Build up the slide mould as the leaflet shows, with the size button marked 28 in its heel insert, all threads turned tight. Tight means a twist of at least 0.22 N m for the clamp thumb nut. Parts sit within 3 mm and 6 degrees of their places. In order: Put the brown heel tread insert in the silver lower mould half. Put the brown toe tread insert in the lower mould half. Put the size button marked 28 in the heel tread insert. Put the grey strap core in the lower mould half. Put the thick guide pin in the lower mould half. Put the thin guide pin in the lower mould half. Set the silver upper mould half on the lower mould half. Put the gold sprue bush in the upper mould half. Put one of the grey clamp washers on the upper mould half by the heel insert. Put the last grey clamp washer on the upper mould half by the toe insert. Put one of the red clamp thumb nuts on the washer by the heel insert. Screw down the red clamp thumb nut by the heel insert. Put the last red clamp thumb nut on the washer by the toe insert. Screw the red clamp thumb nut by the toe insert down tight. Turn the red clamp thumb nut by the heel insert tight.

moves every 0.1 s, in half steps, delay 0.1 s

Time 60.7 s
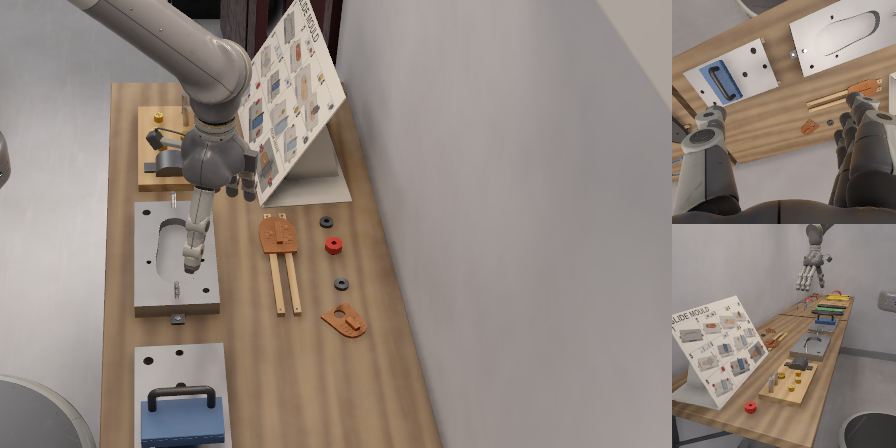C542 R478760535500600500526500597152t500408676i530590678m500590678r470590678e393640536

hold
Ri500503499r500503499
Ri500513494r500513494
Ri500520490r500520490
Ri500527483r500527483
Ri500521485r500521485
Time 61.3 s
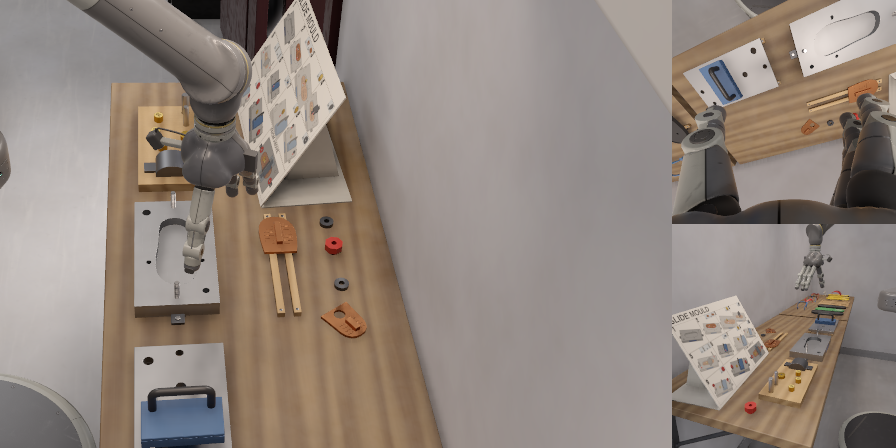C542 R478760535500600500526500597152t500408676i530606671m500590678r470606671e393640536

Ri500514489r500514489
Ri500507494r500507494
hold
Rt500501500m500499500
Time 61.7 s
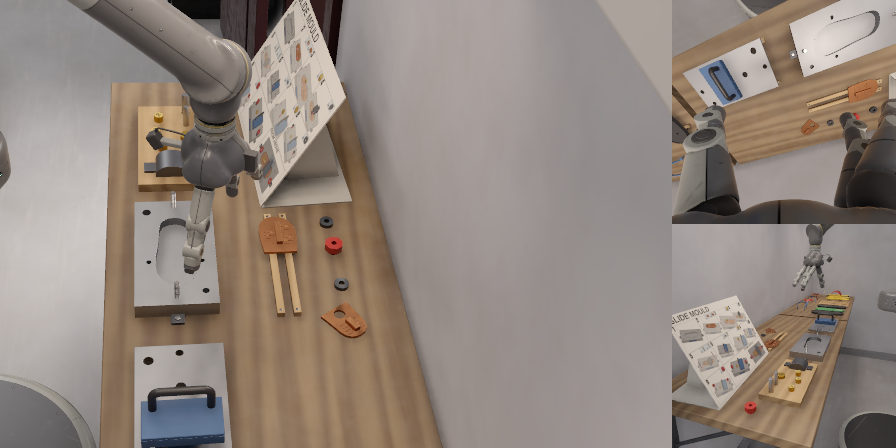C542 R478760535500600500526500597152t500407676i530624658m500590678r470624658e393640536

R506500502500504500500t500509500m500491500
R514502504500512500500t500512500m500488500
R524504506500520500500t500511499m500489499
R532506508500528500500t500509499m500490499
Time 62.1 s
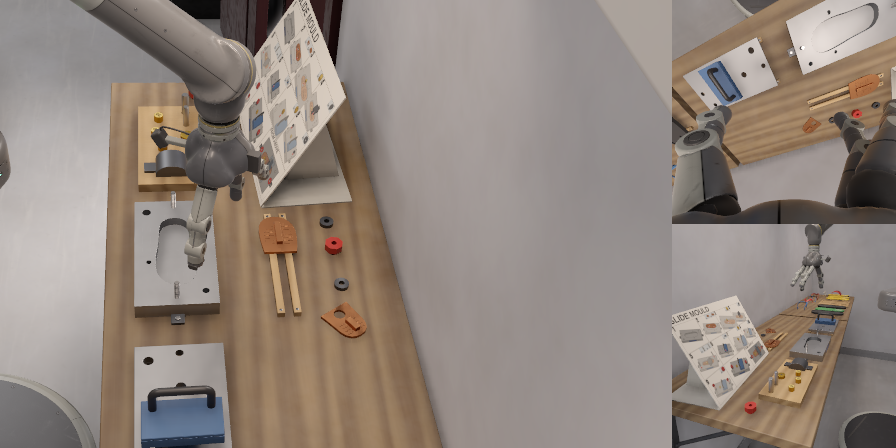C542 R480760536500600500532500595139t500417677i530624657m500579679r470624657e394640537

R538510508500536500500t500507500m500489500
R542516510500544500500t500507500m500488500
R544520512500552500500t500507500m500488500
R544522512500556498500t500507500m500488500
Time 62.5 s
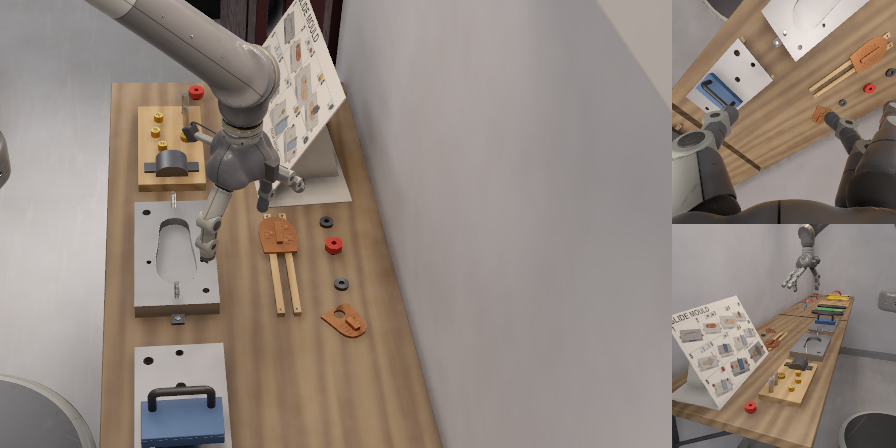C542 R488763538499600500559500581116t500426676i530624657m500566678r470624657e402644537

R544522512500560498500t500508500m500488500
R542524510500562498500t500508499m500488500
R538526510500562498500t500509499m500488497
R536526510500562498500t500509500m500488492
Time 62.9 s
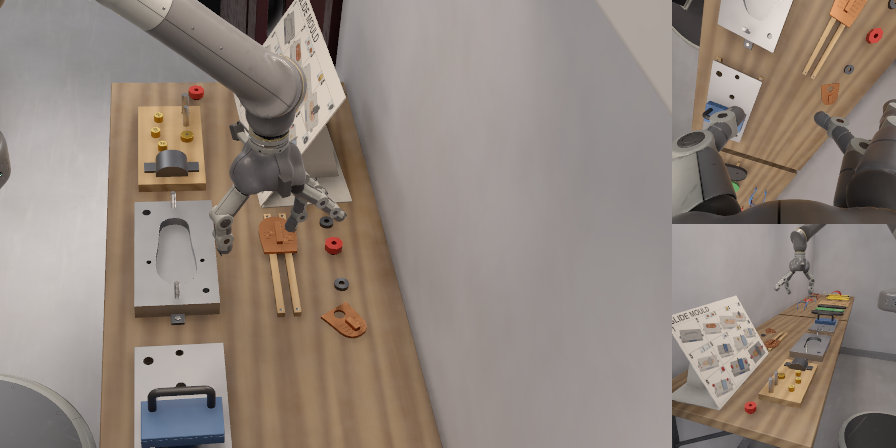C542 R498768540499600500589500545093t500435676i530624657m500551678r470624657e411649540

R534524508500562498500t500509500m500487486
R534524508500562500500t500510500m500488485
R532524510500562500500t500510500m500489490
R532526508500562498500t500511496m500490496
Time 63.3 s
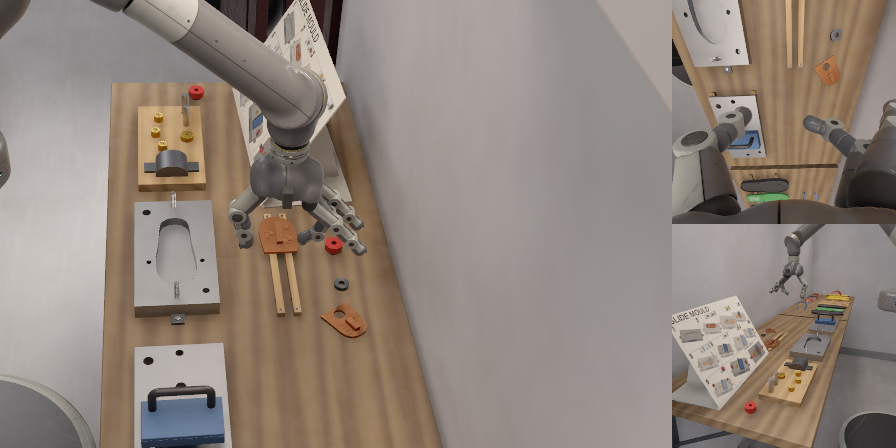C542 R506774542499600500600501499065t500445676i530624657m500534662r470624657e419655544

R530526508500562498500t500512490m500490499
R530526508500562498500t500512486m500489500
R530526508500562498500t500513486m500495500
R530526508500562498500t500510491m500495500
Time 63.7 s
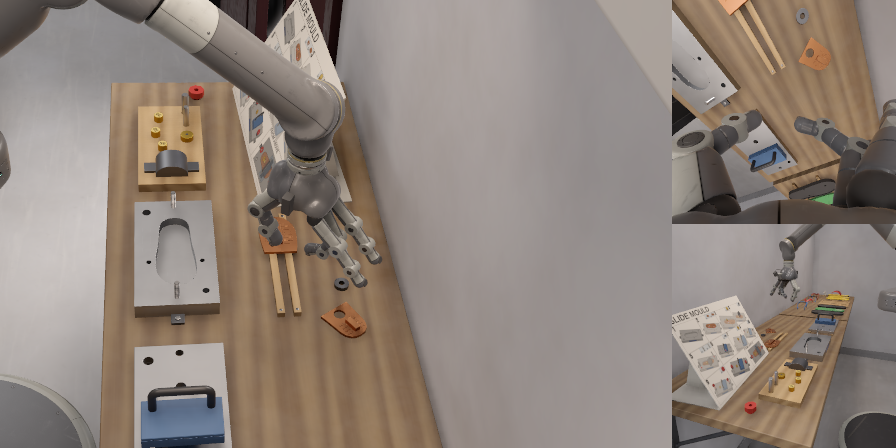C542 R513780544500600500588500452038t500461665i530624657m500522660r470624657e426662549

R528528506500562498500t500508496
R528528506500562500500t500506499
R528528508500562500500t500505500
R528530508500562498500t500507500
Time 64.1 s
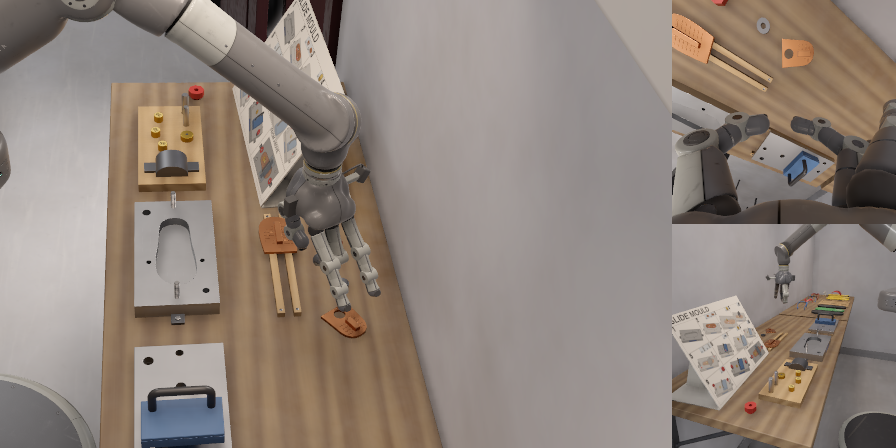C542 R519786545499600500556500417024t500471658i530624657m500518660r470624657e432669554

R528532508500562498500
R528532506500562498500t500505500
R528534506500562498500t500505500
R528534508500562498500t500501499m500497499
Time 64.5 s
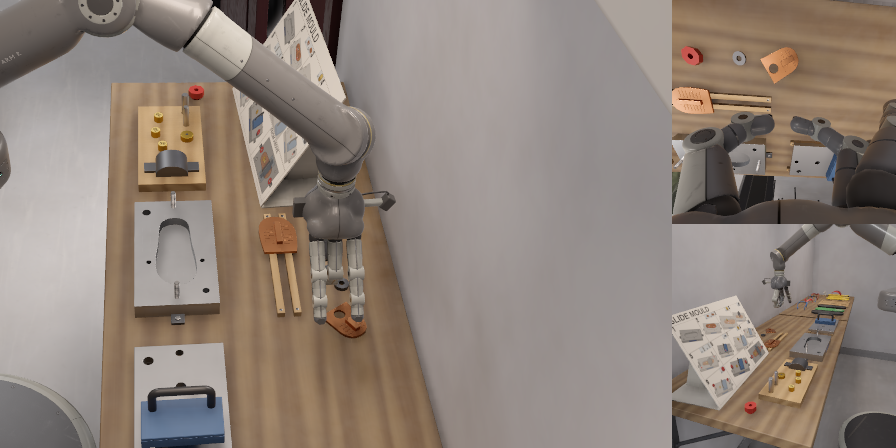C542 R525793547500600500511500401018t500476658i530624657m500518660r470624657e437678559

R528538508500562500500t500503498i500495504m500493497r500495504
R528540508500562500500t500501499i500500501m500498499r500500501
R528544506500562498500t500502501i500501499m500503501r500501499
R526546506500560498500t500501501m500504502
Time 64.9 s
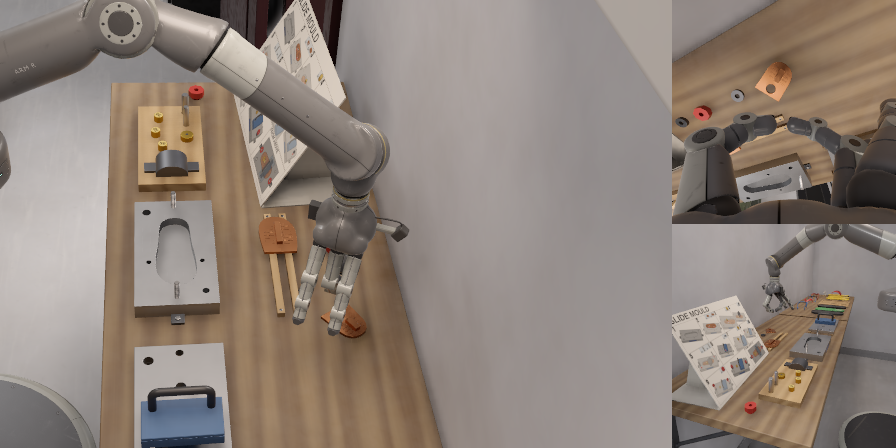C542 R532801549499600500463500407012t500479657i530623658m500514658r470623658e443690563

R520546506500554498500
R518544504500546498500
R512542502500536498500
R506538500500528500500
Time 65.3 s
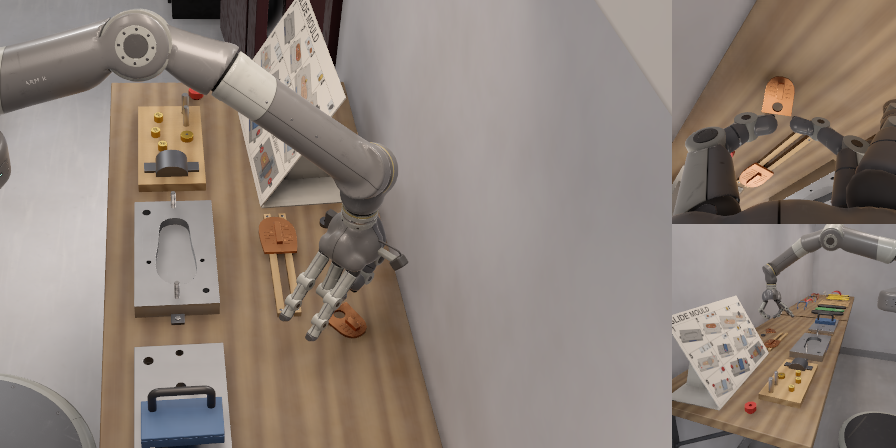C542 R536811550500600500430500428015t500480658i530624657m500518660r470624657e447701565

R502530500500516500500
R502520500500506498500
R500512500
hold
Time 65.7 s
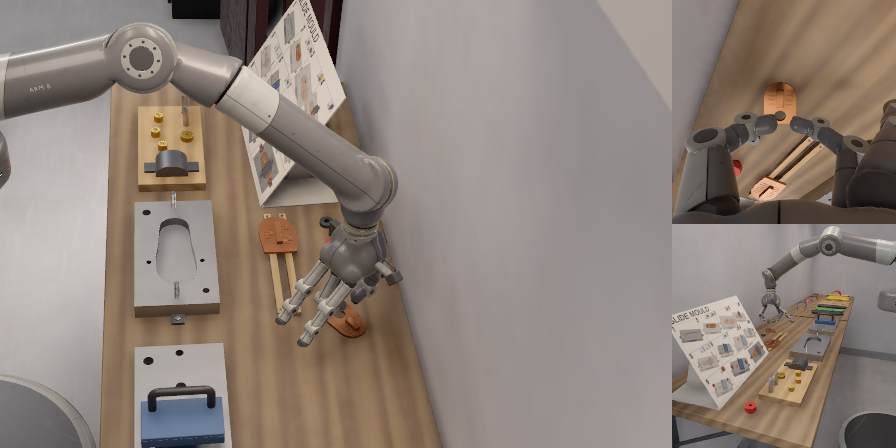C542 R537818550500600500423500436015t500480658i530624657m500518660r470624657e448707565

hold
hold
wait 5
R504512500500496500500
R510526500500492500500
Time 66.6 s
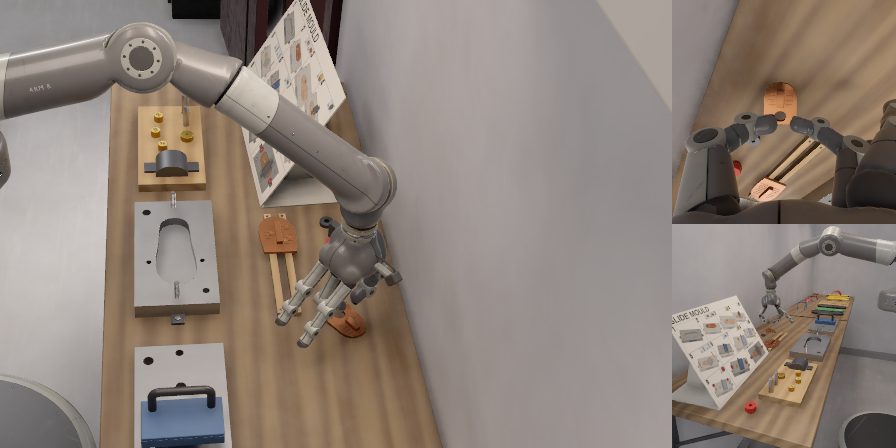C542 R537818550500600500423500436015t500479658i530624657m500518660r470624657e448707565

R508532500
R502530500500498500500
R500526500
R500522498
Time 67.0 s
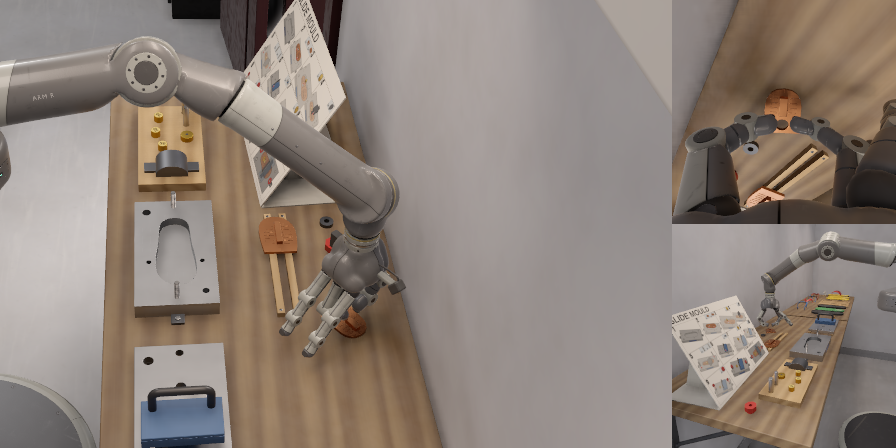C542 R538824550500600500426500433015t500479658i530624657m500518660r470624657e450713564

R500512498
hold
hold
hold
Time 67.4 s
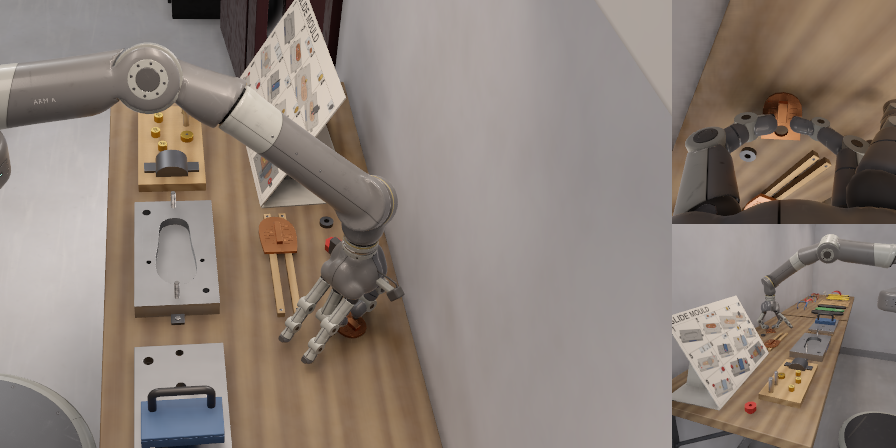C542 R538827550500600500426500433015t500480658i530624657m500518660r470624657e450715563

Rt500505500m500496500
Rt500506500m500495500
Rm500495500
R500500500t500504500m500495500
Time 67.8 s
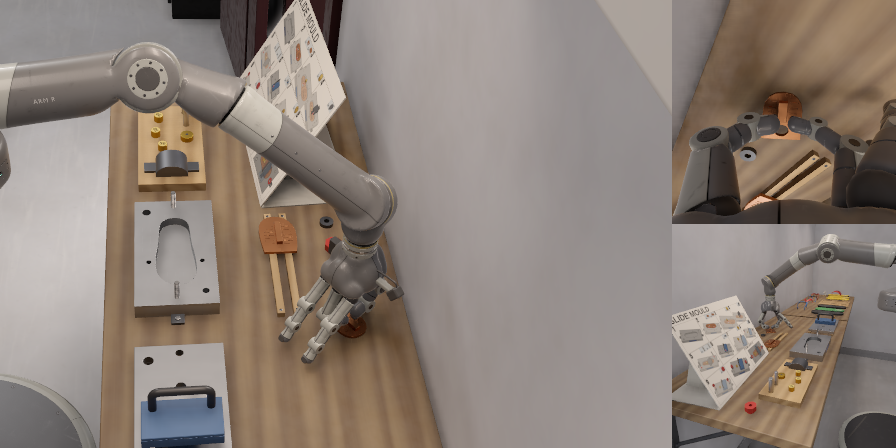C542 R538827550500600500426500433007t500483658i530624657m500514660r470624657e450714564

Rt500498500m500495500
Rt500500499m500498499
Rt500503497i500497503m500495496r500497503
Rt500506496i500494505m500492494r500494505
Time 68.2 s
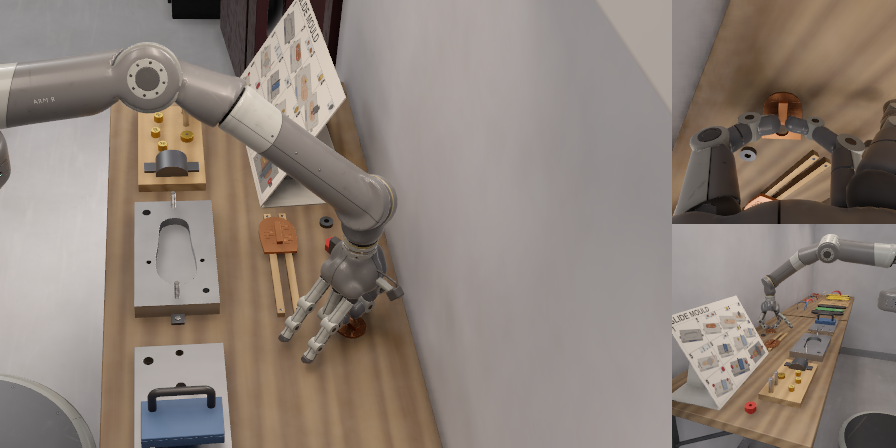C542 R538827550500600500426500433005t500484658i530624657m500511661r470624657e450714564

Rt500507496i500493506m500490494r500493506
Ri500492506r500492506
Ri500492506r500492506
Ri500492506m500489494r500492506
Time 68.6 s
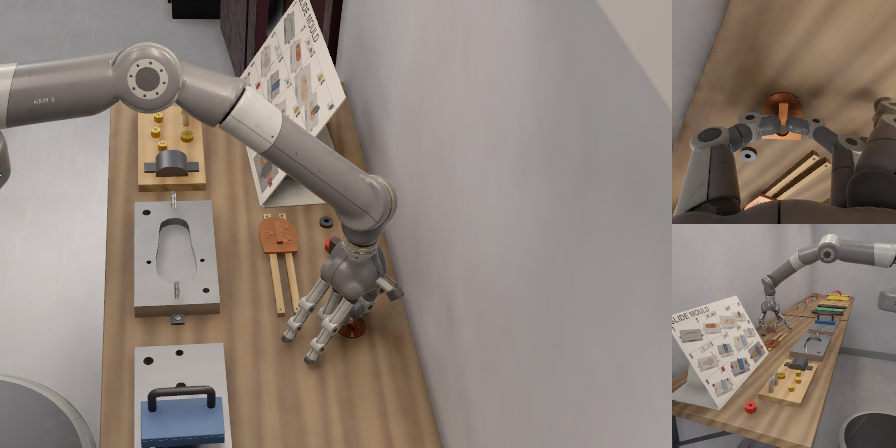C542 R538827550500600500426500433004t500484658i530616664m500512660r470616664e450715564

Ri500492505r500492505
R500496500i500492505r500492505
R498486502500498500500i500492505r500492505
R492474504500492500500i500492505r500492505
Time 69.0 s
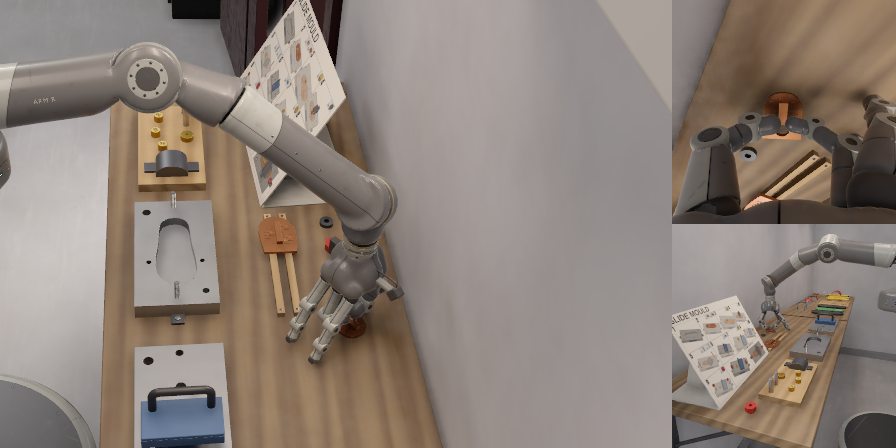C542 R538827550500600500426500433004t500484658i530606670m500512660r470606670e450714564

R472466516500480500500i500492504r500492504
R448464528500466500500
R428468541500448500500i500495502r500495502
R416474547500436500500
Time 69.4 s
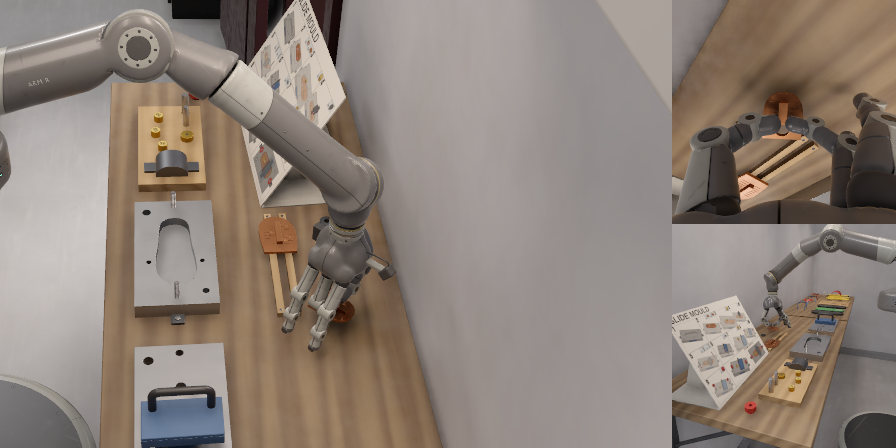C542 R530820554501600500441500420004t500484658i530597675m500512660r470597675e447703567

R414480547500430502500
R420482545500428502500
R424486543500428502500
R426488541498430502500
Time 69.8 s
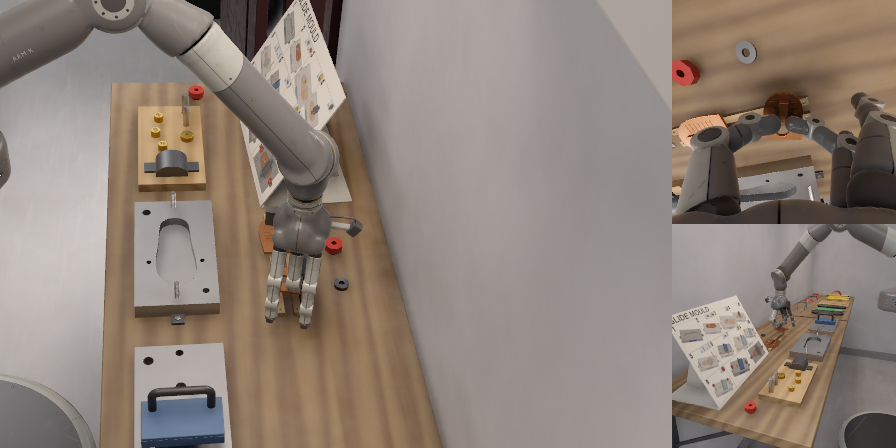C542 R512816564501600500491501400004t500484658i530596676m500512660r470596676e437684571

R430490541498430502500
R432490539500428502500
R432492537500428502500
R430492537500430502500
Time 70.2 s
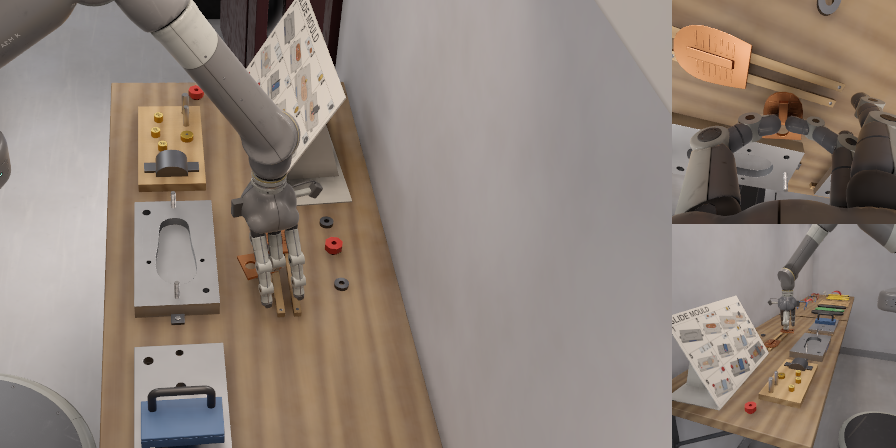C542 R497814573501600500545500411004t500484658i530596676m500512660r470596676e430673571

R428494541500430502500
R428494541500430502500
R426494541500430502500
R424496543500430500500
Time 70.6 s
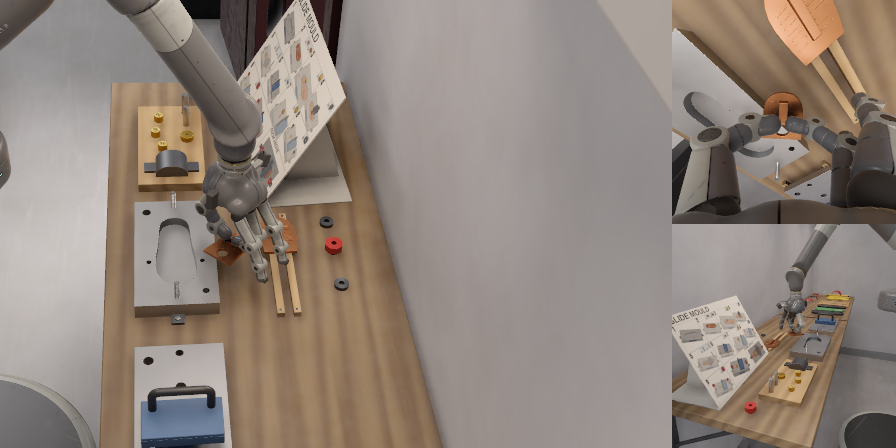C542 R481813582500600500585500447004t500484658i530596676m500512660r470596676e424665570

R418498547500430500500
R412500549500432502500
R416506547500440502500
R426512541500454502500
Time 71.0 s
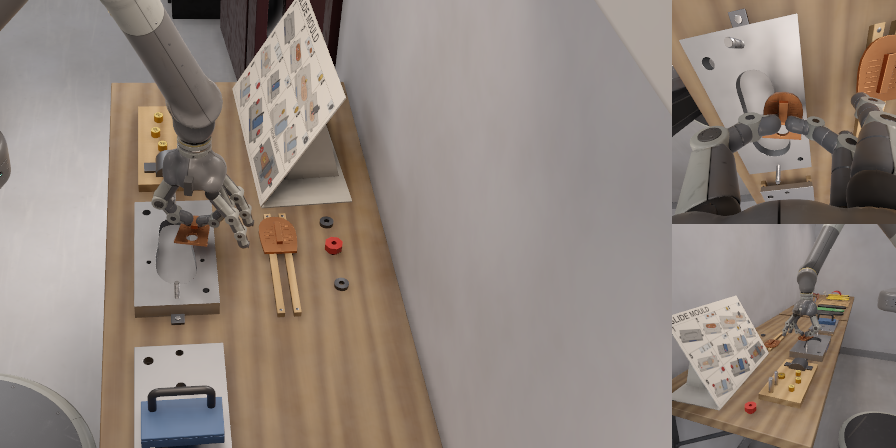C542 R463813593501600500600499497004t500484658i530596676m500512660r470596676e417659570

R454520524500472502500
R482524510
R498518502500498502500
hold
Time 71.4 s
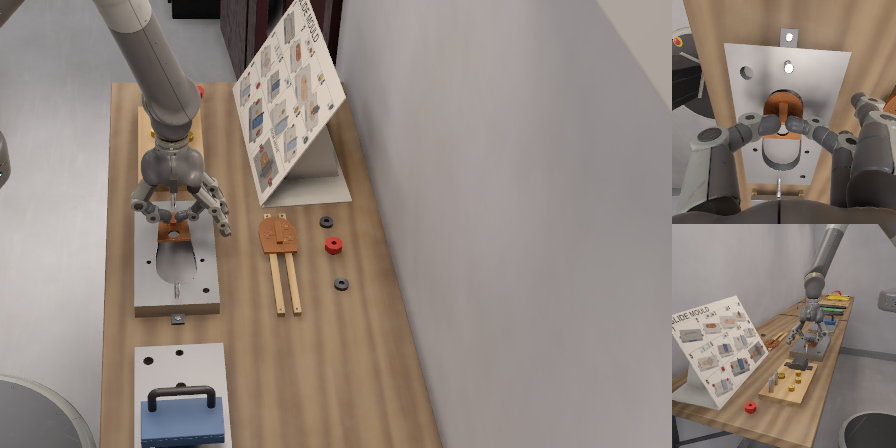C542 R454818597500600500599500515004t500484658i530596676m500512660r470596676e416660574

R500500498
hold
hold
hold
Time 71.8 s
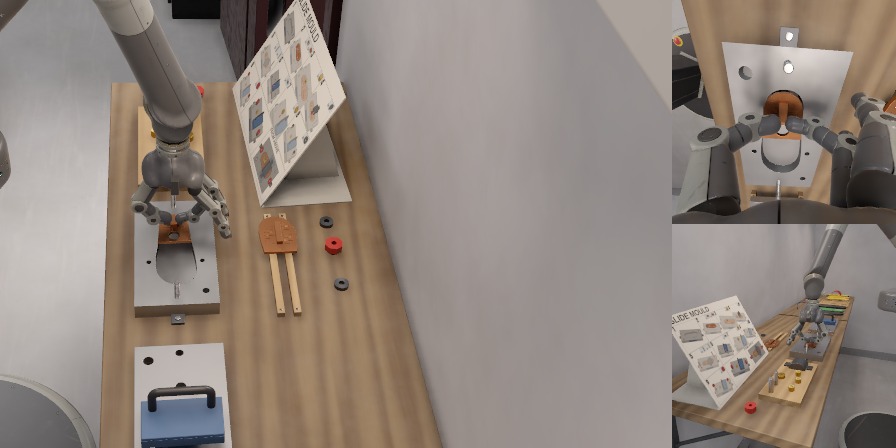C542 R454818597500600500599500516004t500484658i530596676m500512660r470596676e417660574

R500498500500502500500
R502498498500504502500
R502500498
R500504498
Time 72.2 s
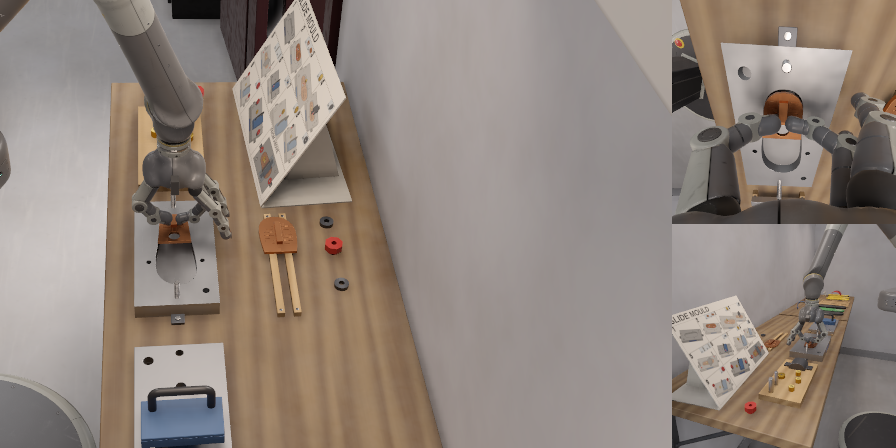C542 R455818597499600500599501514004t500484658i530596676m500512660r470596676e417661574

R500510500
R500514500
R500516500
R500514500
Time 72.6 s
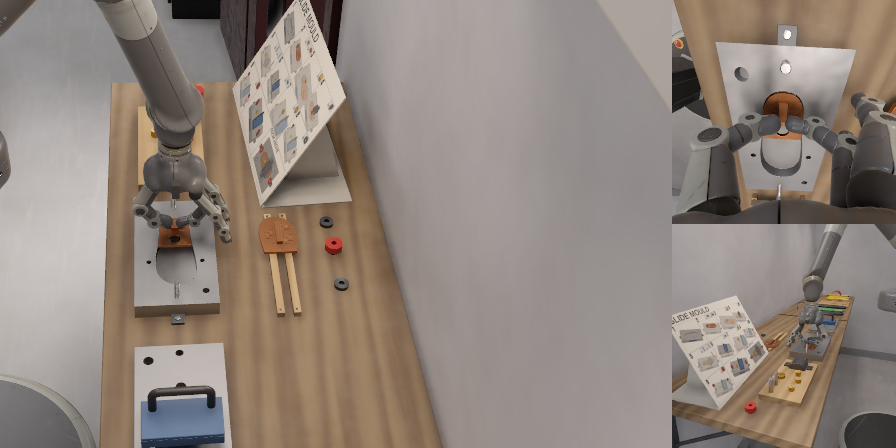C542 R455821597499600500599501514004t500484658i530596676m500512660r470596676e419662574

R500508500
R500504500
hold
hold
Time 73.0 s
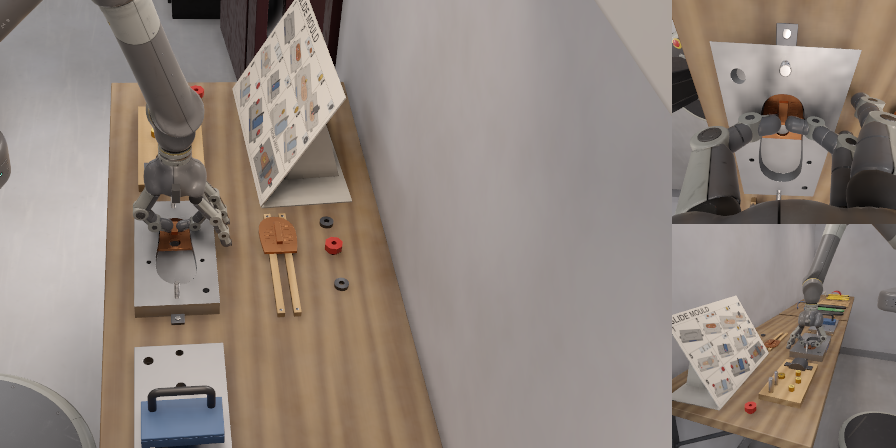C542 R455823597499600500599501514004t500484658i530596676m500512660r470596676e420664575

hold
R498500498t500503499m500494497
Rt500501500m500499500
R500500500t500498500m500502500
Ri500510495m500506501r500510495
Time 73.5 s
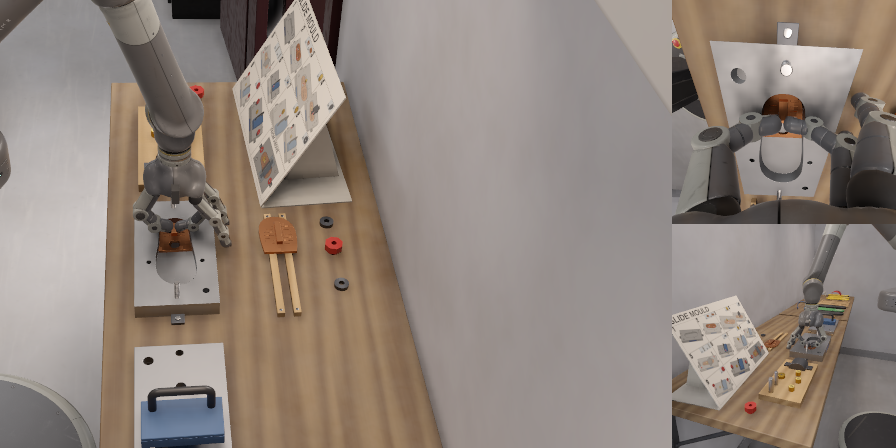C542 R455823597499600500599501514001t500485658i530596676m500510660r470596676e420664575

Rt500498500i500517491r500517491
Ri500517490r500517490
Ri500516489r500516489
Ri500513490r500513490
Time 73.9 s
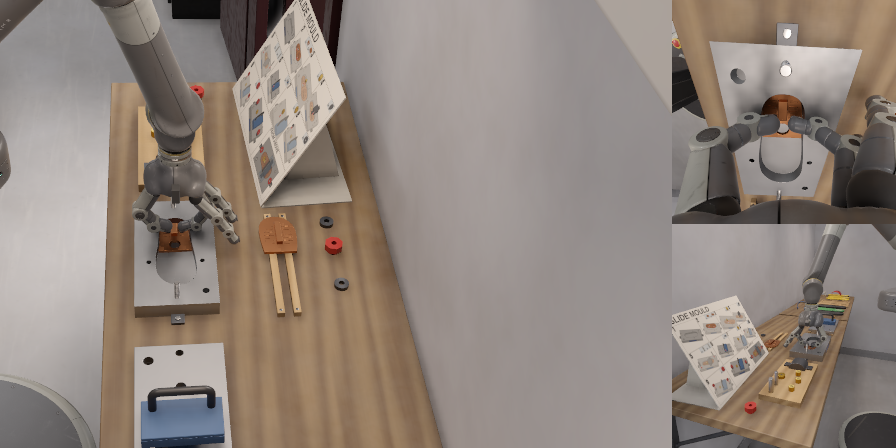C542 R455823597499600500599501514009t500483658i530612667m500515661r470612667e420664575

Ri500510492r500510492
hold
hold
R500484500t500492500m500508499
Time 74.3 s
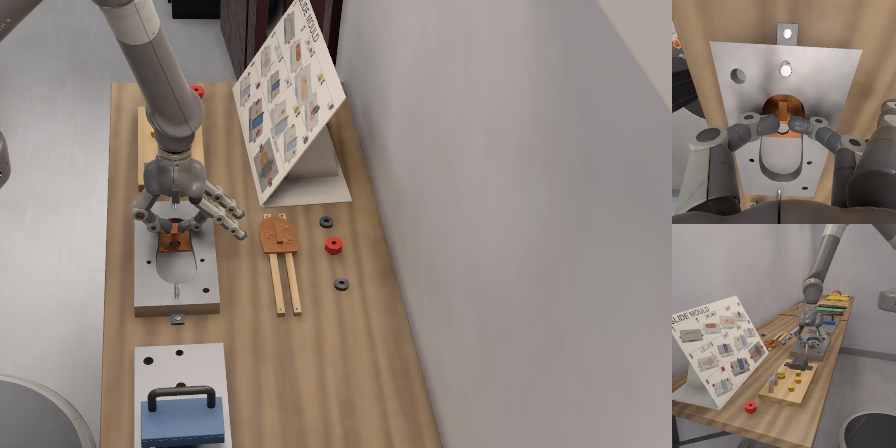C542 R455823597499600500599501514009t500483658i530623658m500515661r470623658e420664575

R504468500t500485502i500501499m500514500r500501499
R528462502m500513500
R556468504t500491501
R584474509
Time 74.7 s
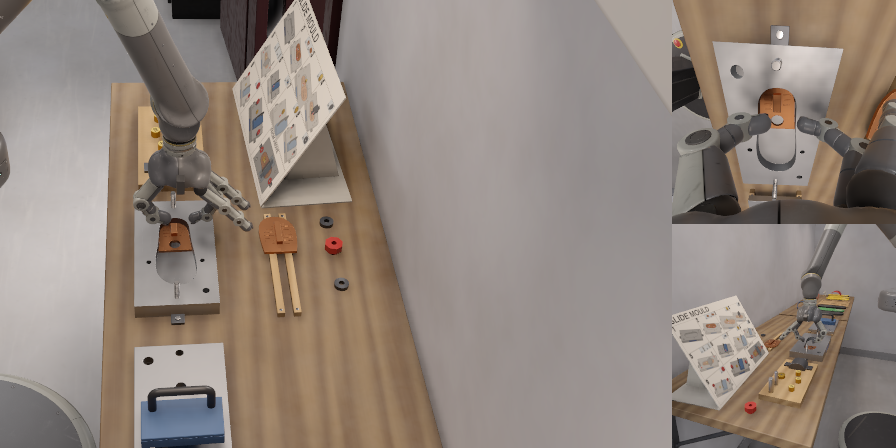C542 R459817597499600500599501514034t500470659i530624657m500528660r470624657e418661573

R598478511500502500500t500499499
R604482509
R606488509
R608494509502502498500
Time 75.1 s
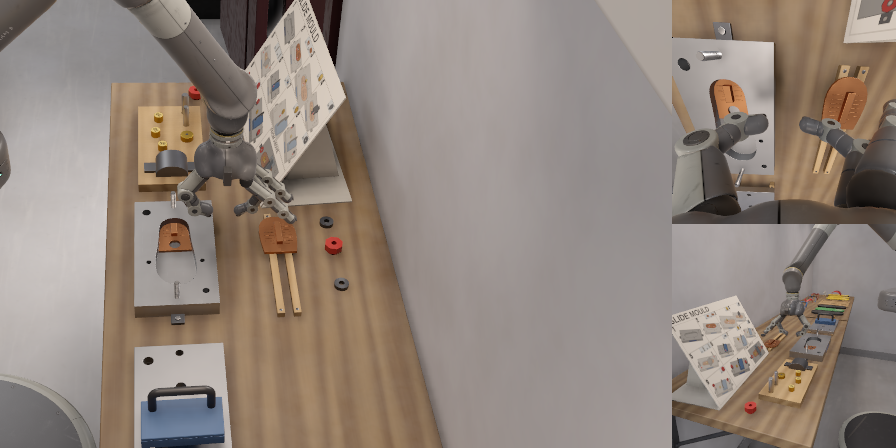C542 R480812599499600500599501513038t500468658i530625657m500530660r470625657e424666571

R606498511
R598506509500500496500
R584516509500500496500
R550524506
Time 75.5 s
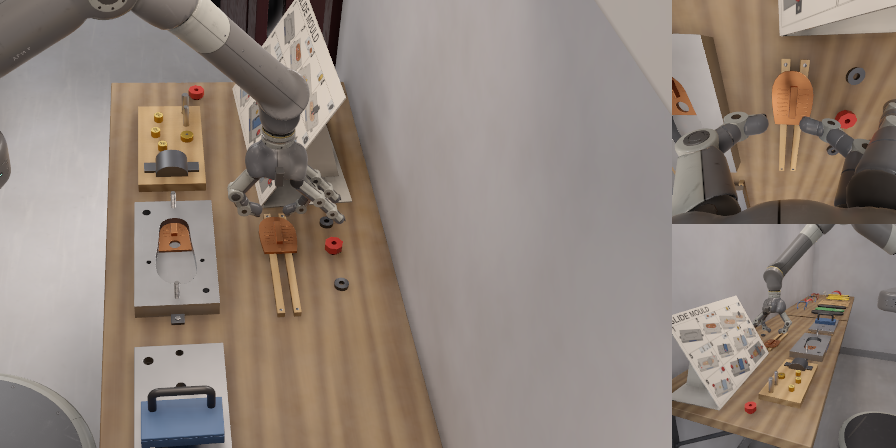C542 R503813602499600500599501513038t500468658i530625657m500530660r470625657e433677571

R518528502
R502518500
hold
hold
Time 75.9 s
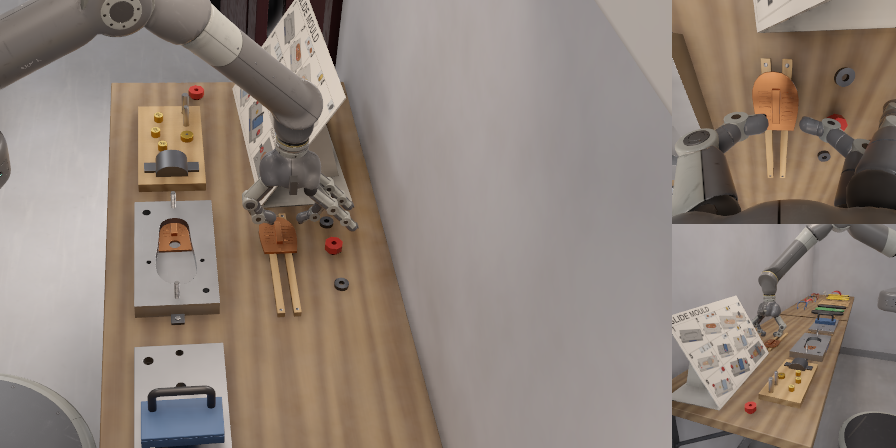C542 R507817602500600500599500512038t500468658i530625657m500530660r470625657e437685572

hold
hold
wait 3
R500512500
R500526500
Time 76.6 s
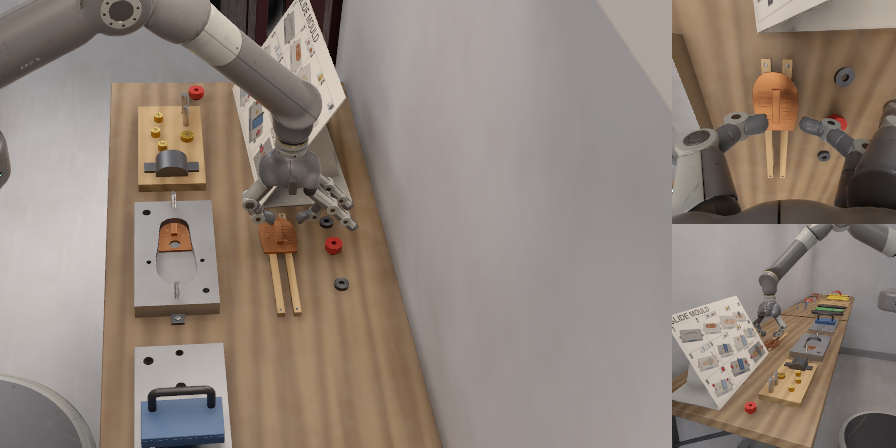C542 R507817602500600500599500512038t500468658i530625657m500530660r470625657e437684572

R500530500
R502524500
R500518500
R500514500
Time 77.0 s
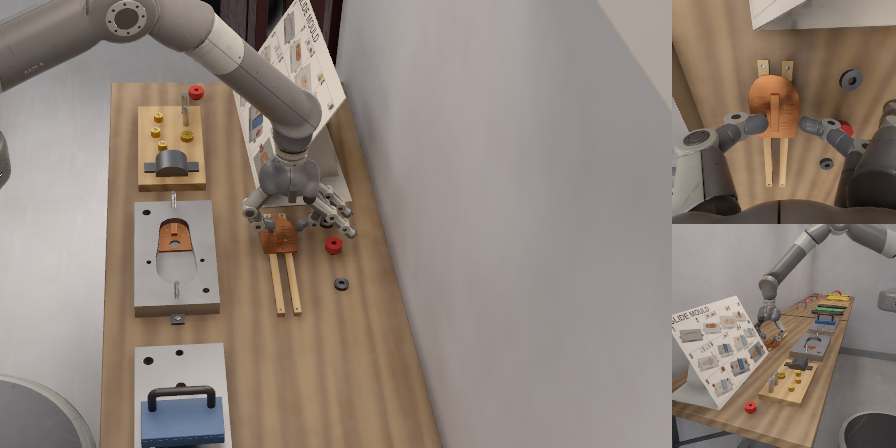C542 R507823602500600500599500512038t500468658i530625657m500530660r470625657e439688573

R504506502500500500500
R508502502
R514500502
R518500502
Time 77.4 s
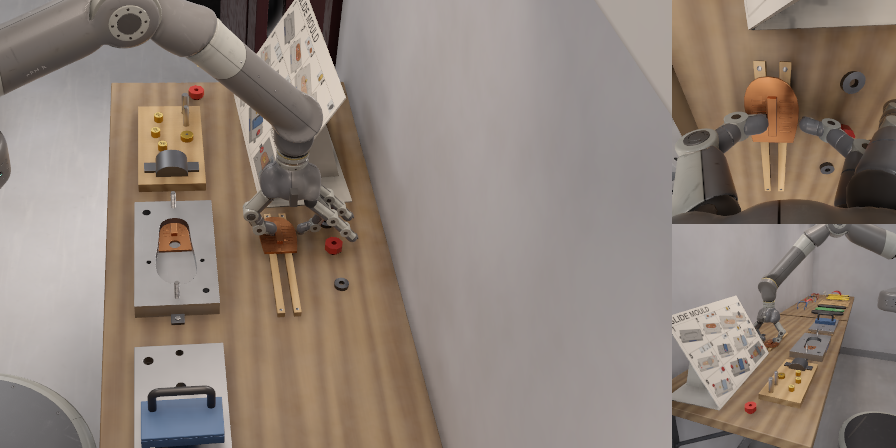C542 R508825603500600500599500512038t500468658i530625657m500530660r470625657e440690573

R520500502
R520500502
R512500500
R508500500
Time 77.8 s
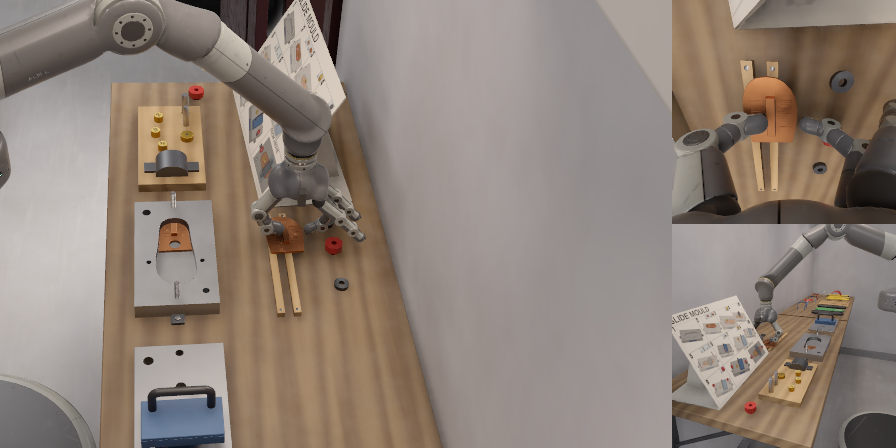C542 R512825603500600500599500512039t500468658i530625657m500530660r470625657e441693573

R504498500t500501499
R498492500
R498482500
R498474500
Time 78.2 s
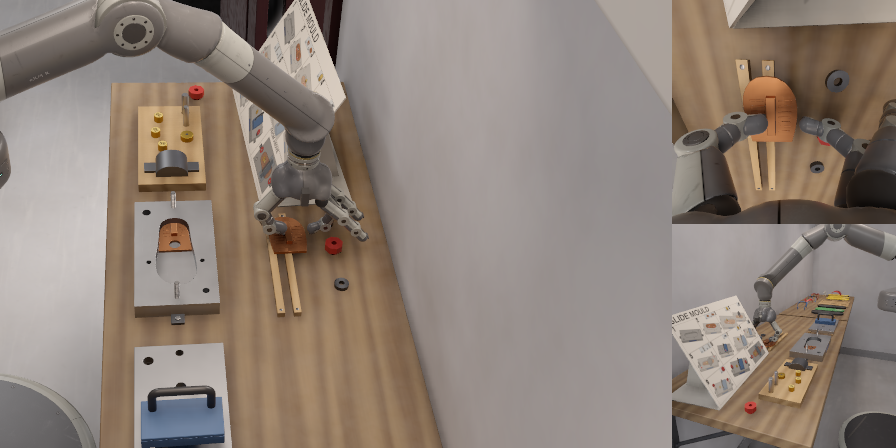C542 R513824603500600500599500512038t500468658i530625657m500530660r470625657e441693573

R498476500
R500478500
R500482500
R500488500
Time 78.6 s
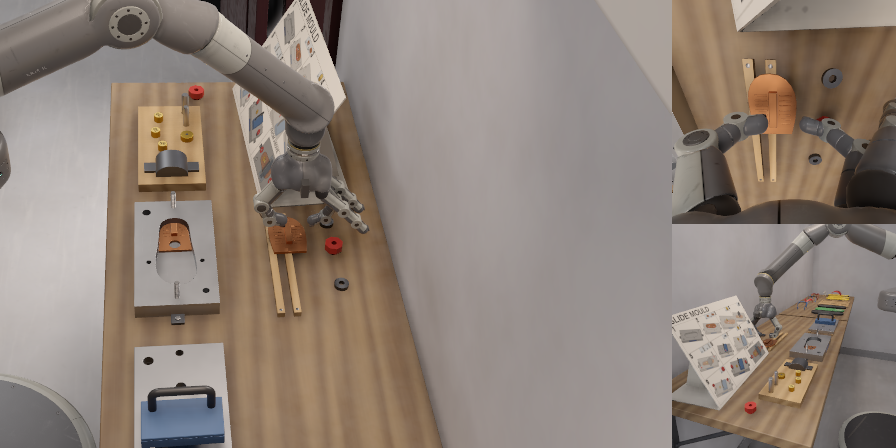C542 R513819603500600500599500512038t500468657i530625657m500530660r470625657e440690573

hold
hold
hold
R492492498500506500500t500508501m500491500
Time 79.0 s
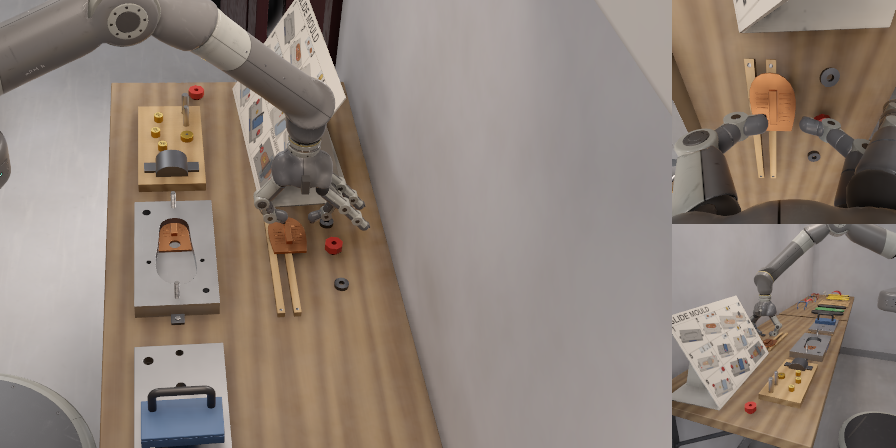C542 R513817603500600500599500512038t500468657i530625657m500530660r470625657e439689573

R484486496500516500500t500501500m500498499
R486488498500536500500t500503499i500497503m500495498r500497503
R492496498500558500500t500504500i500501500m500495500r500501500
R498498500500572500500t500508500m500496500
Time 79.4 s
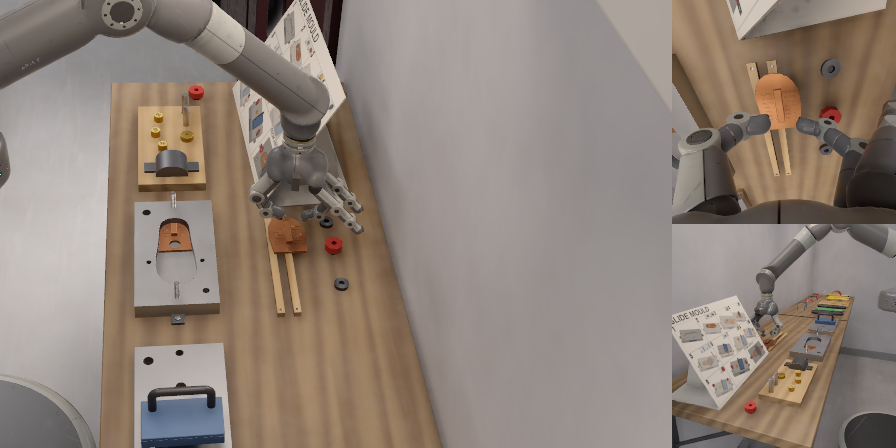C542 R510815603500600500600500492030t500472657i530624658m500525659r470624658e438686573

R498496500500580500500t500503501i500501499m500496501r500501499
R498496500500582500500t500503500m500496500
R498496500500582500500t500503500
R498498500500584500500t500500499m500499500
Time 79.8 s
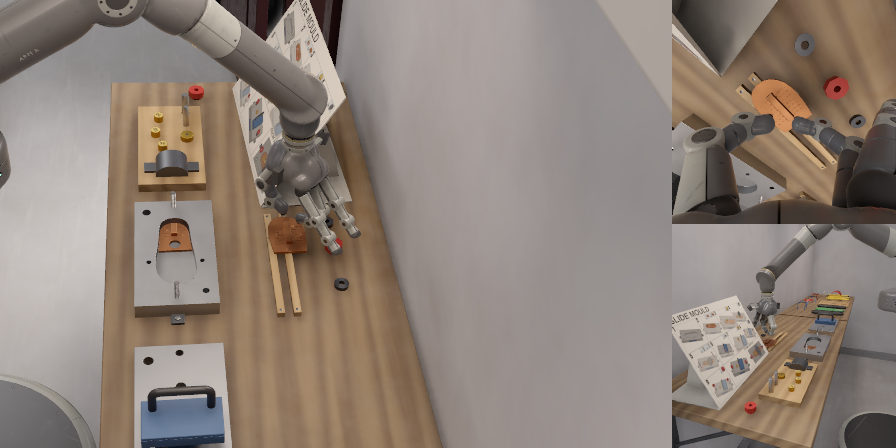C542 R510815603500600500577500436019t500477658i530623658m500519660r470623658e435685579

R498498498500584500500t500502498i500500499m500496498r500500499
R498498498500582500500t500502500i500501498m500500501r500501498
R498496500500582500500t500502499i500501499m500497499r500501499
R498496500500584500500t500504499i500500499m500494498r500500499
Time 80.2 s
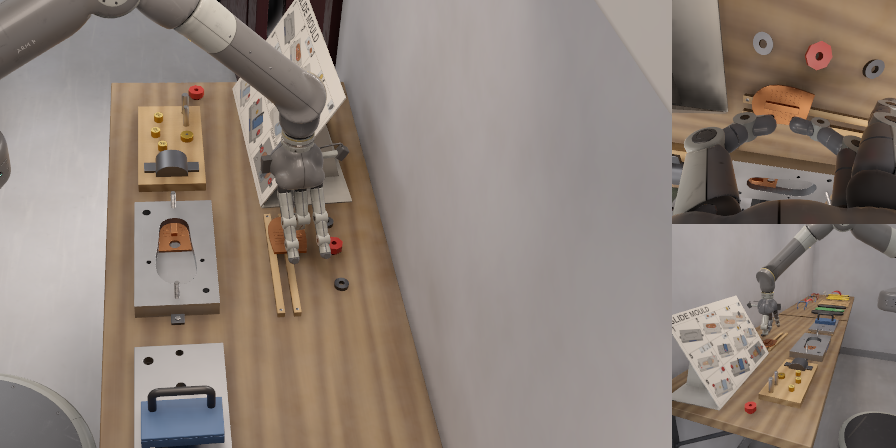C542 R510814602500600500523500403015t500479657i530620661m500517660r470620661e432686585

R498498500500584500500t500501500i500505496m500501500r500505496
R498498500500582500500t500500501
R498498500500582500500i500505496m500504502r500505496
R498498498500582500500i500505496r500505496
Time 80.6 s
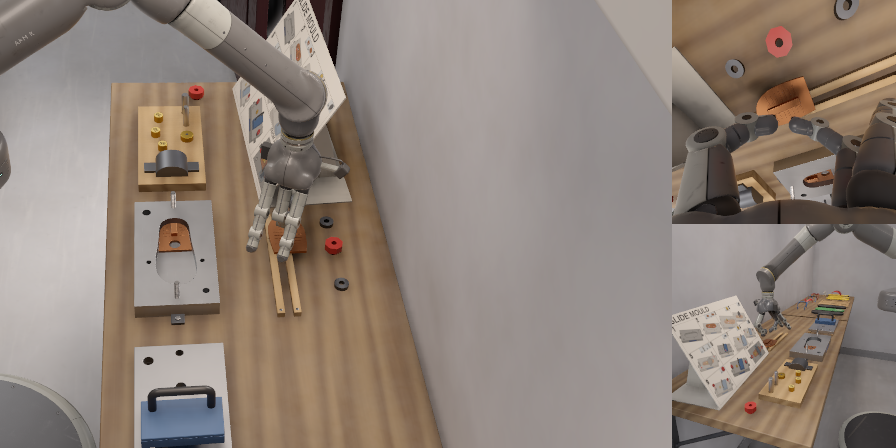C542 R509813603500600500460500409013t500480658i530622660m500517659r470622660e429687591

R496498498500584500500i500503497r500503497
R496496500500584500500
R498496500500580500500
R498498498500570500500i500503497r500503497
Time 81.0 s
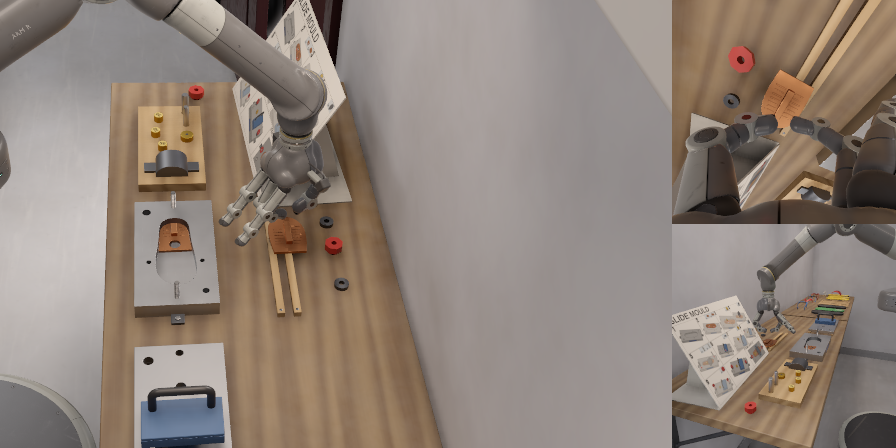C542 R509813603500600500413500451014t500480658i530622659m500518660r470622659e426690597

R498500498498556500500
R498510498498534500500
R498518500500514500500
R500514500
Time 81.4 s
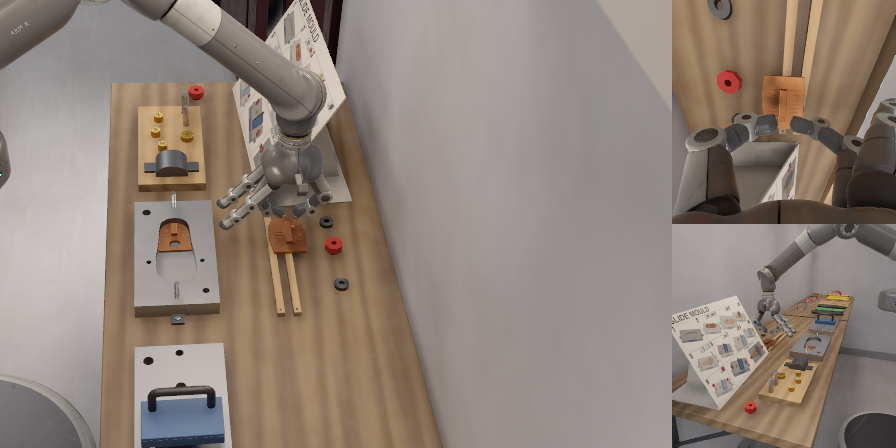C542 R508814602500600500401500485015t500480658i530622659m500518660r470622659e424693602

hold
hold
hold
R500512500
R500526502500502500500
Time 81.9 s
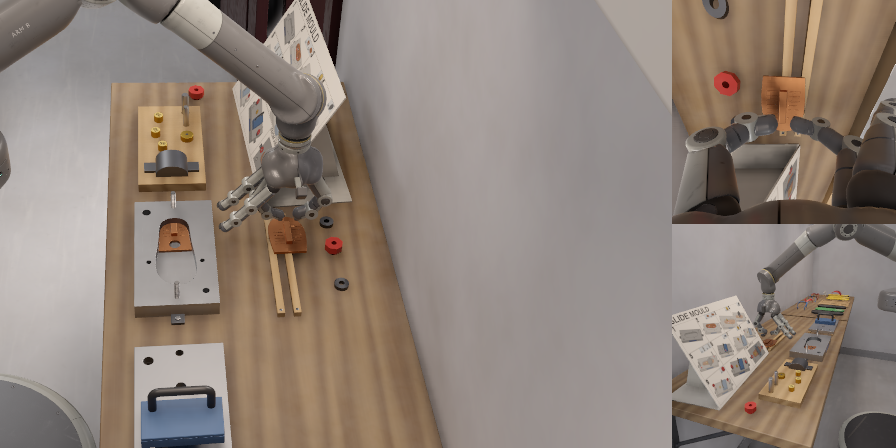C542 R508815603500600500401500485015t500480658i530622659m500518660r470622659e424694602

R500532502
R500528500
R500524498
R500520500
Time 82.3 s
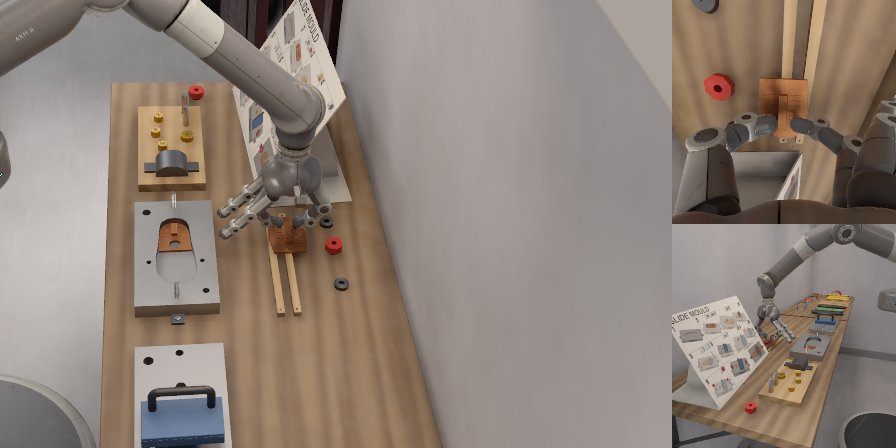C542 R508821603500600500401500486015t500480658i530622659m500518660r470622659e426698602

hold
R500502500
hold
hold
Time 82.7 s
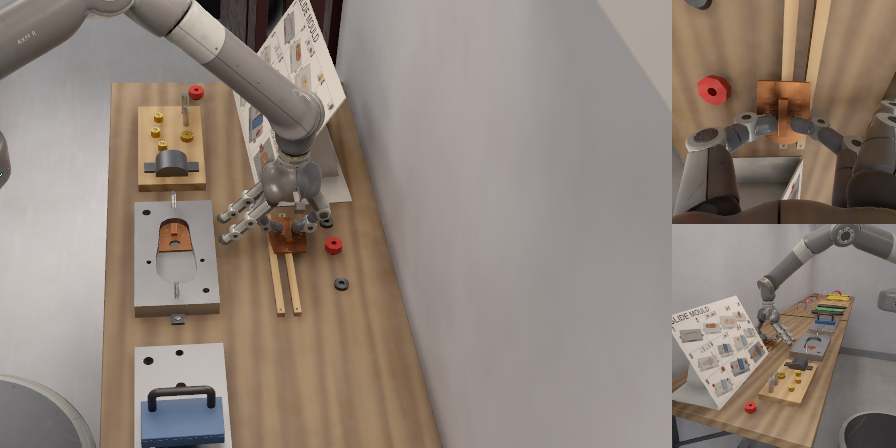C542 R508824603500600500401500486015t500480658i530622659m500518660r470622659e427699602

Rt500504500i500502498m500496500r500502498
Rt500505500m500495500
Rt500505500m500495500
Rt500504500i500503497m500495500r500503497
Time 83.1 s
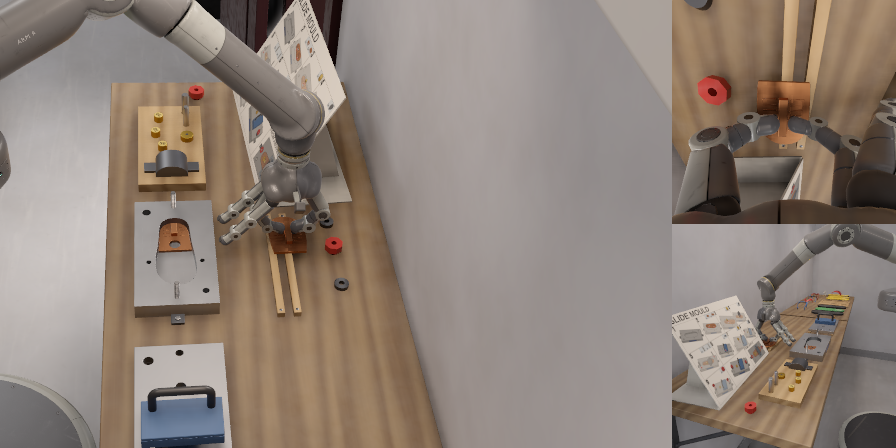C542 R508824603500600500401500486008t500483658i530621660m500514660r470621660e427699602

Rt500499500m500495500
Rm500498500
Rt500502498i500503497m500496497r500503497
Rt500505497i500499500m500493495r500499500
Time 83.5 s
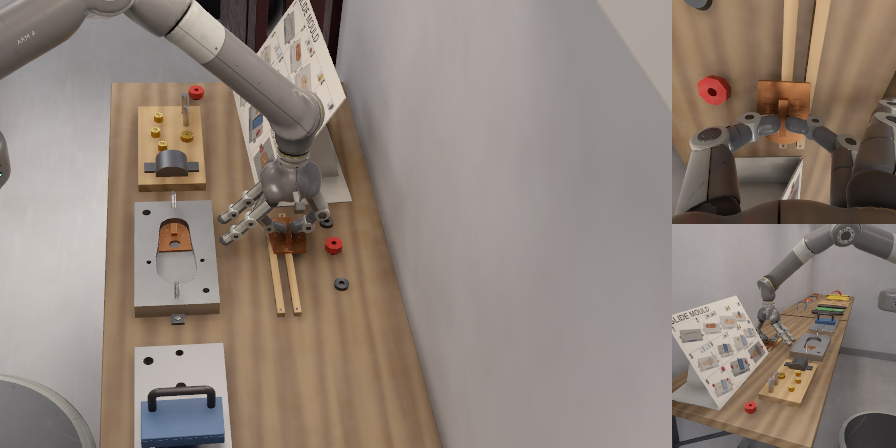C542 R508824603500600500401500486005t500483658i530621661m500511661r470621661e427699602

Rt500507496i500495504m500490493r500495504
Ri500494505m500490494r500494505
Ri500495504m500489494r500495504
Ri500496503r500496503
hold
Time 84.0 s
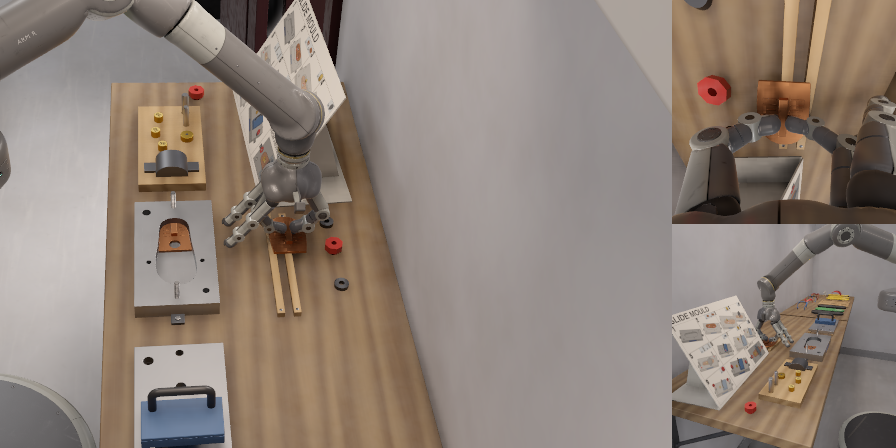C542 R508824603500600500401500486004t500484658i530612668m500511660r470612668e427699602

R500498500
R500488500500496500500t500507496i500498501r500498501
R496474498500490500500
R486464492500474500500
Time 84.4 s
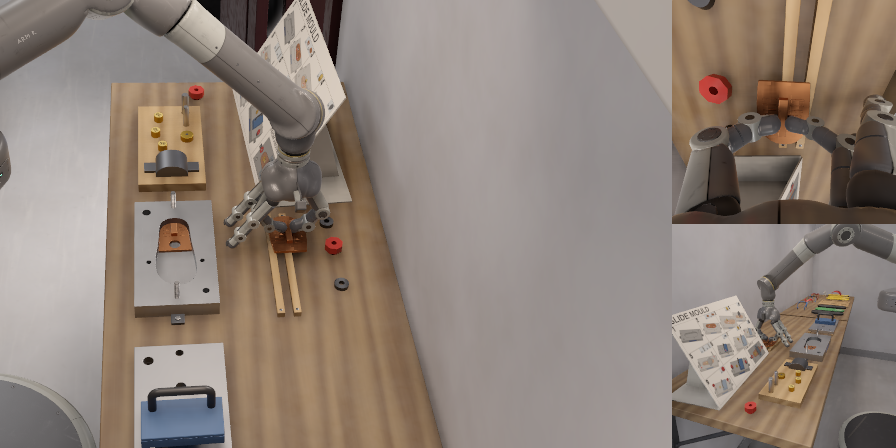C542 R508823603500600500401500484004t500484658i530608670m500511661r470608670e426699602

R474460486500456500500i500497502r500497502
R462466476500436500500i500495503r500495503
R454474472500424500500
R450480470500418500500
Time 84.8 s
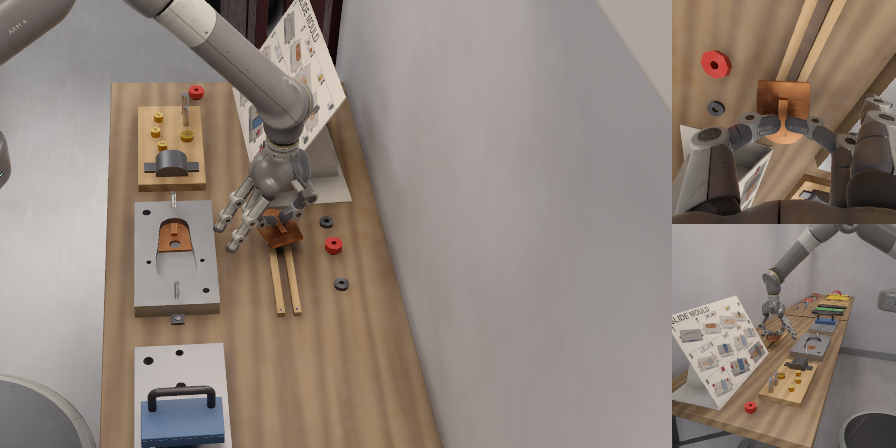C542 R502816599500600500415500447004t500484658i530605672m500511661r470605672e424688599

R452484470500414502500
R454486472500412502500i500498501m500489493r500498501
R456490474498412500500
R456492476498414500500
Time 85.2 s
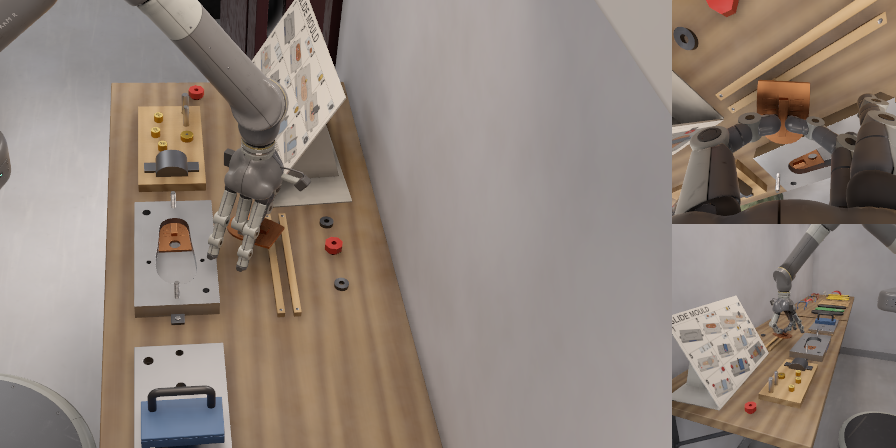C542 R491813593500600500465500406004t500484658i530602673m500511661r470602673e421675590

R456492476500414502500
R458492474500414502500i500498501r500498501
R458494474500414502500
R456496476500414502500
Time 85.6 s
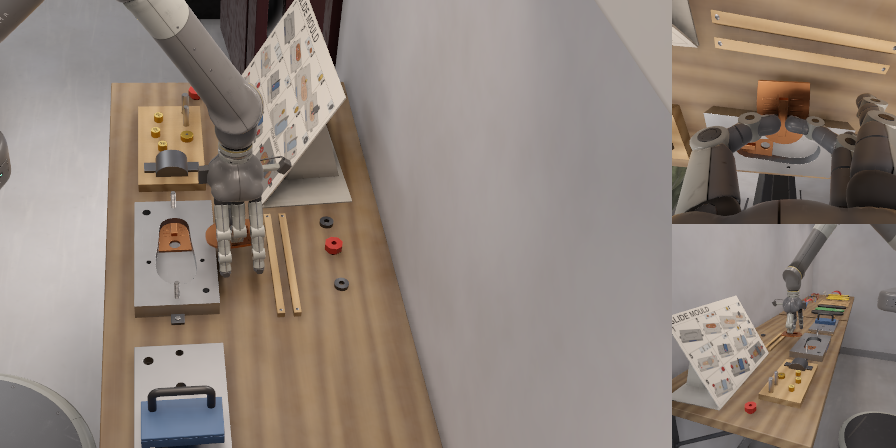C542 R482812588500600500531500405004t500484658i530601674m500511661r470601674e420666580

R456496474500414500500
R454498472500414500500
R452500472500414502500
R450502470500414502500
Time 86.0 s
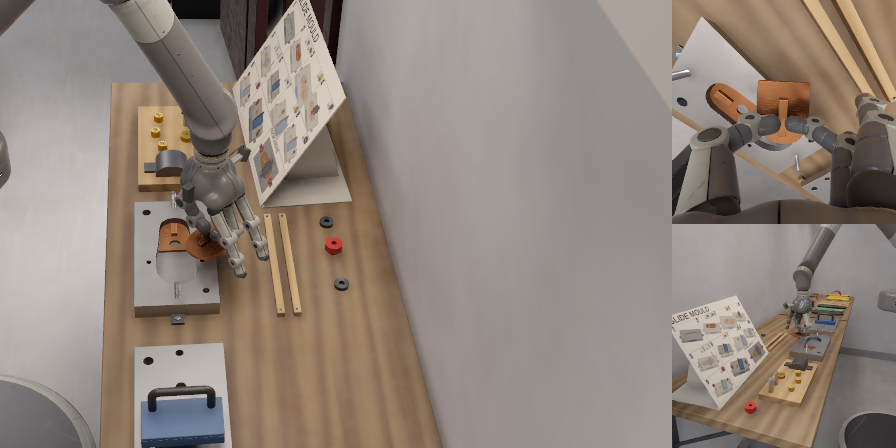C542 R472812582501600500583500445004t500484658i530600674m500511661r470600674e419660570

R448504468500416502500
R448508470500426502500
R454516474500442500500
R474522484500464500500
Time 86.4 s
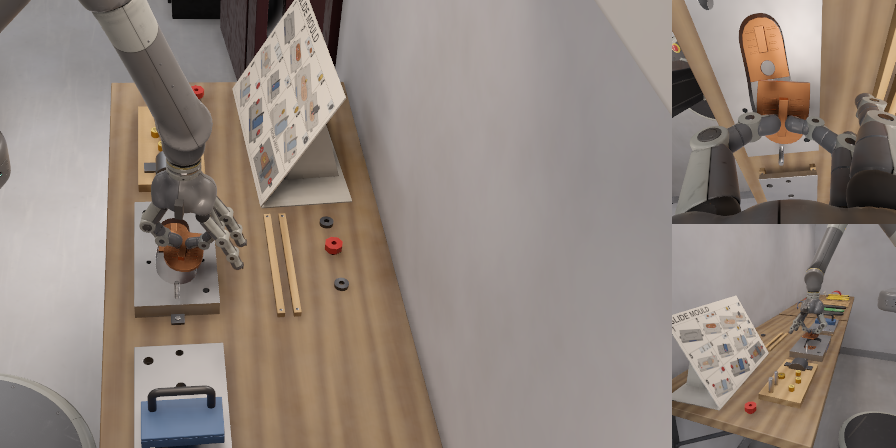C542 R460814576500600500600500502004t500484658i530600674m500511661r470600674e418657560

R490524494500484502500
R498516498
R500506500
hold
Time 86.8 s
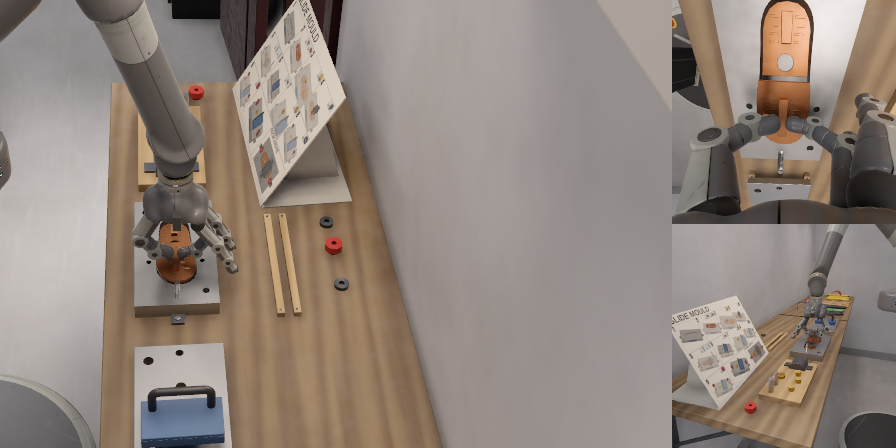C542 R458818574499600500599501514004t500484658i530600674m500511661r470600674e421659559

hold
R498496500502500496500
R498496502502500494500
R498500500502500496500
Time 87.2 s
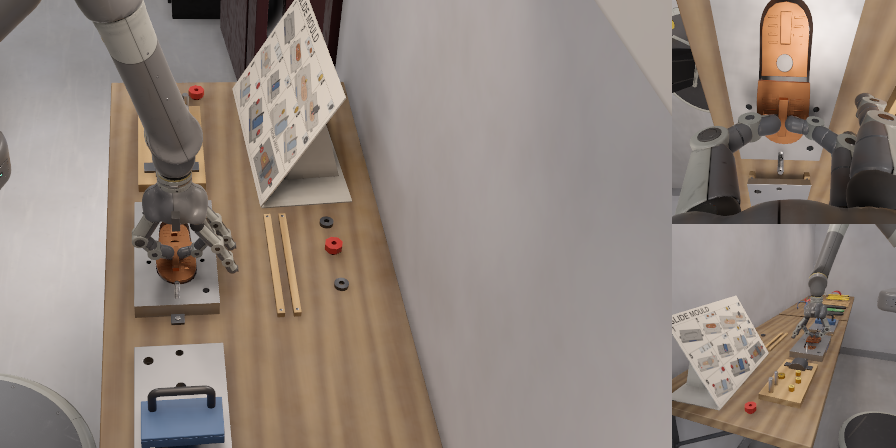C542 R458818574501600501599499514004t500484658i530600674m500511661r470600674e421659559

R500504500
R500510500
R500514500
R500514500
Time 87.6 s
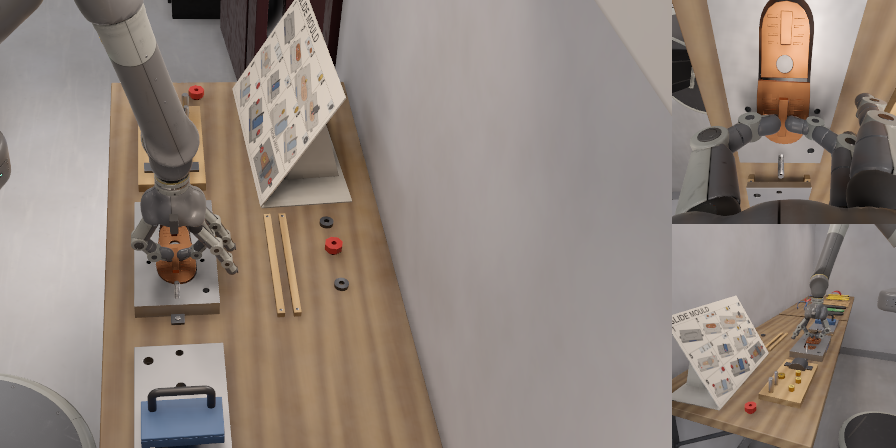C542 R458820575502600502599498514004t500484658i530600674m500511661r470600674e421659559

R500512500
R500508500
R500504498
hold
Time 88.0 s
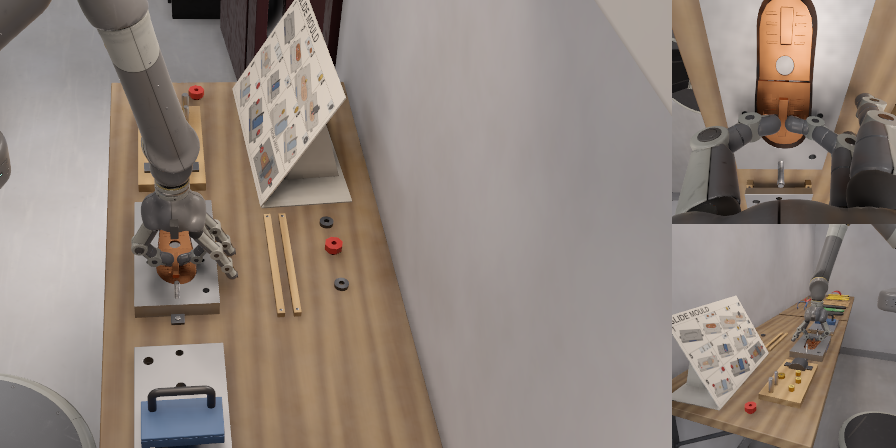C542 R458823575502600502599498514004t500484658i530600674m500511661r470600674e424661560

hold
hold
R500500500t500505497i500499500m500492495r500499500
Rt500502499m500497498
Rt500499500i500501500m500501500r500501500
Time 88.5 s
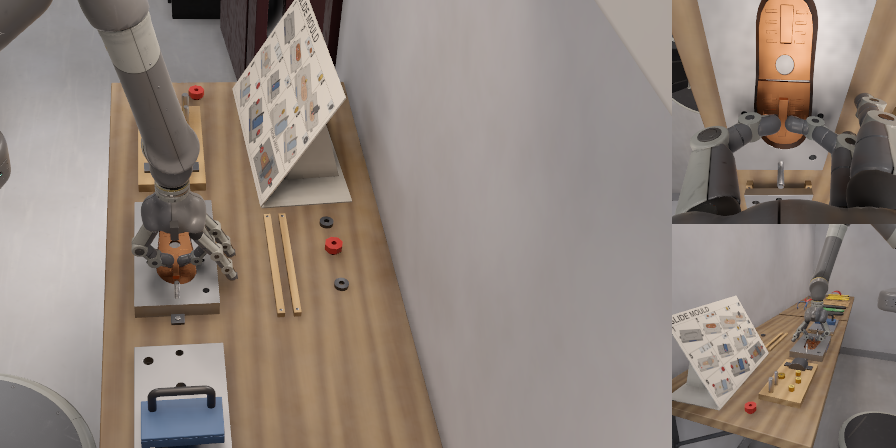C542 R458823574502600502599498514004t500484658i530599675m500511661r470599675e424662560

Rt500498500i500501500m500502500r500501500
R498500500i500512493m500506501r500512493
Rt500499500i500513491m500504500r500517488
Ri500513491r500517488
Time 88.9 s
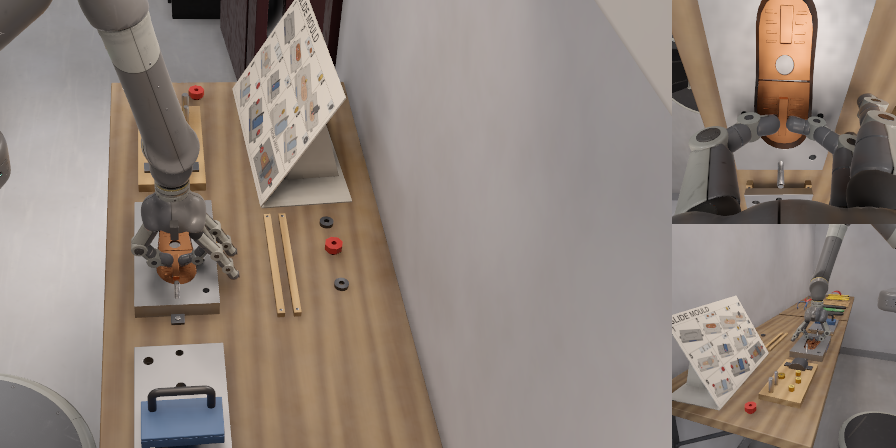C542 R458823575502600502599498514008t500482658i530606671m500514661r470606671e424662560

Ri500513490r500513490
Ri500512491r500509493
hold
Ri500504496r500503497
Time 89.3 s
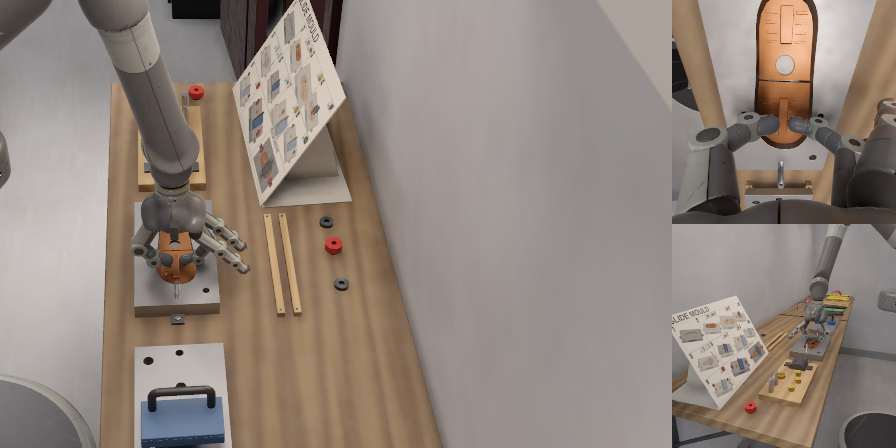C542 R458823575502600502599498514009t500482658i530622659m500515660r470623659e424662560

hold
Ri500501499
R500496500t500496500i500503497m500504500
R500484500t500493500i500503497m500507500
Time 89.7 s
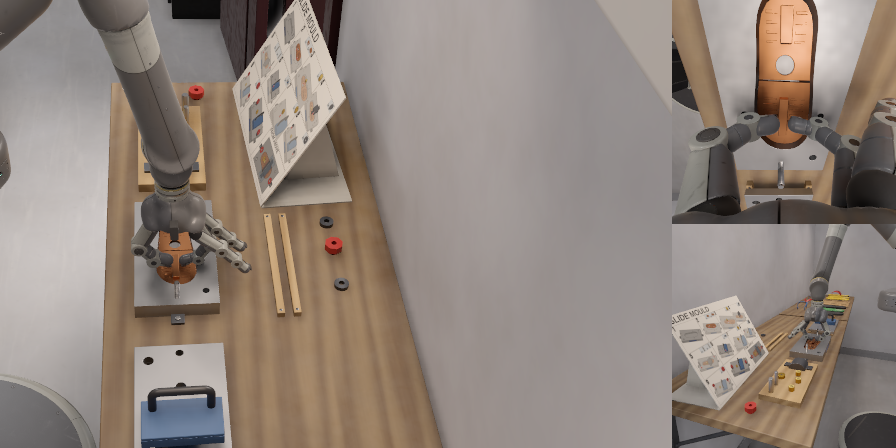C542 R458823575502600502599498514009t500482658i530621661m500515660r470624657e424662560

R498468506i500505496m500507500
R492460528500498500500i500503497
R486462556
R483468582i500505496
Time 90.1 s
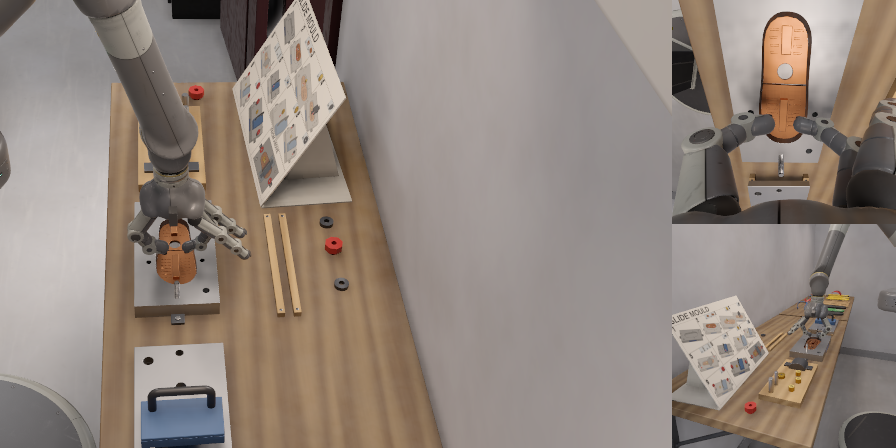C542 R457816579502600502599497514023t500476658i530621661m500522660r470624657e420658560

R479472600498498500500i500503497
R477478606
R477482606500498502500i500505496
R477486606500498502500i500503497
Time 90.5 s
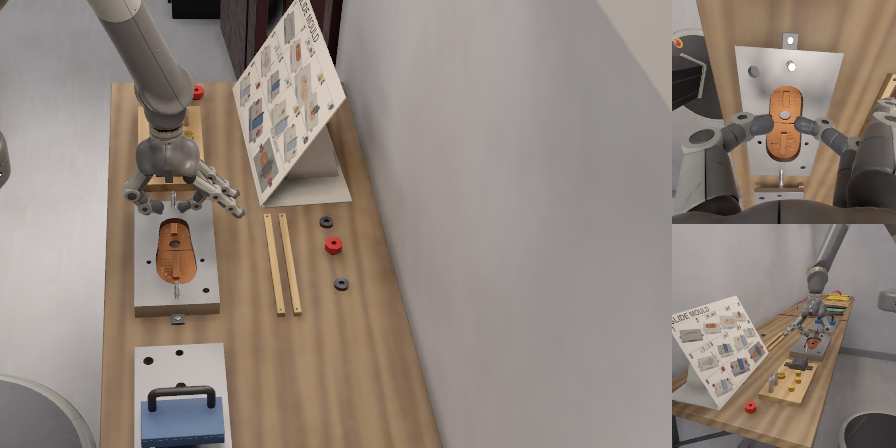C542 R452811601502600501599498515024t500475658i530619662m500523660r470624657e412655572

R477488606
R477490608500498500500i500505496
R477490608500496500500i500503497
R477492606
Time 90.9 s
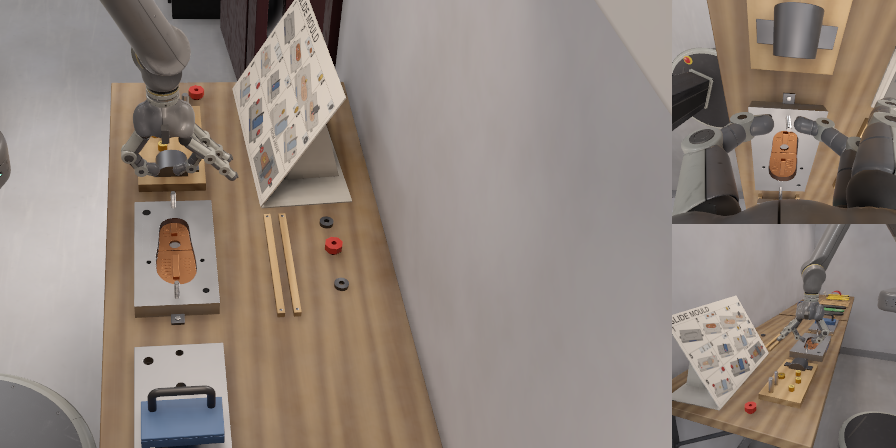C542 R448808624502600500599499517024t500475658i530621661m500523660r470624657e407657583

R475494606500498502500i500505496
R477496608i500505496
R477500606502498500500
R479506600502498500500i500503497
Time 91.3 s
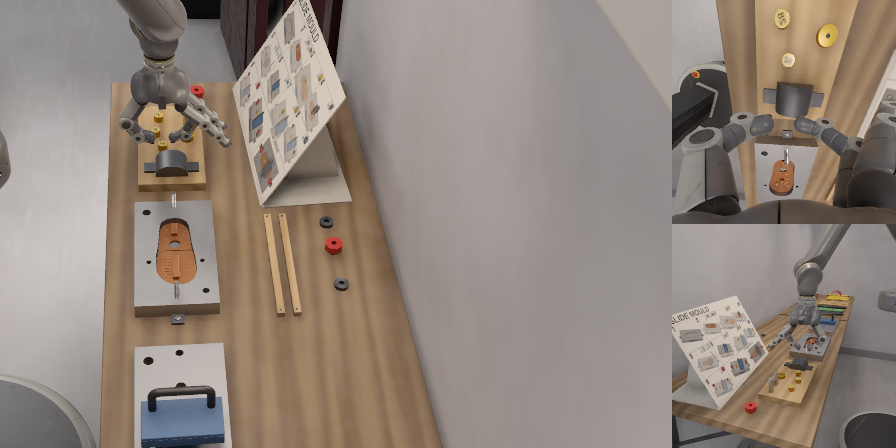C542 R443807648501600499598500518024t500475658i530623659m500523660r470624657e403662595

R481510588
R488520556
R494524524
R500514504
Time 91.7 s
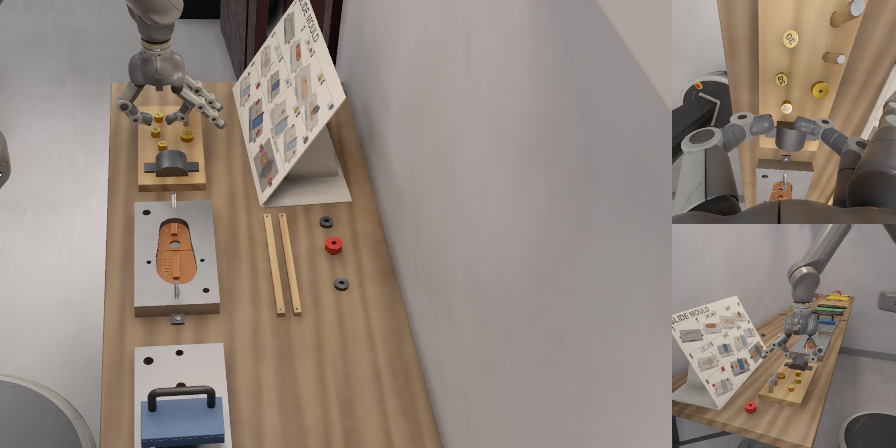C542 R439811664500600499598500519024t500475658i530625657m500523660r470624657e402670605

R500504500
hold
R500500498
hold
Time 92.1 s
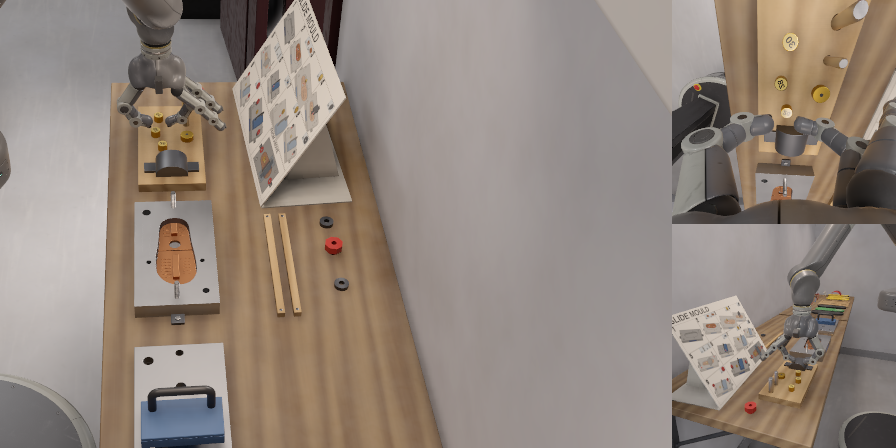C542 R439812665500600500598500519024t500475658i530625657m500523660r470624657e402672606

hold
hold
R500498498
hold
hold
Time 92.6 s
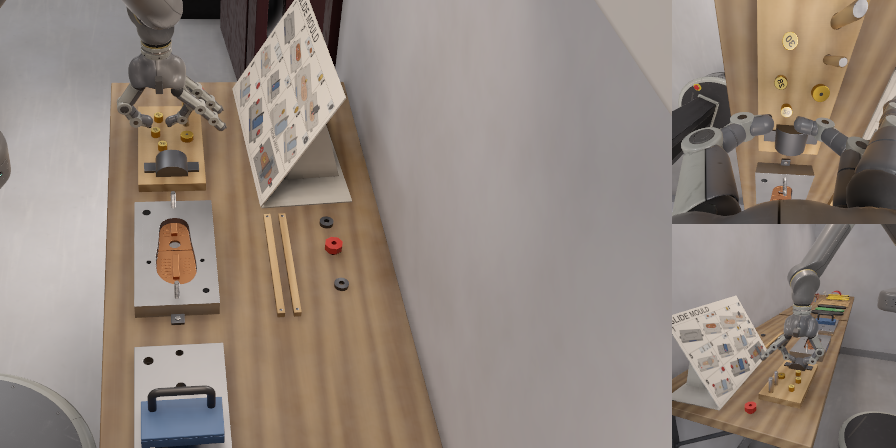C542 R439811664500600500598500519024t500475658i530625657m500523660r470624657e402671606

hold
R496504514500510500500
R490510528500524500500
R486518536500536500500
R488524536500540500500
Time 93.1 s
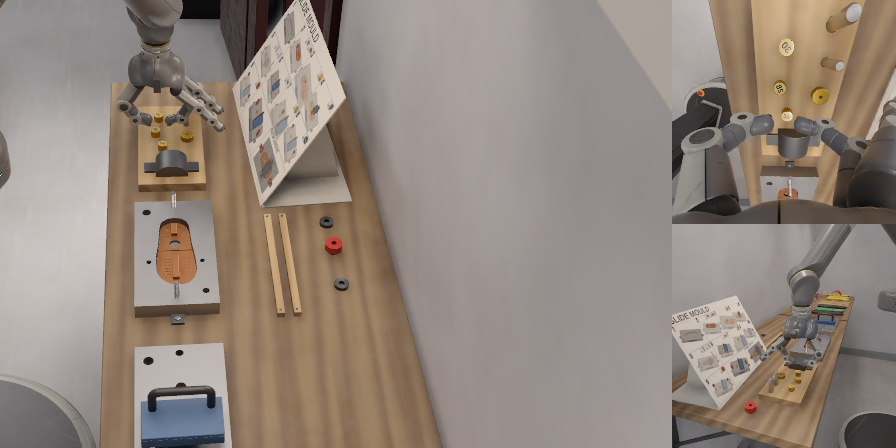C542 R438813667500600500599500510024t500475658i530625657m500523660r470624657e401673608

R492530524500528500500
R496532510500514500500
R498530504
R500524500
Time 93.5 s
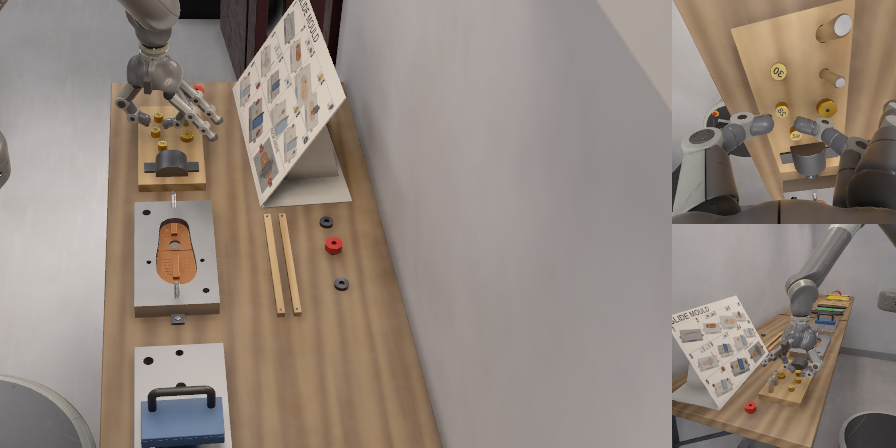C542 R436819672500600499599500489024t500475658i530625657m500523660r470624657e399679614

R500512500
hold
hold
R500500502
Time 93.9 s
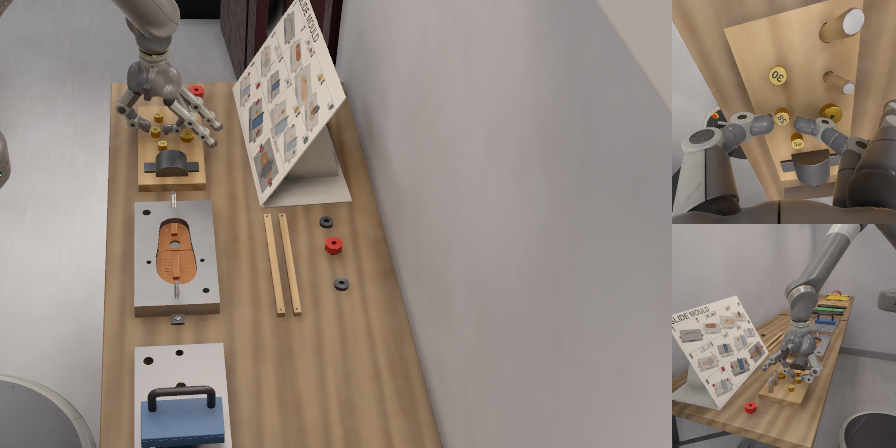C542 R436822673500600500599500489024t500475658i530625657m500523660r470624657e400682615

R500500504
hold
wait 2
Rt500505500m500495500
hold
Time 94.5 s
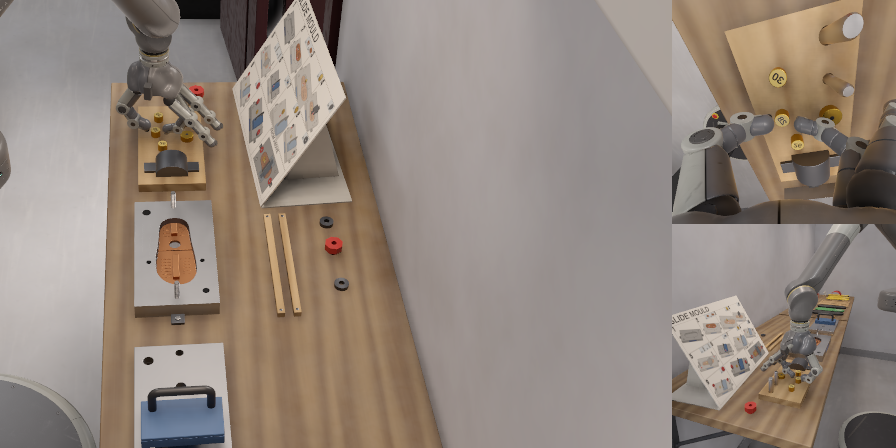C542 R436822673500600500599500489024t500475658i530625657m500523660r470624657e400682615

Rm500495500
Rt500503500m500495500
Rt500503500m500495500
Rt500503500m500495500
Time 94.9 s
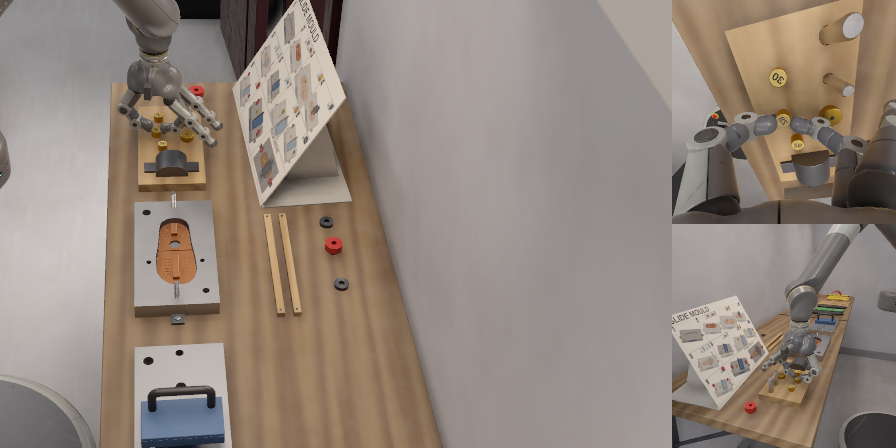C542 R436822673500600500599500489014t500480658i530625657m500517660r470624657e400682615

Rt500500499i500499501m500498498
Rt500502498i500496504m500495497r500496504
Rt500504497i500493506m500493495r500493506
Ri500493506m500493496r500493506
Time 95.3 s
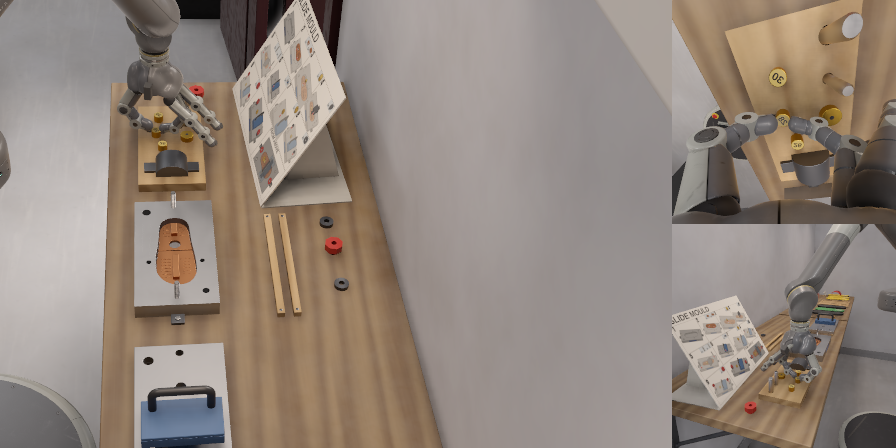C542 R436822673500600500599500489012t500480658i530624658m500515660r470624657e400682615

Rt500505497i500492506m500492496r500492506
Ri500492506r500492506
Ri500492506r500492506
Ri500492505r500492505
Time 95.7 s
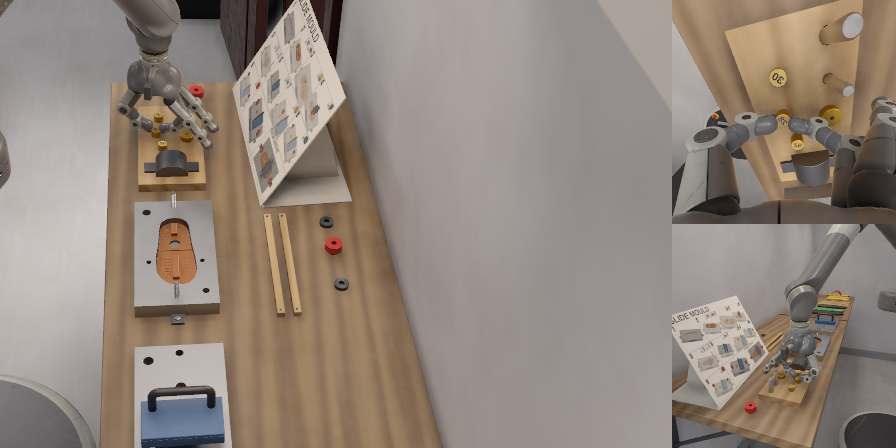C542 R436822673500600500599500489012t500480658i530614665m500515660r470614665e400682615

Ri500492505r500492505
Ri500494504r500492505
Ri500493504r500492505
R498500502
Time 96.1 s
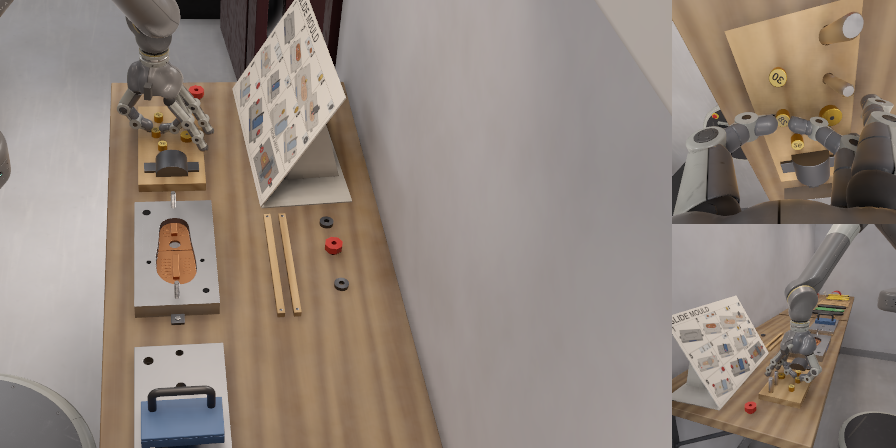C542 R436822673500600500599500489012t500480658i530605672m500515660r470605672e400682615

Ri500498501
Ri500498501
hold
hold
R500486498
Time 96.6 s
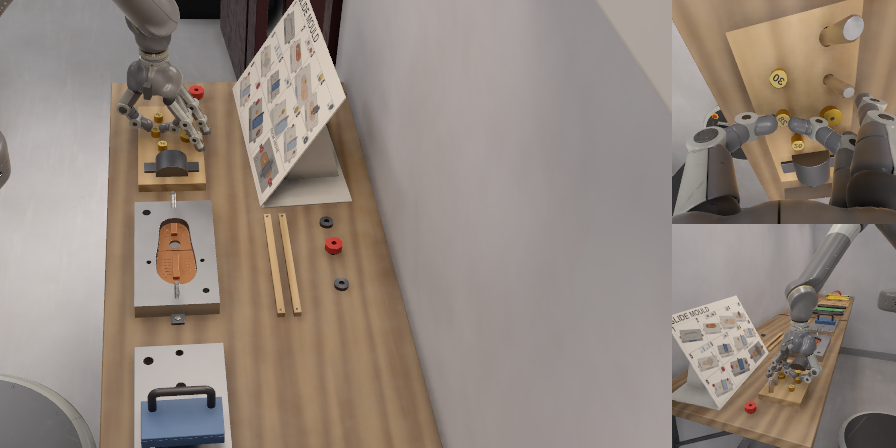C542 R436822674500600500599500489012t500480658i530600675m500515660r470600674e399682616

R500470496
R506450480500498500500
R512438458500496500500
R517442430500494500500
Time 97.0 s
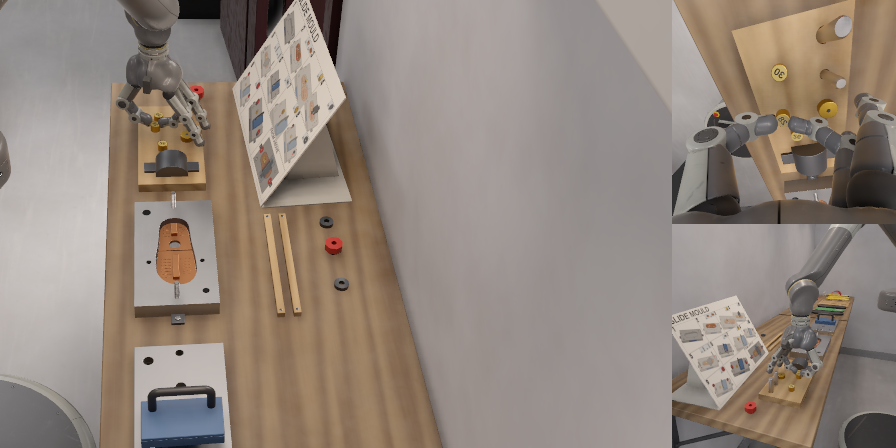C542 R436816672500600500599500489012t500480658i530599675m500515660r470599675e398677613

R521452410500492500500
R525464398500492502500
R527474396500492502500
R527484392498490500500
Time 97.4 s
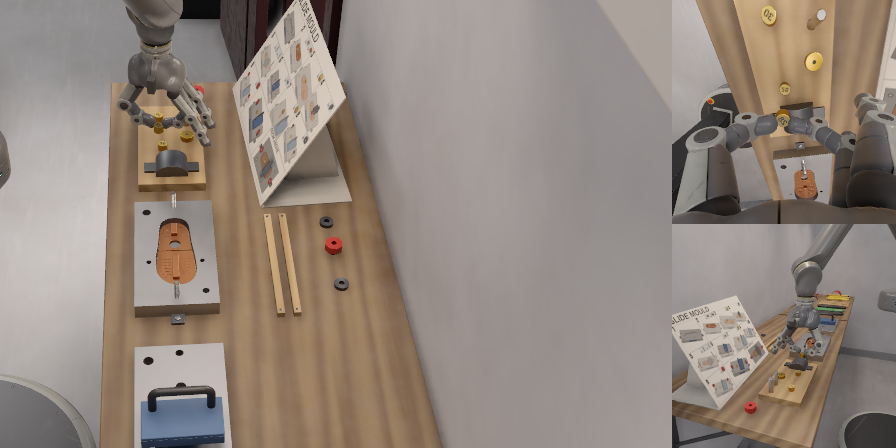C542 R441805653500600501600500495012t500480658i530599675m500515660r470599675e400664600

R527488392498490500500
R525494392498490500500
R527500392498490500500
R527506392498490502500
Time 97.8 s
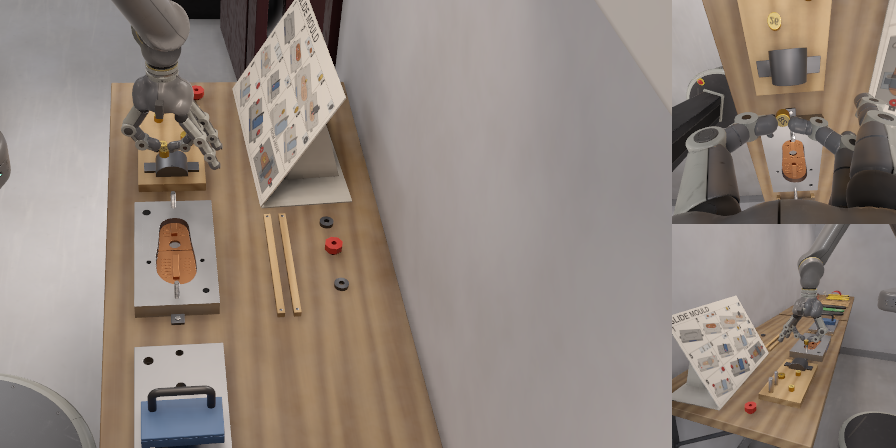C542 R447803630501600500600499503012t500480658i530599675m500515660r470599675e403656586

R527512394498490502500
R527522394498492500500
R525530398498492500500
R519544414500494500500
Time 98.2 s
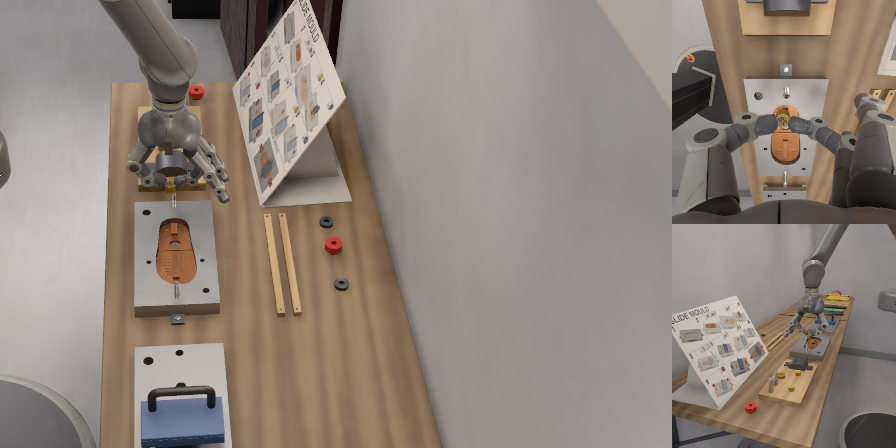C542 R453806606500600500599500510012t500480658i530599675m500515660r470599675e408654575

R515556432500496500500
R510550462
R504536488498498500500
R500520500
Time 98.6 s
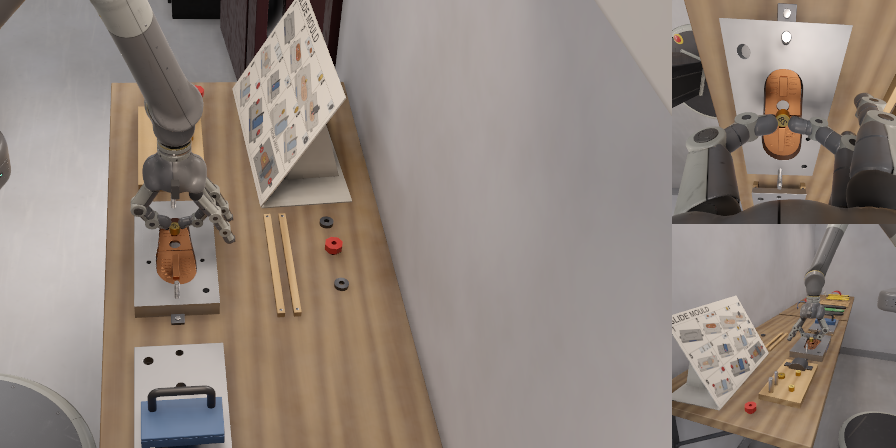C542 R456816591500600500599500514012t500480658i530599675m500515660r470599675e417659569

R500508502500500498500
hold
hold
hold
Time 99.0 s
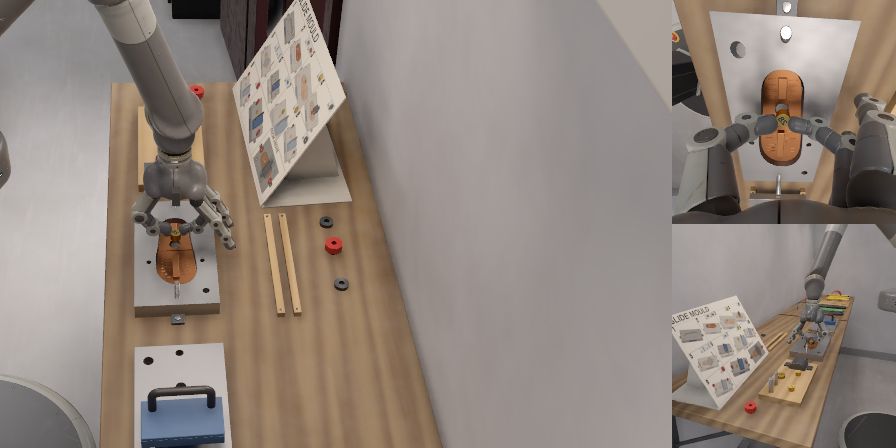C542 R456819591500600500599500514012t500480658i530599675m500515660r470599675e419661571

hold
R498500498
R496502498
R498504500
R500506500
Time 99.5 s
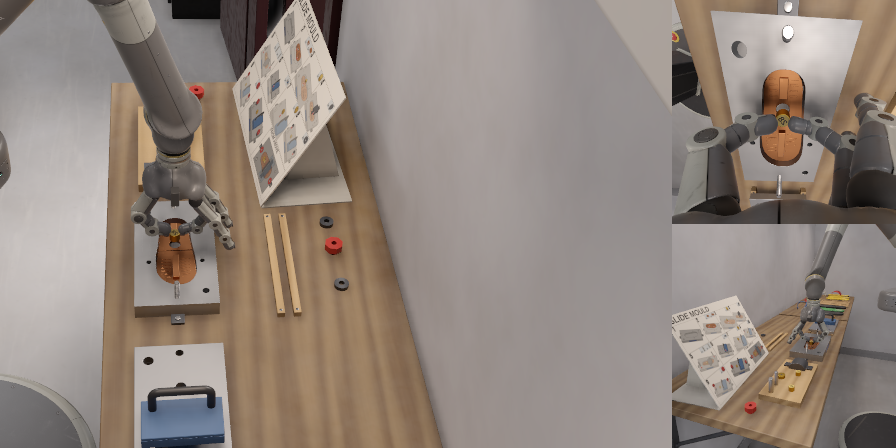C542 R456819591500600500599500514012t500480658i530599675m500515660r470599675e419661571

R500510500
R500514500502500500500
R500514500
R500512500
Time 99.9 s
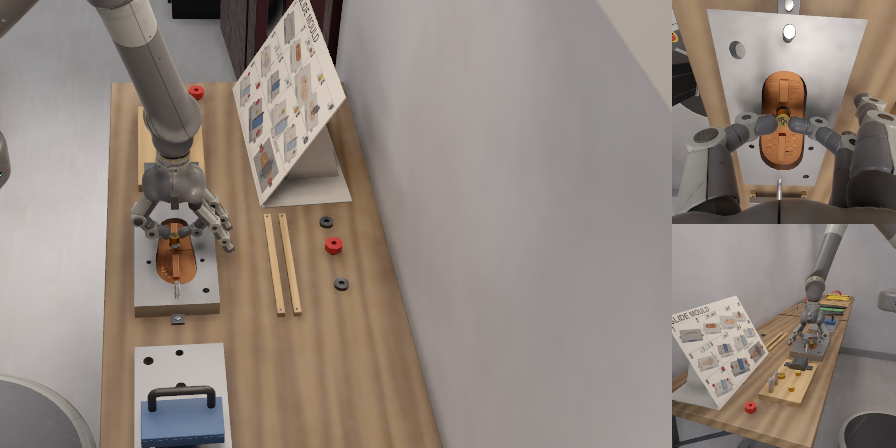C542 R456822591500600500599500514012t500480658i530599675m500515660r470599675e420662571

R500508500
R500504500
hold
hold
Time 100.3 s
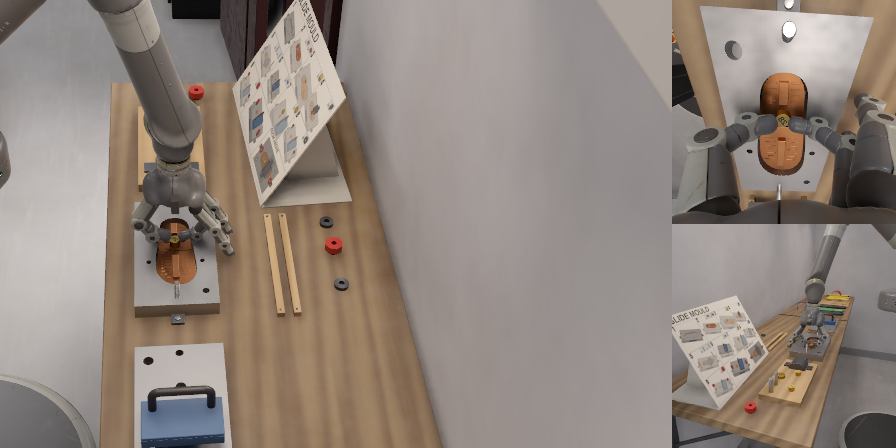C542 R456824591500600500599500514012t500480658i530599675m500515660r470599675e422663572

Rt500504498i500499500m500494498
Rt500501499m500498499
Rt500499500i500501500m500501500
Rt500498500i500501500m500502500
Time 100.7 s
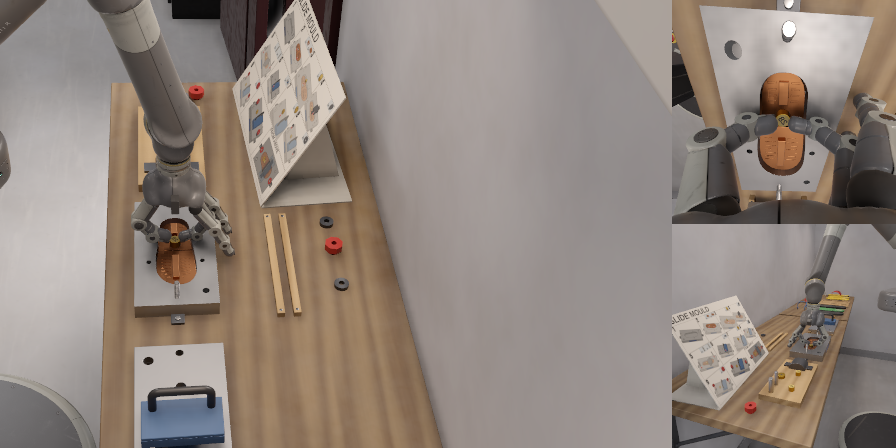C542 R456824591500600500599500514012t500480658i530598675m500515660r470599675e422663572

hold
Rt500498500
hold
R500490500
R500480500t500499500
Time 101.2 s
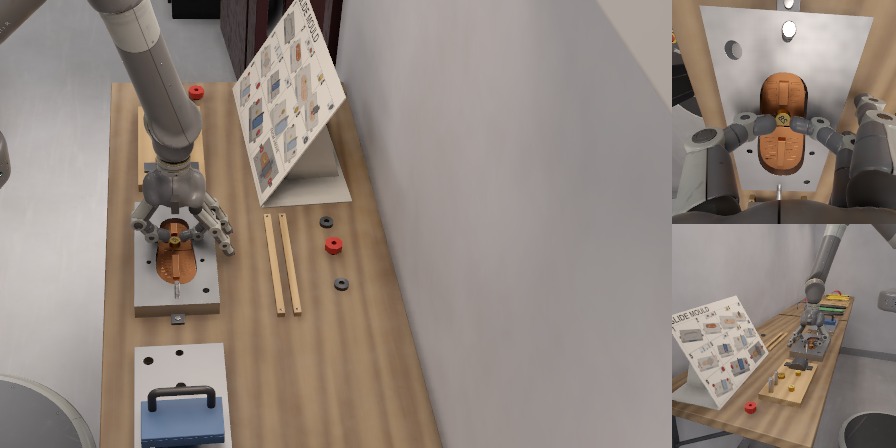C542 R456824591500600500599500514015t500478658i530599675m500517661r470599675e422663572

R500470500t500501500i500510494m500501499r500511494
R498468500i500517489r500518488
R500474500i500518487m500501500r500517488
R500482498i500513490r500508494
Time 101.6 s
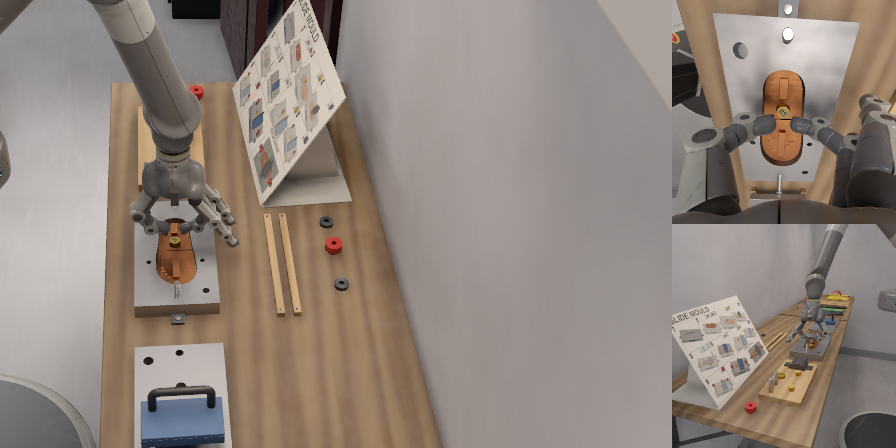C542 R456818591500600500599500514016t500478658i530608670m500518660r470610669e418659570

Ri500510492r500507495
R500498500r500506495
Ri500504497r500505496
Rr500505496
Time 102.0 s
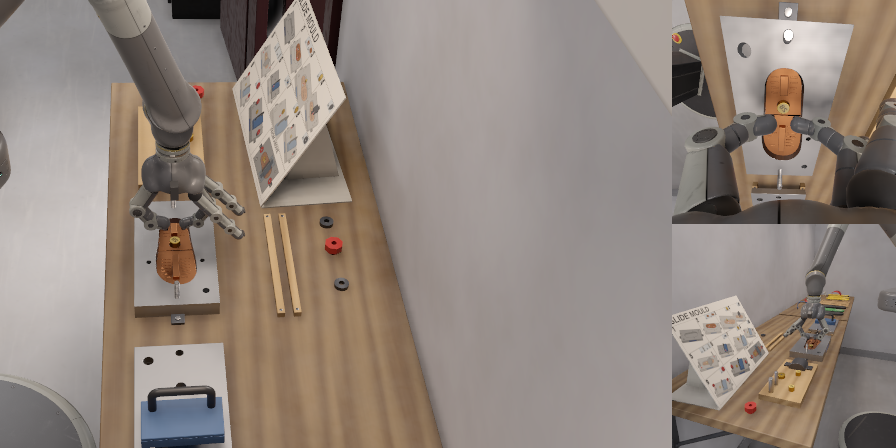C542 R456815591500600500599500514016t500479658i530623659m500518660r470617664e417658569

Rm500501500r500505496
Rt500492508m500509507r500506495
Rt500473518m500531518
Rt500447520m500549519
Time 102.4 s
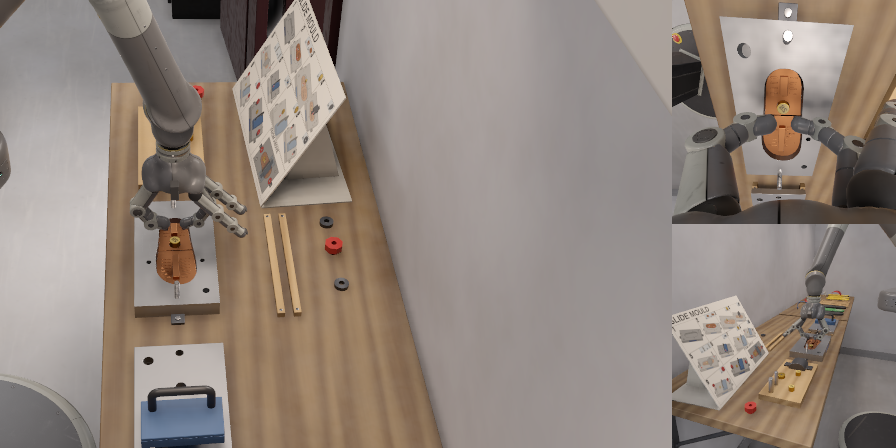C542 R456815591500600500599500514020t500478659i530625657m500520662r470622660e417658569

Rt500441511m500555510
Rt500456502
Rm500524497
Rt500488497
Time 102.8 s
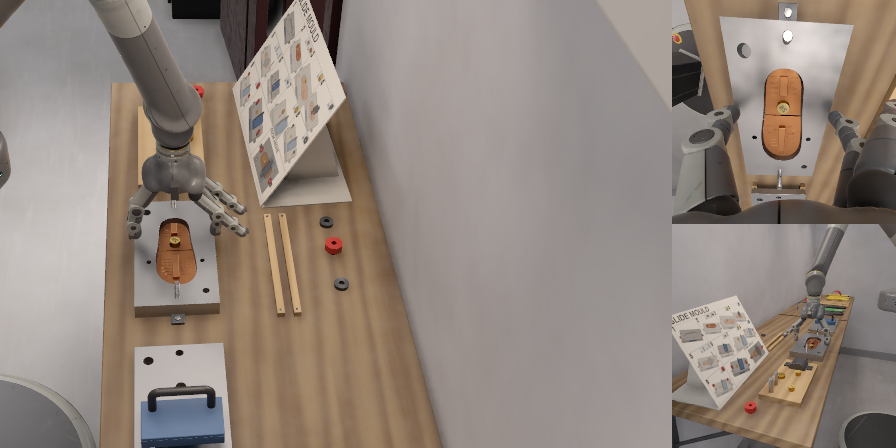C542 R456815591500600500599500514137t500419679i530624657m500579680r470623659e417658569

Rt500494498
R500500502t500501498m500497499
R498498510500504500500t500511499m500488500
R496498522500512500500m500489500
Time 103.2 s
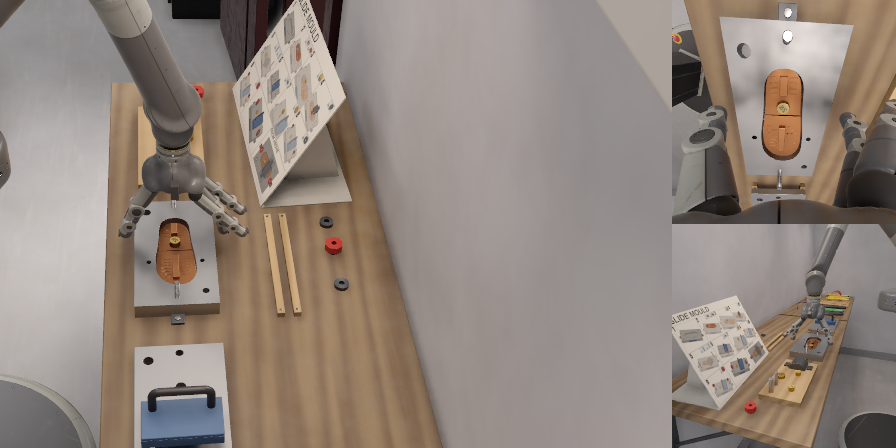C542 R456815591500600500599500514152t500409677i530624657m500589678r470623659e417658569

R494496536500520500500t500510499m500489499
R492494546500528500500t500508499m500489499
R490490552500536500500t500507500m500489500
R490490554500542500500t500506500m500488500
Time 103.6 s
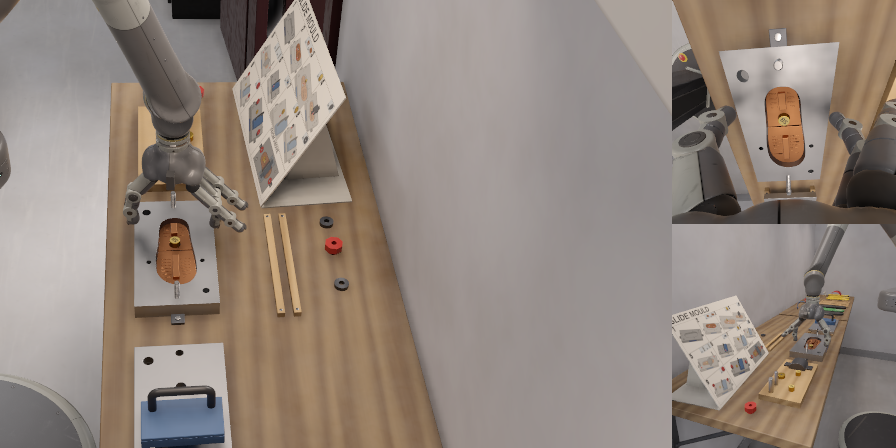C542 R455815598500600500600500499127t500423676i530624657m500573678r470623658e414658575

R492488552500542500500t500507500m500487500
R490488550500542500500t500507500m500488500
R492488546500544500500t500508500m500488500
R492488544500544500500t500509500m500488500
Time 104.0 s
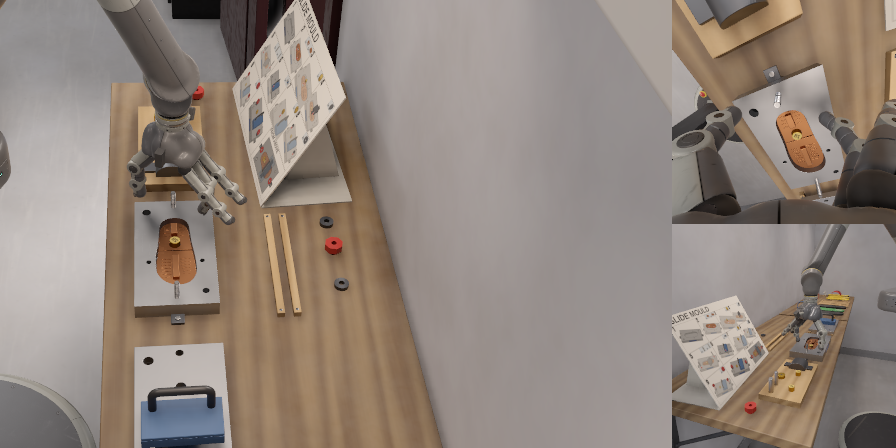C542 R453812610500600500594500467104t500430676i530624657m500558678r470623658e409658583

R492488544500542500500t500509500m500488500
R494488544500542500500t500510500m500495500
R492488544500542500500t500510500m500496500
R492486544500542500500t500510500
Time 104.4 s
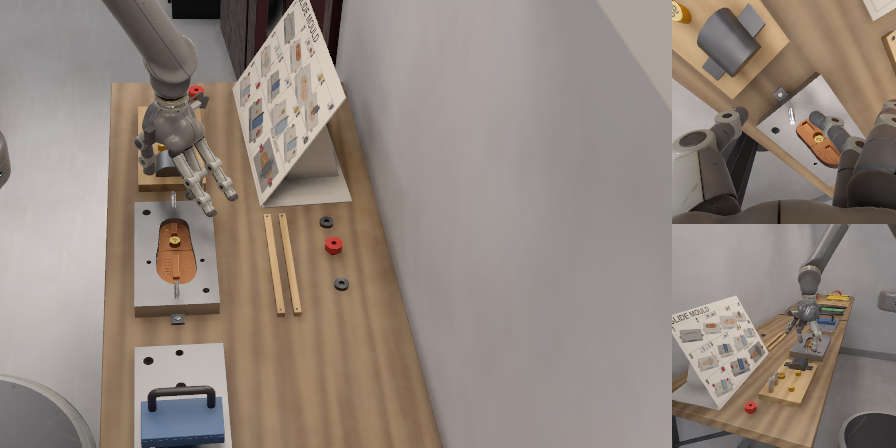C542 R451810620500600500578500438082t500440676i530624657m500545678r470623658e403659591

R492486546500544500500t500509500
R492488546500544500500t500500499m500498500
R492488548500542500500t500502499i500499501m500493499r500500499
R492488552500542498500t500503500i500500499m500499500r500502498
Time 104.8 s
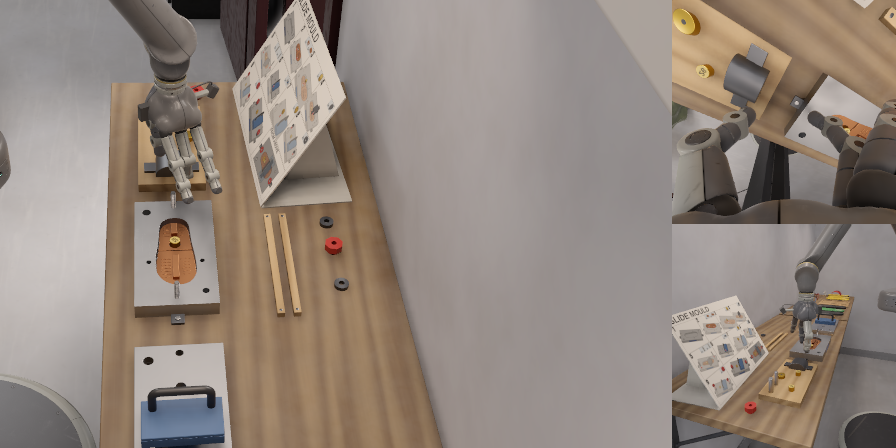C542 R450807630500600500553500415071t500449676i530624657m500543678r470623658e397661598

R492488556500542498500t500505500m500501500r500502498
R490494556502538500500t500505500
R492506544502528500500t500501500i500503497m500499500
R494514530500518500500t500503500i500502498m500494499r500501499
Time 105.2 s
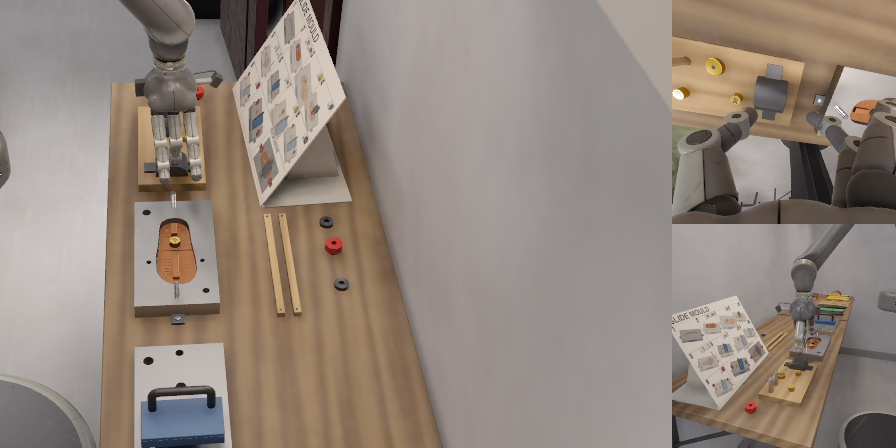C542 R448804642500600500523500403066t500452676i530620661m500542678r470621660e391663605

R496518514500510500500i500505496m500501500r500504496
R500516504
hold
Ri500504496
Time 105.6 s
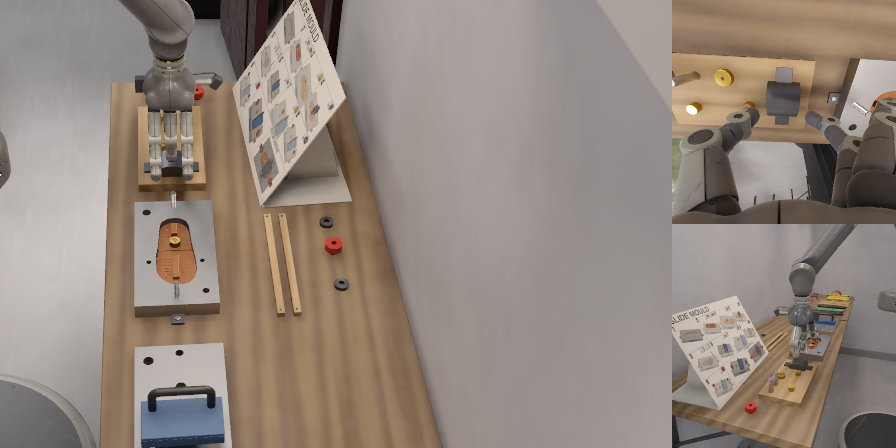C542 R447808646500600500514500401063t500454676i530621660m500541678r470621660e390667609

hold
hold
R500518502i500504496
R500534502
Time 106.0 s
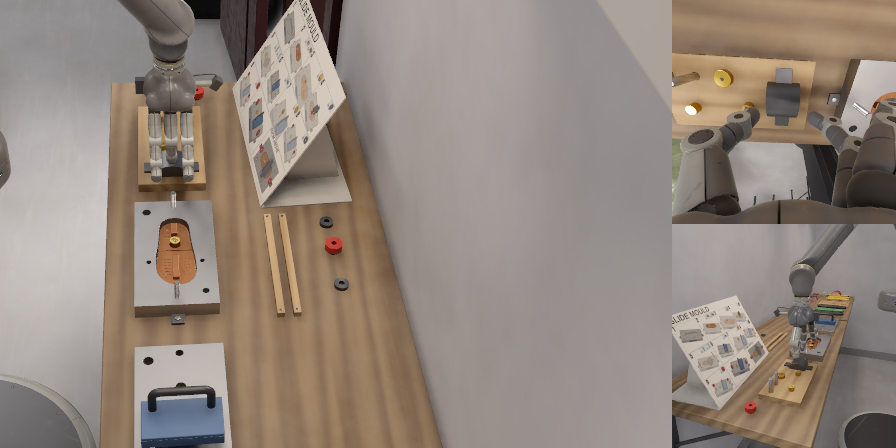C542 R447808646500600500515500401064t500455676i530622660m500542678r470621660e391667609

R500540502
R500536500
R500530498
R500526498
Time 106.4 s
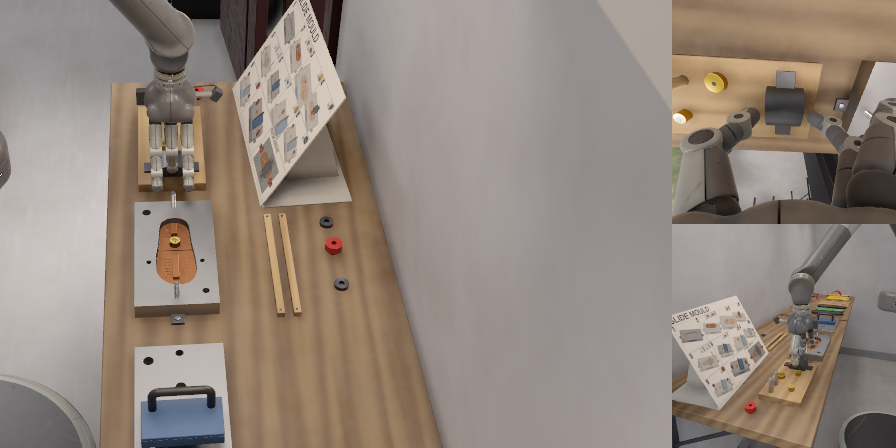C542 R447816647500600500515500401064t500455676i530622660m500542678r470621660e393672612

R500514500
hold
hold
Rt500504500i500503497m500496500r500504497
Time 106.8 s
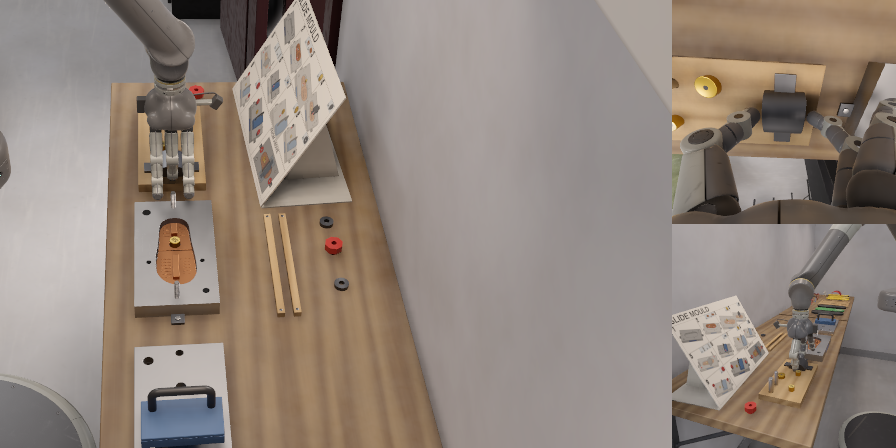C542 R447819647500600500515500401064t500455676i530622660m500542678r470621660e394674613

Rt500505500m500495500
Rt500505500
Rt500505500m500495500
Rt500505500m500495500
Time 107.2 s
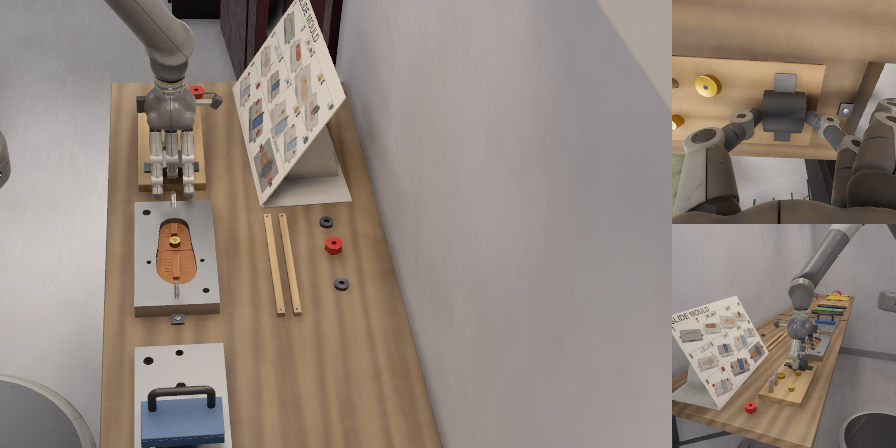C542 R447819647500600500515500401056t500459676i530621660m500538678r470624657e394674613

Rt500501500
Rt500503499i500503497m500495499r500499500
Rt500510498i500500499m500485497r500495504
Rt500517496i500497503m500476493r500493506
Rt500518495i500494505m500474492r500492506
R500498500t500519495i500494504m500473492r500492506
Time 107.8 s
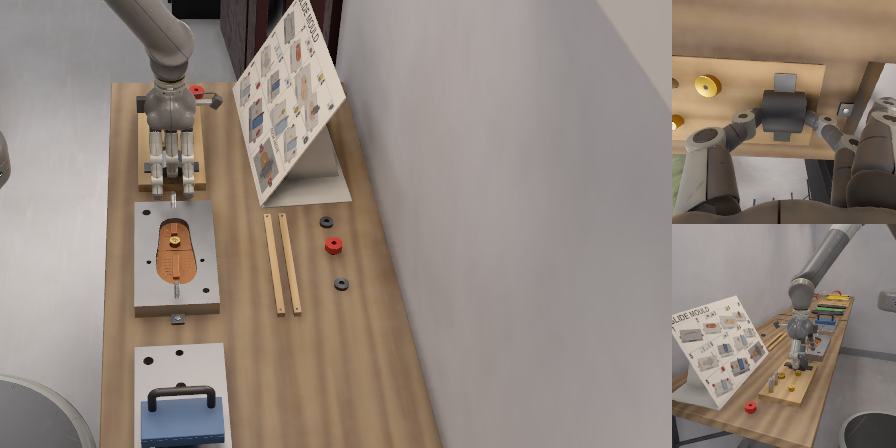C542 R447820647500600500515500401050t500461676i530617663m500535678r470620660e394674613

R500488500i500493505r500492506
R500474500i500495504r500492505
R500466498i500493504r500492505
R500462492i500496502r500492505
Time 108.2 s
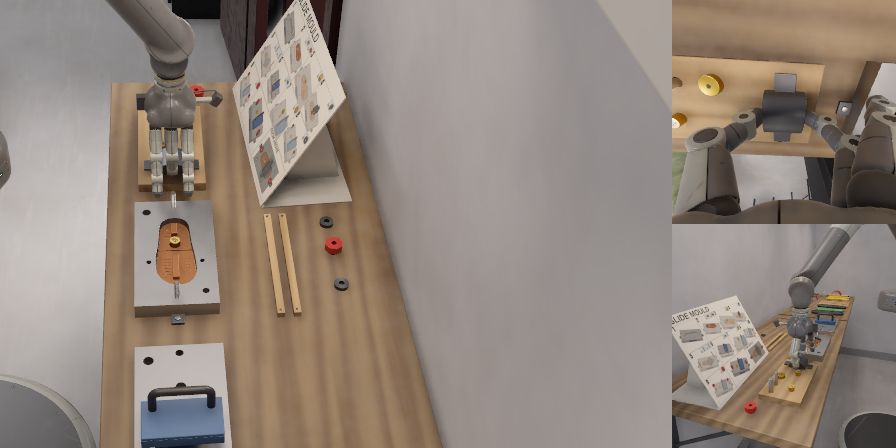C542 R447817647500600500515500401050t500462675i530611668m500535678r470610668e394672612

R504456474i500499500r500492505
R510452452r500492504
R513456426r500493504
R513466408r500494503
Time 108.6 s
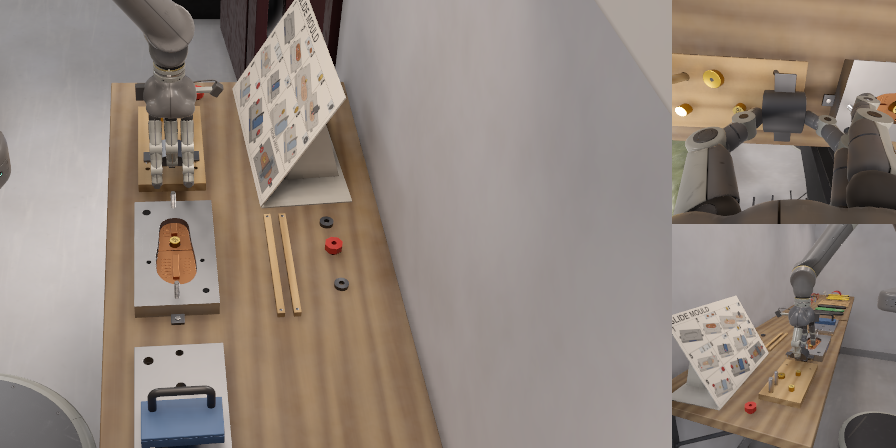C542 R448808641500600500515500401050t500462675i530601674m500535678r470601674e392665606

R515476398
R515482398
R515488396
R515494396
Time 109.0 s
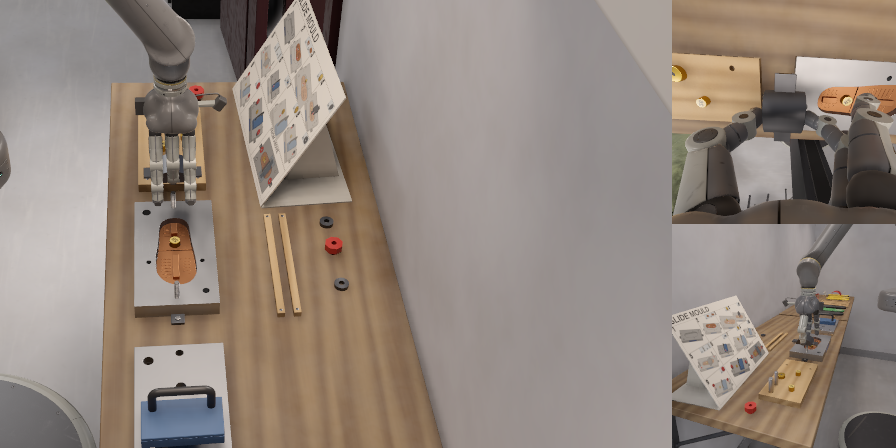C542 R451803620500600501515501401050t500462675i530601674m500535678r470595676e394657595

R517500398
R517502398
R515508398
R515514400
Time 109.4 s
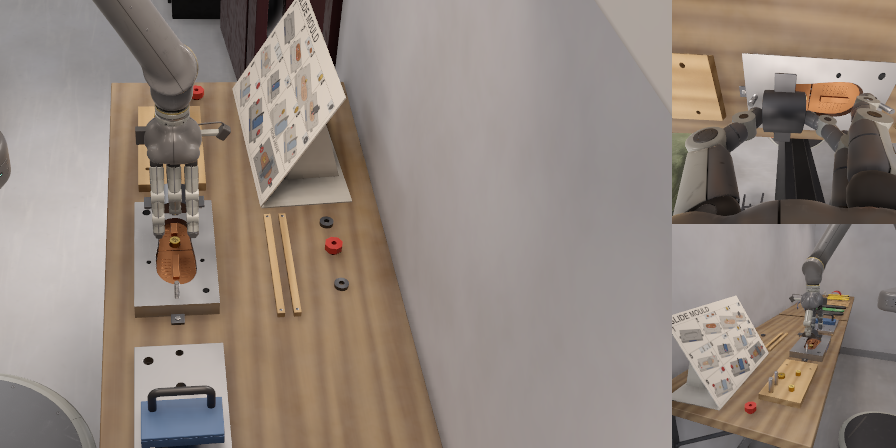C542 R455803597500600501515501401050t500462675i530601674m500535678r470595676e399653584

R513526412
R509536430
R506536458
R502528486
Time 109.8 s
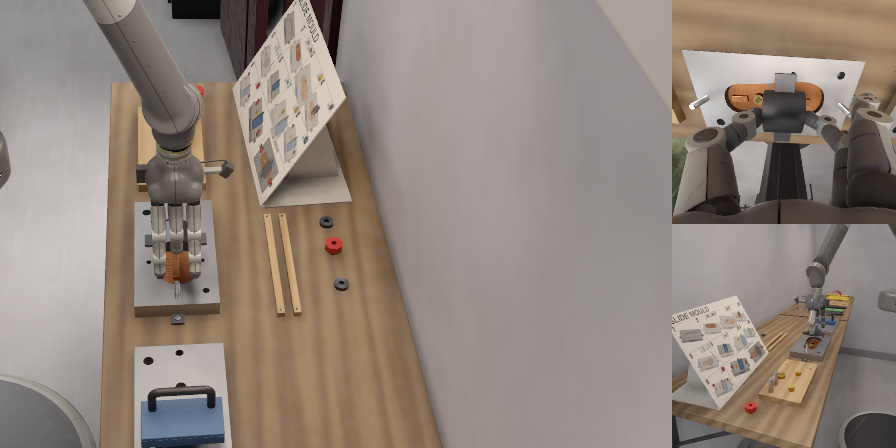C542 R457808578500600501515501401050t500462675i530601674m500535678r470595676e408654576

R500516500
hold
hold
hold
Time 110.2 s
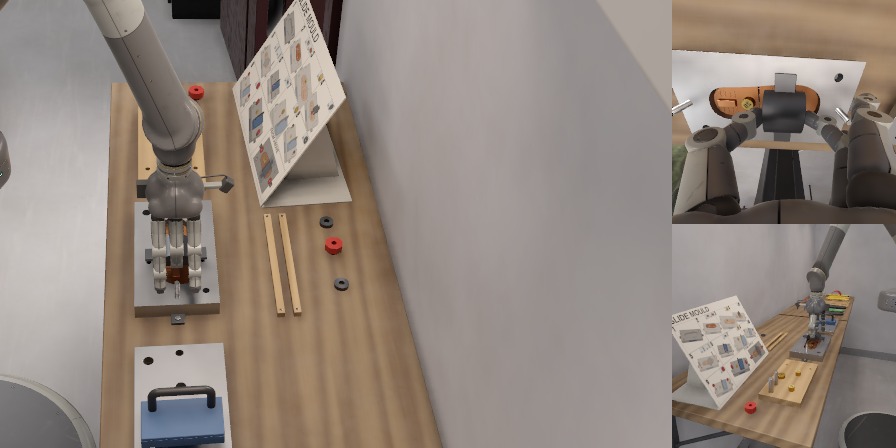C542 R458813576500600500515500401050t500462675i530601674m500535678r470595676e411656576

hold
hold
R500500500
R500504500
R500508500
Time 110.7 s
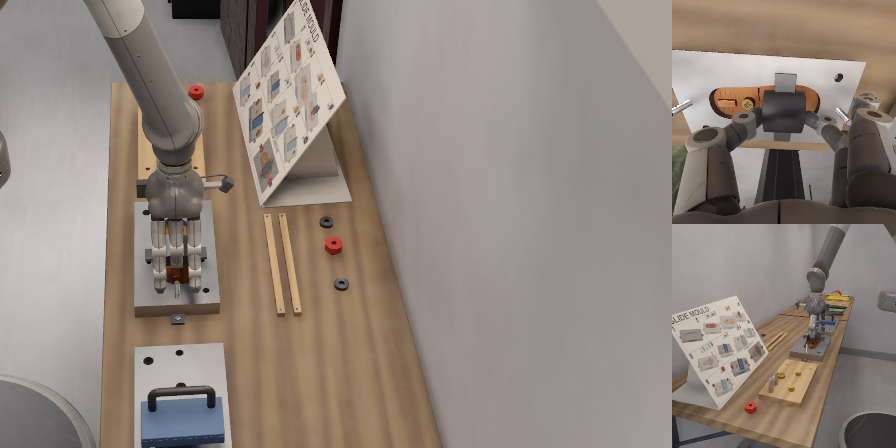C542 R458813576500600500515500401050t500462675i530601674m500535678r470595676e411656576

R500512500
R500512498
R500510498
R500506500
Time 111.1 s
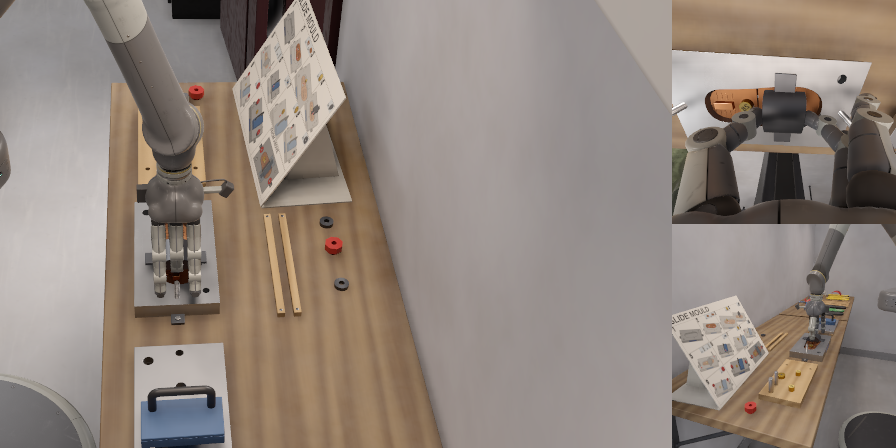C542 R458816576500600500515500401050t500462675i530601674m500535678r470595676e413658576

R500502500
R500500500
hold
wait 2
R500500500t500509498i500503498m500486497
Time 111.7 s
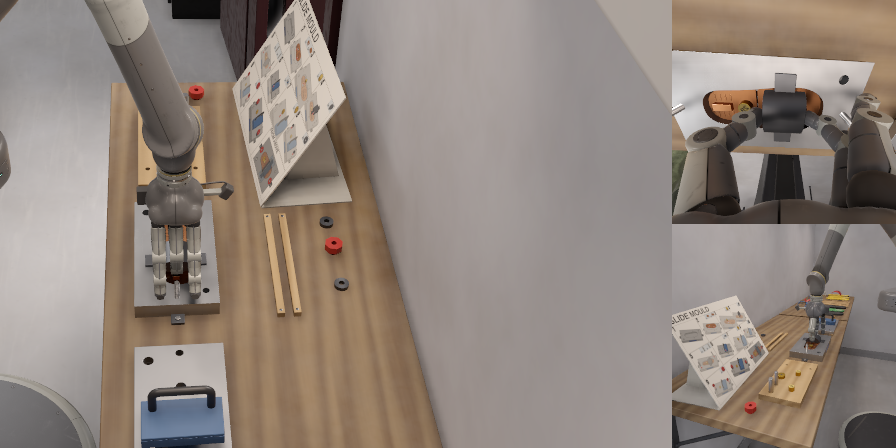C542 R458817576500600500515500401050t500462675i530601674m500535678r470595676e414659576

Rt500501500i500501500m500499500
Rt500498500m500501500
Rt500497500m500502500
Rt500497500m500503500
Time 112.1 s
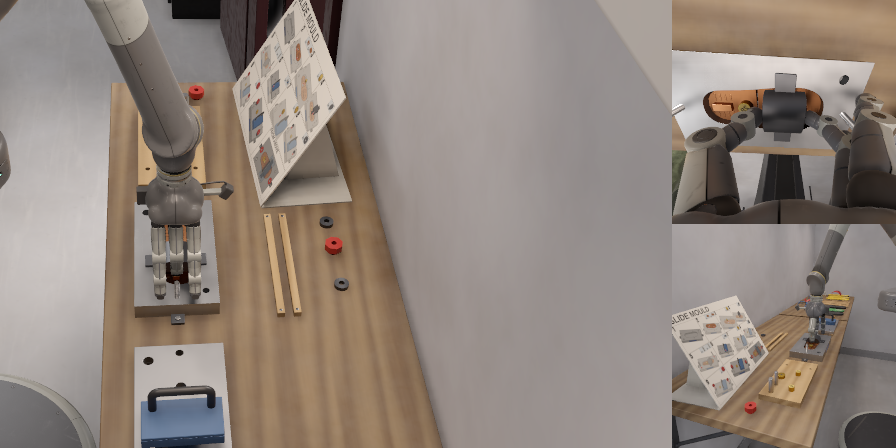C542 R458817576500600500515500401054t500460676i530601674m500537678r470595676e414659576

Rt500494500i500507496m500506500r500508496
Ri500513491r500517491
Rt500497500i500511492r500523486
Ri500510492r500519487
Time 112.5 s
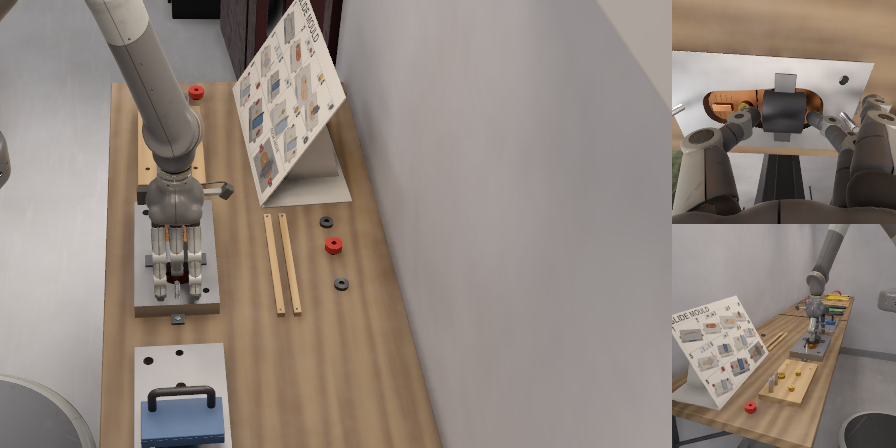C542 R458817576500600500515500401064t500455676i530610669m500542678r470607671e414659576

Ri500512491r500510492
Ri500510492r500507494
Ri500507494
hold
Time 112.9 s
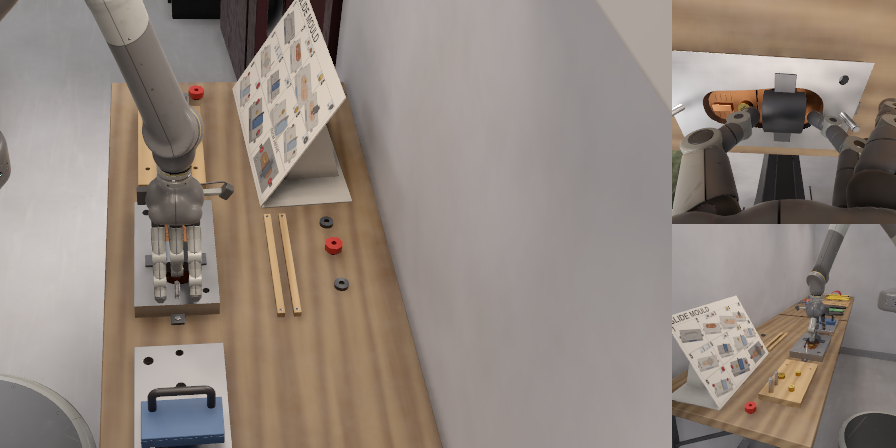C542 R458817576500600500515500401065t500455676i530622659m500543678r470622659e414659576

Rr500501499
hold
R500490500t500508500m500492500r500501499
R500476500t500512500m500488500
R500466500498498500500t500512500m500488500
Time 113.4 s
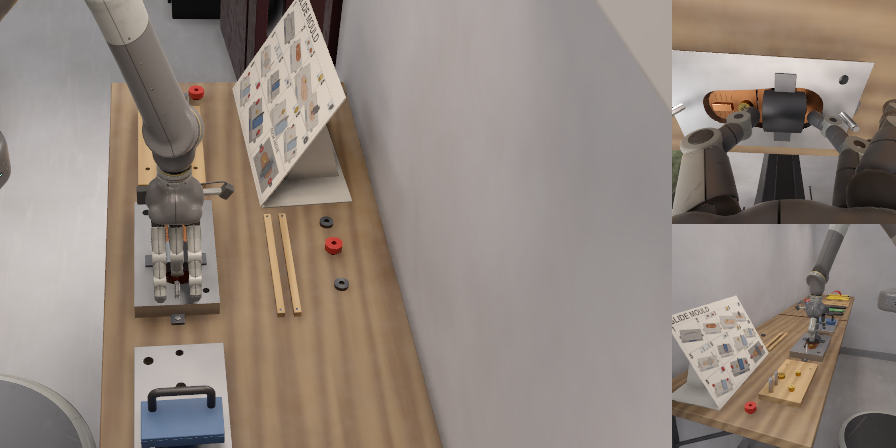C542 R458816576500600500515500401062t500456676i530624657m500541678r470624657e414658576

R498462502t500504500m500498500
R498456518500492500500t500502499i500498502m500494498r500498502
R496452542500482500500t500506499i500495505m500490498r500496504
R495454570498472500500t500503500i500501500m500497500r500500499
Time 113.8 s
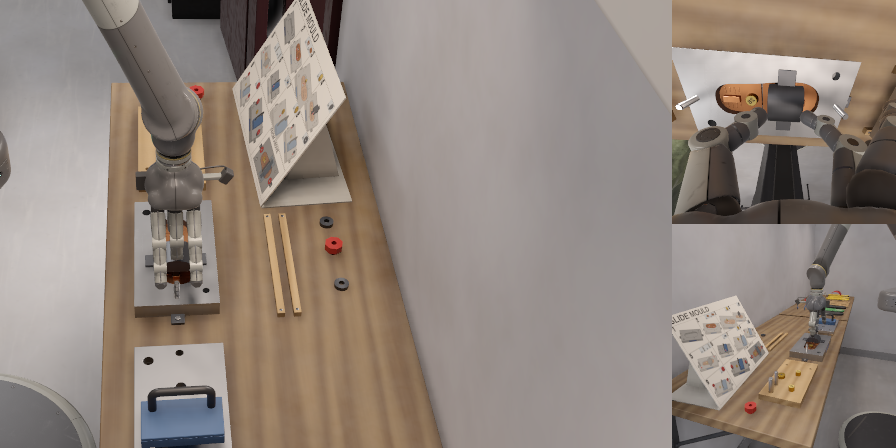C542 R458808578500600500518500402045t500465676i530624657m500532678r470625657e407653576

R493460590496464500500t500504500m500497501r500501498
R491470600496460500500t500504500
R493478602498458500500t500505499i500499500m500491498r500499501
R493482602498462498500t500502500i500501499m500499500r500501500
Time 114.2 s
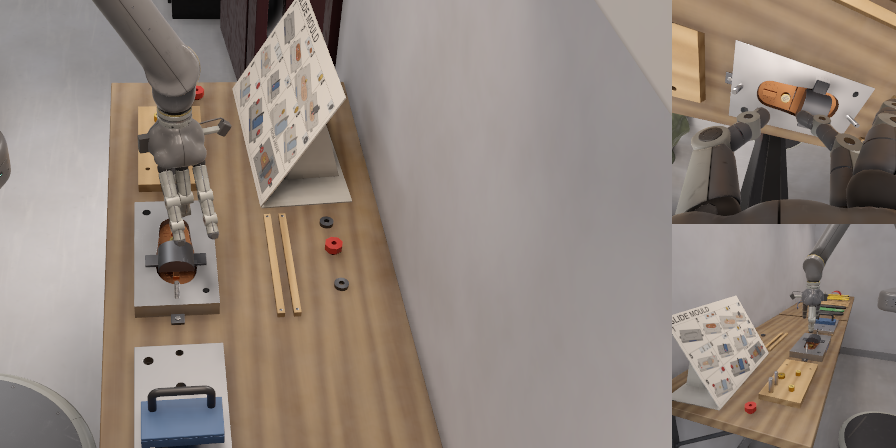C542 R456799596501600498542498409035t500469675i530623658m500527678r470623657e398651582

R491486604498472498500t500504499i500501499m500494498r500500501
R491490604500482500500t500500501i500505496m500504501r500501499
R491492604500492500500
R493492604i500503497
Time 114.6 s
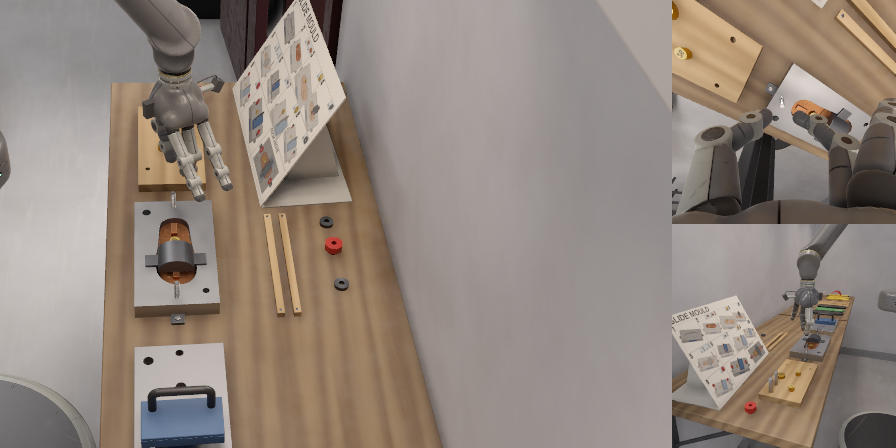C542 R454796619502600497561496421026t500472675i530622660m500522677r470625657e394653590

R491494604r500504496
R491496602502500500500r500505496
R493498602
R493500604
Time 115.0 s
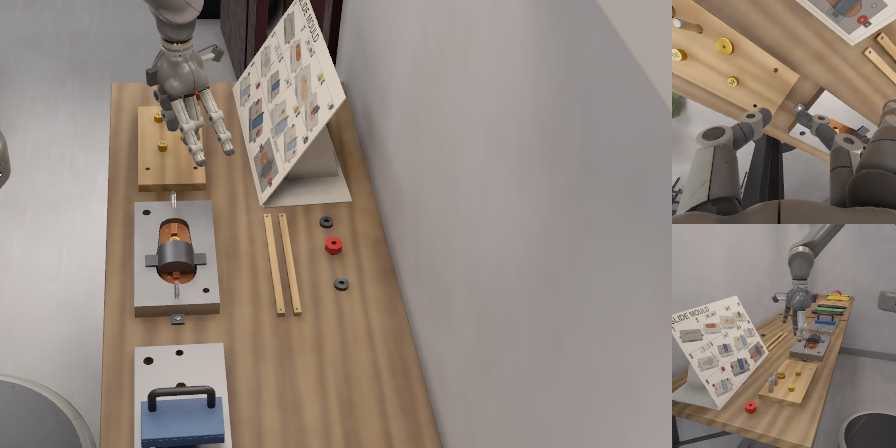C542 R453794642502600496562496422032t500471676i530624657m500526678r470622660e392660600

R491502606r500501499
R491504606
R493506602
R493510602
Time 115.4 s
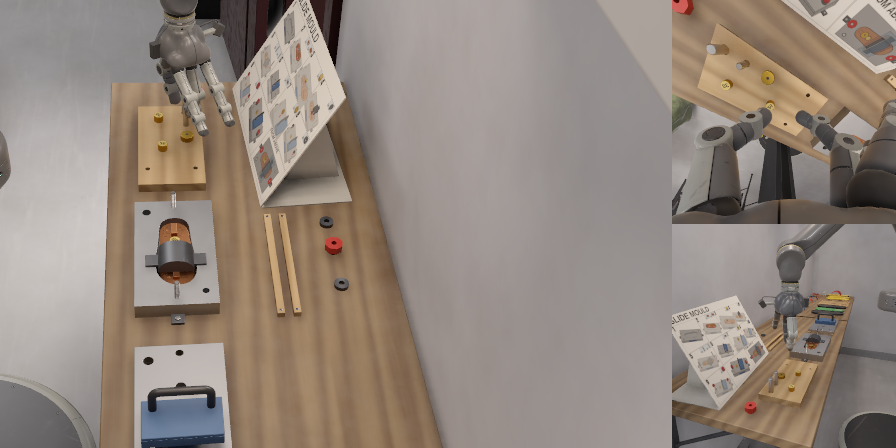C542 R451795665502600496562496422032t500471676i530625657m500526678r470625657e391670610

R491514604
R491520596
R495526584
R496530560
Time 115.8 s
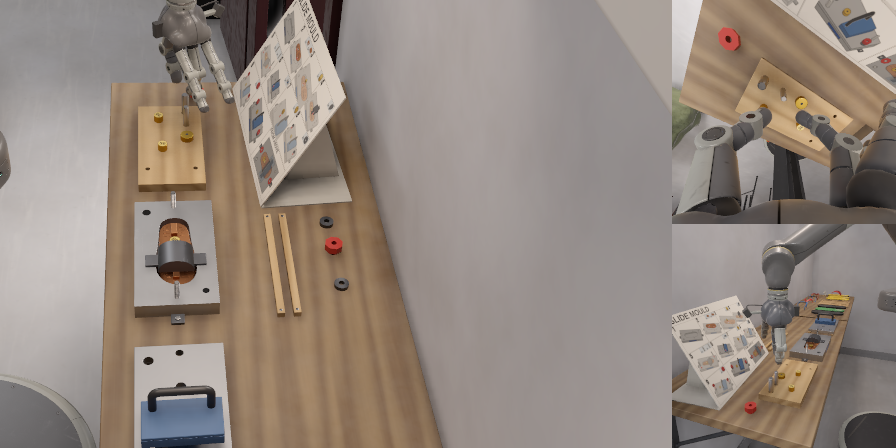C542 R449798687502600496562495422032t500471676i530625657m500526678r470625657e392685621

R498532528
R500524506
hold
hold
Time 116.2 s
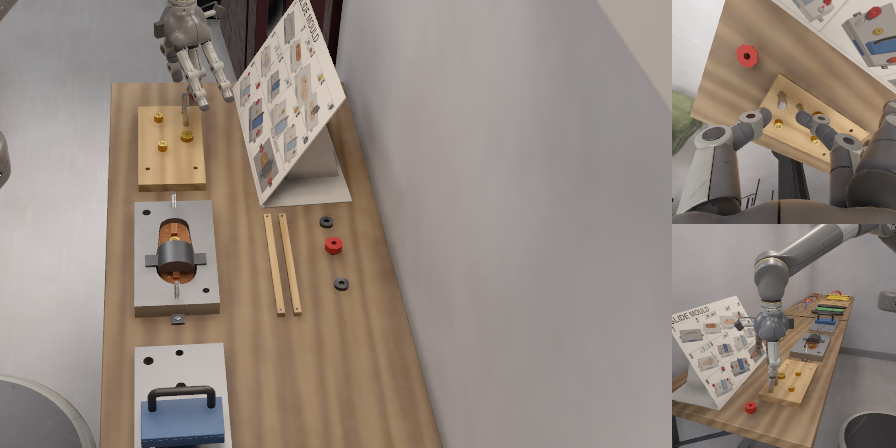C542 R449804696502600496562496422032t500471676i530625657m500526678r470625657e394695625

R500500500
hold
hold
R500516500
R498530500
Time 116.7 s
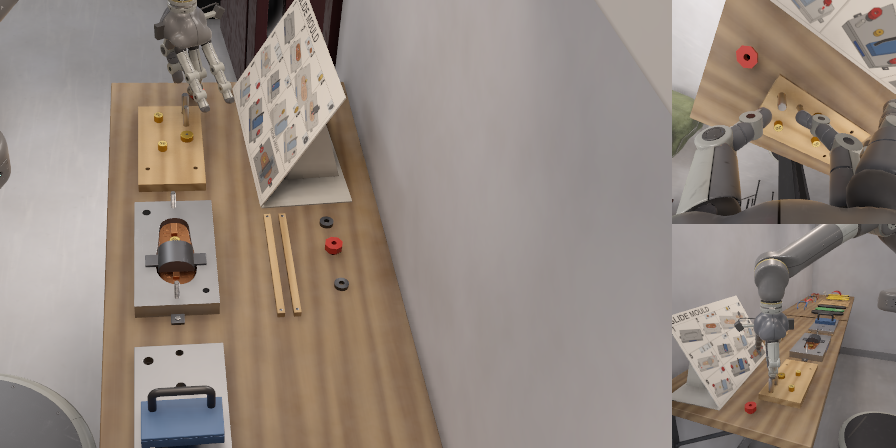C542 R449804696502600497562496422032t500471676i530625657m500526678r470625657e394695625

R500538500
R500532502
R500528500
R500522500
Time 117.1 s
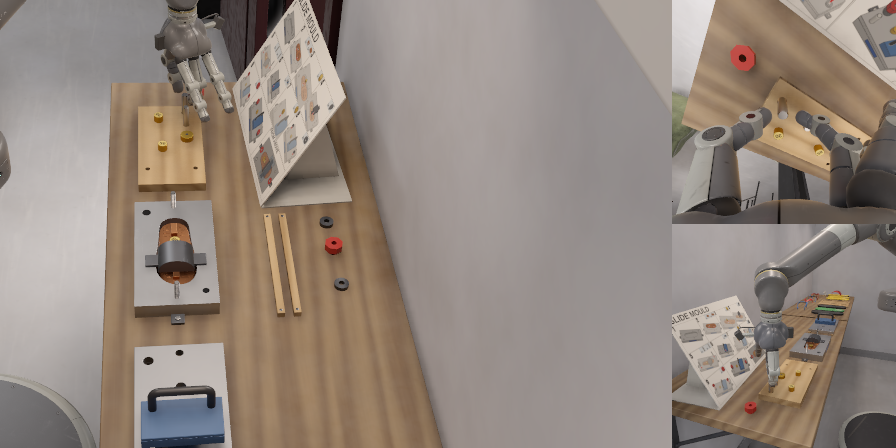C542 R449812696502600497562496422032t500471676i530625657m500526678r470625657e395699626

R500512500
hold
hold
Rt500504500m500497500
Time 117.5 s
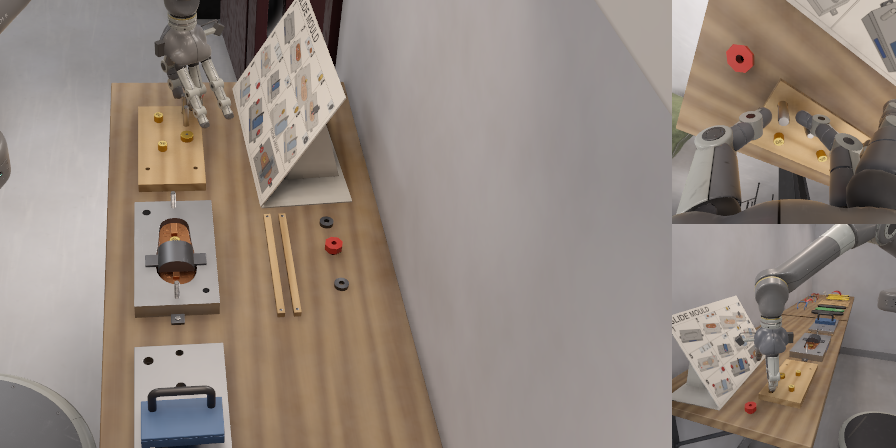C542 R449815696502600497562496422032t500471676i530625657m500526678r470625657e395701627

Rt500505500m500496500
Rt500505500m500496500
R500500498t500505500m500496500
Rt500505500m500496500
R500500500t500505500m500496500
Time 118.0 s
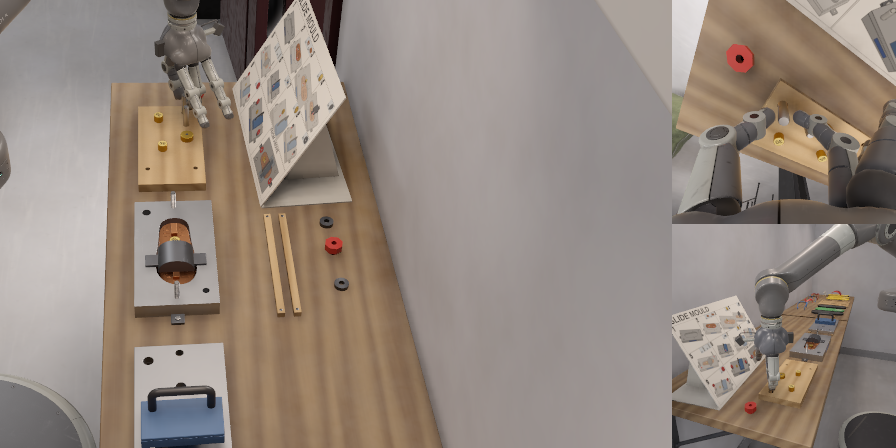C542 R449815696502600497562496422022t500476676i530625657m500522678r470625657e395701627

Rt500505500m500496500
Rt500505500m500496500
Rt500505500m500496500
Rt500504499i500499501m500494498r500499501
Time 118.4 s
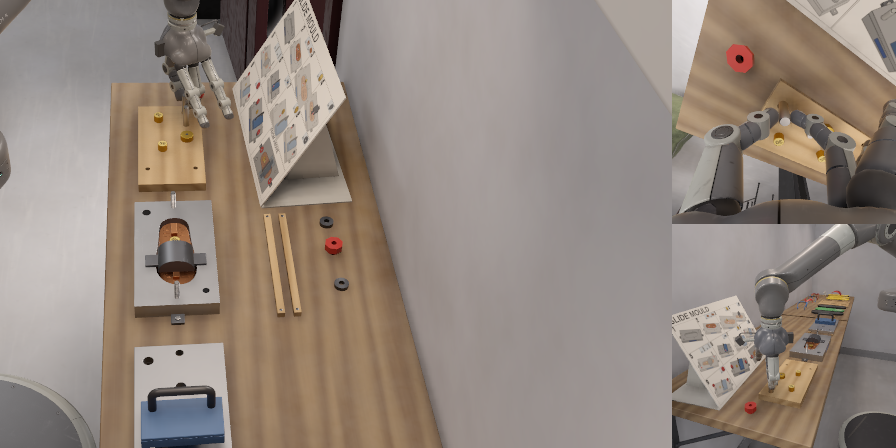C542 R449815696502600497562496422013t500482676i530625657m500518678r470625657e395701627

Rt500512494i500494505m500480491r500496504
Rt500520490i500493506m500468484r500493506
R500498500t500522489i500492506m500466482r500491507
R500486500i500492506m500466482r500491507
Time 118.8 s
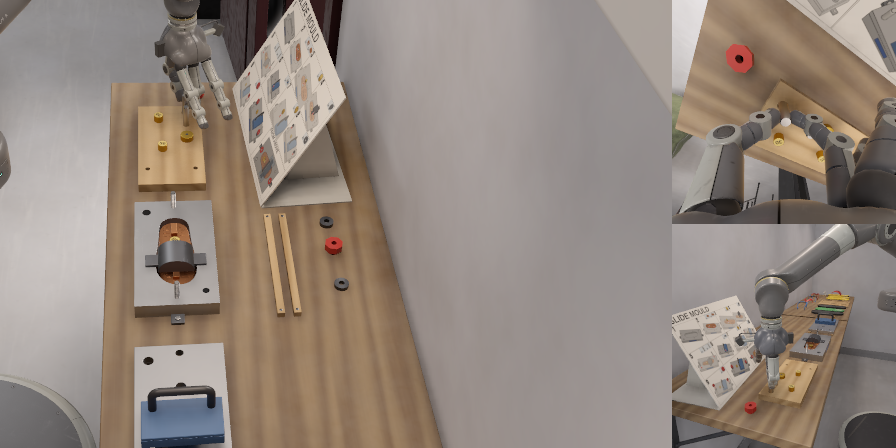C542 R449815696502600497562496422009t500484675i530619662m500517677r470618663e395701627

R500474498i500492506r500494504
R500468498i500492505r500497502
R498466496500498500500i500492505
R490464484500490500500i500492505
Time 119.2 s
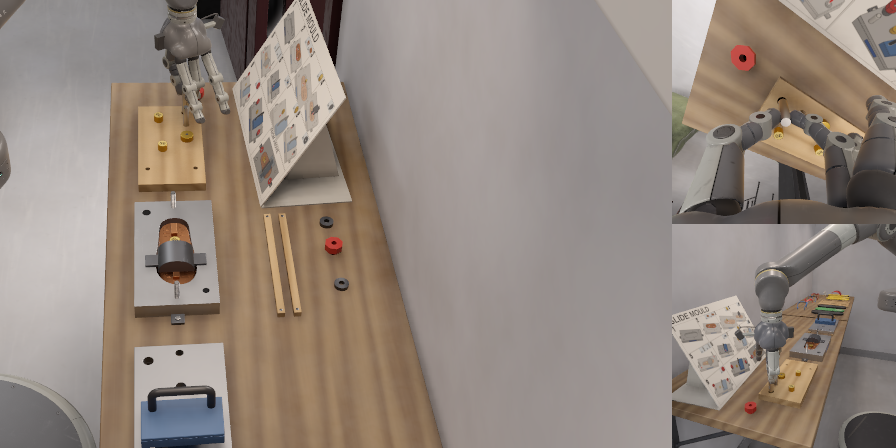C542 R449810696503600497562496422009t500484675i530609669m500516677r470606672e394698626

R482458466500478500500i500492505r500502498
R472458440500464500500i500492505
R463466418500452500500
R461474408498444500500
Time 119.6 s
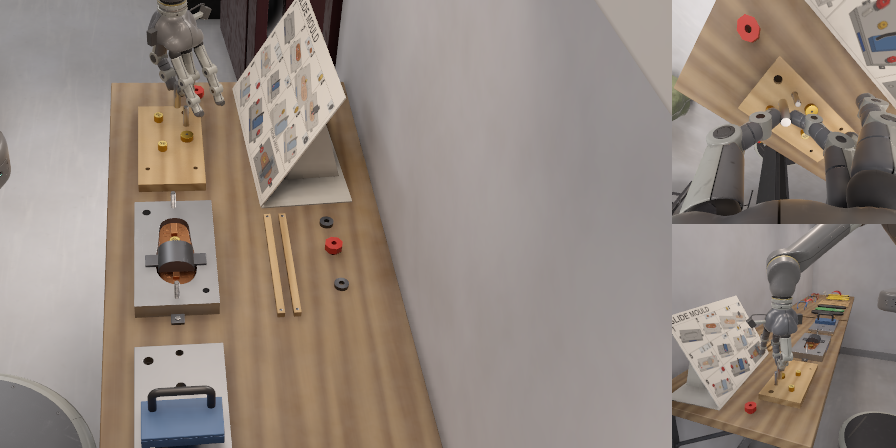C542 R444802686503600498577496436009t500484675i530600674m500516677r470602674e392684621

R463478406498438500500
R467484402498438502500
R471488400498440502500
R477492398498444500500
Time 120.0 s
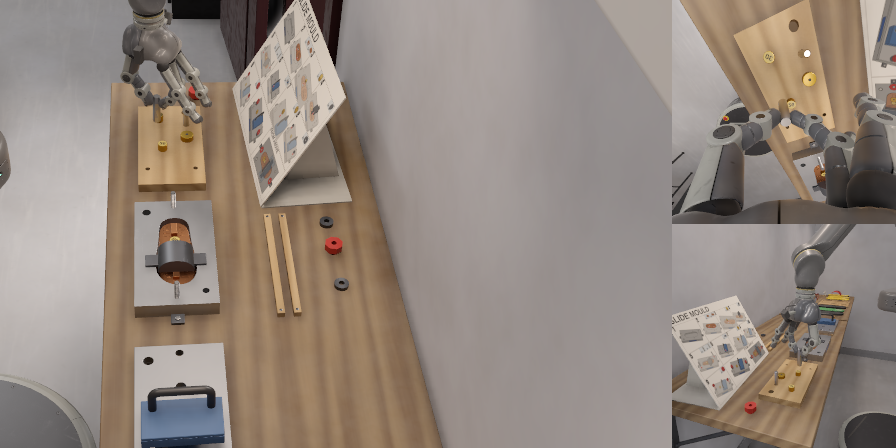C542 R436798665504600500597496478009t500484675i530598675m500516677r470602674e390665607

R483496398498450500500
R491498396498462502500
R499498396498478502500
R505502396498490502500
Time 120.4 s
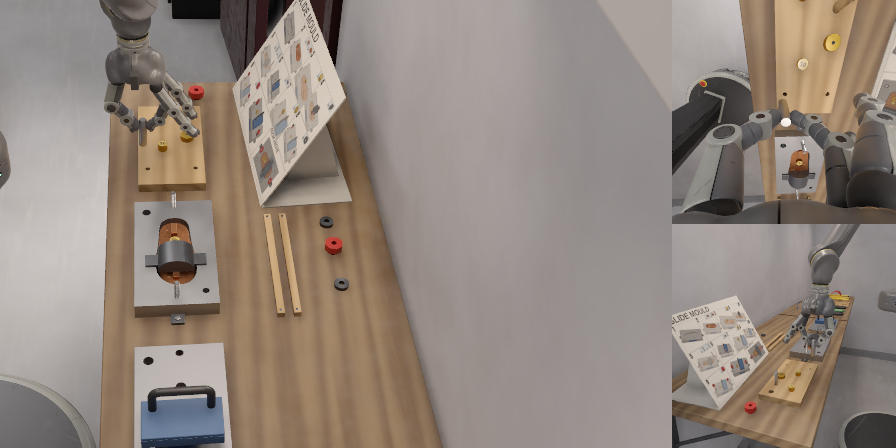C542 R433797643504600501599496512009t500484675i530598676m500516677r470602674e391654593

R511506398
R519512400
R525516404498502500500
R525526416
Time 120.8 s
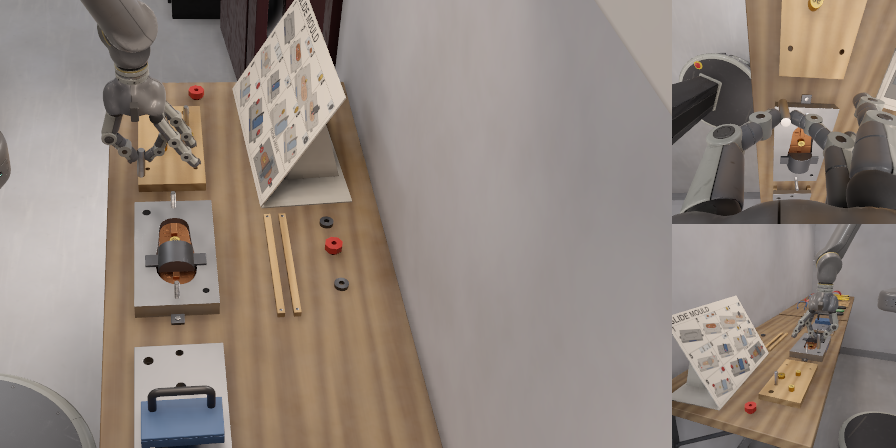C542 R436799620504600501599496515009t500484675i530598676m500516677r470602674e393648582

R521532432
R514534460
R506530486
R500518500
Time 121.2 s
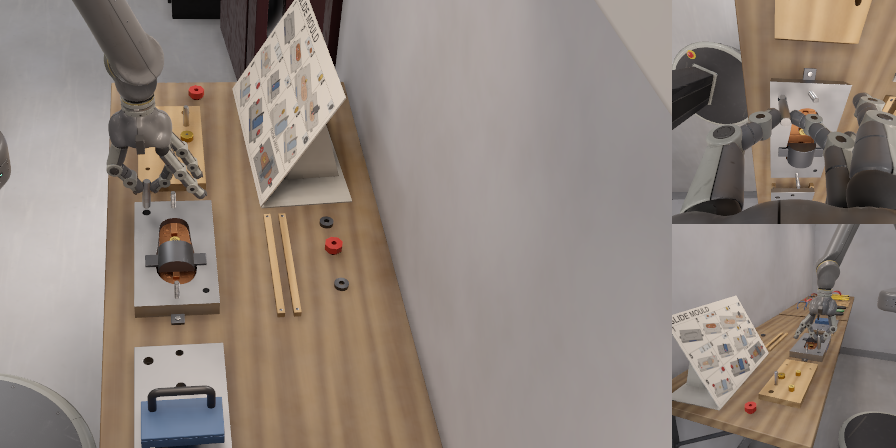C542 R440806608503600501599496514009t500484675i530598676m500516677r470602674e399650578

hold
R500500500
hold
hold
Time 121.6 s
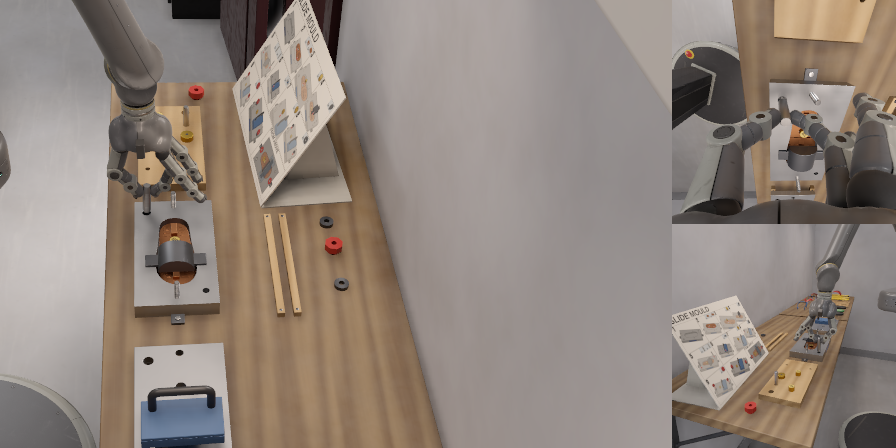C542 R440808608504600500599496514009t500484675i530598676m500516677r470602674e401651579

hold
R496498500502500496500
R494498500502500492500
R494502500502500494500
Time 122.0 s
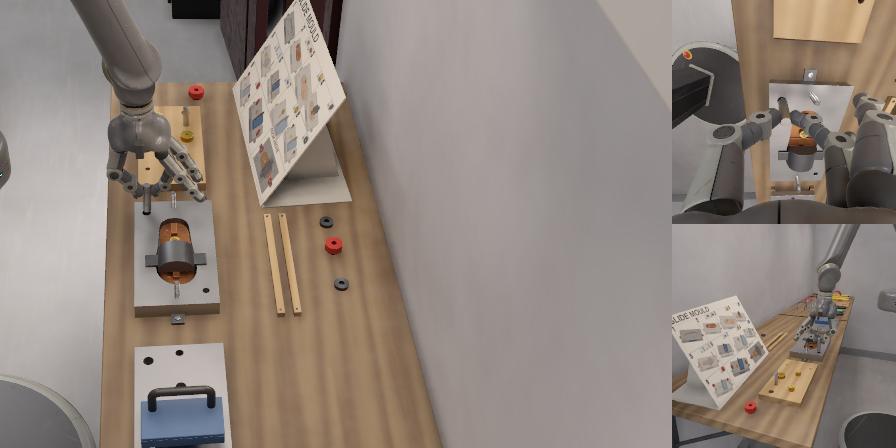C542 R440807608506600501599494514009t500484675i530598676m500516677r470602674e400651579

R498506500
R502510500
R500512500
R498514500
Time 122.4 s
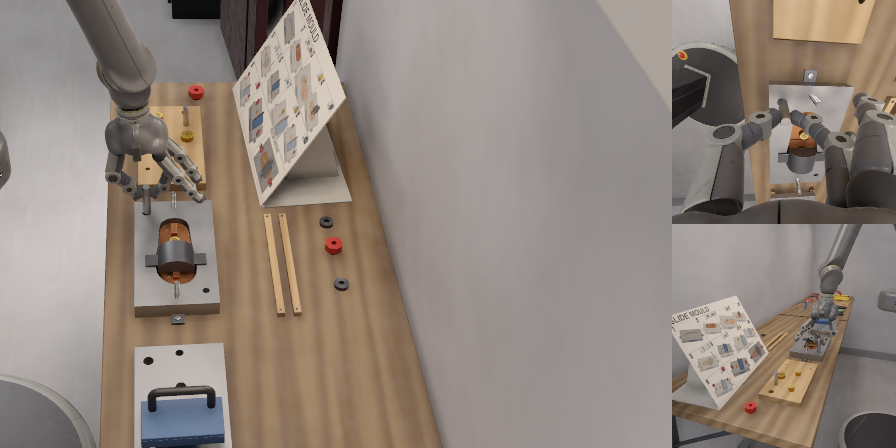C542 R439809608507600502599492514009t500484675i530598676m500516677r470602674e399651581

R500514500
R500512500
R500510500
R500506500
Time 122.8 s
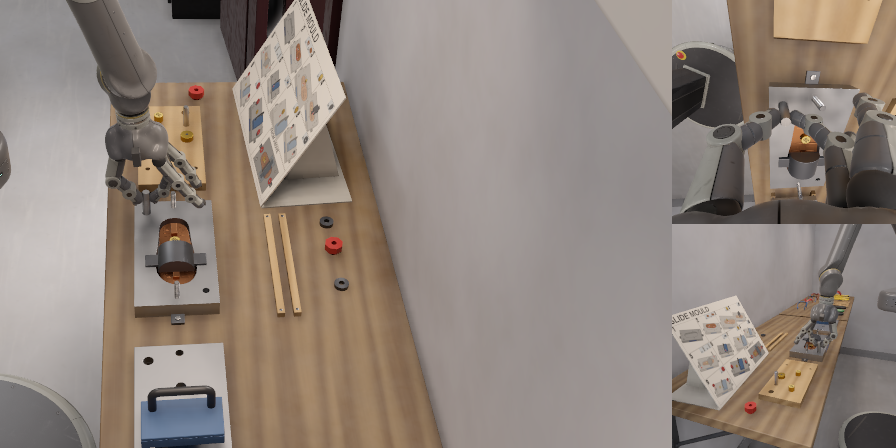C542 R439812609507600502599493514009t500484675i530598676m500516677r470602674e401653583

R500504500
hold
hold
hold
Rt500511496m500482493r500503498
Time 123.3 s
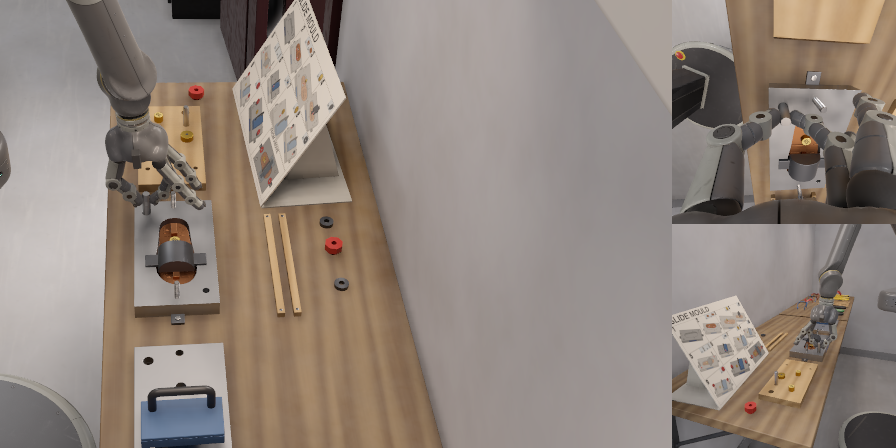C542 R439813609507600502599492514009t500484675i530598676m500516677r470602674e402654583

Rt500499500m500499500r500501500
Rt500498500m500501500
Rt500498500m500502500
R500500498t500497499m500503499
Rt500494500i500508496m500505500r500507496
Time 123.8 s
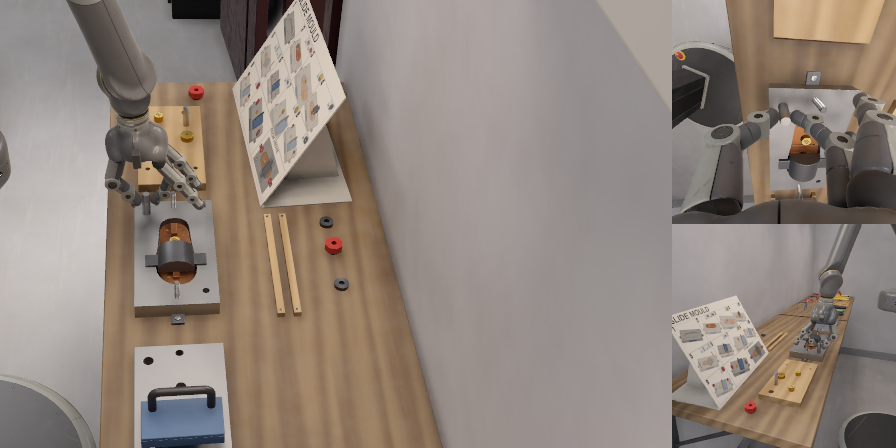C542 R439813609507600502599492514015t500481676i530598676m500519678r470602674e402654583

Rt500494500i500515491m500505500r500513491
Ri500519488m500503500r500511492
Ri500515489m500501500r500510492
Ri500511492r500512491
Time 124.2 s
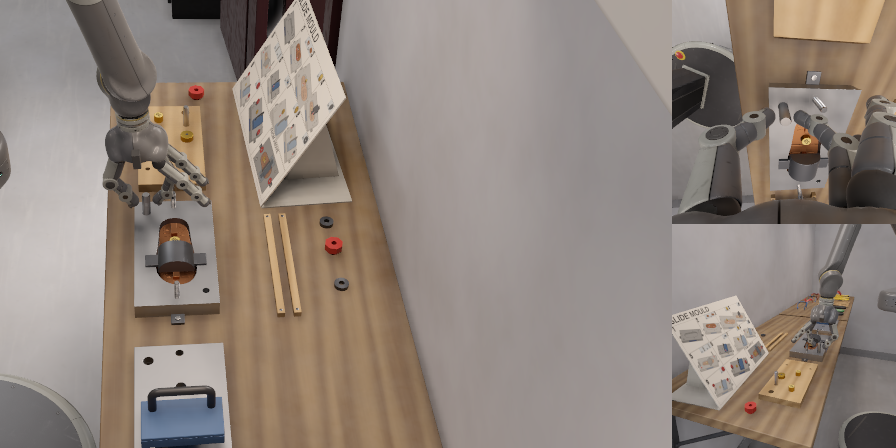C542 R439813608507600502599492514025t500476676i530614666m500524678r470613667e402654583

Rt500499500i500508493r500510492
hold
Ri500503497r500503497
Ri500505496
hold
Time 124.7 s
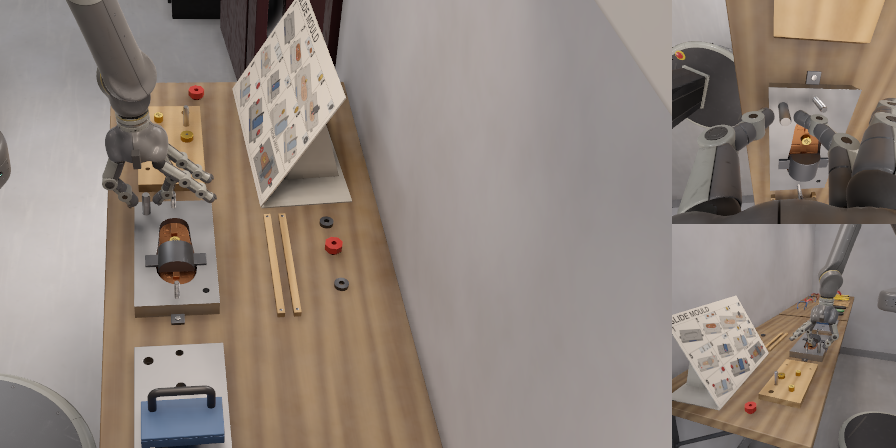C542 R439813608507600502599492514026t500475676i530621660m500524678r470624658e402654583

R500492500t500499500i500503497m500501500
R500476500
R500466502
R500462502
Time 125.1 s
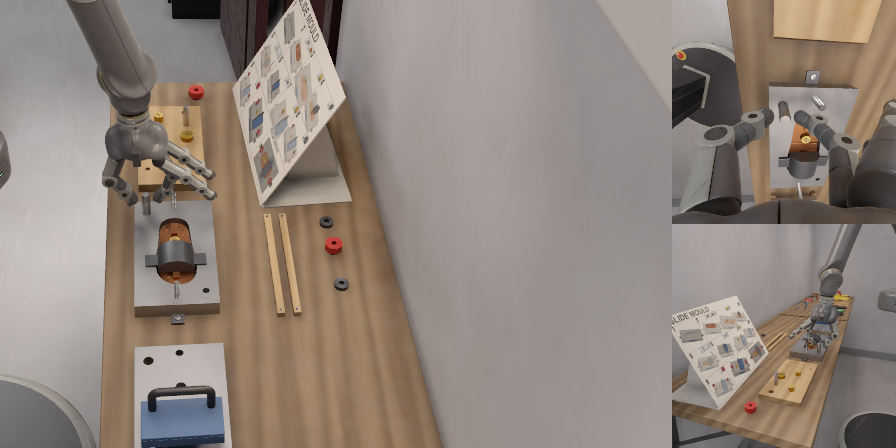C542 R439811608507600502599492514027t500474676i530625657m500524678r470624657e401652582

R502464520
R506470548
R511476576
R513482594498500502500
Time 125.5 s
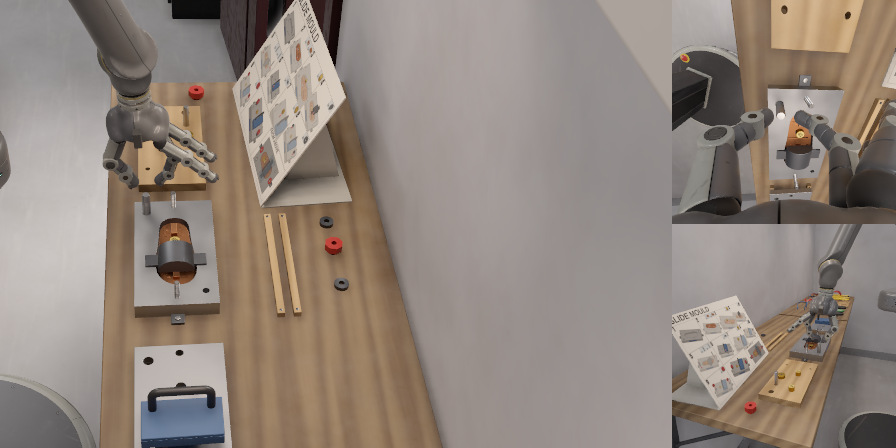C542 R440803613508600502599492514027t500474676i530625657m500524678r470625657e396649580

R515486602
R515488604500500502500
R515490604
R515492604
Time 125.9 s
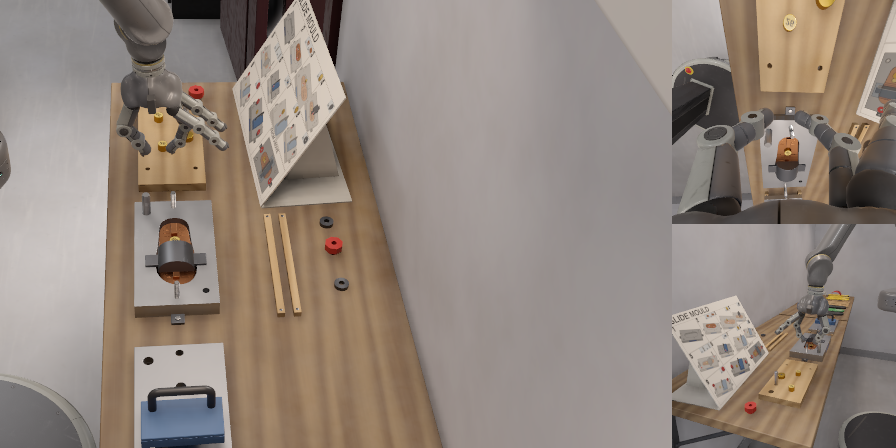C542 R443800635506600501599494514027t500474676i530625657m500524678r470625657e396654589

R515496604500500502500
R515496604
R515498604
R515502604502498500500
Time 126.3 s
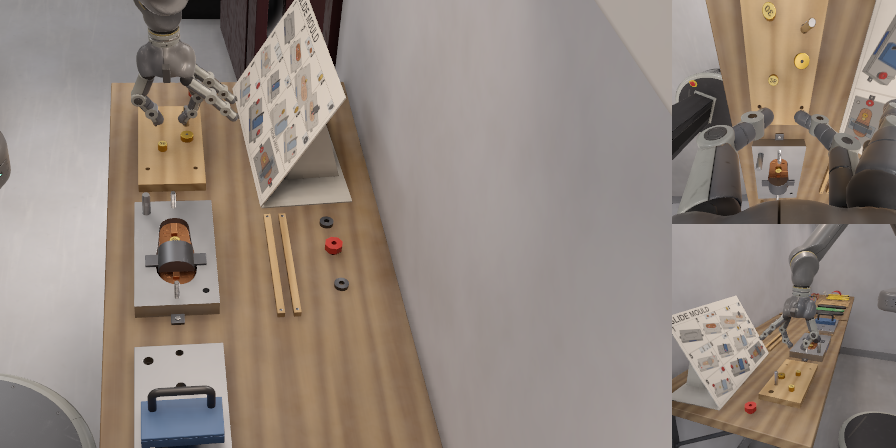C542 R447798658505600500599495514027t500474676i530625657m500524678r470625657e398663600

R515508598
R515514590502500500500
R511518566
R504524530
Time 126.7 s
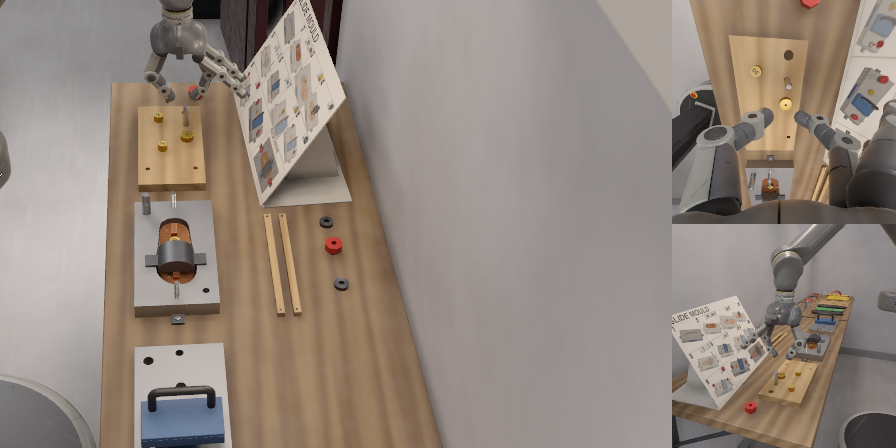C542 R450800680504600500599496514027t500474676i530625657m500524678r470625657e400677612

R500522506502500500500
R500510500
hold
hold
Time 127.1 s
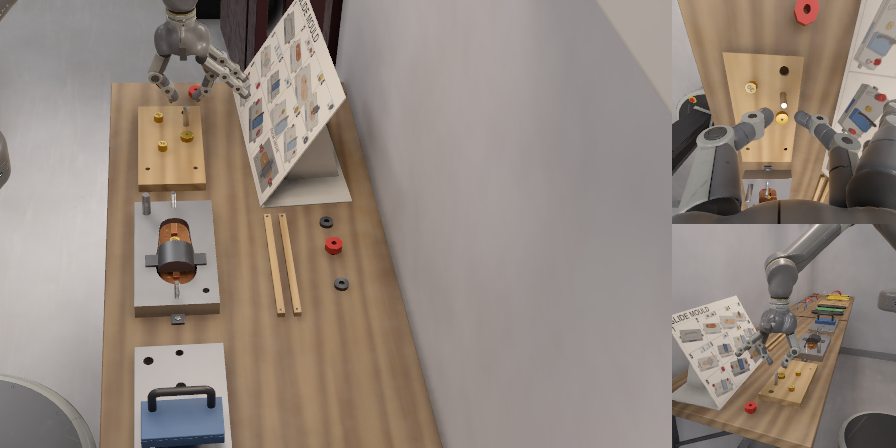C542 R450804684504600500599496514027t500474676i530625657m500524678r470625657e401682614

hold
R502514504
R502530508
R502538506
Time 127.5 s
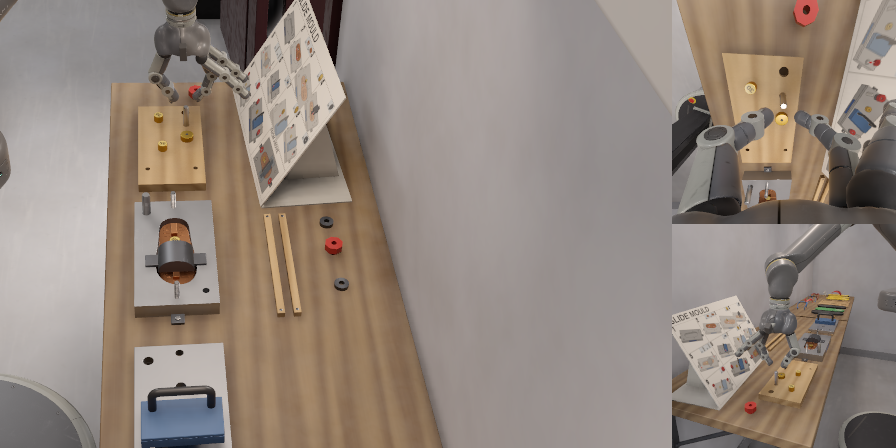C542 R451805685504600501599496514027t500474676i530625657m500524678r470625657e402683615

R500534502
R500528500
R500524500
R500514500
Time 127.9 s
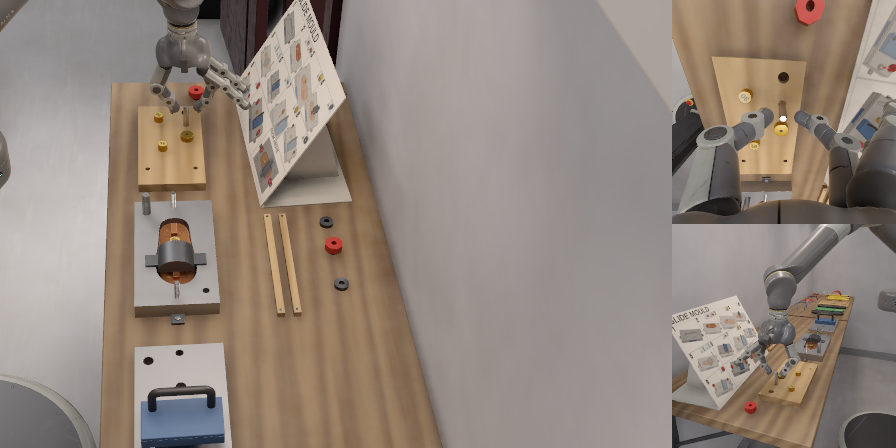C542 R451813685504600501599496514027t500474676i530625657m500524678r470625657e403688617

hold
hold
hold
Rt500504500m500496500
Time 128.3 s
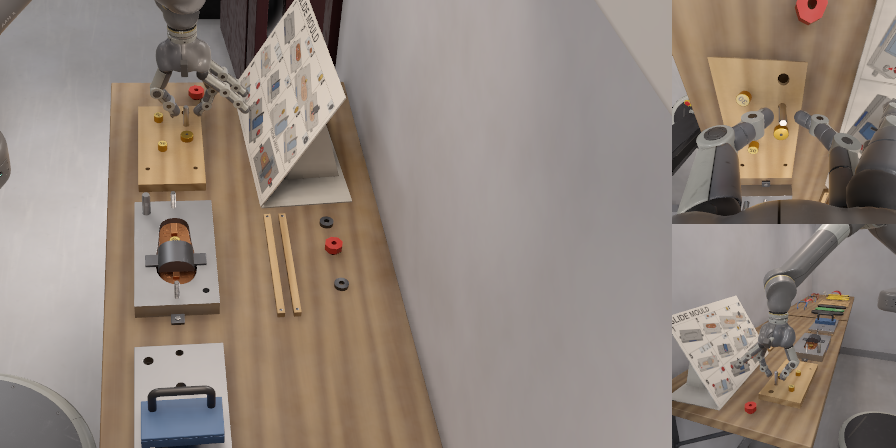C542 R451815685504600501599496514027t500474676i530625657m500524678r470625657e403689617

Rt500505500
Rm500496500
Rt500505500m500496500
Rt500504500m500496500
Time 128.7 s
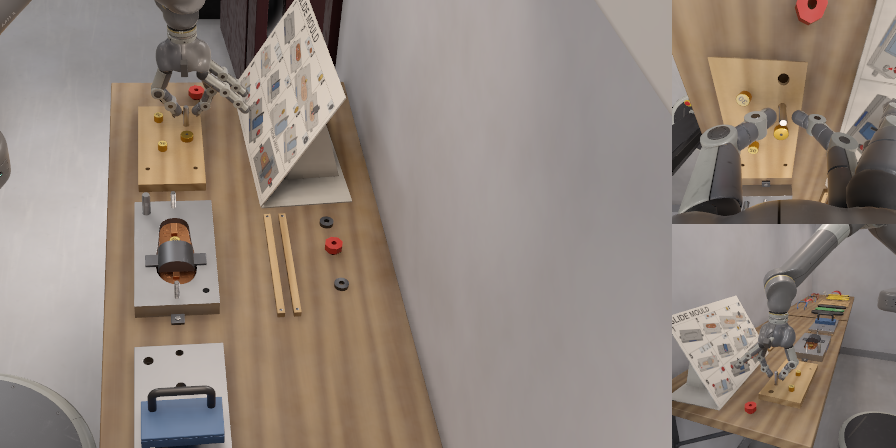C542 R451815686504600501599496514019t500478676i530625657m500521678r470625657e403689617

Rt500504500m500496500
Rt500504500m500496500
Rt500504500m500496500
Rt500504500m500496500
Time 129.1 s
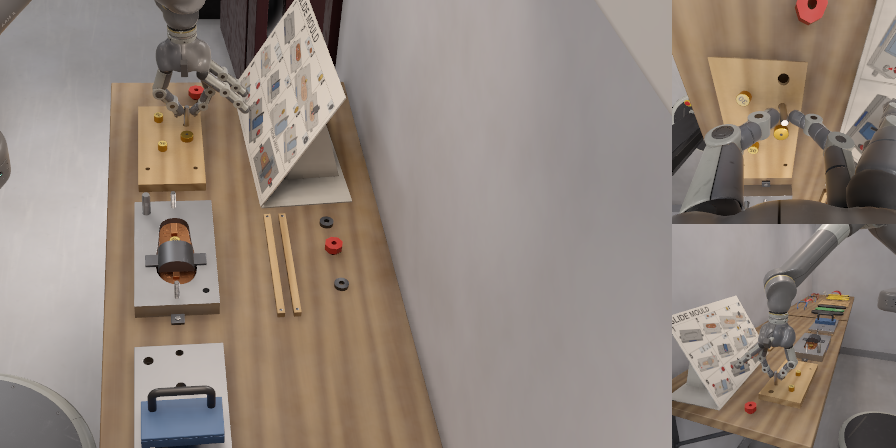C542 R451815686504600501599496514010t500483676i530625657m500516678r470625657e403689617

Rt500503499i500499501m500494498r500500501
Rt500510495i500494505m500483492r500495504
Rt500517492i500493506m500473486r500493506
R500498500t500519490i500492506m500470484r500492506
R500486500t500520491i500492506r500492506
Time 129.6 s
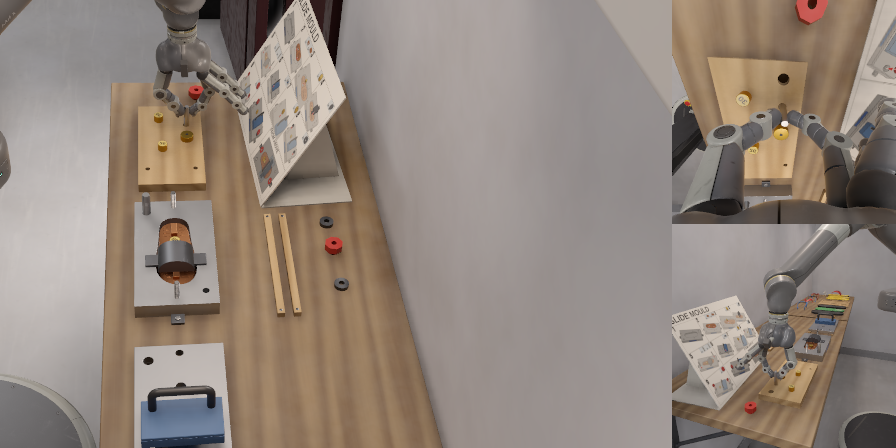C542 R451815686504600501599496514005t500485675i530619661m500514677r470620661e403689617

R500474500i500492506m500469484r500492506
R500466498t500520491i500492505r500492505
R500464492500498500500i500492505m500468483r500492505
R506462470500494500500t500521490i500492505m500467482r500492505
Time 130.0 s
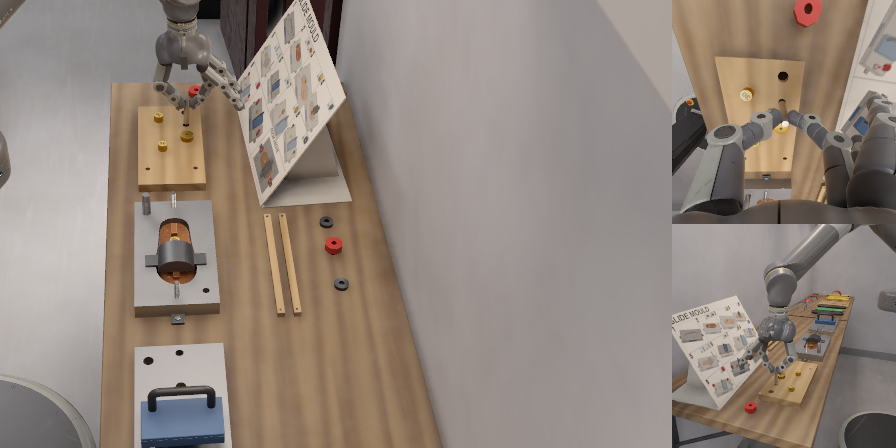C542 R451809685504600501599496515005t500485675i530609668m500514677r470610668e402686616

R510460444500488500500i500492505r500492505
R515462416500482500500i500492505r500492504
R517470400498478500500i500493504r500491504
R519478392498474500500
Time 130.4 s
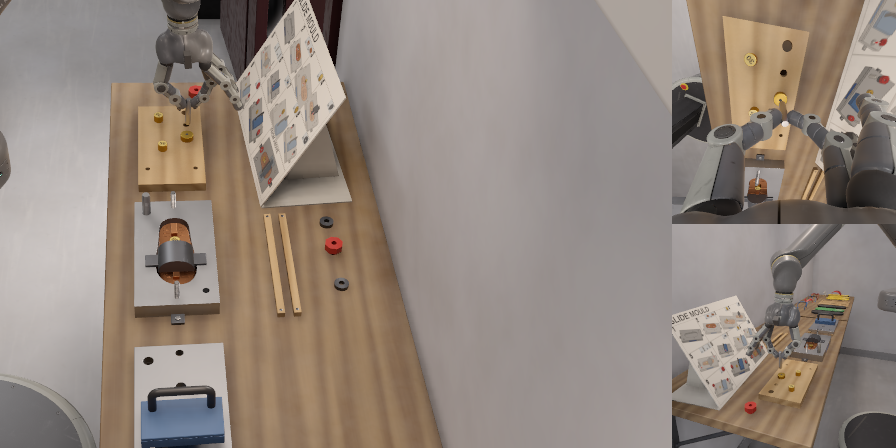C542 R453801671504600502597495525005t500486675i530600674m500514677r470600673e403675608

R521482390500472502500
R521486390500472502500
R521490388498470500500
R519492390498468500500
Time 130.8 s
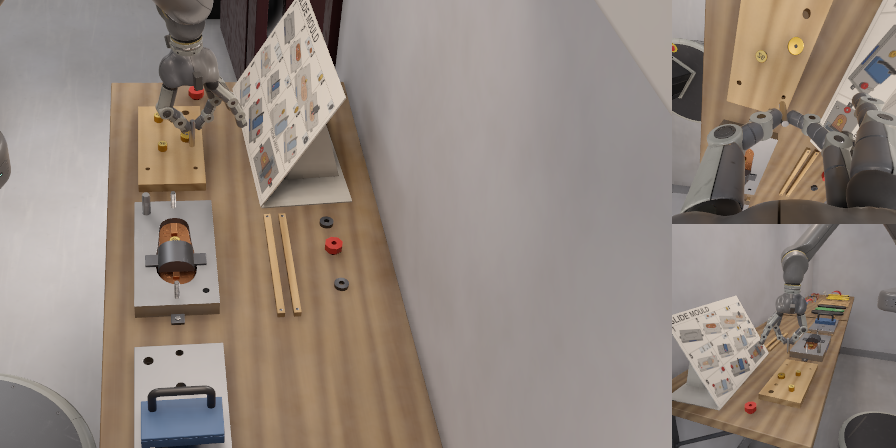C542 R458798647504600503589495545005t500486675i530597676m500514677r470595675e406663593

R519494390498466502500
R521496388498466502500
R521496390498466500500
R519498390498466500500
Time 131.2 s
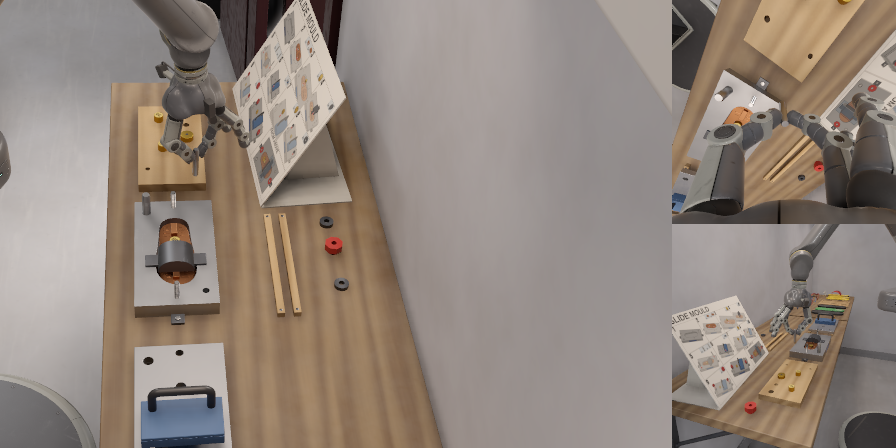C542 R462797622503600503574495567005t500486675i530597676m500514677r470595675e409656577

R519500390500468500500
R521502390500468502500
R521504390498468502500
R519506390498470500500
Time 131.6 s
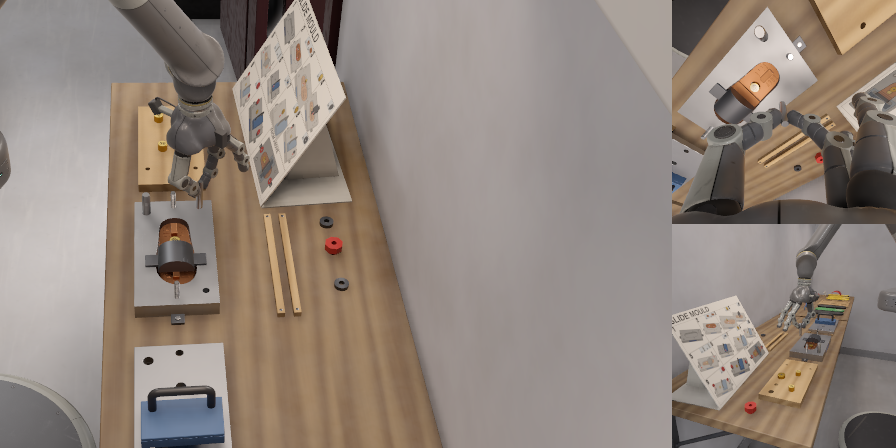C542 R466797598502600504554495584005t500486675i530597676m500514677r470595675e412652562

R519508392498472500500
R521510390498474500500
R521514392500476500500
R517522400500480500500e516510448
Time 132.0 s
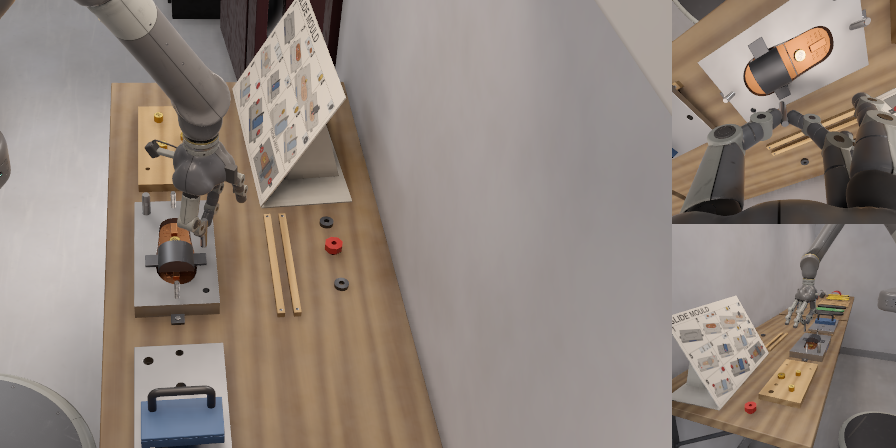C542 R470799574502600504535496593005t500486675i530597676m500514677r470595675e414651548

R513530414498484500500e520516460
R510534450498490500500e522518478
R506530482e520518494
R502520496500498500500e512510502
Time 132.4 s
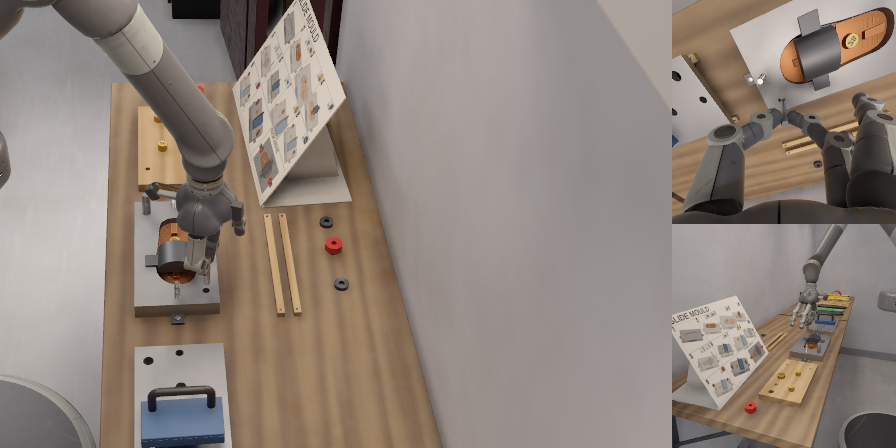C542 R473805559501600504525496597005t500486675i530597676m500514677r470595675e418655538

hold
hold
hold
R500500502
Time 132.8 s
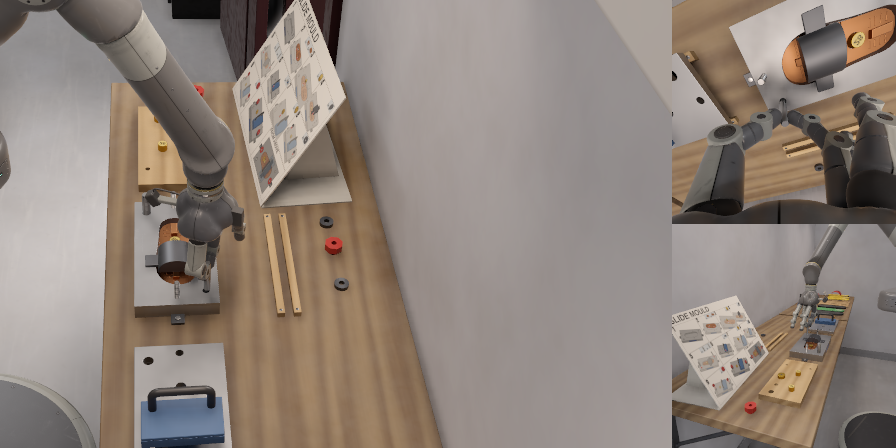C542 R473807559501600504525496597005t500486675i530597676m500514677r470595675e420656538

hold
R500500502
hold
hold
hold
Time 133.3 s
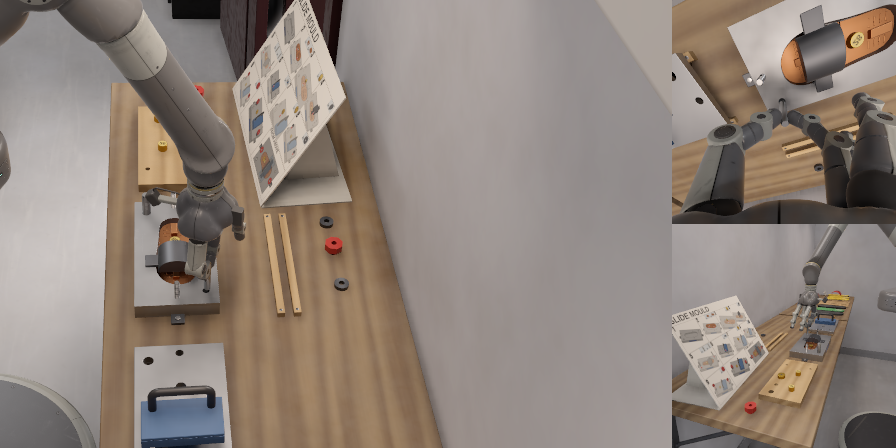C542 R473807559501600504525496597005t500486675i530597676m500514677r470595675e420656538

R496500498504500498500
R494502498506500498500
R496504498504500498500
R498506498
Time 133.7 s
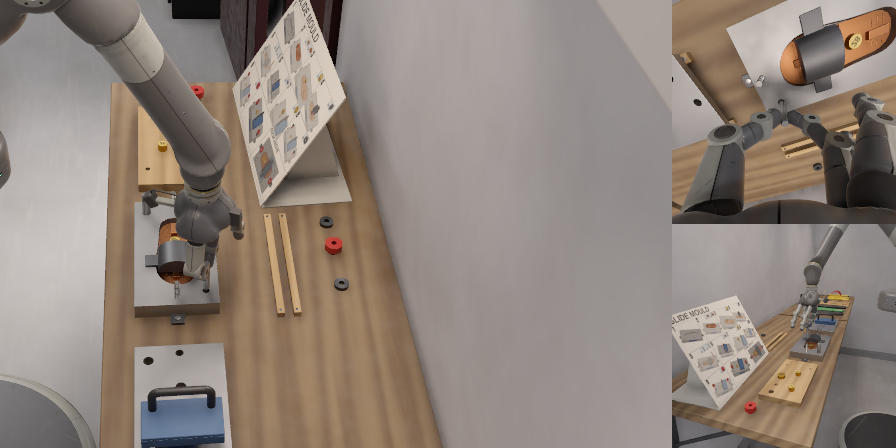C542 R472808559502600507525493597005t500486675i530597676m500514677r470595675e420656536

R500510500
R500512500
R500514500
R500514500
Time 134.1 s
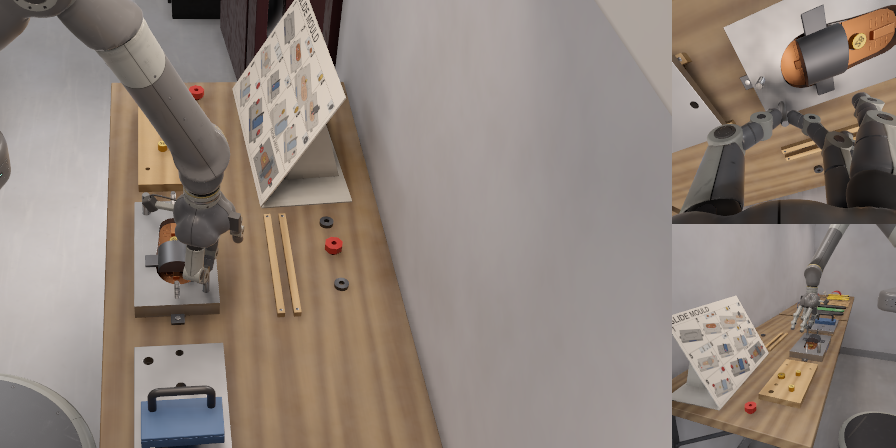C542 R472810559502600507525493597005t500486675i530597676m500514677r470595675e421657536

R500514500
R500510498
R500506500
R500504500
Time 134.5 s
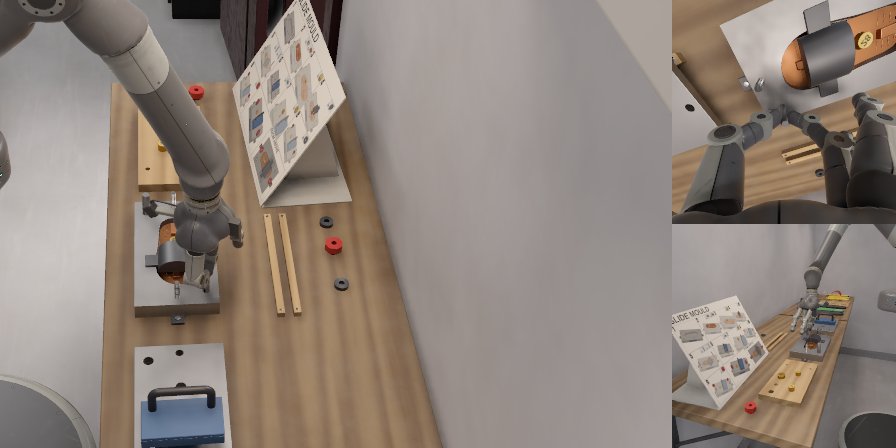C542 R473813559502600507525493597005t500486675i530597676m500514677r470595675e423659536

hold
hold
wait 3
R498498498
hold
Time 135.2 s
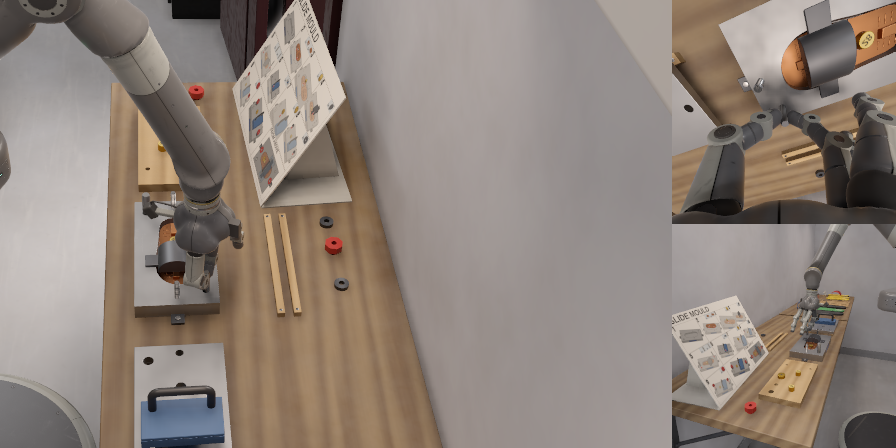C542 R473813559502600507525493597005t500486675i530597676m500514677r470595675e423659536

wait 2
R500500500t500511496m500482493
Rt500499500m500499500
Rt500499500m500501500
Rt500498500m500502500
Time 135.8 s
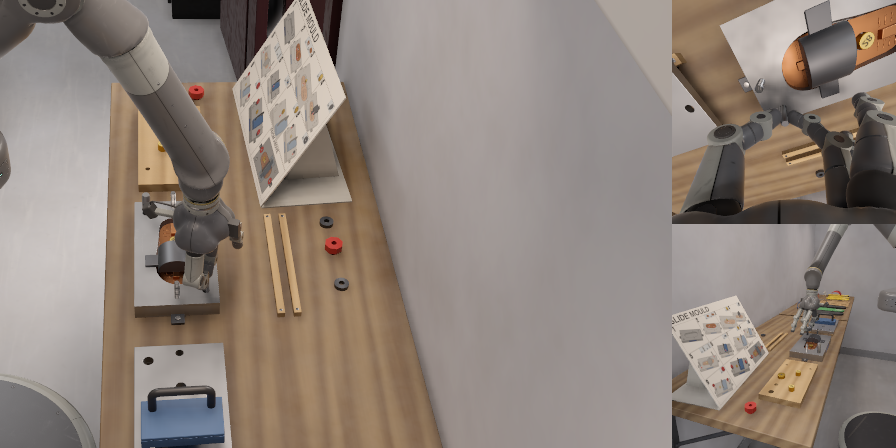C542 R472813559502600507525493597006t500485675i530597676m500514678r470595675e423659536

Rt500497499m500503499
Rt500494500i500508496m500505500r500508496
Rt500494500i500516491m500505500r500515492
Ri500520487r500522487
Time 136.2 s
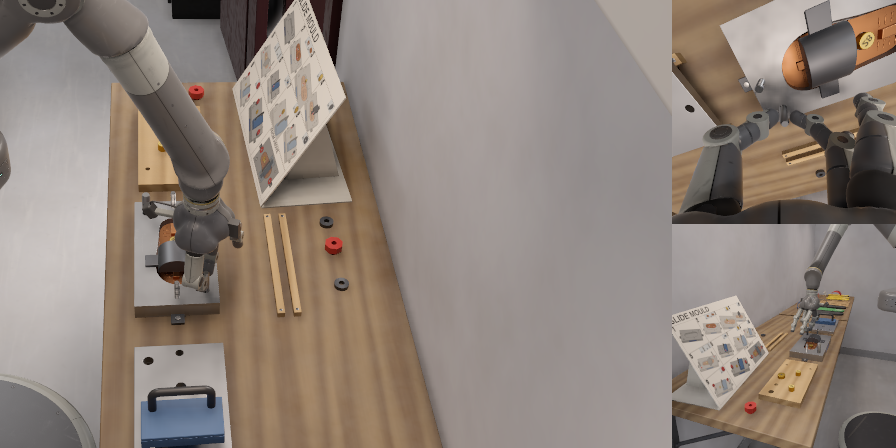C542 R472813559502600507525493597016t500480675i530601674m500519677r470599674e423659536

Ri500516488r500516490
Rt500499501i500512490r500511492
R500496500i500508493r500508493
R500486500r500507495
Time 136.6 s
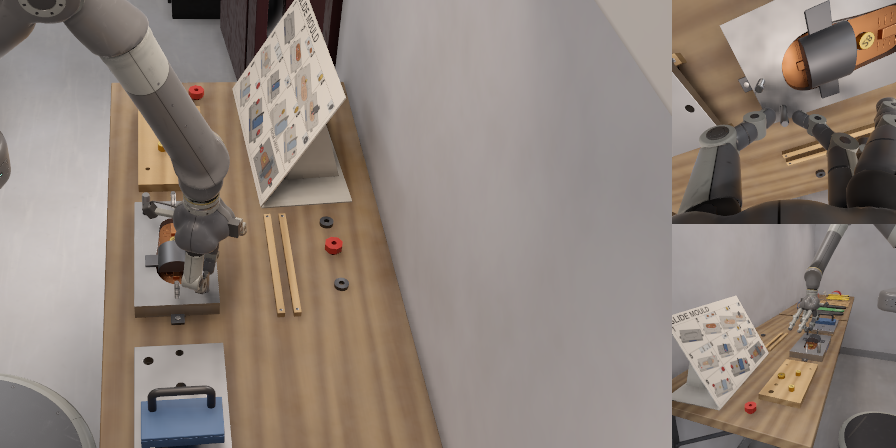C542 R472813559502600507525493597022t500477676i530621660m500522678r470619662e423659536

R500484500
hold
Ri500501499
hold
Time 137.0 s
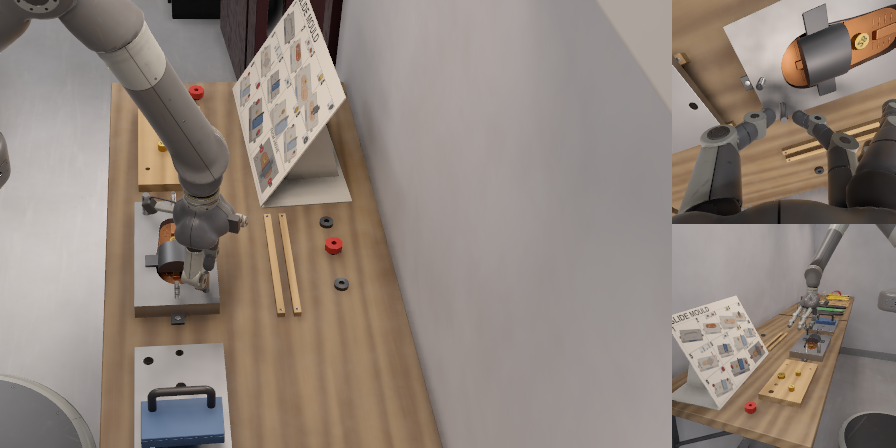C542 R472811559502600507525493597022t500476676i530624657m500522678r470625657e422658536

hold
Rt500496501i500499501m500503501r500498501
Rt500480506i500491508m500520506r500491508
Rt500460506i500479515m500544506r500479514
Rt500445501i500471518m500550502r500473517
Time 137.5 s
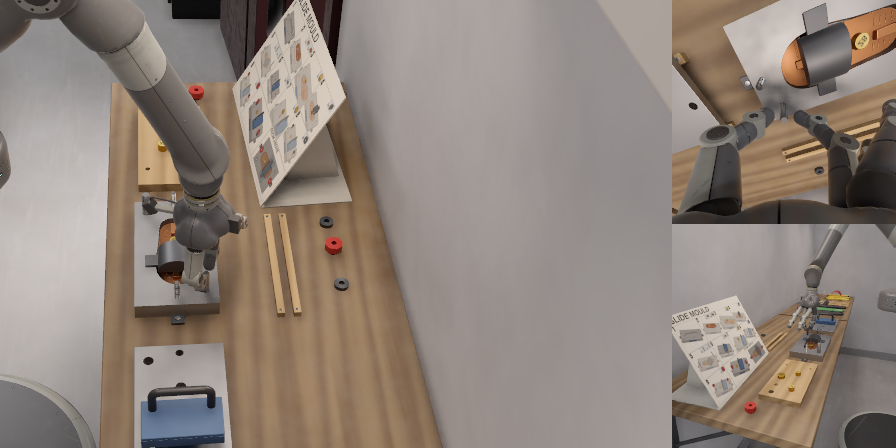C542 R472811559502600507525493597032t500471678i530622659m500527680r470622659e422658536

Rt500451496i500475514m500548495r500475514
Rt500467494m500529494r500485507
Rt500482495m500516495r500493503
Rt500490496
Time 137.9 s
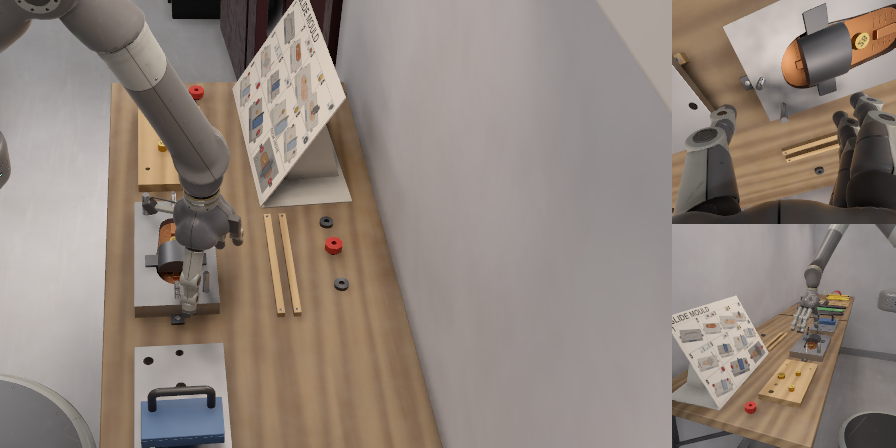C542 R472811559502600507525493597145t500416679i530593677m500585680r470593677e422658536

Rm500502499
R500496496t500506499i500491500m500492500r500491500
R500492492t500511499i500487500m500488500r500488500
R498486484500498500500t500511500m500489500r500489500
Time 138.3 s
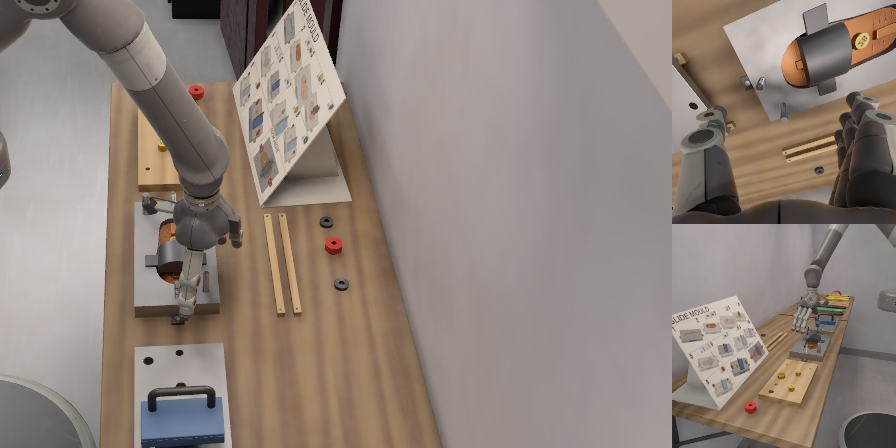C542 R472811558502600507525493597152t500410676i530588679m500588679r470588678e422658536

R498480478500496500500t500509499i500490499m500490499r500489499
R500474470500496500500t500507500i500489500m500489500r500489500
R500472464500494500500t500506500i500489500m500489500r500489500
R500472456500494502500t500506500i500488500m500489500r500488500
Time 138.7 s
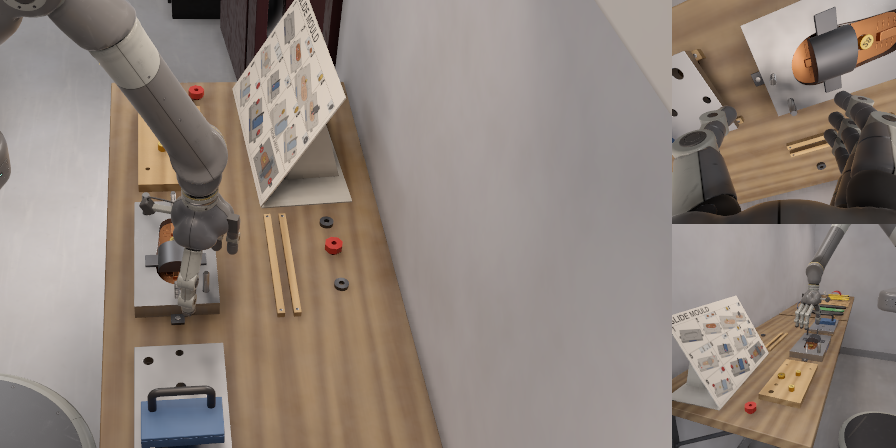C542 R472806554502600507522493597126t500423676i530572678m500572678r470572678e418655533

R498472452498492502500t500507499i500488500m500489500r500488500
R498474450498492500500t500508499i500488500m500489500r500488500
R500476448498492500500t500509499i500488500m500488500r500488500
R498478446498490502500t500509500i500488500m500488500r500488500
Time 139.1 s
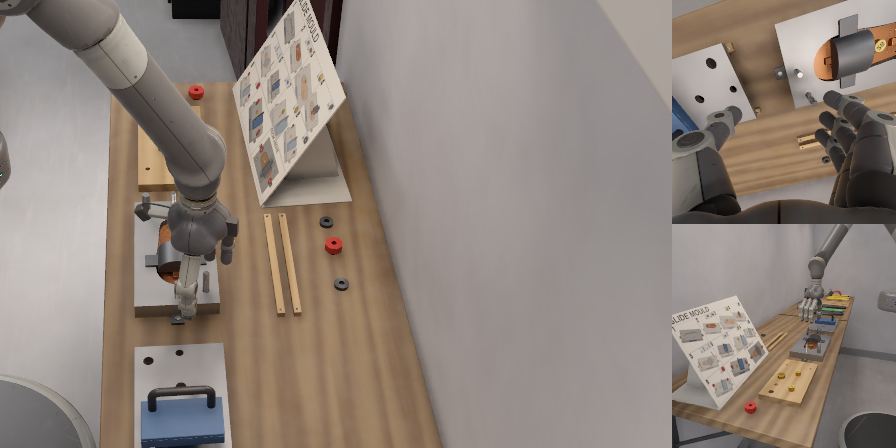C542 R472800544502600506517494598104t500431676i530558678m500559678r470558678e413652527

R500480446498490500500t500510500i500488500m500488500r500488500
R500480446498490500500t500511500i500488500m500488500r500488500
R498482446498490500500t500511500i500488500m500488500r500488500
R498486444498490500500t500511500i500488500m500488500r500488500
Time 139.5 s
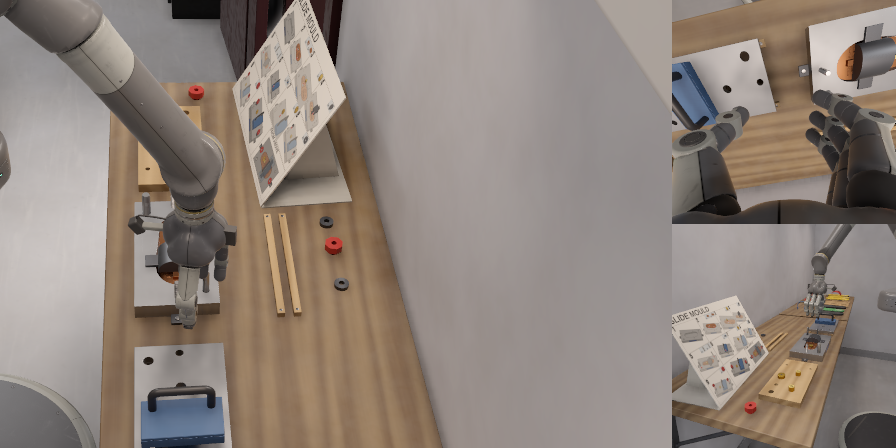C542 R471796532501600505509495599079t500441676i530544678m500544678r470543678e408650522

R498488444496490500500t500512500i500489500m500488500r500489500
R498488446496490502500t500512500i500495500m500494500r500495500
R500490446498490502500t500512500i500496500m500495500r500496500
R500492442498490500500t500512500
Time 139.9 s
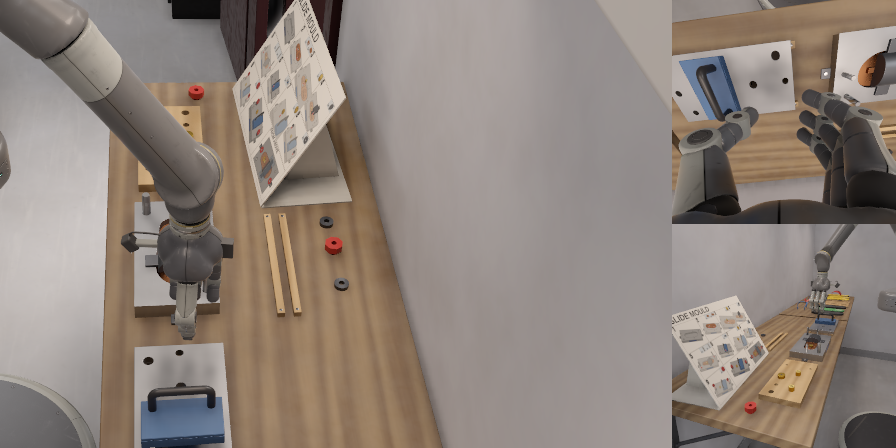C542 R471793519500600503501497600053t500454676i530531678m500531678r470531678e405649517

R500494442498490500500t500508500i500499500m500499500r500499500
R498496444498490500500t500505499i500496499m500496499r500496499
R498498444498492500500t500503500i500499500m500500499r500499500
R498500444498492500500t500505499i500498499m500498499r500498499
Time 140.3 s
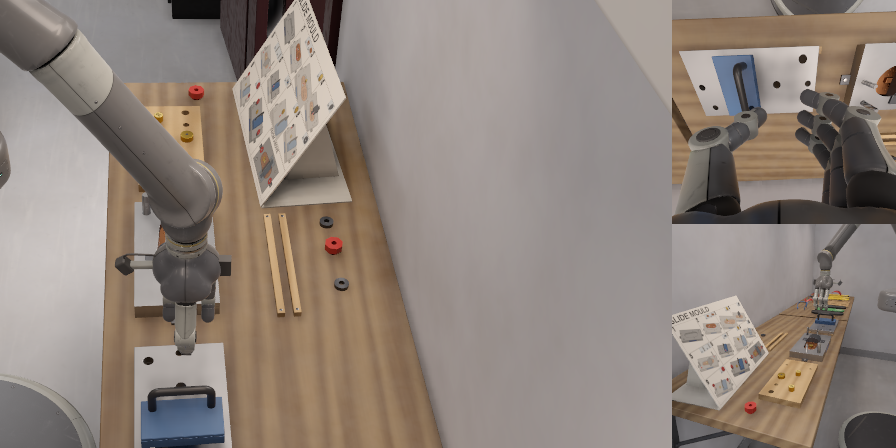C542 R470791507500600502493498600040t500465676i530529678m500528678r470528678e403650512

R498502444498492500500t500512497i500495499m500495499r500495499
R500506448498494500500t500501500i500499500m500500501r500501500
R500510454498496500500t500505499i500498500m500498500r500498500
R498516466498496500500t500497502i500504501m500504501r500504501
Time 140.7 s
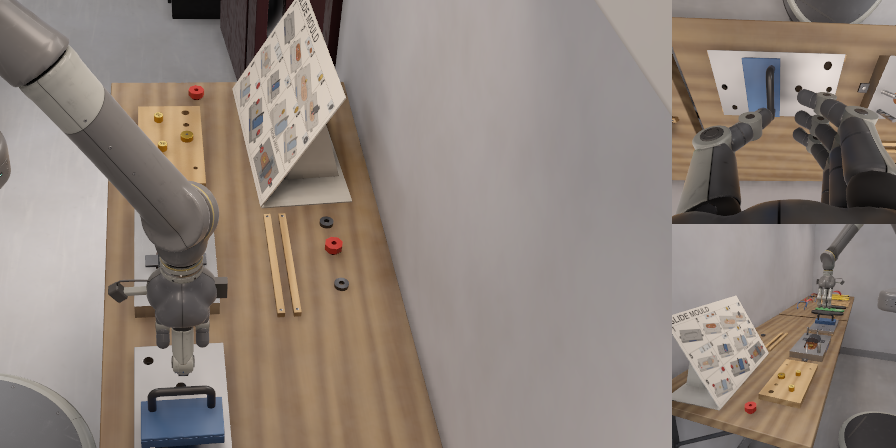C542 R470792495500600501488499599029t500472674i530525677m500525677r470525677e402652507

R500520480t500498501i500503501r500503501
R500520492
R500516498m500501500
R500508500
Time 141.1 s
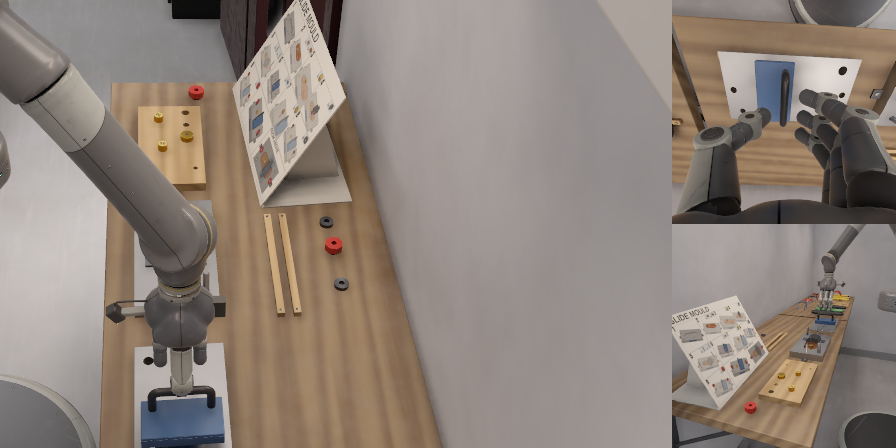C542 R470796489500600500486500599035t500470676i530528678m500528678r470528678e404654503

hold
hold
R500516500
R500532500
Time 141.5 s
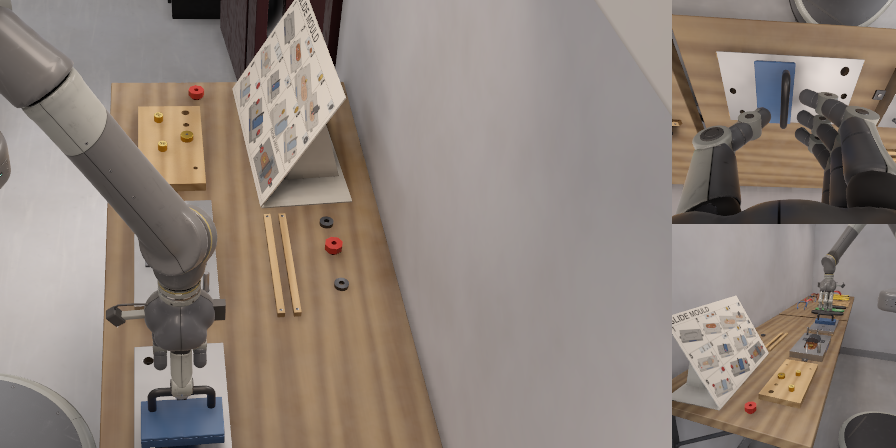C542 R470797489500600500486500599035t500470676i530528678m500528678r470528678e405655503

R502538500
R500534500
R500532500
R500530500
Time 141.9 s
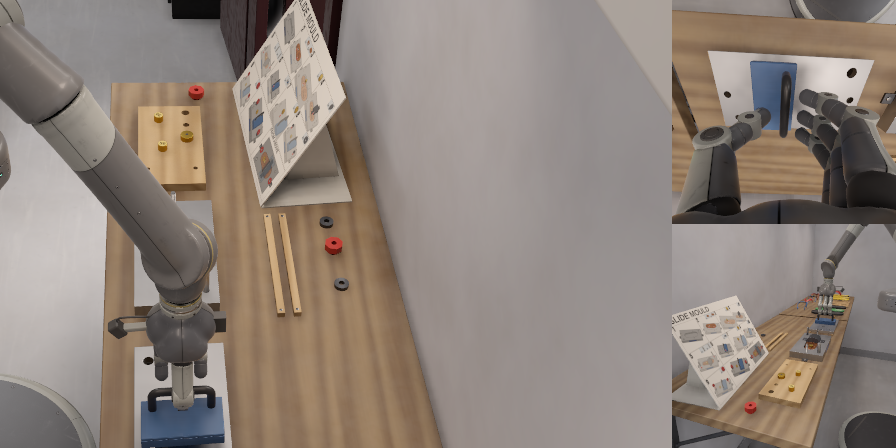C542 R470804489500600500486500599035t500470676i530528678m500528678r470528678e409659501

R500526500
R498522500
R500512500
hold
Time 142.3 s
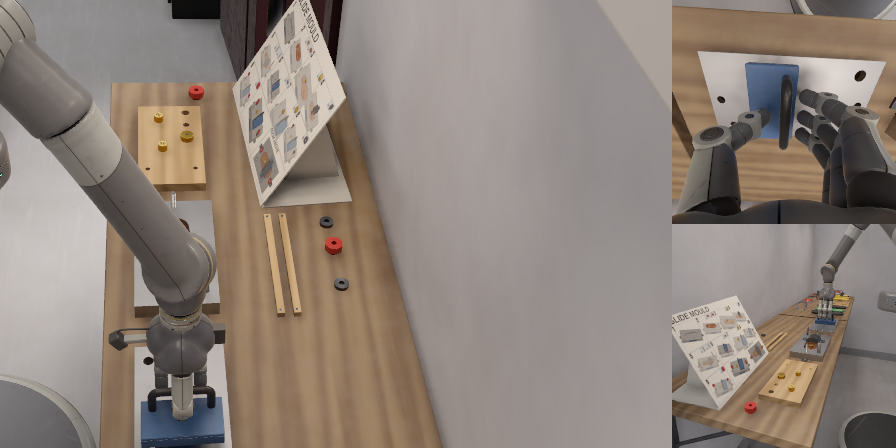C542 R470810489500600500486500599035t500470676i530528678m500528678r470528678e412662500

hold
hold
Rt500504500i500495500m500495500r500495500
hold
Rt500504500i500494500m500495500r500495500
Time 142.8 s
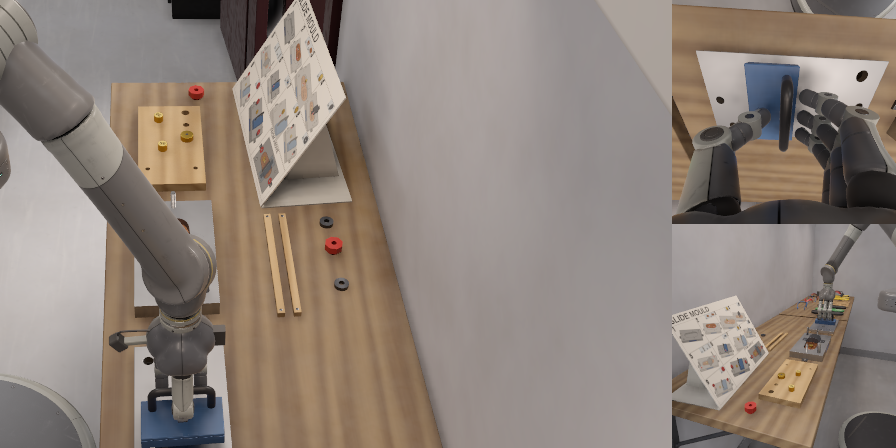C542 R470811489500600500486500599034t500470676i530527678m500527678r470528678e412662500

Rt500504500i500494500m500495500r500495500
Rt500504500i500494500m500495500r500495500
Rt500504500i500494500m500495500r500495500
Rt500504500i500494500m500495500r500495500
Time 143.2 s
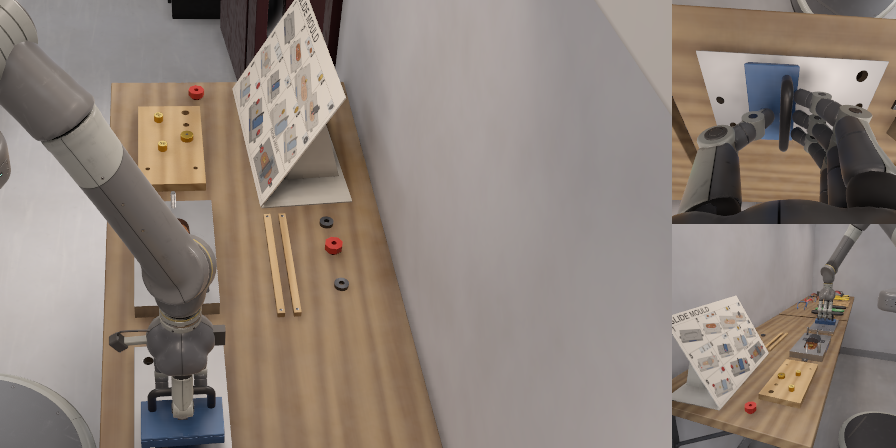C542 R470811489500600500486500599022t500475676i530520678m500521678r470521678e412662500

Rt500504501i500494500m500495500r500495500
Rt500504501i500494500m500495500r500494500
Rt500505500i500494500m500495500r500494500
Rt500506500i500494500m500495500r500494500
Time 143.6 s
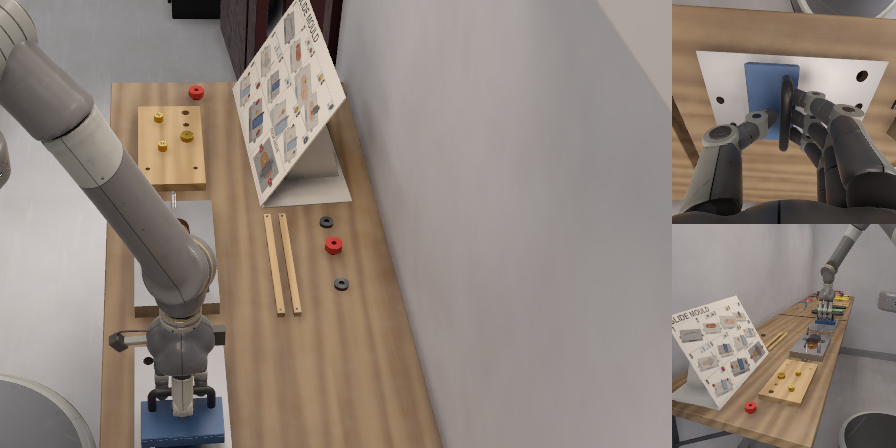C542 R470811489500600500486500599012t500479676i530513678m500515678r470515678e412662500

Rt500506500m500495500r500494500
Rt500505500m500495500r500495500
Rt500506500m500496500
R498490504502500500500t500503499i500498499m500499499r500499499
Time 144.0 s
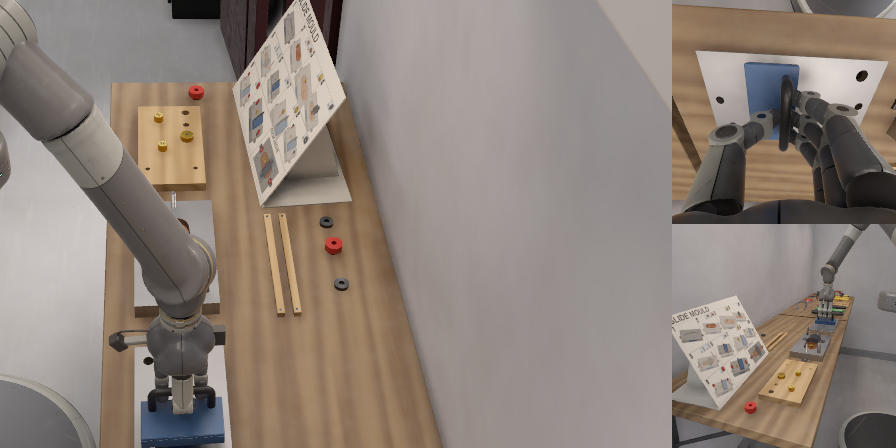C542 R470811489500600500486500599000t500486676i530508679m500509678r470509679e412662500

R496472514504500500500t500508497i500495498m500496498r500495498
R496448518506500500500t500518491i500488495m500490495r500489495
R500420516510500500500t500531483i500483492m500484493r500482492
R500386508512500500500t500532482i500481491m500482492r500481491
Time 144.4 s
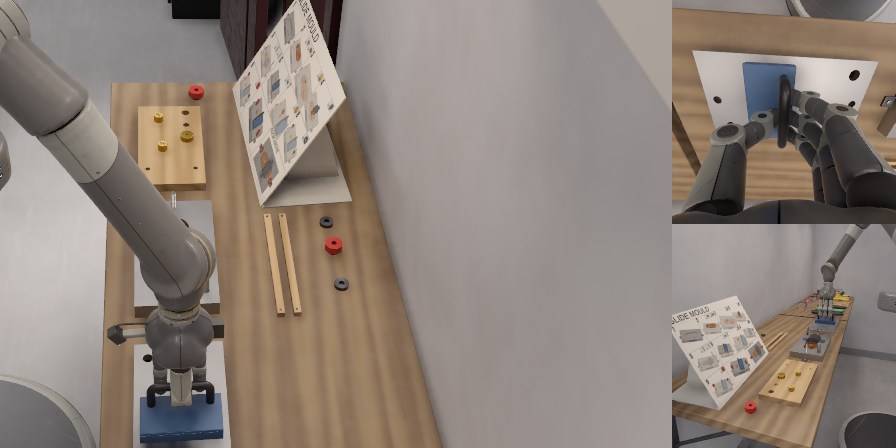C542 R469807492499600503486497599000t500486677i530508679m500509678r470509679e409660500

R500376506514500502500t500530483i500481491r500481491
R496394528512500502500
R493426564508500502500
R489456590
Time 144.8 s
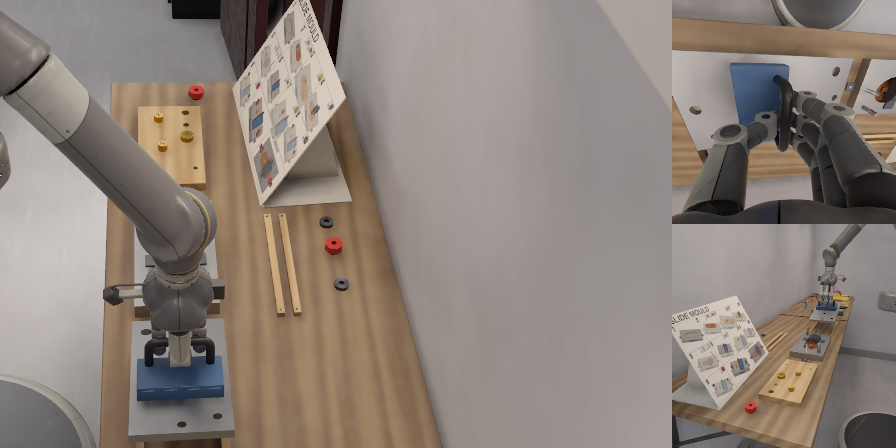C542 R469785495499599512486488598000t500491675i530503677m500506677r470504677e397651503

R487478596502498500500
R485490594
R485492590
R487490592
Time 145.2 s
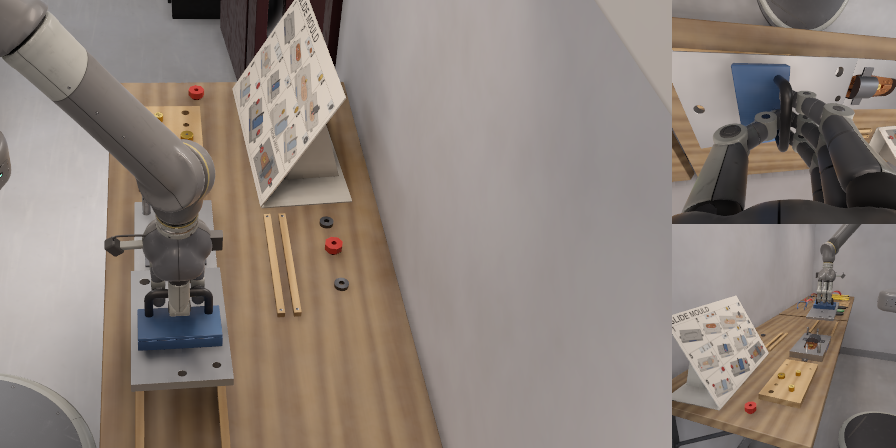C542 R466781516498599513485486598000t500491675i530502677m500506678r470504677e394646511

R485490594
R485490594
R485490592
R485490592
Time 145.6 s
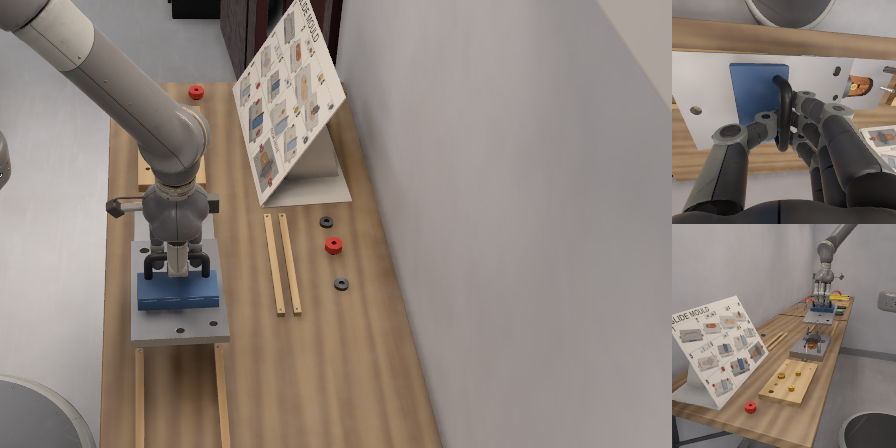C542 R463781536498599513485487598000t500491675i530502677m500508678r470503677e394643520

R485490592
R485488592
R485488592
R485490592
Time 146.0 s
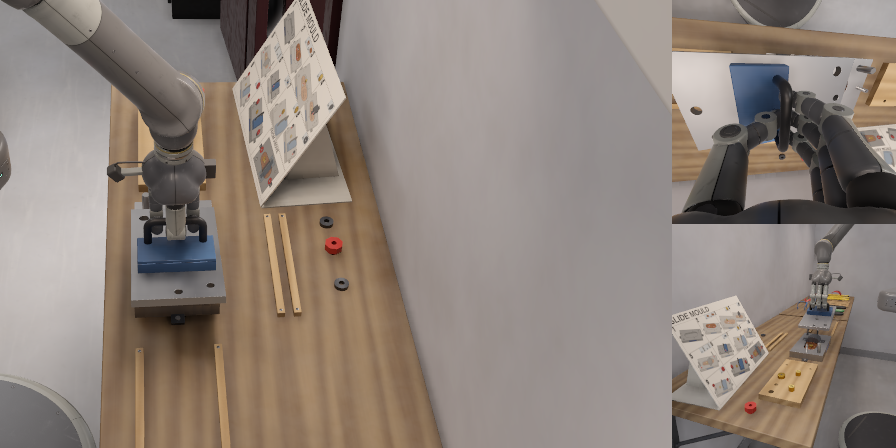C542 R460781557498599513485487598000t500491675i530502677m500508678r470503677e395642527

R485492592
R487496586
R489506576
R490514552
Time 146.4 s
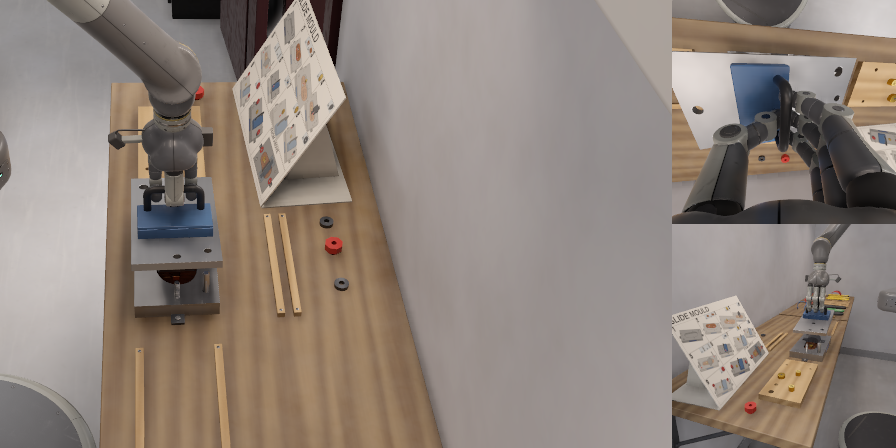C542 R457782577498599513485487598000t500491675i530502677m500508678r470503677e398642534

R496518522
R500512502
hold
hold
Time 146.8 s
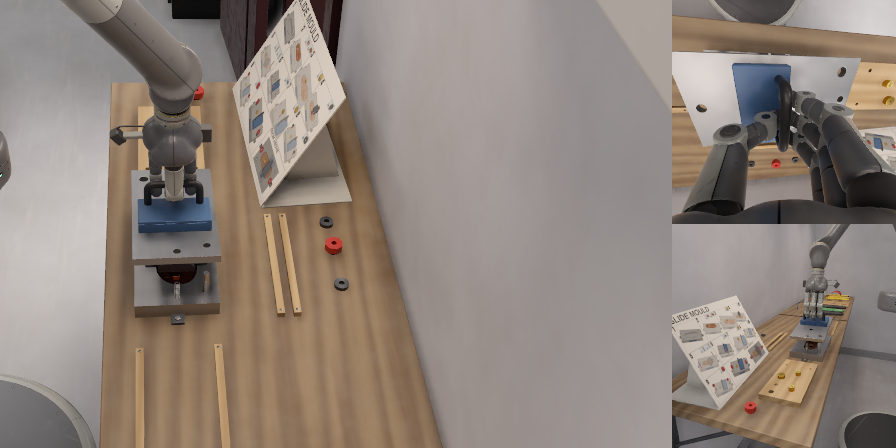C542 R456787585498599513485486598000t500491675i530502677m500508678r470503677e404645537

hold
R498490498
hold
hold
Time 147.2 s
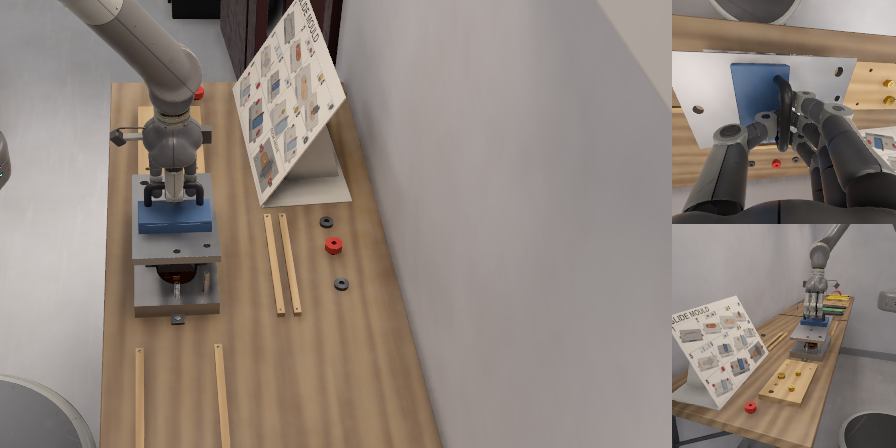C542 R456787585498599514485486598000t500491675i530502677m500508678r470503677e404645537

R498488498
hold
R498490498
hold
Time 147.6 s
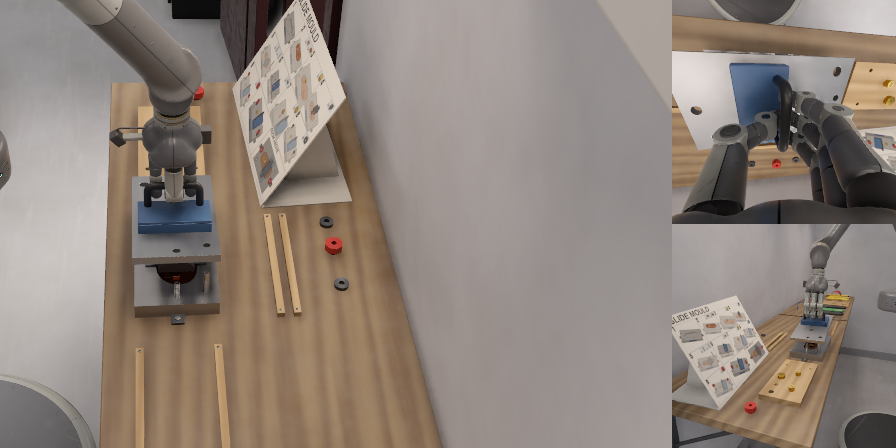C542 R456787584498599514485486598000t500491675i530502677m500508678r470503677e403645537

hold
R500496498500502500500
R500504500
R500508502500502500500
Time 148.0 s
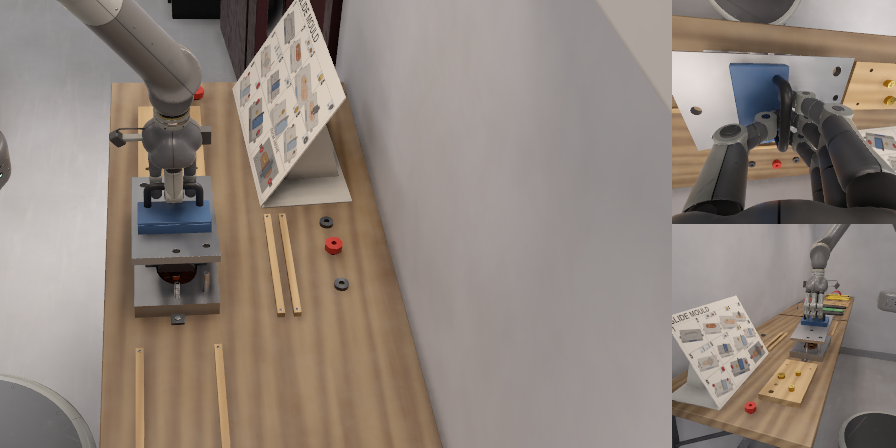C542 R456788584498599514486486598000t500491675i530501677m500508678r470503677e404645537

R500506502
R500506498
R498508494
R500508492
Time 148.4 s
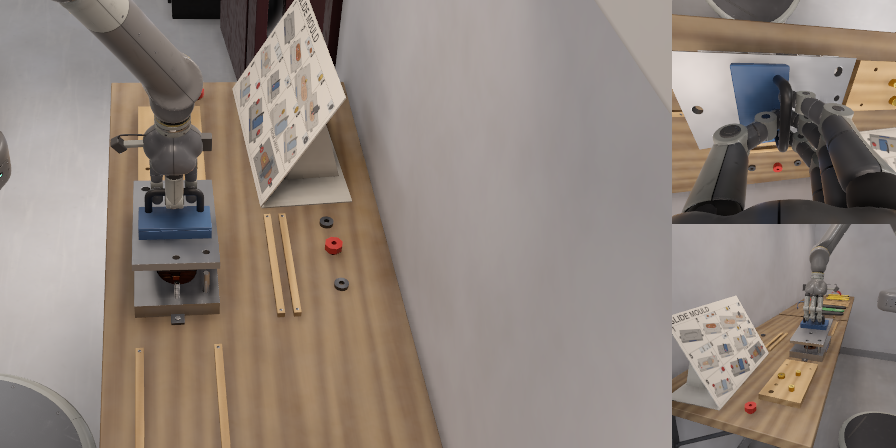C542 R456792585498599514487486598000t500491675i530501677m500508678r470503677e407647537

R500508490
R500508490
R500510490
R500508492
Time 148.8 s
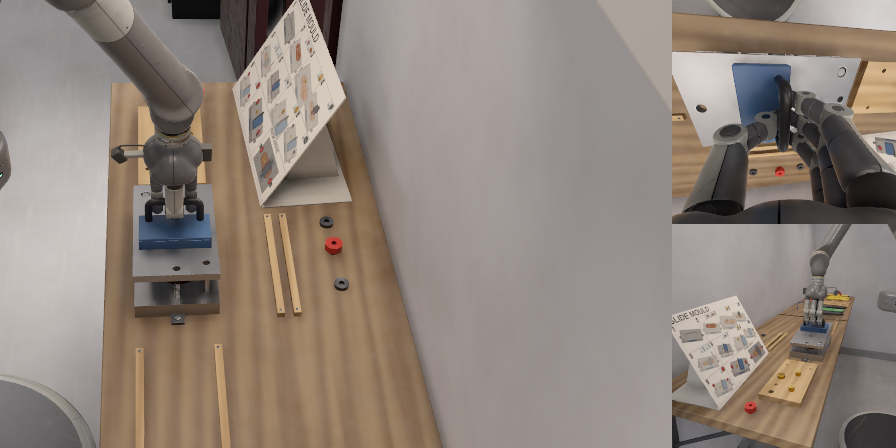C542 R456796583498599514487486598000t500491675i530501677m500508678r470503677e410649537

R500506494
hold
hold
hold
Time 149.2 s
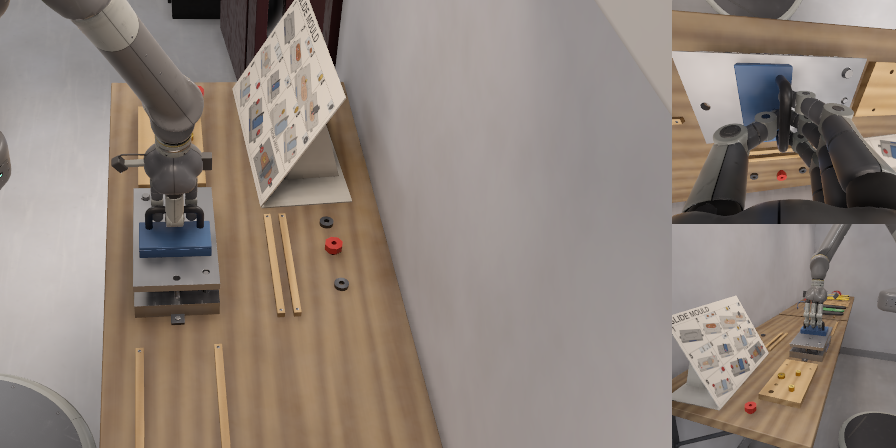C542 R457799582498599514487486598000t500491675i530501677m500508678r470503677e412650536

R498490498
hold
R500498496
R500504496
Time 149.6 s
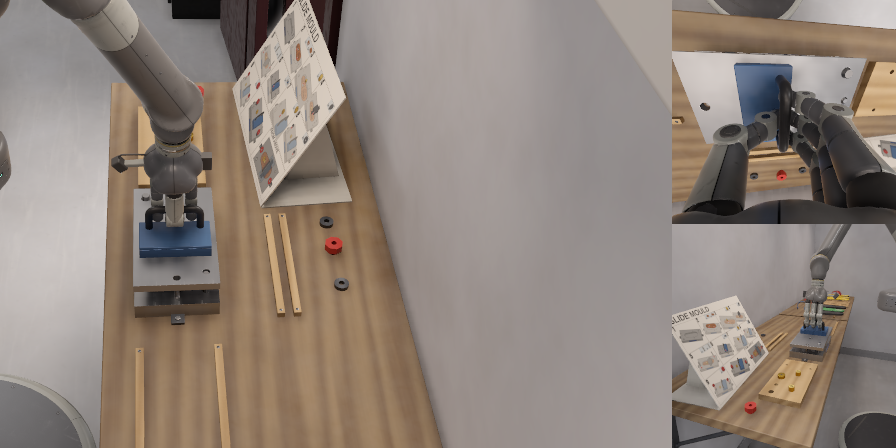C542 R457799582498599514487486598000t500491675i530501677m500508678r470503677e412650536

R500508496
R500510496
R498512496
R498510496
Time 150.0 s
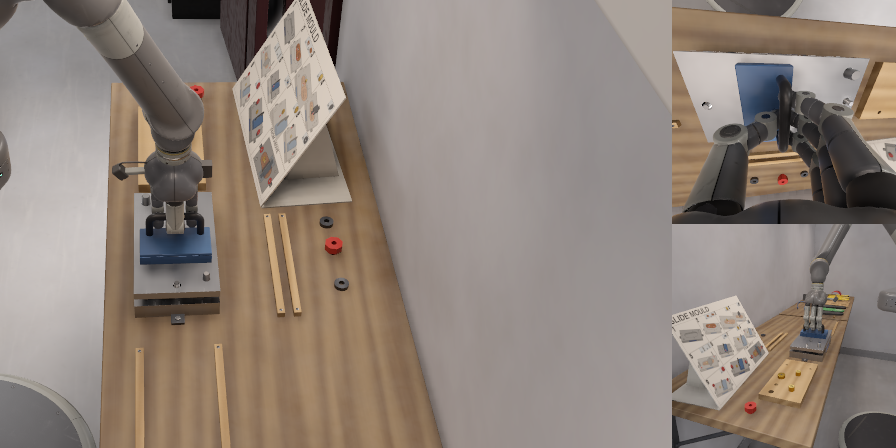C542 R457804581498599514487486598000t500491675i530501676m500508678r470503677e415652537

R500508496
R500504496498502498500
R498498496488502498500
R498494498478500496500e487492576
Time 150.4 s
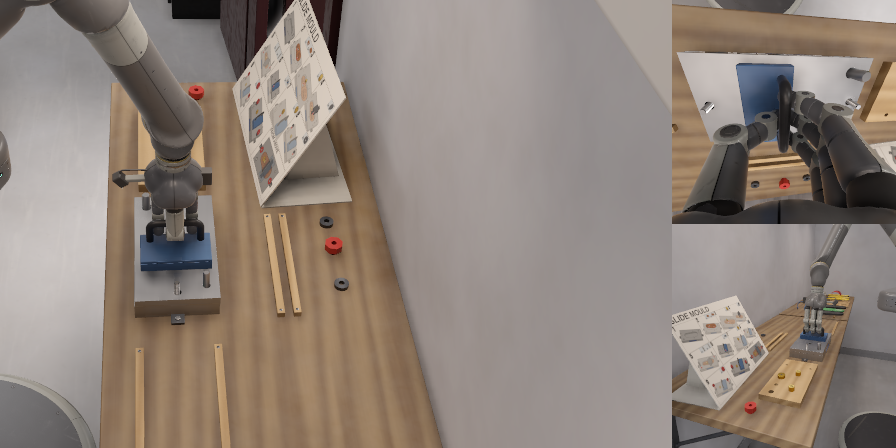C542 R457807581499599513488487598000t500492675i530501676m500509678r470503677e418654538

R498494498476500496500
R500492498480500496500i500489494
R500492496488500498500r500488494
hold
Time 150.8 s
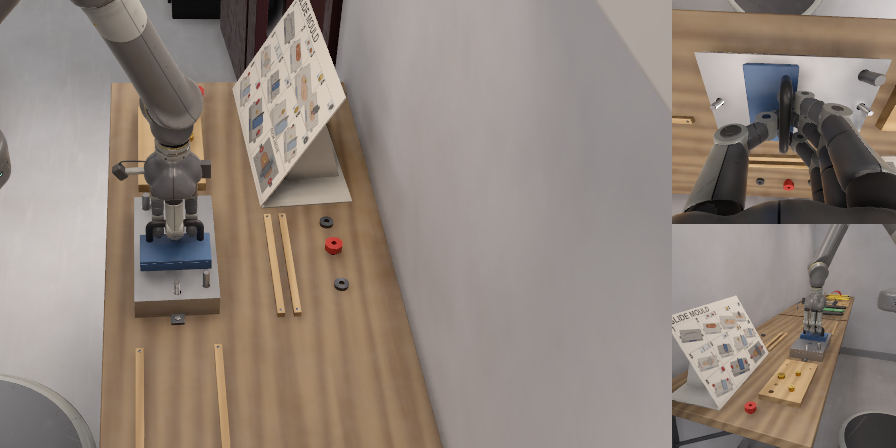C542 R457807581501600498487502599000t500492674i530500676m500509679r470502676e415653551

Ri500489495m500481492
hold
R500500498t500520489i500494497m500482492r500493497
Rt500511496i500507504m500494498r500505502
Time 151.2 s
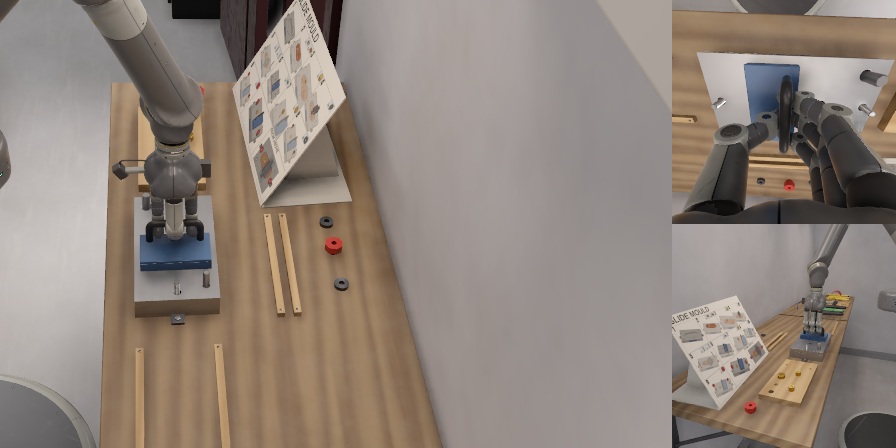C542 R457807581501600497487503599000t500492674i530500676m500509679r470502676e415653553

Rt500479509i500541511m500522506r500547511
Rt500445510i500599498m500555506r500588502
Rt500427504i500613478m500565502r500608480
Rt500435495r500577473
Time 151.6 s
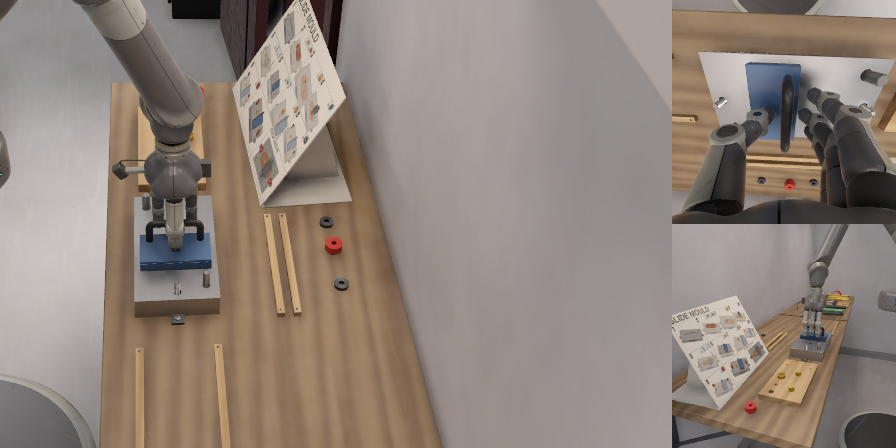C542 R457807580501600497487503599058t500463685i530564686m500544686r470564686e415653553

Rt500462493m500534492r500539478
Rt500479493i500512490r500516488
Rt500488495i500505495r500505495
R500498500t500497497m500500498r500506495
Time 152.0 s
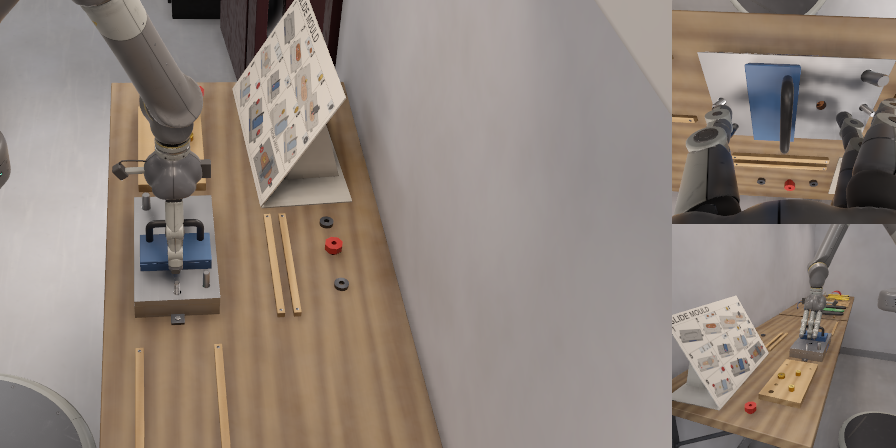C542 R457807580501600497487503599151t500413678i530622660m500588679r470620661e415653553

R500488500t500508498i500503497m500490499
R498474502m500489499
R498464512t500510499m500490499
R498460526500502500500t500508500m500489500
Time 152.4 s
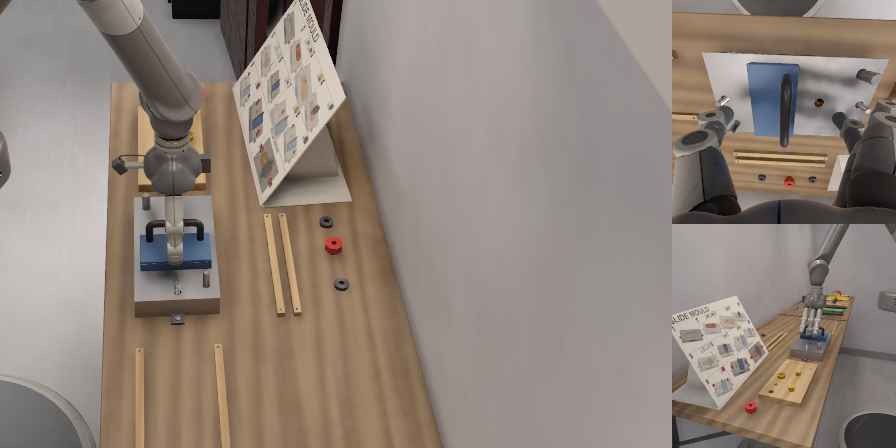C542 R457803581501600497487503599136t500419676i530620661m500578678r470623658e413651552

R498460548500504500500t500507500m500488500
R495464566500504500500t500507499m500488500
R495470578500504500500t500507499m500488500
R495478580500506502500t500507499m500488500
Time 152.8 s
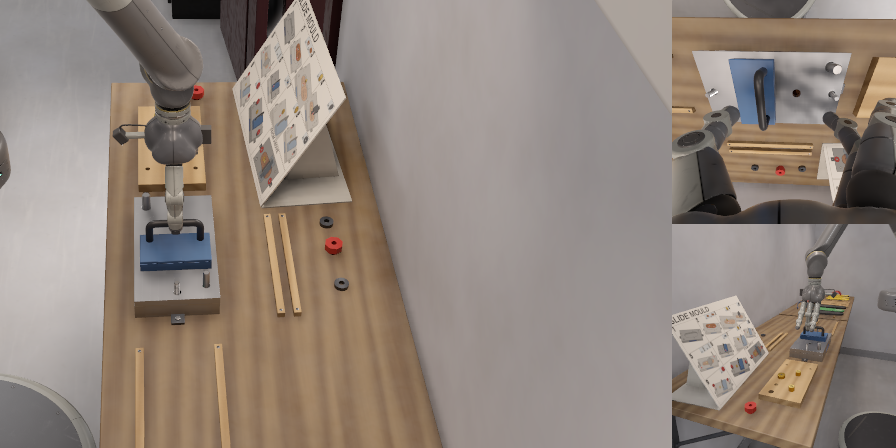C542 R456795592502600497490503599113t500427676i530621661m500564678r470624658e408648555

R497484582502506502500t500508500m500488500r500501499
R497488584502506500500t500509500m500488499
R495492584502506500500t500509500m500488494
R495496584502506500500t500510500m500488488
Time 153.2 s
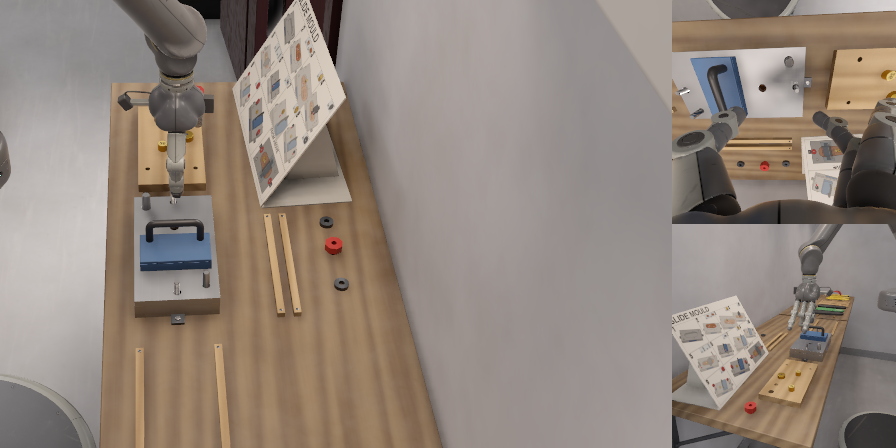C542 R455792611501600497495503600089t500436676i530621661m500549677r470623659e409650562

R495500582502506500500t500510500m500487484
R495502584502506500500t500510500m500489488
R495504584502506500500t500509499m500496494
R495506584502506500500t500512491m500497498
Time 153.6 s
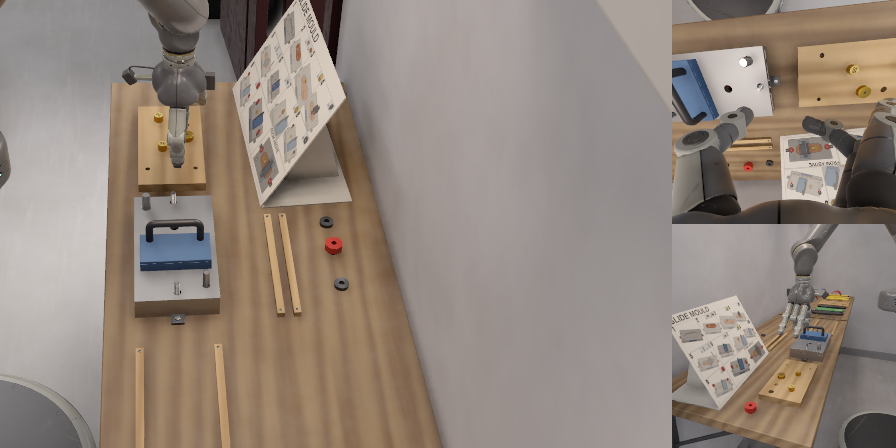C542 R454792629500600498500502600062t500447676i530621661m500533661r470623659e411654571

R497510582502506500500t500512487m500497500
R497512582502506500500t500512484
R495516582502506498500t500511489
R495520580502506498500t500506499i500503497m500492497r500500499
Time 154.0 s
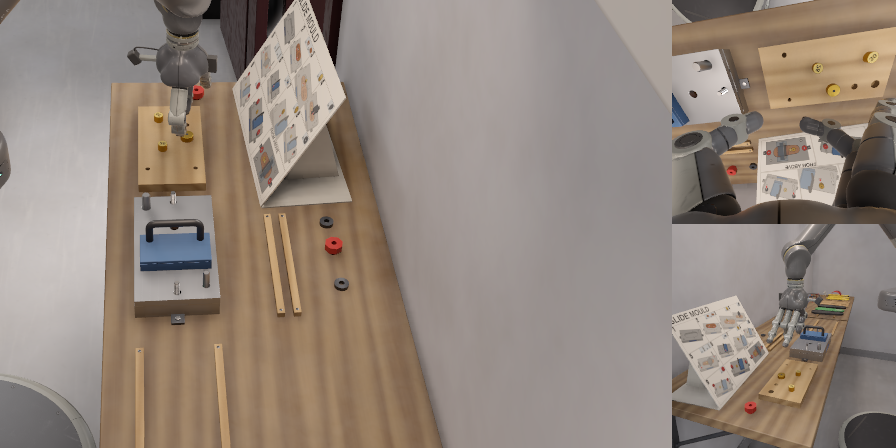C542 R454794648500600499505501600043t500463661i530621661m500530660r470623659e413661582

R495526578502506500500t500495504i500504496m500500499r500502498
R497534576502506500500t500498499m500502500
R497544568t500501497
R496552560502504498500
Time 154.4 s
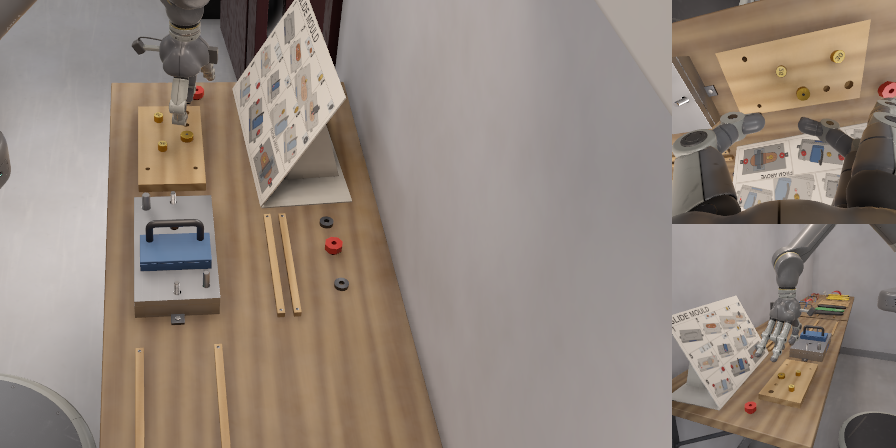C542 R453801665500600499509501600041t500464660i530620661m500529659r470621660e415672594

R498554540t500503499
R500550520502502500500t500503500
R500538508t500502500r500504496
R500524500
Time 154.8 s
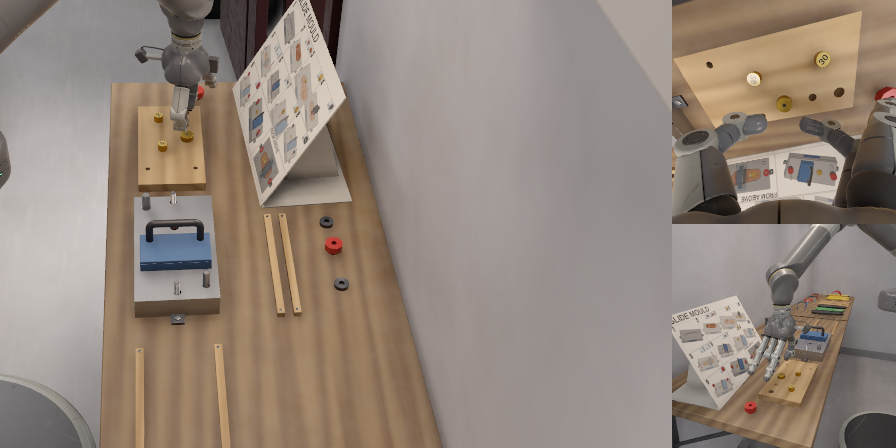C542 R452812673500600499511501599039t500467658i530620661m500530660r470622659e417683603

R500510500
R500504498
hold
hold
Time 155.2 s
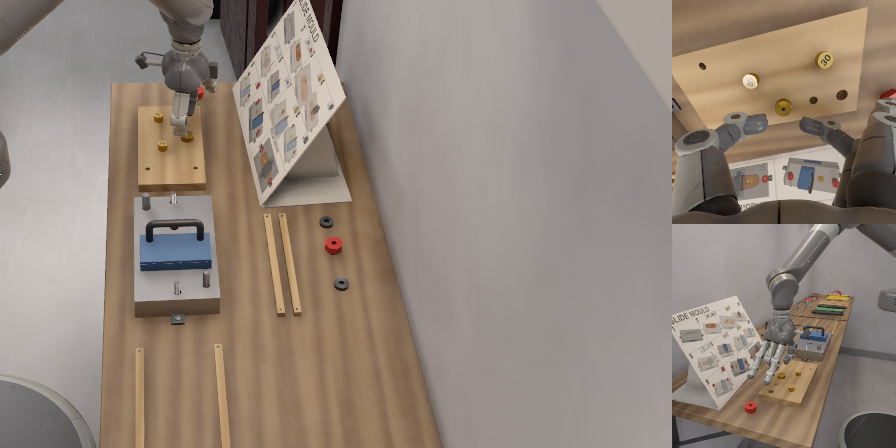C542 R452815673500600499511501599038t500468658i530620661m500530660r470622659e418685603

hold
hold
R500498500
R500498502
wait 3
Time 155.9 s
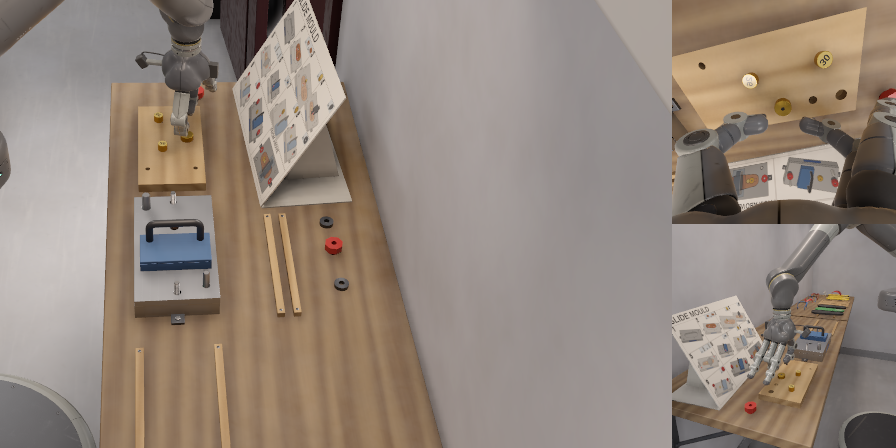C542 R452815673500600500511500599038t500468658i530620661m500530660r470622659e418685603

R500514500
R500526502502500500500
R500532502
R500528500
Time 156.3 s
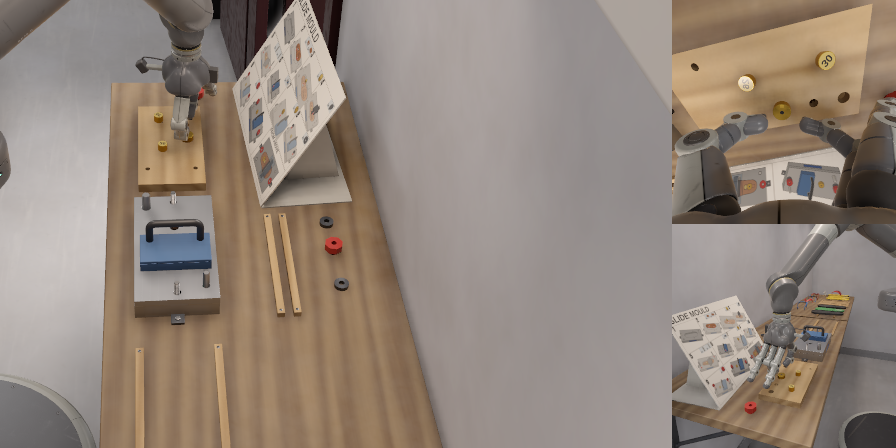C542 R452818674500600500511500599038t500468658i530620661m500530660r470622659e418687604

R500524500
R500520500
hold
hold
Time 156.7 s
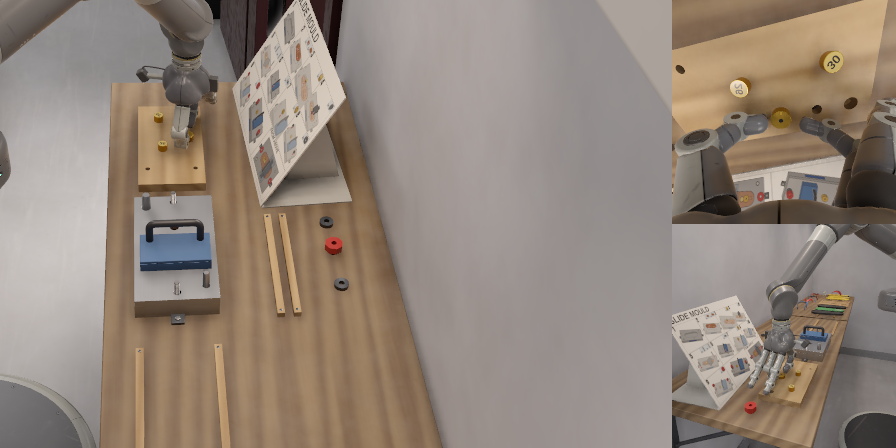C542 R452824674500600500511500599038t500468658i530620661m500530660r470622659e419690605

R500498500
hold
Rt500504500m500496501r500503497
Rt500505500
Rm500495500
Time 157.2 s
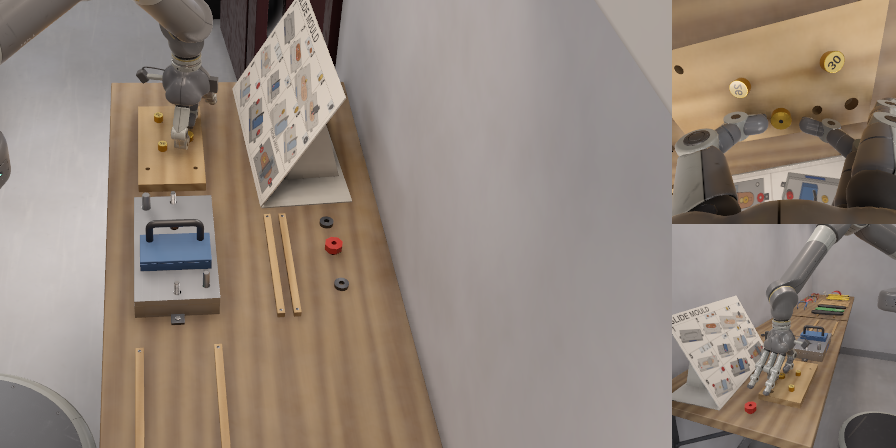C542 R452824674500600500511500599037t500469658i530620661m500529660r470622659e419690606

Rt500504500m500495500r500503497
Rm500495500
Rt500503500m500495500
Rt500498500m500495500
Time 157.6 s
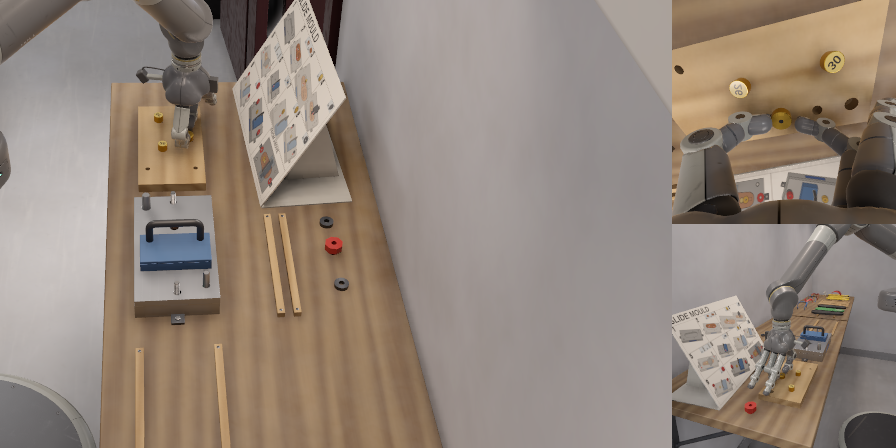C542 R452823674500600500511500599026t500473658i530620661m500523660r470621660e419690606

Rm500495500
Rm500495500
Rm500495500
Rm500495500
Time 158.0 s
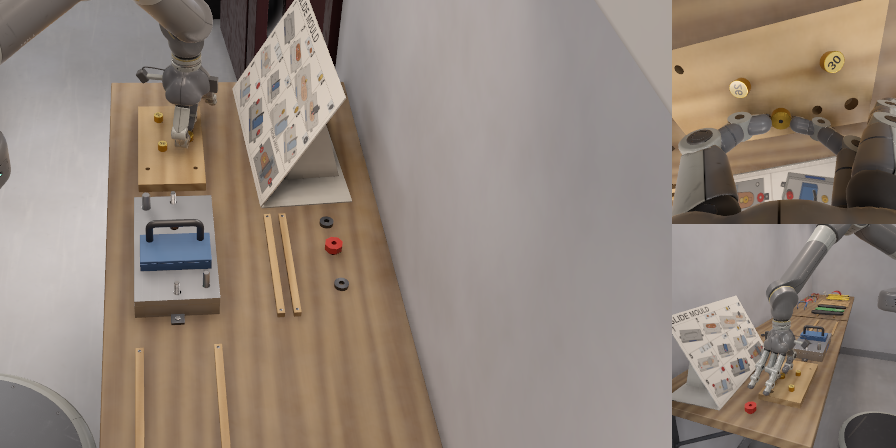C542 R452823674500600500511500599022t500472659i530620661m500517660r470621661e419690606

Rt500504498i500504496m500497498
Rt500506498i500502498m500496497r500501499
Ri500500499r500499501
Rt500505499i500499500m500494498r500498501
Rr500498501
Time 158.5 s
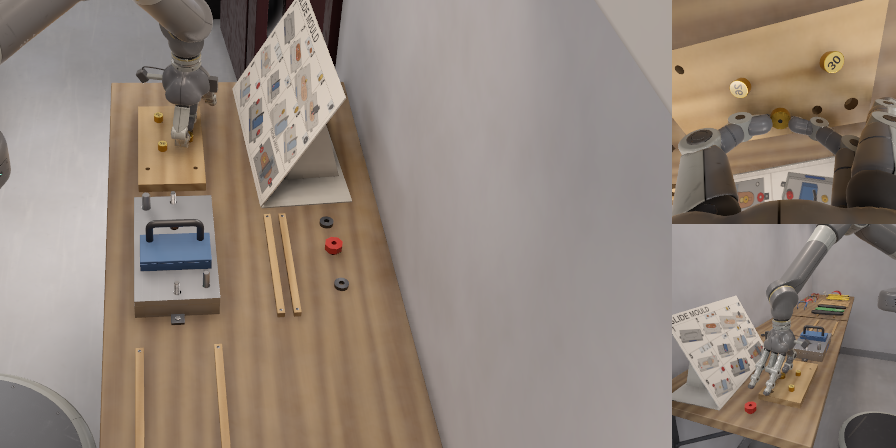C542 R452823674500600500511500599019t500473658i530617663m500516660r470619662e419690606

Ri500502498m500494497
R500500500r500494504
R500490500
R500476500
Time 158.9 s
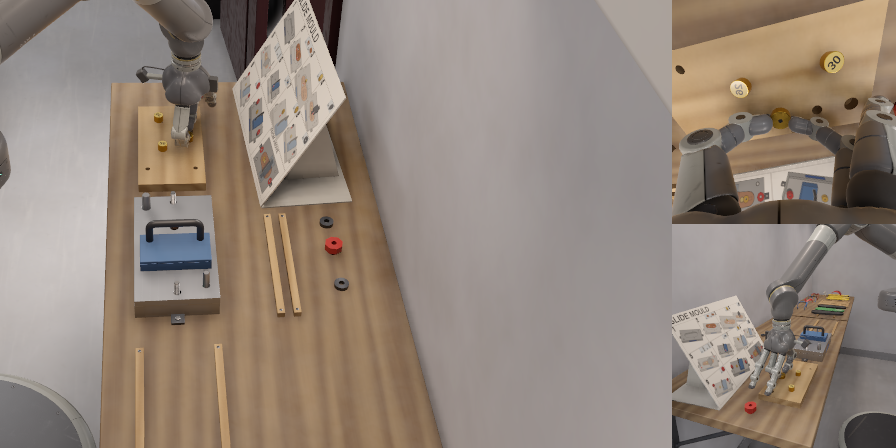C542 R452823674500600500511500599019t500473658i530612667m500516660r470616664e419690605

R500464498500502500500t500505498i500504497m500493497r500496503
R500460492500506500500i500503498m500492496r500495504
R502450472500516500500t500507497i500502499m500491496r500493504
R502442448500526500500i500500499m500490495r500494503
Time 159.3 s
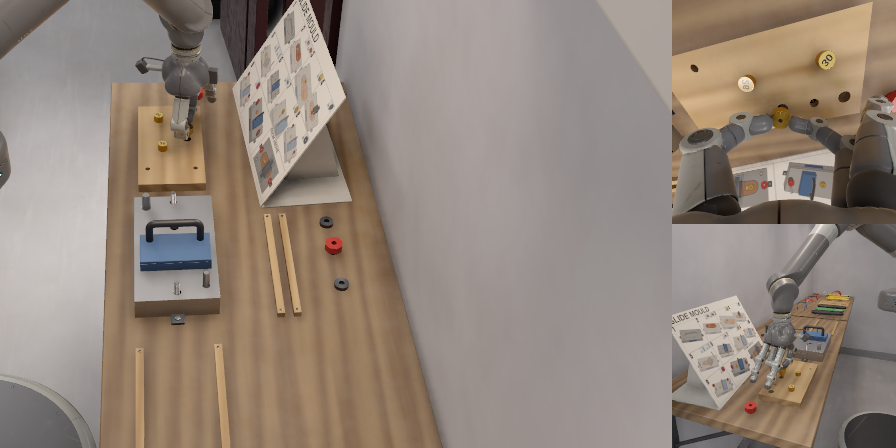C542 R452817673500600500513499599019t500474659i530612667m500516661r470610668e418685604

R503446420500538500500t500508497i500498501m500489495r500495503
R503458400500546500500i500495503m500488494r500494503
R505470392500552500500t500508496i500492505r500493504
R505478390498556502500
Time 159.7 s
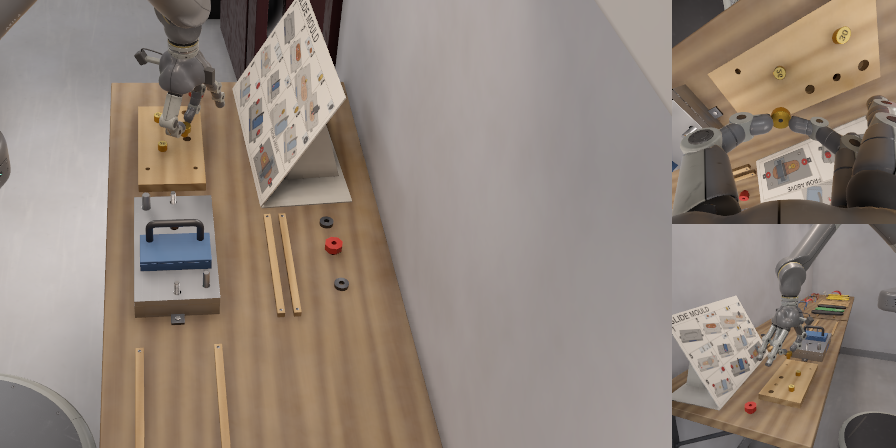C542 R453806657501600501539499592019t500474659i530611668m500516661r470603672e414670593

R505486388498558502500i500493504r500495502e480454458
R505492388500558502500i500494503e480458460
R503496390500558502500e484466460
R505500388498558502500i500495502
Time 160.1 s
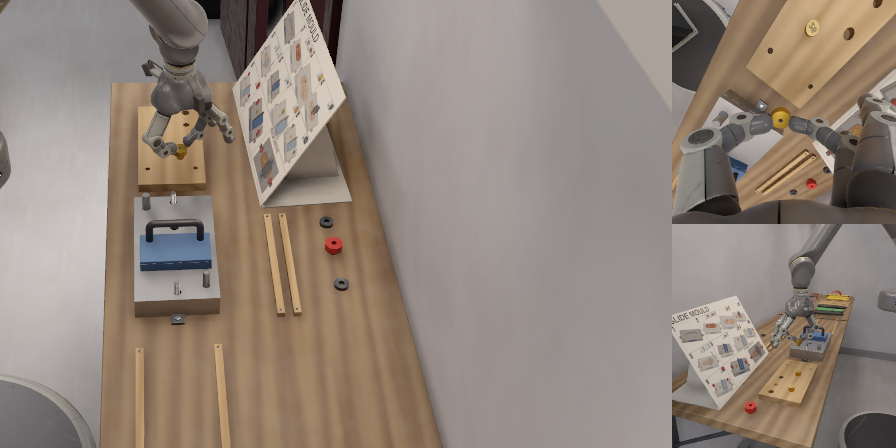C542 R454802633501600501575499566019t500474659i530602673m500516661r470595676e410659583

R505508388498554500500i500495502
R505514390498548500500
R503524400500540500500
R503534416500532502500
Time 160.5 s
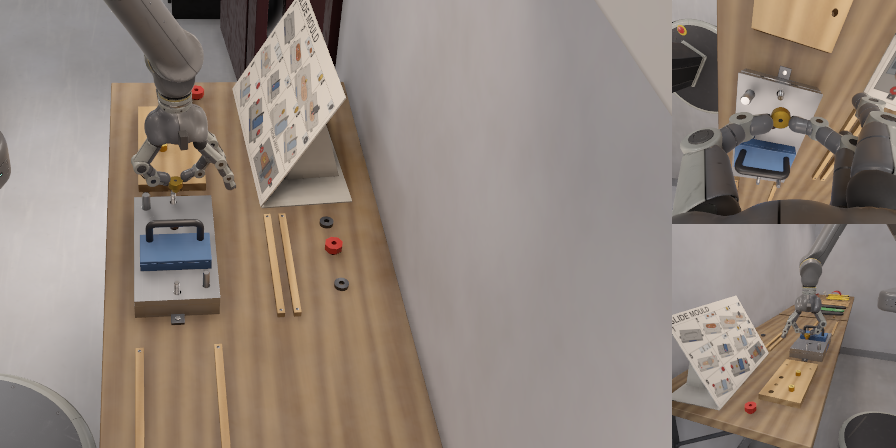C542 R455804608501600501595499530019t500474659i530596676m500516661r470595676e408654574

R502538450498518502500
R502534482498506500500
R500520498
hold
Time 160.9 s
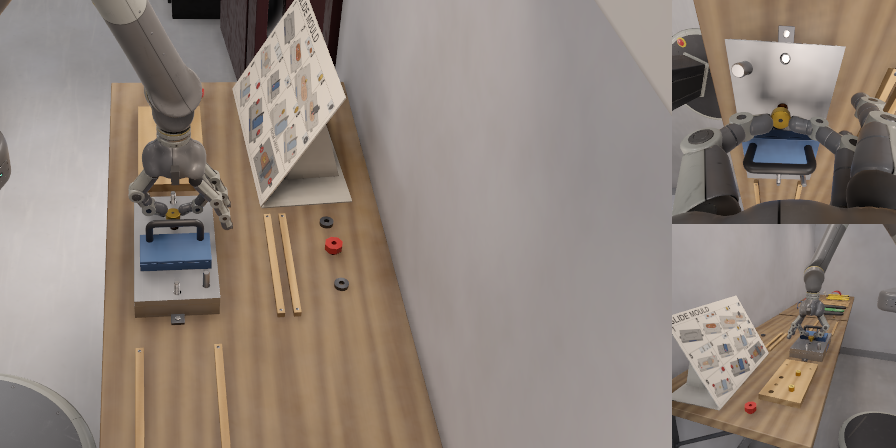C542 R455812596500600500599500515019t500474659i530596676m500516661r470595676e413656572

R500500500
hold
hold
hold
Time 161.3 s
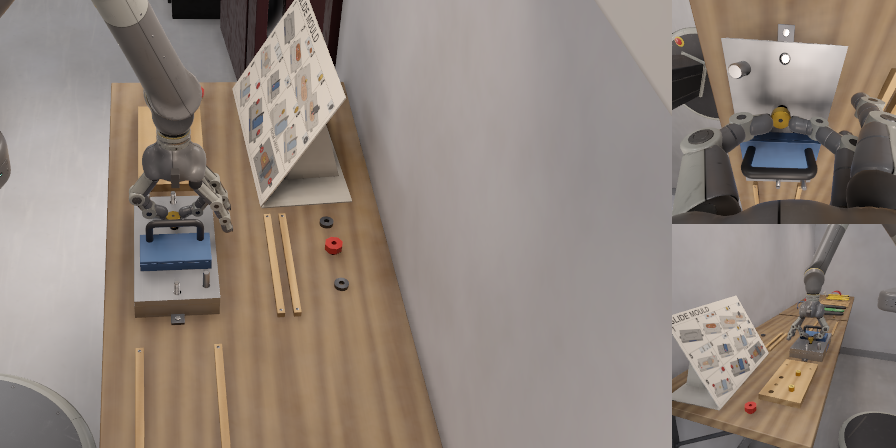C542 R455813596500600500599500515019t500474659i530596676m500516661r470595676e413657573

hold
R502500500
R502502500
R502506500
R500510500
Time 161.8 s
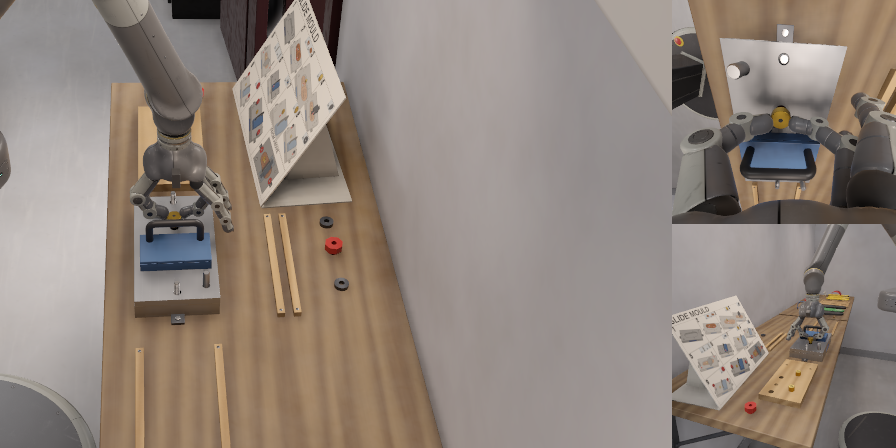C542 R456813596500600500599500515019t500474659i530596676m500516661r470595676e414657573

R500514500
R500514500
R500512500
R500508500
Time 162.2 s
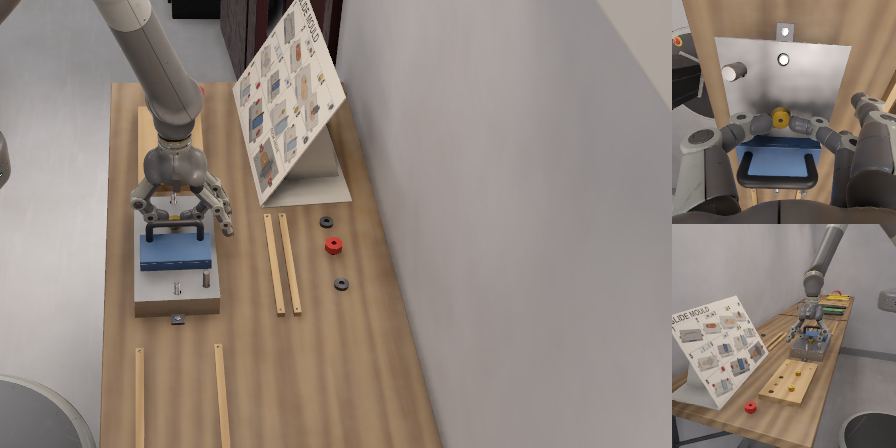C542 R456816596500600500599500515019t500474659i530596676m500516661r470595676e415659574

R500504500
hold
Ri500499501m500489495
hold
hold
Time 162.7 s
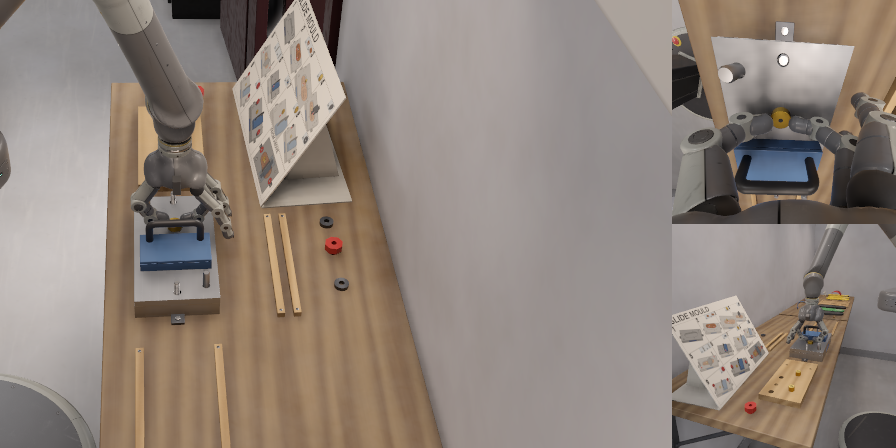C542 R456817596500600500599500515019t500474659i530595676m500516661r470595676e416660574

Rt500504498m500494497
Rt500500499i500501499m500499500
Rt500498500m500502500
Rt500497500m500503500
Rt500496500m500505500
Rt500498500i500514493m500507500r500514493
Rt500501499i500520488m500506499r500517491
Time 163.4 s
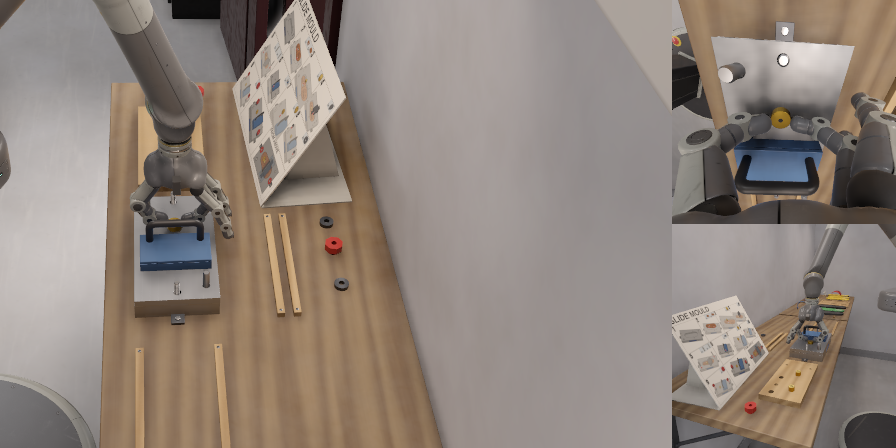C542 R456817596500600500599500515024t500472659i530596676m500519661r470595676e416660574

Ri500519488r500520488
Rt500502499i500515489m500501499r500516489
Rt500502500i500510492r500512491
Ri500507495r500507494
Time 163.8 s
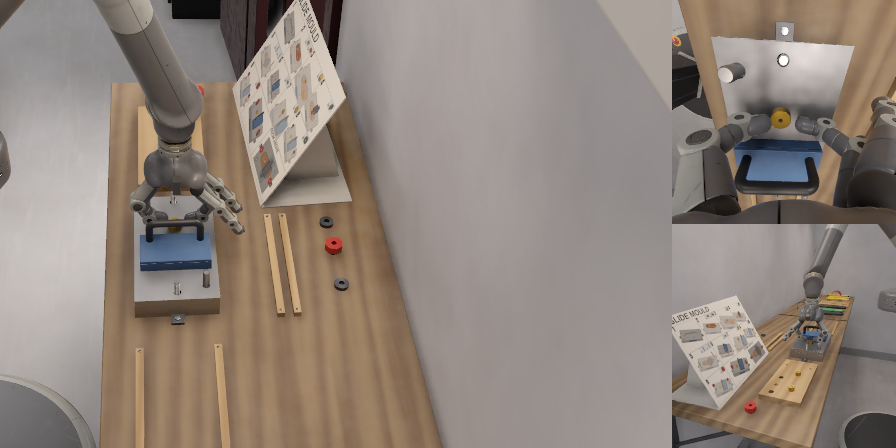C542 R456817596500600500599500515028t500472658i530617663m500524660r470617664e416660574

Ri500504497
Rr500502498
hold
Rr500501499
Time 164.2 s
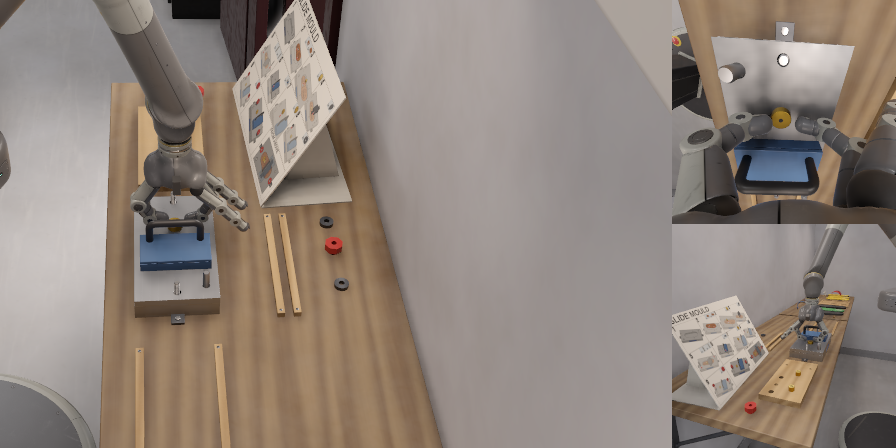C542 R456817596500600500599500515027t500474658i530625657m500524660r470624658e416660574

R500492500t500495500m500505500
R498478500
R498466500
R500462500m500502500
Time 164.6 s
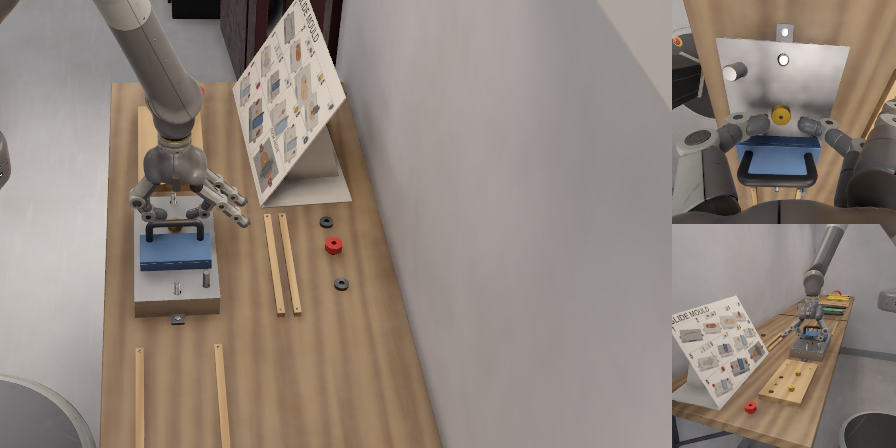C542 R456814596500600500599500515035t500470658i530625657m500528660r470624657e415658573

R500462500
R500462498
R504460492500506500500
R510458478500516500500
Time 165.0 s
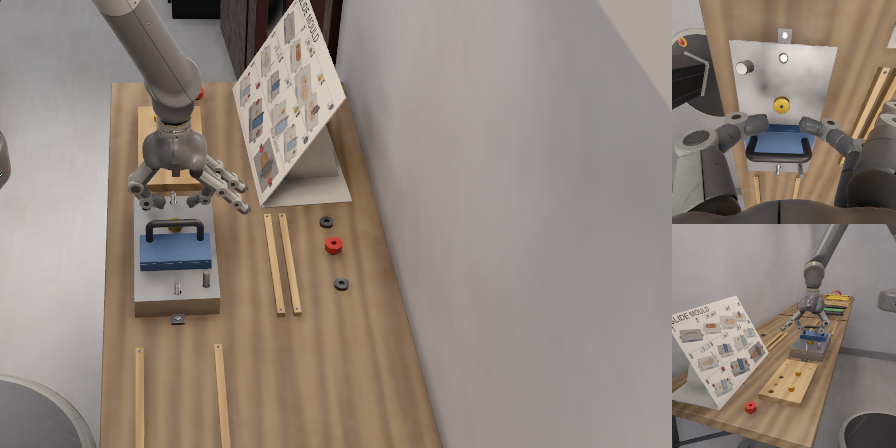C542 R456805596501600500599499514037t500469658i530625657m500529660r470624657e410653571

R526462458500530500500
R546468438498546500500
R566478437498556500500
R580486455496562500500
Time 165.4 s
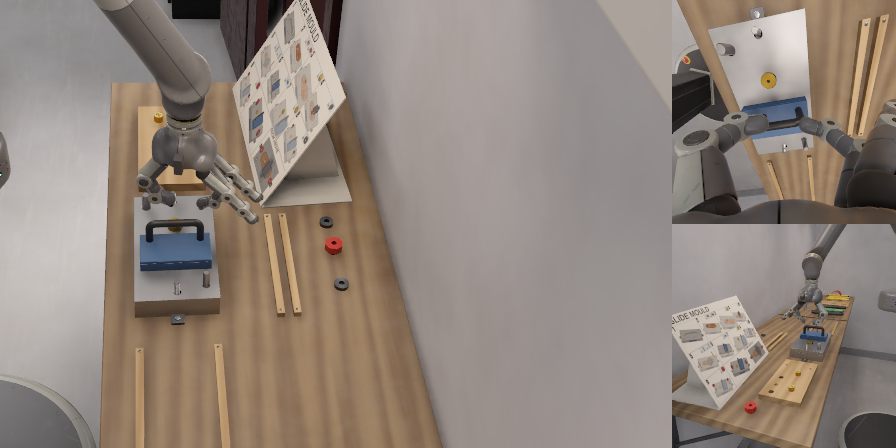C542 R463797585501600499599499487037t500469658i530625657m500529660r470624657e406649566

R588494479496564500500
R586500505496564498500
R580504523496564498500
R576506533496564500500
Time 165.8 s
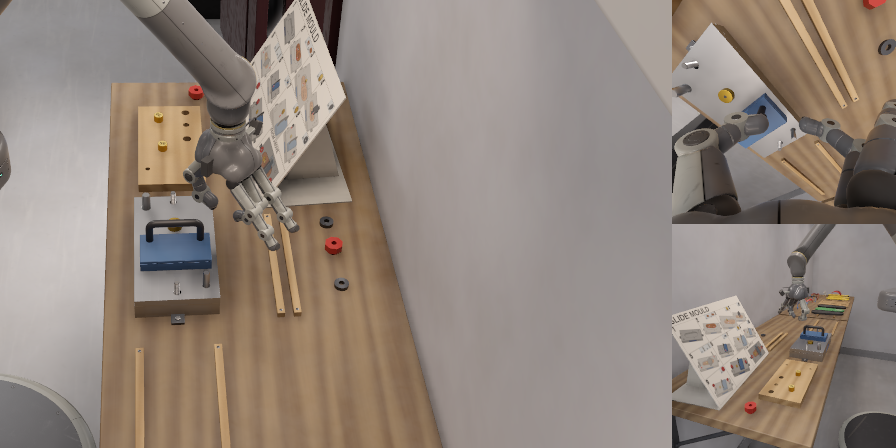C542 R482796582500600497581498441037t500469658i530625657m500529660r470624657e413655570

R572506539498564500500
R570508543498564500500
R566508545498564500500
R566510549498562500500
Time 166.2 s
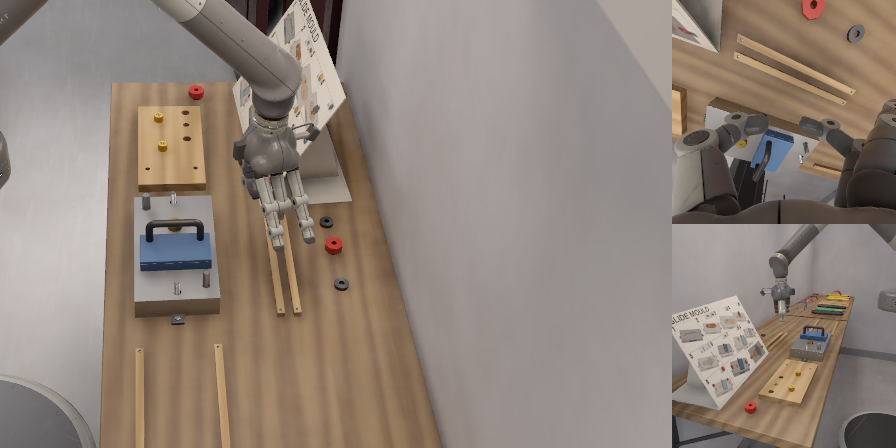C542 R497798591496600495543497410037t500469658i530625657m500529660r470624657e421668580

R566512553498562500500
R568514553498564502500
R566516553500560500500
R562520554500552500500
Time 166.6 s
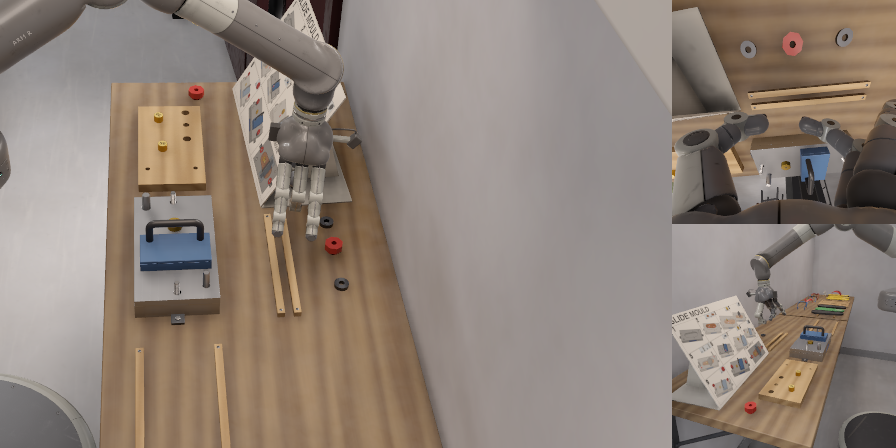C542 R512801603492600496495495400037t500469658i530625657m500529660r470624657e430685588

R558520552500548500500
R550528544500540500500
R542538536502532500500
R532544526502524498500
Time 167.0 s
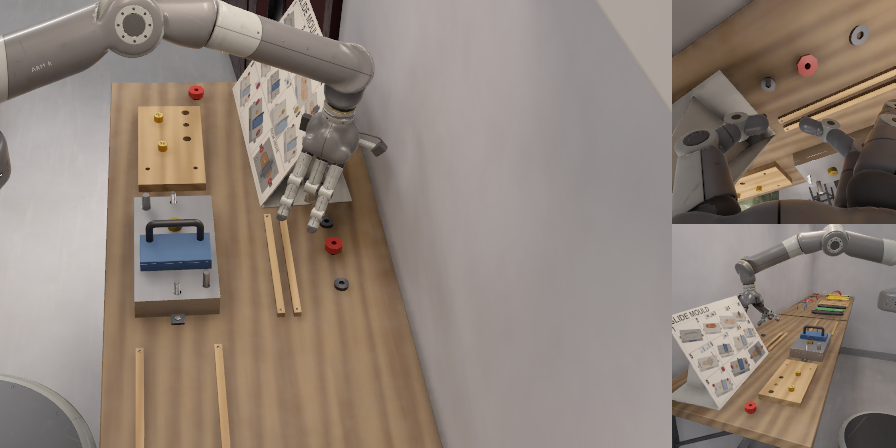C542 R524806613490599498462494408037t500469658i530625657m500529660r470624657e438708590

R518548512502512498500
R506548504
R502542500
R502530500
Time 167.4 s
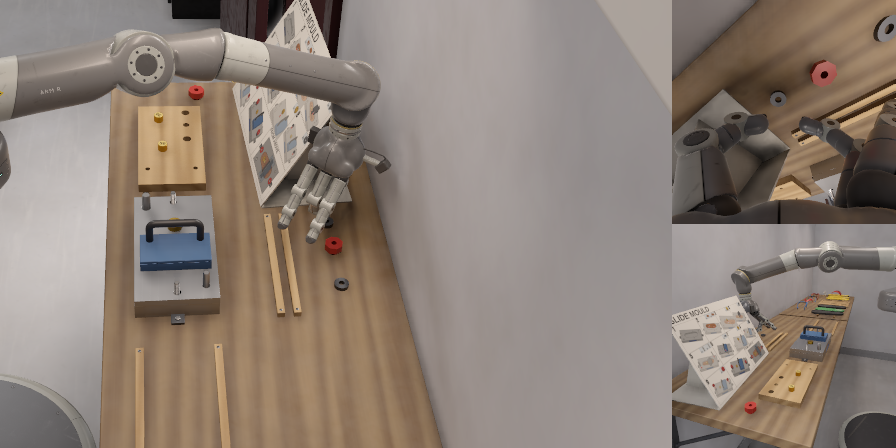C542 R527817616490599499454494411037t500469658i530625657m500529660r470624657e443724587

hold
hold
R500498500
hold
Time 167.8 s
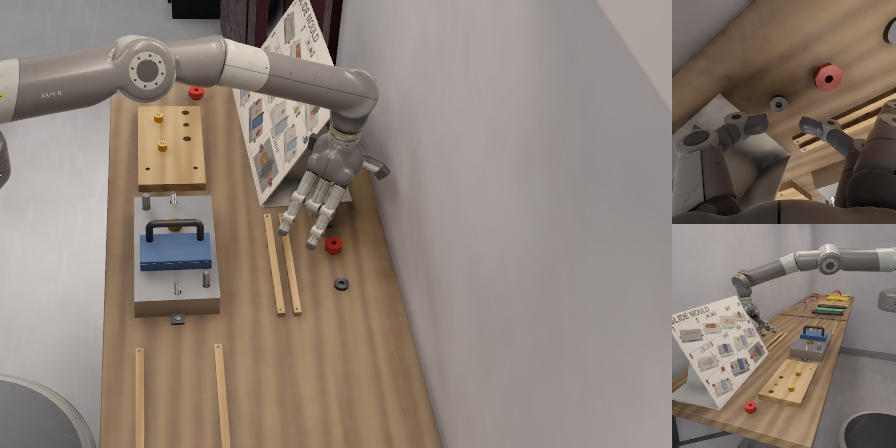C542 R527819616490599499454495411037t500469658i530625657m500529660r470624657e443726586

R502504500
R506516504
R506528504
R504534502
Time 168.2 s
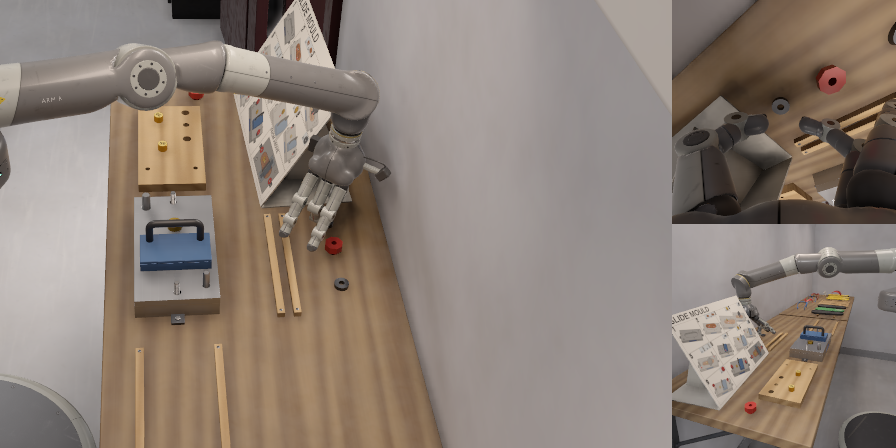C542 R528822617490600499454495411037t500469658i530625657m500529660r470624657e444729585

R502528500
R500526500
R500520500
hold
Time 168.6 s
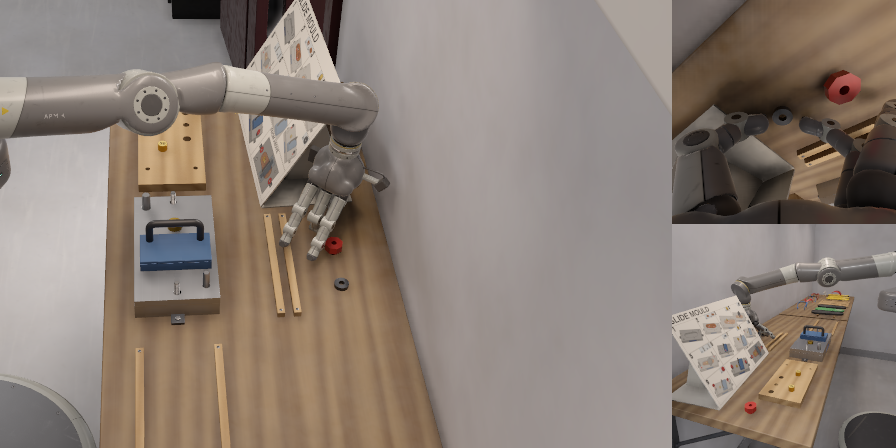C542 R528828617490600499454495411037t500469658i530625657m500529660r470624657e445740582

hold
hold
hold
Rt500506500m500495500
hold
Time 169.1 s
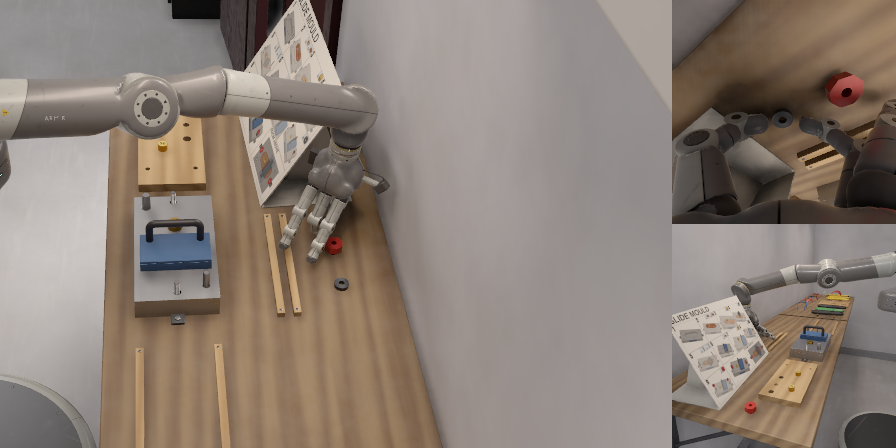C542 R528829617490600499454495411037t500469658i530625657m500529660r470624657e445741581

Rm500495500
Rt500503500m500495500
Rt500502500m500495500
Rt500502500m500495500
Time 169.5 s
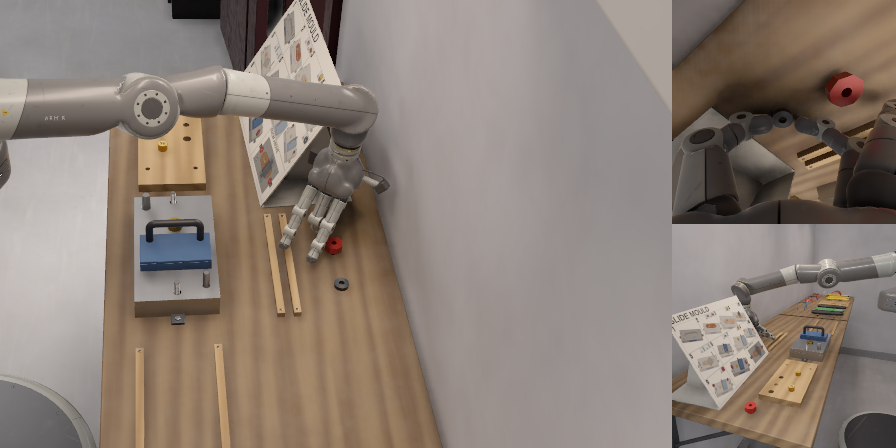C542 R528829617490600499454495411025t500474658i530625657m500523660r470624657e445741582

Rt500503500m500495500
Rt500504500m500495500
Rt500501500m500499500
Rt500501498m500497498r500499501
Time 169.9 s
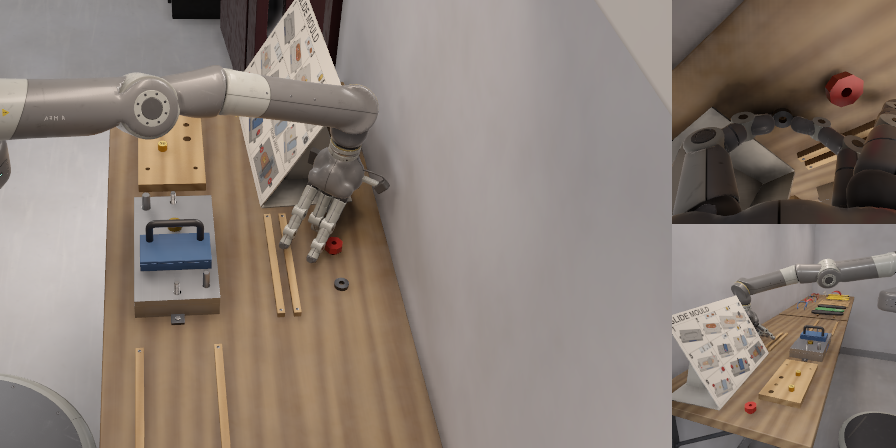C542 R528829617490600499454495411019t500476659i530625657m500519661r470624657e445741582

Rt500502497i500496503m500494496r500494505
Rt500504497i500492507m500492495r500493506
Ri500493506r500492506
Rt500506498i500492506m500492497r500492506
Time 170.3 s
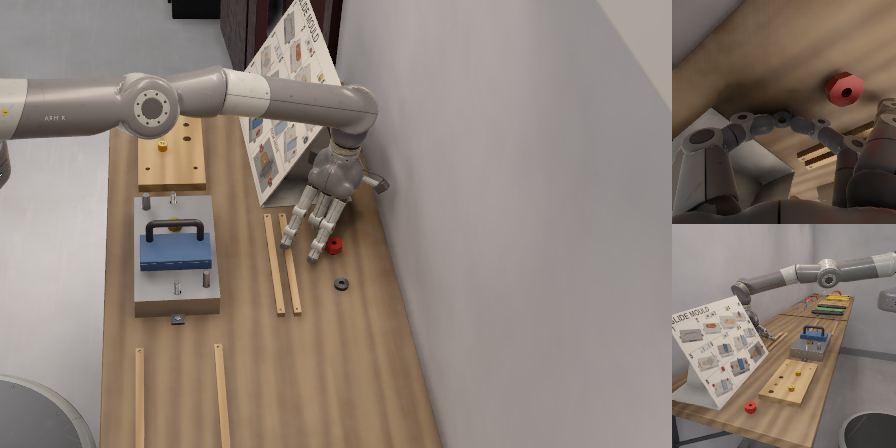C542 R528829617490600499454495411019t500476658i530620662m500518660r470619662e445741582

Ri500492506r500492506
Ri500492505r500492505
Ri500492505r500492505
R500496500i500493505r500492505
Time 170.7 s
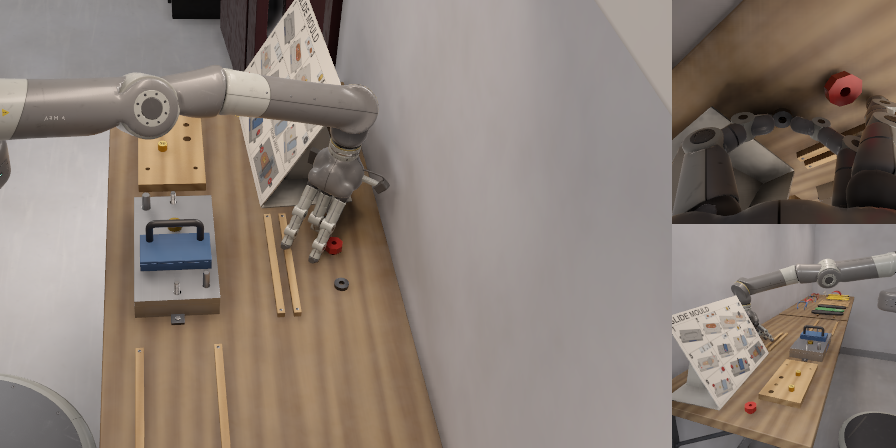C542 R528828617490599499454495411019t500476658i530609669m500518660r470613666e445741581

R502486502i500492505m500491496r500492505
R502474502i500496502r500492505
R502470500i500501499r500492505
R500466500i500499500r500491504
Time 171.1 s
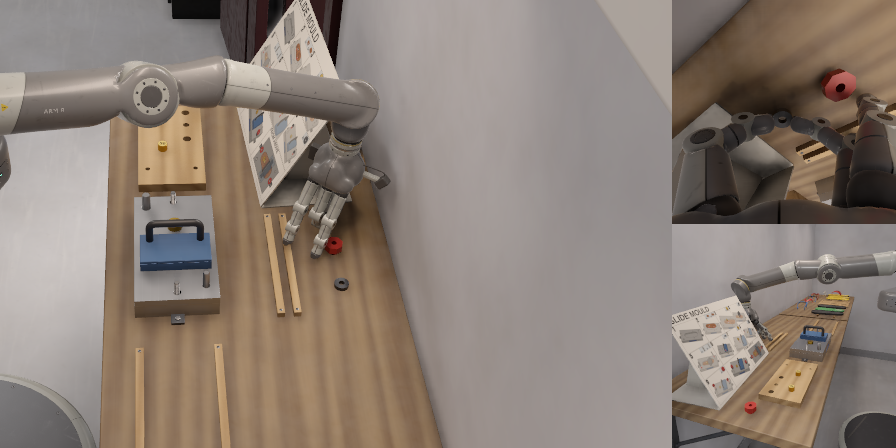C542 R528825617490599499454495411019t500476658i530602674m500518661r470604671e444736583

R500468500i500497501r500492504
R500466500
R496466496i500496502r500497501
R490466492i500495502
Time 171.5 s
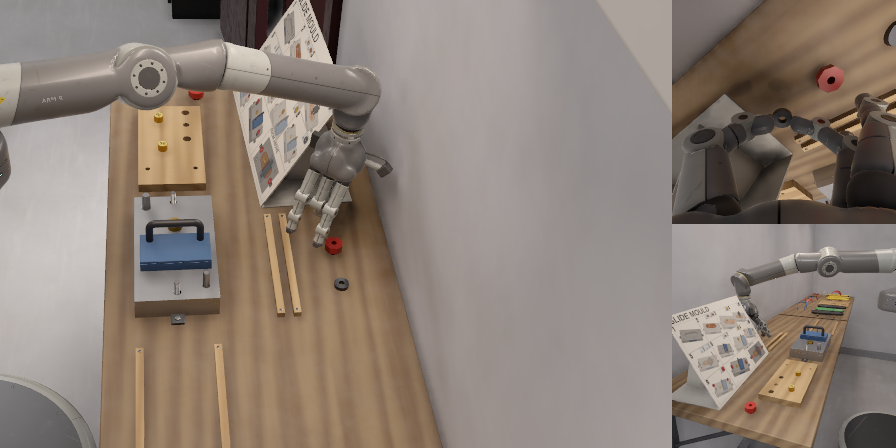C542 R528818617490600500454495411019t500476658i530600674m500518661r470596676e444729585

R480468484
R470472478
R466474474
R456476466
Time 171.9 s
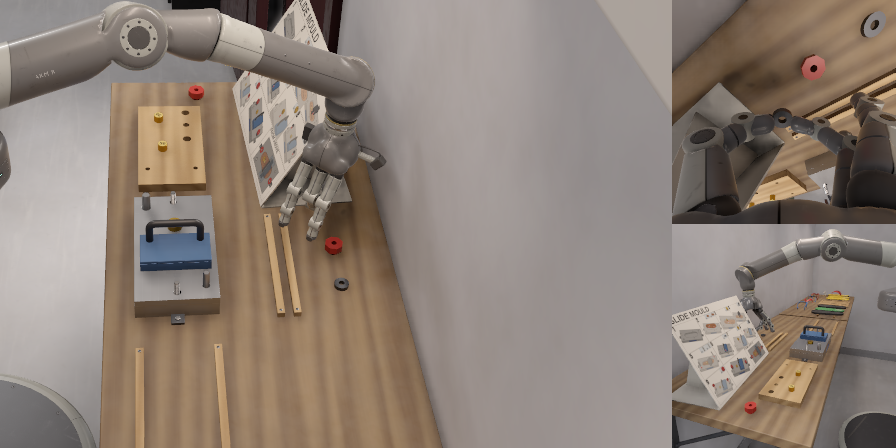C542 R523811613490600500454495411019t500476658i530595676m500518661r470594676e440713589

R446476458
R436476454
R424476449
R416478445498496502500
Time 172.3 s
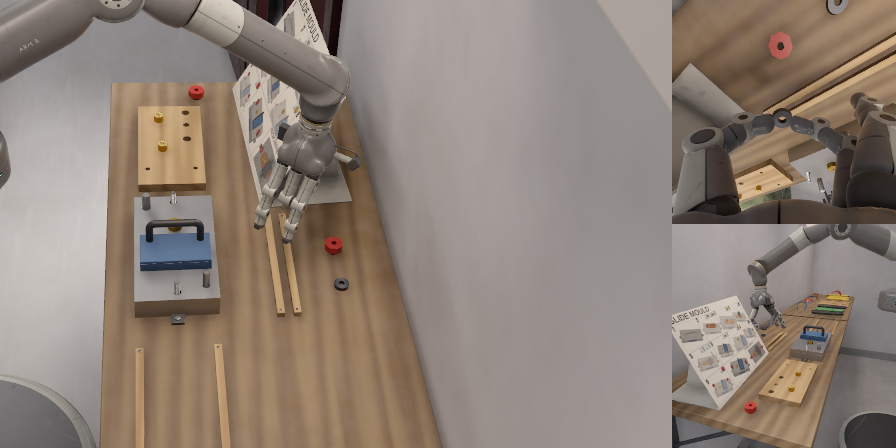C542 R511806604491600500454496411019t500476658i530595676m500518661r470594676e432693591

R410478447498480502500
R410482455498462502500
R418484465498446502500
R426488475498434502500
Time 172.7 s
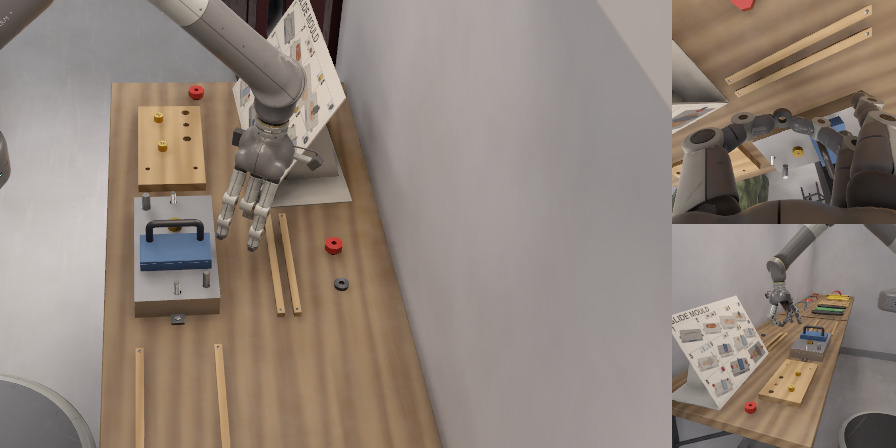C542 R491802594491600498473496404019t500476658i530595676m500518661r470594676e421674588

R432490485498432502500
R436490492498432502500
R440490502498432502500
R442492508498432502500
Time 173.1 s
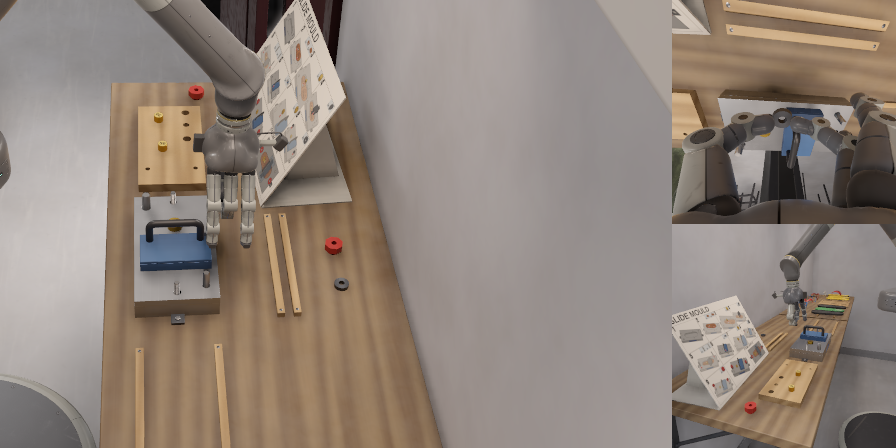C542 R476799591494600493525495403019t500476658i530595676m500518661r470594676e413662584

R444492516500434502500
R446492526500434502500
R450494536500434500500
R454498544500434500500
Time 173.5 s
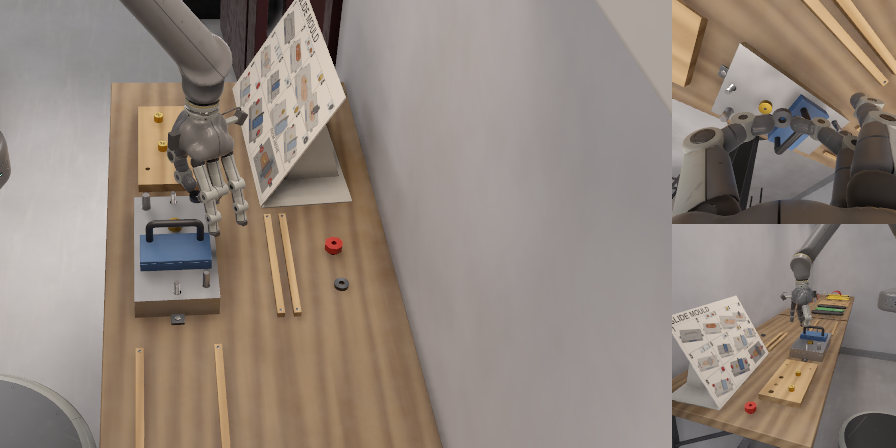C542 R464798595498600491570495429019t500476658i530595676m500518661r470594676e405655581

R458500552498434500500
R460502558498434502500
R464512560500442502500
R472524554502454500500
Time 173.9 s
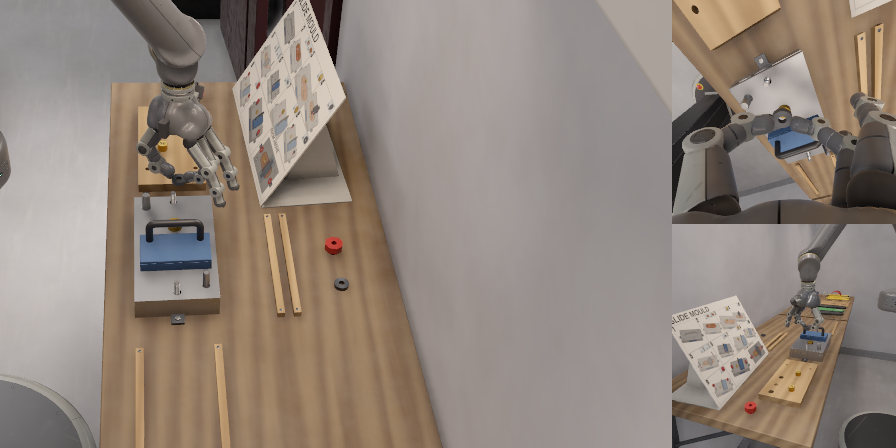C542 R456798608502599490596495472019t500476658i530595676m500518661r470594676e400653582

R484536534502474500500
R494544510
R500542500
R502534498
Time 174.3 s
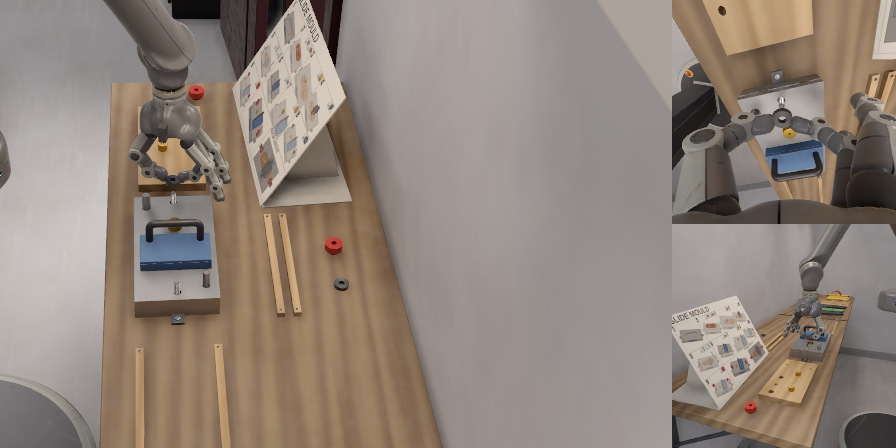C542 R453807614504599491599495488019t500476658i530595676m500518661r470594676e402656587

R500520500
R500508500
hold
hold
hold
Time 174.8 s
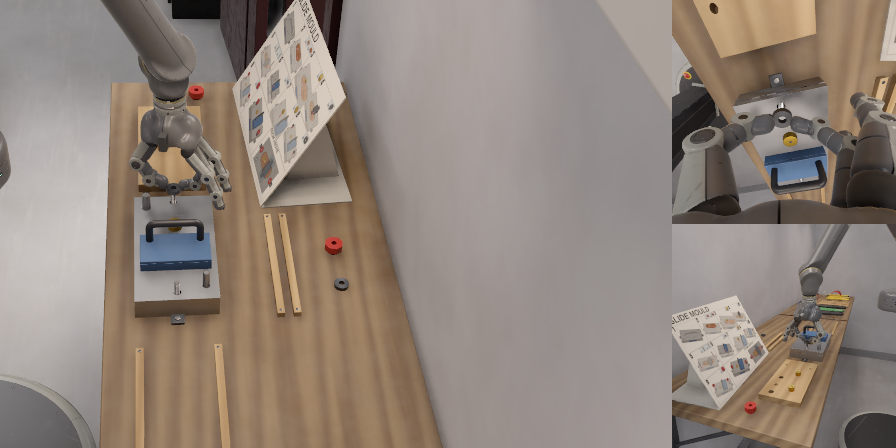C542 R453810614504600491599495488019t500476658i530595676m500518661r470594676e405659589

hold
R498502500
R498506500
R500512500
R502516500
R500518500
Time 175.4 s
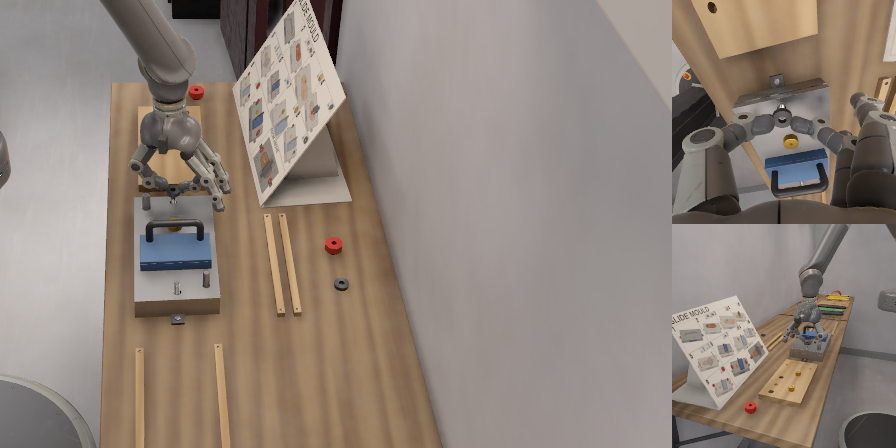C542 R453812614504600491599495488019t500476658i530595676m500518661r470594676e405660589

R500518500
R500516500
R500514500
R500510500
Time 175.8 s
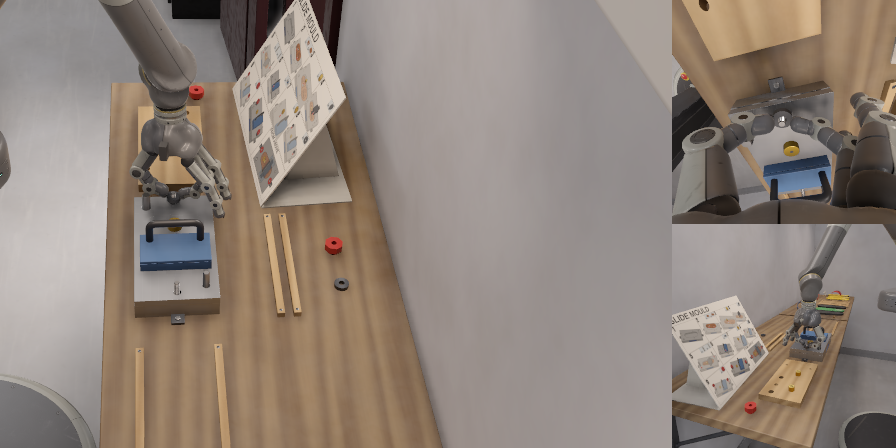C542 R453816614504600491599495488019t500476658i530595676m500518661r470594676e407663591

R500506500
hold
hold
hold
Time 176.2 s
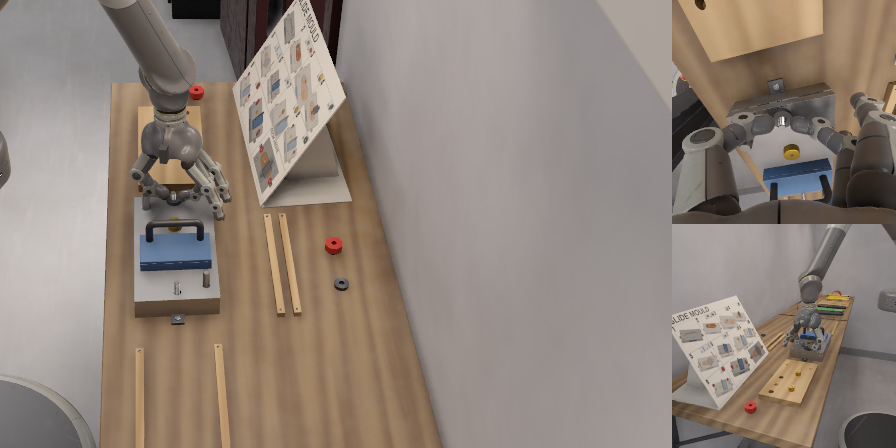C542 R453818614504600491599495488019t500476658i530595676m500518661r470594676e408664592

Rt500503499m500495498
Rt500500499m500499500
Rt500498500m500502500
Rt500497500m500503500
Rt500495500i500504498m500507500r500504498
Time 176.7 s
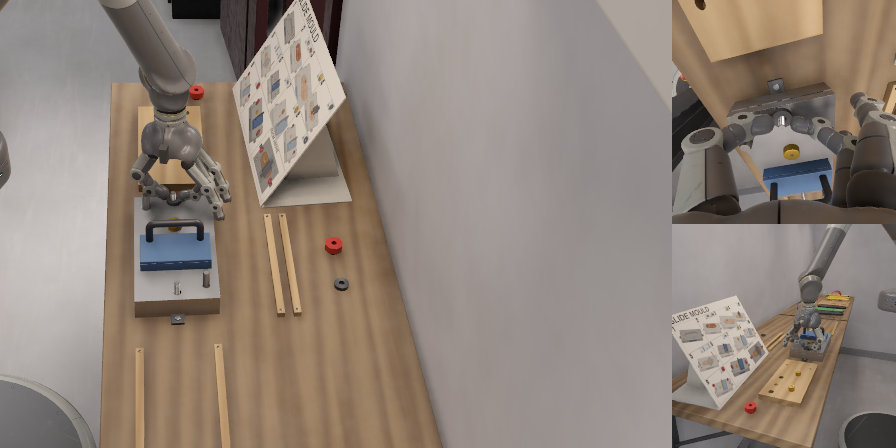C542 R453817614504600491599495488020t500475658i530595676m500519661r470594676e408664592

Rt500498500i500515492r500514493
Ri500520488r500522488
Ri500519488r500520488
Ri500515489r500514490
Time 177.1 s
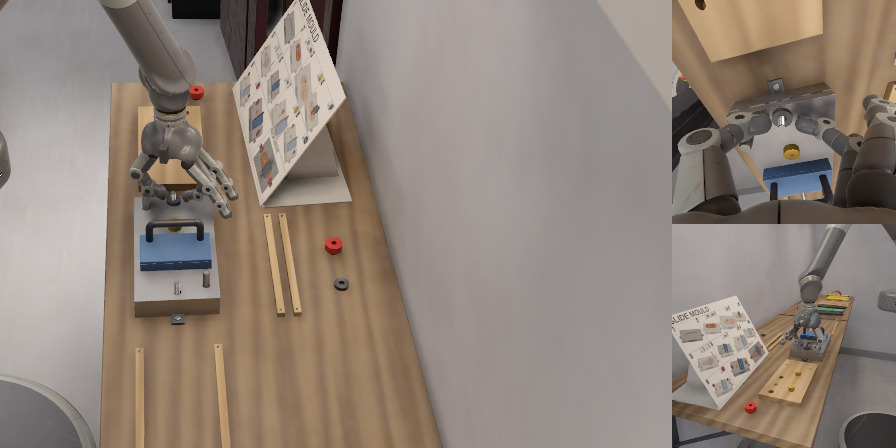C542 R453817614504600491599495488029t500473658i530611667m500525661r470611667e408664592

Ri500510493m500500499r500509493
Ri500506495r500506495
Ri500503497r500504497
Rr500502498
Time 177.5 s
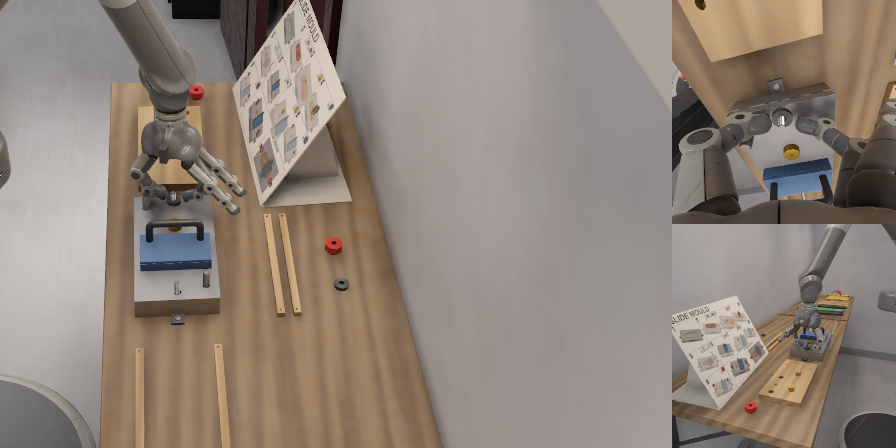C542 R453817614504600491599495488029t500473658i530623658m500525660r470623658e408664592

R498492498t500496500m500505500
R498478498
R504466498i500501500
R510464496500502500500
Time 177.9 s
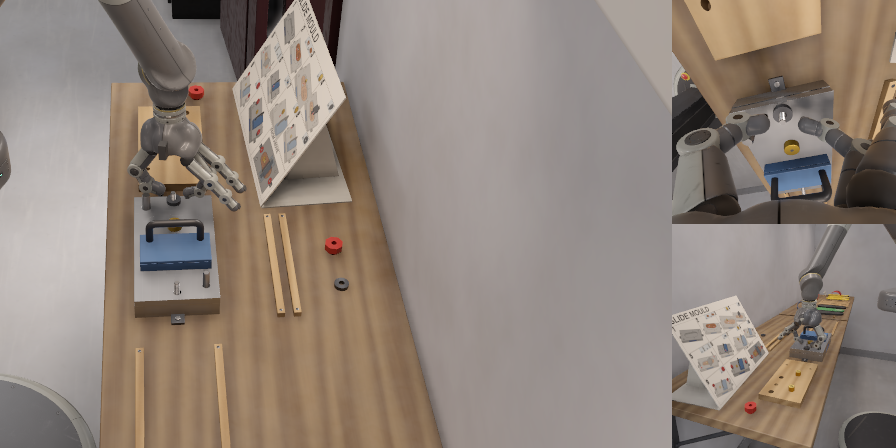C542 R453814614504600491599495488035t500470658i530624657m500529660r470624657e407662591

R528470488500510500500
R556480474502520500500
R580490461504532502500
R592496455506542502500
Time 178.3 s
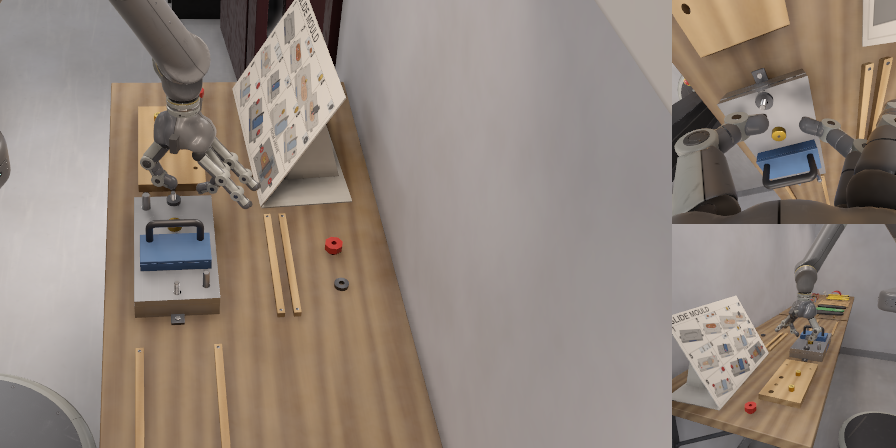C542 R461808610503600492597495477037t500469658i530625657m500529660r470624657e407660587

R596500453506548502500
R596500453506550500500
R596504453508550498500
R596506453508548498500
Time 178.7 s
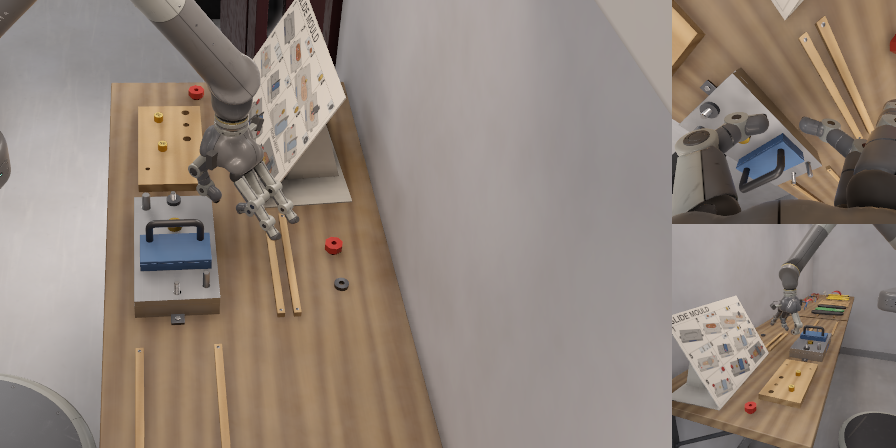C542 R482809599500600496582498443037t500469658i530625657m500530660r470624657e418665581

R596506451506540498500
R596506453504530498500
R596508455502518498500
R596510453
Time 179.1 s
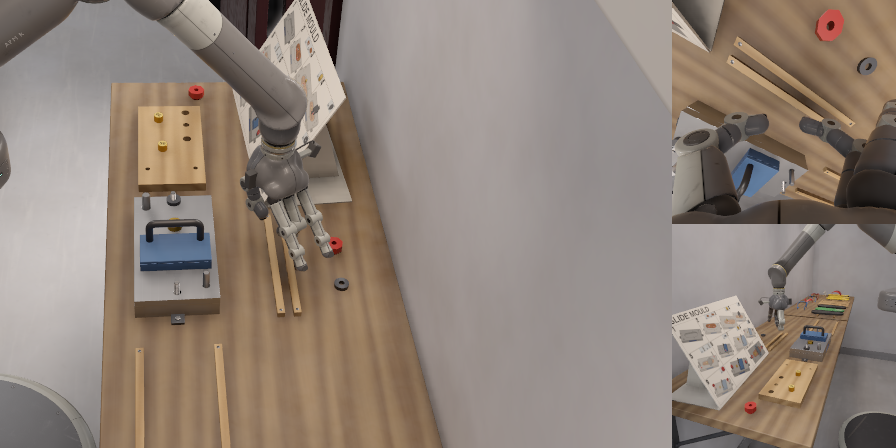C542 R503810589499600500563500422037t500469658i530625657m500530660r470624657e429674576

R594514453500502498500
R594516455
R590518457
R582522461
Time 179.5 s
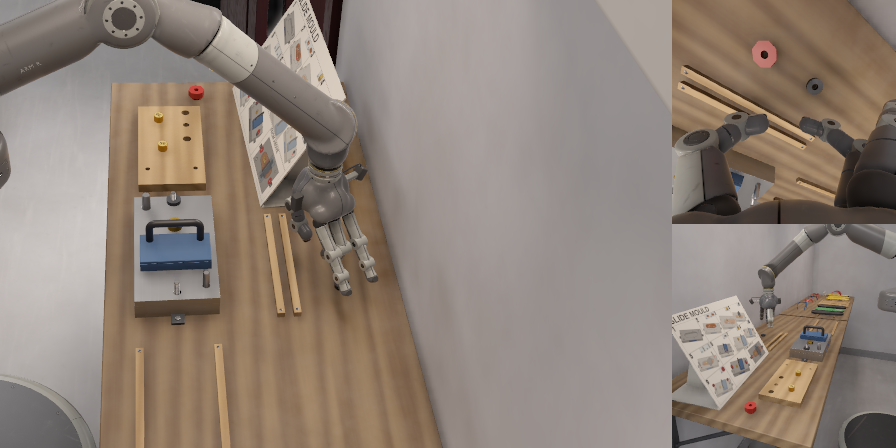C542 R524813579499600500562500421037t500469658i530625657m500530660r470624657e440689570

R560526472
R530530486
R508522498
R500510502
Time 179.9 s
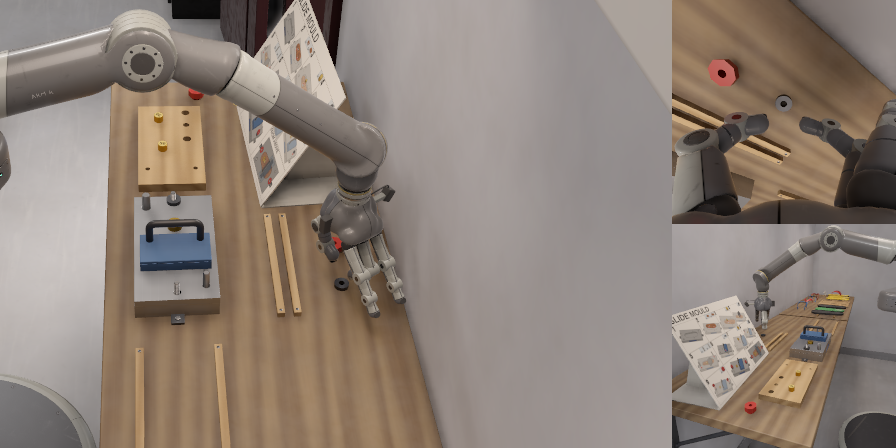C542 R535819574499600500562500421037t500469658i530625657m500530660r470624657e447704565

hold
hold
hold
R504512502
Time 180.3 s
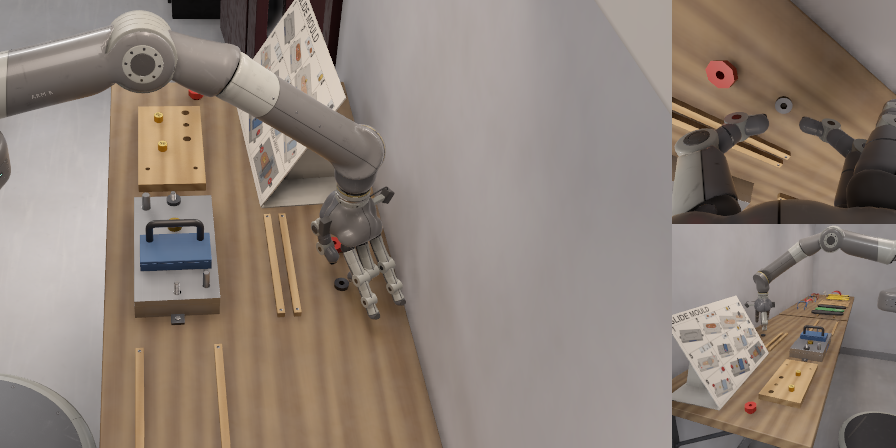C542 R535820574500600500562500421037t500469658i530625657m500530660r470624657e447704565

R508524502
R506532500
R502530500
R498526500
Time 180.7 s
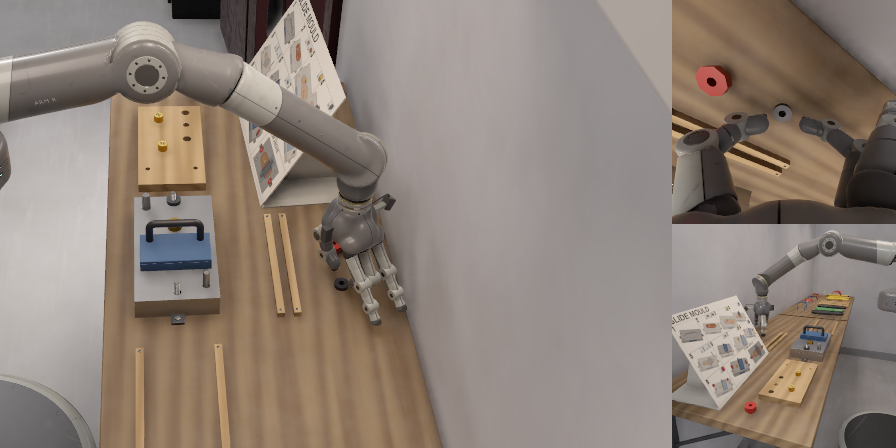C542 R536825574500600500562500421037t500469658i530625657m500530660r470624657e449709565

R500520500
hold
R500502500
hold
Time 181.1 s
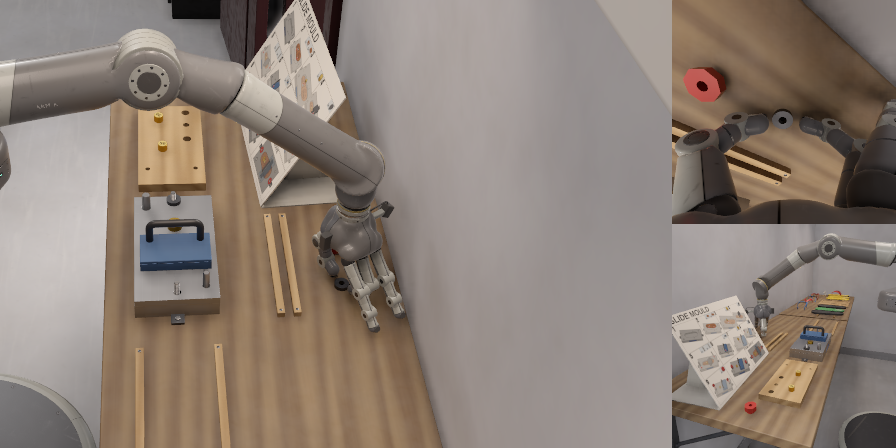C542 R536829574500600500562500421037t500469658i530625657m500530660r470624657e449712565

R500500500
Rt500506500m500496500
Rt500507500m500495500
Rm500495500
Rm500495500
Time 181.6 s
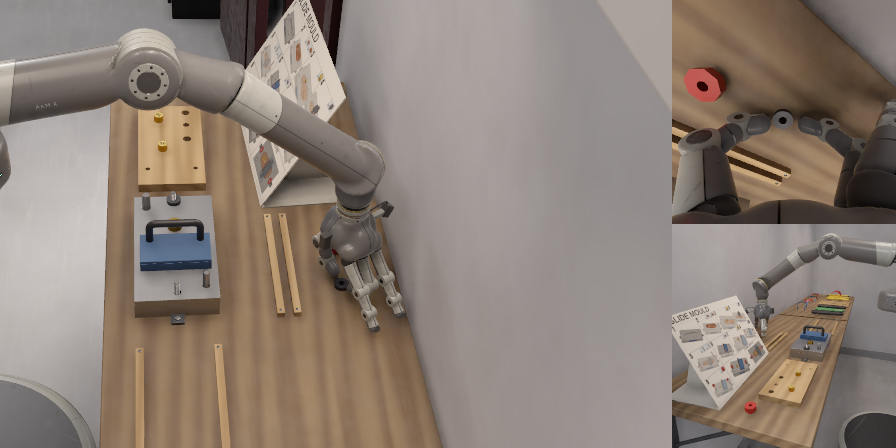C542 R536829574500600500562500421031t500473658i530625657m500527660r470624657e449712565

Rt500502500m500495500
Rt500502500m500495500
Rt500503499m500495500
Rt500504499m500495500
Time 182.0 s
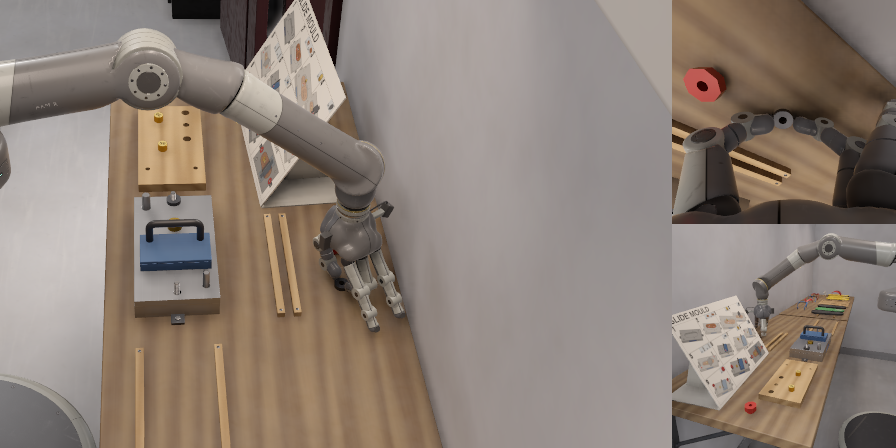C542 R536829574500600500562500421022t500476658i530625657m500521660r470624657e449712565

Rt500499500m500499500
Rt500501499i500499501m500497498r500498502
Rt500503497i500495504m500494496r500493506
Rt500504497i500492507m500493496r500493506
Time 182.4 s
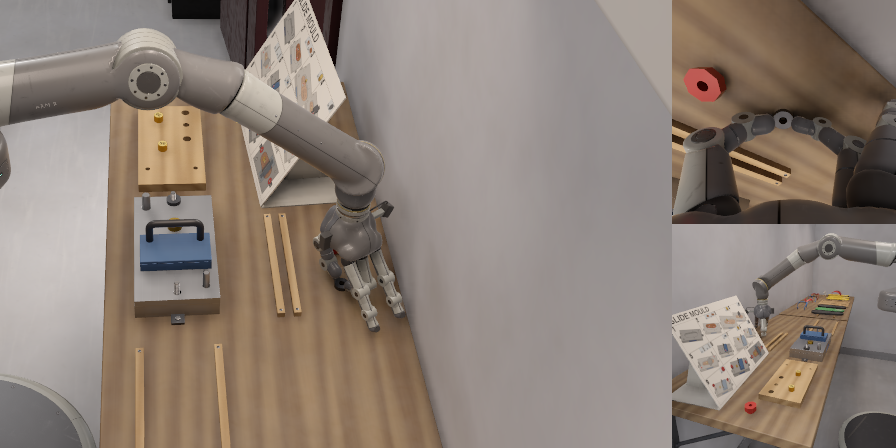C542 R536829574500600500562500421019t500476658i530625657m500519660r470624657e449712565

Ri500493506r500492506
Rt500505498i500492506m500492497r500492506
Ri500491506r500492506
Ri500493505r500492505
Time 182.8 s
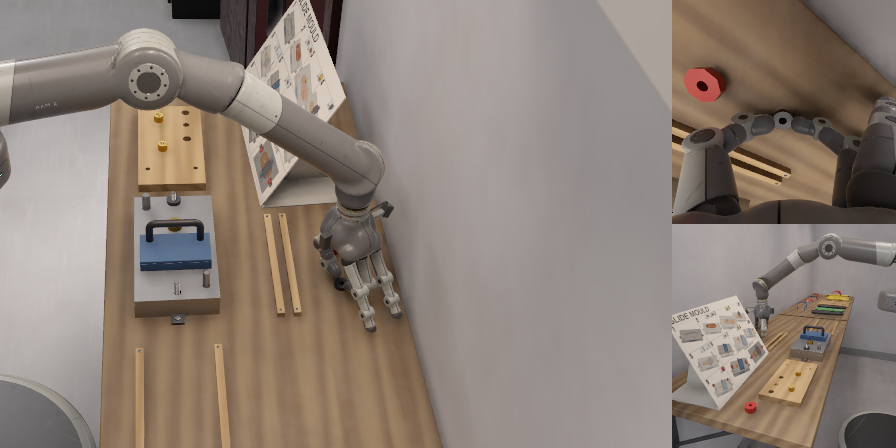C542 R536829574500600500562500421019t500476658i530616664m500519660r470615665e449712565

Ri500492505m500492496r500492505
R500498500i500492505r500492505
R498486500r500492505
R494470498502496500500i500494504r500492505
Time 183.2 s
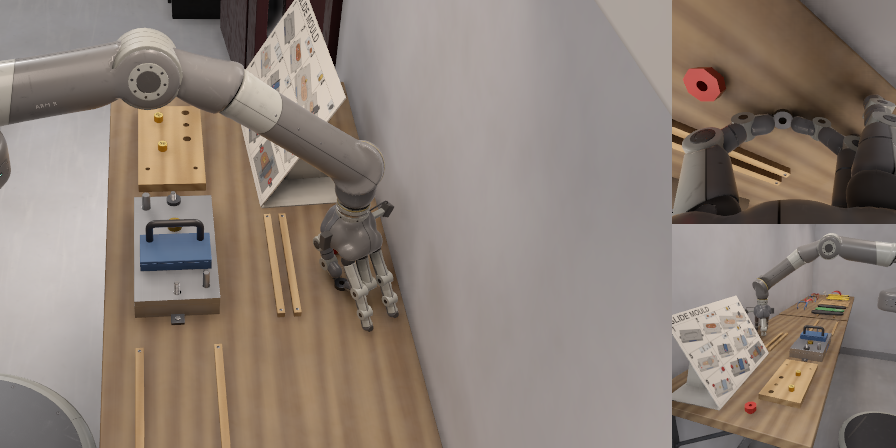C542 R536828574501600500562499421019t500476658i530607670m500519660r470607670e449712565

R478452494502490500500i500495503r500494503
R456442486500486502500
R432442481500480502500i500499500r500498501
R414450477500474502500r500497501
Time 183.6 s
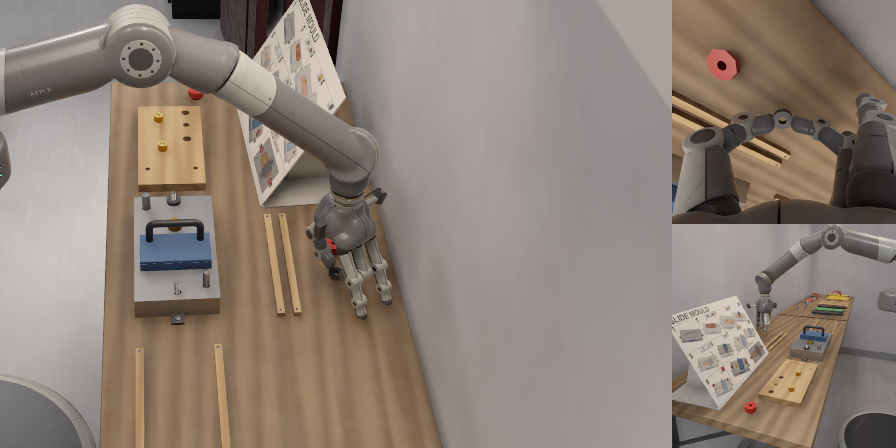C542 R531819573501600500567500426019t500476658i530601674m500519660r470598675e446699565

R402460473500470500500i500499500
R398466469500468502500i500497501
R396474469498466502500
R394478467498464502500i500496501r500499500
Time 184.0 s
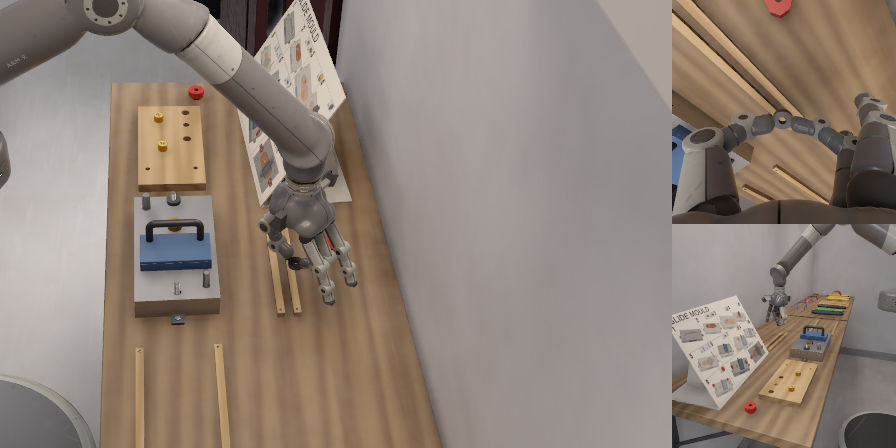C542 R510810567501600501582500442019t500476658i530599675m500519660r470595676e435676561

R392482471500464502500
R394486469500466502500
R392492469500468504500
R394494469498470504500
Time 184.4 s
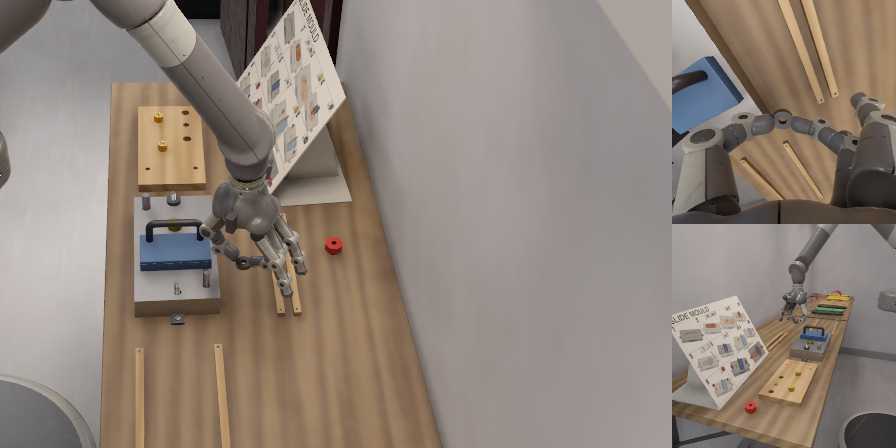C542 R487806561502600501594499466019t500476658i530595676m500519660r470594676e423660554

R400502471498474502500
R410510473500480502500
R442520482500488502500
R476528492
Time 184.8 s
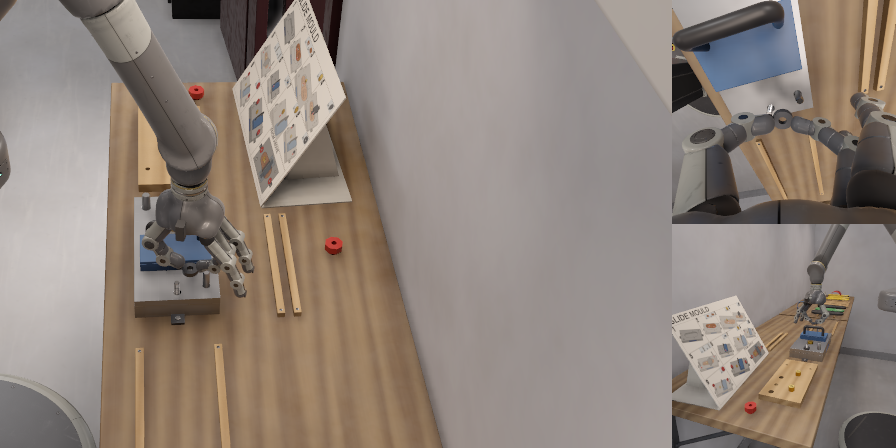C542 R465806554501600500599499486019t500476658i530595676m500519660r470594676e414652549

R496522500500498502500
R500510500500500502500
hold
hold
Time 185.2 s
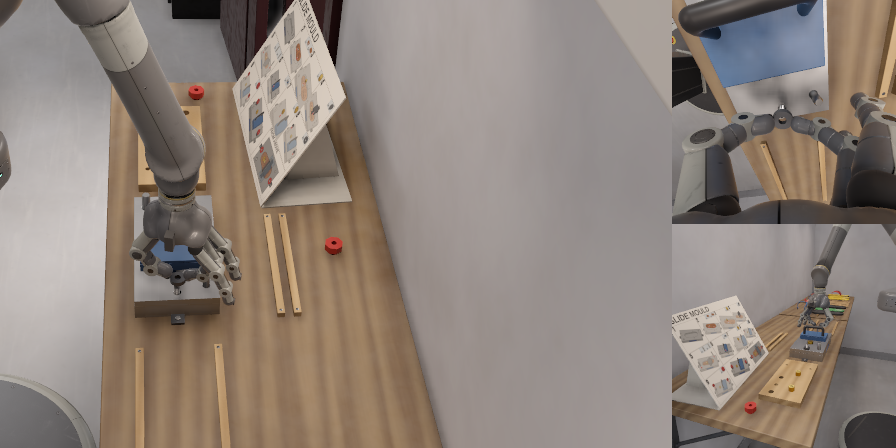C542 R462810554500600500599500488019t500476658i530595676m500519660r470594676e416653548

hold
R500500502
R498500502
R498502500
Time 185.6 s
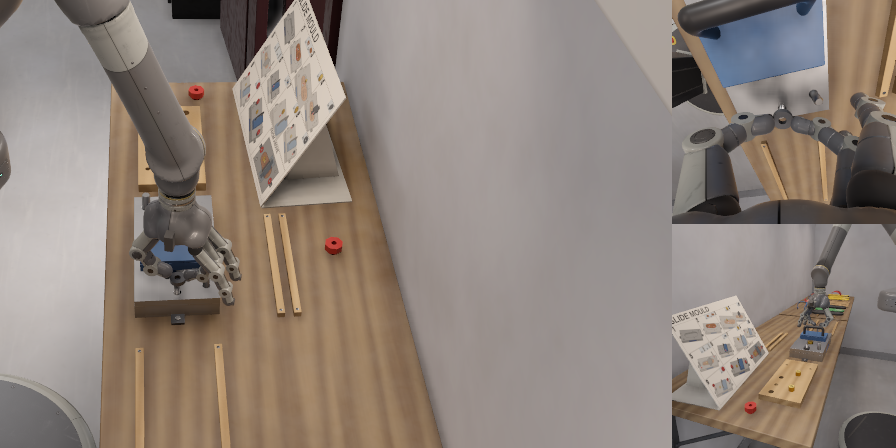C542 R462810554500600500599500488019t500476658i530595676m500519660r470594676e416653549

R498506500
R500512500
R500516500
R500518500
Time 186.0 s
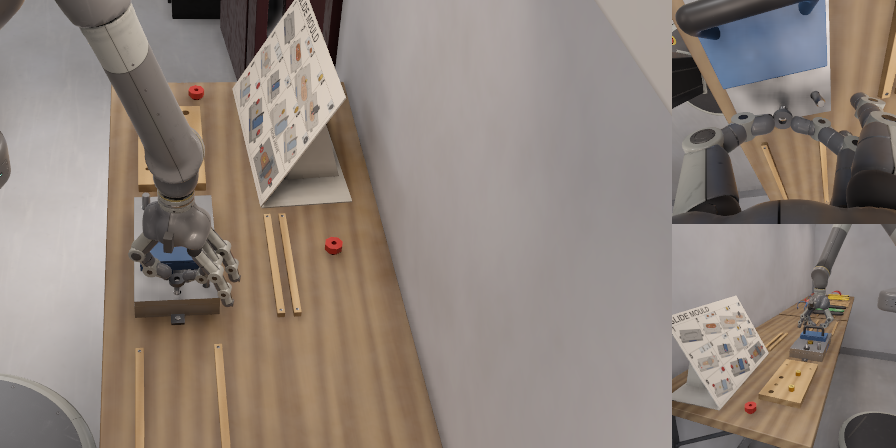C542 R461812554500600500599500488019t500476658i530595676m500519660r470594676e417654549

R500518500
R500516500
R500514500
R500510500
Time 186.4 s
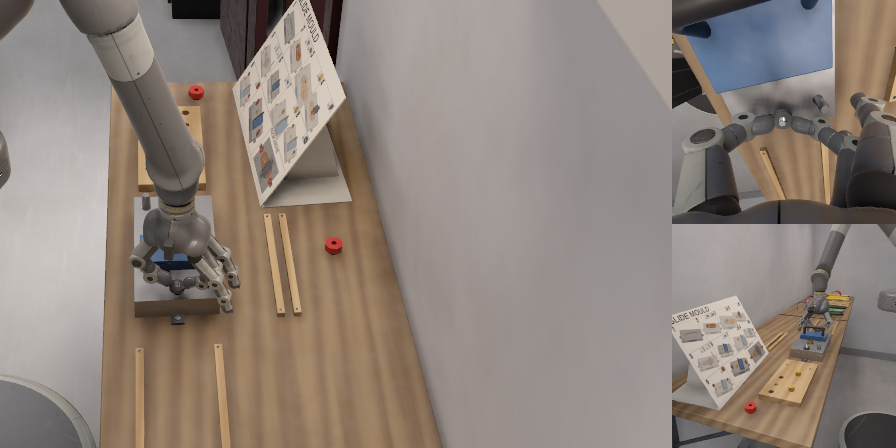C542 R461816554500600500599500488019t500476658i530595676m500519660r470594676e420657549

R500506500
hold
hold
hold
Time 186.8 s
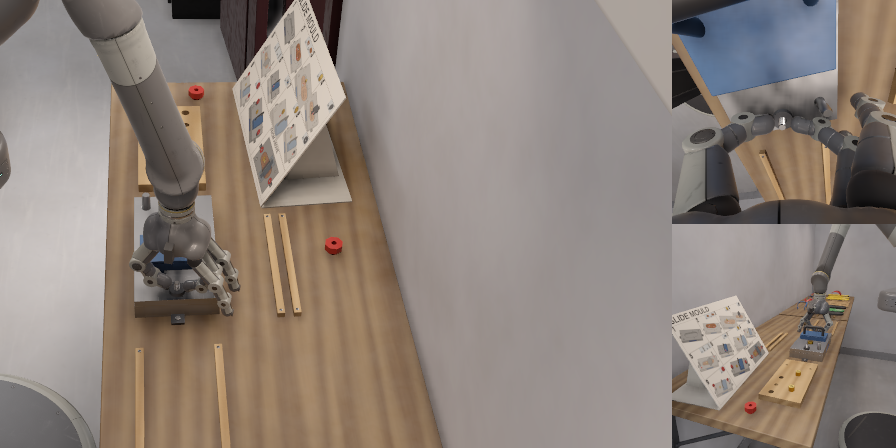C542 R461817554500600500599500488019t500476658i530595676m500519660r470594676e422658549

Rt500503499m500496498
Rt500501500m500499500
Rt500498500m500502500
Rt500497500m500503500
Rt500495500i500502499m500506500r500502499
Rt500498500i500514493r500515492
Ri500517491r500520489
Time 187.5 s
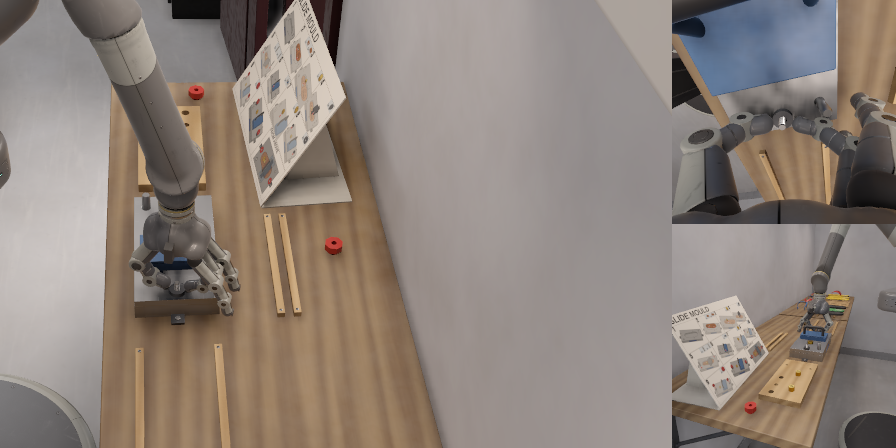C542 R461817554500600500599500488025t500474658i530595676m500522660r470595676e422658549

Ri500520488r500517490
R500494500i500517488r500514491
R500480500i500512491r500511491
R500472500i500507494r500508493
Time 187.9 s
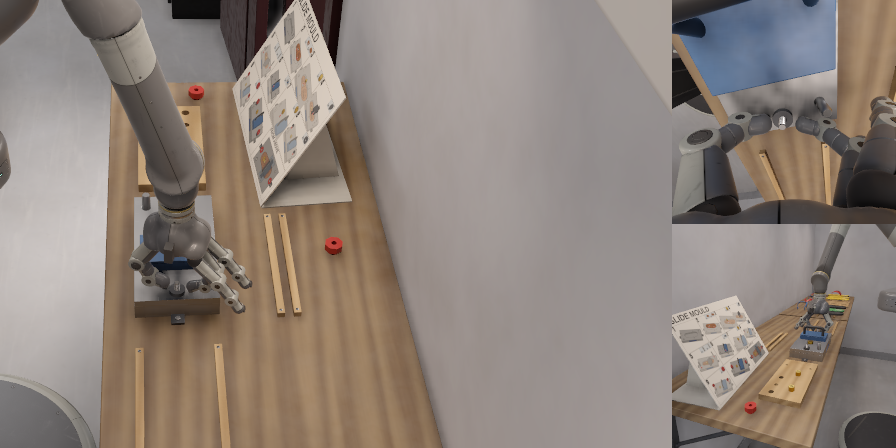C542 R461817554500600500599500488028t500473658i530617663m500525660r470616664e421657549

R498472500
R498480500r500503497
Rr500503497
Rr500503497
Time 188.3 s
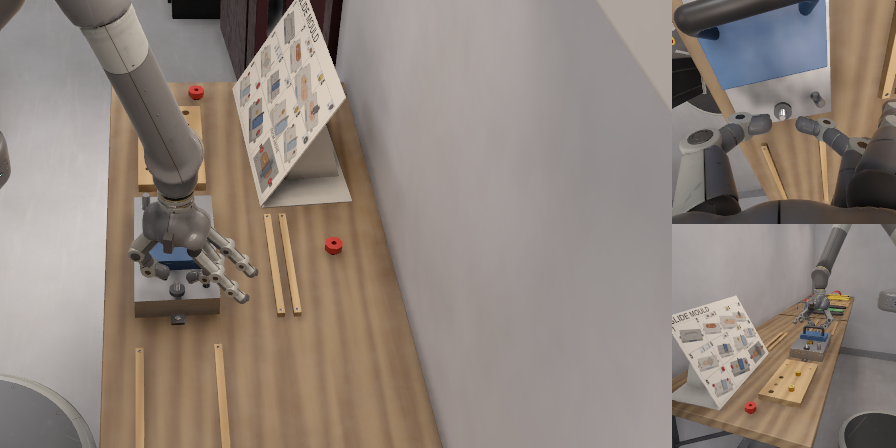C542 R461811554500600500599500488028t500473658i530624657m500525660r470619662e417654549

Rr500503497
Rr500504497
Rt500498502m500502502r500503497
Rt500485513m500516512r500505496
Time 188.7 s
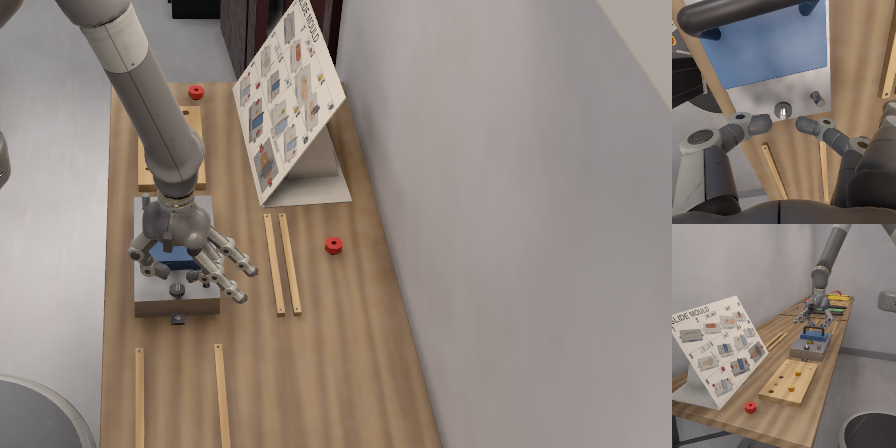C542 R461811554500600500599500488028t500473658i530624657m500525660r470617664e417654549

Rt500464520m500540519r500505496
Rt500448516m500550515r500505496
Rt500450506m500543506r500505496
Rt500469499m500528499r500504496
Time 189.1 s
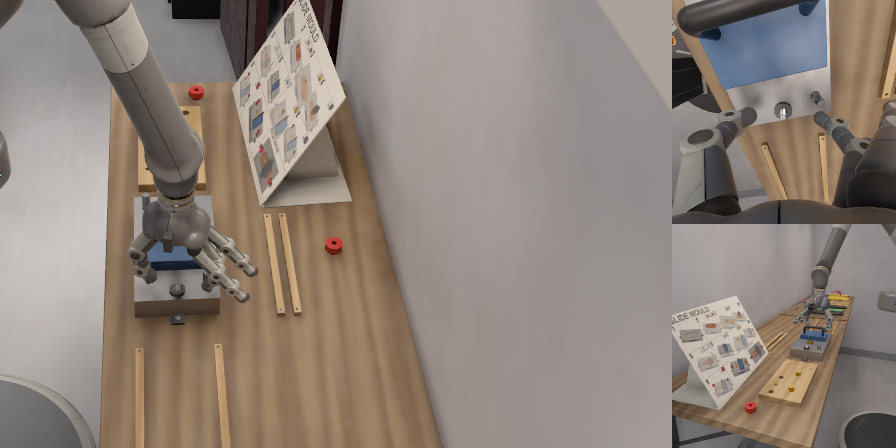C542 R461811554500600500599500488097t500441678i530624657m500562680r470621660e417654549

Rt500484496m500514497r500503497
Rt500494498r500503497
Rm500502499r500505496
R506496502500498500500t500506499m500492500r500503497
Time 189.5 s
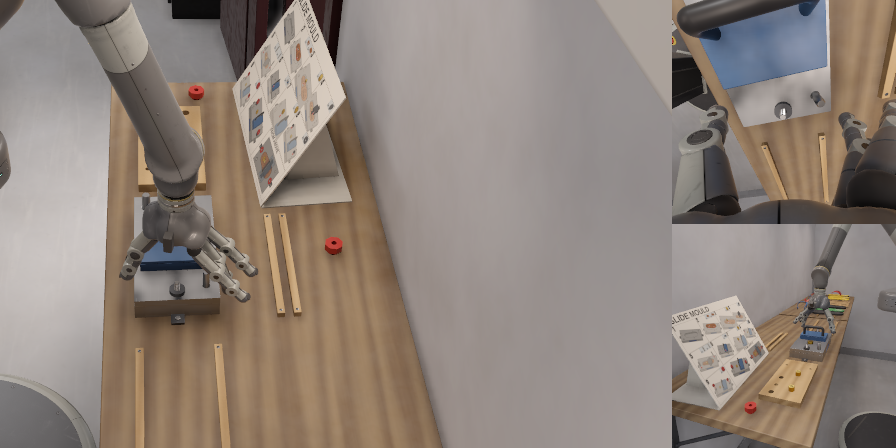C542 R461811554500600500599500488152t500409676i530624657m500589678r470621660e417654549

R514488508500494500500t500511499m500487500
R524480516500488500500t500511499m500488500
R536474524500482500500t500510499m500489499
R546472530500476500500t500508500m500489500
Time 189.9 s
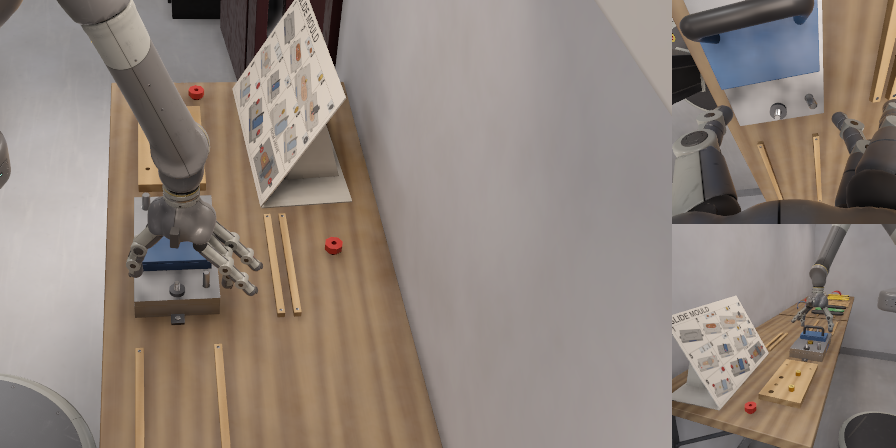C542 R464809556500600500600500493136t500418676i530624657m500577678r470624657e416653549

R554472534500470500500t500507500m500488500
R558472538500464500500t500507500m500488500
R562474540500460498500t500507500m500488500
R564480540500458498500t500508500m500488500
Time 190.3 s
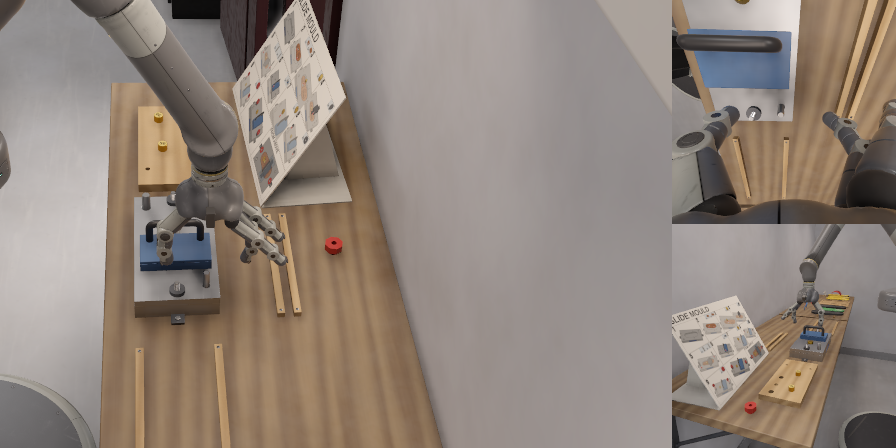C542 R476803563500600500599500516113t500427676i530624657m500563678r470624657e418654550

R564482542500456500500t500508500m500488500
R564486542500454500500t500509500m500488500
R564488540502454498500t500510500m500488500
R562492540502454498500t500510500m500488500
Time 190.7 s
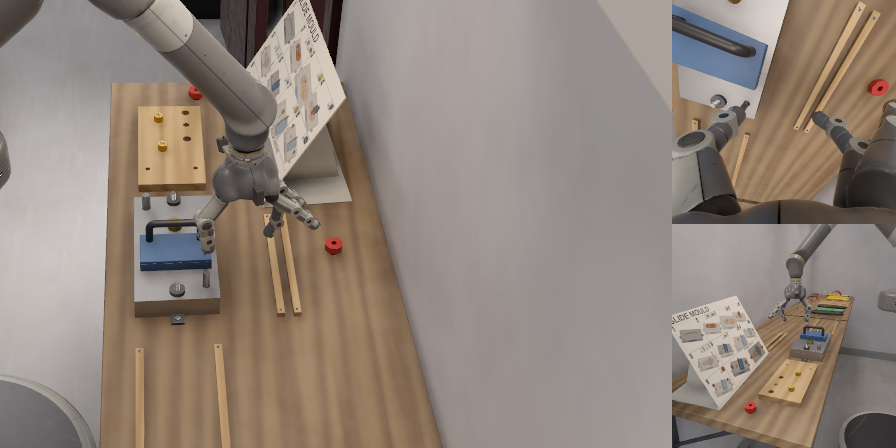C542 R490799572500600500588500548090t500436676i530624657m500549678r470624657e423659550

R562494540502452498500t500510500m500488500
R564498542500452498500t500509500m500495500
R564502541500454498500t500510500m500495500
R564506544502456498500t500511500m500497500
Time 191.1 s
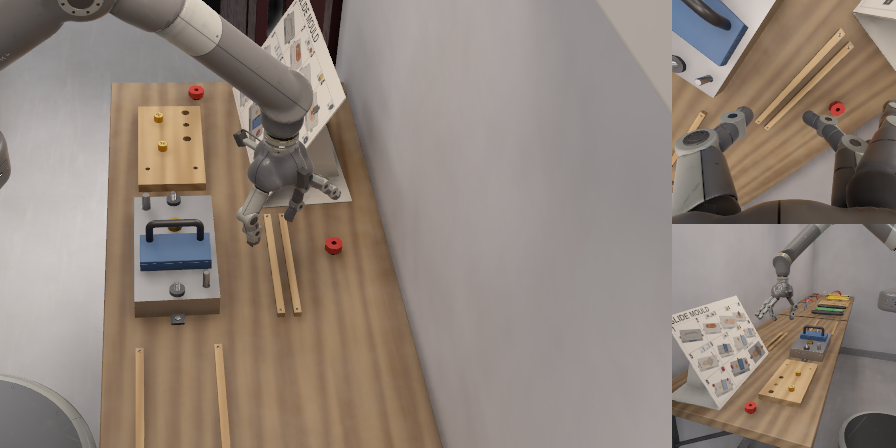C542 R504797581501600501564499576066t500447676i530624657m500536678r470624657e431668551

R564510541502456498500t500512500
R564516540502456498500t500512500
R564522540500460498500t500502499m500496499
R558530538500464498500t500503499i500496504m500492498r500496504
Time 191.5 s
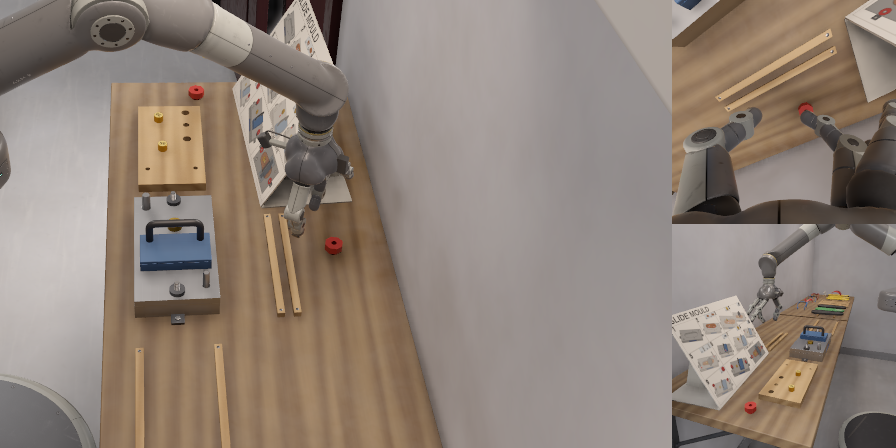C542 R518799590500600502535498594050t500459676i530624657m500533678r470624657e440681553

R550540534502468498500i500501500m500499500r500501500
R538546524502474498500t500505500i500499501m500498500r500499501
R524548514500480498500t500503500i500501499m500504501r500501499
R510540508500488498500t500501500m500501500
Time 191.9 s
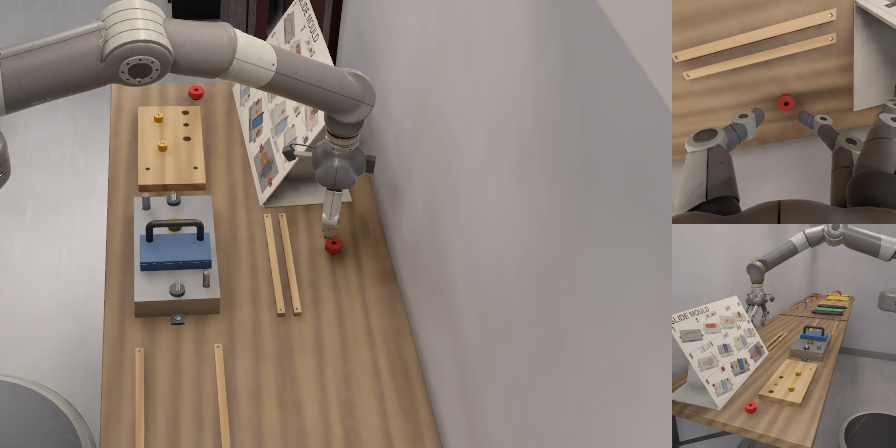C542 R530808597500600502511498599044t500462676i530623658m500529677r470623658e447698558

R502528502t500502500i500503497m500503500r500503497
R502514498m500502500
hold
R500500500i500504497r500504497
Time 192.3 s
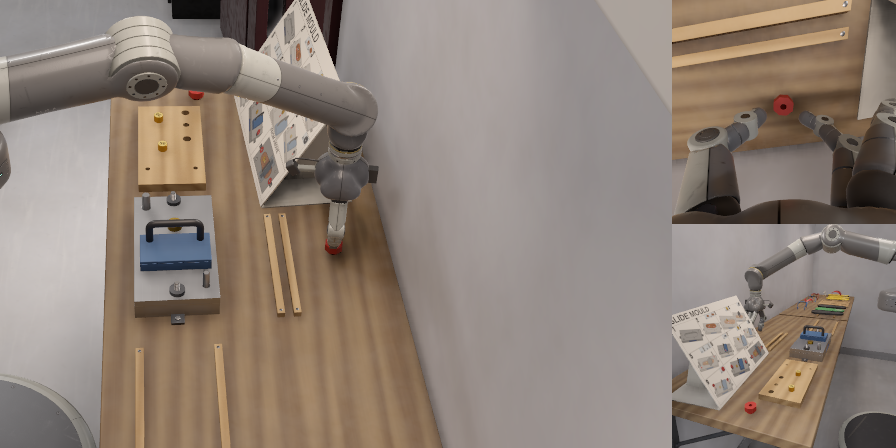C542 R531814598500600502505498600044t500465676i530622659m500531678r470622659e449704560

hold
Ri500502498r500502498
R500508500
R502522500500504500500
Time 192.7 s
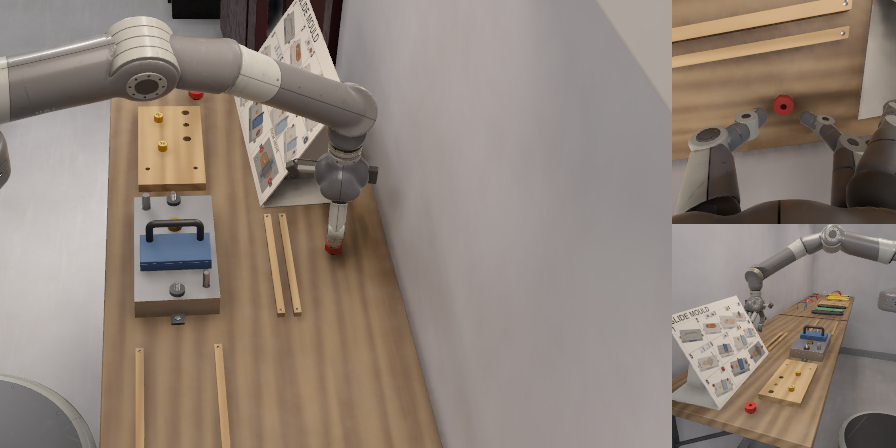C542 R531814598500600502506498600043t500465676i530625657m500532678r470625657e449704560

R504532502
R502534502
R500530500
R500524498
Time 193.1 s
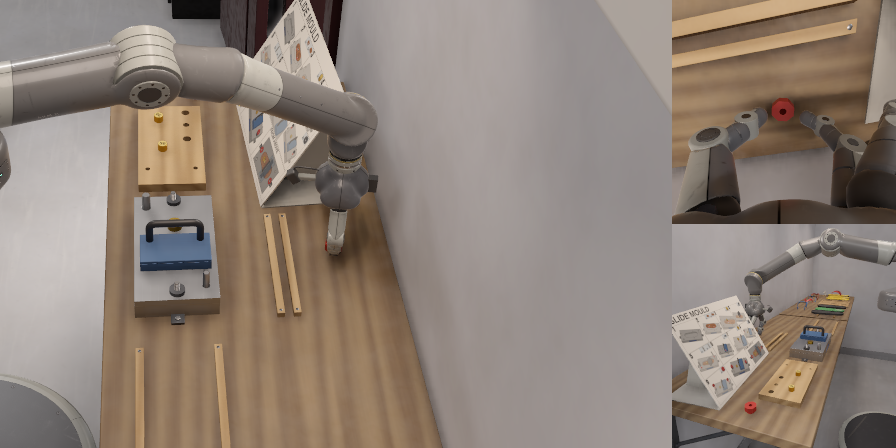C542 R531821598500600502507498600043t500465676i530625657m500532678r470625657e450709560

R500518498
hold
R500500500
hold
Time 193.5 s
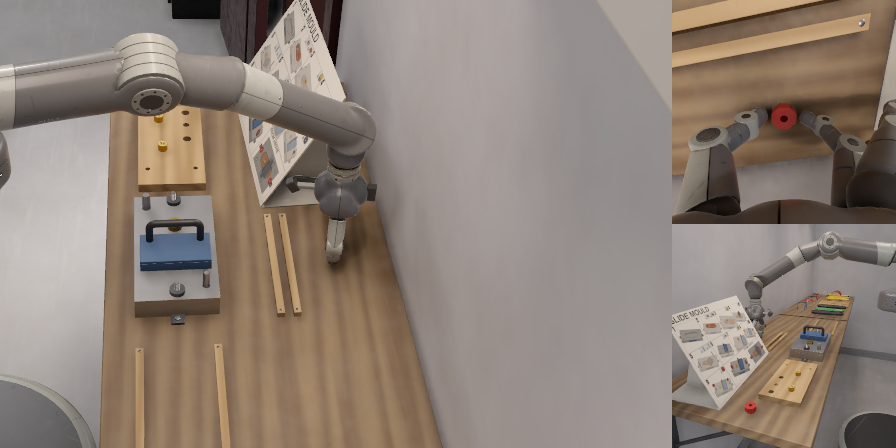C542 R532825598500600502507498600043t500465676i530625657m500532678r470625657e450712561

hold
Rt500504500m500496500
hold
Rt500504500
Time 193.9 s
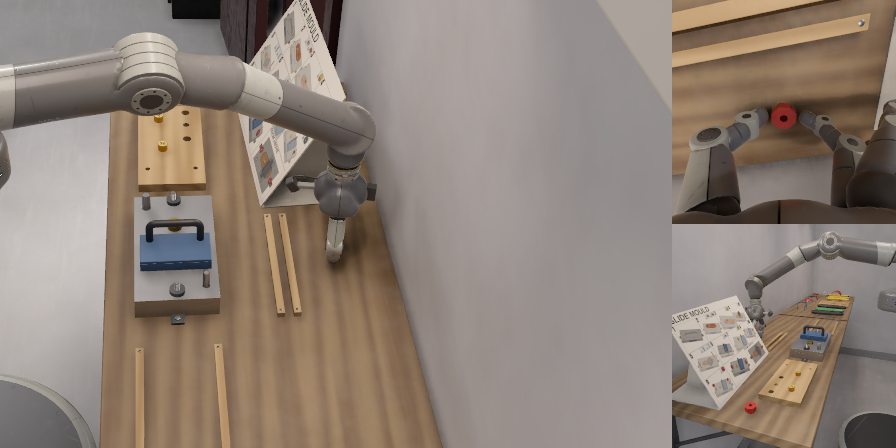C542 R532824598500600502507498600040t500467676i530625657m500530678r470625657e450711561

Rt500504500m500496500
Rt500504500
Rt500504500m500496500
Rt500504500m500496500
Rt500501500i500499501
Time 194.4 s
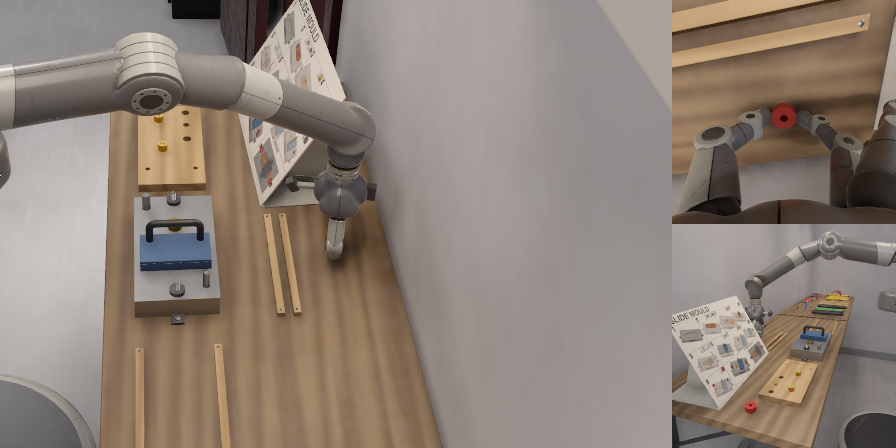C542 R532824598500600502507498600030t500472676i530625657m500526678r470625657e450711561

Rt500506498i500495505m500490497r500495505
Rt500511496i500493506m500482493r500493506
R500494500t500513496i500493506m500481493r500493506
R500480500t500513496i500492506m500481493r500492506
R500470500i500492506r500492506
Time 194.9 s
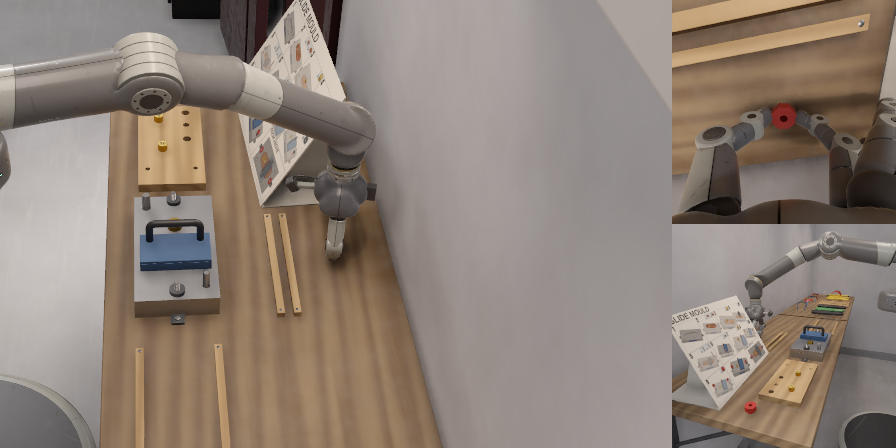C542 R532824598500600502507498600028t500473675i530619662m500524677r470619662e450711561

R498468500i500492506r500492506
R498468500i500492505r500492505
R500468500i500493505r500492505
R500468500
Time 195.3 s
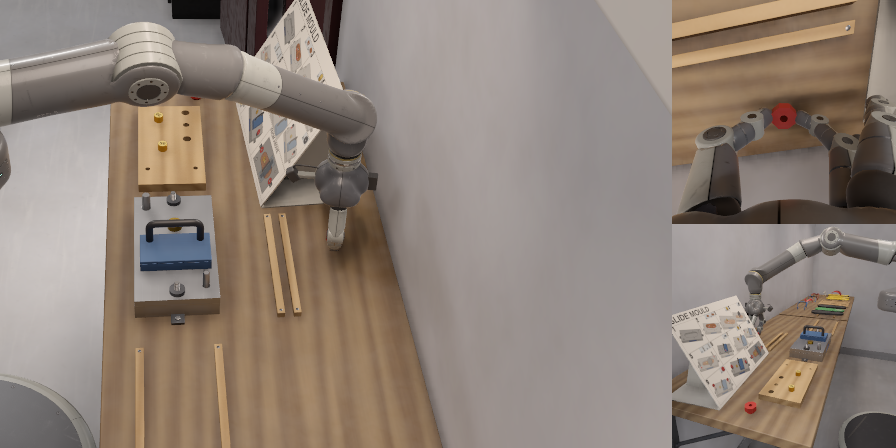C542 R532817598501600502507497600027t500473675i530609669m500524677r470609669e449706560

R500464498i500496502r500493504
R488456492i500501499
R468444482
R446438470i500498501r500497501
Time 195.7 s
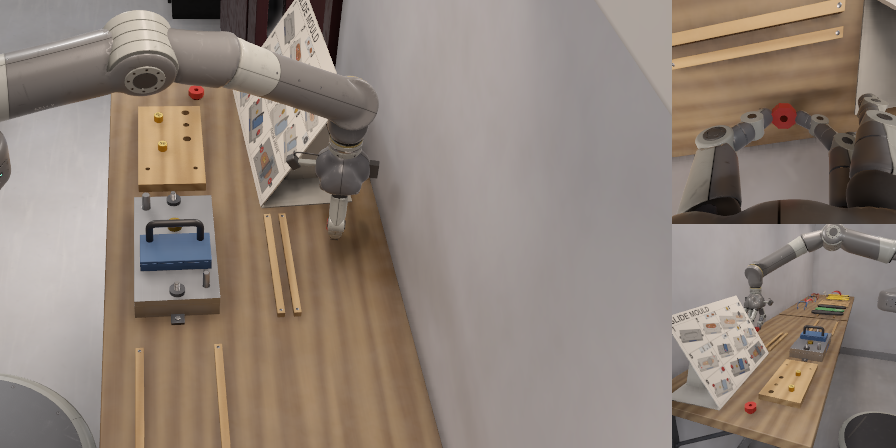C542 R531809597501600502507498600027t500473675i530604673m500524677r470601674e447700559

R426444459
R414454453r500497501
R406462453i500497501r500496501
R402470459500496502500
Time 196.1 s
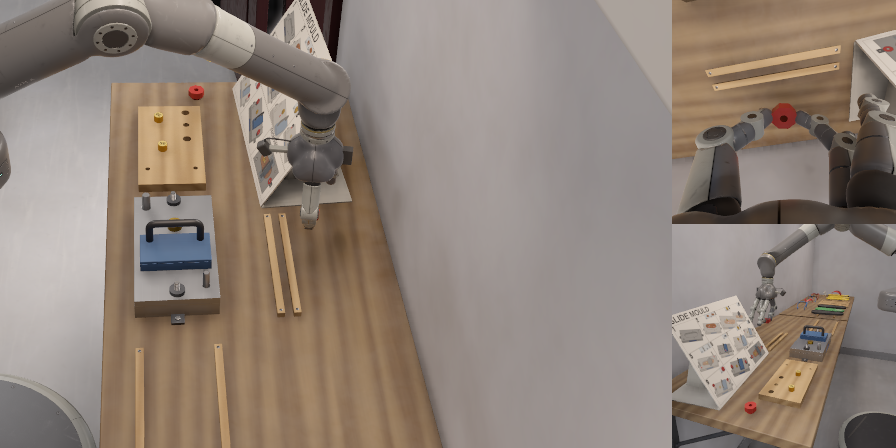C542 R516797589501600503507497600027t500473675i530603673m500524677r470598675e438678551

R398474465500488504500i500497501
R400478473500472504500i500496502
R402482485500450502500
R408488497500436502500i500496502
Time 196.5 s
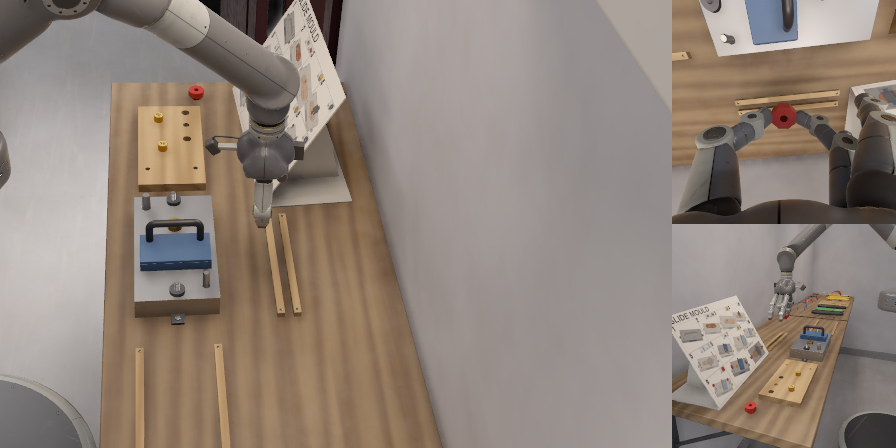C542 R494791582501600503497497600027t500473675i530599675m500524677r470594676e425661543

R416490509498432502500
R426494521498432502500
R434496531500432502500
R440498538500432502500
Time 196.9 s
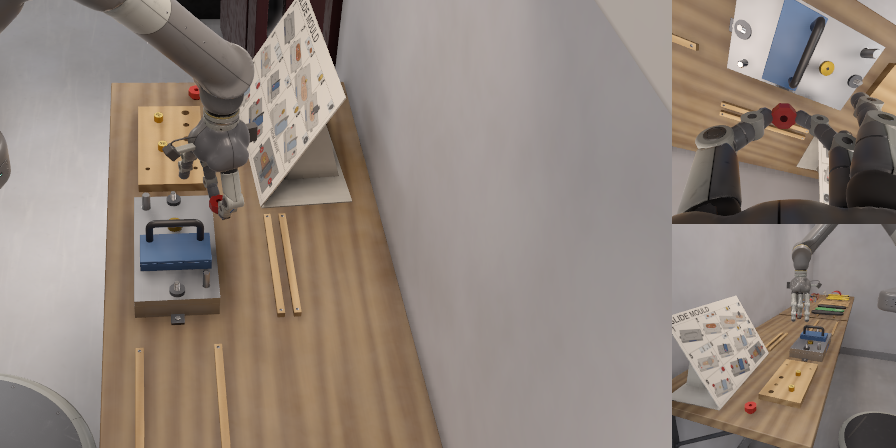C542 R475789583499600502449498586027t500473675i530595676m500524677r470594676e416653540

R446500546500432500500
R452504554500432500500
R456506560500432502500
R459510566500434502500
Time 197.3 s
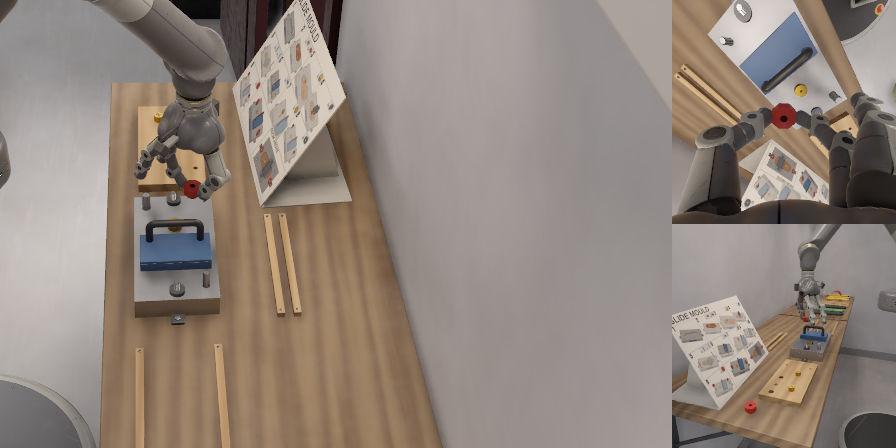C542 R463789593498600501413498548027t500473675i530595676m500524677r470594676e414652541

R461514574500434500500
R465522572500440500500
R474534562500452500500
R484544540502470500500
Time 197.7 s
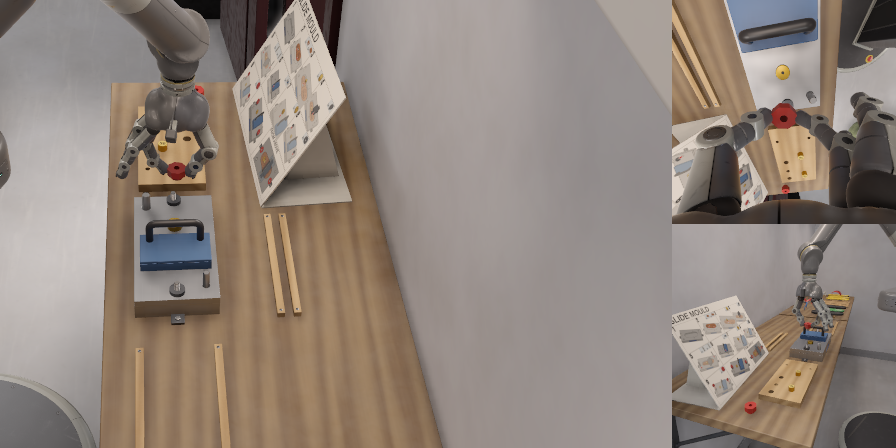C542 R454792609498600500400498501027t500473675i530595676m500524677r470594676e419656547

R492548516502488500500
R498544502
R500538498
R500526498
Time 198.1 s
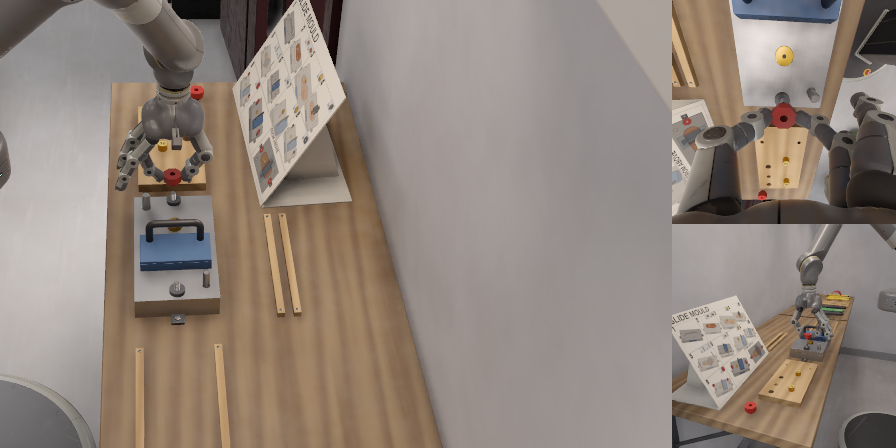C542 R452803614497600500401497487027t500473675i530595676m500524677r470594676e426662552

R500512500
hold
hold
R500500498
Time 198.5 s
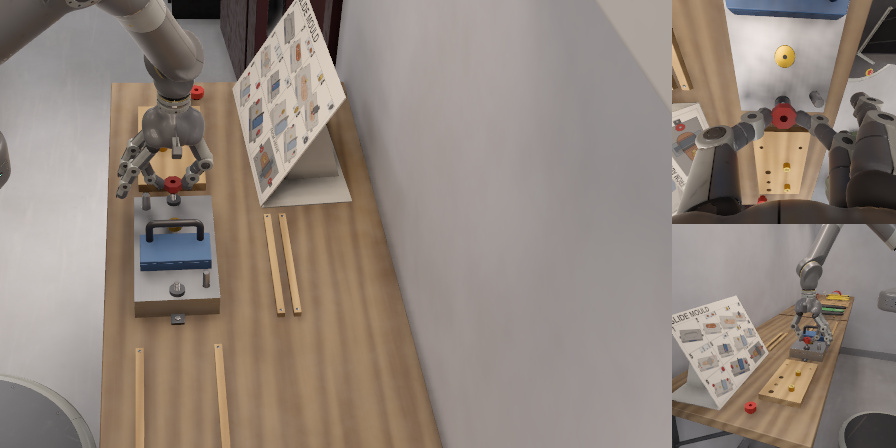C542 R452806614498600500401498487027t500473675i530595676m500524677r470594676e427664553

hold
R500504500
R500506500
R500510500
R500512500
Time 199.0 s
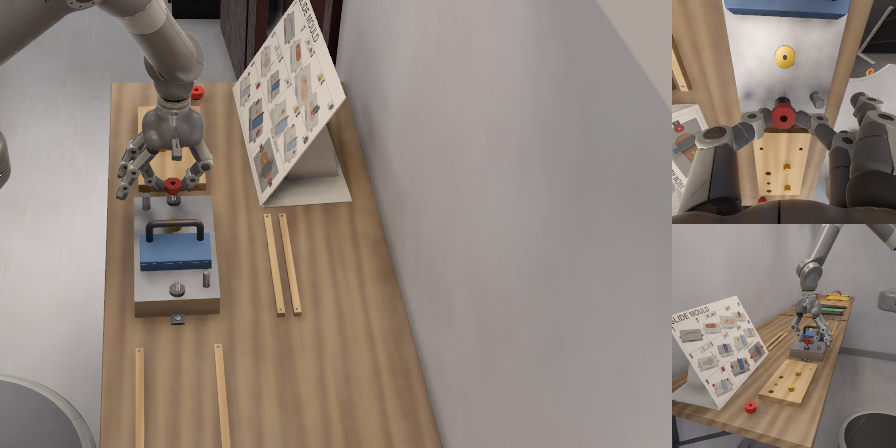C542 R452807614498600500401498487027t500473675i530595676m500524677r470594676e428664553

R500512500
R500512500
R498508500
R498504500
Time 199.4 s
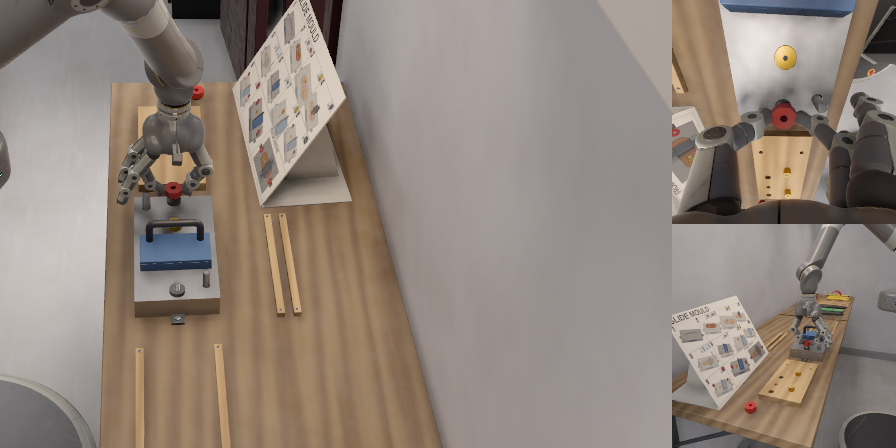C542 R452810614498600500401498487027t500473675i530595676m500524677r470594676e429666554

hold
hold
R500500498498546500500
R500500498498592500500
R500500498500608500500
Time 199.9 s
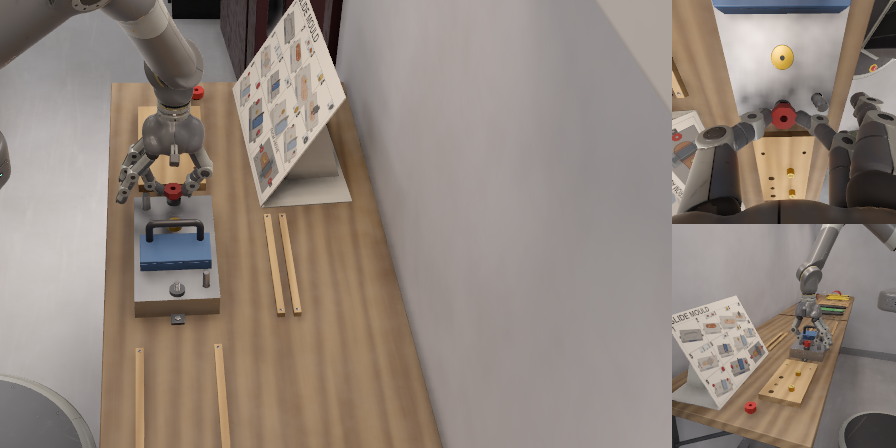C542 R452810614498600500400498501027t500473675i530595676m500524677r470594676e428666555

R500500498502610500500
R500500498500608500500
R500500498500608500500
R500500498500610500500
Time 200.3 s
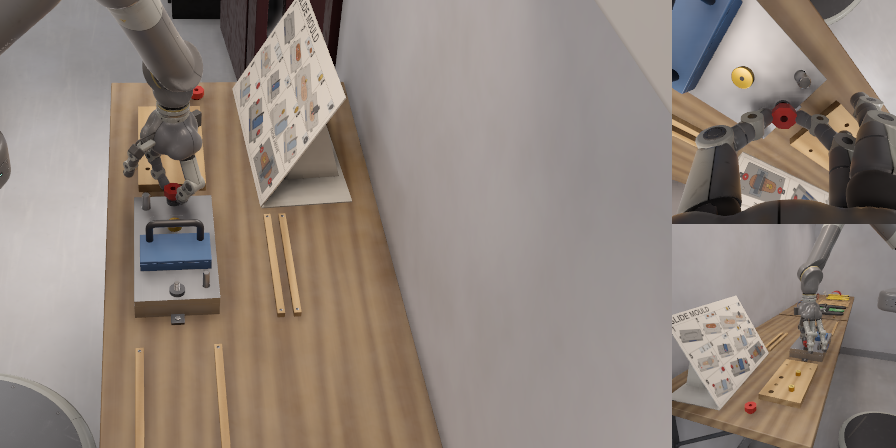C542 R452810614498600502433498574027t500473675i530595676m500524677r470594676e424662561

R500500498500608500500
R498500498500608500500e468486540
R498500498500608500500
R500500498500608500500
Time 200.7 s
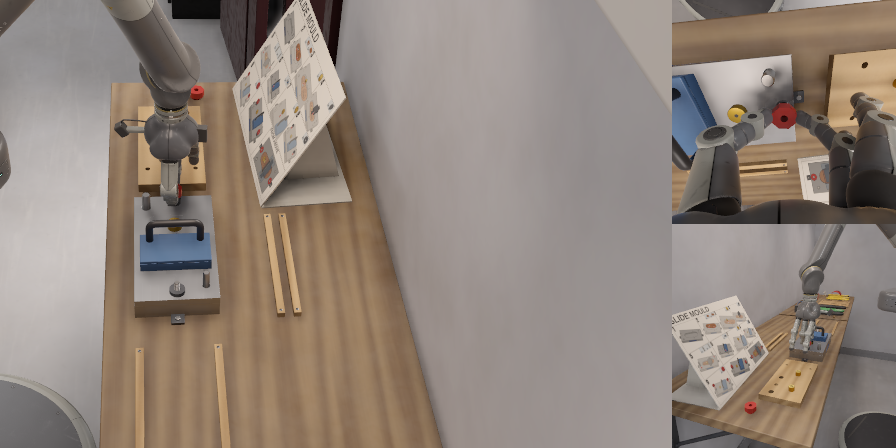C542 R452811614500600503510497599027t500474675i530595676m500524677r470594676e418659569

R500500498500608500500
R498500498500608500500
R498500500500608500500
R500500500500608500500
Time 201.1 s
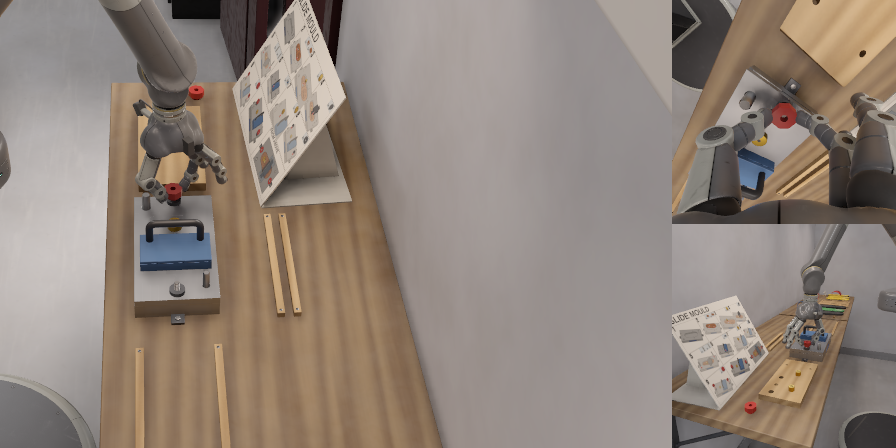C542 R452811614502600502580497559027t500474675i530595676m500524677r470594676e412658578

R500500500500608500500
R500500500500608498500
R500500500500604498500
R500500500500586500500
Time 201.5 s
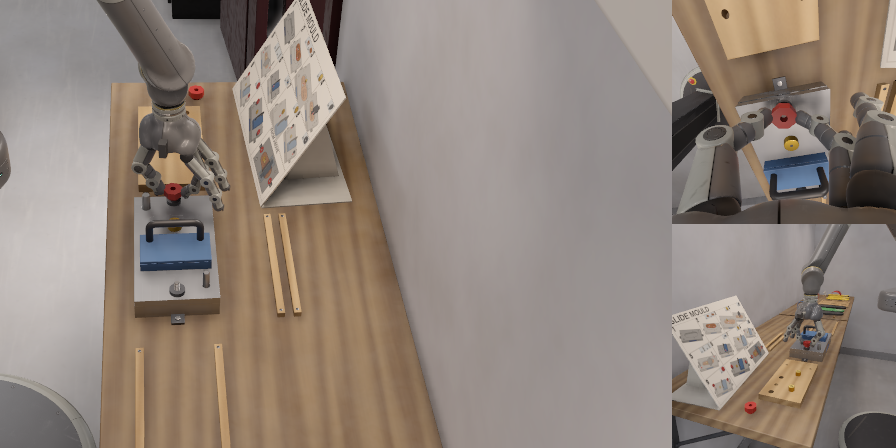C542 R452811614503600500598497480027t500473675i530595676m500524677r470594676e405658586

R500500498500564500500
R500500498500534498500
R500500500500510498500
hold
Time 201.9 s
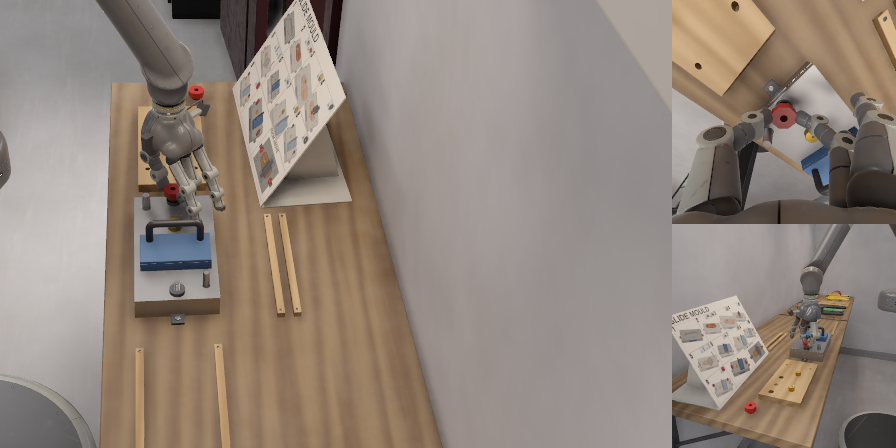C542 R452811614502600499576497435027t500473675i530595676m500524677r470594676e401659592

hold
R500498498500500502500t500506498m500490497
Rt500500501m500499500
R500496500500500500500t500499500m500501500
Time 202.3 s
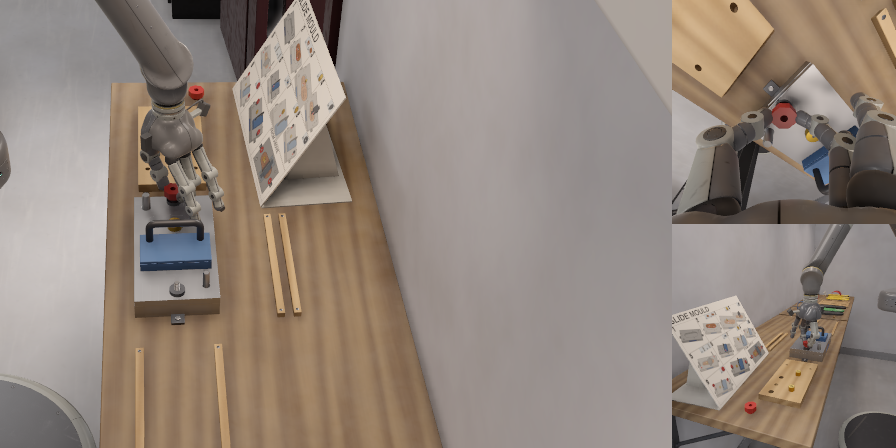C542 R452811614502600499576497435028t500473675i530595676m500524677r470594676e401659591

R500494500500492498500t500498500m500503500
R500492500500456500500t500497499m500504499
R498490502500414500500i500502499m500503500r500502499
R500494500500396500500
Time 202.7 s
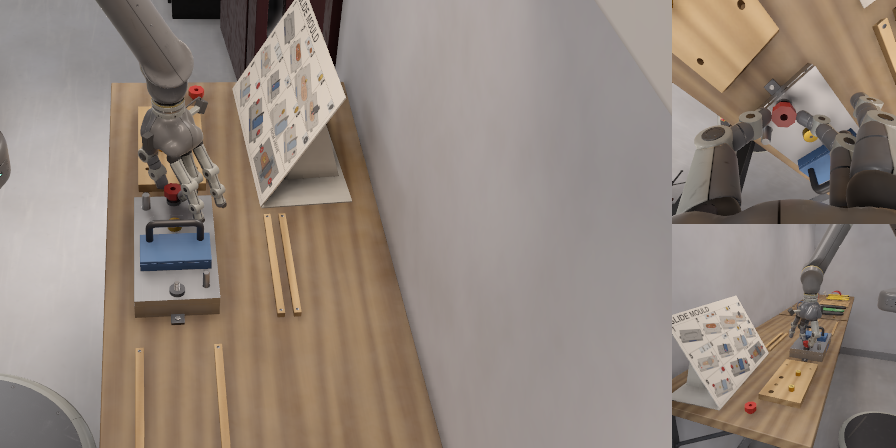C542 R452810614502600499585497447034t500470676i530595676m500527677r470594676e402658590

R500498500500394500500t500498500i500514492m500502500r500513493
R500500500500394500500i500517490m500502500r500520489
R500500498500394500500i500516490
R500500498500394500500i500515489m500501501r500516489
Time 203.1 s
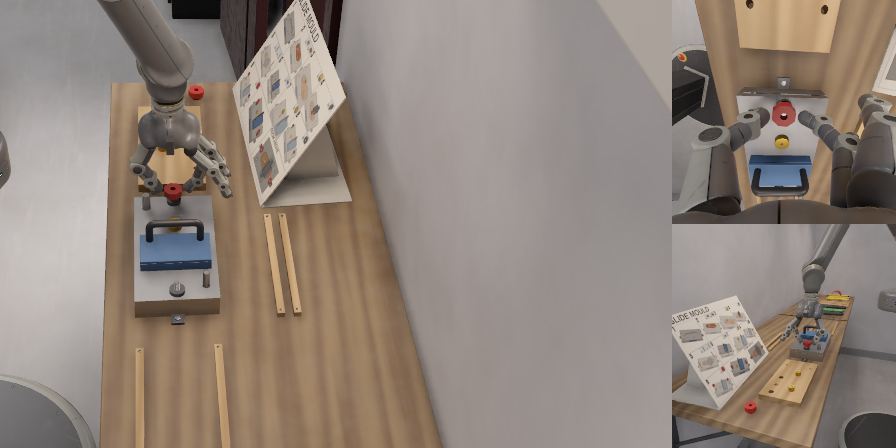C542 R452809614503600501597497524038t500468675i530606670m500530677r470606670e407656581

R500500500500396500500t500499501i500512491r500511492
R500500500498396500500i500509493r500508493
R500500500498394500500
R500500500500394502500i500502498r500501499
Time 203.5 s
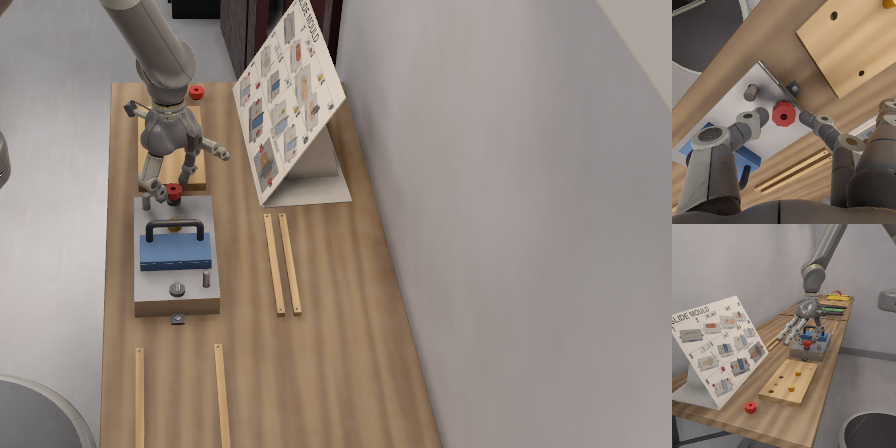C542 R452809614502600502549497587041t500467676i530622659m500531678r470624658e414657573

R502500498500394502500r500503497e528510466
R502500498500396500500r500503497
R500500500500396500500r500505496
R500500500500394500500
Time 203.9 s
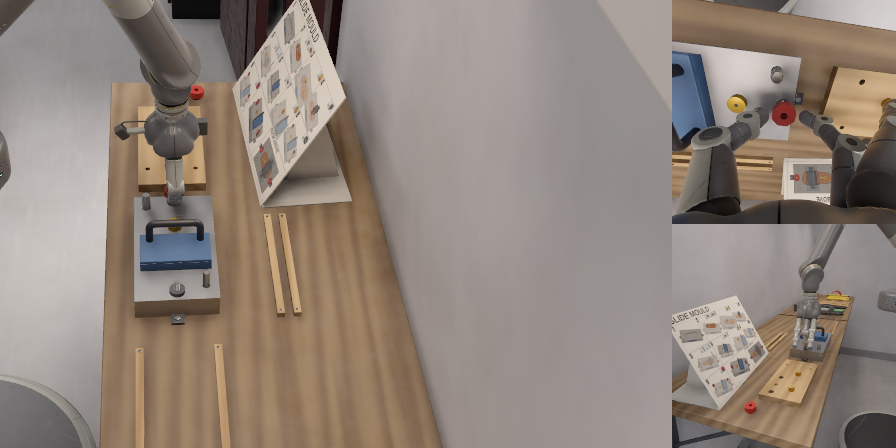C542 R452809614499600502470498595041t500467676i530624657m500531678r470620661e419659565

R500500500500394500500r500505496
R500500500500394500500
R500500500500396500500
R500500500500396500500
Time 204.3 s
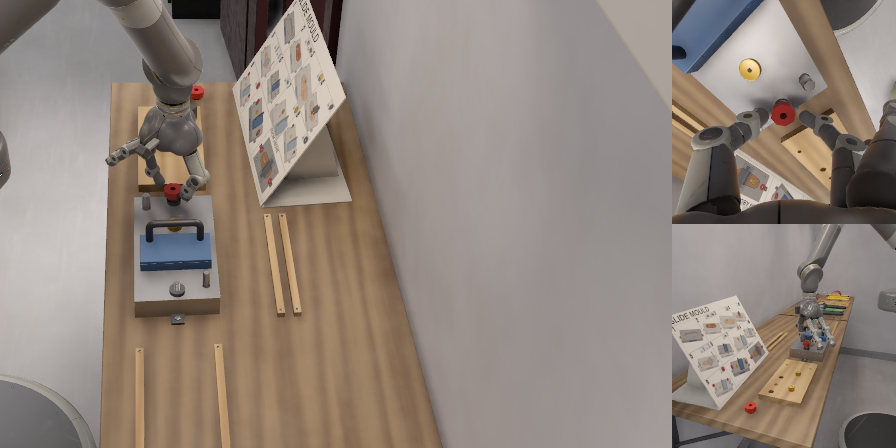C542 R452809614498600501410498543041t500467676i530624657m500531678r470624658e425662558

R500500500500394500500
R500500502500394500500
R500502500500398500500
R498506500500414500500
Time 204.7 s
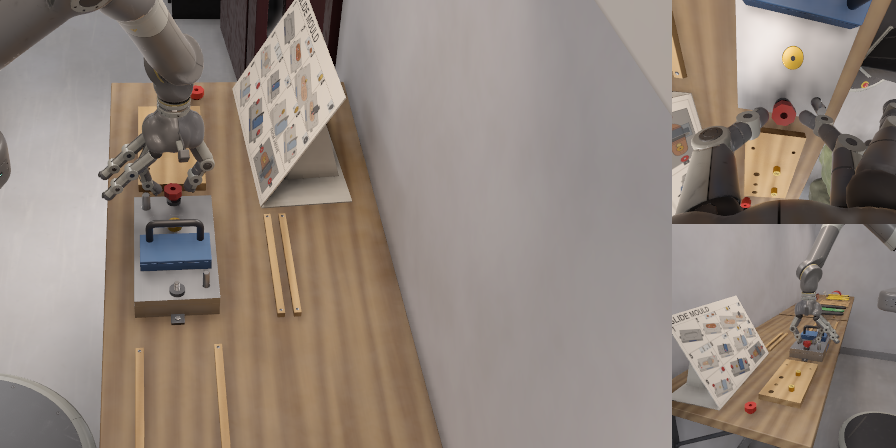C542 R452809614498600499407498464041t500467676i530624657m500531678r470625657e430666553

R498510500500436500500
R500508500500466500500
hold
hold
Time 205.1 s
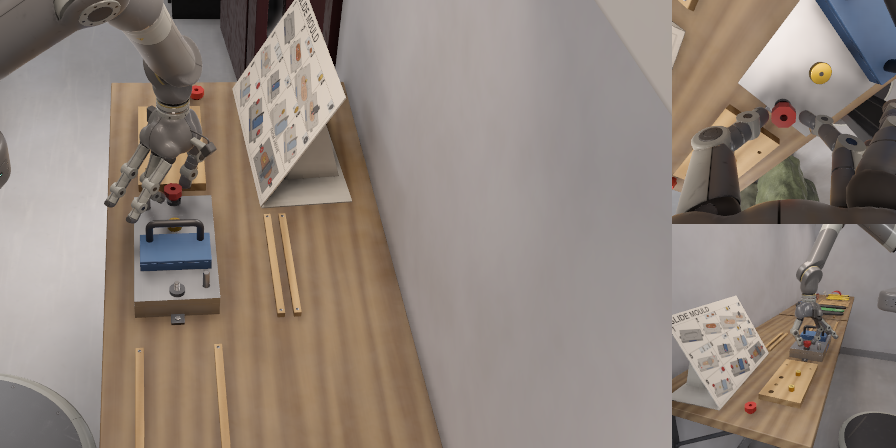C542 R452810614498600498435498424041t500467676i530624657m500531678r470625657e432669551

hold
R500500500500504500500t500506500m500494500
R500500500500506500500
R500500500500506500500t500506500m500494500
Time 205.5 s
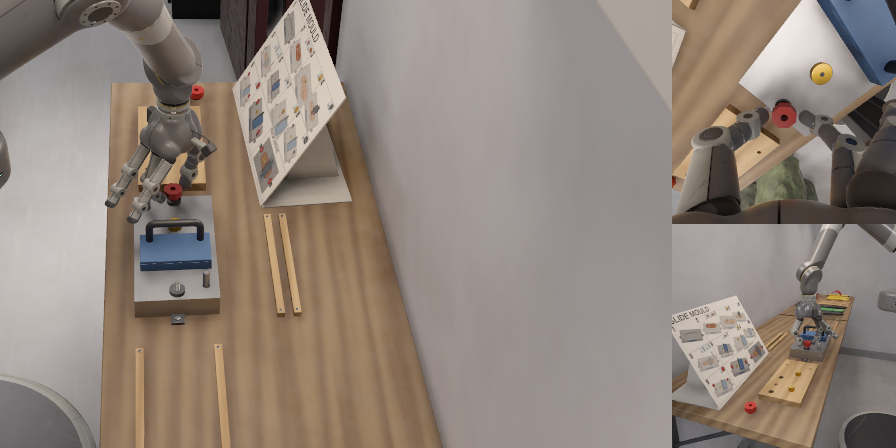C542 R452810614498600498434498425039t500468676i530624657m500530678r470625657e432669551

R500500500500506500500t500506500m500494500
R500500500500506500500t500503499m500496499
R500500500500514500500t500507497i500496504m500488496r500497503
R500500498500550500500t500512495i500493506m500481492r500493506
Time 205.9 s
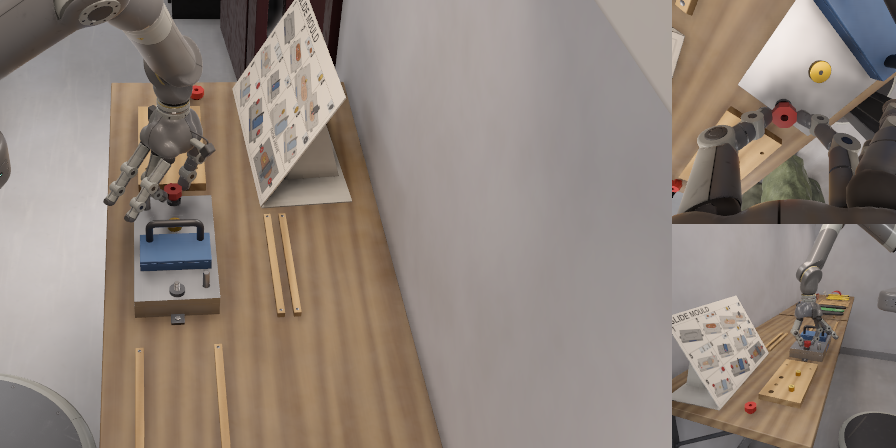C542 R452810614498600498431498428030t500473677i530624657m500526679r470625657e432669551

R500500498500588500500t500514495i500493506m500479492r500493506
R500498500500606500500i500492506m500479492r500492506
R500498498500610500500i500492506r500492506
R502498498500610500500i500492506r500492506
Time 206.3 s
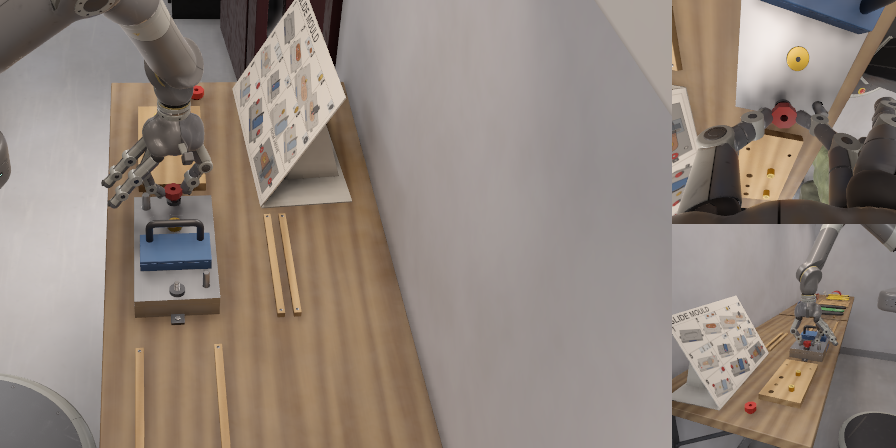C542 R452811614498600500403498476027t500474676i530617663m500524678r470617663e430667554

R502498498500610500500i500492505r500492505
R500498498500610500500i500492505r500492505
R500498498500608500500i500492505r500493504
R500498498500610500500i500492504r500492504
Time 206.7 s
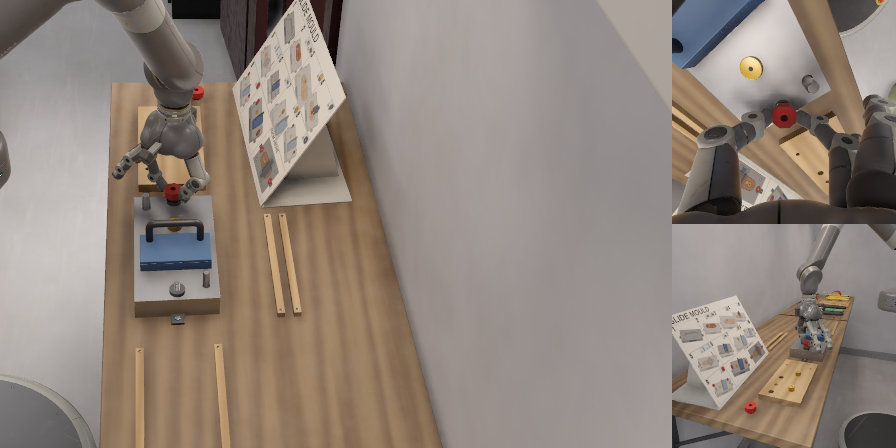C542 R452811614498600502418498557027t500474676i530607670m500525678r470607670e425663559

R500498498500612500500e468482538
R500498496500614500500i500496502r500494503
R498498498500614500500i500495502r500494503
R498498498500614500500
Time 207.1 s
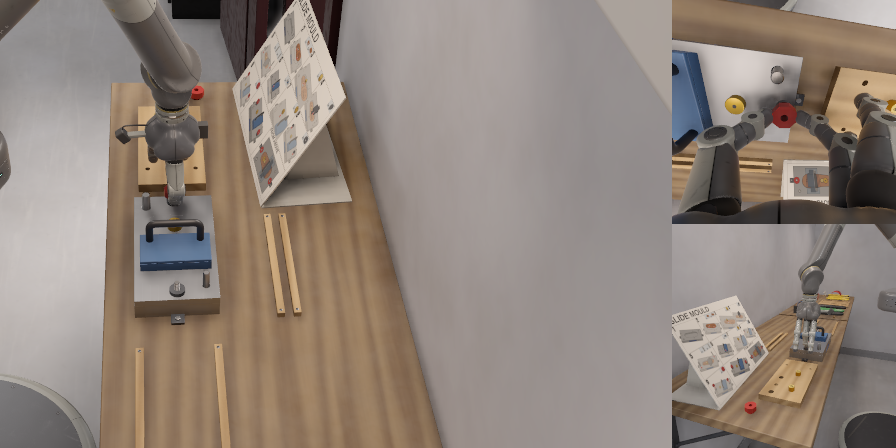C542 R452811614500600503490497599027t500474676i530599674m500525678r470599674e419660567

R498498498500614500500
R498498498500614500500
R498498498500614500500
R498498498500614500500
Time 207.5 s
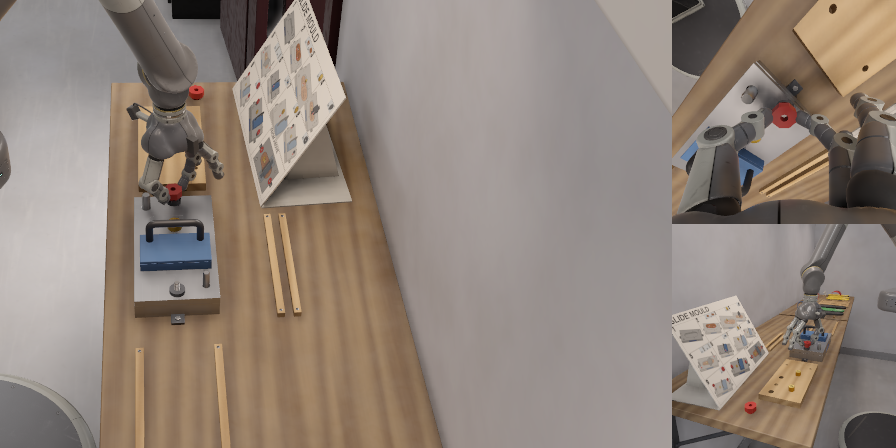C542 R452811614502600502570497572027t500474676i530595676m500525678r470595676e413658576

R498498498500614500500
R498498500500614500500
R498498500500614500500
R498498500500600500500
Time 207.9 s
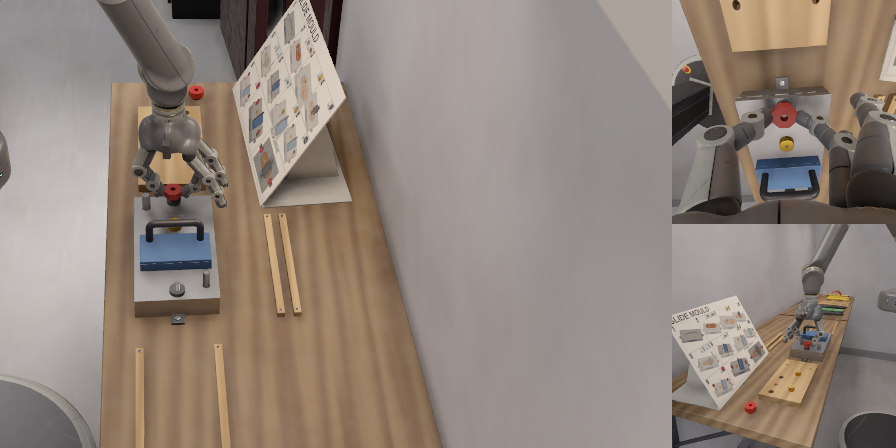C542 R452811614502600500600498492027t500474676i530595676m500525678r470595676e406658585

R498498500500578500500
R500498500500550500500
hold
hold
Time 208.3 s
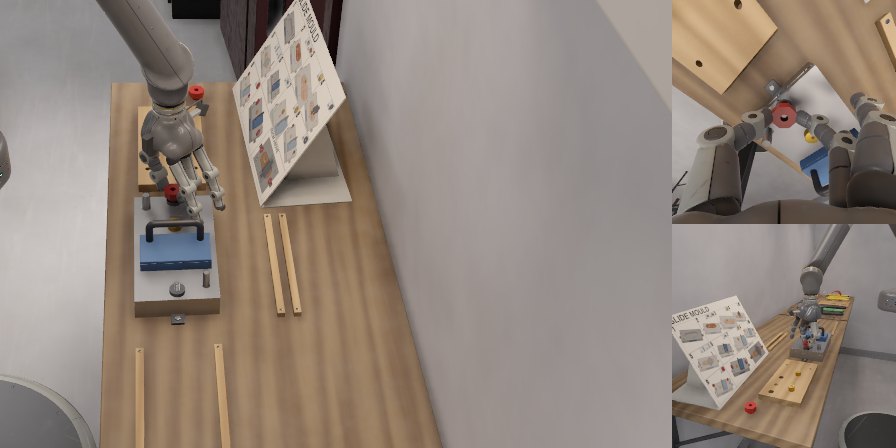C542 R452811614502600499577498436027t500474676i530595676m500524678r470595676e402659591

Rm500480493
R500496500t500506498m500490497
Rt500499500m500500501
R500494498t500498500m500501500
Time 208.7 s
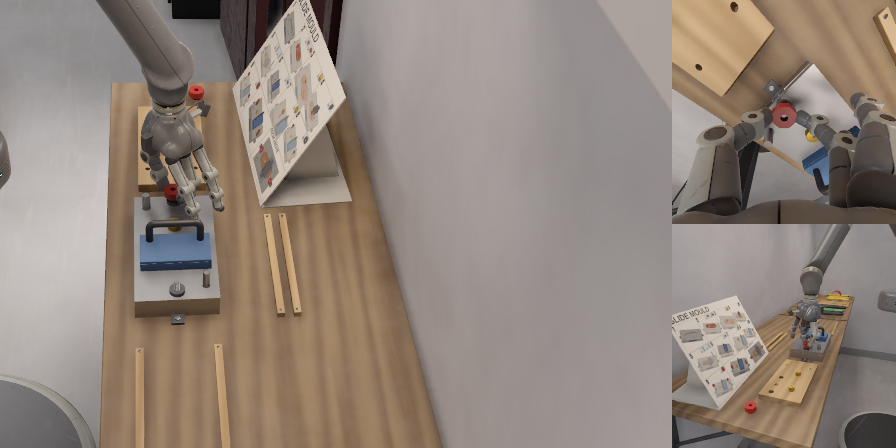C542 R452811614502600499576498435028t500473676i530595676m500525678r470595676e402659591

R498492500500494500500t500497500m500503500
R500494502500456500500t500497500m500504499
R500494502500414500500t500496500i500510495m500505499r500510495
R502496498500396500500i500519489r500517491
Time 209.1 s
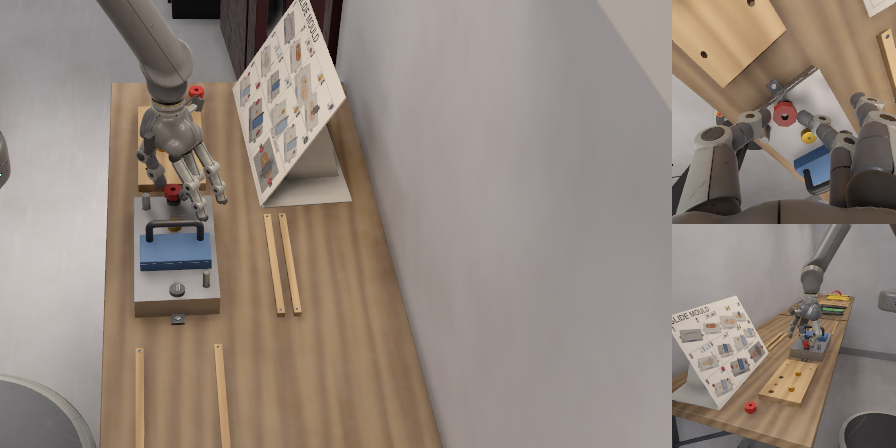C542 R452809614502600499589498455036t500470676i530595676m500529678r470595676e402658590

R500498498500394500500i500520488m500502500r500519489
R498500500500394500500i500518488r500515489
R500500500500396500500i500512491r500511491
R500500498500396500500i500508494r500510492
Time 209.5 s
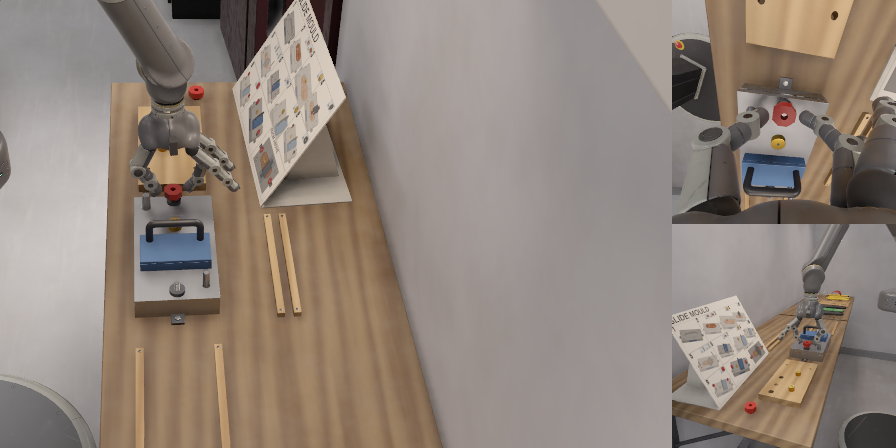C542 R452809614503600501594497534041t500467676i530618662m500531678r470616664e408657581

R500500498500394500500i500504496
R500500500500394500500i500502498
R502500500500394500500r500501499
R502500500500396500500i500503497
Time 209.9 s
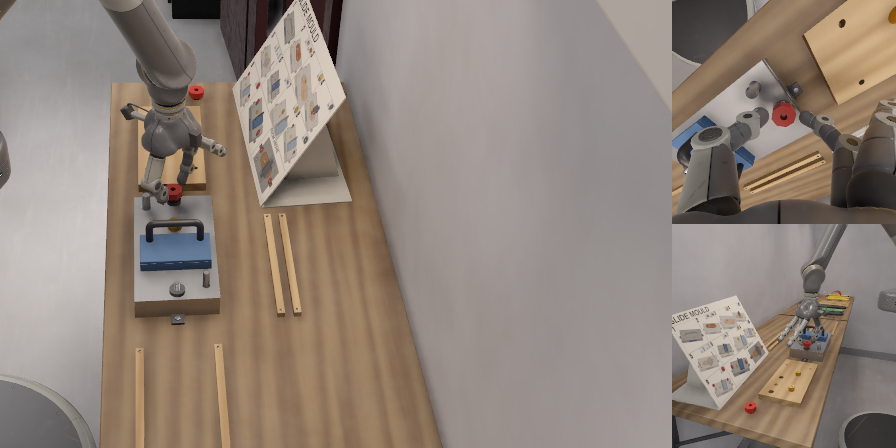C542 R452809614501600503539497592041t500467676i530621660m500531678r470624657e414657573

R500500498500396500500i500503497
R500500498500394500500
R500500500498394500500i500503497r500502498e524512472
R500500500498394500500i500503497
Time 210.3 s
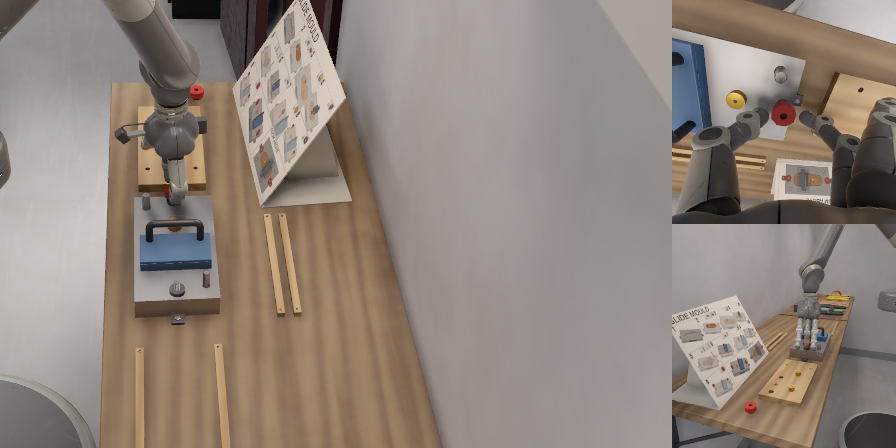C542 R452809614499600503460497592041t500467676i530619662m500531678r470623659e420659564

R500500502500396500500i500503497
R500500500500396502500i500506495
R500500500500394502500i500507494r500503497
R500500500500394500500i500507493
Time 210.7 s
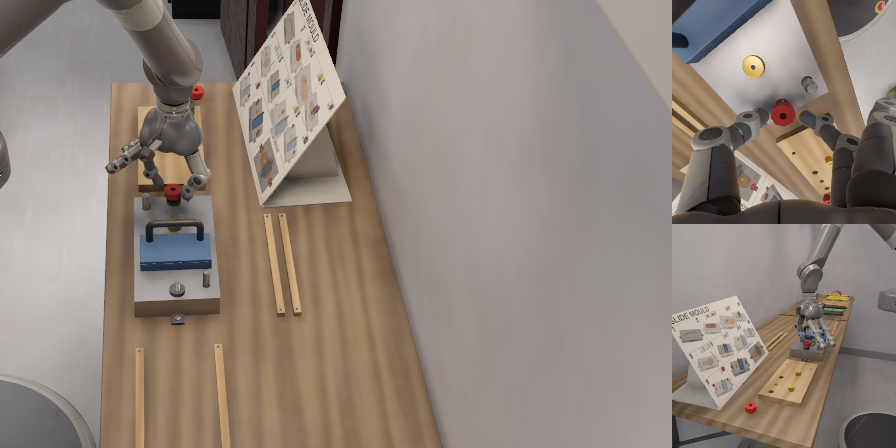C542 R452809614497600501406497534041t500467676i530620661m500531678r470623659e425663558

R500500500500394500500i500503497
R500500500500394500500i500502498
R500502500500398500500i500503498
R500506502500416500500i500504496
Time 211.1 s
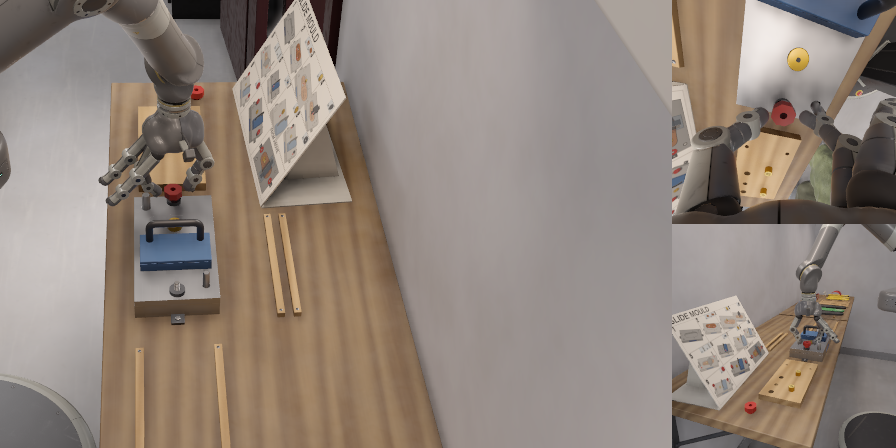C542 R452809614498600499411497455041t500467676i530622660m500531678r470622659e430667552

R498510502500438500500i500502498
R500508500500466500500
hold
hold
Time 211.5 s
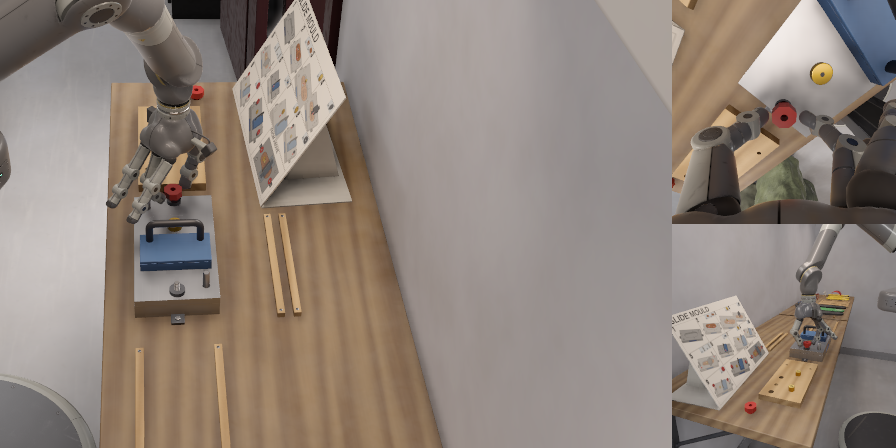C542 R452811614498600498435497424041t500467676i530625657m500531678r470622659e433670551

R500500500500504500500t500505500m500496500r500502498
R500500500500506500500
R500500500500506500500t500505500m500495500
R500498500500506500500t500505500m500496500
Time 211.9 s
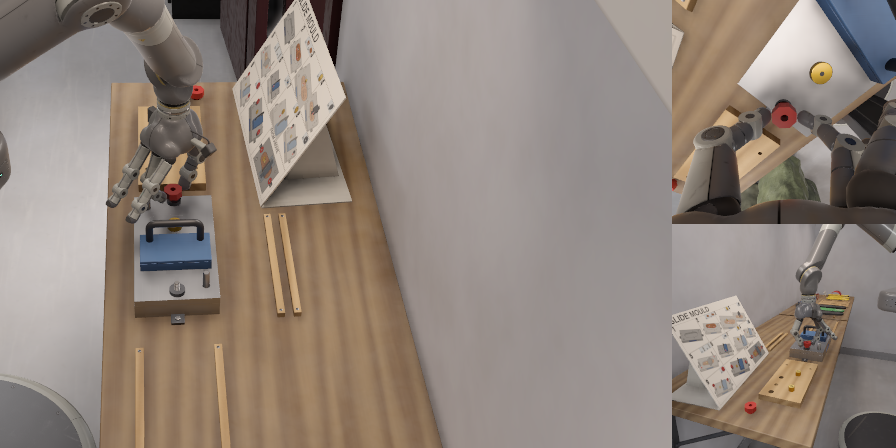C542 R452811614498600498433497426034t500471676i530625657m500528678r470622660e433670551

R500498500500506500500t500505500m500496500
R500500498500514500500t500502499m500497499
R500500498500550500500t500507498i500495504m500489497r500501499
R500500498500588500500t500511496i500493506m500482494r500497503
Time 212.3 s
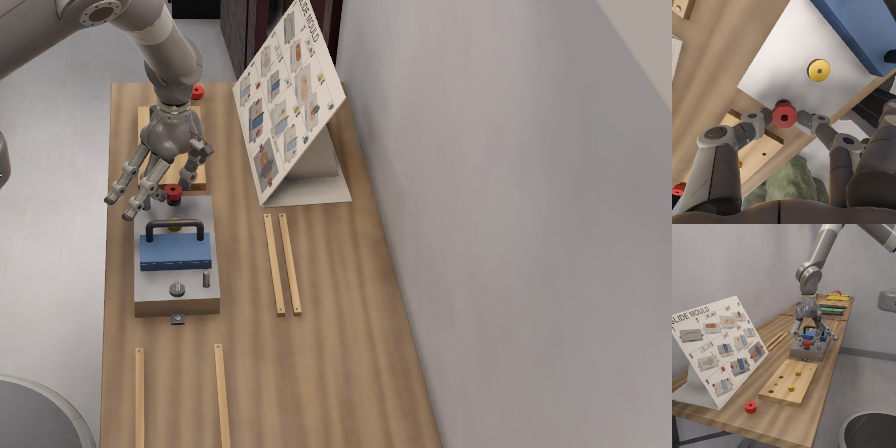C542 R452811614498600498425497434030t500473676i530625657m500526678r470621660e432669551

R500500498500606500500t500514495i500493506m500480493r500493506
R502500498500610500500t500515495i500492506m500480493r500492506
R502498498500610500500i500492506r500492506
R500498498500608498500i500492506r500493505e474478530
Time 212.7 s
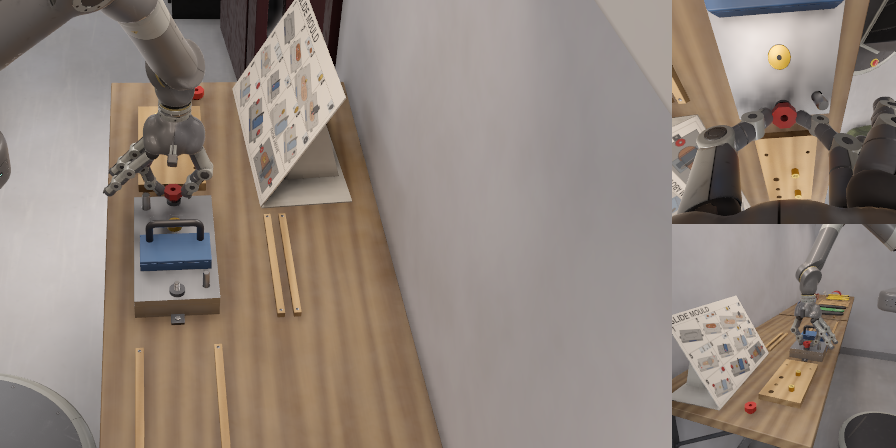C542 R452811614497600500400497508028t500474676i530615665m500525678r470614666e429667555

R500500498500608500500i500492505r500494504
R500498498500608500500i500492505
R500498498500610500500i500492505r500497502
R498498498500612500500i500492504r500497502
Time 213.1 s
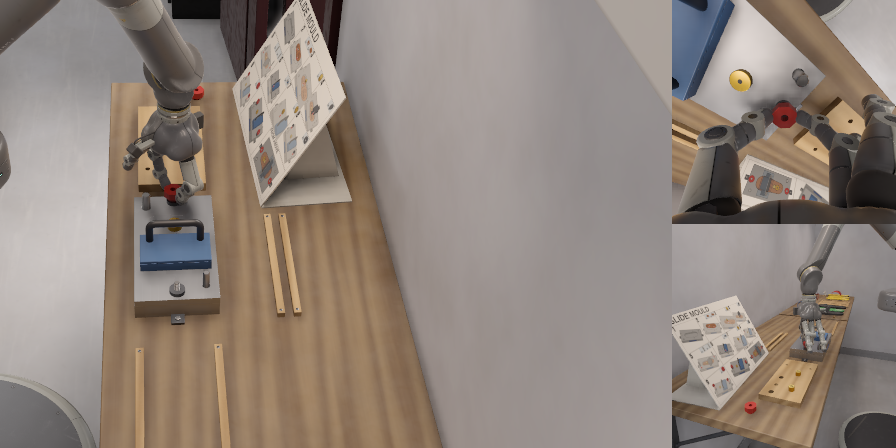C542 R452811614498600502439497579028t500474676i530606671m500525678r470607671e424662561

R498498498500614500500
R498498498500614500500i500496502r500499500
R498498498500614500500i500495502
R498498498500614500500r500499500
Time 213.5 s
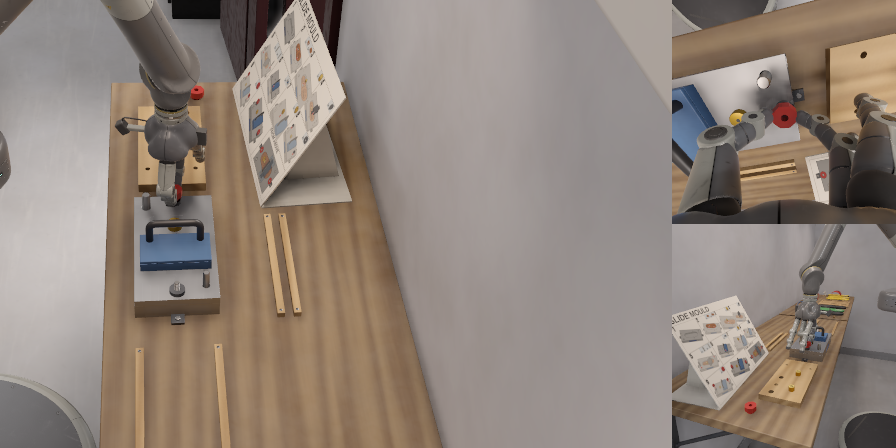C542 R452811614501600503522497598028t500474676i530599675m500525678r470604672e418659569

R498498498500614500500r500496502
R498498498500614500500r500495503
R498498500500614500500
R498498500498614500500
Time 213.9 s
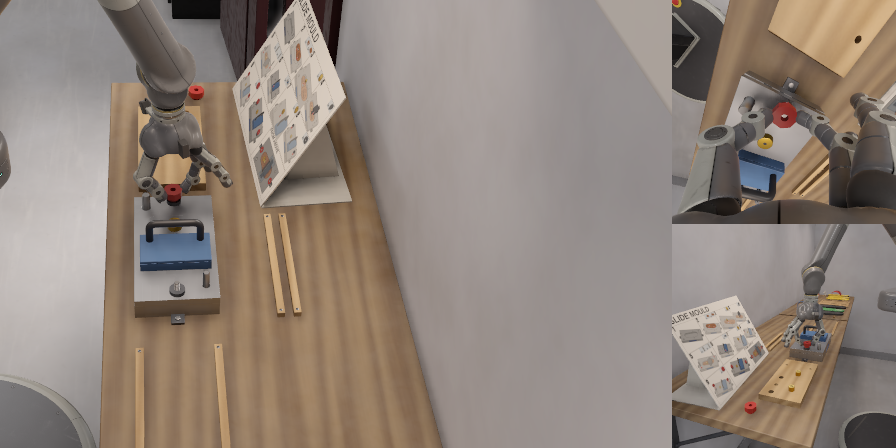C542 R452811613502600502589497545028t500474676i530595676m500525678r470601674e412658577

R498498500500614500500e462502550
R498498500500614500500
R500498500500600500500
R500498500500578500500
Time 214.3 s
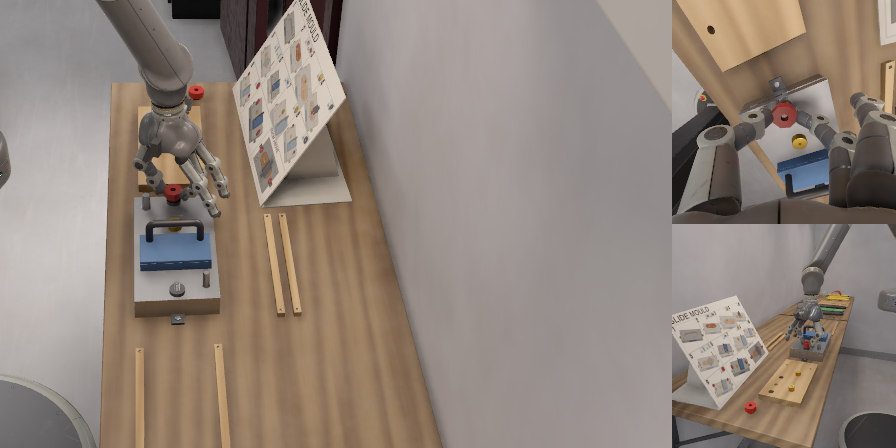C542 R452811614502600499592497461028t500474676i530595676m500525678r470599675e404658588

R500498500500548500500
R500498498500520500500
hold
hold
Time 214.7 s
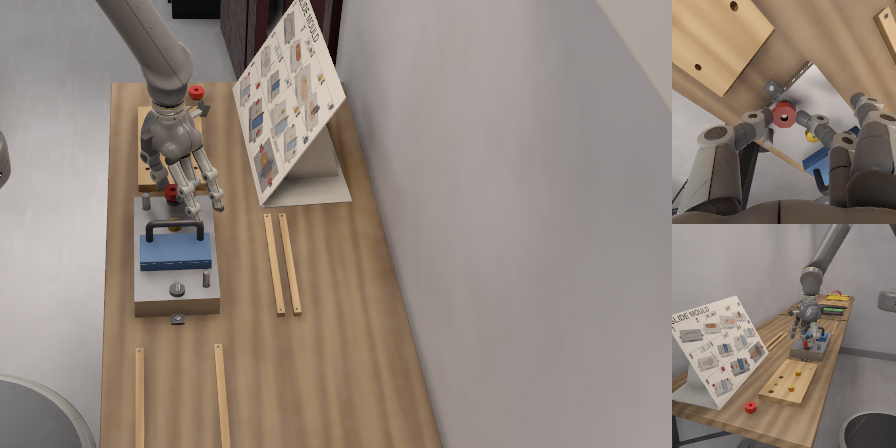C542 R452811614502600498576497435028t500474676i530595676m500525678r470599675e401659592

Rt500510497m500485495
R500496498t500503499m500496499
R500494498t500499500m500501500
R500494500500492500500t500498500m500502500
R500492500500454500500t500497500m500503500
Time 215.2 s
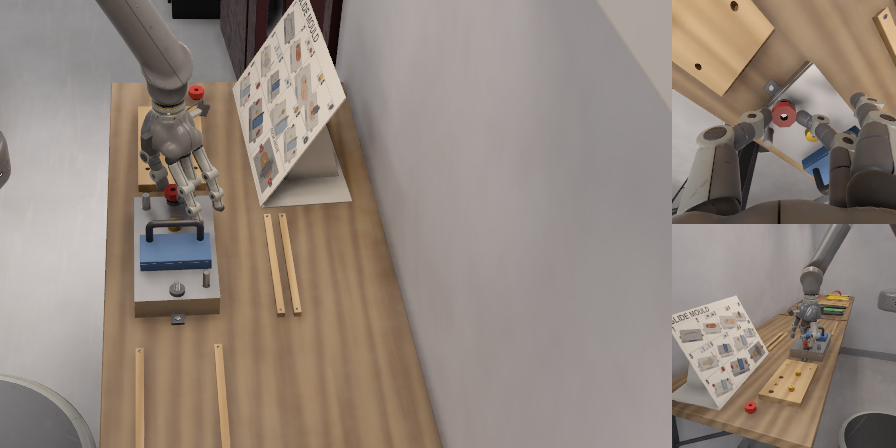C542 R452811614502600498577497436031t500472676i530595676m500526678r470599675e401659592

R500492502500414500500t500495500i500502499m500504500r500502499
R500496502500396500500i500515492r500513492
R500500500500394500500i500517491r500519488
R500500500500394500500i500516490r500518488
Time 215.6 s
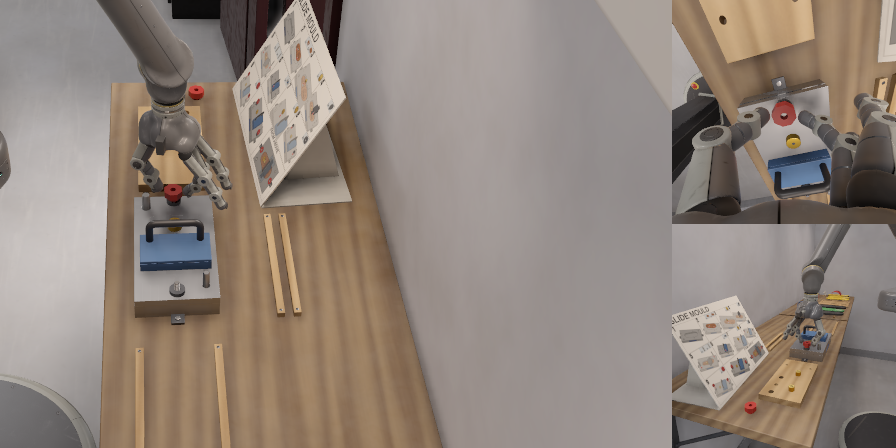C542 R452809614503600500600497495039t500468676i530603672m500530678r470607671e404657586

R500500500500394500500i500515489r500511491
R500500498500394500500i500513491r500507494
R500500498500396502500r500505496
R500500500498396502500i500505496r500503497
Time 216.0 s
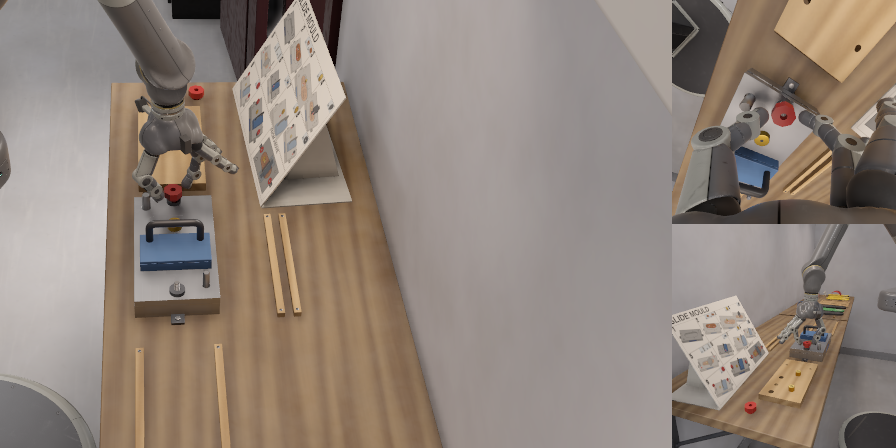C542 R452810614502600502572497570040t500467676i530621660m500531678r470619662e411657577

R500500500500394500500r500504496
R500500500500394500500
R500500498500396500500
R500500500500396500500
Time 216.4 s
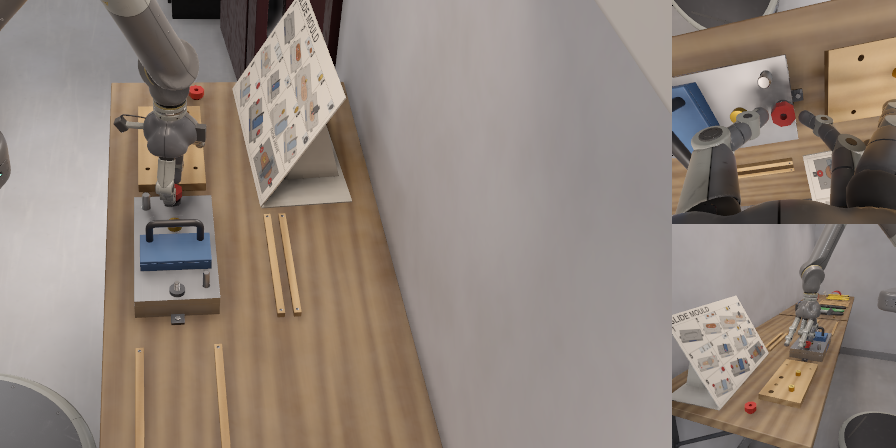C542 R452809614500600502499498600040t500467676i530624657m500531678r470624657e417658569

R500500500500394500500
R500500500500394500500
R502500500500398500500
R500506500500416500500
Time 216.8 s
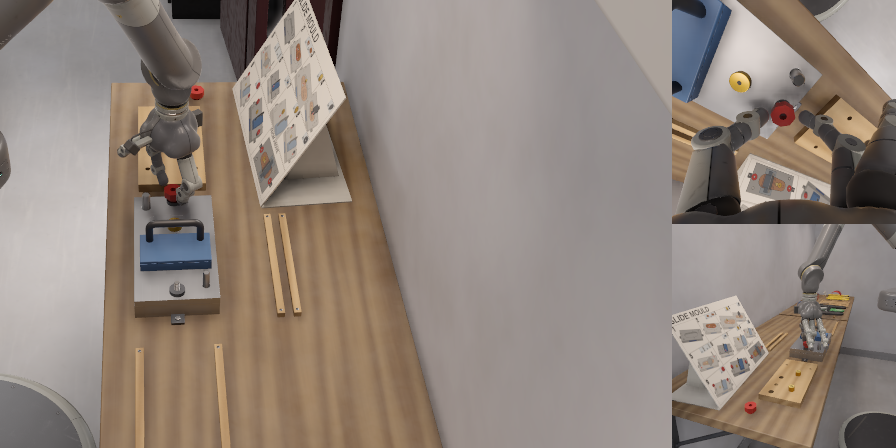C542 R452809614499600502427498568040t500467676i530624657m500531678r470624657e423661561

R500510500500438500500
R500508500500466500500
hold
hold
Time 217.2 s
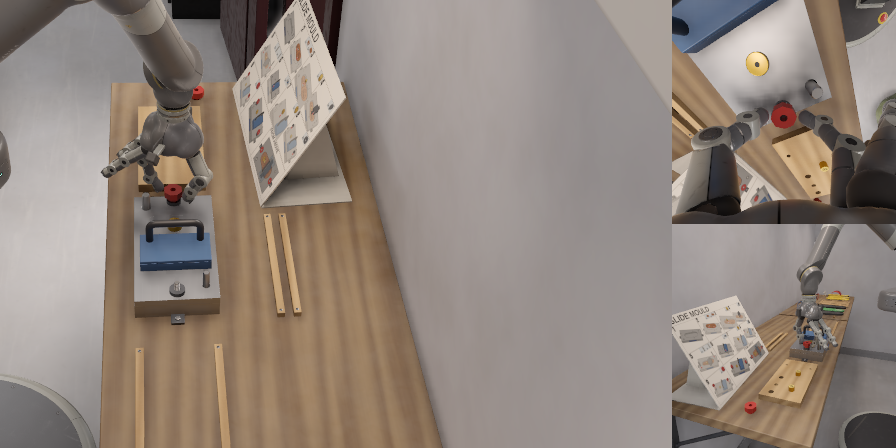C542 R452811614498600501406498534040t500467676i530624657m500531678r470624657e427664558

hold
R500500500500502500500t500506500m500495500
R500500500500504500500
R500498500500506500500t500506500m500495500
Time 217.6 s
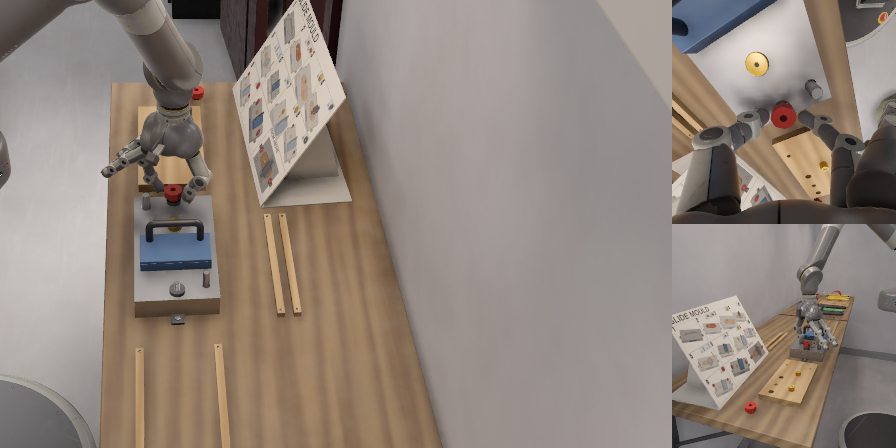C542 R452811614498600501406498535036t500469676i530624657m500529678r470624657e427664558

R500498500500506500500t500501500m500495500
R498500500500506500500t500502499m500498499
R498500500500514500500t500507498i500497502m500491497r500497503
R500500500500548500500t500513496i500493506m500484494r500493506
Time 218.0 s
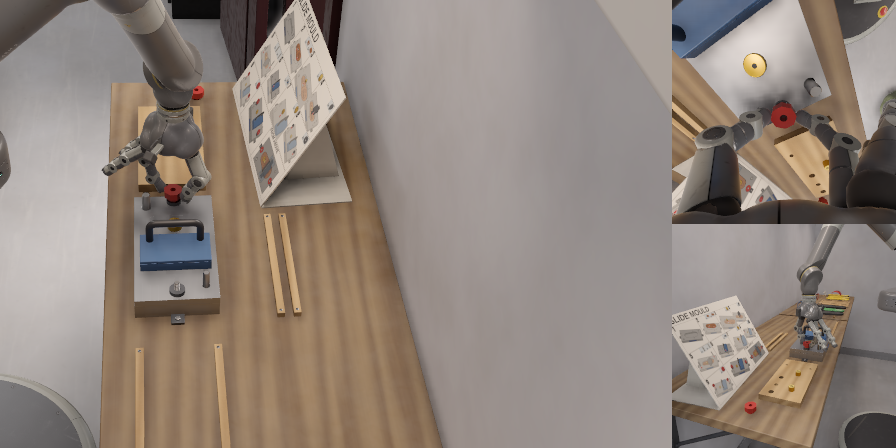C542 R452811614498600501409498540031t500471676i530624657m500526678r470624657e427664558

R500500500500586500500t500516495i500492506m500480493r500493506
R500498498500602500500i500492506r500492506
R500498500500604500500i500492506r500492506
R500498500500604500500i500492505r500492506
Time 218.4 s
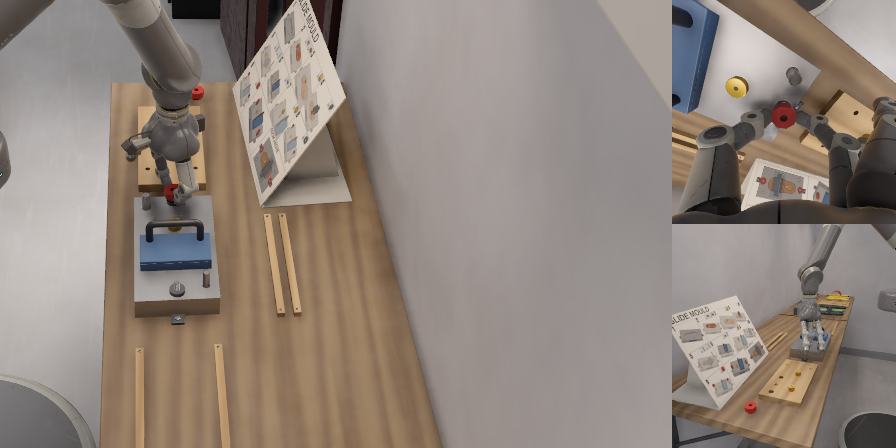C542 R452811614499600502451498587028t500473676i530615664m500524678r470616664e423662562

R500498498500604500500i500492505r500492505e470486538
R500498498500604500500i500492505r500492505
R500498500500604500500i500492505m500480493r500492505
R500498498500604500500i500492505r500492505
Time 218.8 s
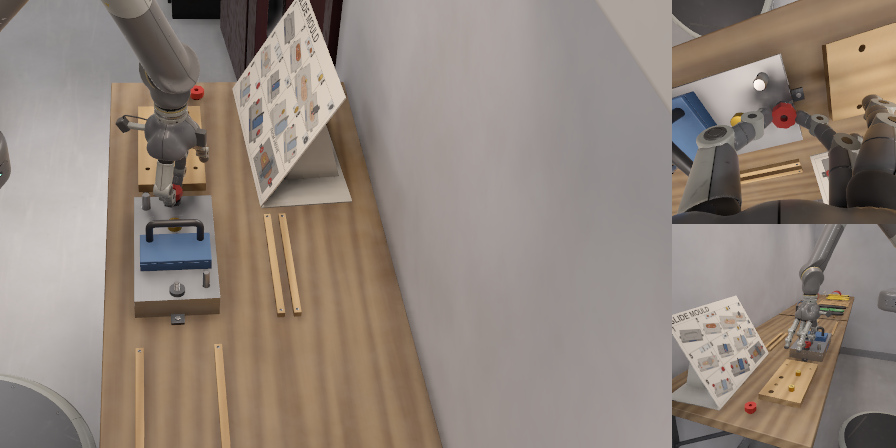C542 R452811614501600502528498596028t500473676i530605671m500524678r470606671e417659571

R500498498500604500500i500491504r500493504
R500498498500604498500
R500498498500604498500
R500498498500604500500
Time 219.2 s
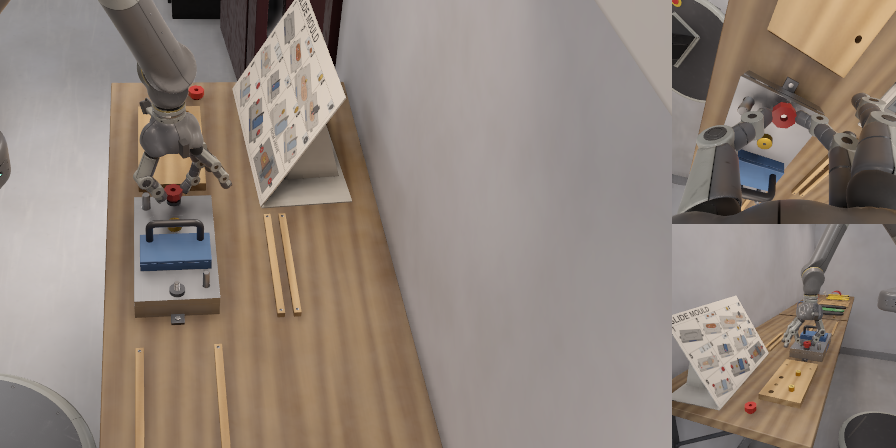C542 R452811614503600501589497546028t500473676i530595675m500524678r470599675e411658579

R500498498500602500500
R500498498500602500500
R500498498500600500500
R500498498500584500500
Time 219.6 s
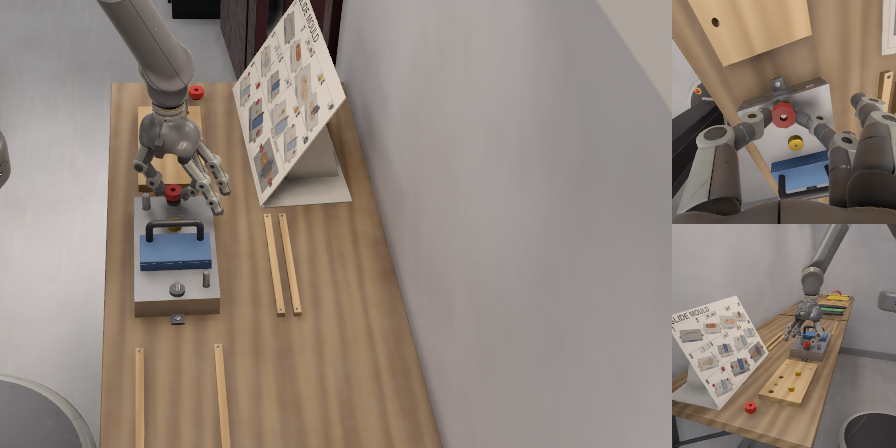C542 R452811614502600499595498469028t500473676i530595676m500524678r470598675e405658587

R500498498500562500500
R500498498500534500500
hold
hold
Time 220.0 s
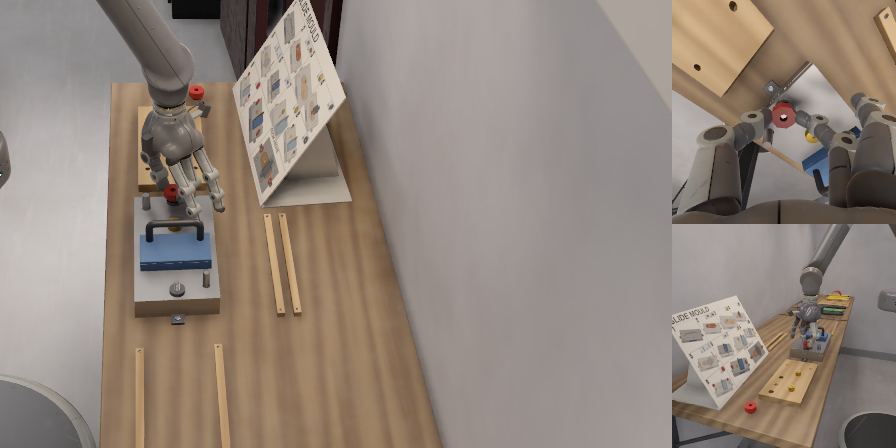C542 R452811614502600499576498435028t500473676i530595676m500524678r470598675e402659592

Rt500511496i500500501m500485495r500499500
Rt500504499i500500501m500495499
Rt500499500i500499500m500501500r500501500
Rt500498500i500499500m500502500r500501500
Rt500497500i500500499m500503500
Rt500497500m500504500
Rt500497499i500514493m500504500r500512492
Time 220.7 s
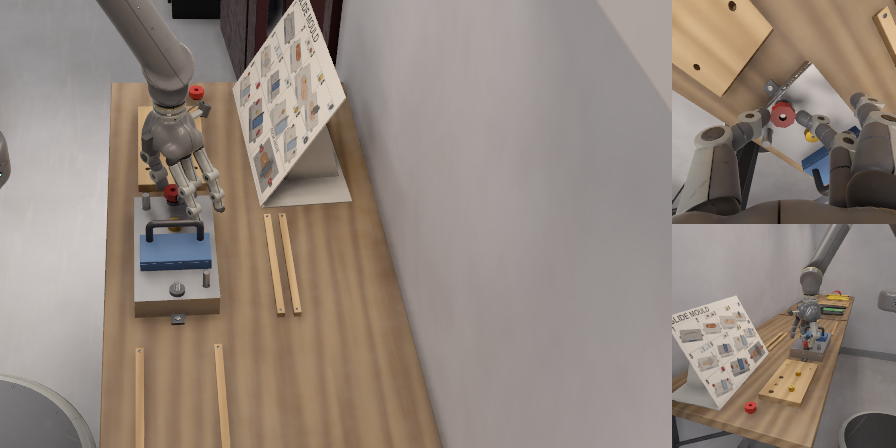C542 R452811613502600498576498435034t500469676i530594676m500527678r470599675e402659592

Ri500521489m500503500r500519488
Ri500522487m500502500r500520487
Ri500515489r500514489
Ri500510492m500501500r500508493
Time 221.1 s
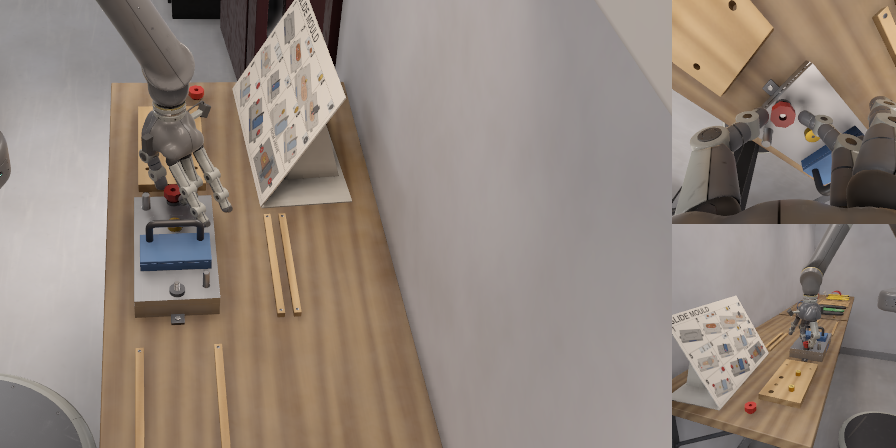C542 R452811613502600498576498436040t500467676i530616664m500530678r470619663e402659592

Ri500506495
Rr500503497
Ri500501499r500503497
hold
R500498500t500499500i500501499m500502500r500503497
R500486500r500503497
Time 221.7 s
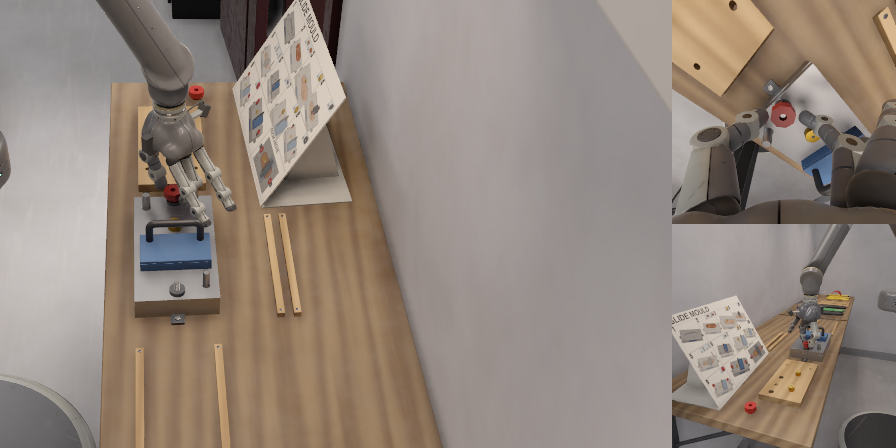C542 R452811613502600498577498436041t500467675i530624658m500531678r470618663e402659592

R500472502r500503497
R498468514500496498500
R498472532498488498500r500505496
R500480562498476500500r500506495
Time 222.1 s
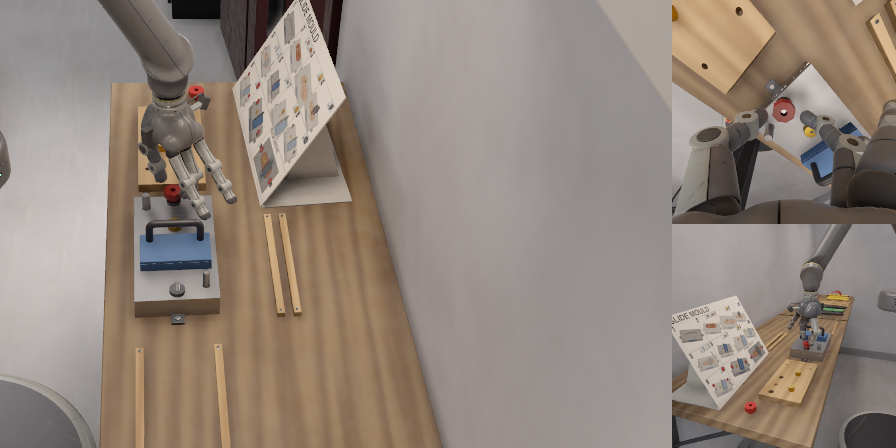C542 R452806615502600499577497437043t500466675i530625657m500533678r470616665e399656591

R501490588498466500500r500505496
R501496600498458498500r500505496
R499498604500452498500r500505496
R499500604500448498500r500505496
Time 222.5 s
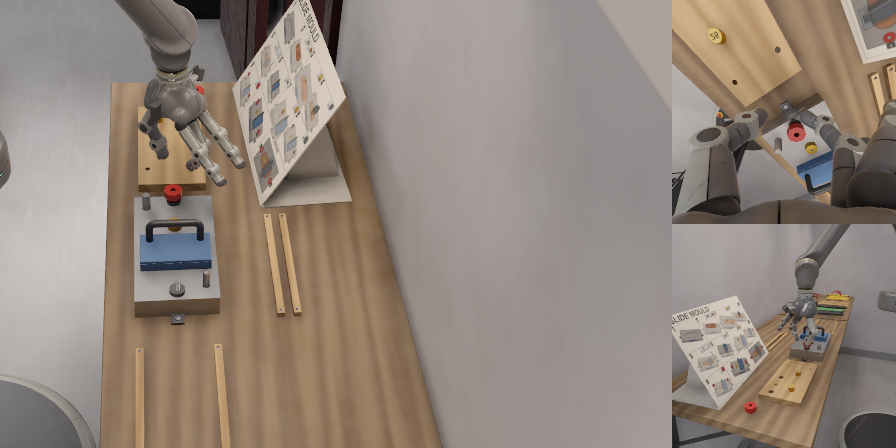C542 R452803632504600498590496457044t500466675i530625657m500533678r470620661e397659596

R499502602500444496500
R499504602502442496500
R499504602502440496500
R501504602502438496500r500502498
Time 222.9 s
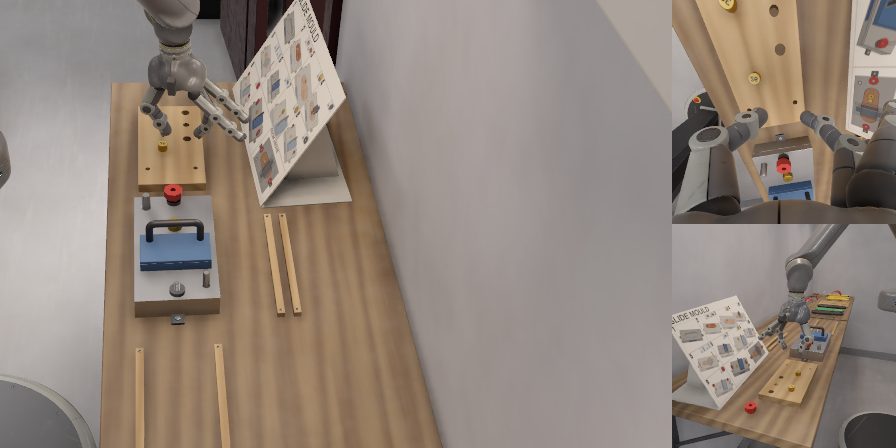C542 R452804655506600500600494499044t500466675i530625657m500533678r470623658e398666603

R499506604502438496500
R499506602502440498500
R499508602502440498500
R501510602504442498500r500503497
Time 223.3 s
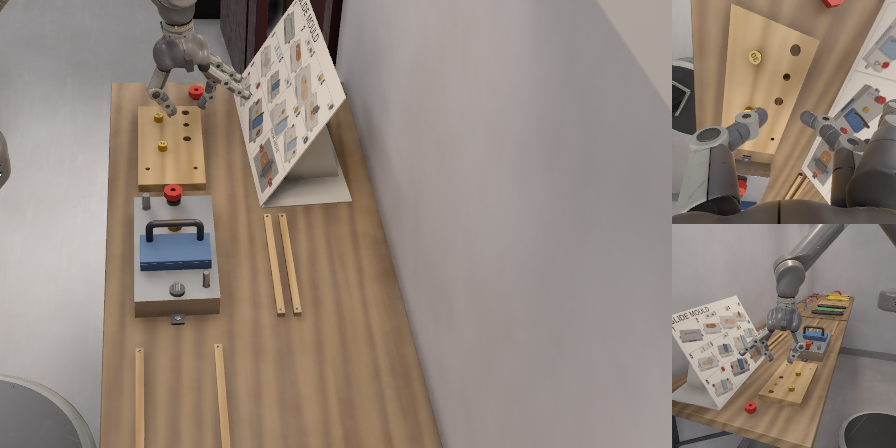C542 R452805678508600503589492545044t500466675i530625657m500533678r470623659e402677610

R501510602504446498500
R503512600504452496500
R501514596504456498500
R501516584504464498500
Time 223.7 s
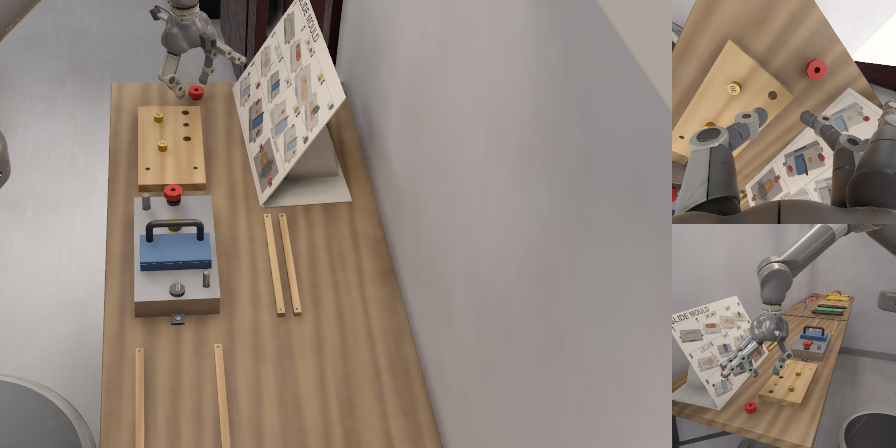C542 R453807701507599507563490577044t500466675i530625657m500533678r470622659e406693618

R501518570504474498500
R500520552504482498500
R500524530502490500500
R500522510502496500500
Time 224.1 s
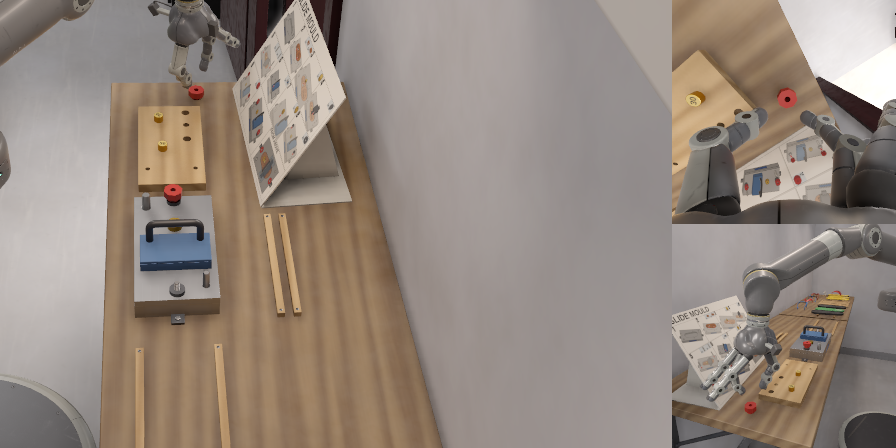C542 R453811716506599510545488589044t500466675i530625657m500533678r470622659e405714625

R500512502
hold
R500500500
hold
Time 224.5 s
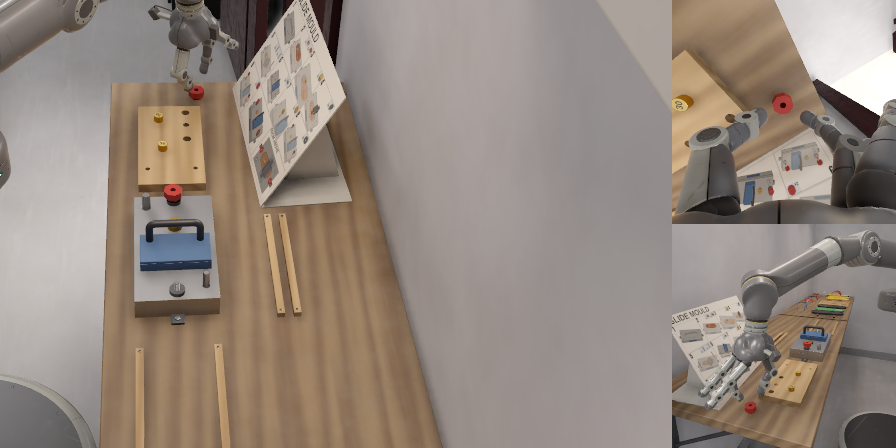C542 R453814718505599511543488589044t500466675i530625657m500533678r470622659e405718626

hold
R500504500500488500500
R500510502500476500500
R502518504500466500500
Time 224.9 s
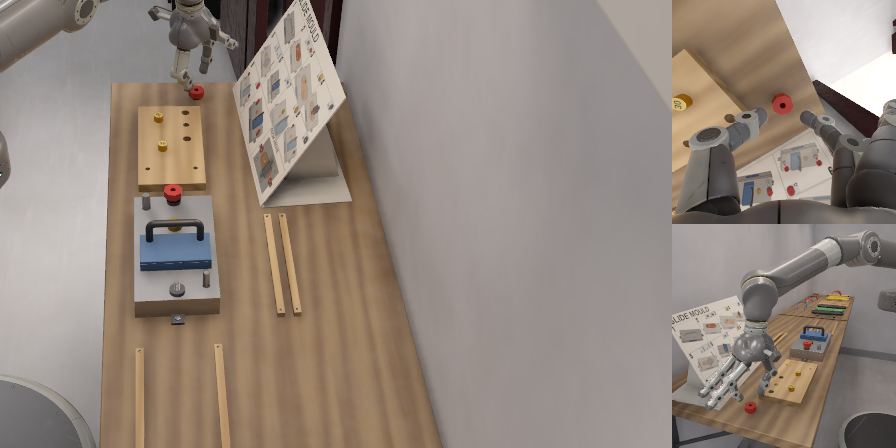C542 R453815718505599511540488591044t500466675i530625657m500533678r470622659e406719626

R502520504500464500500
R500524500500476500500
R500528500500490500500
R500528500
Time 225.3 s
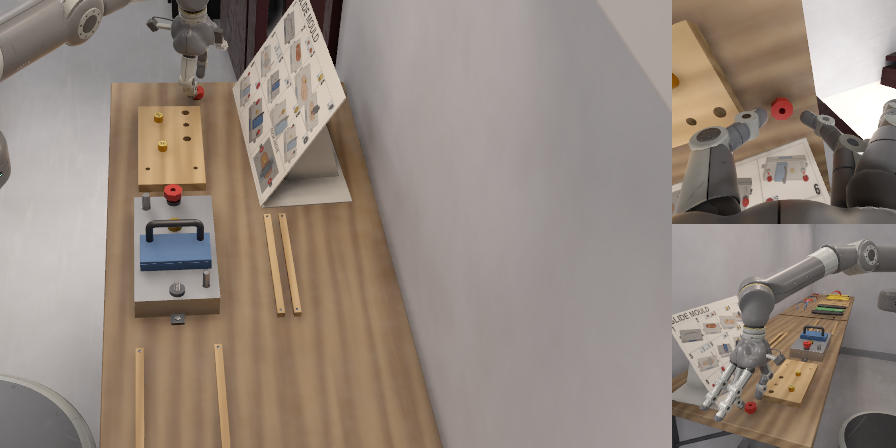C542 R453819718502599512518488598044t500466675i530625657m500533678r470622659e407725626

R500524500
R500514498
hold
hold
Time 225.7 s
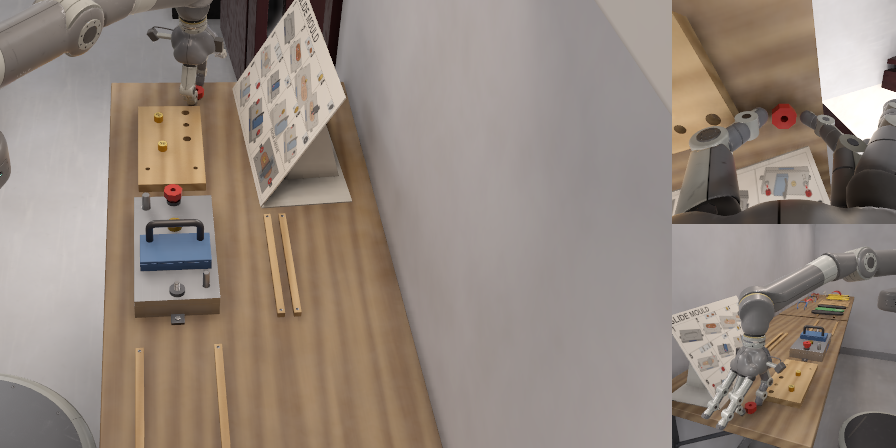C542 R453824718502599512517488598044t500466675i530625657m500533678r470622659e406730626

Rt500499501
Rt500503501m500496500r500502498
Rt500504500m500495500
Rt500505500m500495500
Rt500505500m500495500r500503497
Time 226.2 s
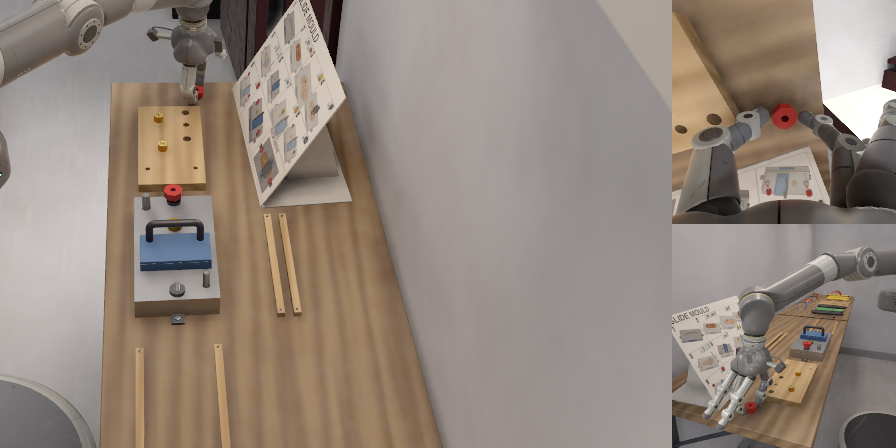C542 R453824718502599512517488598038t500468676i530625657m500529678r470621660e406730626

Rt500505500m500495500
Rt500505500m500495500
Rt500501500m500499500
Rt500505498i500497503m500491497r500502498
Rt500510496i500493506m500484494r500498501
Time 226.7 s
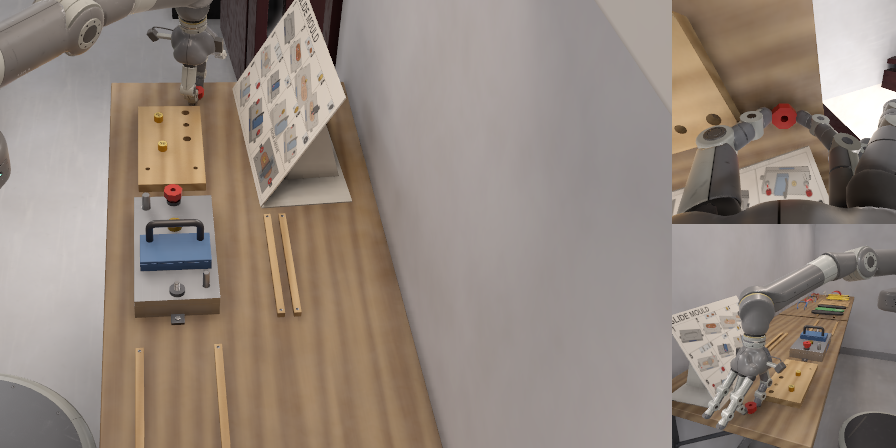C542 R453824718502599512517488598031t500472676i530625657m500526678r470621660e406730626

Rt500513495m500479492r500495504
R502496500i500492506r500493505
R502484500t500513496i500492506r500495504
R500470498i500492506r500497502
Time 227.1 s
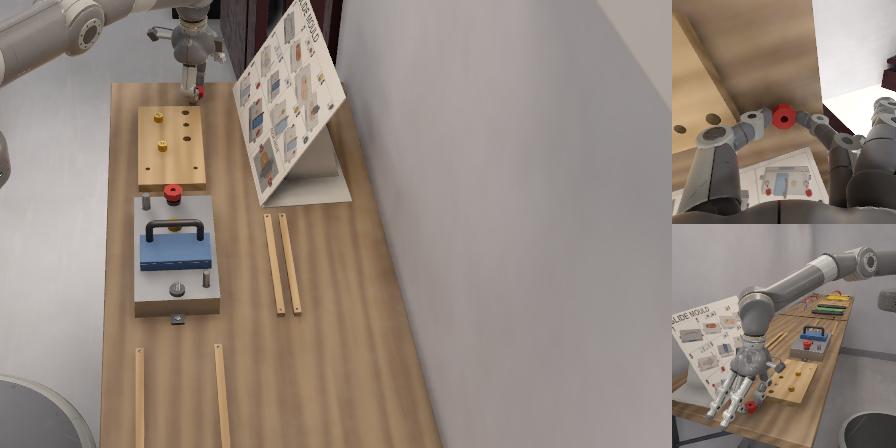C542 R453824718502599512517488598028t500473675i530616664m500524677r470610669e406730626

R500448490500504500500i500492505
R500434478500506500500i500492505
R504428462500506500500i500492505r500501499
R502432446500508500500i500492505
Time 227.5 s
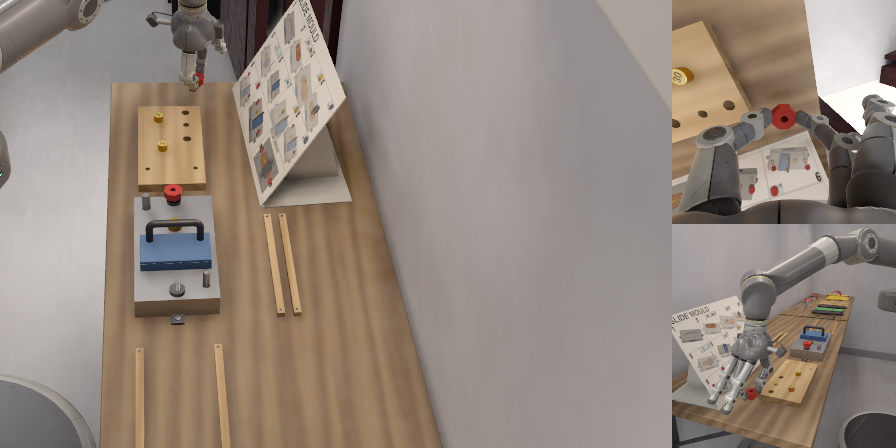C542 R453812715503599512520488597028t500473675i530606671m500524677r470606672e408716624

R501436432500510500500
R503440416498510502500
R503448406498510502500
R503456402498512502500
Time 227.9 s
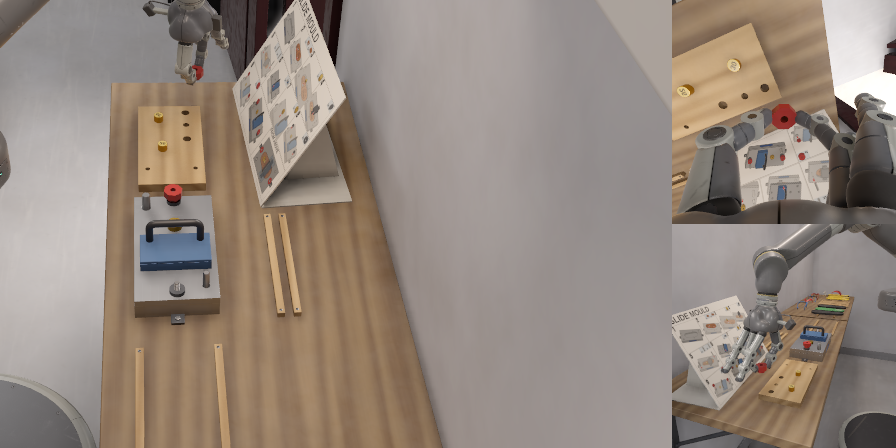C542 R454799699504599512527487595027t500473675i530600675m500524677r470603674e409690614

R503464398498514502500
R505468396498514500500
R505474396498514500500
R505478396498514502500e484440444
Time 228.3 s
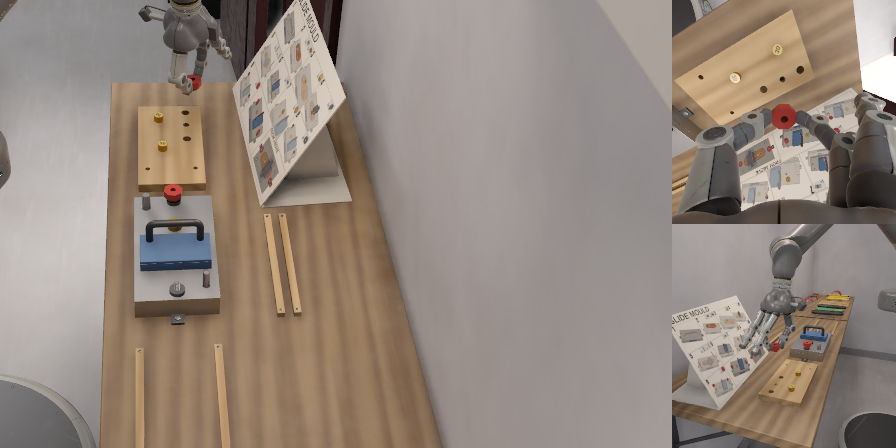C542 R455791677505599512537487592027t500473675i530599675m500524677r470603674e408670600

R505480394498514502500
R505482394498516502500
R505486394498516502500
R505488394498516500500
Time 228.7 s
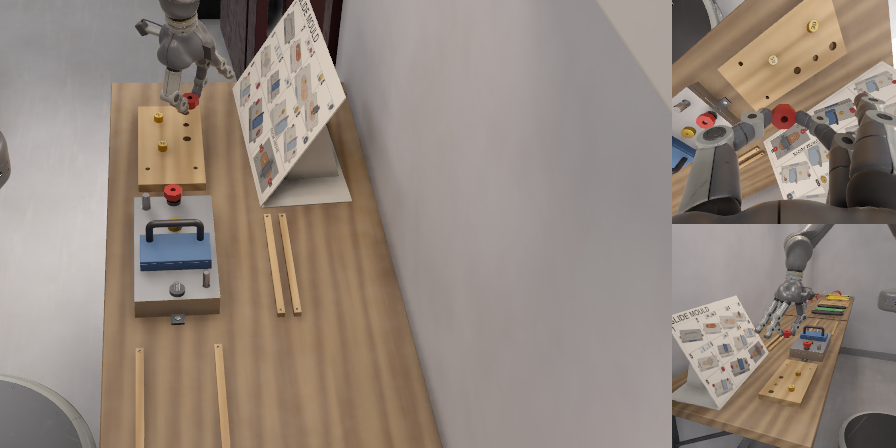C542 R456787654506599512547487587027t500473675i530599675m500524677r470603674e404657586

R505490394498516500500
R505492394498516502500
R505496394498514502500
R505498394498514500500
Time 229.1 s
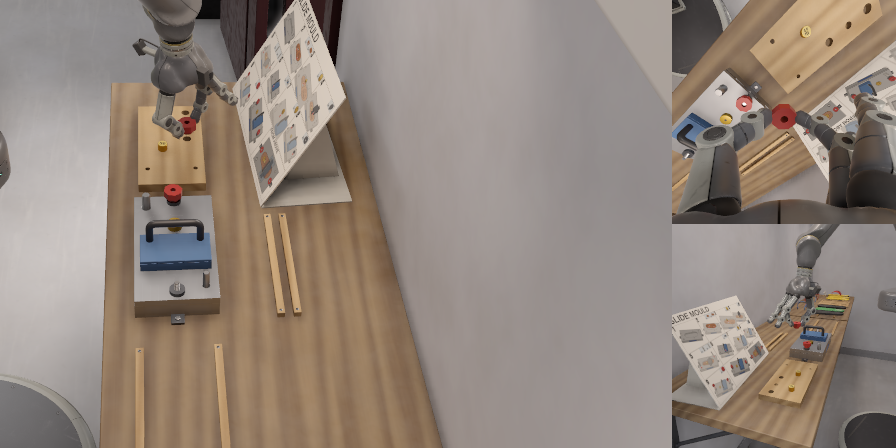C542 R457785630507599510557487581027t500473675i530599675m500524677r470603674e401649574

R505500394500516500500
R505502394500516502500
R505504392498514502500
R505506394498514500500
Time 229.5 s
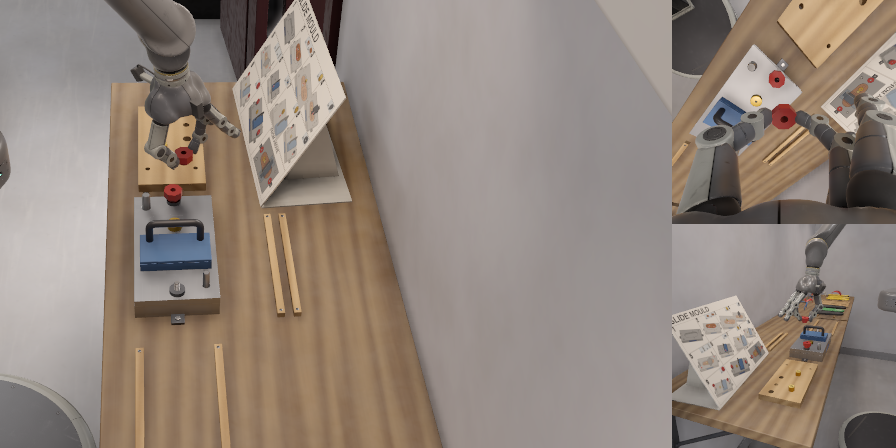C542 R458785606508599510566487574027t500473675i530599675m500524677r470603674e397644563

R505510394498514500500
R505514394498514500500
R507518394500512500500
R505520396500512500500
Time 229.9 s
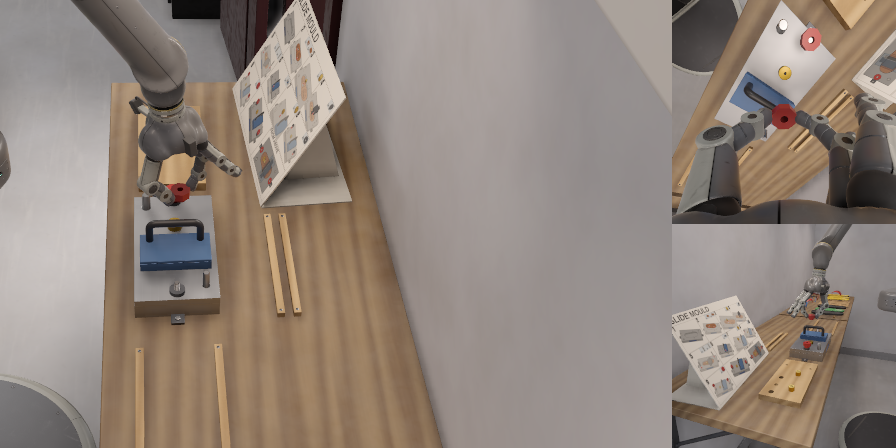C542 R459787583509599508574487566027t500473675i530599675m500524677r470603674e396641555

R505528398498512500500
R505536402498510500500
R505546414498510500500
R503558432500508500500
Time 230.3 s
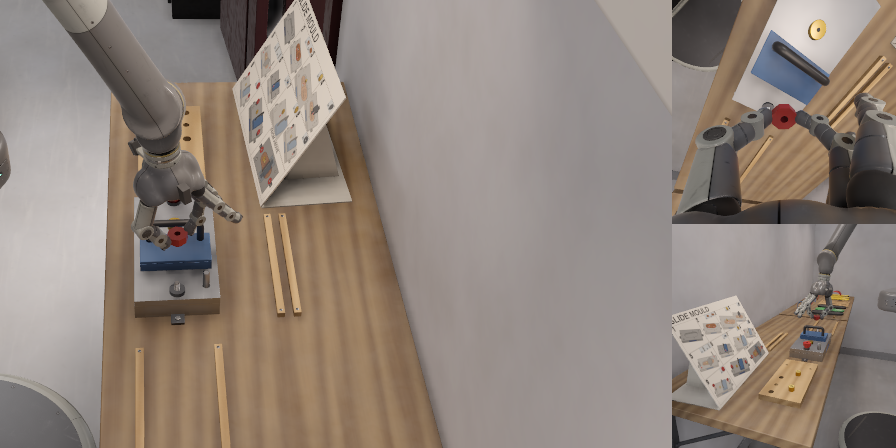C542 R460794561510599508579487560027t500473675i530599675m500524677r470603674e399642546

R502556458500506500500
R500542482
R500524498
R498510502
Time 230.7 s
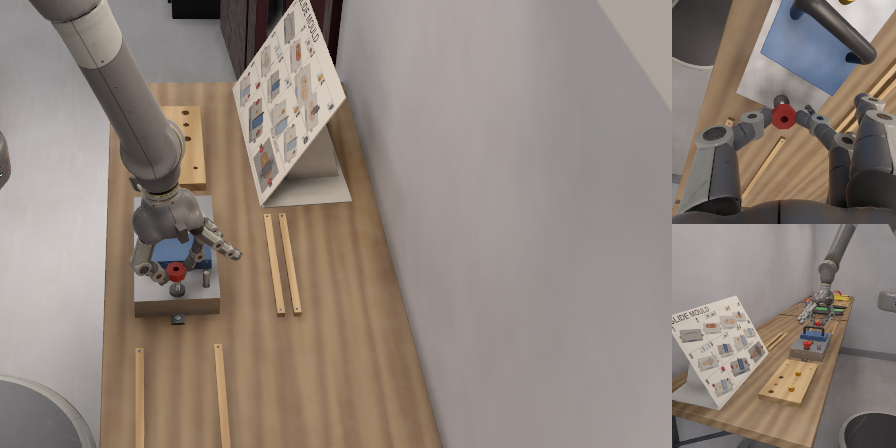C542 R460805553510599507581488557027t500473675i530599675m500524677r470603674e409648541

R500502500
hold
R500500500
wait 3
R500502500
R500504500498500502500
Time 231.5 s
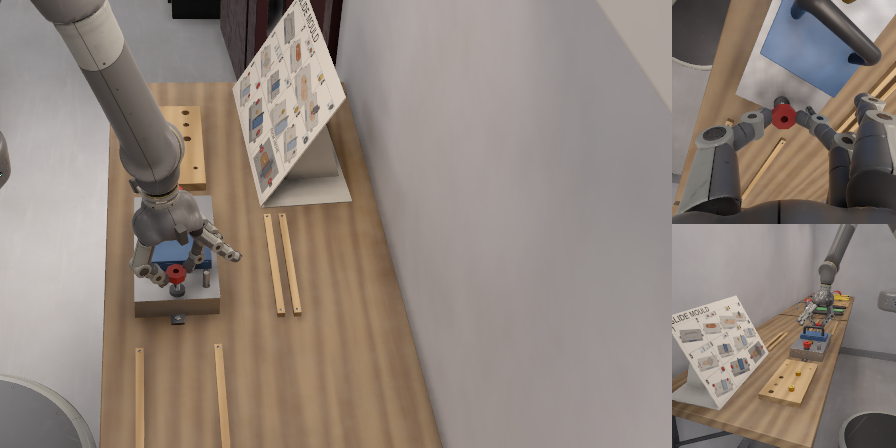C542 R460806553510599507581488557027t500473675i530599675m500524677r470603674e410649542

R500504500
R500508500500500500500
R500512500
R500512500
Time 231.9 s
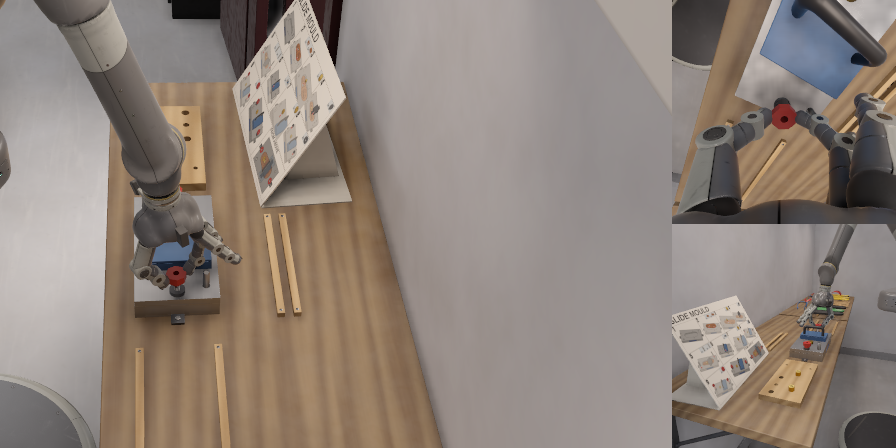C542 R460808553509599507581489557027t500473675i530599675m500524677r470603674e412649542

R500512500
R500510500
R500506500
R500502500
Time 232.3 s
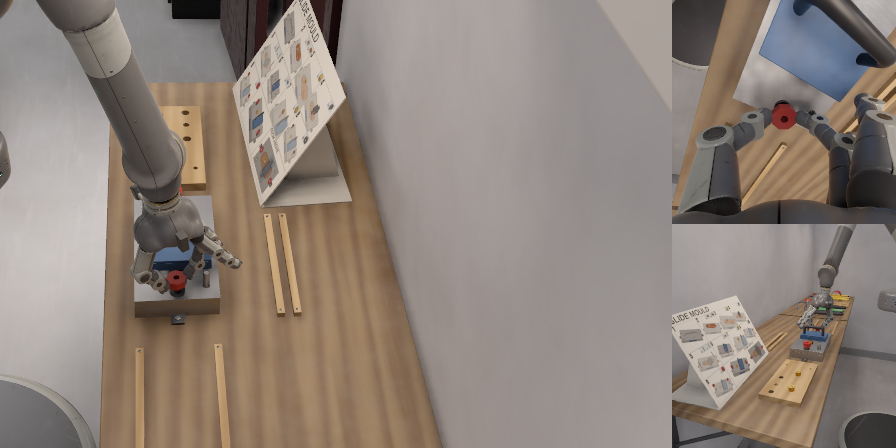C542 R460810553509599507581488557027t500473675i530599675m500524677r470603674e414651542

hold
hold
R498500500500544500500
R498500502500590500500
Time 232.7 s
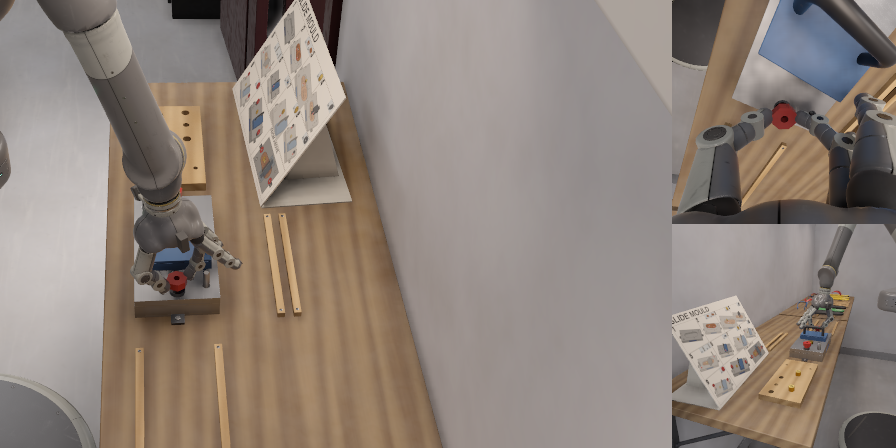C542 R460811553510599506584489554027t500474675i530599675m500525678r470603674e414651542

R498498502500606500500
R500498502500606500500
R500500502500604500500e485510596
R500500502498604498500
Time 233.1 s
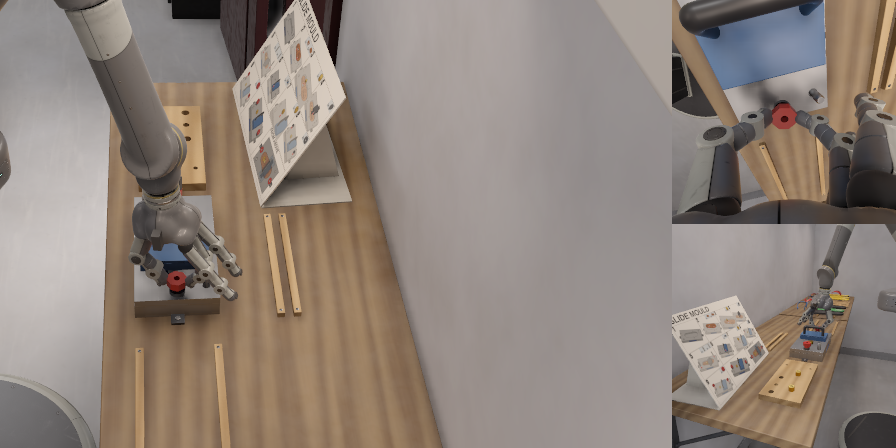C542 R460811554511599498597489478027t500474675i530599675m500525678r470603674e412651558

R500500502498606500500
R500500500498608500500
R502500500498610500500
R502498500498610500500
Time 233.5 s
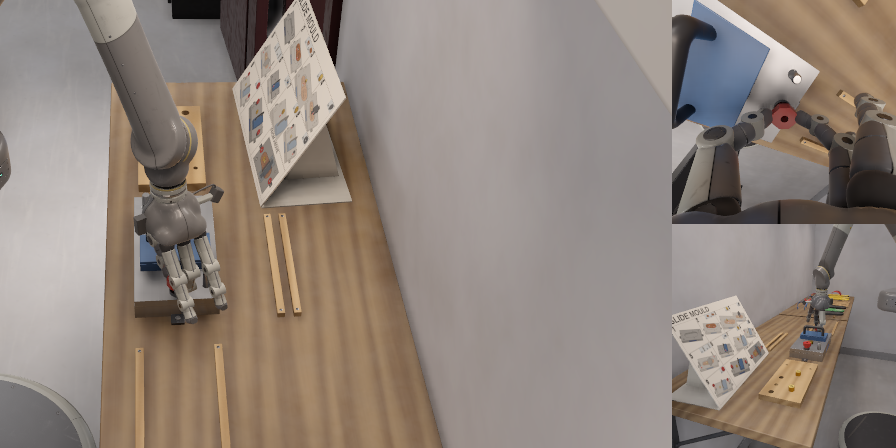C542 R461811554505599490550489414027t500474675i530599675m500525678r470603674e409657579

R502500498500610498500
R502500498500610498500
R502498498498610500500
R502500498498608500500
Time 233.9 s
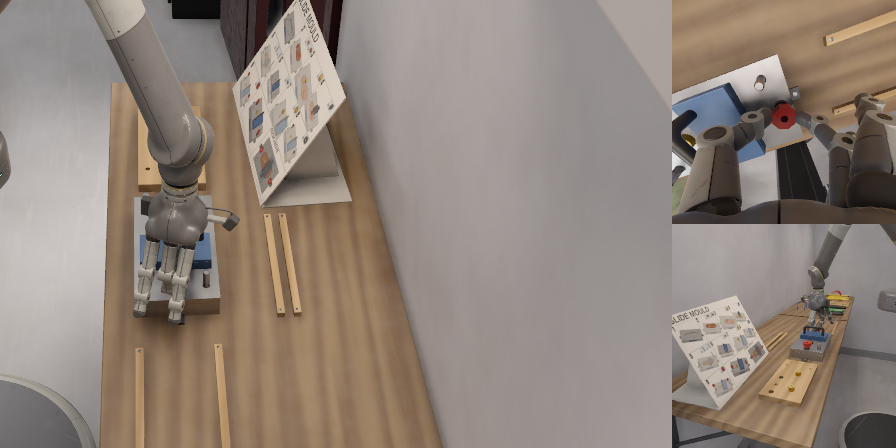C542 R461811554496599489468489406027t500474675i530599675m500524678r470603674e408666595

R500500498500608500500
R500500496500608500500
R500500498500594500500
R500498498500574500500
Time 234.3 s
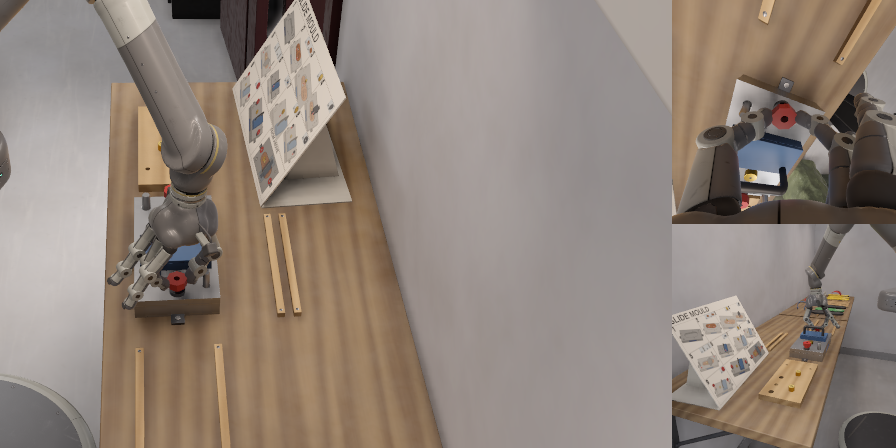C542 R461811554489599495409488460027t500474675i530599675m500524678r470603674e410677604

R500500498500544500500
R500500498500516500500
hold
hold
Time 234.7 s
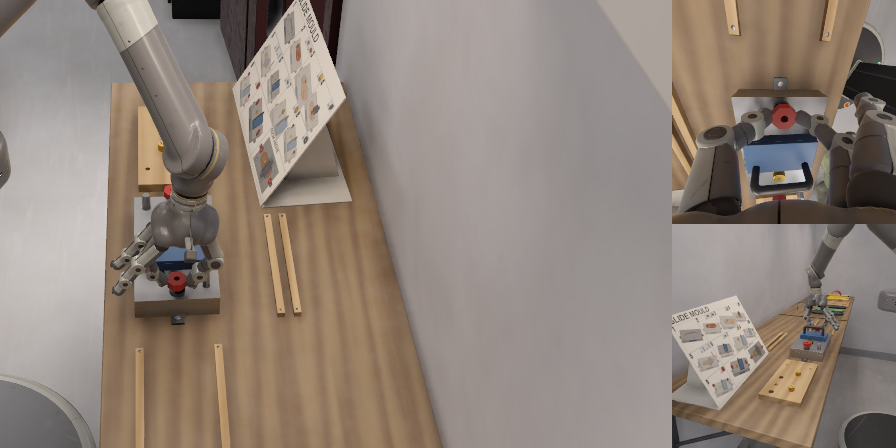C542 R461811553489599498402489486027t500474675i530599675m500525678r470603674e411681606

R500498500t500508498m500486496r500503498
R498496500t500502499m500497499r500501499
R500494500t500499500m500501500r500501500
R500494500500494500500t500498500m500502500
R498492500500456500500t500497500m500503500
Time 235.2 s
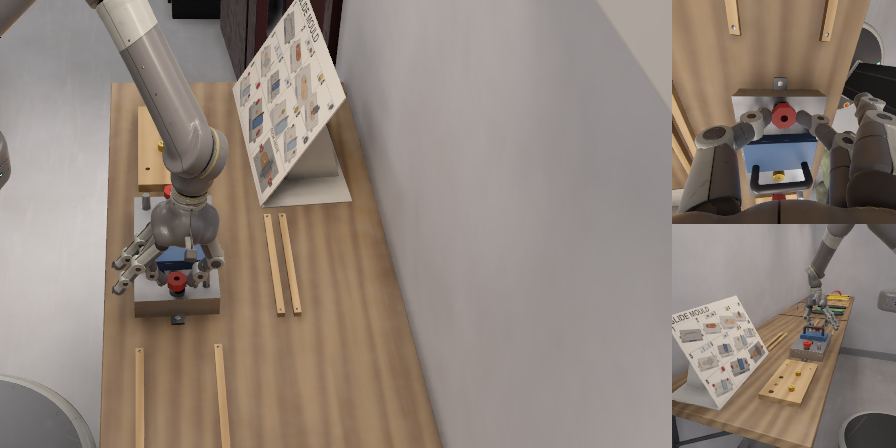C542 R461810553489599498402489485031t500472676i530599675m500526678r470601675e411680606

R498492500500414498500t500496500m500503500
R498494502502396498500i500503498r500502499
R498498502502392498500
R498500500502392498500i500507496r500505497
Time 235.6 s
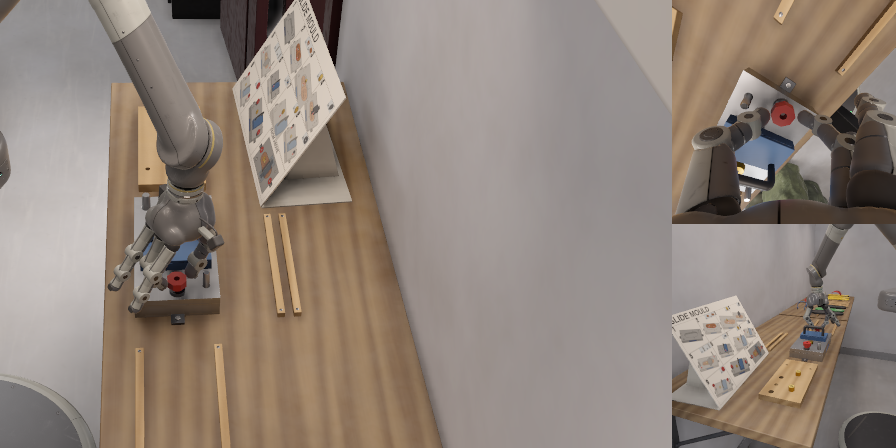C542 R461809554493600493430490430038t500468676i530600674m500529678r470604673e409673601

R498500498502394500500t500499500i500514491m500501500r500510493
R498498500502394500500i500515490r500511492
R498498500502394500500i500514490m500501500r500514489
R498498500504394500500i500511492
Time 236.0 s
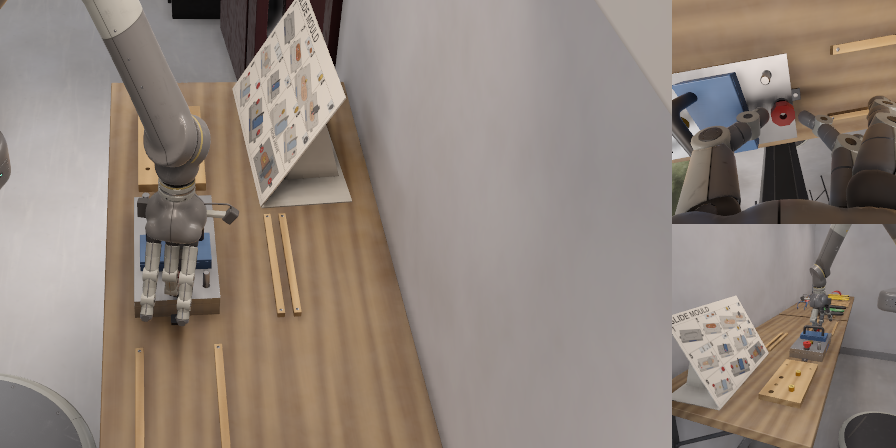C542 R461809554500600492504492400039t500467676i530615665m500530678r470612668e408662589

R498500498504394502500i500507494
R500500498502394502500r500508493
R500500498502396502500i500503497r500505496
R498500498502394504500r500505496
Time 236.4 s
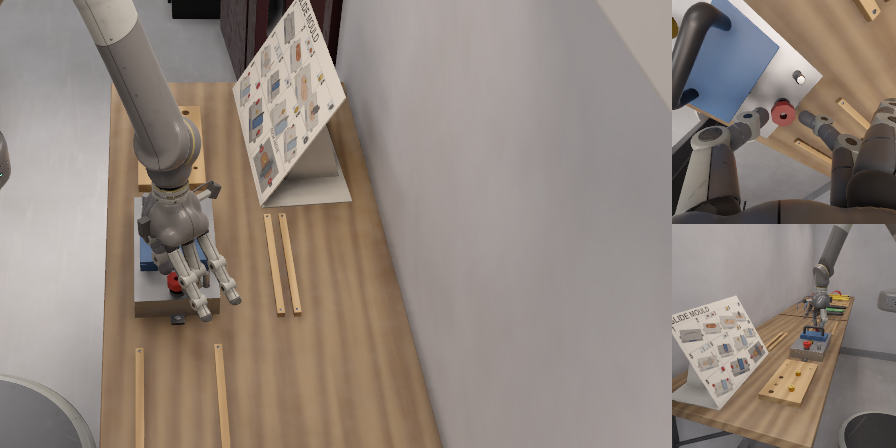C542 R461809554504600496576494435040t500467676i530622660m500531678r470621661e410655573

R500498498502394504500
R502498500502394502500i500504496e510492448
R500500500500398502500r500502498
R498506500500416504500
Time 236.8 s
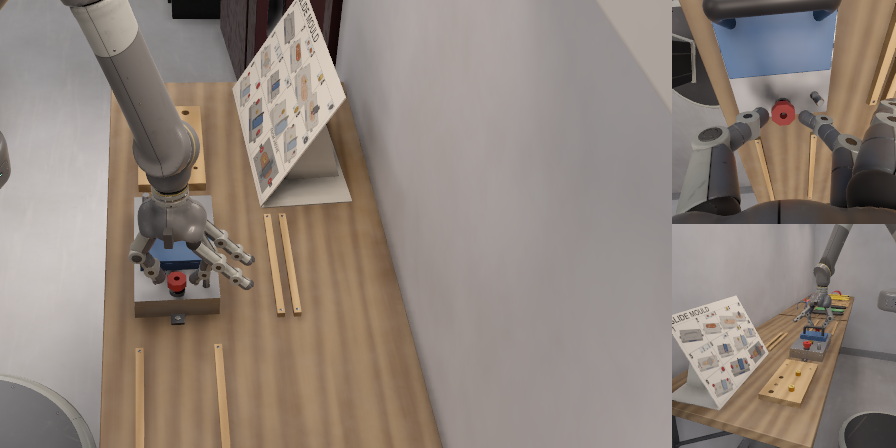C542 R461809553504600500599496511040t500467676i530622659m500531678r470623659e412652560

R500510498500438502500
R500508498500466502500
hold
R500500500500500500500
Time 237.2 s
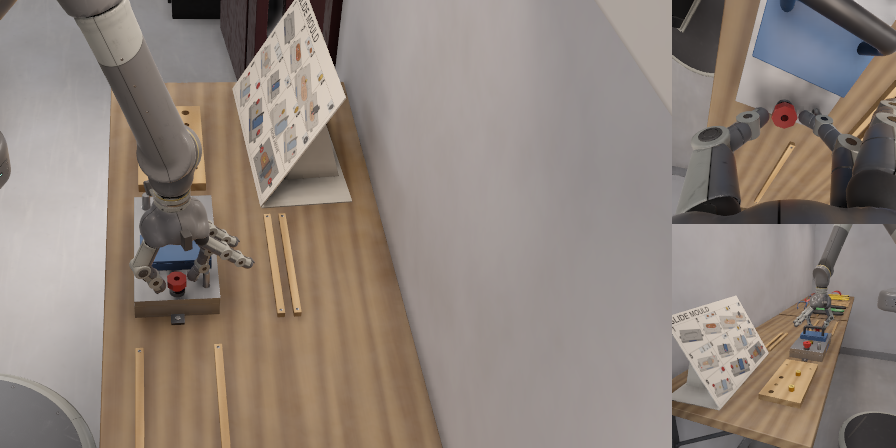C542 R461810553502600501587498549040t500467676i530622659m500531678r470623659e415653554

hold
Rt500504500i500503497m500495500r500502498
R500500500500504500500t500505500
R500500500500506500500m500495500
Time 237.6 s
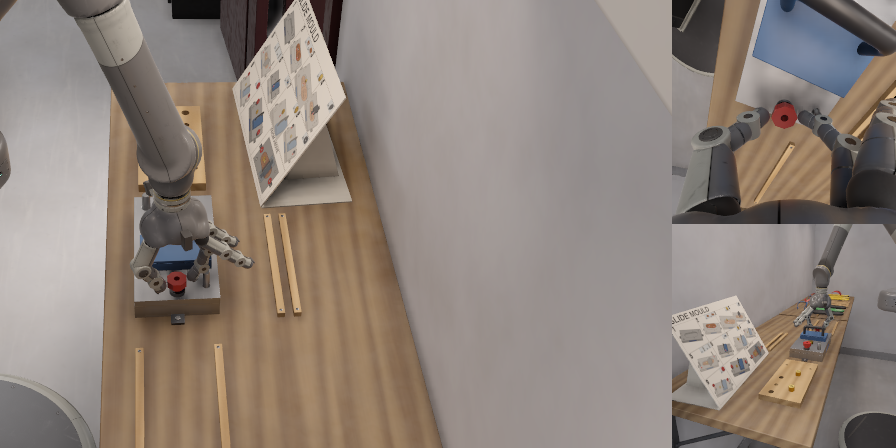C542 R461810553502600501588498548036t500469676i530622660m500529678r470622659e415653554

R500500500500506500500t500505500i500503497m500499500
R500500500500506500500t500502499m500495498r500502498
R500500500500506500500t500507498i500500499m500487496r500499500
R500500500500512500500t500512496i500497503m500479493r500496504
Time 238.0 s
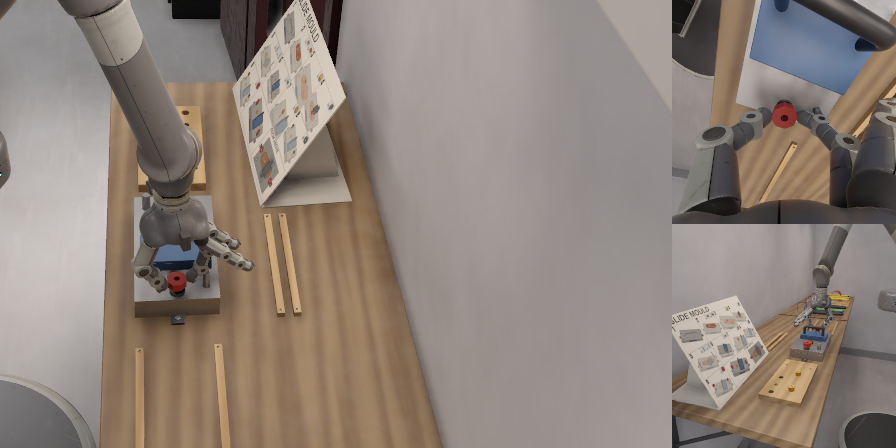C542 R461810553502600501590498544032t500471676i530621661m500527678r470621660e415653554

R500500500500548500500t500513496i500494505m500479493r500493505
R498498500500586500500t500513496i500494505m500479493r500493505
R498498500500602500500t500513496i500493505r500492506
R498500500500604500500i500494504r500492505
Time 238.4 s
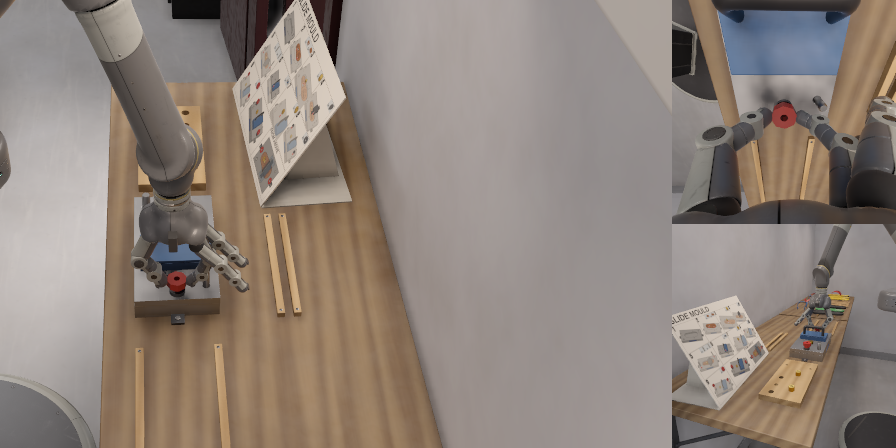C542 R461810553502600500600498500029t500472676i530613666m500525678r470613667e414653559

R500500500500602500500i500496503r500493504
R500498500500602500500i500495503r500497502
R500498500498604500500r500494503
R500500500498604500500i500498501
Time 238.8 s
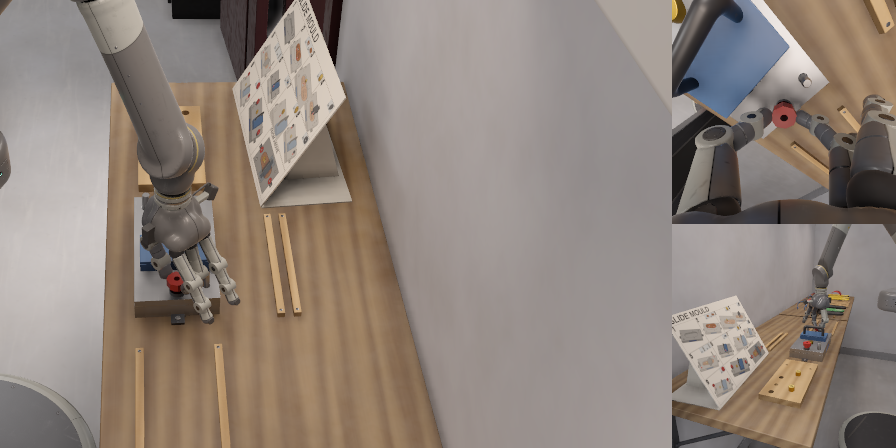C542 R461810553501600499570498429029t500472676i530607671m500525678r470606671e413655569

R500500500500602498500i500497501r500496502e490522560
R500500500500602498500i500497502r500496502
R500498500500604500500i500496502r500496502
R500498500500604500500i500496502
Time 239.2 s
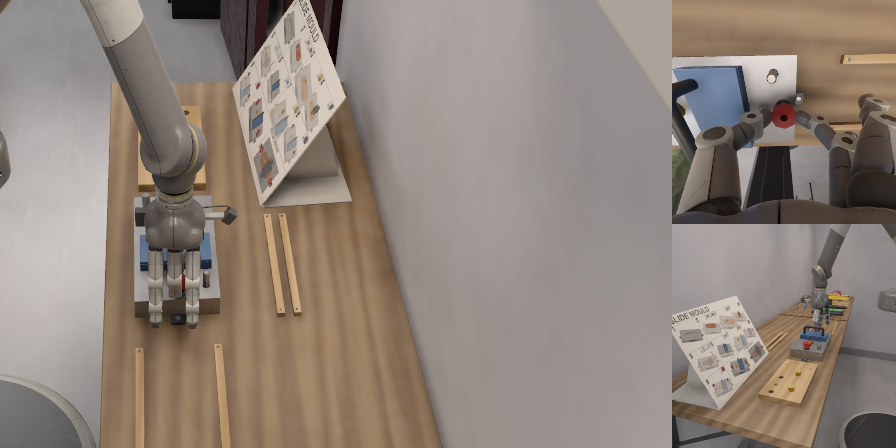C542 R461811554500600498498498400029t500472676i530603673m500525678r470599675e411660582

R500500500500602500500
R500500498500602500500i500497501r500498501
R500500498500602500500
R500498498500604500500i500497501
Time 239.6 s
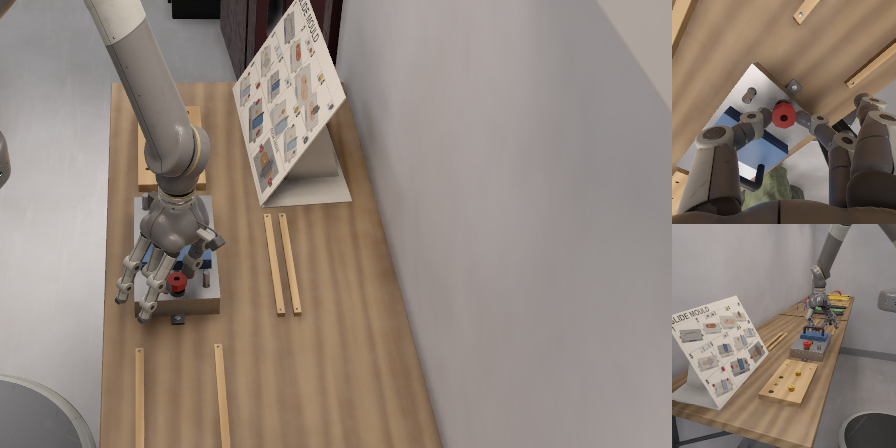C542 R461811554498600499427498432029t500472676i530598675m500525678r470596676e410667594

R500498498500604500500i500496501
R500500498500600500500
R500500498500582500500
R500498498500560500500
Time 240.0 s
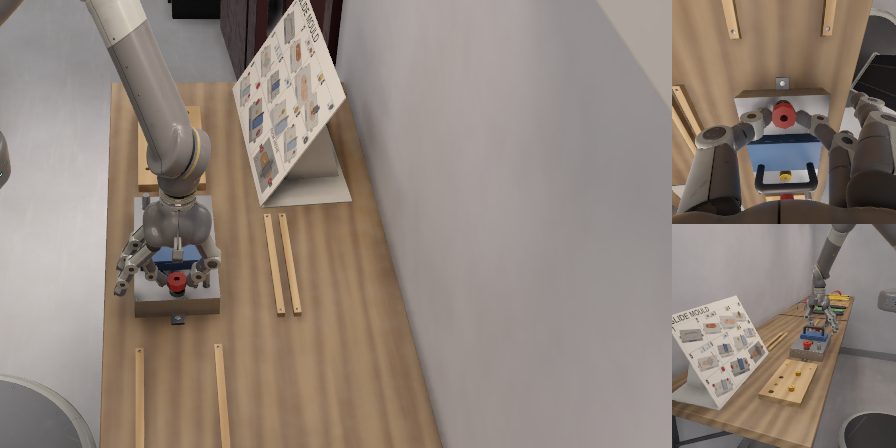C542 R461811554498600500400498502029t500472676i530594676m500525678r470596676e409675603

R500498498500534500500
hold
hold
Rt500510497m500485495
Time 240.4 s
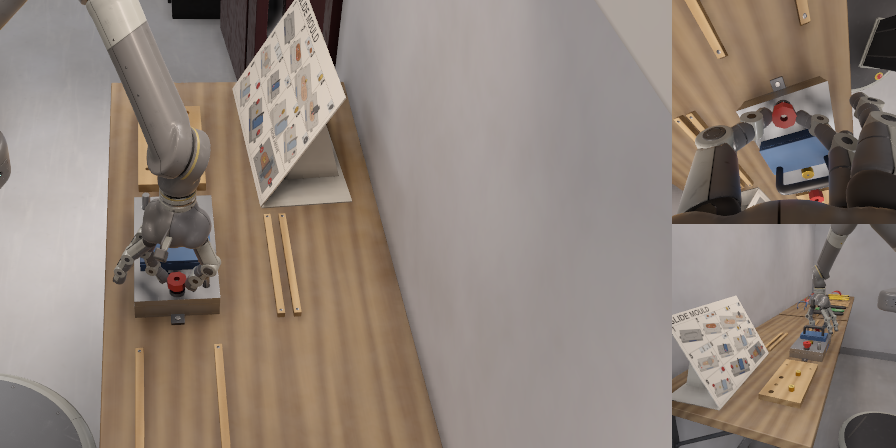C542 R461811554498600501403498523029t500472676i530594676m500525678r470596676e408678607

R500496500t500503499m500495499
R498494500t500499500m500501500
R498494498500492500500t500498500m500502500
R500494498500456500500t500497500m500503500
R500494500500416500500t500496500m500503500
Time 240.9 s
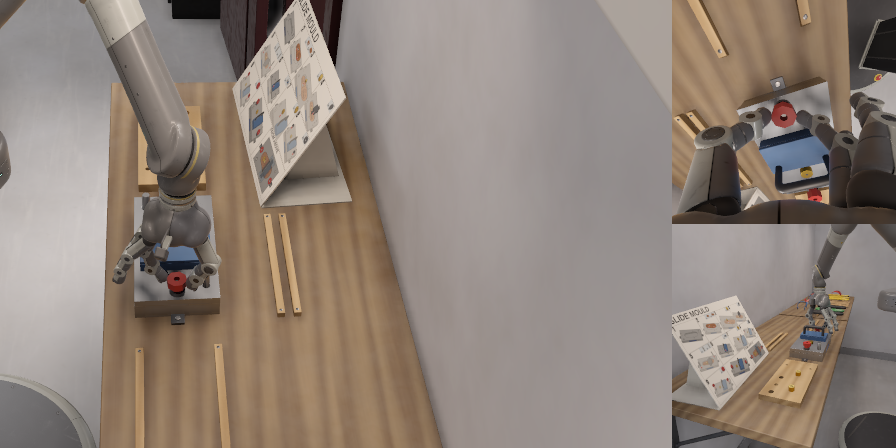C542 R461810554498600501402498520033t500470676i530594676m500527679r470596676e408677606

R500494500500396500500i500502499m500503500r500502499
R500498500498394500500t500498500i500513494r500513493
R500500500498394500500i500520489r500520488
R500500500500394502500r500520487e506468456
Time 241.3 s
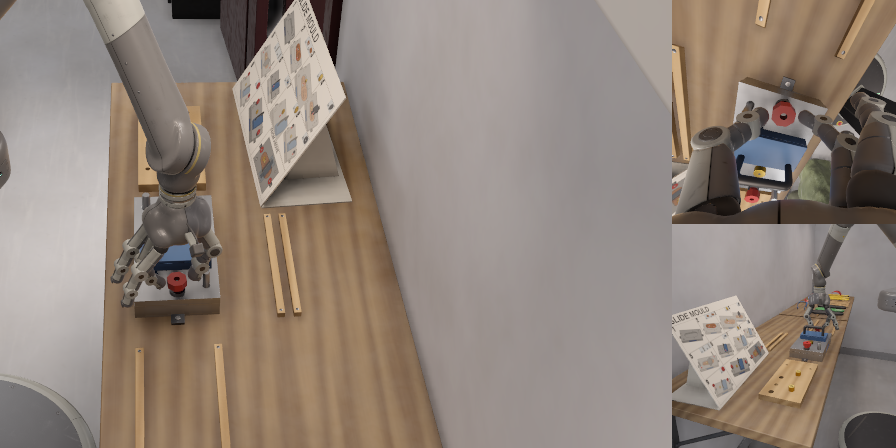C542 R461809553498600499413498451040t500467676i530598674m500530679r470599675e409669598

R498498500500394502500i500515490r500514490
R498498500500396500500i500511492r500510492
R500500500500396500500i500509493r500506495
R500500500500394500500i500505495
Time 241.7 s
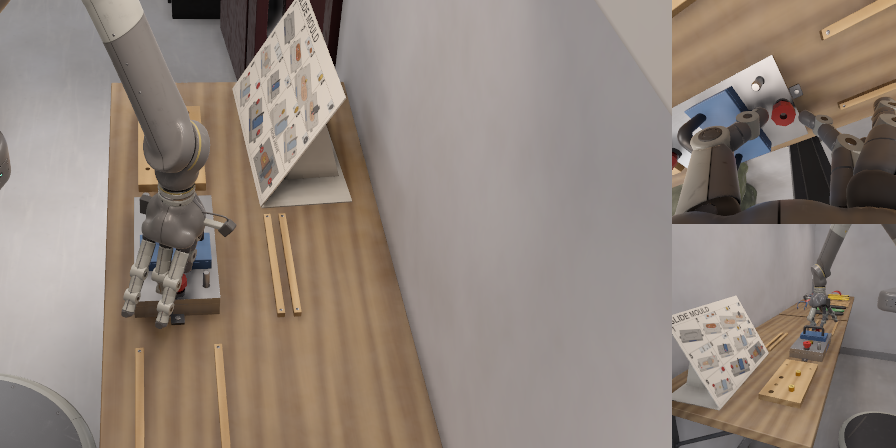C542 R461809553499600497476497403041t500467676i530619662m500531679r470621661e410662587

R498500500500394500500i500503497r500502498
R498498498500396502500
R500498498500396502500
R500500500502396500500r500503497
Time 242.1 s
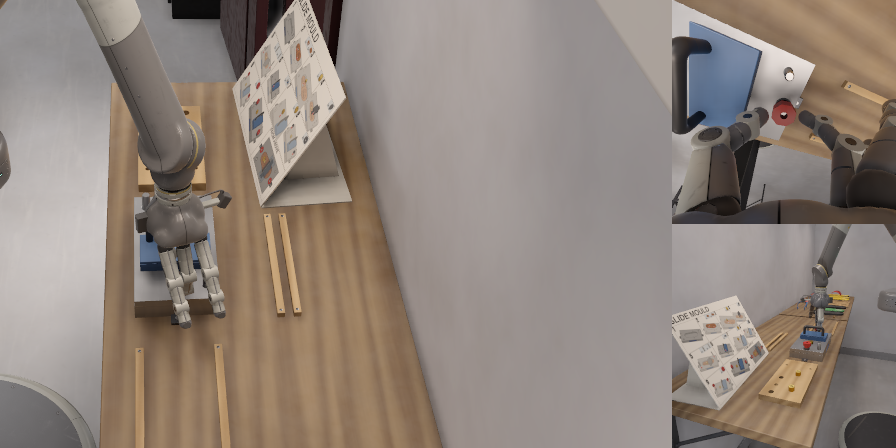C542 R460809553501600497554497416041t500467676i530624657m500531679r470623659e411656575

R498500500502396500500
R500500498500396500500e508490454
R500500498500396500500
R500500500500398502500
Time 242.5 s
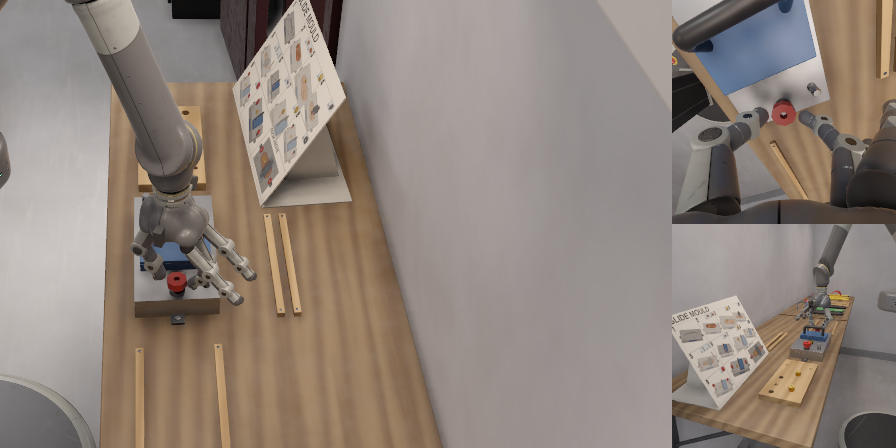C542 R461809553503600499598497481041t500467676i530624657m500531679r470622659e413653563

R500504498500416500500
R500510500500438500500
R498508502500466502500
hold
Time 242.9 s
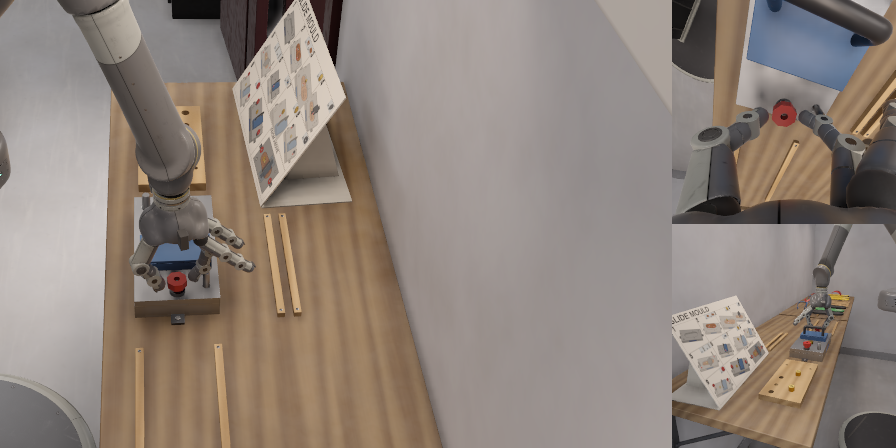C542 R461810553503600501589497545041t500467676i530624657m500531679r470622659e415653554

R500500498
hold
hold
hold
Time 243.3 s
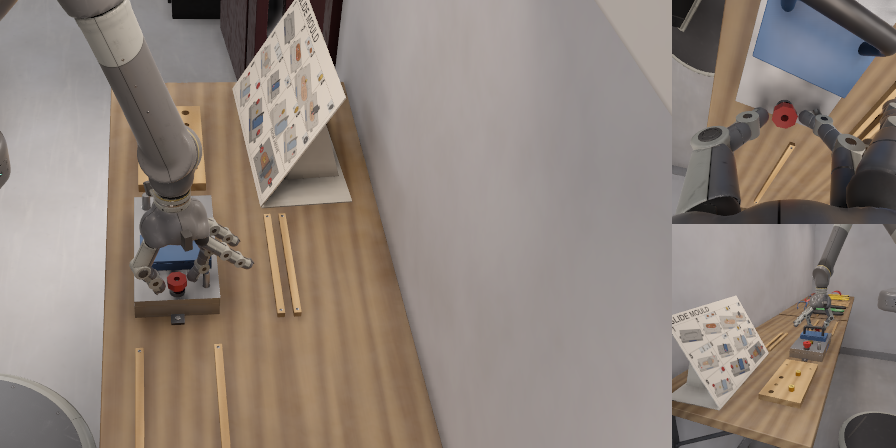C542 R461811553502600501587498549041t500467676i530624657m500531679r470622659e415653554

R500500500500502498500t500505500m500494500r500502498
R500500500500506498500
R500500500500506500500t500505500m500494500
R500500500500506500500t500505500m500498500r500503497
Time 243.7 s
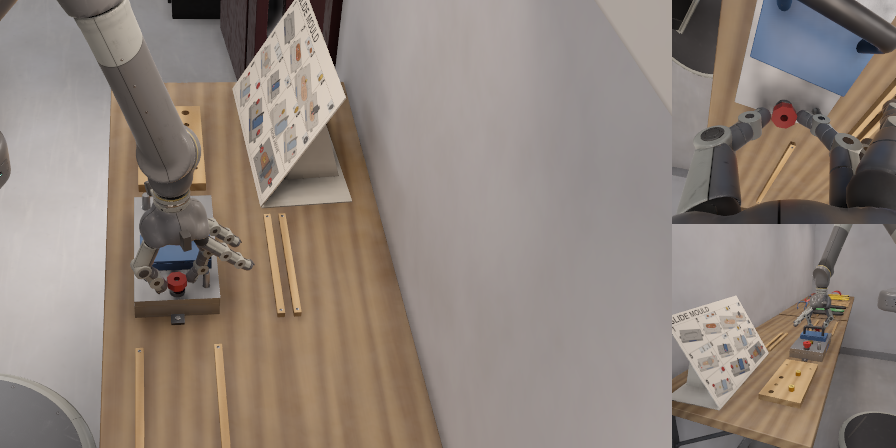C542 R461811553503600501589497546033t500470676i530624657m500527679r470621660e415653554

R500500500500506500500t500501500m500498499
R498500500500514500500t500505499i500498502m500490497r500502498
R500500500500548500500t500510497i500495505m500482494r500499501
R498500500500584500500t500514495i500493506m500477492r500495504
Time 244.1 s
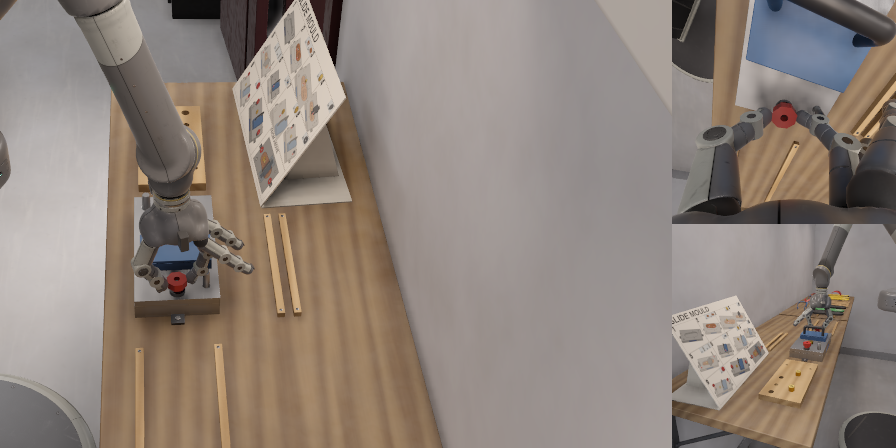C542 R461811553503600501593497536030t500472676i530623658m500525678r470620661e415653555

R498500500500600500500i500492506r500493506
R498500500500604500500t500514495i500492506m500478492r500492506
R498498500500604500500i500492506r500493505e490510558
R498498500500604500500i500492505
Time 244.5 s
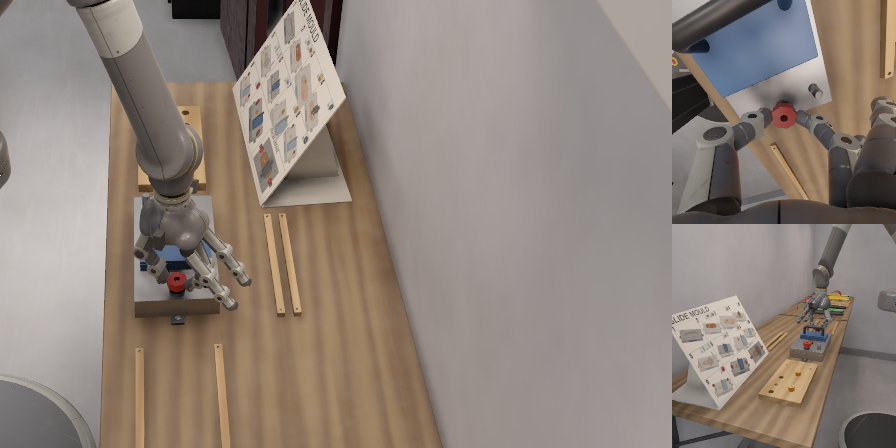C542 R461811553502600499592497461028t500473676i530614665m500524678r470611668e414654564

R500498500500604500500i500492505r500499501
R500498500500604500500i500492505
R500498500500602500500i500492505
R500498500500602500500
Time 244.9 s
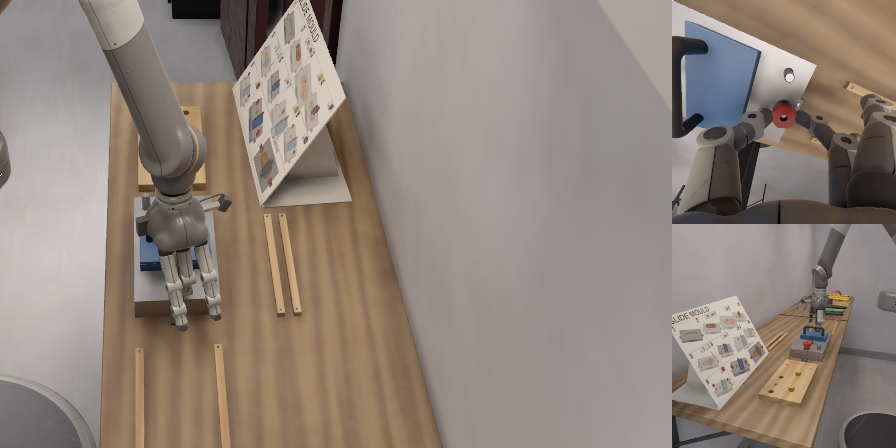C542 R461811553501600498536498407027t500473676i530604672m500524678r470608670e412657576

R500498500500604500500
R500498500500604500500
R500498500500604500500e490534560
R500500500500602500500
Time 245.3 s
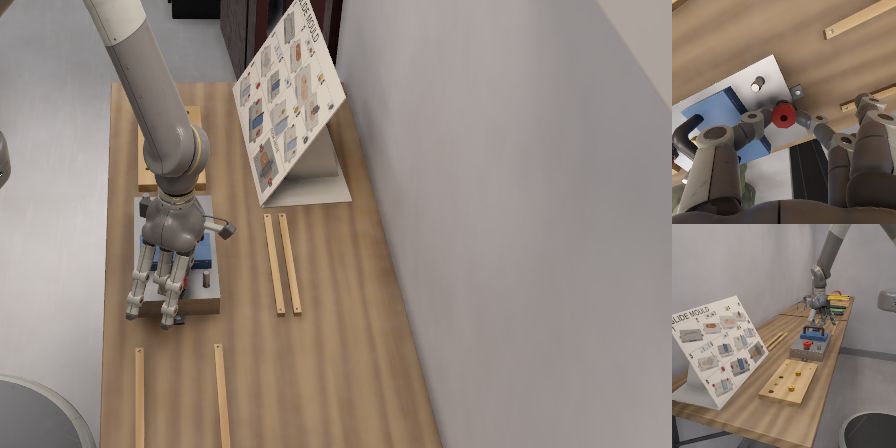C542 R461811554499600498459498409027t500473676i530600675m500524678r470608670e411663588

R500498500498602500500
R500498498500604500500
R500500498500604498500
R500498498500600500500
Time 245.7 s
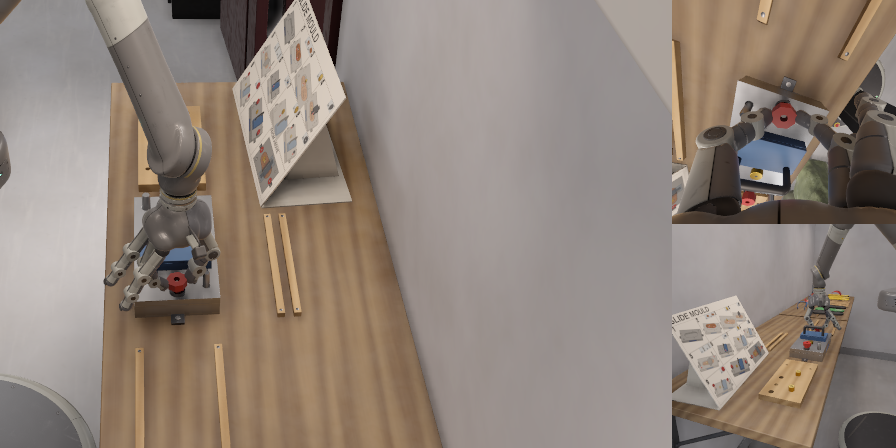C542 R461811554497600499406497466027t500473676i530600675m500524678r470608670e410672600

R500498498500582500500
R500498498500562500500
R500498500500534500500
hold
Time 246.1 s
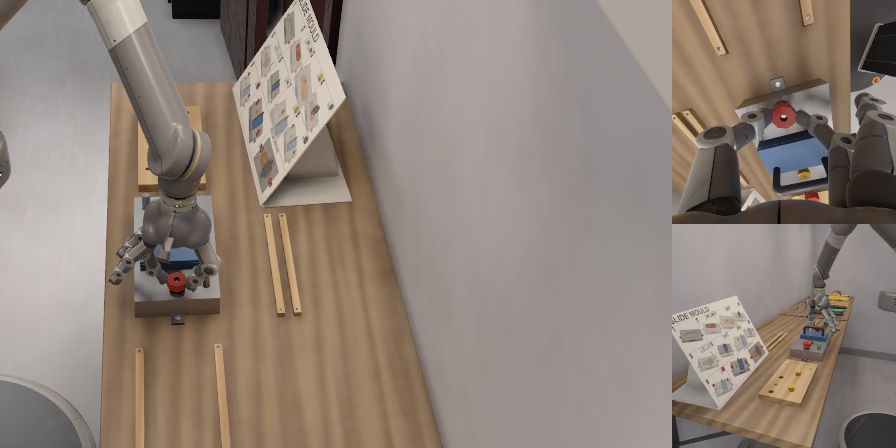C542 R461811554497600501403497522027t500473676i530600675m500524678r470608670e409679607

hold
Rt500510497m500483495
R500496498t500503499m500494498
R500494498t500499500m500501500
R498494500500494500500t500498500m500502500
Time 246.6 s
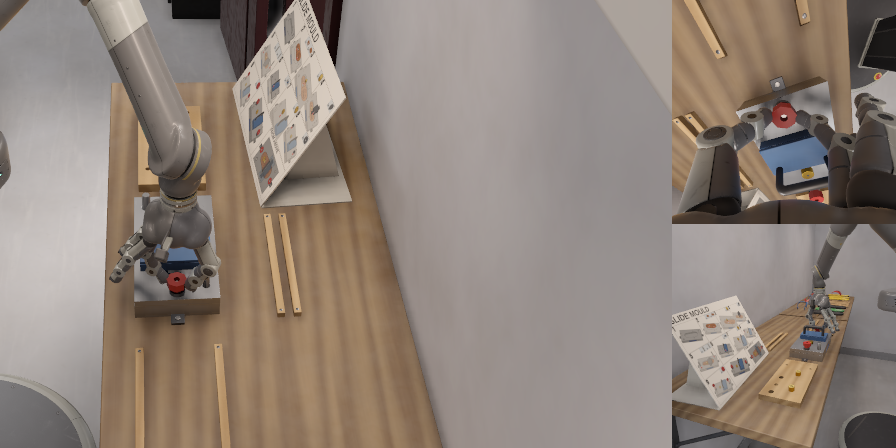C542 R461811554497600501403497523029t500472676i530600675m500525679r470608670e409679607

R498492500500456500500t500497500m500502500
R500492498500414500500t500496500m500503500
R500496498500396500500t500495500i500512493m500505500r500508494
R500498500500394500500i500518488m500504499
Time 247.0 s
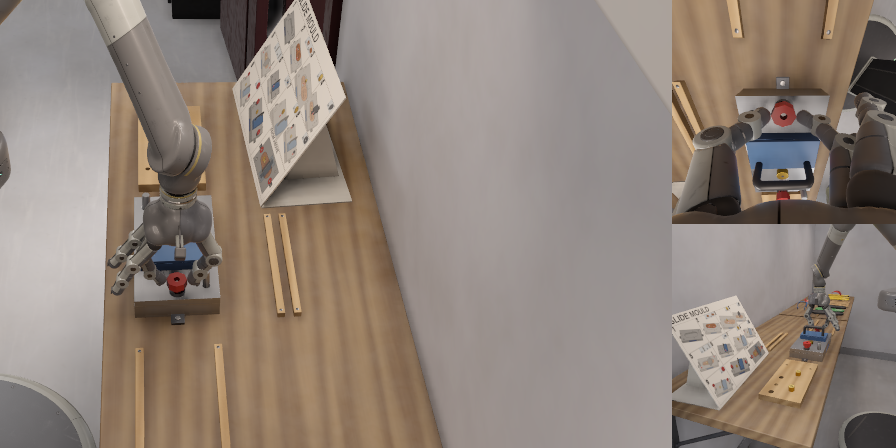C542 R461809553497600500402497480036t500469676i530600675m500528679r470609670e409674603

R500500502500394500500t500499500i500518488m500502499r500509493
R500500500500394500500i500511491r500510492
R498500500500396500500i500508493r500508493
R498498500500396500500i500506495r500506495
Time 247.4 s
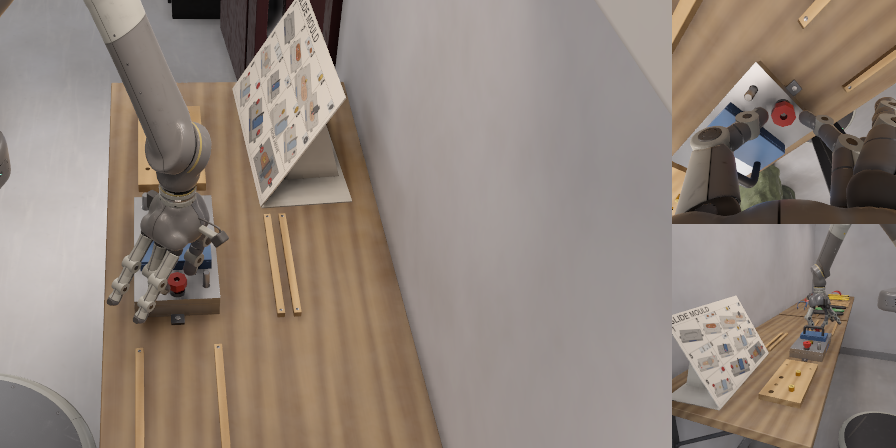C542 R461809553498600498448497415041t500466676i530619662m500531678r470621661e410665593

R498498500500394500500e504472452
R500500500500394500500r500503497
R500500498500396500500
R500500498500396500500
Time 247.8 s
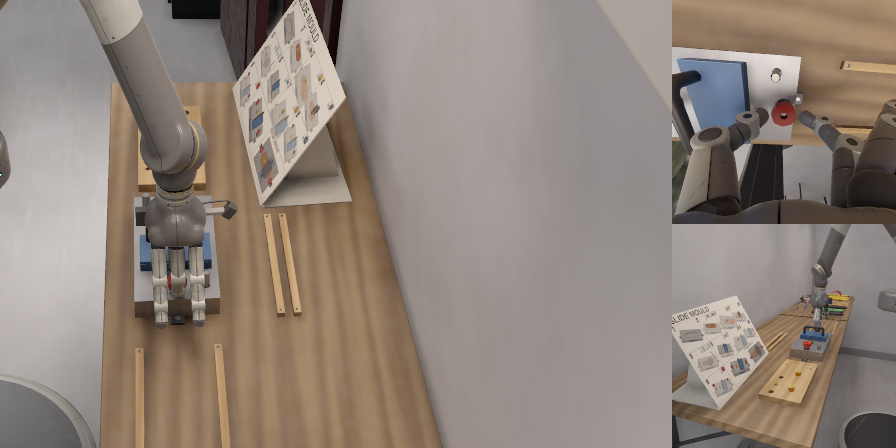C542 R461809554501600497526497404041t500467676i530625657m500531678r470623658e411659581

R498500500500396500500r500503497
R498500500500396502500
R500498500500396502500
R500498498500394500500
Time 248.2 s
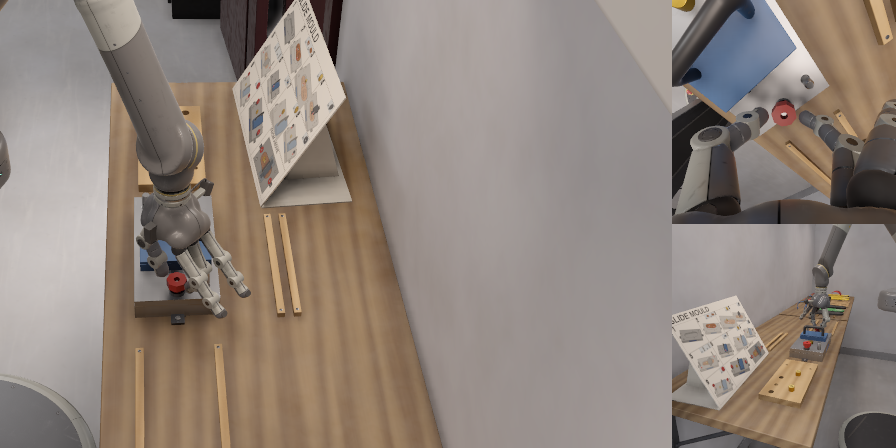C542 R461809553502600498588497452041t500467676i530624657m500531678r470622660e412654569

R500500498500394500500r500504496
R498502500502400502500
R500506500502416502500
R500508498500438500500r500504496
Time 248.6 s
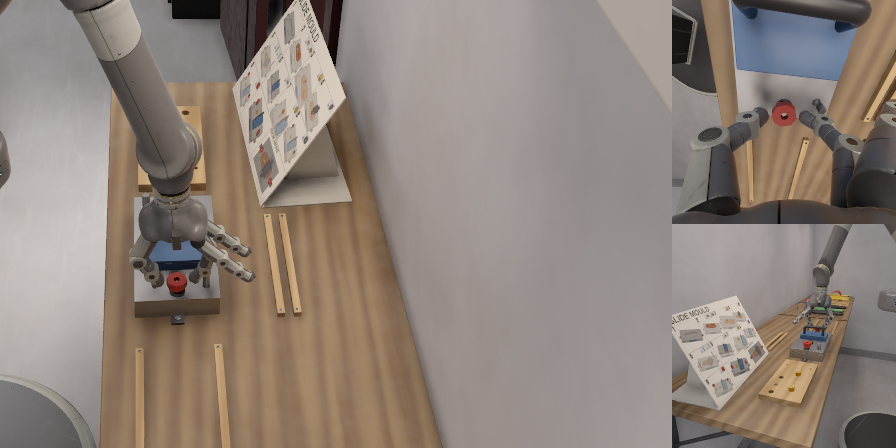C542 R461810553502600501596498529041t500467676i530624657m500531678r470622659e414652557

R500506500500468500500
R500502500500490500500
hold
R500500500
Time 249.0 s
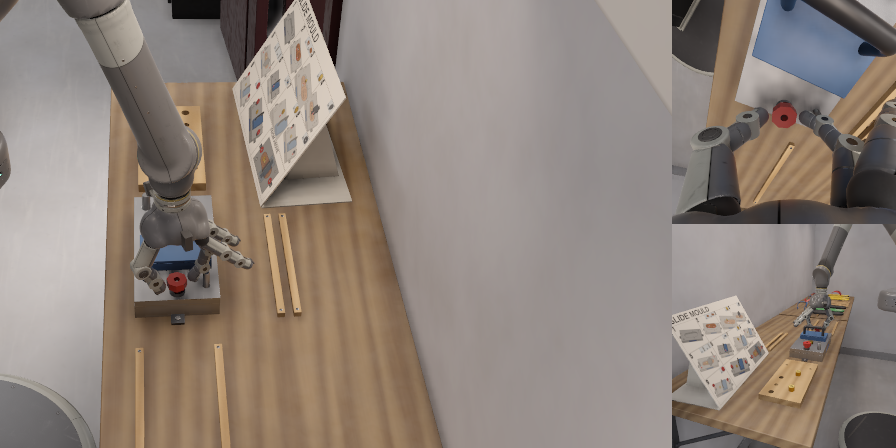C542 R461811553502600501587498549041t500467676i530624657m500531678r470622659e415653553

Rt500505500m500496500r500503497
R500500500500504500500
R500500500500506500500t500505500m500496500
R500500500500506500500t500505500m500496500
R500500500500506500500t500505500m500496500
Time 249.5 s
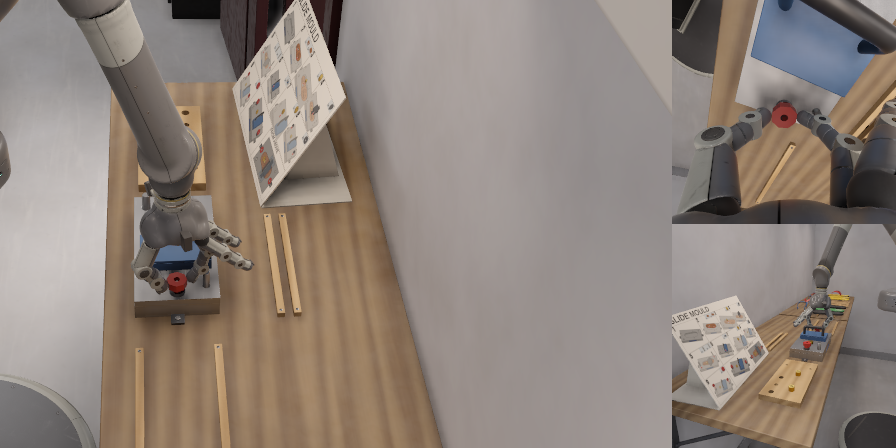C542 R461811553502600501588498547033t500471676i530624657m500527678r470621660e415653554

R500500500500506500500t500501500m500499500
R500500500500514500500t500505498i500499501m500493498r500502498
R500500500500548500500t500510496i500495504m500485495r500499501e496502528
R498500500500584500500t500514495i500491507m500480493r500495504
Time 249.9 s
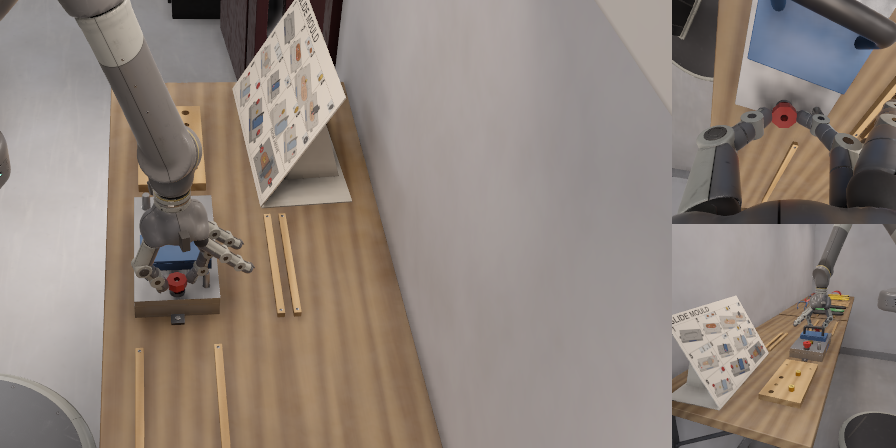C542 R461811553502600501591498541030t500473676i530624657m500526678r470621660e415653555

R498500500500602500500i500492506r500493506
R500500500500604500500t500514496i500492506m500480493r500492506
R500498500500604500500i500492505r500493505
R500498500500604500500i500492505r500495503
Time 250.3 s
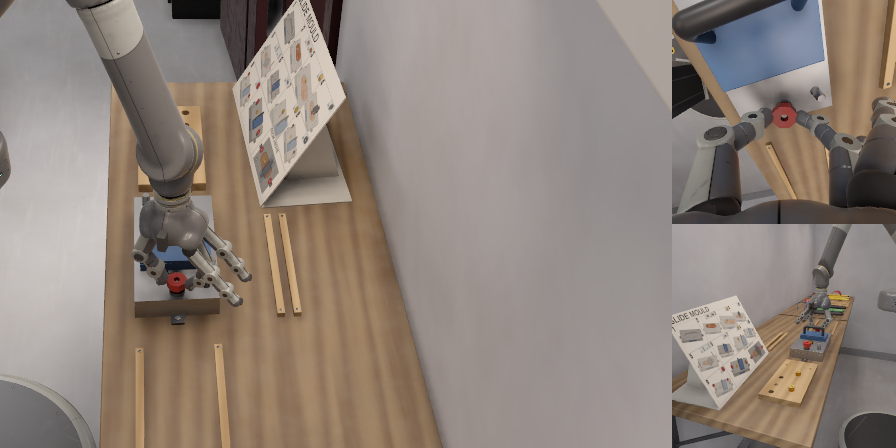C542 R461811553502600499596498471027t500474676i530615665m500525678r470613666e414654564

R500500500498602500500i500492505
R500500500498602500500i500492505r500501499e488520562
R500500500500604498500i500492505
R500500500500604498500i500492504
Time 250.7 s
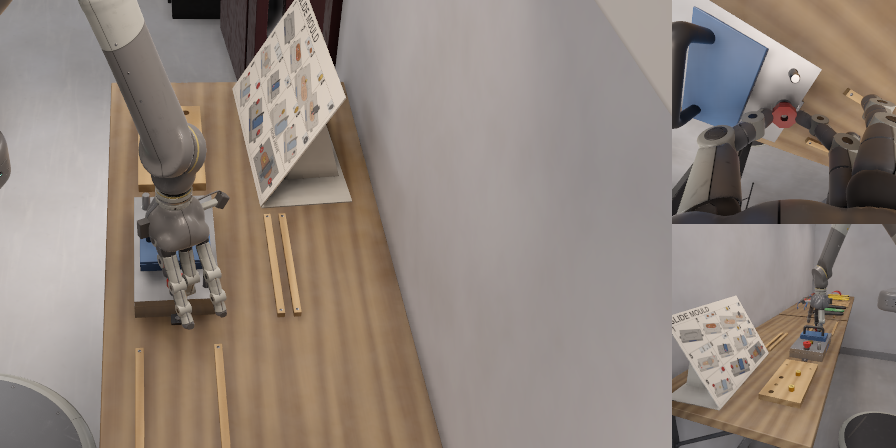C542 R460811554501600498546498411027t500474676i530605671m500525678r470603673e412658577

R500500498500602500500
R500500500500602500500i500496502e492532560
R500500498498602500500i500497501
R500500498498602500500
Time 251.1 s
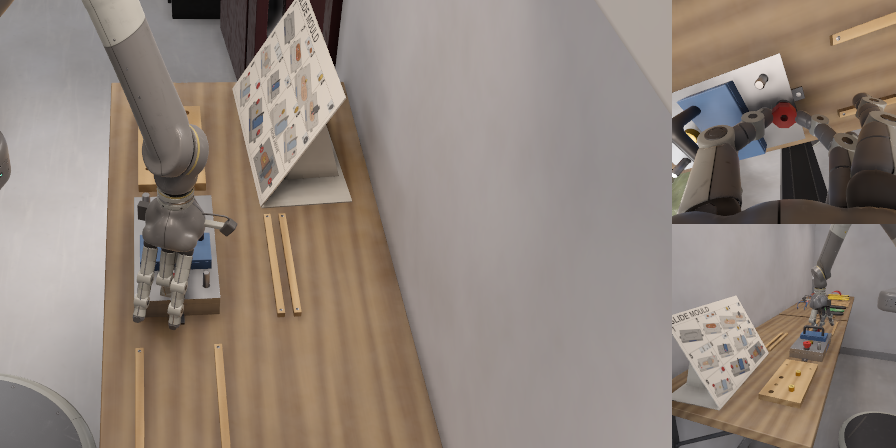C542 R461811554499600498469498405027t500474676i530597675m500525678r470603674e411664589

R500500498500604500500
R500500498500604500500
R500500498500604500500
R500500498500600500500
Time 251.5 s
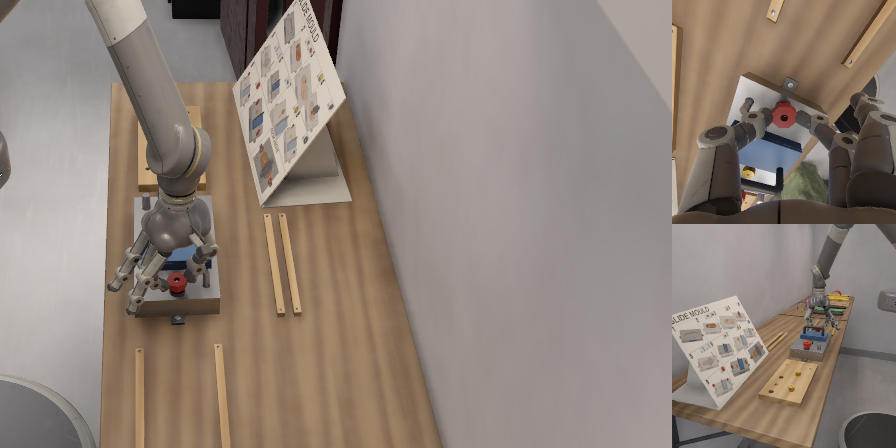C542 R461811554498600499410497456027t500474676i530595676m500525678r470603674e409672600

R498500498500582500500
R498500498500560500500
R498500498500534500500
hold
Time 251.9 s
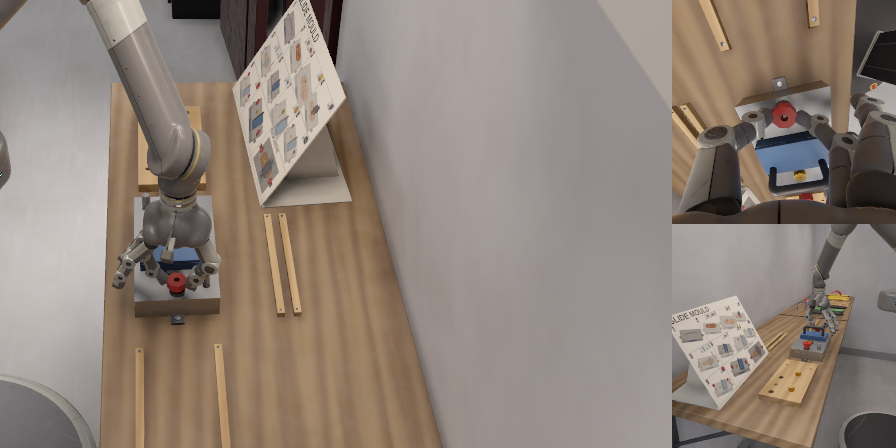C542 R461811554498600501402498518027t500474676i530595676m500525678r470603674e409679607

hold
R498498498t500510496m500485495r500504497
R498496498t500503499m500495499r500502499
Rt500499500m500501500r500501500
R498494498500492500500t500498500m500502500
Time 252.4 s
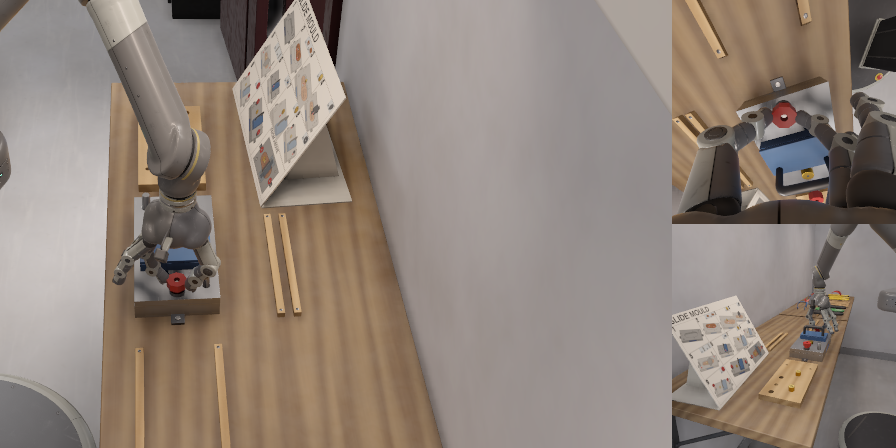C542 R461811554498600501403498523028t500473676i530595676m500525678r470602674e408679607

R500492498500454500500t500497500m500503500
R500492500500414500500t500496500m500504500r500499500
R500496500500396500500t500495500i500514493m500504500r500511493
R500498500500394500500t500497500i500517491r500514491
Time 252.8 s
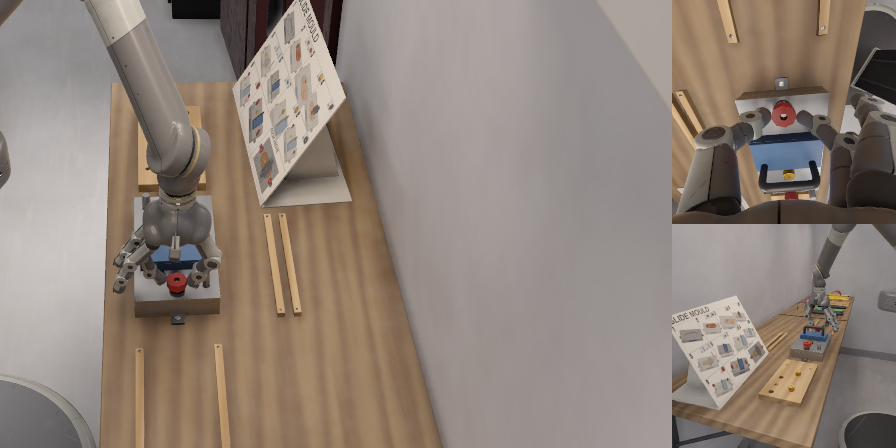C542 R461810553498600500401498489035t500470676i530595676m500528678r470602674e408674603

R500500500500394500500i500517490r500513491
R500500500498396500500i500516489r500508494
R500498502500396500500i500513490r500507494
R498498502500394500500i500509493r500507494
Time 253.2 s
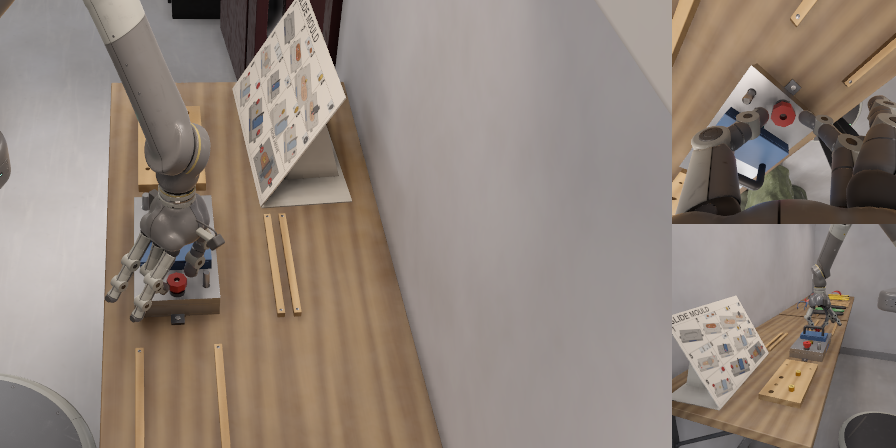C542 R461810553499600498440497420041t500467676i530615665m500531678r470617664e410666593

R498500498500394500500i500505496
R498500498500396502500e508476454
R500500500500396502500r500504496
R500500500500398500500
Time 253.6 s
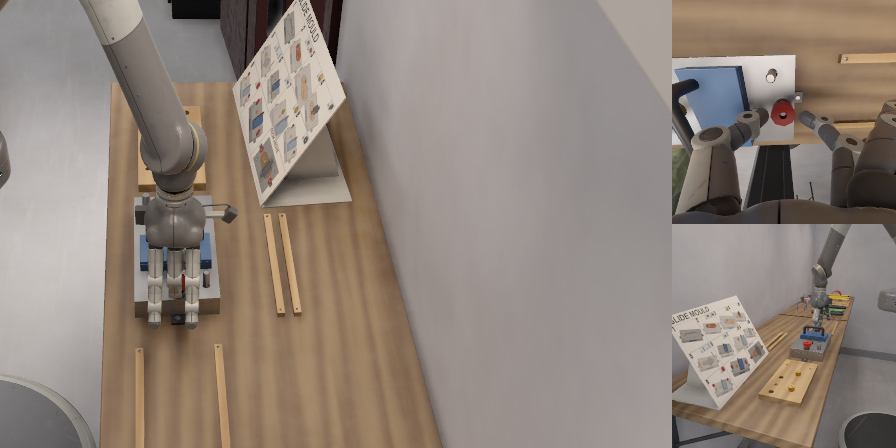C542 R461810553500600497517497401041t500467676i530625657m500531678r470622660e411659581

R500504498500416500500r500503497
R498510500500438500500
R500508502500466500500r500503497
hold
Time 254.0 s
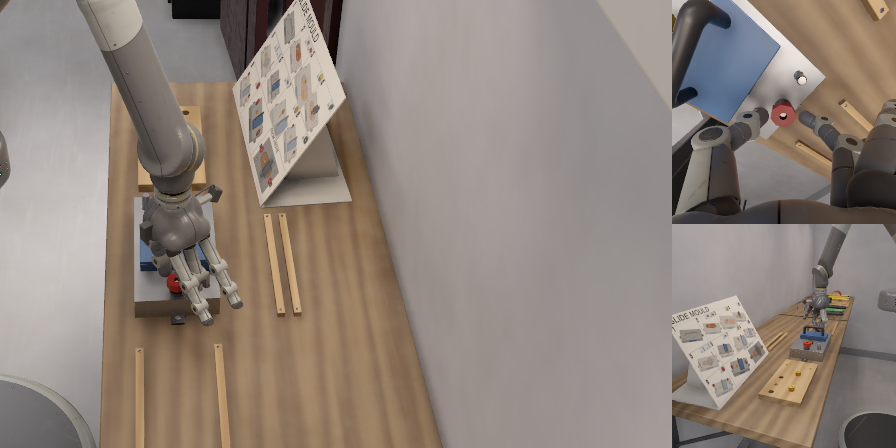C542 R461811553502600498573497432041t500467676i530624657m500531678r470621660e413656572

hold
Rr500503497
Rt500505500m500496500r500505496
R500500500500502500500t500506500m500495500
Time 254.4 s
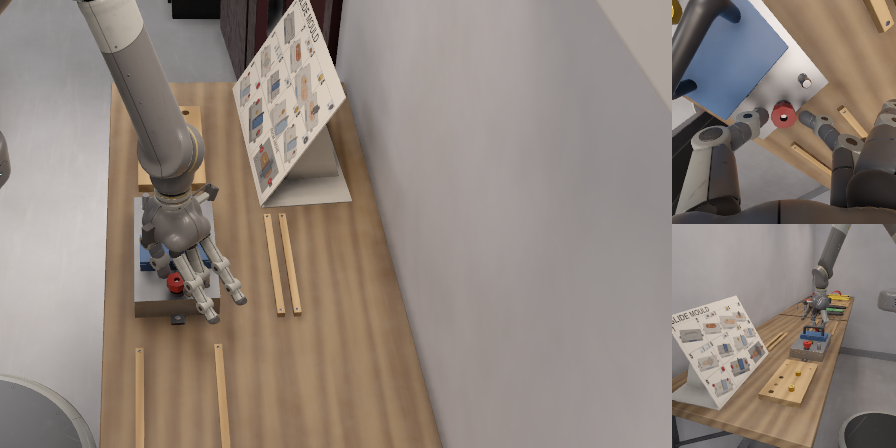C542 R461811553502600498576497435041t500467676i530624657m500531678r470620662e413656571

R500500500500504500500t500506500m500495500
R500500500500506500500t500503500m500495500
R500500500500506500500t500503499m500497499
R500500500500506500500t500508497i500498502m500489496r500499500
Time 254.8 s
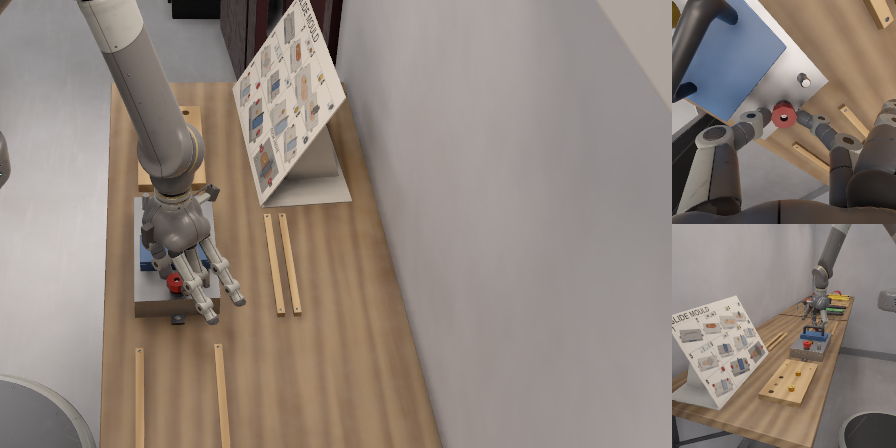C542 R461811554502600498574497433032t500471677i530624657m500527678r470623659e413656571

R500500500500514500500t500513495i500494505m500482493r500495504
R500500498500548500500t500515495i500490508m500480493r500492506
R500498498500584500500r500493505
R500498500500600500500i500492506r500496503
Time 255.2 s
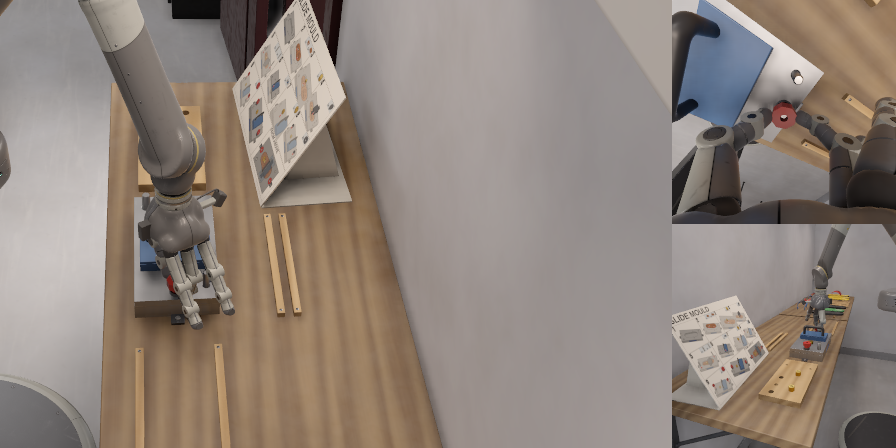C542 R461811553501600498554497416029t500473676i530617664m500525677r470612667e413657574

R500498500500604498500i500492505r500499501
R500498498500604498500i500492505e490528558
R500498498500604500500i500492505
R500498498500602500500i500492505r500499500
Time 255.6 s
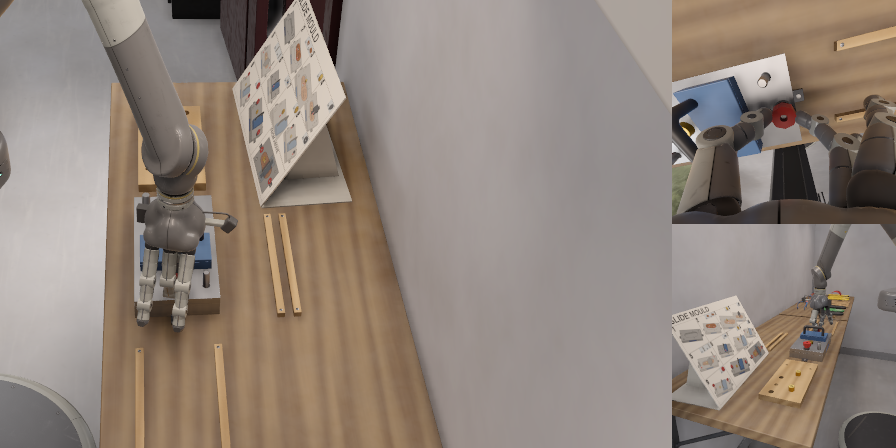C542 R461811554500600498477498403029t500473676i530608670m500525677r470609670e411662586

R500498498500602500500i500492504
R500498498500602500500
R500500498500602500500i500496502r500495503
R498498498500604500500i500495502r500493504
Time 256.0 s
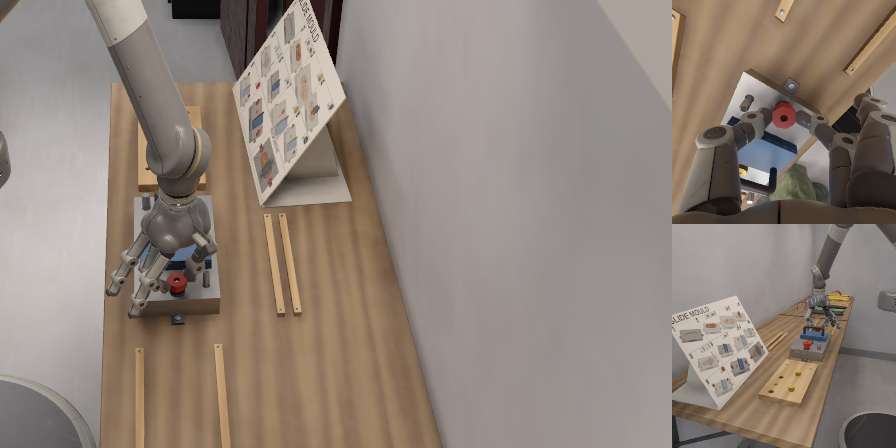C542 R461811554498600499415497447029t500473676i530599674m500525677r470607670e410670597

R498498498500600500500
R498500498500582500500
R498498498500560500500r500497501
R498498498500534500500
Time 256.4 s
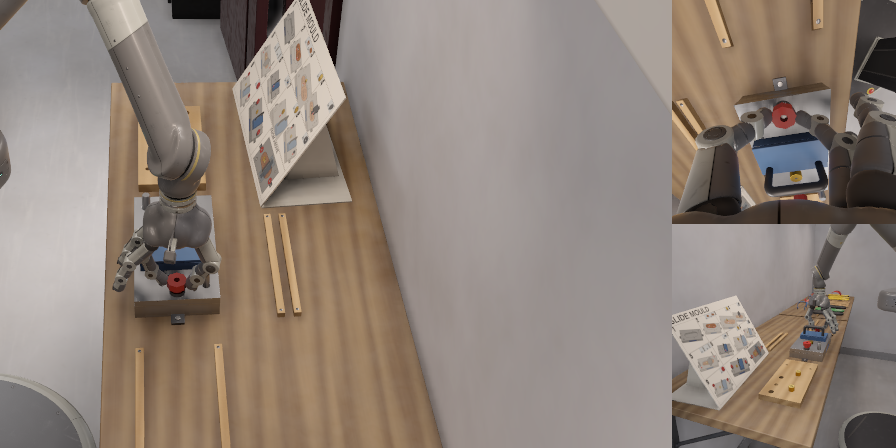C542 R461811554498600501401497513029t500473676i530594676m500525677r470600674e409677605

Rr500497501
Rr500497501
hold
Rt500511497m500486496
Rt500504499m500495499r500501500
R498496498t500499500m500501500
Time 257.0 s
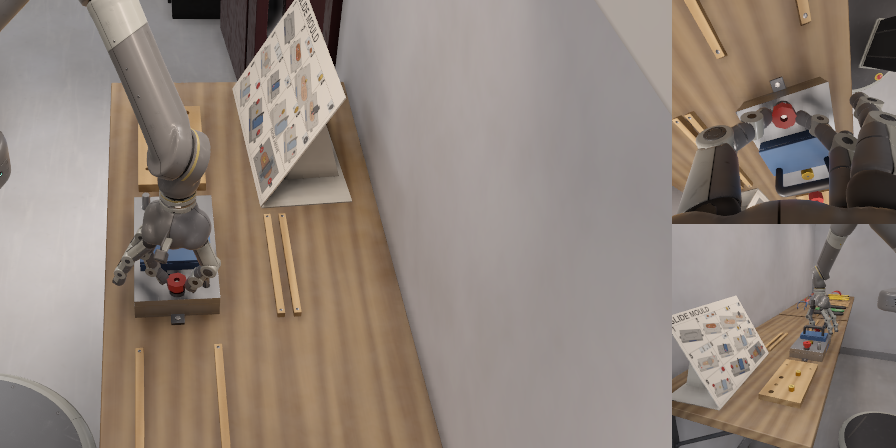C542 R461811554498600501403498523029t500472676i530594676m500525678r470596676e409679607

R498494500t500498500m500502500
R500494500500492500500t500497500m500503500
R500494500500458500500t500497500m500503500
R500494500500420500500
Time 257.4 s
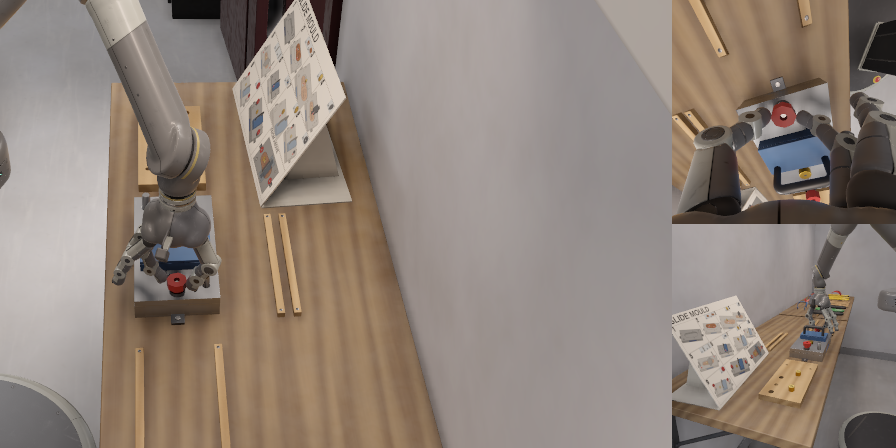C542 R461810553498600501401498516035t500469676i530594676m500528678r470597676e408678607

R500496498500402500500
R500498498500400500500t500499500i500514493m500501500r500514492e504468464
R500500500500400500500i500520489m500501500r500520488
R500500502498400500500i500522486m500501500r500520487
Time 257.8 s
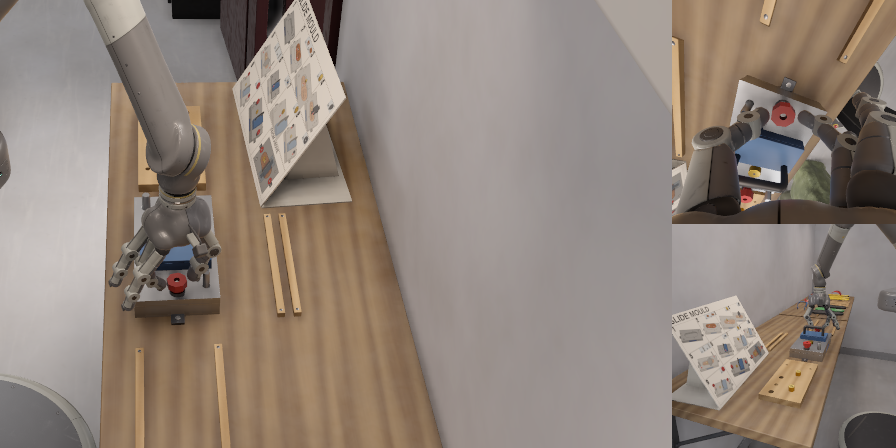C542 R461810553498600499416498446039t500468676i530602673m500530678r470604672e409670599

R500500500500400500500i500516489m500501500r500514490
R500500500500400500500i500511491r500509493
R500498500500400500500i500506495
R498498500500400500500i500502498r500503497
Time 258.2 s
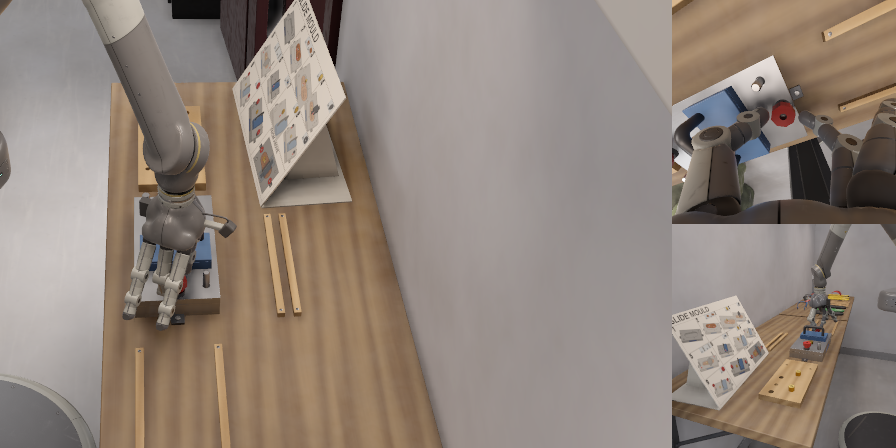C542 R461810553500600497478497402040t500467676i530622660m500531678r470623659e410663589

R498500500500402500500
R498500500500402502500i500505496r500503497
R500500500500400502500r500504496
R500500500500404500500i500503497
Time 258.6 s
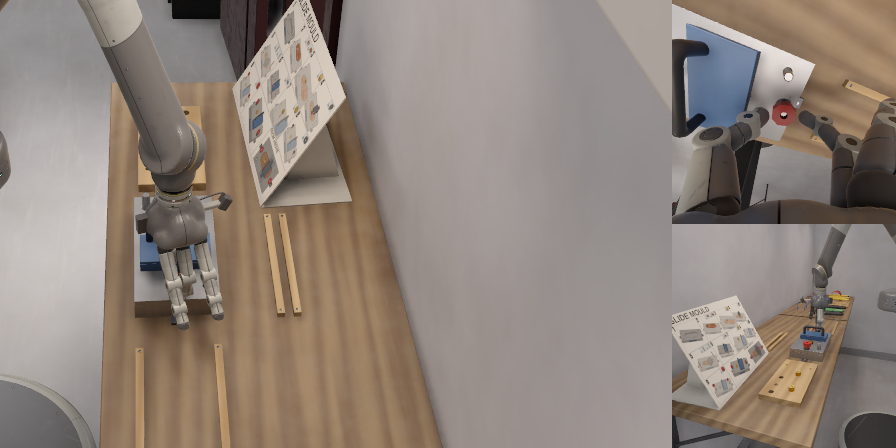C542 R461810554501600497552497415040t500467676i530623659m500531678r470622660e411657577

R500504498500420500500
R500508498500442500500
R500508500502468500500
hold
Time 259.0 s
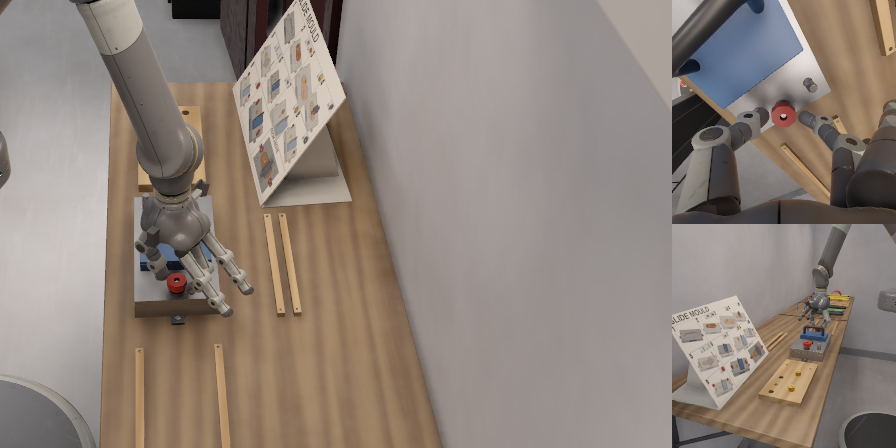C542 R461811553502600498589497454040t500467676i530625657m500531678r470622660e413655568

hold
hold
R500500500500504500500t500505500m500496500r500503497
R500500500500506500500t500506500m500495500
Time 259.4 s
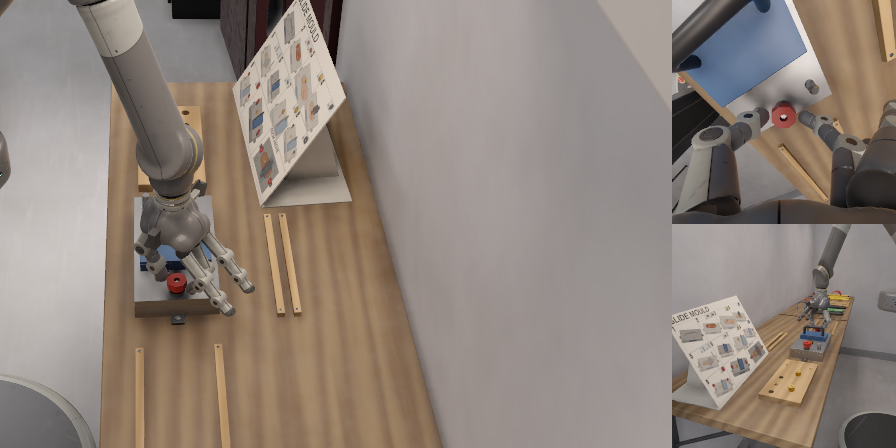C542 R461811553503600499590497456040t500468676i530625657m500531678r470622660e414655566

R498500500500506500500t500506500m500495500
R500500500500506500500t500506500m500495500
R500500500500506500500t500501500m500499500
R500500500500508500500t500508497i500497503m500488496r500502498
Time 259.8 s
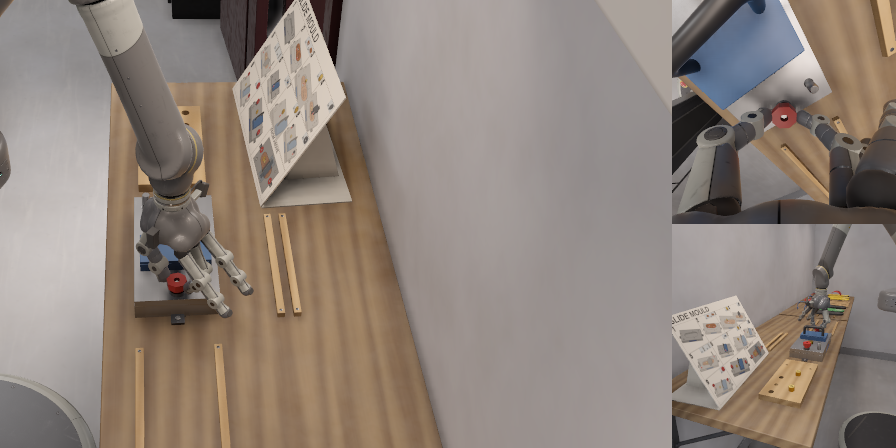C542 R461811554502600499587497451030t500473677i530625657m500526678r470621660e414655567

R500500500500518500500t500516494i500493506m500476491r500498501
R500500500500532500500t500522491i500493506m500468486r500495504
R500498500500560500500i500492506r500494505
R500498500500588500500t500522492i500492506r500495504e492516556
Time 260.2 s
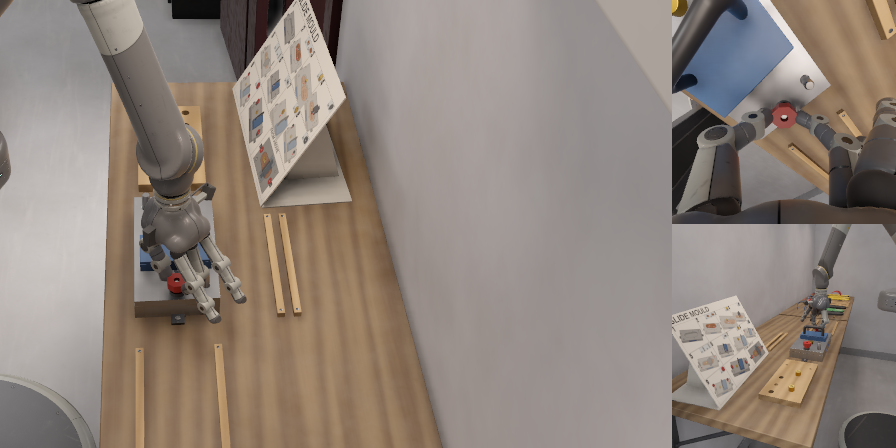C542 R461811554502600499576498435027t500474676i530619662m500524678r470614666e414656569

R500498500500600500500i500492506m500469487r500496503
R500498498500600500500i500492505
R500498498500602500500i500492505r500497502
R500498498498602500500i500492505
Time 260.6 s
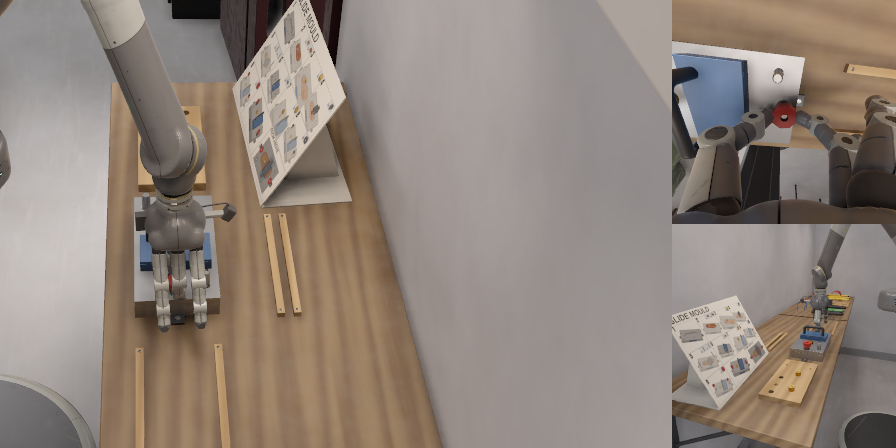C542 R461811554500600498511498401027t500474676i530608669m500524678r470610669e412660581

R500498498498600500500i500492505
R500498498500600500500
R498498498500600500500
R498498498500600500500
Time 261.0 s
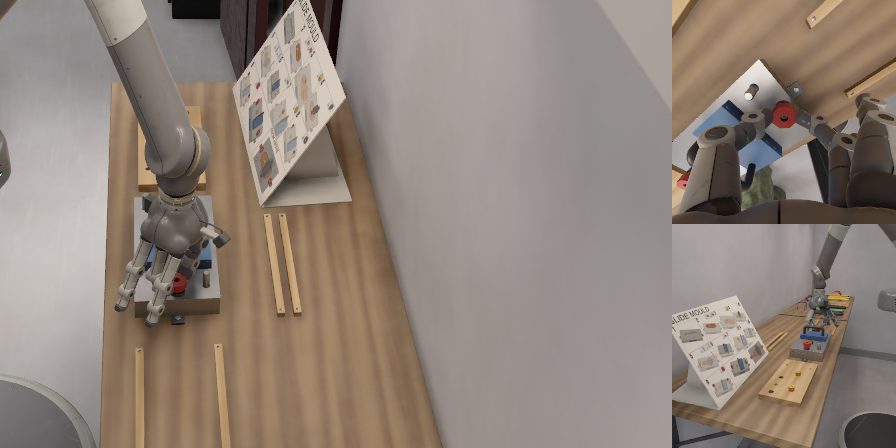C542 R461811554498600498438497422027t500474676i530600674m500524678r470608670e411666593

R498498498500602500500
R498498498500598500500
R498498498500582500500
R498498498500562500500
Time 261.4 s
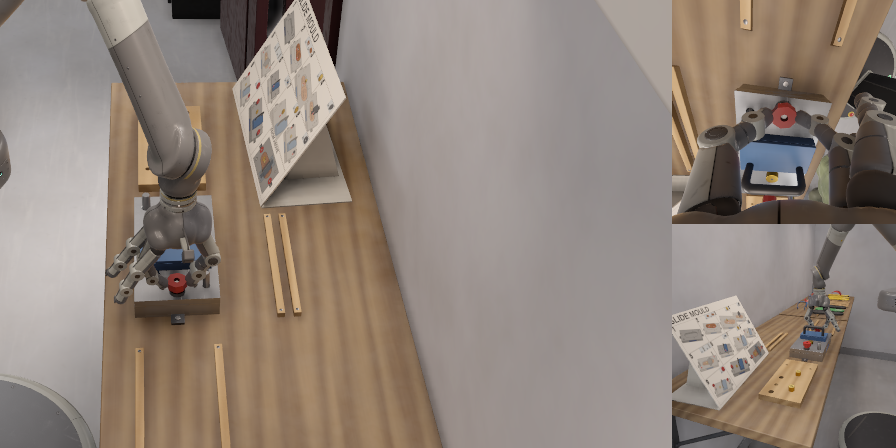C542 R461811554497600500401497483027t500474676i530600675m500524678r470608670e410674602

R498498498500536500500
hold
hold
Rt500517494m500476491r500499500
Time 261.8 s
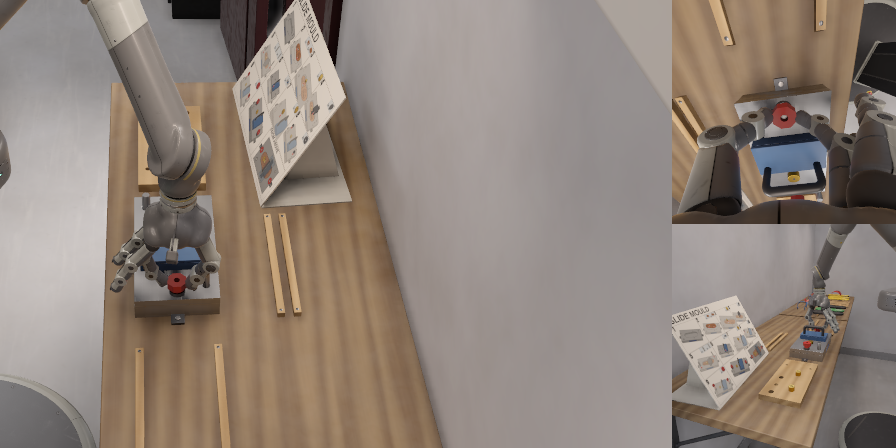C542 R461811554498600500400497504027t500474676i530600675m500525678r470608670e409677605

Rt500506498m500491497
Rt500499500m500501500r500501500
Rt500498500m500502500
Rt500497500m500503500
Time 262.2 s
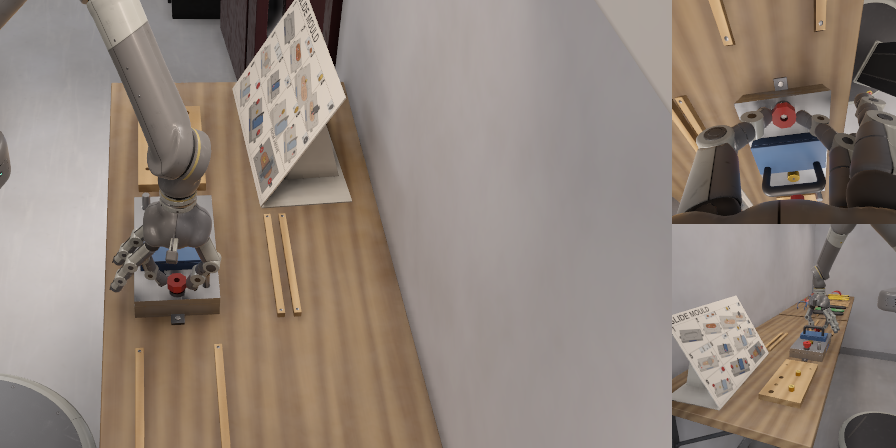C542 R461811554497600500400497505031t500472676i530600675m500526678r470608670e409677605

Rt500497500m500504500
Rt500495499i500512493m500504500r500508495
Ri500515491r500511492
Rt500498500i500513491m500501500r500511492
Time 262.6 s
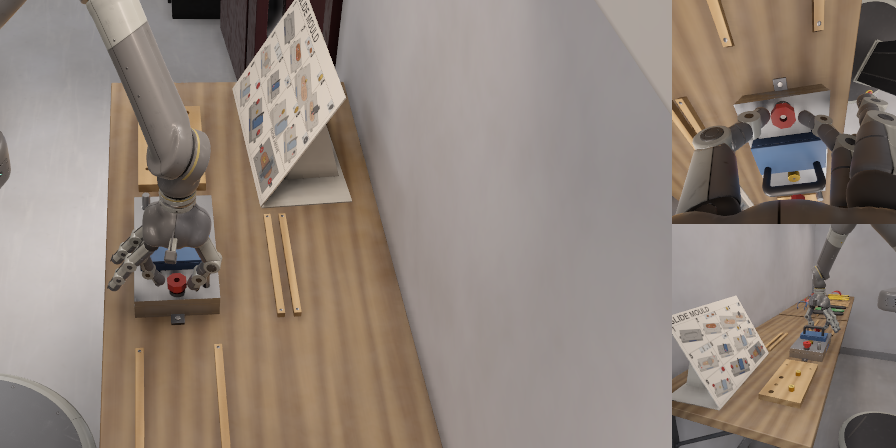C542 R461811553497600500400497505039t500468676i530606671m500530678r470612667e409677605

Ri500509493r500509492
Ri500506495r500506495
hold
Ri500507494
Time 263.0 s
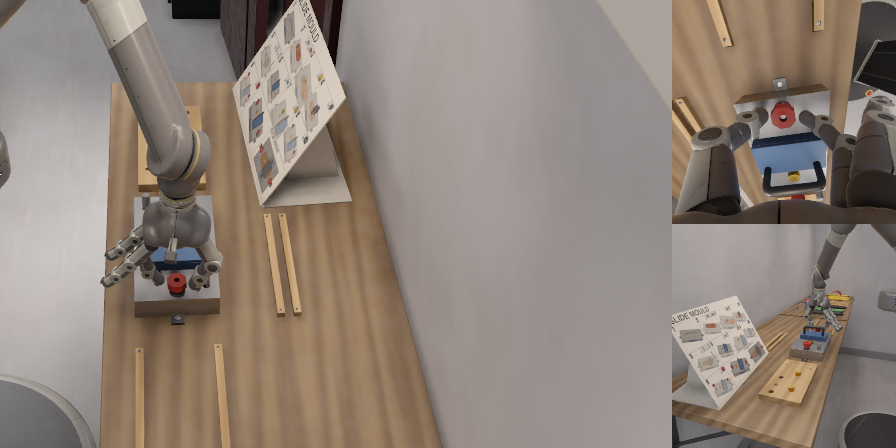C542 R461811553497600500400497506041t500466676i530614666m500531678r470620661e409677605

Ri500504496r500503497
R500500500i500505496r500502498
R500498500t500499500i500506495m500502500r500502498
R500484500i500506495r500504496
R500470500500498500500i500505496
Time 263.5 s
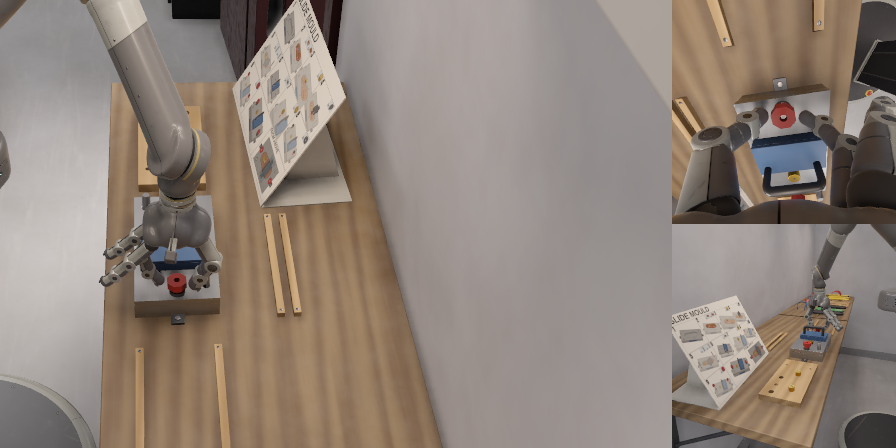C542 R461811554497600500400497506042t500466676i530616664m500531678r470622660e409677605

R498464502500486500500i500505496
R498466504500468500500i500505496
R498464510500446500500i500505495
R498462516500426500500
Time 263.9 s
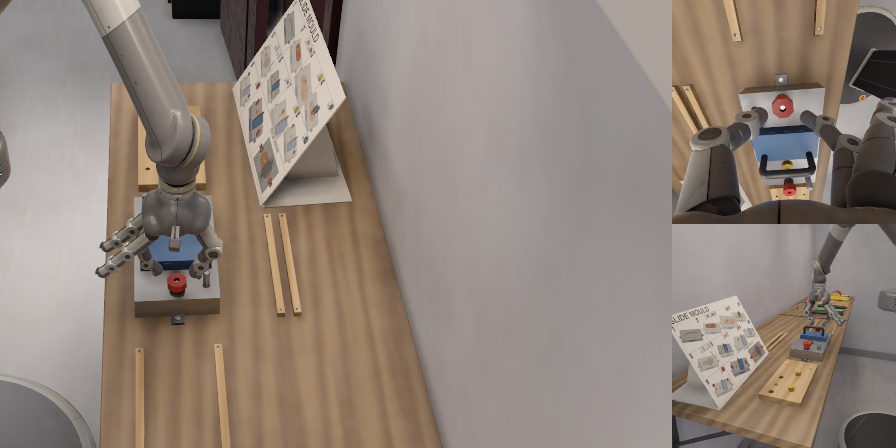C542 R460804554498600500400498493044t500466676i530621660m500533678r470622659e405671603

R496464526500412500500i500504496
R494468532498404500500i500503497
R494472536498402502500i500503497
R494478536500400502500e474462466
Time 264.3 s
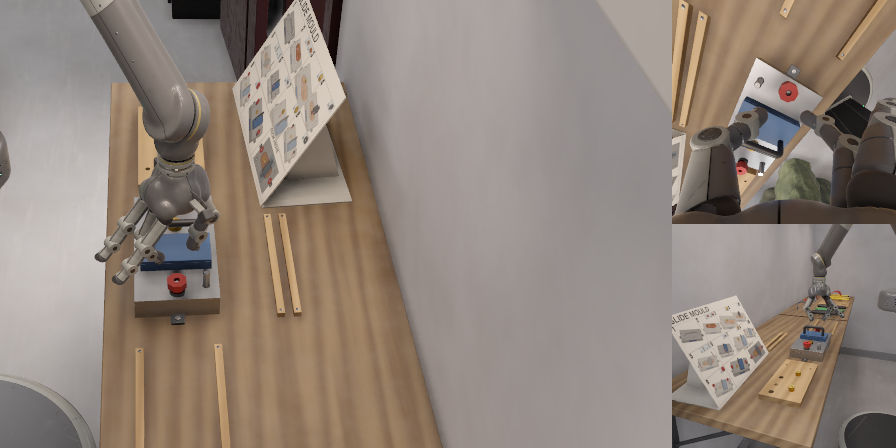C542 R460796559499600498425498434044t500466676i530620661m500533678r470622659e398659596

R494482534500400500500i500503497
R494486536500402500500i500503497
R494488536500402500500i500503497
R494490534500400502500i500507494
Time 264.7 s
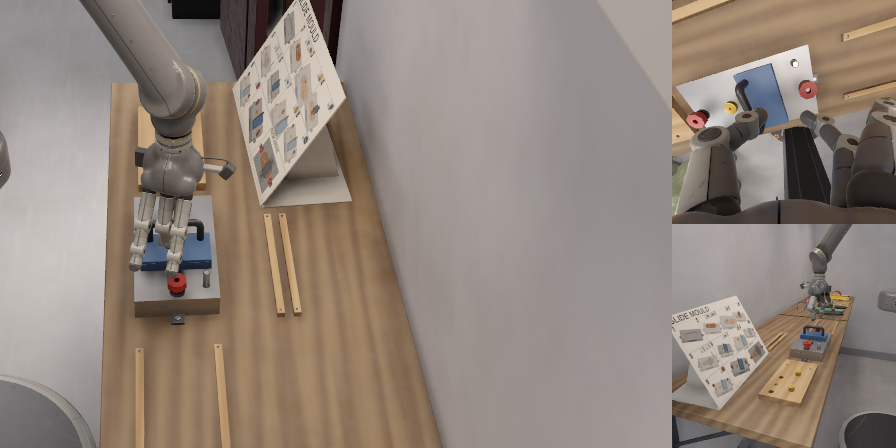C542 R459792567500600497491497400044t500466676i530618663m500533678r470622659e393651588

R494490534500402502500
R494492534502402500500i500508493
R494494532502400500500i500503497
R494496532500400500500
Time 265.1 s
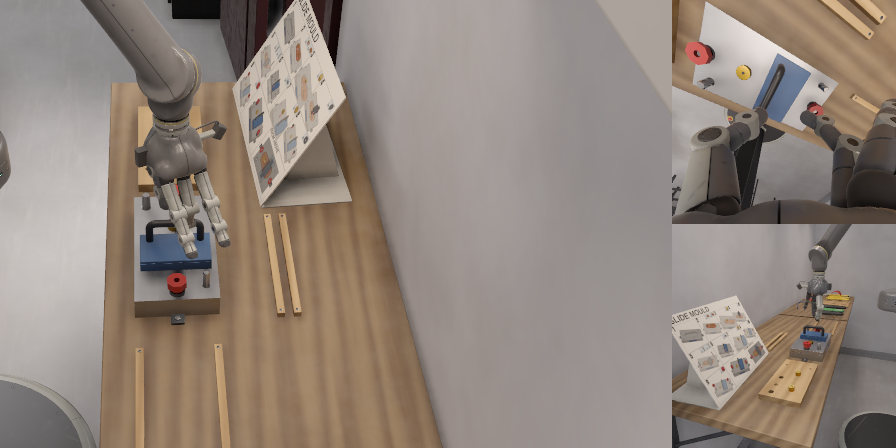C542 R457790575502600498563497422044t500466676i530624658m500533678r470622659e391646579

R494496534500402500500
R494496534500402502500e504494482
R496498532500400502500e506496486
R496500532500400500500
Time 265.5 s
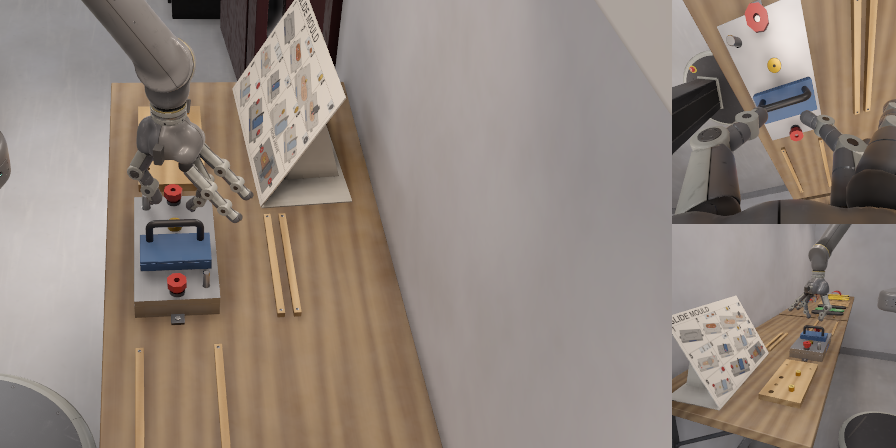C542 R456789582503600499599497488044t500466676i530625657m500533678r470622659e391644574

R496500532500402500500
R494500532500402500500
R494502534502400500500
R494504534502400502500
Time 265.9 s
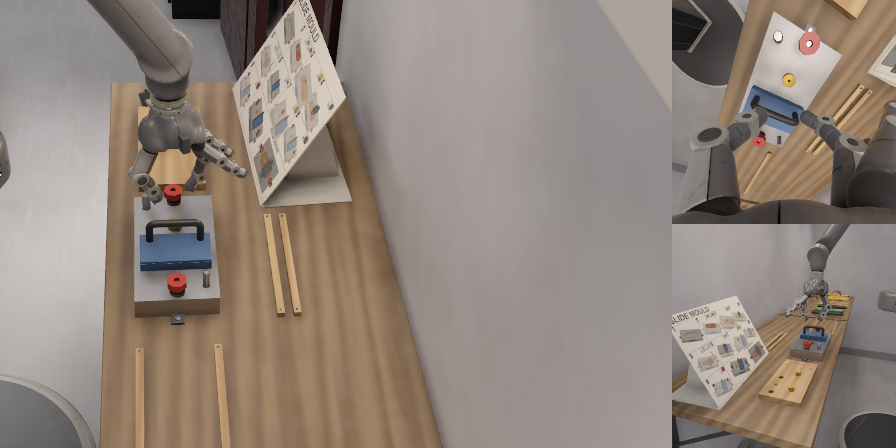C542 R455789590503600501579497561044t500466676i530625657m500533678r470622659e394644570

R494504534500402502500
R496506534500402500500e516506498
R494508536500400500500
R494508536500400500500
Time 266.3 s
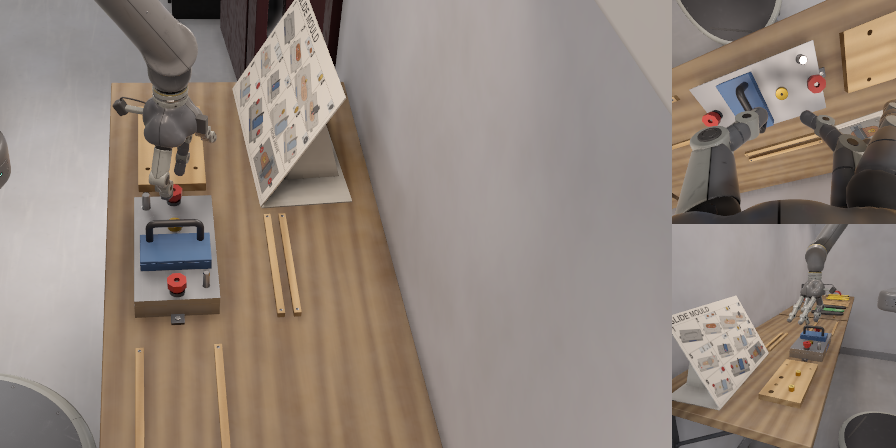C542 R454790597500600502515498599044t500466676i530625657m500533678r470622659e397645568

R496512536500402500500
R494514538500402500500
R494520540502400500500
R494524538502402500500
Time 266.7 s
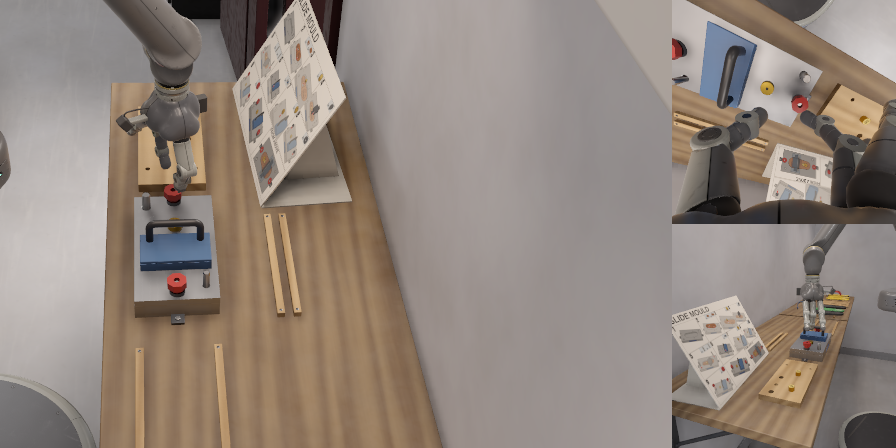C542 R453793606499600501442498582044t500466676i530625657m500533678r470622659e403648567

R496530532500408500500e532526510
R496534528500418500500e532526514
R496536520500436500500
R498534506500458500500
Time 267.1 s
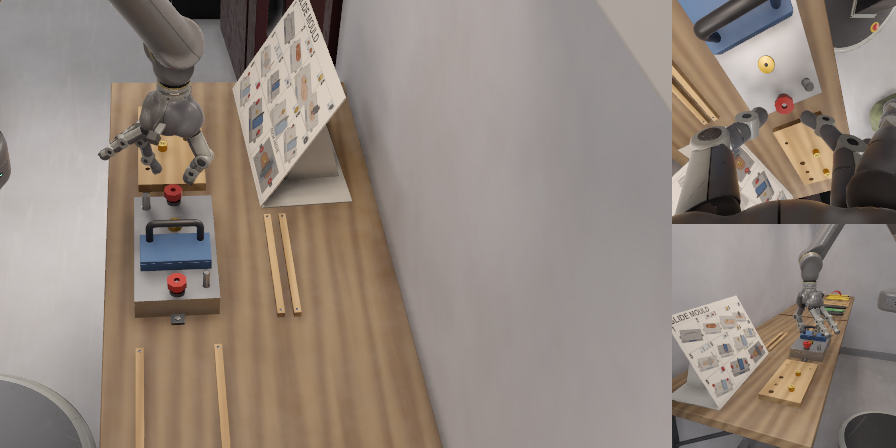C542 R452799613497600500403497524044t500466676i530625657m500533678r470622659e411653568

R498536500502480500500
R500536500
R500534500500500500500
R500528500
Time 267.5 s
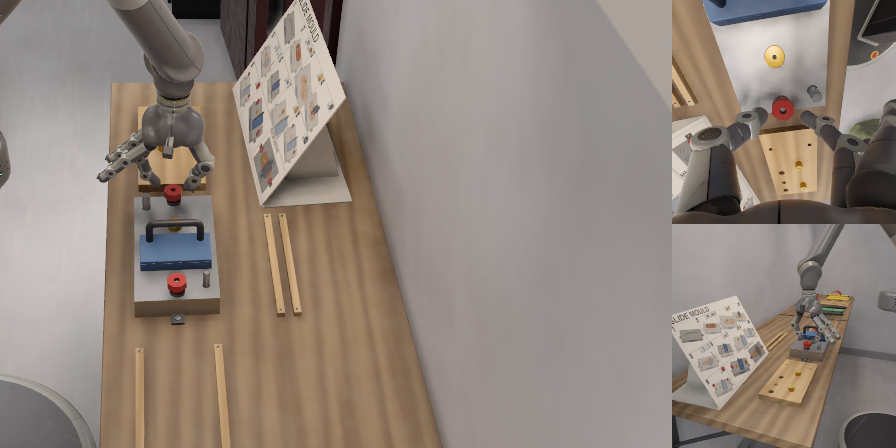C542 R452807614497600500400497504044t500466676i530625657m500533678r470622659e416658570

R500516500
hold
hold
hold
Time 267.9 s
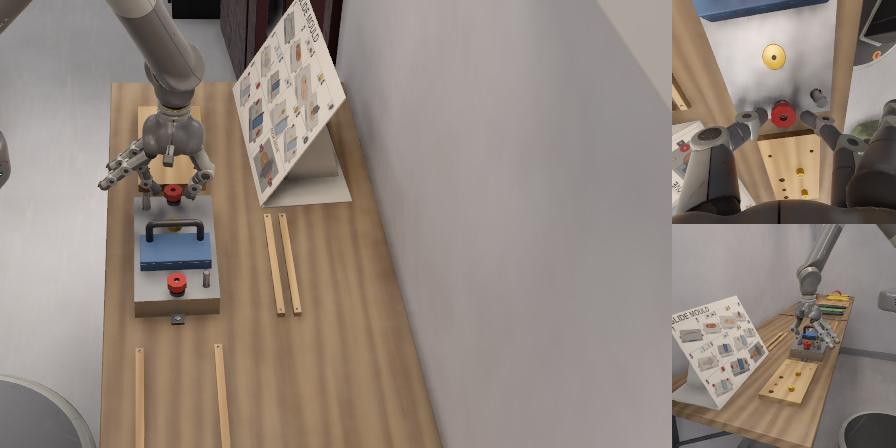C542 R452811614497600500400497504044t500466676i530625657m500533678r470622659e418660572

R500500498500504500500t500506500m500495500r500503497
R500500498500506500500
R500498500500506500500t500506500m500495500
R500498500500506500500t500506500m500495500r500503497
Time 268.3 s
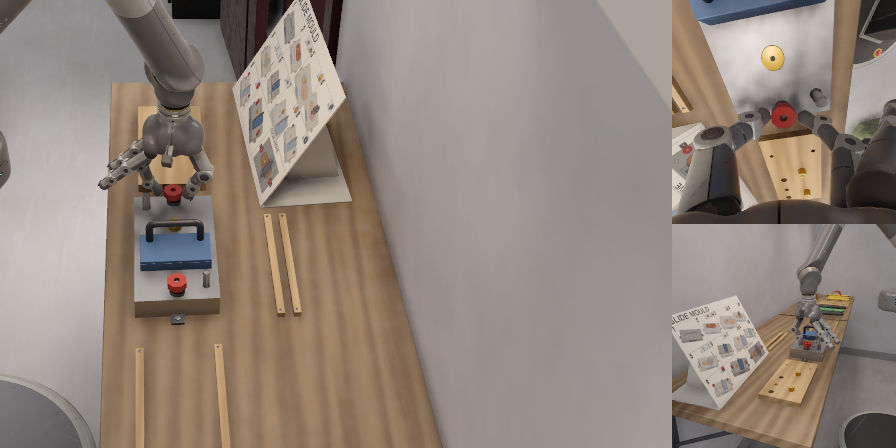C542 R452811614497600500400497507035t500470676i530625657m500529678r470621660e418660572

R500500500500506500500t500506500m500495500
R498500500500508500500t500500499m500495500
R498500500500516500500t500505498i500499501m500494498
R498500500500532500500t500513495i500494505m500482493r500501499
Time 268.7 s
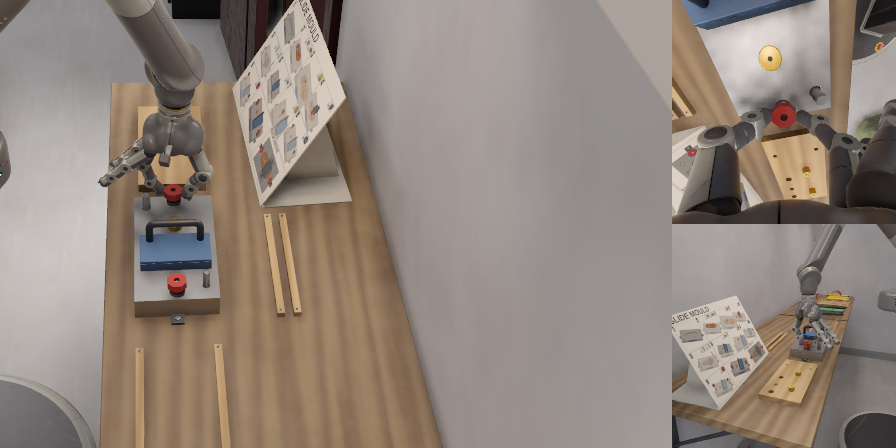C542 R452811614497600500401497514030t500472676i530625657m500525679r470621661e418660572

R500500500500562500500t500521492i500493506m500472488r500497503
R502500498500590500500t500523492i500492506m500470487r500493505
R500498498500602500500t500522492i500492506r500492506e472494530
R500498498500604500500i500492506r500492506
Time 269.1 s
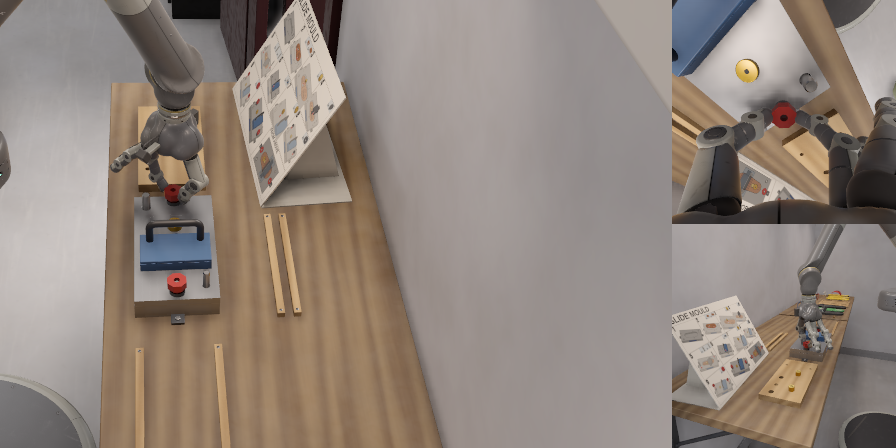C542 R452811614498600502422497562027t500474675i530617663m500524678r470615665e415659575

R500498500500604500500i500492505r500492505
R500498498500604500500i500492505r500494504
R500498498500602500500i500492505
R500498498500602498500i500492505r500496502e468498538
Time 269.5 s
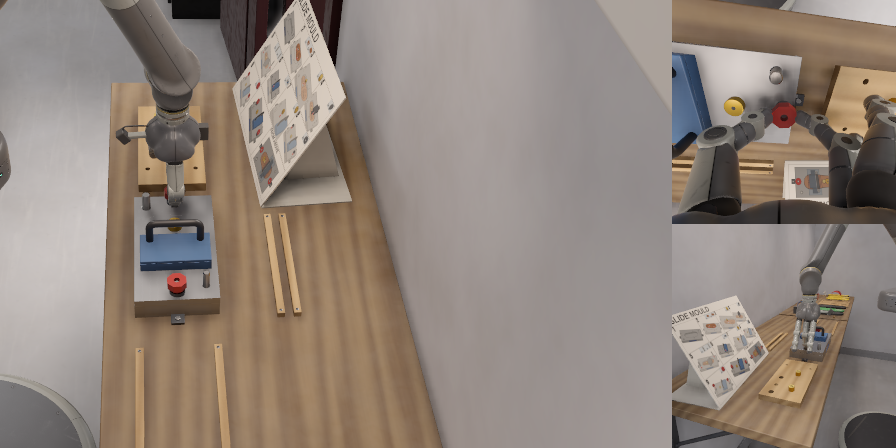C542 R452811614499600503490497599027t500474675i530607670m500524678r470607671e410658582

R500498498500604498500i500492505r500497502
R500498498500604500500i500493504r500497501
R500498498500604500500r500497501
R500498498500602500500e462508542
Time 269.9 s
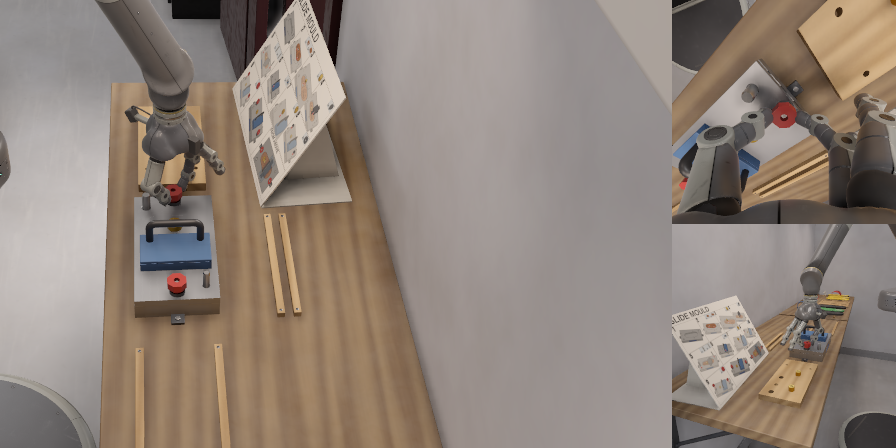C542 R452811614502600502565497576027t500474675i530598675m500524678r470602673e403659590

R500498498500602500500r500496502
R500498498500604500500i500499500r500495502
R500498498500604500500
R500498498500602500500i500499500r500496502
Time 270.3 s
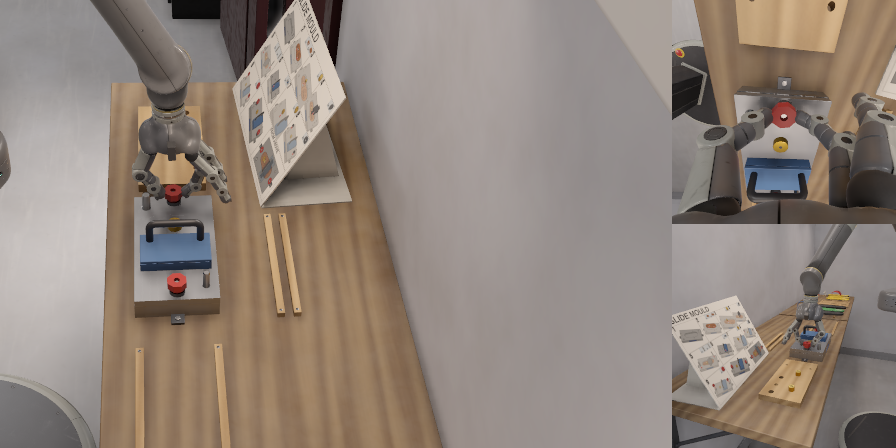C542 R452811613503600501600497508027t500474676i530596676m500524678r470597675e396661599

R500498498500584500500e464518540
R500498498500564500500
R500498500500536498500
R500498498500514500500
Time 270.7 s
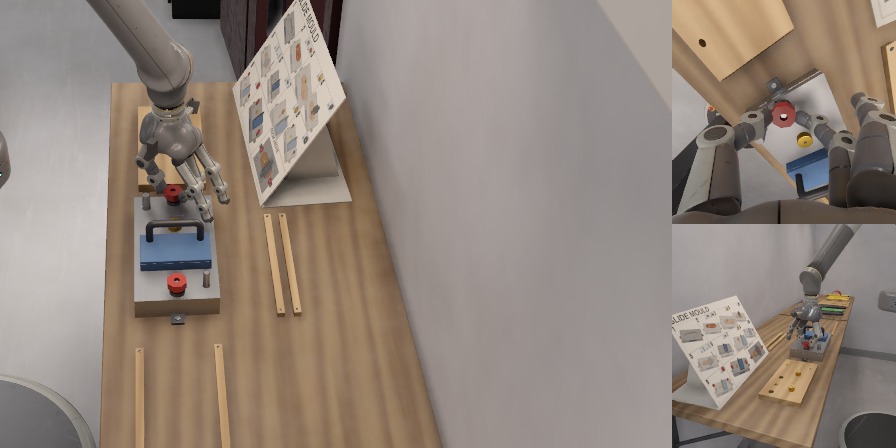C542 R452811614503600499589497454028t500473676i530596676m500524678r470595677e389665607

hold
hold
Rt500516495i500499500m500476491
Rt500506499m500492498
Rt500499500i500501500m500501500
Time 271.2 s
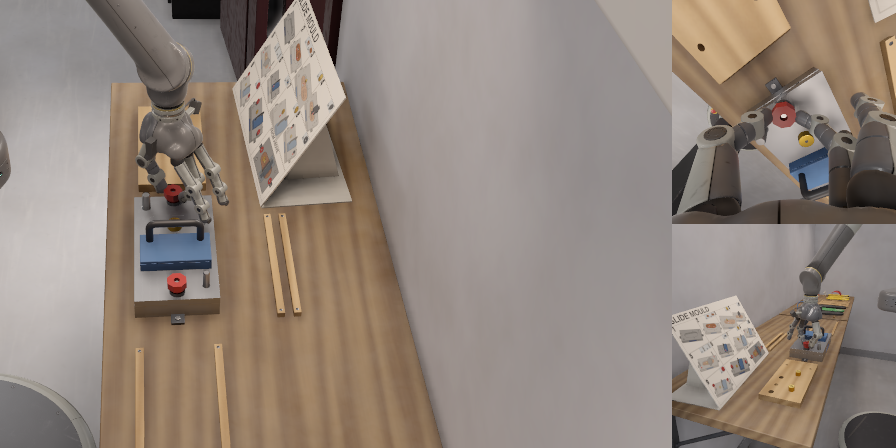C542 R452811614503600499588497453028t500473676i530595676m500525678r470595677e389665608

Rt500498500i500501500m500502500
Rt500497499m500503499
Rt500497499m500504499
Rt500492499i500514492m500508500r500515492
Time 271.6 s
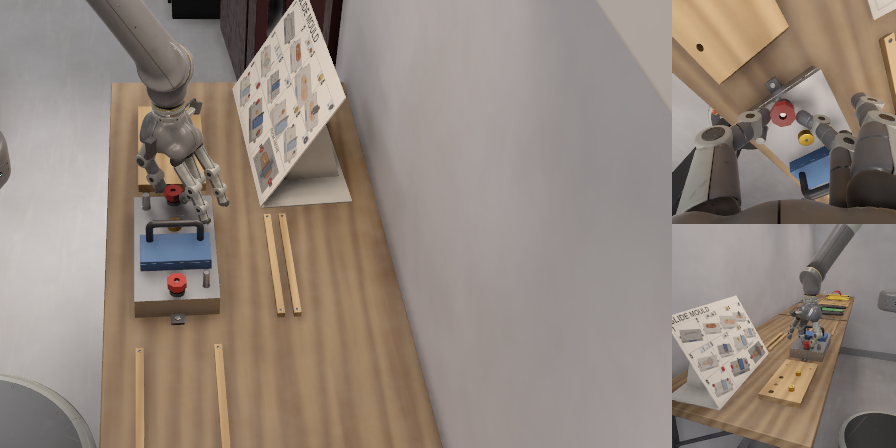C542 R452811613502600499587497451035t500469676i530596676m500527678r470595677e389665608

Ri500517490r500520488
Rt500495500i500519488r500521487
Rt500499500i500515490r500516489
R500498500i500511492r500511492
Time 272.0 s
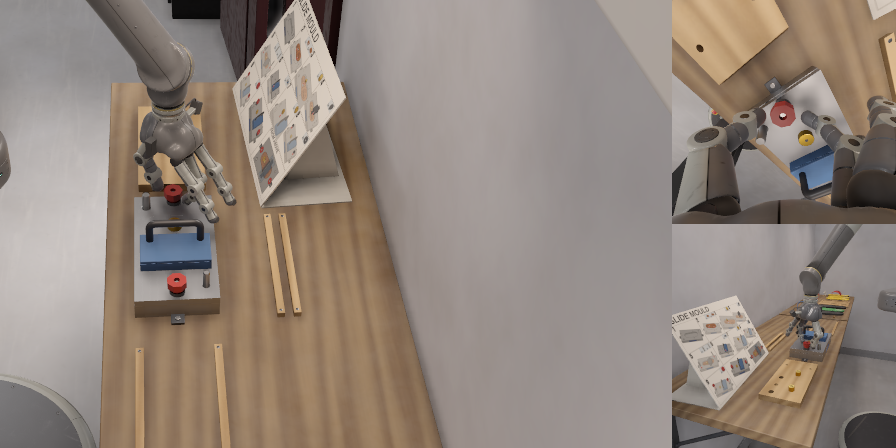C542 R452811613502600499587497451048t500463676i530614665m500534678r470616664e389665608

R500486500i500507494
R500472500i500503497r500503497
R498458500i500504496
R498446500i500503497
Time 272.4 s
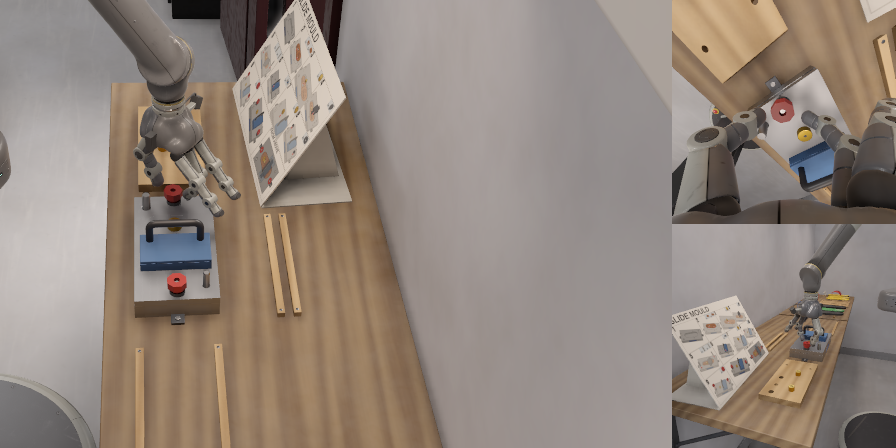C542 R452807613503600499587497451048t500463676i530620661m500534678r470623658e387663607

R500430500r500501499
R500420498
R500420498i500503497
R500430500498500500500
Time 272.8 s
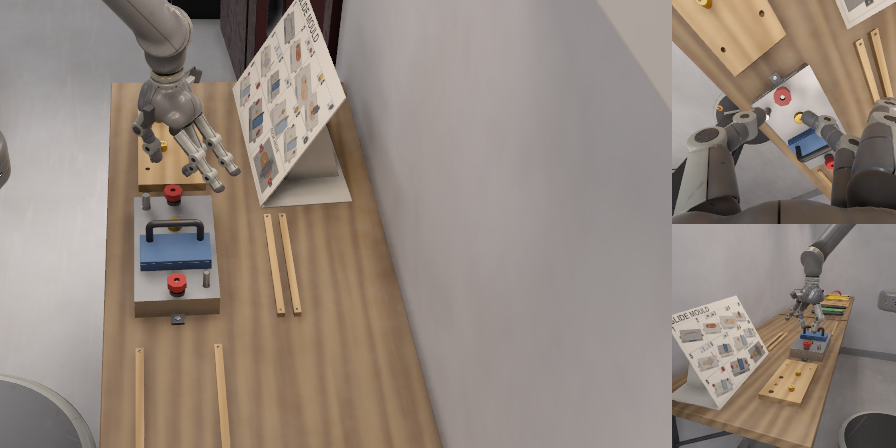C542 R452791613503600500587497451048t500463676i530619662m500535678r470624657e380655601

R500450502i500503497
R500470500i500507494
R500486500
R500496500i500508493
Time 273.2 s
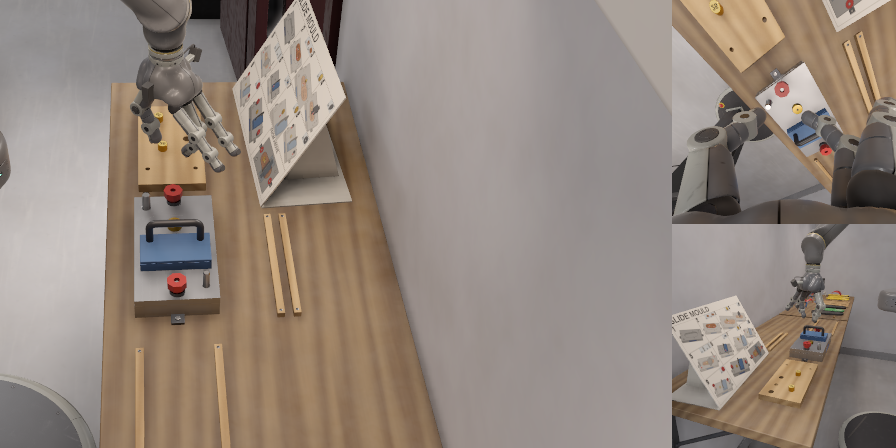C542 R452781613503600499587497451048t500463676i530620661m500535678r470625657e375650595

Ri500503497
hold
hold
hold
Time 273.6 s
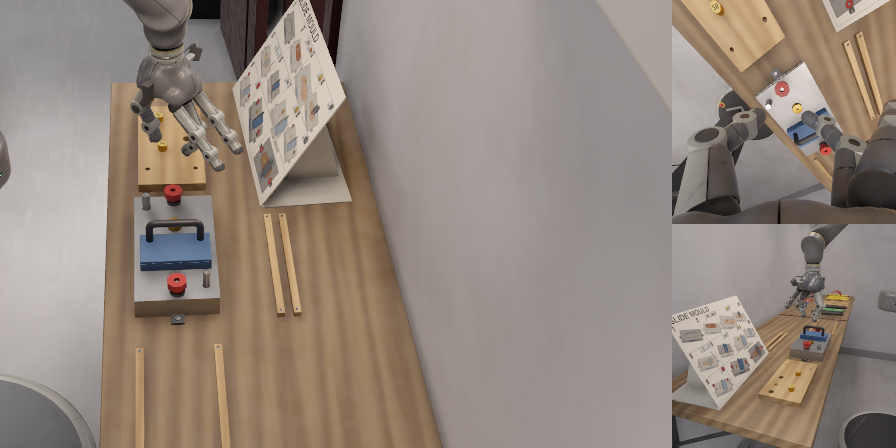C542 R452781613503600499587497451048t500463676i530625657m500535678r470625657e375650595

hold
hold
hold
hold
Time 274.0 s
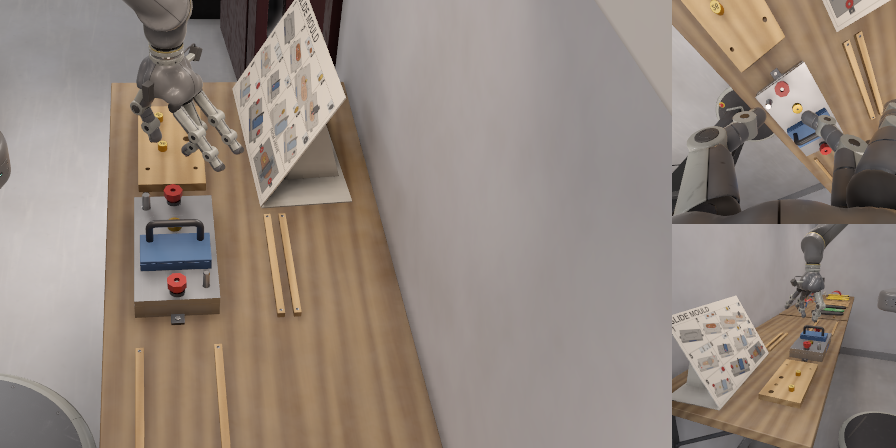C542 R452781613503600499587497451048t500463676i530625657m500535678r470625657e375650595

hold
hold
hold
hold
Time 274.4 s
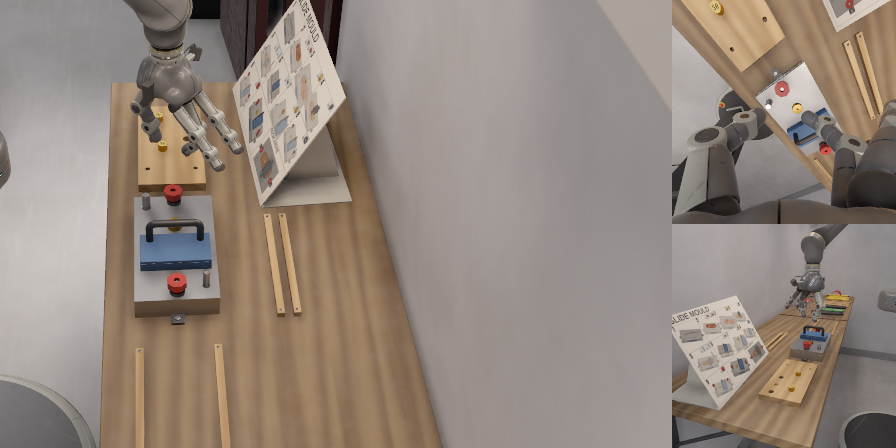C542 R452781613503600499587497451048t500463676i530625657m500535678r470625657e375650595

done
